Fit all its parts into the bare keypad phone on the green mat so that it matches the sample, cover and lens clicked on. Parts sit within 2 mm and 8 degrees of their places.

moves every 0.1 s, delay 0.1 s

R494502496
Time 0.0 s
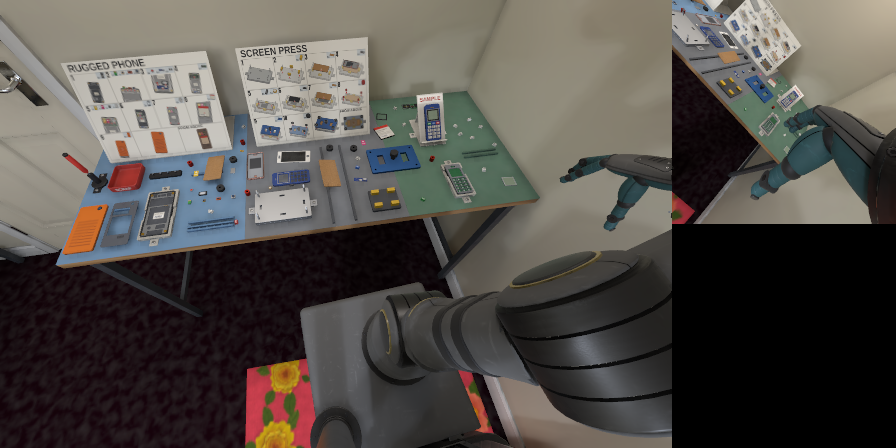C560 R603588315503600500477500597081t513490603i518589604m503590605e538546252 E487558

R493504496 E490497
E467489
E440479
E425474
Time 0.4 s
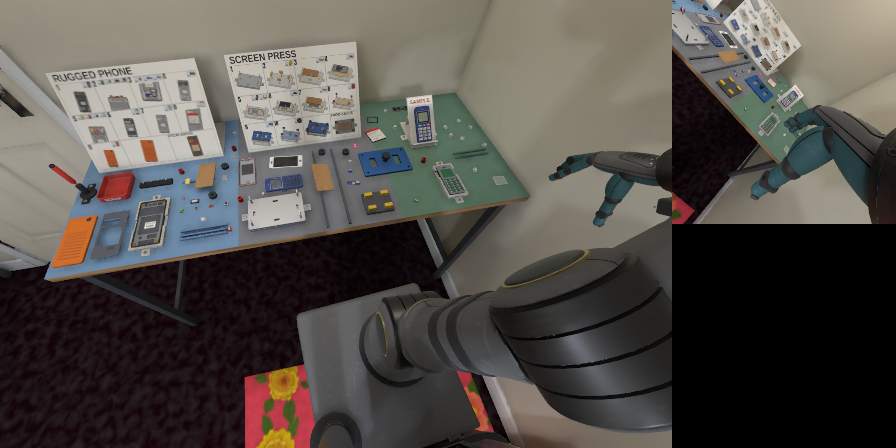C559 R600588318502600500474500596081t513490603i518589604m503590605e538546252 E484557

E432476
hold
hold
hold
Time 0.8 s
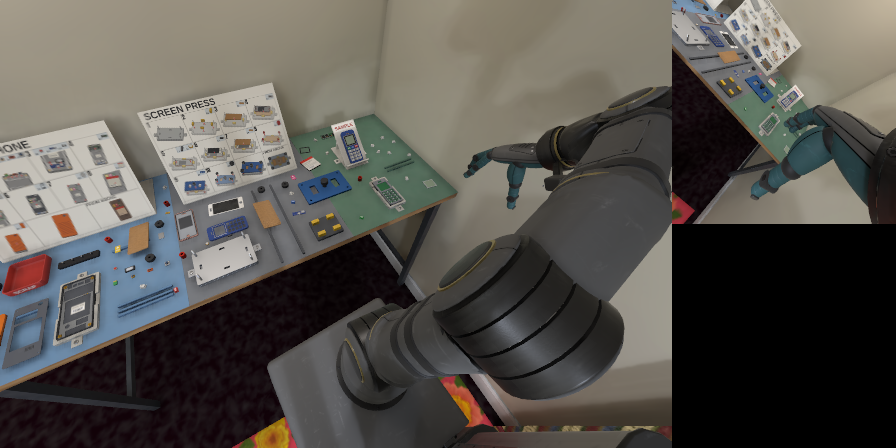C554 R570591338502600501449500586081t513490603i518589604m503590605e528549259 E469552

hold
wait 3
R495503495
R495507495e494502519
R495515495e494509519
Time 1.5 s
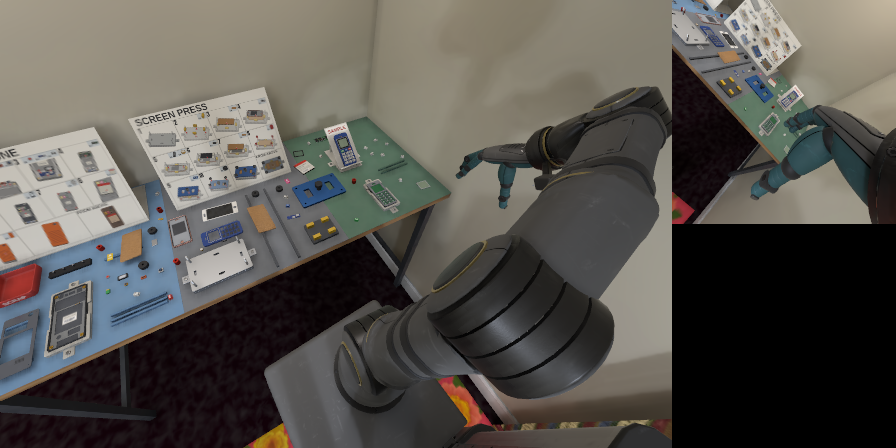C553 R567592340502600501447500585081t513490603i518589604m503590605e527549259 E468551

R495523494e495517519
R496530494e495522518
R496533494e495524518
R496533495e495524518
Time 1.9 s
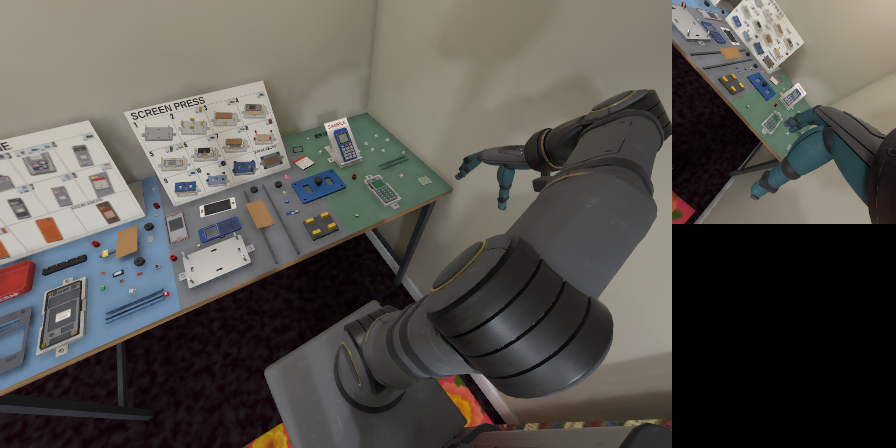C553 R571596342502600501446500584081t513490603i518589604m503590605e531551261 E468551

R495529495e495524518
R495529495e495524518
R495528495e495524518
R496529495e495524518
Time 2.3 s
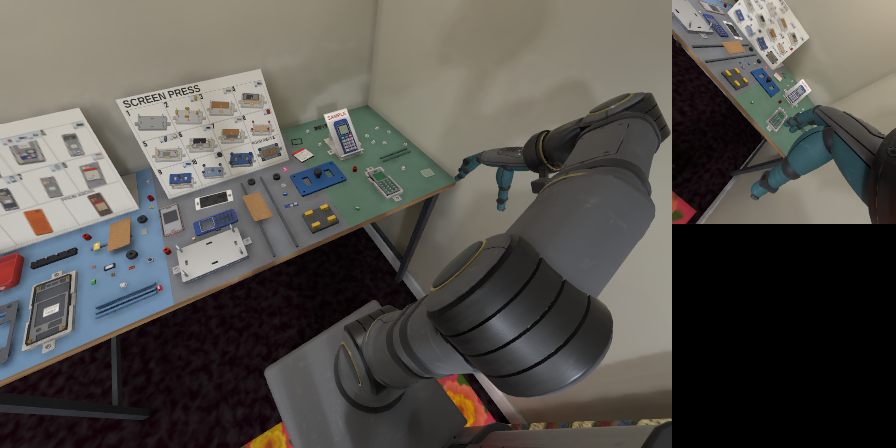C552 R569597344502600501446500584081t513490603i518589604m503590605e529552263 E468551

R496528495e495524518
R496528495e495524517
R495528495e495524517
R495527495e495524517
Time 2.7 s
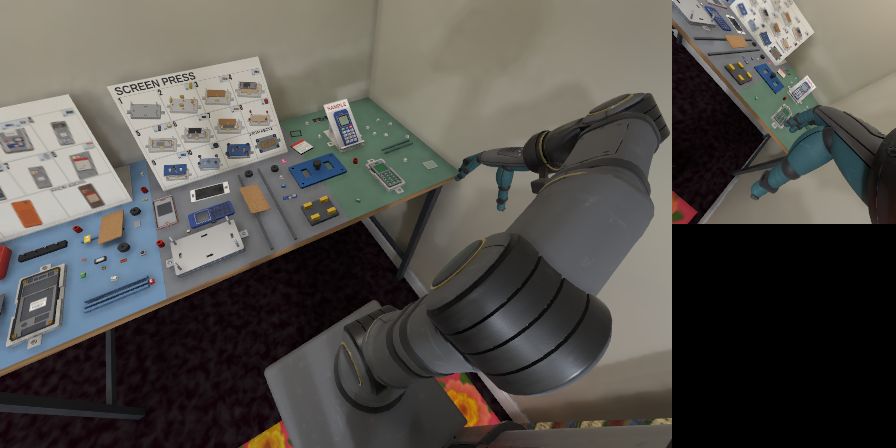C552 R572598339502600501447500585081t513490603i518589604m503590605e531553259 E468551

R495524495e495524517
R496519495e495522518
hold
hold
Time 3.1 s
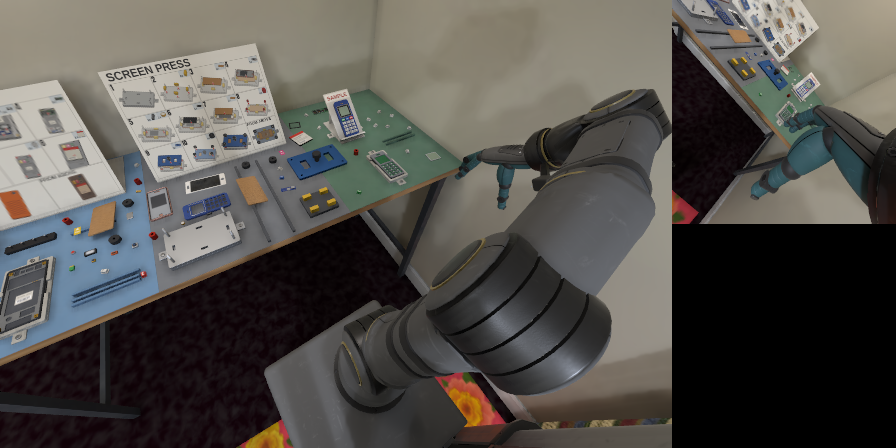C552 R568591341502600501446500584081t513490603i518589604m503590605e529547260 E468551

hold
hold
B501500500
B507498499
B518495497
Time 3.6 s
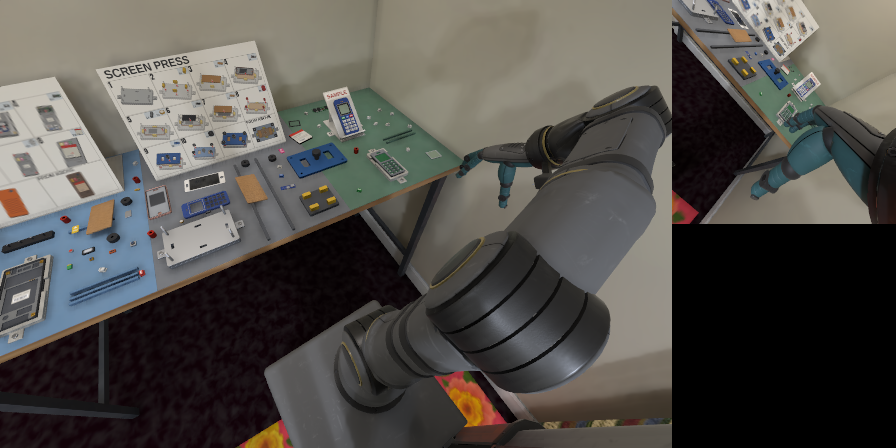C553 R569591347502600501446500584081t513490603i518589604m503590605e529548267 E468551

B532492495
B544489493
R507501496 B555486491
B562484489
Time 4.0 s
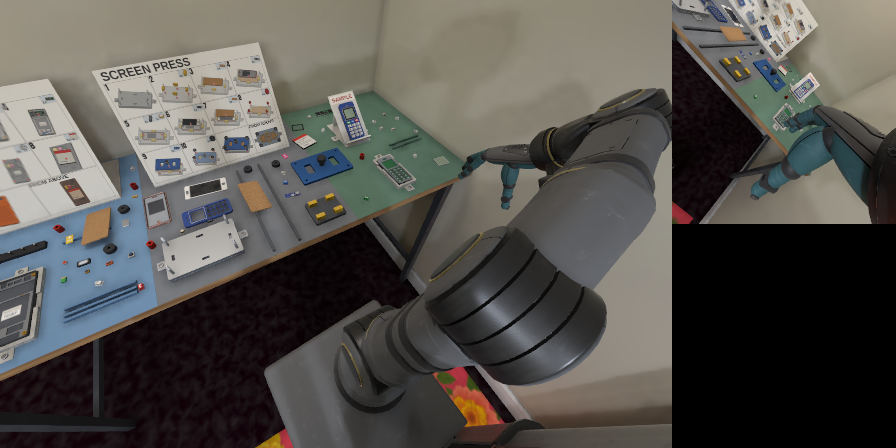C553 R573591342502600501447500585081t513490603i518589604m503590605e534548266 E468551

R503500500 B566484489
R503500500 B565484489
R503500499501501499500 B562484490
B556486491
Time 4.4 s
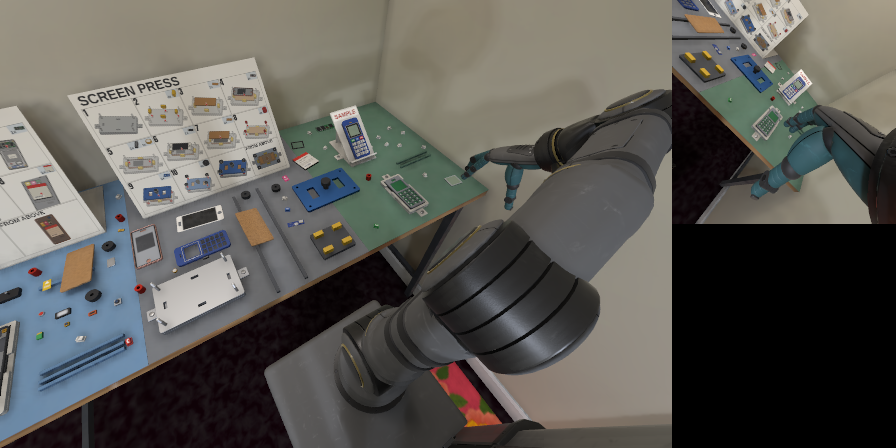C552 R573591345501600501446500584081t513490603i518589604m503590605e533548270 E468551

R502501498 B547488493
R501501498500500500500 B536491495
B522494496
B509498498
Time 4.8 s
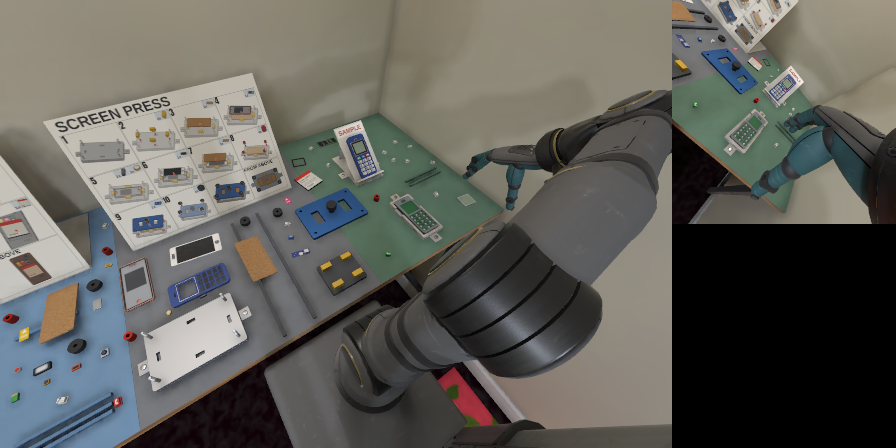C553 R575593341502600501447500585081t513490603i518589604m503590605e534550264 E468551

hold
hold
hold
hold
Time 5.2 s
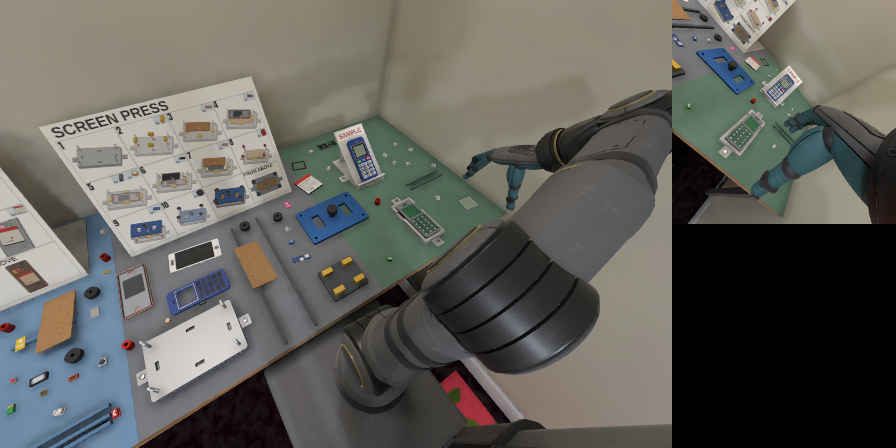C553 R574591342502600501447500584081t513490603i518589604m503590605e534548265 E468551

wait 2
R500501499
Ri499500500m500493500
Ri497500500m500474495
Ri496500500m501455478
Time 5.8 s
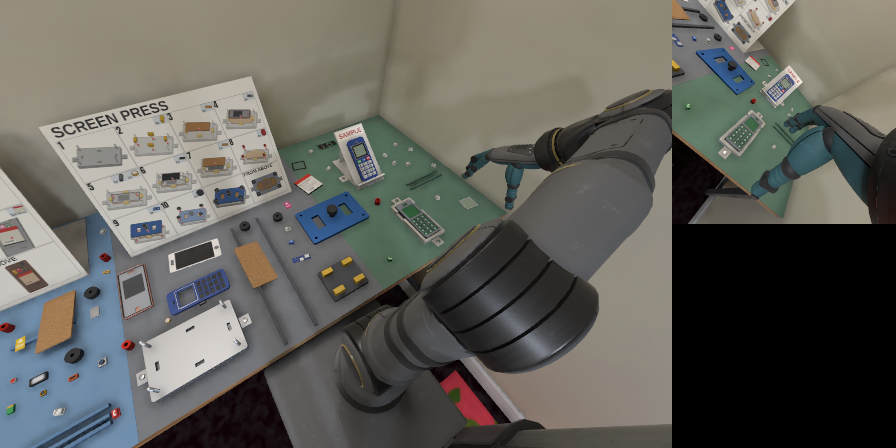C553 R574591343502600501446500584081t513490603i517589604m503586605e534548265 E468551

Ri496500500m502455461
Rm501472462
Rm500491478
Rm501498492
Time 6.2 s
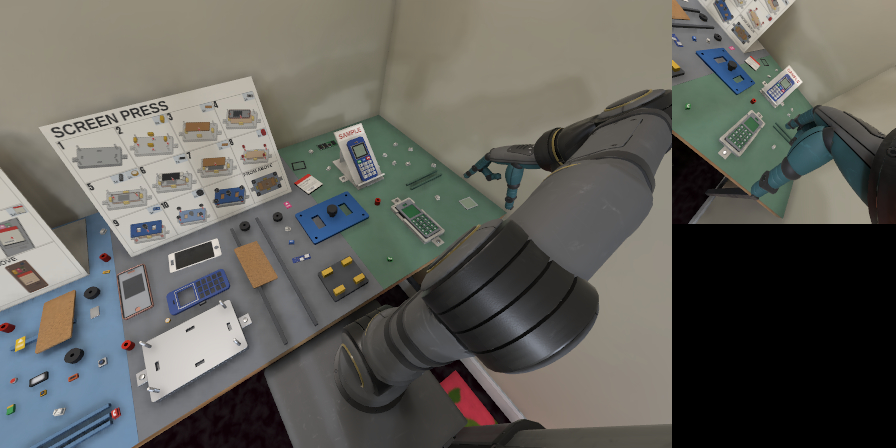C553 R574591343502600501446500584061t513490603i514588604m505539572e534548265 E468551

Rm500499497
hold
R500503501500502501500
R499508508499506502500
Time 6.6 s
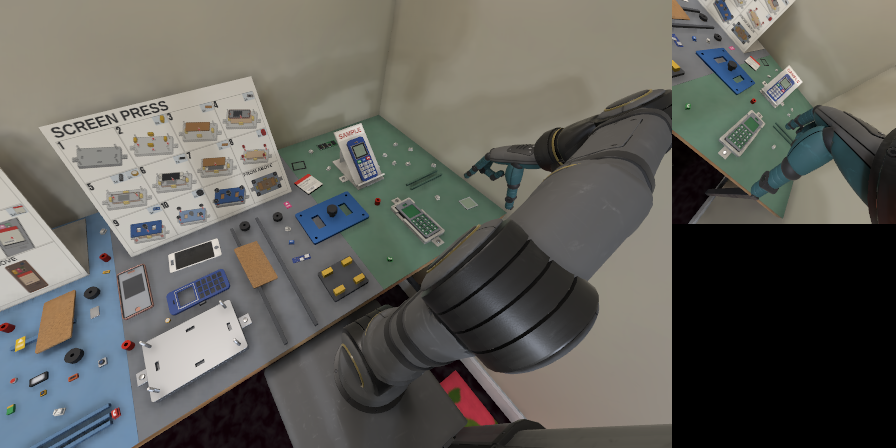C553 R574591343502600501446500584060t513489603i513588604m505537563e534548265 E468551

R498515517497512503500
R497523526495519504500
R499529533495526504500
R503533536495532503500e462504561
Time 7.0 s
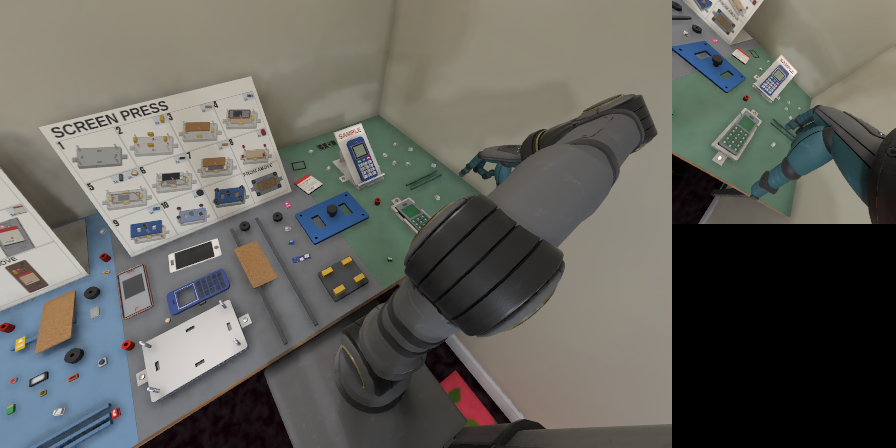C553 R573596349498600497460502591060t513489603i513588604m505536562e531547270 E468551

R508535535497536501500e458510564
R513533532499538499500e455516563
R517528526501537497500e456520557
R519522520503533495500e460523550
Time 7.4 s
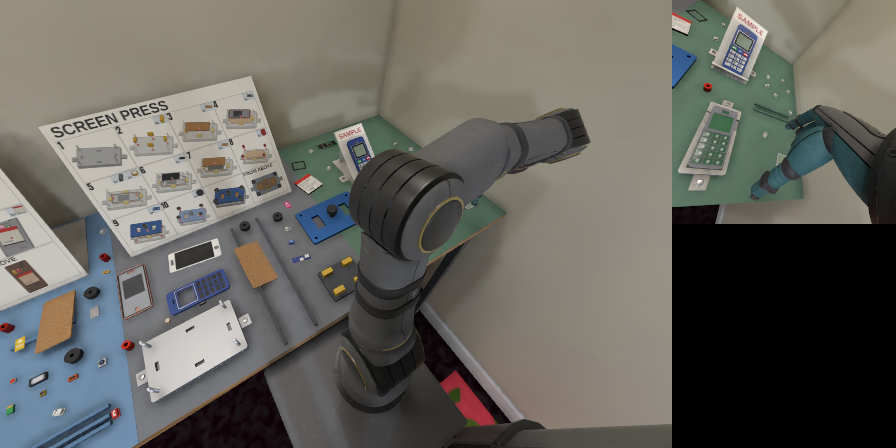C552 R573605362494600495501505600060t513489603i513588604m505536562e517546290 E468551

R518515514504527494500e465522541
R515509509504519495500e472519531
R509505504503511497500
R505502501501505498500
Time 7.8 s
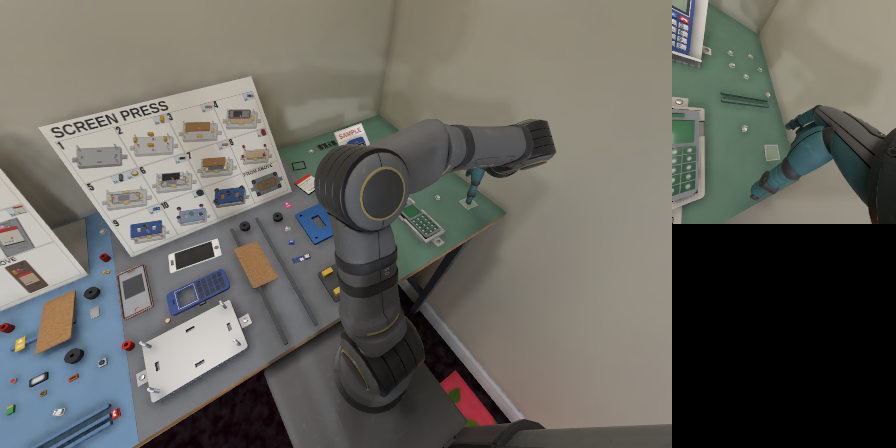C552 R578609367499600499529501596060t513489603i513588604m505536562e508552302 E468551

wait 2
R501501499500500500500
hold
Rt500502501i500497501
R503500500500496500500t500508501i500492499
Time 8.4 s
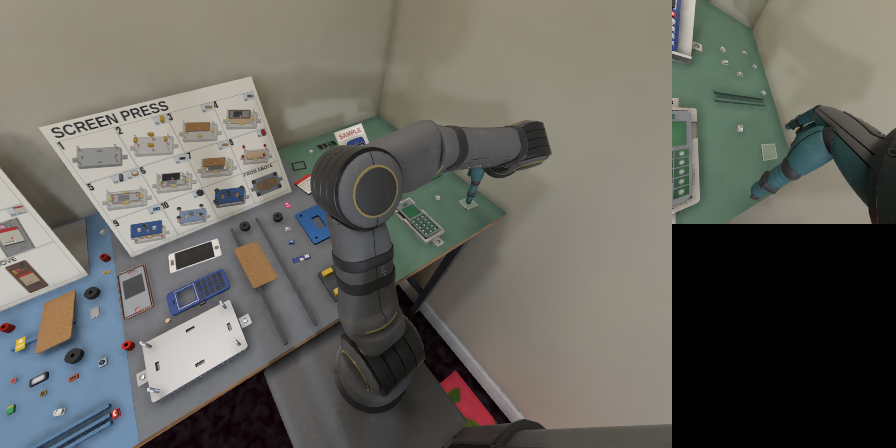C552 R579610368500600500533500594060t513489603i513588604m505536562e506553303 E468551

R507500503500490500500t500511498i500488494
R514501509500479500500t500512494i500488490
R520501515500469501500i500490487e538513527
R524501518500462501500i500497494e546523536
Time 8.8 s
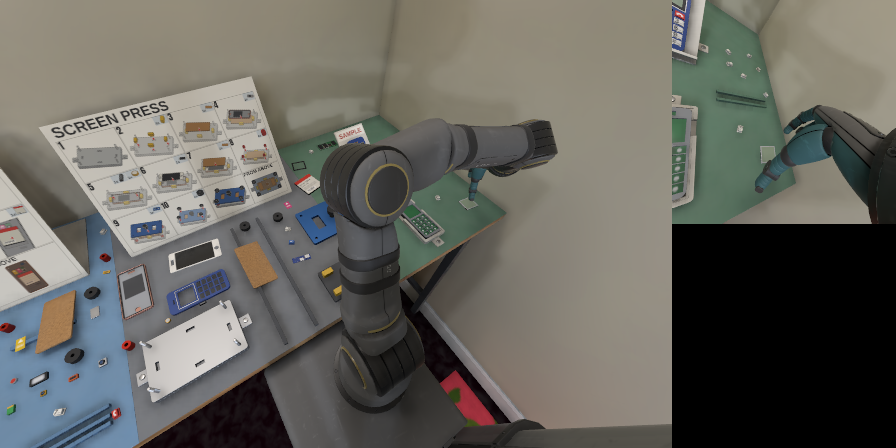C552 R580610369500600500524500597044t512499602i513574600m505536562e511552304 E468551

R525503519500459501500t497498492i500497495
R523508516500463501500
R520514512501469501500t499499487i500498498
R515523508501479501500t499501493
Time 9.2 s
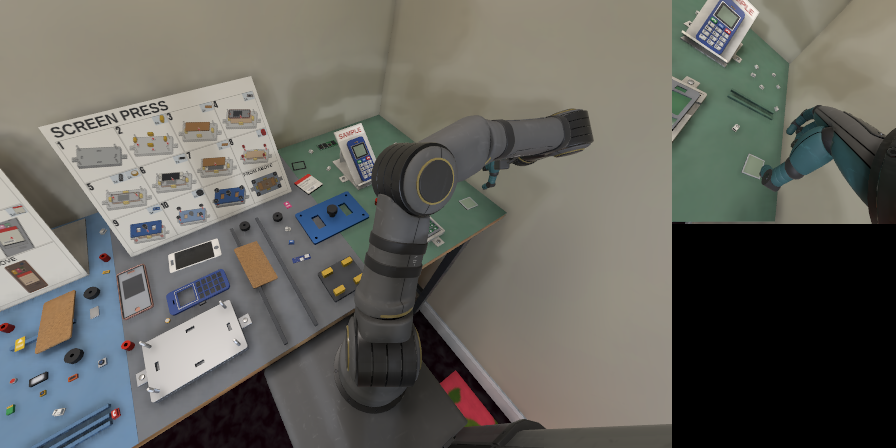C552 R587610375500600499484501599033t514508602i513569593m505536562e528559314 E468551

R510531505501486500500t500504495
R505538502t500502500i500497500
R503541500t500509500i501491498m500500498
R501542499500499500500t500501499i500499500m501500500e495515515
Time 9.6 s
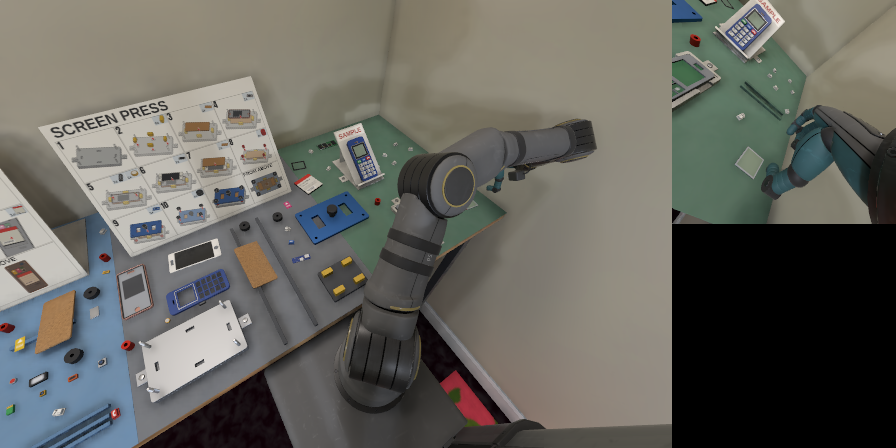C552 R591619379500600500459500591031t513509592i513568591m505536562e538567318 E468551

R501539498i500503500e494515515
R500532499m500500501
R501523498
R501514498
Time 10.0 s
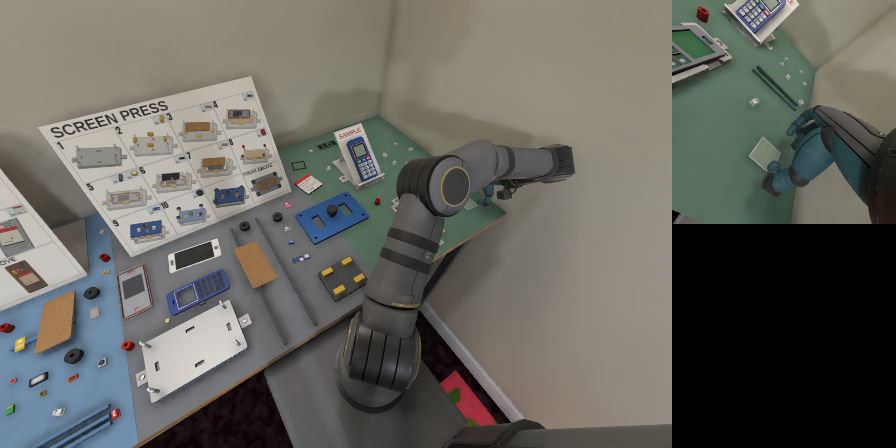C552 R592632379500600500458500591029t513511591i513567591m506536562e538570321 E468551

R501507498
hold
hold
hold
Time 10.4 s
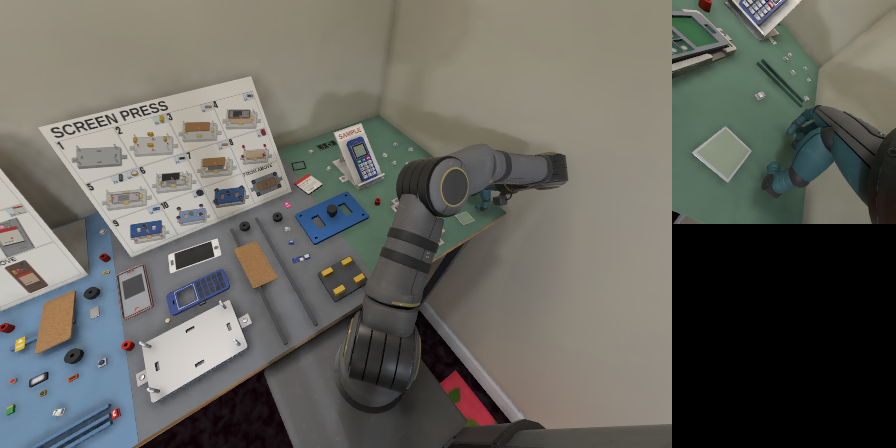C552 R592635379500600500458500591030t513510591i513568591m505536562e538571322 E468551

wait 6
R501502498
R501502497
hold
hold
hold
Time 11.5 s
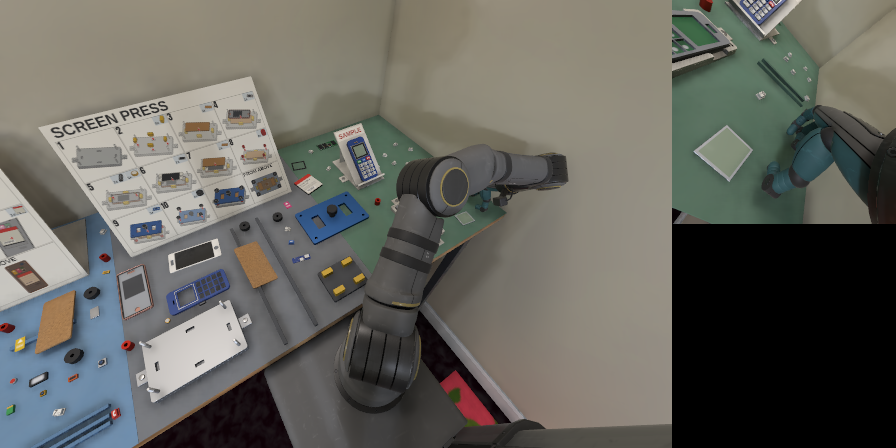C552 R592635378500600500458500591030t513510591i513568591m505536562e538571322 E468551

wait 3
R501494499
R499487496
R493484483500501500500
R486487468500502500500
R483497460
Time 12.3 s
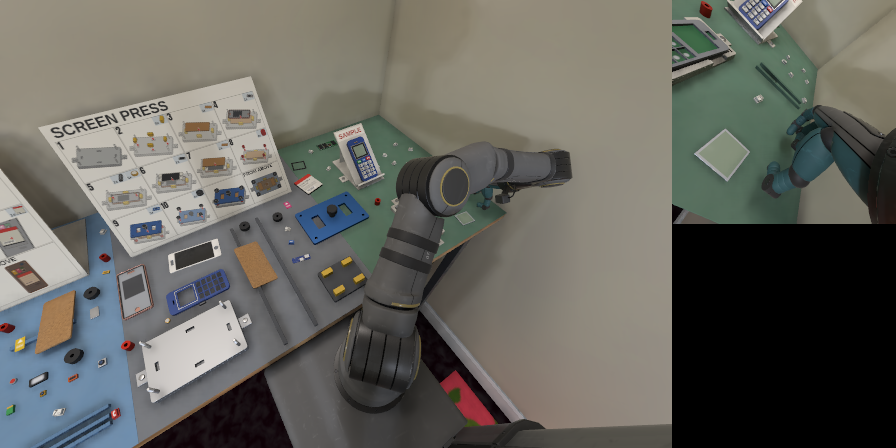C552 R591632377500600500459500591030t513510591i513568591m505536562e537569320 E468551

R484507463500502500500
R490515475
R496516487e488502505
R499512495
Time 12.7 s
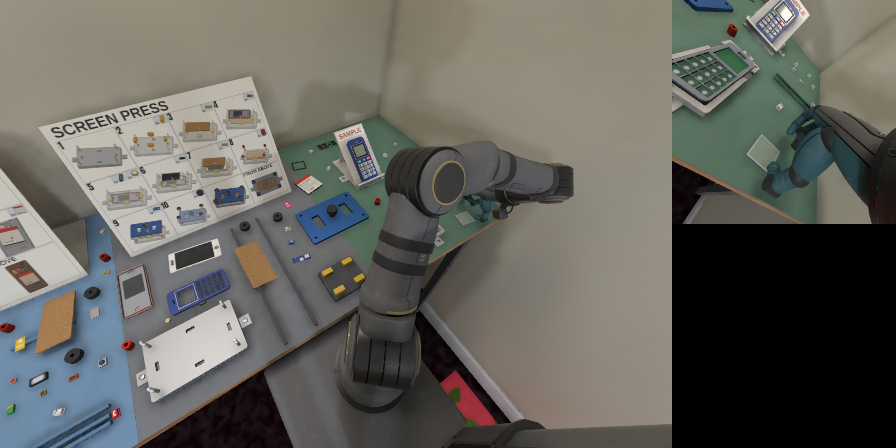C552 R586632366501600501461500592030t513510591i513568591m505536562e531561315 E468551

hold
hold
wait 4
R501505499
R502508500
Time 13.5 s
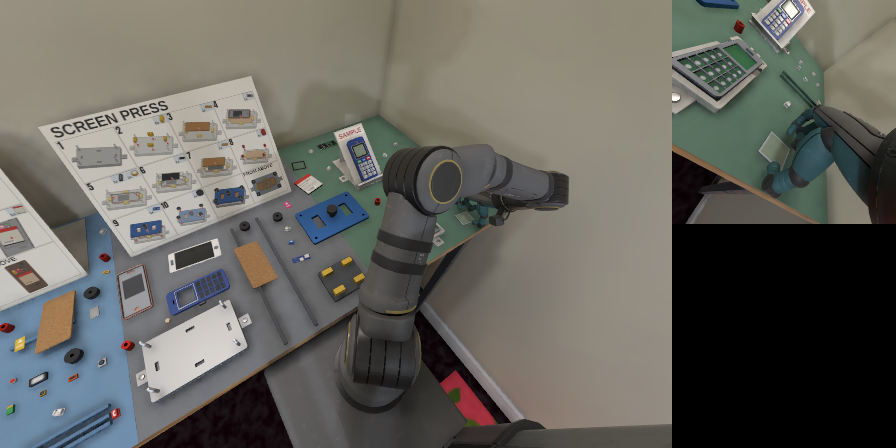C552 R585635365500600500461500592030t513510591i513568591m505536562e531562316 E468551

R502510500
R501509499
R501507499
R500505499
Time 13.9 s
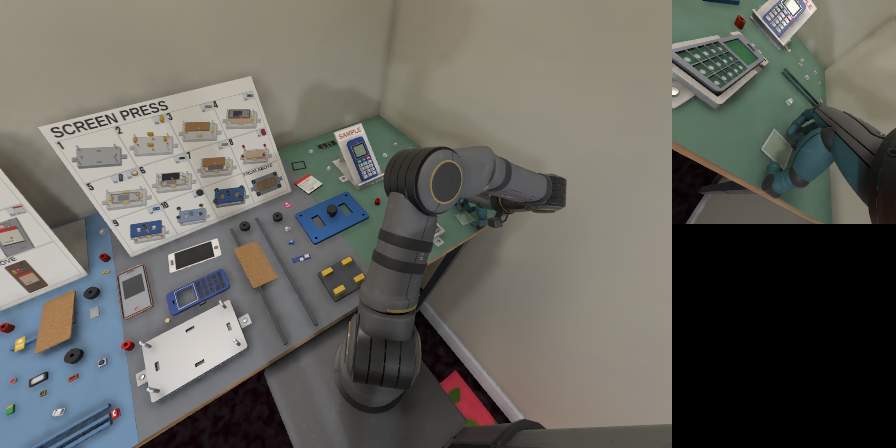C552 R586637365500600500461500592030t513510591i513568591m505536562e531563317 E468551

R501504499
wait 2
Rt500503500i500497501
R501503499t500506500i500495501
hold
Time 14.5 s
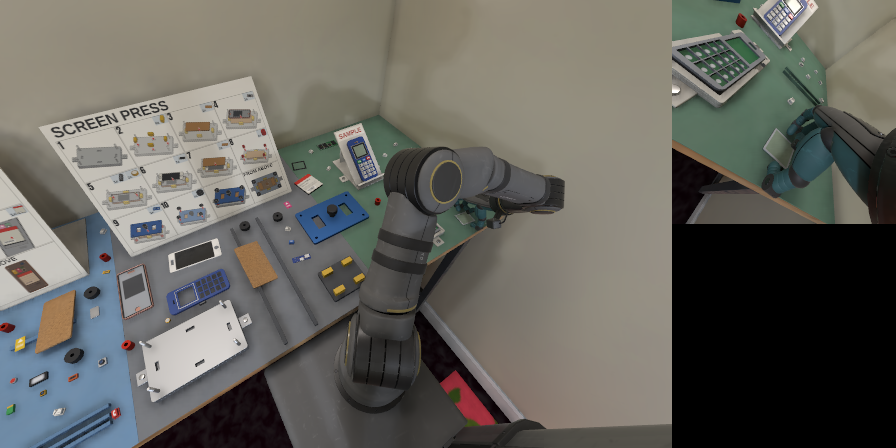C552 R585638365501600500461500592029t513510591i513568591m505536562e532563317 E468551

Ri501495500
Ri501495500
Rt501501500i501495500
Rt500496500i500495500
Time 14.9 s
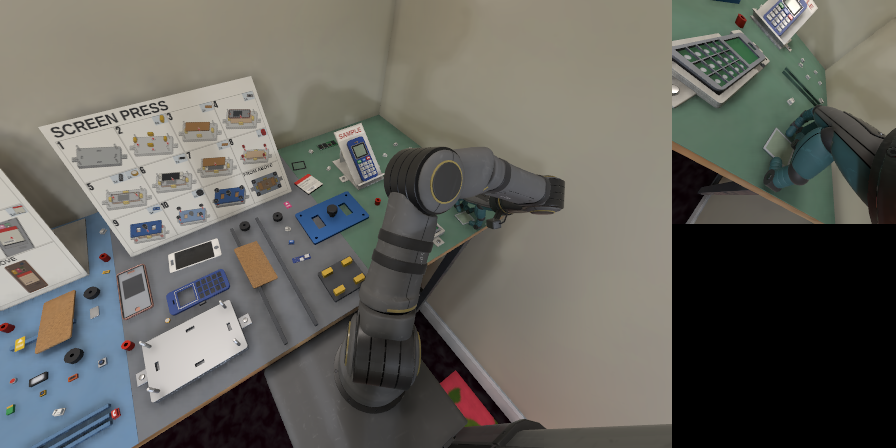C552 R585638365500600501461500592022t513516591i514564591m505536562e532563317 E468551

Ri500495500
hold
Ri501495500
hold
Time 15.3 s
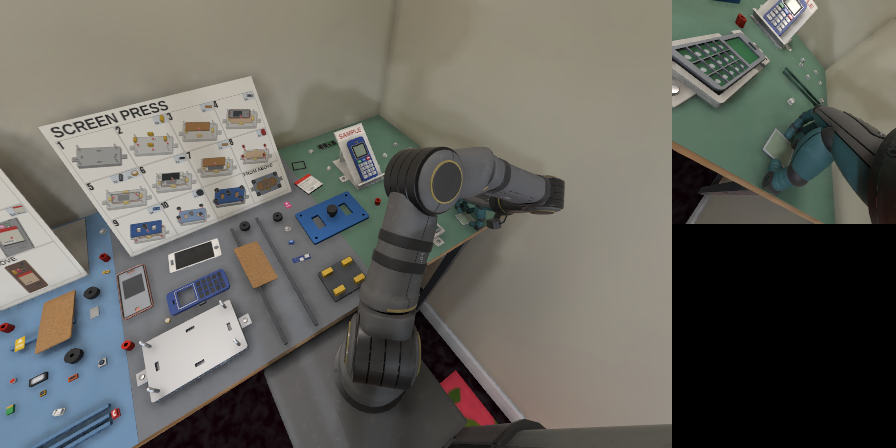C552 R585638365500600500461500592022t513514591i514560591m505536562e532563317 E468551

Ri501496501
Rt500502500i500499500
Rt500504499i500498499m500500498
Ri500498499m500500497
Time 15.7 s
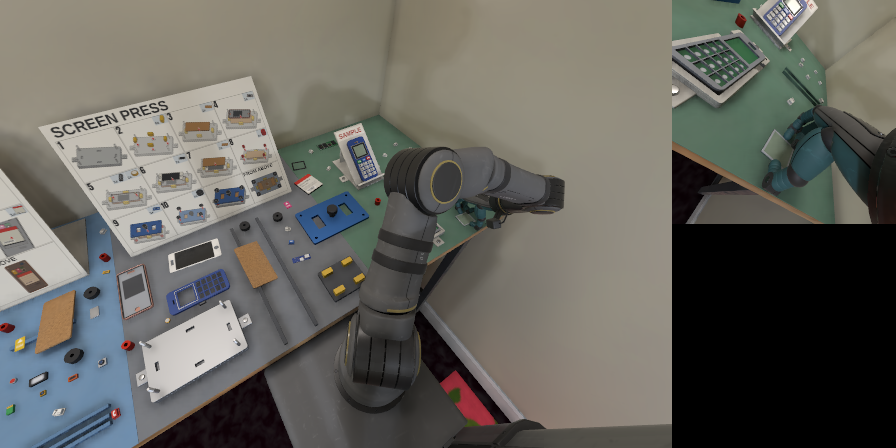C552 R585638365500600500461500592022t513513591i515558591m505536562e532563317 E468551

Rt500504499i500496499
Rm500500497
Rm500500497
hold
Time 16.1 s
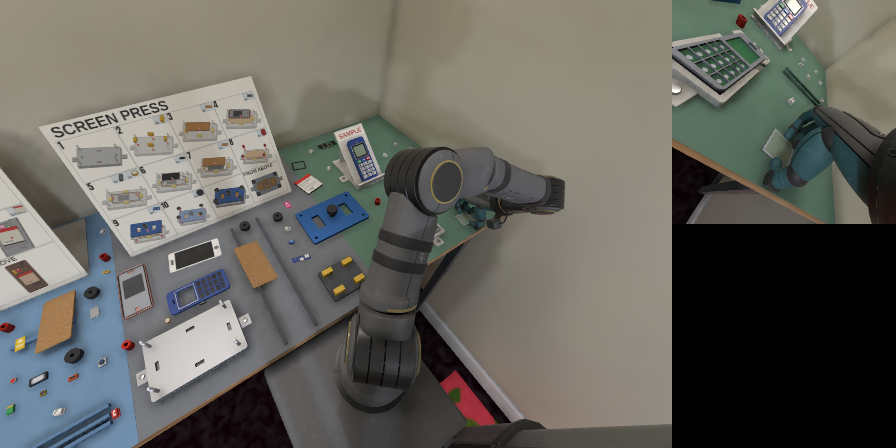C553 R588640364500600500460500591020t513515591i514559591m505537559e535566315 E468551

hold
R501489500m500500497
R499476500
R493468500500499500500
R484472500500498501500
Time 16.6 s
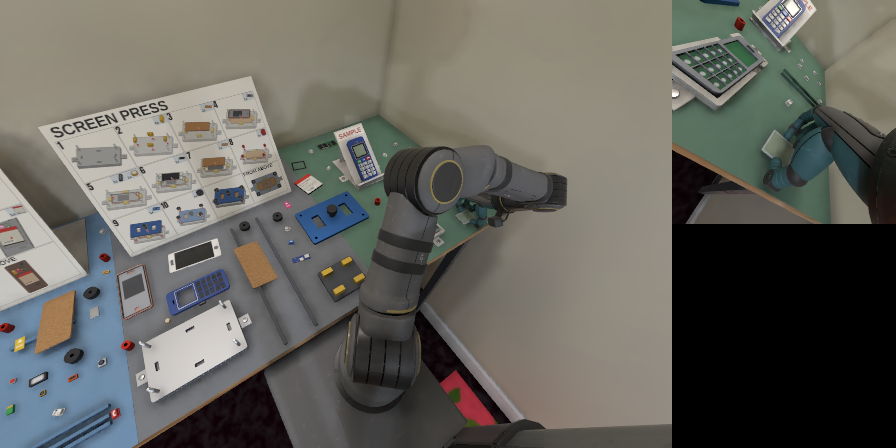C552 R585635365500600500461500592020t513516591i514559592m505537555e531562316 E468551

R466482502500496501500
R449492504500494500500e464484484
R437498505500493500500e460482479
R434500505500492500500e464484476
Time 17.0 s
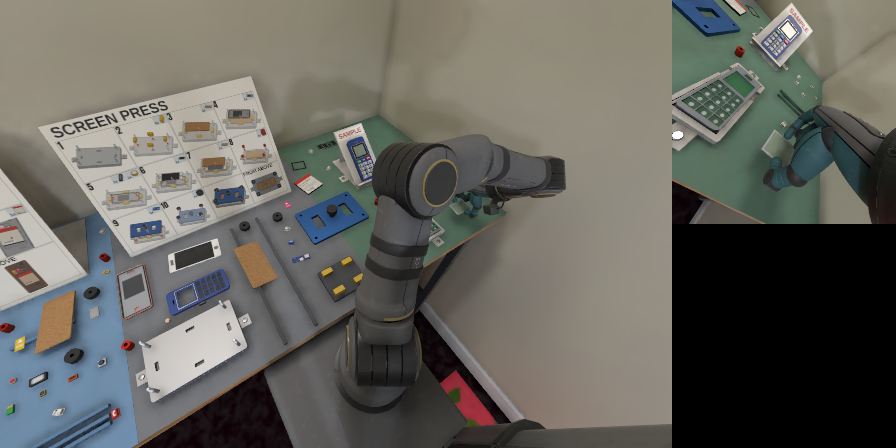C552 R576627366500600500457500591020t513516591i514559592m505537554e524556310 E468551

R440501504500493500500e472487477
R450502503500494500500
R464506502
R477510501500497501500
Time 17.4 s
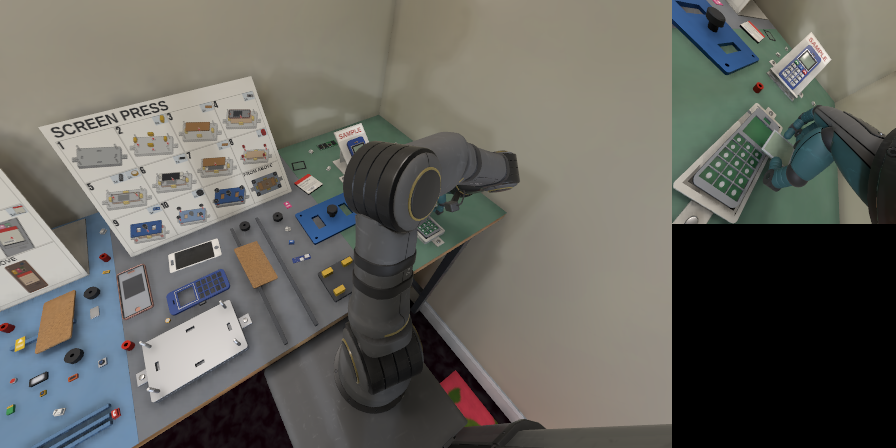C552 R557627368500600500451500587020t513516591i514559592m505537554e516550299 E468551

R489514500
R496514499
R500511498
R501506498
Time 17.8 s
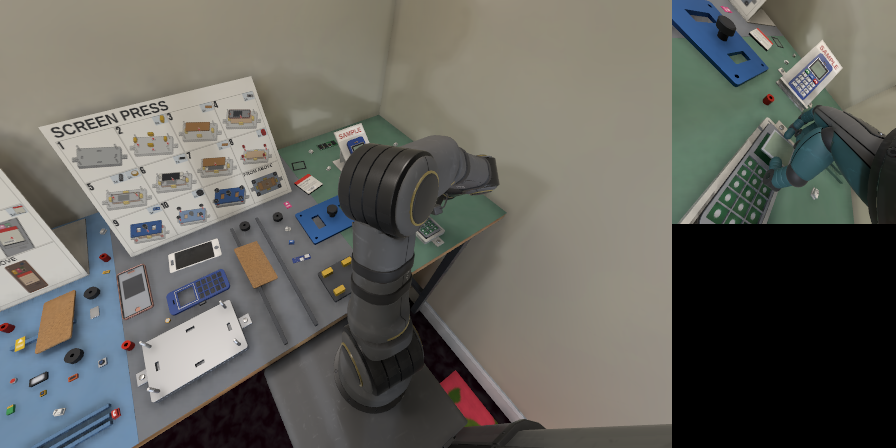C552 R549631369500600500448500585020t513516591i514559592m505537554e515549298 E468551

hold
hold
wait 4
Rt498501499i501494498m500501500
R502500499
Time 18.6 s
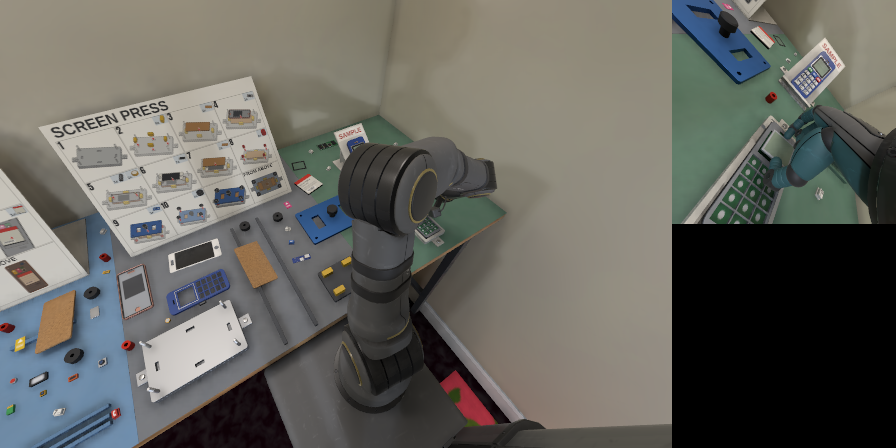C552 R549632369500600500448499585020t513516591i514559592m505537554e515550299 E468551

hold
hold
R501500499
hold
hold
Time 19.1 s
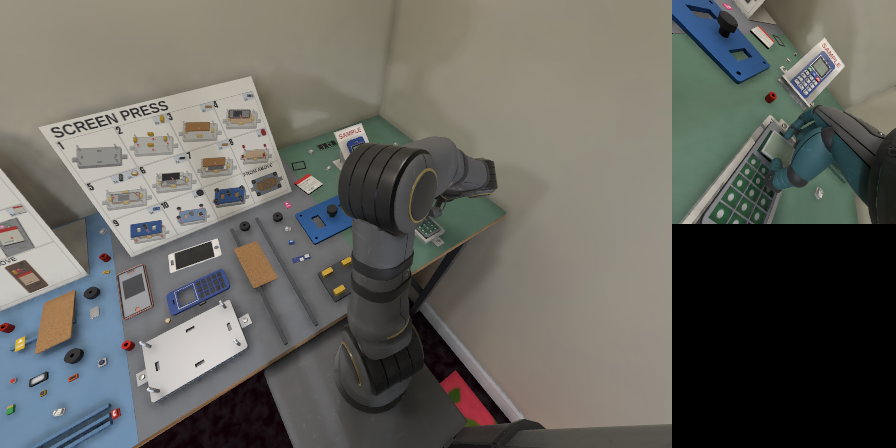C552 R549632369500600500448499585020t512515591i514559592m505537554e515550299 E468551

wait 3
R500502498498501502500
R500503498497501503500
R500505498497501503500
R500506498
R501505499
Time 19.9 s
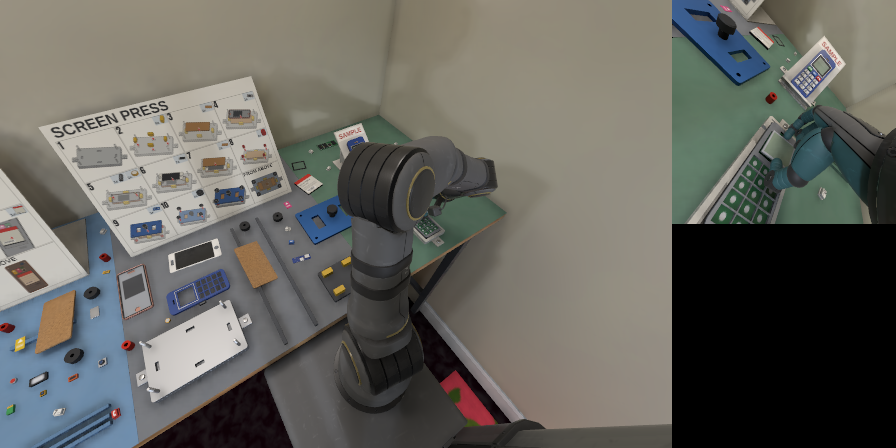C552 R549633369497600498449500586020t512515591i514559592m505537554e515550301 E468551

R501504499
hold
hold
hold
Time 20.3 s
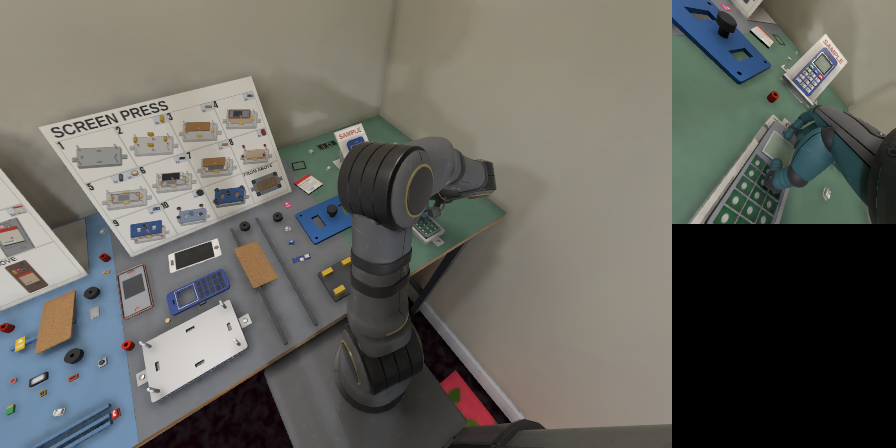C552 R548634369496600497449500586020t512515591i514559592m505537554e515551302 E468551

hold
Rt500502500i501496499
Rt500501500i500499500
Rt500499500i500501500
Rt500498500
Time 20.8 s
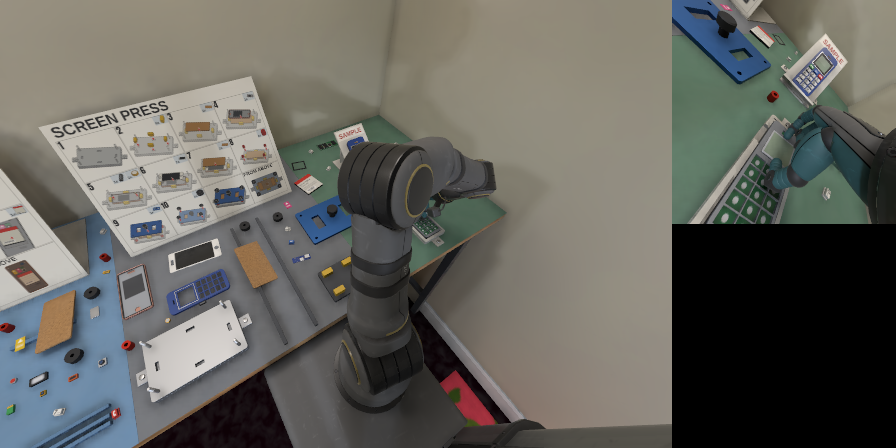C552 R548634369496600497449500586020t512515591i514559592m505537554e515551302 E468551

Rt500497500i500502500
Rt499497500i500504500
Rt498496500i499505500
Rt498496500i499505500
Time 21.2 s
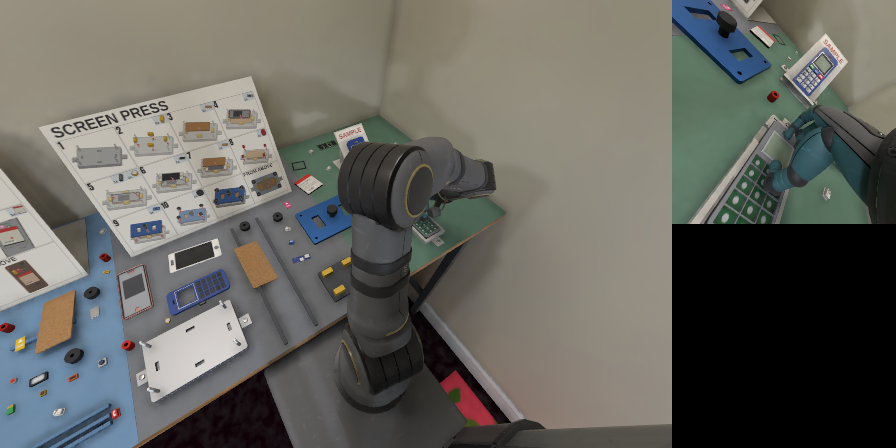C552 R548634369496600497449500586024t512513591i514561591m505537554e515551302 E468551

hold
Rt499497500i500501500
Ri500499500
R501498498t501499499i500501500m500500501
R501494498t503503500m500499504
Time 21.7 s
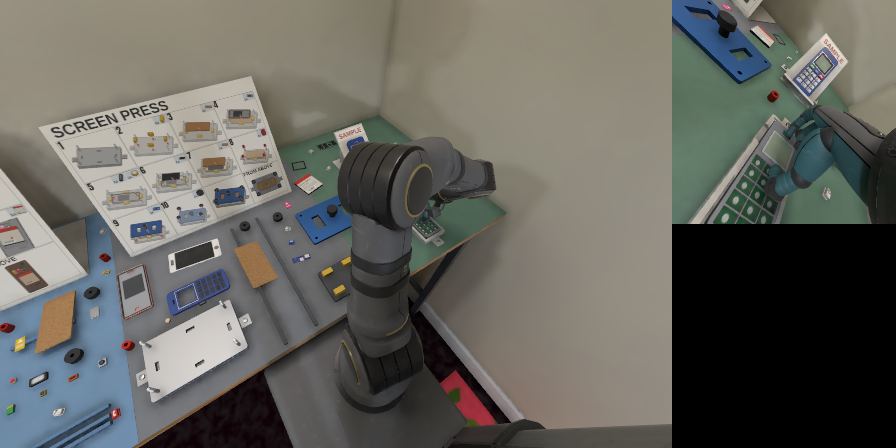C552 R548634369497600497449501586030t510509591i513564591m505537554e515551302 E468551

R501492499t503504500m500499506
R501492499m500499506
Rm500500504
hold
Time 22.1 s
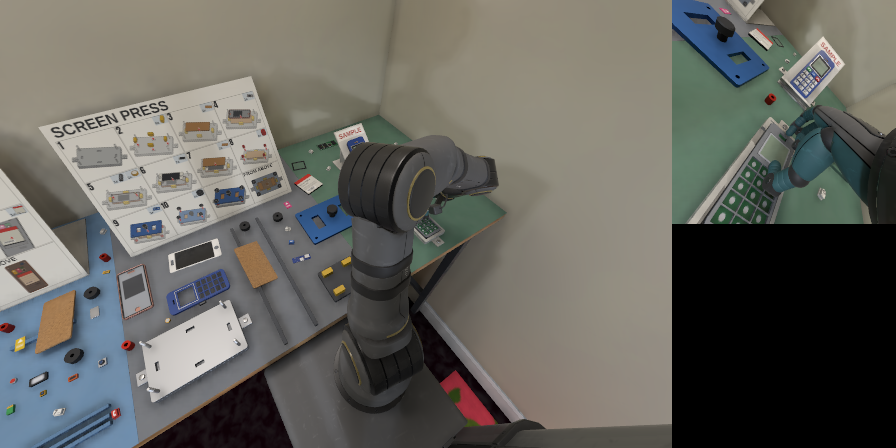C552 R548632369497600497449500586026t513512591i513566591m505536560e515550300 E468551

Rm500500501
Rm500500501
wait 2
R501495499t501505500i501494500
R501490500500501500500t501511500i501489500
R501487505501505500500t500503500i500498500
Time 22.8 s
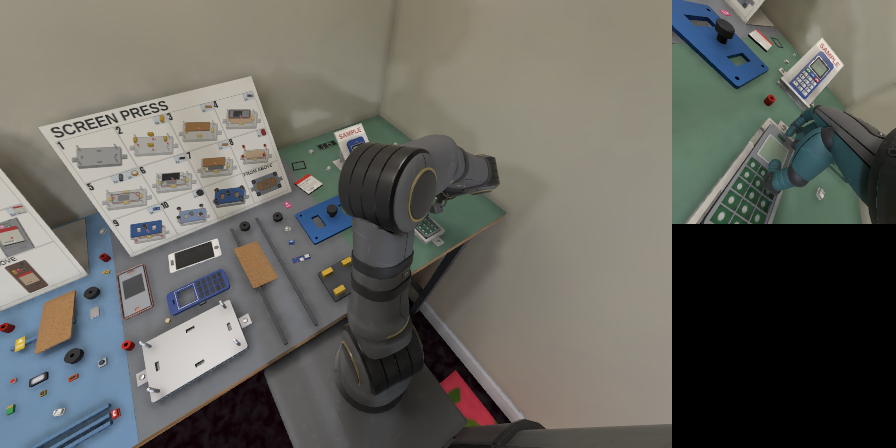C552 R548631368496600497449501586025t513513591i513565591m505536562e515550300 E468551

R501489513501511500500t500503499i500498499m500500498
R500493528501521499500t500498500i500497500m500501500e480509515
R499496542500532499500t501505500m500500501
R499499552500540499500t501503500m500500501
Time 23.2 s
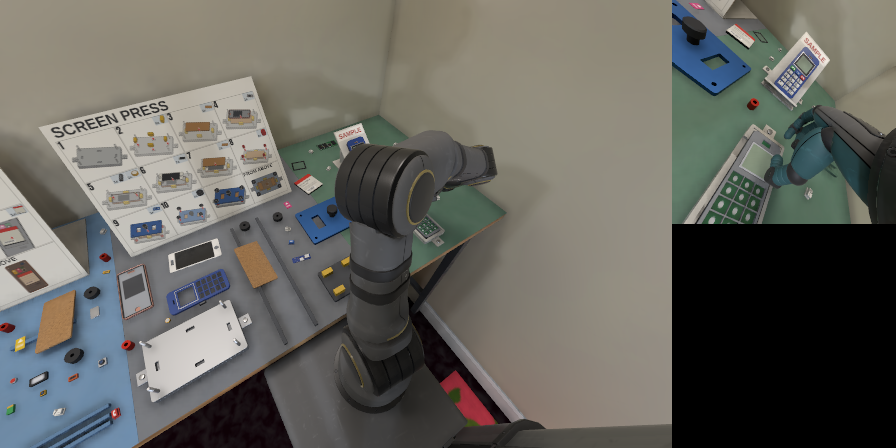C553 R551630373496600498461500592016t514519591i514558591m505537561e517552296 E468551

R499500557501544498500t500504500i500498500
R499500559501545498500t500503500
R498500560501545498500t500499499i500498499
R498500560501545498500t500501499i501495499m500500498e455564553
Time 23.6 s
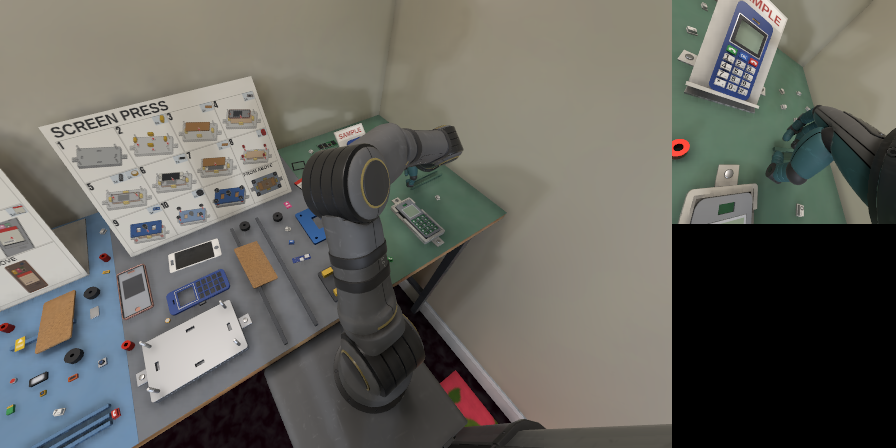C552 R548627391497600499505502600011t514523591i514556592m505536562e504555306 E468551

R498500558501544498500t500499500i500499500m500500501e464574554
R497502550501538498500t500502500i500498500m500500499
R498504540501532498500i499502501m500500501
R499511527500523498500
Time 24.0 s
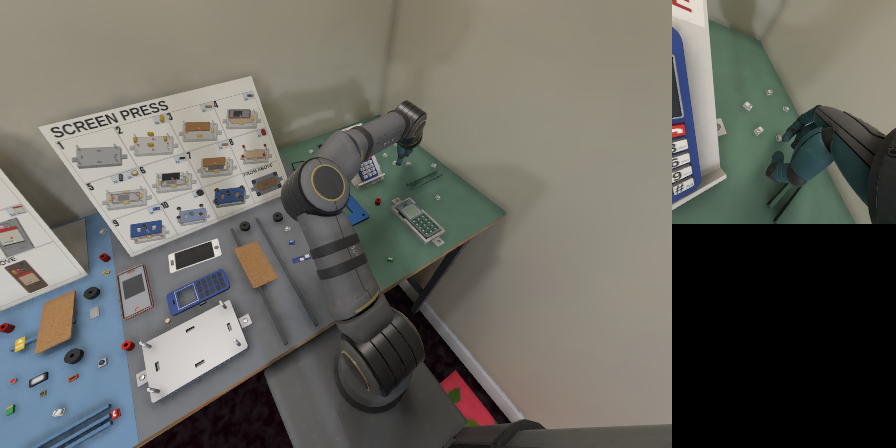C552 R548626413499600499556501583009t514523590i515553591m505536562e493573320 E468551

R500516517500516499500
R501521508i500501500
R501520502
R501514498t500499500
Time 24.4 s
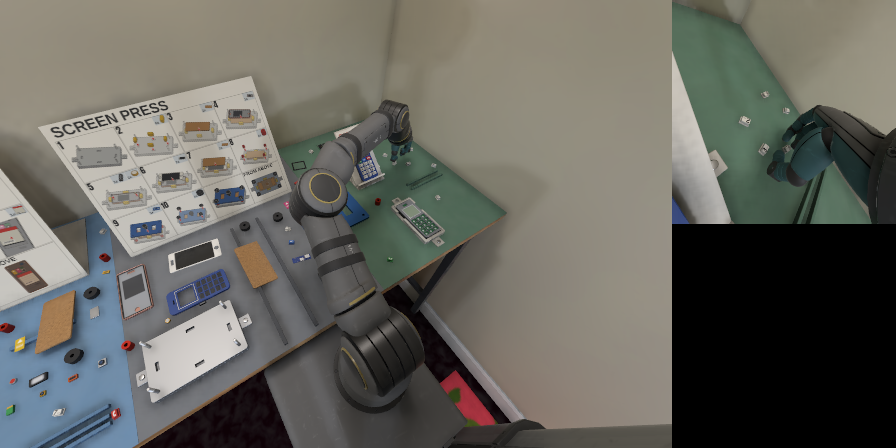C552 R548632419500600499570501571009t514525590i514555592m505536562e493584327 E468551

R501507497
hold
hold
hold
hold
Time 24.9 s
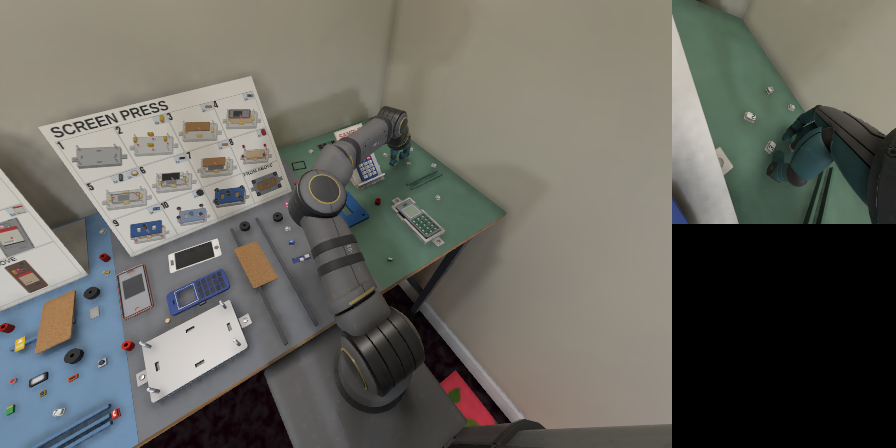C552 R547634419500600499570501571009t514524590i515555592m505536562e492585328 E468551

hold
R500501499501501500500
R498503500501502500500
R497504501
R497504500500502499500
R498505499
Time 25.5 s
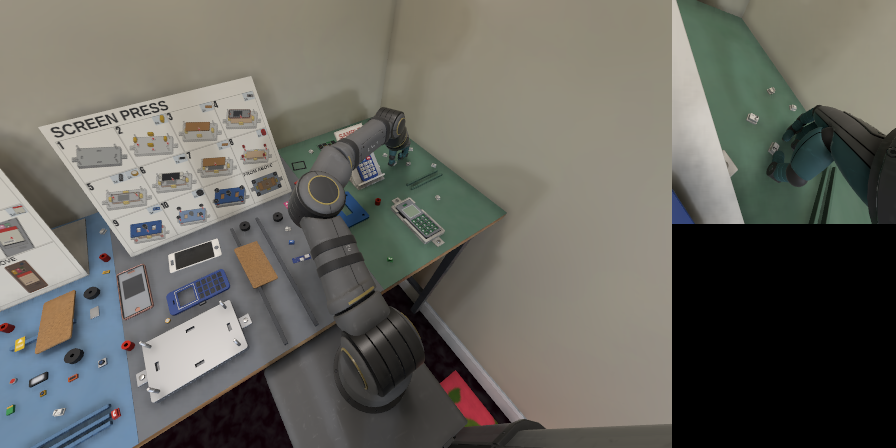C552 R547635420500600500571500570009t514524590i515555592m505536562e492586328 E468551

R499505499500501500500
hold
hold
R501500497501500500500
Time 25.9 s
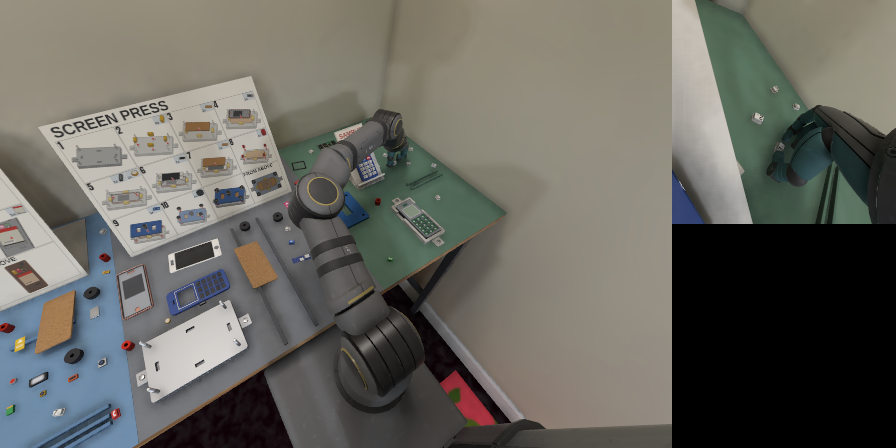C552 R546637421500600499572500569009t514524590i515555592m505536562e492587328 E468551

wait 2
R501499498
hold
Rt500502501i500497500
Rt501505500i501495500
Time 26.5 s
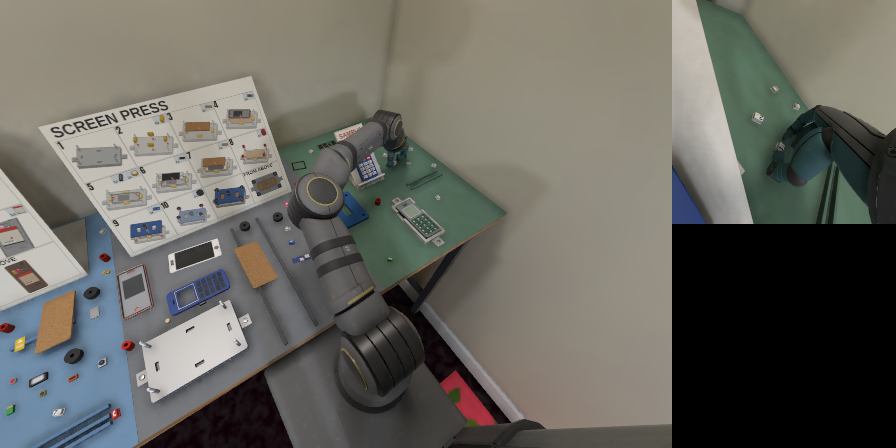C552 R546637420500600500572500569009t514524590i515555592m505536562e492587328 E468551

Ri501495500
Ri500495500
Ri500495500
Rt500499500i500499499
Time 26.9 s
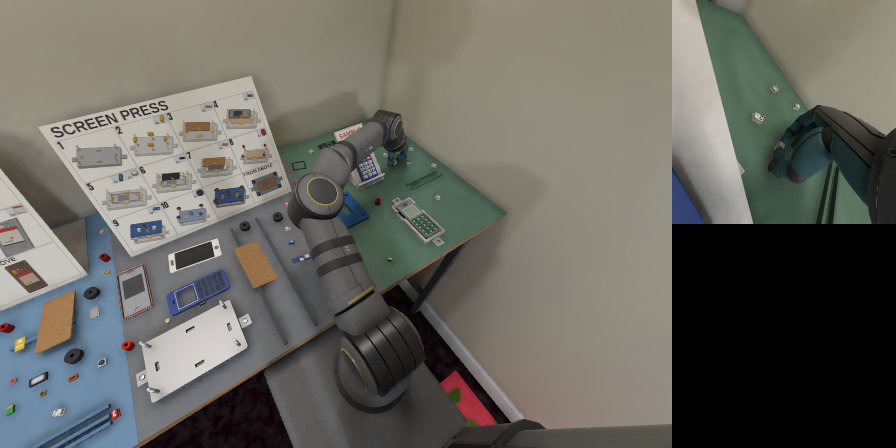C552 R546637420500600500572500569003t515528590i515550592m505536562e492587328 E468551

Rt500498500i501498499m500500499
Ri500499499m500500498
Rt500501499i500498499
Ri500498499m500500498
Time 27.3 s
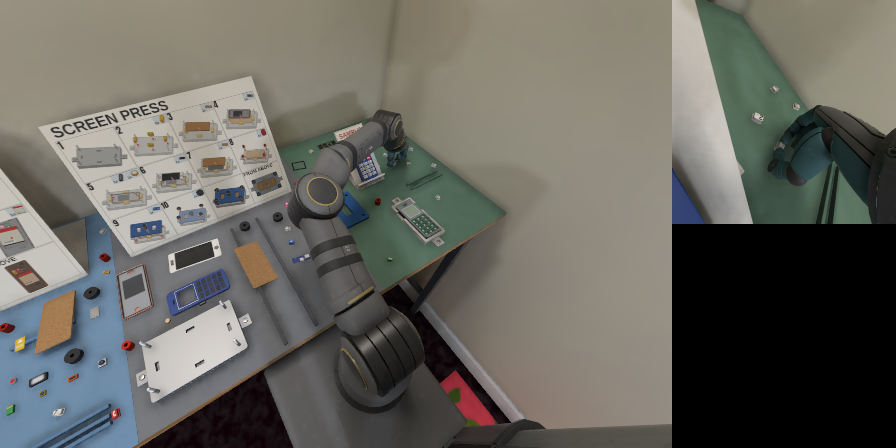C552 R546637420500600500572500569004t515526590i515549592m505536561e492587328 E468551

hold
Rt500501500
hold
hold
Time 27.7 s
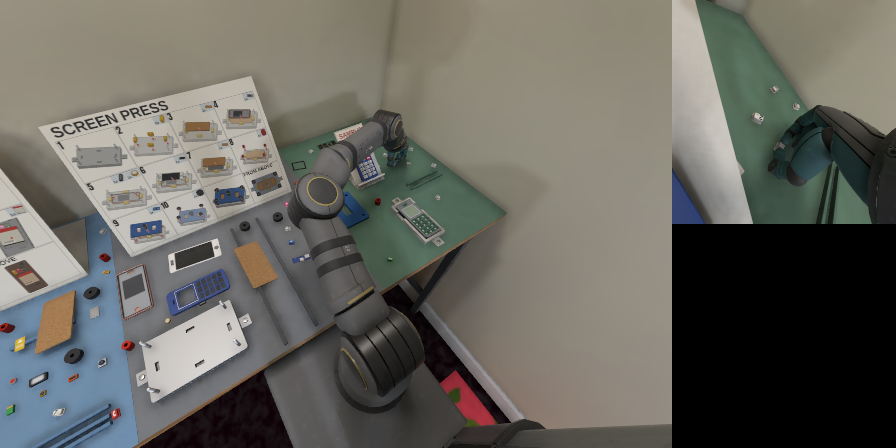C552 R546637420500600500572500569003t515527590i515548591m505536559e492587328 E468551

R501487497
R501476496
R503469490500501500500i500498500
R505473481500502500500e498501499
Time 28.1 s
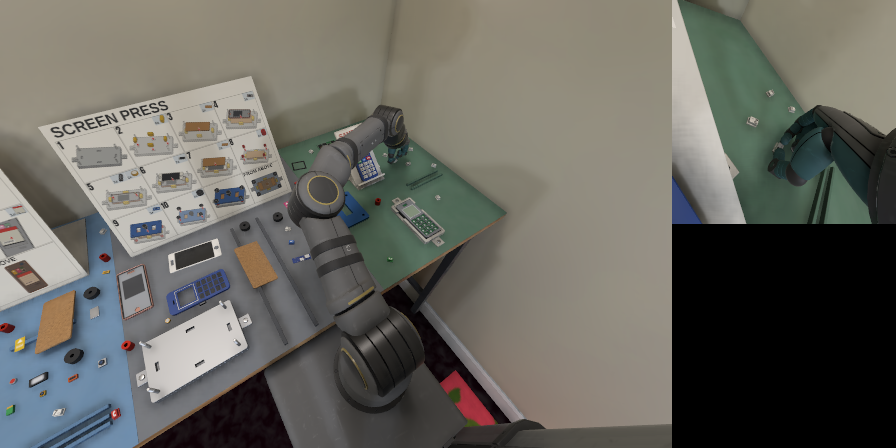C552 R546633420500600500572500569003t515527590i515548591m505536559e492586328 E468551

R508482464500505500500
R511491449501507500500t500502499
R514496436501508500500
R515499430500509500500i500498499e472493475
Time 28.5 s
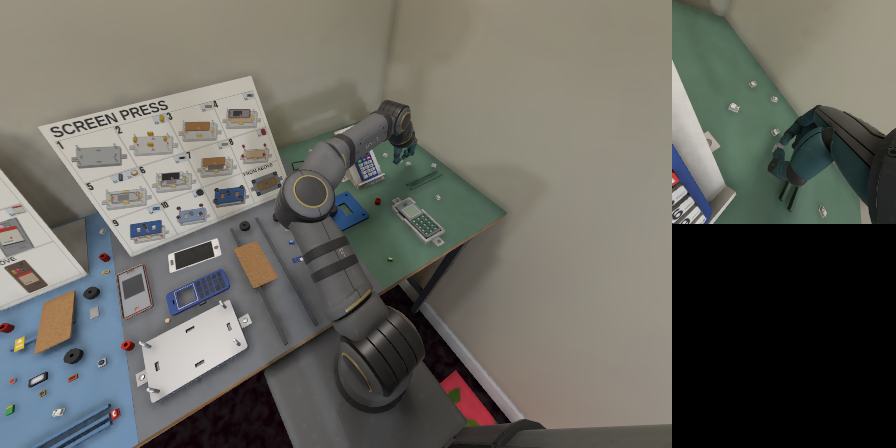C552 R548627409500600500576500565003t515527590i515547592m505536559e487581323 E468551

R516500427499509500500e473495475
R516500427499510500500e475498476
R516499428500510500500e478498476
R515499430500509500500e480500477
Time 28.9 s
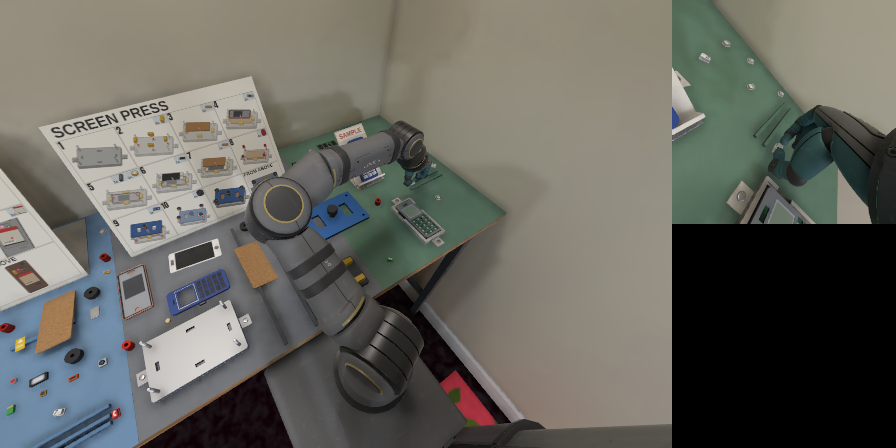C552 R553627385500600500583500556003t515527590i515547592m505536559e479575312 E468551

R514499438500508499500e483503481
R512500449499507499500e486506486
R509504463e489509493
R506507475499503500500
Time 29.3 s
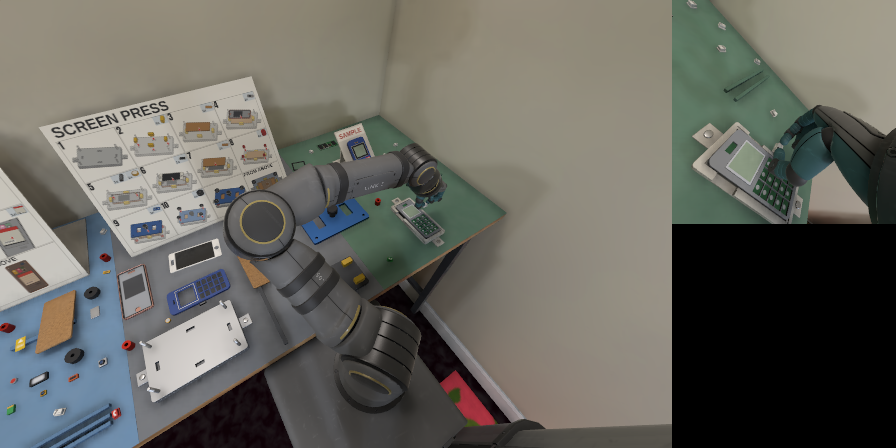C552 R557627366500600501587500548003t515527590i515547592m505536559e474571303 E468551

R504510486
R503511494
R502509498
hold
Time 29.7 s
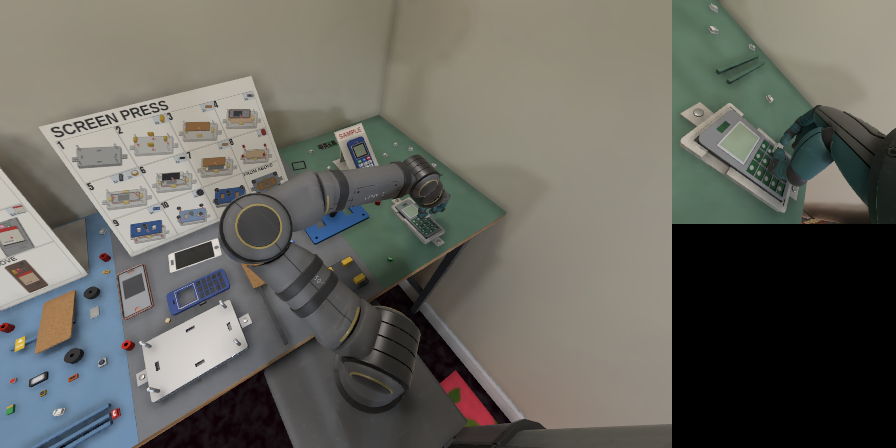C552 R558630361500600500588500547003t515527590i515547592m505536559e473571301 E468551

hold
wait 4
R502501499502500501500
R503503499504499502500
R503505499
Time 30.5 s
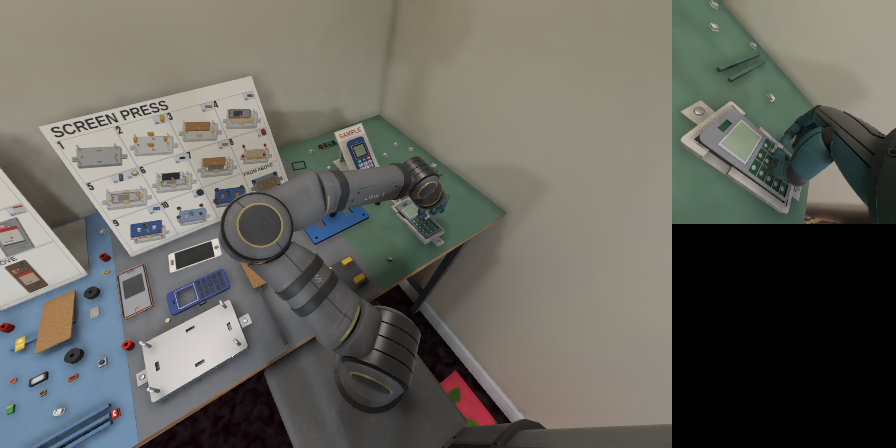C552 R558631361500600500588500547003t515527590i515547592m505536559e473571301 E468551

R502505499
R501505499
R501504499
hold
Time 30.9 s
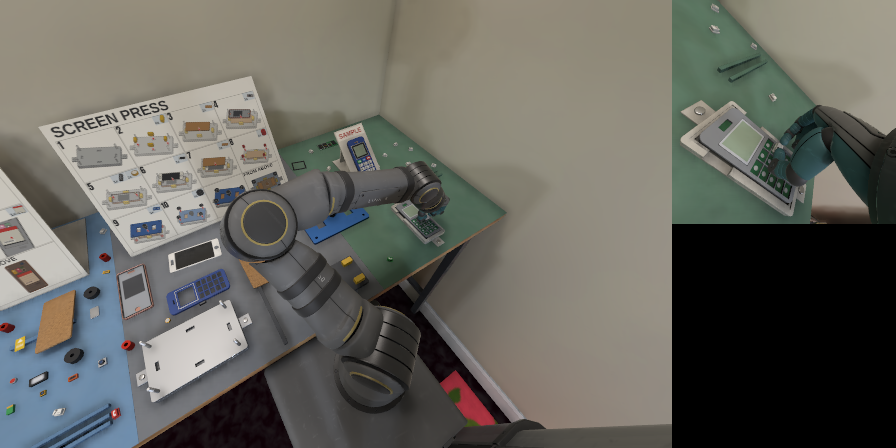C552 R558633361498600503588500548003t515527590i515547592m505536559e475569300 E468551

hold
hold
Rt500501500
Ri500499500
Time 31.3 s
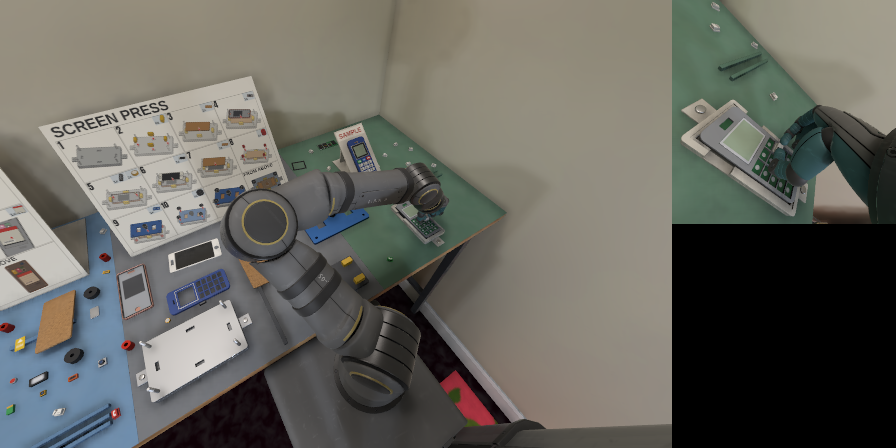C552 R558633361498600503588500548003t515527590i515547592m505536559e475569301 E468551

Rt500499500i500501500
Rt500498500i500502500
Rt500497500i500503500
Ri499505500m500500501
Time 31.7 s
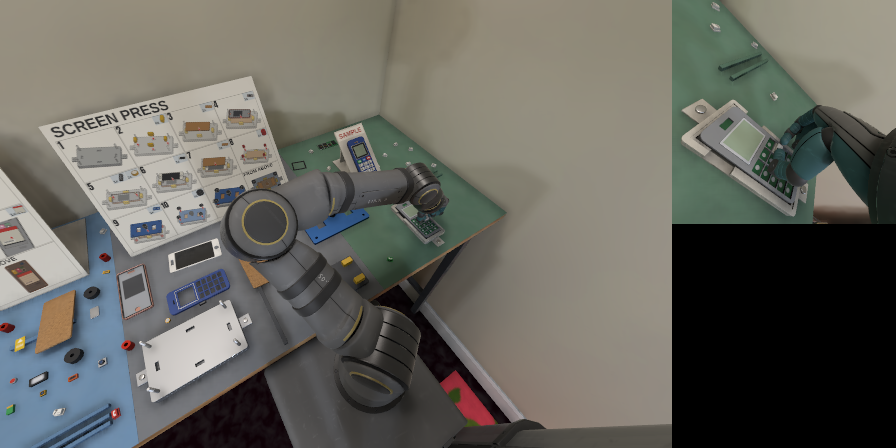C552 R558633361498600503588500548004t515526590i515549592m505536559e475569300 E468551

Rt500499500m500500502
Rt500501500
R502498499m500500502
R502492499
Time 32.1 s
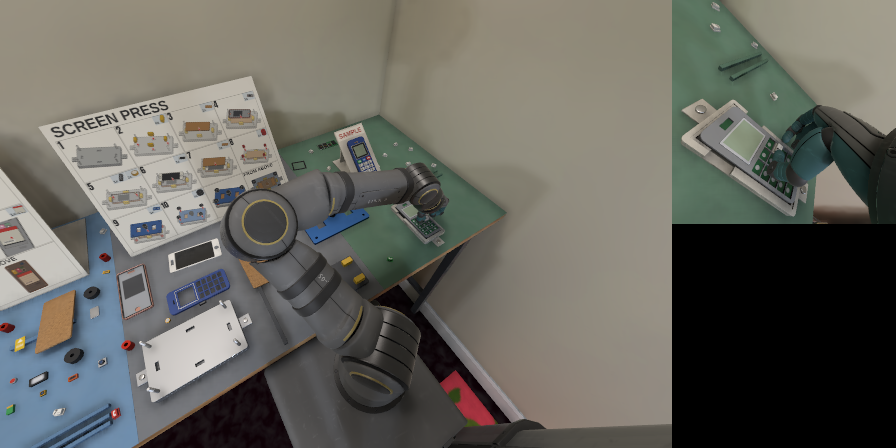C552 R558633361498600503588500548007t514525590i515553592m505536561e475569300 E468551

R503485501500501500500
R509482511500506500500
R517483524499512499500
R528489542499519499500
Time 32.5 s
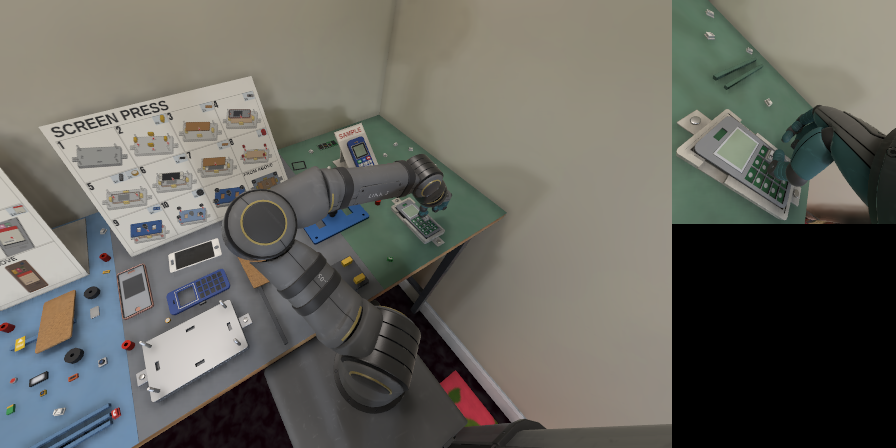C552 R559630362498600503589500546007t514526590i515553592m505536562e475569301 E468551

R535497553498524499500
R533508548498523500500e530549561
R525517535498517500500
R514522518500510500500
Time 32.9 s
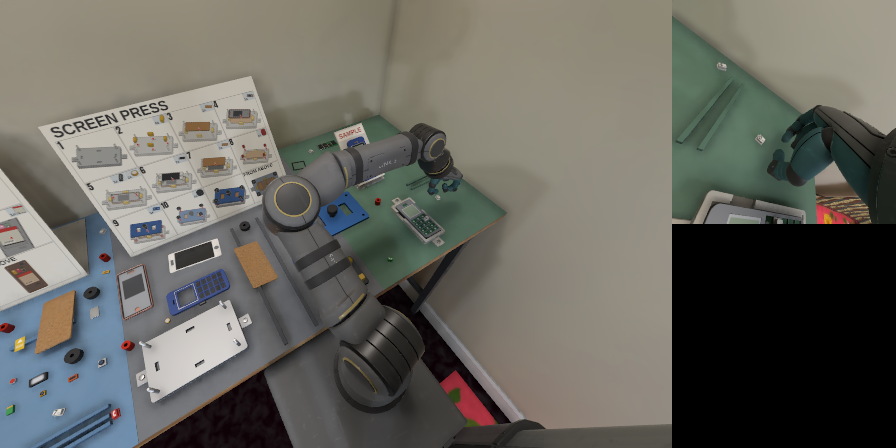C552 R570628379500600500598500521007t514526590i515553592m505536562e482580319 E468551

R507522507
R502516501
R501508499
hold
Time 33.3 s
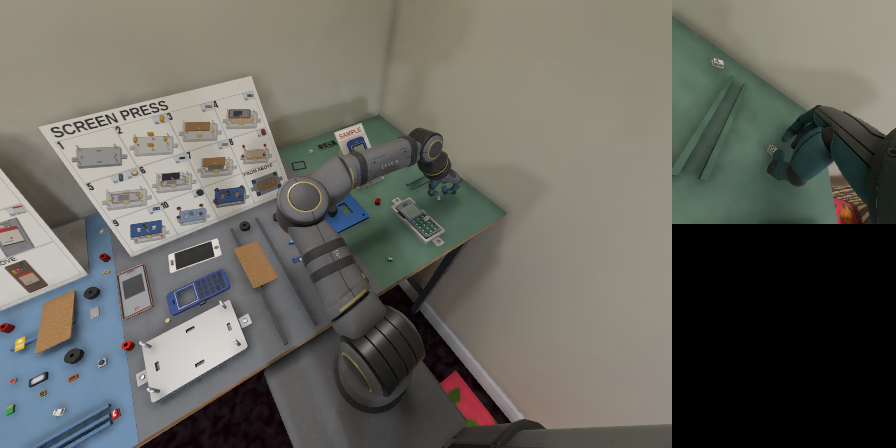C552 R572634383500600500599500514007t514526590i515553592m505536562e486586325 E468551

hold
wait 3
R501488499
R502476496500497500500
R509465482500485500500
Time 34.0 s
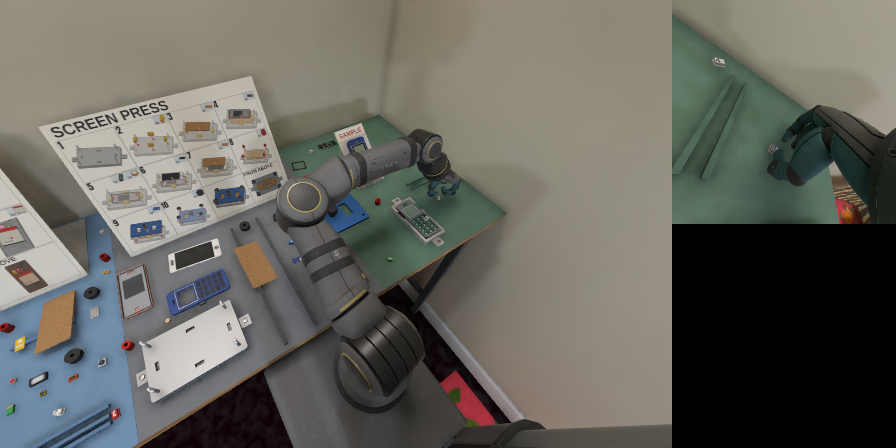C552 R572634383500600500599500515007t514526590i515553592m505536562e486586325 E468551

R516463467500471500500e503459477
R519469459500465500500
R518478461500468500500
R512489474499479500500
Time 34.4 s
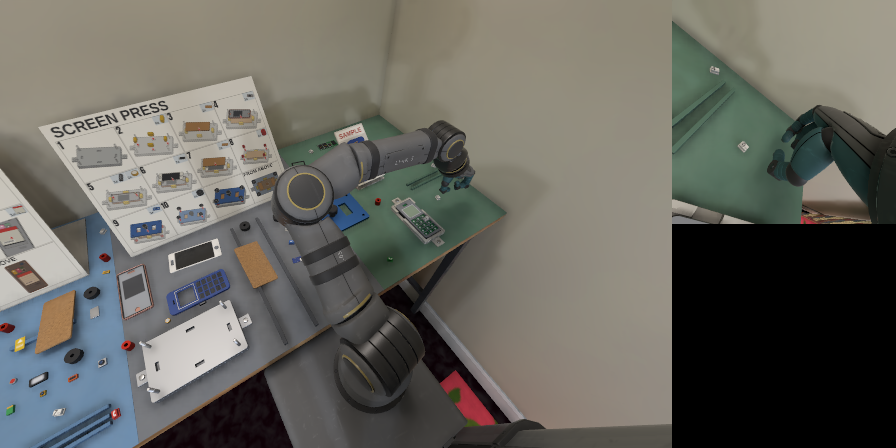C552 R575622375500600501592500539007t514526590i515553592m505536562e488572317 E468551

hold
hold
R501500498500499500500
hold
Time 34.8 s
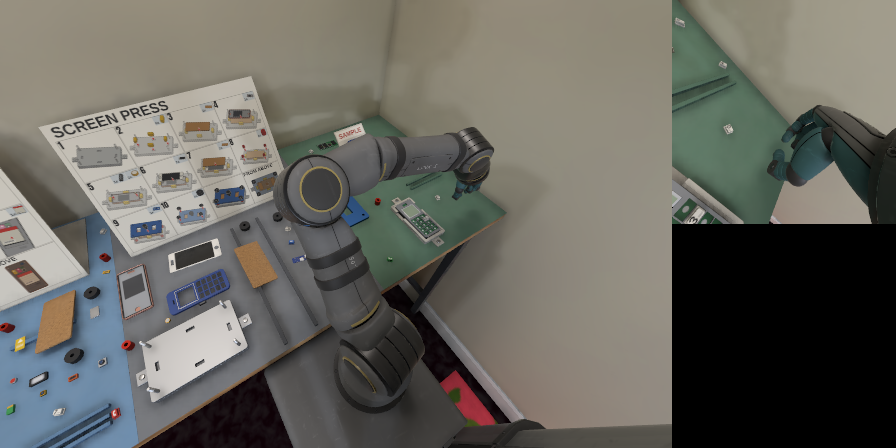C552 R578620369500600500584500555007t514526590i515553592m505536562e492563311 E468551

hold
hold
R498500507500507500500
R493501516500515499500
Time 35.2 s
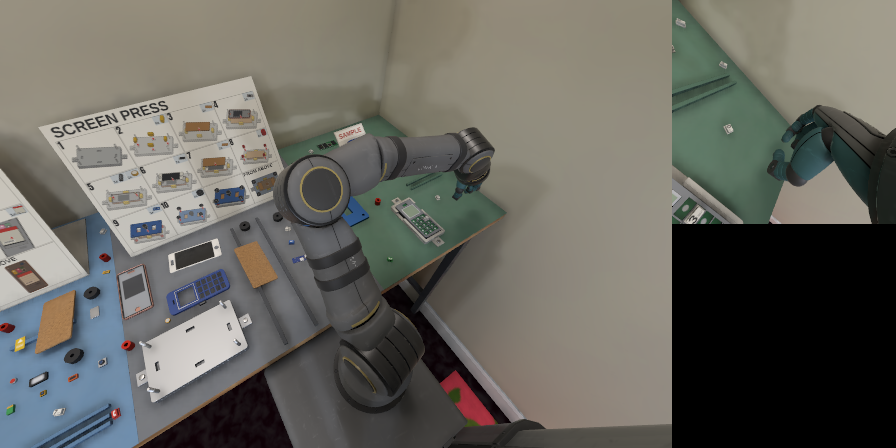C552 R578619369500600500583500555007t514526590i515553592m505536562e492563310 E468551

R488508528500526499500
R484517534500532499500
R486530530501530500500
R490537522501523500500
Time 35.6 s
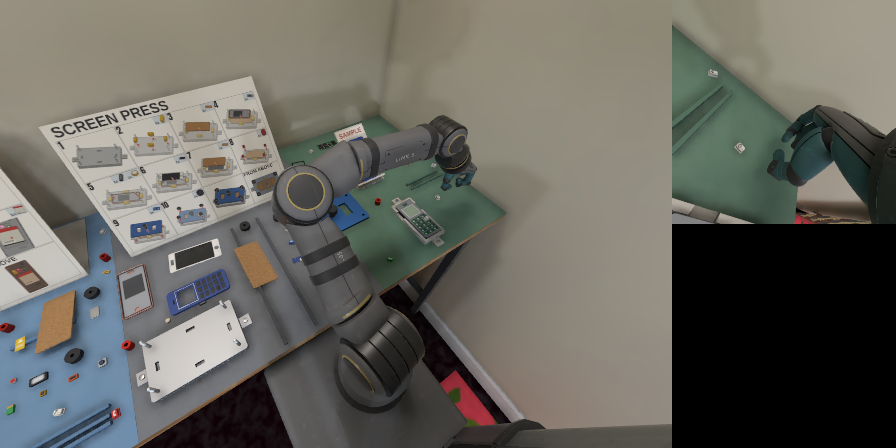C552 R575621376500600500594500534007t514526590i515553592m505536562e487574319 E468551

R495536511
R498529504e497529512
R500518500
R501508499500500500500
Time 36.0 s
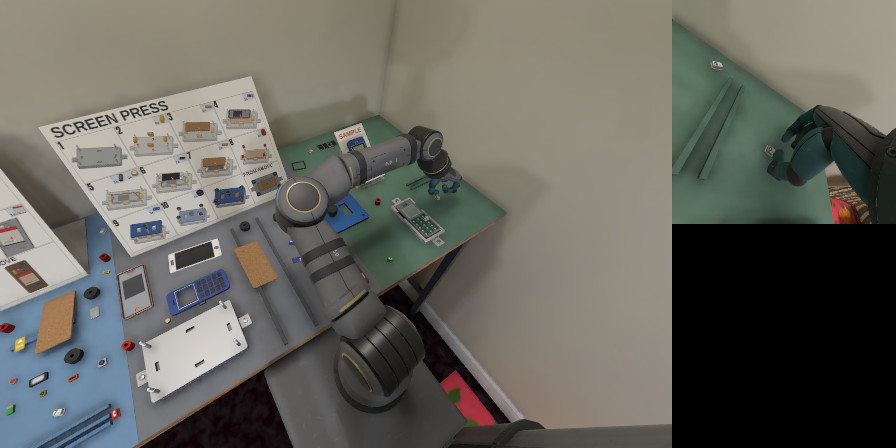C552 R572632382500600500599500514007t514526590i515553592m505536562e486586325 E468551

hold
R501500499
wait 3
R501489499
R502477497500499500500
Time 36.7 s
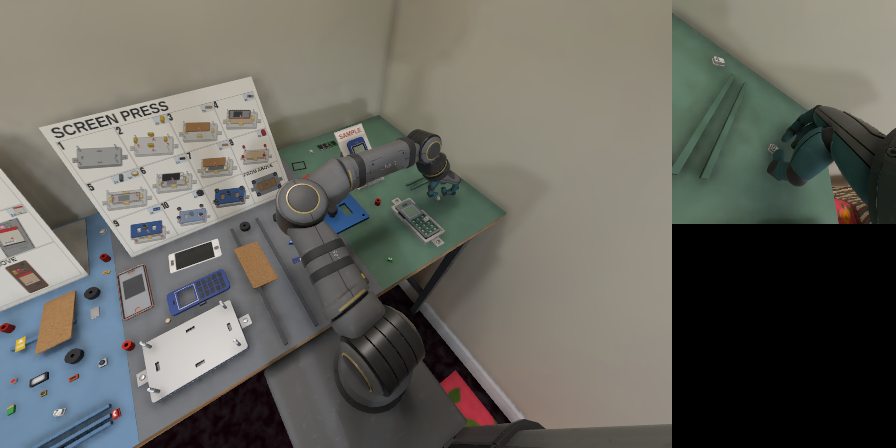C552 R572635382501600500599500514007t514526590i515553592m505536562e485588325 E468551

R505466491501493500500
R508464482500485501500
R513469471500475501500
R517477463500468500500e508456473
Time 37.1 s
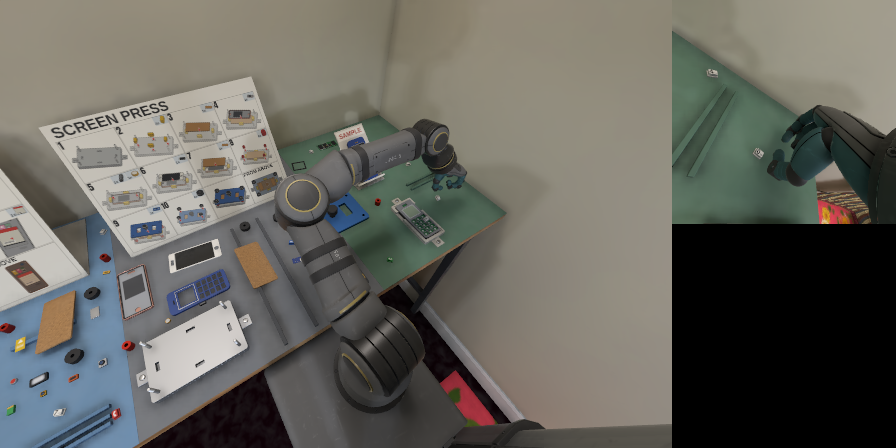C552 R573626380500600500598500521007t514526590i515553592m505536562e486581322 E468551

R516488465500471500500
R513495473500478500500
R507499485500487500500
R504500493
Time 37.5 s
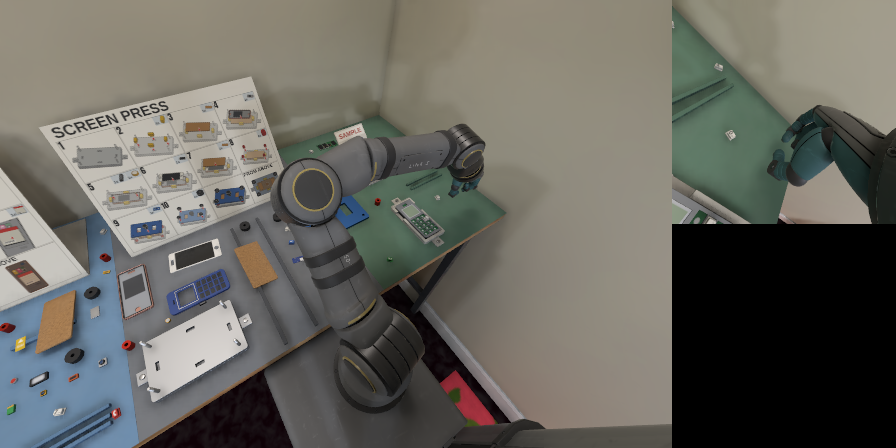C552 R577620370500600500586500551007t514526590i515553592m505536562e490565312 E468551

hold
hold
hold
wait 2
R498500507500508500500
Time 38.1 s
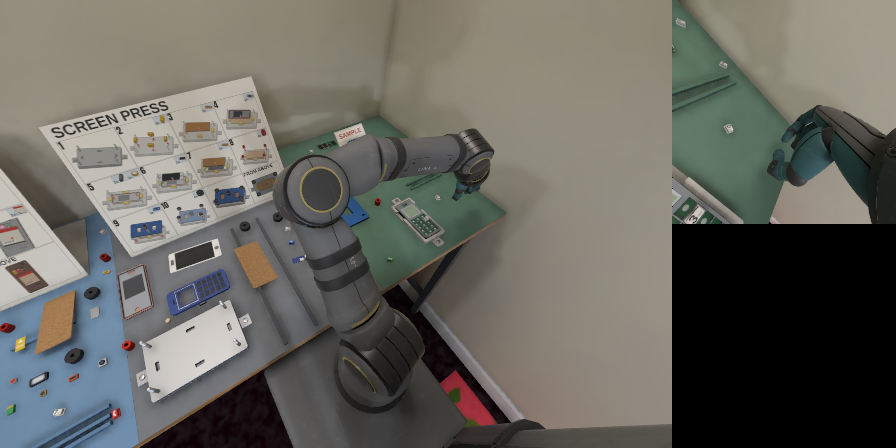C552 R578620368500600500583500555007t514526590i515553592m505536562e492563310 E468551

R493501516500516500500
R487508528500527500500
R484517535500533500500
R486529531500531500500
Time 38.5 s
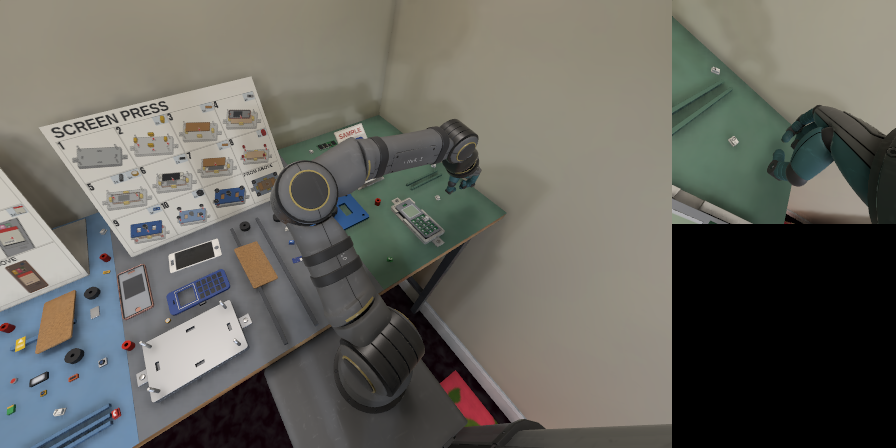C552 R576620373500600500591500542007t514526590i515553592m505536562e489570316 E468551

R490537522500523500500
R496536511501513500500e497541518
R498529504501506500500
R500518500
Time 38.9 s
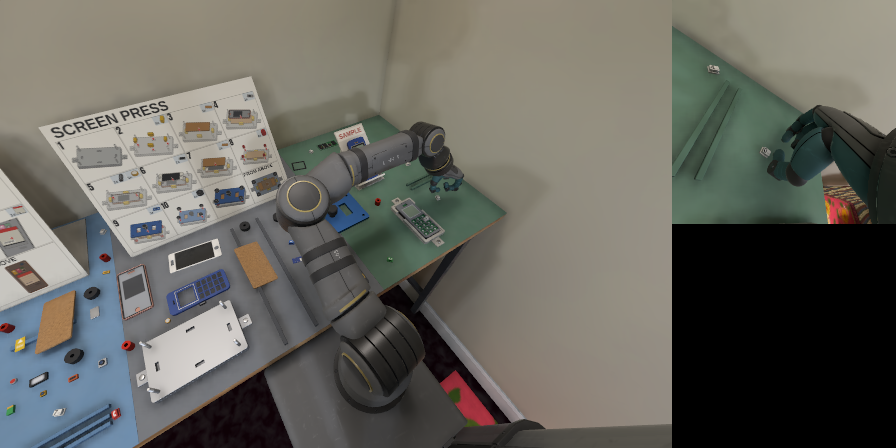C552 R572630382500600500599500514007t514526590i515553592m505536562e486585324 E468551

hold
hold
hold
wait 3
R502504499500497500500
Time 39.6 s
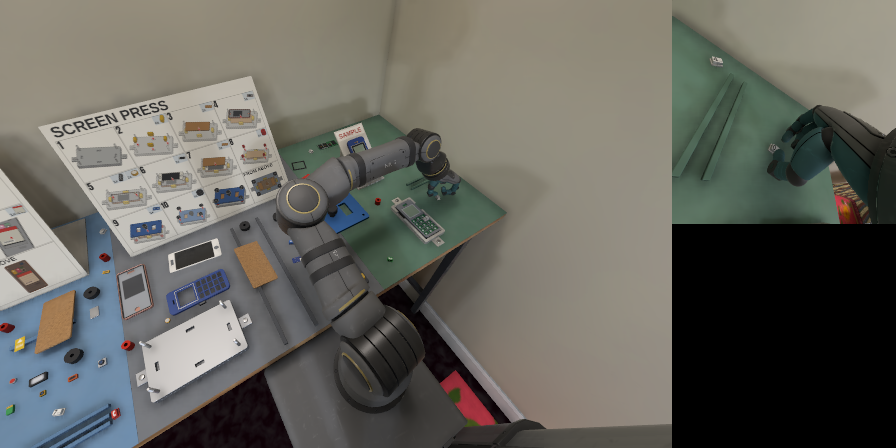C552 R572634382500600500599500512007t514526590i515553592m505536562e486588325 E468551

R503507499500495500500
R503508499500495500500
R502507499
hold
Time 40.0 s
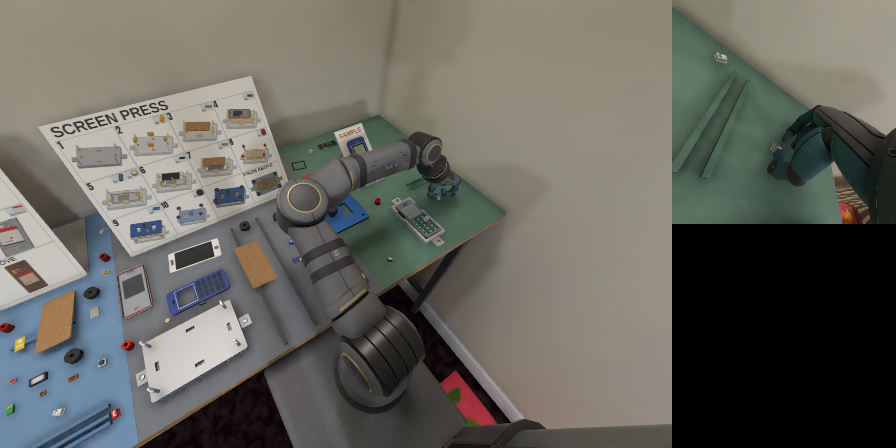C552 R572636383500600500599500516007t514526590i515553592m505536562e486587325 E468551

hold
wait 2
Rt500504500i501494500
hold
hold
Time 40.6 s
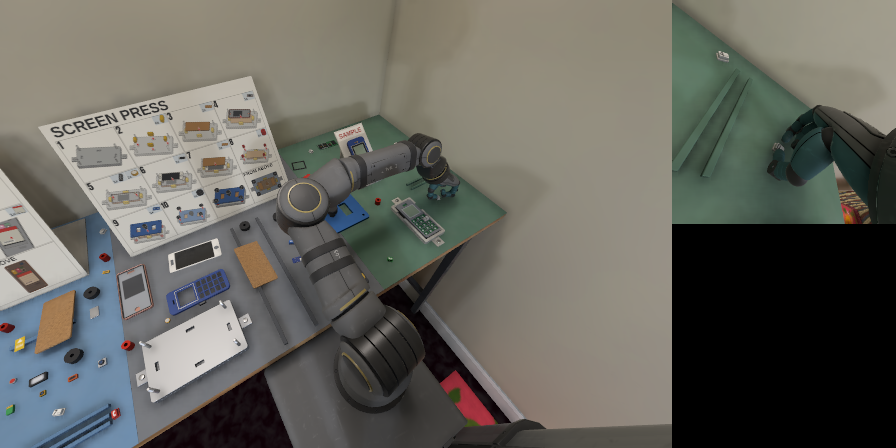C552 R572637383500600500599500517006t514526590i515552592m505536562e486587325 E468551

Rt500503500i500494499
Ri500495499
Rt500500501i500497499
Rt500499499i500499498
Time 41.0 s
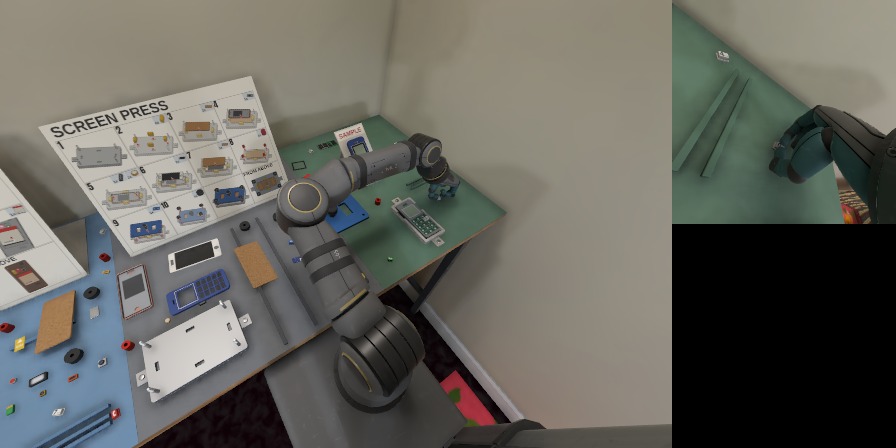C552 R572637383500600500599500517000t514530591i515546592m505536562e486587325 E468551

Rm500500499
Rt500502499i500498499m500500498
Rt500502500i500497500
Rm500500498
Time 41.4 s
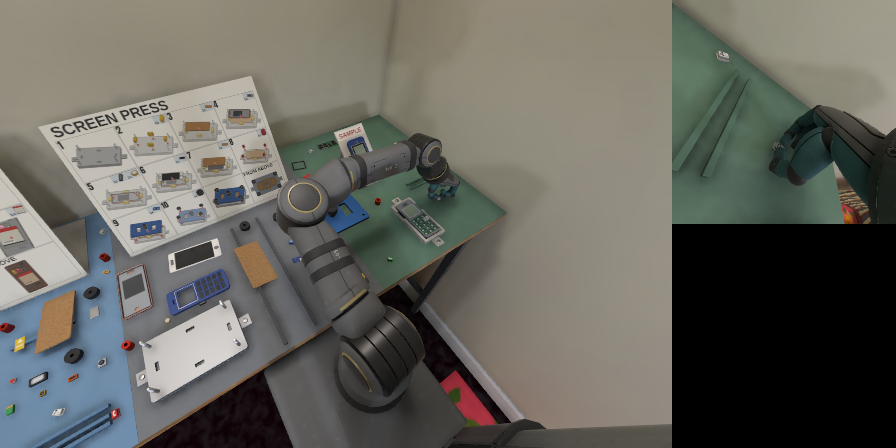C552 R572637383500600500599500517000t514529590i516546591m505536561e486587325 E468551

hold
hold
R500489499
R500477498
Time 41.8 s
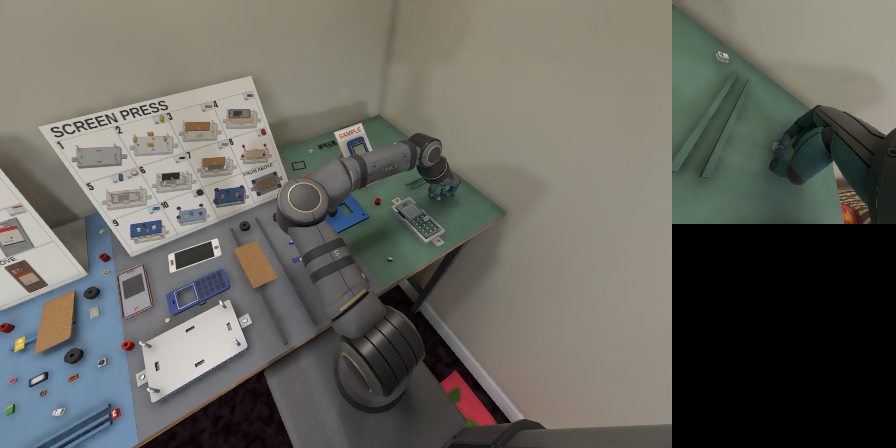C552 R572637383500600500599500517000t514529591i516545592m505536559e486587325 E468551

R499470496501495500500
R498474493500489500500
R496483487500478500500
R494491481500468500500e495468476
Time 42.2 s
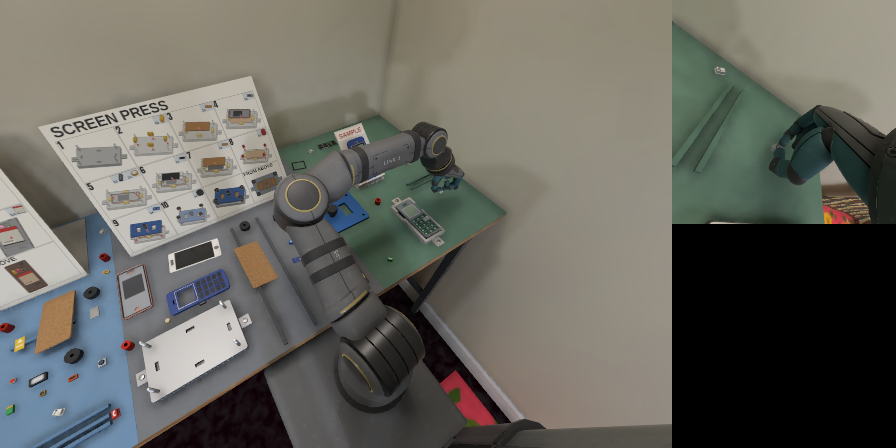C552 R571628381500600500597500524000t514529591i516545592m505536559e486583323 E468551

R492496476500460500500e502456467
R491499473500456500500e514449461
R490500473500454500500e527446456
R490501473500454500500
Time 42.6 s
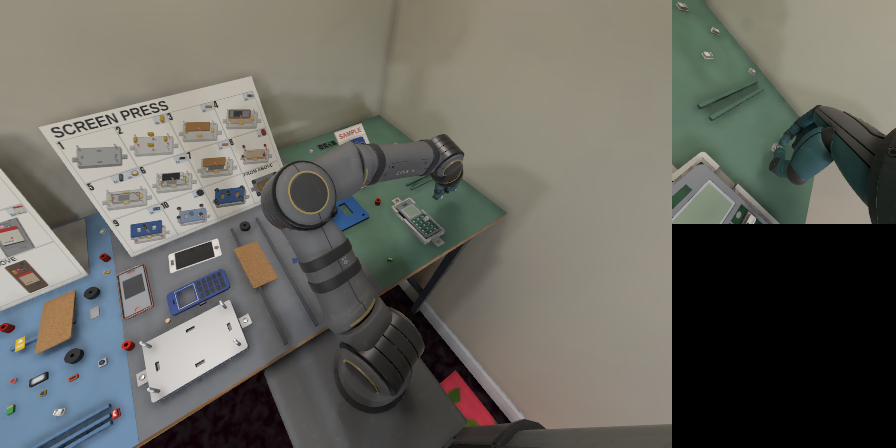C552 R568627374500600500577500564000t514529591i516545592m505536559e488566311 E468551

R490500472500454500500
R490498471500454500500e545470460
R490498471500453500500e540481468
R489498471499453500500
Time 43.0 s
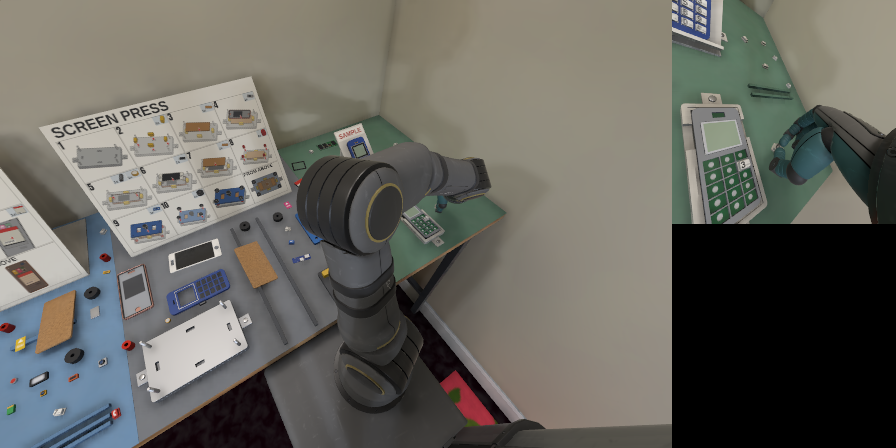C552 R565627366500600500534500594000t514529591i516545592m505536559e504548292 E468551

R488499471499454500500
R488498471499456501500
R489498474500461501500
R491499477500468501500
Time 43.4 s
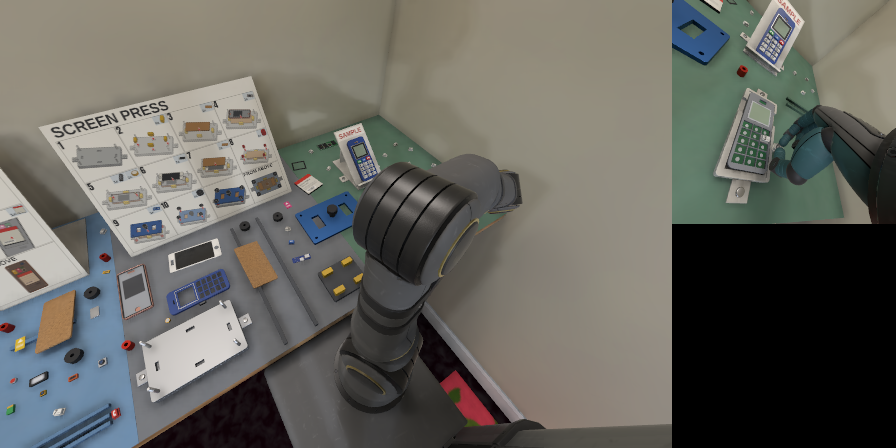C552 R561627359500600499488501599000t514529591i516545592m505536559e518545283 E468551

R493502482500477500500
R495507487500485500500
R497511491
R498512494
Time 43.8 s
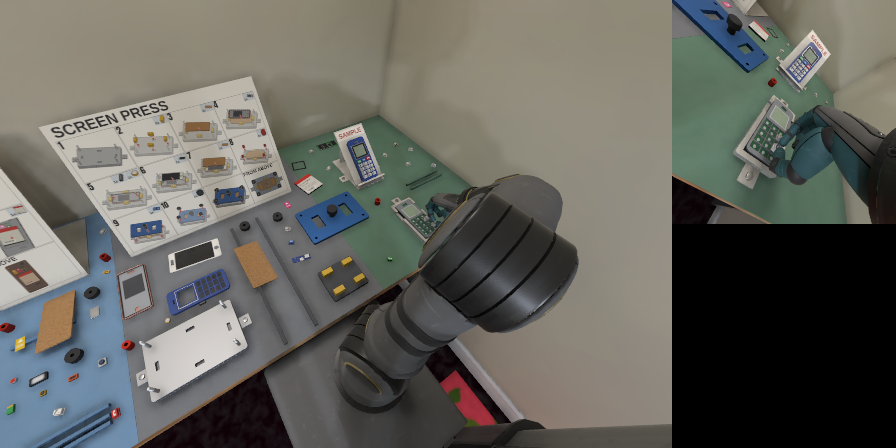C553 R562631352500600500455500589000t514529591i516545592m505536559e535548271 E468551

R498508495
hold
R499501496
hold
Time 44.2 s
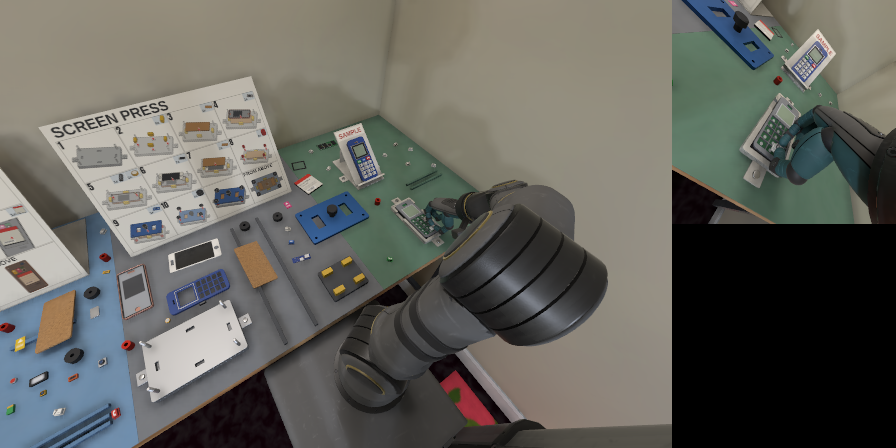C552 R559631353500600500456500590000t514529591i516545592m505536559e536546271 E468551

hold
hold
hold
hold
hold
R498500496
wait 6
R498501496500496500500
R498503496500492500500
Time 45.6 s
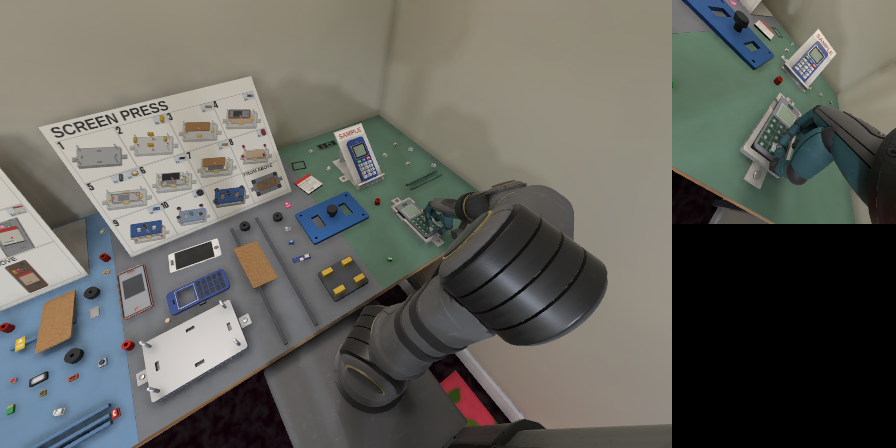C552 R559631353500600500456500590000t514529591i516545592m505536559e536546271 E468551

R498505496
R499505496
R499505496
hold
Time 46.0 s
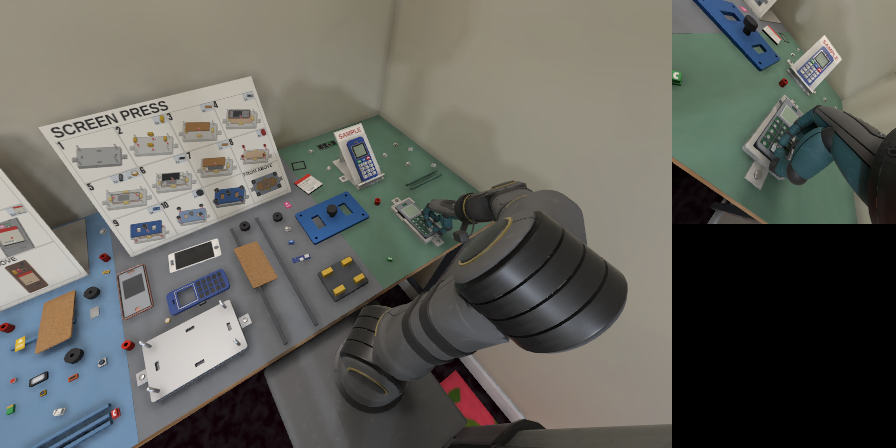C553 R561635351500600500449500586000t514529591i516545592m505536559e543550268 E468551

R500502497
hold
hold
hold
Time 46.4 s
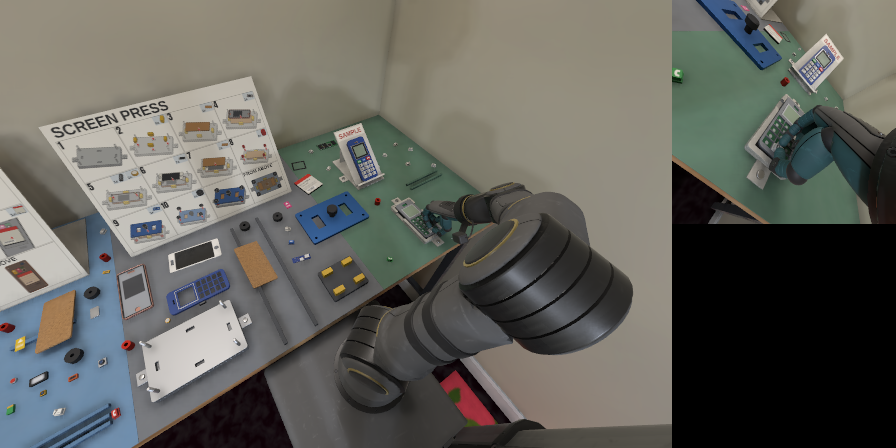C552 R558633353500600500450500586000t514529591i516545592m505536559e540548270 E468551

Rt500501499
Rt500501500i500499500
Rt500499500i500501500
Rt500498500i500502500
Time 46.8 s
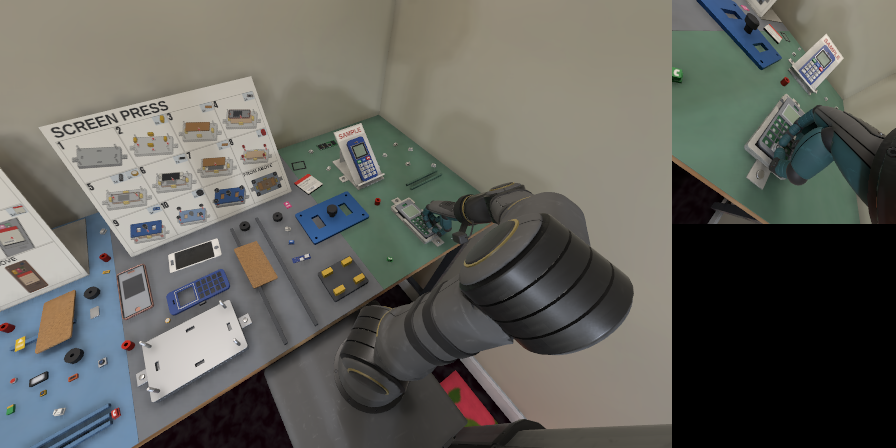C552 R558633353500600500450500586000t514528591i516545592m505536559e540548270 E468551

Rt500497500i500503500
Rt500494500i499509500m500500501
Rm500500502
Rt500498500
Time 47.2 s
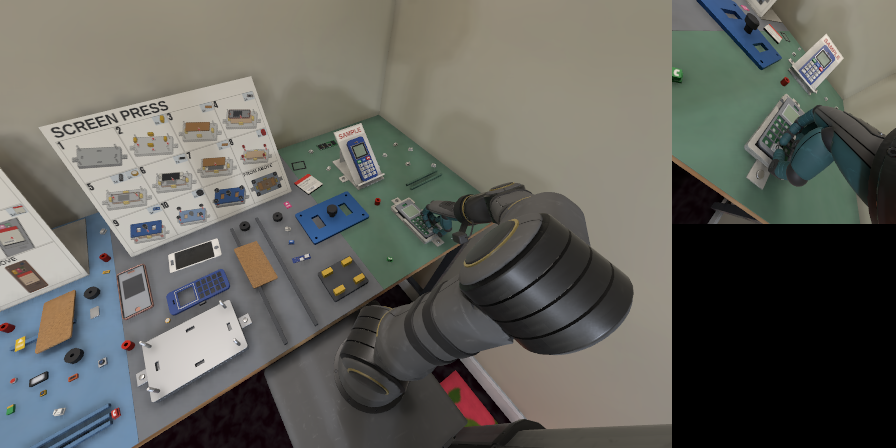C552 R558633353500600500450500586004t514526591i516548592m505536559e540548270 E468551

Rm500500502
hold
R499499496
R499492496
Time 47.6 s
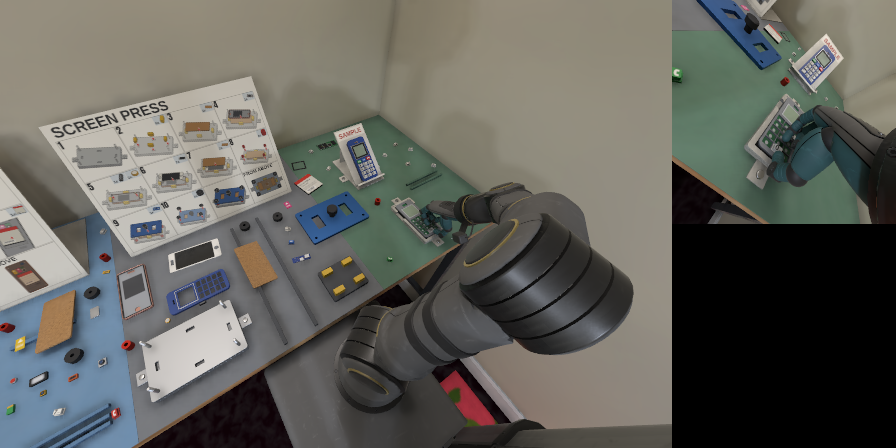C552 R558633353500600500450500586009t514524591i515554592m505536562e540548270 E468551

R498485495500499500500
R493482492500495500500
R486483487500490500500
R472489478500479501500
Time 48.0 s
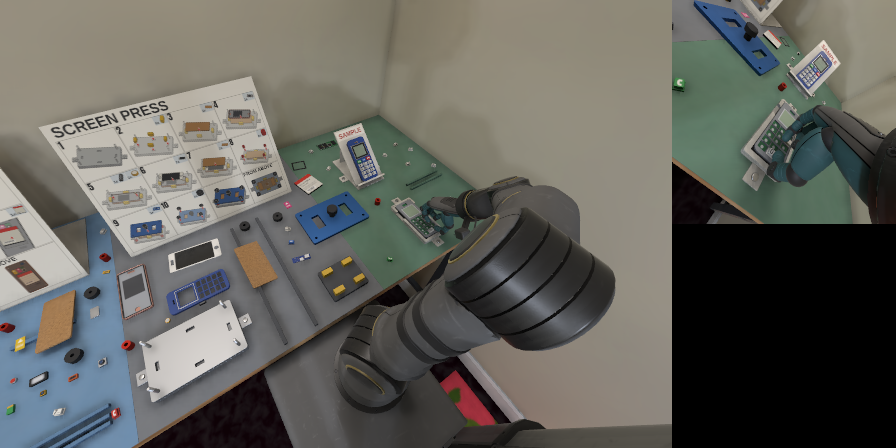C552 R557629352500600500447500585009t514524591i515554592m505536562e537547271 E468551

R459495469500470501500
R449499462500462501500
R447500460500460501500
R452500464500463501500
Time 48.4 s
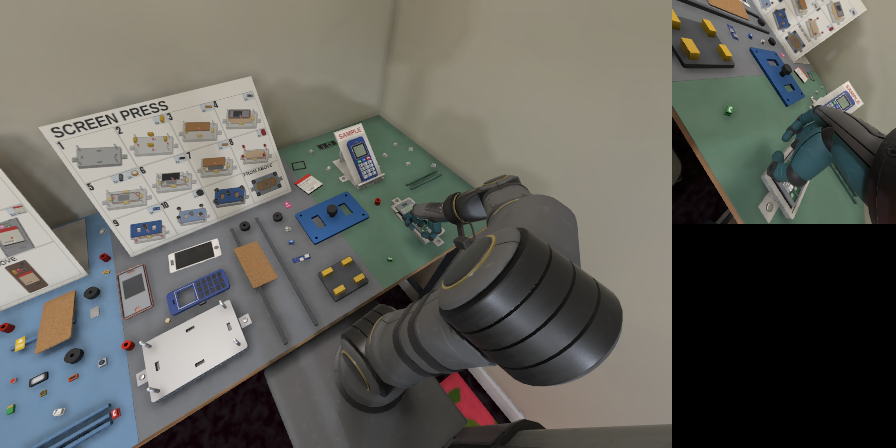C552 R544627344500600500422500563009t514524591i515554592m505536562e534546265 E468551

R460502469499469501500
R471508477499478501500
R481515483499486501500
R490520489
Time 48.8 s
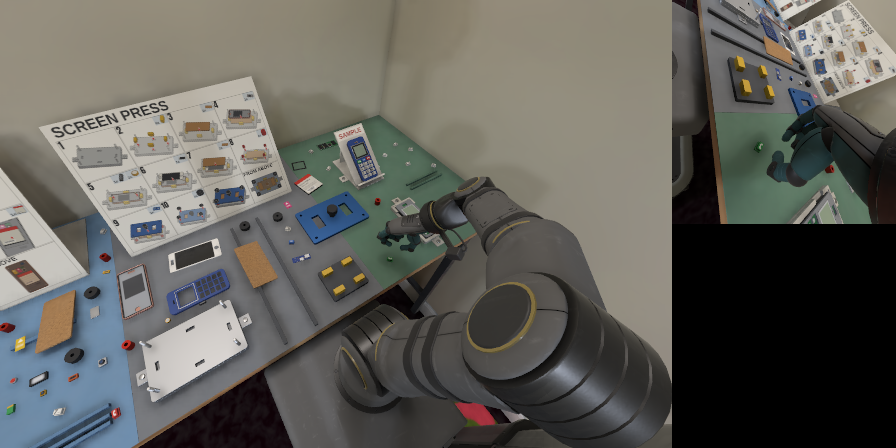C553 R534631333500600500405500532009t514524591i515554592m505536562e541551255 E468551

R496520493500497500500
R499514496
hold
R501502497
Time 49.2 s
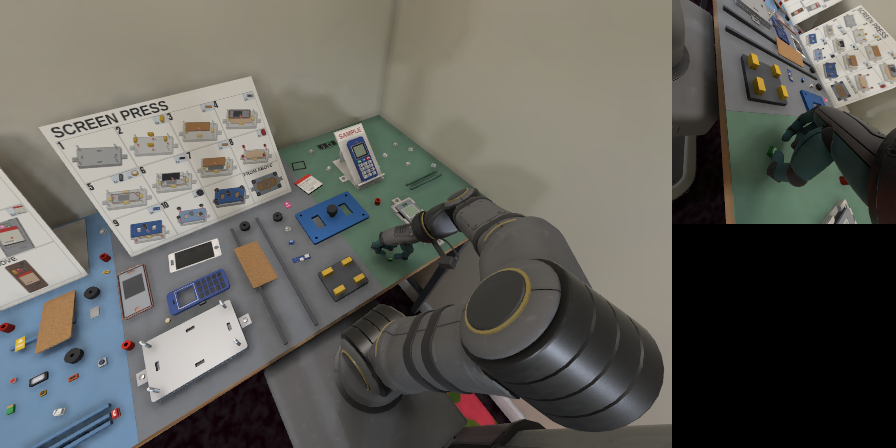C552 R530634333500600500404500529009t514524591i515554592m505536562e537548260 E468551

hold
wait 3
R500503496
R501506496
R501507496499499501500
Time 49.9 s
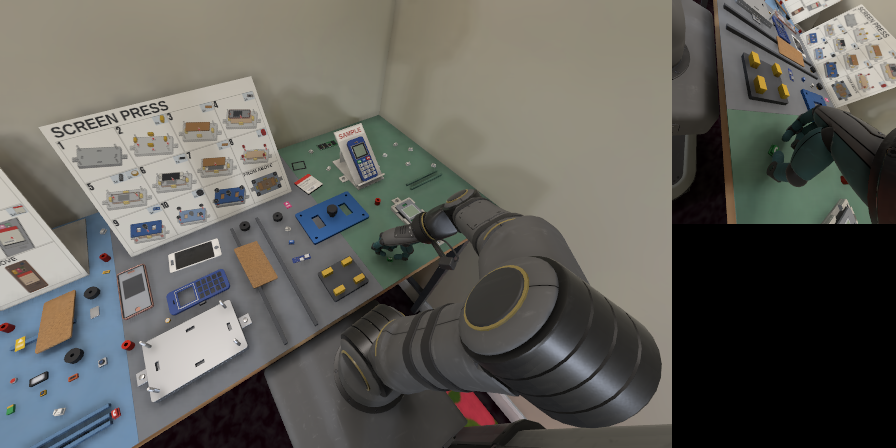C552 R530635333500600500404500529009t514524591i515554592m505536562e537548260 E468551

R501506497
R501503497
hold
hold
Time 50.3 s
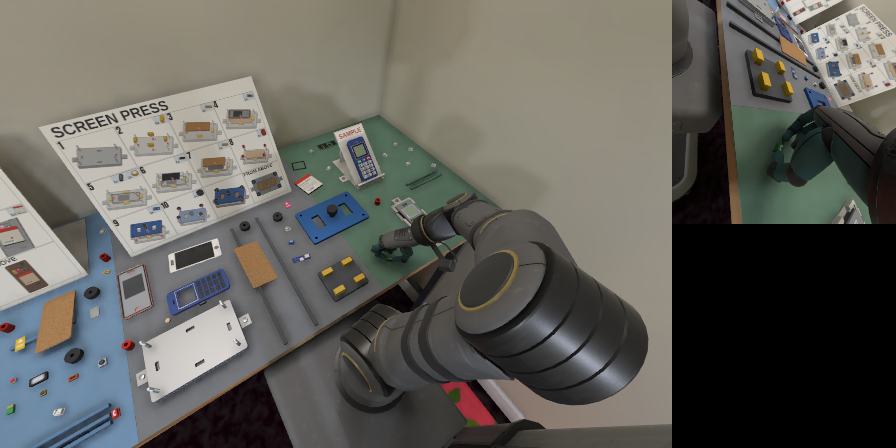C552 R530637333499600499404500528009t514524591i515554592m505536562e537548263 E468551

hold
Rt500503500i500496500
Rt501505500i501494500
hold
Ri501494499
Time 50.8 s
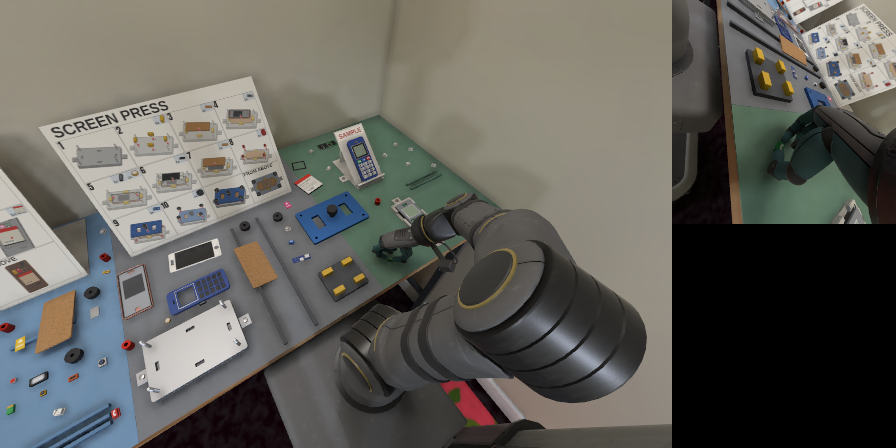C552 R530637333500600500404500528006t514526591i515552592m505536562e537548263 E468551

Rt500498499i500498499
Rt500498499
Rt500499499m500500499
Rt500502499i500498499m500500498
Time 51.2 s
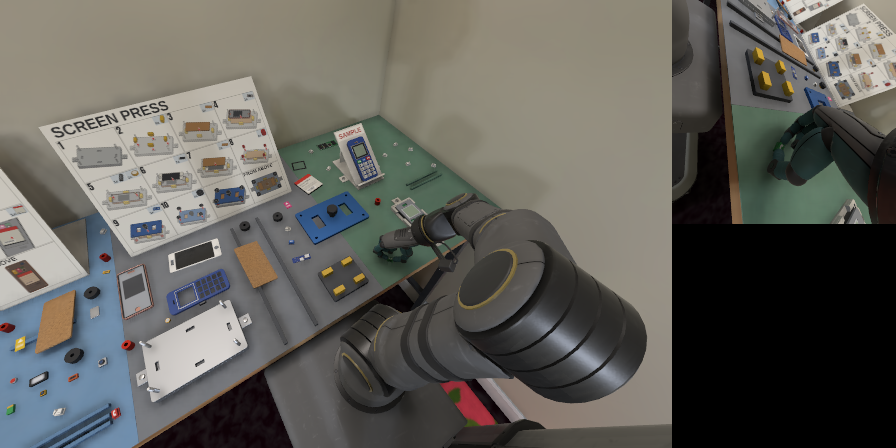C552 R530637333500600500404500528004t515526591i515548592m505536562e537548263 E468551

Rt500502499
hold
Rt500501500i500498500m500501499
hold
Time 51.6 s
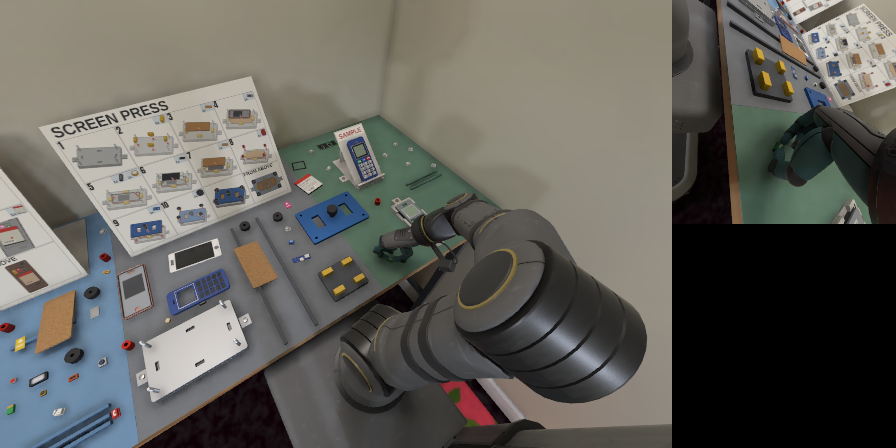C553 R533640331500600500404500527003t515527590i515547592m505537559e541550261 E468551

hold
R500487497
R501476498500501500500
R505470504501503500500t500502500i500498499
R511473512500507500500
R520483525500518501500
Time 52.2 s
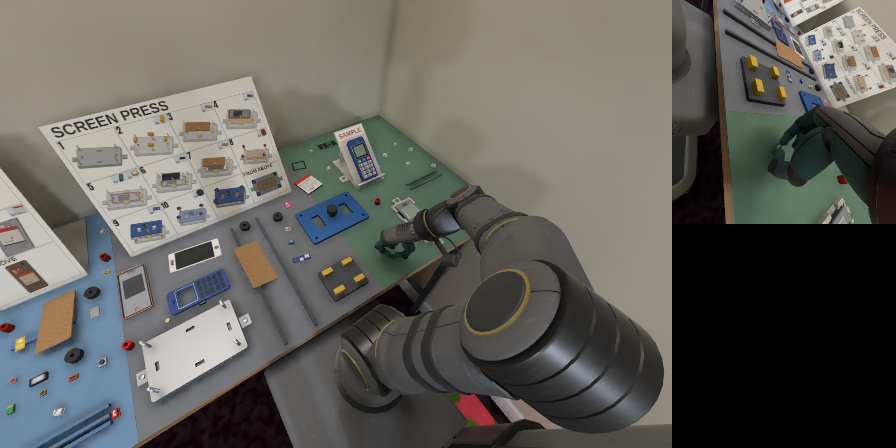C552 R530633333500600500404500529003t515527590i515547592m505537559e537549259 E468551

R527491535500529501500t500502499
R529497536500539500500
R526499532500544499500
R521500525501546499500
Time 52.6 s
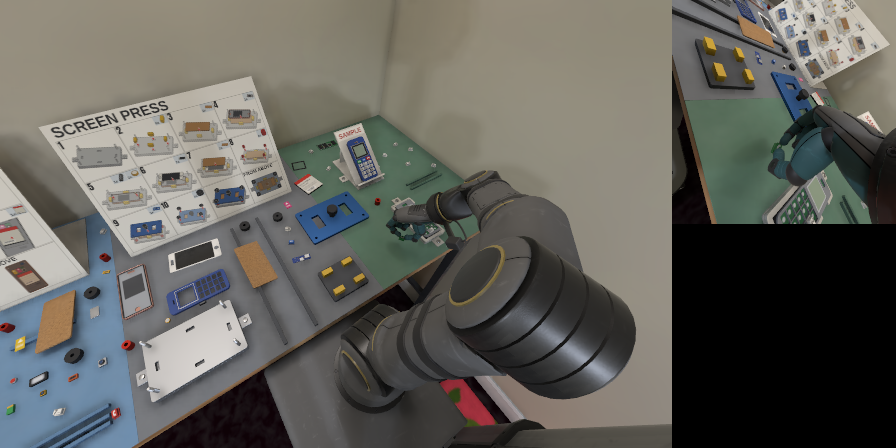C552 R538627344499600499416500554003t515527591i515547592m505537559e534547265 E468551

R517501521501547500500
R514501517501547500500
R511501514501547500500
R509501511501546499500
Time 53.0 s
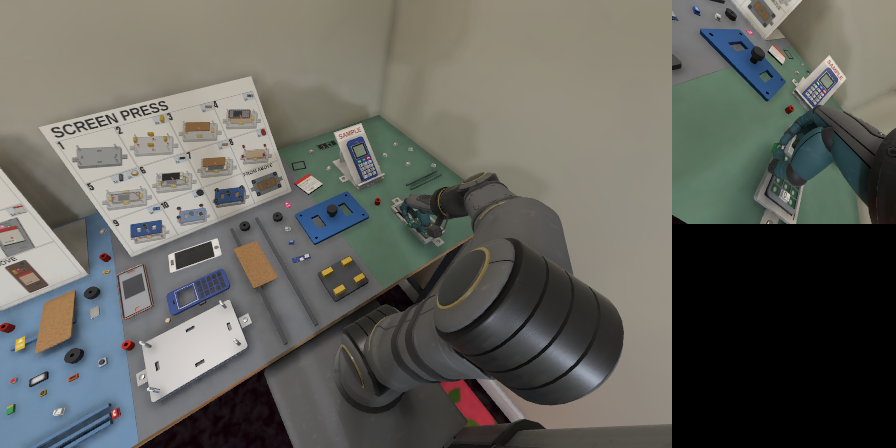C553 R546630350500600500448500585003t515527591i515547592m505537559e535549260 E468551

R508500509501546500500
R509500507501546500500
R509500506501546500500
R509500504501546499500
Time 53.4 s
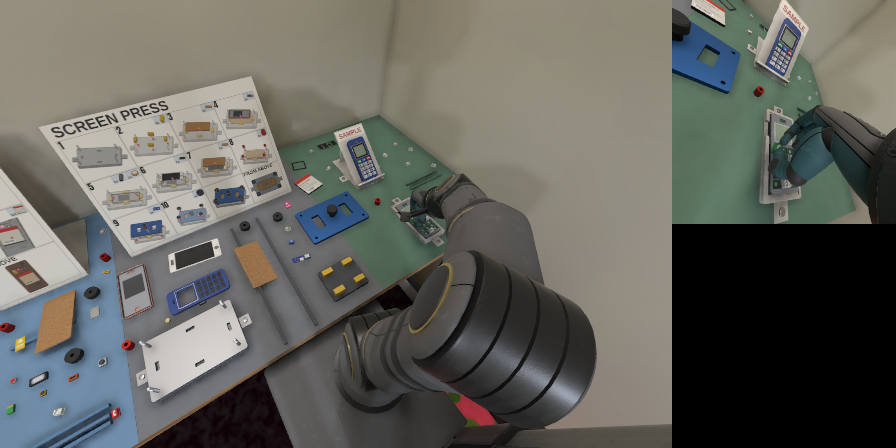C553 R549629354500600500506500600003t515527591i515547592m505537559e529548258 E468551

R507500503500545500500
R505501503500545500500
R505500503500544500500
R504499502501540500500
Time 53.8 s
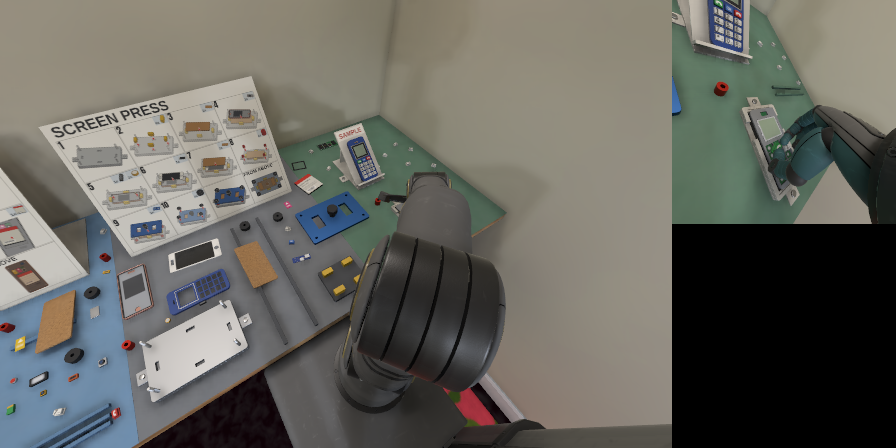C552 R548627358500600499556501583003t515527591i515547592m505537559e515545265 E468551

R504499501502533499500
R503502500501524500500
R502507499501516500500
R502510499500509500500
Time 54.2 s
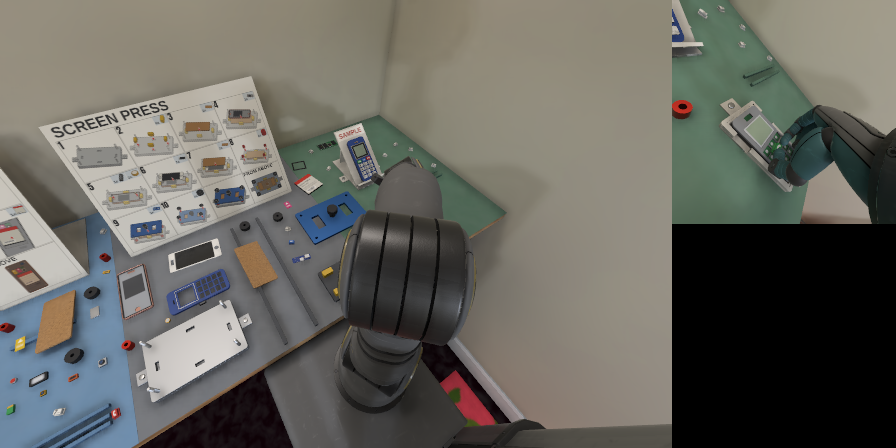C552 R549627359501600500584500554003t515527591i515547592m505537559e513544271 E468551

R502512498
R501509498
hold
hold
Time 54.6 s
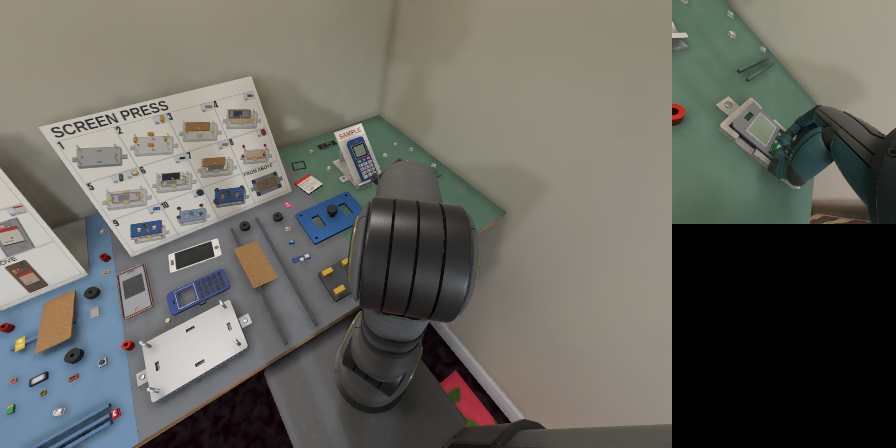C552 R549631360501600500588499547003t515527591i515547592m505537559e515544274 E468551

R502500497
hold
hold
hold
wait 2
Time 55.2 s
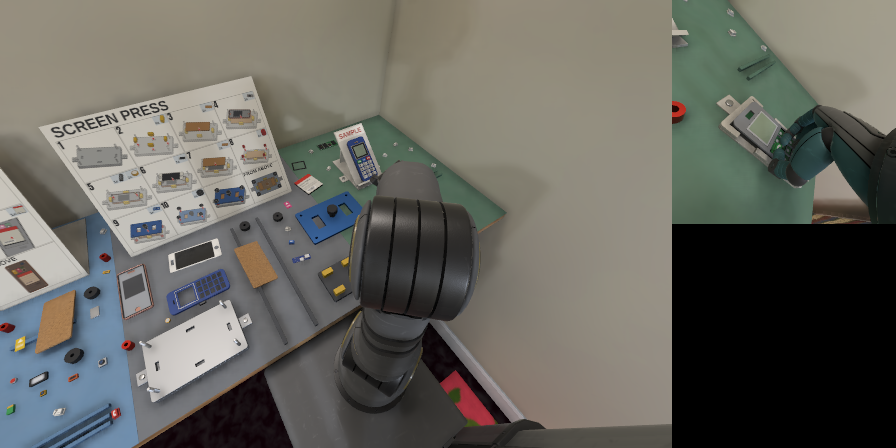C552 R549631359501600500588499547003t515527591i515547592m505537559e515544274 E468551

R502500498
R503500498
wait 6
R502500498500502501500
R503501498500503501500
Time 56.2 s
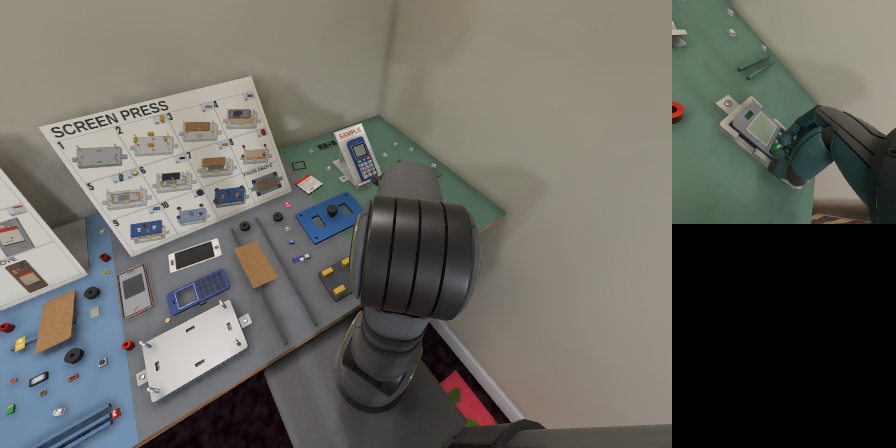C552 R550631360501600500588499547003t515527591i515547592m505537559e515544274 E468551

R504502498501504501500
R504503498501504501500
R503504498
R502505498500502500500
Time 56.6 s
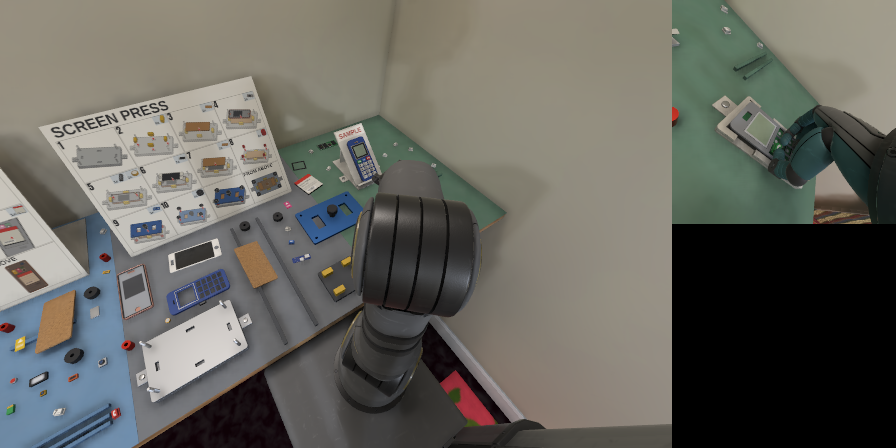C552 R550632360500600501590500544003t515527591i515547592m505537559e516544275 E468551

hold
R502504497
hold
hold
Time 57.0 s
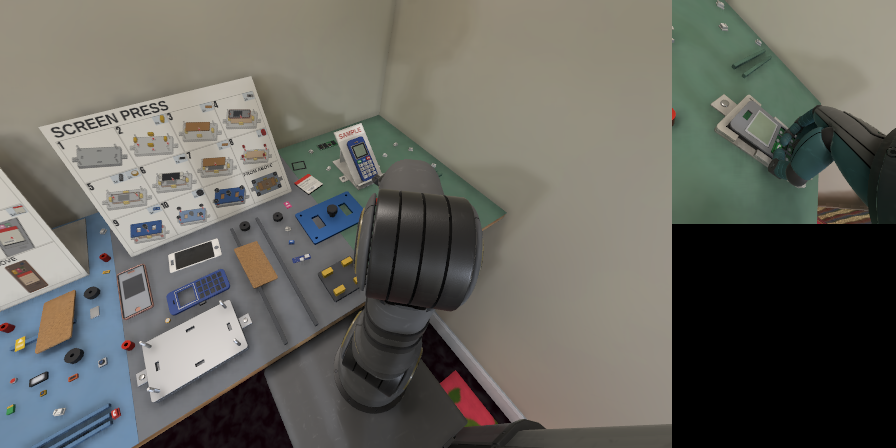C552 R550633360500600501591500542003t515527591i515547592m505537559e516544276 E468551

hold
hold
Rt500501500i500499500
Rt500499500i500499500
Ri500501500
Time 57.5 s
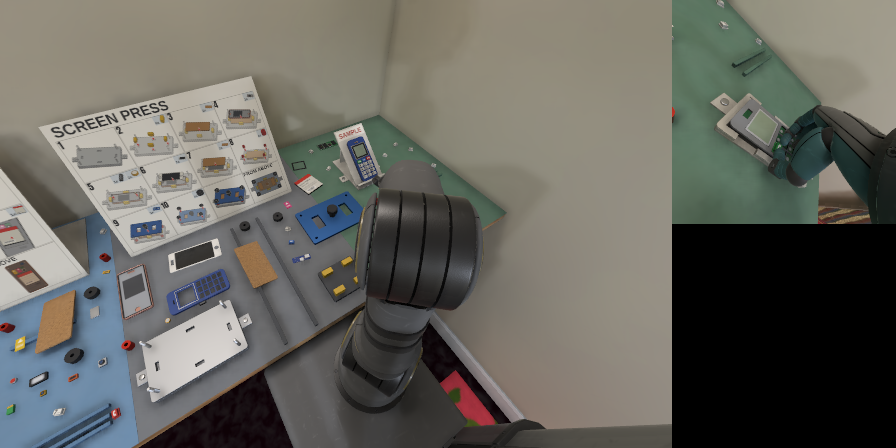C552 R550633359500600501591500542003t515527591i515547592m505537559e516544276 E468551

Rt500498500i500502500
Rt500496500i499507500m500500501
R501500498t500498500m500500502
Rt500501500
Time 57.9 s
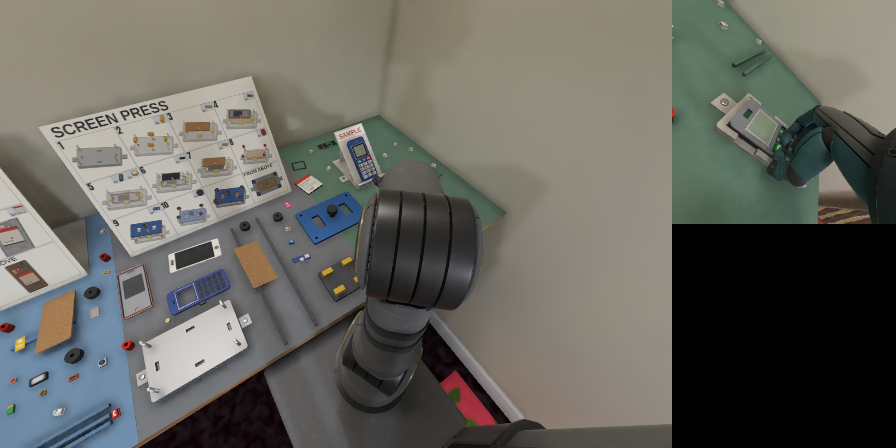C552 R550633359500600501591499542006t514525591i515549592m505537559e516544276 E468551

Rt500502500
R502495498m500500501
R502488498m500500501
R502483501500497500500
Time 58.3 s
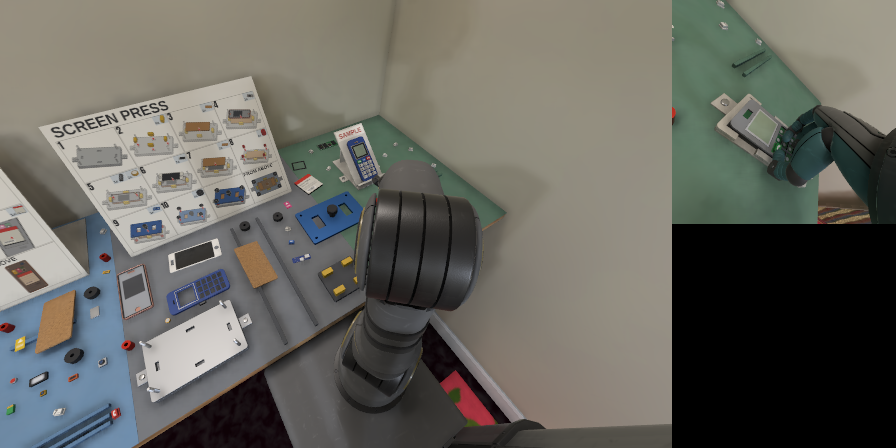C552 R550633359500600501591500542007t514526591i515554592m505537561e516544276 E468551

R502483507499494501500
R504487519499485500500m500500501
R505492535499475500500
R507497547500467500500
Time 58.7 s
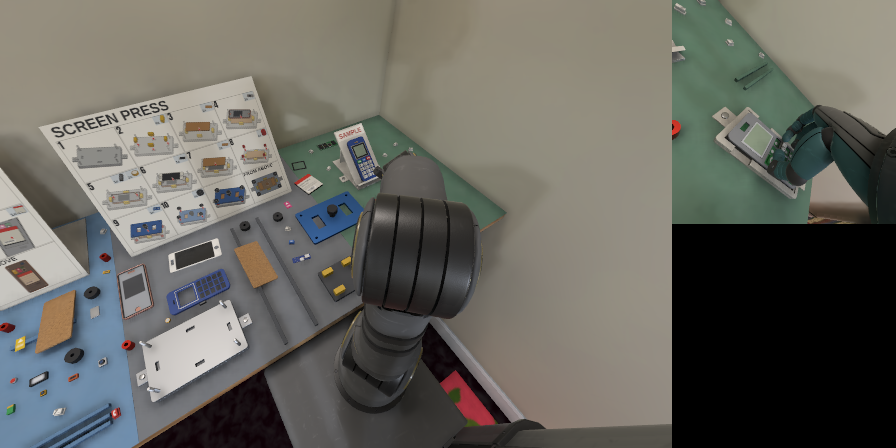C552 R551627364500600501586500551007t514526590i515554592m505537562e516544274 E468551

R508499555500462501500
R509500557500460501500
R508500558500458500500e545517550
R508501559501458500500
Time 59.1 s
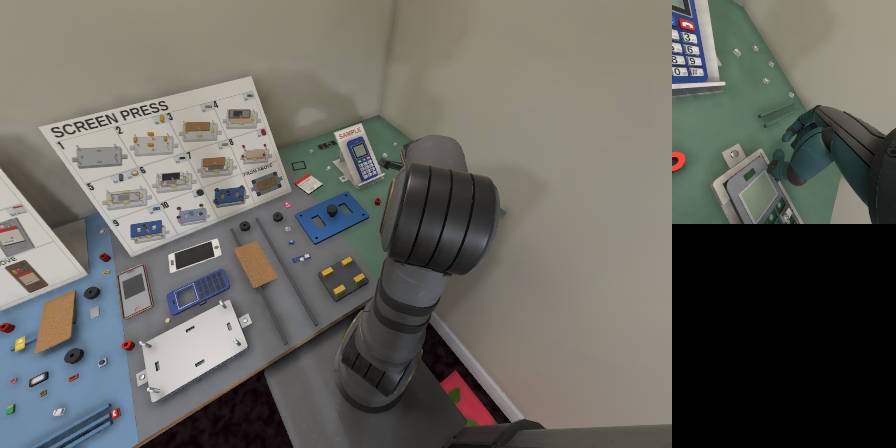C552 R553627382500600499557501582007t514526591i515554592m505537562e523545284 E468551

R508500560501458501500
R508500560501458501500
R508500558501459501500
R507500552502462501500
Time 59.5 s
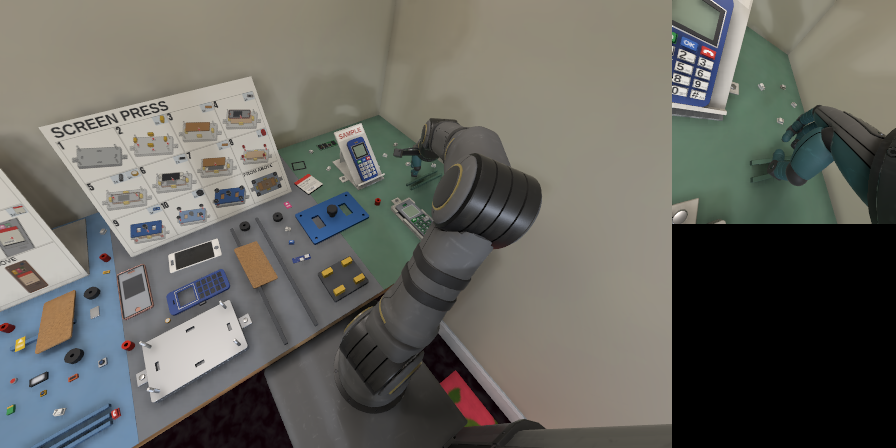C552 R555627403501600498512502599007t514526591i515554592m505537562e541553297 E468551

R507501544502468501500
R505506532501475501500
R504514520501483501500
R502520510500490500500
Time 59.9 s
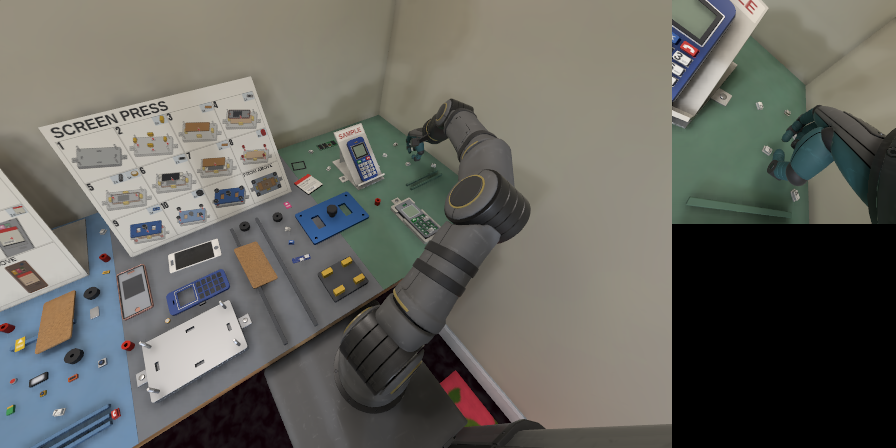C552 R557627418500600499476501597007t514526591i515554592m505537562e555571311 E468551

R501522503501495500500
R500518499
hold
R501505496
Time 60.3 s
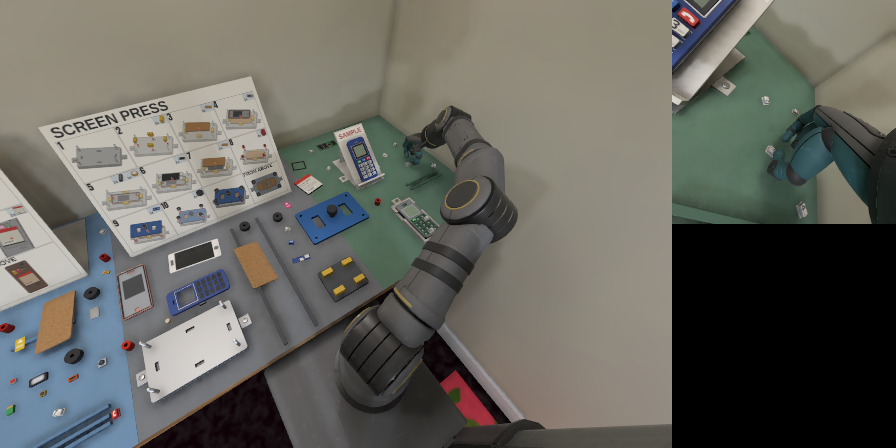C552 R557633421500600500470500595007t514526591i515554592m505537562e557578315 E468551

hold
hold
hold
R500500497
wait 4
R499501497
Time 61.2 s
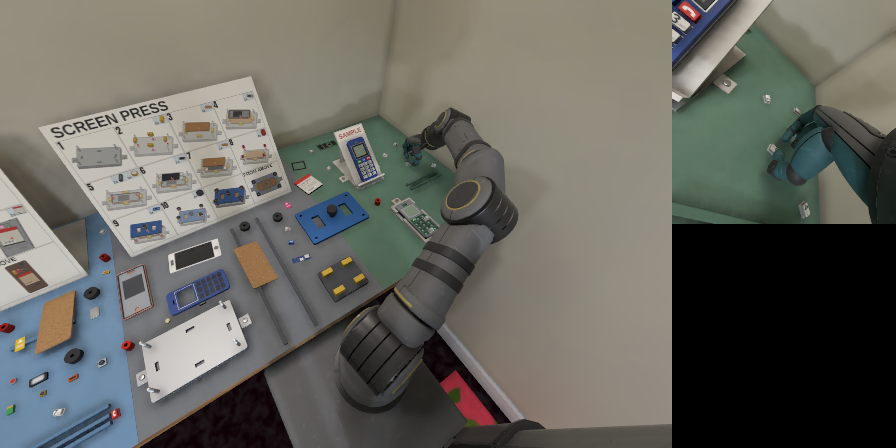C552 R557634421500600500470500595007t514526591i515554592m505537562e557578315 E468551

hold
hold
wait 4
R500494497
R501489497500501501500
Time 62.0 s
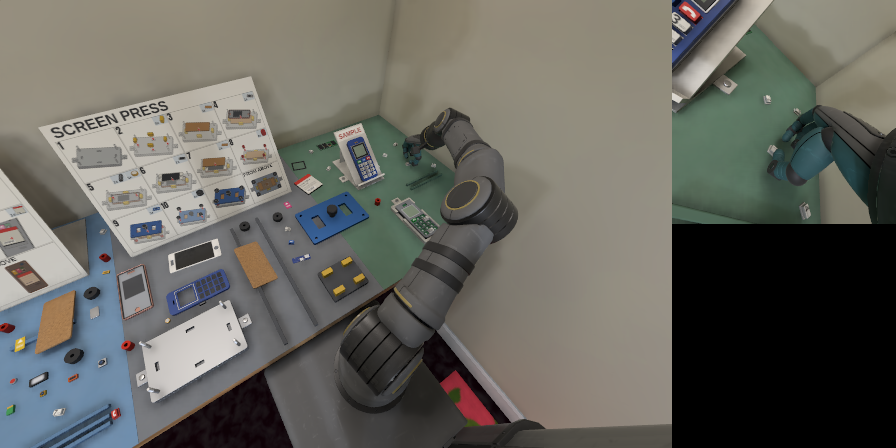C552 R557635421500600500470500595007t514526591i515554592m505537562e557578315 E468551

R507486497500503501500
R514488497500506500500
R518492497500507500500
R516496498500506500500
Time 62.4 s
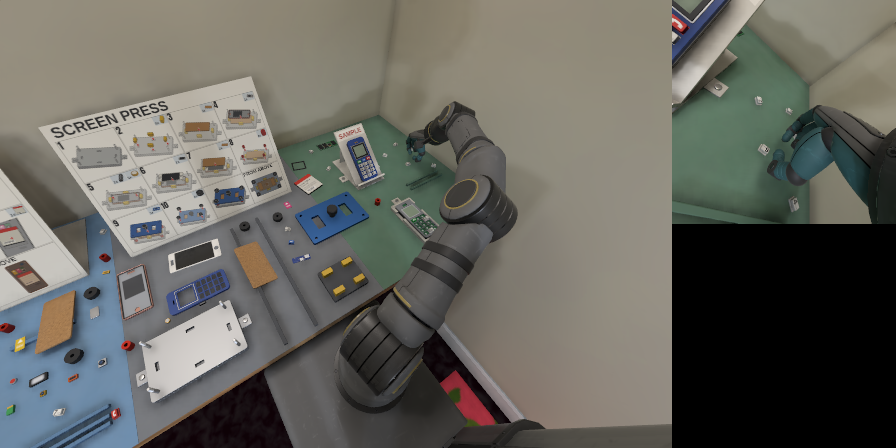C552 R559630421500600500474500596007t514526591i515554592m505537562e556577315 E468551

R510500497500504500500
hold
R501501496
hold
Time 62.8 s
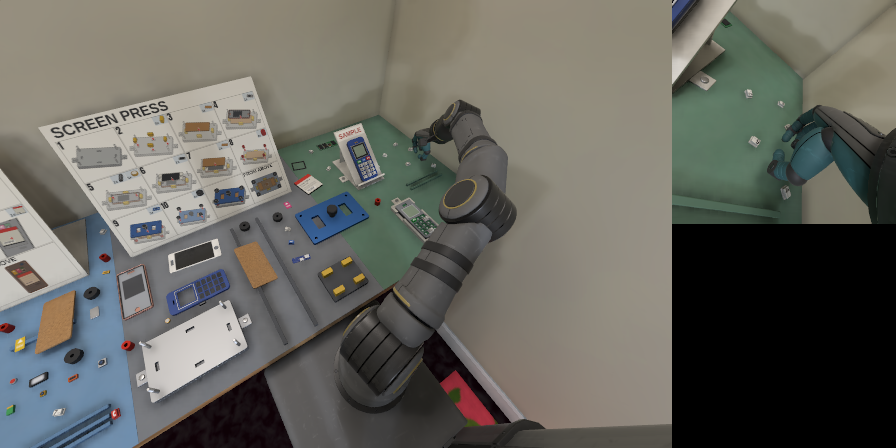C552 R563630421500600499478501598007t514526591i515554592m505537562e556578315 E468551

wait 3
R493501496501498501500
R487501495501497501500
R483505494501496500500
R486510494500497500500
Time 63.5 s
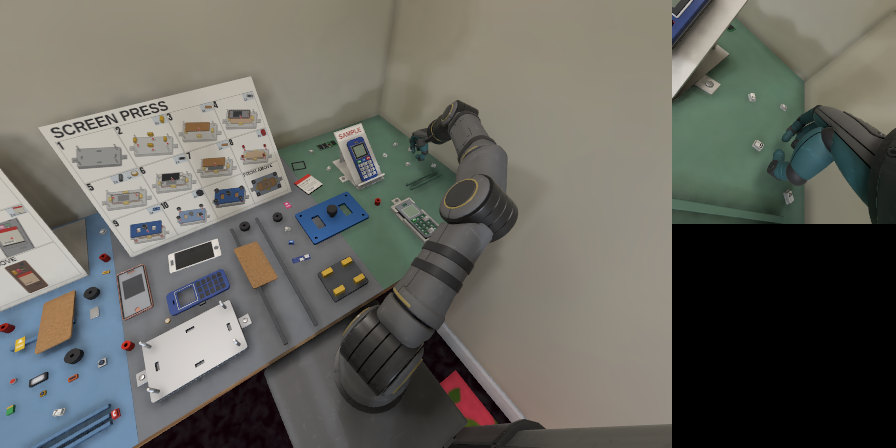C552 R560630421500600500476500597007t514526591i515554592m505537562e556577315 E468551

R491514495
R496514496
R498510497
R500506497
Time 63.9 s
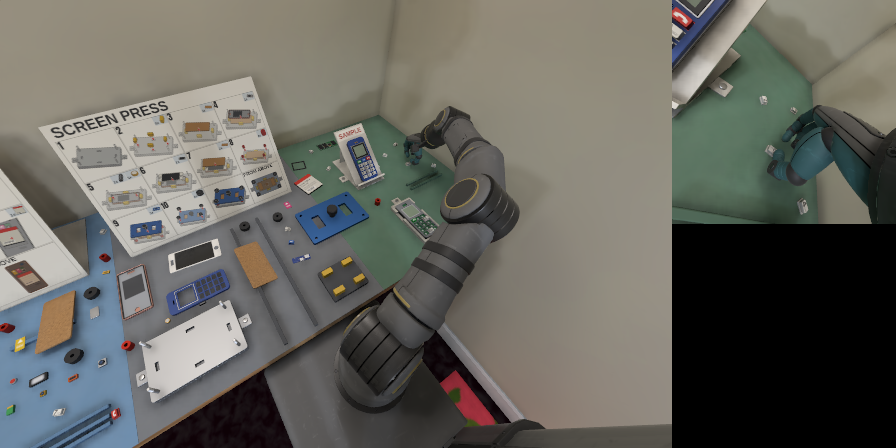C552 R557634420500600500474500597007t514526591i515554592m505537562e556576314 E468551

hold
hold
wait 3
R500504496
R500507496
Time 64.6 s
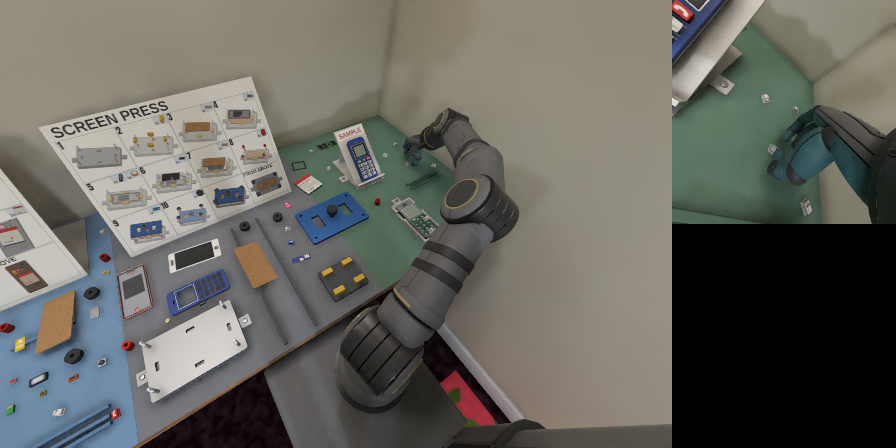C552 R557635421500600500474500597007t514526591i515554592m505537562e556577315 E468551

R501508496
R501507497
R500505497
R500503497
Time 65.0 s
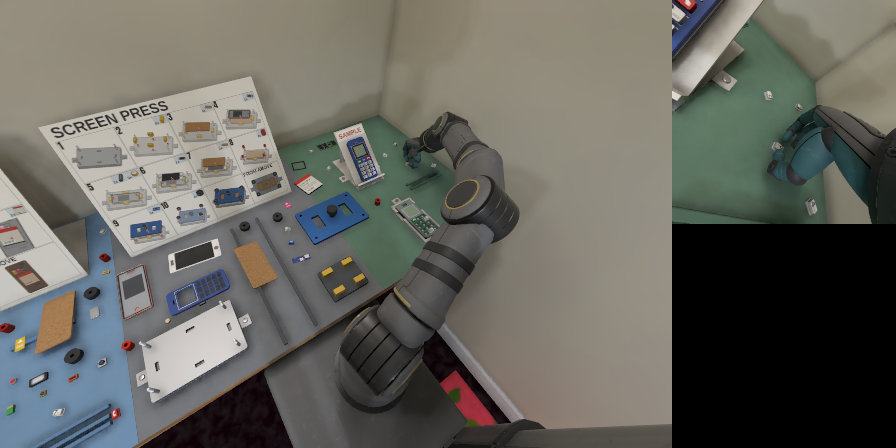C552 R557637420500600500474500597007t514526591i515554592m505537562e556577315 E468551

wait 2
Rt500502500i500496500
Rt500504500i501494500
hold
Ri501494499
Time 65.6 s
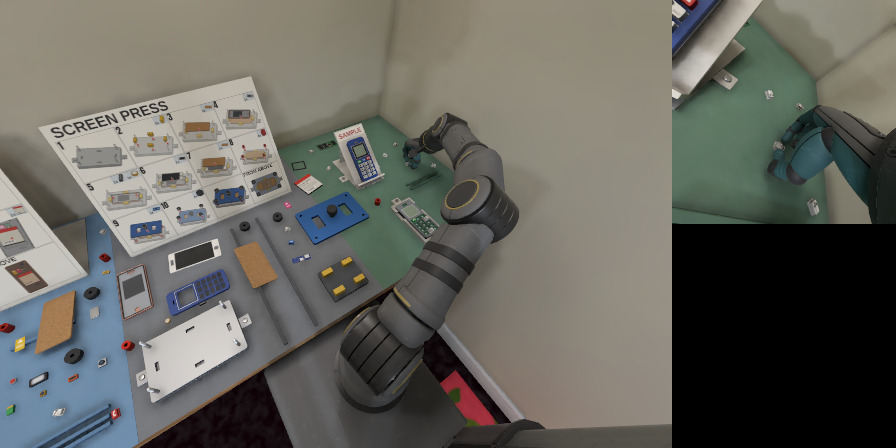C552 R557637420500600500474500597005t514527591i515551592m505537562e557577315 E468551

Rt500502500i501494499
Rt500502500
Rt500499499i500499499m500500499
Rm500500498
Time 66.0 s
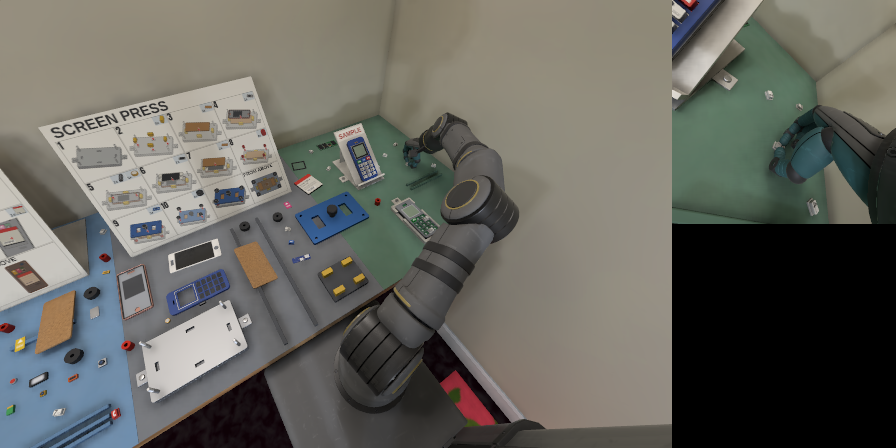C552 R557637420500600500474500597000t514529591i516546592m505537563e556577315 E468551

Rm500500497
Rt500502499i500498499
Ri500498500
hold
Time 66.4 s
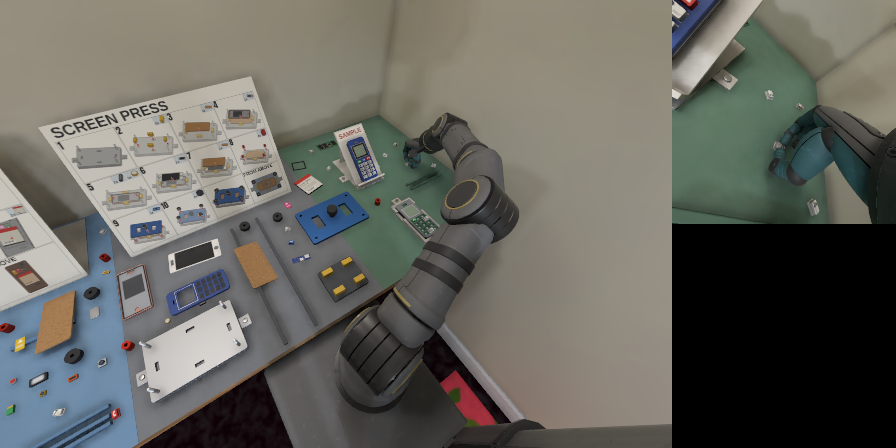C552 R557637420500600500474500597001t514528590i516546591m506537560e557577315 E468551

hold
Ri500498499
hold
R500494497
R500482497
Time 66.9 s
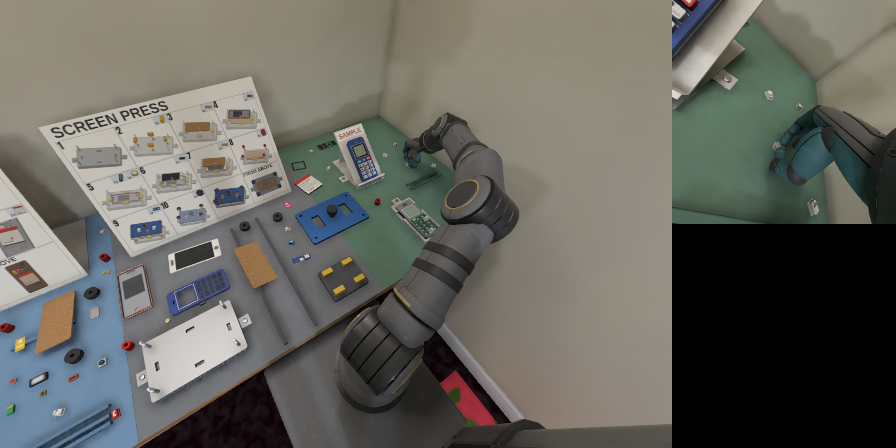C552 R557637420500600500474500597000t514529590i516546592m506537560e556577315 E468551

R501473495501503500500
R501472491501508500500e488493505
R501478485500517500500
R500488478500527500500
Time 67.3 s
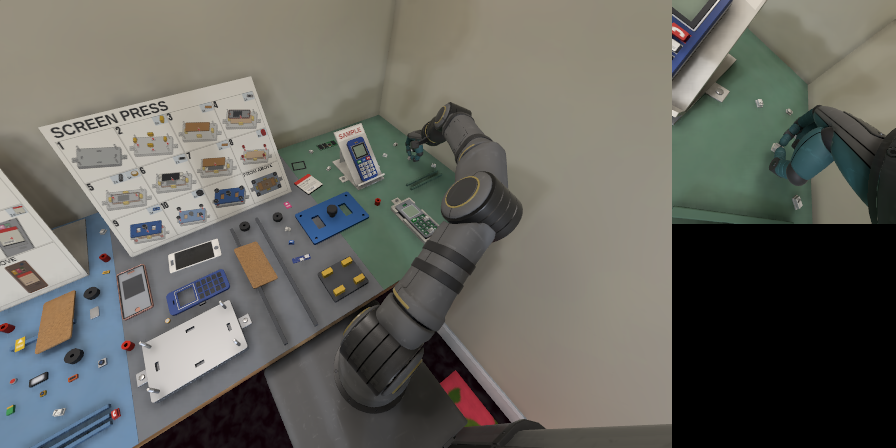C552 R557630420500600500477500597000t514529590i516545592m506537560e555574313 E468551

R501496471500537500500
R501499466500542500500
R502500464500545500500
R502499464501546500500
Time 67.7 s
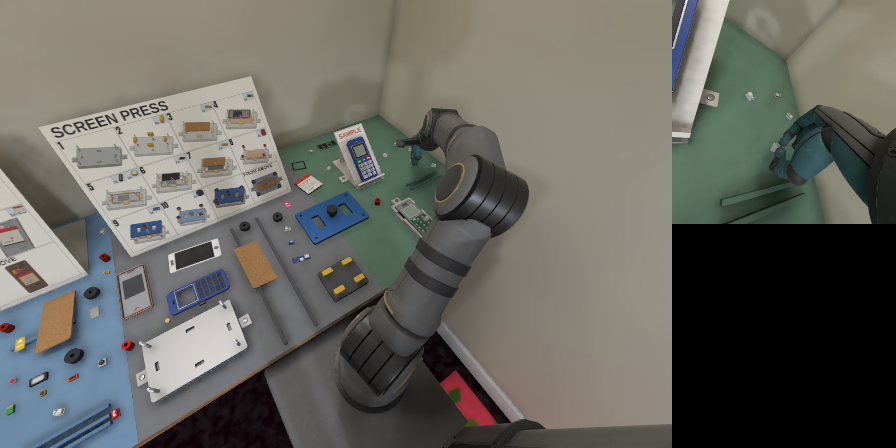C552 R557627411500600499520500598000t514529590i516545592m506537560e546561306 E468551

R503499464501546500500
R503498465501546500500
R503499465500546500500
R502500465499547499500e480503512
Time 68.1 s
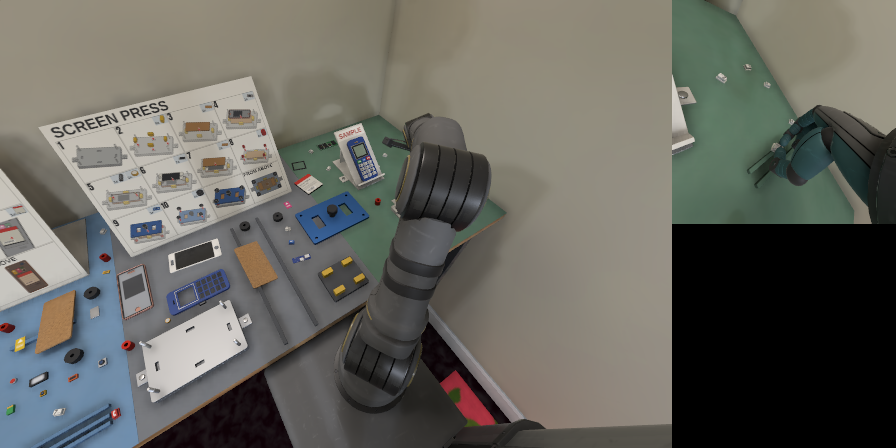C552 R557627399500600501567500574000t514529590i516545592m506537560e530552301 E468551

R502501465499547499500
R502501465499547499500
R502501465499546499500
R501501465499546500500
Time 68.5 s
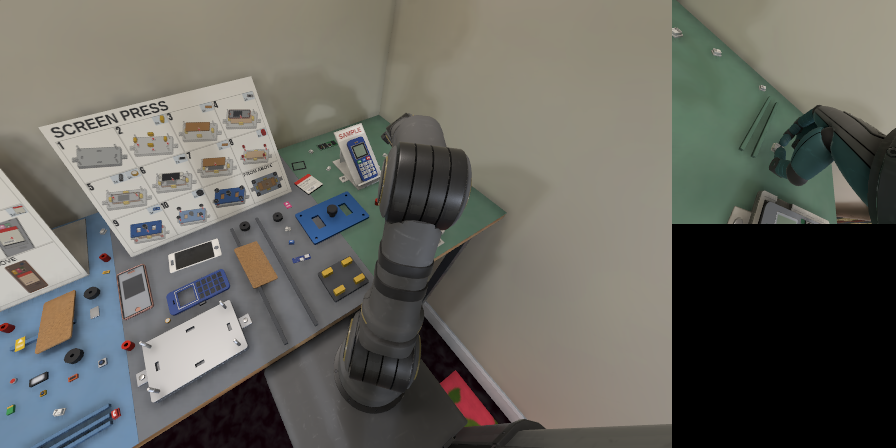C552 R558627388500600501596500529000t514529590i516545592m506537560e525550300 E468551

R502501464499546500500
R502501464499546500500
R501501464499546500500
R501502465498546500500
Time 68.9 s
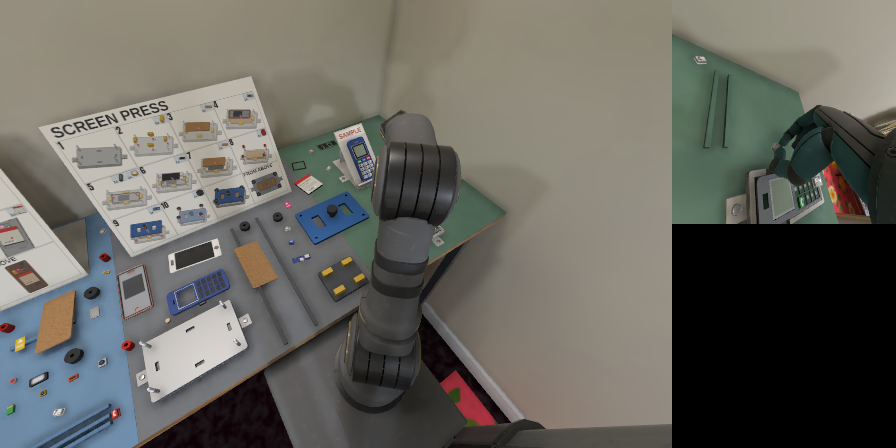C552 R558627378500600501599500483000t514529590i516545592m506537560e523551302 E468551

R501502465498546500500
R501501465498545500500
R502501468499542500500
R501501472499536500500
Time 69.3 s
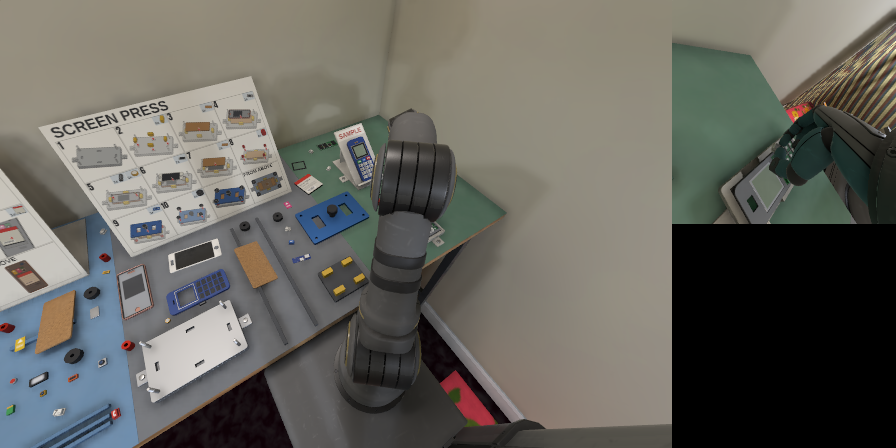C552 R558627367501600500576500435000t514529590i516545592m506537560e523553305 E468551

R502503479499528500500
R501507485500519500500e505511516
R501510490500511500500
R501513494
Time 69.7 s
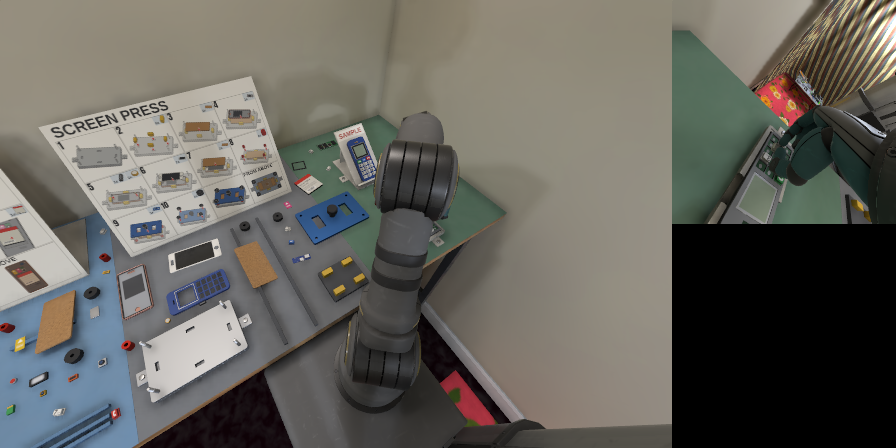C552 R558628359501600500547499412000t514529590i516545592m506537560e524553306 E468551

R501511497
hold
hold
hold
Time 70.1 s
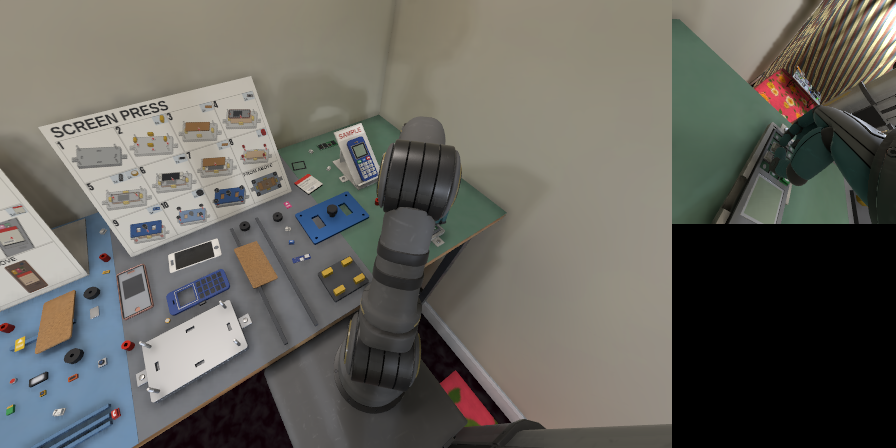C552 R558631358501600500544499410000t514529590i516545592m506537560e525554307 E468551

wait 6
R501501498
hold
hold
hold
hold
hold
R502502497501501499500
R502504497502501498500
R502506497
R501506498501500498500
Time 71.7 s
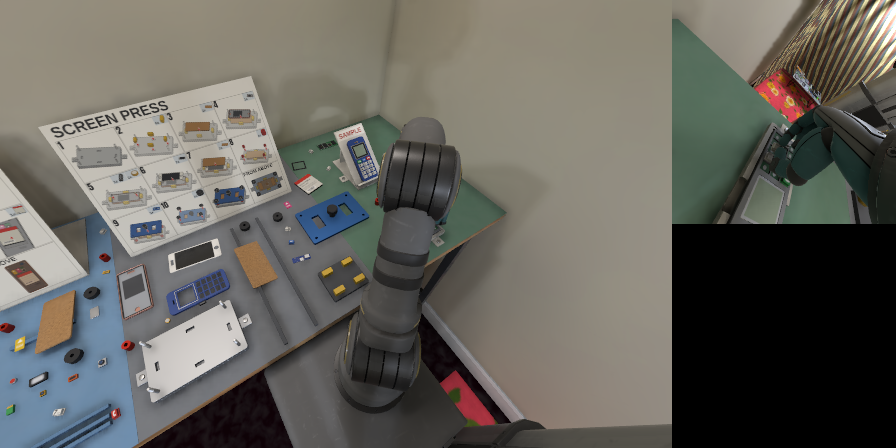C552 R558631358501600500544499410000t514529590i516545592m506537560e525554306 E468551

R501505498
R501504498
R501503498
hold
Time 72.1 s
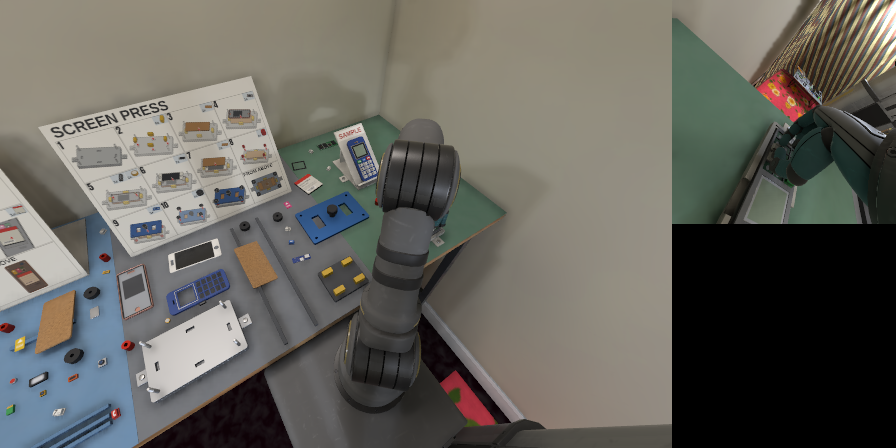C552 R559633358503600501544499410000t514529590i516545592m506537560e525554307 E468551

hold
Rt500501500
Ri500499500
Rt500499500i500501500
Rt500498500i500502500
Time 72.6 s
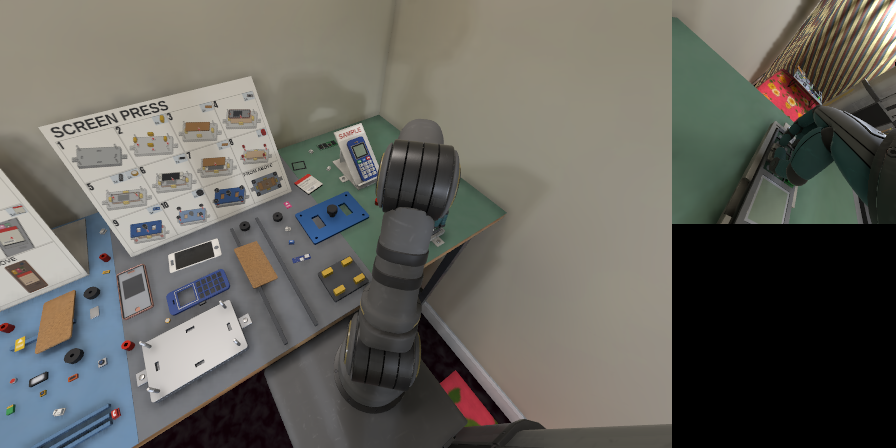C552 R559633358503600501544499410000t514529590i516545592m506537560e525554307 E468551

Rt500497500i500503500
Rt500496500i500503500
Rt500495501i499504500
Rt500495501
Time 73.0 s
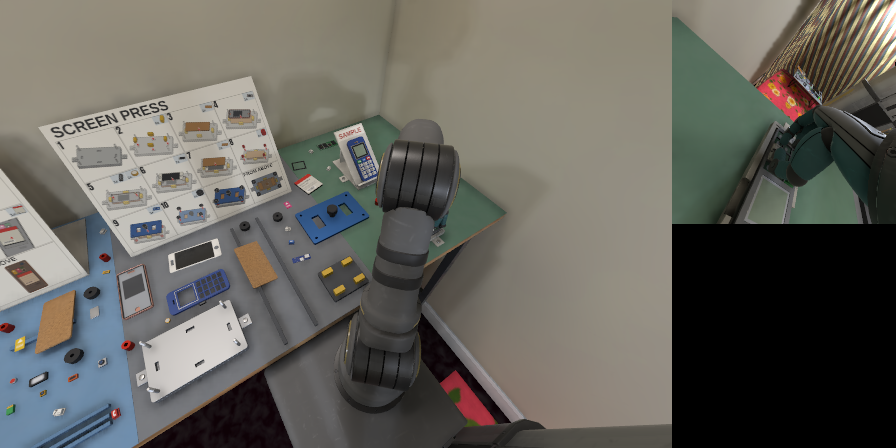C552 R559633358503600501544499410003t514527590i516548592m506537560e525554307 E468551

Rt500495501
hold
R501499499
R501490499
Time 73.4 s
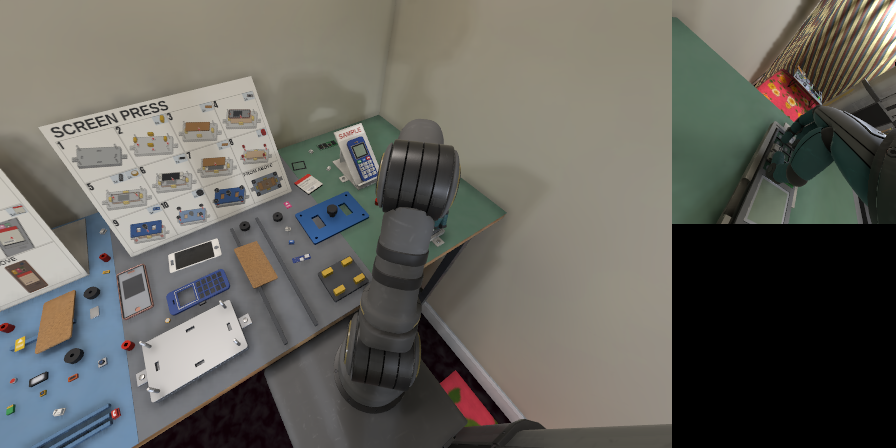C552 R559633358503600501544500410009t514522590i515551592m506537560e525554307 E468551

R500480498
R496476497500496500500t500503500i500502500m500500501
R489478496500490500500t501504500m500500502
R476486495500479500500i500502500
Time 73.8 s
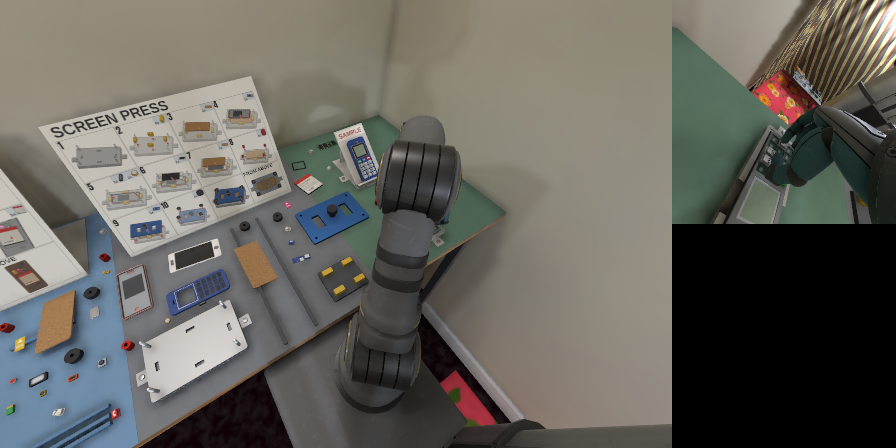C552 R558628358503600501545500411010t514521591i515551592m506537560e524553305 E468551

R465493493500469501500m500500502
R456498491500462501500t500502500
R452500490499458501500
R450500490499457500500
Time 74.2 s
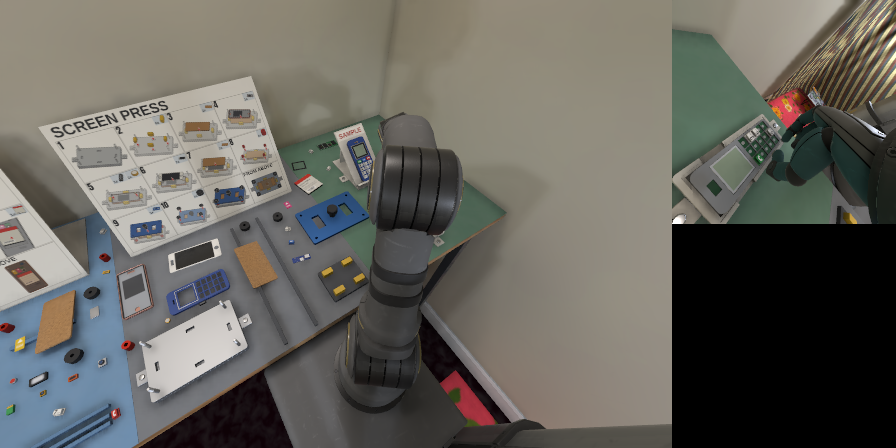C552 R548625357502600502569500428008t515525591i515553592m506537562e520548295 E468551

R450500490499456500500
R450500490500456501500
R450500490499457501500
R450500490499457501500
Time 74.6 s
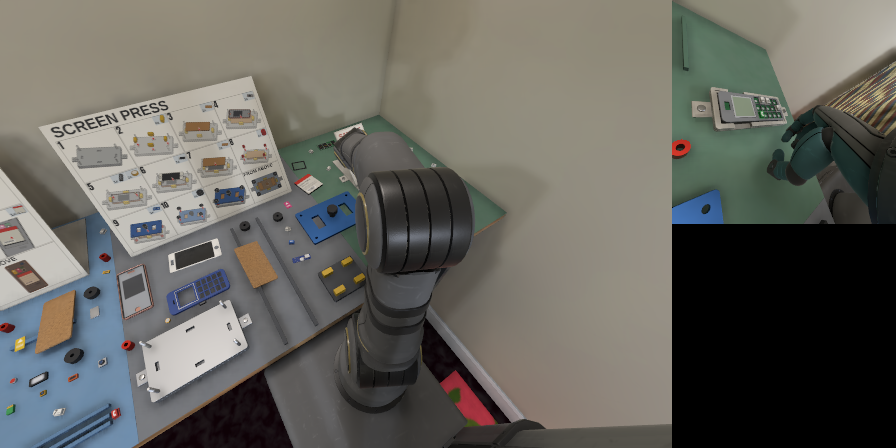C552 R531625354501600502596499471007t515526591i515553592m506537562e517545282 E468551

R450500490499457500500
R451500490500457500500
R451500490499456501500
R451500490499456501500
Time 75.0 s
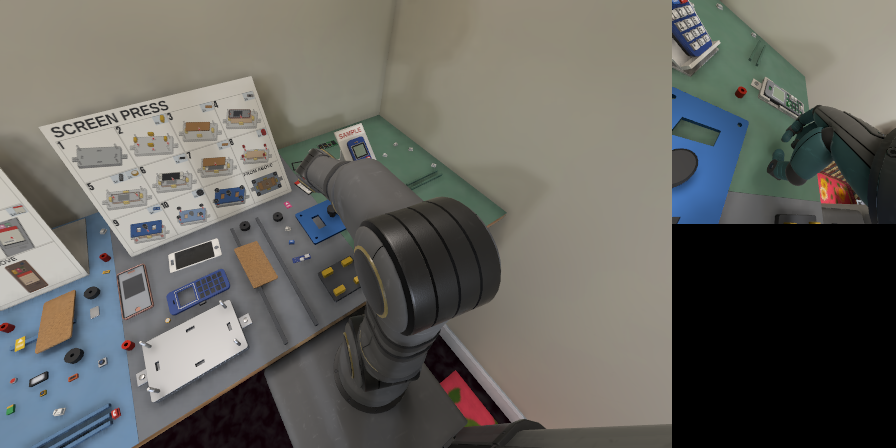C552 R514625351501600502598499521007t515526591i515553592m506537562e517544271 E468551

R450500490499456501500
R450500490500457500500
R450499490500457500500
R451499490500457500500
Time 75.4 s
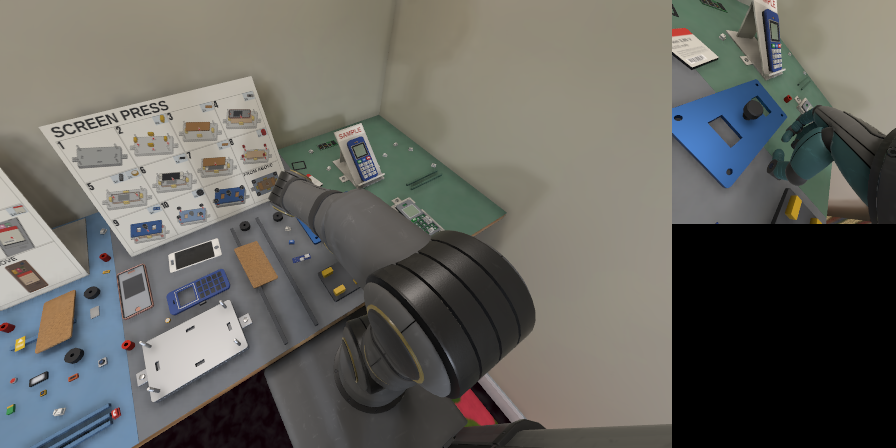C552 R496625349500600501575500566007t515526591i515553592m506537562e519545263 E468551

R453499490499458500500
R459500491499463500500
R466501493499470500500
R477509494500479501500
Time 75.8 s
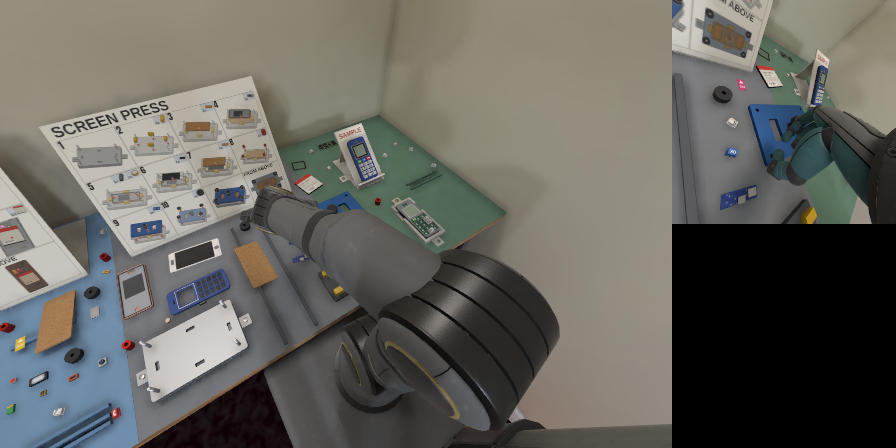C552 R480625346501600500535500594007t515526591i515553592m506537562e522545260 E468551

R485519496500486501500
R493526497500492501500
R498527498
R501520498
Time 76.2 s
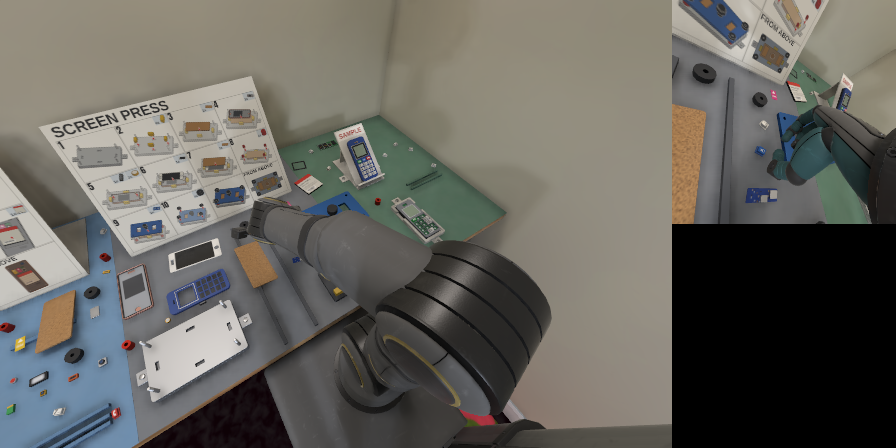C552 R473630345500600500515500599007t515526591i515553592m506537562e521545262 E468551

hold
hold
R502500498
hold
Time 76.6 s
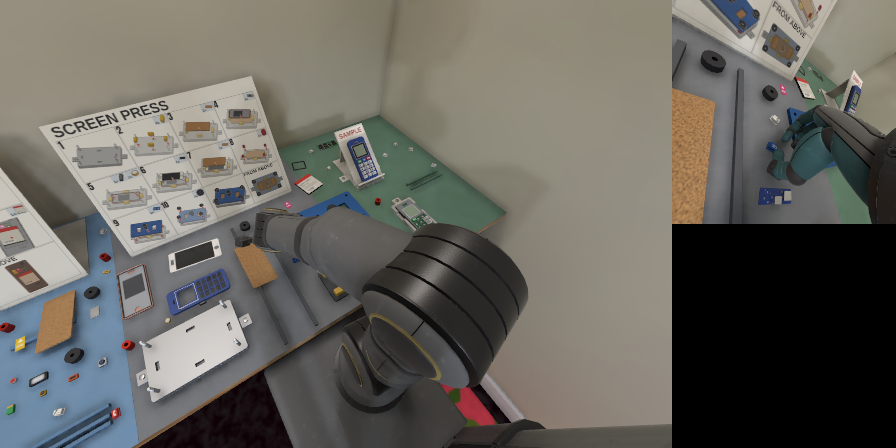C552 R473635345500600500514500599007t515526591i515553592m506537562e519544265 E468551

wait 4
R502498499
hold
hold
R502499498
hold
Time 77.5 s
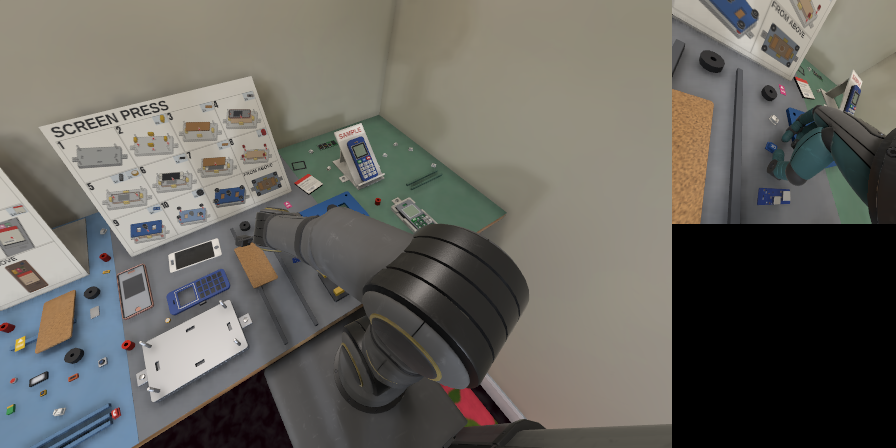C552 R473635345500600500515500599007t515526591i515553592m506537562e519545265 E468551

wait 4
R501488498500496500500t500498500i500502500
R501477499500490500500
R501468499500480500500
R501467499500470500500
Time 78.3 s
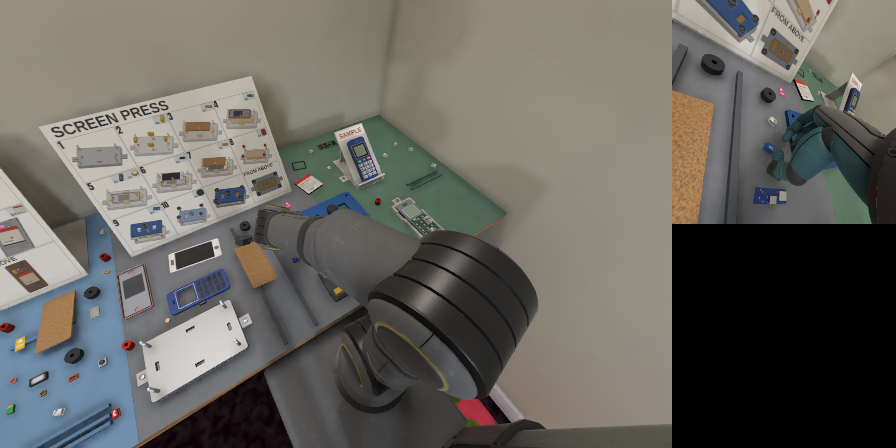C552 R473632345500600500511500599008t515525591i515554592m506537562e521545262 E468551

R500471499500463500500
R500478500501460500500
R500487500501458500500
R500494499501458500500
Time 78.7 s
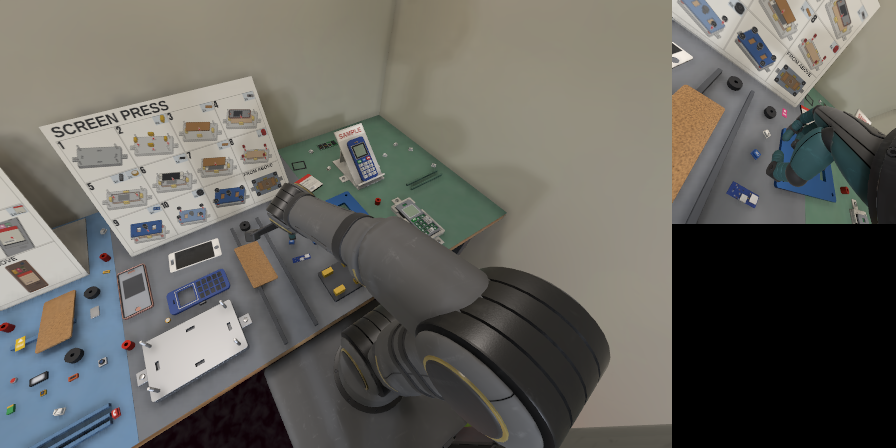C553 R475625342500600499472501596009t515524591i515555592m506537562e533549255 E468551

R500497497500457501500
R500499496500458501500
R500500496499458500500
R500500496500458500500
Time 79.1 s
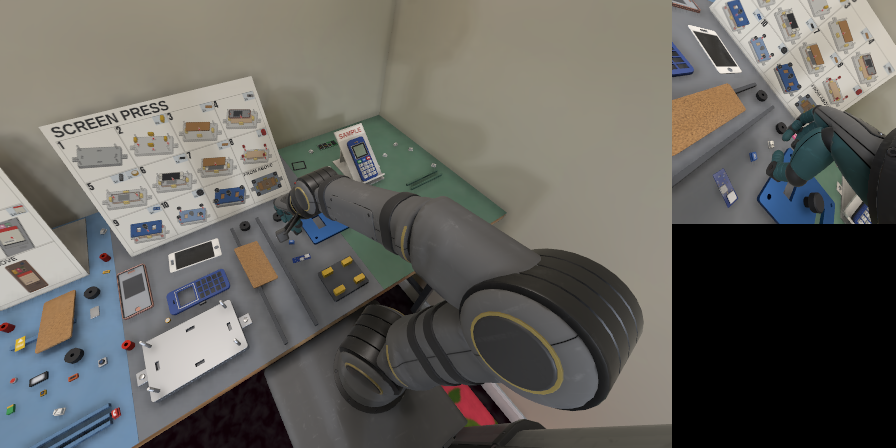C552 R472620345499600500431500573010t515524591i515555592m506537562e540548263 E468551

R500500495499458500500
R500501495499459501500e494500552
R500507495499464501500e491501551
R501514495500470501500e489502549
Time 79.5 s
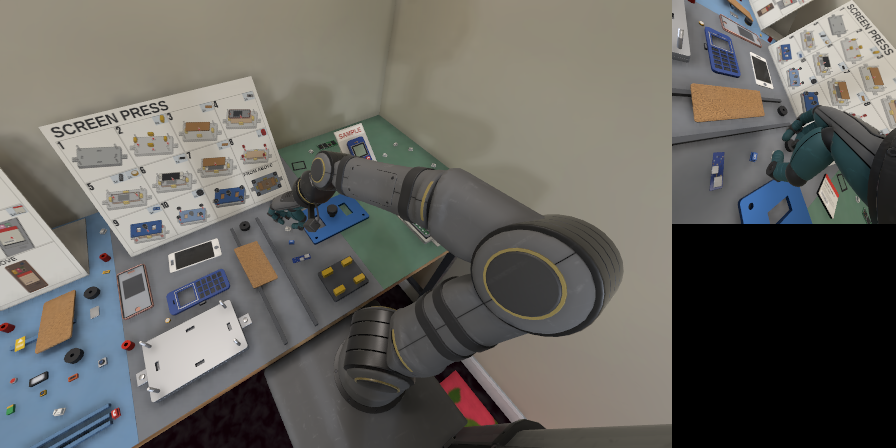C552 R471620345500600499406500533010t515524591i515555592m506537562e545550275 E468551

R503524495500479500500e487502545
R503530495500486500500
R503530495
R502525495
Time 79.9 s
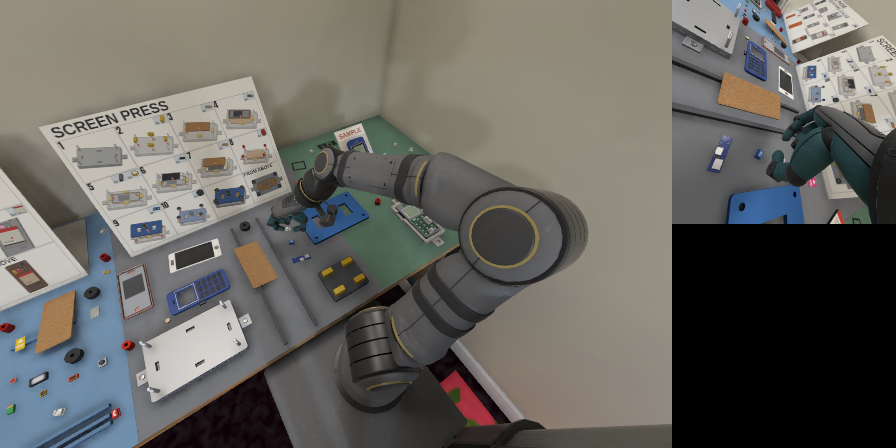C552 R471626346499600499400499506010t515524591i515555592m506537562e545551285 E468551

R502515495
hold
hold
hold
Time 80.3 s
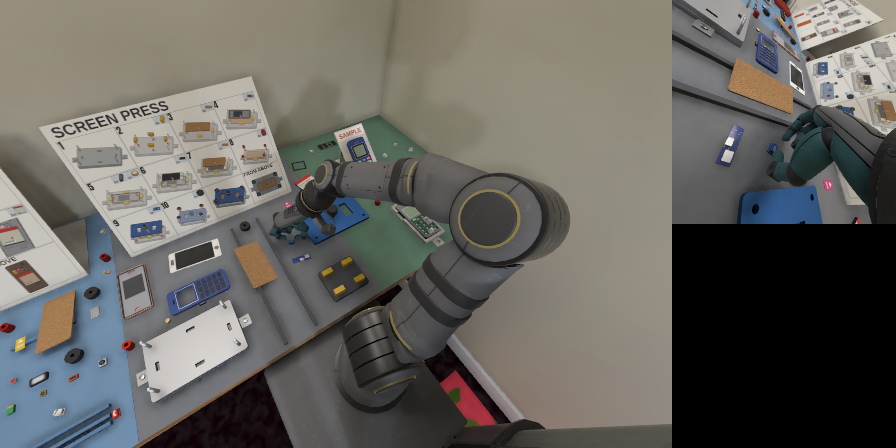C552 R471634345500600499400500502010t515524591i515555592m506537562e545552289 E468551

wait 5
R502498496
hold
hold
hold
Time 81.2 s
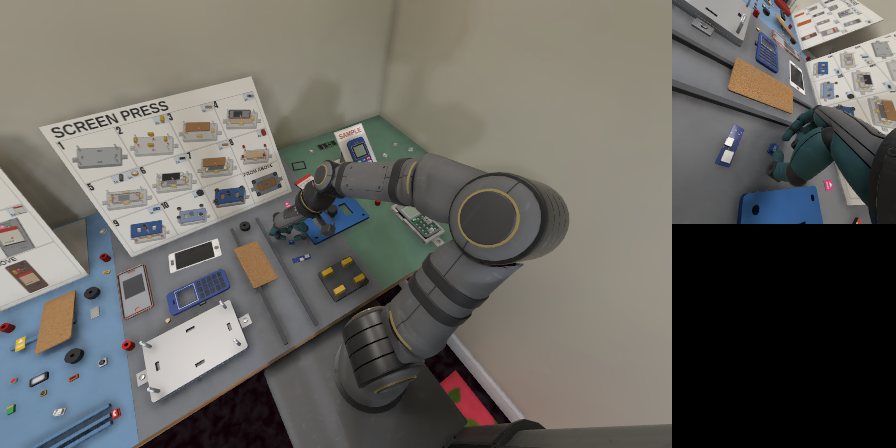C552 R470635346500600499400500502010t515524591i515555592m506537562e545552290 E468551

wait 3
R502501495
R502505494501500501500
R502506494
R503505494
hold
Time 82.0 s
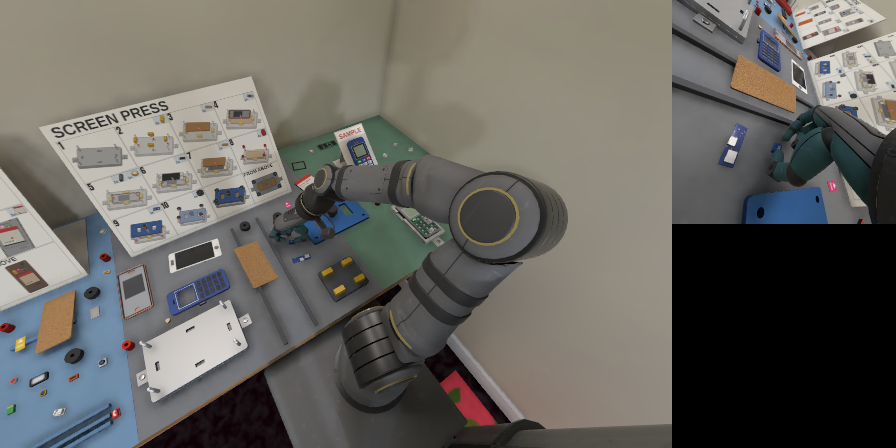C552 R470637345500600500400500502010t515524591i515555592m506537562e545552290 E468551

hold
R503499496500500500500
hold
R502498496
hold
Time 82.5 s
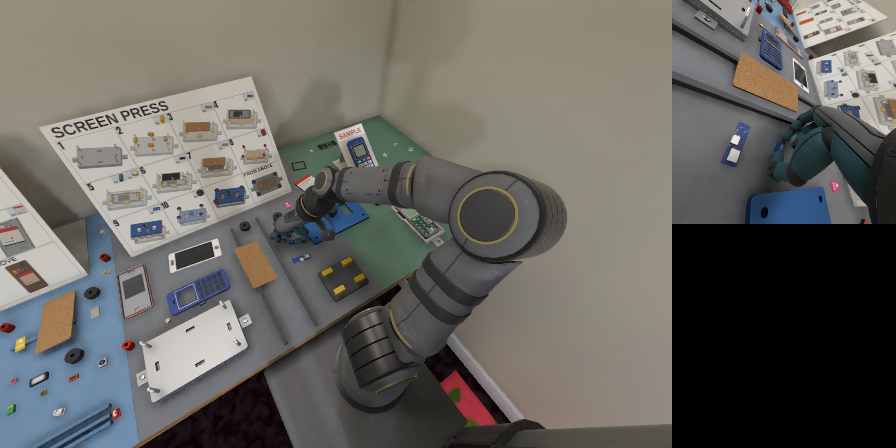C552 R470638345500600500400500502010t515524591i515555592m506537562e545553291 E468551

Rt500505500i500495500
hold
Ri500495500
Ri501495500
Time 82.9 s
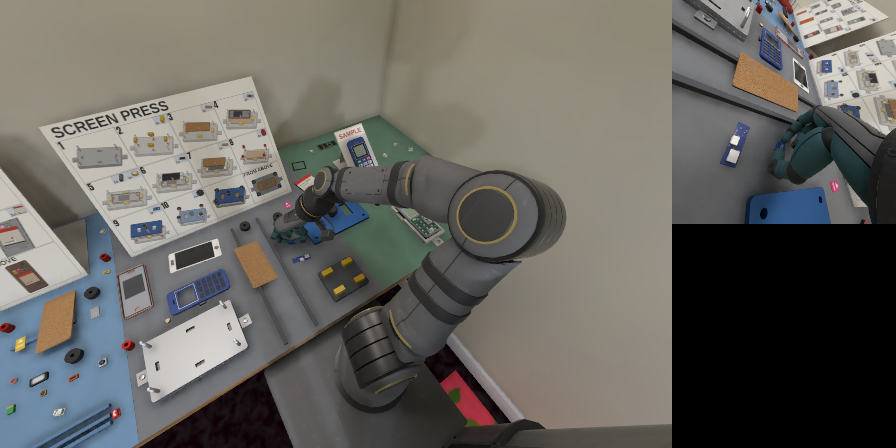C552 R470638345500600500400500502004t515528591i515551592m506537562e545552291 E468551

Ri501495500
Rt500498499i500498499
Ri500500499m500500498
hold
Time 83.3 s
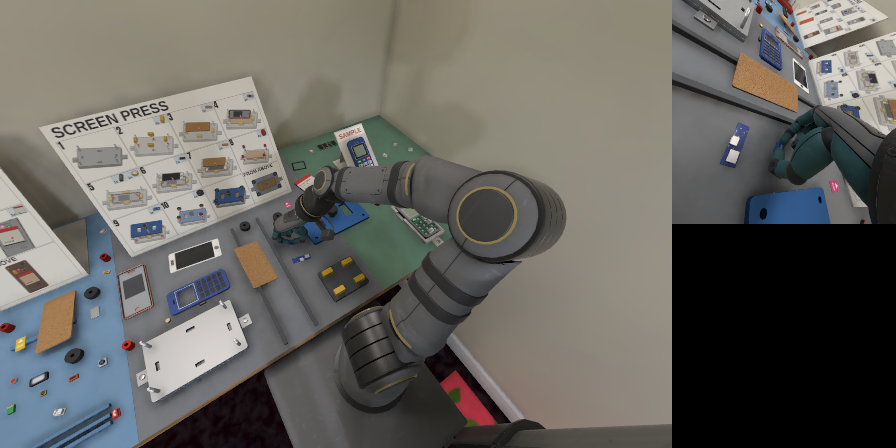C552 R470637345500600500400500502003t515527591i515548592m506537562e545552291 E468551

Rt500502499i500498499m500500498
Rt500502500i500497499m500500498
hold
hold
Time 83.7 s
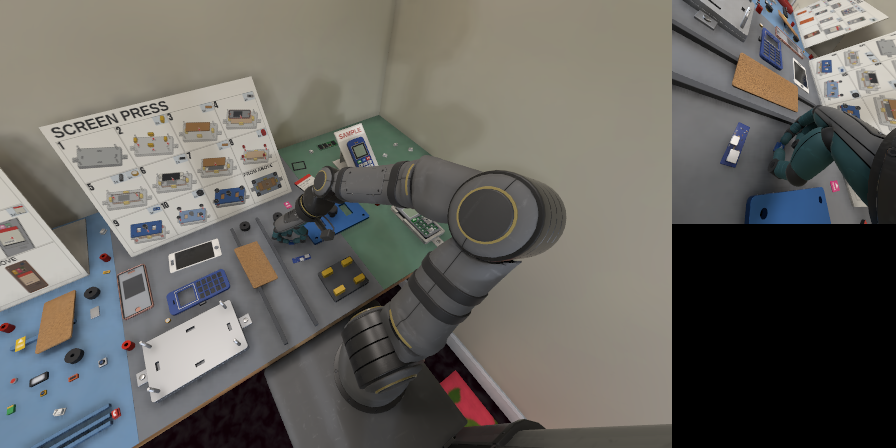C552 R470637345500600500400500502003t515527590i515548591m506537560e545552291 E468551

R503482496
R505468496499501501500
R512461497
R521466499499502501500
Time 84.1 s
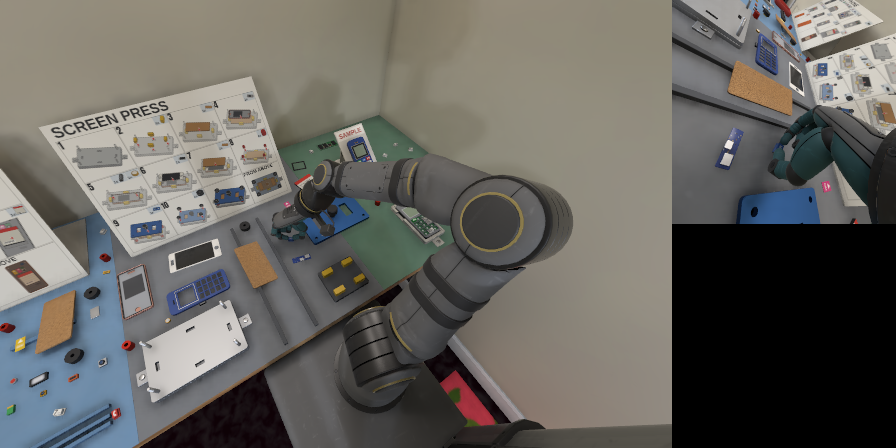C552 R470632345500600500400500502003t515527590i515547591m506537559e545552288 E468551

R541478504500506501500
R558489508500510501500
R572497510499515500500
R576500510499518500500e504502488
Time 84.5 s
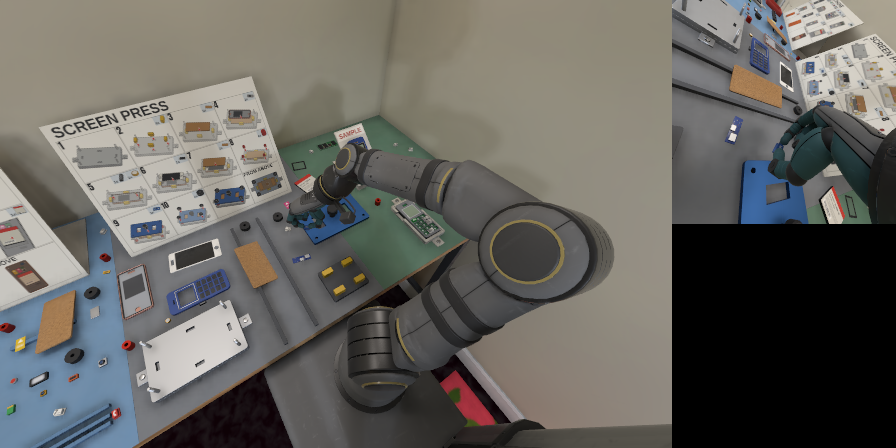C552 R480625347499600501400499507003t515527590i515547591m506537559e550553280 E468551

R578500511499524500500
R578501512499529500500
R576501512499535500500
R572501511499539499500
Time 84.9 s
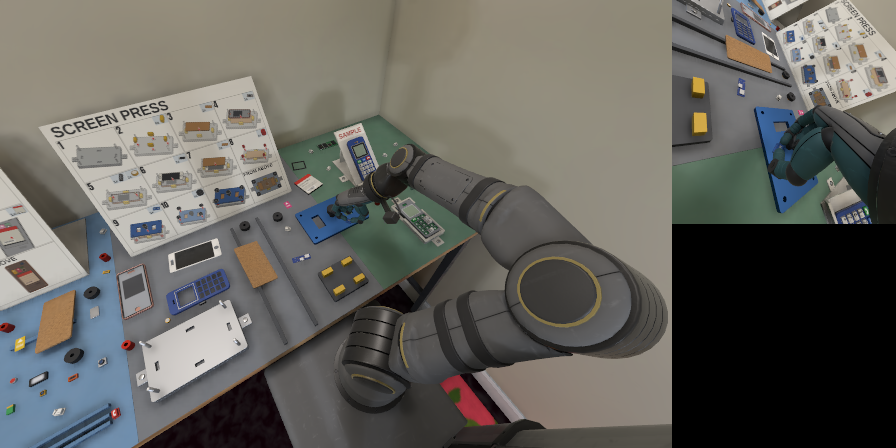C552 R509624353499600500407499537003t515527590i515547591m506537559e553555269 E468551

R564501509500542499500
R556501507500544499500
R547501506500544500500
R541501505500544500500
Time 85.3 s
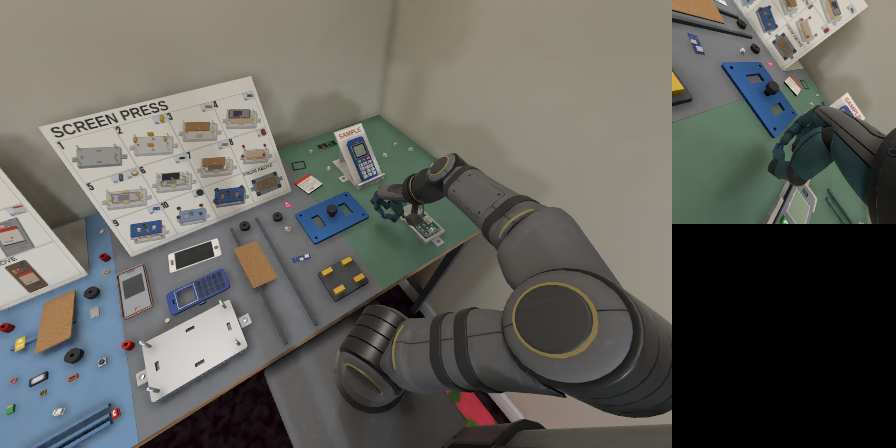C553 R532627355500600500434500575003t515527590i515547591m506537559e552556258 E468551

R535501505500544500500
R531501505500544499500
R526501504500544499500
R523502504500544500500
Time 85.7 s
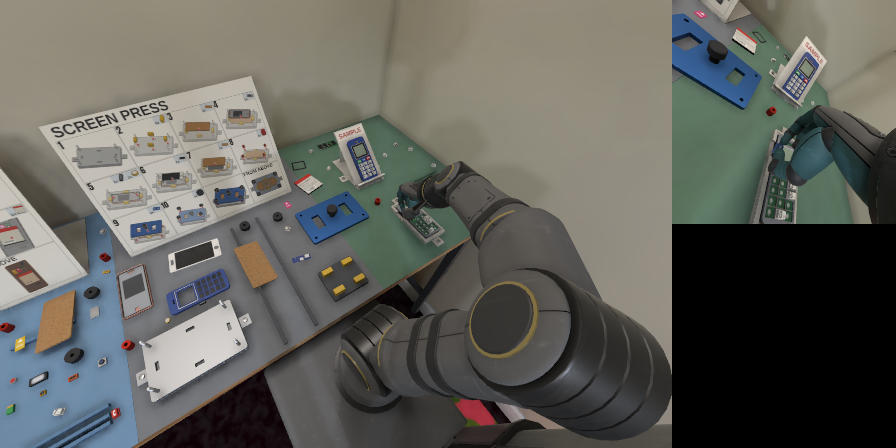C553 R543627357500600500473500596003t515527590i515547591m506537559e542551256 E468551

R520502502500544500500
R519502502501544500500
R517501502501544500500
R515501502501544500500
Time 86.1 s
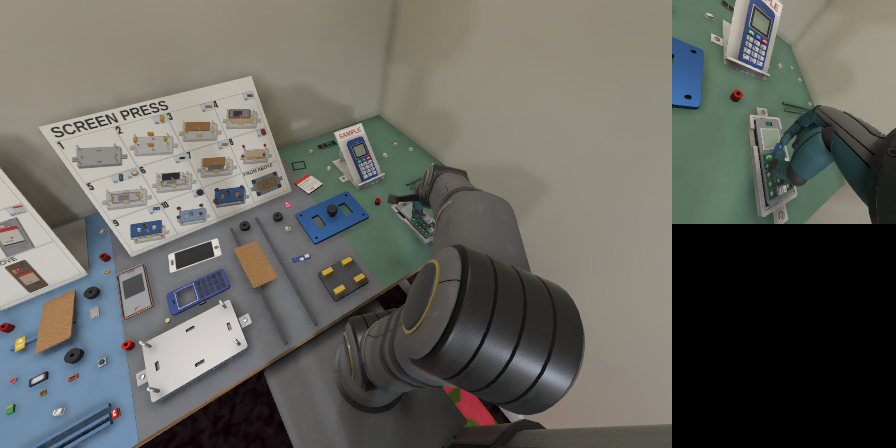C552 R548624361501600500531500595003t515527590i515547591m506537559e525545261 E468551

R514500502500543500500
R513500501500542500500
R510499501501537500500
R508500500501532500500
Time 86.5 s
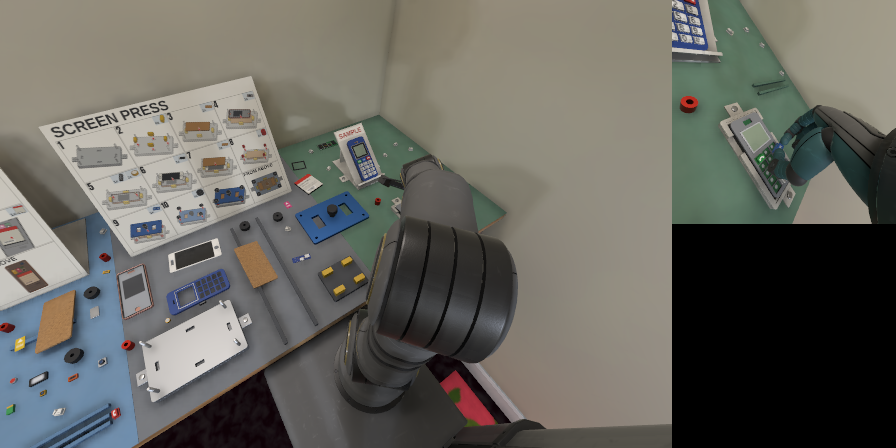C552 R552625361500600499572501569003t515527590i515547591m506537559e518544268 E468551

R505505500501523499500
R504512499500515500500
R502518498500508500500
R502519498
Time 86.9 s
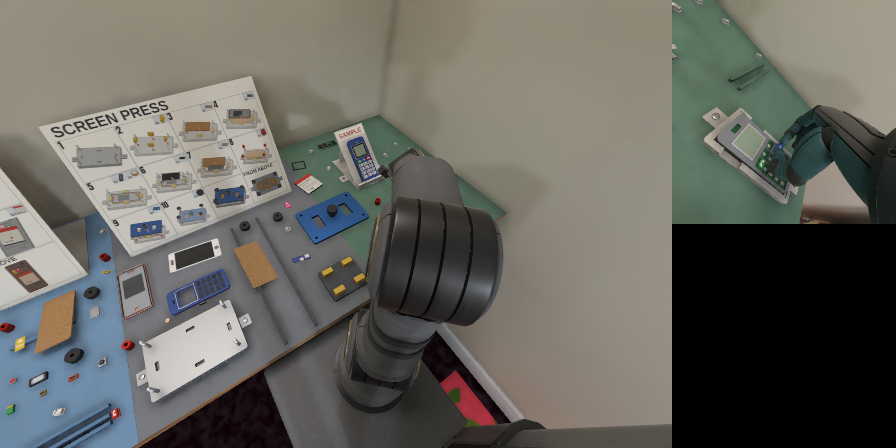C552 R553627362500600500588500548003t515527590i515547591m506537559e518544273 E468551

R502514498
hold
hold
hold
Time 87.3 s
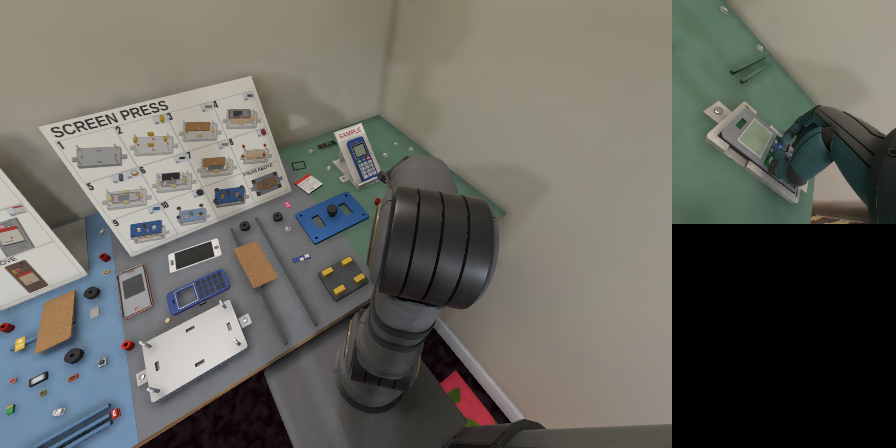C552 R553631362500600500589500547003t515527590i515547591m506537559e519544276 E468551

hold
hold
hold
hold
hold
R502500498
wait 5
R503502499501499501500
R503504500502499501500
R503505499502499501500
R502506499
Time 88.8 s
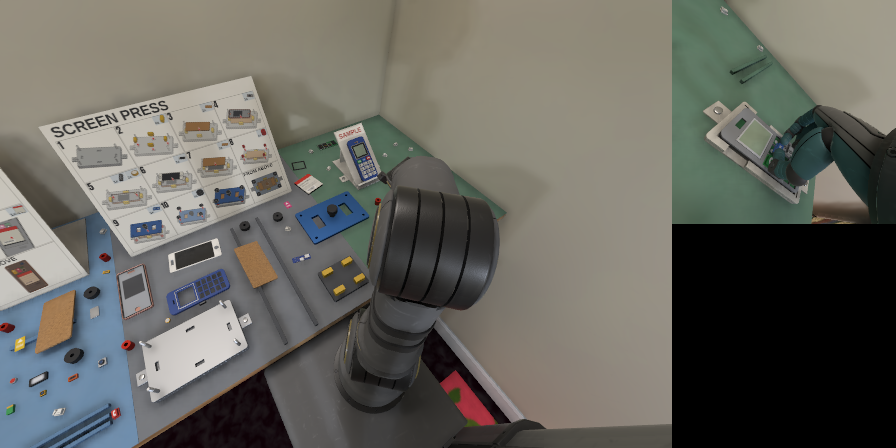C552 R554631362500600501588500547003t515527590i515547591m506537559e519544276 E468551

R501505499
R501504499
hold
hold
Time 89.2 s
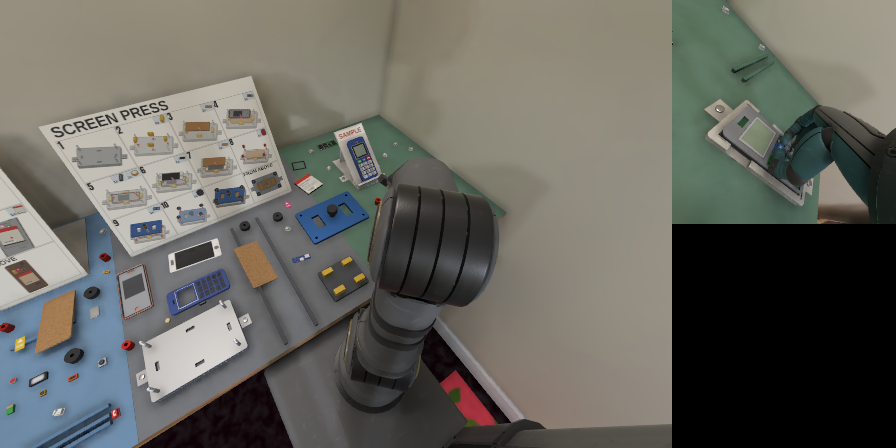C552 R554633362499600502588500548003t515527590i515547591m506537559e519544277 E468551

hold
Ri500499500
Rt500500501i500499500
Rt500499500i500501500
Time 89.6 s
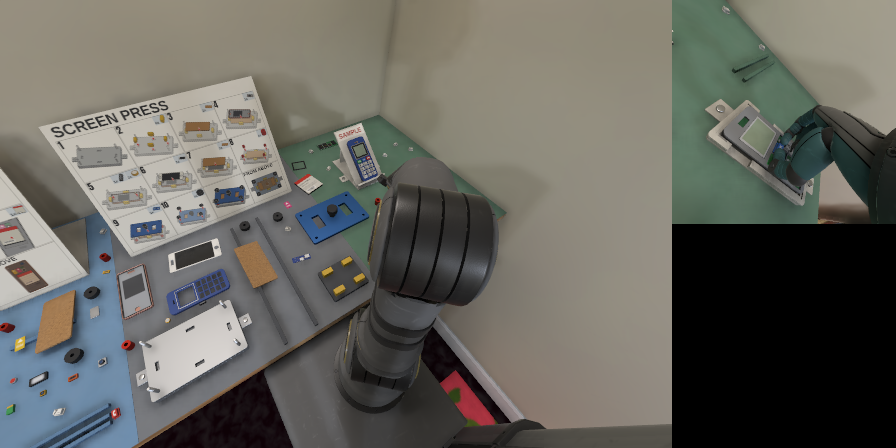C552 R553633362499600502588500548003t514527590i515548591m506537559e519544277 E468551

Rt500498500i500502500
Rt500497500i500503500
Rt500497500
Rt500497501
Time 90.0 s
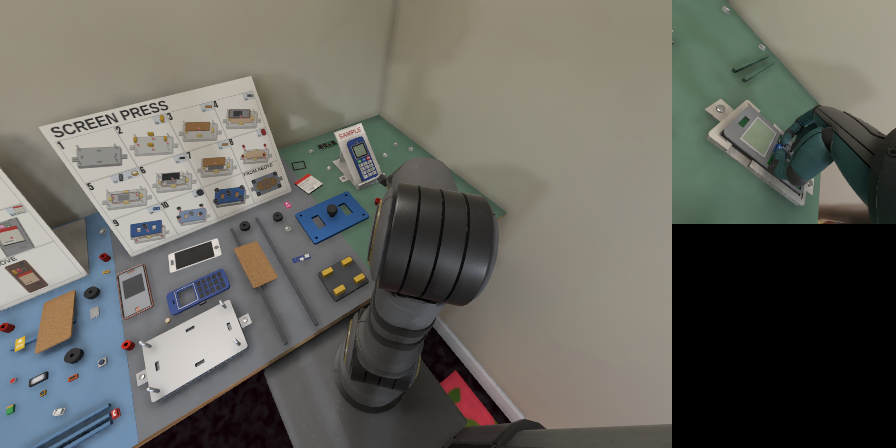C552 R553633362499600502588500548005t514526590i515549592m506537559e519544277 E468551

Rt500497501
R502495498
R502484498t500497501
R498477498500499500500t500499500i500502499
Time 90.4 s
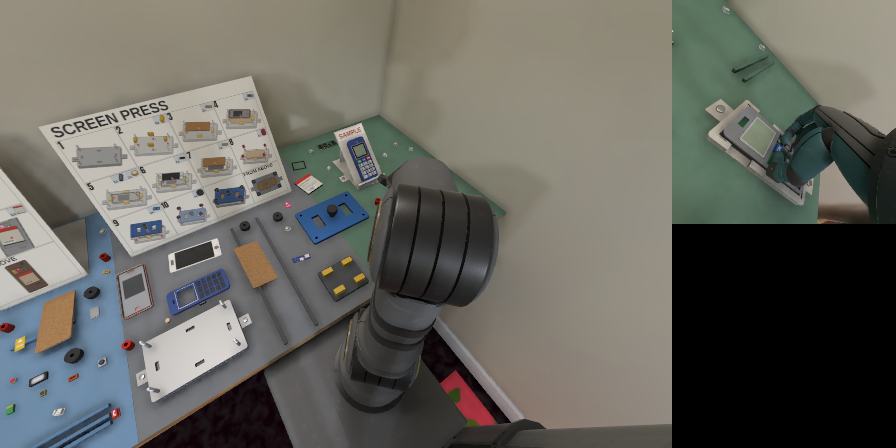C552 R553633362499600502588500548008t514523591i515551592m506537559e519544277 E468551

R491475498500497500500t500502500i499503500m500500502
R476482496500492500500t500503500
R458489495500487500500m500500503
R443496493499483500500
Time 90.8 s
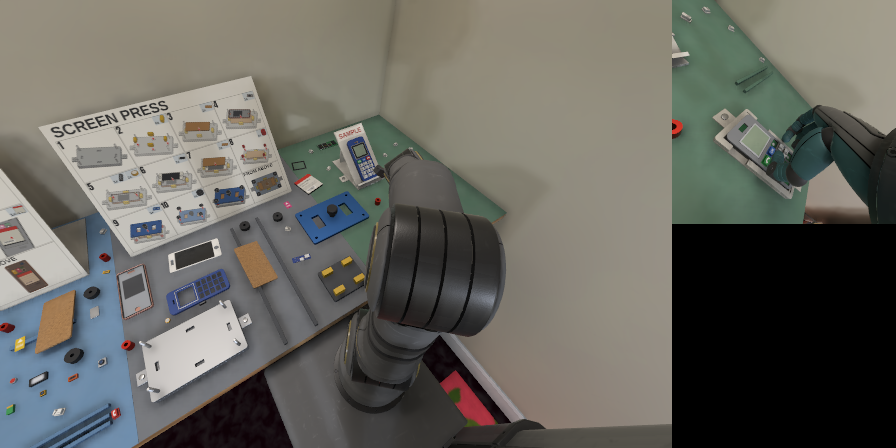C552 R549625362499600502585500552008t514524591i515553592m506537561e518544271 E468551

R434499493499481500500
R431500492499480500500
R430500492500480500500
R429499492500479500500
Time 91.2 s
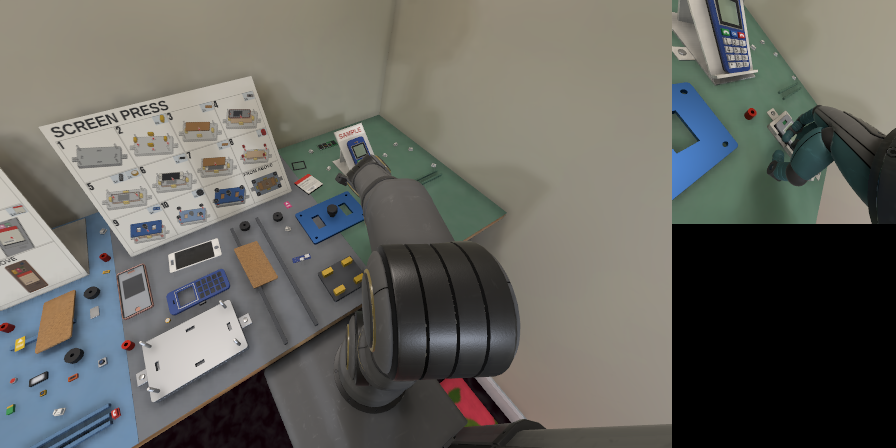C552 R526625360500600501572499569008t514525591i515554592m506537562e517545264 E468551

R429500492500479500500
R429500492499479500500
R429500492499479500500
R429499492499480501500
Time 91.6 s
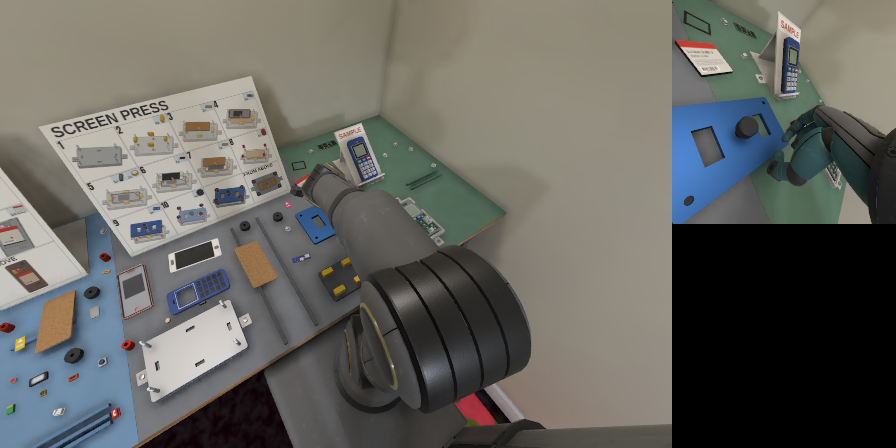C552 R502625358501600501554499584008t514525591i515554592m506537562e517545261 E468551

R430500492499480501500
R436499493500481501500
R445500494500484500500
R459505495500487500500
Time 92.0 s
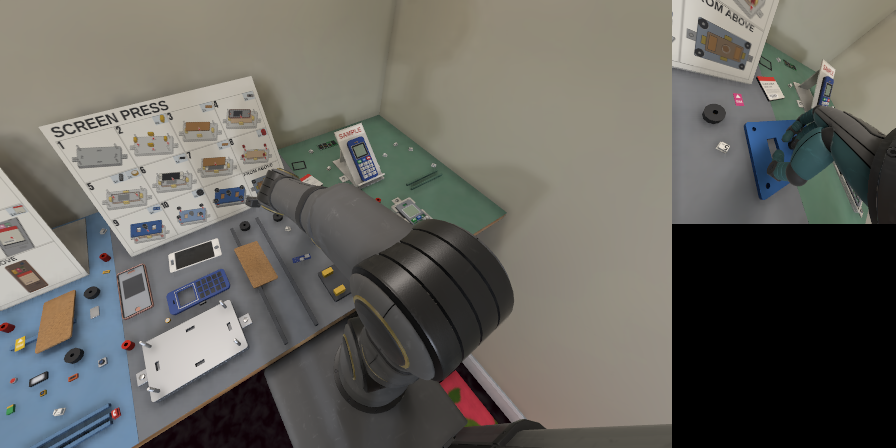C552 R479625356501600500533500594008t514525591i515554592m506537562e517544266 E468551

R472514496500491501500
R484523497
R493528497
R499524498500499500500
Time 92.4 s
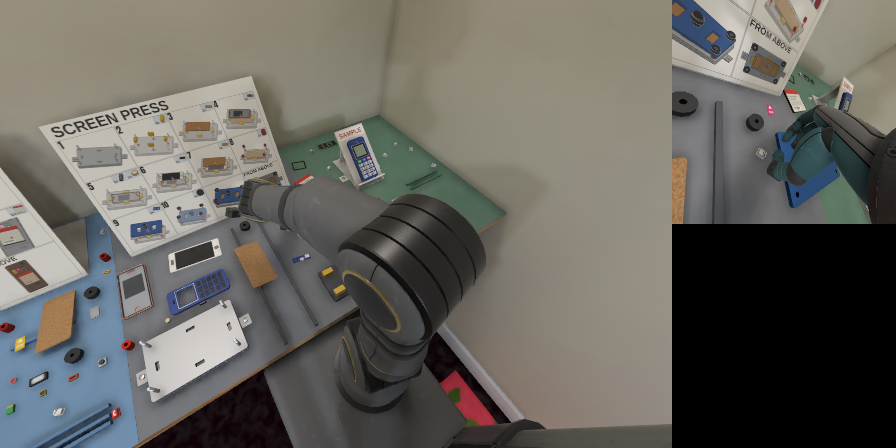C552 R469628355500600500524500597008t514525591i515554592m506537562e514544272 E468551

R501515498
hold
hold
hold
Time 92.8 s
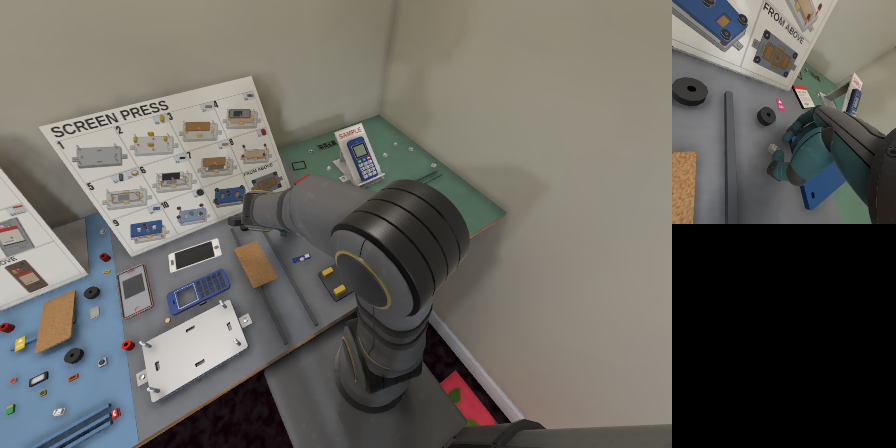C552 R468635355501600500523500597008t514525591i515554592m506537562e513544276 E468551

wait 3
R502502499500501500500
R502505499
R502507499500501501500
R502506498500501501500
R502504498
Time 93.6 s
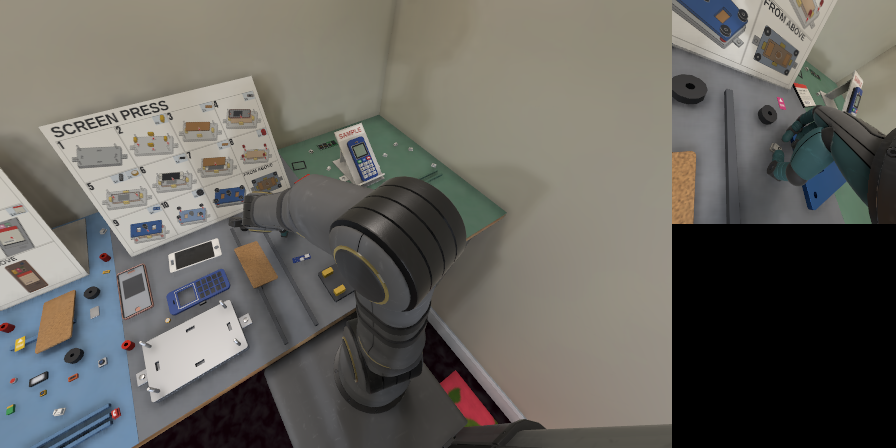C552 R469636355501600500524500597008t514525591i515554592m506537562e513544277 E468551

hold
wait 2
Rt500502500i500497500
Rt500504500i500495500
hold
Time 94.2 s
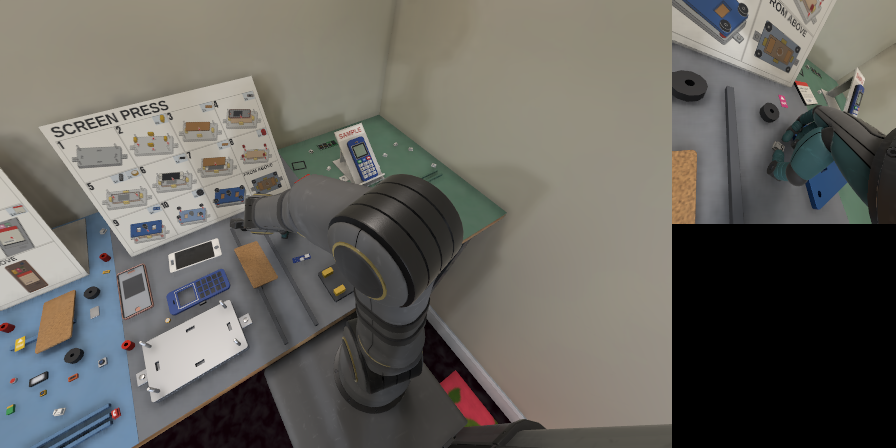C552 R469637355500600500525500597007t514525591i515553592m506537562e512544278 E468551

Rt500503500i500495500
Ri500495500
Rt500503500i501495500
Rt500499499i500499499
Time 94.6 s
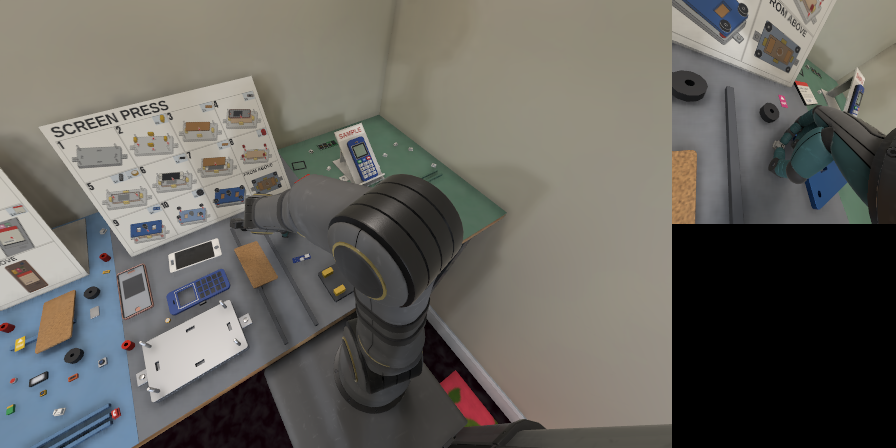C552 R469637355500600500525500597001t514529591i515548592m506537562e513544278 E468551

R501500498t500500499i500499499m500500499
Rm500500498
Rt500503499i500498499
Rm500500498
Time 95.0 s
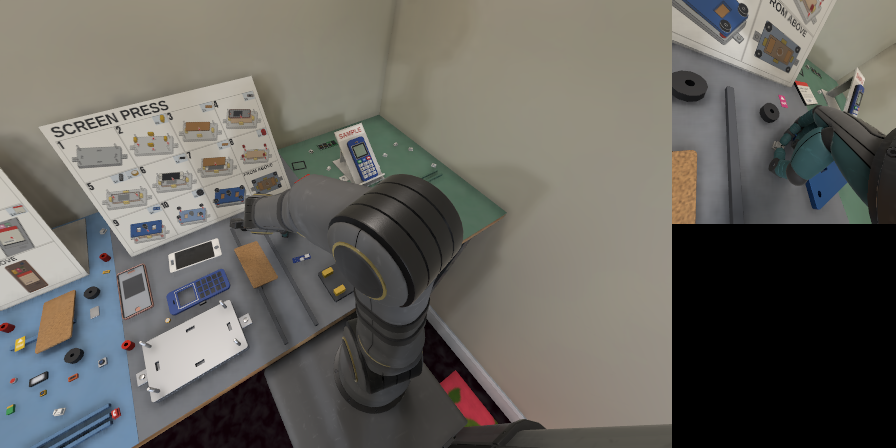C552 R469637355500600500525500597001t514528591i516546592m506537562e512544278 E468551

hold
hold
R501484498t501501500
R502469498
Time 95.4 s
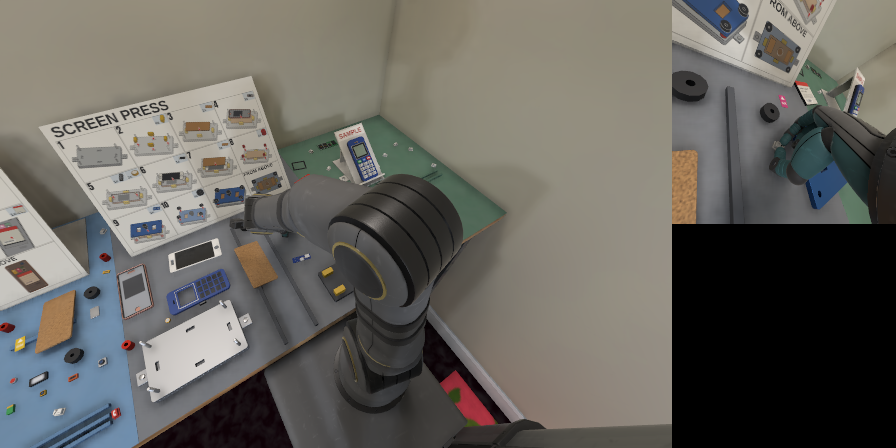C552 R469637355500600500525500597000t514529590i516546592m506537559e512544278 E468551

R507461498500504500500
R514466498500510500500
R526478499500520500500t500502499
R538489500500529500500
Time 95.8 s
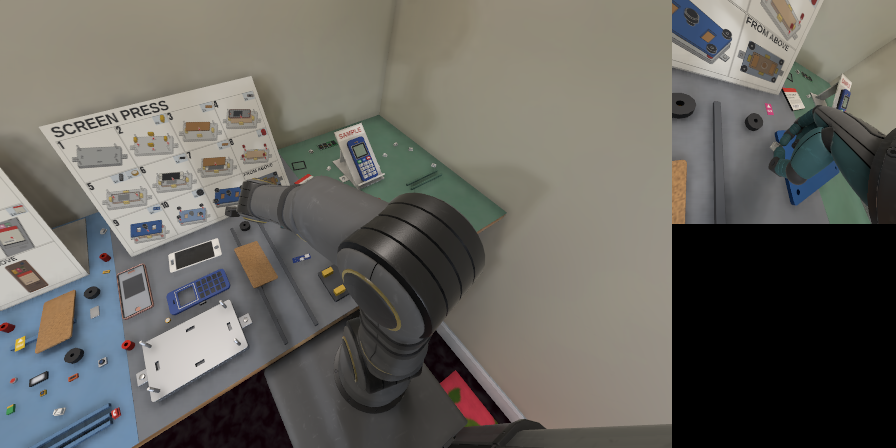C552 R470627355500600500529500596000t515529591i516546591m506537559e515544272 E468551

R548496500500537500500
R552500500500540500500
R553500499500541499500
R554500499500541499500
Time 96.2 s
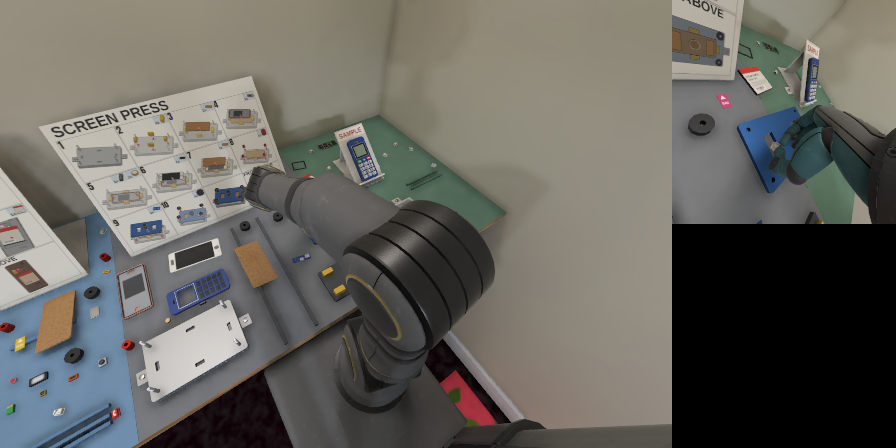C552 R483624356499600500562500578000t515529591i516546591m506537559e515544271 E468551

R554500499500542499500
R554500499500542500500
R553500499500542500500
R554500500500541499500
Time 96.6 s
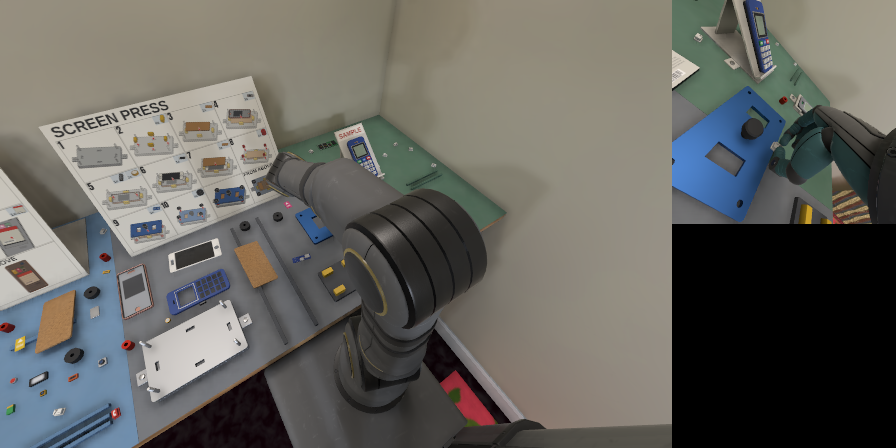C552 R501624356500600500592500540000t515529591i516546591m506537559e515544275 E468551

R554500500499541499500
R554500500499541499500
R553500499500542500500
R553500499500542500500
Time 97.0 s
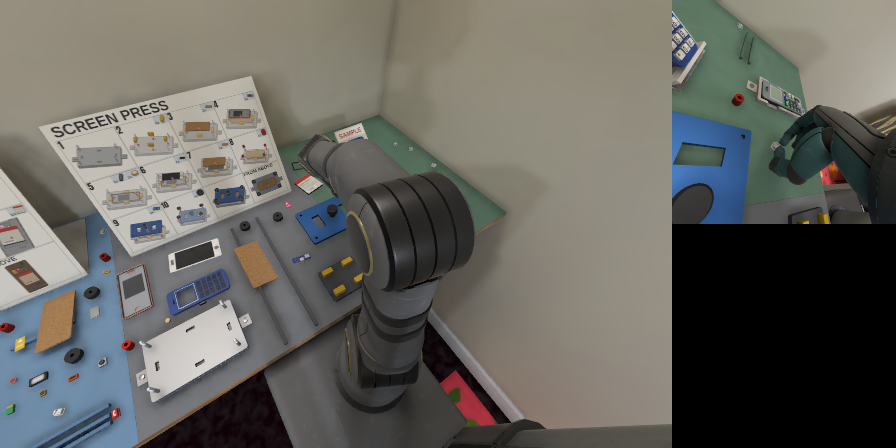C552 R518624356500600500600500493000t515529591i516546591m506537559e516545282 E468551

R553500499500541500500
R553501500500541499500
R553501499500541499500
R551501499500540499500
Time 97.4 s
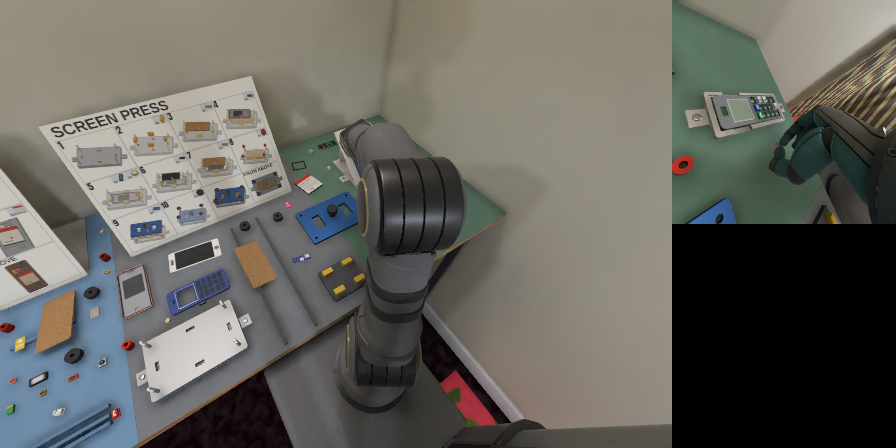C552 R536624356499600500585500447000t515529591i516546591m506537559e518546290 E468551

R545501499500535500500e516518542
R537502499500528500500e516518537
R527507499500520500500
R518513499500513499500
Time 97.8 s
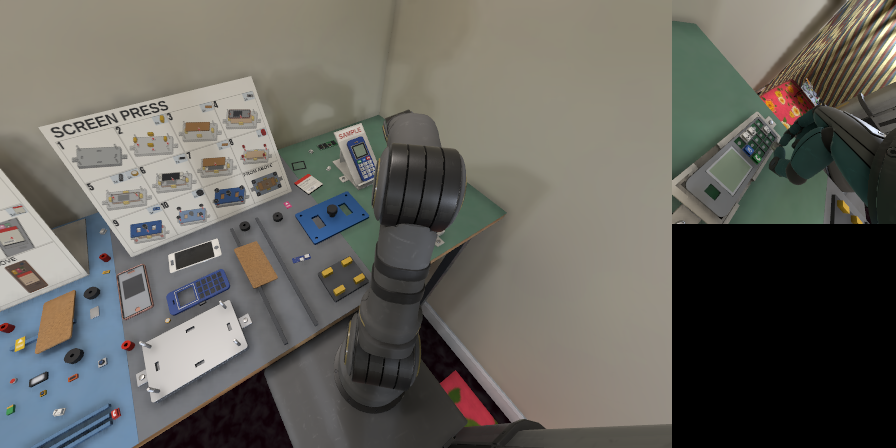C552 R550624356500600500558500419000t515529591i516546591m506537559e523550300 E468551

R509518498
R504519499
R502514498
R501508499501500500500
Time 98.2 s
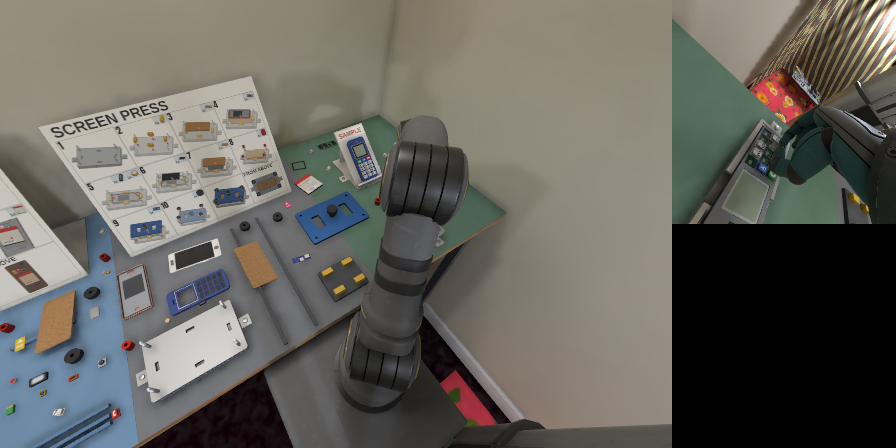C552 R555629356500600499545499411000t515529591i516546591m506537559e526552304 E468551

hold
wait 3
R501500498
hold
hold
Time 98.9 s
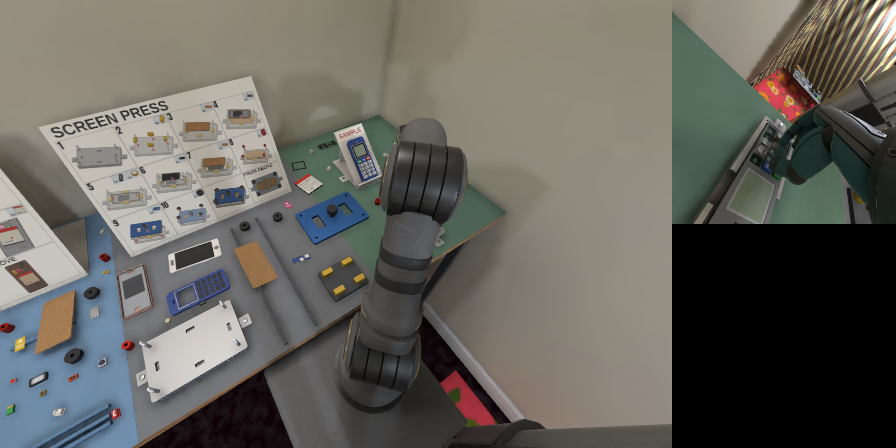C552 R555631356500600500545500410000t515529591i516546591m506537559e526553304 E468551

hold
hold
R500501498
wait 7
R501503498500497500500
R500504497500493500500
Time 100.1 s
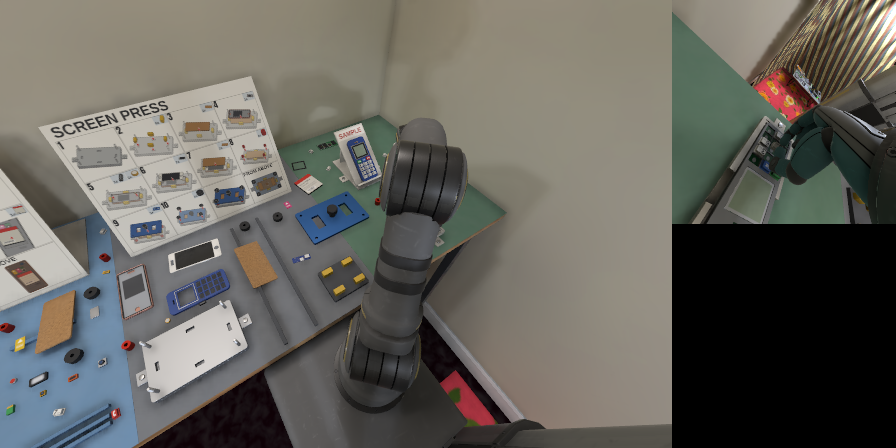C552 R555631356500600500545500411000t515529591i516546591m506537559e526552304 E468551

R500506497
R500506498
R501506498
R502505499
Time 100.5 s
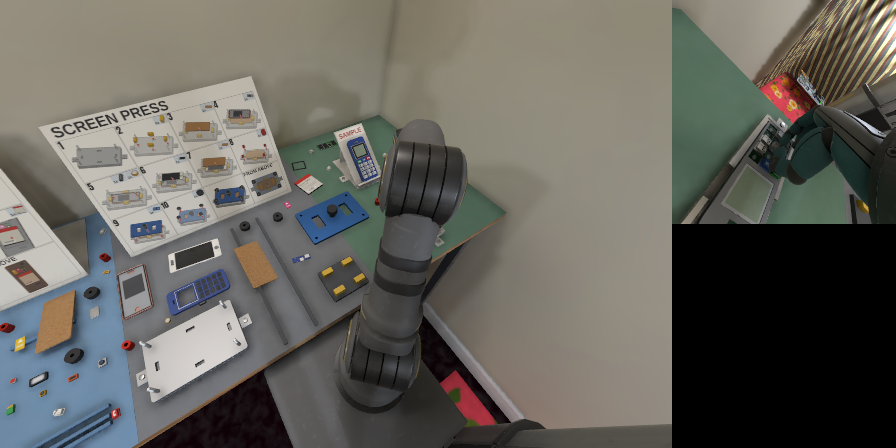C552 R555632356500600500550500413000t515529591i516546591m506537559e525552303 E468551

hold
R501502498
hold
hold
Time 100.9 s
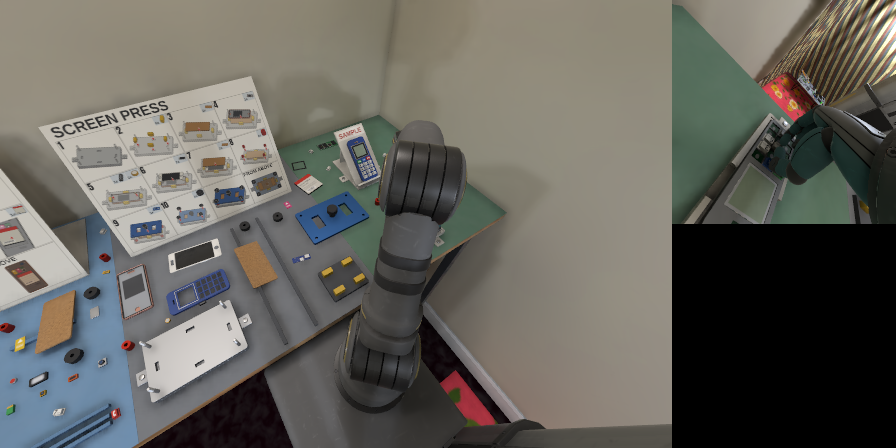C552 R555634356500600500550500413000t515529591i516546591m506537559e525552304 E468551

hold
hold
Ri500499500
Rt500501500
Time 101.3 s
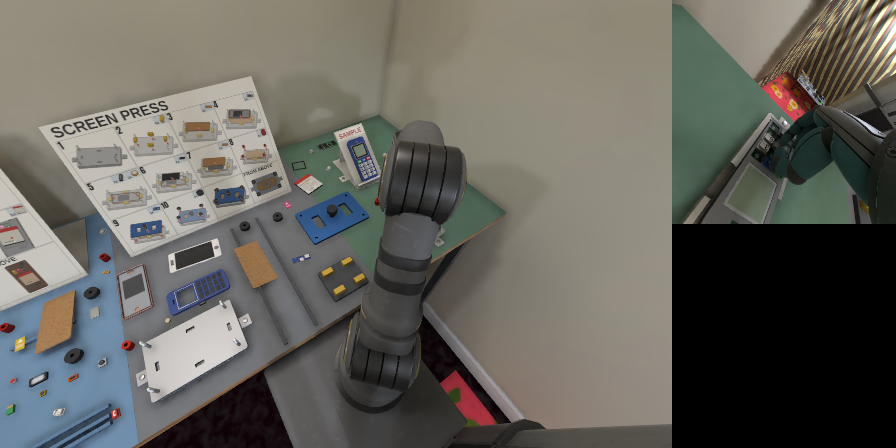C552 R555634356500600500550500413000t515529591i516546591m506537559e525552304 E468551

Rt500499500i500501500
Rt500498500i500502500
Rt500497500i500503500
Rt500495500i499507500m500500501
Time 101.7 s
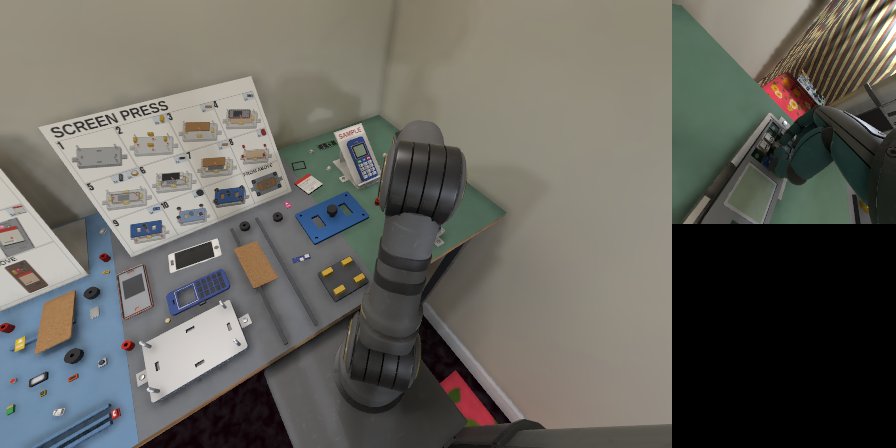C552 R555634356500600500550500413001t515528591i516547592m506537559e525552304 E468551

Rt500498500
Ri499506500
R501499499i499504500
R501490499
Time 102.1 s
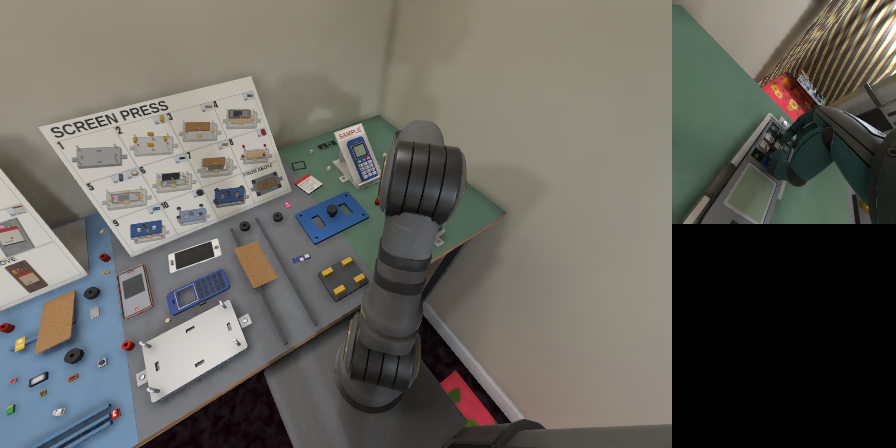C552 R555634356501600500550500413007t515526591i515552591m506537560e525552304 E468551

R501480499500499501500
R500475504500495501500i500499500m500500501
R499477511500489500500
R496486525500478500500m500500502
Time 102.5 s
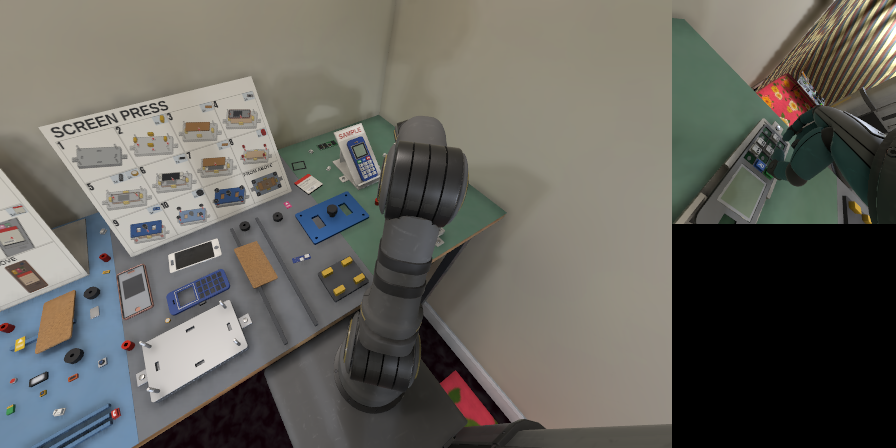C552 R555628356500600500551500414008t515526591i515555591m506537560e525551302 E468551

R493493538500468500500
R490499548500460500500
R489501552500456500500
R489501553500454500500
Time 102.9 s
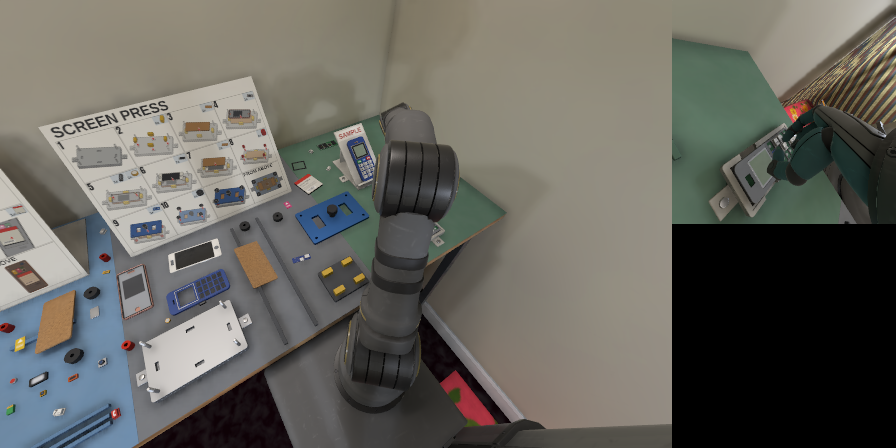C552 R552624370500600500579500439007t515526591i515554591m506537562e523552304 E468551

R490501554500454500500
R490501554501454500500
R490501554501454500500e501519527
R489501554501454500500e504520527
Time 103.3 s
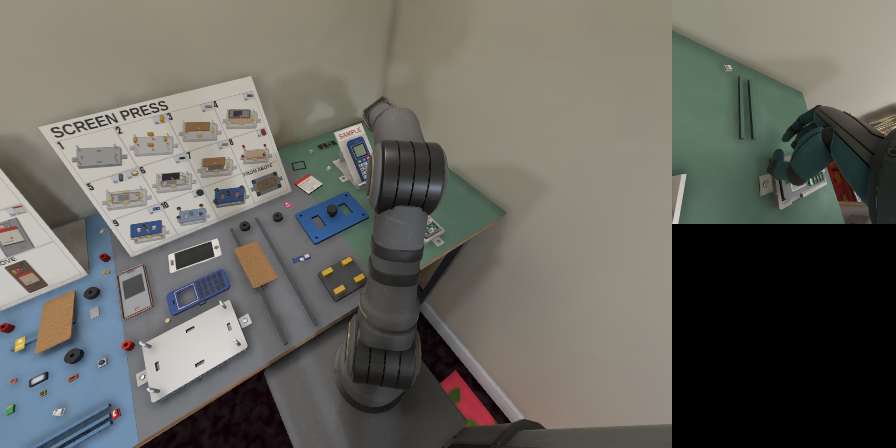C552 R549624388500600499599500487007t515526591i515554591m506537562e522555308 E468551

R490501554501454501500e506522528
R490501553501454501500e506525529
R490501553501454501500e508528531
R490501552501454501500e510533533
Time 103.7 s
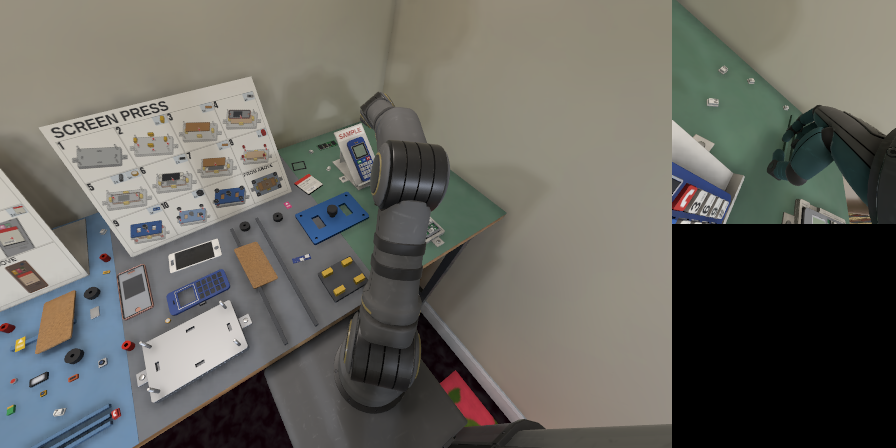C552 R545625407500600499592500539007t515526591i515554591m506537562e525558313 E468551

R491501550501455501500e512538536
R492501544501461501500e512541535
R494503536502468501500
R496511524502477501500
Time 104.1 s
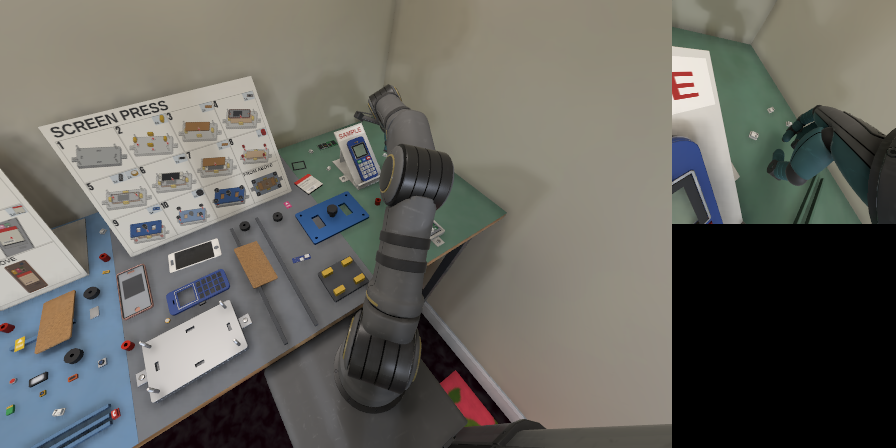C552 R541624424500600498562501578007t515526591i515554591m506537562e529564319 E468551

R498521514501484501500
R499527506
R500528501501496500500
R501520498
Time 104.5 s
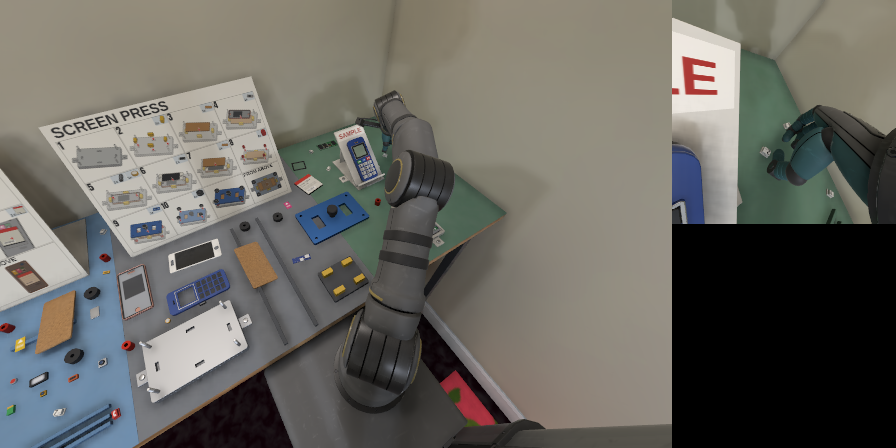C552 R540631430500600499547501588007t515526591i515554591m506537562e533571323 E468551

hold
hold
hold
hold
hold
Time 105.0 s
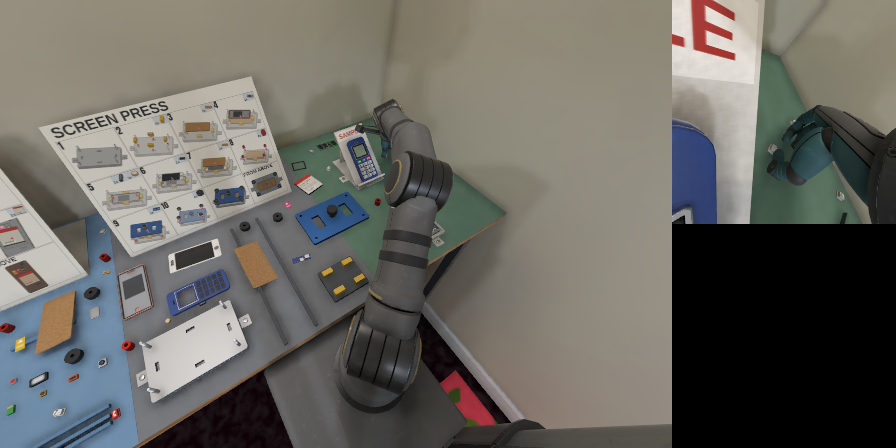C552 R540635431500600500547500588007t515526591i515554591m506537562e533572324 E468551

hold
hold
hold
hold
R500500497
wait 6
R501504496
R501508496
R501509496
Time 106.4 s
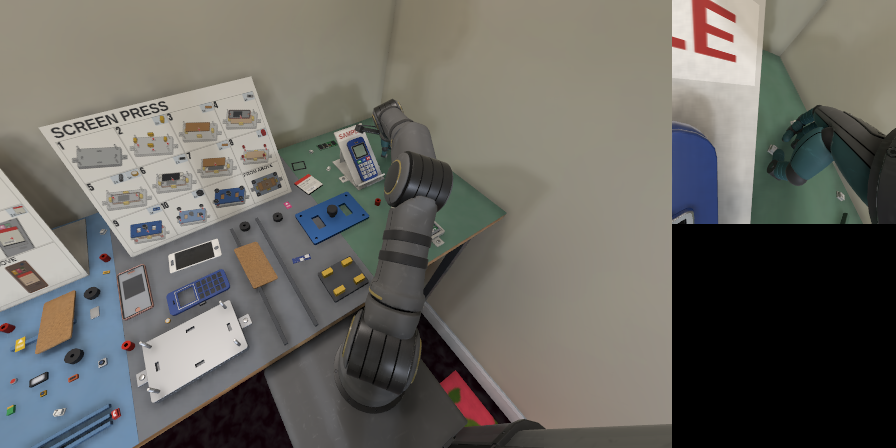C552 R540635431500600500547500588007t515526591i515554591m506537562e533572324 E468551

R501508496
hold
hold
hold
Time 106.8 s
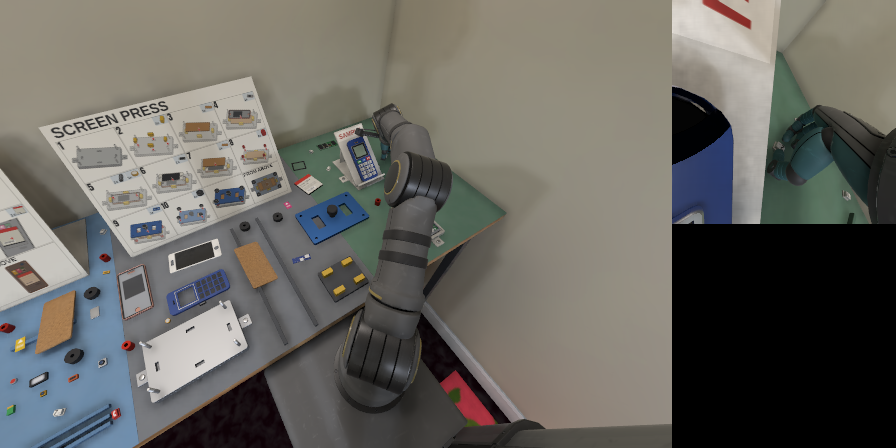C552 R540637431500600500547500588007t515526591i515554591m506537562e533572324 E468551

hold
Rt500504500i501496501
hold
Ri501495500
Rt500502500i500494500
Rt500502500i500495500
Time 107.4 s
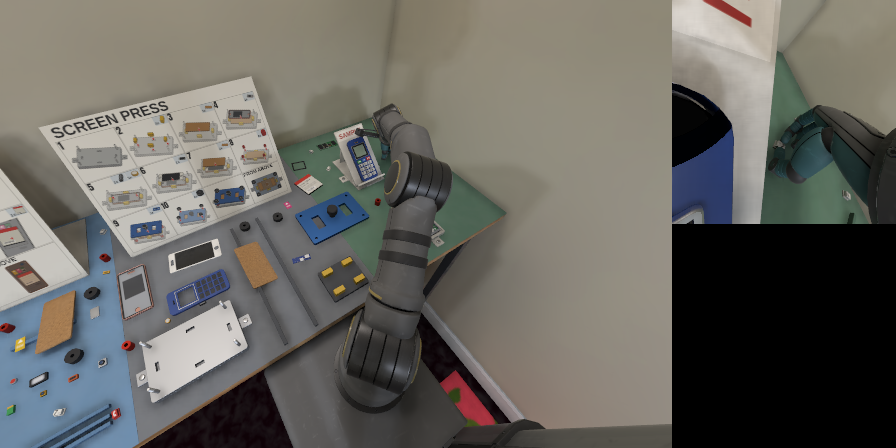C552 R540637431500600500547500588002t515529591i516550592m506537562e533572324 E468551

Rt500500499i500497500
Ri500499499m499500499
Ri500499498m500500498
Rt500502499i500497498
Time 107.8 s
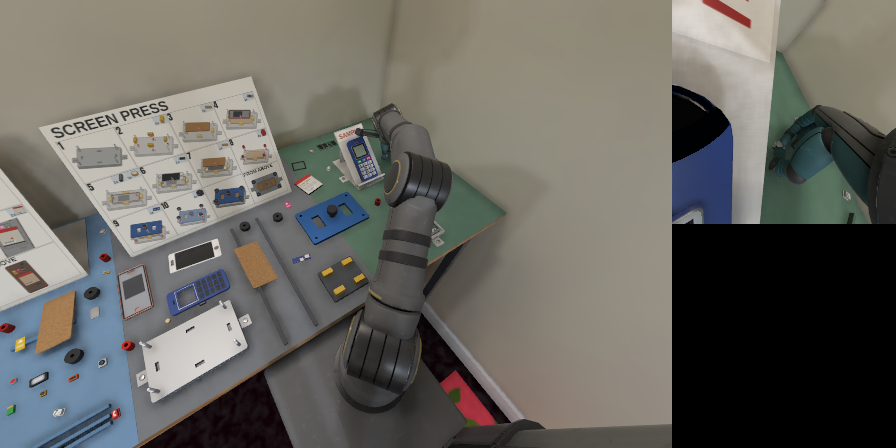C552 R540637431500600500547500588001t515529591i515547593m506537562e533572324 E468551

Rm500500498
hold
hold
R500485497m500500499
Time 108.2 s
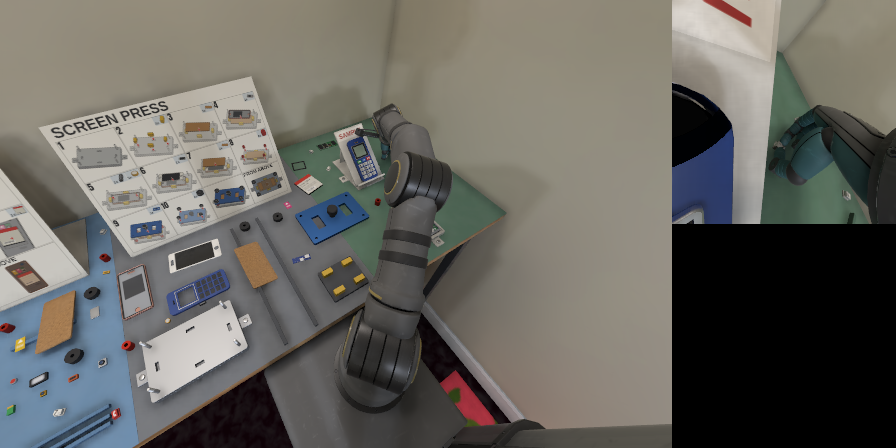C552 R540637430500600500547500588001t515528590i515547592m505537560e533572324 E468551

R501470496
R502462492500504500500
R503468485500510500500
R504479474500520500500
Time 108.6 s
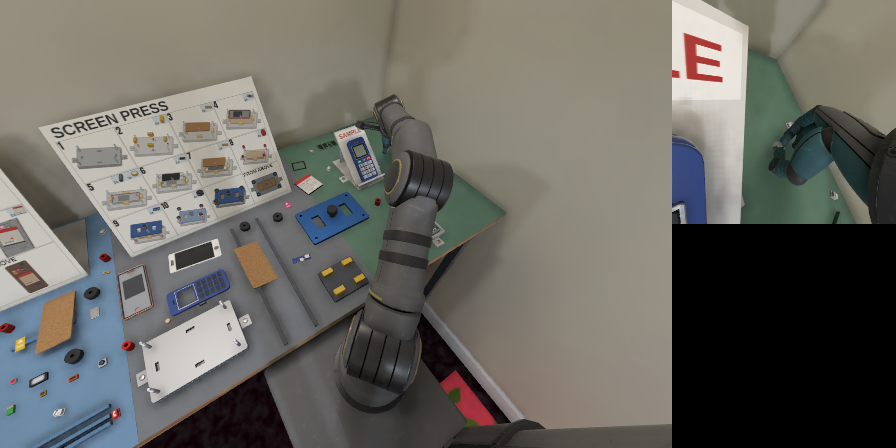C552 R540630430500600500548500588001t515528590i515547592m505537559e533571323 E468551

R507490463500529500500
R509497455501537500500
R510500452500540500500
R510500451500542500500e483500502
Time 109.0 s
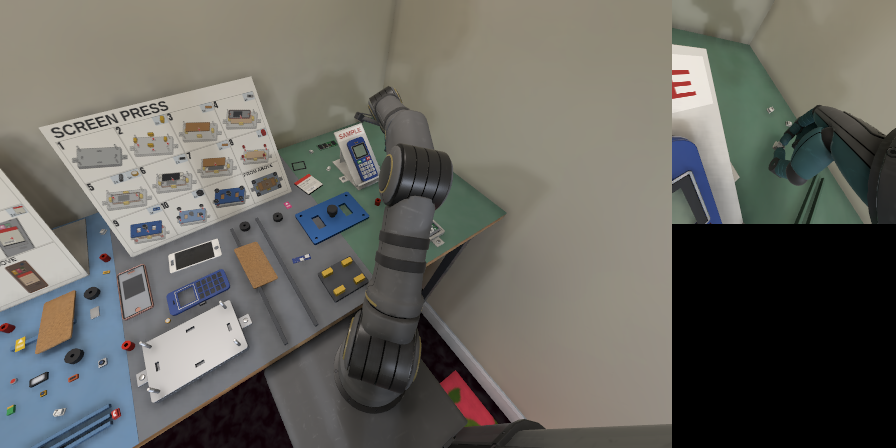C552 R542625422500600499567500575001t515528590i515547592m505537559e528563318 E468551

R510500450500542499500e487503505
R511500450500543499500
R510500450499542499500
R510501450499542500500
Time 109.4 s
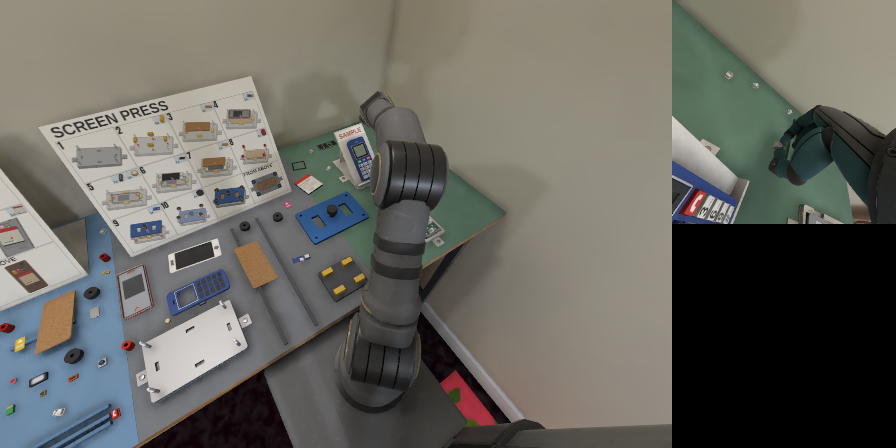C552 R545624405500600501596500530001t515528590i515547592m505537559e524558313 E468551

R510501450499542500500
R511501450499542500500
R510501450499542500500
R510501450499542500500
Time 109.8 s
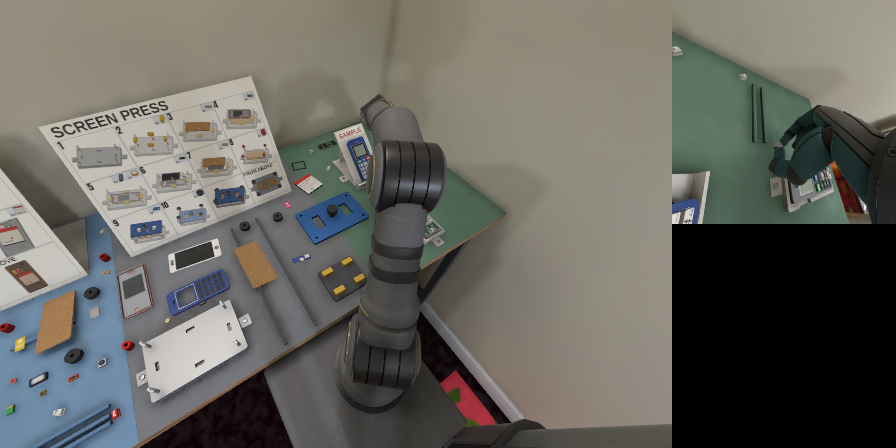C552 R548624391500600501599500487001t515528590i515547592m505537559e522556310 E468551

R510501450499543500500
R510501451499542500500
R510501453499541500500
R509501458499536500500
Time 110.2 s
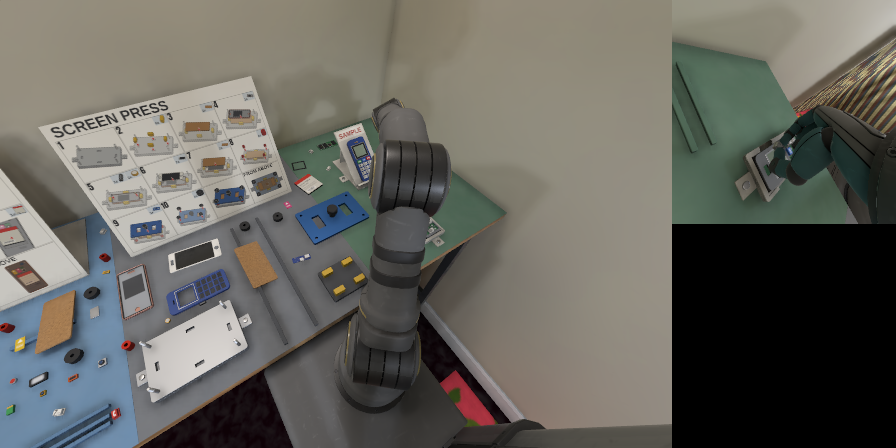C552 R551624373500600500578500437001t515528590i515547592m505537559e523554307 E468551

R507502465499529500500
R506507474500521500500
R504513483500514500500
R503519490
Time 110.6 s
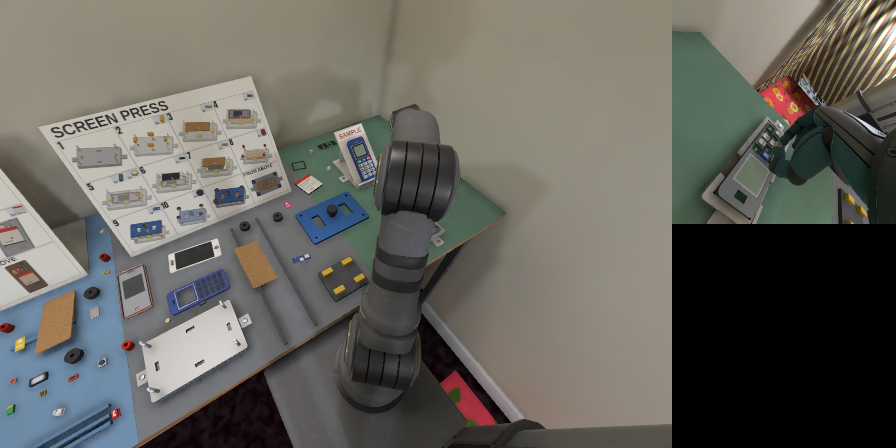C552 R553625362500600500553500415001t515528590i515547592m505537559e524553305 E468551

R502519495e504513520
R501515497
hold
hold
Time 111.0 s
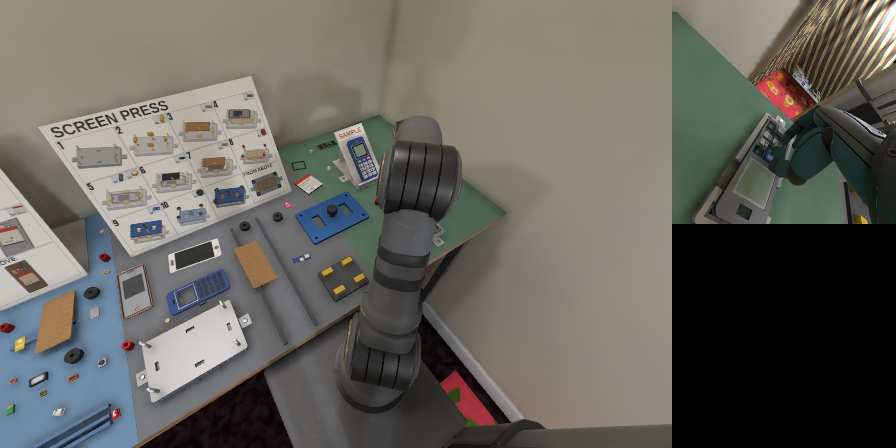C552 R554631359500600500544499410001t515528590i515547592m505537559e525553306 E468551

hold
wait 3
R502502498500496500500
R502503498500492500500
R502505498500492500500
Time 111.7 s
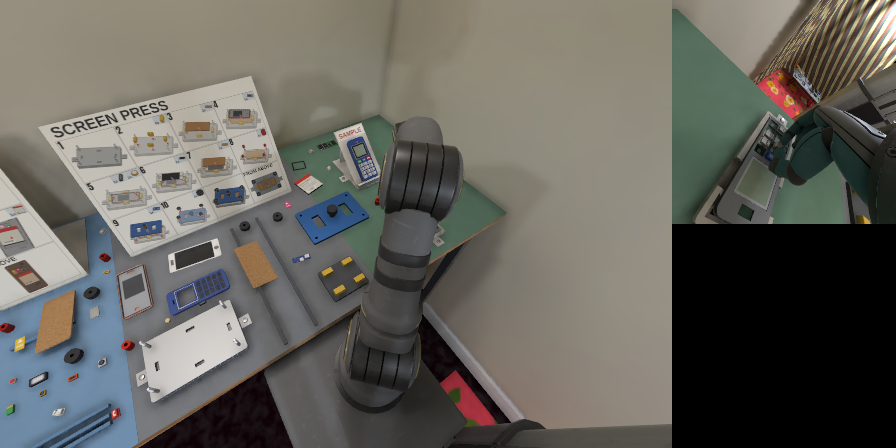C552 R554631359500600500545500411001t515528590i515547592m505537559e525553306 E468551

R501505498
R501505498
R501504498
hold
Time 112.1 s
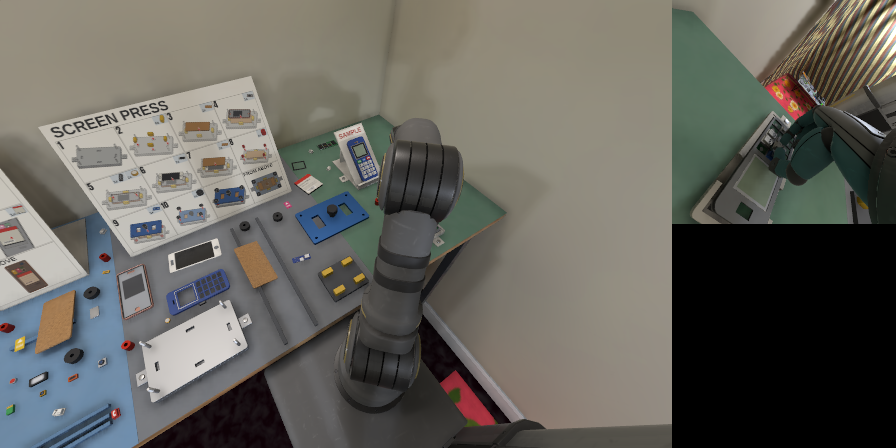C552 R554632359500600500551500414001t515528590i515547592m505537559e525553305 E468551

hold
Rt500502500i500498499
Rt500501500i500499500
Rt500499500i500501500
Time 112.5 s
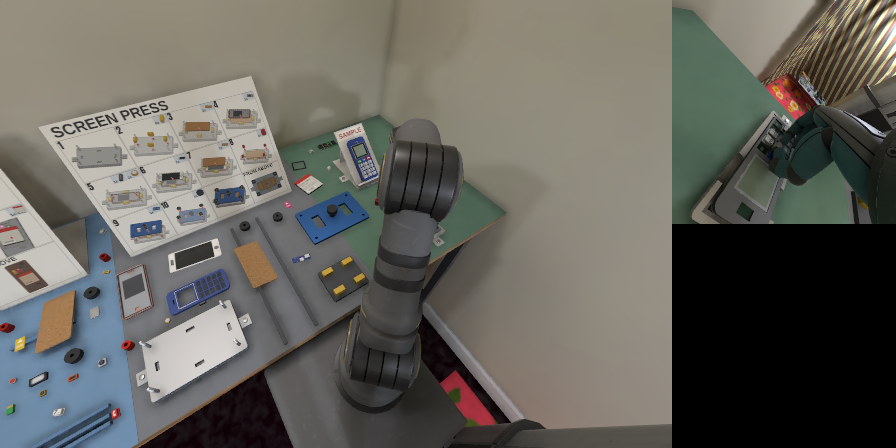C552 R554633359500600500551499414001t515528591i515547592m505537559e525553305 E468551

Rt500498500i500502500
Rt500497500i500503500
Rt500497500i499504500
Rt500496500i499504500
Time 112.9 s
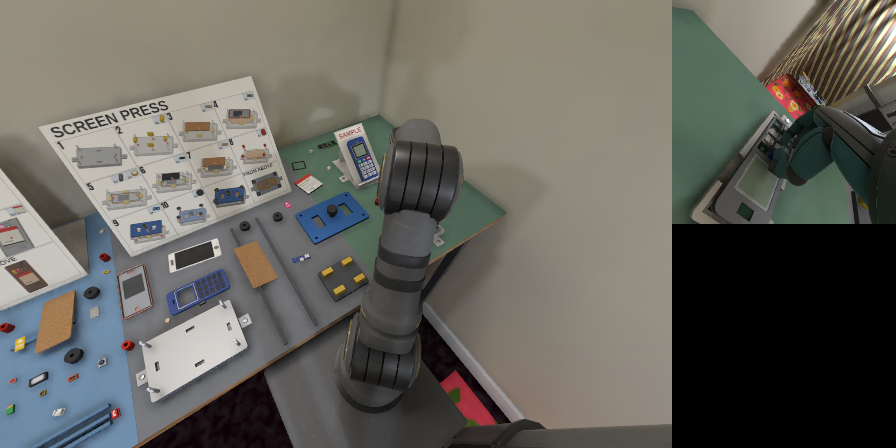C552 R554633359500600500551499414003t514527591i516548591m505537559e525553305 E468551

Rt500496500i499504501
R501499498t500496500
R501490498t500498500i499503501
R501481499500499501500t500501500
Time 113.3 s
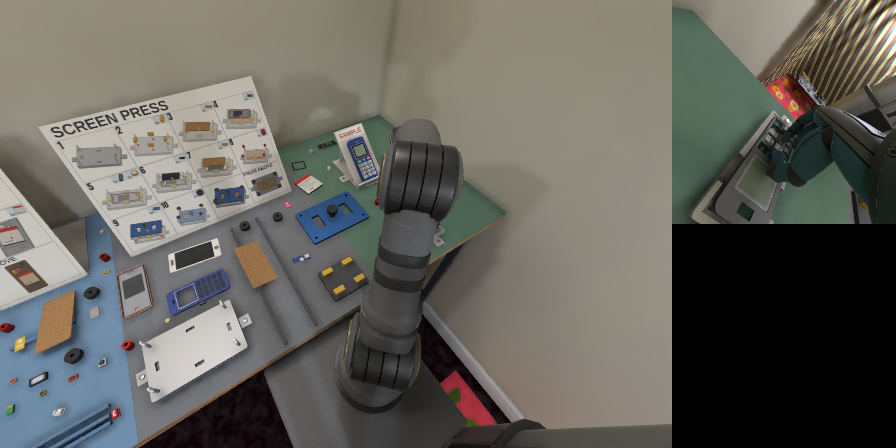C552 R554633359500600500551499414009t514523590i515552592m505537559e525553305 E468551

R501476503500495501500t500503500m500500501
R502479510499490502500i500500499m500500502
R504486522498479503500m500500503
R505494533496469504500
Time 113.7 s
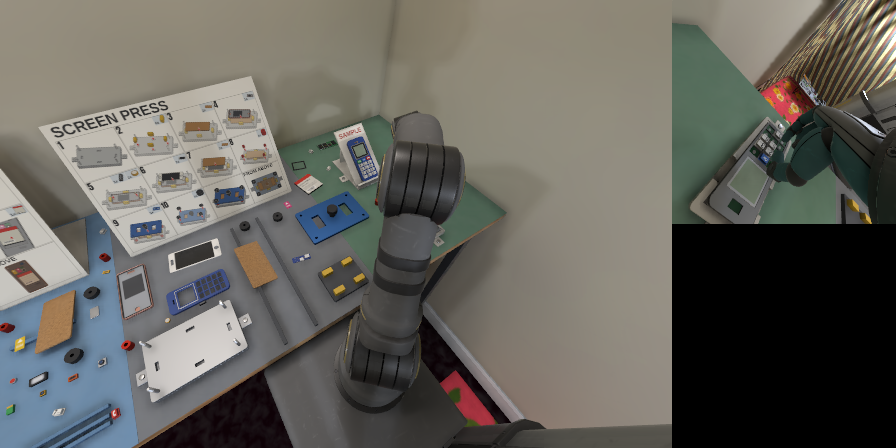C552 R554626360499600499555500417009t514524590i515554592m505537560e525552303 E468551

R506499542495460505500
R506501545494457505500
R506501547494455504500
R506501547494455503500
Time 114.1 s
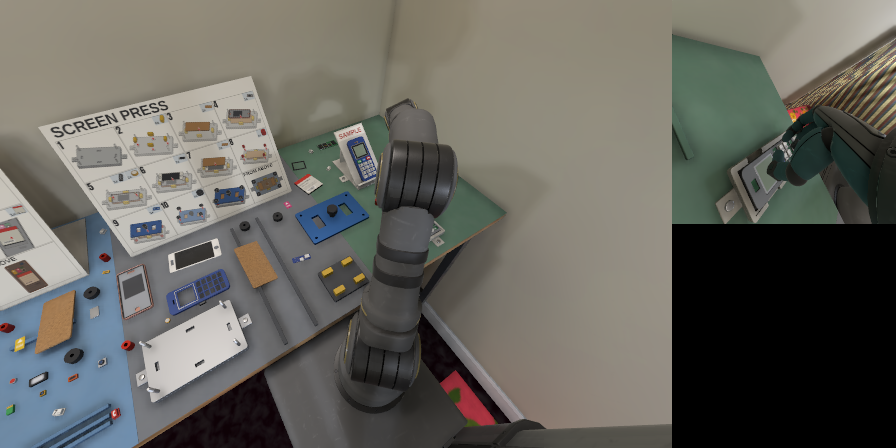C552 R555624373495600493583500445008t514525590i515553591m505537562e525555309 E468551

R505501547493454502500
R505502546493455501500
R505502546493455500500e503528530
R505502546493455499500e504529530
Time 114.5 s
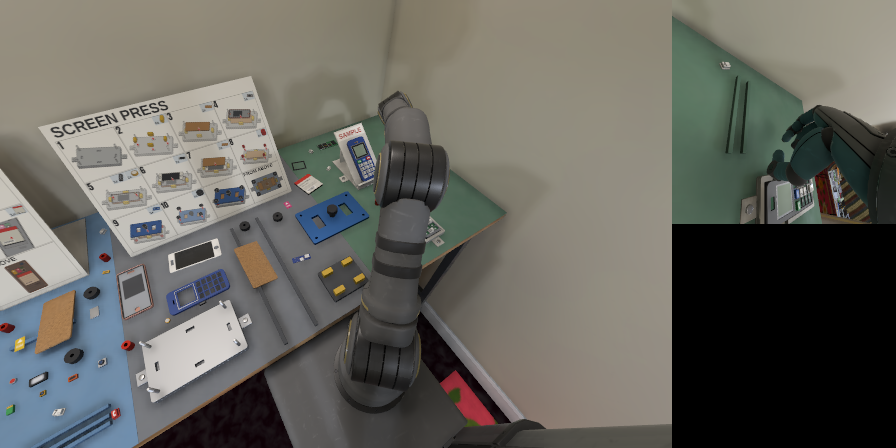C552 R557624387498599484599500487008t514525590i515553591m505537562e526560314 E468551

R505501546493455498500e505531528
R505502546494455497500
R505502545495455497500
R505502544495454496500
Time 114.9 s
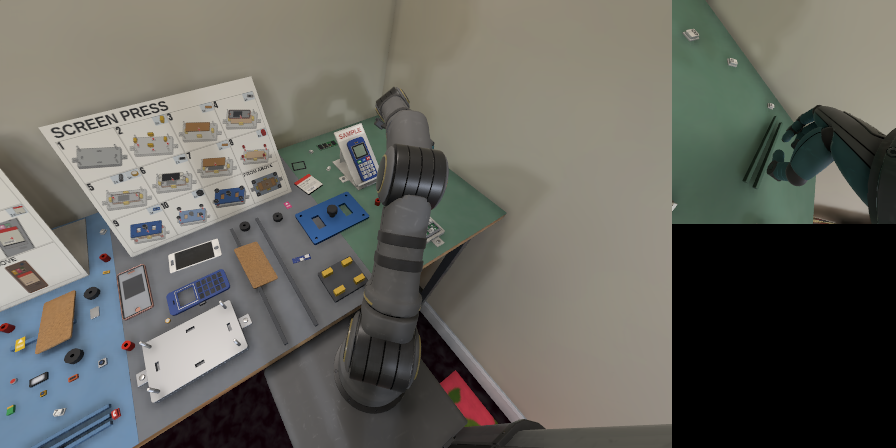C552 R559624403510597476592500538008t514525590i515553591m505537562e528565319 E468551

R504502543495454495500
R504502543496454494500
R504502541497455494500
R504502539498457494500
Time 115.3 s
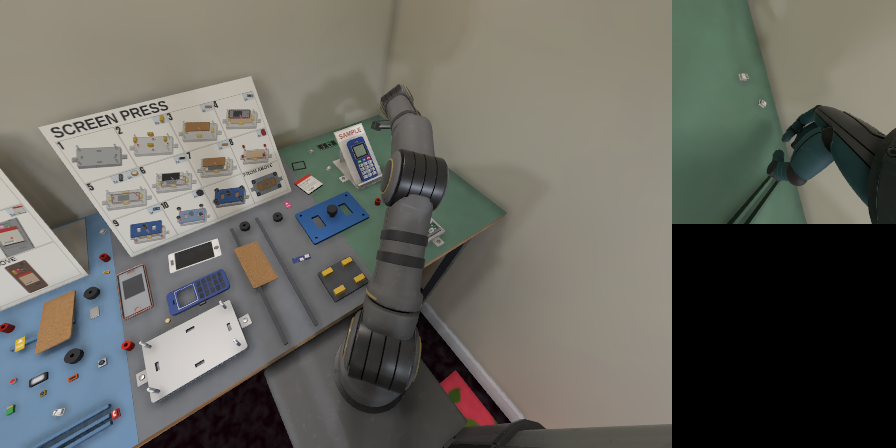C552 R560625421528594480555501583008t514525590i515553591m505537562e531571324 E468551

R504502531499463495500
R505500523500470495500
R503511512500478497500
R502520505500484498500
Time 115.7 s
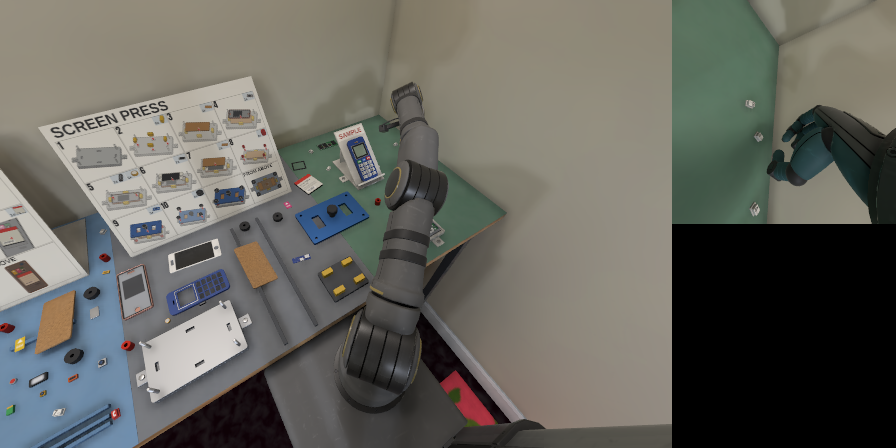C552 R562624435541591493514502599008t514525590i515553591m505537562e535581329 E468551

R500529499
R499529496501495499500
R498523493
hold
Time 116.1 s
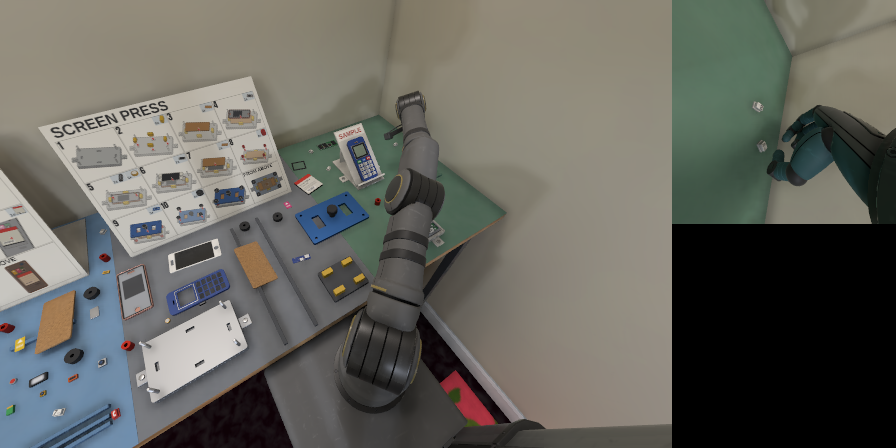C552 R563631439543590498500502600008t514525590i515553591m505537562e537587331 E468551

R499505490
hold
hold
hold
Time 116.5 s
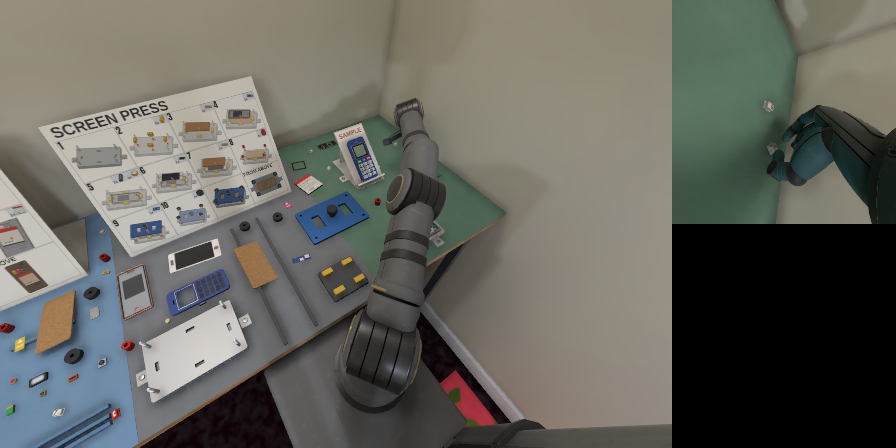C552 R563634439544590499499502600008t514525590i515553591m505537562e537586331 E468551

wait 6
R499501491501500500500
hold
hold
hold
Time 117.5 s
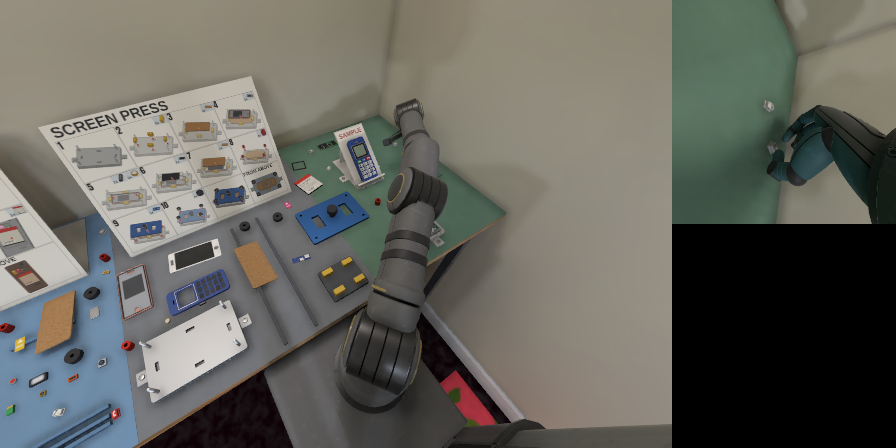C552 R563634439544590499499501600008t514525590i515553591m505537562e537586331 E468551

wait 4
R500505492501499501500
R500508492501498501500
R500509493
R499507493
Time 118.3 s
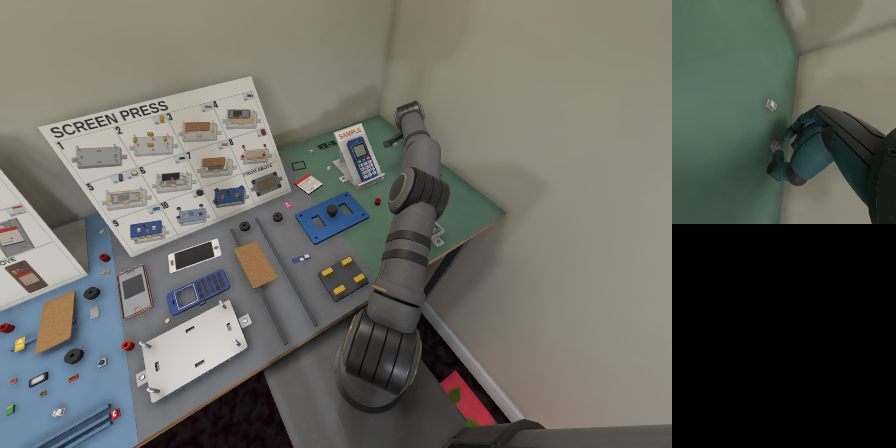C552 R563636439543590500498501600008t514525590i515553591m505537562e538585330 E468551

R499505493
hold
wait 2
Rt500504500i500495500
hold
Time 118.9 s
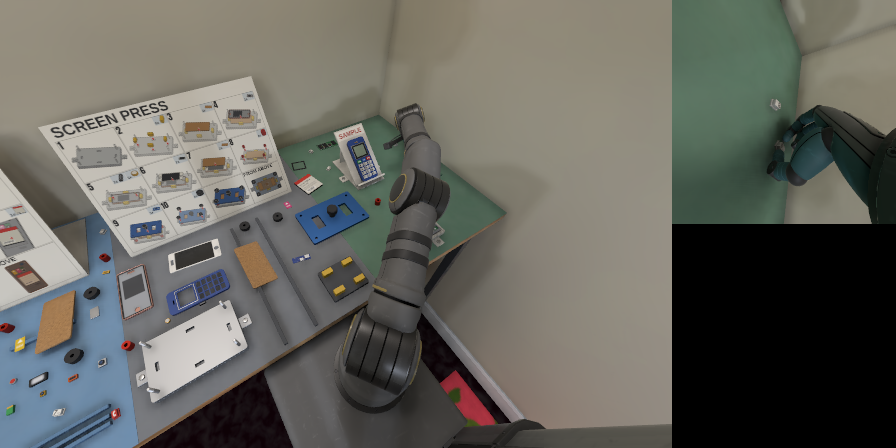C552 R563637439543590500498500600008t514525590i515553591m505537562e538586330 E468551

hold
Rt500502500i500495500
Ri500495500
Rt500502500
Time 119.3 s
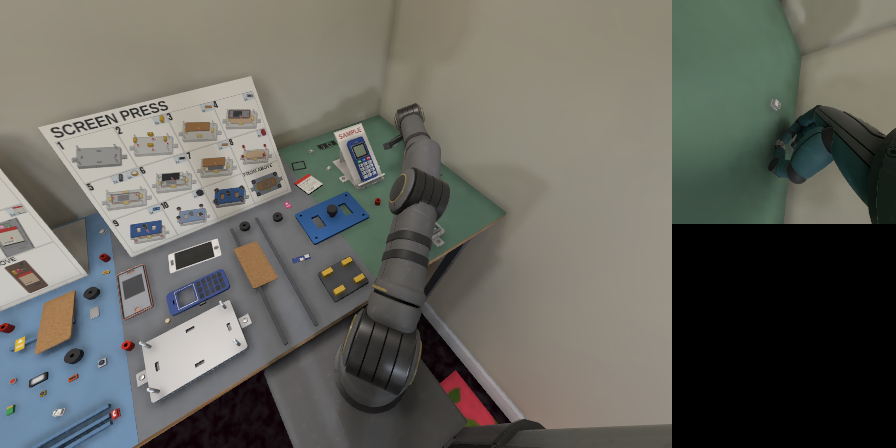C552 R563637439543590501498500600001t514529591i515548592m506537562e538586330 E468551

Rt500499499i500499499
Rt500500499m500500499
Rt500502499i500498499m500500498
hold
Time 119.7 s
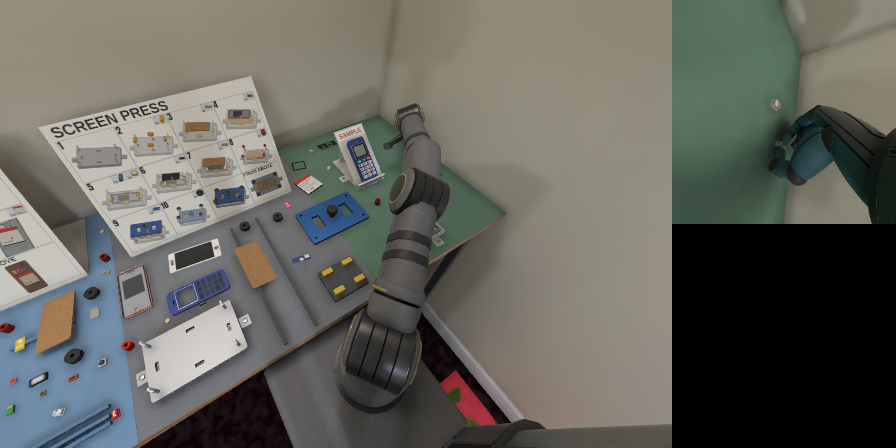C552 R563637439543590500498501600001t514528590i515547591m506537562e538586330 E468551

Rm500500498
hold
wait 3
Re483519512
hold
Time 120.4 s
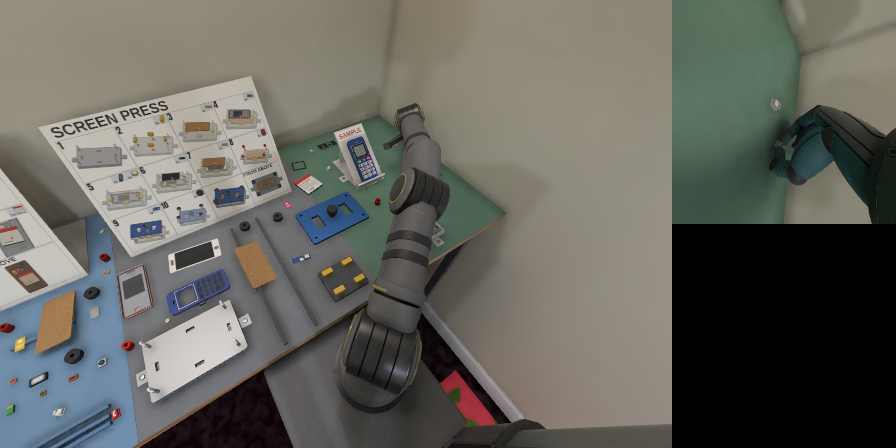C552 R563637439543590500498500600001t514529591i515547592m506537559e538586330 E468551

Re477518513
hold
R500502493500500499500e478521512
R499495492e482519512
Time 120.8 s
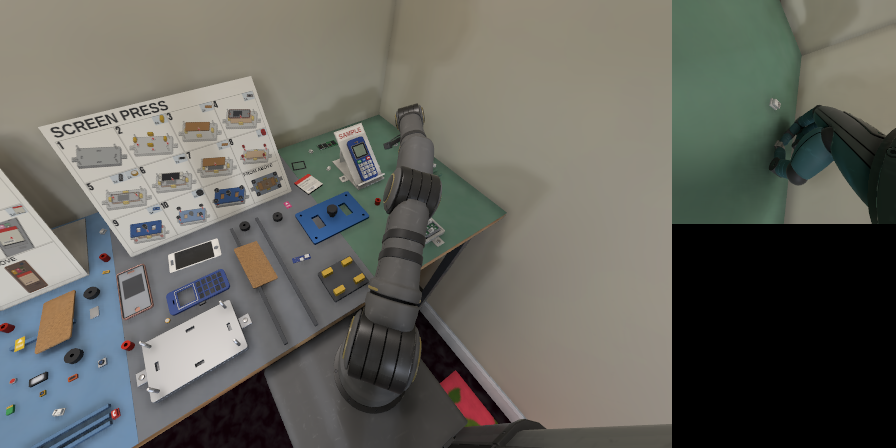C552 R563637439543590500498500600001t514529591i515547592m506537559e534585331 E468551

R500480492e486520511
R499468490500499500500
R501465484501498500500
R502473474501497500500
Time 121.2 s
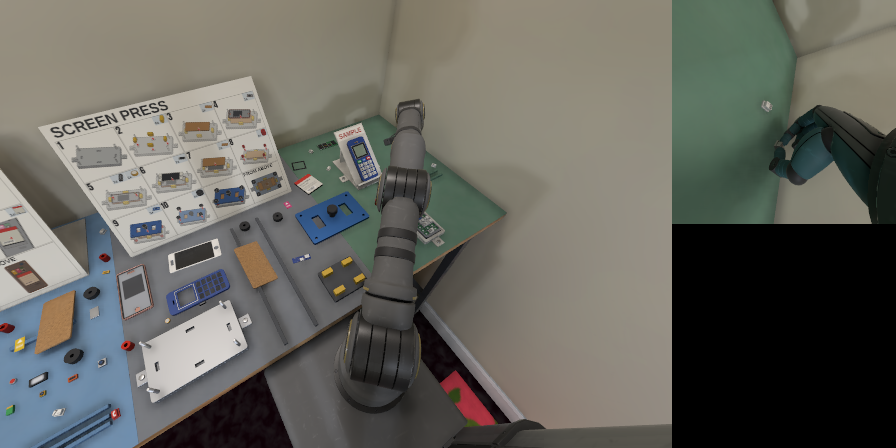C552 R563634439543590500498501600000t514529591i515547592m506537559e531584331 E468551

R502484462501495500500
R502493454500494500500
R501499445500492501500
R501501437500491501500
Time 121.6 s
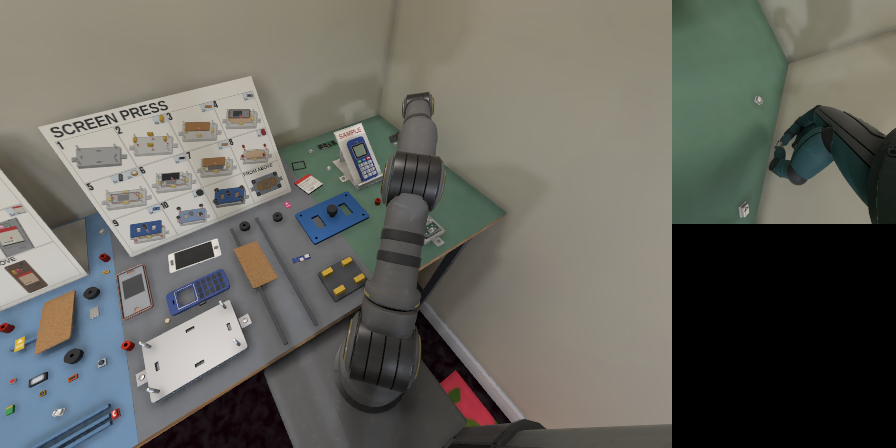C552 R563625432544590503494500600000t514529591i515547592m506537559e531568322 E468551

R502501429500490501500
R503500425499490500500
R504500423499490501500
R504500422499490501500
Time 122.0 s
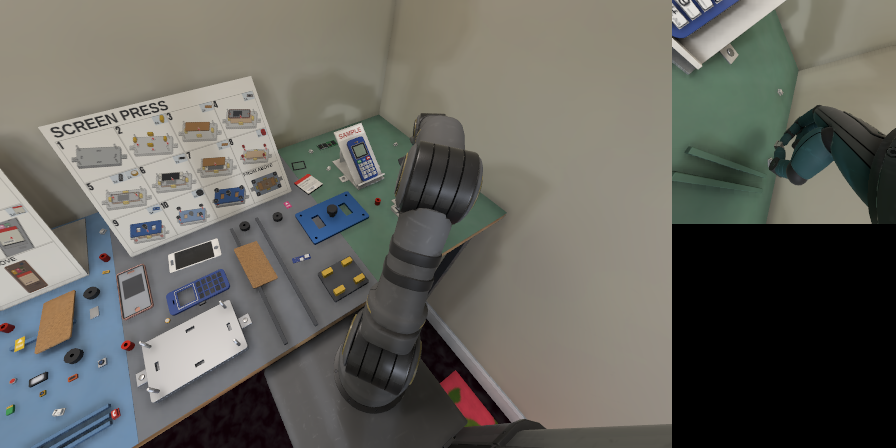C552 R563624409543590509482499598000t514529591i515547592m506537559e532554304 E468551

R505501420498489501500
R503502420498488501500
R503504421498488502500
R502503424499488502500
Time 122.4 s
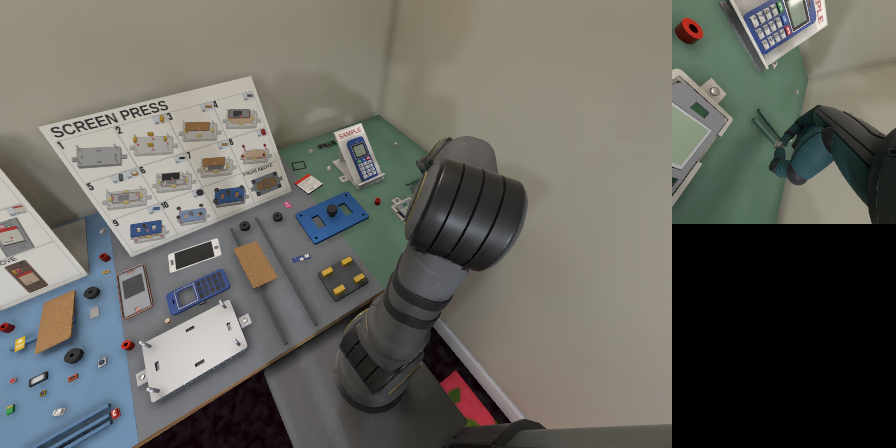C552 R563625384543590512471501596000t514529591i515547592m506537559e529546285 E468551

R500501433501489501500
R499500444502490501500
R501505457500493501500
R501512469500495501500
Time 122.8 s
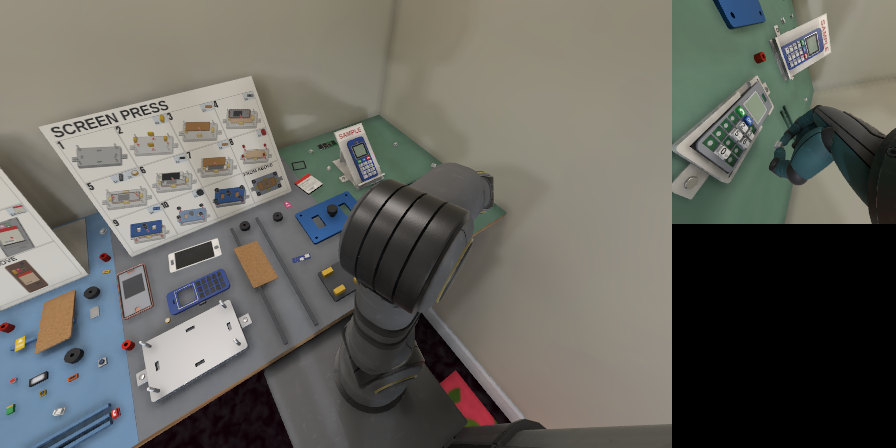C552 R563624365541590517461500592000t514529591i515547592m506537559e513544276 E468551

R502518481499497501500
R501521490
R501518495
hold
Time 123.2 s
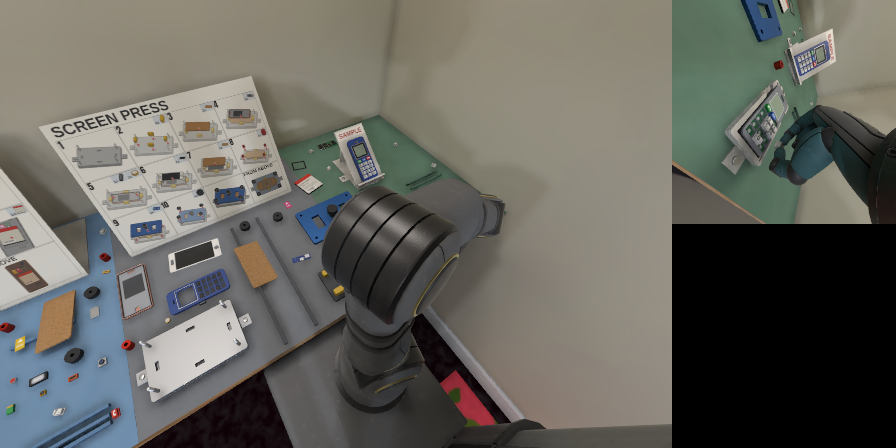C552 R563628355539590520455499590000t514529591i515547592m506537559e512544275 E468551

hold
hold
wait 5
R502503498
R503503498
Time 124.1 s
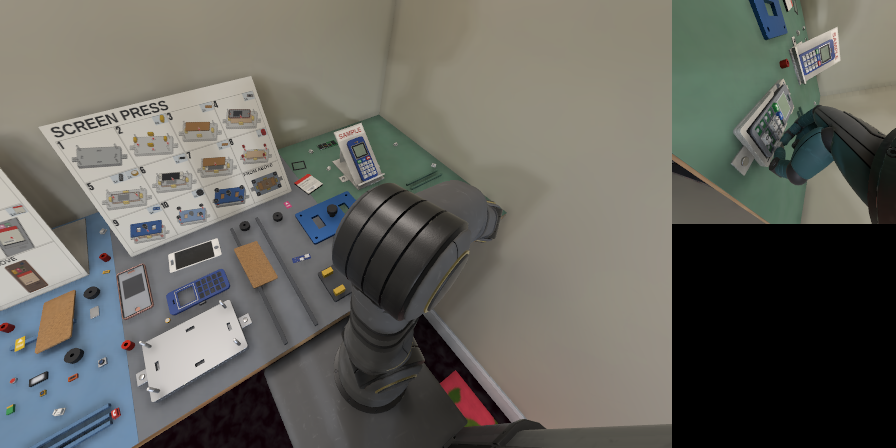C552 R563631355539590520455500589000t514529591i515547592m506537559e513544275 E468551

hold
hold
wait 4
R501504498500495500500
R500506498500490500500
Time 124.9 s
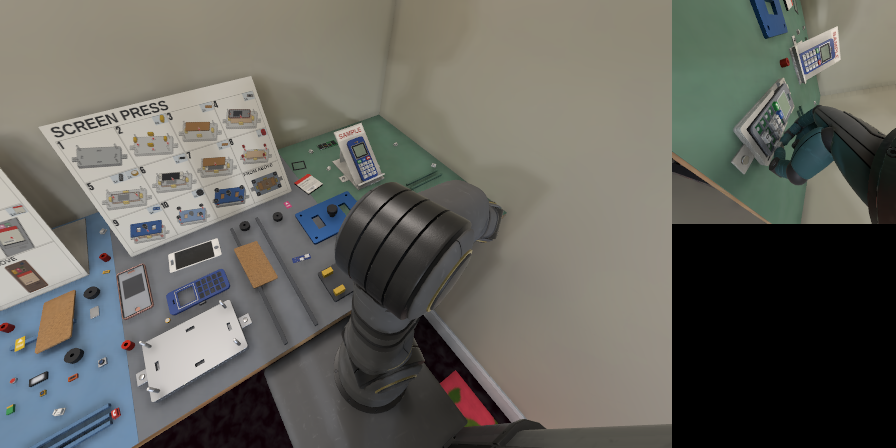C552 R563631355539590520455500589000t514529591i515547592m506537559e514544276 E468551

R501508498
R501509498500494500500
R501508498
R501507498
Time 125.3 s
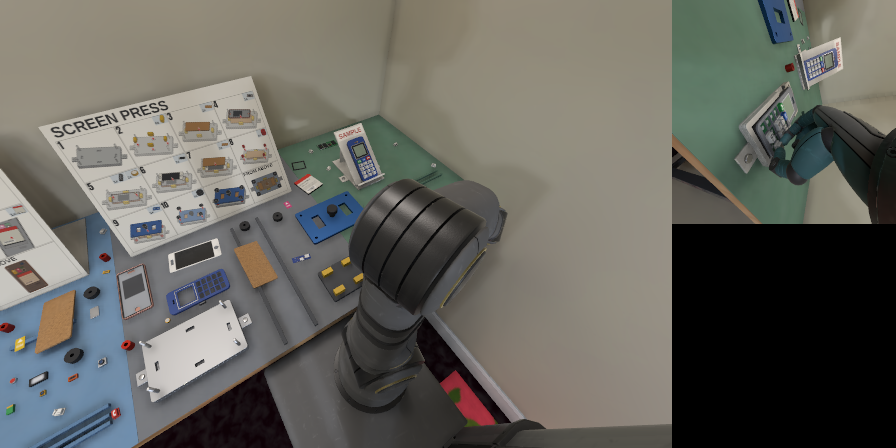C552 R563633355537590523448500585000t514529591i515547592m506537559e517544276 E468551

hold
hold
hold
Rt501501500
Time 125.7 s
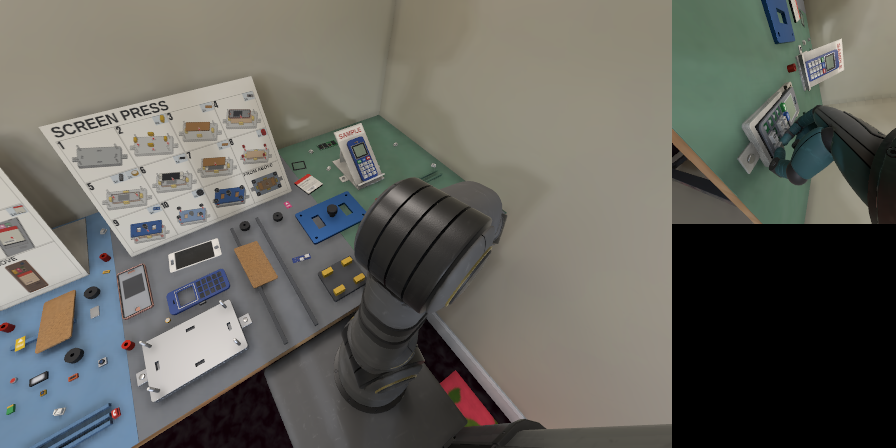C553 R565636354537590525446499584000t514529591i515547592m506537559e521547274 E468551

Ri500499500
Rt500499500i500501500
Rt500499500i500502500
Rt500498500i500503500
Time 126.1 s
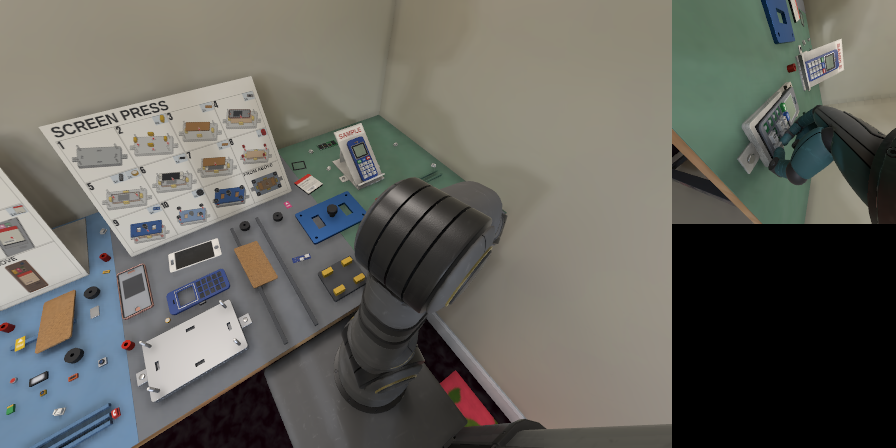C553 R565636354537590525446499584001t515528591i516546592m506537559e521547274 E468551

Rt500497500i500504501
R501504498499500500500t499496500i499505501
Rt499495500i499505501
Rt500498500i499506501
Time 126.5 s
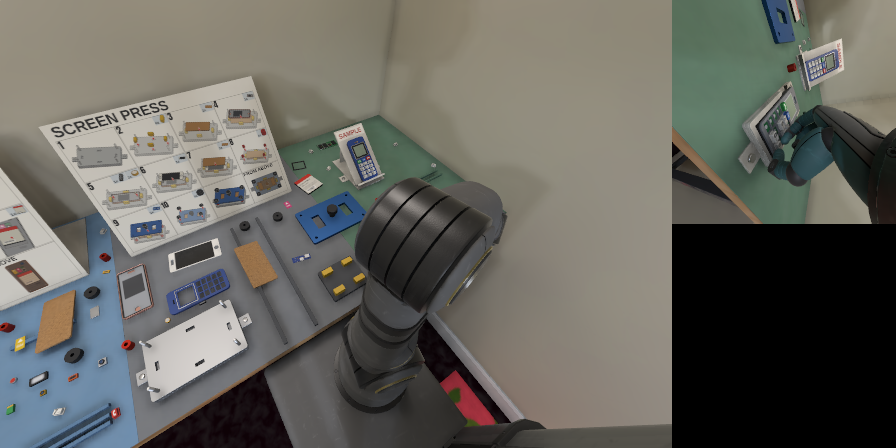C553 R565636354537590525446499584004t515526591i516548591m506537559e521547274 E468551

hold
R501503499t500502500i499505502
R501500499
R500497499i499504503
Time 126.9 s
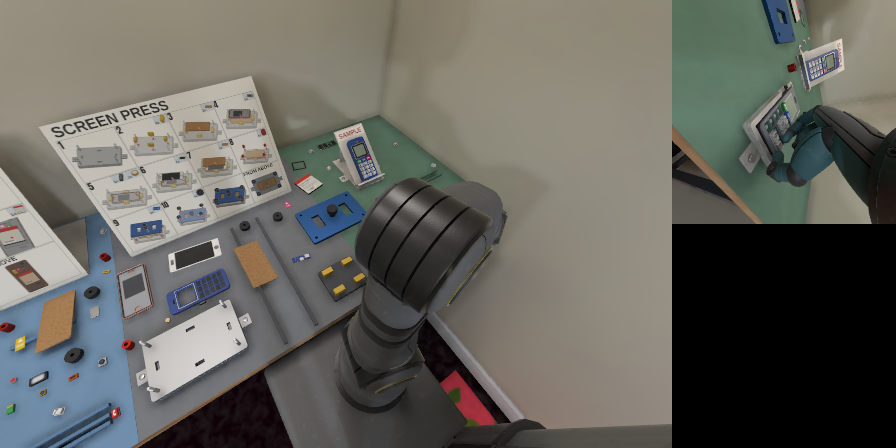C553 R565636353537590524446499584008t514524591i515551590m506537559e521547275 E468551

R501495499
R501494498
Ri500501500m500500501
Ri500499499m500500502
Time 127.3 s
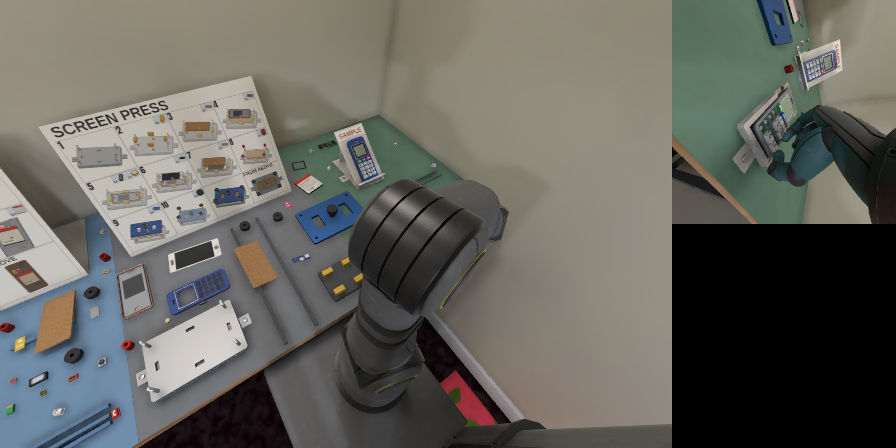C552 R563631355537590524447500585008t514525591i514555593m506537559e517544276 E468551

hold
Rm500500502
Rt501500500i500499499
hold
R501499498t500497500i500502500
R501495498i500503500
R502491502
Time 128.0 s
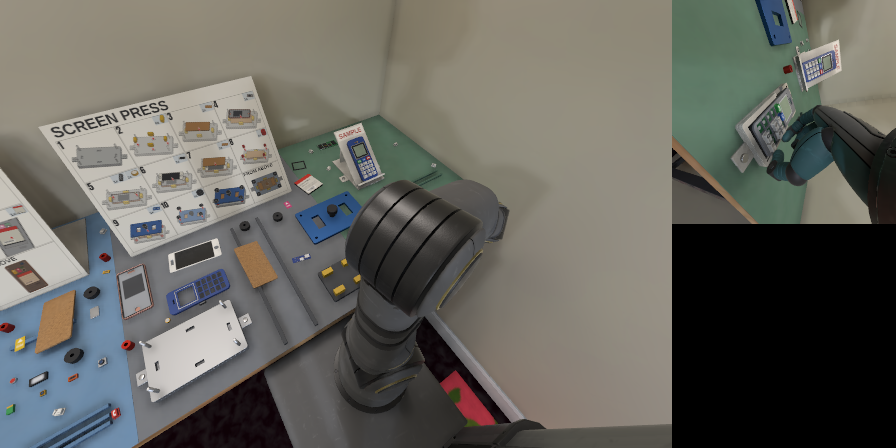C552 R563631355537590524447500585008t515525591i515554592m506537562e516544276 E468551

R504491510500498500500t500499500
R508494525499496501500
R512498544499493501500
R515501559499491501500
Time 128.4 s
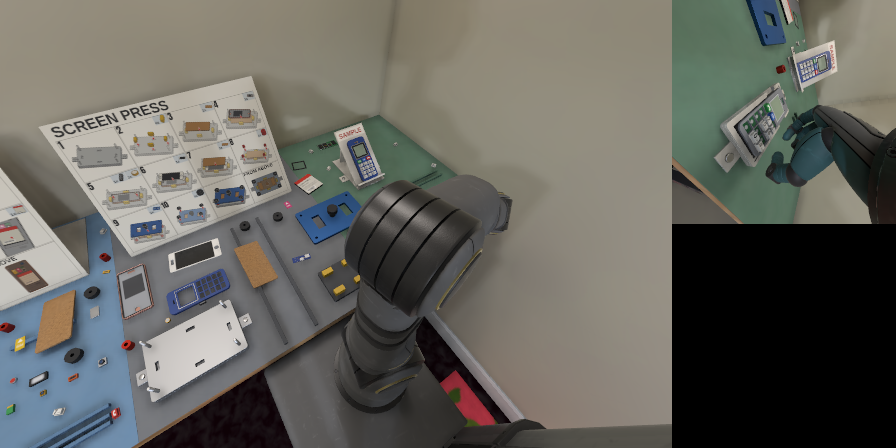C552 R564627359537590524446500584012t514522591i515556592m506537562e517544277 E468551

R517502569500489500500
R517502573501489500500
R517502575501488500500
R517502575501489500500
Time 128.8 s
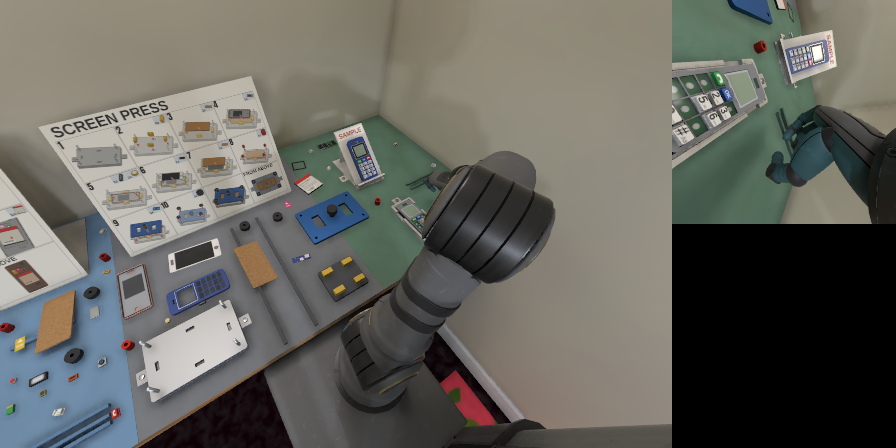C552 R568627381533591527436500577012t514522591i515557592m506537562e537548286 E468551

R517503574501489499500
R516503567501490499500
R514503557501491499500
R510507542500493499500
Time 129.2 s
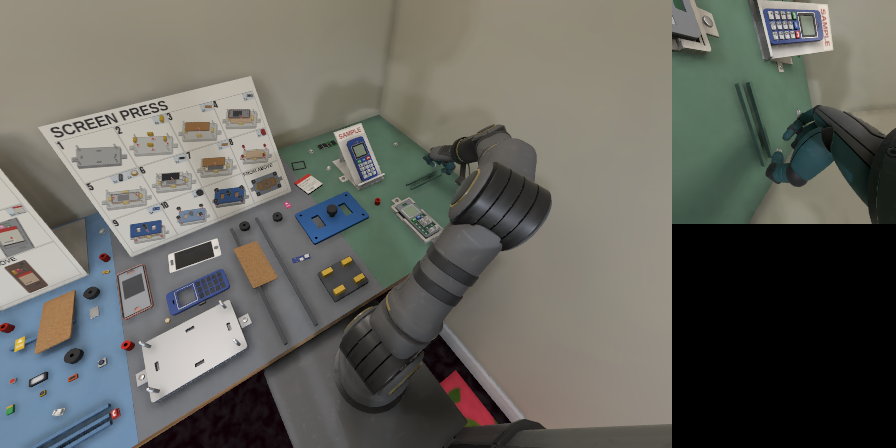C552 R573627403529590531428500569012t514522591i515557592m506537562e551562303 E468551

R506513527500495499500
R503519514
R502521505501499500500
R501518500
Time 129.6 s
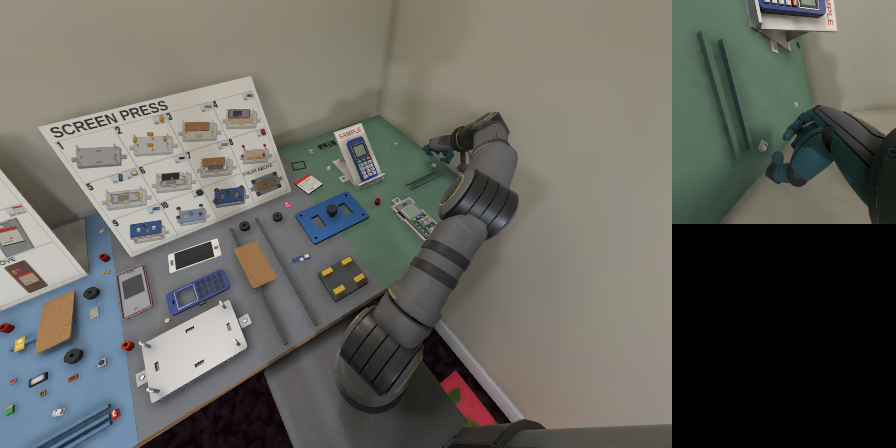C552 R577630418527590533422500563012t514522591i515557592m506537562e554575315 E468551

R500512498
hold
hold
hold
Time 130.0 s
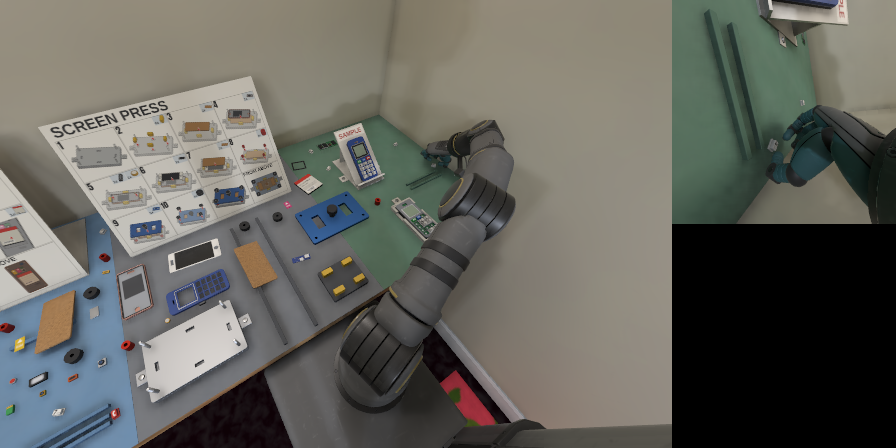C552 R577635419527590534422500563012t514522591i515557592m506537562e555577316 E468551

R500501496
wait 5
R499500497
hold
hold
R499500497
hold
hold
hold
hold
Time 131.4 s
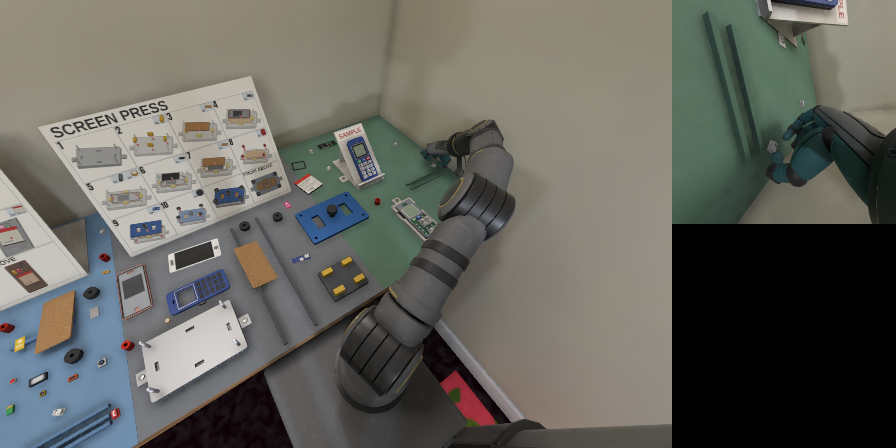C552 R577634419527590534422500563012t514522591i515557592m506537562e555576316 E468551

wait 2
R500505497
R500508497500499500500
R500509497
R500508497
hold
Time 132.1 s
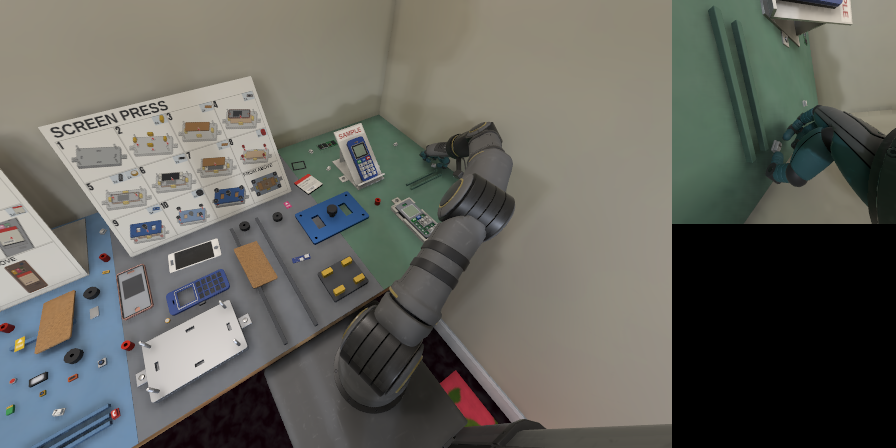C552 R577636420527590534422500562012t514522591i515557592m506537562e555577316 E468551

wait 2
Rt500503500i500497500
Rt500505500i500495500
hold
Ri500495500
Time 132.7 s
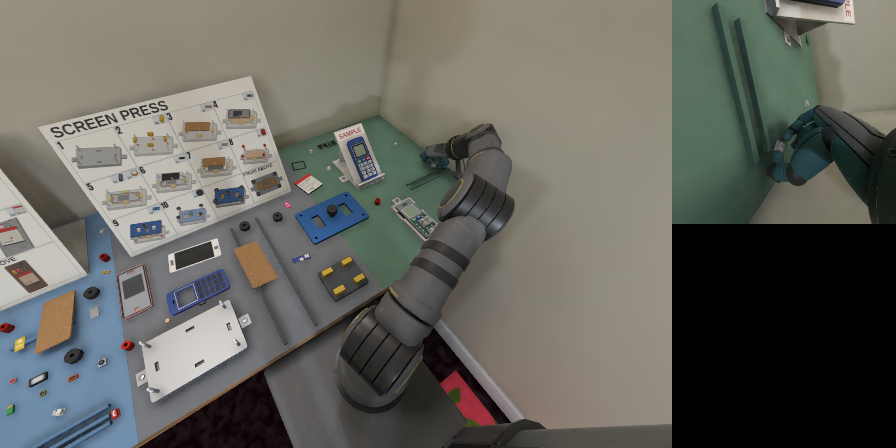C552 R577637420527590534422500562010t514524591i515556592m506537562e555578316 E468551

Ri500495500
Rt500501500i500495500
Rt500502500i500495500
Rt500499499i500499499
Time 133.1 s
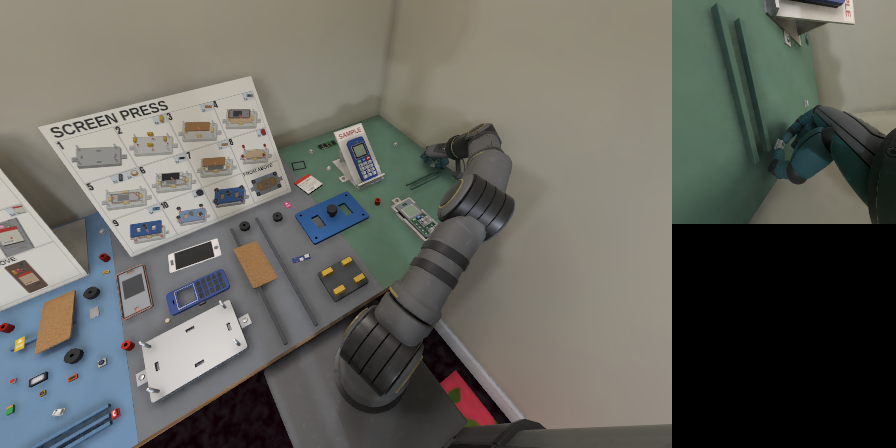C552 R577637420527590534422500562004t514527591i515550592m506537562e555578316 E468551

Rm500500499
Rm500500498
Rt501502499i501497499
Rm500500498
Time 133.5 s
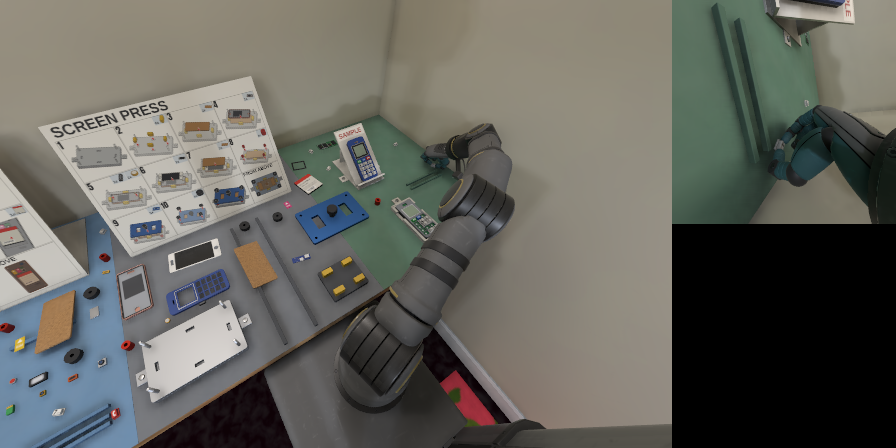C552 R577637420527590534422500562005t514526590i515550591m506537561e555578316 E468551

hold
hold
R500489496
R500478495
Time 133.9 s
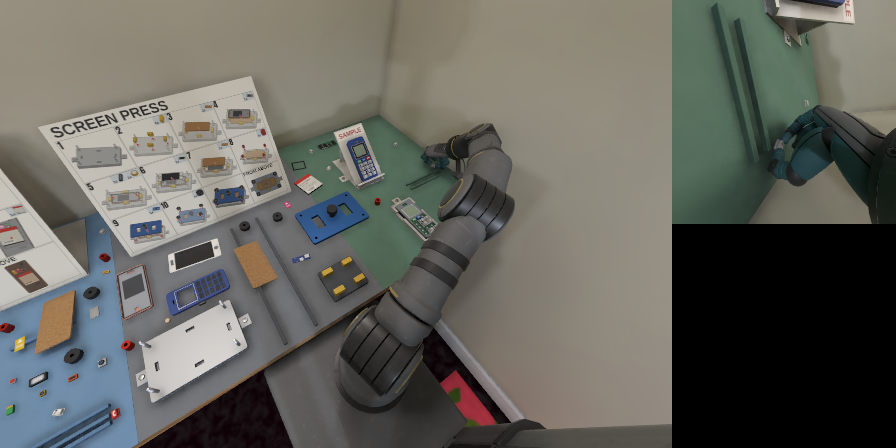C552 R577637420527590534422500562004t515527590i516549592m506537559e555578316 E468551

R497471489500496500500
R493475479500491500500
R487484461500481500500
R481492443500472501500
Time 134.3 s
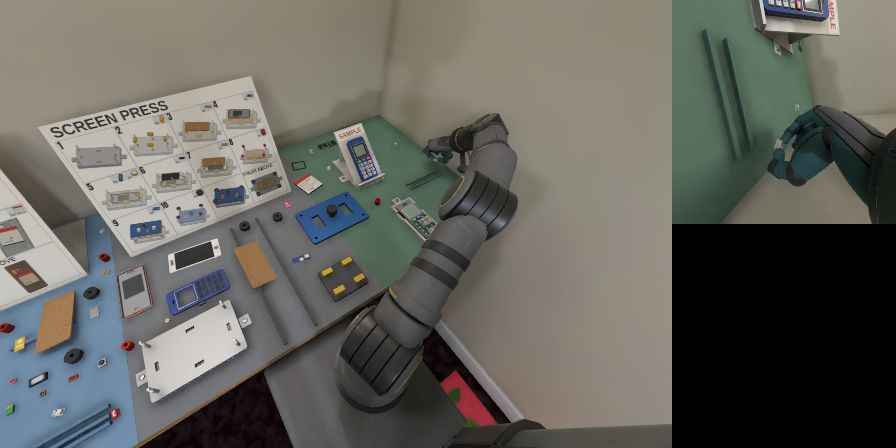C552 R576629417526590535419500559004t515527590i516549592m506537559e554574314 E468551

R476497429500465501500
R473500423500461501500
R472500421500459501500
R472501421500459501500
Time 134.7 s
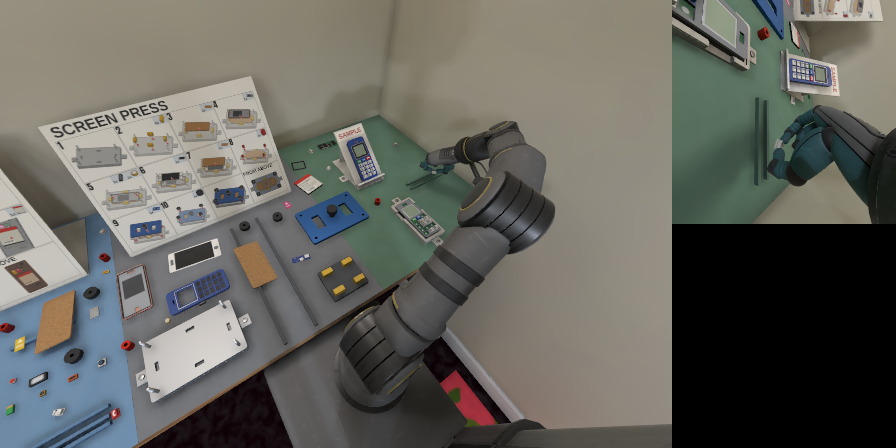C552 R568627398513590542404501528004t515527590i516549592m506537559e556564302 E468551

R473501422500459501500
R474501424499461501500
R477501433499465501500
R481501444499471501500
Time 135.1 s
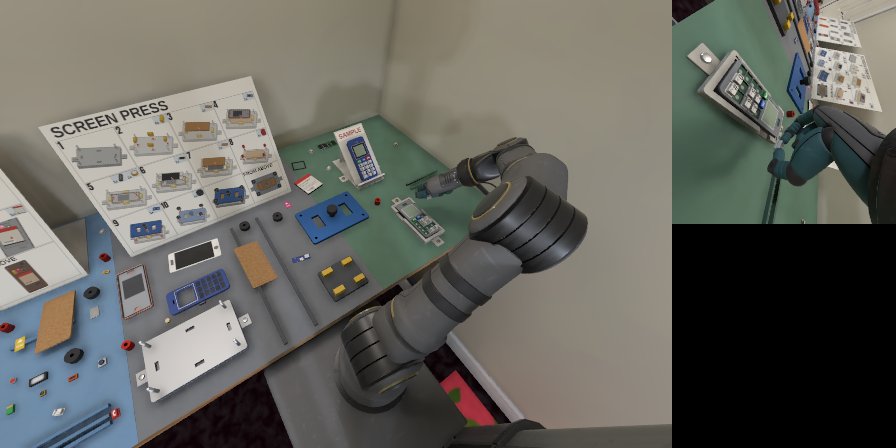C552 R559627376495590544401500487004t515527590i516549592m506537559e553557291 E468551

R486505460499479500500
R491509473499486500500
R496512485499492500500
R499512492
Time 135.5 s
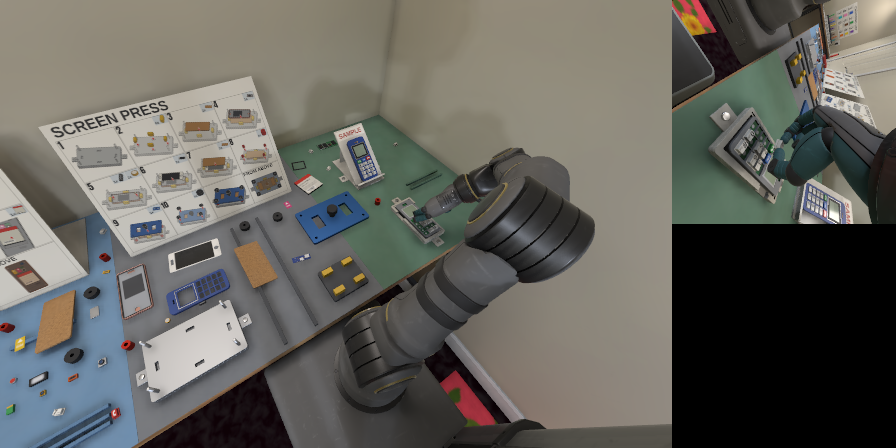C552 R552628358481590539410500456004t515527590i516549592m506537559e549554287 E468551

hold
R500505498
hold
hold
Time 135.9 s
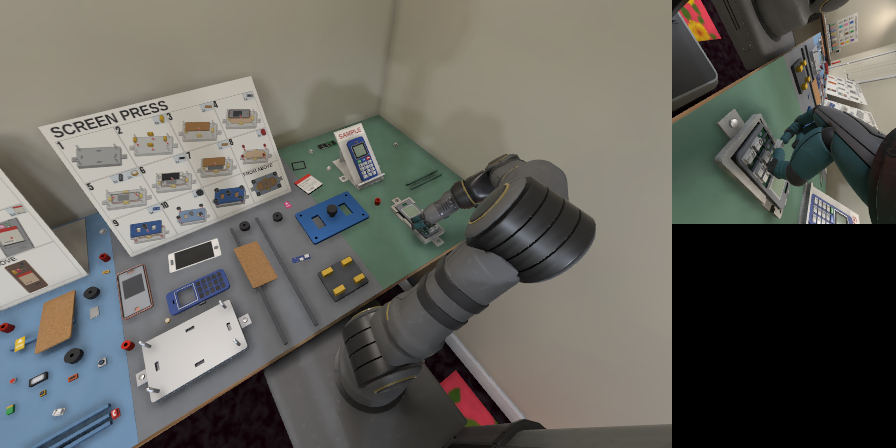C552 R551631356480590538412500453004t515527590i516549592m506537559e549554288 E468551

hold
hold
hold
hold
hold
R502501498
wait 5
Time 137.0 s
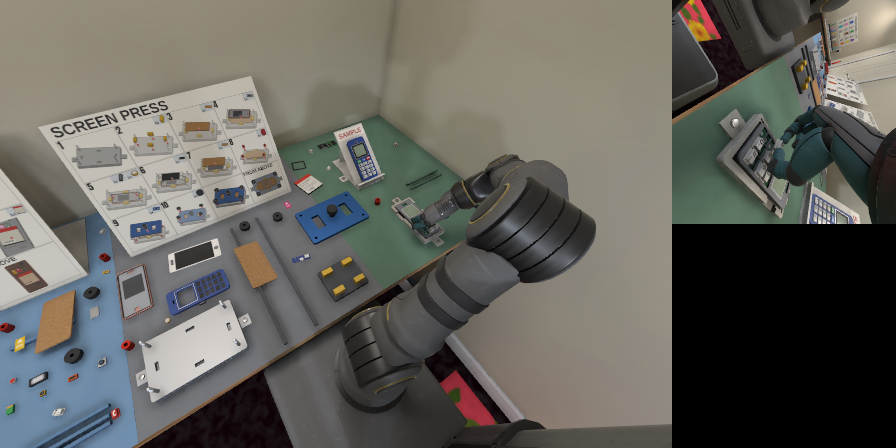C552 R551631356480590538412500453004t515527590i516549592m506537559e550554288 E468551

R500502499501503500500
R500503500501505500500
R500504500
R500505499
R500505498500501500500
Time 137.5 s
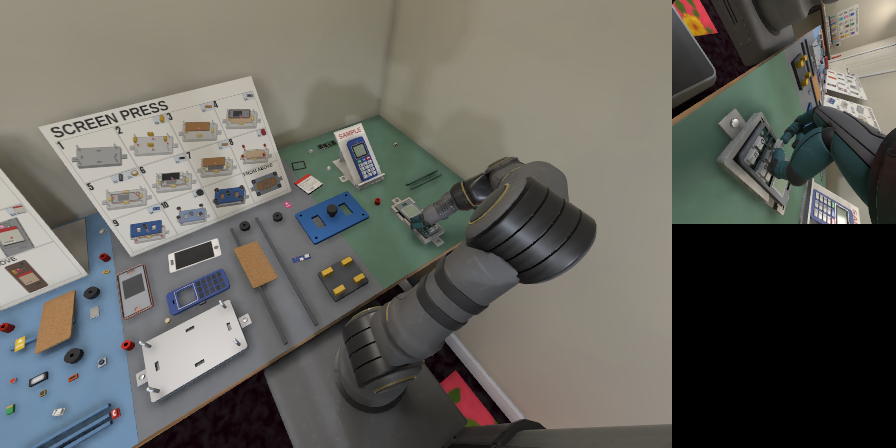C552 R551632356481590539410500457004t515527590i516549592m506537559e549554287 E468551

hold
hold
hold
Rt500501500i500499499
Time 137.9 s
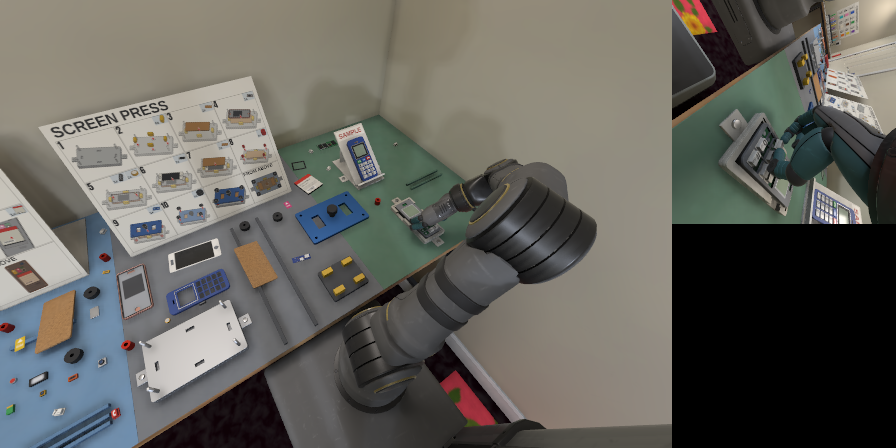C552 R551633356481590540409500458004t515527590i516549592m506537559e549554287 E468551

Rt501500500i500499500
Rt500499500i500501500
Rt500498500i500502500
Rt500497500
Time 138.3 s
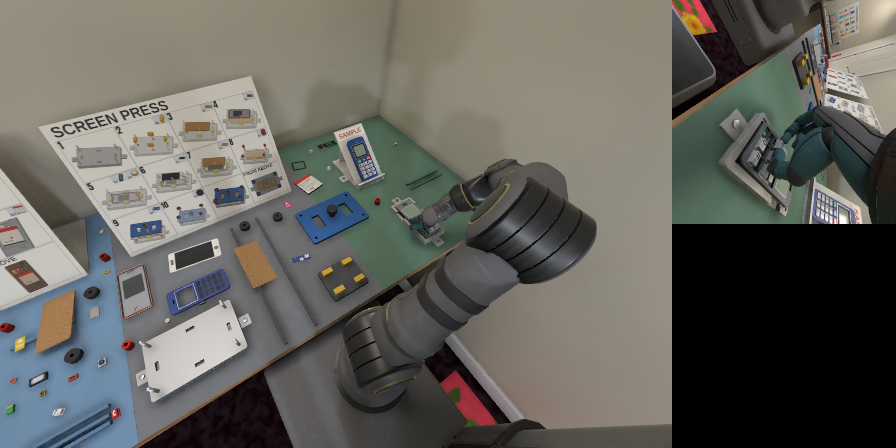C552 R551633356482590540409500458004t515526590i516549592m506537559e549554287 E468551

Ri500502500
R501496498
R501486498
R499479498499498500500i500502500m500500501
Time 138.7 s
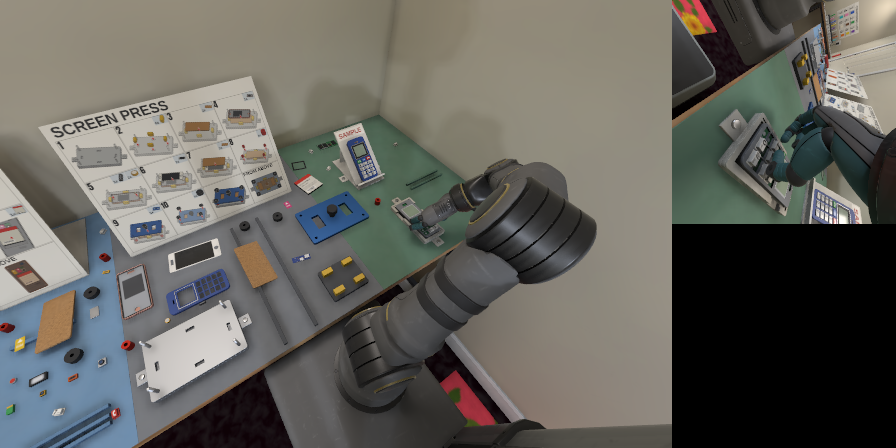C552 R551632356481590540409500458008t515524590i516552592m506537559e549554287 E468551

R495477496498495499500t500502501i499502500m500500502
R484483492494489497500e493498508
R467490484490482494500m500500502e487496510
R450496476488478492500
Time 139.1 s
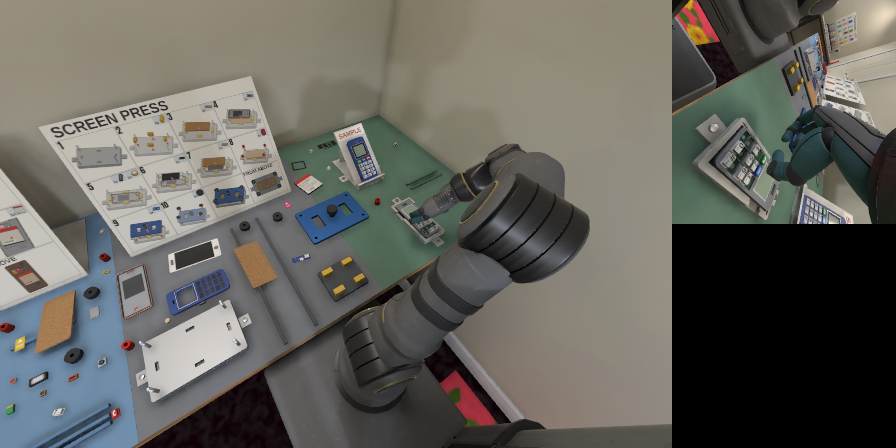C552 R548625355481592535413500451008t515525591i515553592m506537561e546552287 E468551

R437499470488478491500
R431499466490480492500
R429499464492483493500
R429499462493485494500
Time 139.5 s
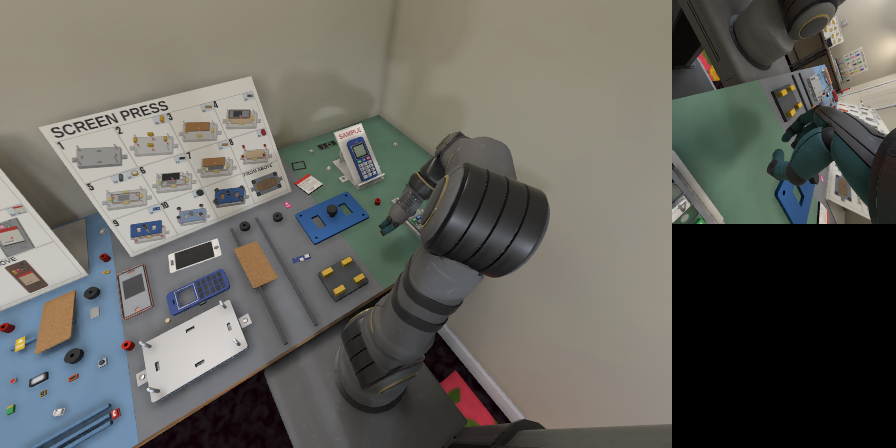C552 R530625347483597519425500433007t515526591i515554592m506537562e534547285 E468551

R428499461494487494500
R428500461494489495500
R429500461495491495500
R429499461496492496500
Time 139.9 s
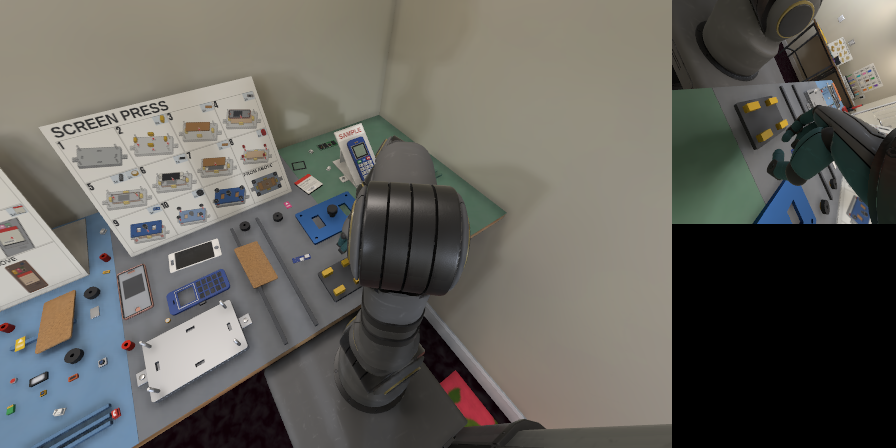C552 R503625334489599509438500422007t515526591i515554592m506537562e515544279 E468551

R430499460496492496500
R430499459496493497500e498500497
R430500459496494497500e505499505
R432499459497495497500
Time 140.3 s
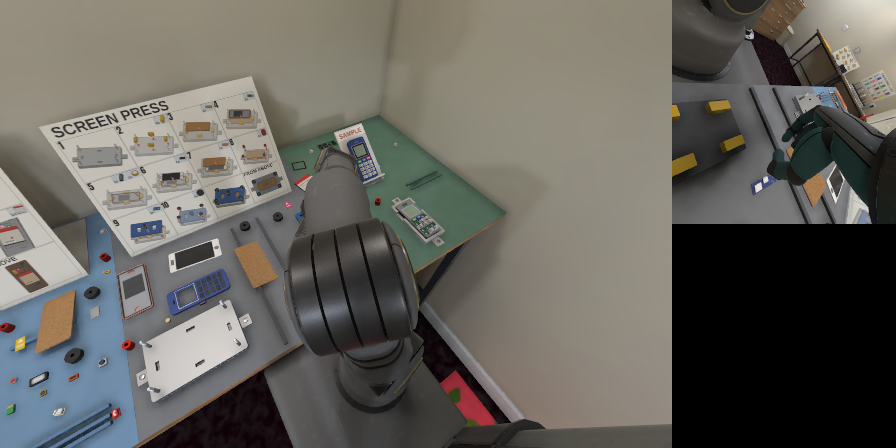C552 R482625324493600505444501417007t515526591i515554592m506537562e503546269 E468551

R436499459497495497500e527493530
R438496461499495497500e543491553
R435493462498495499500
R437500474498500498500
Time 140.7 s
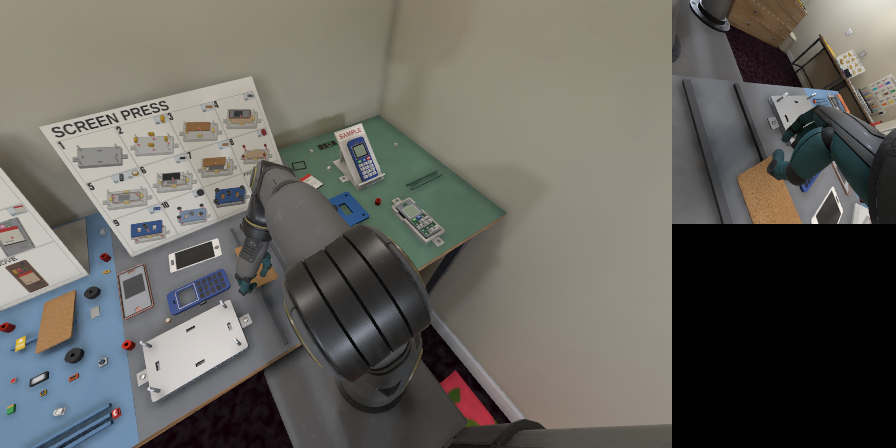C552 R456625312497600503451501413007t515526591i515554592m506537562e504546266 E468551

R428496464499498501500e526519617
R426496462499498503500e497529606
R422496457499497503500
R425500462499498501500
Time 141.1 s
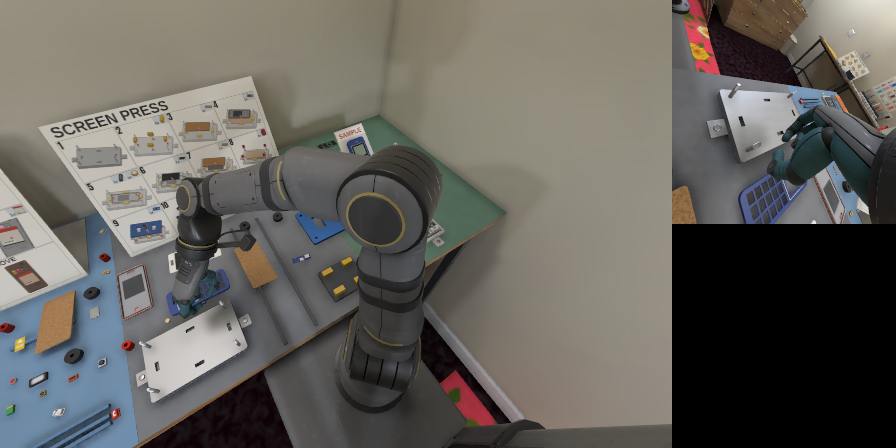C552 R431624301499600502454501411007t515526591i515554592m506537562e514547292 E468551

R426502464499499500500
R426502464499499500500
R427502464499499500500
R428502464499499500500
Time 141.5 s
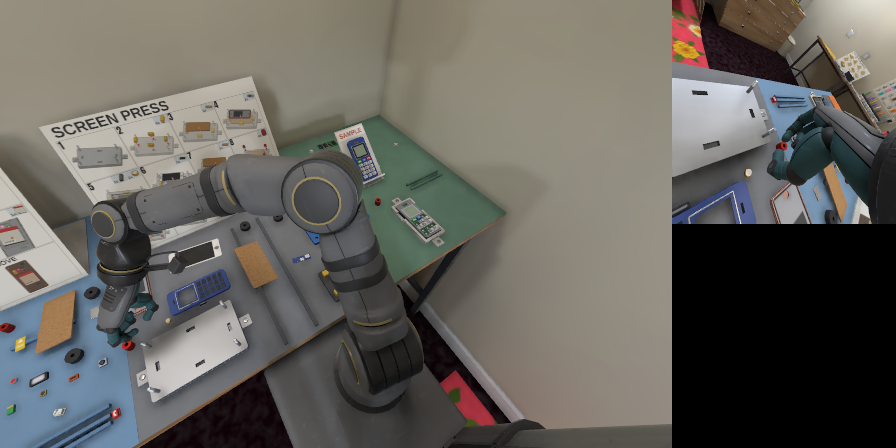C552 R406624289499600501456500410007t515526591i515554592m506537562e497556305 E468551

R430502464499499500500
R435503466
R446504471500500500500
R459505477500500500500
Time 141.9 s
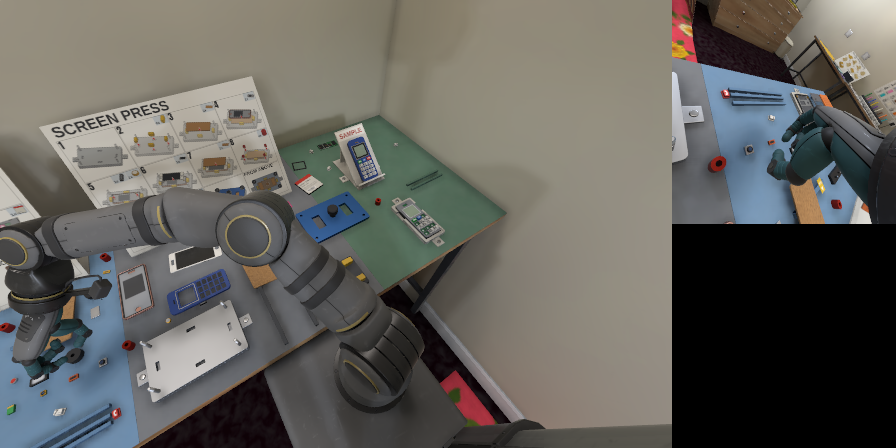C552 R383624278500600500458500409007t515526591i515554592m506537562e475570302 E468551

R474508484500500499500
R488510489500500499500
R500509493501500499500
hold
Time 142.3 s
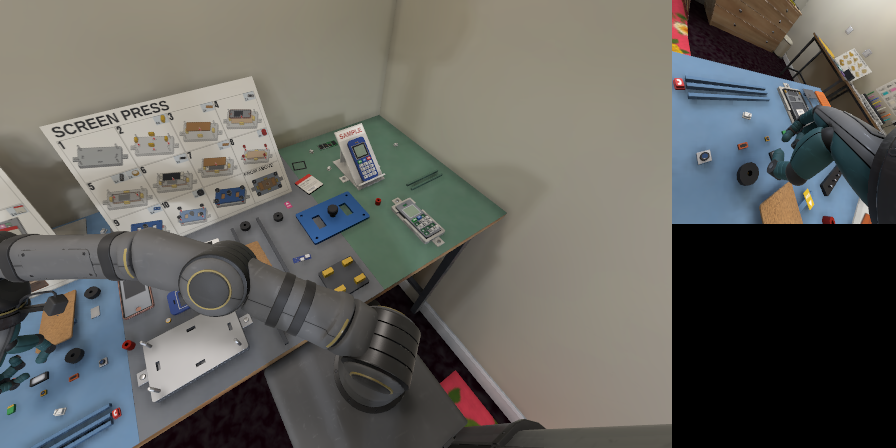C552 R372625273502600499458500409007t515526591i515554592m506537562e461585291 E468551

hold
hold
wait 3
R515511487500501498500t500498500i500501500
R510502493499507501500
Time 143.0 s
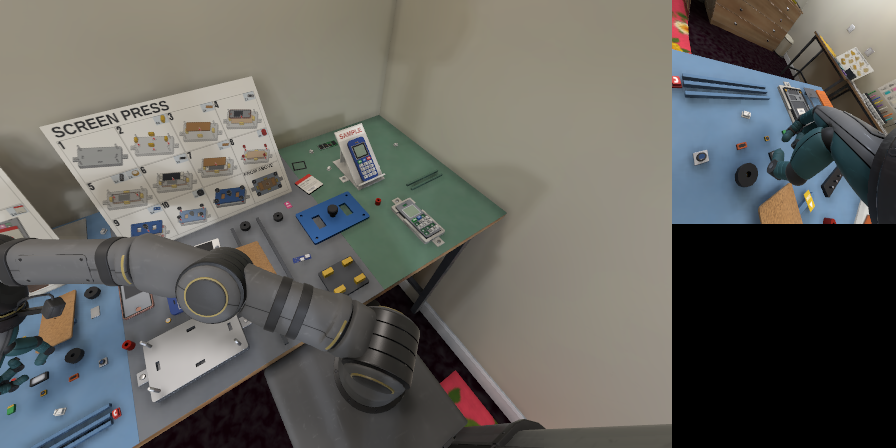C552 R371626273502600500458501409007t515526591i515554592m506537562e459587289 E468551

R508497494499516503500
R507491495500526504500
R511496487501532502500
R515499482501538501500
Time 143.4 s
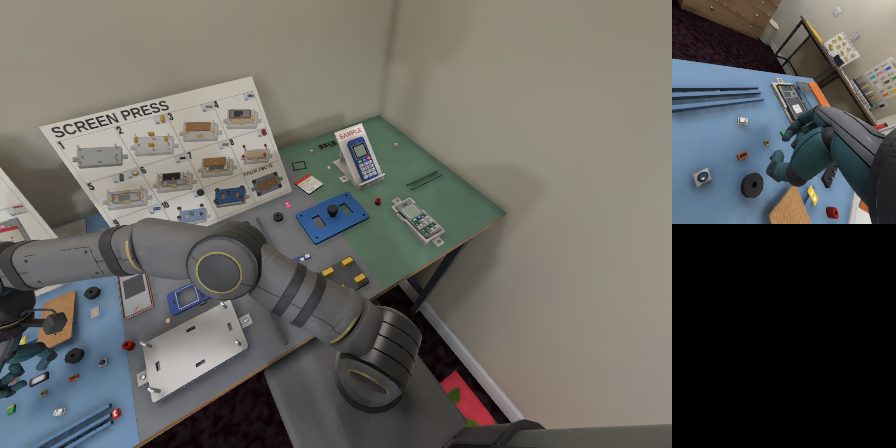C552 R372626271501600500446500416009t515524591i515555592m506537562e465577294 E468551

R516501480501542501500
R517501480500545501500
R517501480500544501500
R515500482500538501500
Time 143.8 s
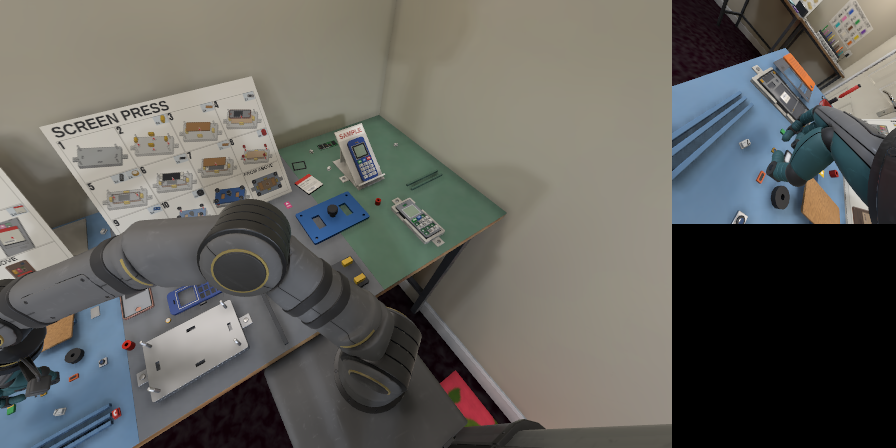C552 R376626265500600501414500449009t515524591i515555592m506537562e476561288 E468551

R512502485500531500500
R509509489500522500500
R507518492500515500500
R505524494
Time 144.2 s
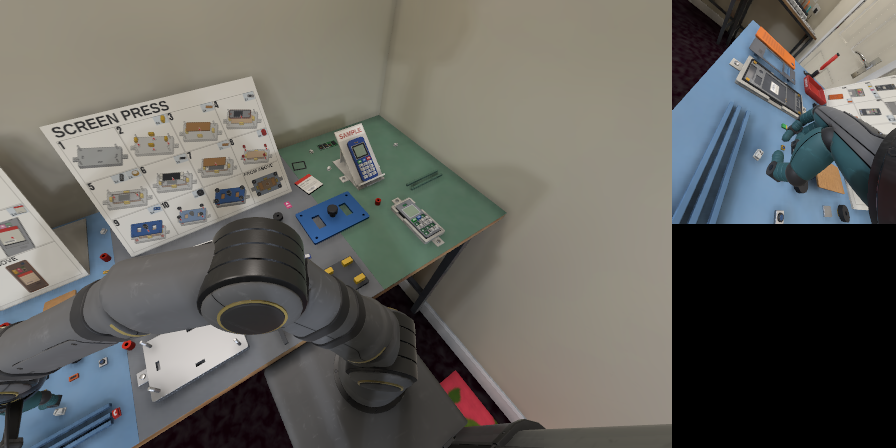C552 R380627260500600500401500488009t515524591i515555592m506537562e482555275 E468551

R503524496
R502518497
hold
hold
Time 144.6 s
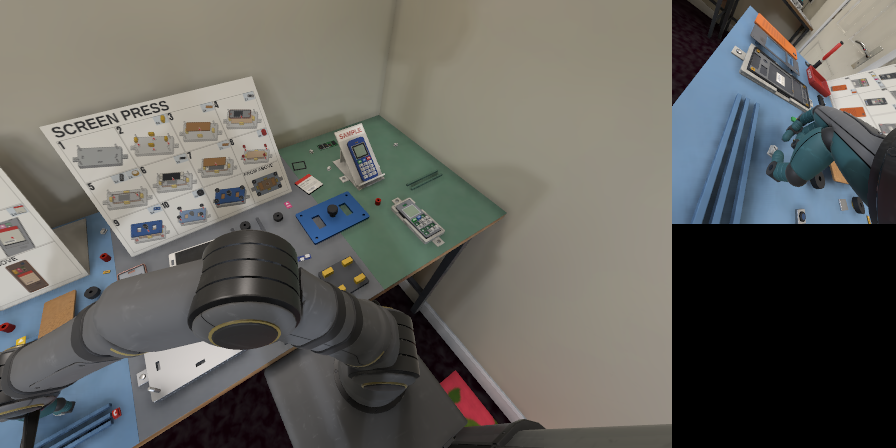C552 R381634259499600500400499493009t515524591i515555592m506537562e481556272 E468551

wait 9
R503501499
hold
hold
hold
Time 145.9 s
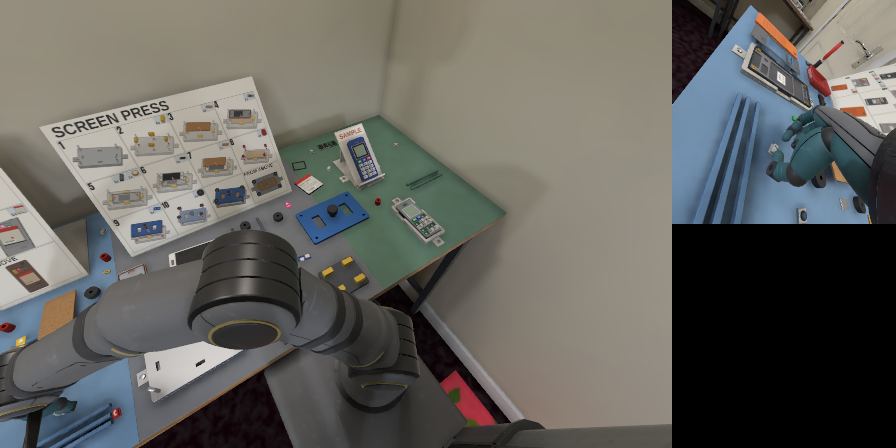C552 R381634260499600500400499493009t515524591i515555592m506537562e481556273 E468551

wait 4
R502505498
R501509498501499500500
R501510498
R501509498
R502506498
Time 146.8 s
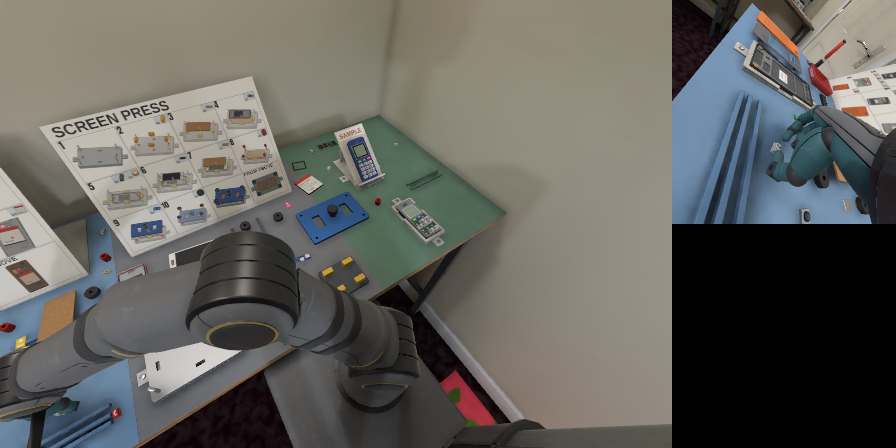C552 R381636260500600500400500492009t515524591i515555592m506537562e480556272 E468551

hold
hold
hold
Rt500503500i500497500
Rt500505500i501494500
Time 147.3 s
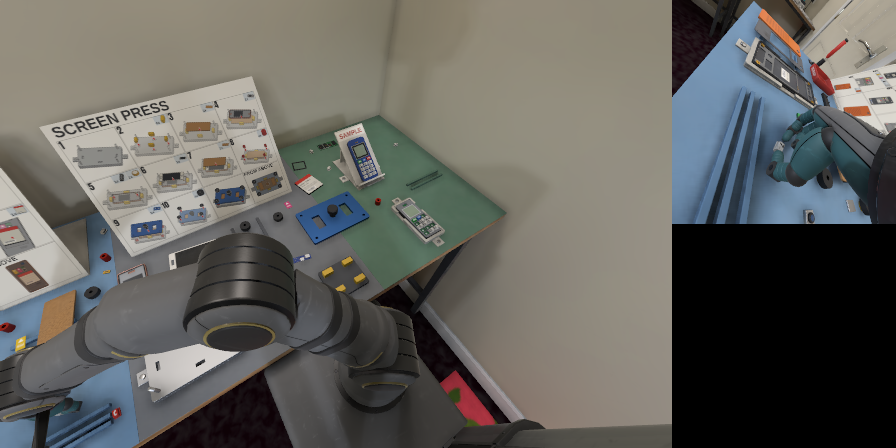C552 R381637260499600501400500492009t515524591i515555592m506537562e480556272 E468551

hold
Ri501494500
Rt500498500i500498500
Rt500499499i500498498
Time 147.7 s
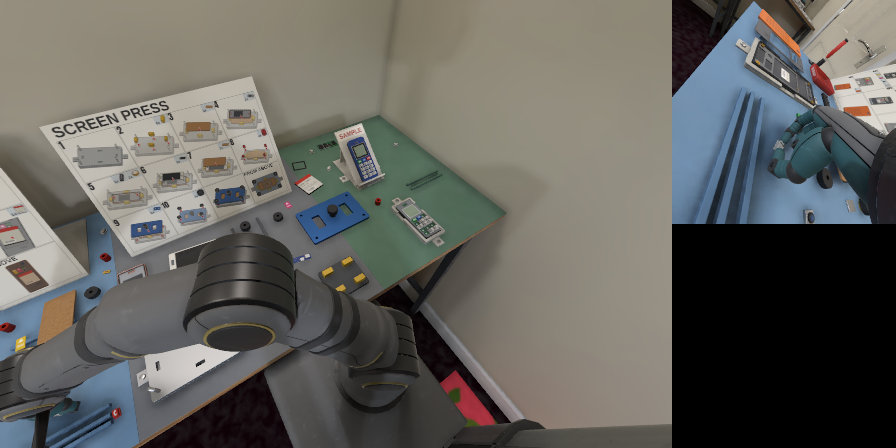C552 R381637260499600501400500492003t515527591i515550593m506537562e480556272 E468551

Rm500500498
Rt500502499i500497499
Ri500498500
Rm500500499
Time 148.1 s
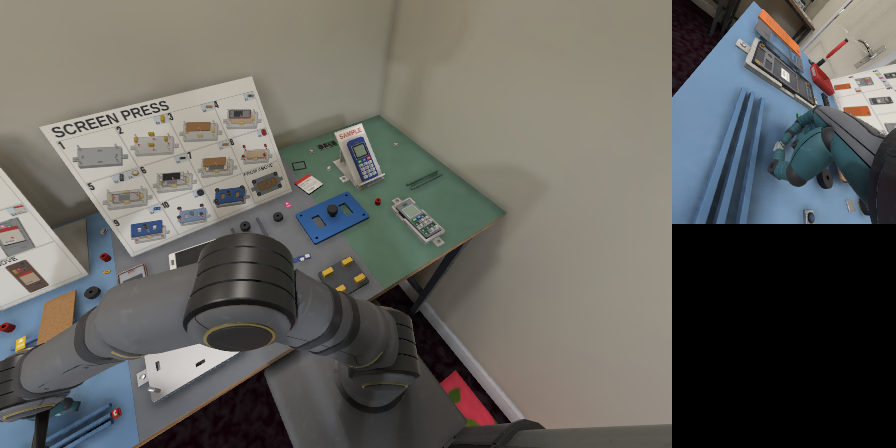C552 R381637260499600501400500492004t515526590i515548591m506537560e480556272 E468551

hold
hold
R502486498m500500499
R503471499
R507463504500499500500t500502499
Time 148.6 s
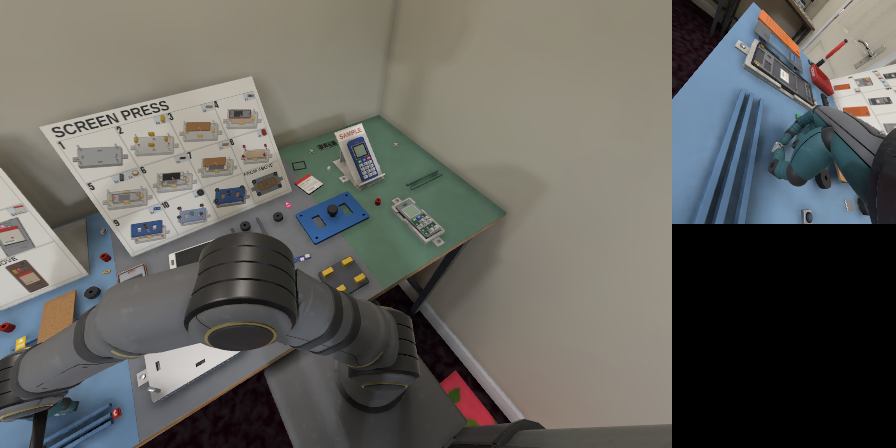C552 R381635260500600501400500492003t515527590i515547592m506537559e480556272 E468551

R514467512i500498499
R528480527500498500500
R541490540500497500500
R551497549500496500500
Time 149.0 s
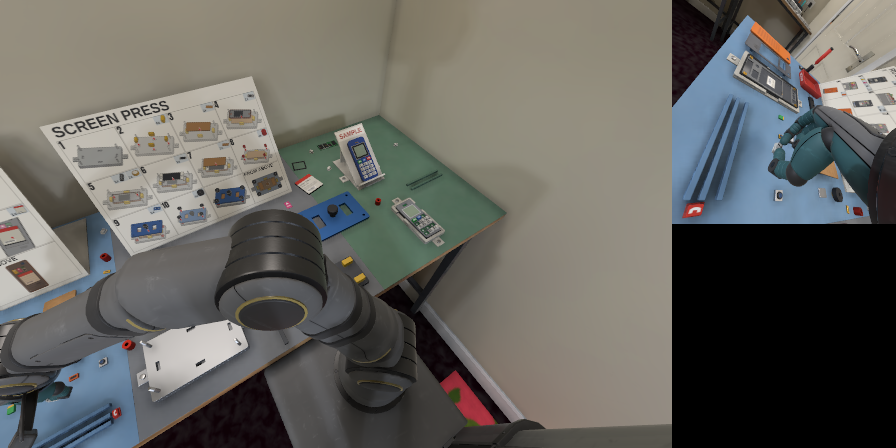C552 R386625265499600500400499490003t515527590i515548592m506537559e487552275 E468551

R556500552500495500500
R558500553500495499500
R560500552500495499500
R562500551500495499500
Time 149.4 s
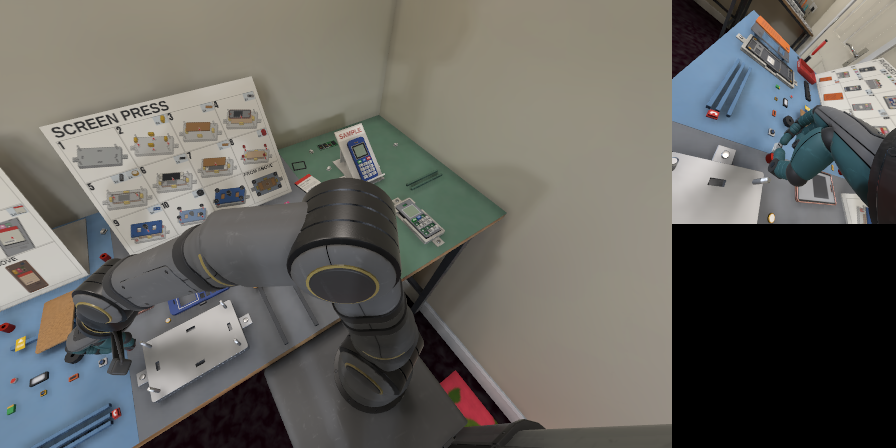C552 R404625283499600501401500485003t514527590i515547592m506537559e503546279 E468551

R563499549500495500500
R565499548500495500500
R566499546500495500500
R568499545500495500500
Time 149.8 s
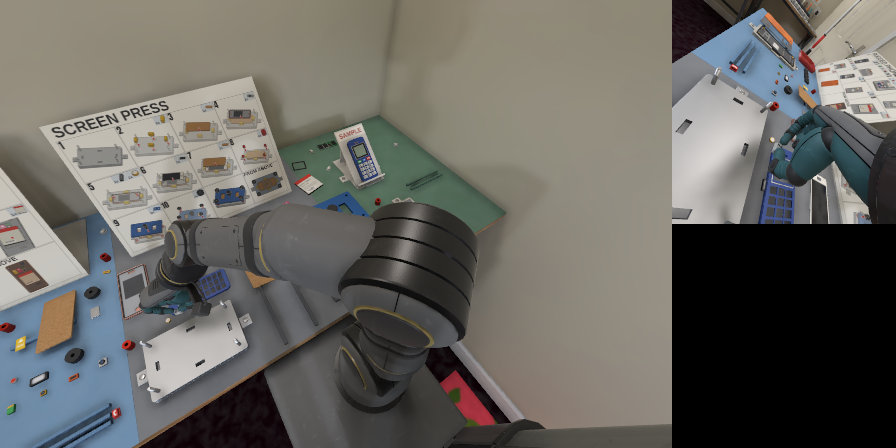C552 R422625298500600501402500480003t514527590i515547592m506537559e514544270 E468551

R568499544500496500500
R570500542500496500500
R571500541500495499500
R572500539500495499500
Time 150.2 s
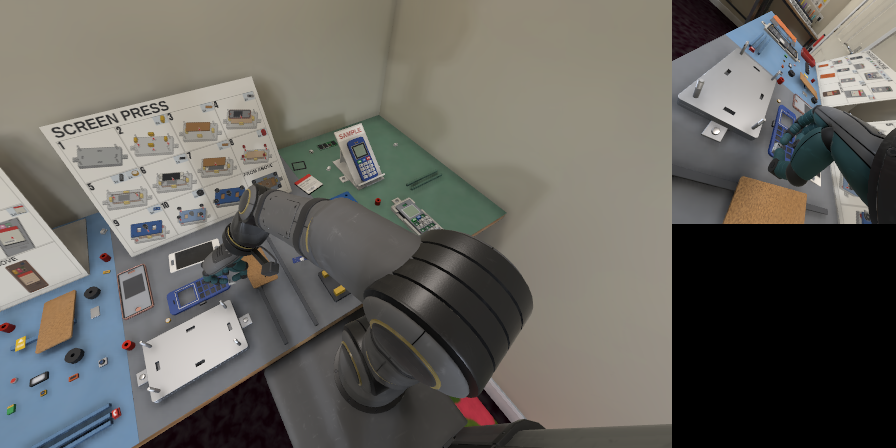C552 R447625315499600501403499475003t514527590i515547592m506537559e519545264 E468551

R573500538499495499500
R574500536499495499500
R575500534500495499500
R576501532500495499500
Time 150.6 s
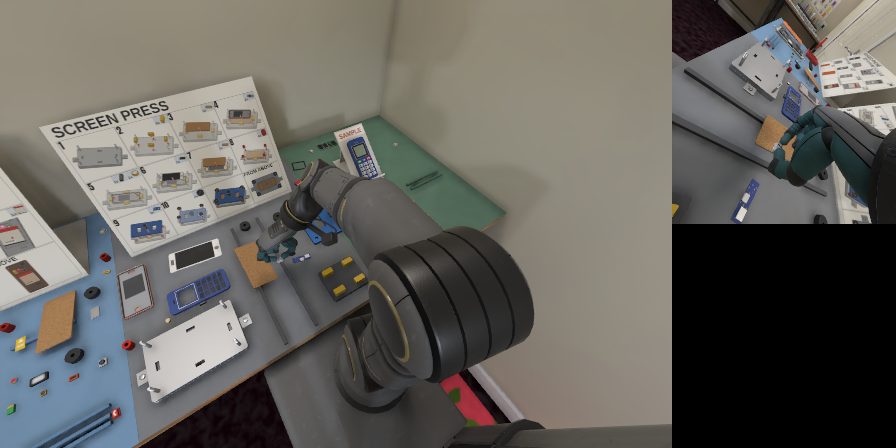C552 R470625327498600500405498469003t514527590i515547592m506537559e519544265 E468551

R577501531500496499500
R578501530500496498500
R579501528500496498500
R580501526500495498500
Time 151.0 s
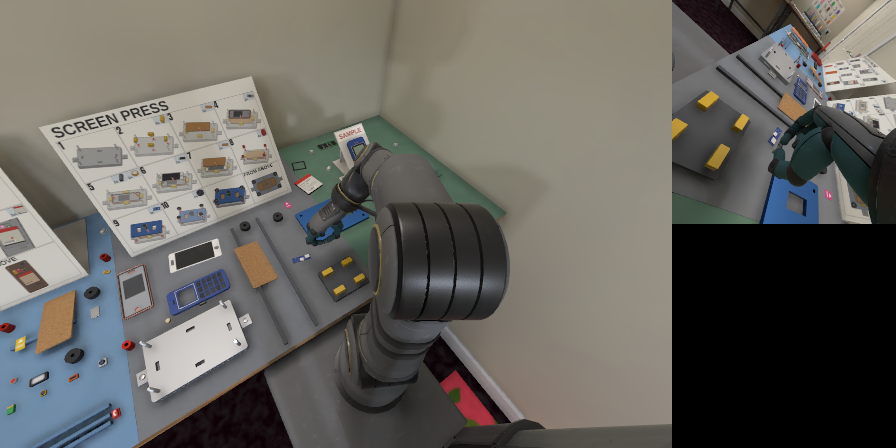C552 R491625337498600501406498465003t514527590i515547592m506537559e519544273 E468551

R580501524500495499500
R581502522500495499500
R581502520499495499500
R580502518499495499500
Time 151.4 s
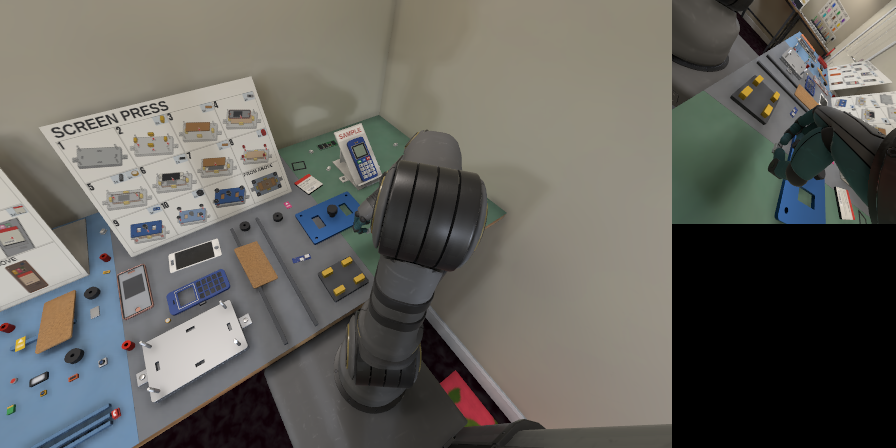C552 R520624346498600501409499459003t514527590i515547592m506537559e521545285 E468551

R578502516499496498500
R569502513500496498500
R558503509500497498500
R542508506500497499500
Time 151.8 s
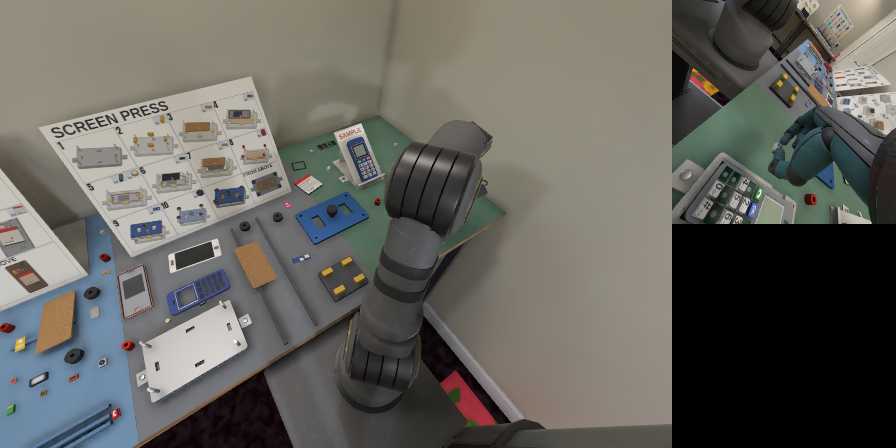C552 R544624351499600501411499455003t514527590i515547592m506537559e527550299 E468551

R528515503
R515519501
R507520500
R503514499
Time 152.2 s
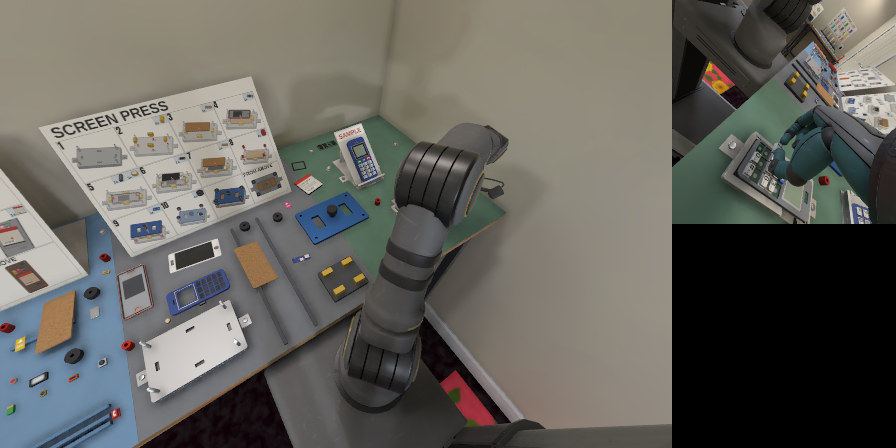C552 R553629353499600500412499453003t514527590i515547592m506537559e532555306 E468551

hold
R501503498
hold
hold
hold
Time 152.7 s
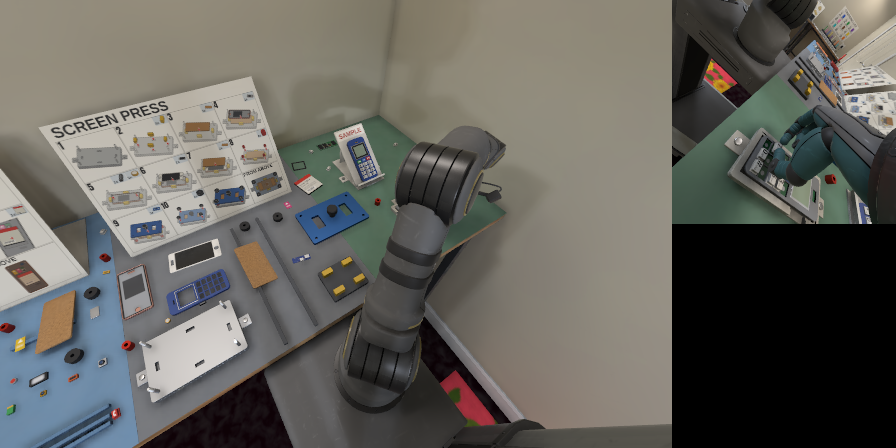C552 R553631353500600500412500453003t514527590i515547592m506537559e532556307 E468551

hold
hold
hold
R500501499
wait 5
R500502498500504500500
R499504498500507500500
R499505498500507500500
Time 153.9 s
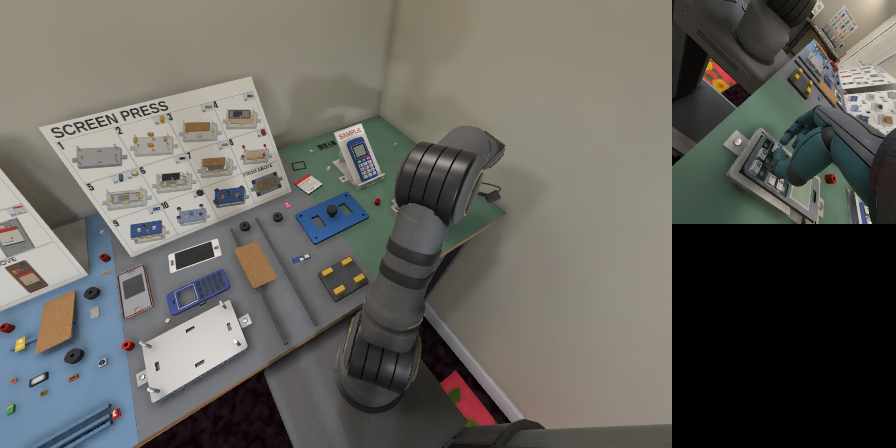C552 R553631353500600500411500454003t514527590i515547592m506537559e532555307 E468551

R500506499
R501506499
R501505498
hold
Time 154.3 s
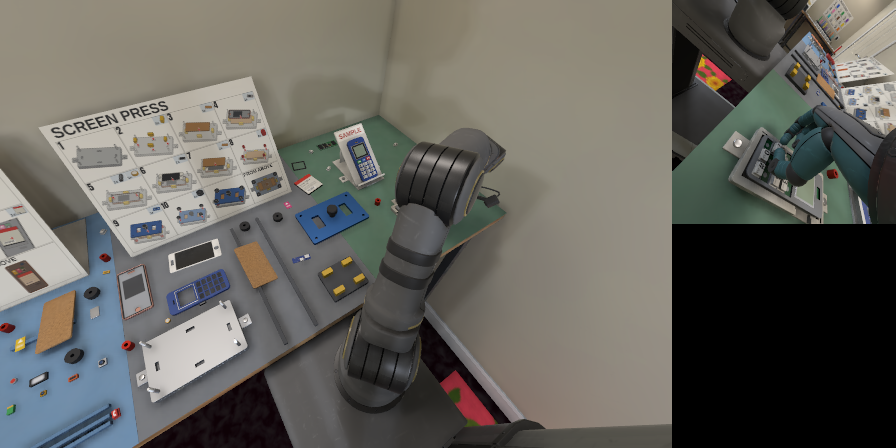C552 R553633353500600500409500459003t514527590i515547592m506537559e532555307 E468551

hold
hold
Rt500501500i500499500
Rt501500500i500500501
Rt500499500i500501500
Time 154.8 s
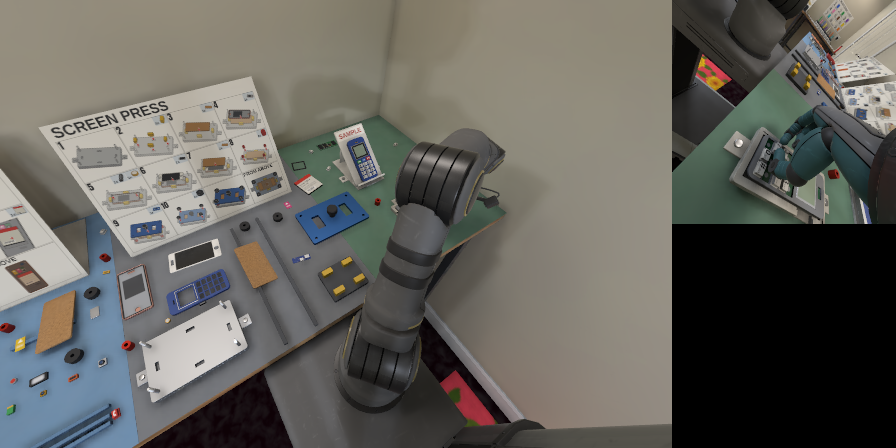C552 R553633353500600500409500459003t514527590i515547592m506537559e532555307 E468551

Rt500498500i500502500
R501501499t500497500i500503499
Rt500496500i499507499m500500502
Rt500498500i499506500
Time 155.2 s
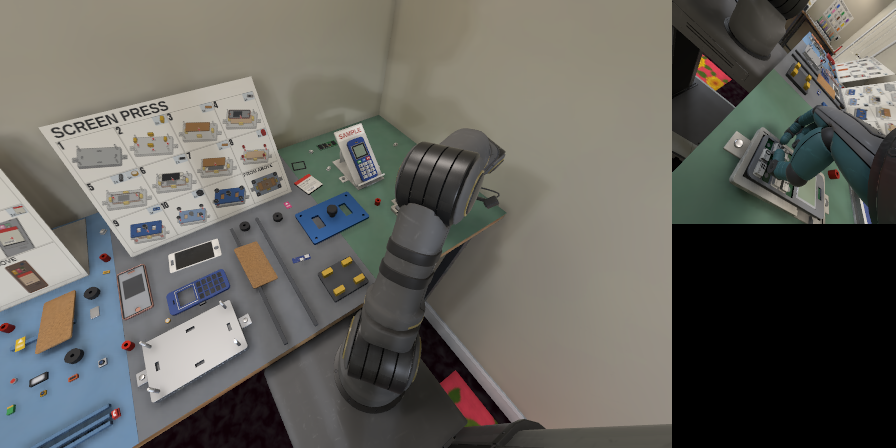C552 R553633353500600500409500459005t514525590i515549592m506537559e532555307 E468551

Rm500500503
R501495498
R501485498
R497477496
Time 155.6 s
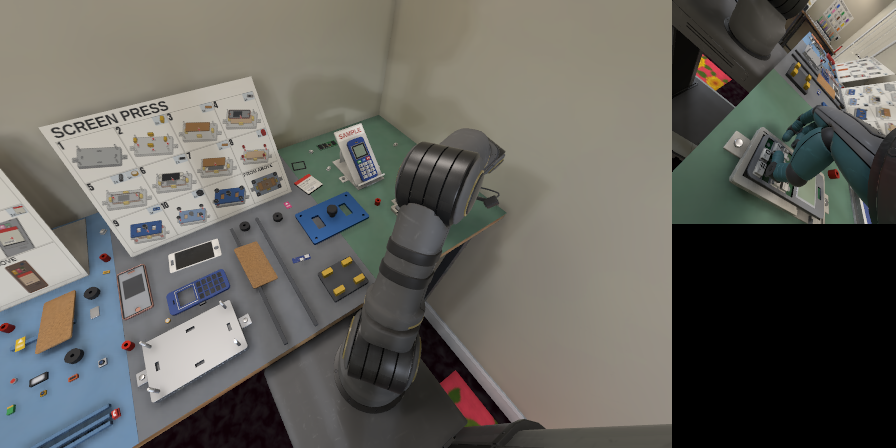C552 R553633353500600500409500459010t514523590i514555592m506537562e532555307 E468551

R491476492500497500500
R477482483500492500500
R460490473500486500500
R446496463500482500500
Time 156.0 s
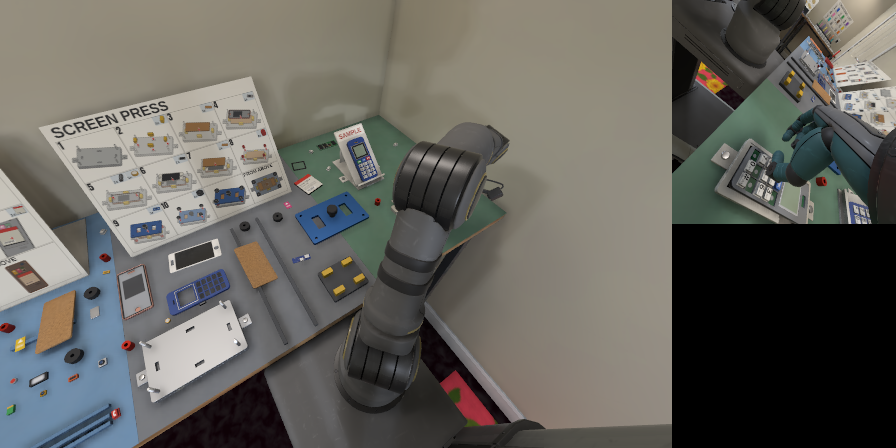C552 R550626351500600500410500457010t514524590i514555592m506537562e530552302 E468551

R437499457500479500500
R434500455500478500500
R434500454500477500500
R434501453499477501500
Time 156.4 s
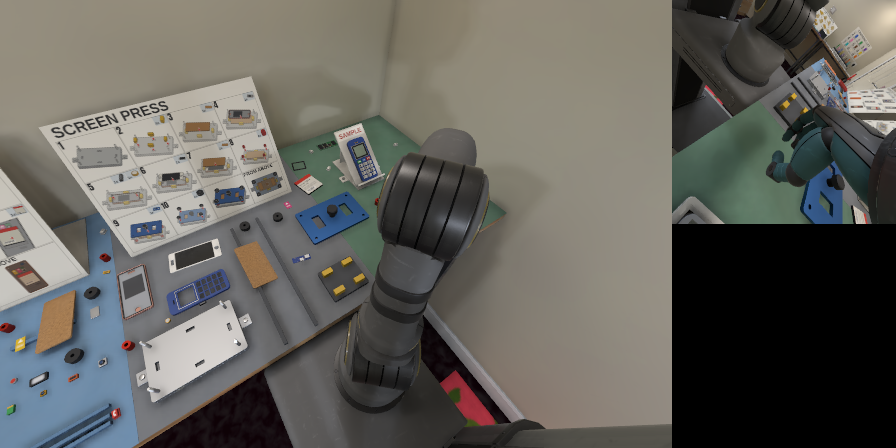C552 R530625338500600501422501438010t514524590i514555592m506537562e522546287 E468551

R434501453499477501500
R433500453499477501500
R433500454500477500500
R433500453500478501500
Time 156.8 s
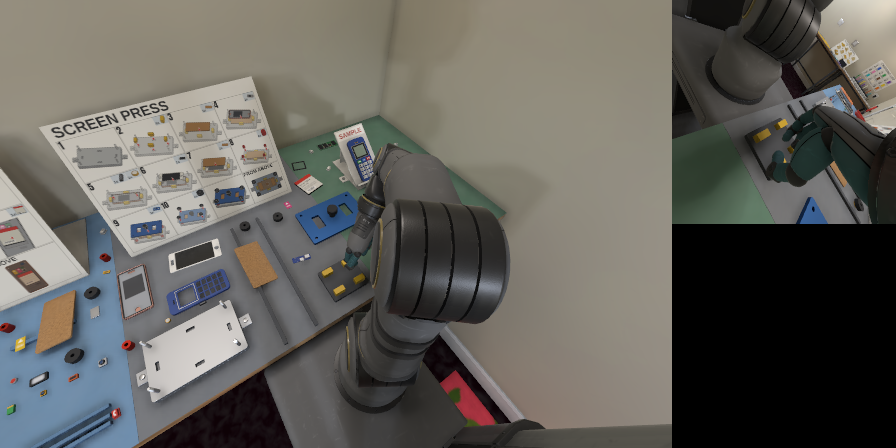C552 R510625326500600500438500421010t514524590i514555592m506537562e519544271 E468551

R434500453499478501500
R433500453499478501500
R433499453499477501500
R432499453499477501500
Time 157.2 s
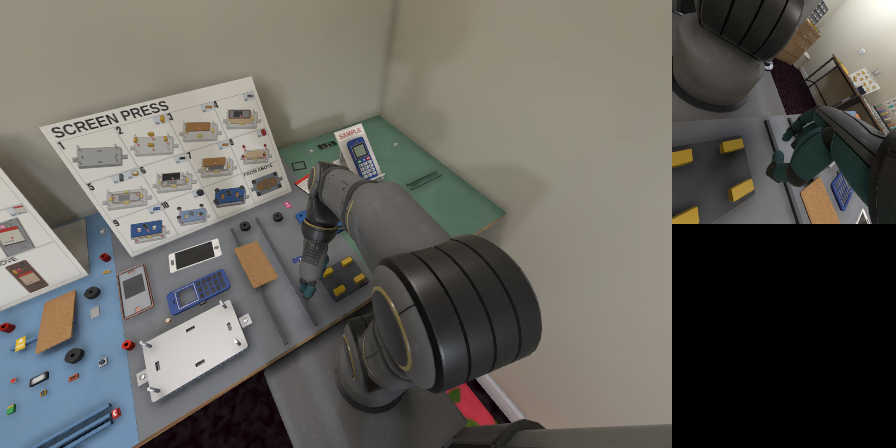C552 R488625311500600501461501408010t514524590i514555592m506537562e520545264 E468551

R432499453499477501500
R432500452499477501500
R432500452499477502500
R432500452499478502500
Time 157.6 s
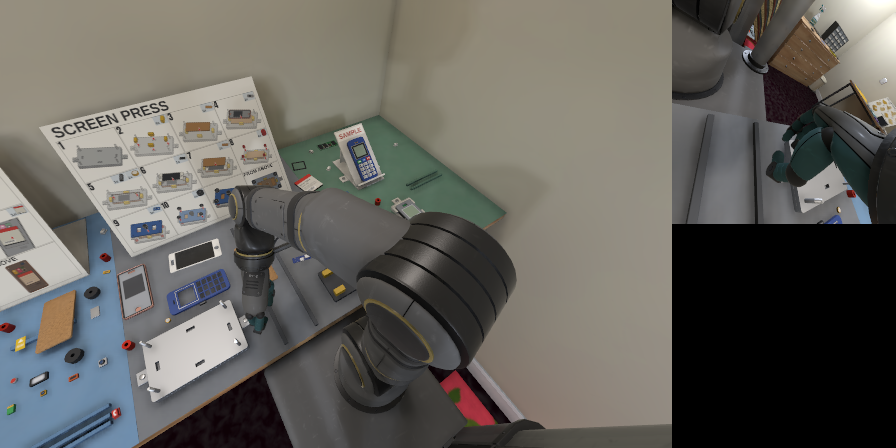C552 R465625296501600500487501401010t514524590i514555592m506537562e517544269 E468551

R431500452499478502500
R431500452499478501500
R431500453499477502500
R432501453499478501500
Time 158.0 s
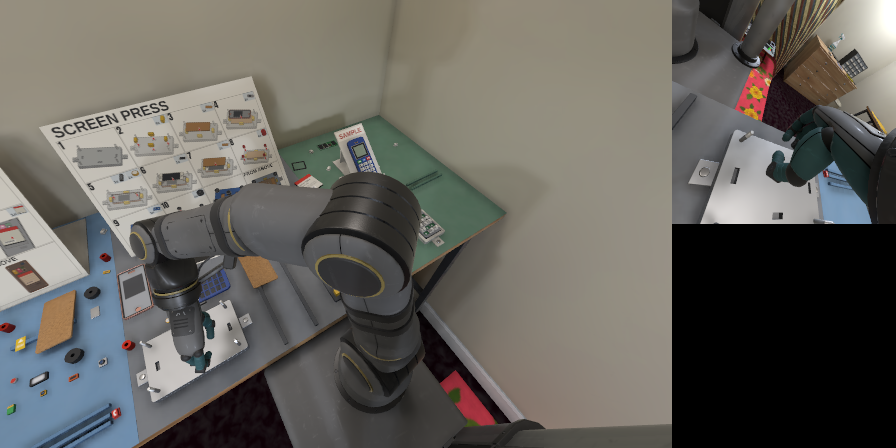C552 R440625280501600501517500401010t514523590i514555592m506537562e504546282 E468551

R434501454499478501500
R439502457499480501500
R448502463499483501500
R461508472500487501500
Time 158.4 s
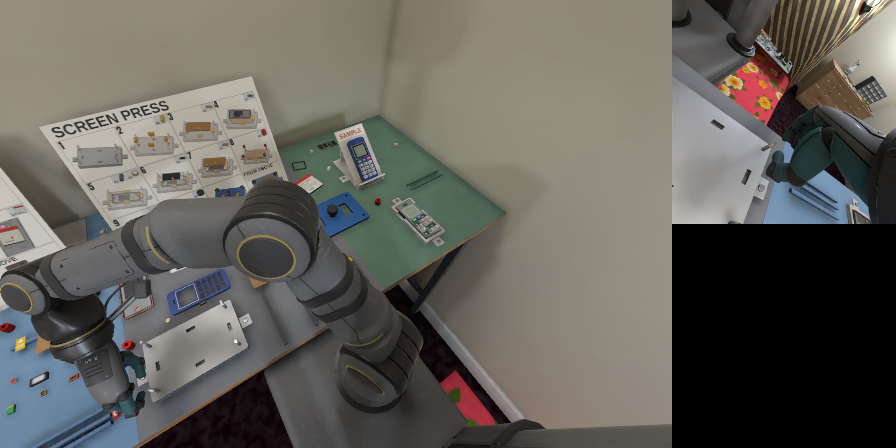C552 R417624265501600500542500409010t514523590i514555592m506537562e482558289 E468551

R474517481500491501500
R486525488
R495529494
R500525497
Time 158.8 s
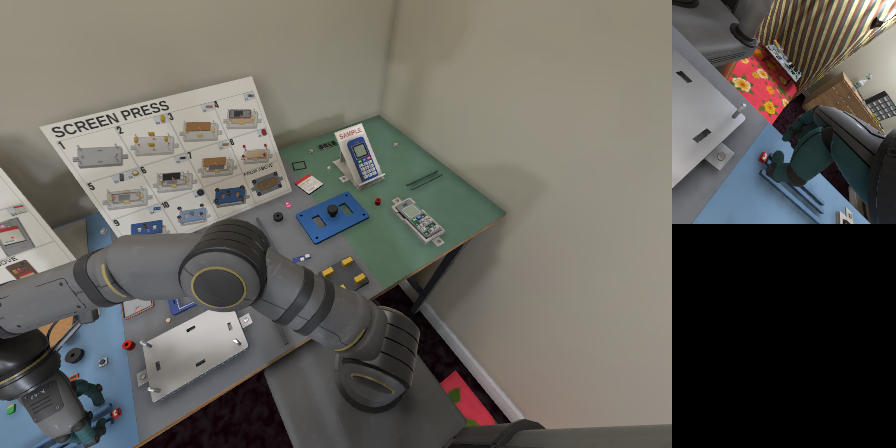C552 R406628257500600500553500415010t514523590i514555592m506537562e469569286 E468551

R502516499
hold
hold
hold
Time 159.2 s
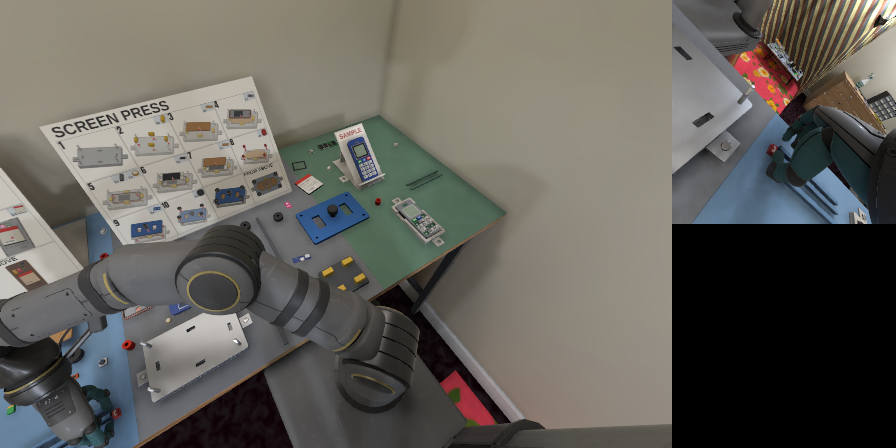C552 R405635257500600500553500415010t514523590i514555592m506537562e467571287 E468551

hold
hold
hold
hold
hold
R503500500
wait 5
R503504499500499500500
R503507500
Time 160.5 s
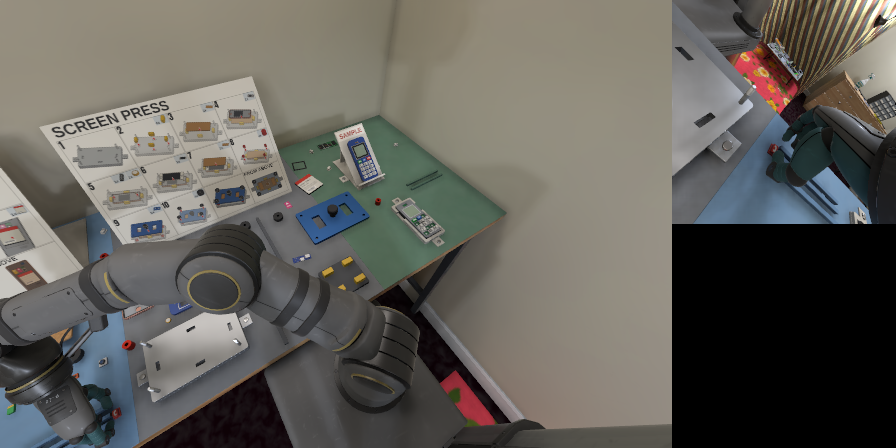C552 R405635257500600500553500415010t514523590i514555592m506537562e467571287 E468551

R503509500
R503508500500499500500
R503505499
hold
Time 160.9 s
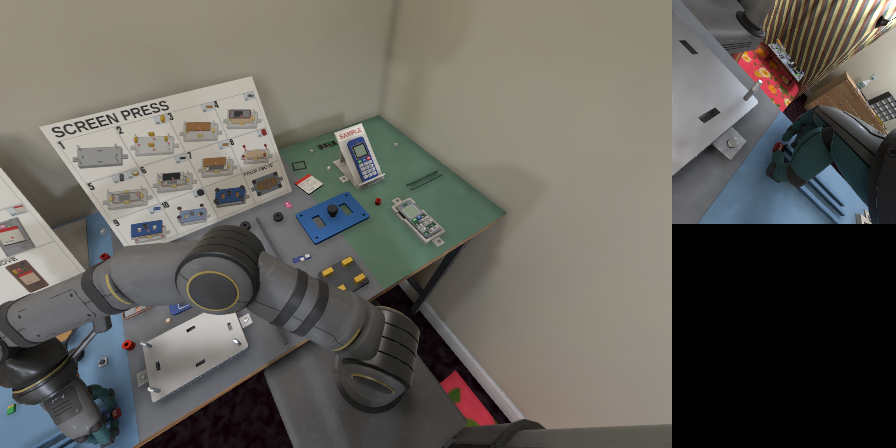C552 R405637257500600500554500416010t515524590i514555592m506537562e467572287 E468551

hold
Rt500502501i501497500
Rt500505501i501495500
Ri501495500
Ri500495500
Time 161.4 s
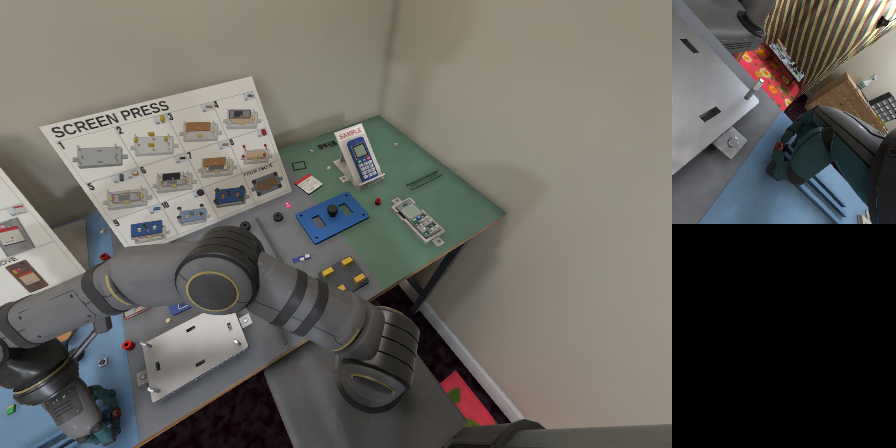C552 R405637257500600500554500416006t515526591i515552592m506537562e466572287 E468551

Ri500495500
Rt499498499i500499499
Rt499499498i500499498m500500499
Rm500500498
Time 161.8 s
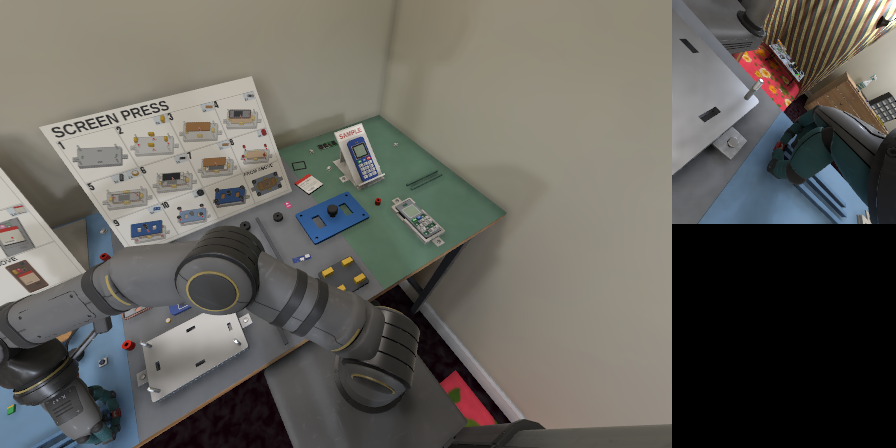C552 R405637257500600500554500416004t515527591i515549593m506537562e466572287 E468551

Rt499502499i500497499
Ri500498500
Rt500502500m500500499
hold
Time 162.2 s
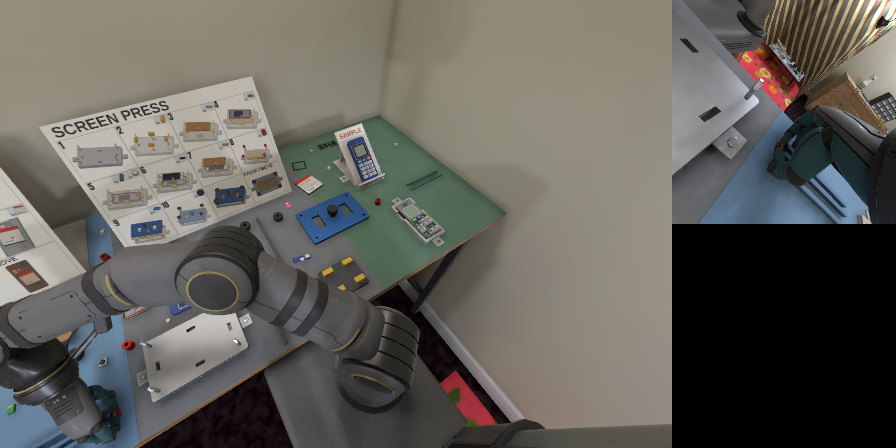C552 R405637257500600500554500416004t515526590i515548591m506537560e466572287 E468551

hold
R503485499
R504470500500501500500
R509462504500503500500
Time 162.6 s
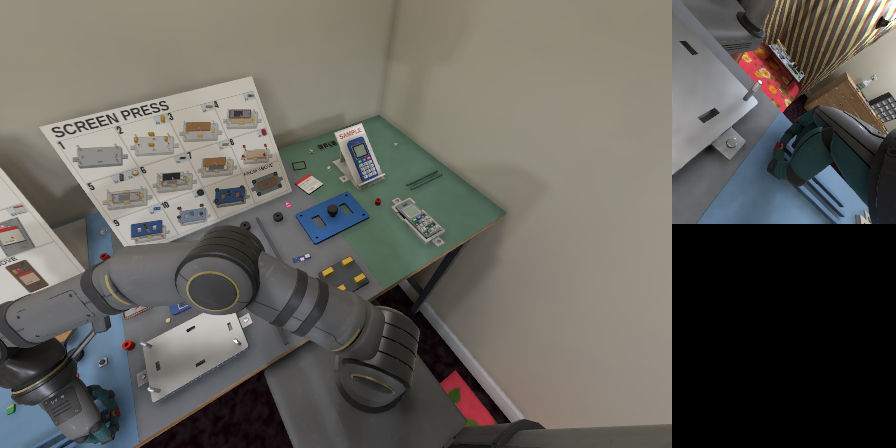C552 R405637257500600500554500416004t515526590i515548591m506537560e467572287 E468551

R517467510500505500500
R532479521500509501500
R547489532500514500500
R559496540500518500500
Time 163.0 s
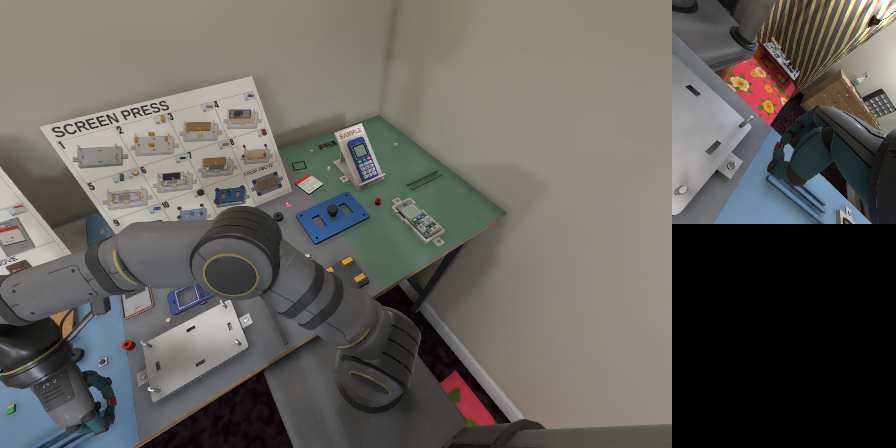C552 R411625262499600500548500412004t515526590i515548591m506537560e473564288 E468551

R564499543500520500500
R566500545500520500500
R566500545500520500500
R566500545500520499500
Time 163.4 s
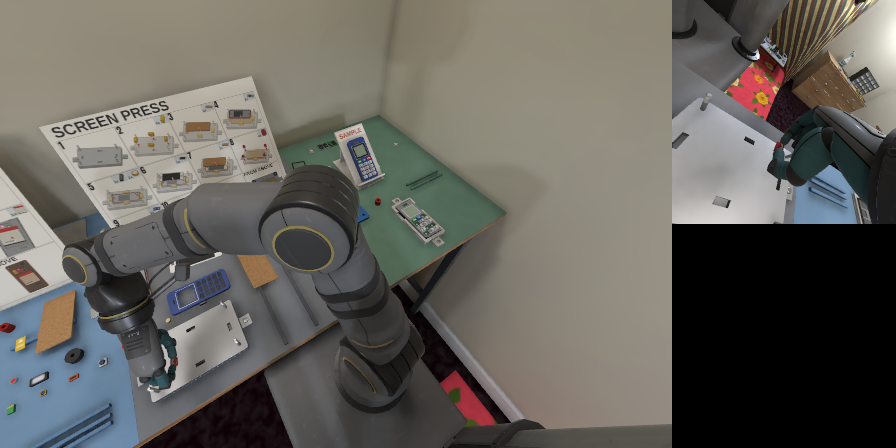C552 R432625276499600500527500404004t515526590i515548591m506537560e495550288 E468551

R566500545500520499500
R566499544500520499500
R567499544500520500500
R567499544500520500500
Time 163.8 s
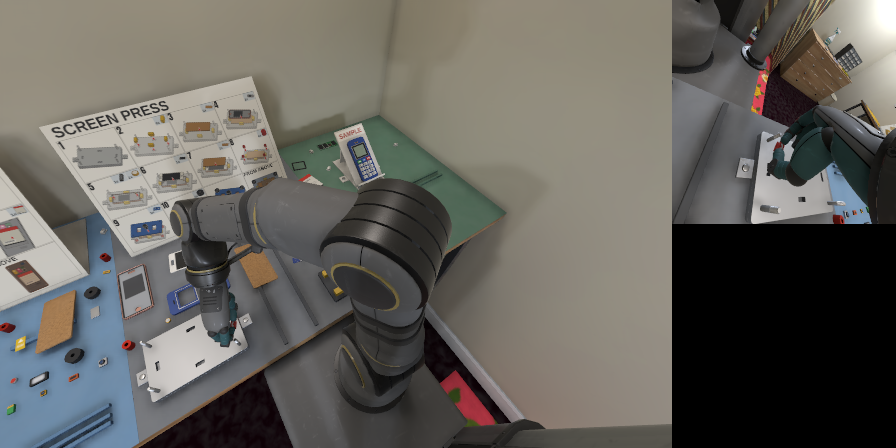C552 R453625292499600500504500400004t515526590i515548591m506537560e511545277 E468551

R567499545500519499500
R567500545500519499500
R567500545500520499500
R567500545500520499500
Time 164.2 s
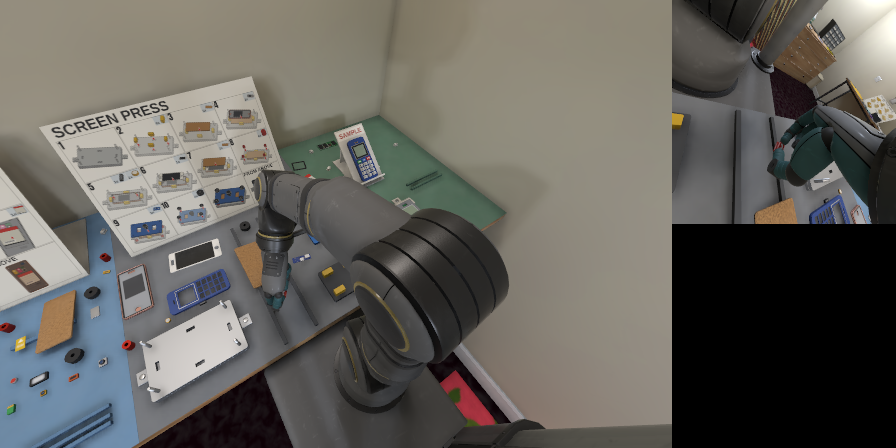C552 R474625307499600500481500402004t515526590i515548591m506537560e517544268 E468551

R567500545500520499500
R567500546500520499500
R568500546500520499500
R568500546500520499500
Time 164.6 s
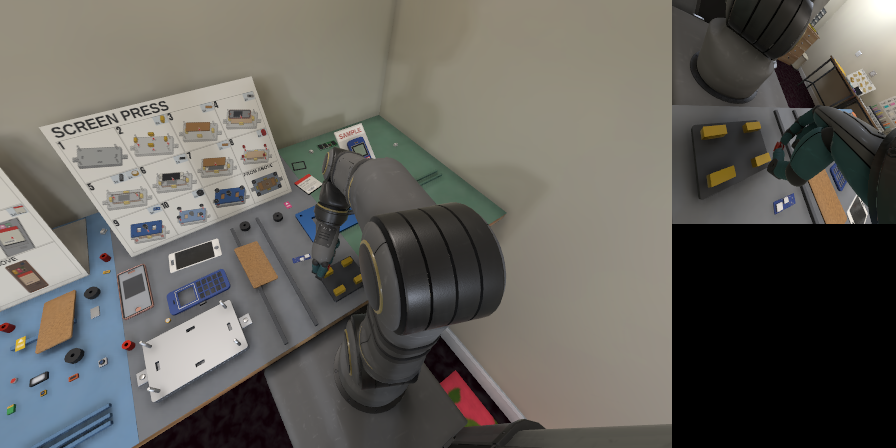C552 R495625322498600500458499409004t515526590i515548591m506537560e517544272 E468551

R568501546500520498500
R568501546500520498500
R567502546501520498500
R568502546501520499500
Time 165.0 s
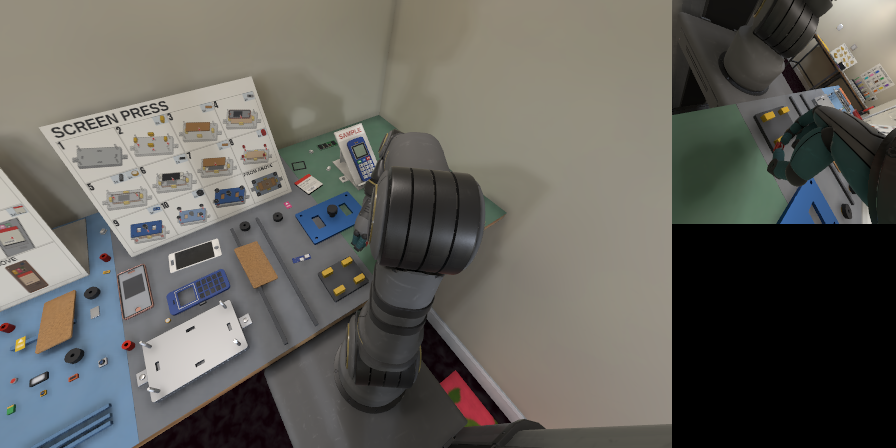C552 R514624336499600499440499420004t515526590i515548591m506537560e520545284 E468551

R567502546501520499500
R567502545500520499500
R564502543500519499500
R557502538500517499500
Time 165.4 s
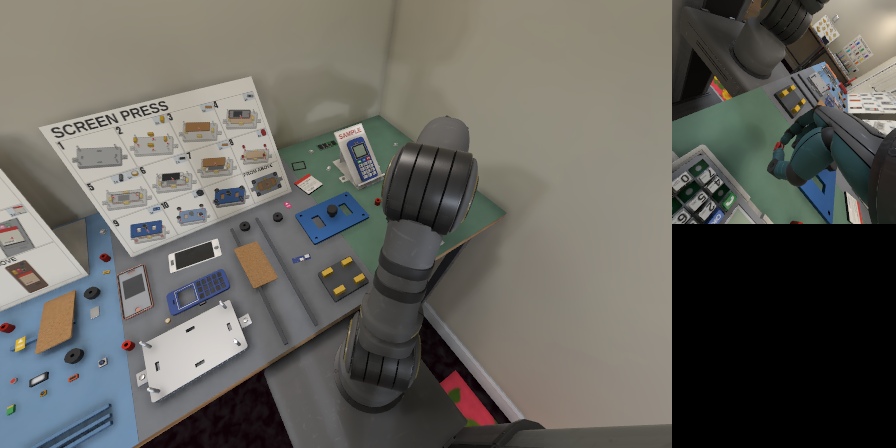C552 R536624351499600500423499436004t515526590i515548591m506537560e526550299 E468551

R547503531500514499500
R533509522501510499500
R522515514501506499500
R512520506
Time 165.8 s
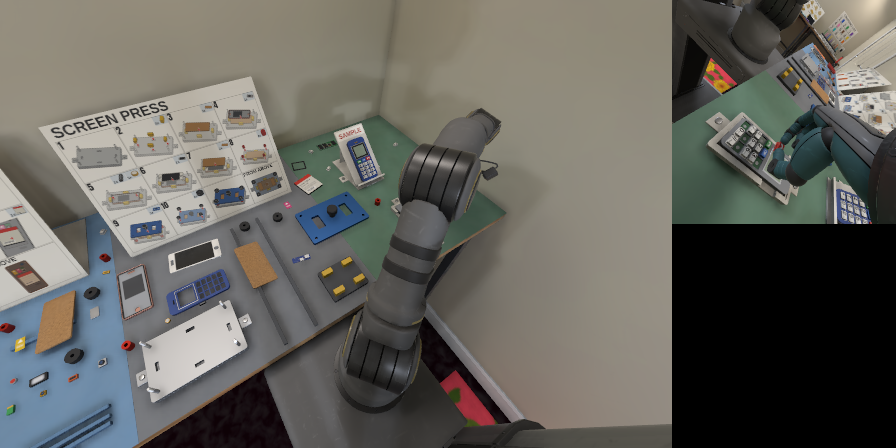C552 R553625363499600500413499451004t515526590i515548591m506537560e534559311 E468551

R506520502500501500500
R502514500
R501508499
hold
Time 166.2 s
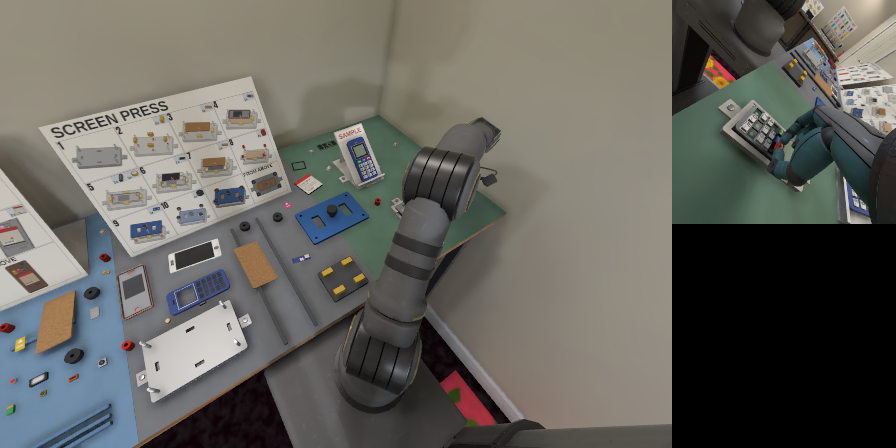C552 R555631365499600500412499453004t515526590i515548591m506537560e537562314 E468551

hold
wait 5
R499501497
hold
hold
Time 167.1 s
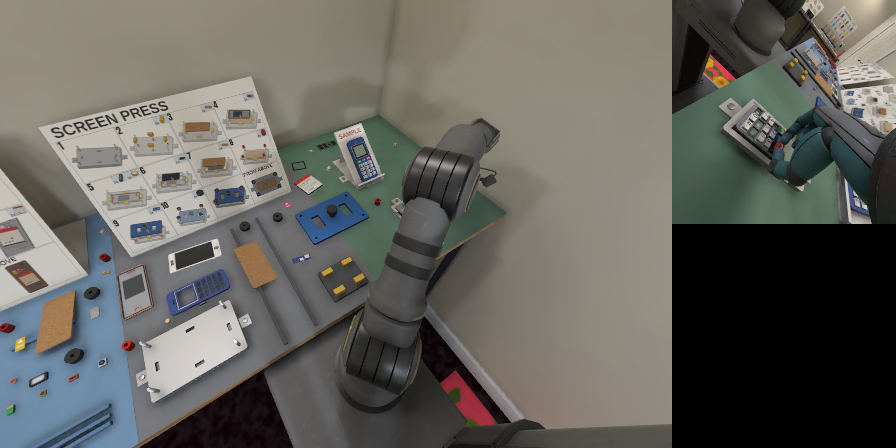C552 R555631365499600500412500453004t515526590i515548591m506537560e537562314 E468551

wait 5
R501502498500501500500
R501504497500502500500
R501506497
R501506497
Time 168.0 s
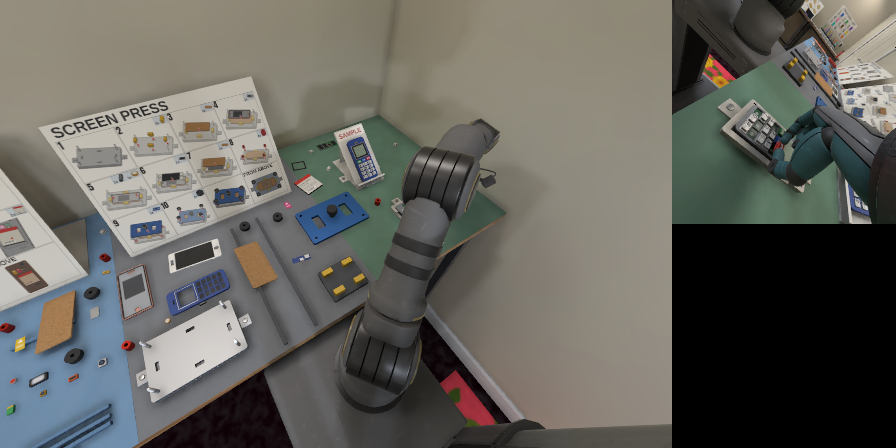C552 R555631364500600500412500453004t515526590i515548591m506537560e536562314 E468551

R501505498
R500504498
hold
hold
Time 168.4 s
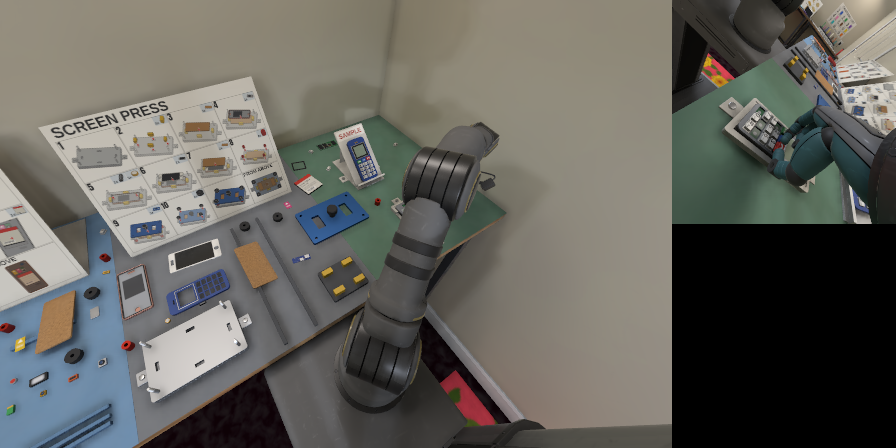C552 R555633364499600500411500454004t515526590i515548591m506537560e537562314 E468551

R501502499
hold
hold
hold
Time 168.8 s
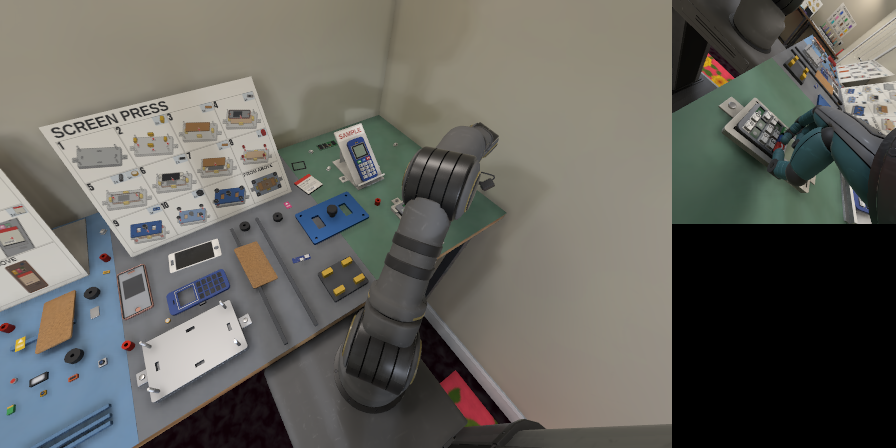C552 R555633364499600500411500454004t515526590i515548591m506537560e537562314 E468551

hold
Rt500501500
Rt500501500i500499500
Rt500499500i500501500
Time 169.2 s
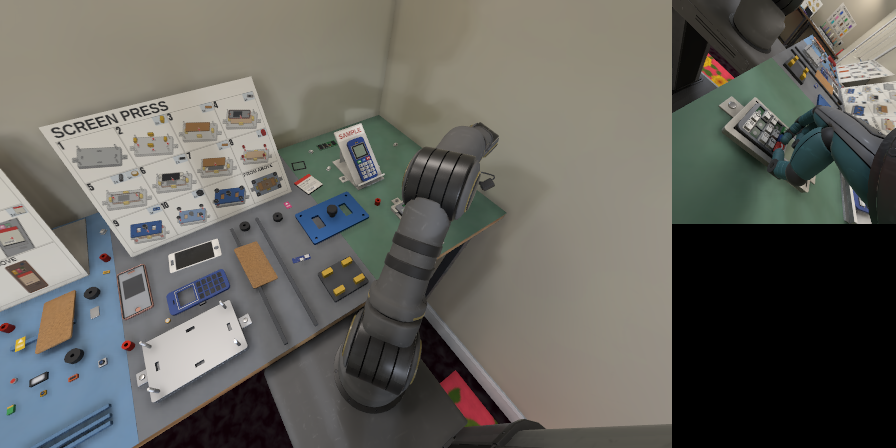C552 R555633364499600500411499454004t515526591i515548591m506537560e537562314 E468551

Rt500498500i500502500
Rt500497500i500503500
hold
Rt500499500
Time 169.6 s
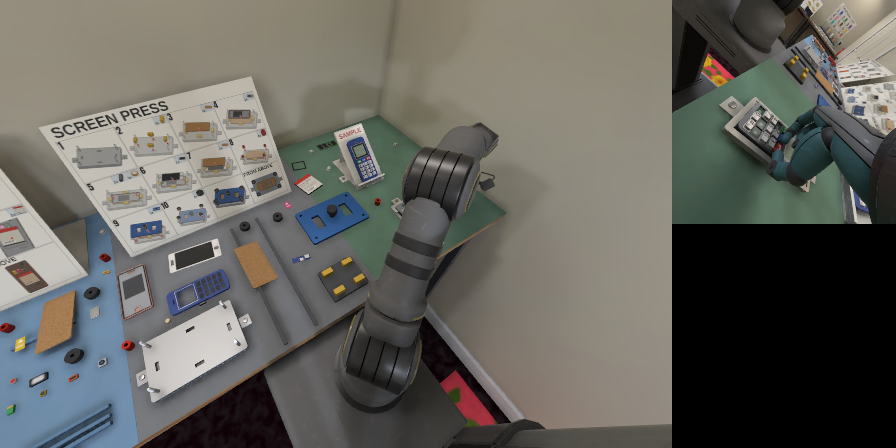C552 R555633364499600500411499454007t515524591i516549591m506537560e537562314 E468551

Rt500501500i499502501
R500495498
R500485498i499502501
R496477498501503500500i499502501
R489476497500507500500i500502500m500500501
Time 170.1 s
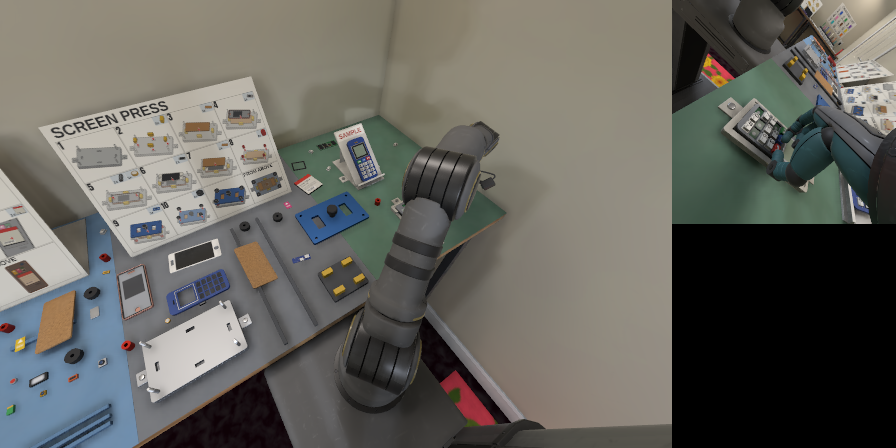C552 R555633364499600500411499454007t515525591i515551591m506537560e536562314 E468551

R473482496500516500500t500501500m500500502
R453490496500526500500
R436496498500536500500m499500502
R426499501500541500500
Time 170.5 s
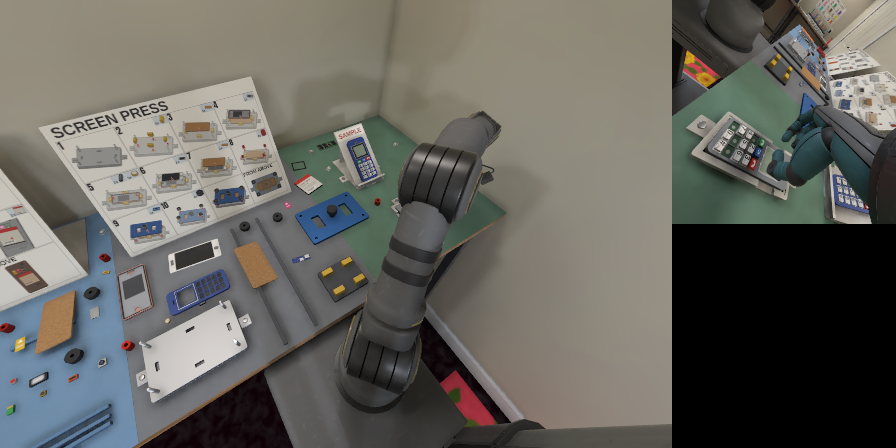C552 R547625364500600500405500468007t515525591i515553592m506537561e532556308 E468551

R423500506500544500500
R423501512500544500500
R425501520500545500500
R428501529501544501500
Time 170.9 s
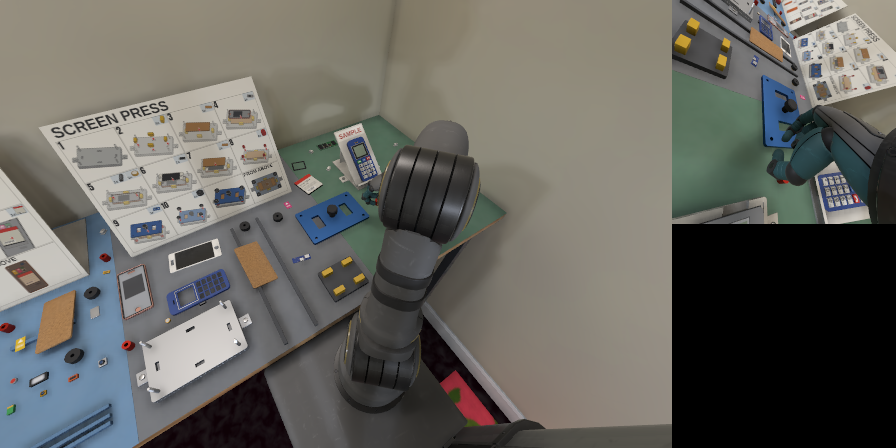C552 R522625366501600500401501516007t515526591i515554592m505537562e523548293 E468551

R434500539501545501500
R440500548501544500500
R448500557501545500500
R456500565502544500500
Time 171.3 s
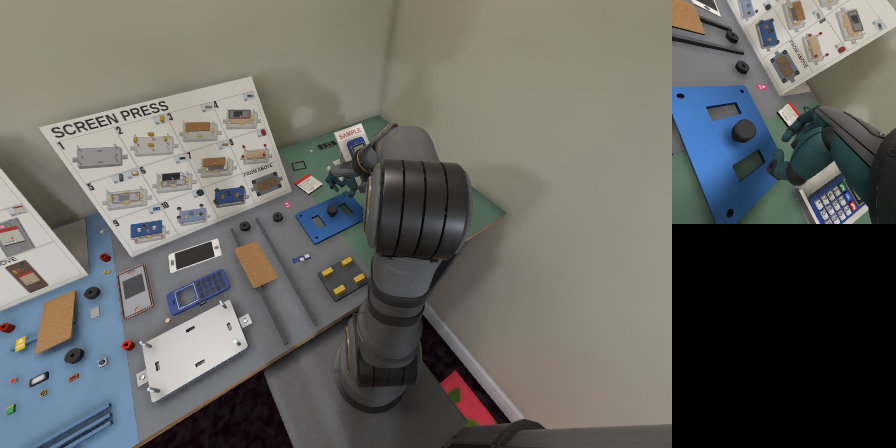C552 R500625378501600499422501563007t515526591i515554592m505537562e518546288 E468551

R466500570502545500500e458527555
R475500574502544500500e447538561
R483500576502544500500
R490499576503544499500
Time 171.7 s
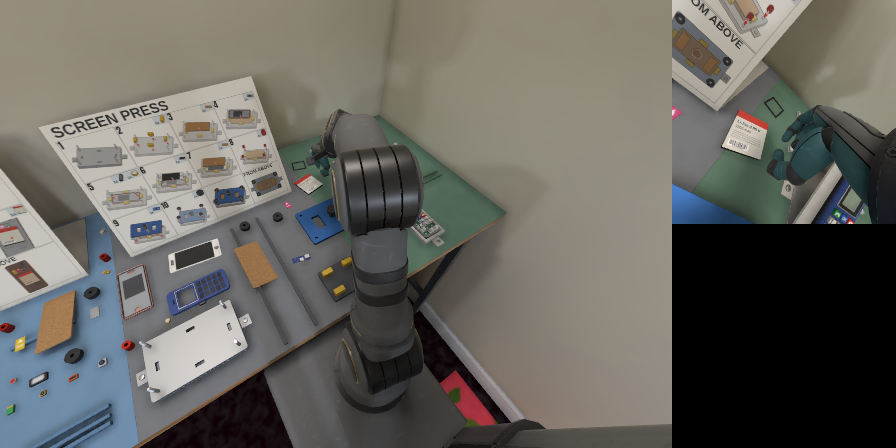C552 R487625401500600498463502593007t515526591i515554592m505537562e509550300 E468551

R495499569503540498500
R499502556502534498500
R504509539500527498500
R507516523499520498500
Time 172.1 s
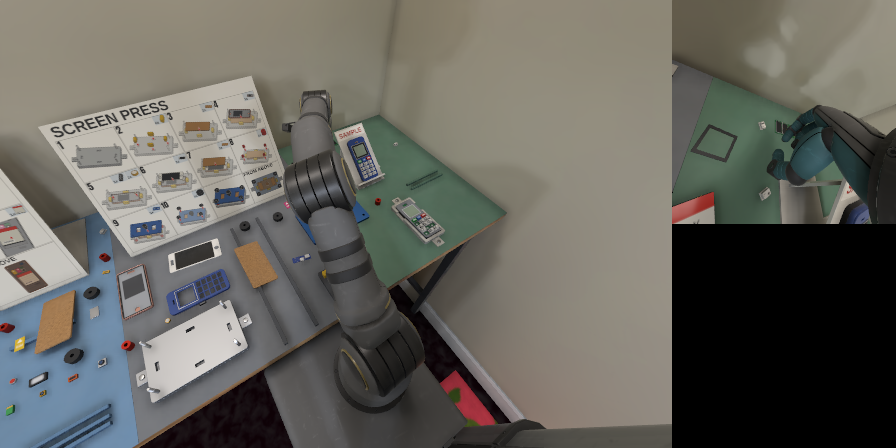C552 R485624425499600499510501600007t515526591i515554592m505537562e495567316 E468551

R507519510499512498500
R506519501500506499500
R507519494
hold
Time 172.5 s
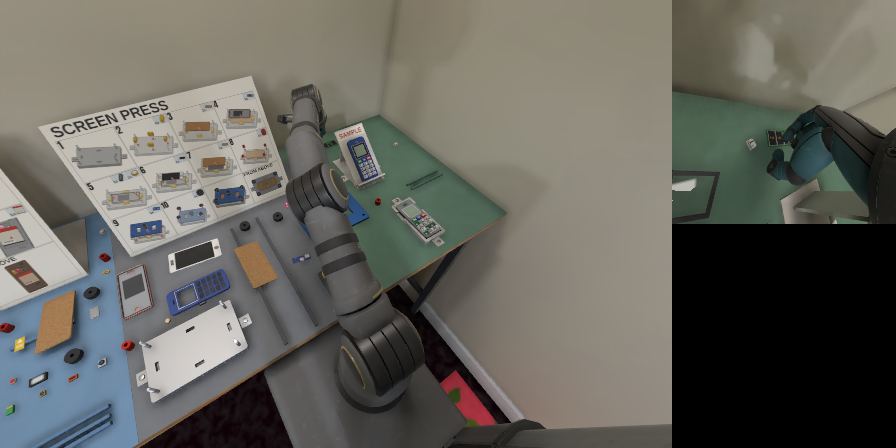C552 R485627434501600498527502596007t515526591i515554592m505537562e493580325 E468551

hold
hold
R510509489
hold
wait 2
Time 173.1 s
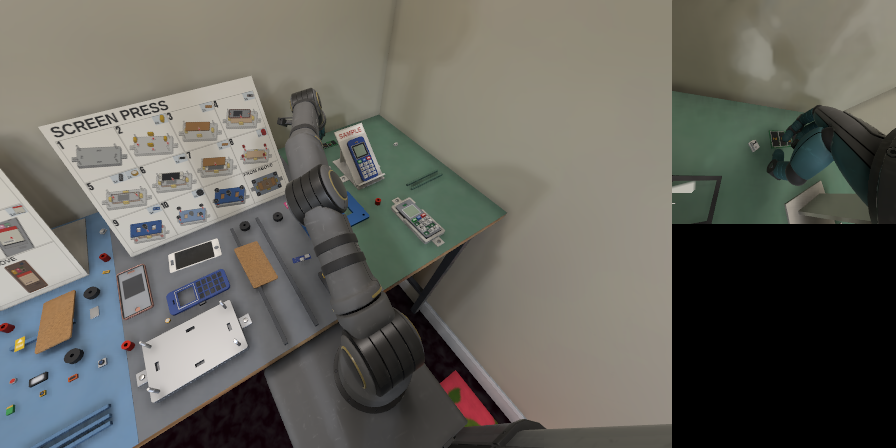C552 R484629434500600499527501596007t515526591i515554592m505537562e493580326 E468551

hold
hold
R511510489
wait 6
R503509490498498500500t500498500i500501500
R497510490498495500500
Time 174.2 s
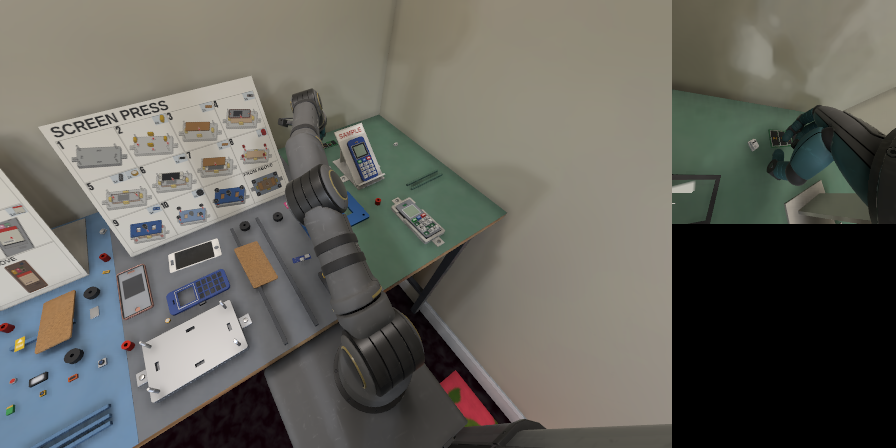C552 R485629434500600499527501596007t515526591i515554592m505537562e493580326 E468551

R494514491498493500500
R496519491498494499500
R501522490
R505523489
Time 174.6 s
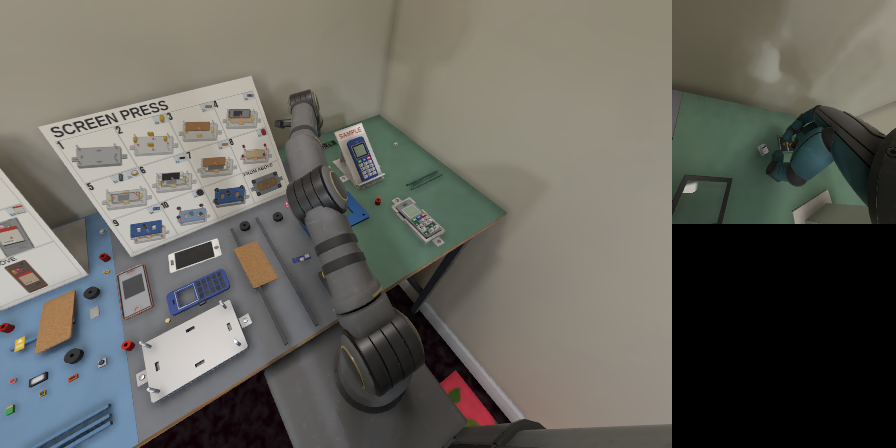C552 R480631435500600499519501598009t515524591i515554592m505537562e493582326 E468551

R508518488
hold
hold
hold
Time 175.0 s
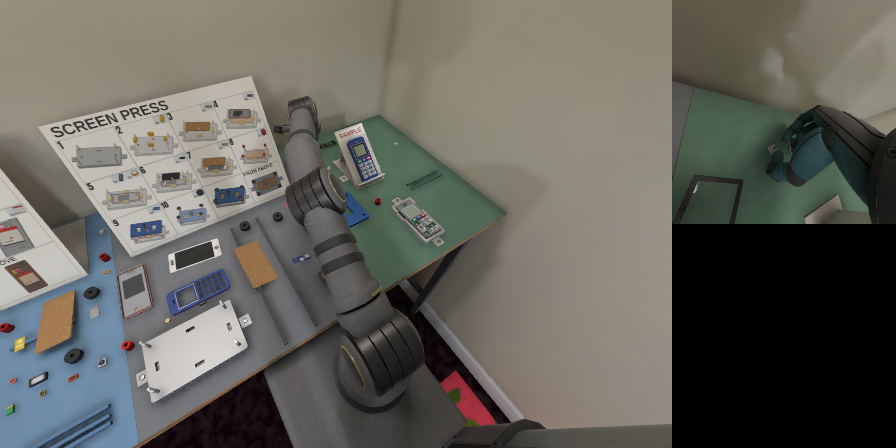C552 R479634435501600499517501599009t515524591i515554592m505537562e493583327 E468551

hold
R511510488
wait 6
R510513489498500500500
R510516489
R511518490498500500500
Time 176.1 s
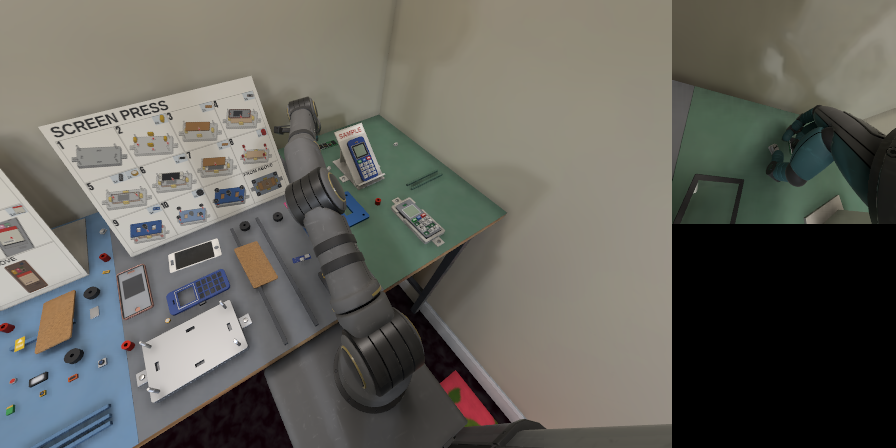C552 R479634435501600499517501599009t515524591i515554592m505537562e492582326 E468551

R511516490
R510514489
hold
hold
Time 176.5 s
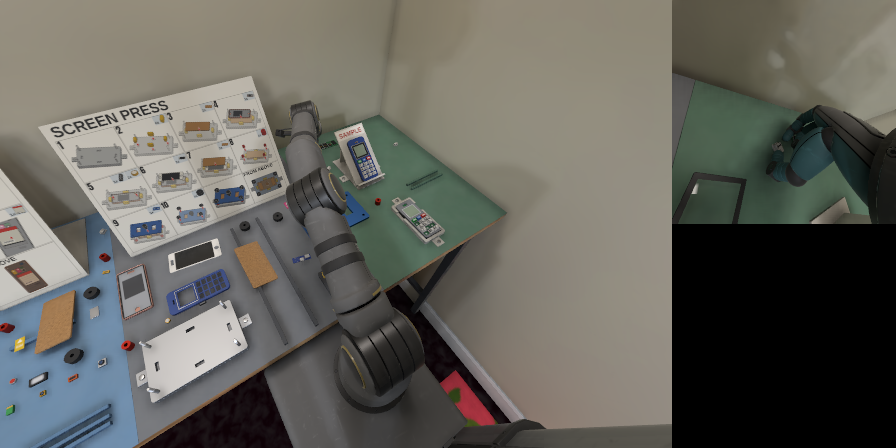C552 R479637435500600499515501599009t515524591i515554592m505537562e493583327 E468551

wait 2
Rt500505500i500495500
hold
Ri500495500
Ri501495500
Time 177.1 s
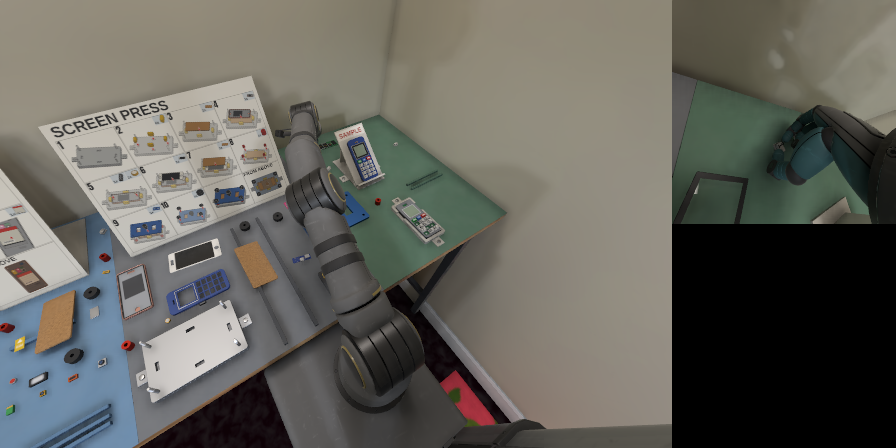C552 R479637435500600499515501599005t515527591i515552592m505537562e492583327 E468551

Ri501495500
Rt500501500i501495500
Rt500498499i500499499
Rt500500499i500499499m500500499
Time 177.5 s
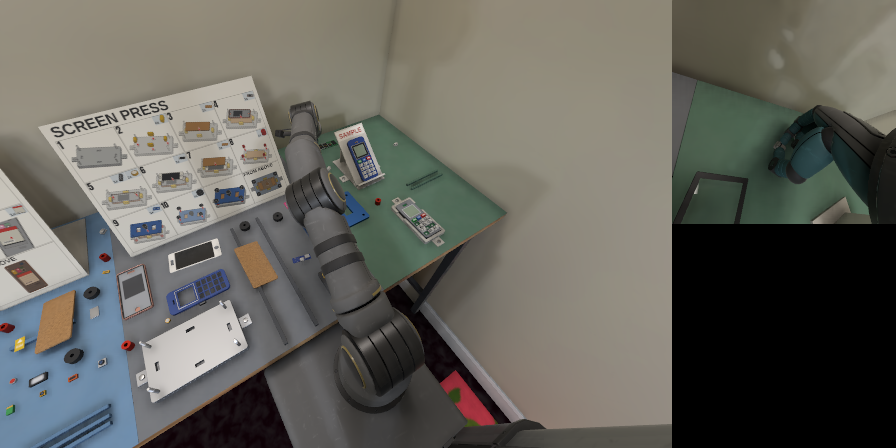C552 R479637435500600499515501599001t515528591i516547592m505537562e492583327 E468551

Rm500500498
Rt500502499i500498499
Rm500500498
hold
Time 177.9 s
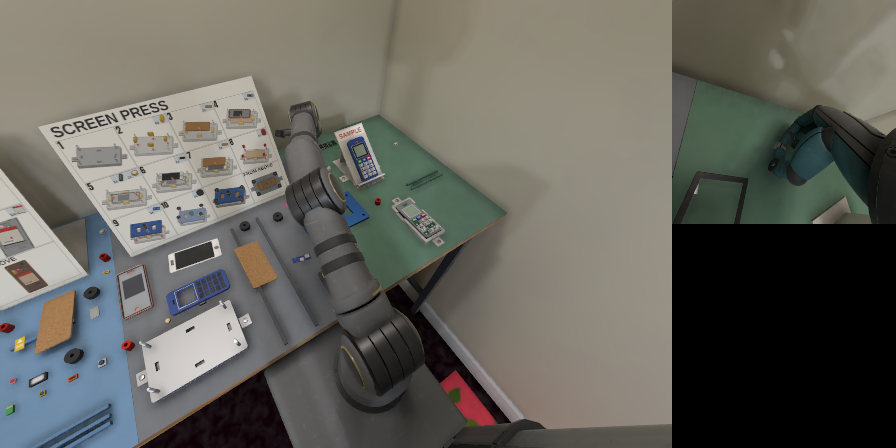C552 R479637435500600499515501599002t515528590i516547592m505537561e492583327 E468551

hold
R511495489
R511480488498501500500
R511467485498497500500
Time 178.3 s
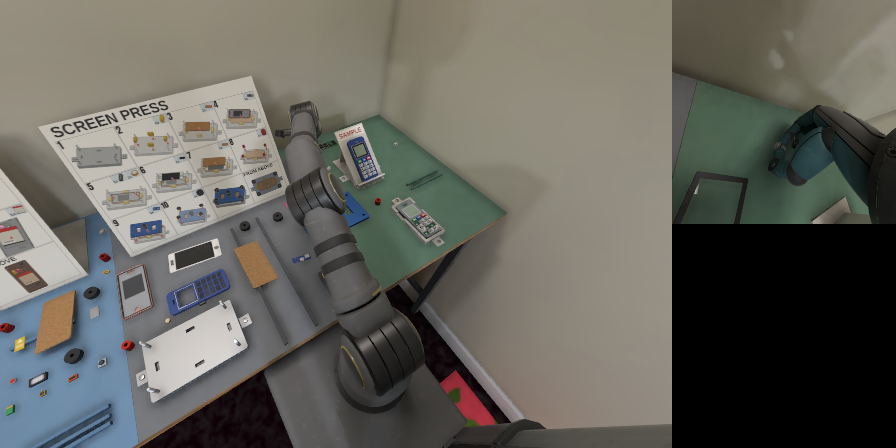C552 R479637435500600499515501599001t515528590i516547591m505537560e493583327 E468551

R512465481498493500500
R513471475499488500500
R515478469500484500500
R516488463500482500500
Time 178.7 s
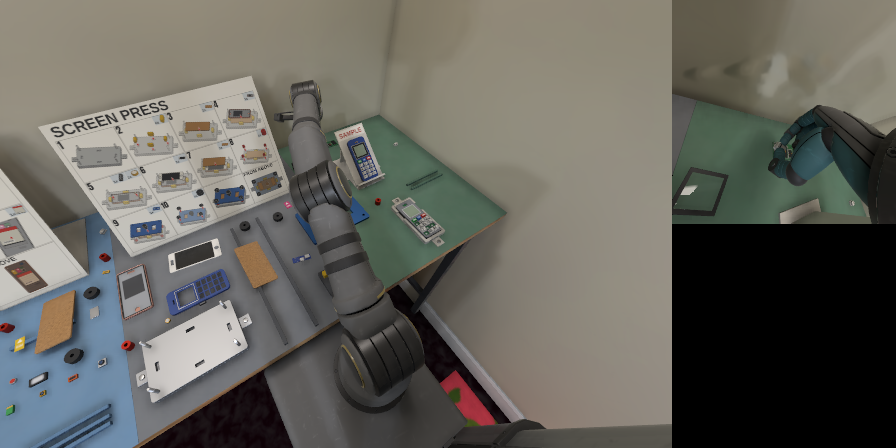C552 R480622433500600500507500600001t515528590i516547591m505537559e495575324 E468551

R521494455499481500500
R526499446499481500500
R532498439500482500500
R536499435500484500500
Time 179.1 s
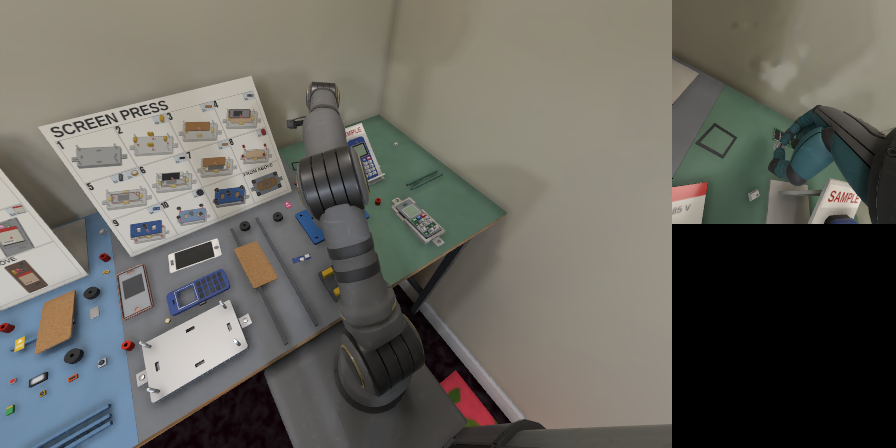C552 R486619420500600500486500599001t515528590i516547591m505537559e501560312 E468551

R539500435500487500500
R543500437499489500500
R547500440499491500500
R551500443499492500500
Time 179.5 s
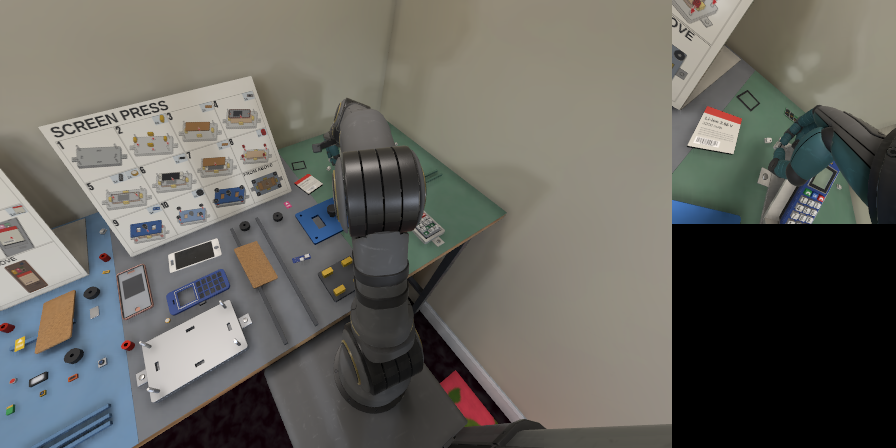C552 R497619399500600501469499595001t515528590i516547591m505537559e513548294 E468551

R554500446499493500500
R557500448499494500500
R560500451499496500500
R562501454499497500500
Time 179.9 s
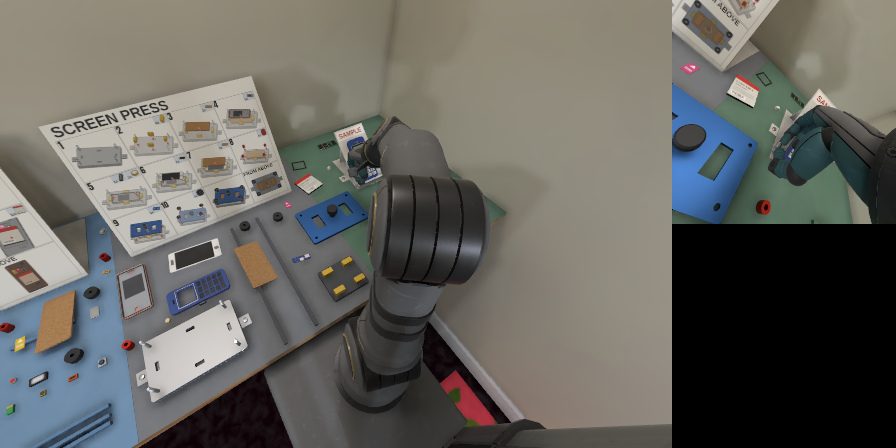C552 R514618381500600501461499592001t515528590i516546591m505537559e520544279 E468551

R565501458499497500500
R566501462499497500500
R563504467
R555510473499499500500
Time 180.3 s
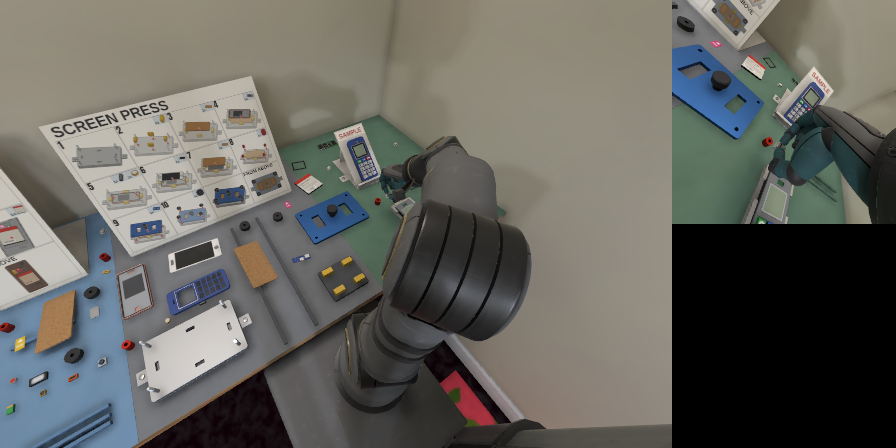C552 R531618368500600501457499590001t515528590i516546591m505537559e522544271 E468551

R543519480499499500500
R530528487
R519531492
R510529496
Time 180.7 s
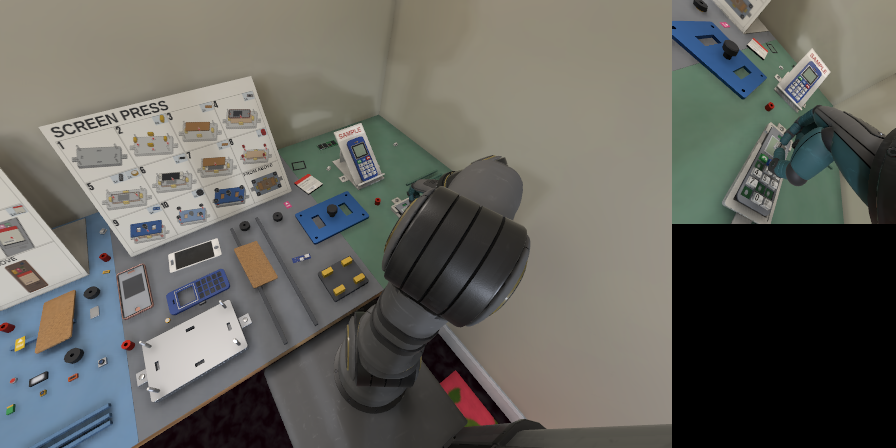C553 R551626357499600501454499589001t515528590i516546591m505537559e527547273 E468551

R505521497
R502512498
hold
R502502499
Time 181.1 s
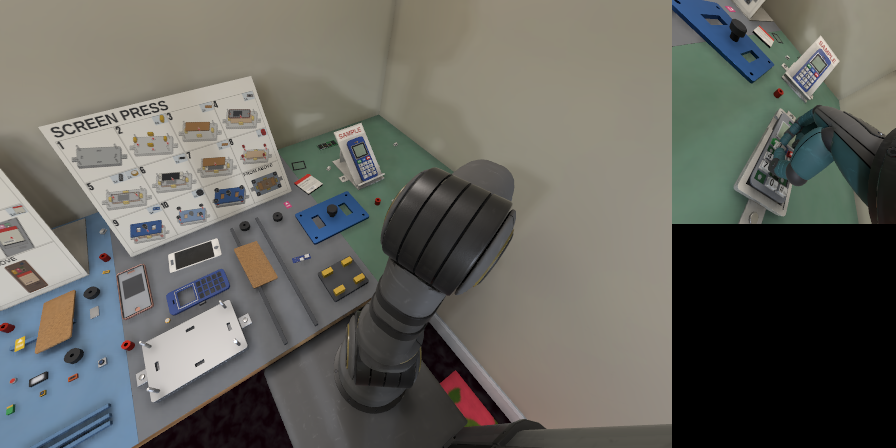C552 R551631358500600500455499590001t515528590i516546591m505537559e524545281 E468551

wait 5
R501501499
hold
hold
R501501499
hold
hold
R501501499500495500500
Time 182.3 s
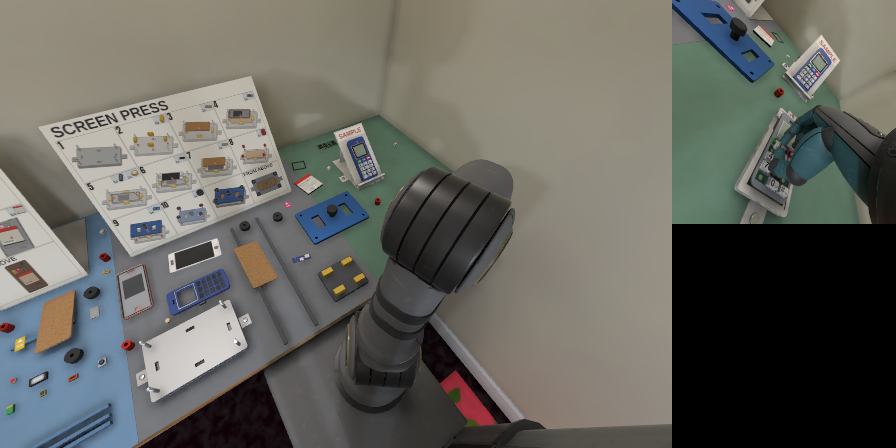C552 R551631358500600500456499590001t515528590i516546591m505537559e524545281 E468551

R501502499500491500500
R501503500500487500500
R501504500500487500500
R501505499500490500500
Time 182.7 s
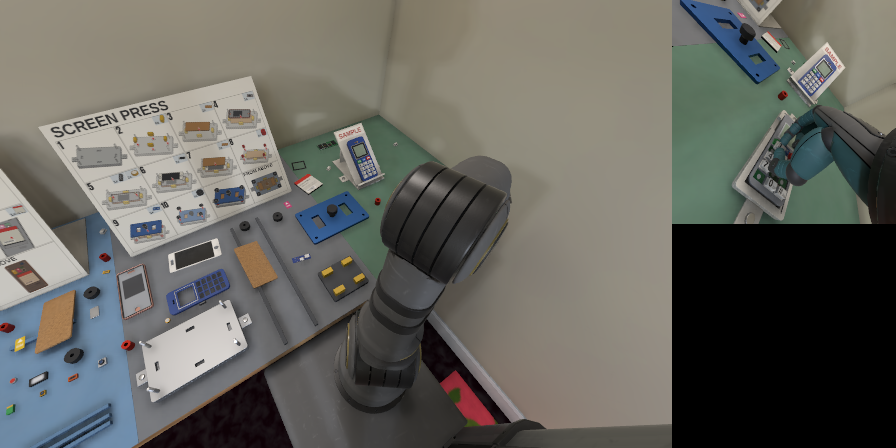C552 R551631358500600501447499585001t515528590i516546591m505537559e524545283 E468551

R501506499
R501505499
R501504499
hold
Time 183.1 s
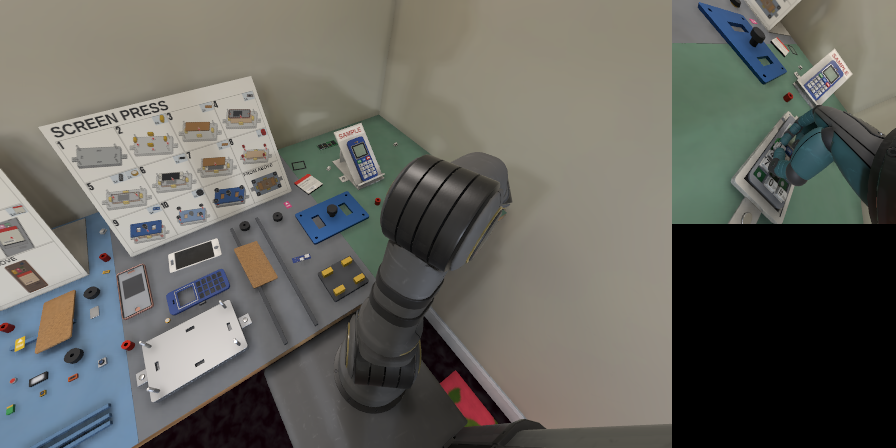C552 R551633358500600501441499581001t515528590i516546591m505537559e524546287 E468551

hold
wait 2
Rt500501500i500499500
Rt500501500i500499500
Rt500499500i500501500
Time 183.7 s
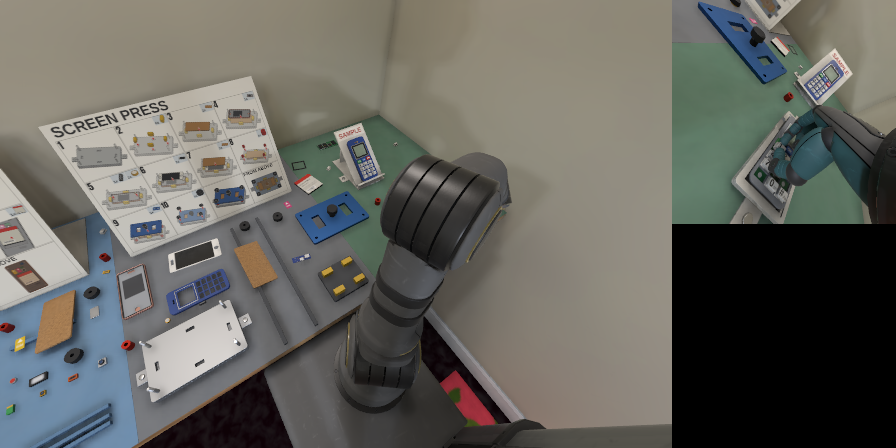C552 R551633358500600501441499581001t515528590i516546591m505537559e525546287 E468551

Rt500498500i500502500
Rt500497500i500503500
Rt500496500i499504500
Rt500498500i499504500
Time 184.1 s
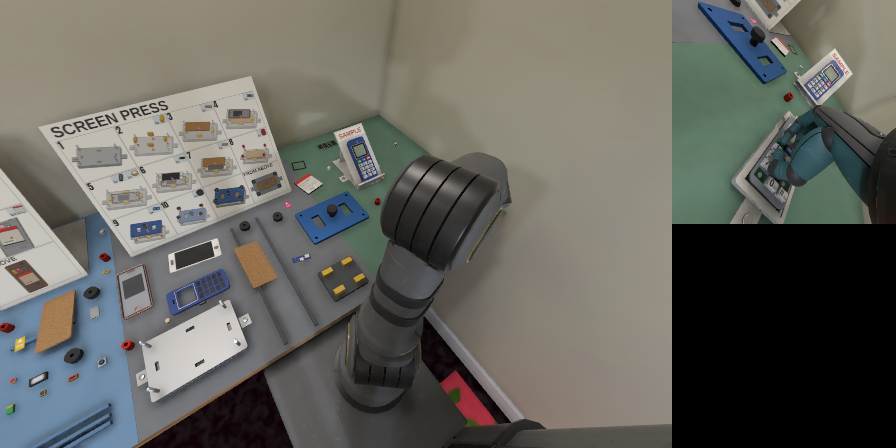C552 R551633358500600501441499581004t515526590i516548591m505537559e524546287 E468551

Rt500500499
R502496499t500501500i500502500
R502485499
R498478501500502500500i500502500m500500501
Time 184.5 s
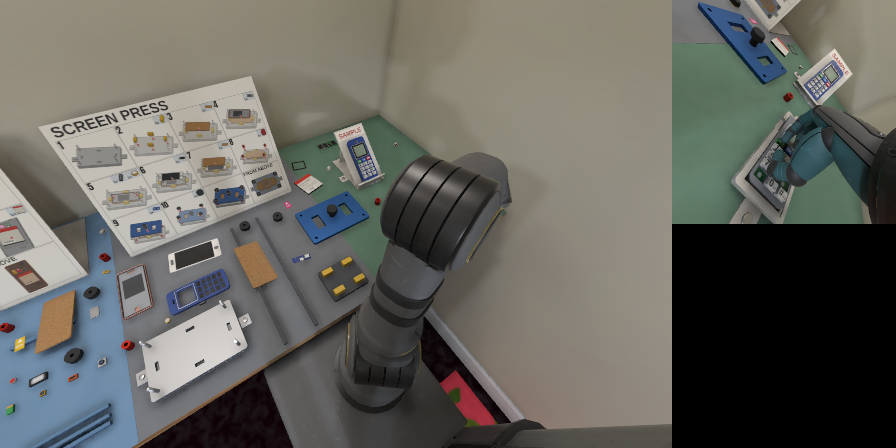C552 R551632358500600501441499581007t515525590i515552591m505537559e524546287 E468551

R491476504500505500500m500500502
R478482512500512500500
R462490522500520500500m500500502
R448497530500527500500
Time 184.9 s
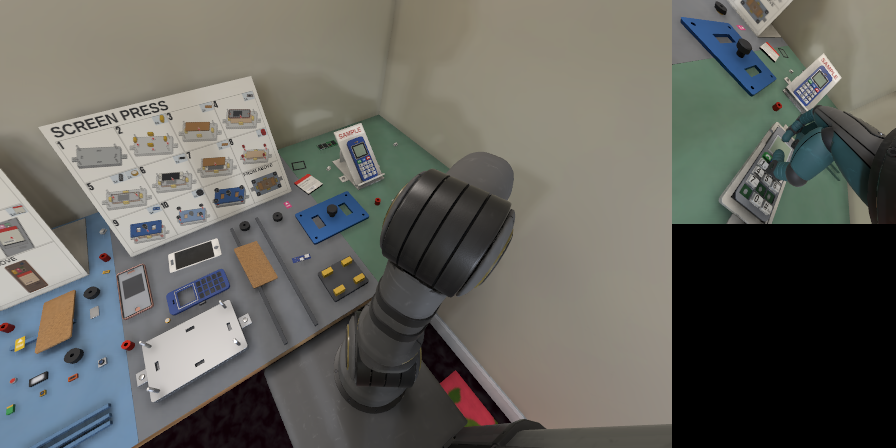C552 R548625360500600500446500584007t515525590i515553591m505537561e523545280 E468551

R440500534500531500500
R440501534500531500500
R443500532501529500500
R447500530501527501500
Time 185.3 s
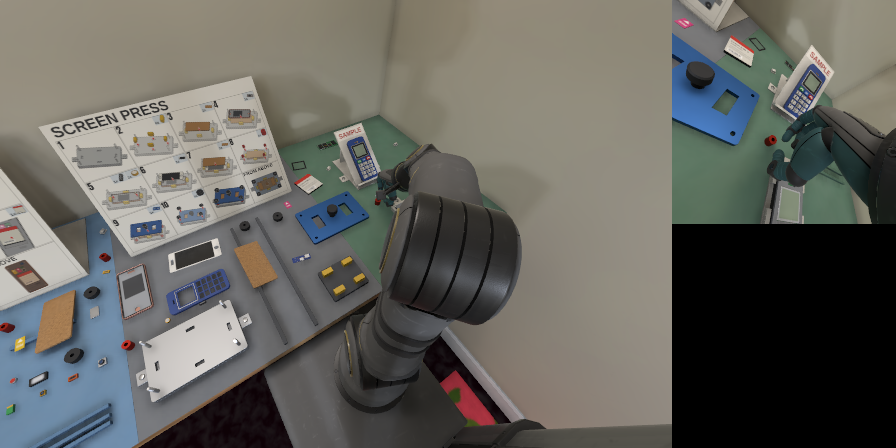C552 R527625372501600499479502598008t515525590i515554591m505537562e522544274 E468551

R448500529502527501500
R449500529501527501500
R452500528502526500500
R458499526502524500500
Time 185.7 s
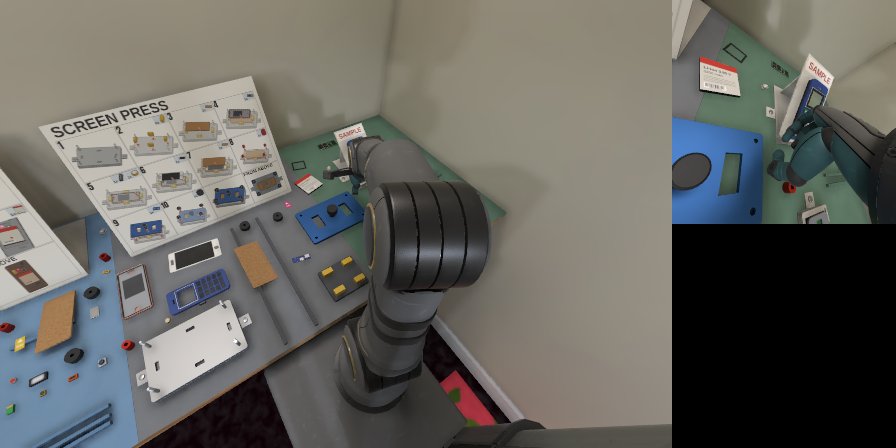C552 R511625381500600499506501600008t515525590i515554591m505537562e518544279 E468551

R467499520502520500500
R477499514501515500500
R486500508501509500500
hold
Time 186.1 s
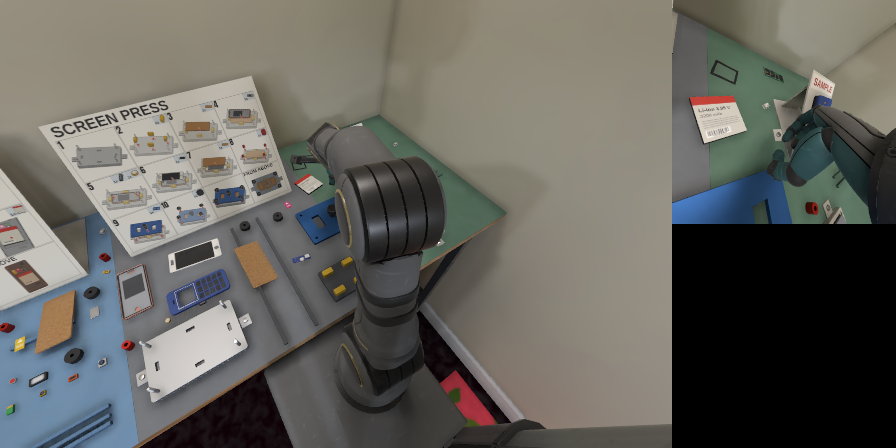C552 R498624389500600500529500596008t515525590i515554591m505537562e513546288 E468551

hold
hold
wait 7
R501500502500497499500
R500500507499491499500
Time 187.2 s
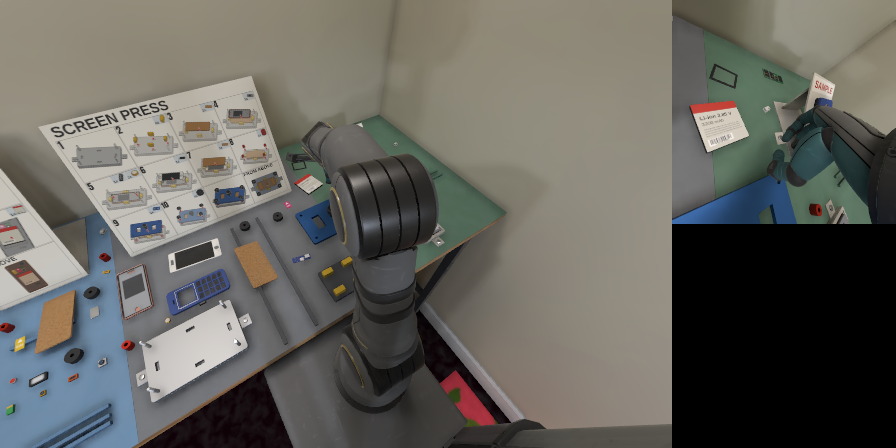C552 R496624390500600500533500595008t515525590i515554591m505537562e512546289 E468551

R499500516499481497500
R498501524499471495500
R498501531500464494500
R498500534501461494500
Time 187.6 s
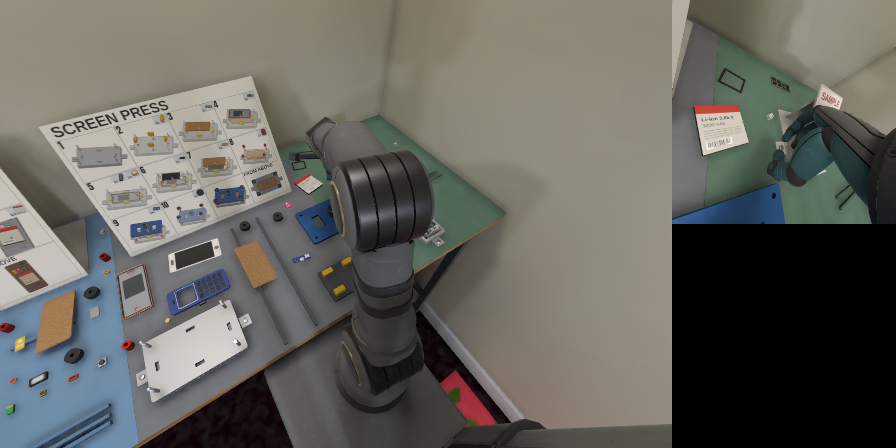C552 R496625395503600499515500599008t515525590i515554591m505537562e512547293 E468551

R498500534501461494500
R498500532502461495500
R499500527502466495500
R500501522502471497500
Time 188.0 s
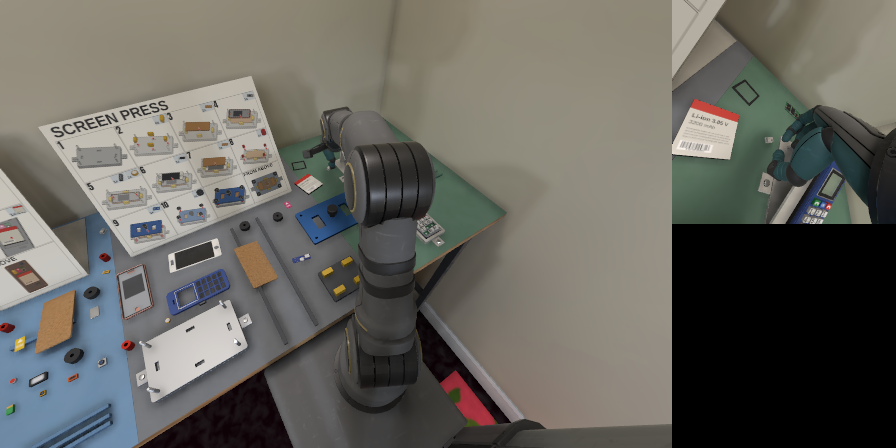C552 R494625406510599502477500597008t515525590i515554591m505537562e516552303 E468551

R501509515502479498500
R501519509502486499500
R502527503
R501527500501497500500
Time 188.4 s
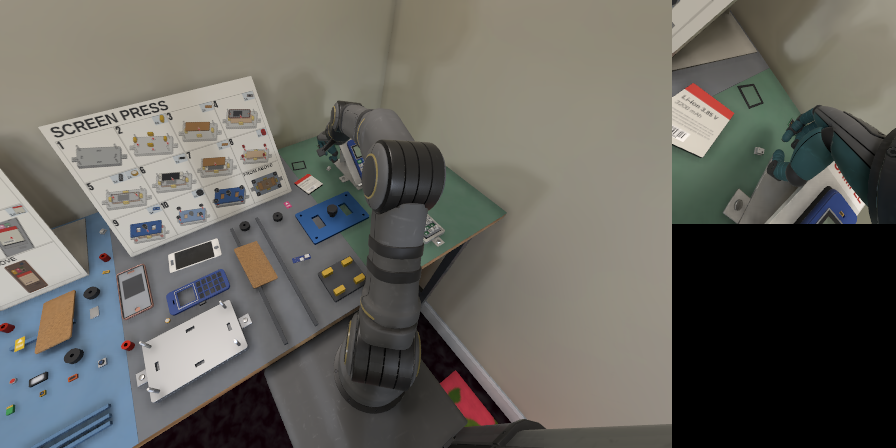C552 R494627414513599508446500584008t515525590i515554591m505537562e522557311 E468551

R502520498
hold
hold
hold
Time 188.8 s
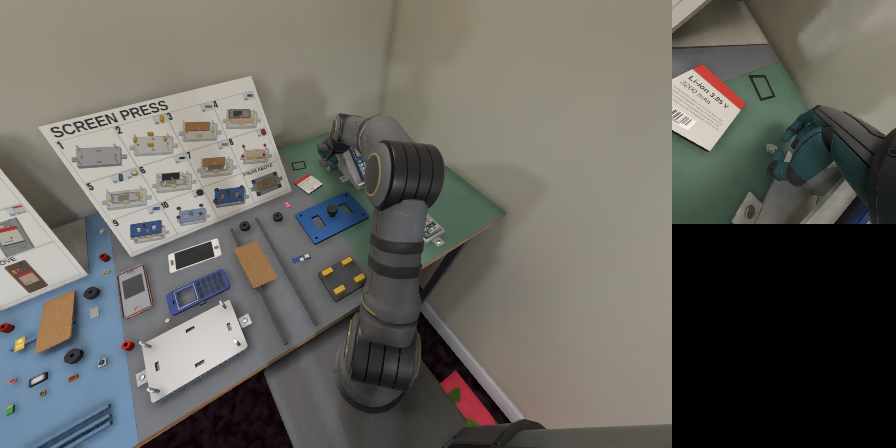C552 R494634415513599509444500583008t515525590i515554591m505537562e523559314 E468551

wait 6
R501499498
hold
hold
R502500498
hold
hold
hold
hold
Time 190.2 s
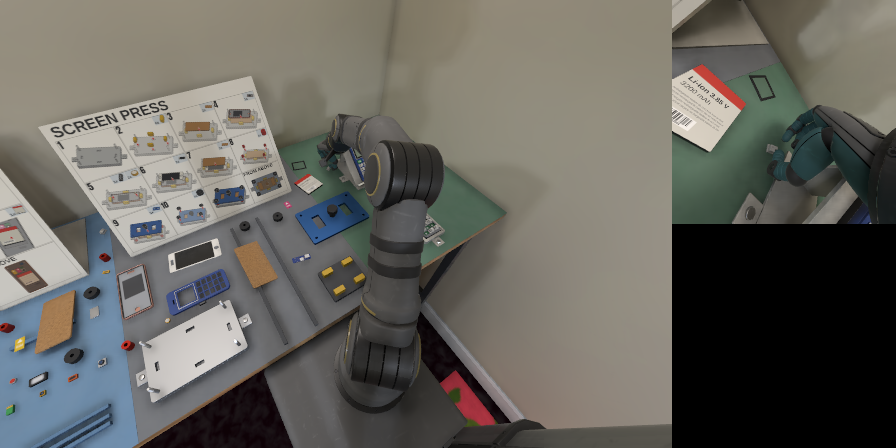C552 R494634415513599509444500583008t515525590i515554591m505537562e523559314 E468551

hold
R502501498502494498500
R501503497503487497500
R501504497505482495500
R502504497505481495500
R502504497506481495500
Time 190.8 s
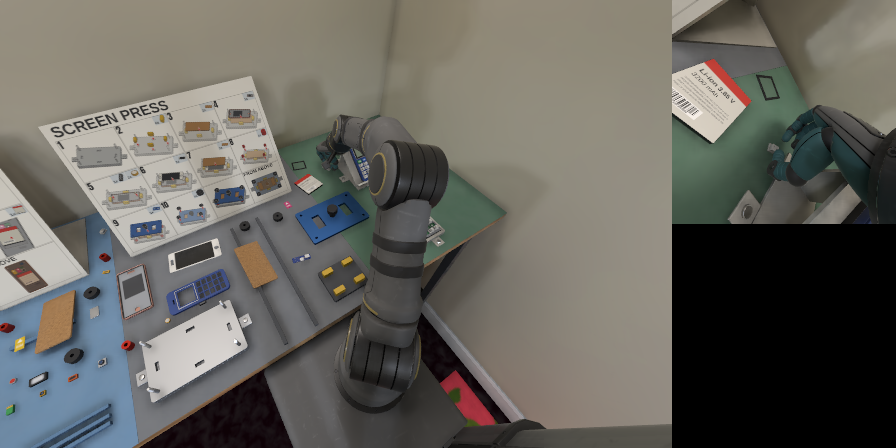C552 R494635415516598513435500576008t515525590i515554591m505537562e525559314 E468551

R502504497506482496500
R502504497504487498500
R502505498502493499500
hold
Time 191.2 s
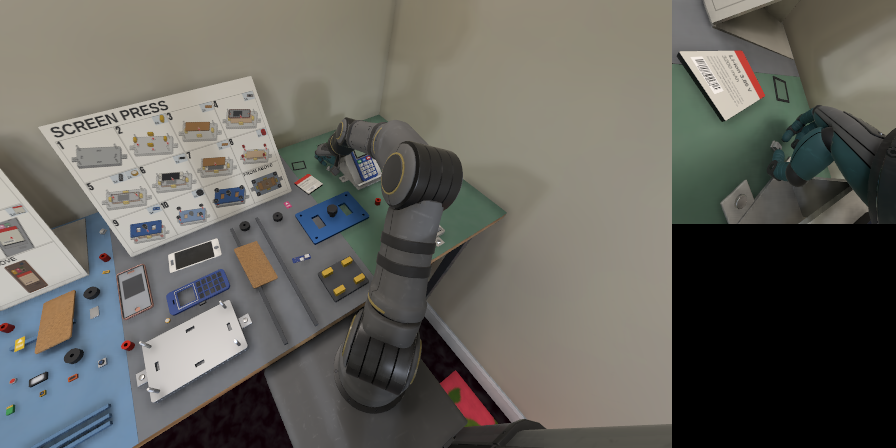C552 R494636415518596523421500561008t515525590i515554591m505537562e530561315 E468551

R501502498
hold
hold
Rt500505500i500495500
hold
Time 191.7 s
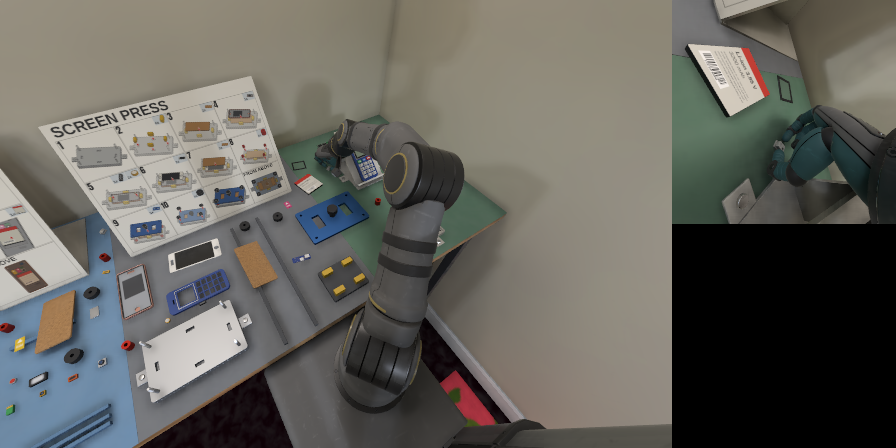C552 R494637415518596523420500559008t515525590i515554591m505537562e531562316 E468551

hold
Ri501495500
Rt500502500i501495500
Rt500499500i500497500
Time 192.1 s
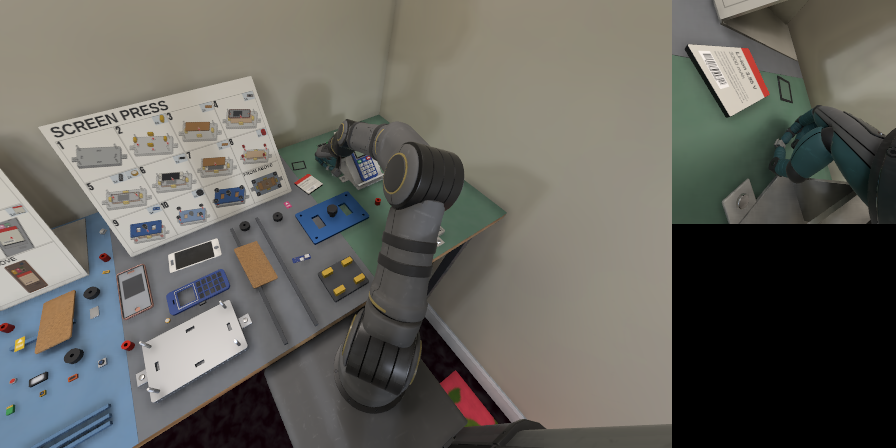C552 R494637415518596523420500559001t515530590i515549592m505537562e530562316 E468551

Rt500499499i500499499m500500499
hold
Rt500502499i500498499m500500498
Rm500500498
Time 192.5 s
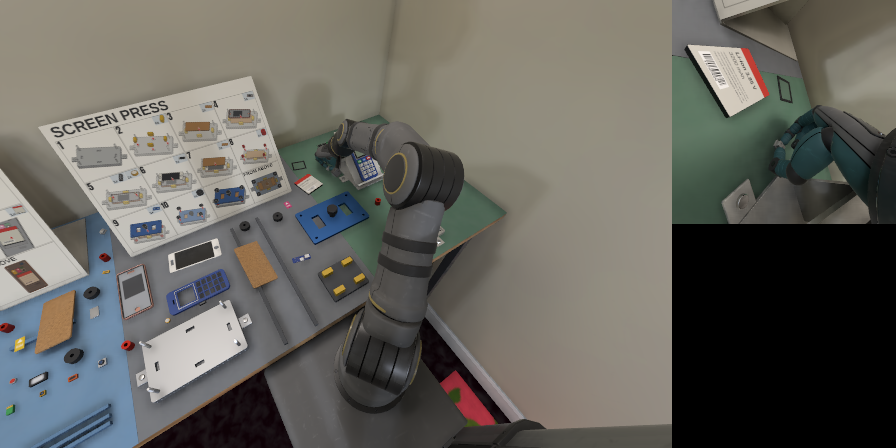C552 R494637415518596523420500559001t515528590i515547592m505537561e530562316 E468551

hold
hold
Rt500501500i500499500
Rt500500499i500500499m500500501
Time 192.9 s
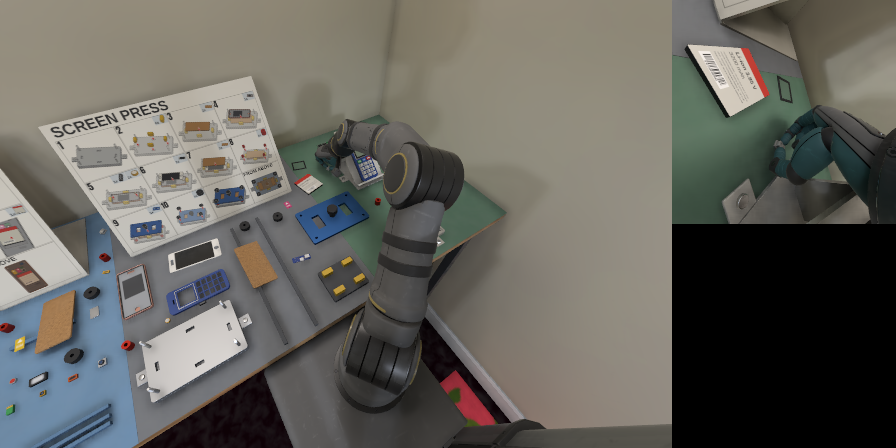C552 R494637415518596523420500559001t514529590i515547592m505537560e530562316 E468551

Rt500499500i500501500
Rt500498500i500502500
Rt500497500i500503500
Rt500496500i499504500
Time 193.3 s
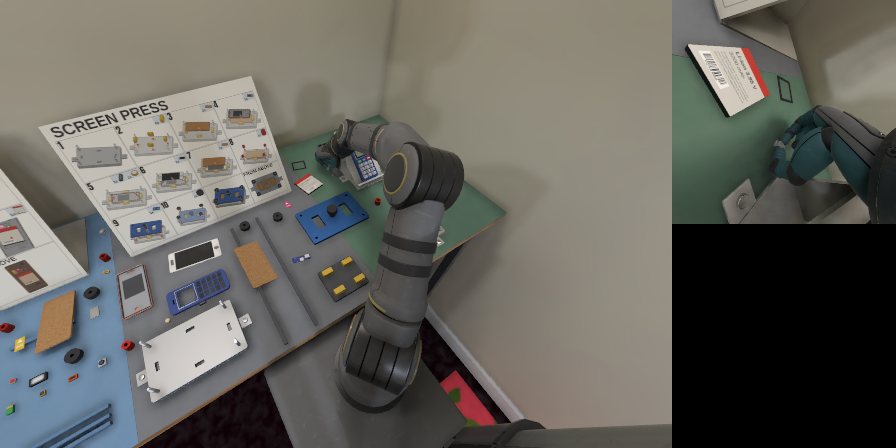C552 R494637415518596523420500559002t514528590i515548592m505537560e530562316 E468551

Rt500498500
Ri499503500
R502498497m500500501
R502495497
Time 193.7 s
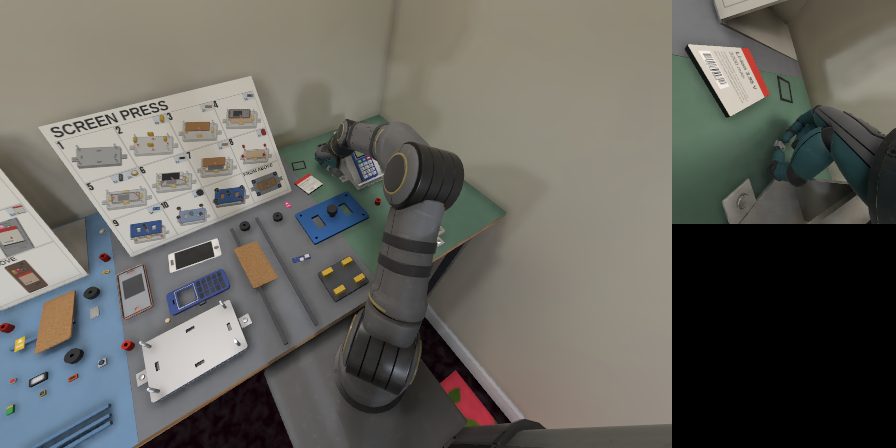C552 R494637415518596523420500559007t514525590i515552592m505537560e530562316 E468551

R502493497i500501500
R502492498m500500501
R502493498
hold
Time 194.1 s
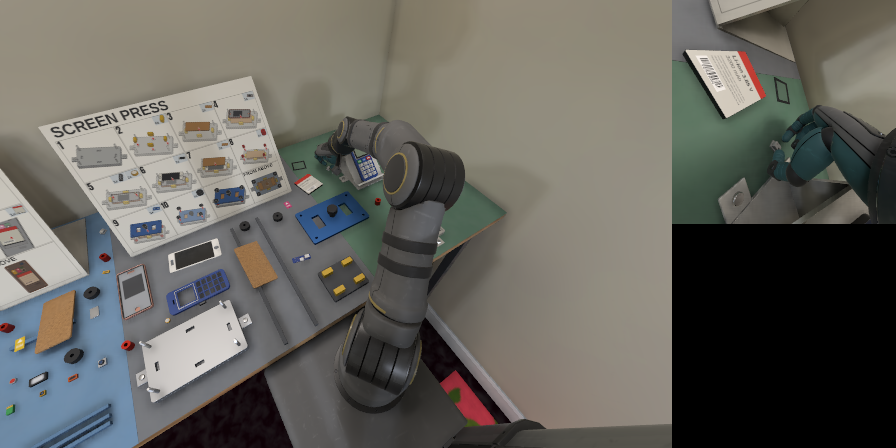C552 R494635415518596523420500559007t514525590i515553592m505537562e530561315 E468551

hold
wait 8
R501503498500502501500
R501506498501504501500
R501508498
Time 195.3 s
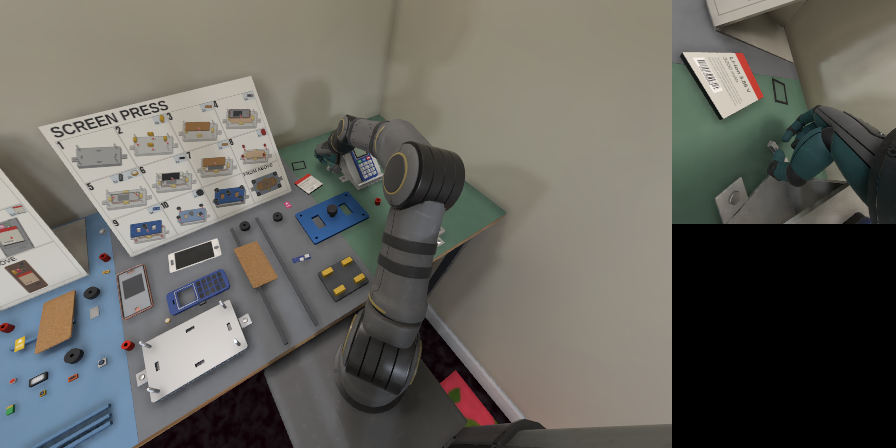C552 R494635415518596523420500560007t514525590i515553592m505537562e530561315 E468551

R501506497
R502504497
hold
hold
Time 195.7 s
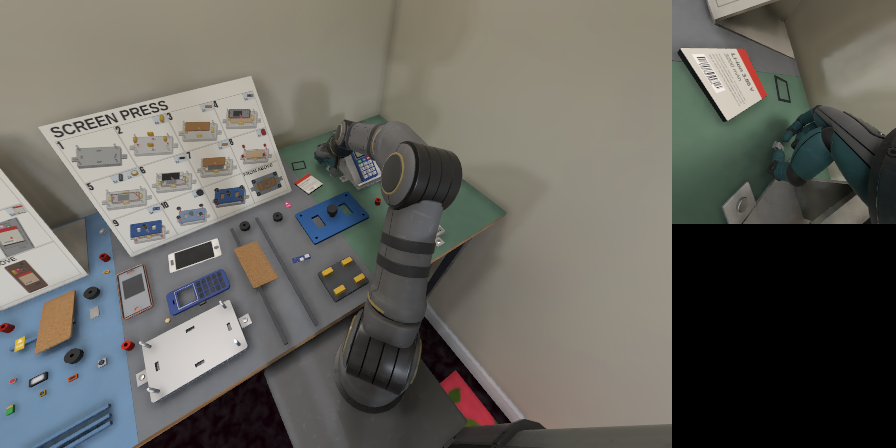C552 R493637415518595523422500562007t514525590i515553592m505537562e529561315 E468551

hold
Rt500502500i500497500
Rt500505500i500495500
hold
Ri500495500
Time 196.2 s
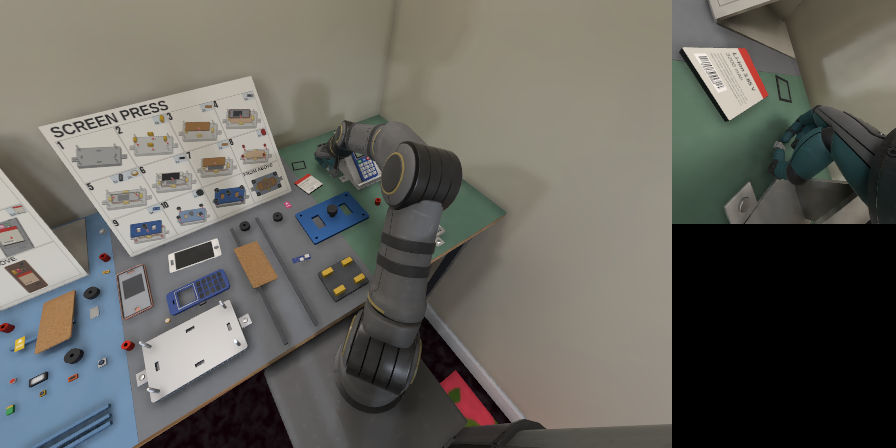C552 R493637415518595523422500562005t514527590i515551592m505536562e529561315 E468551

Ri501495500
Rt501502500i501495500
Rt500499500i500498499
Ri500499498m500500499
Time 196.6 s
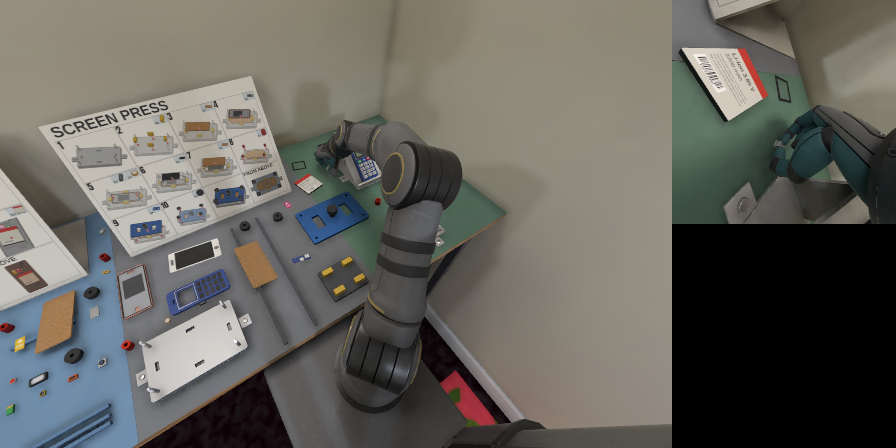C552 R493637415518595523422500562000t515529591i516547593m505537562e529561315 E468551

Rt500499499m500500498
Rt500502499i500498499
R502500498m500500498
hold
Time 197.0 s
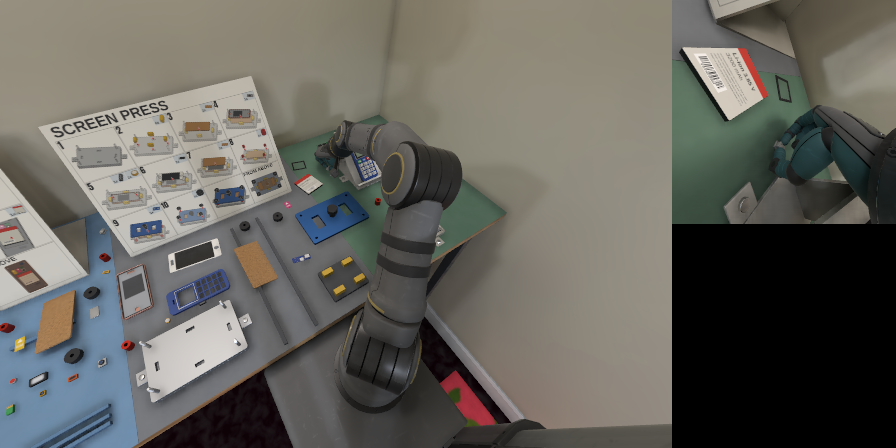C552 R493637415518596523422500562001t514528590i516547591m505537560e529561315 E468551

hold
R502484498
R502470497500501500500
R503461493500505501500
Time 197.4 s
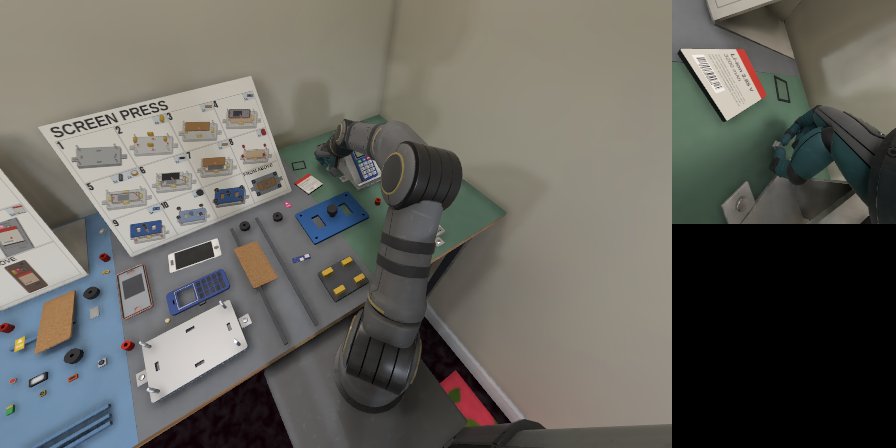C552 R493635415518596523422500562000t514529590i516546591m505537559e529561315 E468551

R503466488500511501500i500499500
R503479478500521500500t500501501i500498501m500500503
R504490470500531500500t500504501i500497500
R505497463500538500500
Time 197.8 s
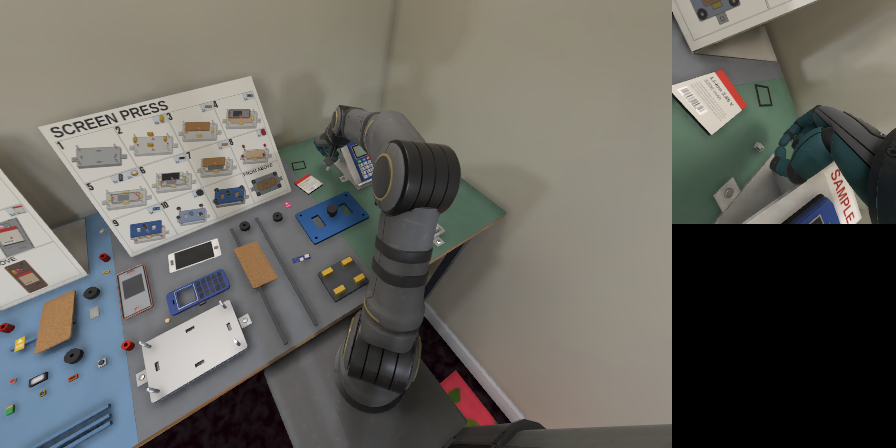C552 R494626412521596521429500570000t514530590i516545592m505536559e525555308 E468551

R507498460500542500500t500505500
R510498460500543500500t500500499
R509498469501534500500t500501499i500498499m500500499
R507498482501520499500m500500498
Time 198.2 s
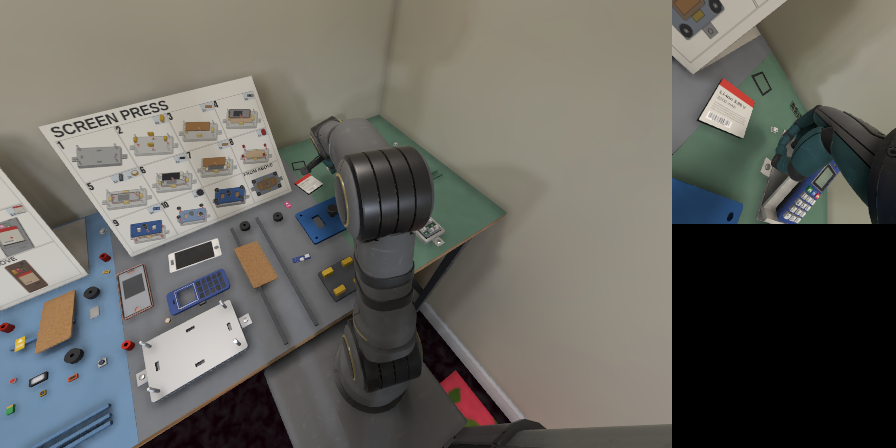C552 R496625398528596507473500596000t514533591i516543592m505536562e513548295 E468551

R504500493
Rm500500498
hold
hold
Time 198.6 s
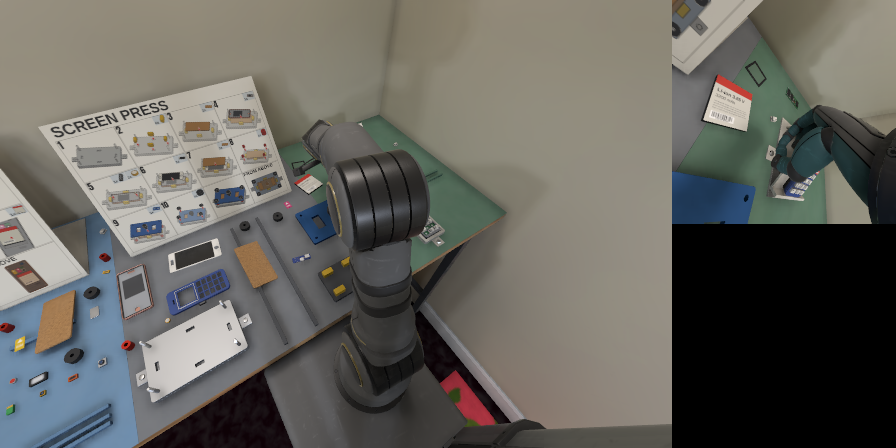C552 R497624395529596505484500599000t514533590i516543592m505536559e511547292 E468551

R501501498
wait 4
R501500502500496500500i500499499
R499500507500490500500t500497500i499504500m500500501
R498500516500480500500t500494500i499509500m500500502
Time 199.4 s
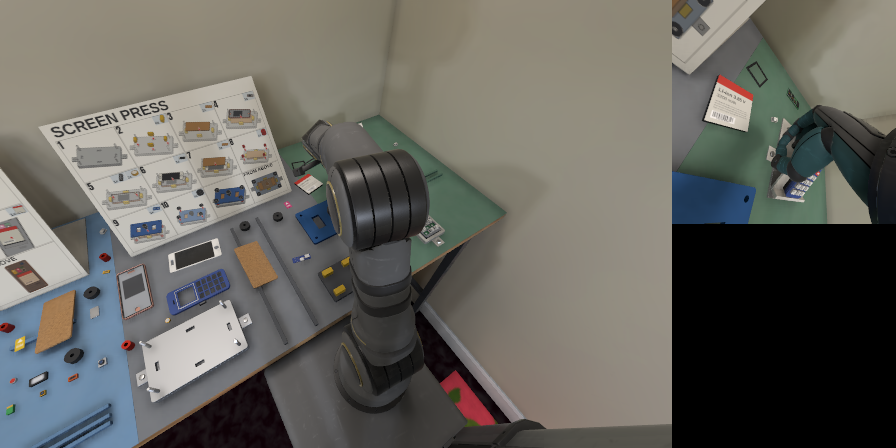C552 R497625395529596505483500599000t514533590i516543592m505536559e511547292 E468551

R497500525500470501500t501493500i499510500
R496500531500464501500m500500502
R497500533500462501500t500497500m500500502
R498499530501465501500
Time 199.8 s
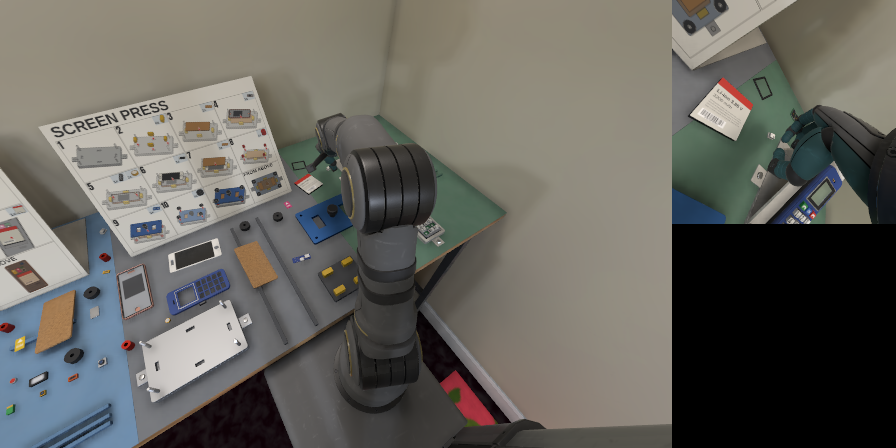C552 R495625405526595514451501587006t515527590i515553591m505536561e514549298 E468551

R499500524501470502500
R500508517501478502500
R500518510501485502500
R501527504
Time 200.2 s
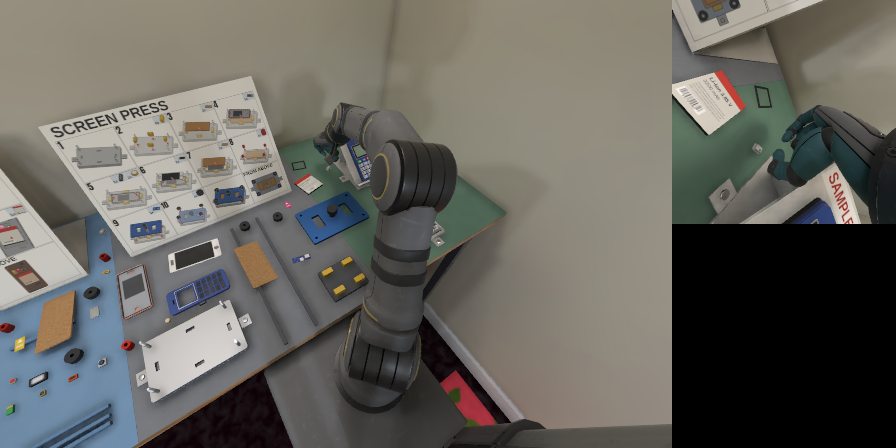C552 R493625413520596521427500568007t515526590i515553591m505536563e524555309 E468551

R501528500
R502520498500499500500
R502511497
hold
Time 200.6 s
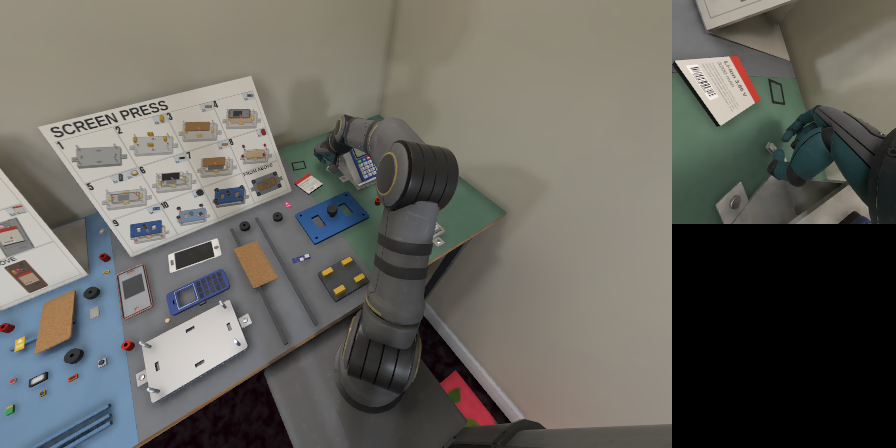C552 R493634415518596523423500563007t515526590i515553591m505536563e527559313 E468551

hold
hold
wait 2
R502501499497506504500
R503502499495513506500
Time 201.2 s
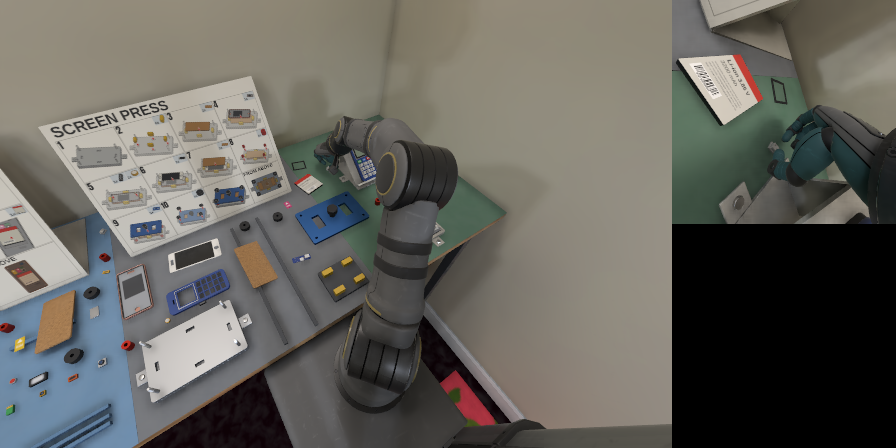C552 R493635414519596523423500563007t515526590i515553591m505536563e527559314 E468551

R503504500493518508500
R503504499493518508500
R502504499495513507500
R502505498497507504500
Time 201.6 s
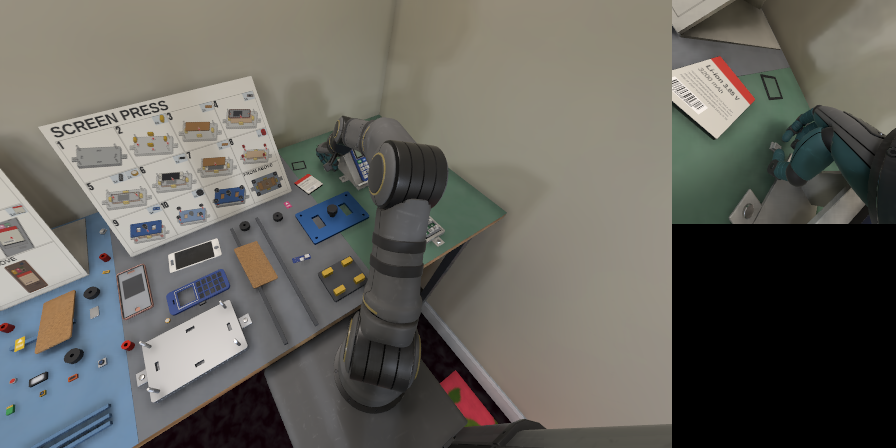C552 R493636415515598513434500575007t515526590i515553591m505536563e524559314 E468551

hold
hold
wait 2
Rt500506500i500495500
hold
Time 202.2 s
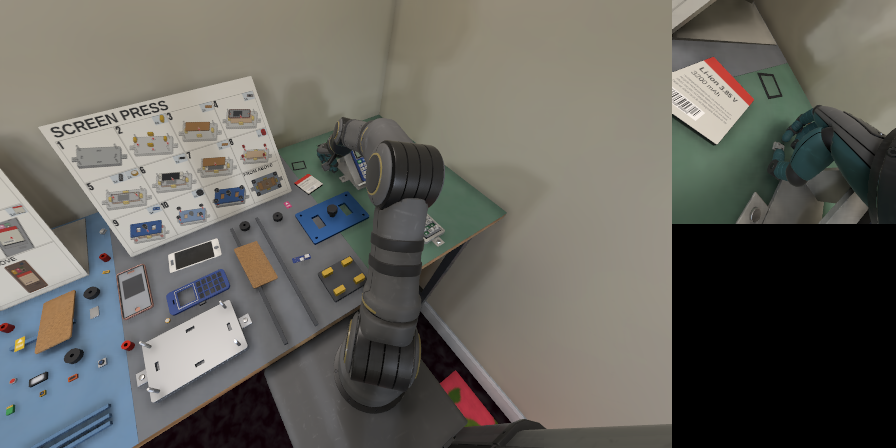C552 R493637415513599510439500579007t515526590i515553591m505536563e524560315 E468551

Rt500505500
Ri501495500
Rt500497500i500499500
Rt500498499i500499499m500500499
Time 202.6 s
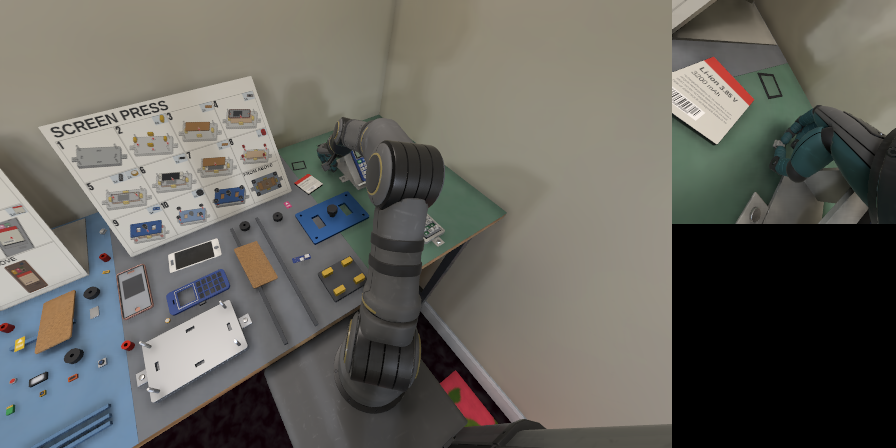C552 R493637415513599510439500579000t515531591i515549592m505536563e524560315 E468551

Rt500499499m500500498
Rt500502499i500498499
Rm500500498
Rm500500498
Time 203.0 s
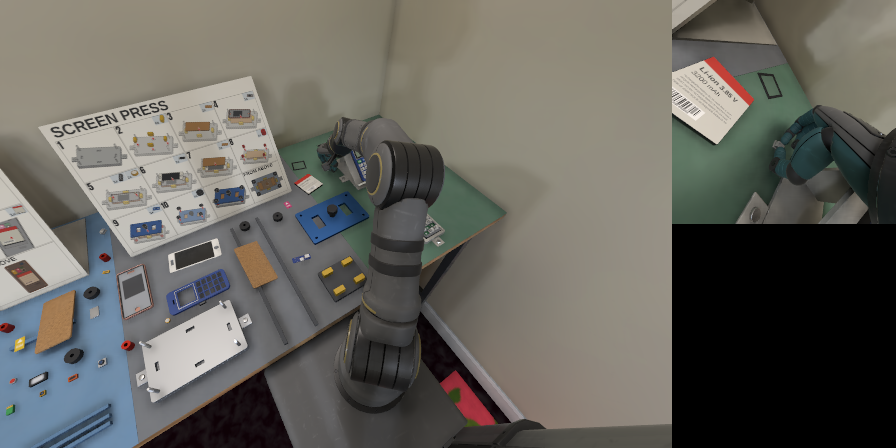C552 R493637415513599510439500579000t514529590i515548591m506536561e524560315 E468551

hold
hold
R502485497
R502470496500501501500
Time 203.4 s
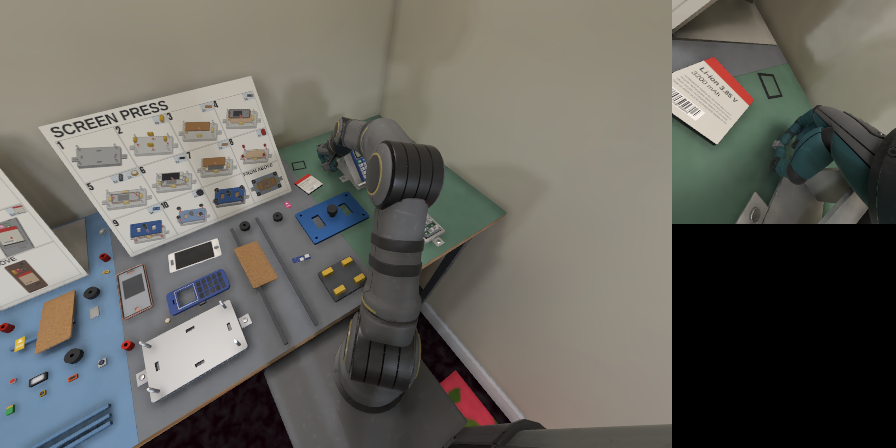C552 R493637415513599510439500579000t514530590i515547591m506536559e524560315 E468551

R502462493500505501500
R503467487500510500500
R504480477500521500500
R505490468500531500500
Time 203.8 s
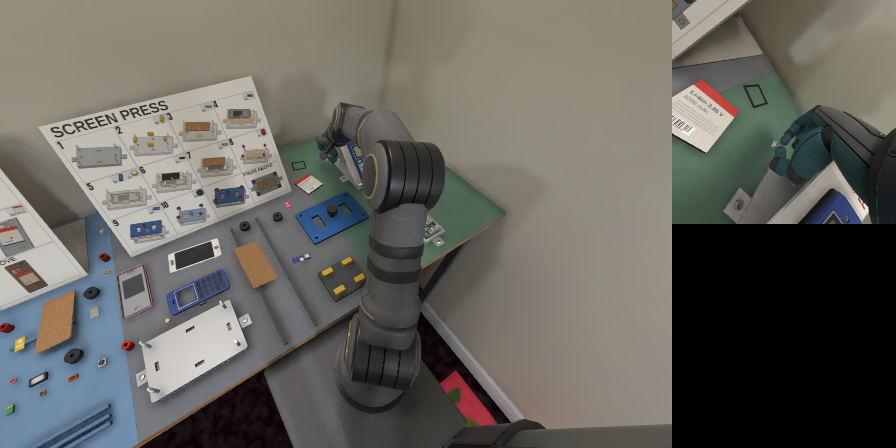C552 R493627413513599509443500582000t514530590i516547591m506536559e522556310 E468551

R507497460500539500500
R509498457500542500500
R512499456501544500500
R514498457501545499500
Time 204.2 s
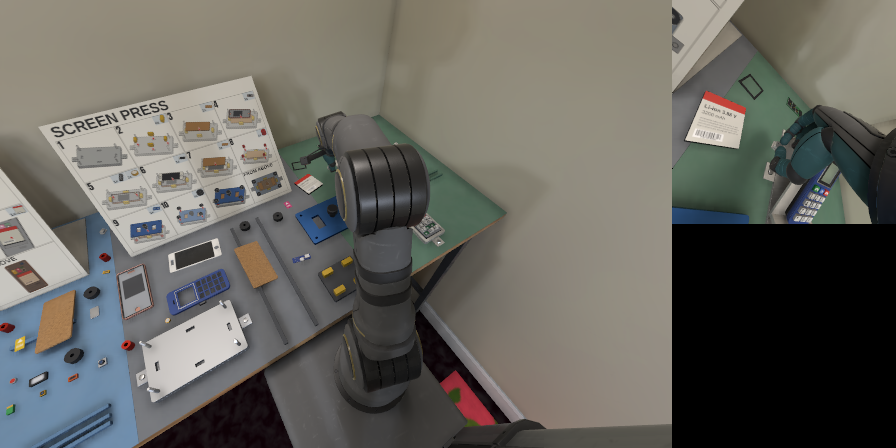C552 R496625400515599502485500599000t514530590i516547591m506536559e513549298 E468551

R517499458501545499500
R519499458500545498500
R522499459500545499500
R524499460500545499500
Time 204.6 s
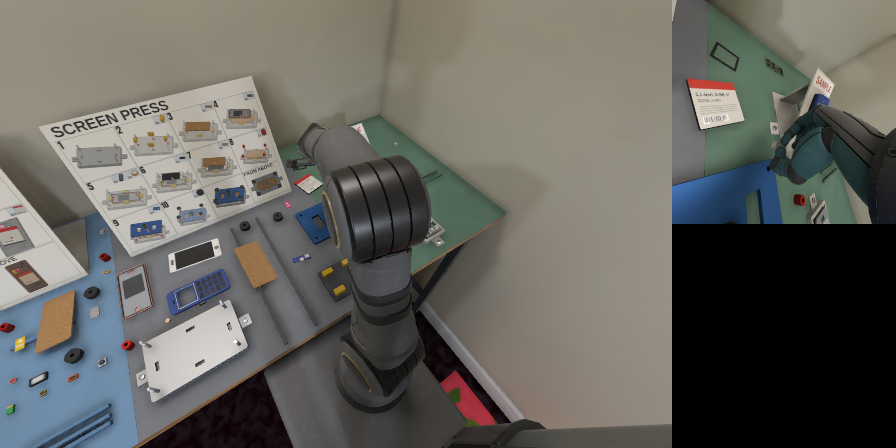C552 R500625386514599495535500594000t514530590i516547591m506536559e510546289 E468551

R526499461500545499500
R529499462500545498500
R531500463499545499500
R533500465499545499500
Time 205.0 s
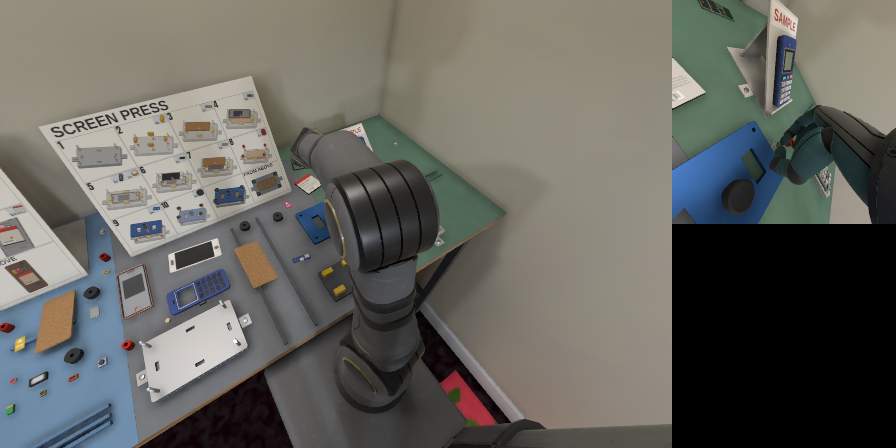C552 R508624373510599489577500564000t514530590i516547591m506536559e510546286 E468551

R535500467499545499500
R537500469499545499500
R539500471499545499500
R541500473499545500500
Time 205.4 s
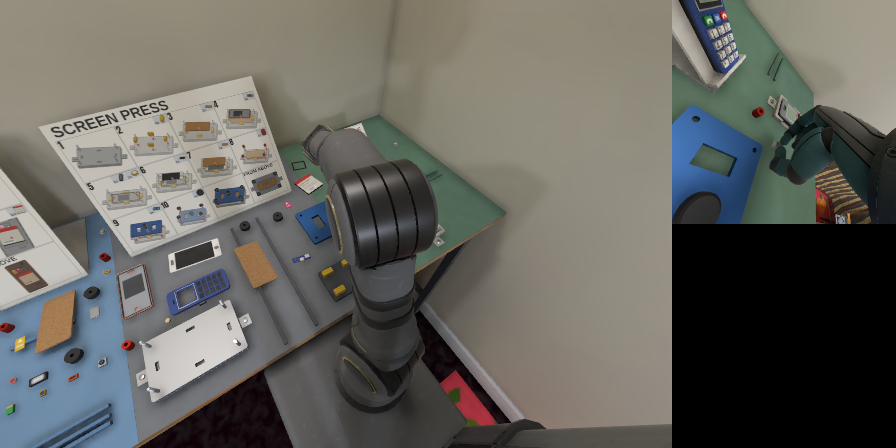C552 R519625363503599485598500518000t514530590i516547591m506536559e511546287 E468551

R542499476500545500500
R543499478500545500500
R544499480500544499500
R544500482499544499500e493515539
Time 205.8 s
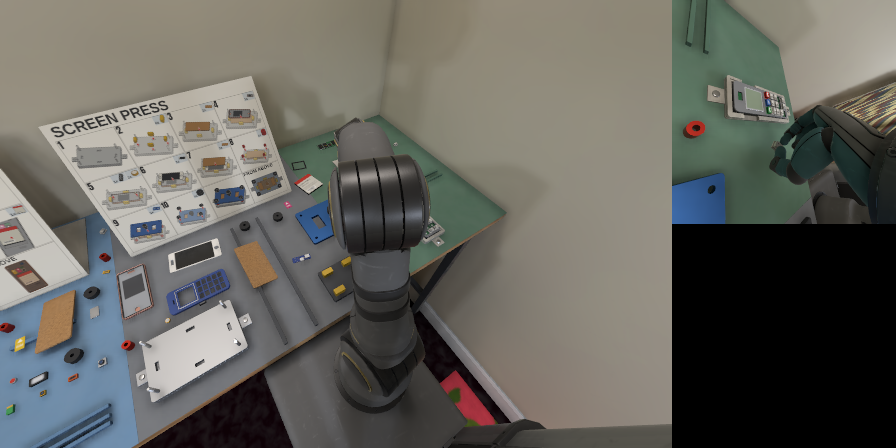C552 R533624355494599485594500466000t514530590i516547591m506536559e511547290 E468551

R544500485499543499500
R543500486500542500500
R539500489500537500500
R532501491500530500500
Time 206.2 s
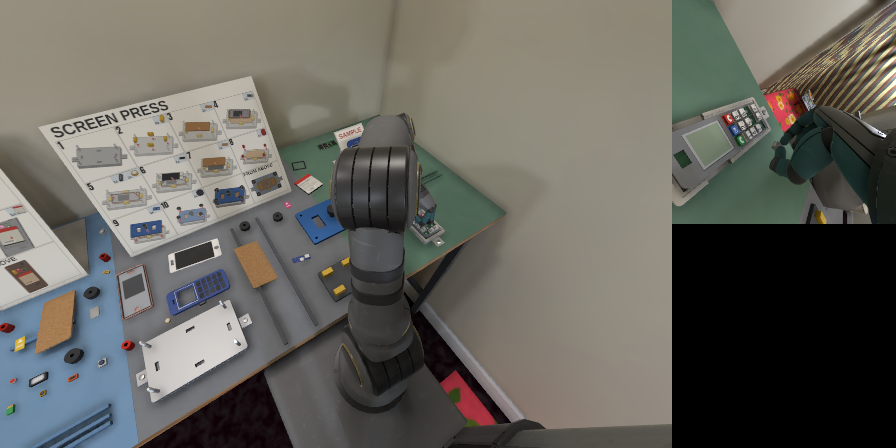C552 R547624351488599489566500425000t514530590i516547591m506536559e512549298 E468551

R523507494500521499500
R515513495500514499500
R509518497
R505518498
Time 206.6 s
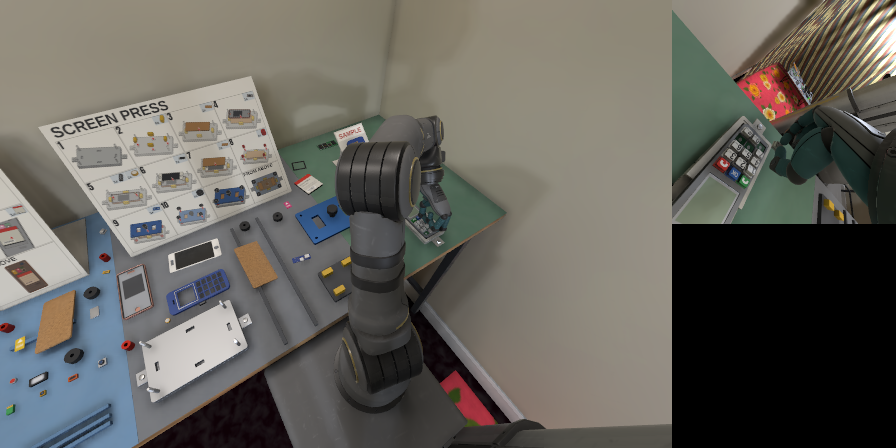C552 R554627349486599492545499411000t514530590i516547591m506536559e513553305 E468551

R502514498501501500500
hold
hold
R500500498500500500500
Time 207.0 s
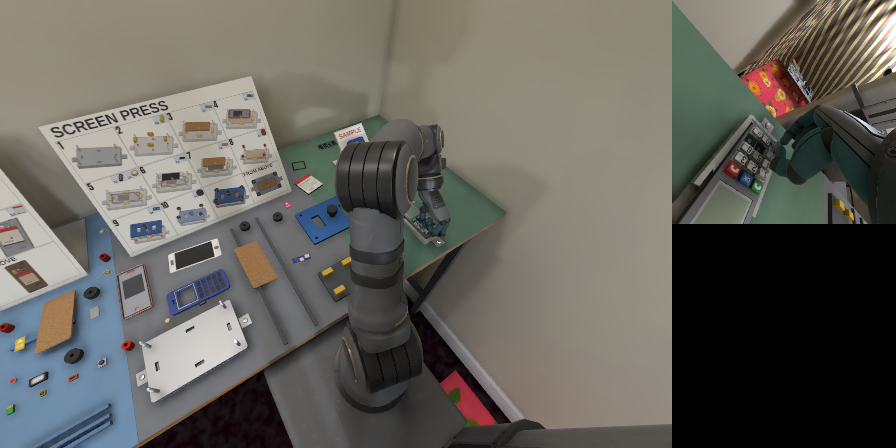C552 R554631349486599493544500410000t514530590i516547591m506536559e513554307 E468551

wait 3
R501502498500502500500
R501503498500504500500
R501505498500504500500
R501505498
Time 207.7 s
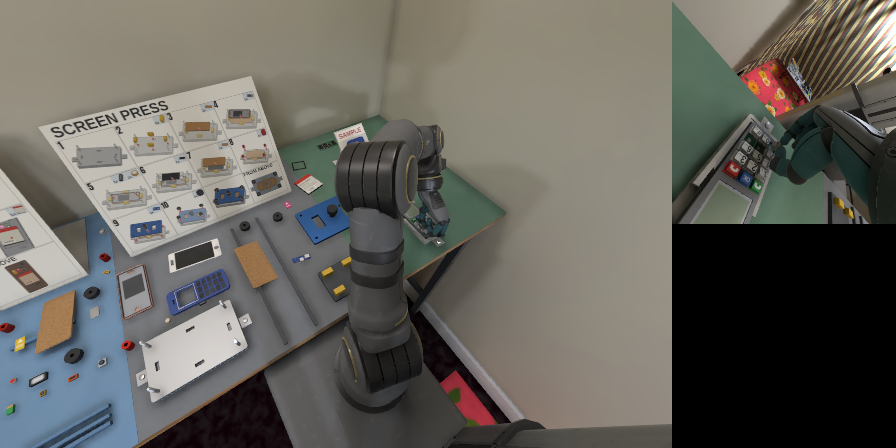C552 R554631349486599493542499409000t514530590i516547591m506536559e513554308 E468551

R501505498
R501504498
hold
hold
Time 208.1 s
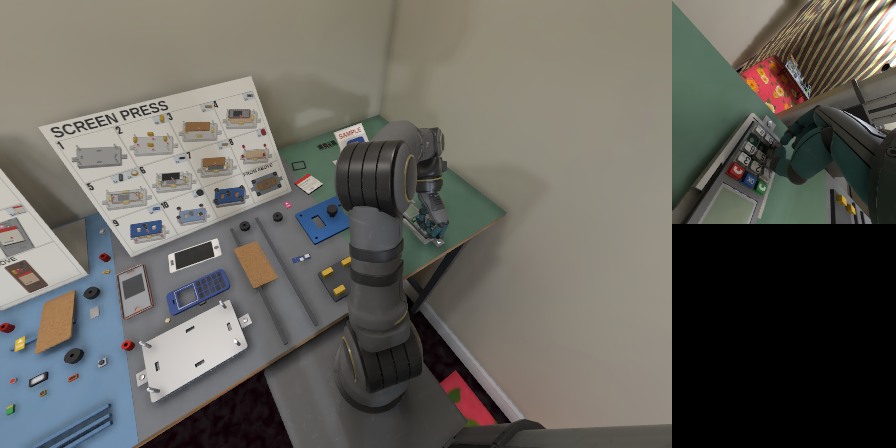C552 R554633349486599493541499409000t514530590i516547591m506536559e513555309 E468551

hold
hold
Rt501500500
Rt500499500i500501500
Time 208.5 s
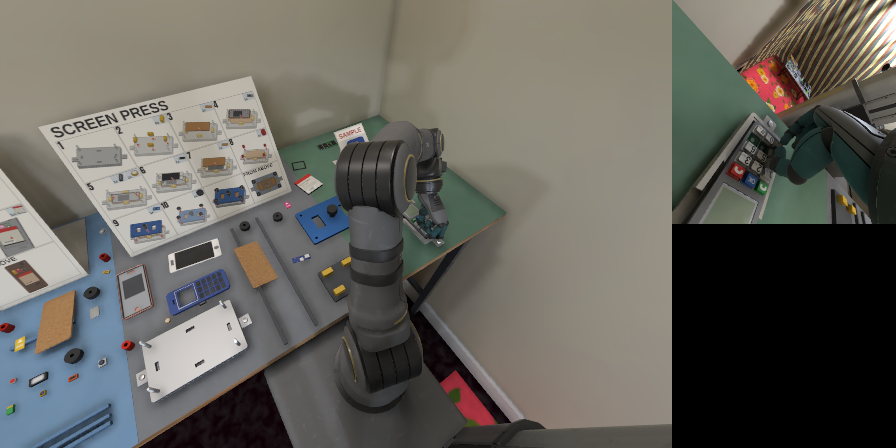C552 R554633349486599493541499409000t514530590i516547591m506536559e513555309 E468551

Rt500498500i500502500
Rt500497500i500503500
Rt500497500i499505500m500500501
Rm500500502
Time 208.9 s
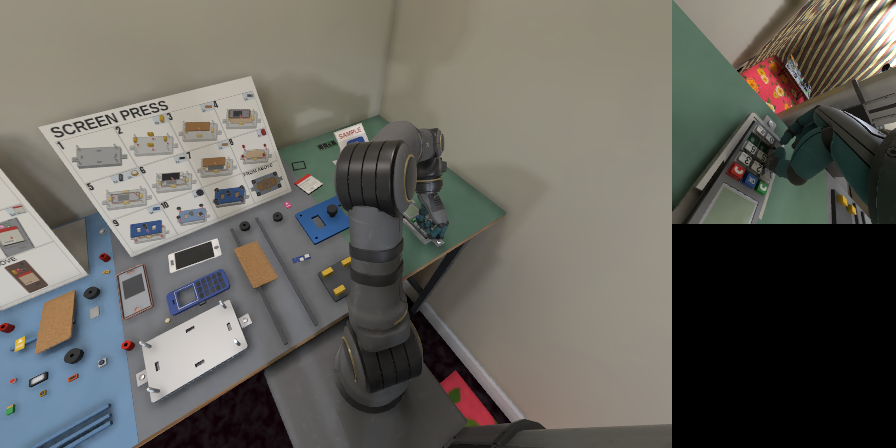C552 R554633349486599493541499409002t515528590i516549591m506536559e513555309 E468551

Ri499503500m500500503
Rt500499501
R501496499
R500492500501500499500
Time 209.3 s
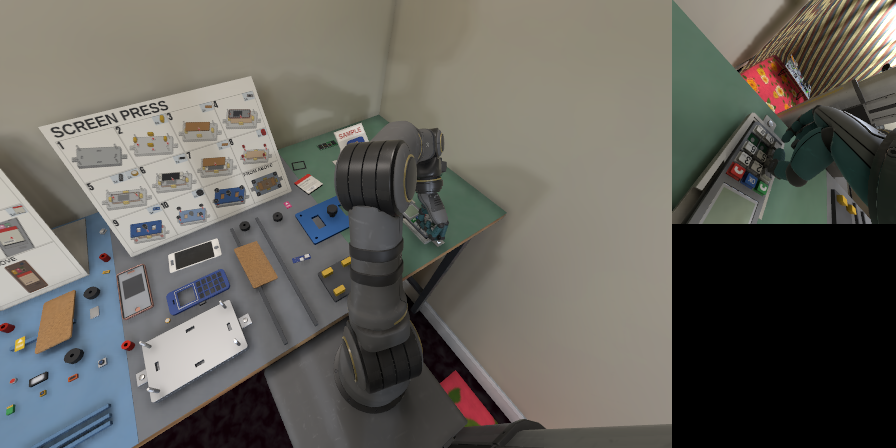C552 R554633349486599493541499409006t515526590i515553591m506536562e513555309 E468551

R496489507503496495500
R492491515505492491500
R489495518506489489500
R490500517506490490500
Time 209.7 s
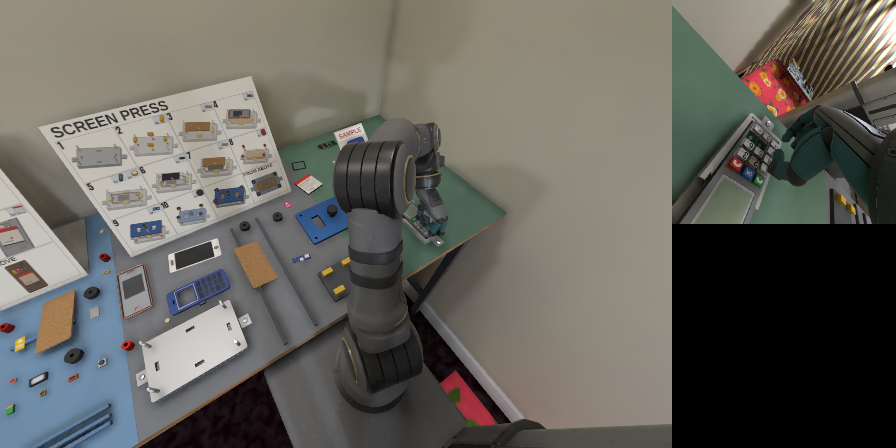C552 R553630351490599495544500410006t515526591i515553591m506536562e512554307 E468551

R494502510504494493500
hold
hold
hold
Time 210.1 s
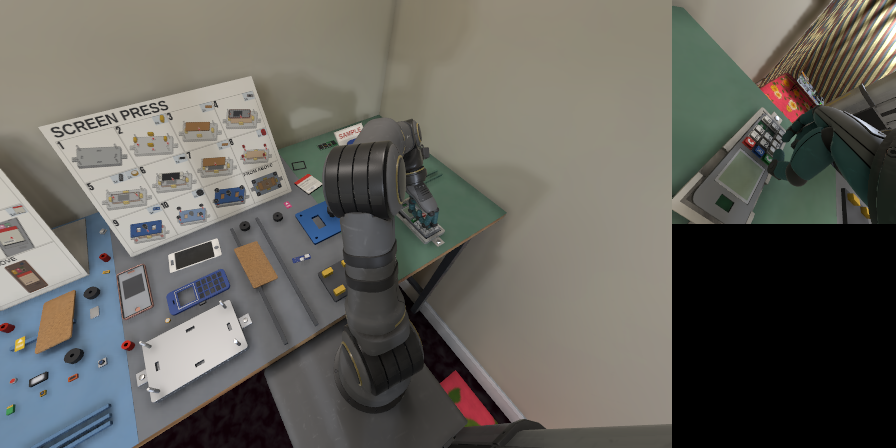C552 R551630356500600499552500414006t515526591i515553591m506536562e509554306 E468551

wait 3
R502503498
R502506498
R502508498
R502507498
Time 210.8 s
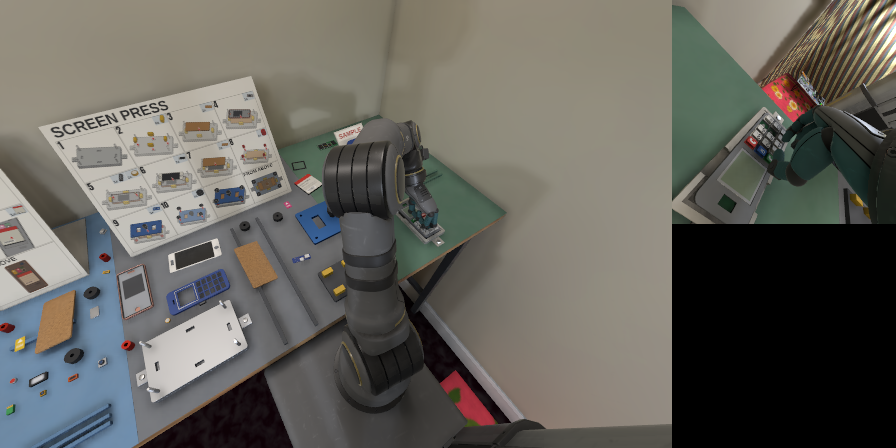C552 R551631356500600500552500414006t515526591i515553591m506536562e509554306 E468551

R502505498
R502502497
R502501496
R502500496
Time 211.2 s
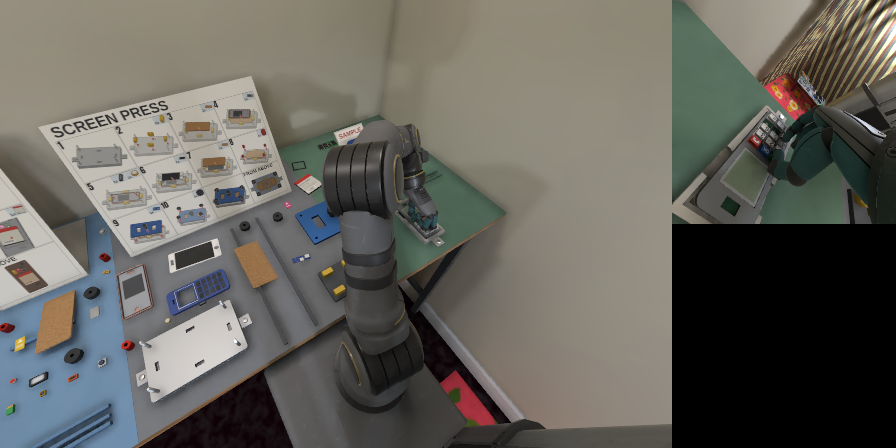C552 R551633356500600499552500414006t515526591i515553591m506536562e509554307 E468551

R503500496
R503500496
R503500495
hold
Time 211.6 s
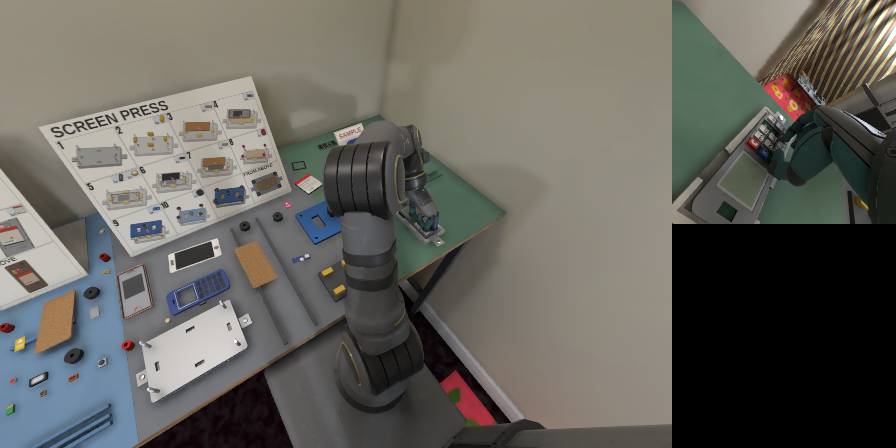C552 R552633355500600500552500414006t515526591i515553591m506536562e509554306 E468551

R502501496
R502500497
R502494497
R500487498t500501499
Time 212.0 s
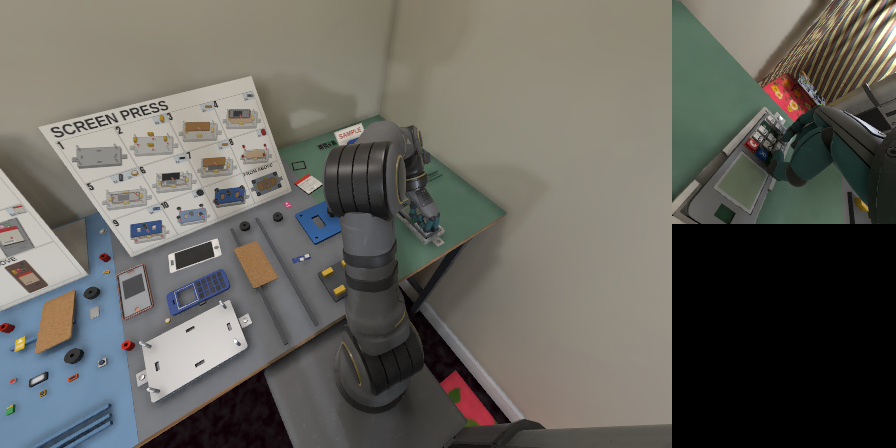C552 R552633355500600500552500414007t515525591i515553591m506536562e510554306 E468551

R493484498
R485485498
R482491497
R483495498
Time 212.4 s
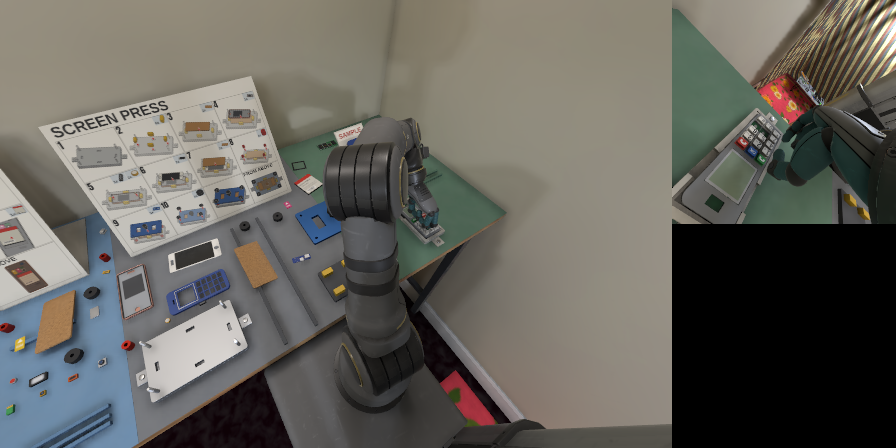C552 R549628355500600500552500414006t515526590i515553591m506536562e510552304 E468551

R490499498
hold
hold
R501500498
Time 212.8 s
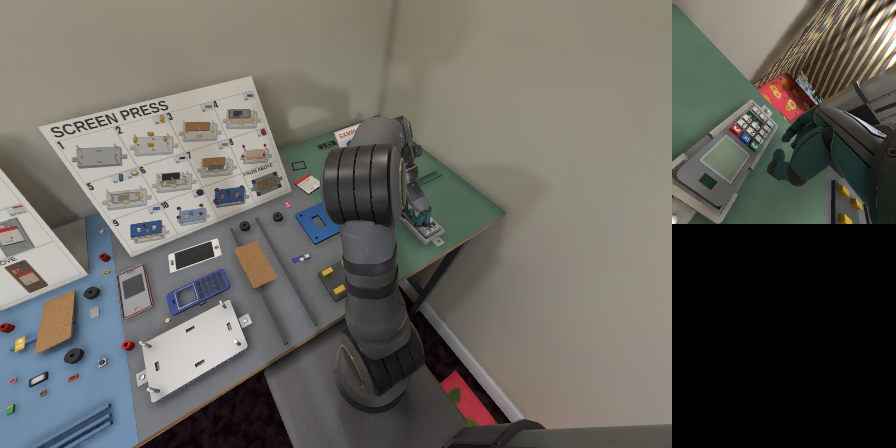C552 R545628355500600500552500414006t515526590i515553591m506536562e509552302 E468551

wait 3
R501494498
R501489498
R501487498
R501489498
hold
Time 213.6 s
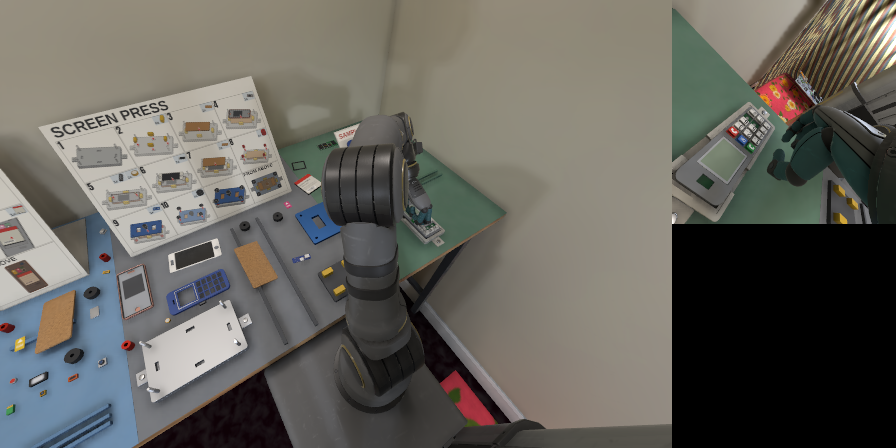C552 R545625355500600500552500414006t515526590i515553591m506536562e509551301 E468551

hold
R501499498
hold
hold
B500496500
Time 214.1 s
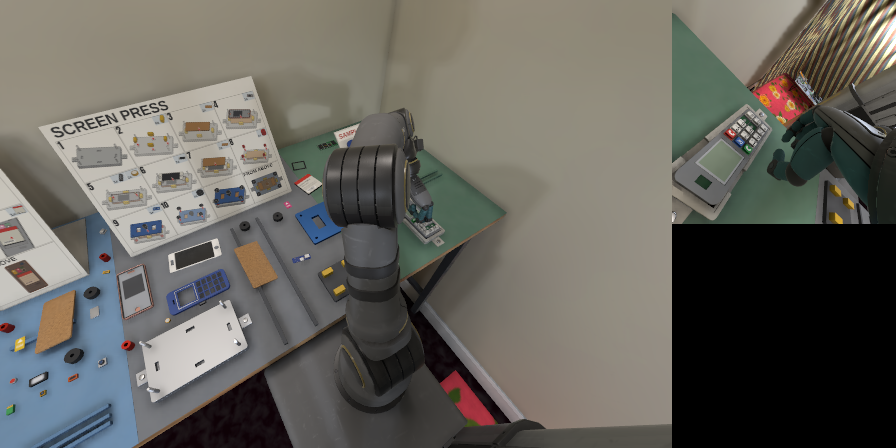C552 R545623355500600500552500414006t515526590i515553591m506536562e509551300 E468551

B498486499
B497471499
B495456499
B494445498
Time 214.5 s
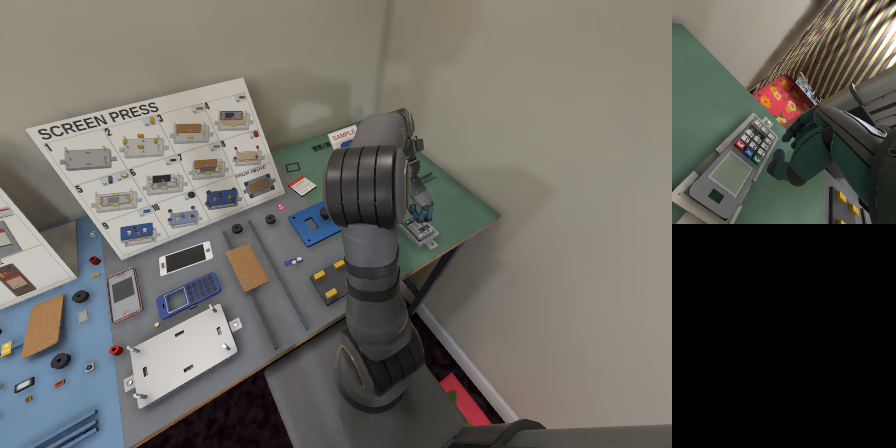C552 R553623353500600500553500415006t515526590i515553591m506536562e519551298 E468551

B493440498
B493439498
B493443498
B494451498
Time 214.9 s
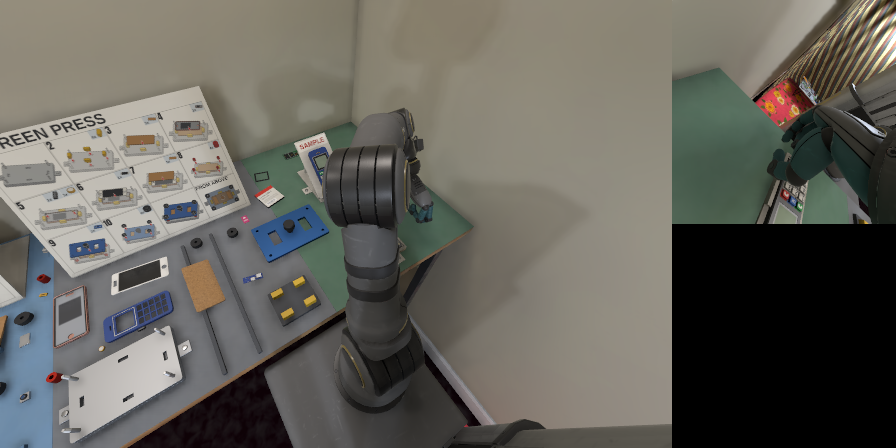C553 R550625354500600500552500415006t515526590i515553591m506536562e511553299 E468551

B496463499
B498478499
hold
hold
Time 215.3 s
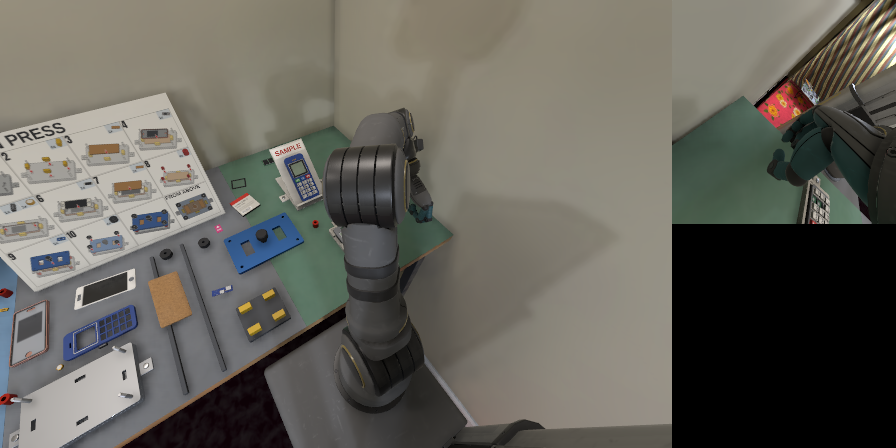C552 R551626354500600499552500415006t515526590i515553591m506536562e515553299 E468551

hold
hold
hold
R496501505500496500500t500498500i500502500
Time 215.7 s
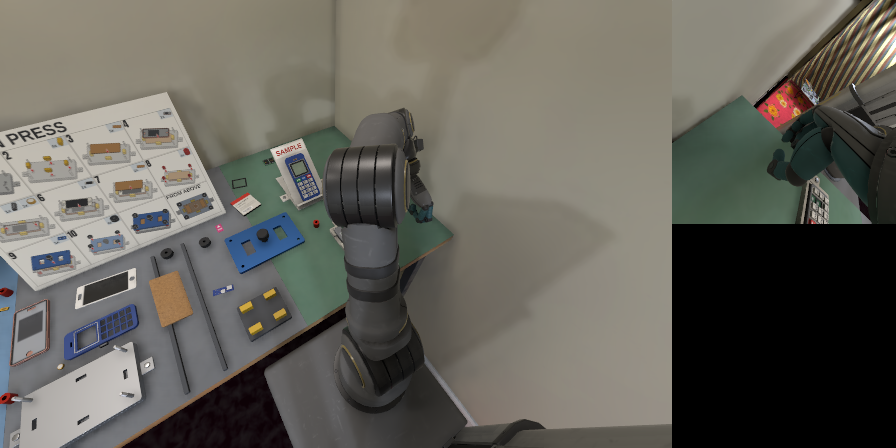C552 R551626354500600500552500415006t515526590i515553591m506536562e516553300 E468551

R491501514500490500500
R482501532500478500500
R475501547500469500500
R468500559500461500500
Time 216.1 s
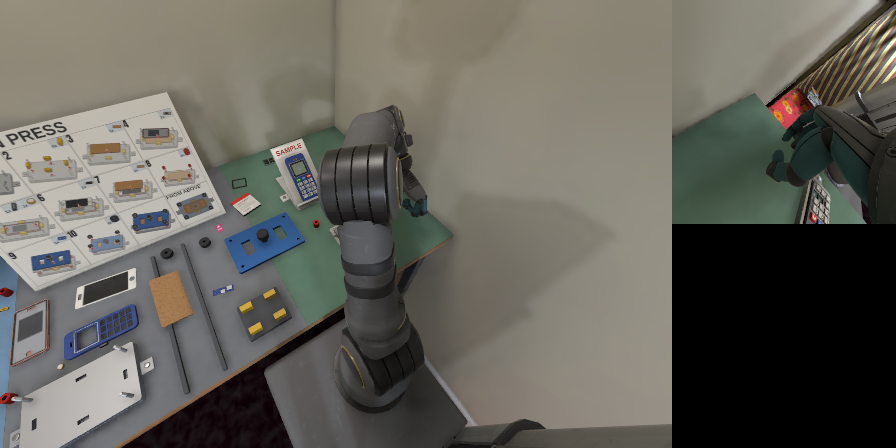C552 R548626361500600499564500423009t515524590i515555591m506536562e515554301 E468551

R465501564500458500500
R464500566501457500500
R463501566501456500500
R463500566501456500500
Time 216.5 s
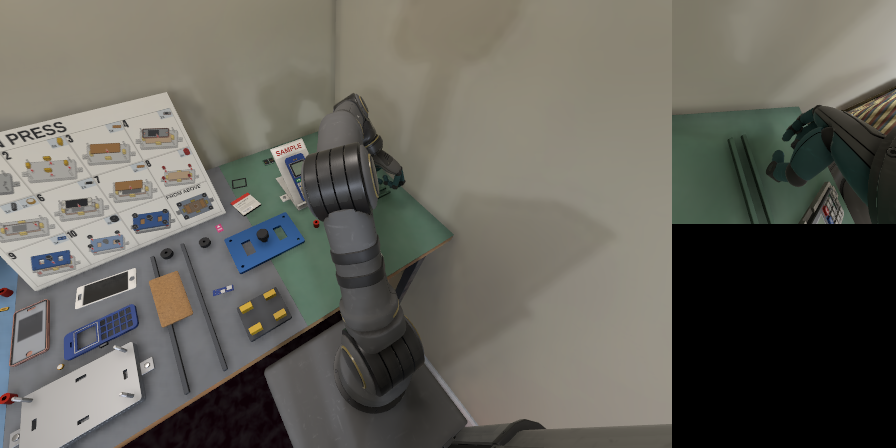C552 R536626383500600499592499462009t515524590i515555591m506536562e509560309 E468551

R464501566501456500500
R465501565501457501500
R467504561500458501500
R473511550499463501500
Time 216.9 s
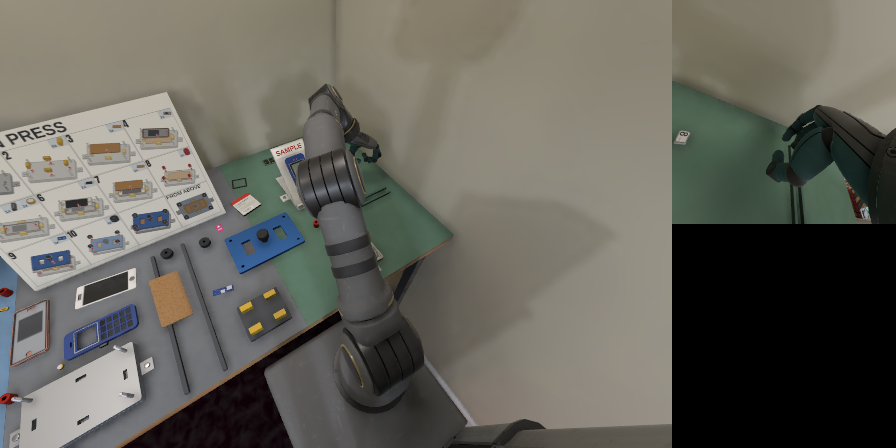C552 R523626406500600499599500511009t515524590i515555591m506536562e506568317 E468551

R479518539499470500500
R487525526499479500500
R492529515500486500500
R498528504500492500500
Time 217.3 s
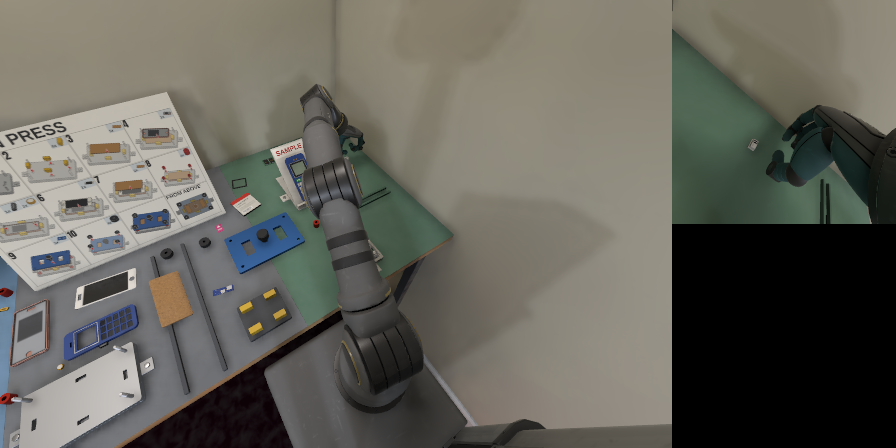C552 R515631421501600497590500543009t515524590i515555591m506536562e506578325 E468551

R501525496
R504518492500499500500
hold
hold
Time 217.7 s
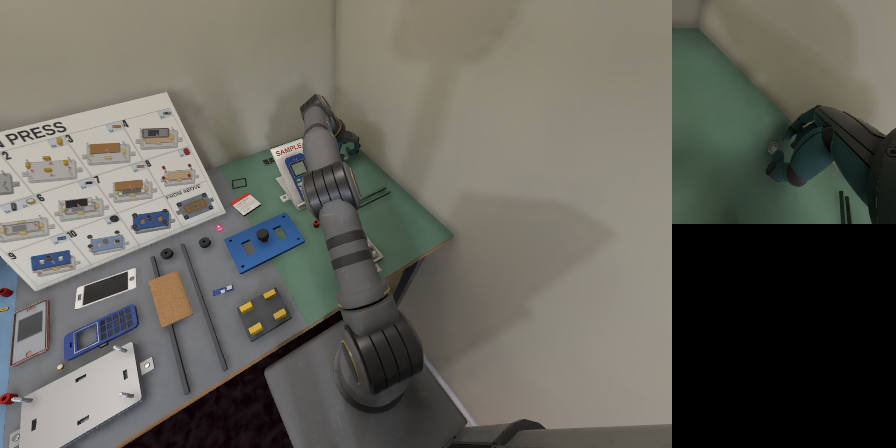C552 R513637424501600498588500548009t515524590i515555591m506536562e506582327 E468551

hold
hold
R506508488
hold
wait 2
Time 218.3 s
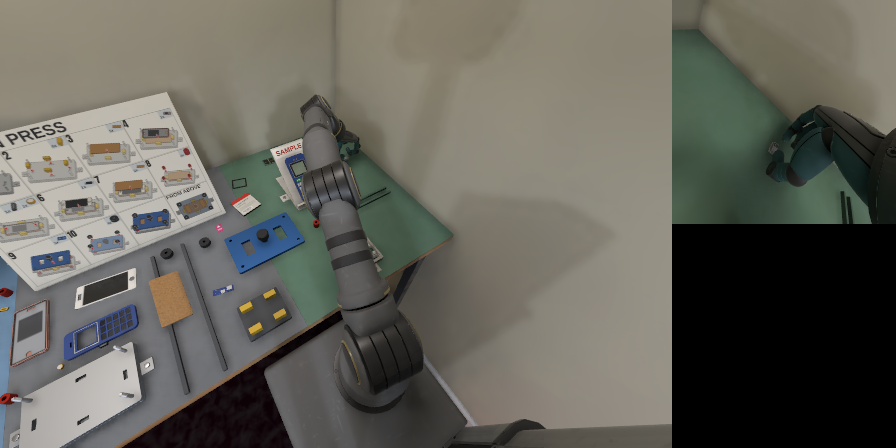C552 R513637424500600499588500548009t515524590i515555591m506536562e505581326 E468551

hold
hold
R506509489
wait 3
R506508488
hold
hold
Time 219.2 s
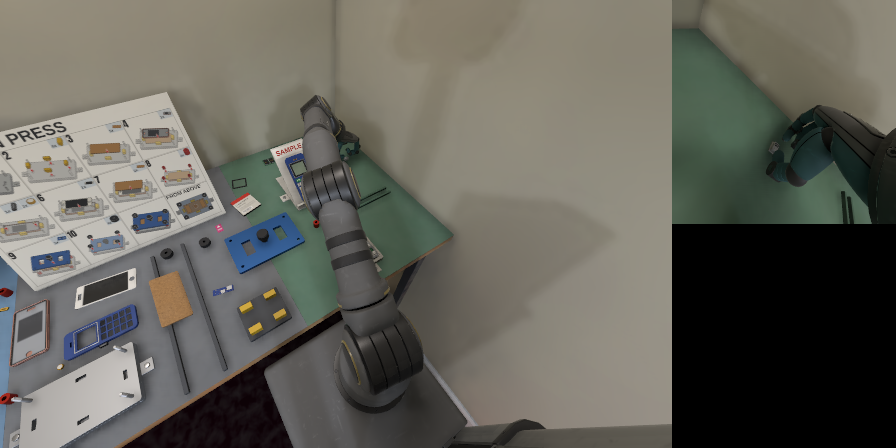C552 R513637424500600499588500548009t515524590i515555591m506536562e505581326 E468551

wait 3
R507510490
R507511491498500499500
R507512491498499500500
R506512491
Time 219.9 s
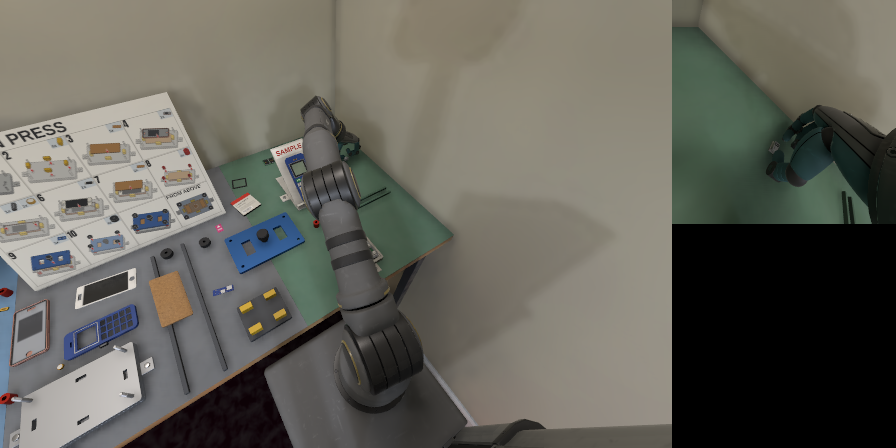C552 R514638424500600499588500548009t515524590i515555591m506536562e505581327 E468551

R506512490
R506512490
R506511489
hold
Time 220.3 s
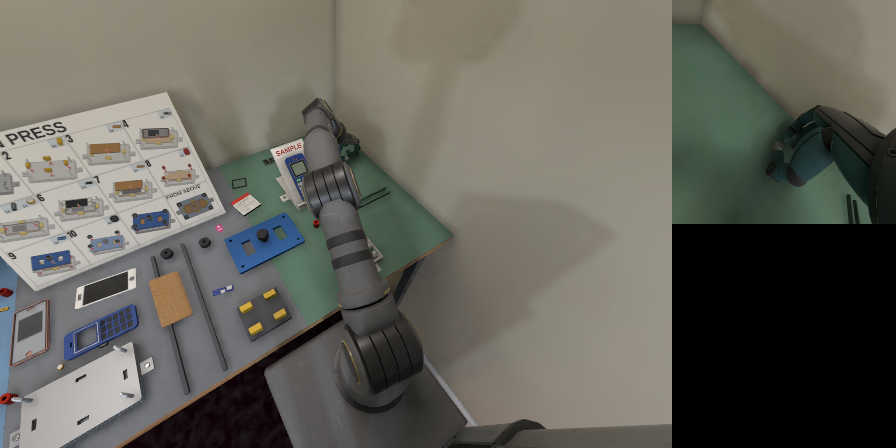C552 R514639424500600499587501550009t515524590i515555591m506536562e506582327 E468551

hold
hold
Rt500504500i500495500
hold
hold
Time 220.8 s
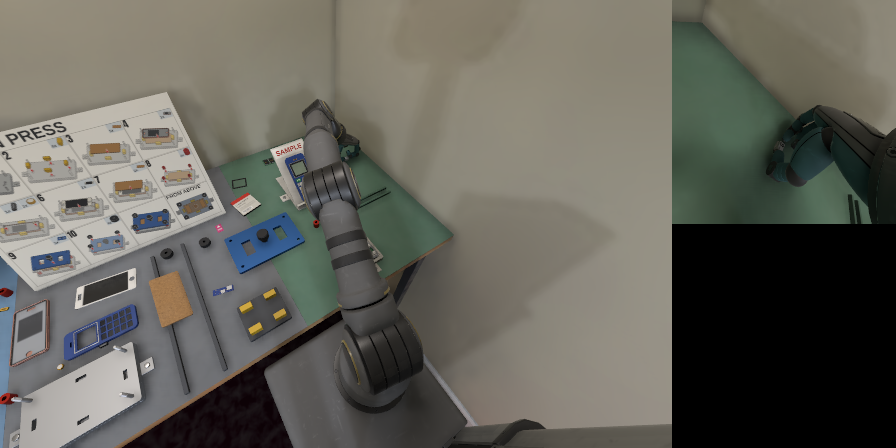C552 R514640424500600499587500550009t515524590i515554591m506536562e506582327 E468551

Rt500503500i501495500
Ri501495500
Rt500497500i500499500
Rt500498500m500500499
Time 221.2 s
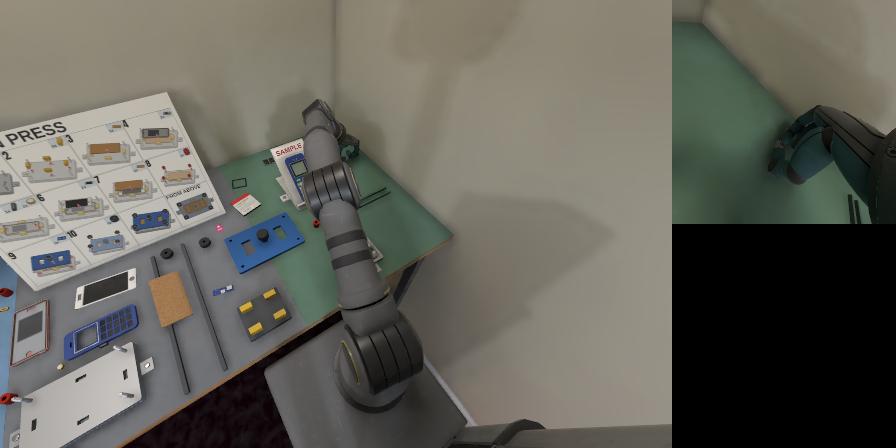C552 R514640424500600499587500550003t515528590i515549592m506536562e506582327 E468551

Rm500500498
Rt500502500i500498499
Rm500500498
hold
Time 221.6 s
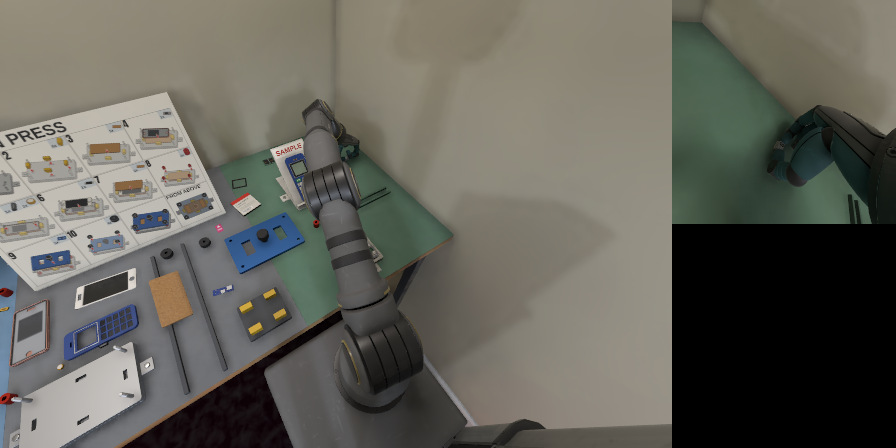C552 R514640424500600499587501550004t515526590i515549592m506536561e506582327 E468551

hold
R506493488
R506479488498500499500
R505470486499496499500
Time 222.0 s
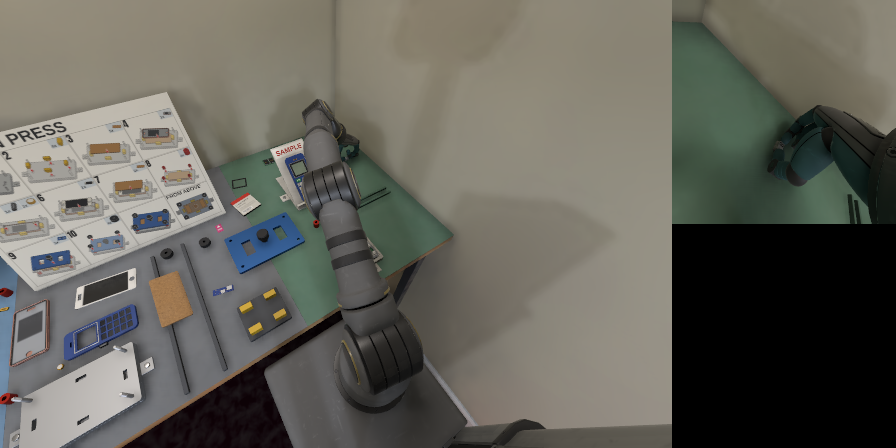C552 R514639424500600499587501550004t515526591i515549592m506536560e506582327 E468551

R505472483499491499500
R504480477500482500500
R505491470500475500500
R505499464499468500500
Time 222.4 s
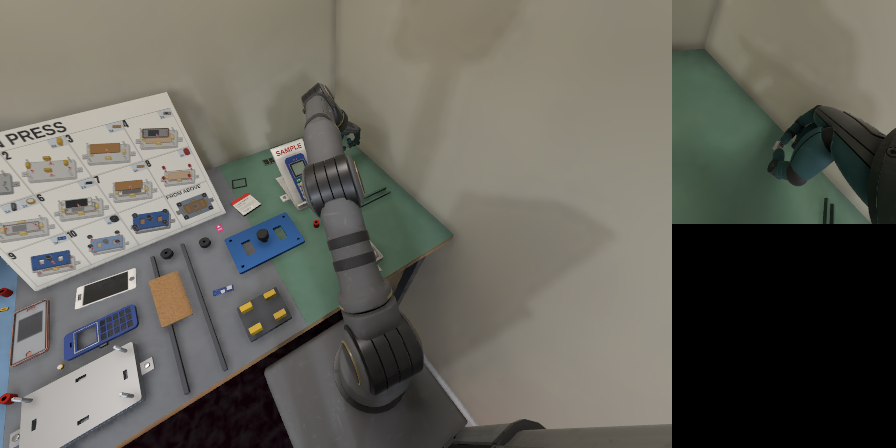C552 R514628422500600500582500558004t515526591i515549592m506536560e507573321 E468551

R504500460500462500500
R504500457500458500500
R504500454500456500500
R504500453500456501500
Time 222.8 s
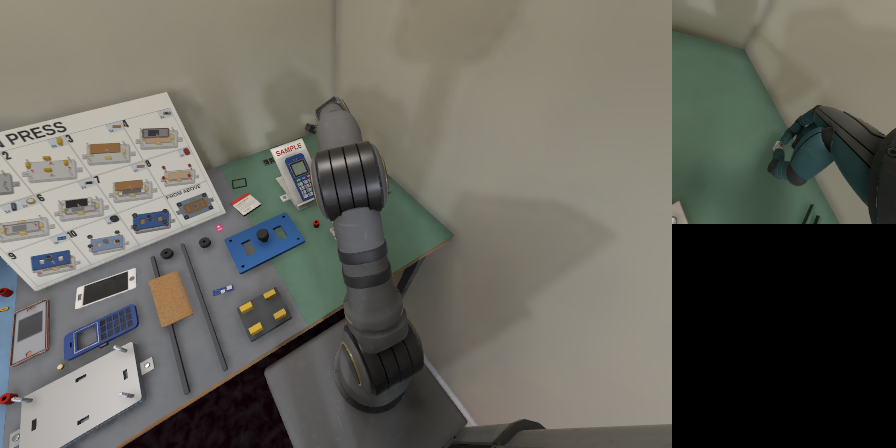C552 R515628410500600500552500586004t515526591i515549592m506536560e513557306 E468551

R505500453500455501500
R506500453500455501500
R507500453499455500500
R507500453499456501500
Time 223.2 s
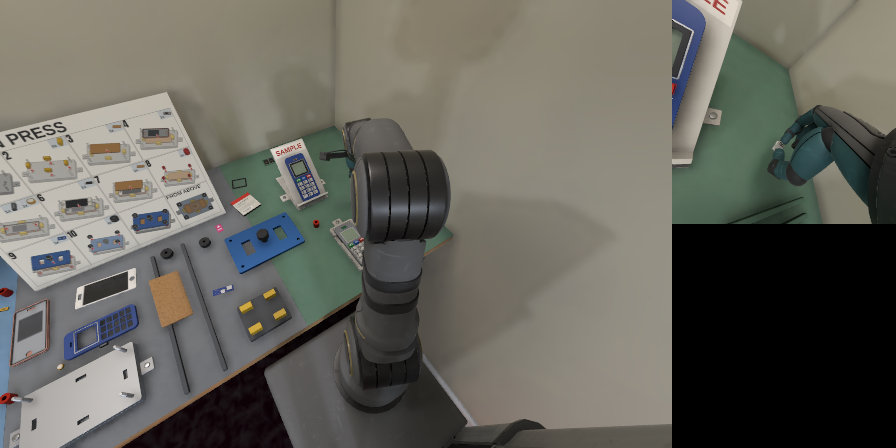C552 R516628395500600500502500600004t515526591i515549592m506536560e524549291 E468551

R506500453499455501500
R504500454500454502500
R503499454500454502500
R503499455499454502500
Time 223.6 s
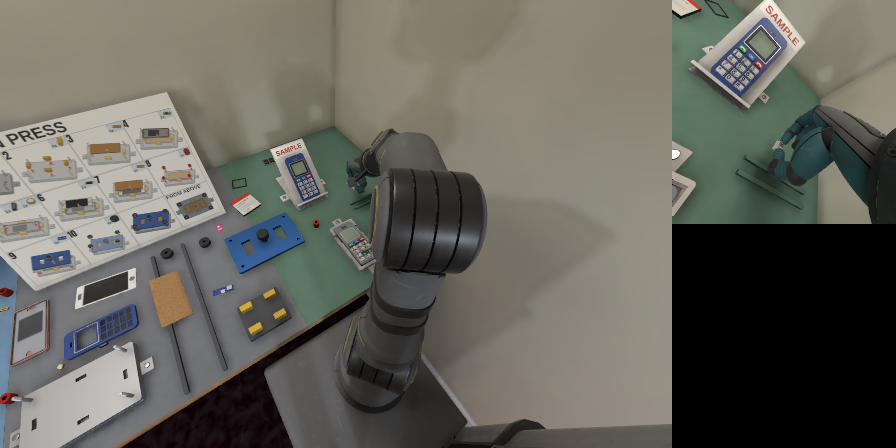C552 R517628380502600500453501588004t515526591i515549592m506536560e527547282 E468551

R504500454499454502500
R505500454499454502500
R505500453499454501500
R505500453498454501500
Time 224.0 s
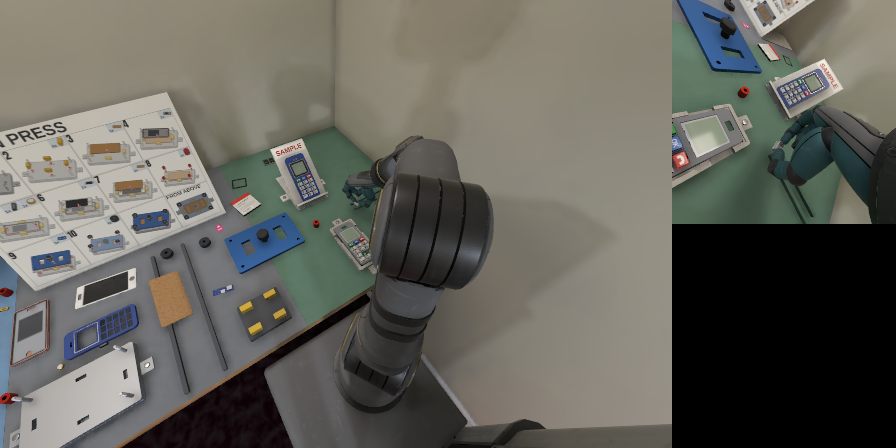C552 R518628365501600501415500553004t515526591i515549592m506536560e527547280 E468551

R505500453498454501500
R505500453498455501500
R505500454498456501500
R505500457498459500500
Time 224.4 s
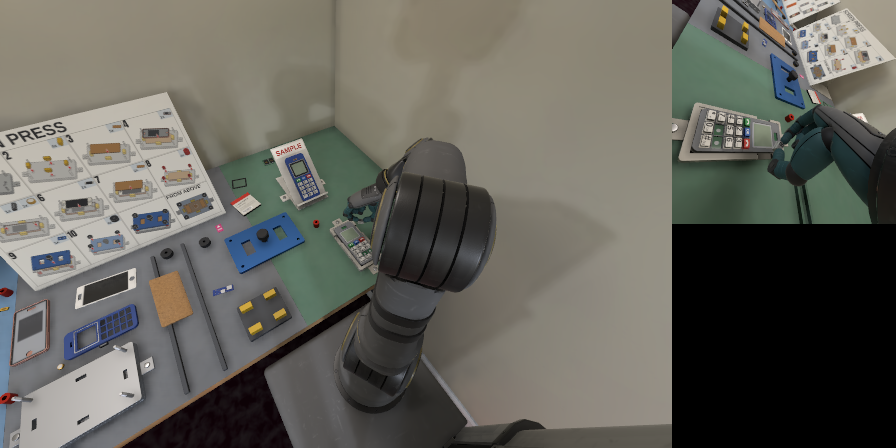C552 R519628350500600501400500503004t515526591i515549592m506536560e527547280 E468551

R505500463498464500500
R504503471499471500500
R504509479499480500500
R503515486499488500500
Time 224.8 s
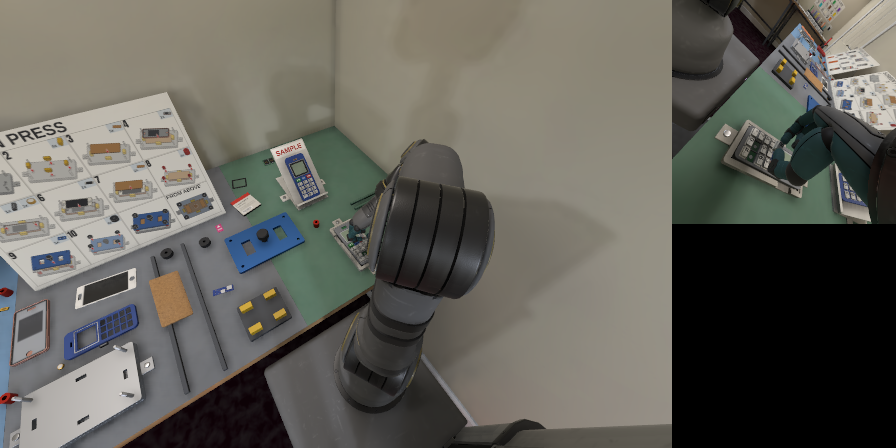C552 R520628338500600501408500461004t515526591i515549592m506536560e526547278 E468551

R502519492499494500500
R502517496
hold
hold
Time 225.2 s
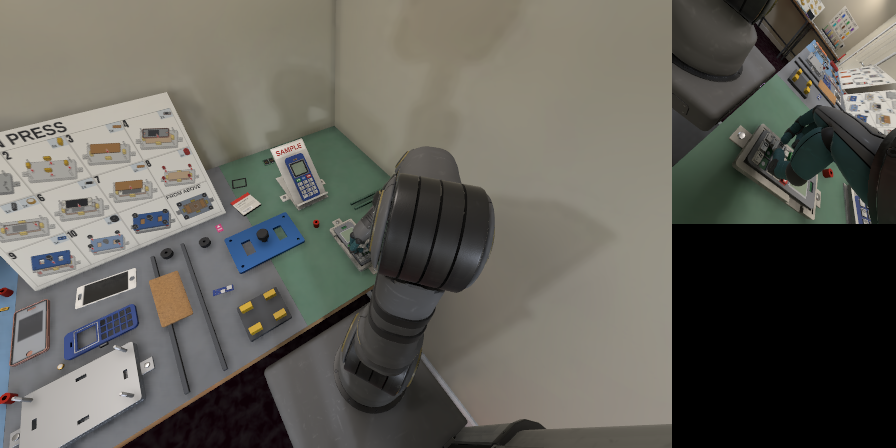C552 R520633335500600500413500451004t515526591i515549592m506536560e527547280 E468551

hold
R501501499
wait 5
R502500499
hold
R503500499
hold
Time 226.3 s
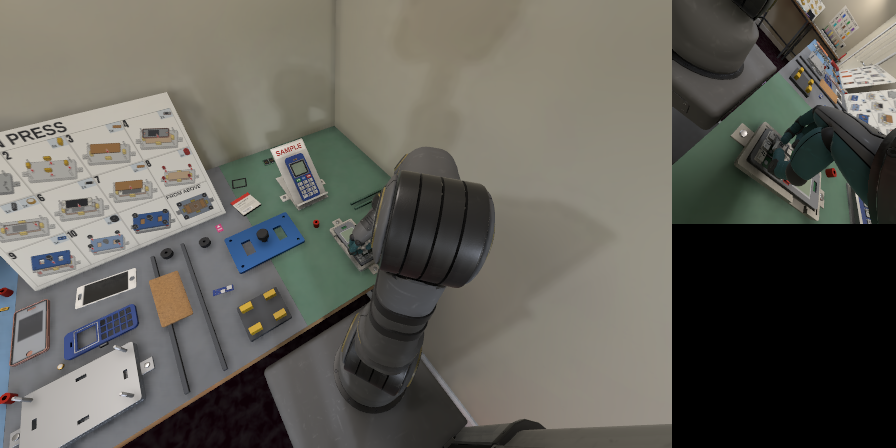C552 R520634335500600500413500452004t515526591i515549592m506536560e527547281 E468551

hold
hold
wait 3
R502502499500497500500
R502503499500494500500
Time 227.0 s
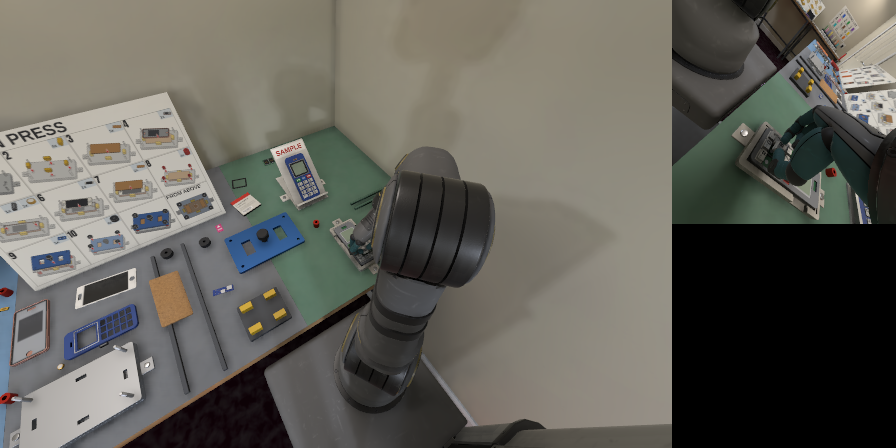C552 R521634335500600500413500451004t515526591i515549592m506536560e527547281 E468551

R502504499500494500500
R502505499
R501505499
hold
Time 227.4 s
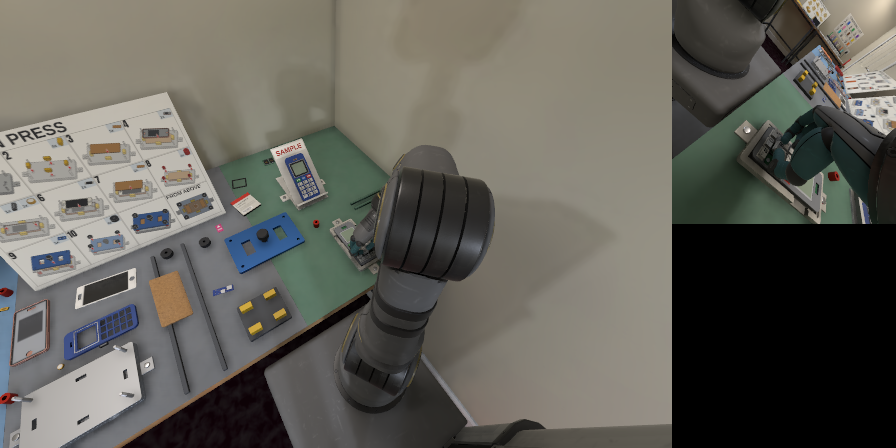C552 R521635335500600500415500447004t515526591i515549592m506536560e528547282 E468551

hold
hold
R502501498i500499500
Rt500501500
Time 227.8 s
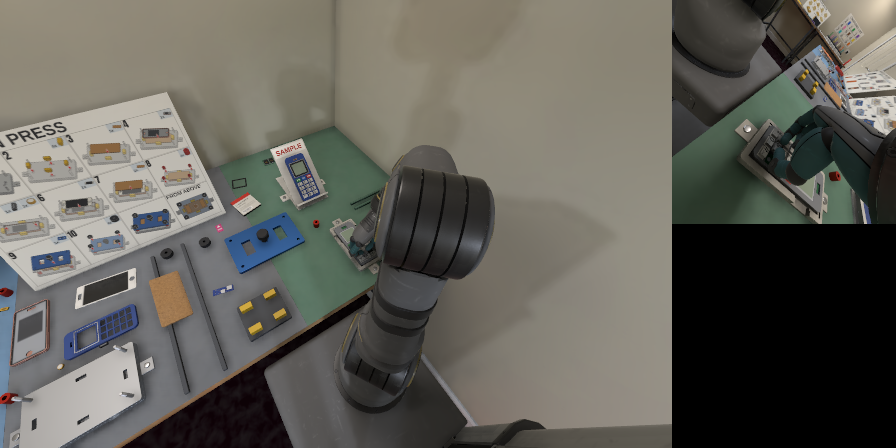C552 R521636335500600500415500447002t515528590i515547591m506536559e528547283 E468551

hold
Ri500499500
Rt500501500
Ri500499500
Ri500499500
Rt500501500
Ri500499500
hold
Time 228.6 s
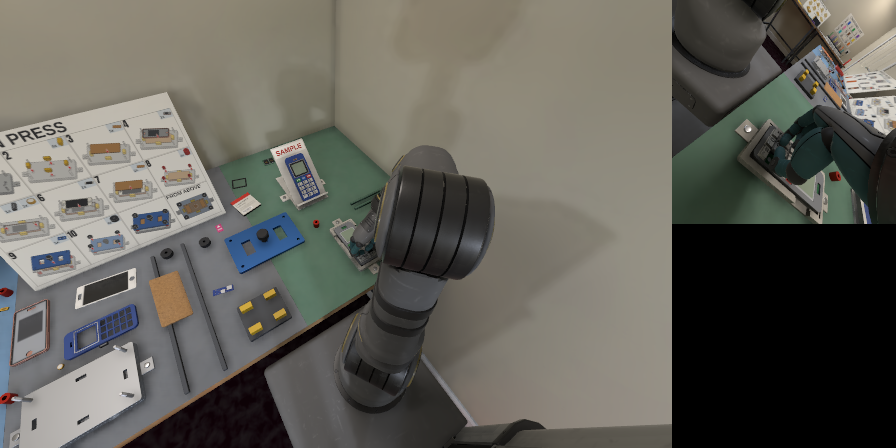C552 R521636335500600500415500447000t515530590i516545591m506536559e528547282 E468551

Rt500501500
Ri500499500
hold
hold
Rt500501499
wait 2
Rt500497501i499505501m500500501
Rt500494501i499509501m500500502
Rt500493501i499510501
Ri499509500m500500502
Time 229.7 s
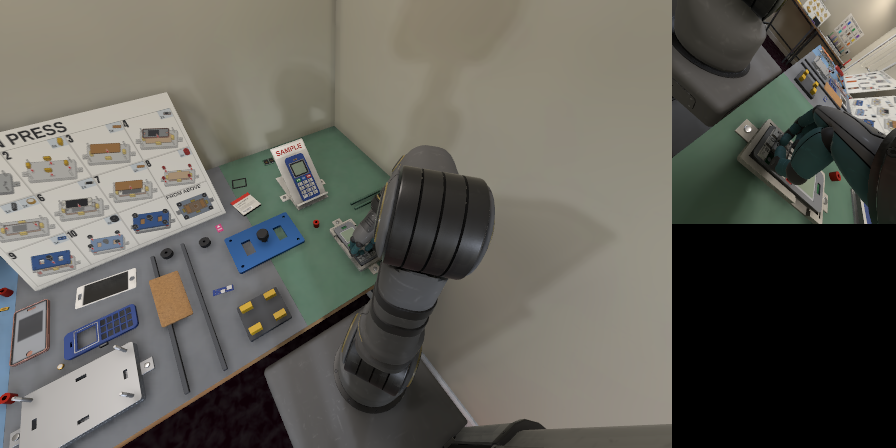C552 R521636335500600500415500447000t515529590i516547591m506536560e528547282 E468551

Ri499507500
hold
Ri499503501
R502494499
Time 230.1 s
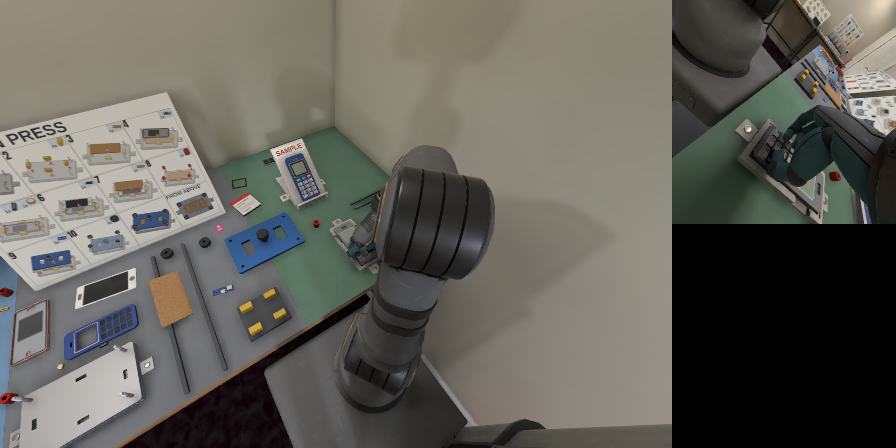C552 R521636335500600500415500447010t515524590i515556591m506536562e528547282 E468551

R502482499
R502473499i500499500
R501472498i500498500
R501480498
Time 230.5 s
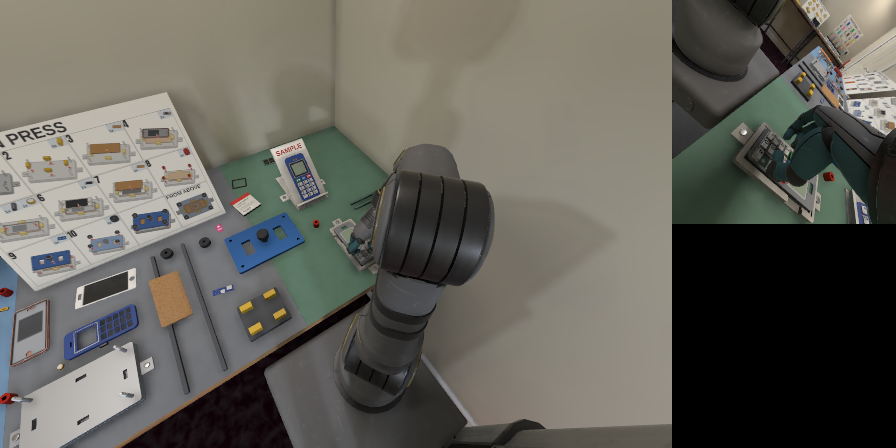C552 R521632335500600500415500447011t515524590i514558592m506536562e527547280 E468551

Ri500498500
hold
R502500498
hold
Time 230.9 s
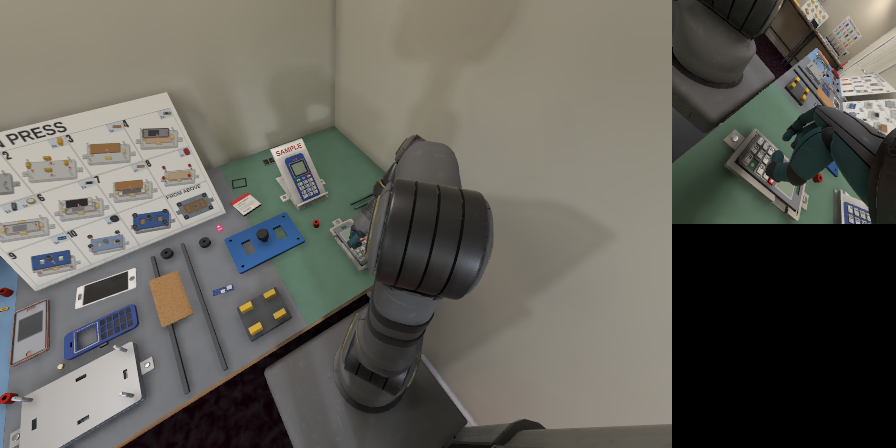C552 R521626335500600500415500447010t515524590i514555592m506536562e526547278 E468551

hold
B500502500
B500509500
B501519500
B502530500
B502540500
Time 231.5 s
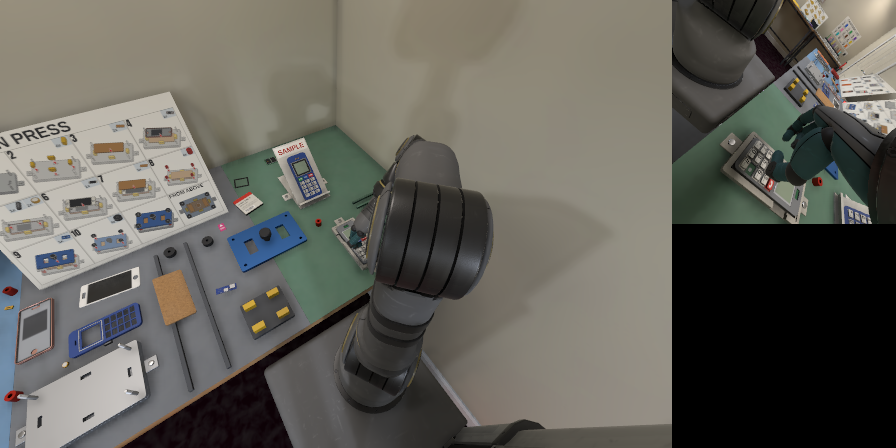C553 R516626333500600500415500447010t515524590i514555592m506536562e521547276 E468551

B502549500
B502556500
B503562501
B503567501
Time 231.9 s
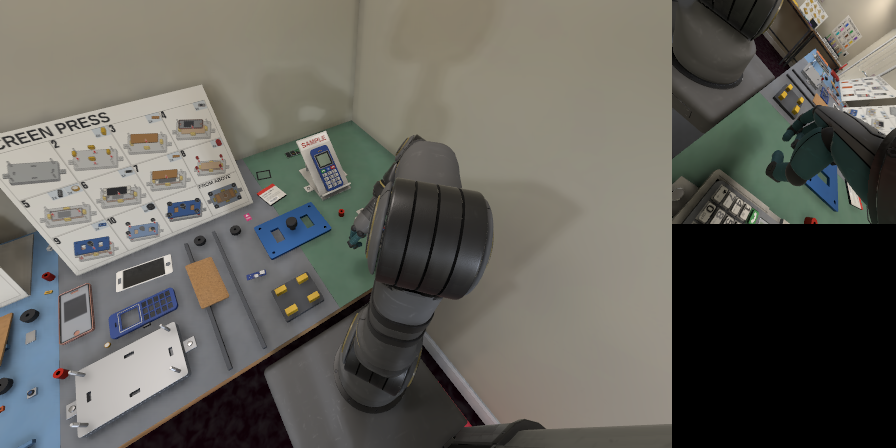C552 R516626333500600500416500446010t515524590i514555592m506536562e519547274 E468551

B503571500
B503573500
B503573500
B503572500
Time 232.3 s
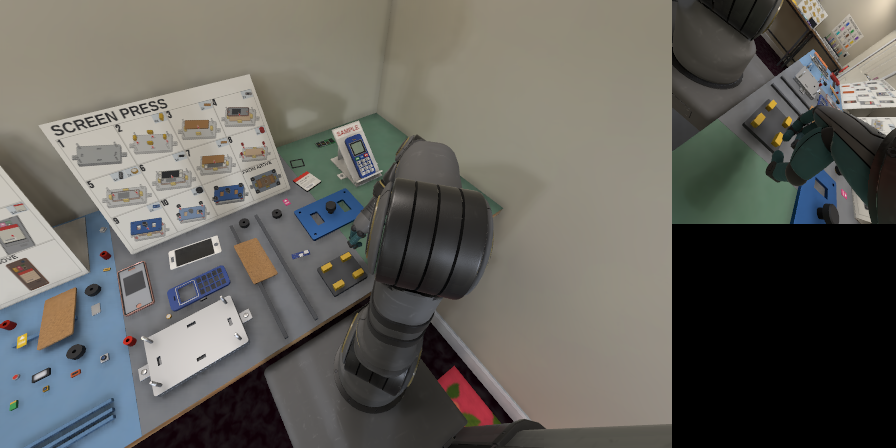C552 R512624328500600500416500446010t515524590i514555592m506536562e518545271 E468551

B503569500
B503565501
B503558501
B503551500
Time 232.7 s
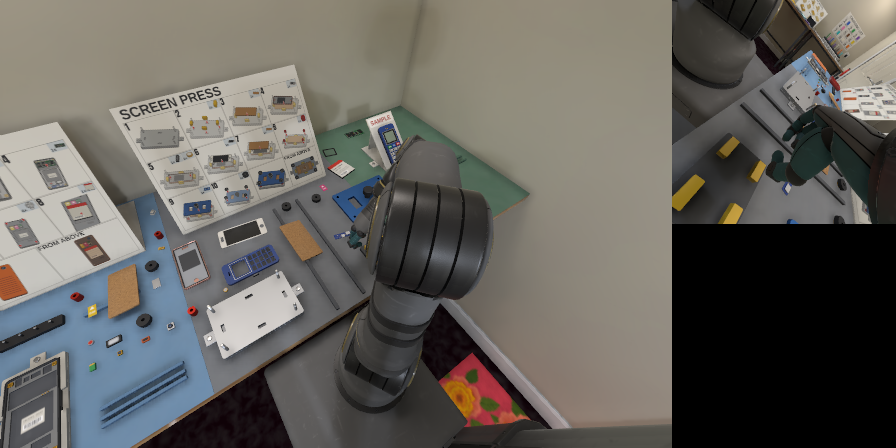C552 R518625334500600500415500447010t515524590i514555592m506536562e520546276 E468551

B502543500
B502534500
B501523500
B501512500
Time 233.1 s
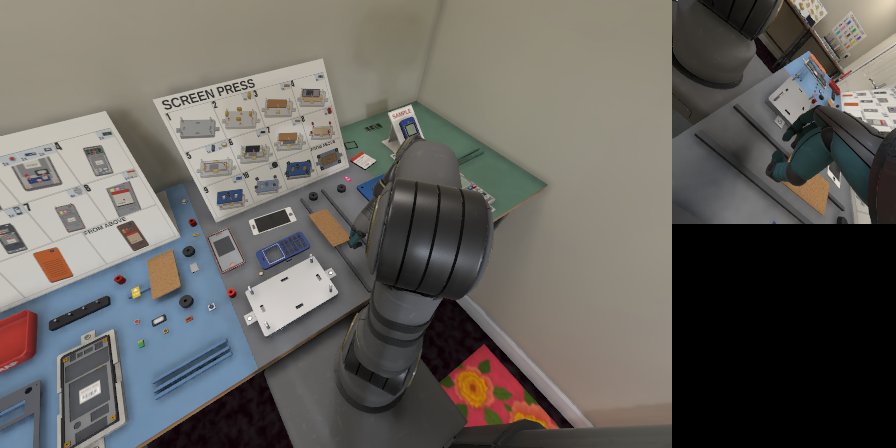C552 R516626332500600500415500447010t515524590i514555592m506536562e521547275 E468551

hold
hold
hold
hold
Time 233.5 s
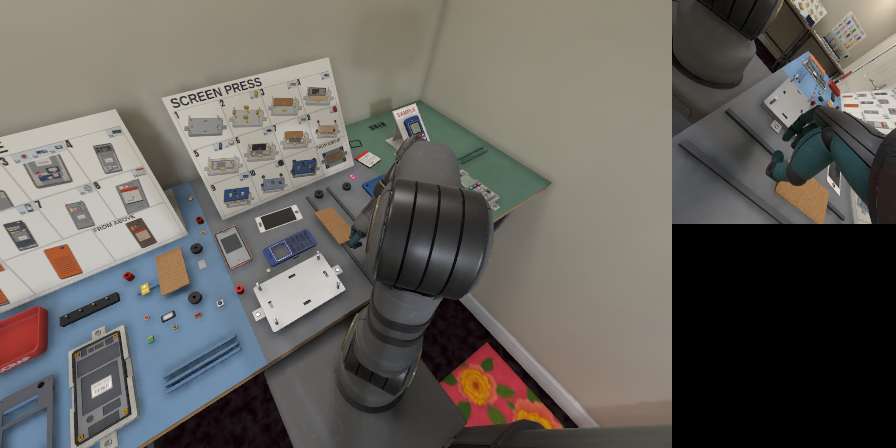C553 R517627332500600500416500445010t515524590i514555592m506536562e523548275 E468551

R495501499500504500500t500502500i500498500
R488501501500510500500t499501499i500498499
R475501503500520500500t500501500i500499500
R464500506500530500500i500498500
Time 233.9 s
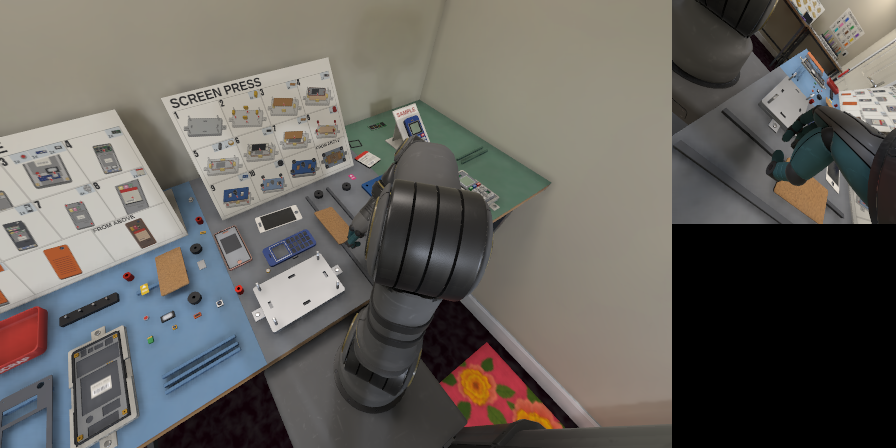C553 R509627332500600500414500449009t515524590i515554592m506536562e515548274 E468551

R456500507500537500500i500499500m500500499
R452500508500540500500m499500500
R451500508500541500500t500501500i500501500
R450500509501542500500
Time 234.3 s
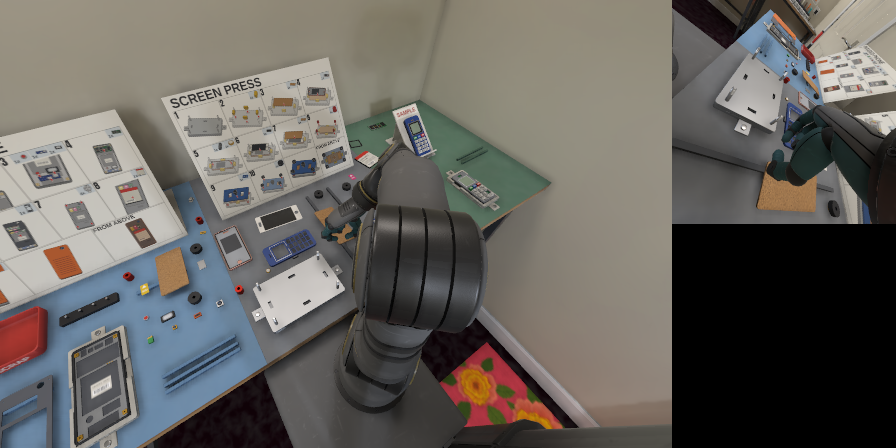C553 R495627335500600500401500486007t515525590i515553591m506536562e511548267 E468551

R450500509501542500500
R450500508501542500500
R450500508501542501500e491502495
R452500507501543500500
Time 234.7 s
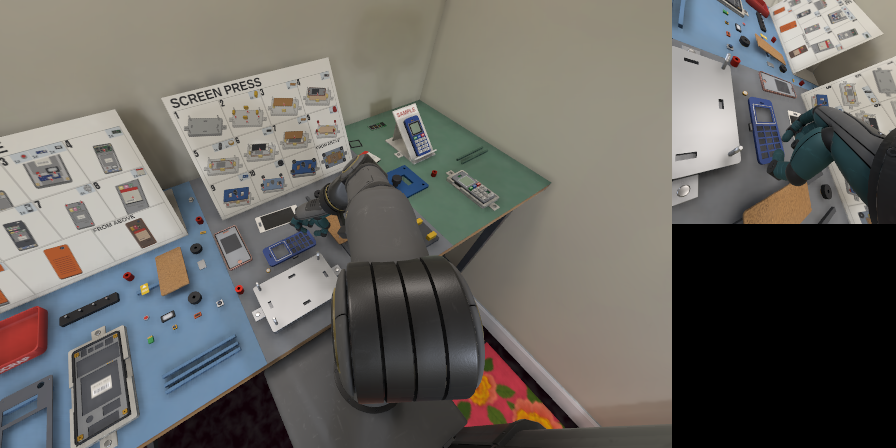C553 R478627339501600500406501533007t515526590i515554592m505536562e508550256 E468551

R452501506501543500500
R452499506501542499500
R450497507502542500500e456509508
R448496508502541501500e435521504
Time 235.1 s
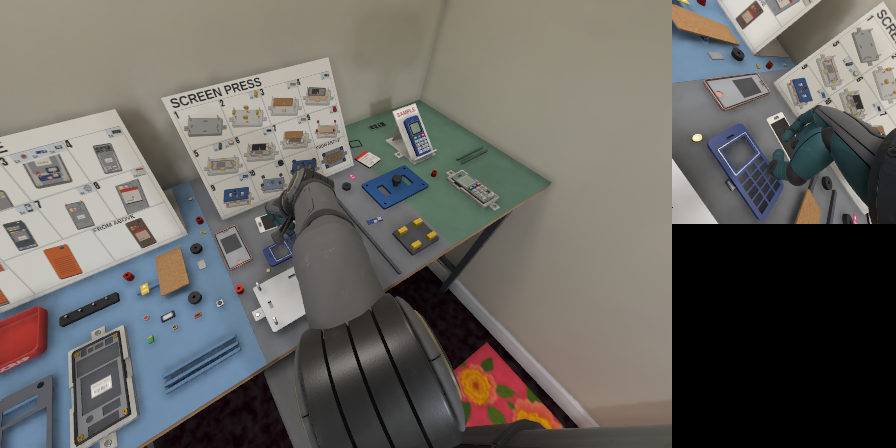C553 R461627342502600499433502574007t515526590i515554592m505536562e502552249 E468551

R448499508501542502500
R449504508500542501500
R451506509499542501500
R453506509500540500500
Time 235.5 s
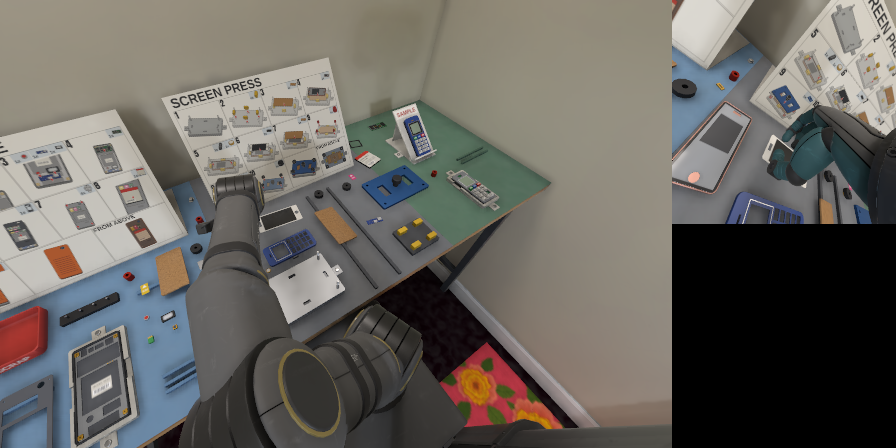C553 R451626344501600501467499594007t515526590i515554592m505536562e490563243 E468551

R459505507500536501500
R466504505500530500500
R477506503500521501500
R486509501501514500500
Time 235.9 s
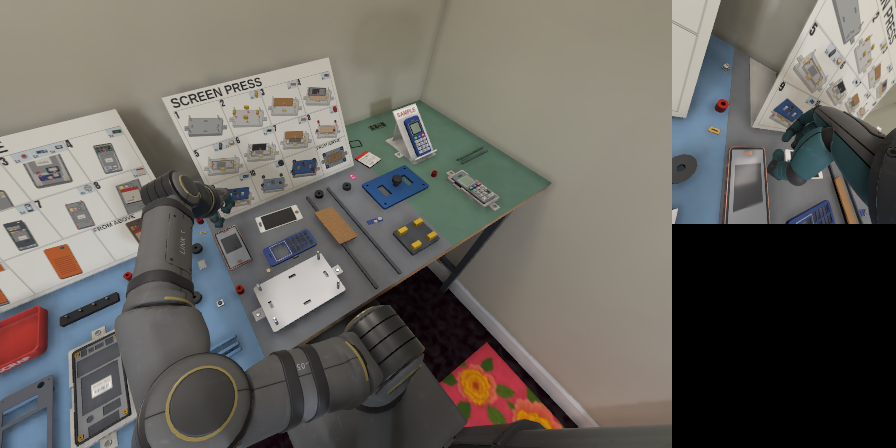C553 R433627348501600500515500599007t515526590i515554592m505536562e470581246 E468551

R494512499501507501500
R498512499
R500509499
hold
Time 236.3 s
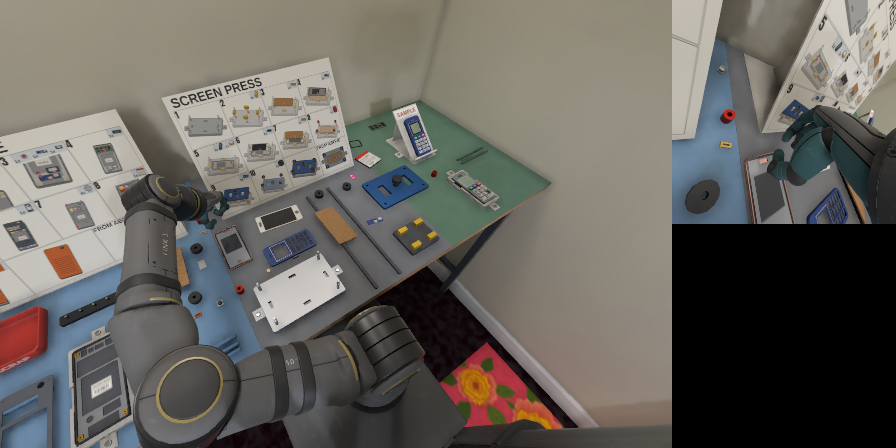C553 R429631348501600500527500596007t515526590i515554592m505536562e466586249 E468551

R502501498
hold
hold
hold
hold
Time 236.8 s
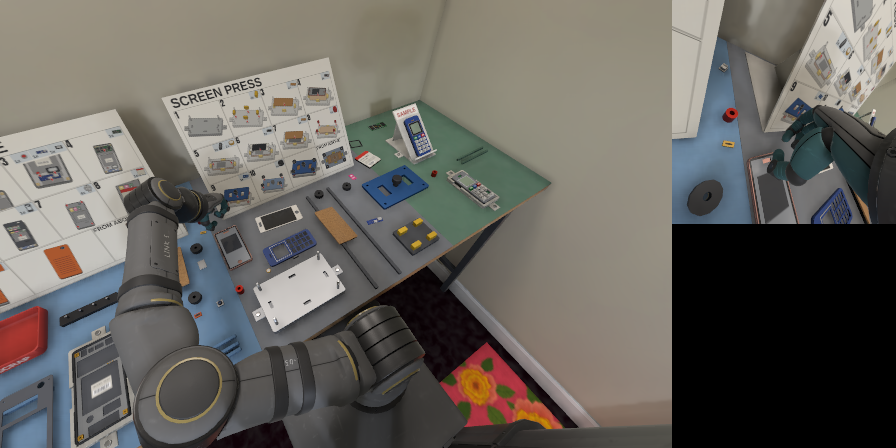C553 R429632348500600500527500596007t515526590i515554592m505536562e466586249 E468551

R486500496500497500500
R472501494500494500500
R464507493500492500500
R468514494500492500500
R480519495
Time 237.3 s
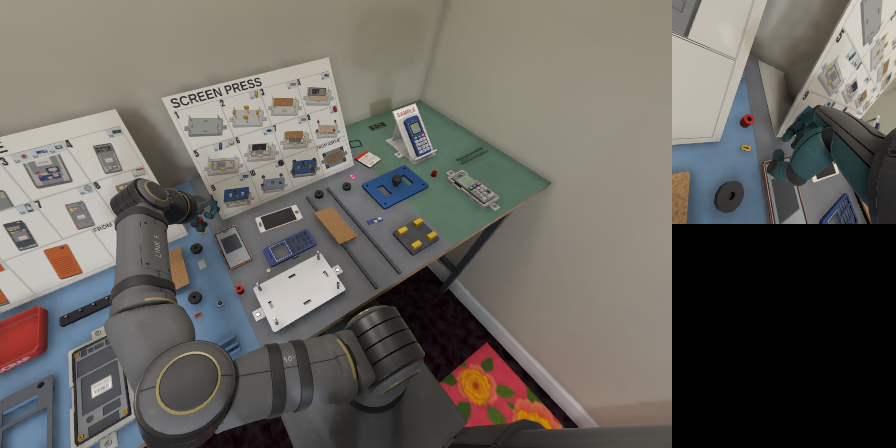C553 R423632348500600500524500597007t515526590i515554592m505536562e465587251 E468551

R491521497
R499515498
hold
hold
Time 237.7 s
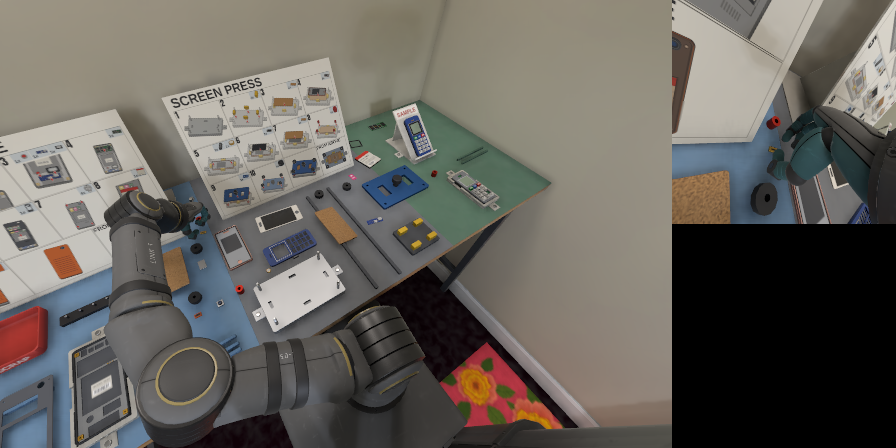C553 R416639346501600499518500598007t515526590i515554592m505536562e463590252 E468551

hold
R502500498
R502500498501500500500
hold
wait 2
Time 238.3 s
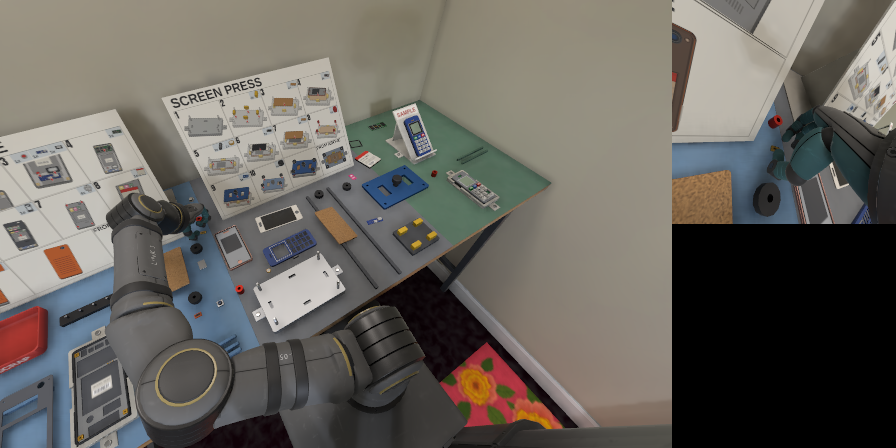C553 R416639346500600500518500598007t515526590i515554592m505536562e463591252 E468551

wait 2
R502503499500501500500
R502506499
R502508499
R502507499
R502505499
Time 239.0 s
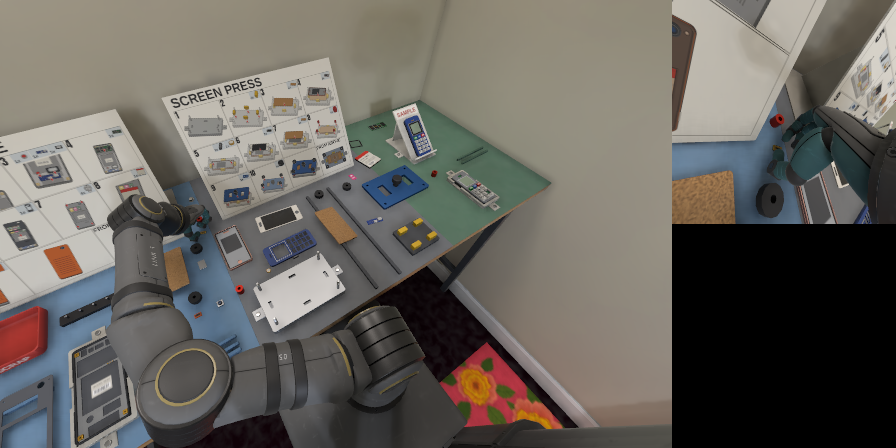C553 R416641347501600500519500598007t515526590i515554592m505536562e463591252 E468551

R502504499
hold
hold
hold
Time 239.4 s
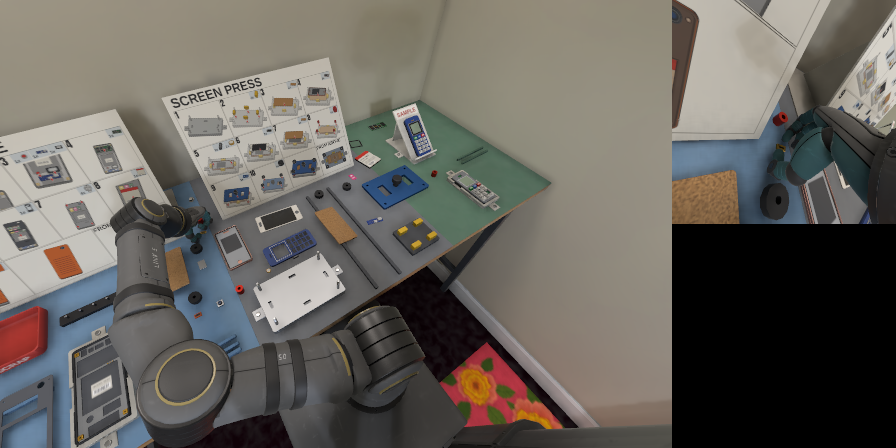C553 R416642347501600500519500598007t515526590i515554592m505536562e463592252 E468551

hold
hold
R503501498i500499500
hold
hold
R502500498
hold
hold
Rt500504500i500495500
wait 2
Rt500503500i501495500
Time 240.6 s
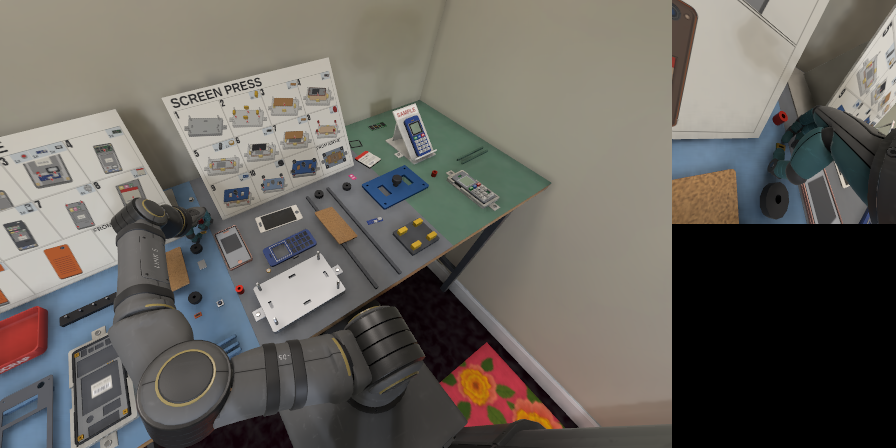C553 R416643347501600500519500598003t515528591i515550592m505536562e463592252 E468551

Ri501495500
Rt500502500
Rt500499500i500499500
Rt500501499i500498499m500500499
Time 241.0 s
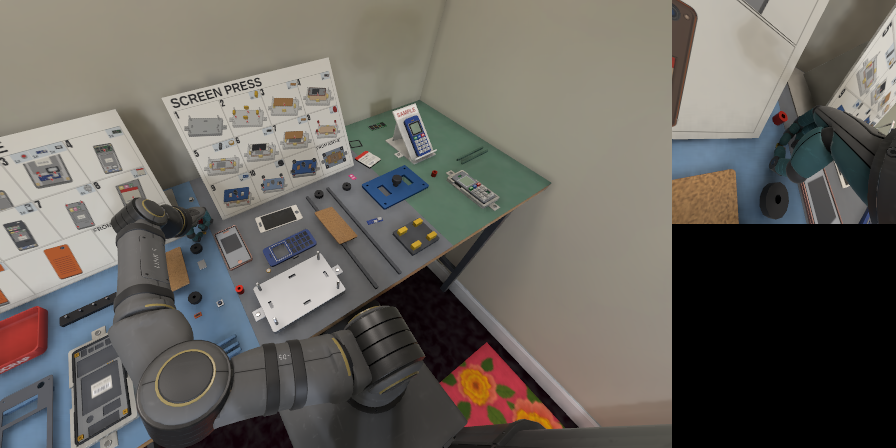C553 R416642347501600500519500598000t515530591i516547592m505536562e463592252 E468551

Rm501500498
Rt500502499i500497499
Rm500500498
Rm500500498
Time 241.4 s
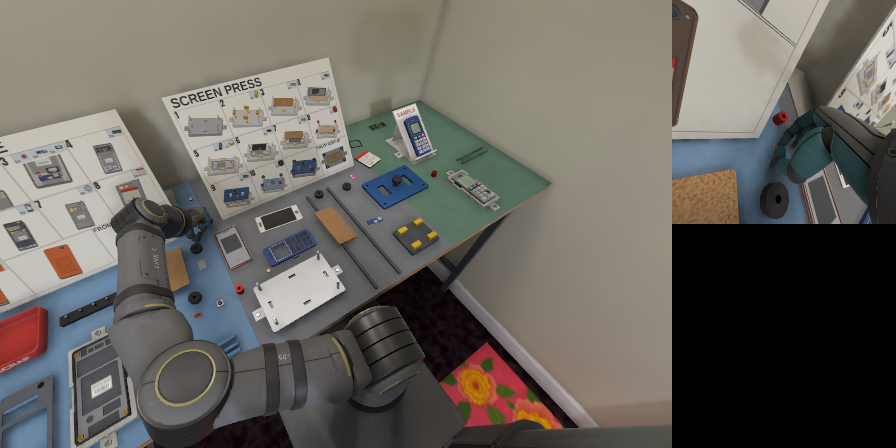C553 R416643347501600500519500598000t515530590i516546592m505536560e463592252 E468551

hold
Rm500501498
Re494502521
Re497493524
Re500484527
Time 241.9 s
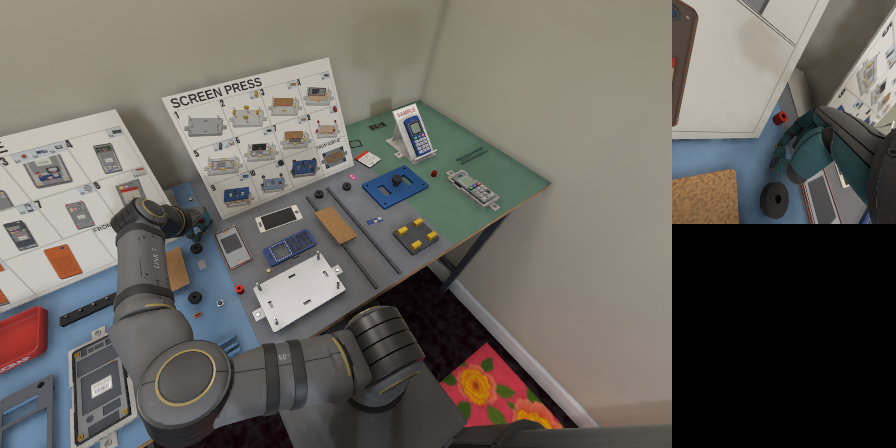C553 R416642347501600500519500598000t515530590i516546592m505537558e463592252 E468551

Re502480530
Re503480532
R501493498e503484530
R501481498501501501500e501490526
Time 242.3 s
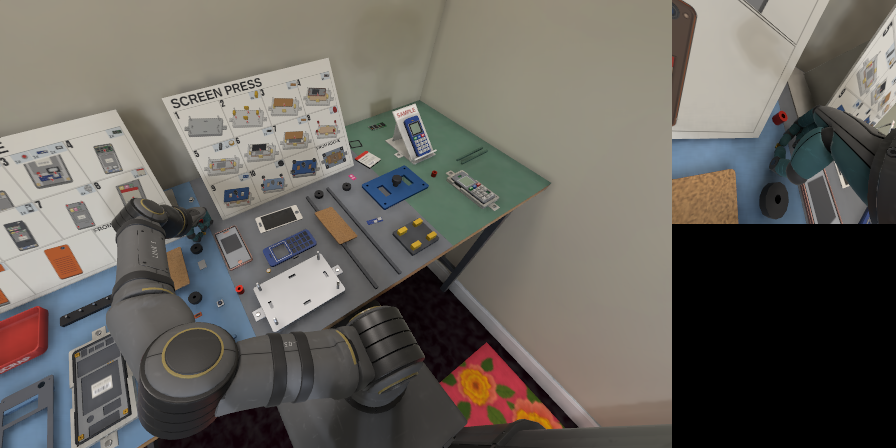C553 R416643347501600500519500598000t515530590i516545592m505537557e466583255 E468551

R506470499501500501500
R515465501501499500500
R531469506500497500500
R550476512500495500500
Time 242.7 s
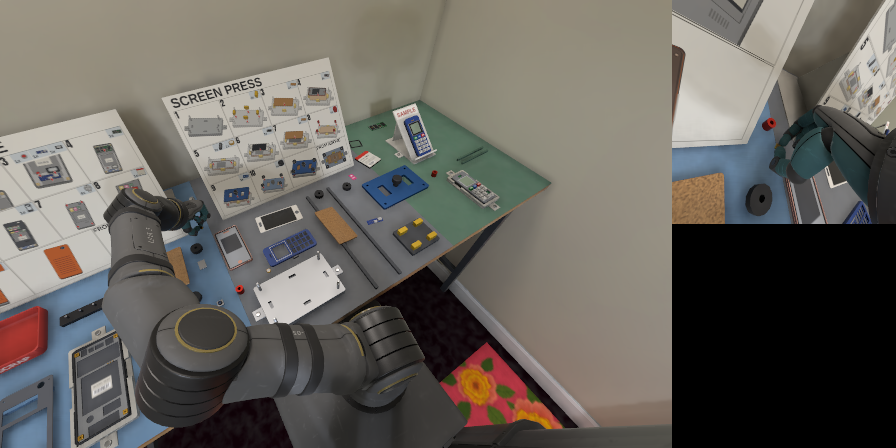C553 R418635347500600500519500598000t515530590i516545592m505537557e470576257 E468551

R565484516500493500500
R575491518501492500500
R578496519501492499500
R579498519501492499500
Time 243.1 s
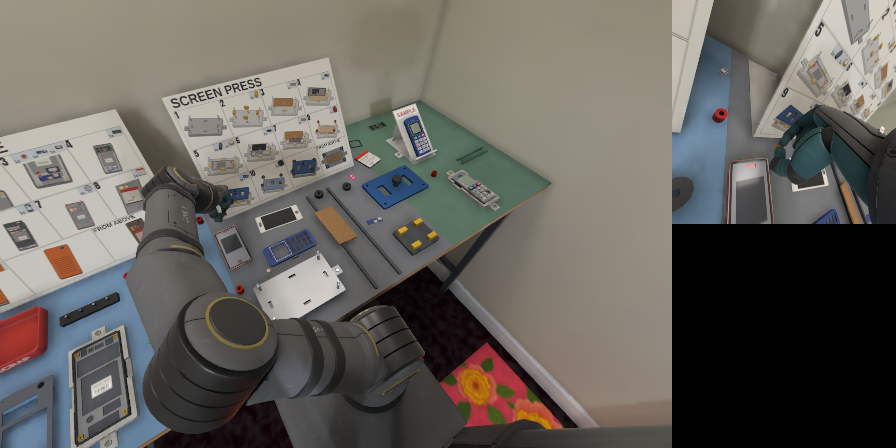C553 R435629352500600499512501599000t515530590i516545592m505537557e480566256 E468551

R579498518501492499500
R577497515501491500500
R580495516501492500500
R584494517501493499500
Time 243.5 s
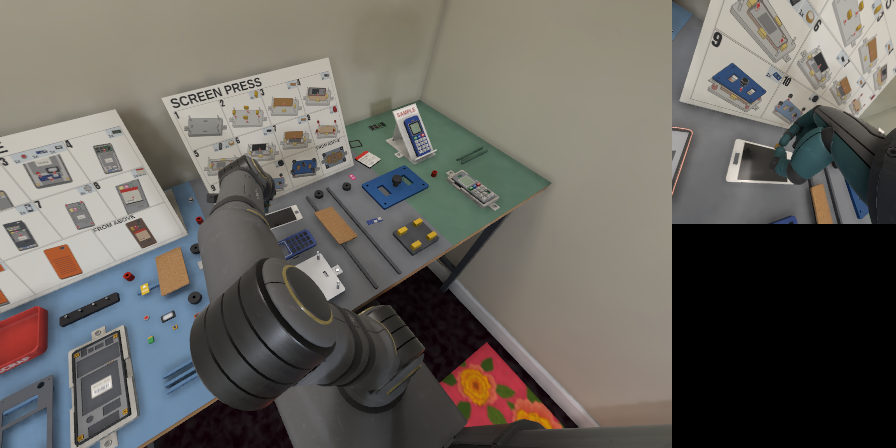C553 R461629360500600500502500600000t515530590i516545592m505537557e493556260 E468551

R587495515501494499500e537486532
R586496512500493499500e537490530
R582497509499492499500e538493531
R581497510499492500500e540495533
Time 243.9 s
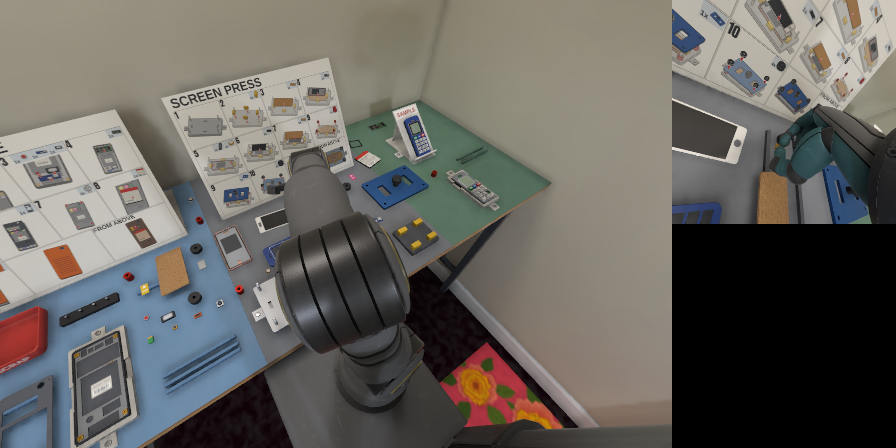C553 R478629368500600499496501600000t515530590i516545592m505537557e499550267 E468551

R584497511499493501500
R579498510499490501500
R584500510e570506533
R581500514501491501500e584513531
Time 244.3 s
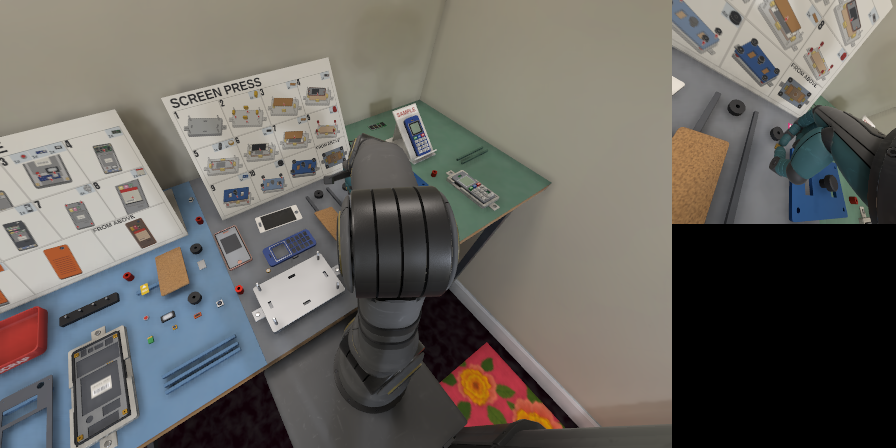C553 R506628376501600498486502599000t515530590i516545592m505537557e510548275 E468551

R582499517503491502500e588521528
R580498516503491501500e576528527
R579502517501491500500
R578504519500492500500
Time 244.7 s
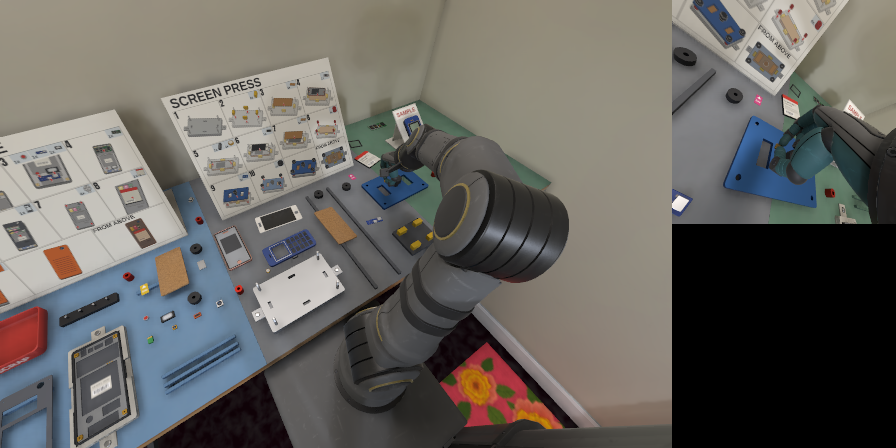C553 R529628383500600500476500597000t515530590i516545592m505537557e536553281 E468551

R578503520500492499500
R577503520500492500500
R576502520501492500500
R575502519501492500500
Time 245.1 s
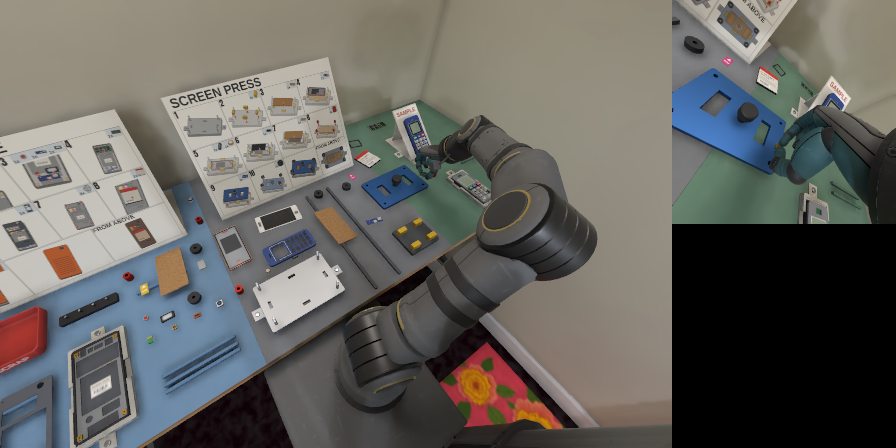C553 R554628390500600500467500594000t515530590i516545592m505537557e554565288 E468551

R569502516501493499500
R558502512500494499500
R543506508500495499500
R529513504500497500500
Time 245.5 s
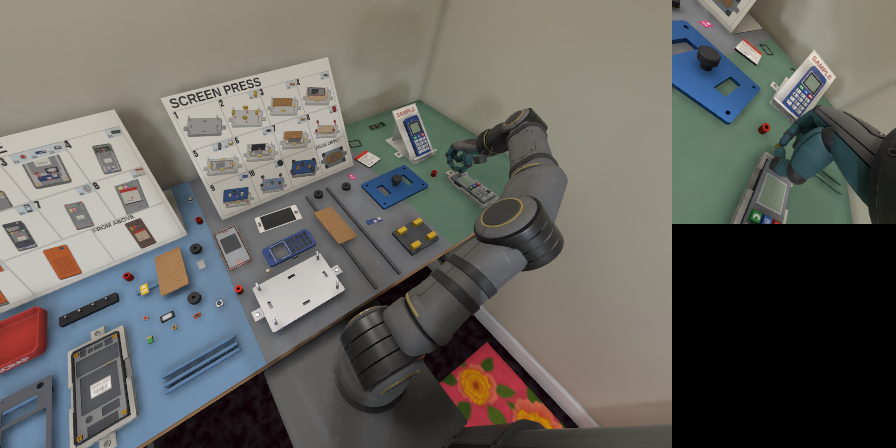C553 R579628397499600500458500591000t515530590i516545592m505537557e562582301 E468551

R516519500
R508522498
R502519496
R500512496
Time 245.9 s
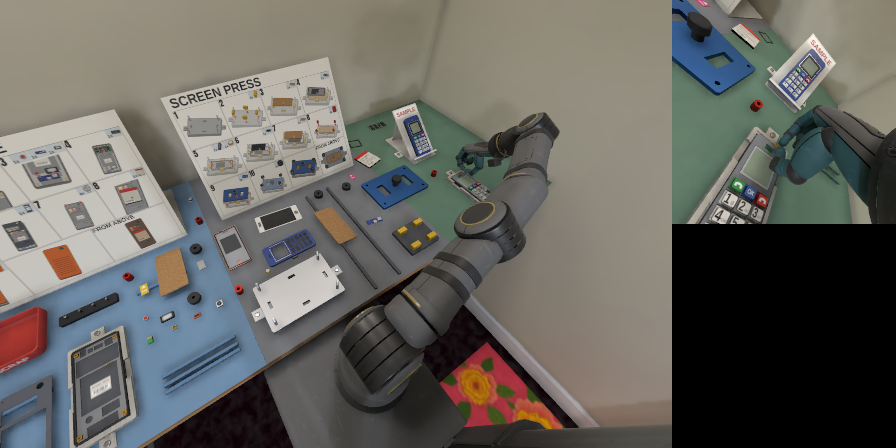C553 R589633399499600499454500589000t515530590i516545592m505537557e561593310 E468551

hold
hold
hold
hold
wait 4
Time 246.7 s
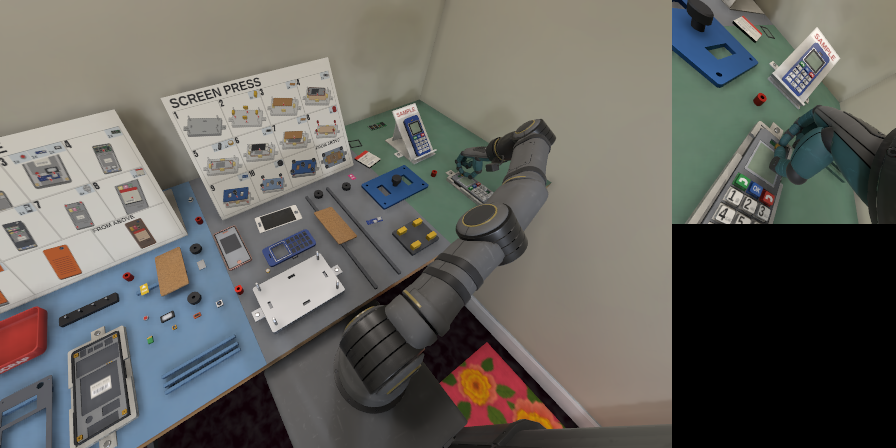C553 R589636400500600500454500589000t515530590i516545592m505537557e562594309 E468551

hold
R496502496499497501500
R494503496498495502500
R493504495
hold
R496502493500499501500
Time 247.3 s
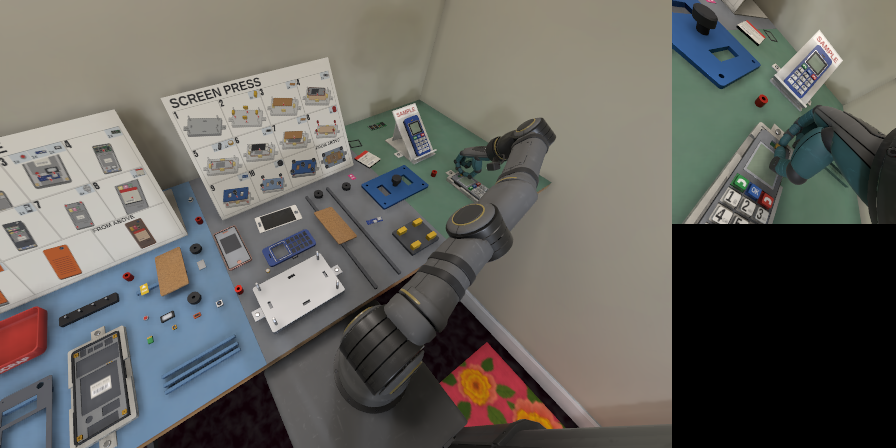C553 R588636400498600498451501587000t515530590i516545592m505537557e560599314 E468551

hold
hold
hold
hold
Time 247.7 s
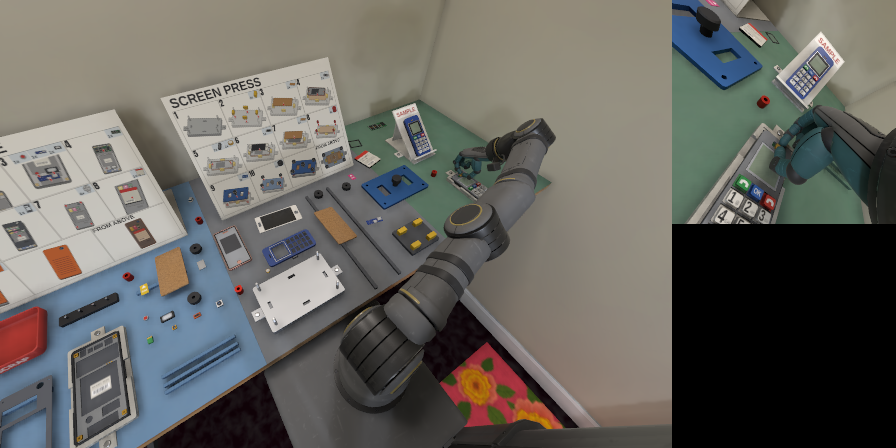C553 R588637400497600498450500587000t515530590i516545592m505537557e560599314 E468551

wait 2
R496501495 B500499500
R494501493501501499500 B500497500
R491501492 B500493500
R489501489 B500490500
R487501489 B500487499
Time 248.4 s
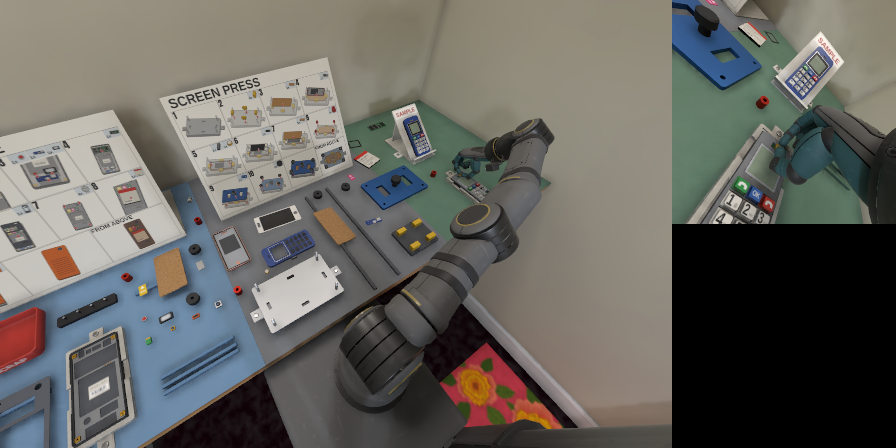C553 R588636399498600498451500587000t515530590i516545592m505537557e562594310 E468551

R486501489 B501486499
R486501489 B501486499
R487501490 B500488500
R489501491 B500491500
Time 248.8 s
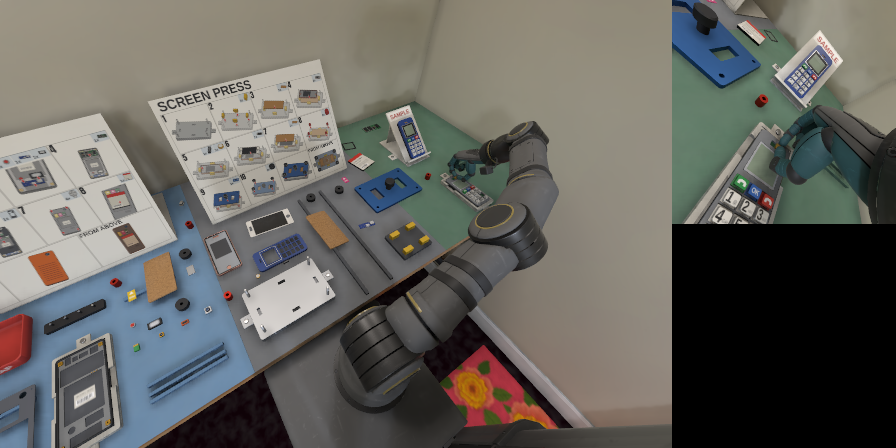C553 R591637397498600499451500587000t515530590i516545592m505537557e572587304 E468551

R493500493 B500495500
hold
hold
R499501497
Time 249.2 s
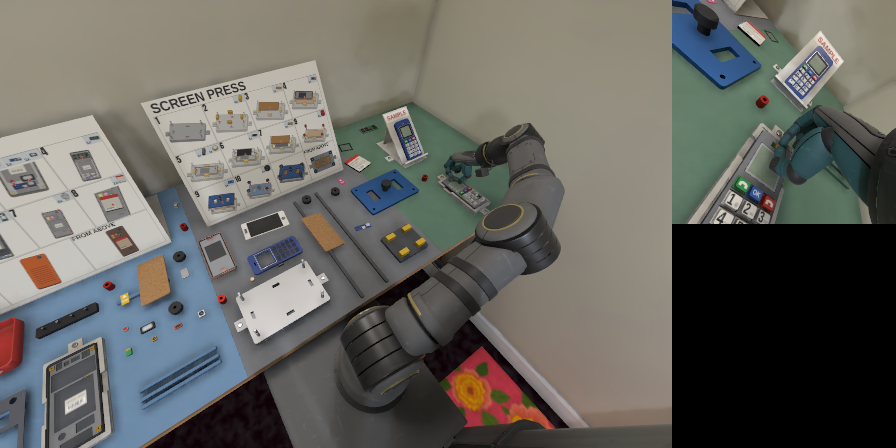C553 R591637398498600499451500587000t515530590i516545592m505537557e574584303 E468551

hold
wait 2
R498501498501498499500
R498501498502495498500
R498500498
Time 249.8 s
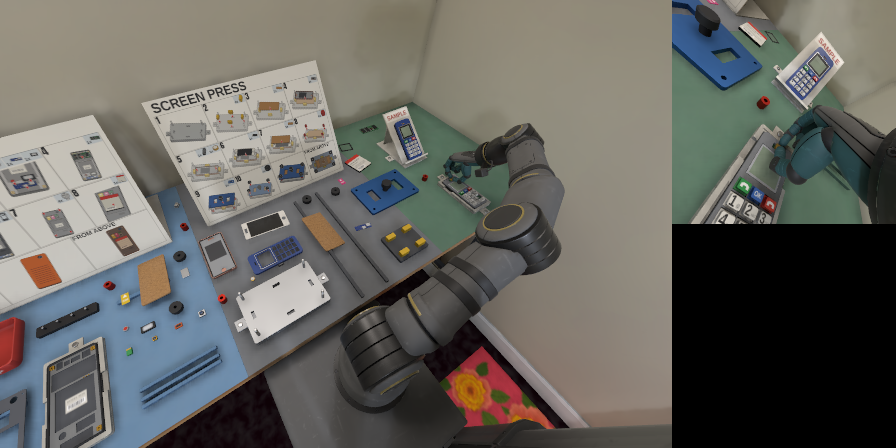C553 R591637398499600499451500587000t515530590i516545592m505537557e574584303 E468551

hold
R499501498
hold
hold
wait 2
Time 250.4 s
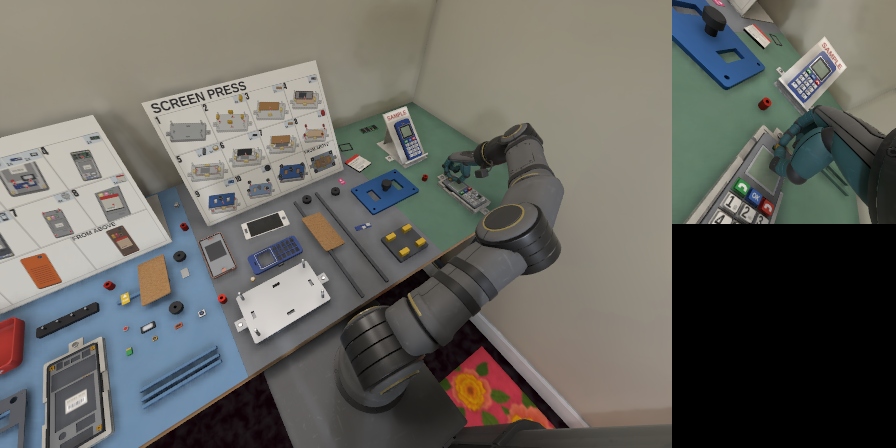C553 R591637398500600500448500585000t515530590i516545592m505537557e575584303 E468551

hold
hold
R499501497
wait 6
R500502497498500503500
R500503497496500506500
R500504498496500506500
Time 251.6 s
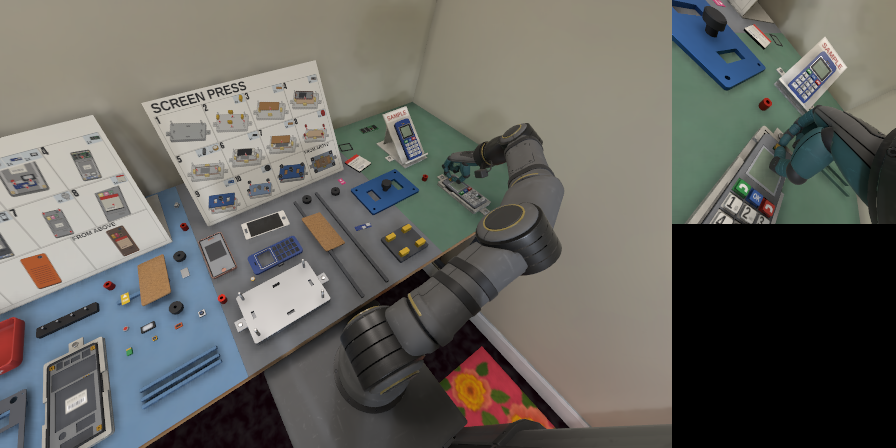C553 R590637398500600500448500585000t515530590i516545592m505537557e575584303 E468551

R500505498
hold
R500503497
hold
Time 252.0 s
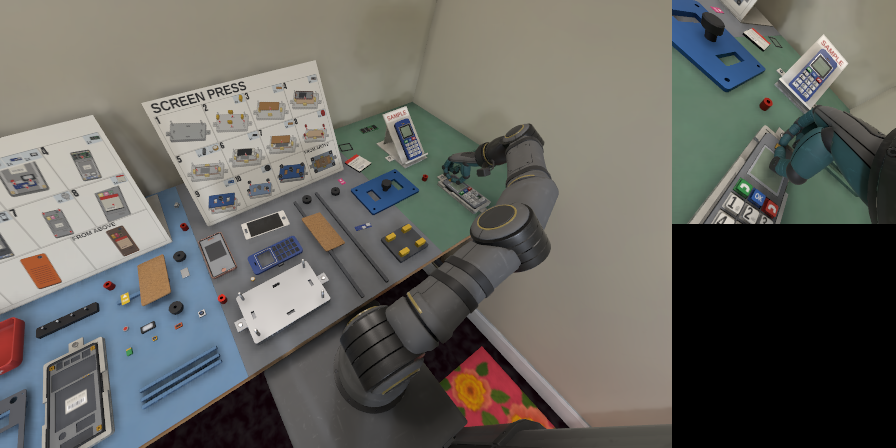C553 R590638398494600496448500585000t515530590i516545592m505537557e575588306 E468551

hold
R499502497
hold
Rt500501500i500499500
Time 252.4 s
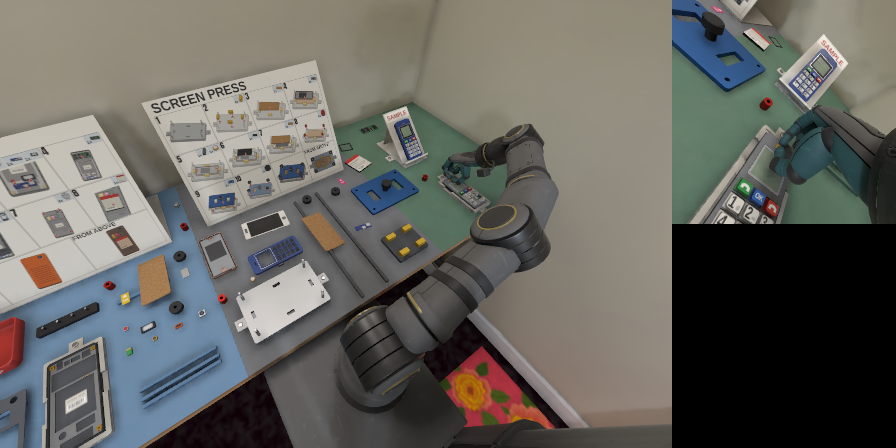C553 R590638398494600496448500585000t515530590i516545592m505537557e575588306 E468551

Rt500499500i500501500
Rt500498500i500502500
Rt500497500i500503500
Rt500496500i499504500
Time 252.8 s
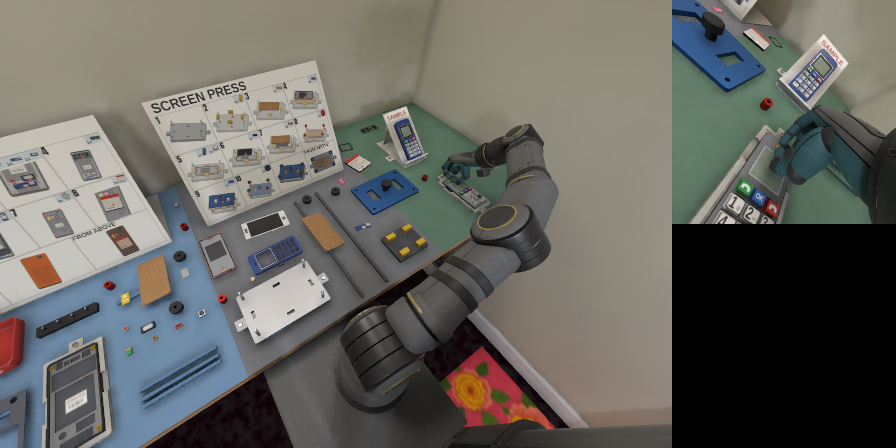C553 R590639398494600496448500585000t514529590i516545591m505537557e575588306 E468551

Rt500493501i499509500m500500501
Rt500490501i498512500m500499503
Rt500490501i499511500
Ri499505500m500500503
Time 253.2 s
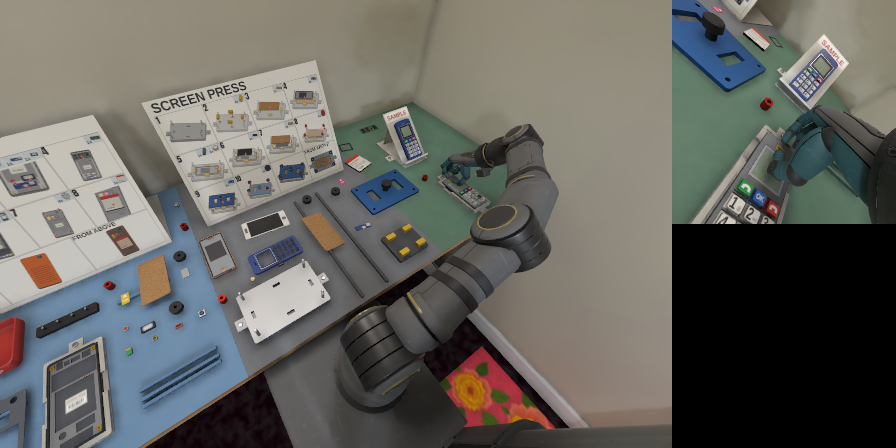C553 R590639398494600496448500585009t514524590i515553591m505537558e575588306 E468551

R500500497t500495500i500500501m500500502
R500489497i500498500m500500502
R499478497i500498500
R492472496t500504500
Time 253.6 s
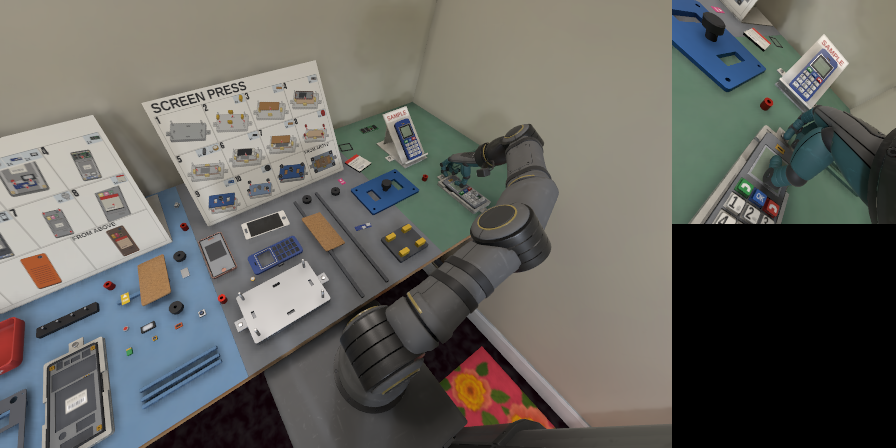C553 R590638398494600496448500585018t514517590i514558592m505536561e575587306 E468551

R481475493500500501500t500506499
R463484488
R446492482t500503500
R433498478500501500500
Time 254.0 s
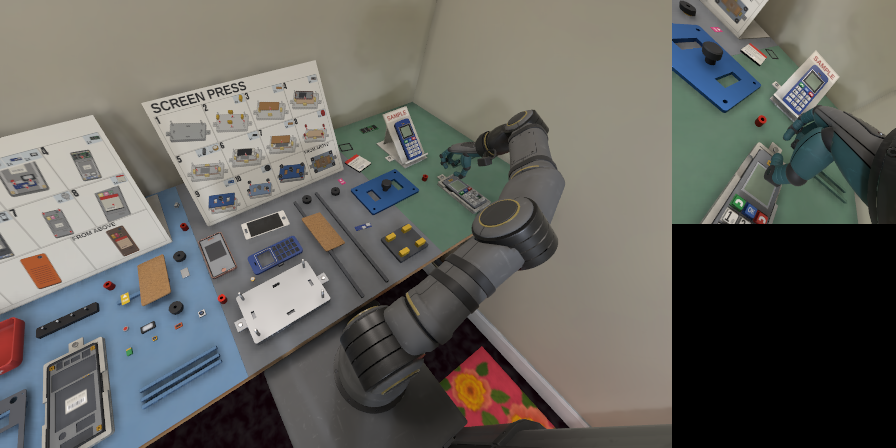C553 R585629397494600496448500585013t514521590i514557591m505536562e572581303 E468551

R427500475t500501501
R425501474e473467485
R425501474500500501500
R425500473
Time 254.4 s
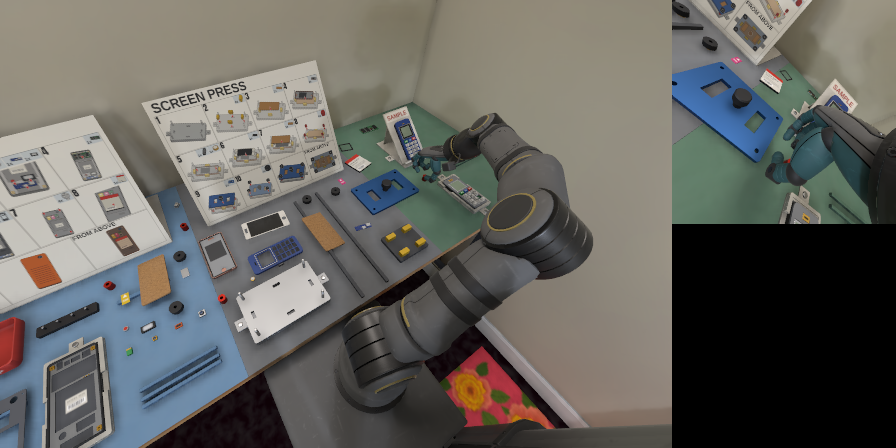C553 R562629390495600496449501586012t514523590i514557591m505536562e565566292 E468551

R425499473
R425499472500501501500
R427499472e464482498
R433498471499503502500e465486498
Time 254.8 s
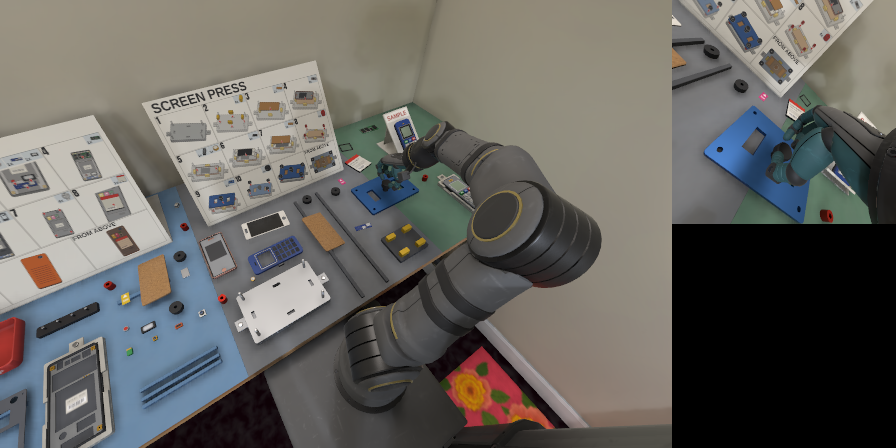C553 R540629384495600496449500586011t514523591i514557591m505536562e554557285 E468551

R435497471499503502500e468489498
R433497470499503502500e467490500
R428497468499501501500e466491501
R427497466e462492501
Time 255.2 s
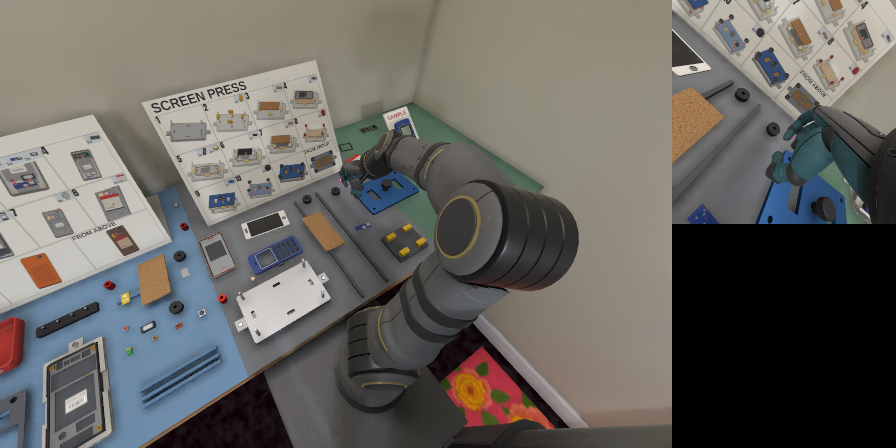C553 R511629376494600495450501587011t514523591i514557591m505536562e542551280 E468551

R429496466e459494502
R429497466499503502500
R426498464499501501500
R428498465499501499500
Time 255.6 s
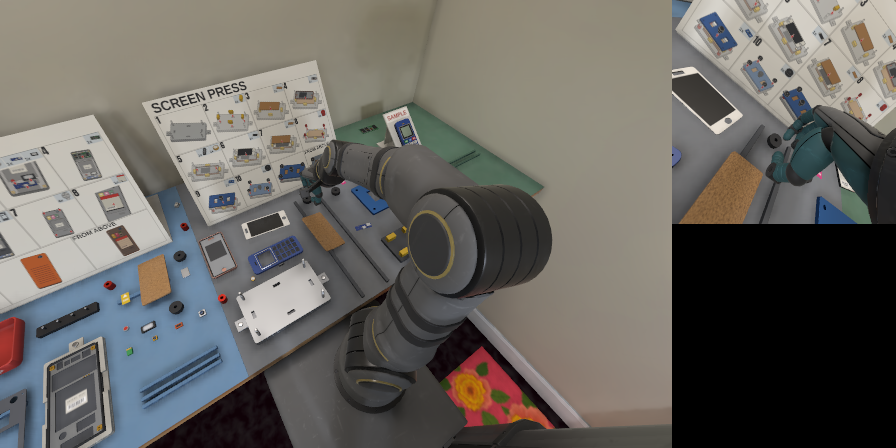C553 R486629370493600496452501587011t514523591i514557591m505536562e535550278 E468551

R430497467500501498500
R430495468500503498500e431502497
R428504465503501493500e409511482
R426495468504504498500e405518471
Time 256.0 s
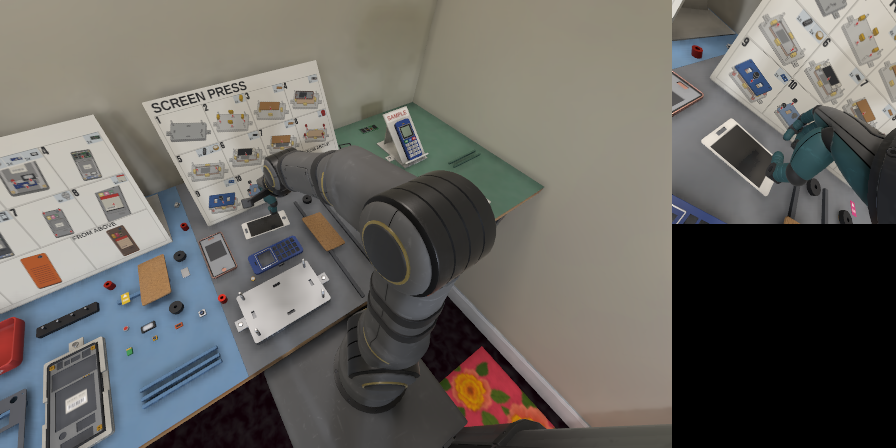C553 R461629362492600494454502589011t514523591i514557591m505536562e524549280 E468551

R424493469503506502500
R425491472502508506500
R428498473502507504500
R438501477503507503500
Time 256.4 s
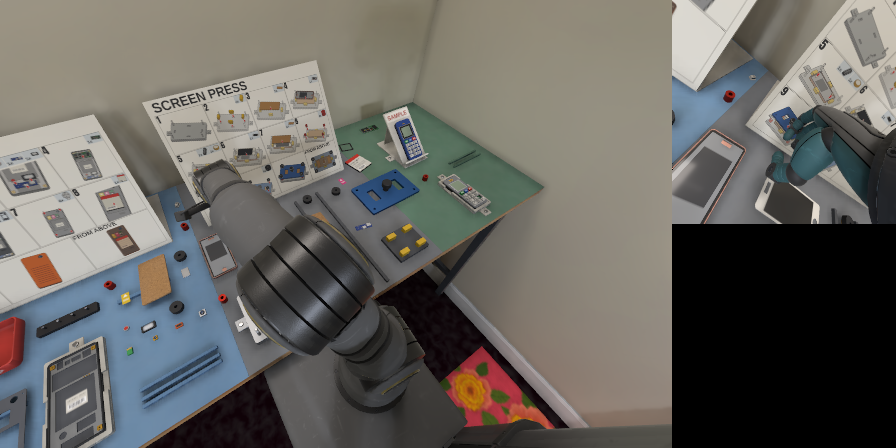C553 R438628356494600497459500591011t514523591i514557591m505536562e499554269 E468551

R450501480504507503500
R465503485504507503500
R478505489504505502500
R489504494503503502500
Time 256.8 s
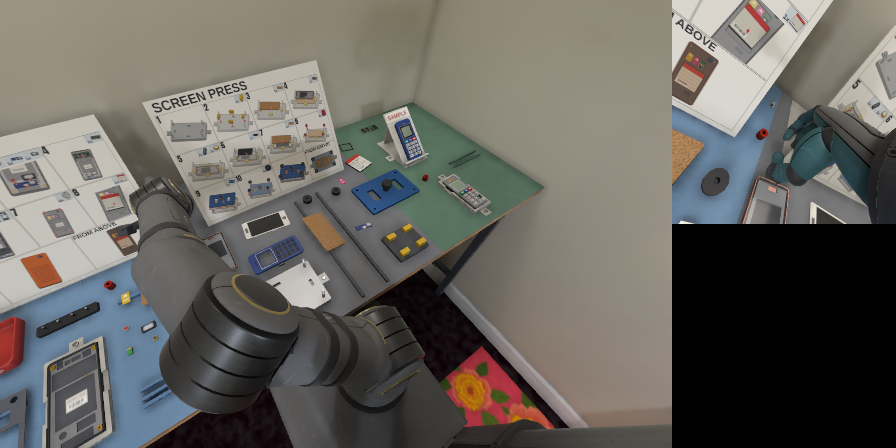C553 R416629349490600501468496594011t514523591i514557591m505536562e485563262 E468551

R497502496
hold
hold
hold
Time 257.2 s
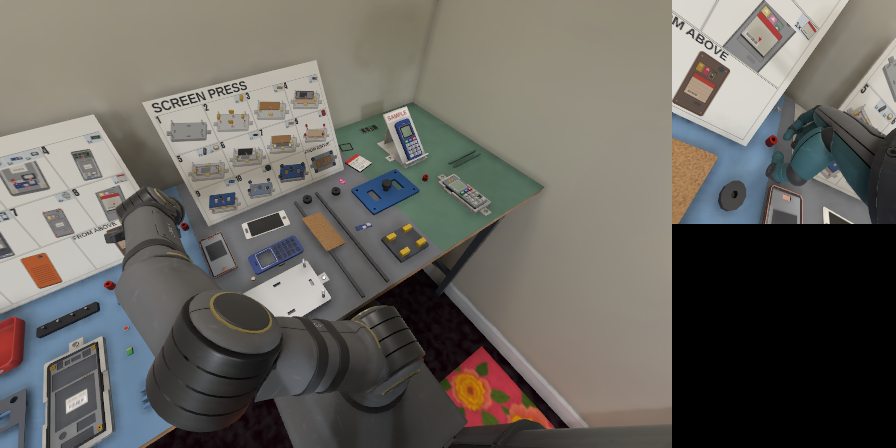C553 R412631348489599503470494595011t514523591i514557591m505536562e482566260 E468551

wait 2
R492502518502501500500
R482505536503502500500
R476508545
R478508540
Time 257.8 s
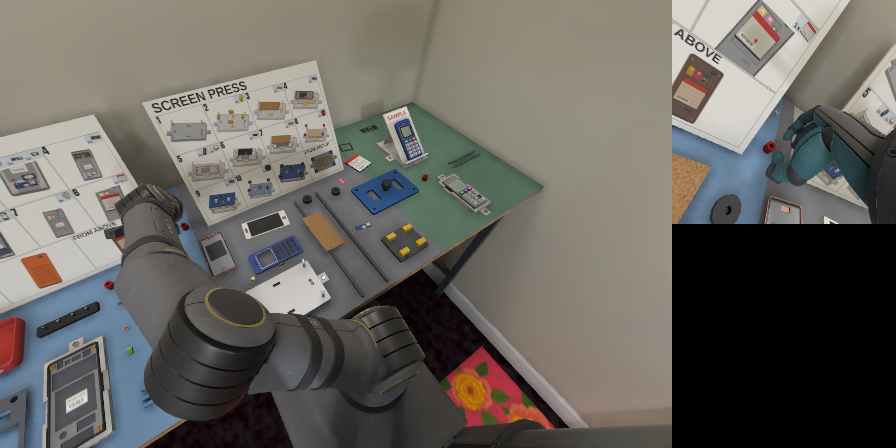C553 R409631353489599505471492595011t514523591i514557591m505536562e478569264 E468551

R482507533e476533554
R484508529
R487509526
R489510522
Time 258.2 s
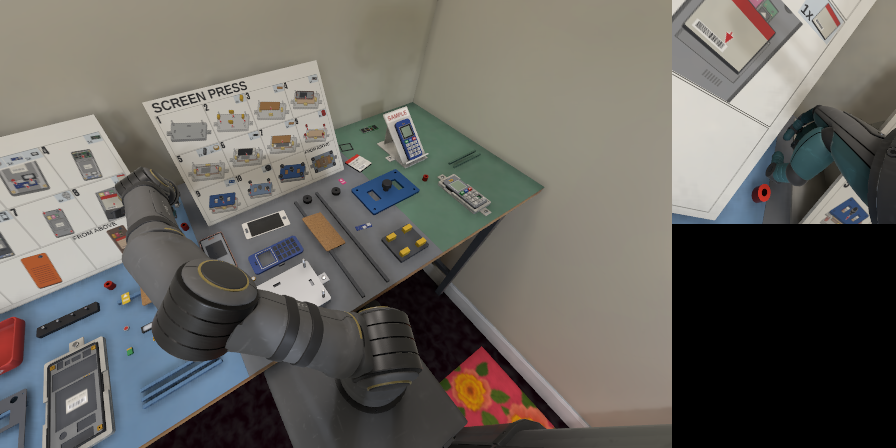C553 R402634366489599505472492596011t514523591i514557591m505536562e472576276 E468551

R492509517
R495508512
R498506507
R500504503
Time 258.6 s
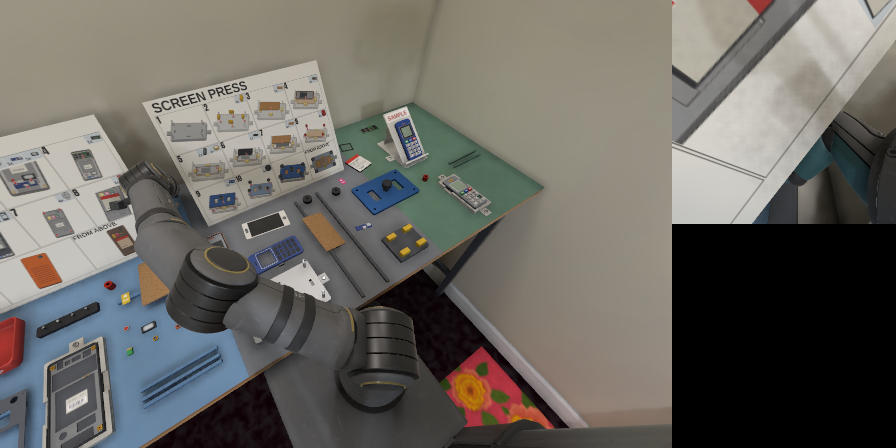C553 R398637373489599505472492596011t514523591i514557591m505536562e469583284 E468551

R502502500
hold
hold
hold
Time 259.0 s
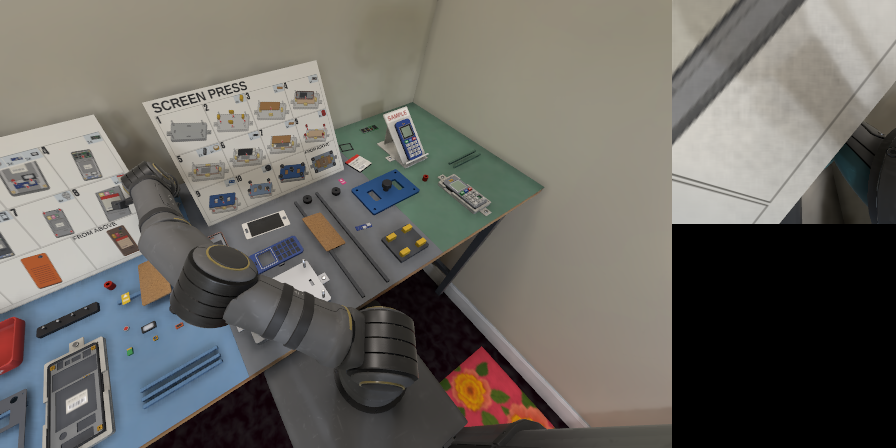C553 R397639375489599505472492596011t514523591i514557591m505536562e468584285 E468551

hold
hold
R504499498
R505498499
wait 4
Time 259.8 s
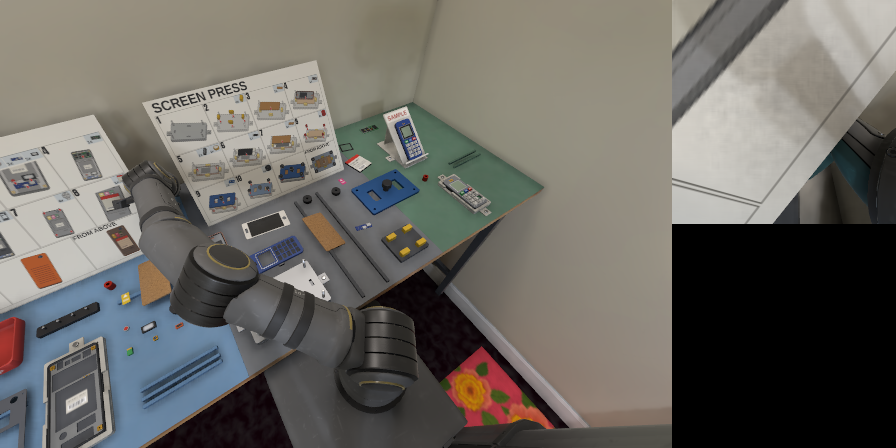C553 R398638375489599505472492596011t514523591i514557591m505536562e468584285 E468551

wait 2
R503501497
R503504496
R502506496
R503507497
R503505498
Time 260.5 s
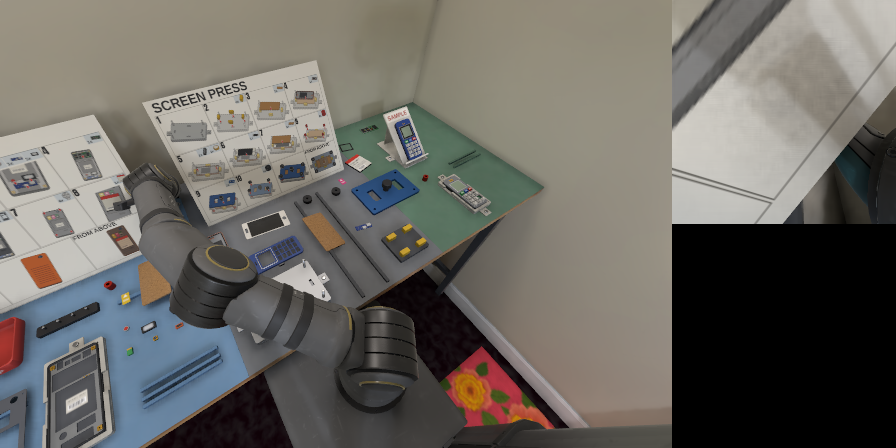C553 R397640375489599505472492596011t514523591i514557591m505536562e468584285 E468551

R504504498
hold
hold
hold
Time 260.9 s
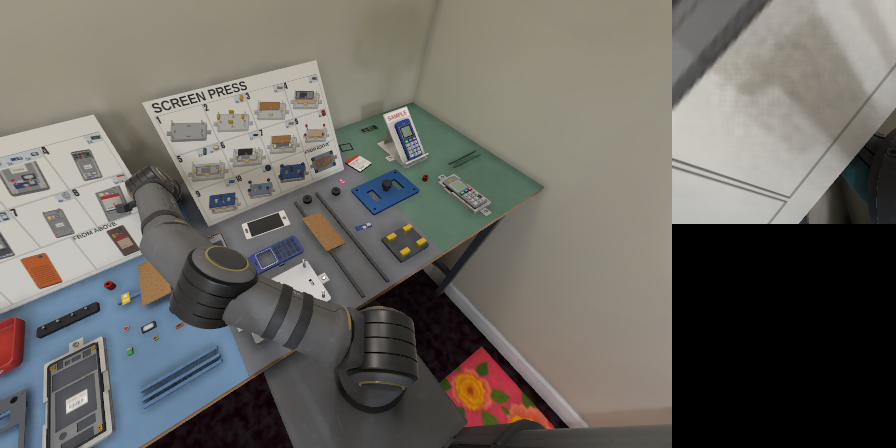C553 R397641375489599505472492596011t514523591i514557591m505536562e468585285 E468551

hold
Rt500504500i500495500
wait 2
Rt500502500i500495500
Rt500502500i500495500
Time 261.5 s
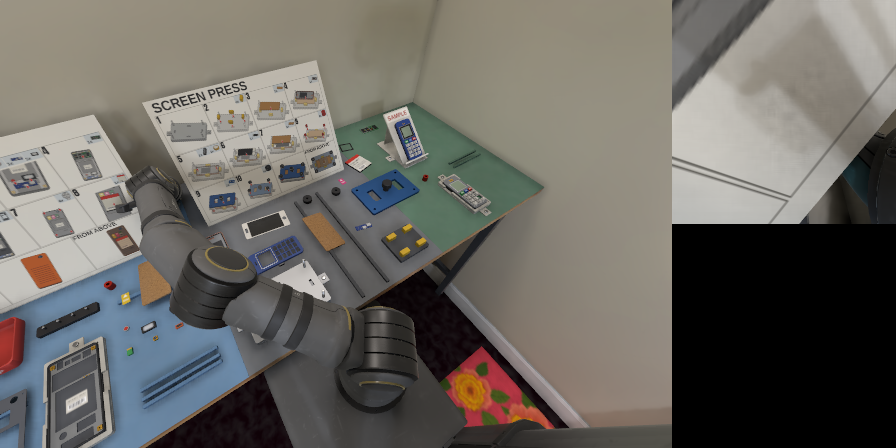C553 R397641375489599505472492596006t514526591i515553591m505536562e468585285 E468551

hold
Rt500502500i500495500
Rt500503500i500495500
Rt500503500i501495500
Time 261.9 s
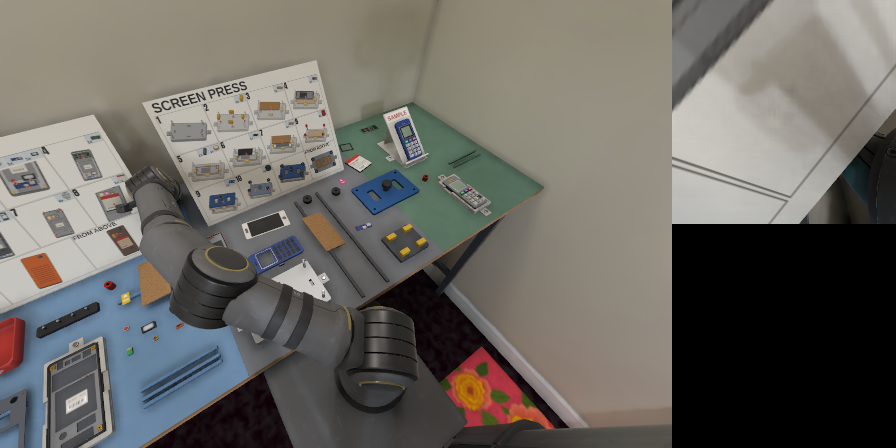C553 R397641375489599505472492596002t514528591i515548592m505536562e468585285 E468551

Rt500500499i500499499
Rt500501499i500499499m500500499
Rt500501499i500499499m500500498
hold
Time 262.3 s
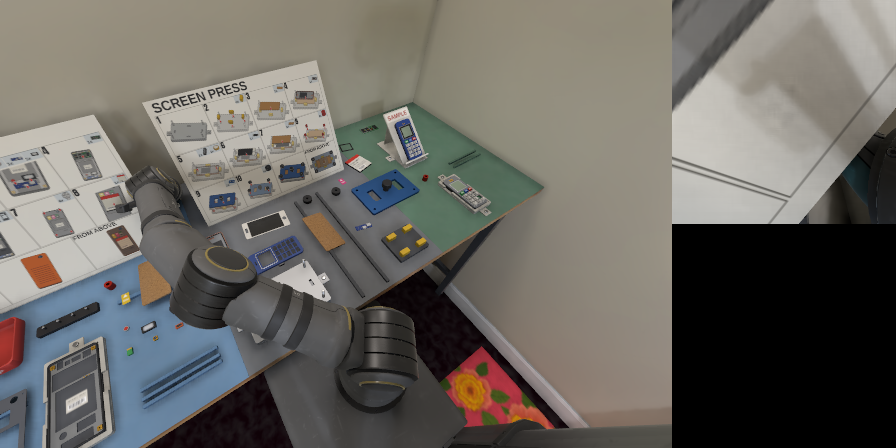C553 R397641375489599505472492596000t514529590i516544591m505536562e468585285 E468551

Rm500500498
Rt500504501i500499501m500500502
Rt500504501
Rt500504501
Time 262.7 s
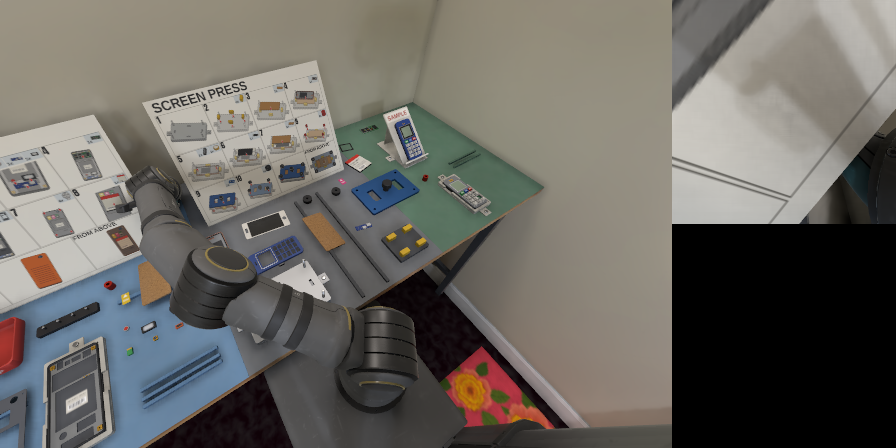C553 R397641375489599505472492596000t514531590i516543591m506536560e468585285 E468551

Rt500501500
Rt500501499i500498499
R503496498t501498499i500502500
R503493497t500494499i499508500
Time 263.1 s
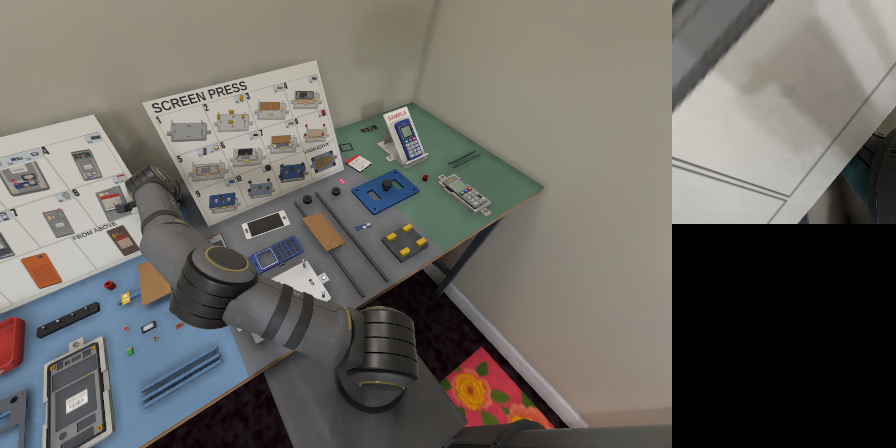C553 R397641375489599505472492596000t514533591i516543592m506536562e468585285 E468551

R504489496t500490500i498513500
R506487494
R508486491t500494500i499507500
R510485487
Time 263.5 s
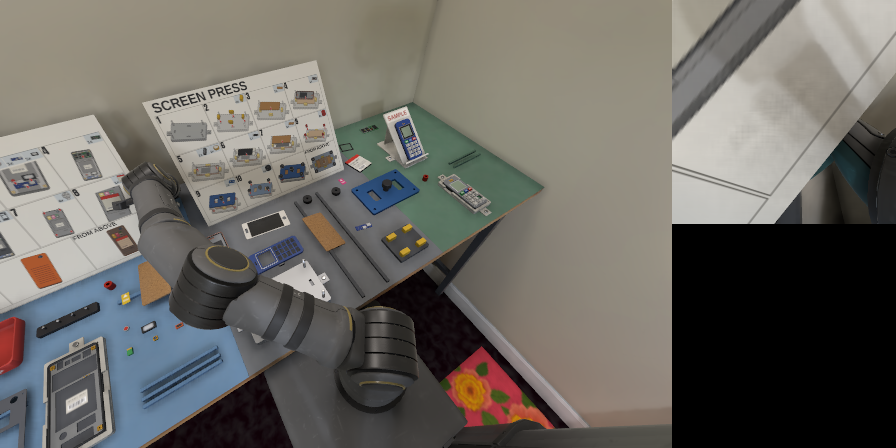C553 R398639375489599505472492596008t514525591i515554592m506536562e468584285 E468551

R513486480
R516486474
R520488467
R524490462
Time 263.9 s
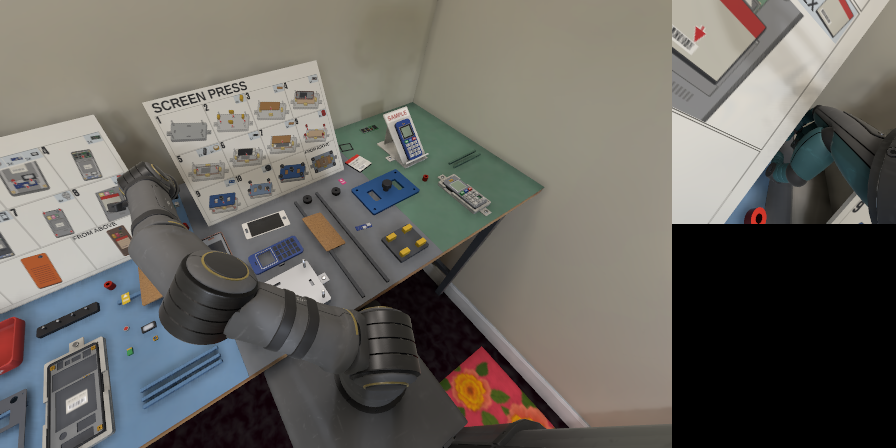C553 R401634368489599505472492596011t514522590i514556592m506536562e470578279 E468551

R527493460
R529495460500500500500
R529498467
R528499474
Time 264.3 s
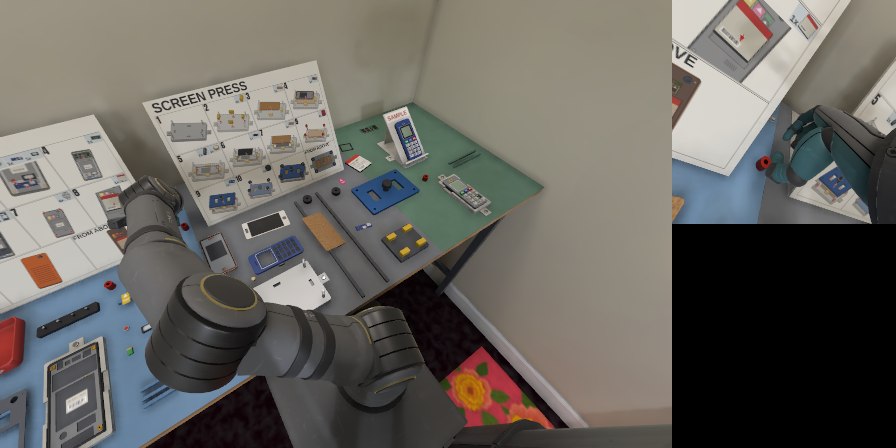C553 R409632356488599505472491596011t514522590i514556592m506536562e477570267 E468551

R523500483
R518499489
R512499494
hold
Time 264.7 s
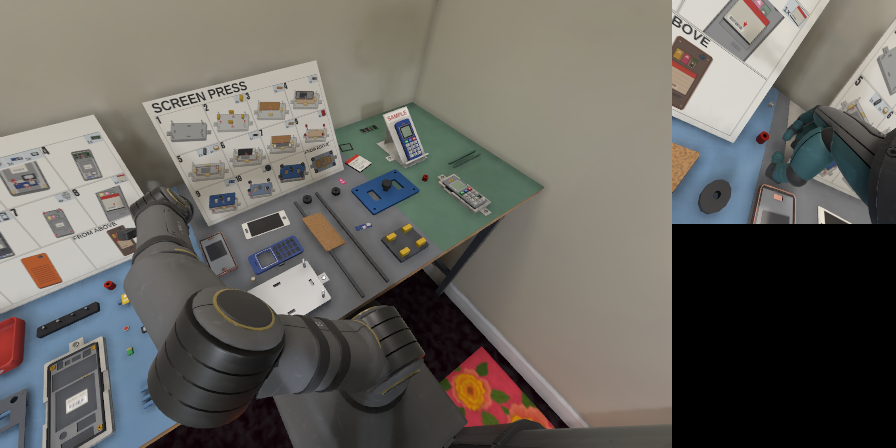C553 R416632351488599505472492596011t514522590i514556592m506536562e482566261 E468551

hold
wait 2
R496498502501496498500
R488498507502492496500
R481500514503489494500
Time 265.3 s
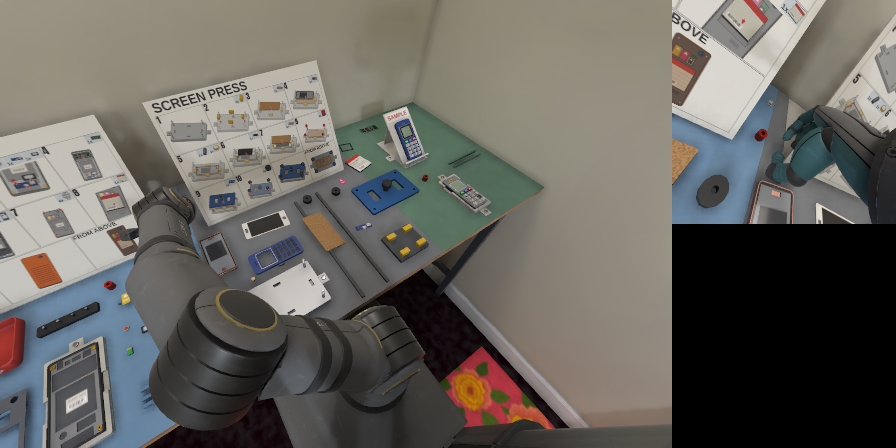C553 R416631351489599505471492595011t514522590i514556592m506536562e483565261 E468551

R478502519503489493500
R477504525502492495500
R477504530
R478507533
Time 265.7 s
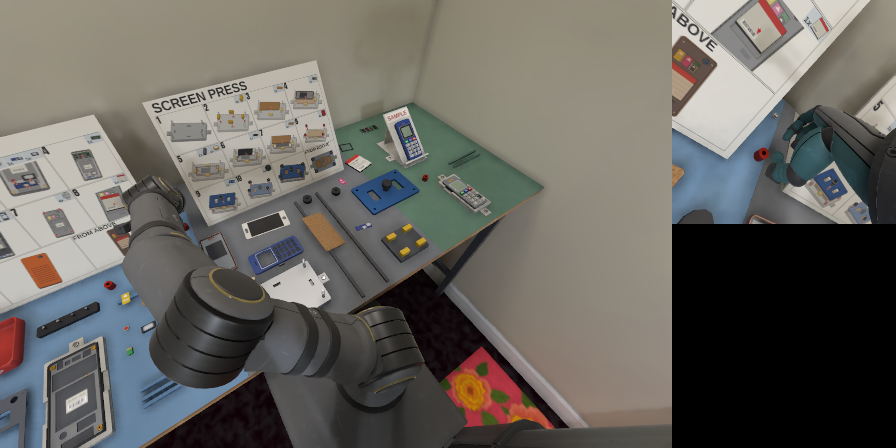C553 R410632356495600507460492591011t514522590i514556592m506536562e478569269 E468551

R480509533
R483511529
R487512524
R491511518
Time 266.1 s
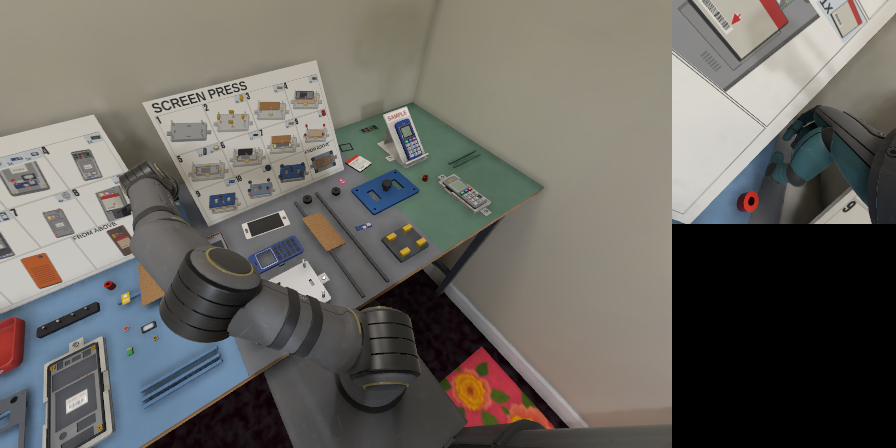C553 R402634368496600506458493590011t514522590i514556592m506536562e471577280 E468551

R494509513
R498506507
R500504503
hold
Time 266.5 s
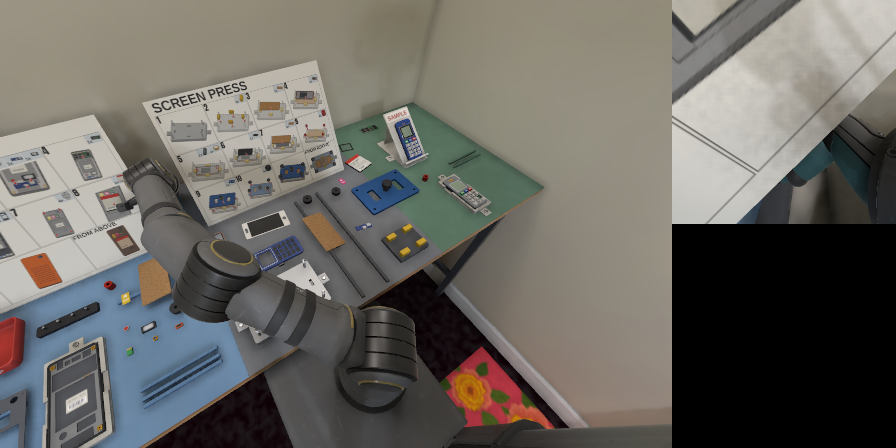C553 R398639375496600506458493590011t514522590i514556592m506536562e469583287 E468551

hold
hold
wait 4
R504502497501500500500
R504506497
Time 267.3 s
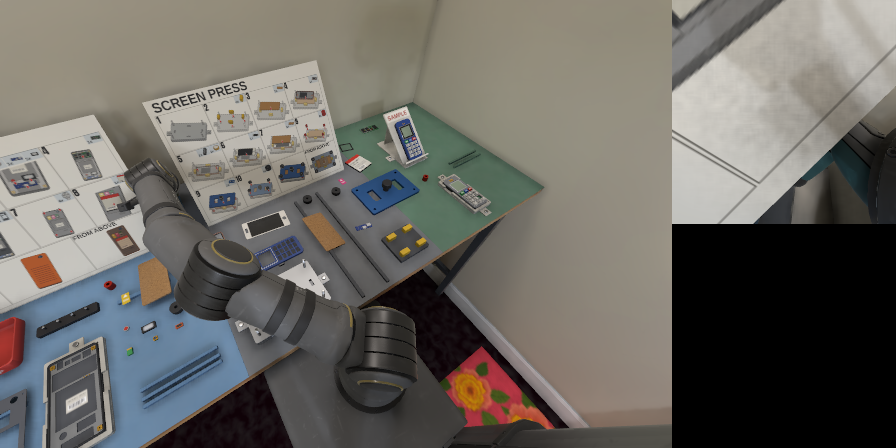C553 R397639376496600506458493590011t514522590i514556592m506536562e469584288 E468551

R504507497
R504506498
R504503498
hold
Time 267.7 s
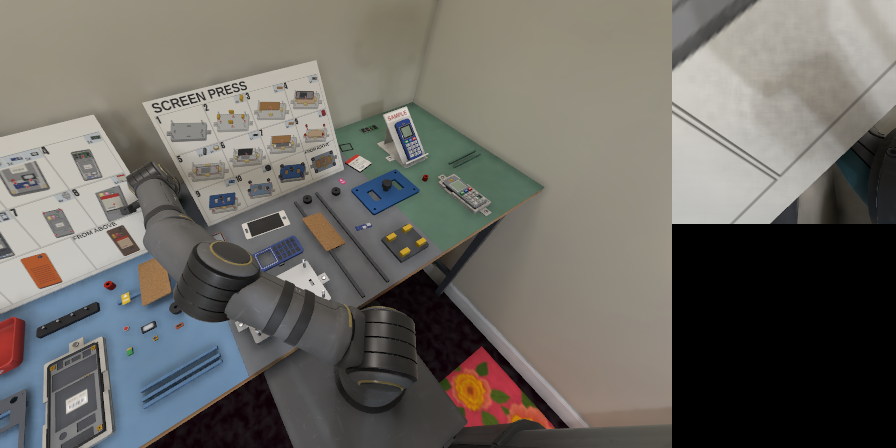C553 R397641376496600507458492590011t514522590i514556592m506536562e468585287 E468551

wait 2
Rt500503500i500497500
Rt500505500i501495500
Ri501495500
Ri501495500
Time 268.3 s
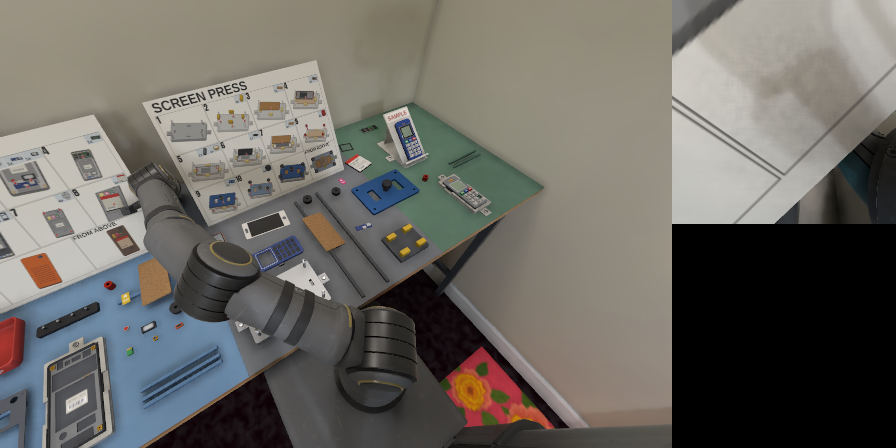C553 R398642376496600507458492590009t514524590i515554592m506536562e468585287 E468551

Ri500495500
Rt500501500i500495500
Rt500502500i500495500
Rt500503500i501495500
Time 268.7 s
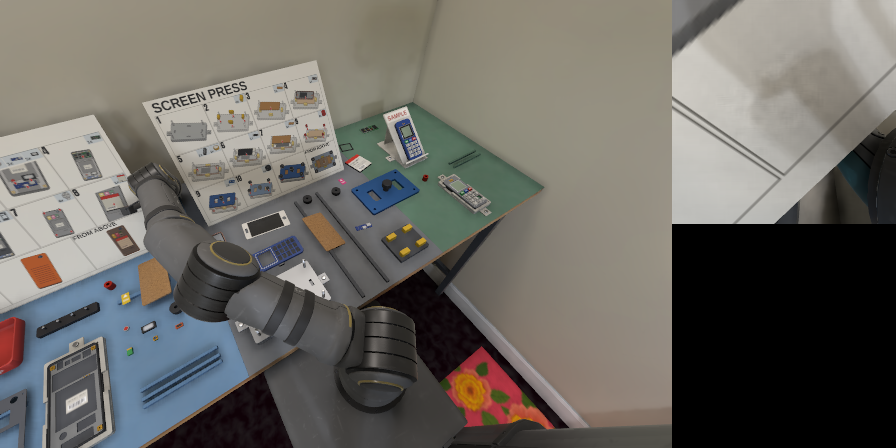C553 R398642376496600507458492590002t514528590i515548592m506536562e468585287 E468551

Rt500500499i500498499
Rm500500498
hold
Rm500500498
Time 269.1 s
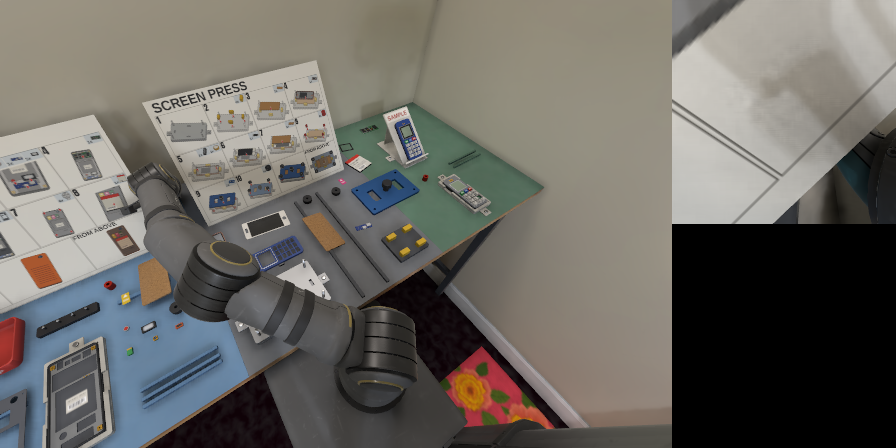C553 R398642376496600507458492590002t514527591i515547593m506536562e468585287 E468551

Rm500500498
hold
Rt500503499i500498499
hold
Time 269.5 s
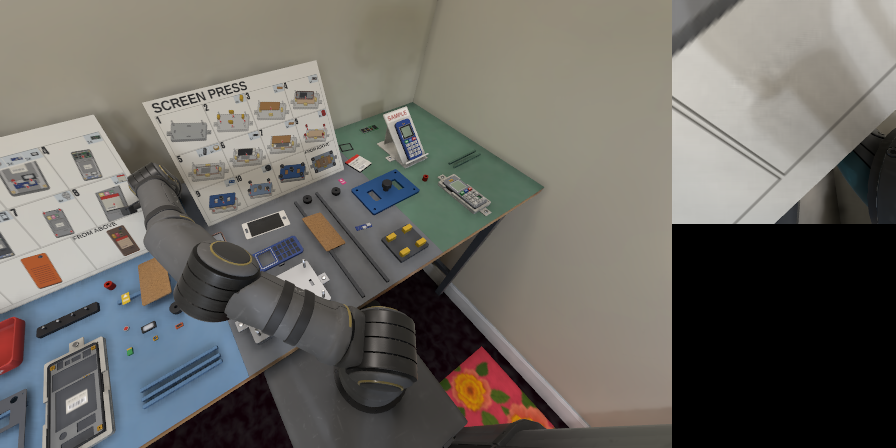C553 R398642376496600507458492590003t514527590i515547592m506536559e468585287 E468551

hold
R504496497
R504493497
R504490496
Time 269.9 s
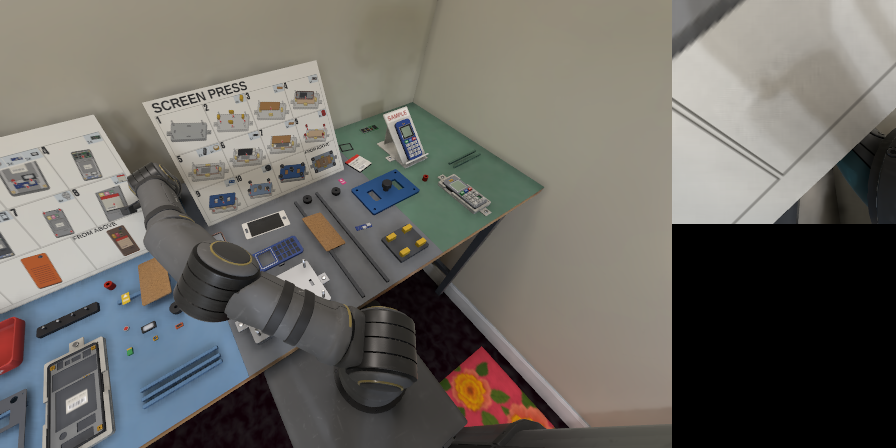C553 R398641376496600507458492590002t514527590i515547592m506536559e468585287 E468551

R505488495
R507487491
R510486487
R513485480
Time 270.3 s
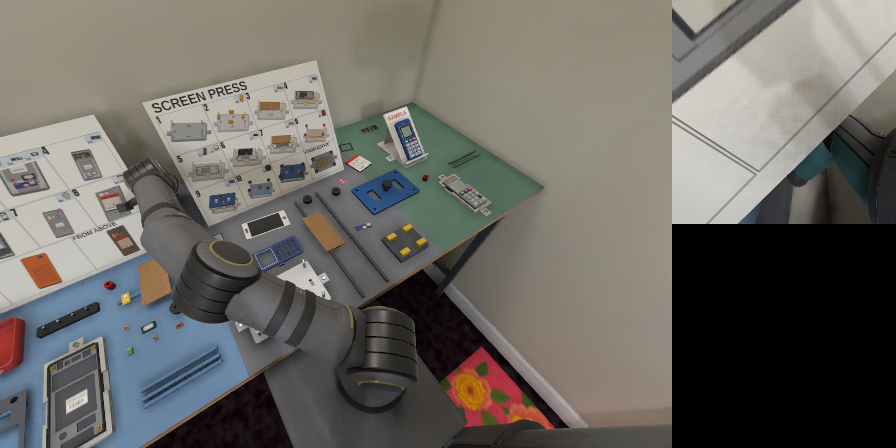C553 R398638375496600507458492590002t514527590i515547592m506536559e469583286 E468551

R517485474
R521485467
R525487462t501502500
R528488456
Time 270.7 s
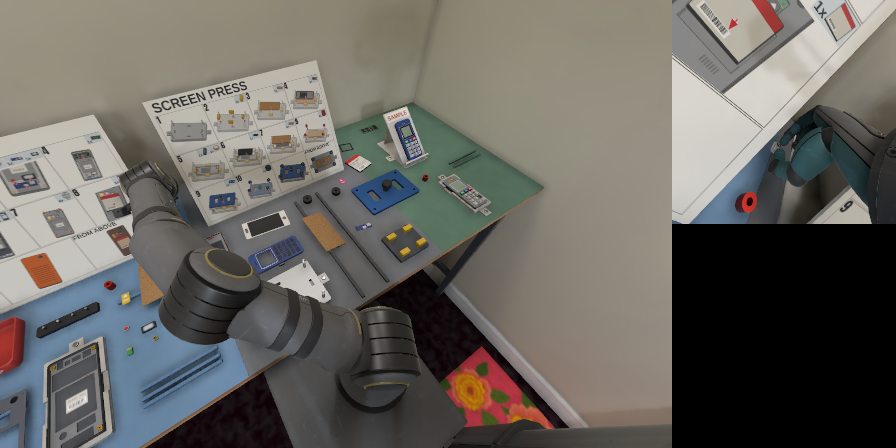C553 R402634368496600507458492590002t514527590i515547592m506536559e472576278 E468551

R531489453
R533489452
R535491454
R535492460
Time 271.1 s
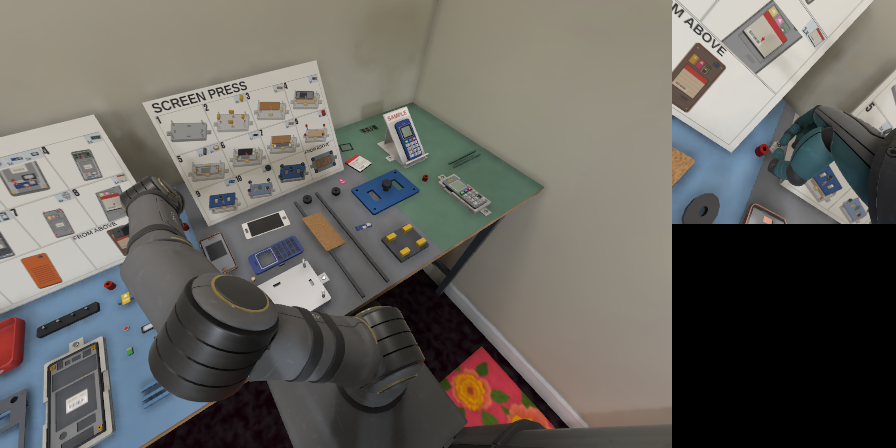C553 R413629352495600507458492590002t515527591i515547592m506536559e480567265 E468551

R533494468
R524496480
R514498489
hold
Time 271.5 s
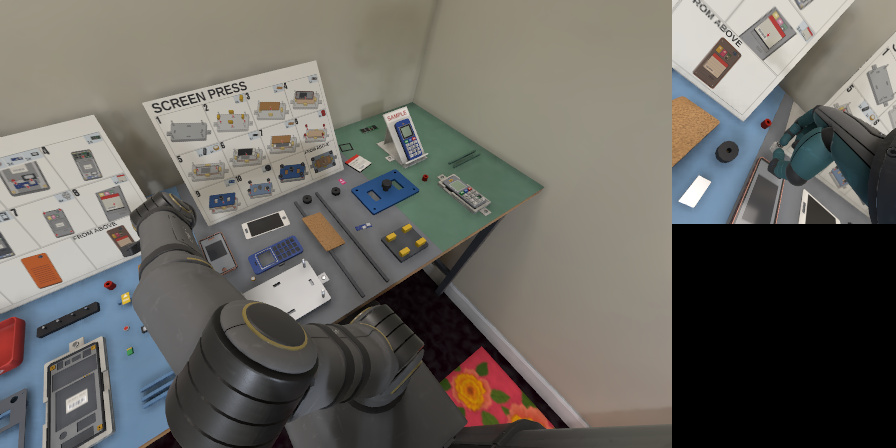C553 R422628343495600507458492590002t515527591i515547592m506536559e490561256 E468551

hold
hold
B500497500
B500487500
B500474500
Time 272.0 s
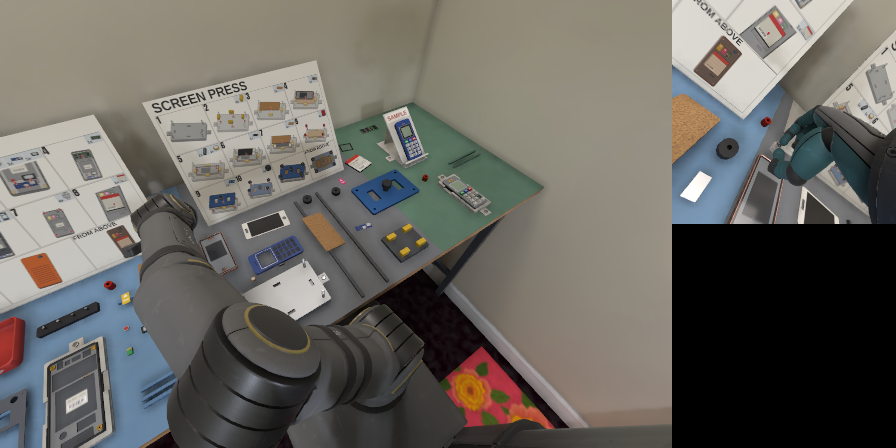C553 R422628343496600507458492590002t515527591i515547592m506536559e491561255 E468551

B500460499
B500448499
B501440499
B501435499
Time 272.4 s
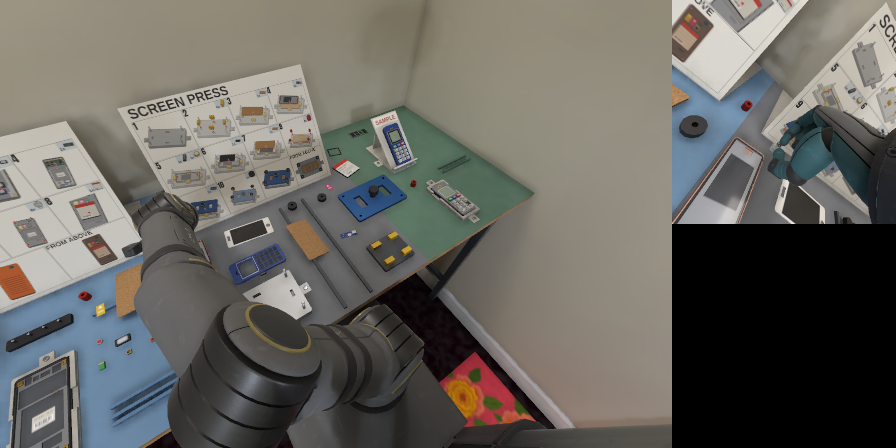C552 R419624343496600507457492590002t515527591i515547592m506536559e491557258 E468551

B501434499
B500436499
B500441499
R502499496 B500450499
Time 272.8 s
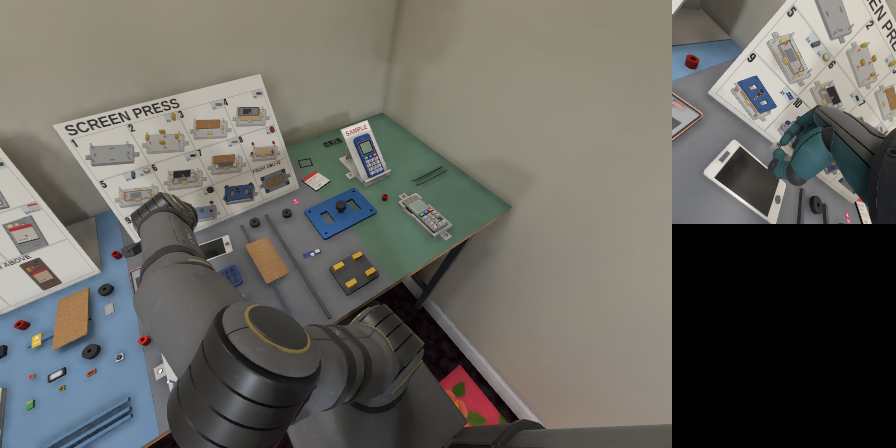C552 R420626340496600507457492590002t515527591i515547592m506536559e492559255 E468551

B501461499
B500475499
hold
hold
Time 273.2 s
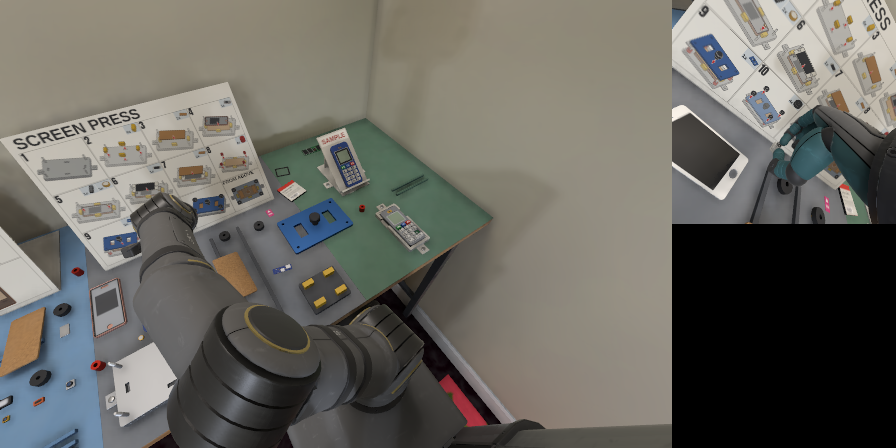C553 R423628342496600507458492590002t515527591i515547592m506536559e492561254 E468551

hold
hold
hold
hold
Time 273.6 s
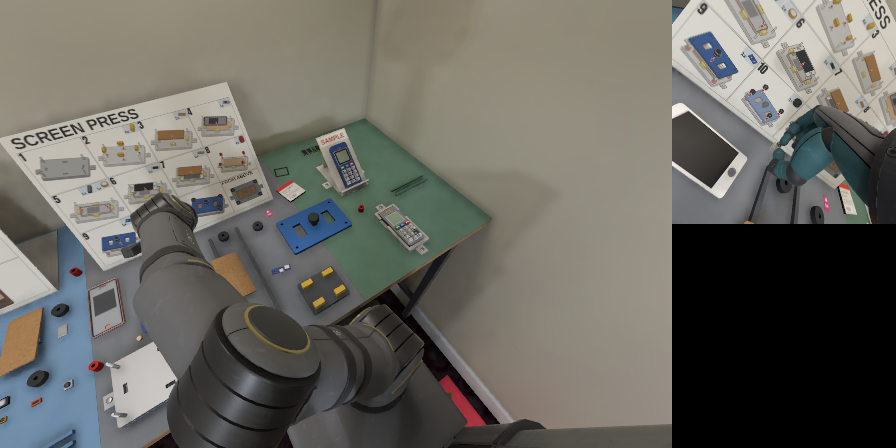C553 R422628342496600507458492590002t515527591i515547592m506536559e492561254 E468551

hold
R511499498501497500500
R522498498501494499500
R539497493500485498500
R556494491499479497500e549471535
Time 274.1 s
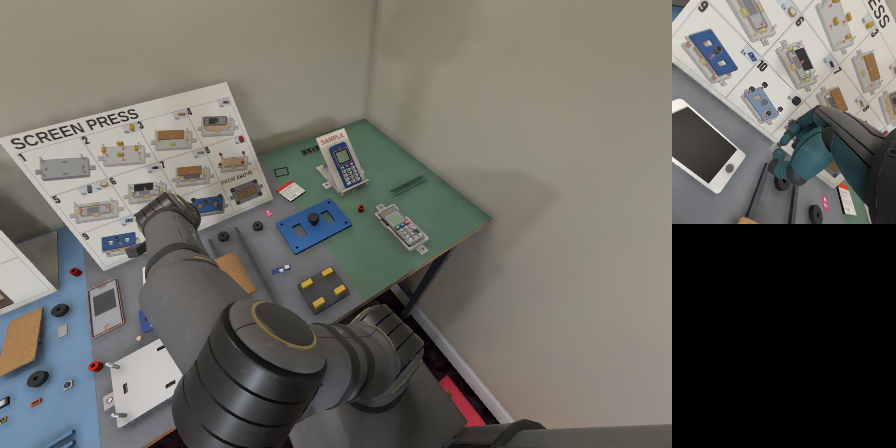C553 R425628342496600507455492589002t515527591i515547592m506536559e494559255 E468551

R561496494498479497500e553474538
R555500493497482496500e542483533
R548502494497485496500e529490527
R546502496498487497500e521494522
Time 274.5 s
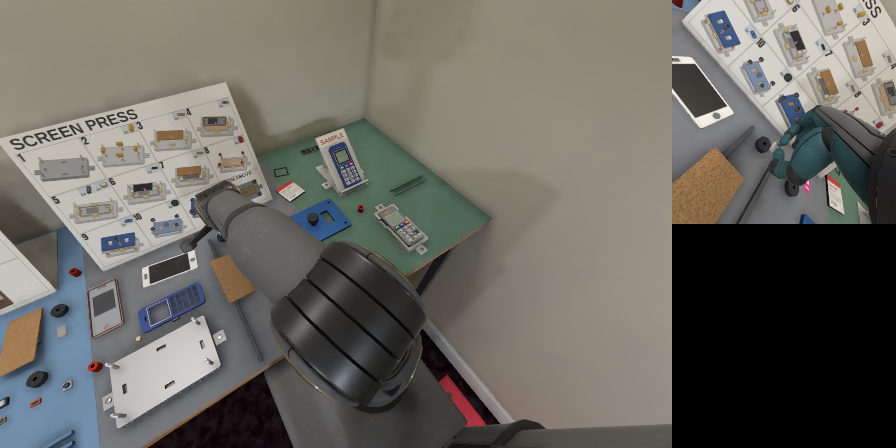C553 R437627339498600504437495578002t515527591i515547592m506536559e508550259 E468551

R552504498497484497500e517496519
R561504500497481497500e514497519
R570503502496477498500e511496520
R575502503498474499500
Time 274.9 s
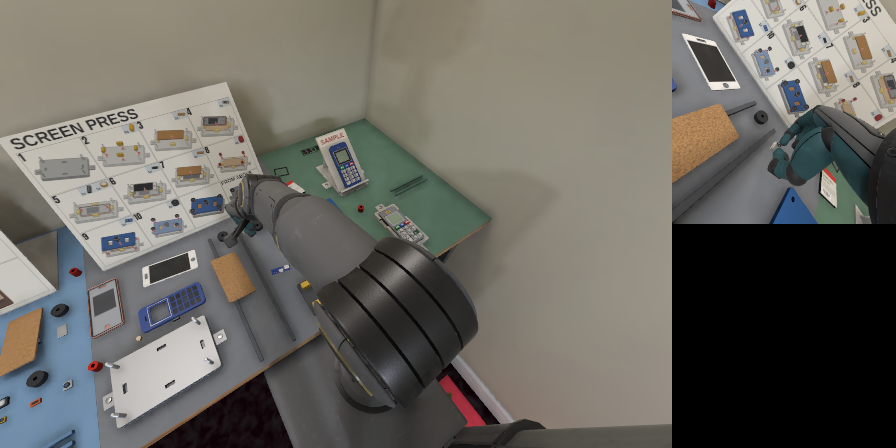C553 R452626340499600501425499566002t515527591i515547592m506536559e515549258 E468551

R579502504499472500500
R581501504500471500500
R582502504500471499500
R583502504499471499500
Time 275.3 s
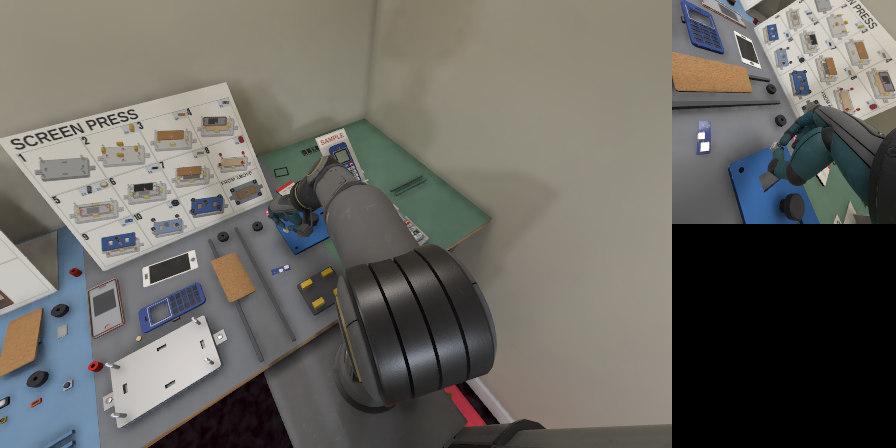C553 R476626341498600500408498540002t515527591i515547592m506536559e517548258 E468551

R583502505499471498500
R584503504499471498500
R584503504499472498500
R584503504499472499500
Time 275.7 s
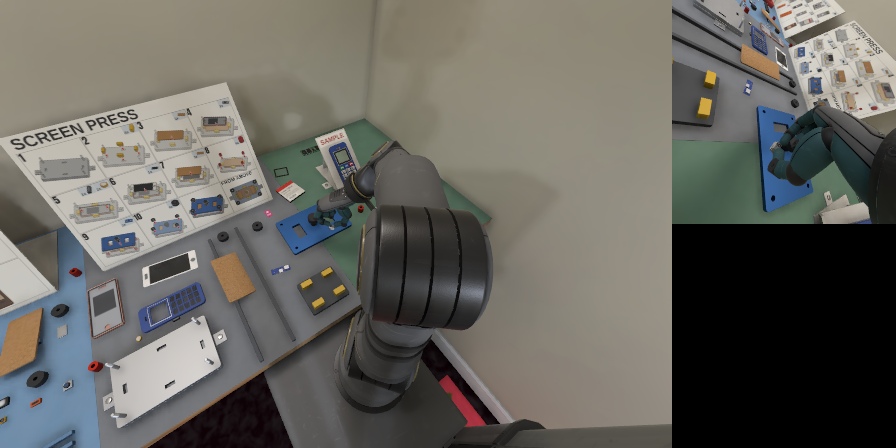C553 R502626343498600500400498508002t515527591i515547592m506536559e521547269 E468551

R583503504499472499500
R582503504499471499500e534516555
R577503503499473498500
R567503503499477498500
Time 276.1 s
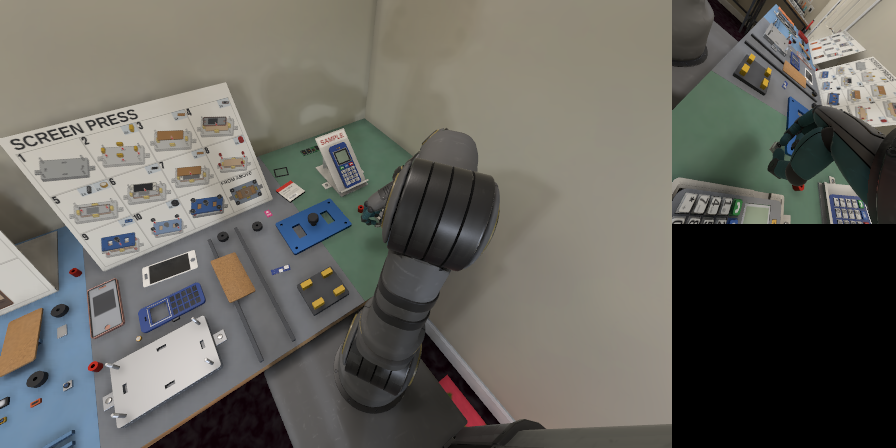C553 R528626345498600500403498476002t515527591i515547592m506536559e529549284 E468551

R554505502500482499500
R538512502500487499500
R525519501500491499500
R513523500
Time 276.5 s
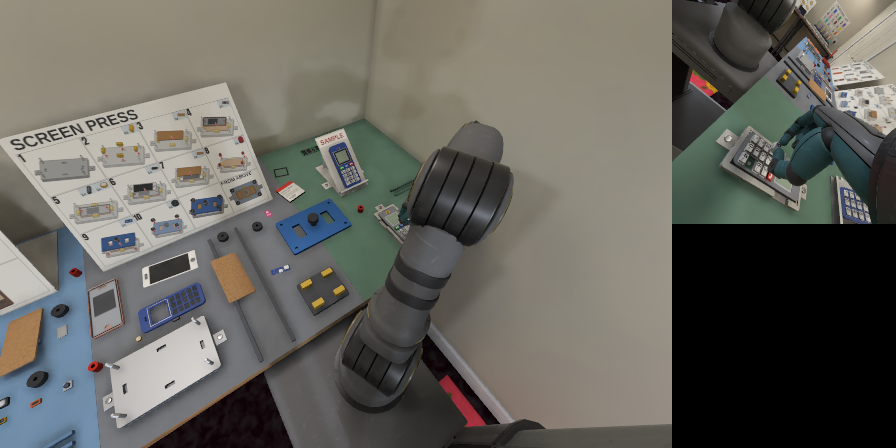C553 R547627346499600499411499454002t515527591i515547592m506536559e537554293 E468551

R506521499
R502514498
hold
hold
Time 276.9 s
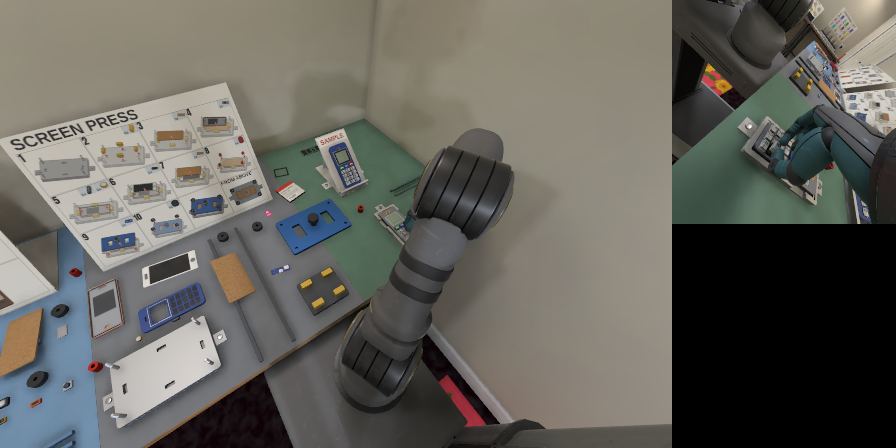C553 R550634347500600499413500451002t515527591i515547592m506536559e540556296 E468551

hold
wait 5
R500502498
hold
hold
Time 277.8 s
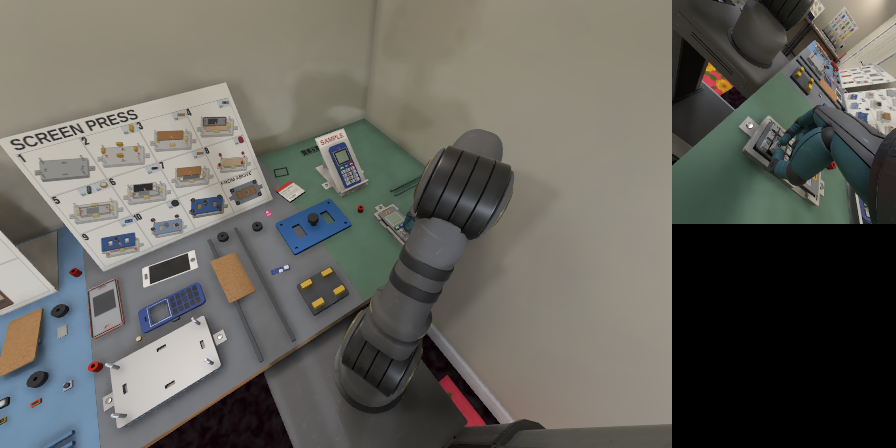C553 R550634347500600499413500451002t515527591i515547592m506536559e540556296 E468551

R501501498
hold
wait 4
R501502499500496500500
R501502499500491500500
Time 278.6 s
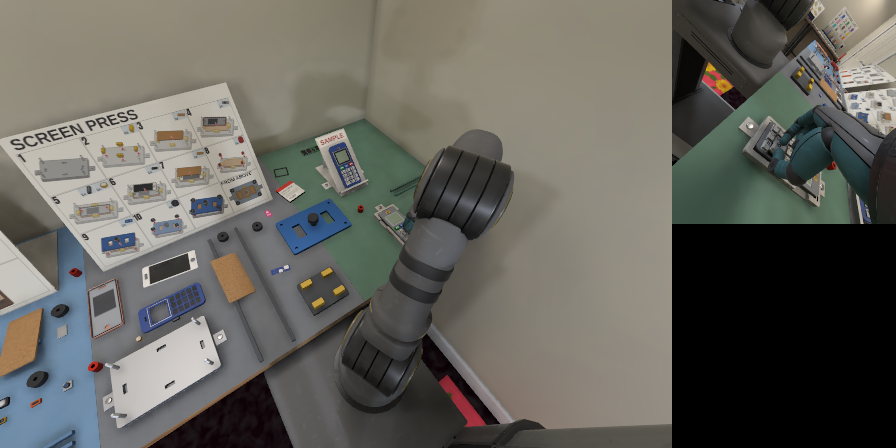C553 R550635346500600499413500451002t515527591i515547592m506536559e540556296 E468551

R501503499500488500500
R500503499500488500500
R501504499500491500500
R501505499
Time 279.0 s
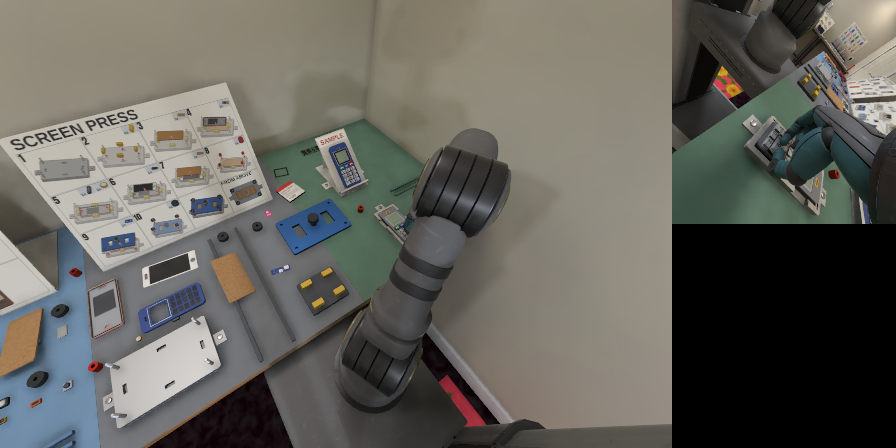C553 R550635347500600499420500440002t515527591i515547592m506536559e540557297 E468551

R501505499
hold
R500503499
R501502498
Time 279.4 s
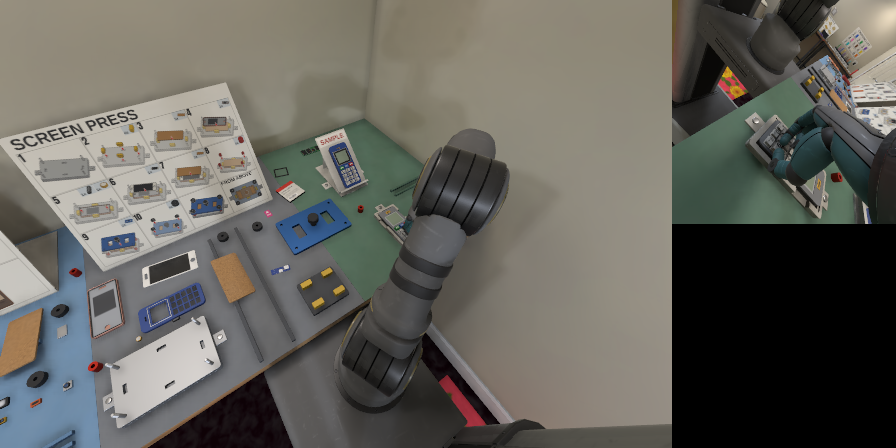C553 R550636347500600499422500438002t515527591i515546592m506536559e540557298 E468551

hold
hold
Rt500501499i500499500
Rt500501500i500499500
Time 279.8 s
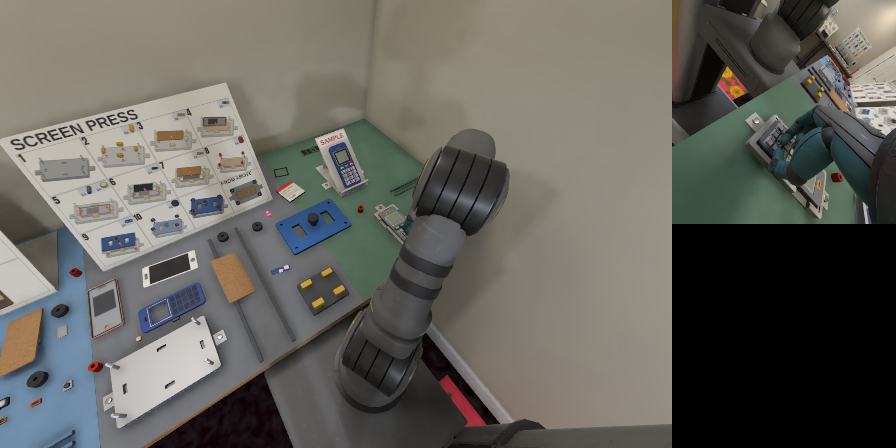C553 R550636347500600499422500438002t515527591i516546592m506536559e540557298 E468551

Rt500499500i500501500
Rt500498500i500502500
Rt500497500i500503500
Rt500496500i499504500
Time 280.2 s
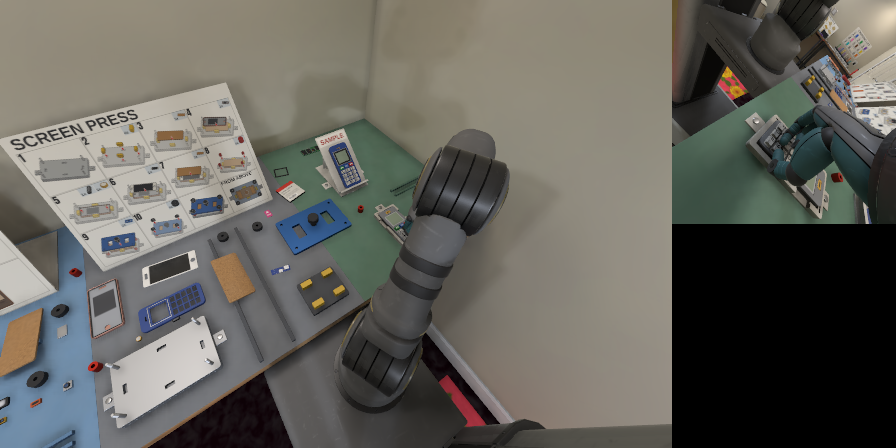C553 R550637347500600499422500438004t515526591i516547591m506536559e540557298 E468551

Ri499509501m500500501
Rt500499500i499510501m500500502
Rt500501500i499509501
Rm500500502
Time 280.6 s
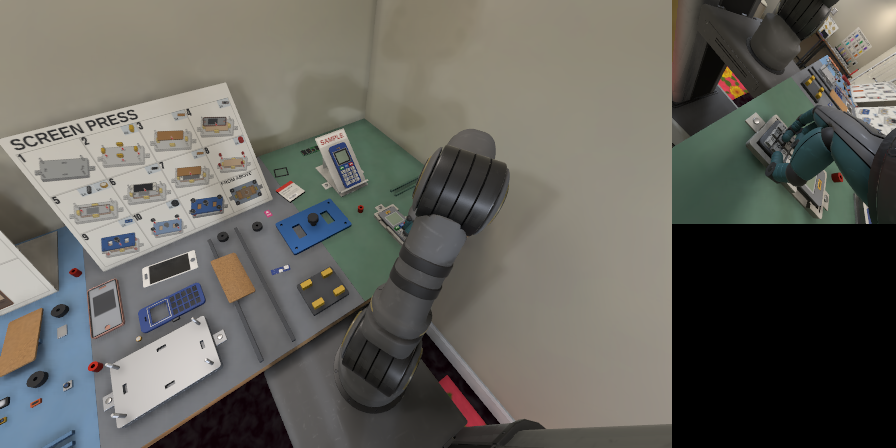C553 R550637347500600499422500438010t515522591i515553591m506536560e540557298 E468551

R501497499i499504500
R501488499
R494481501i499500500
R482480506i500497500
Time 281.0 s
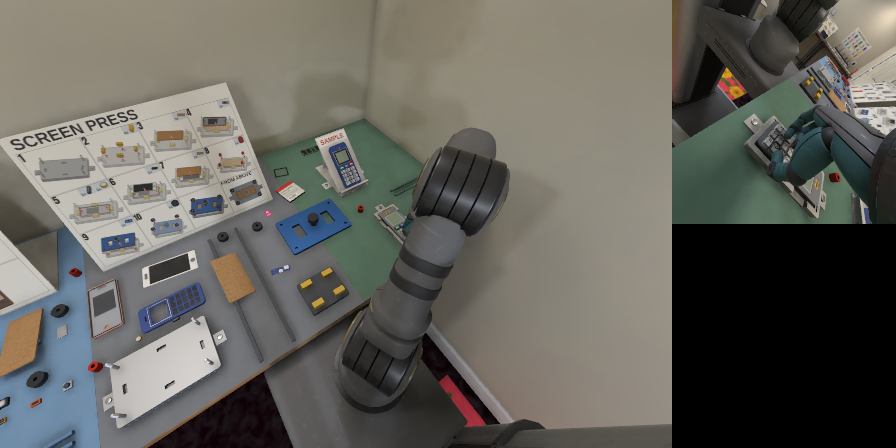C553 R550634347500600499422500438012t515524591i514559591m506536562e540557297 E468551

R464485512i501496500
R448492519
R444497520i500498500
R454500516501500501500
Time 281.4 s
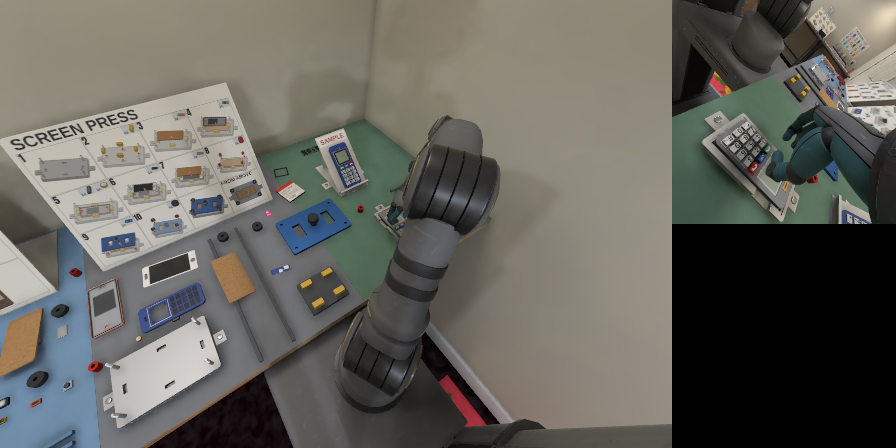C553 R538629352501600499422500438010t515524591i515555591m506536562e536555296 E468551

R471500509
R486500504
hold
R500501499
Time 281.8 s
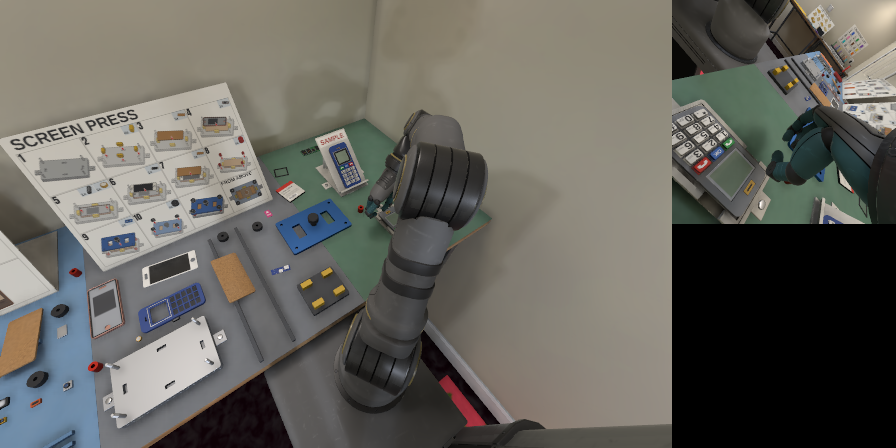C553 R528629355500600500422500438009t515524591i515555591m506536562e533555298 E468551

hold
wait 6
R494498494t499494500i499506500
R484496489
R465496480500501500500
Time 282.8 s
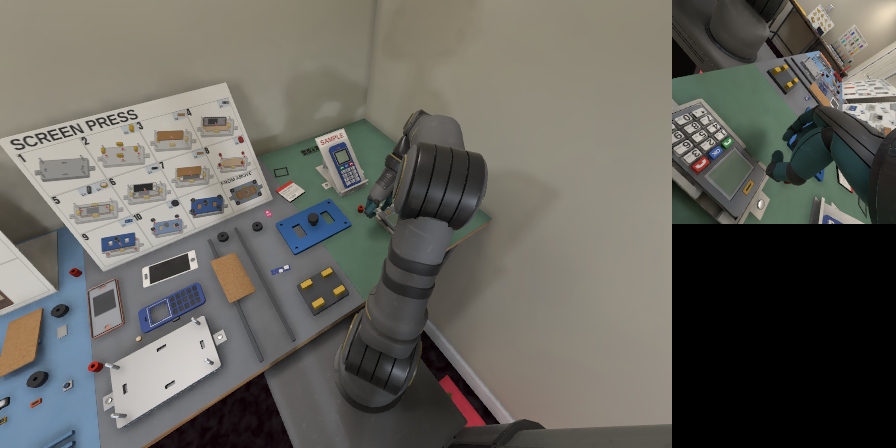C553 R527629355500600500422500438010t515523591i514556591m506536562e533555298 E468551

R448498472
R435499465500502500500
R429500461
R428500460500502500500
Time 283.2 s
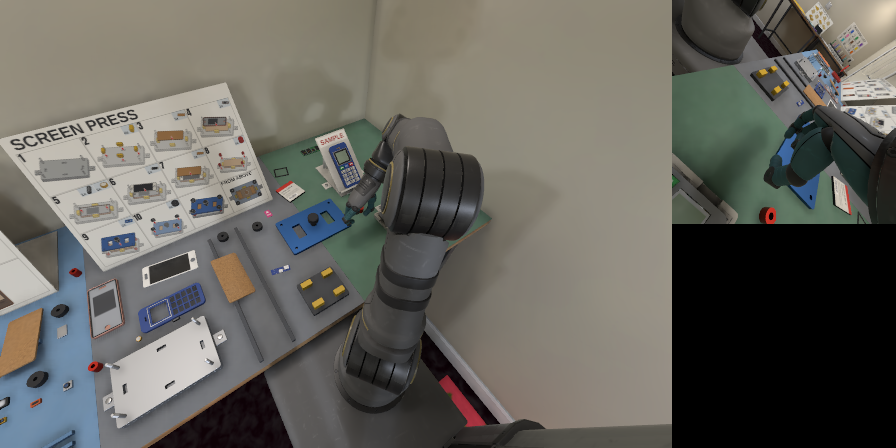C553 R515628349500600500421500439018t514518591i514561591m506536562e527551289 E468551

R428500460
R428499460
R427499460500501501500
R427499459500502501500
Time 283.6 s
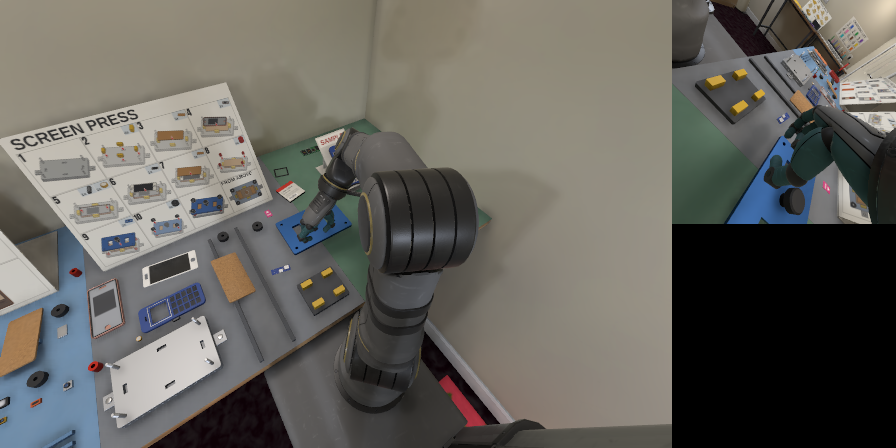C553 R488628335501600500420501440018t514518591i514561591m506536562e521548278 E468551

R427500459
R427500459500502501500
R427499460
R427499459500502501500
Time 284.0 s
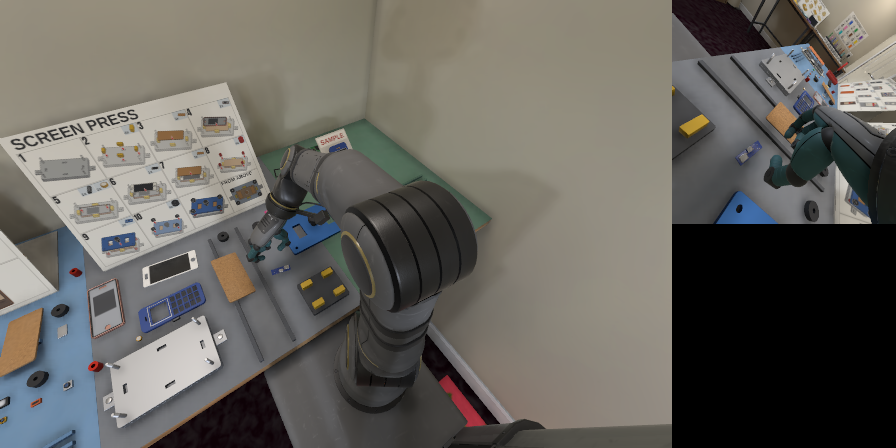C553 R463628322501600500419501442018t514518591i514561591m506536562e518547272 E468551

R427498459
R427499459499502501500
R427498460
R427499461500502502500
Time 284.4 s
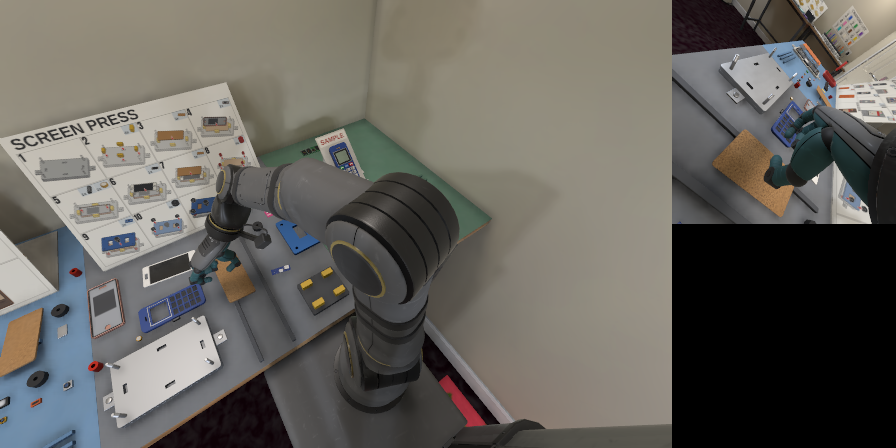C553 R439628309502600500418501443018t514518591i514561591m506536562e515548275 E468551

R429499462500502502500
R437500466
R448502472
R464510480
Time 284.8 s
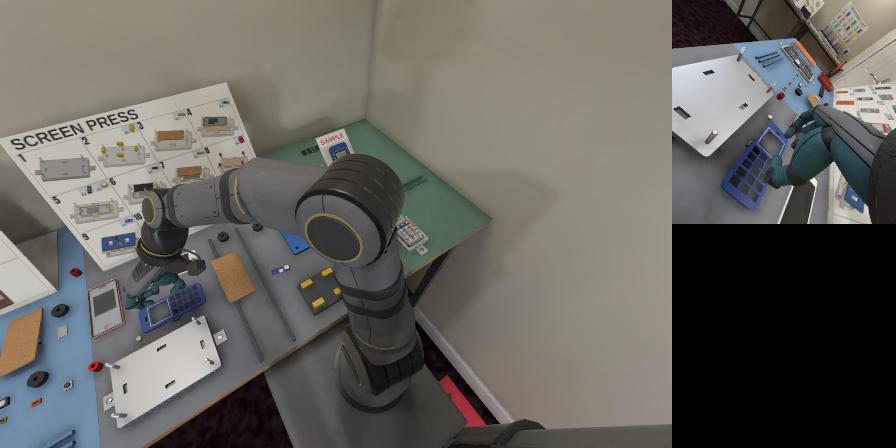C553 R415628297501600500417501445018t514518591i514561591m506536562e507551286 E468551

R476519487500501501500
R488527493
R496528496
R501520498
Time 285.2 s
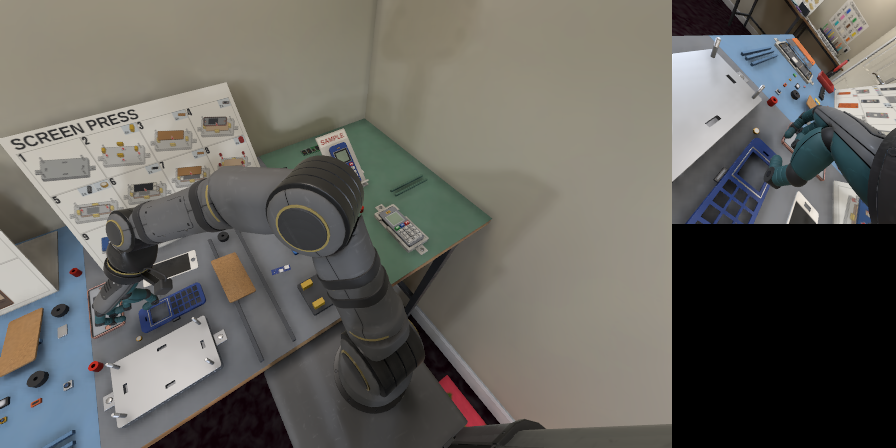C553 R405632292501600500416501445018t514518591i514561591m506536562e499556290 E468551

R502510498
hold
hold
hold
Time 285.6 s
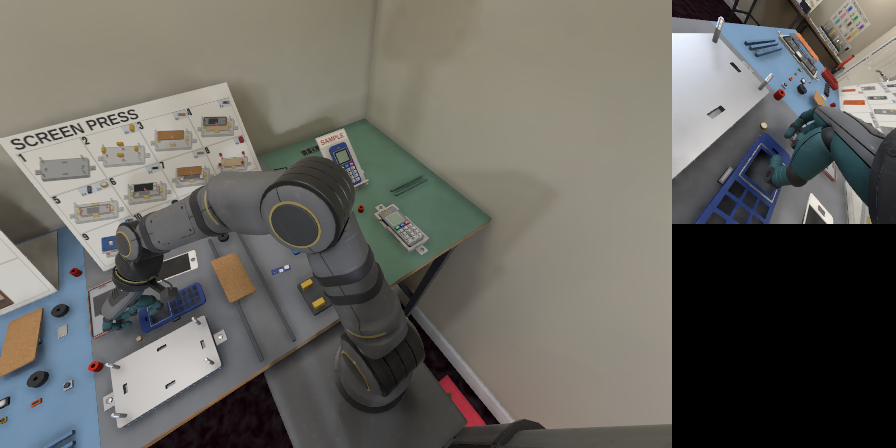C553 R404638292501600500416500446018t514518591i514561591m506536562e497557292 E468551

hold
hold
hold
hold
R502498499
hold
hold
R502499499
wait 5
R503501499
R504503499
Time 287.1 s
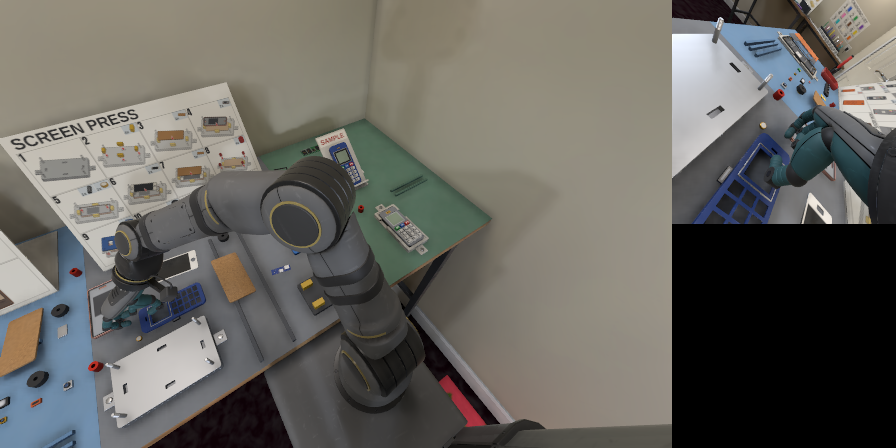C553 R404638292501600500416500446018t514518591i514561591m506536562e497557292 E468551

R505505499
R505505499500500501500
R504506499
R503505499
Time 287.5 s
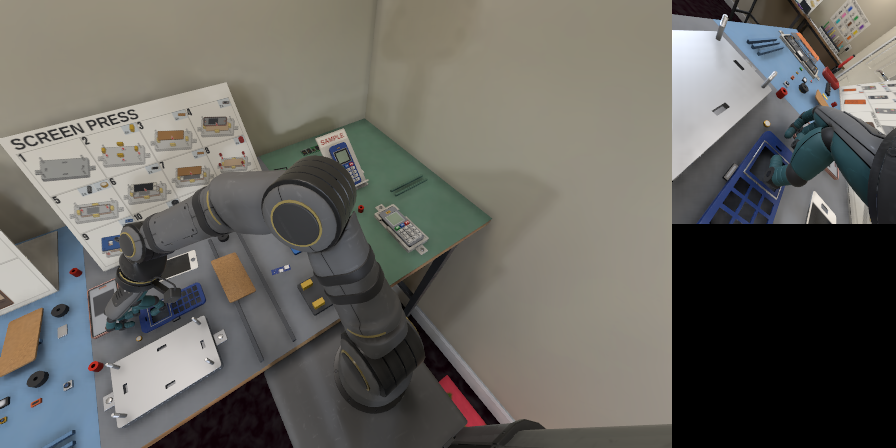C553 R405640292500600500416500446018t514518591i514561591m506536562e498557293 E468551

hold
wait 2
Rt500503499i500497500
Rt501505499i501495500
hold
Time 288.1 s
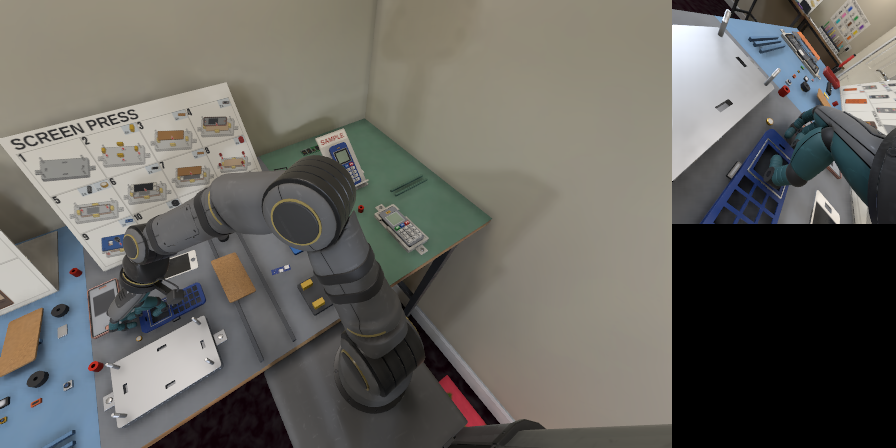C553 R405641292500600500416500446018t514518591i514561591m506536562e498557293 E468551

Ri501495500
Rt500502500i500495500
Ri500495500
Rt500498500i500499500
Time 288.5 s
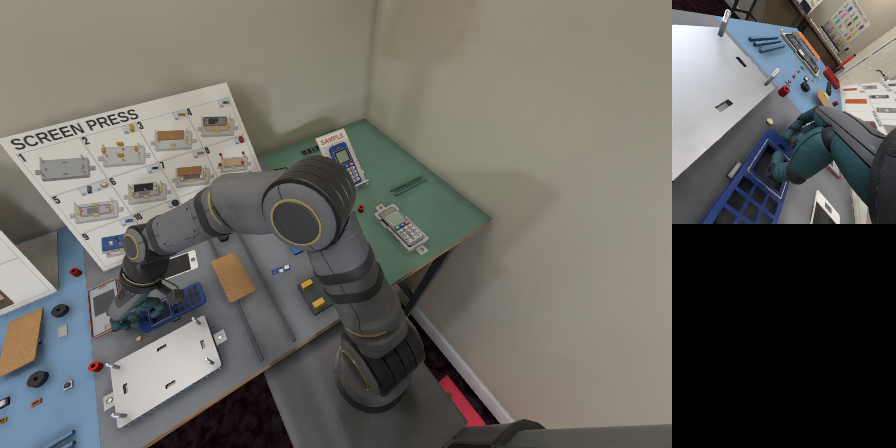C553 R405641292500600500416500446010t515523590i515555592m506536562e498557293 E468551

Rt500500499i501498499m500500499
Rt500503499i501497498m500500497
hold
Rt500504499i500497499m500500497
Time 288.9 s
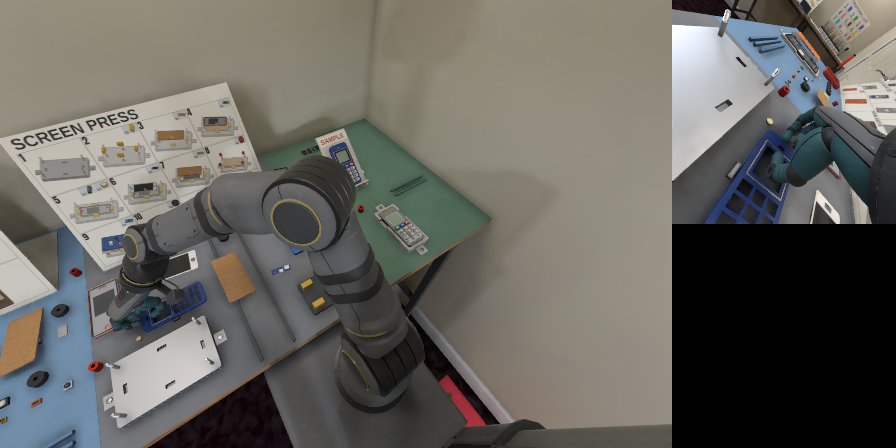C553 R405641292500600500416500446010t514522590i515553591m506536561e498557293 E468551

Rm500500497
Ri500496499
R501501498m500500498
hold
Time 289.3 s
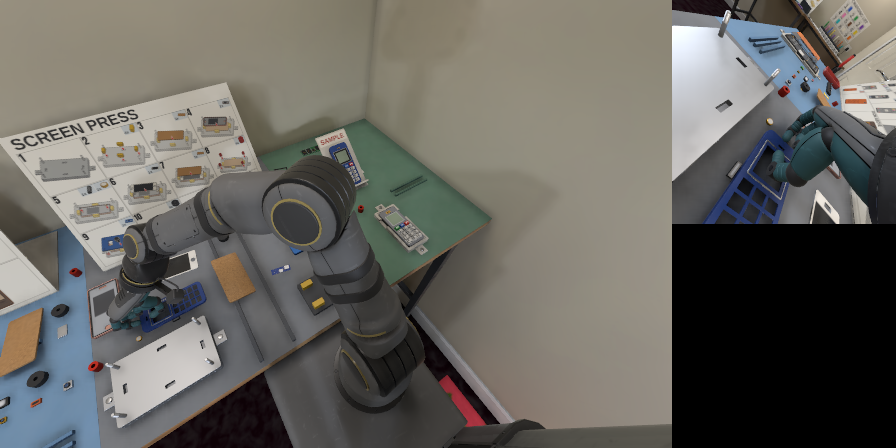C553 R405640292500600500416500446009t514524590i515553592m506536557e497557293 E468551

R501495498
R501485499m500501499
R505475501
R513468505
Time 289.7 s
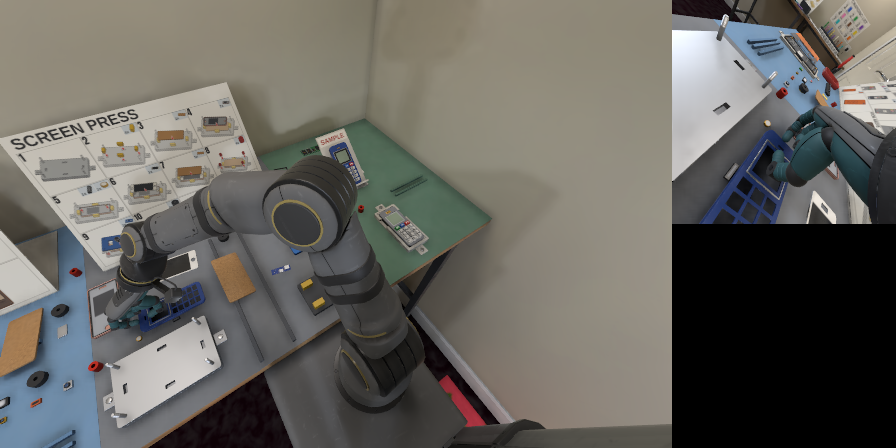C553 R405638292500600500416500446009t514524590i515553592m506537556e498557292 E468551

R527470512500501500500
R545475521500502500500
R560483529499503500500
R569490533499504500500
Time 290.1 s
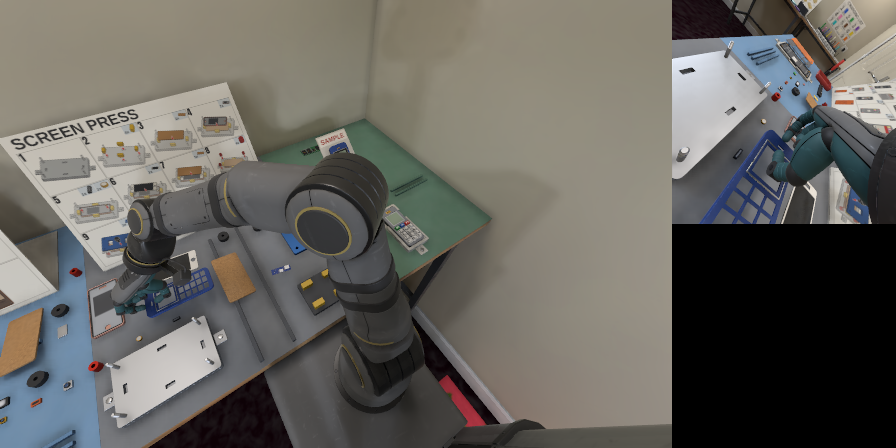C553 R414629297500600501415500447009t514524590i515553592m506537555e505552287 E468551

R572496535499504500500
R573498535500505500500
R574500536500506500500
R574500536500507500500
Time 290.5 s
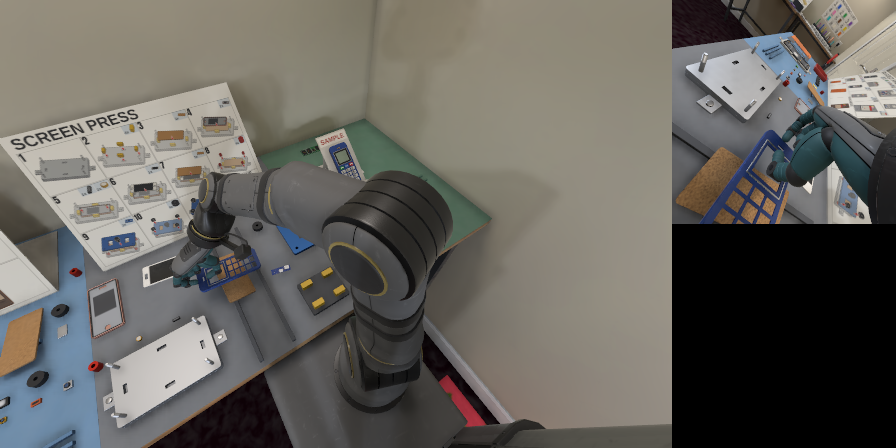C553 R437628310500600500412500452009t514524590i515553592m506537555e515548275 E468551

R574500536500507499500
R574500536500508499500
R574501536500510499500
R575501537500511499500
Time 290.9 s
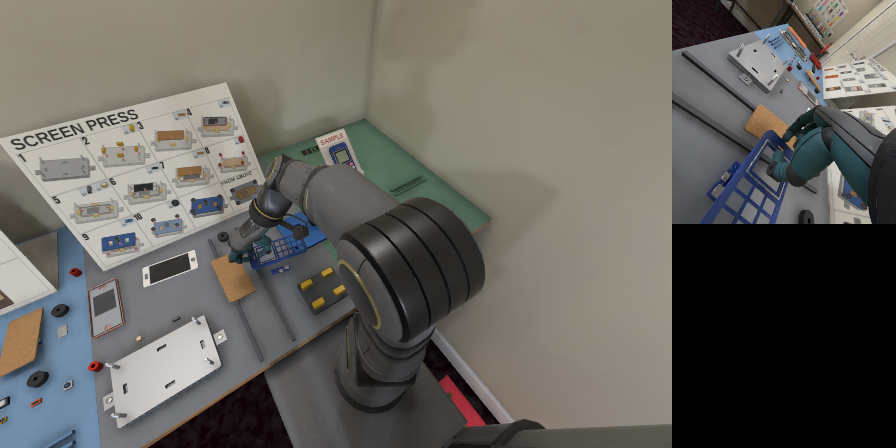C553 R457627321499600500409499459009t514524590i515553592m506537555e518547267 E468551

R575501537499513499500
R575501537499514499500
R574501537499516499500
R574502537500518499500
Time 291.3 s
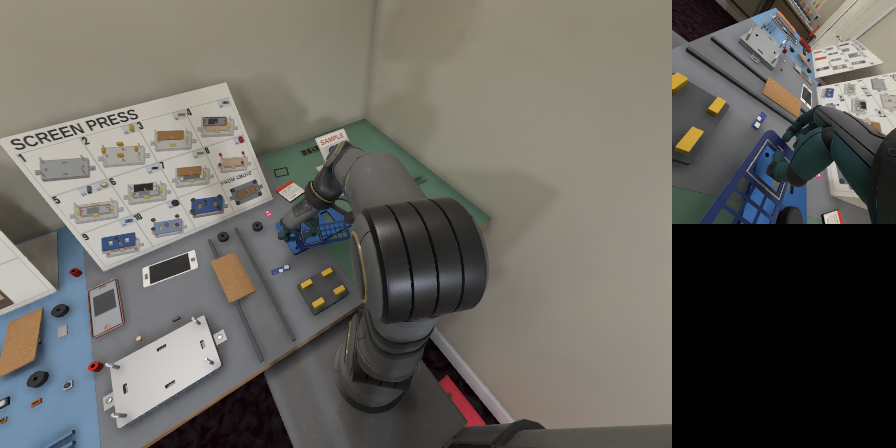C553 R481627334498600500404499472009t514524590i515553592m506537555e519547269 E468551

R574502537500521498500
R574502537500524498500
R574502537500528498500
R574502537500532499500
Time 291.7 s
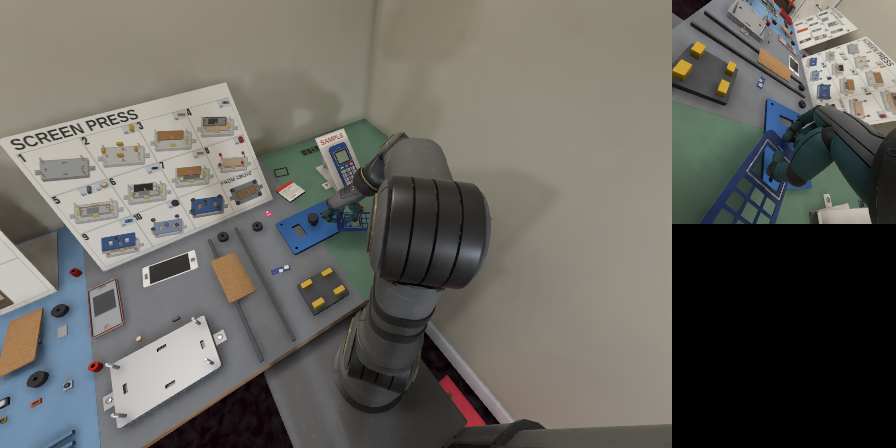C553 R507627348499600500400499499009t514524590i515553592m506537555e523548276 E468551

R570502535500537499500
R565502532500541499500
R556502527500543499500
R546501523500544499500
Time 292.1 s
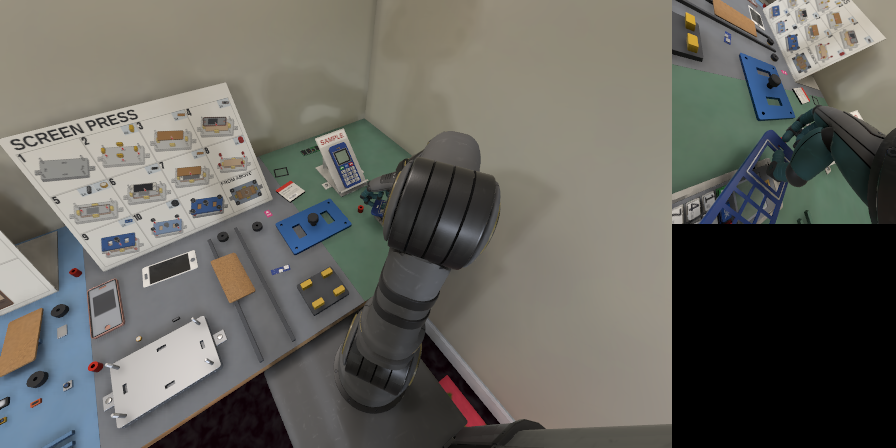C553 R529627360500600500408500540009t514524590i515553592m506537555e528549282 E468551

R535501517500541500500
R525501511501535500500
R516503506501527500500
R510507503500518499500
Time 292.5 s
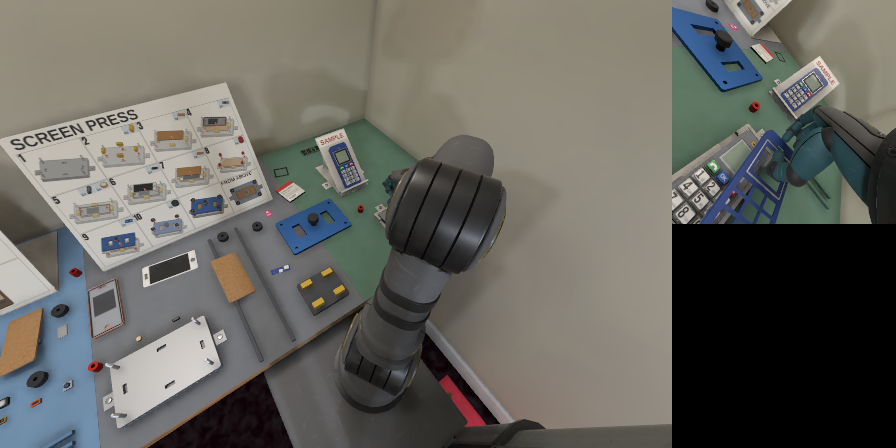C553 R540627366499600500432500574009t514524590i515553592m506537555e529549281 E468551

R506511501500511499500
R503513500
R502511498
R501508498
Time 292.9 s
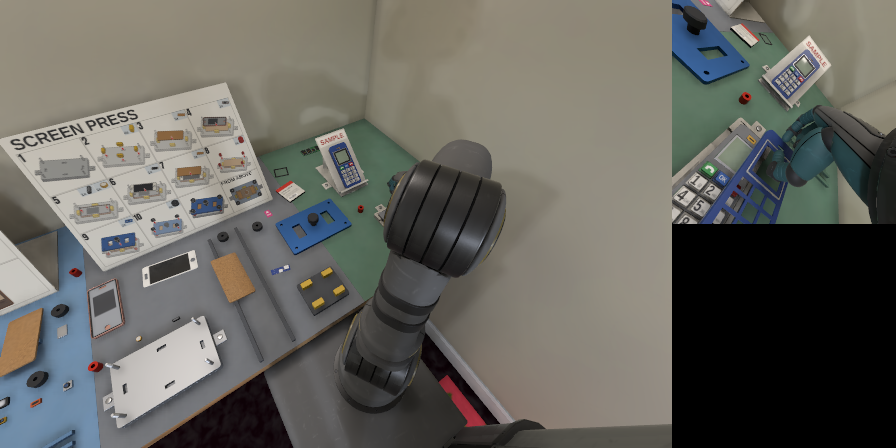C553 R542630367500600500446500584009t514524590i515553592m506537555e528549280 E468551

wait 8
R502502498
hold
hold
R501502498
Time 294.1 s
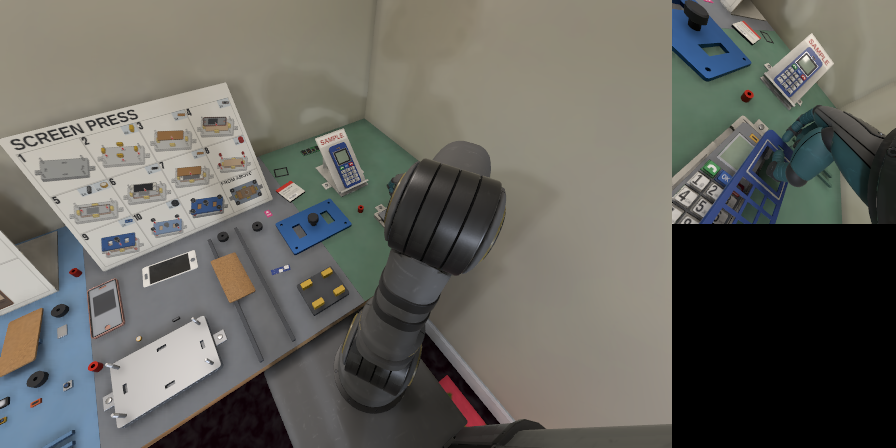C553 R542632367500600501446500584009t514524590i515553592m506537555e528549281 E468551

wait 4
R502501498
hold
hold
R496502496
R491504493500500499500
R486506491
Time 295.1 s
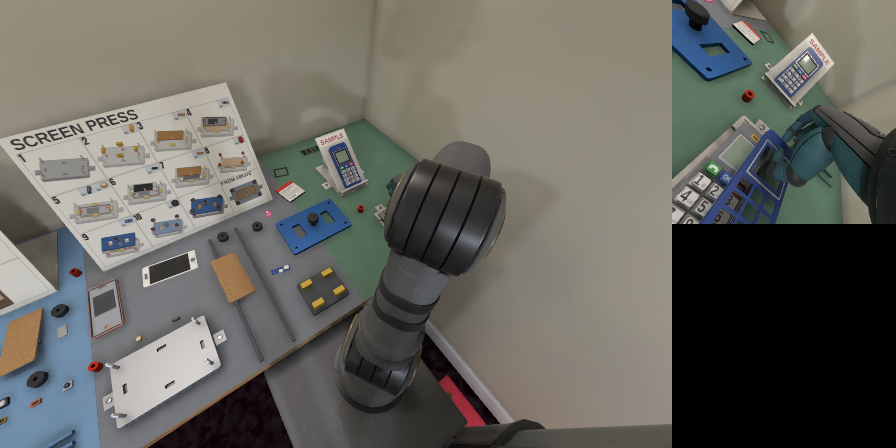C553 R542632367500600501446500584009t514524590i515553592m506537555e528549281 E468551

R486508490500499498500
R490509492
R494509494
R498508496
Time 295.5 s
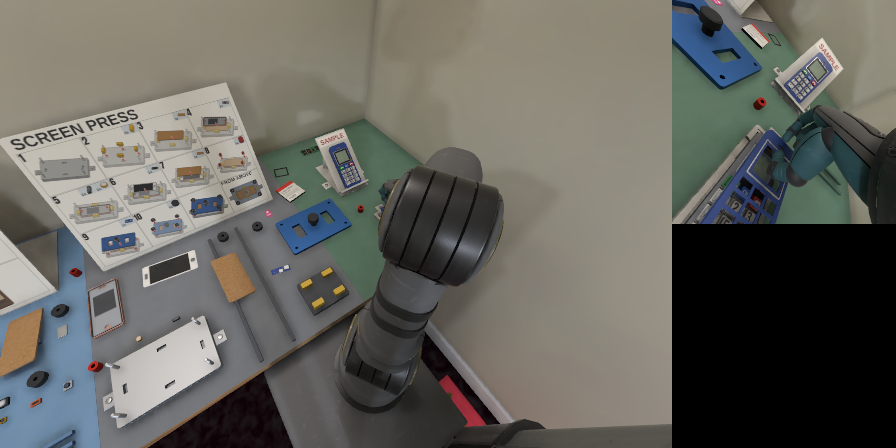C553 R537634364502600501445501584009t514524590i515553592m506537555e526548278 E468551

R500508497500500500500
R501507498
R502506498
R502505498
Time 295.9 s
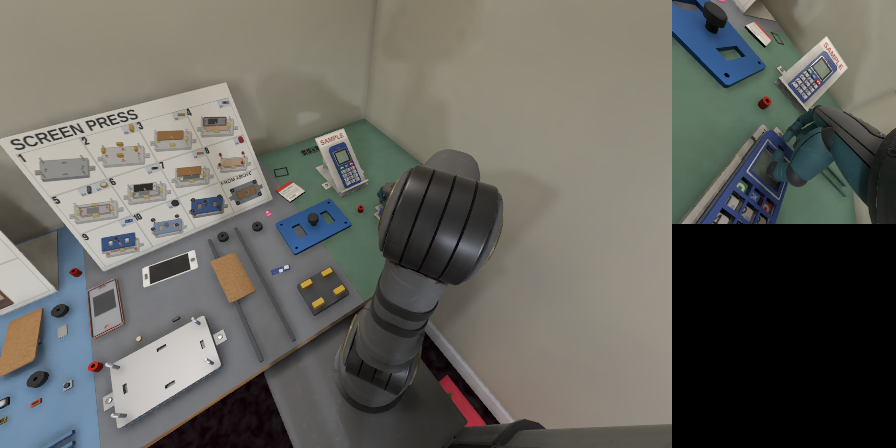C553 R536636364502600501445500584009t514524590i515553592m506537555e526548278 E468551

R501504497
hold
R501503496t500501500i501495497
R501503495
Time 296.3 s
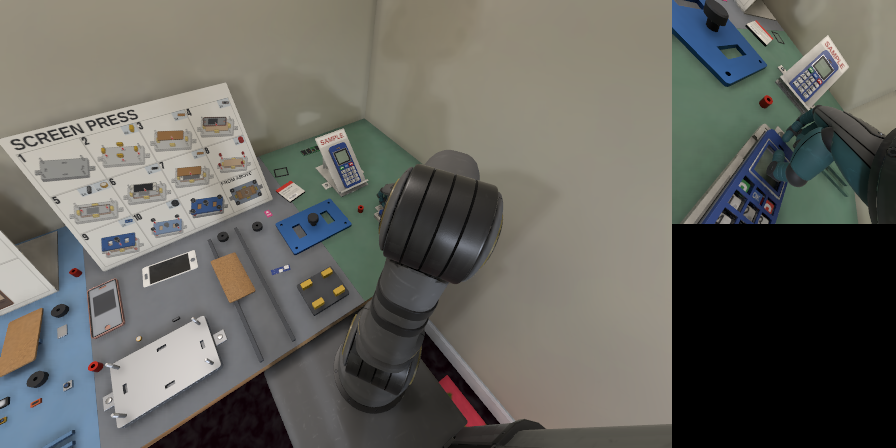C553 R536637364502600501446500584009t514524590i515553592m506537555e527548279 E468551

R501503494
R501502496
hold
R502501498
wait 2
Ri501496499
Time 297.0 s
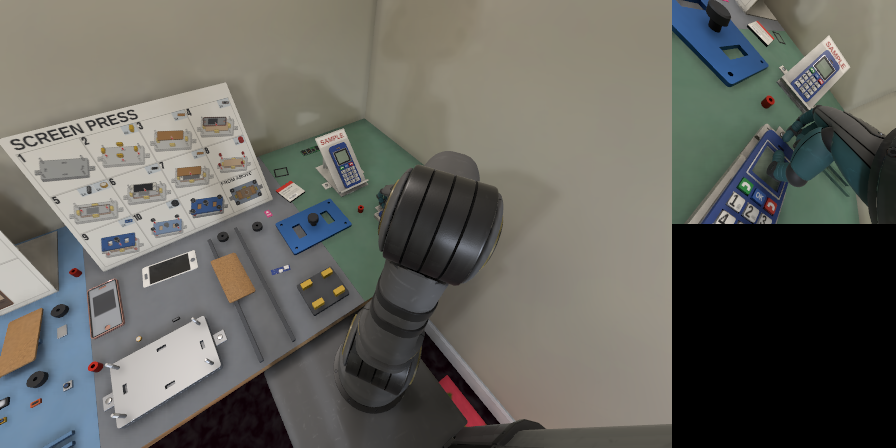C553 R536637363502600501445501584009t514524590i515553591m506537555e526548278 E468551

Rt500501500i500499500
Rt500499500i500501500
Rt500498500i500502500
Rt500497500i500502500
Rt500497500i500503500
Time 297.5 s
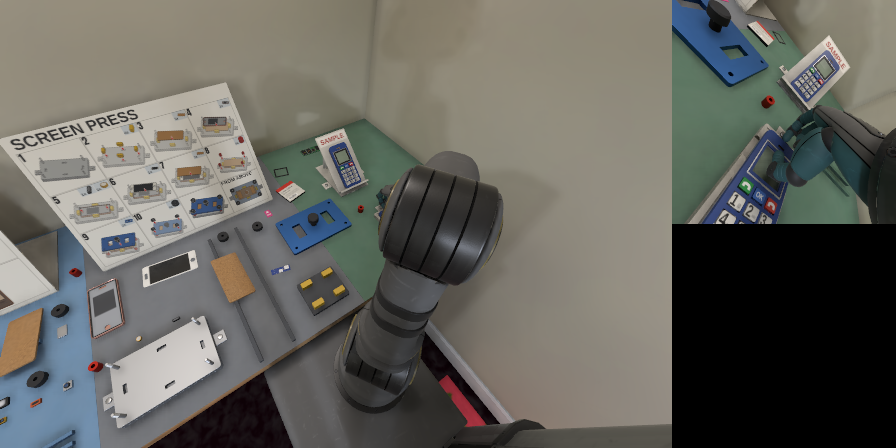C553 R536637363502600501445501584010t514524590i515554592m506537555e526548278 E468551

Rt499496500i499505500m500500502
Rm500499504
Rt500498500m500500505
Rm500500504
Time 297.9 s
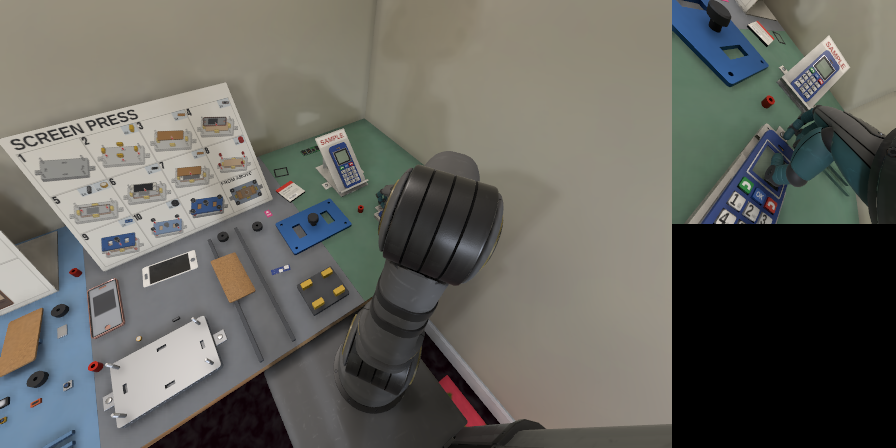C553 R536637363502600501445500584015t514520590i514558592m506537556e526548278 E468551

R501501498m500500503
R501495498
R502489497
R506489492500500501500
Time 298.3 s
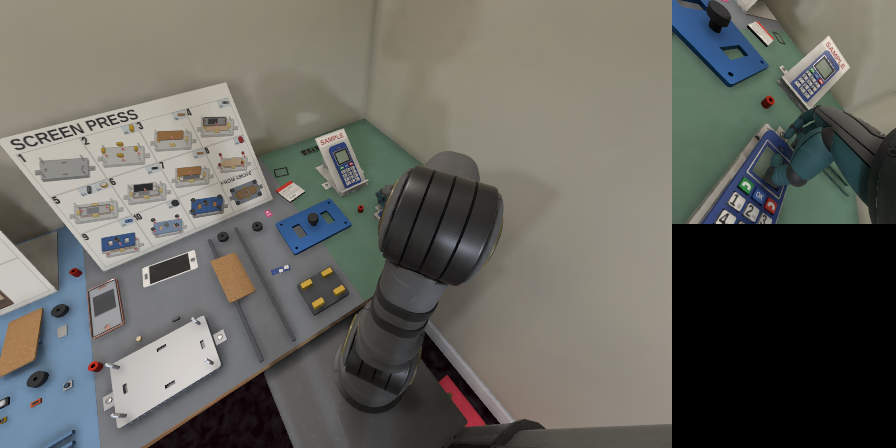C553 R536637363502600501445500584017t514519590i514560592m506537561e526548278 E468551

R511495486
R513500483499501502500
R512502484499501502500m500500501
R508502489
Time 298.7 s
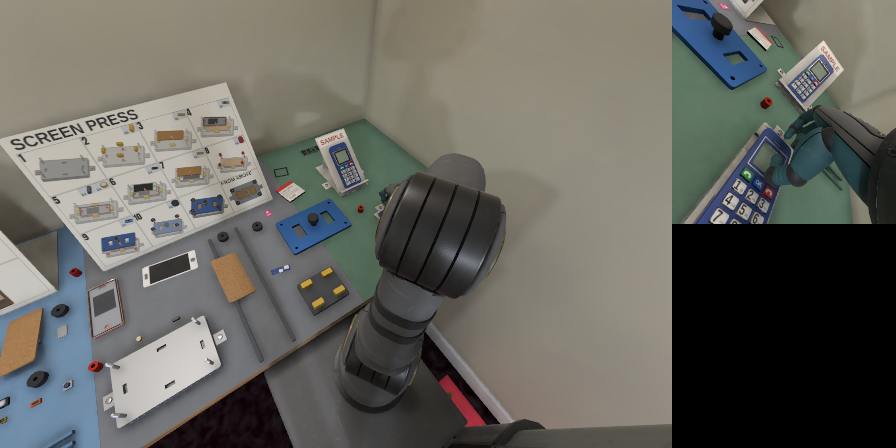C553 R538634360501600501446500584017t514519590i514560592m506537562e526548275 E468551

hold
hold
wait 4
R502506498
R502510498
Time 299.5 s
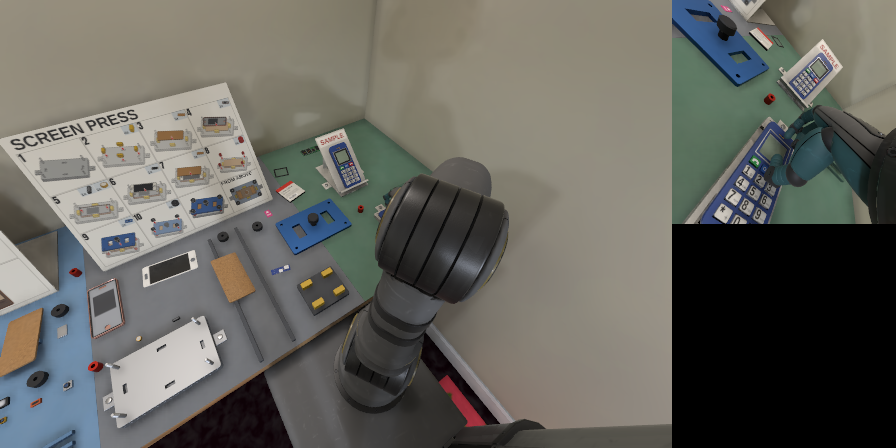C553 R540634358500600500446500584017t514519590i514560592m506537563e526548274 E468551

R502514498
R502515499
R502514499
R501515498
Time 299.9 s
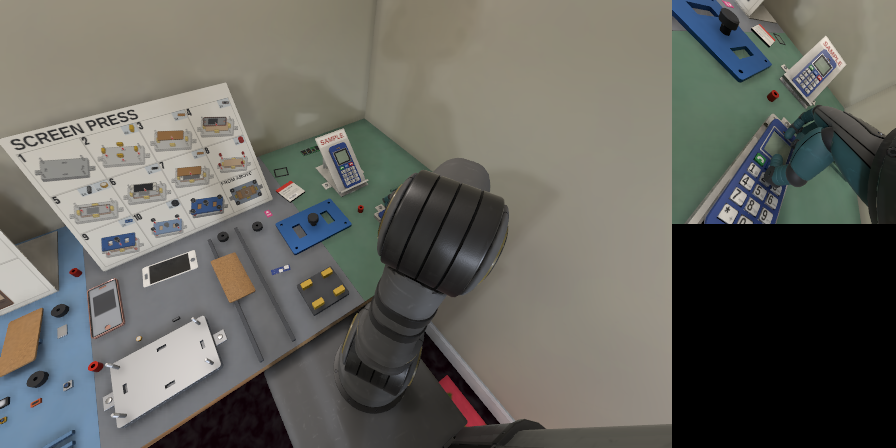C553 R540637358500600500446500584017t514519590i514560591m506537563e526548276 E468551

R501516498
R501517498t500500502i500499501
R501516498t500503502i500497501m500500498
R501514498t500503502i500496501m500500497
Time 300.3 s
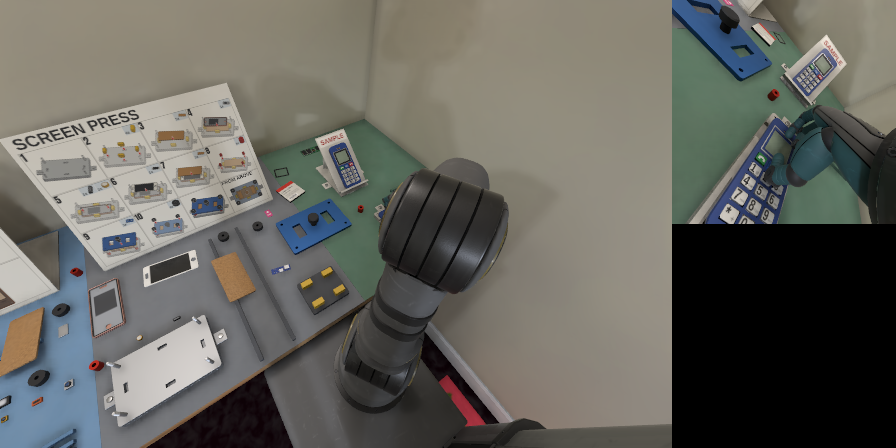C552 R544639362500600501447500585016t514520588i514560589m506537563e530549281 E468551

R501509498
R502504498t500502502m500500497
R502498498m500500497
R502494498
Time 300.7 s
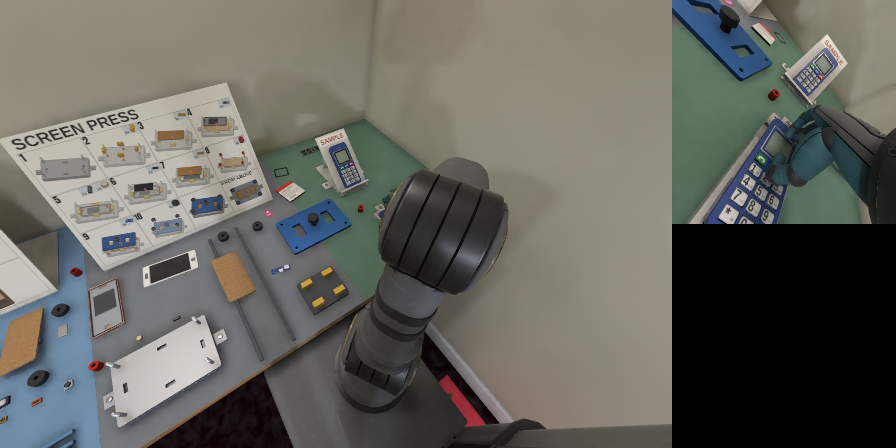C553 R540637358500600500446500584014t514521588i514559589m506537560e526548277 E468551

R501492498i500498500m500500497
R501492498t500497501i499503501m500500505
hold
hold
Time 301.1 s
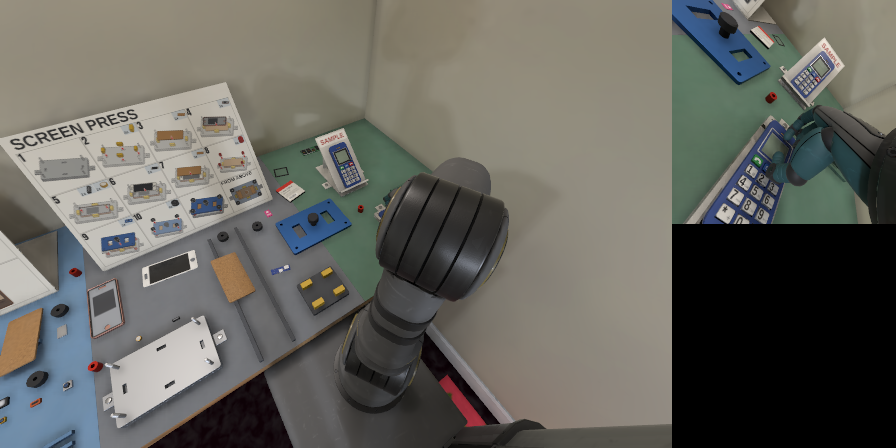C553 R540635358500600500446500584012t514522590i514556590m506537557e526548275 E468551

R502500499
hold
hold
hold
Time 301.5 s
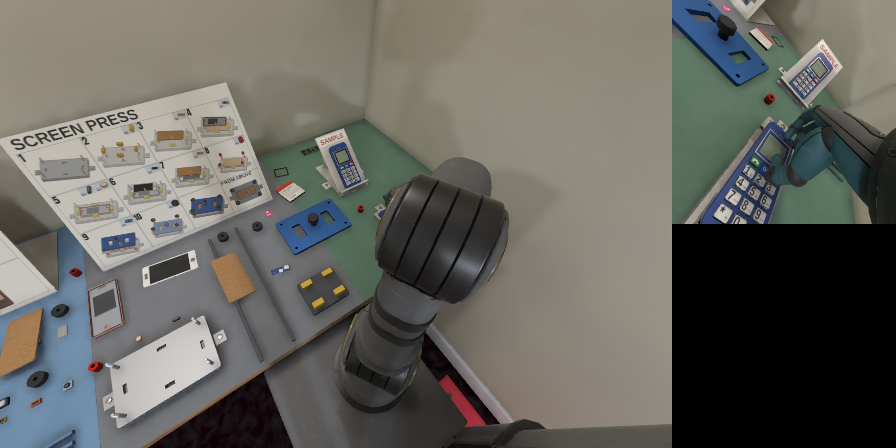C553 R540634358500600500446500584017t514519590i514560591m506537562e526548274 E468551

hold
R502506498
R502511498
R502515498
R502516498
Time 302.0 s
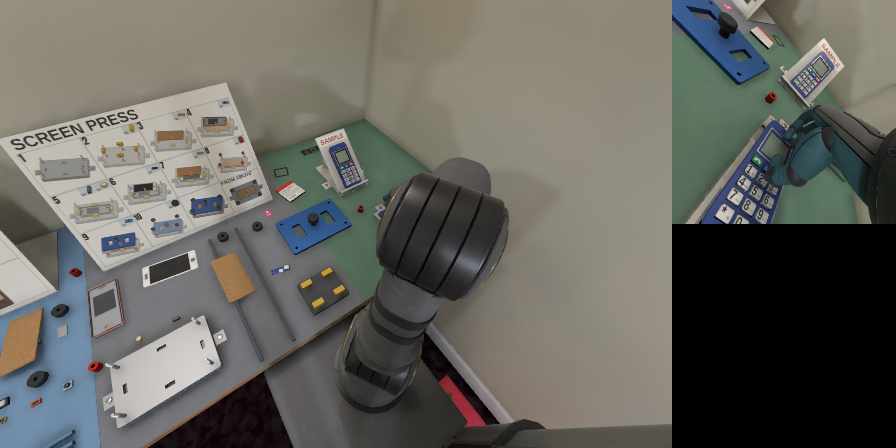C553 R540636358500600500446500584017t514519590i514560591m506537563e526548275 E468551

R502515498
R501517498
R501518498
R501519499
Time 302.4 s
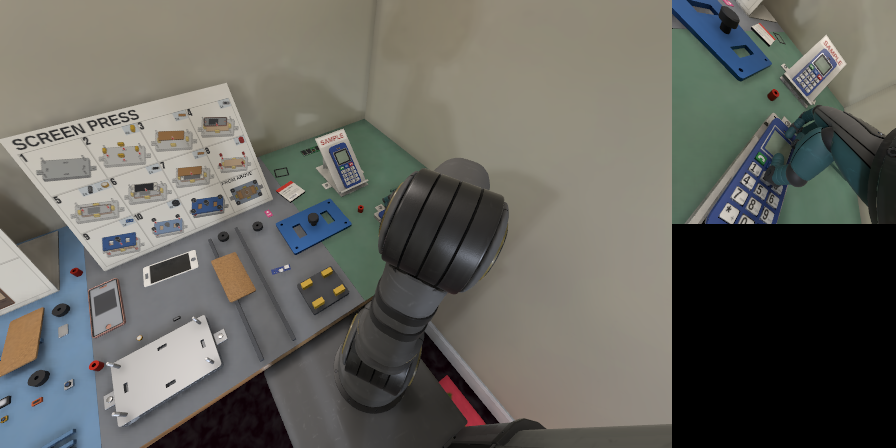C553 R540637358500600501446499584016t514520589i514560590m506537563e527548277 E468551

R501517498t500498503
R501515498t500498504i500499503
R501510498i500498503
R501505498t500498505i500498504
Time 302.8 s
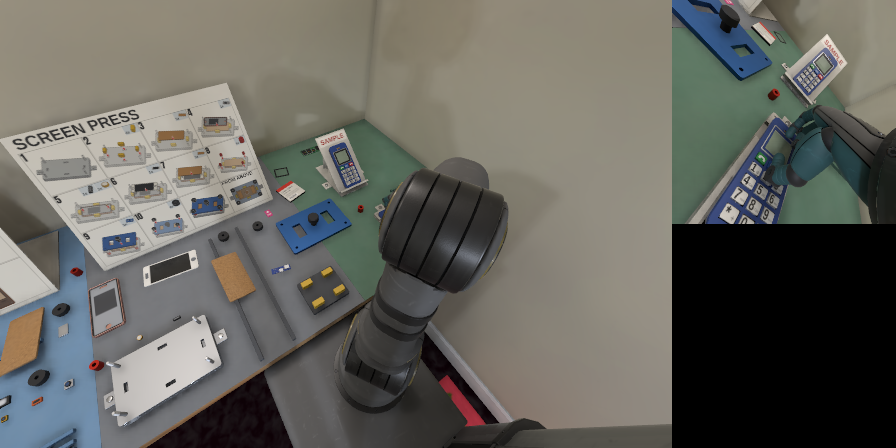C552 R544639362501600500447500585016t514520588i514560589m506537563e530549281 E468551

R501499498
R502495498t500498504i500500504
R502493498
R502493498t500497501
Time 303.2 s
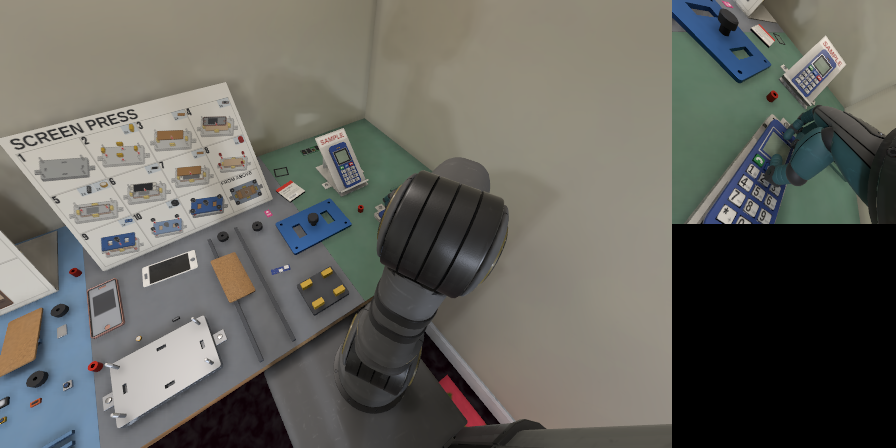C553 R540636358500600500446500584016t514520592i514559593m506537563e526548276 E468551

Rt500500499i500500499
Rt500501498i500500498
hold
hold
hold
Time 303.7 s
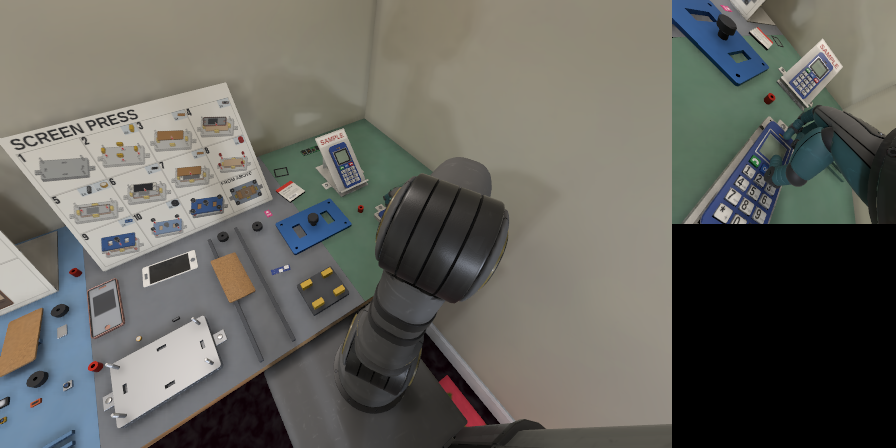C553 R540634358500600500446500584017t514519591i514559592m506537563e526548274 E468551

hold
Ri500500499
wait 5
R502500498500504500500
R502499498499510500500
R502499498499522500500
R502500498499532500500
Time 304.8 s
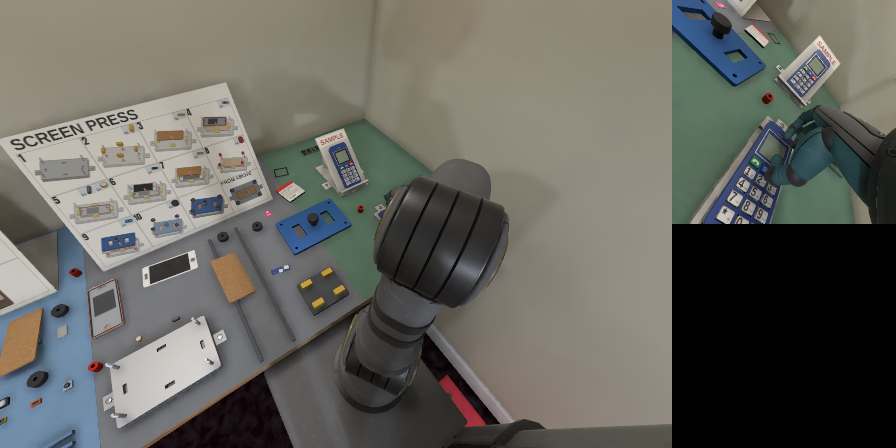C553 R540634358500600500452500588017t514519591i514559591m506537563e525548273 E468551

R502502497500540500500
R504503495499543499500e486501491
R505503495499543499500e482501496
R505500495500543499500e477502502
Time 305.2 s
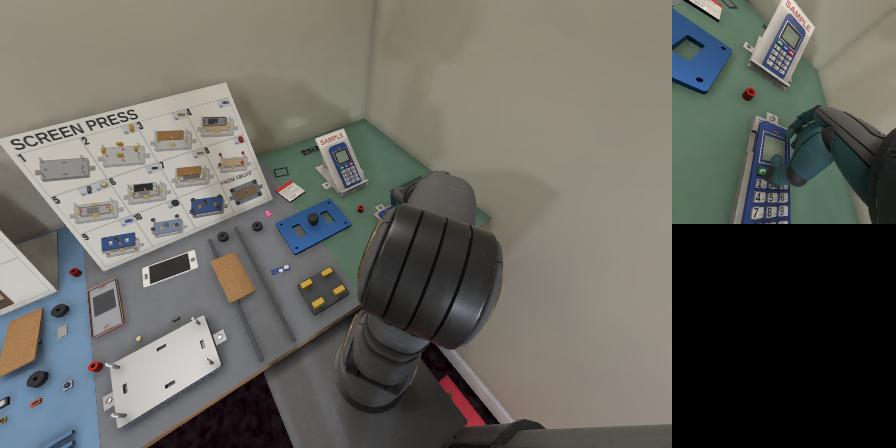C553 R540634357500600499488501599017t514519591i514559591m506537563e521547266 E468551

R502498495501543499500
R501497495501543499500
R502498495501544500500
R503499495501544500500
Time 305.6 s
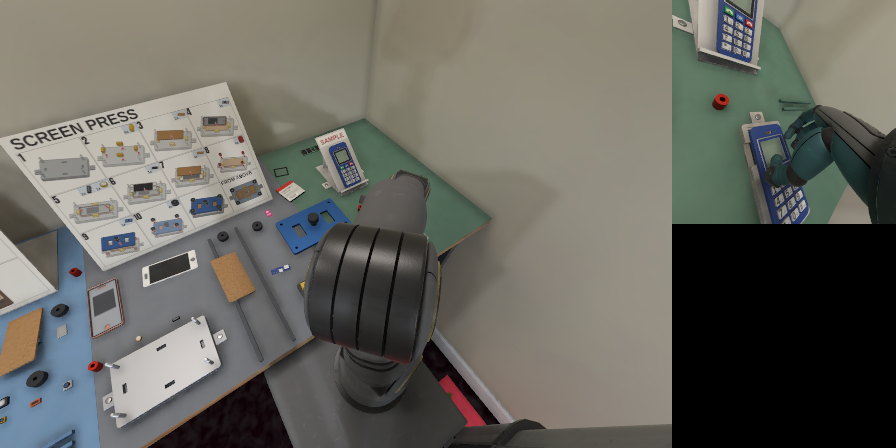C553 R540633357500600499537501593017t514519591i514559591m506537563e511548263 E468551

R503500494501540500500e454514528
R503500494500534500500
R502501495500525500500
R501501495500517500500
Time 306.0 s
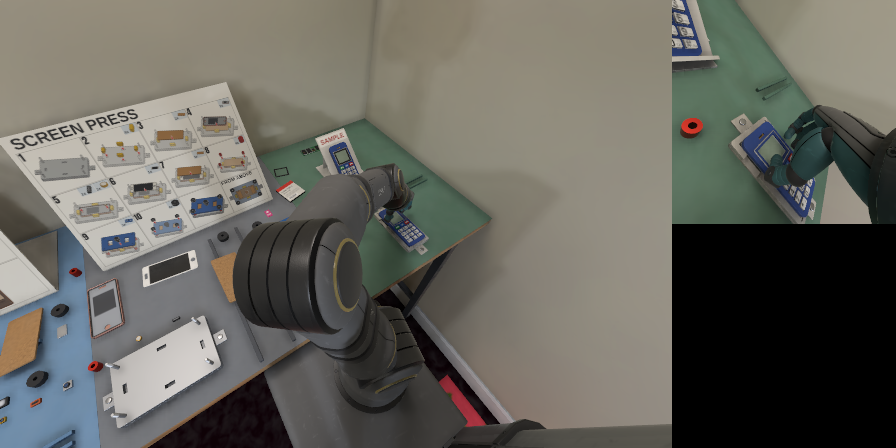C553 R540633357500600500577500563017t514519591i514559591m506537563e497552268 E468551

R501501496500509500500
hold
hold
hold
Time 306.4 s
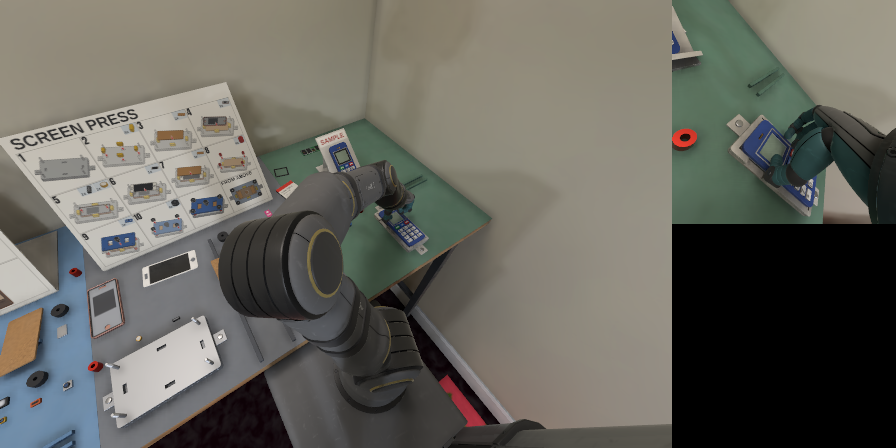C553 R540634357500600499584500554017t514519591i514559591m506537563e493554271 E468551

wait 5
R501497497
R501496497
hold
hold
hold
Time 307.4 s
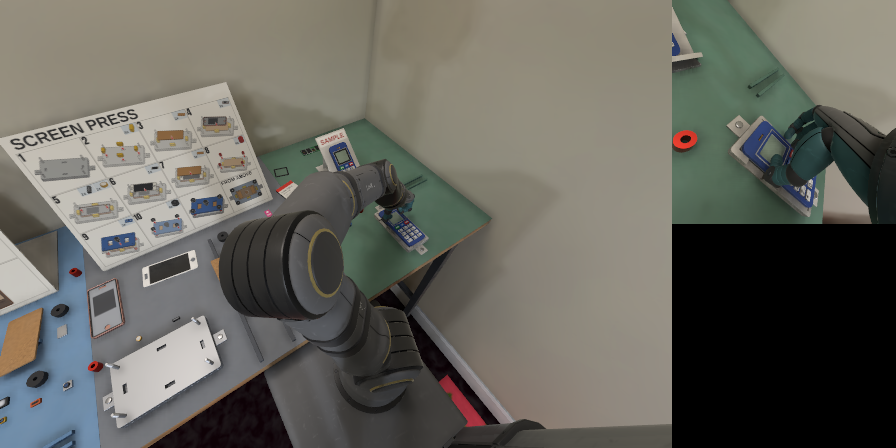C553 R540634357500600500584500554017t514519591i514559591m506537563e493554271 E468551

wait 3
R501503497
R501507497
R501510497
R501510497501500500500
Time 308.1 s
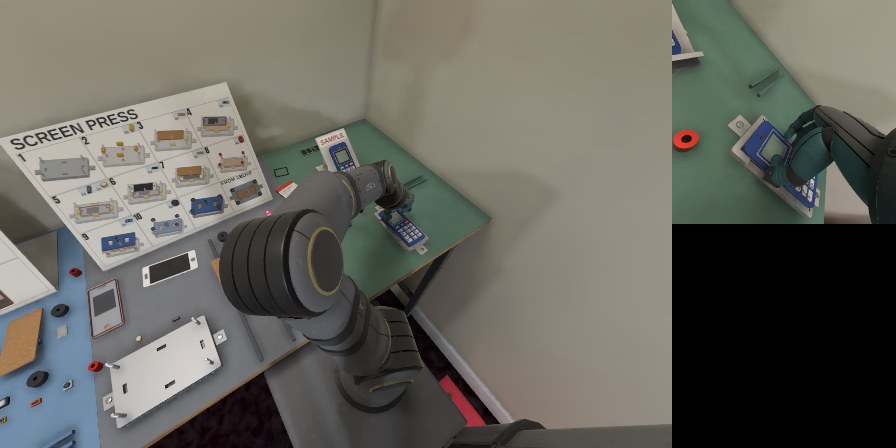C553 R540635358500600499584500554017t514519591i514559591m506537563e493554272 E468551

R501509497
R501508496
R501510497i500501501
R501510497
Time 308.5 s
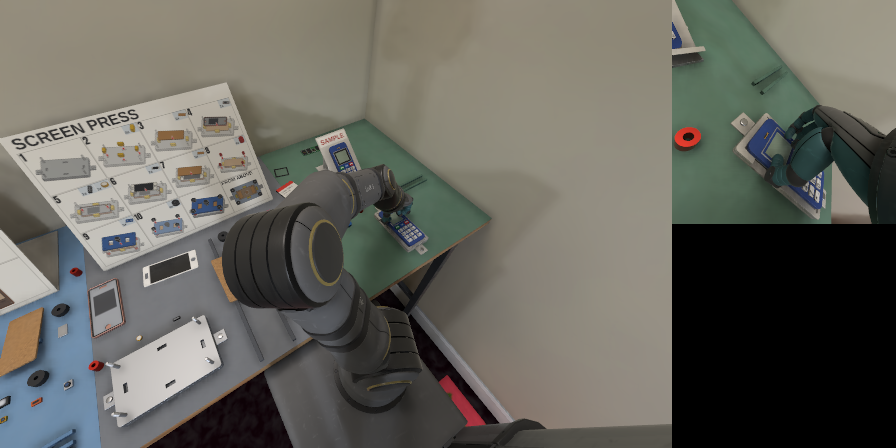C553 R540637358500600500584500554016t514519590i514559590m506537563e493554274 E468551

Ri500501502
Ri500500503
Rt501499502
hold
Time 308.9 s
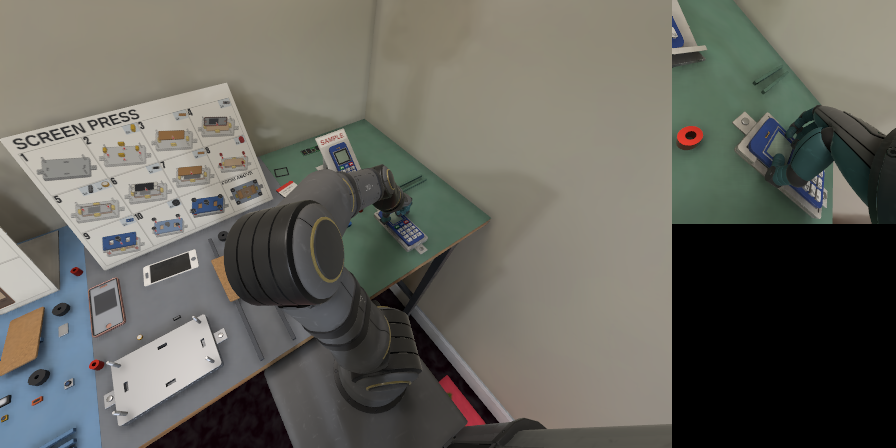C552 R537639362500600500584500554016t513520588i514560589m506537563e490555278 E468551

Ri500498504
Rt502499503
R503510497t502498503
R503512497i500498505
R502513496t502498503
R501499499t502498504
R502499499t503498504i500498506
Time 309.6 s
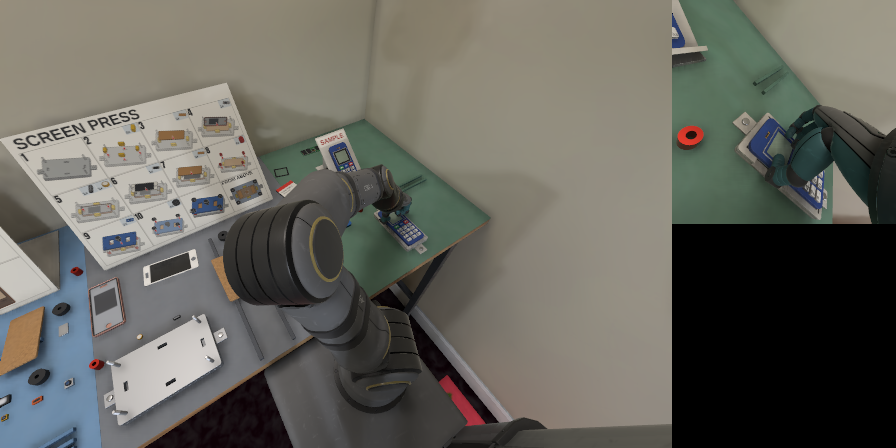C552 R537639363500600500584500555016t513520588i514560589m506537563e490556279 E468551

Rt503497504i499499506
Rt502499503
Rt502499502i499503504
R500504496i499504503
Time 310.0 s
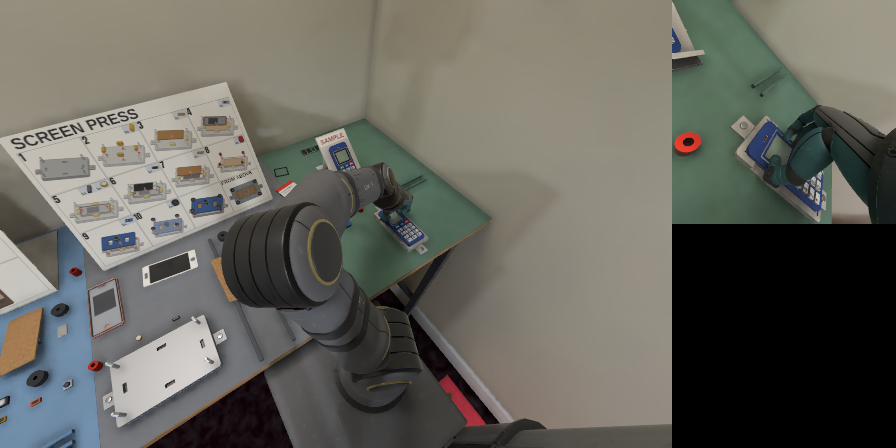C553 R540637359500600501584499554016t515518592i514556593m506537563e493554274 E468551

R500507494499499500500t501499501i499505502
R500505493i499506502
R500501493i499506502
R501497493499499500500t500498501i499506502
R501494493i499505501
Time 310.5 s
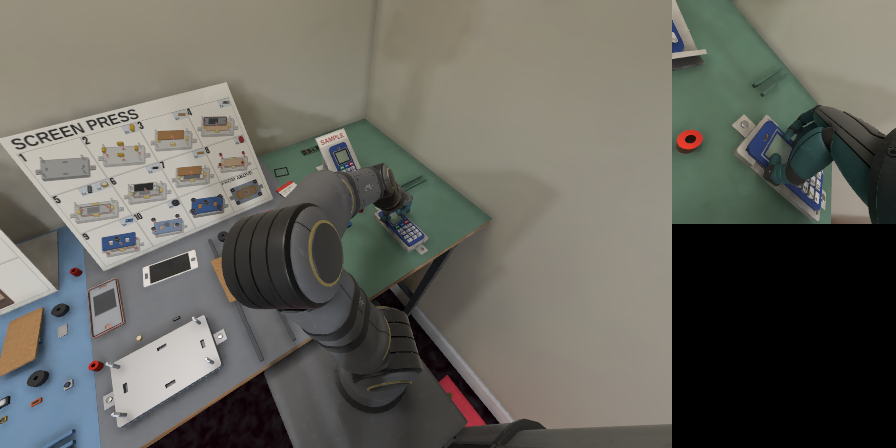C553 R540637359500600500584500555015t515520592i514558593m506537563e493554273 E468551

R502493493t499497500
Rt499499498i500503500
R501495496t499501497i501498498
R501497496500500500500
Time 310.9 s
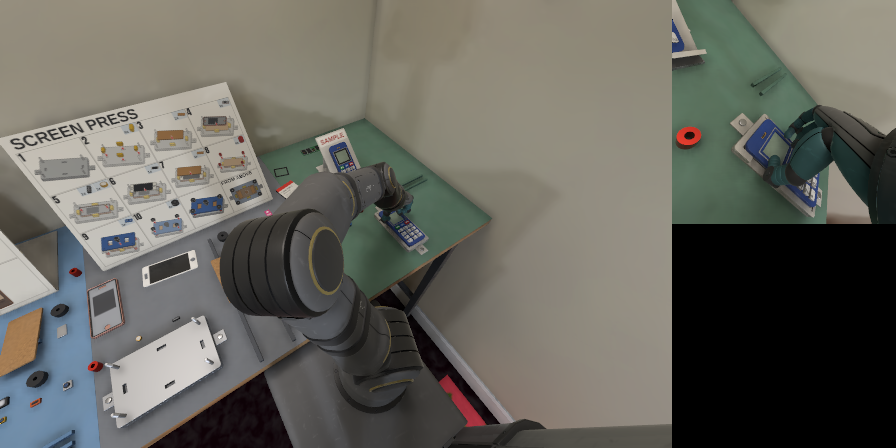C553 R540635357500600500583500555020t515518592i513563594m506537563e493554271 E468551

Ri500497498
hold
hold
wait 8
R502490496t499494501i499506500
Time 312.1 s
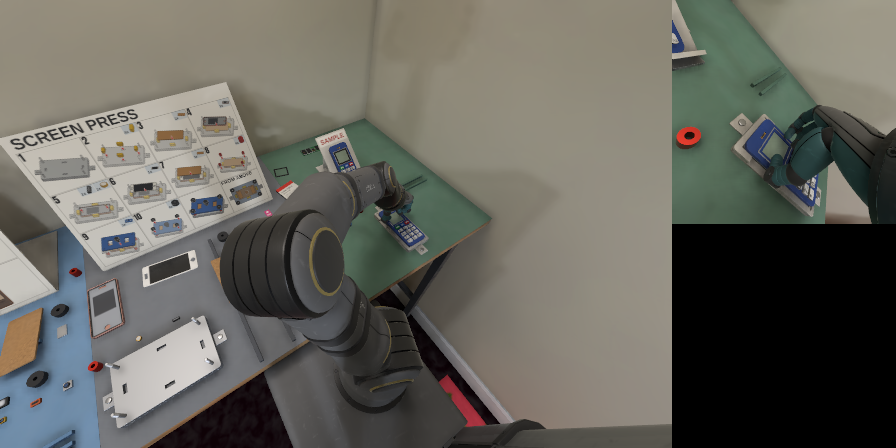C553 R540635357500600499583500555017t514519590i514560592m506537563e493554271 E468551

R501483496t497491501i499508500
R494479498500497500500
R483481500500493500500t499495500
R463487505500485500500t501498500
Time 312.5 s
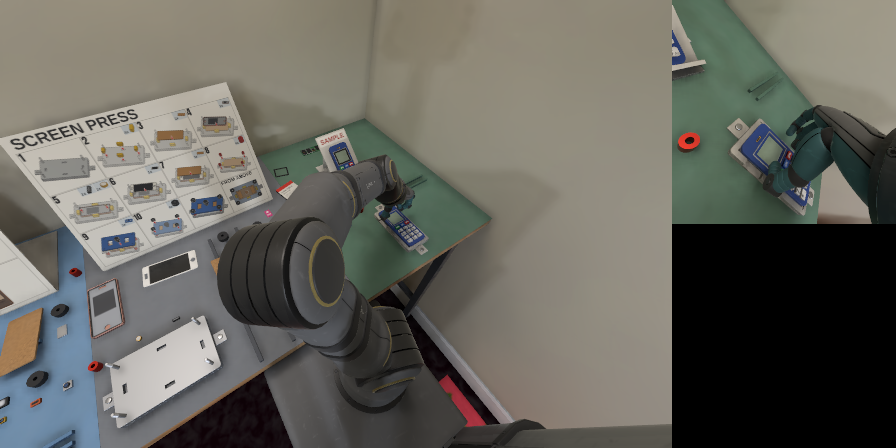C553 R539631358500600499583500556029t512511591i513567592m506537563e494554269 E468551

R446493510500477499500
R433497516500472499500i500501500
R428498520500469500500e504498514
R428497525500469500500
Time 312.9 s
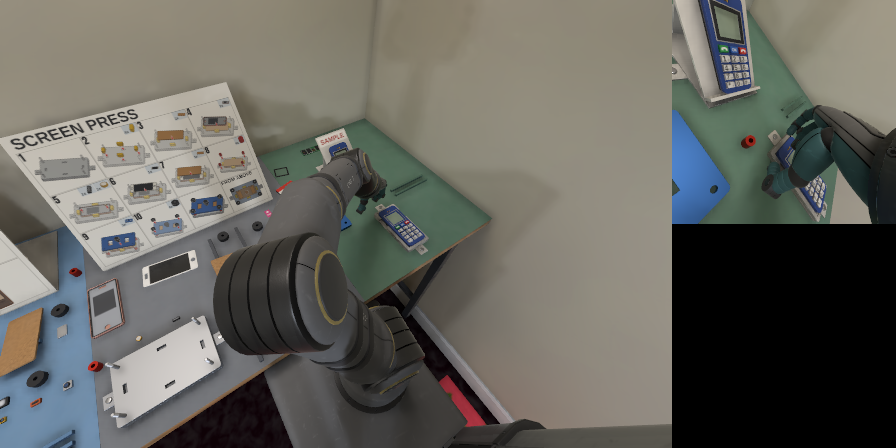C553 R521628363501600499566500575030t513510591i513568592m506537563e494554264 E468551

R428496529500468501500
R429496533501467501500
R430496537501467502500
R433496542502467502500
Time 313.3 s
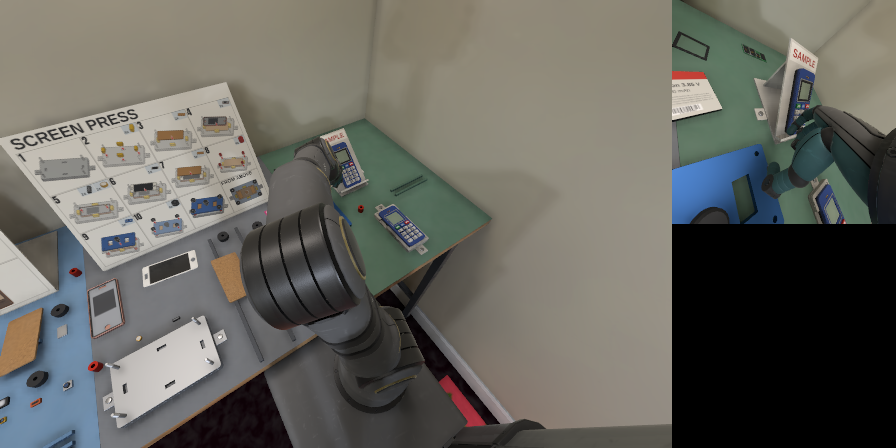C553 R496629374502600499534501594030t513510591i513569592m506537563e498552270 E468551

R436497546501468501500e475523559
R441499550501469501500e466533562
R445500551501470501500e463542565
R454501547501473502500e469546562
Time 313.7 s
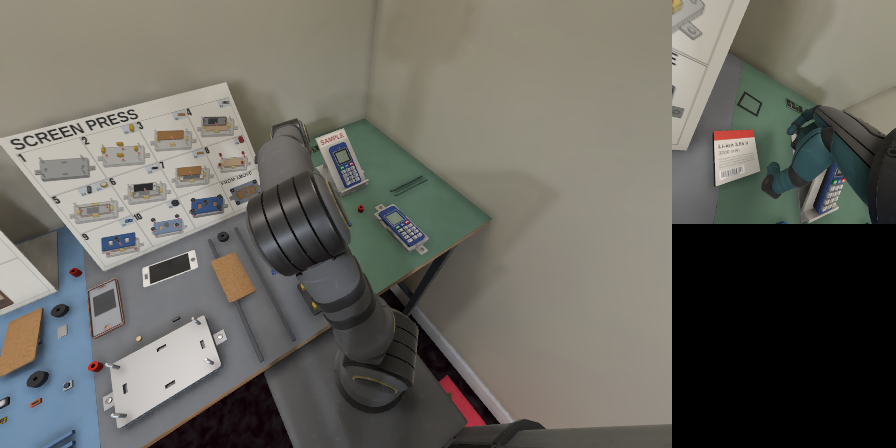C553 R474628390502600499498501600030t513510591i513569592m506537563e495555284 E468551

R464503540501477502500e475547557
R476511529501483502500e480545548
R485521519501489501500e482541540
R494529509501494501500e483537531
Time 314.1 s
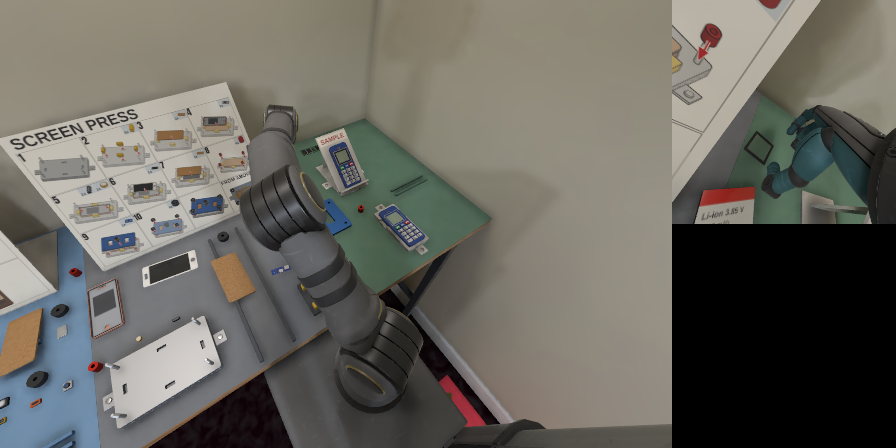C553 R461630403501600499473501596030t513510591i513569592m506537563e488565297 E468551

R499530503e484533524
R502521500e487529519
hold
hold
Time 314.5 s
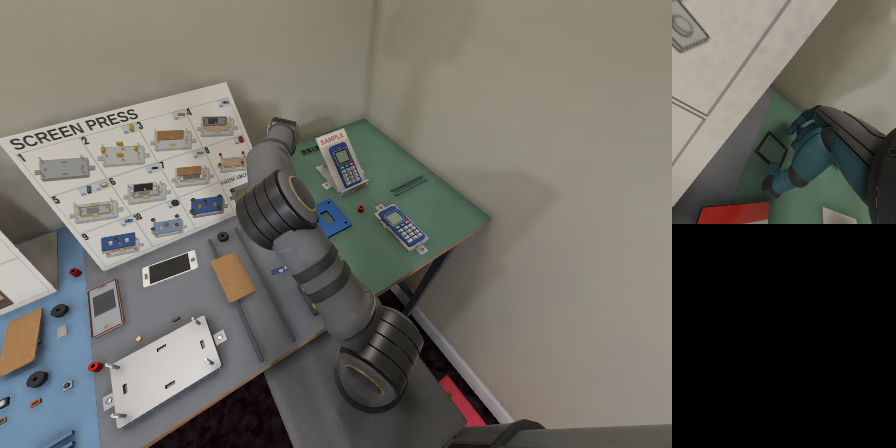C553 R460639405500600499469501595030t513510591i513569592m506537563e485570301 E468551

hold
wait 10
R502500497
R501501496
R501502495501501500500e488521512
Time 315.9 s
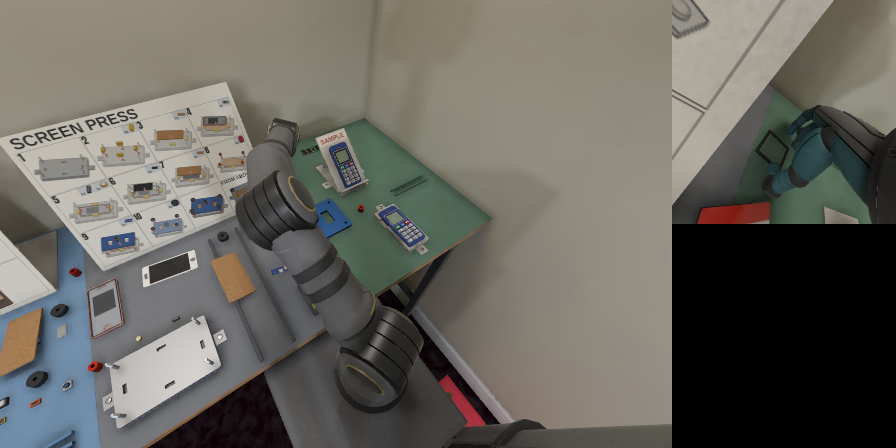C553 R460639405500600499469501595030t513510591i513569592m506537563e485570302 E468551

R501502495e486522511
R501502496e486523512
R501503497e488523513
Re490524514
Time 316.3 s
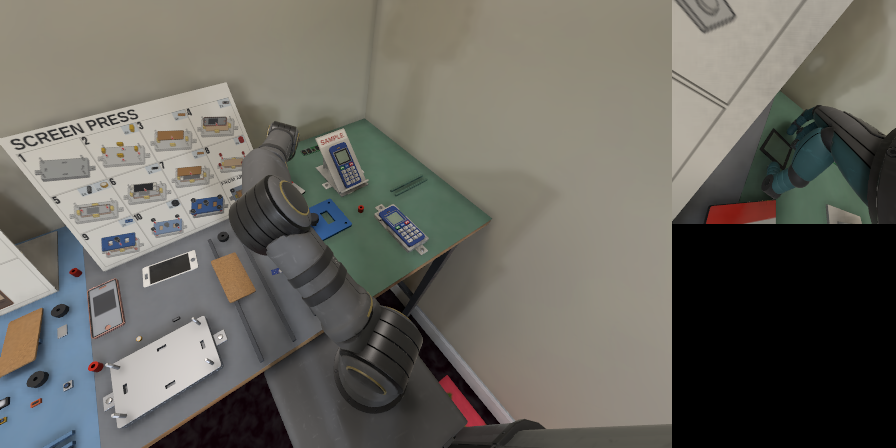C553 R459641405500600500470500595030t513510591i513569592m506537563e482571300 E468551

R502501498
R502500498
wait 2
Rt500504500i500495500
hold
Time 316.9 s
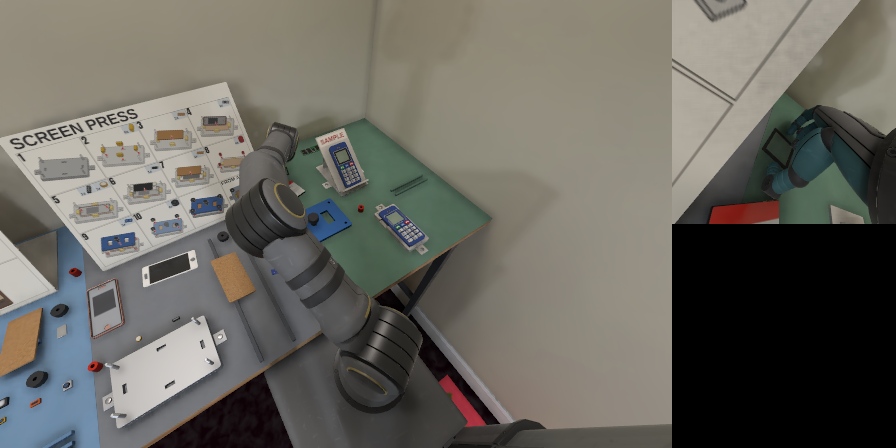C553 R459641404500600500470500595030t513510591i513569592m506537563e481573300 E468551

hold
Rt501505500i501495500
Ri501495500
Ri501495500
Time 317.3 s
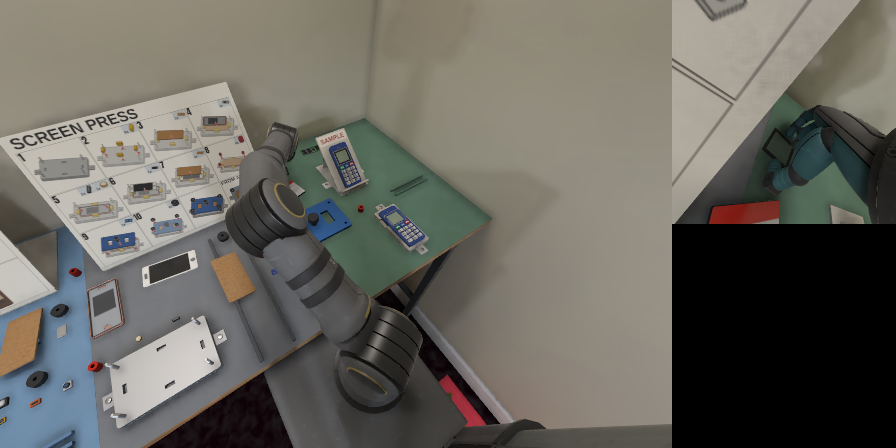C553 R459641404500600500470500595024t513514591i513564592m506537563e481573300 E468551

Rt500502499i500495500
Ri500495500
Rt500502500i500495500
Rt501503500i501495500
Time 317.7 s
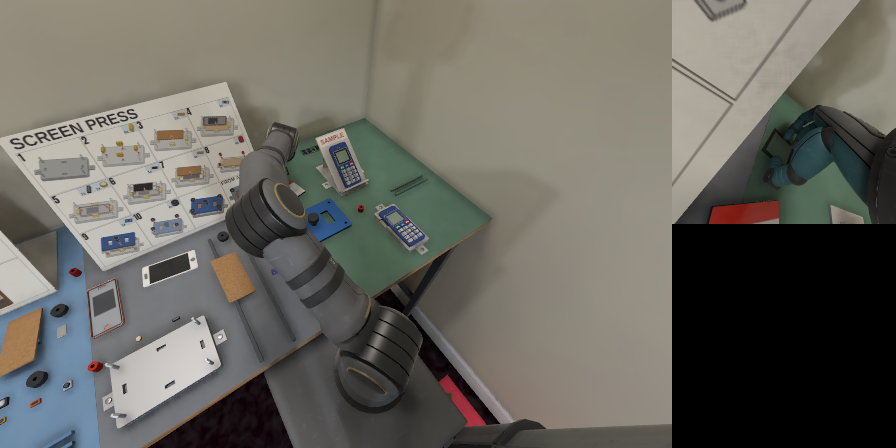C553 R459641405500600500470500595017t514518591i514557592m506537563e481573300 E468551

Rt501504500i501495500
Rt501504500i501495500
Rt500504500i500495500
Rt500504500i500495500
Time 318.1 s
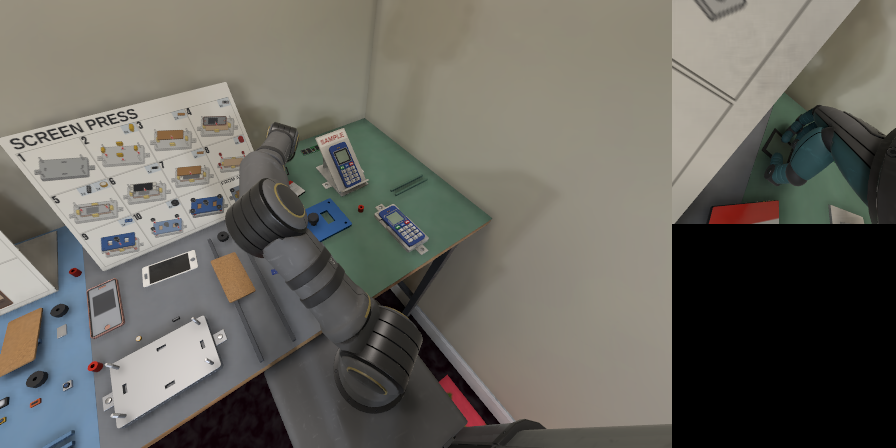C553 R459641405500600500470500595011t514521591i515552592m506537563e481573300 E468551

Rt500504500i500495500
Rt500504500i501495500
Rt500504500i501495500
Rt500504499i501496499
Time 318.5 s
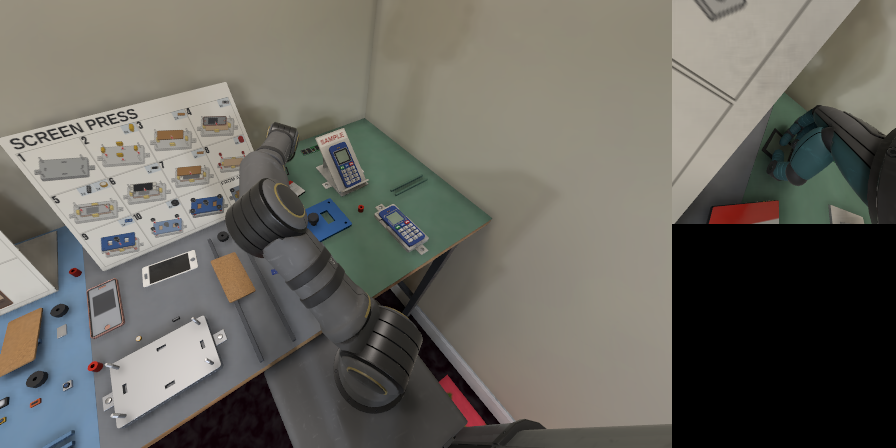C553 R459641405500600500470500595003t515526591i516546592m506537563e481573300 E468551

Rt500504499
Rt500505500
hold
Rt500504500
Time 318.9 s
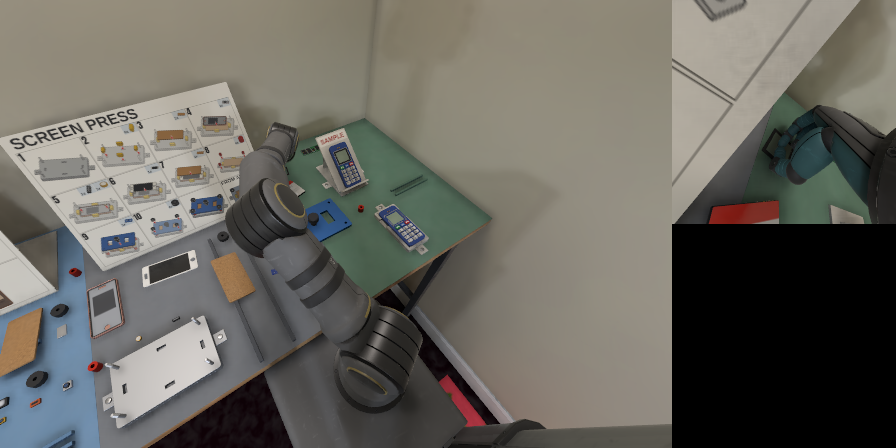C553 R459641405500600500470500595000t515530590i516542591m506537563e481573300 E468551

Rt500505500
hold
Rt500502499i500498499m500500499
Ri500497498m500500497
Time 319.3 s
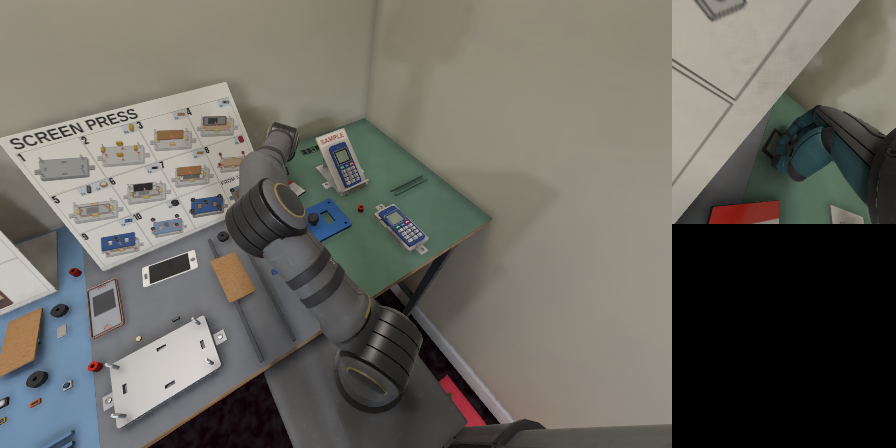C553 R459641405500600500470500595000t514533591i516543592m506537563e481573300 E468551

hold
Rt500496500i499504500m500500499
Rt499486501i498517501m500500501
Rt498479500i497525500
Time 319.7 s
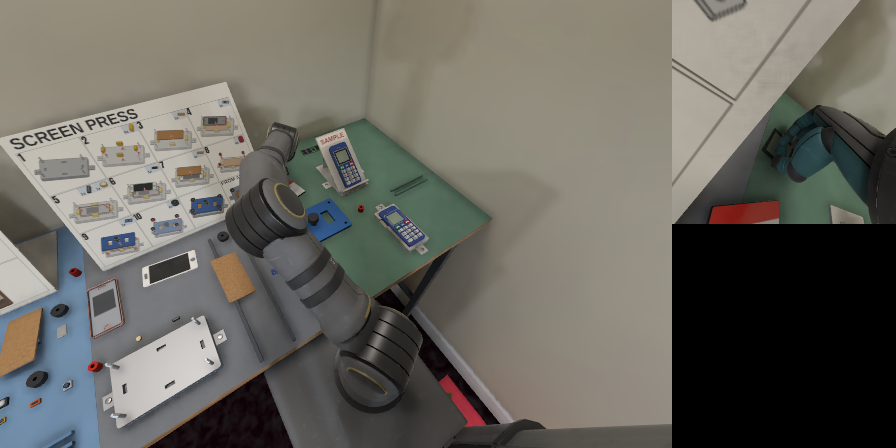C553 R459641405500600500470500595000t514532591i516544591m506537560e481573300 E468551

Rt497481500i497522500m499500502
Rt499487500
Rt500494499
hold
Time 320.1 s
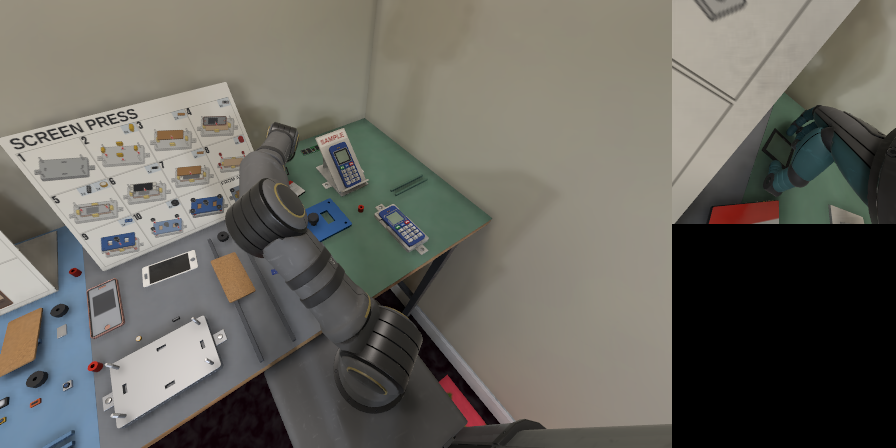C553 R459641405500600500470500595028t512511591i513568592m505537562e481573300 E468551

hold
R502496498
R502493498e491521513
R502491498e490521513
R502491497e490522513
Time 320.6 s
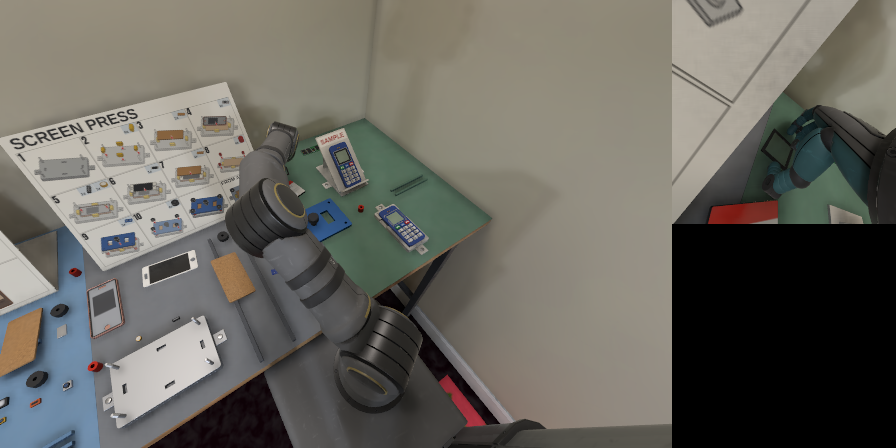C553 R459640405500600500470500595030t513510591i513569592m505537562e481573300 E468551

Re493520514
hold
hold
hold
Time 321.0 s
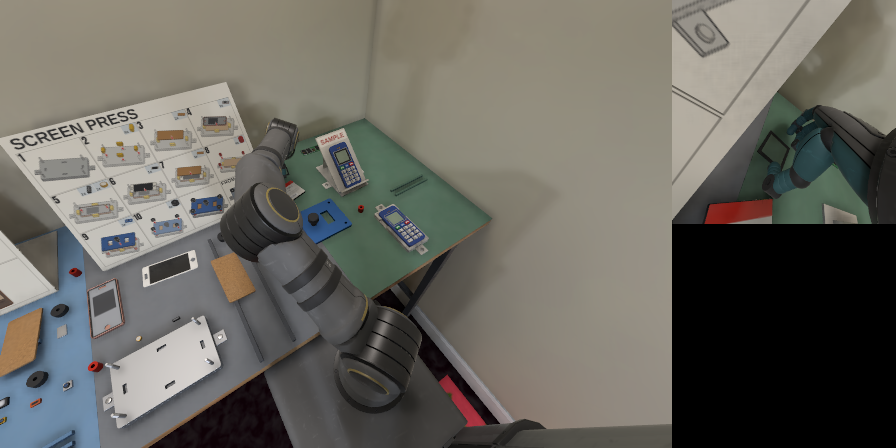C553 R459639404500600500470500595030t513510591i513569592m505537562e479574299 E468551

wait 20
R501502498
R501505498
R501507498500499500500e492524516
R502505498e492524516
R502503498e493523515
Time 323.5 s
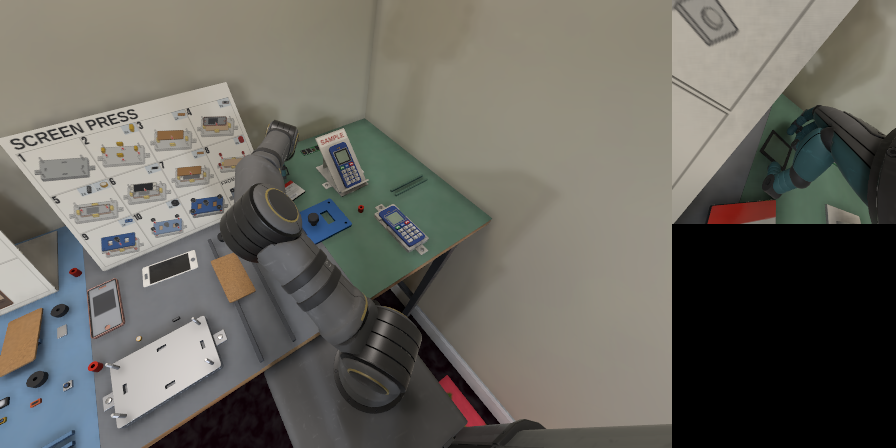C553 R459640404500600500470500595030t513510591i513569592m505537562e479574299 E468551

R502502498e495521515
hold
hold
R502499498
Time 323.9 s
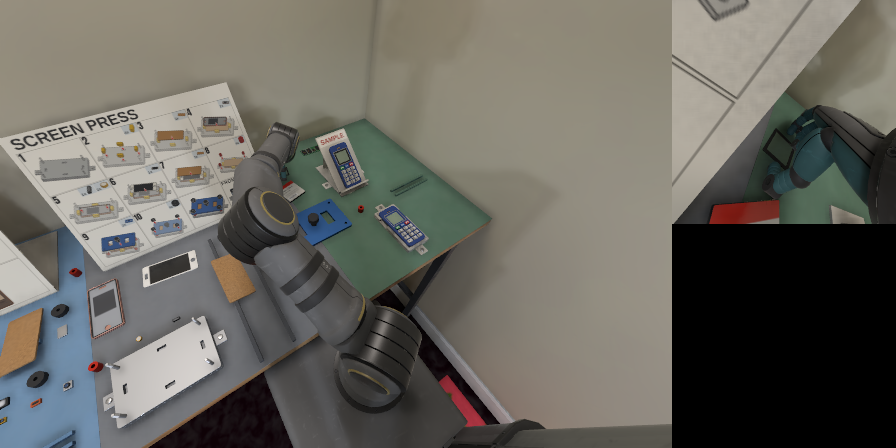C553 R459642404500600499469501595030t513510591i513569592m505537562e478576299 E468551

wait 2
Rt501505500i501495500
hold
Ri501495500
Rt500503500i500495500
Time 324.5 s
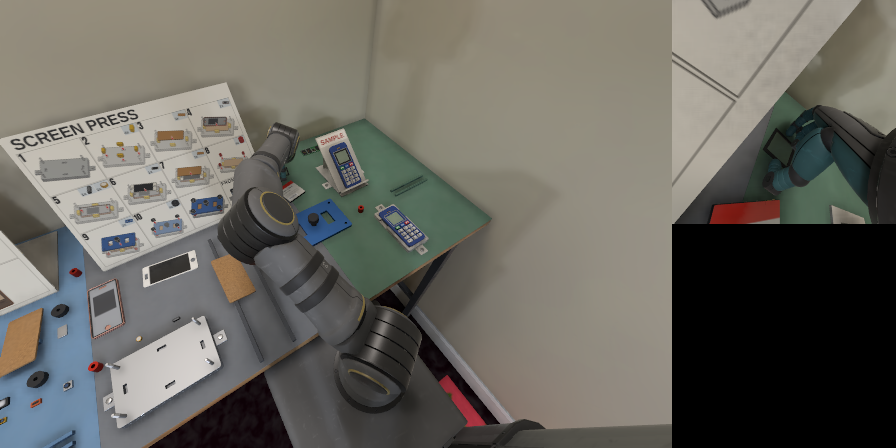C553 R459642404500600499469501595024t513514591i514565592m505537562e478576299 E468551

Rt500502500i500495500
Rt500502500i500495500
Rt500501500
Rt500500499i500498499
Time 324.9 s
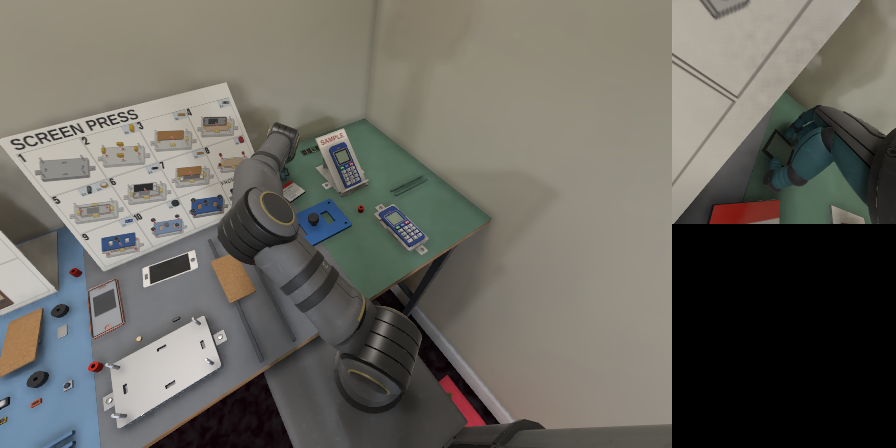C553 R459642404500600499469501595021t513515591i514561592m505537562e478576299 E468551

Rt500502499i501496498m501500497
hold
Rt501504499i501495499
Ri500496500m500500497
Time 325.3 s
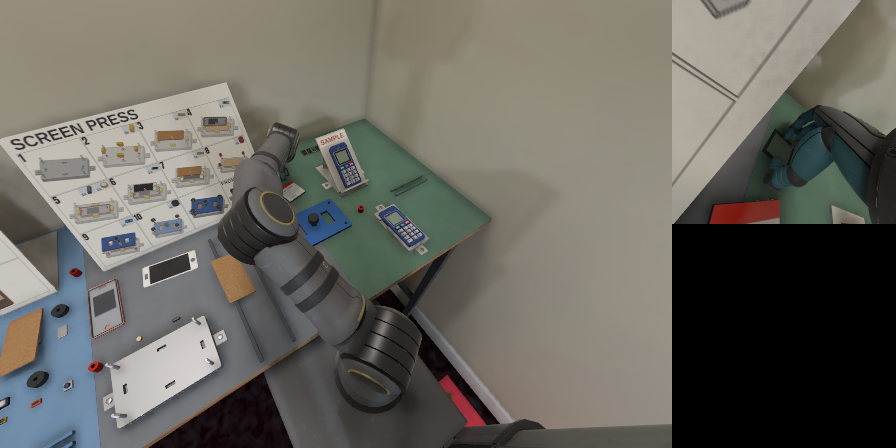C553 R459642404500600499469501595018t513517590i515557590m506537560e478576299 E468551

Rt501502500i500500501m500500503
Rt500504501i500497502
Rt500504501i500496501
Rt500504501
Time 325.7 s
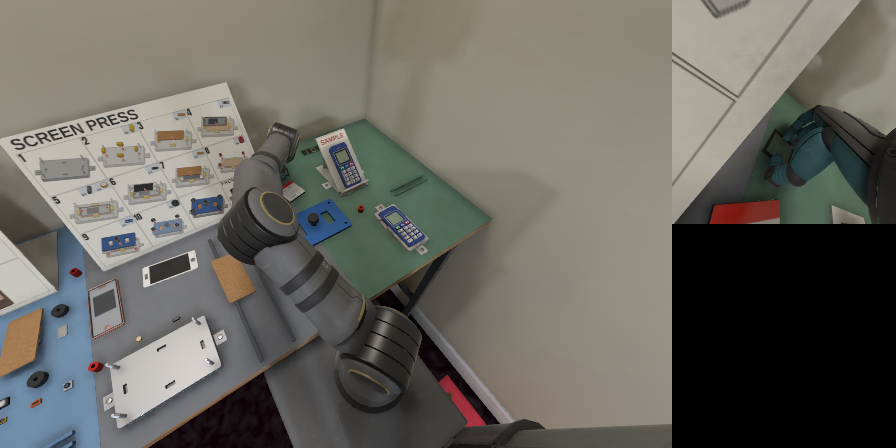C553 R459642404500600499469501595013t514520590i515555592m506537562e478576299 E468551

Rt501504500i501495500
Rt501504500i501495500
Ri500495500
Rt500501500i500499500
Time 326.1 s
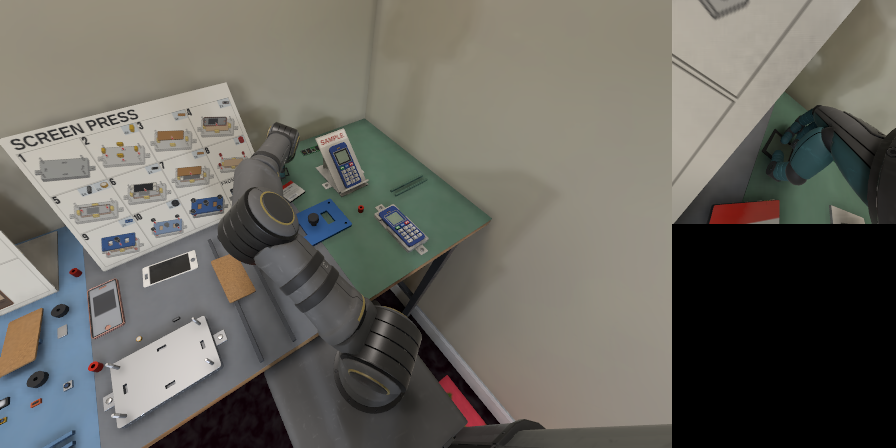C553 R459642404500600499469501595005t515525591i516549592m506537562e478576299 E468551

R502496498t499494500i498513500
R502493498t498488500i497522499
R502491498t498486500i497524498
R502491498t498489500i499512499
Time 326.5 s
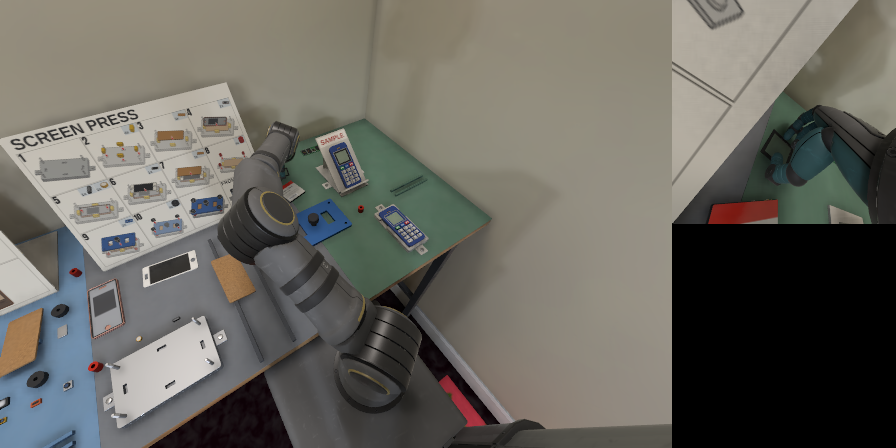C553 R459641404500600499469501595018t514519591i514562592m506537562e478576299 E468551

R502493498i500503500
Rt500497500
hold
hold
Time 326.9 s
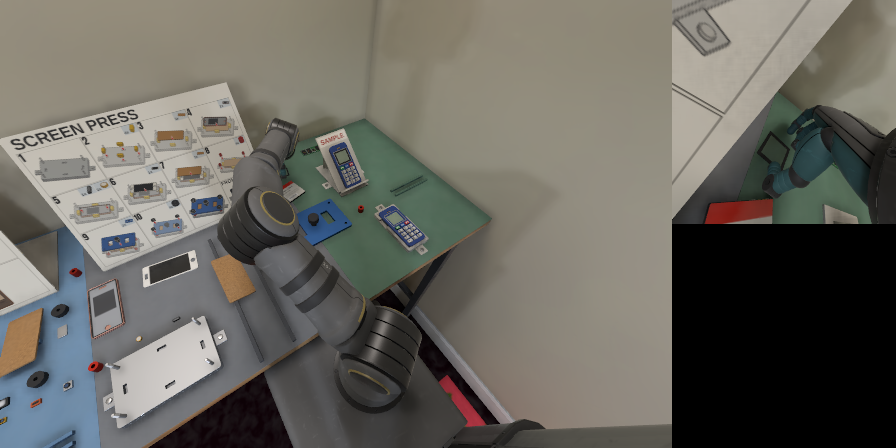C553 R459639404500600499469501595030t513511591i513569591m506537562e478575299 E468551

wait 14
R502502498501499500500
R503505498501498500500
R503507498
R503506498
R502504498
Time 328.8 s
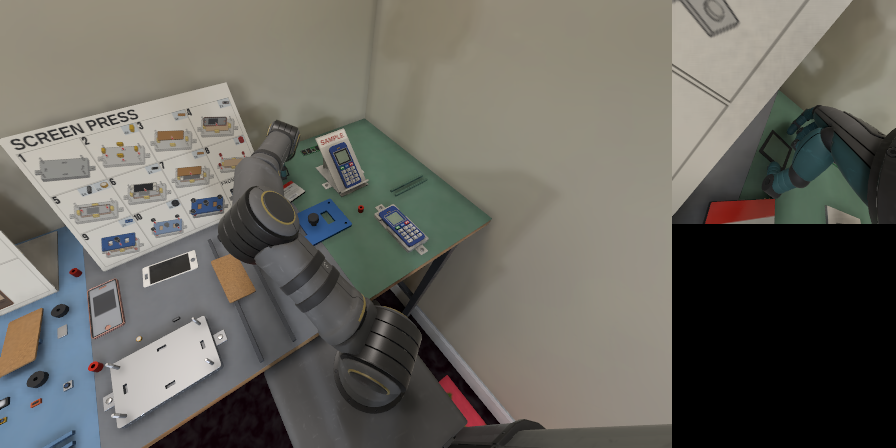C553 R459640404500600499468501595030t513510591i513569591m506537562e478575299 E468551

R502502498
hold
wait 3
Rt500506499i500495500
hold
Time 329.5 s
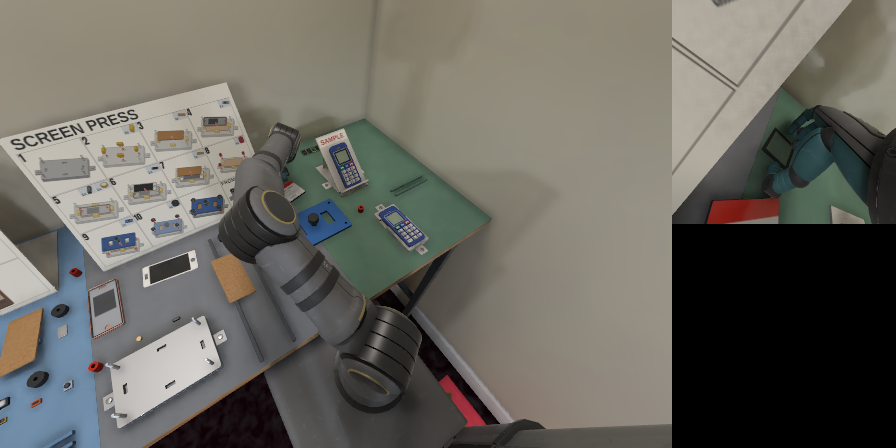C553 R460642404500600499468501595030t513510591i513569591m506537562e478575299 E468551

hold
Rt501503500i501495500
Ri501495500
hold
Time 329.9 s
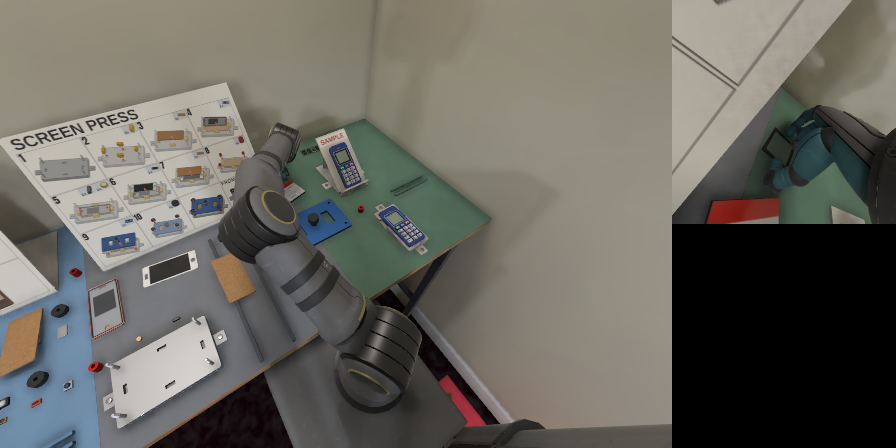C553 R460642404500600499468501595022t513516590i513564591m506537562e478575299 E468551

Rt499496500i500495500
Rt499499500i500498500m500500499
Rt500502499i500497499m500500497
Rt500504499i500499499
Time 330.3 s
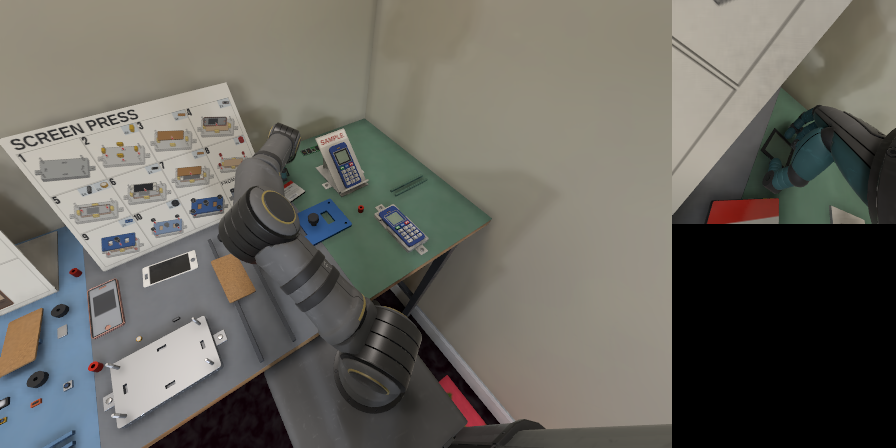C553 R460642404500600499468501595022t513514590i514560591m506537562e478575299 E468551

Rt501504499i501497499m500500497
Rt500503499i501495499m500500497
Ri501495499
Rm500500497
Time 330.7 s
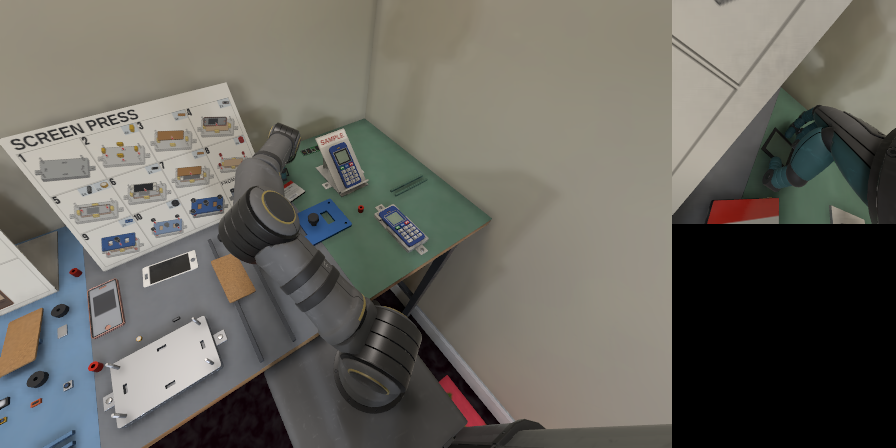C553 R460642404500600500468501595021t514516591i514561591m506537559e478575299 E468551

hold
hold
R502488498m500500498
R503477497
R507466492501499500500
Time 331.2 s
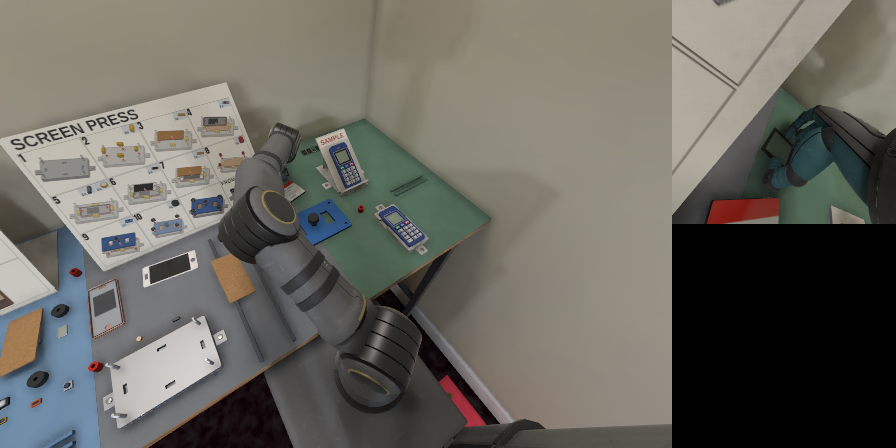C553 R460642404500600499468501595021t514516591i514561592m506537556e478575299 E468551

R515464484501498500500
R528469470501497500500
R542476457500496500500
R553485448500495500500
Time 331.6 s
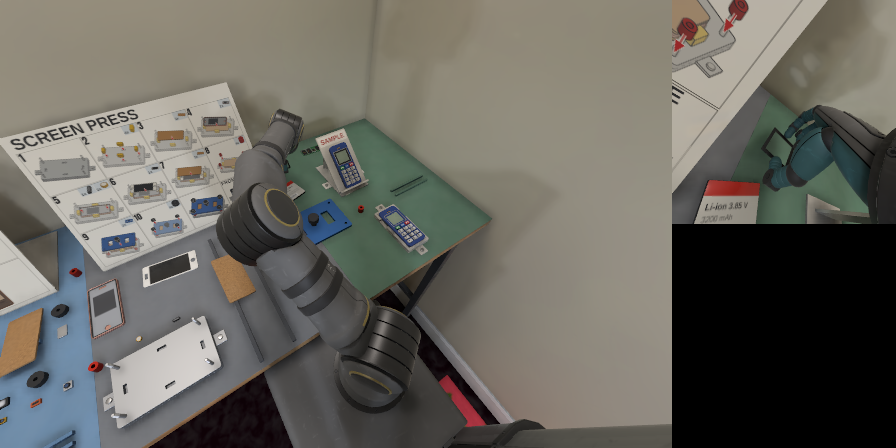C553 R463631400500600500466500594021t514516591i514561592m506537554e481569294 E468551

R560491444500494500500
R564494445501494500500
R566495446501494499500e538477478
R571495451500495499500e527486482
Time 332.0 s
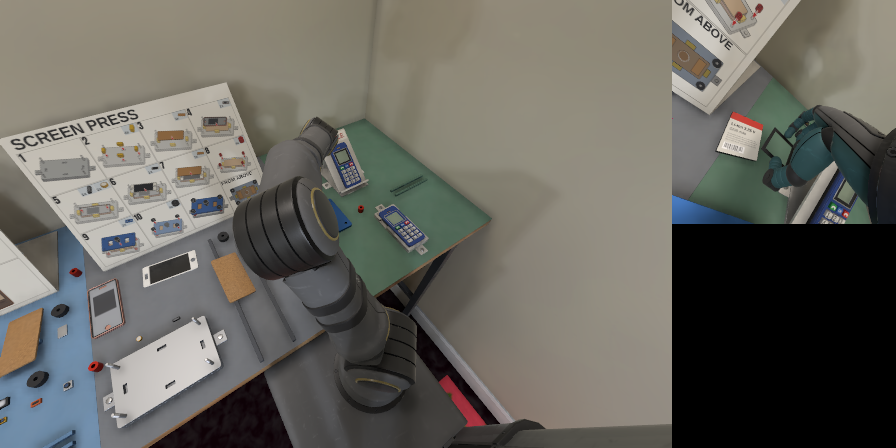C553 R481628384499600500460500592021t514516591i514561592m506537554e495555281 E468551

R575497454499497499500e518493487
R571501456498495499500e514496492
R570501458499494499500e515497498
R580499464500496499500
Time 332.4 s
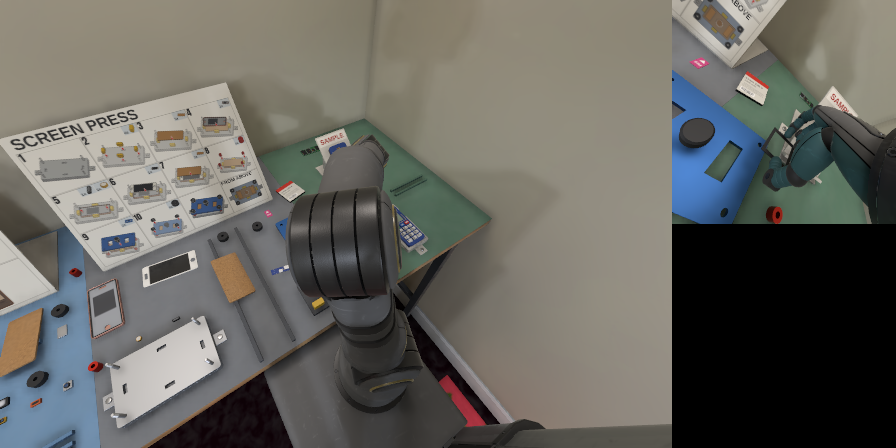C553 R502628370499600499454501589021t514516591i514561592m506537554e507549273 E468551

R582500468499496499500
R570503472498495499500
R560503478498496499500
R544507484499497499500
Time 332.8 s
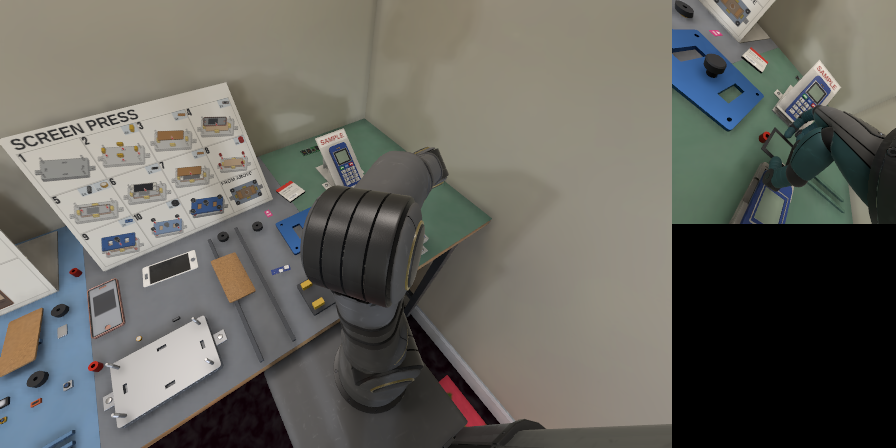C553 R528628361499600500449500586021t514516591i514561592m506537554e512548274 E468551

R530513489
R517518492499499500500t498502499
R508520493
R502515494
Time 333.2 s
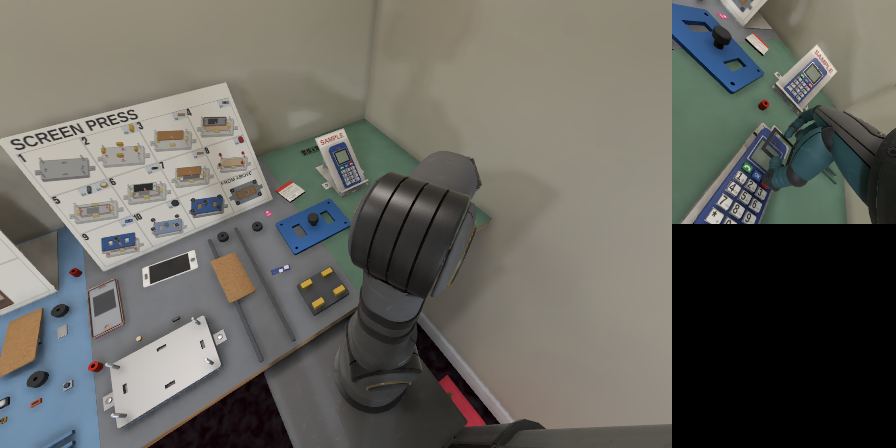C553 R540631358500600500446500584021t514516591i514561592m506537554e521548275 E468551

R500509495
hold
hold
hold
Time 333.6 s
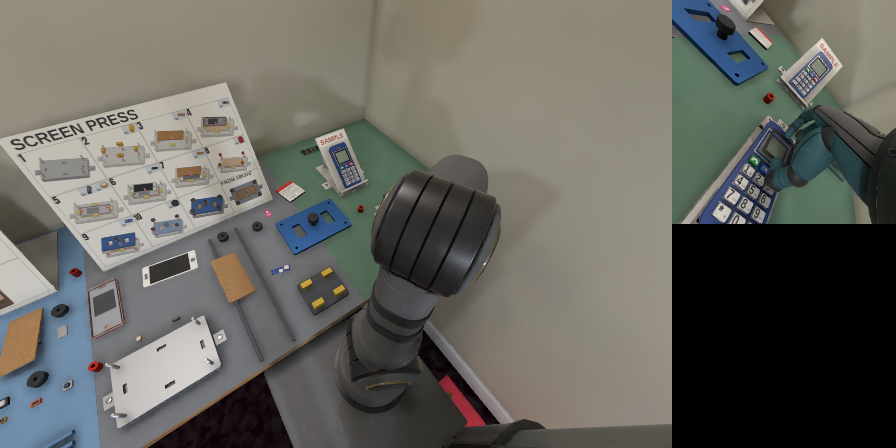C553 R540635358500600499446500584021t512516591i514561592m506537554e525548276 E468551

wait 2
R500501495499499501500
R500502494499499502500
R500502494499499503500
R500503494500500503500
R500504495
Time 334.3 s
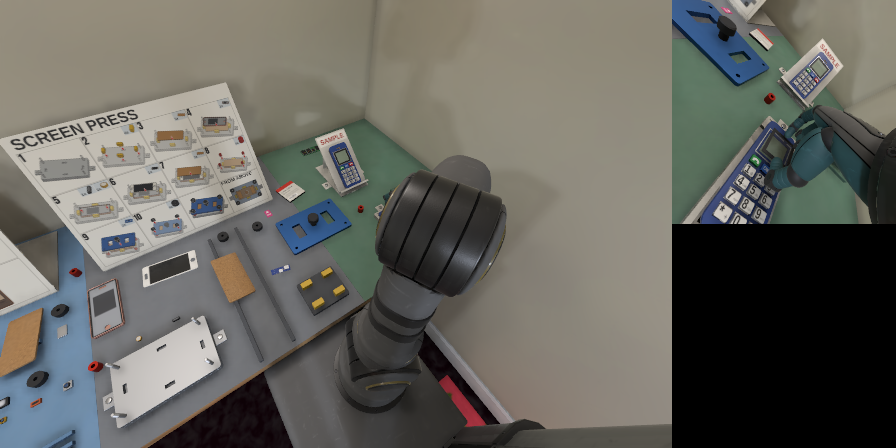C553 R540635358498600499446500584021t512516591i514561592m506537554e526548276 E468551

R500504495
R500504495
hold
hold
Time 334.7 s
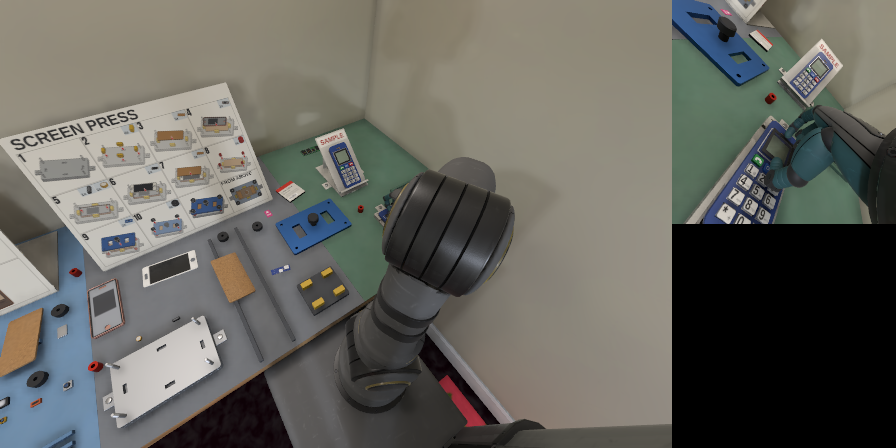C553 R540636358496600499446499584021t512516591i514561592m506537554e527548276 E468551

hold
Rt501502499
hold
R500501495
hold
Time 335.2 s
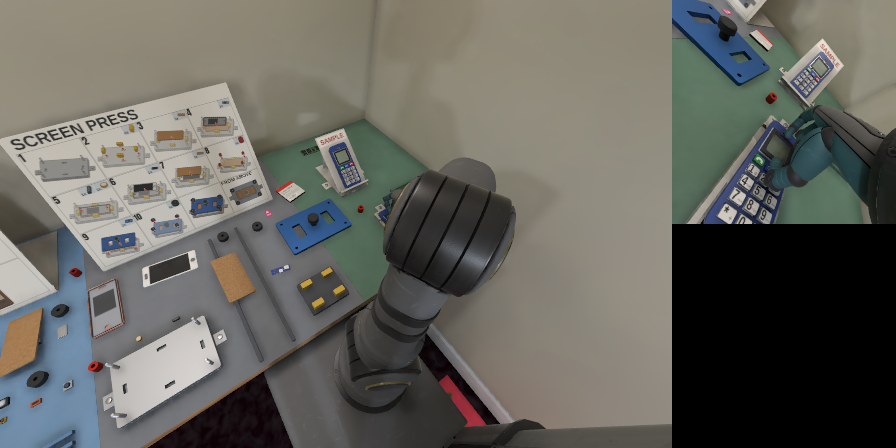C553 R540636358496600499446499584021t513516591i514561592m506537554e528548276 E468551

hold
Rt500501499i500497499
Rt499500500i500499500
Rt500499500i500501500
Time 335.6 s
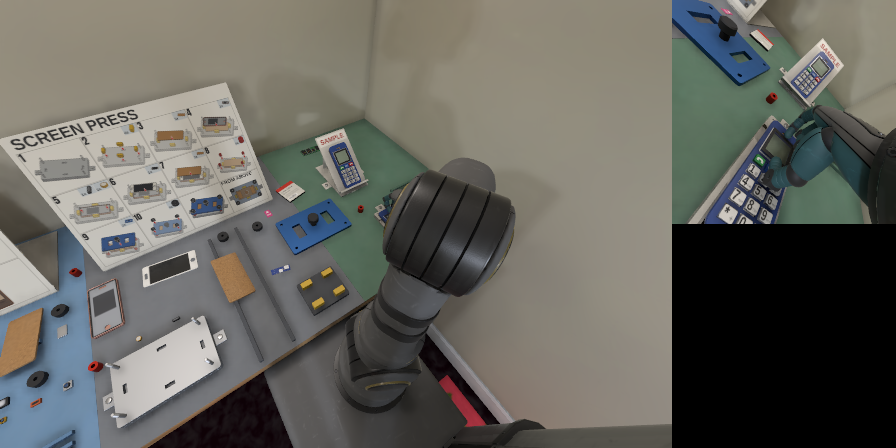C553 R540636358497600499446499584021t514516591i514561592m506537554e527548276 E468551

Rt500498500i500502500
Rt500497500i500503500
Rt499496500i499505500m500500503
Rm500500505
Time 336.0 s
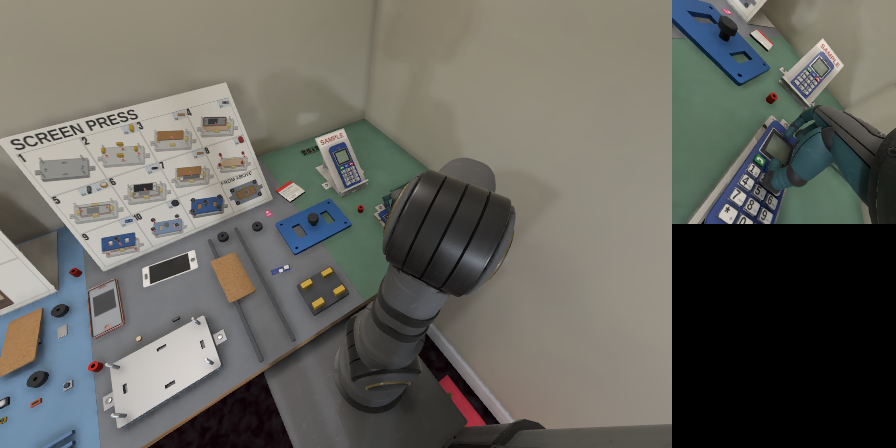C553 R540636358497600499446499584024t513514591i514563592m506537554e527548276 E468551

Rt500498500m500499506
Rm500500505
hold
R500498496499499500500
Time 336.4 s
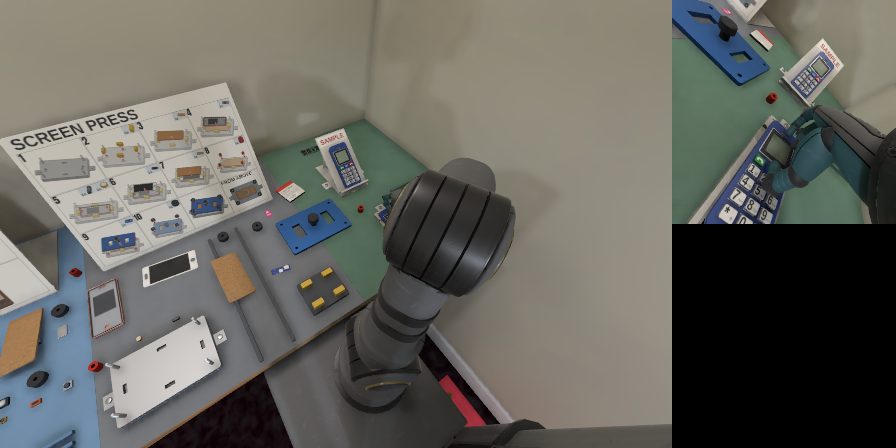C553 R540636358497600499446499584028t513511591i513567592m506536560e527548276 E468551

R500491496498499500500
R500489495498502499500m500500501
R500491495498507499500
R500497495499516499500
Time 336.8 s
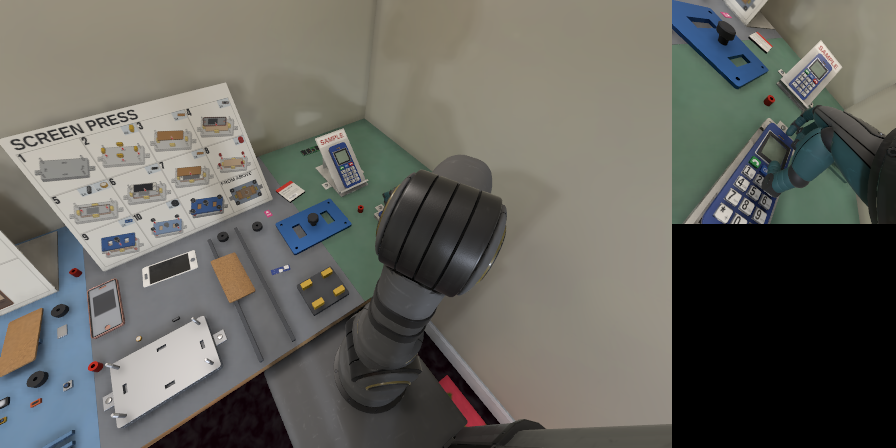C553 R540634358497600498446500584028t513511591i513567592m506537562e526548276 E468551

R501501495499527500500
R501502495499537500500e459503498
R501502495499542499500e450507498
R501502495499544498500e445512499
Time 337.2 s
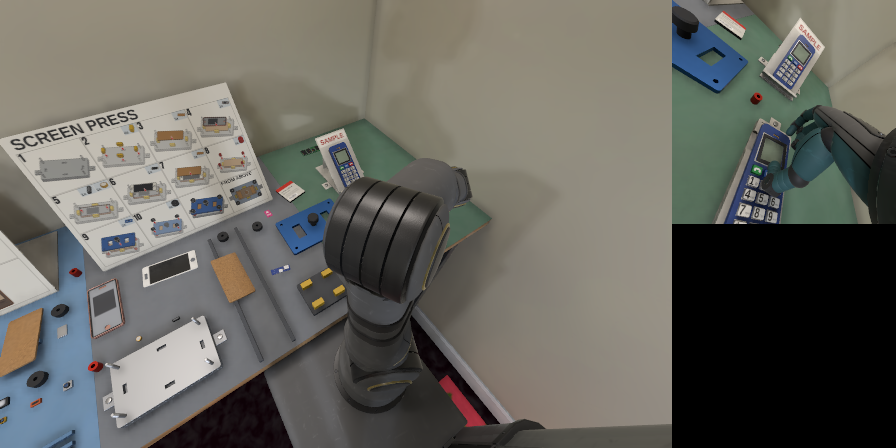C553 R540633358497600499475500597028t513511591i513567592m506537562e515548274 E468551

R501501495500545498500e443517501
R501500496500545499500e438525506
R501500498501545499500e433536514
R501501498500545499500
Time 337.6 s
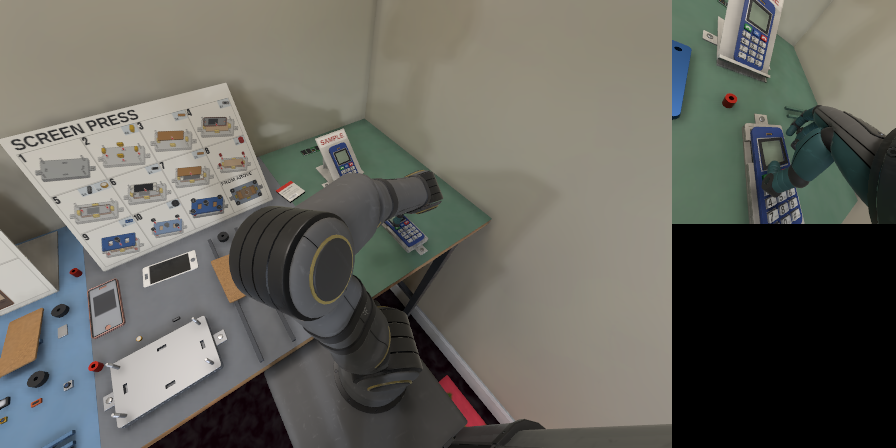C553 R540633358498600500527501596028t513511591i513567592m506537562e495553272 E468551

R501502499500544499500
R502502498500541499500
R503501498500536500500
R503502498500528500500e468551526
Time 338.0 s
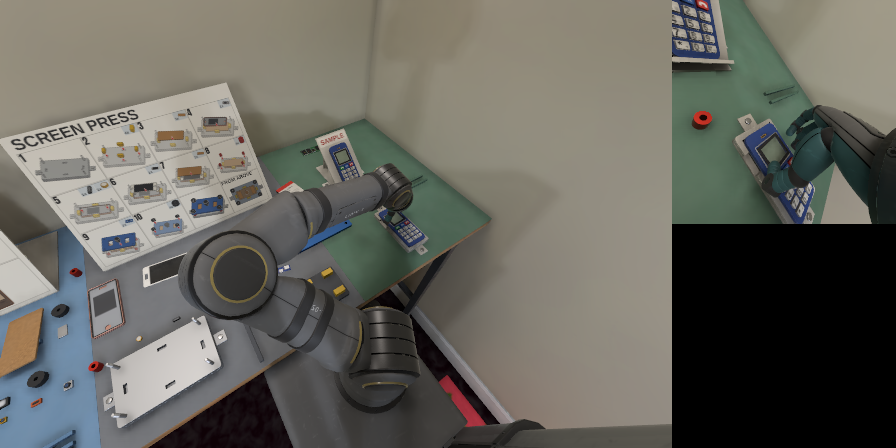C553 R540633358500600500569500572028t513511591i513567592m506537562e475568276 E468551

R502503499500519500500
R501504499500511500500
hold
R502501499500502500500
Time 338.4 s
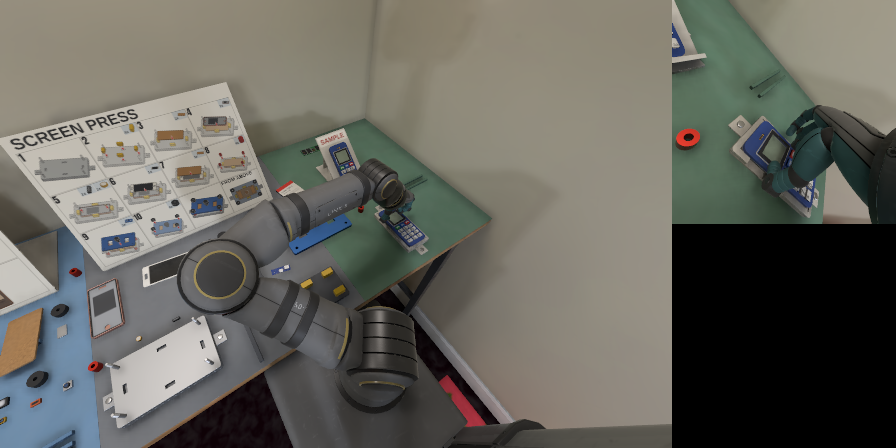C553 R540634357500600500583500556028t513511591i513567592m506537562e467580281 E468551

hold
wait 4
R501499499
R501498499
hold
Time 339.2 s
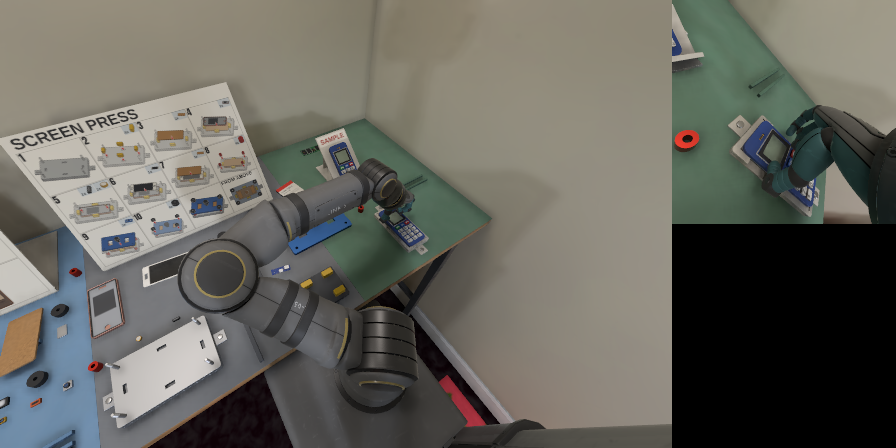C553 R540634357500600499584500554028t513511591i513567592m506537562e467580282 E468551

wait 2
Rt500504500i500497500
Rt501509500i501491500
Rt501510500i501492500
Rt500502499i500498499m500500499
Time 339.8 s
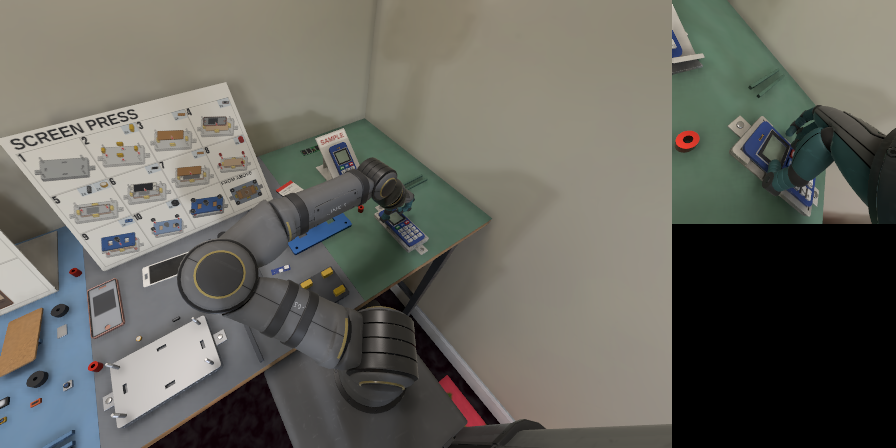C553 R540634357500600500584500554024t513514591i513564592m506537562e467580282 E468551

Rt499497500i500498500m499500500
Rt500501500i500495500
Rt501506500i501495500
Rt501504500
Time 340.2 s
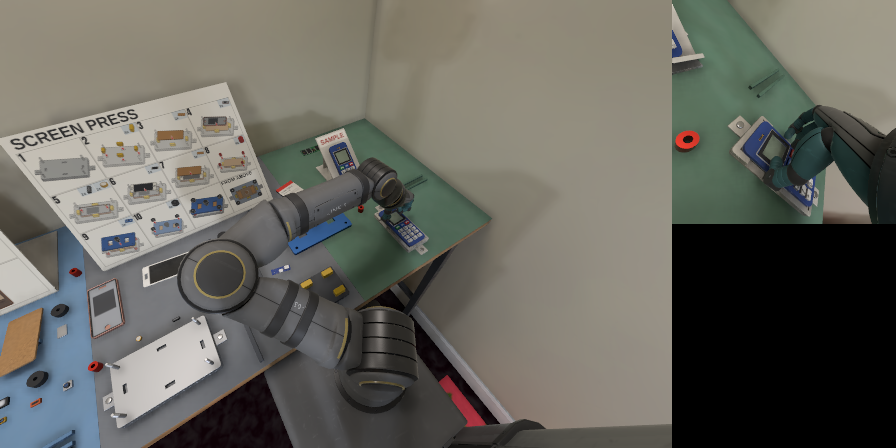C553 R540634357500600500584500554019t513517591i514559592m505537562e467580282 E468551

Rt501504500i500498500
Ri500499500
Rt500502500
Rt500500499i501497499
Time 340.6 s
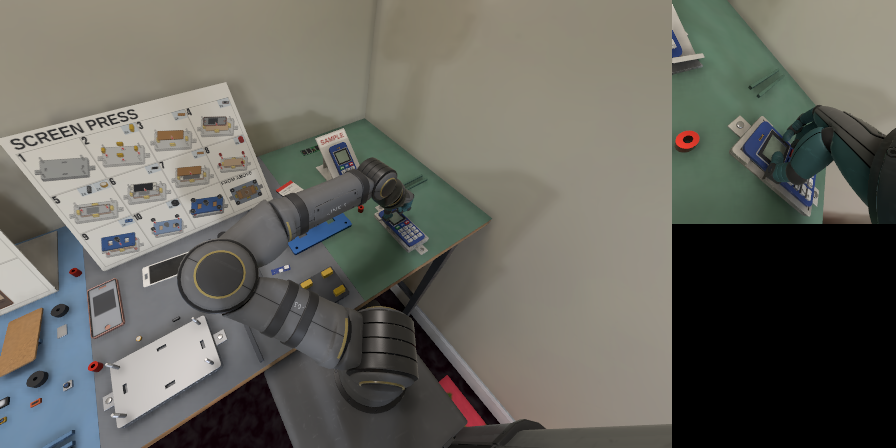C553 R540634357500600500584500554011t514523591i515555592m505537562e467580282 E468551

Rt500501500i500499500
Rt500501499i500498499
Rt500501500i499501500
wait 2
R503503499500498500500
R504507499500496500500
R503508499
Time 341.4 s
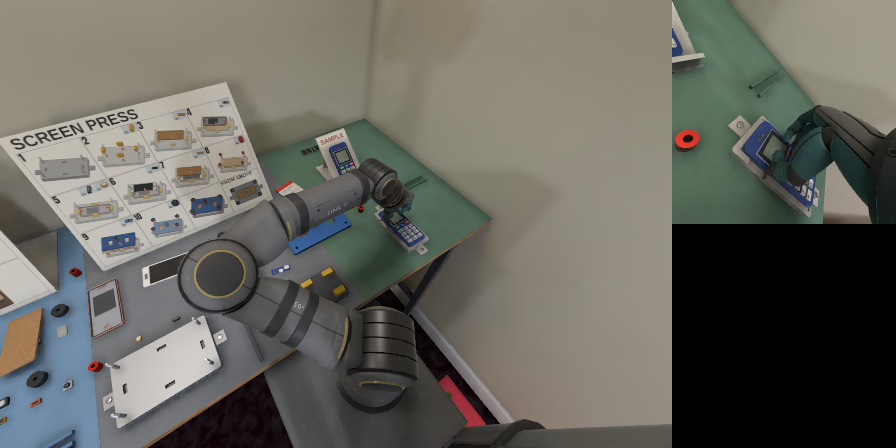C553 R540635357500600499583500555009t514524590i515555591m505537562e467580282 E468551

R502507499
R502504498501501500500
R502503498501503500500
hold
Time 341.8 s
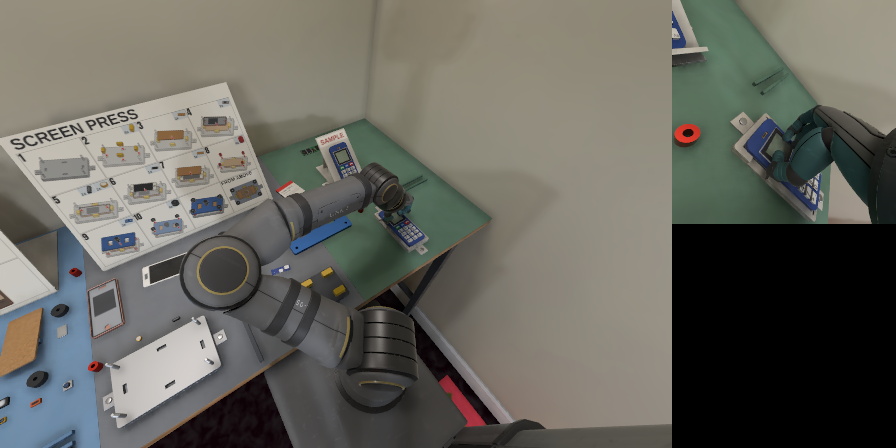C553 R540637357500600500582500557009t514524590i515555591m505537562e468579282 E468551

R501502499500502500500
R501504499
R501507499i500500501
R501510499
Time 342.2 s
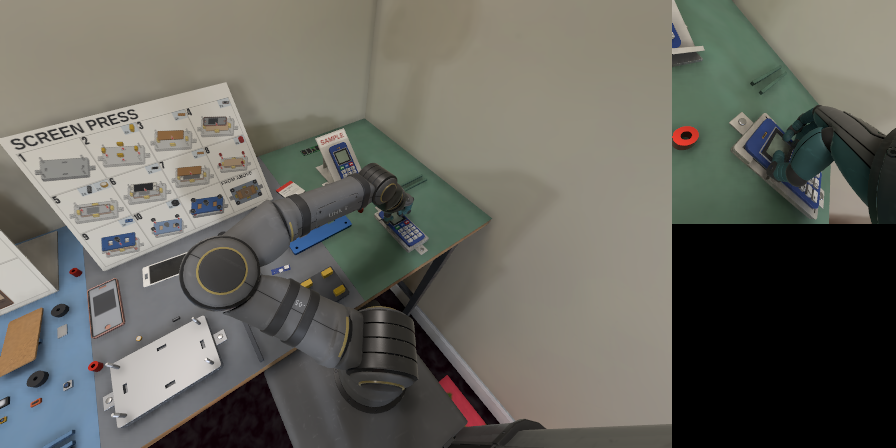C553 R540637358500600500584500555009t514524590i515555591m505537562e467580282 E468551

R501512499i500501502
R501513499
R501514499
R502513499t501501501i500499501
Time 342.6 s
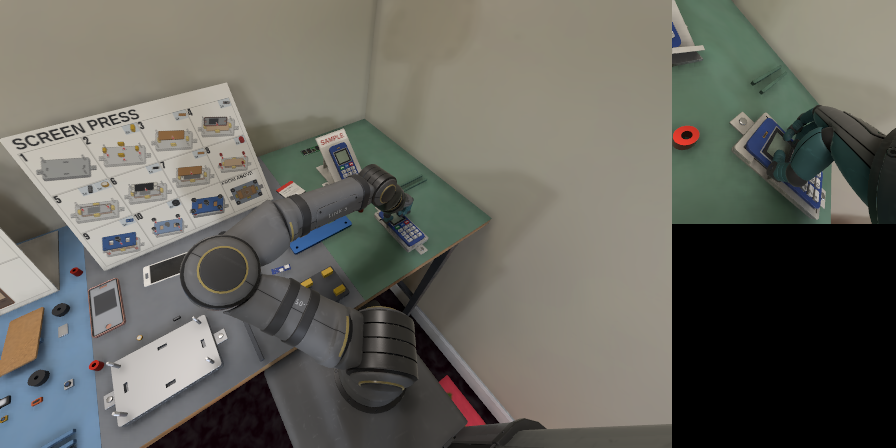C552 R545639361500600501584499554009t514524589i515555590m505537562e471581287 E468551

R502510499t500503500i500498500m501500497
R502506499
R501500498i500498501
R501495498m500500497
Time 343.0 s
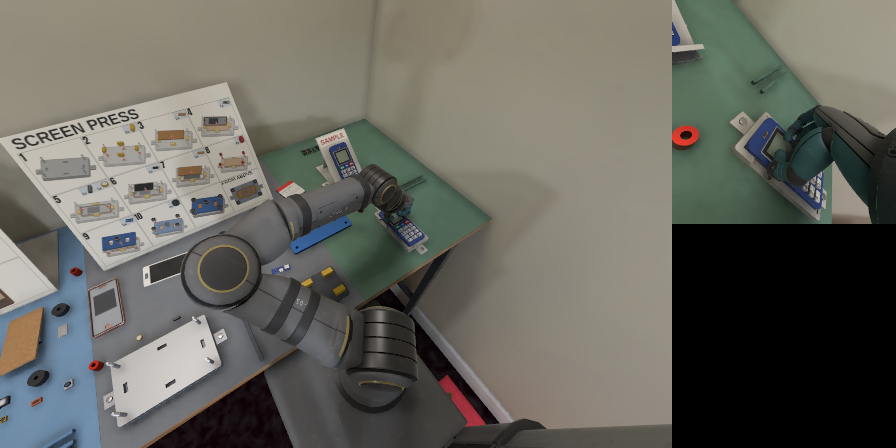C552 R545639361500600500584500554008t514525588i515554589m505537560e471581287 E468551

R501490498
R501488498i500498501m500500497
R500490499t500497502i500502502m500500505
R500494499m500500505
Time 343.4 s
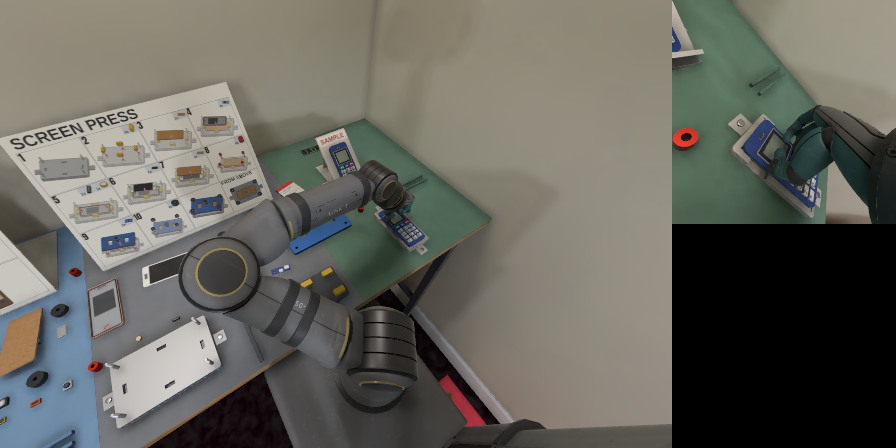C553 R540635357500600500584500555005t514527589i515553590m505537557e467579282 E468551

hold
R501499499
hold
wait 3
R502489499t500494500i499505499e496510509
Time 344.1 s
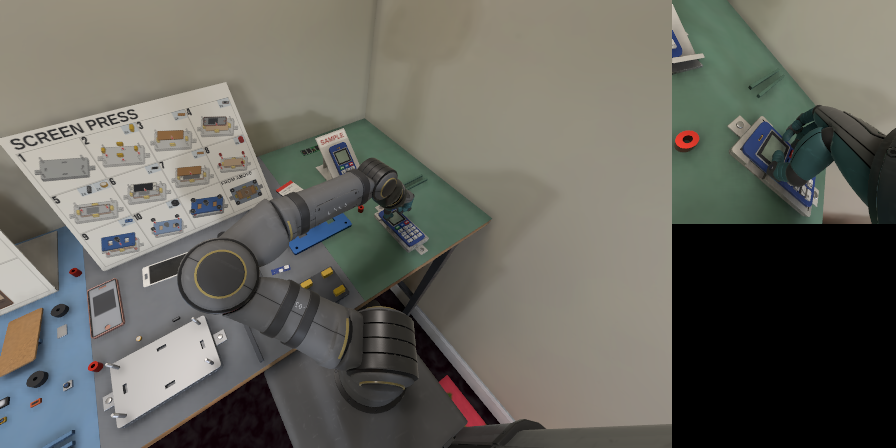C553 R540634357500600500584500555009t514524591i515555592m505537562e467579281 E468551

R502477499t499489501i498511499e496509508
R502465499t499485501i498515501
R504461497t499483506i499516507
R515462493t499488506
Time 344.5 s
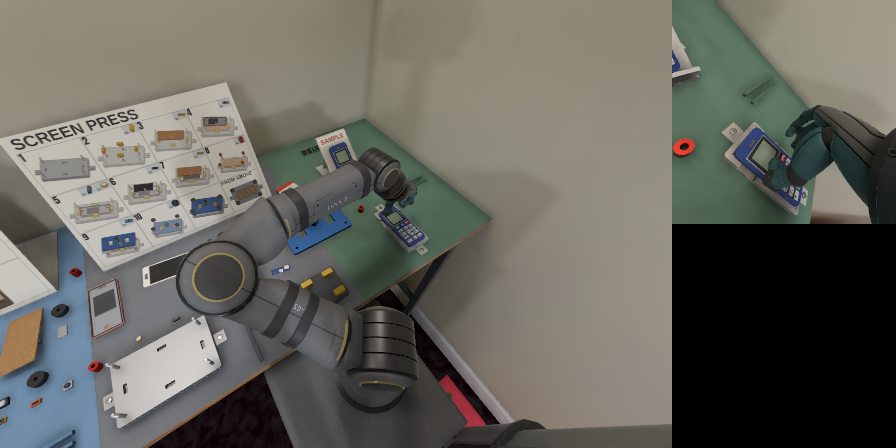C553 R540627358500600500584500555027t514513592i513567592m505537562e467580281 E468551

R530466487
R550474479i500502501e518483521
R562482475
R558490476
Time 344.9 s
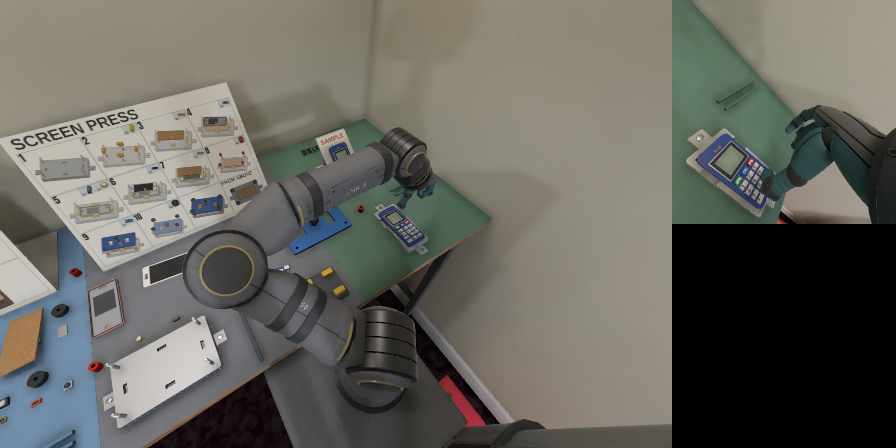C553 R550616353500600500584500555041t513503597i513575598m505537562e471574283 E468551

R544496482
R525499489
R511500494
hold
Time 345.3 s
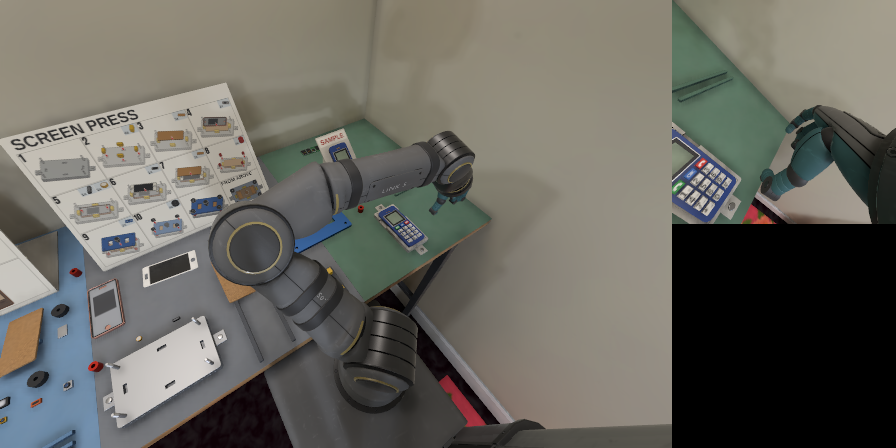C553 R564614348500600500584500555041t513503598i513576598m505537562e479566287 E468551

hold
hold
hold
hold
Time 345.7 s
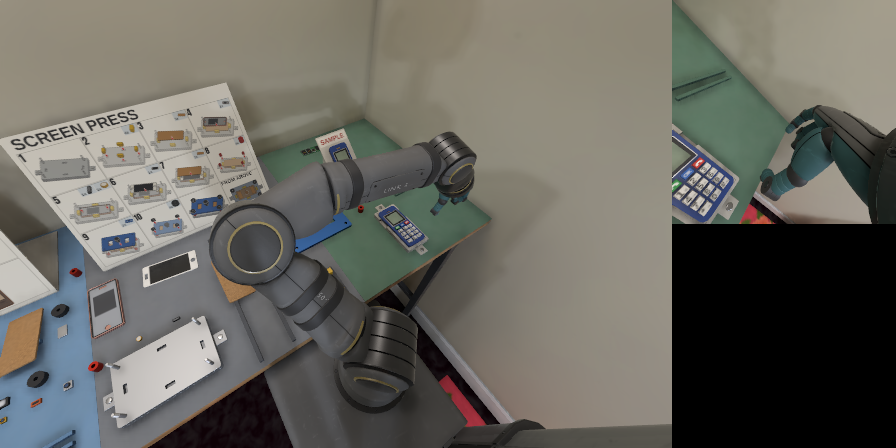C553 R564614348500600500584500555041t513503598i513576598m505537562e480566286 E468551

hold
hold
hold
hold
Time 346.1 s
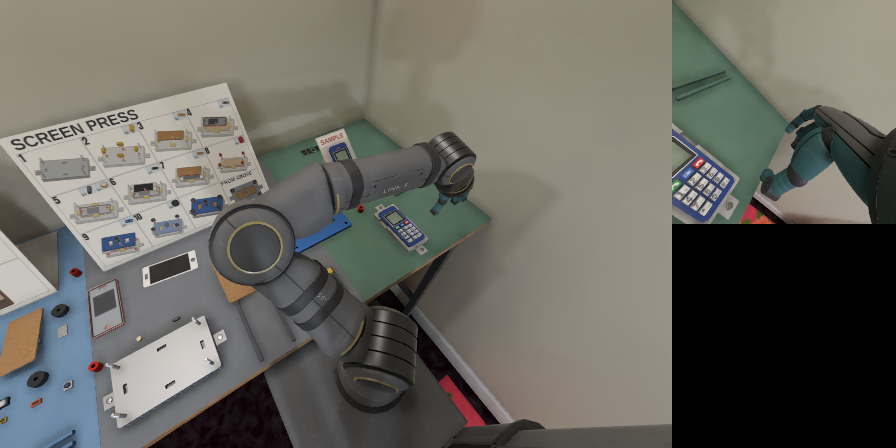C553 R564614348500600500584500555041t513503598i513576598m505537562e480566286 E468551

done
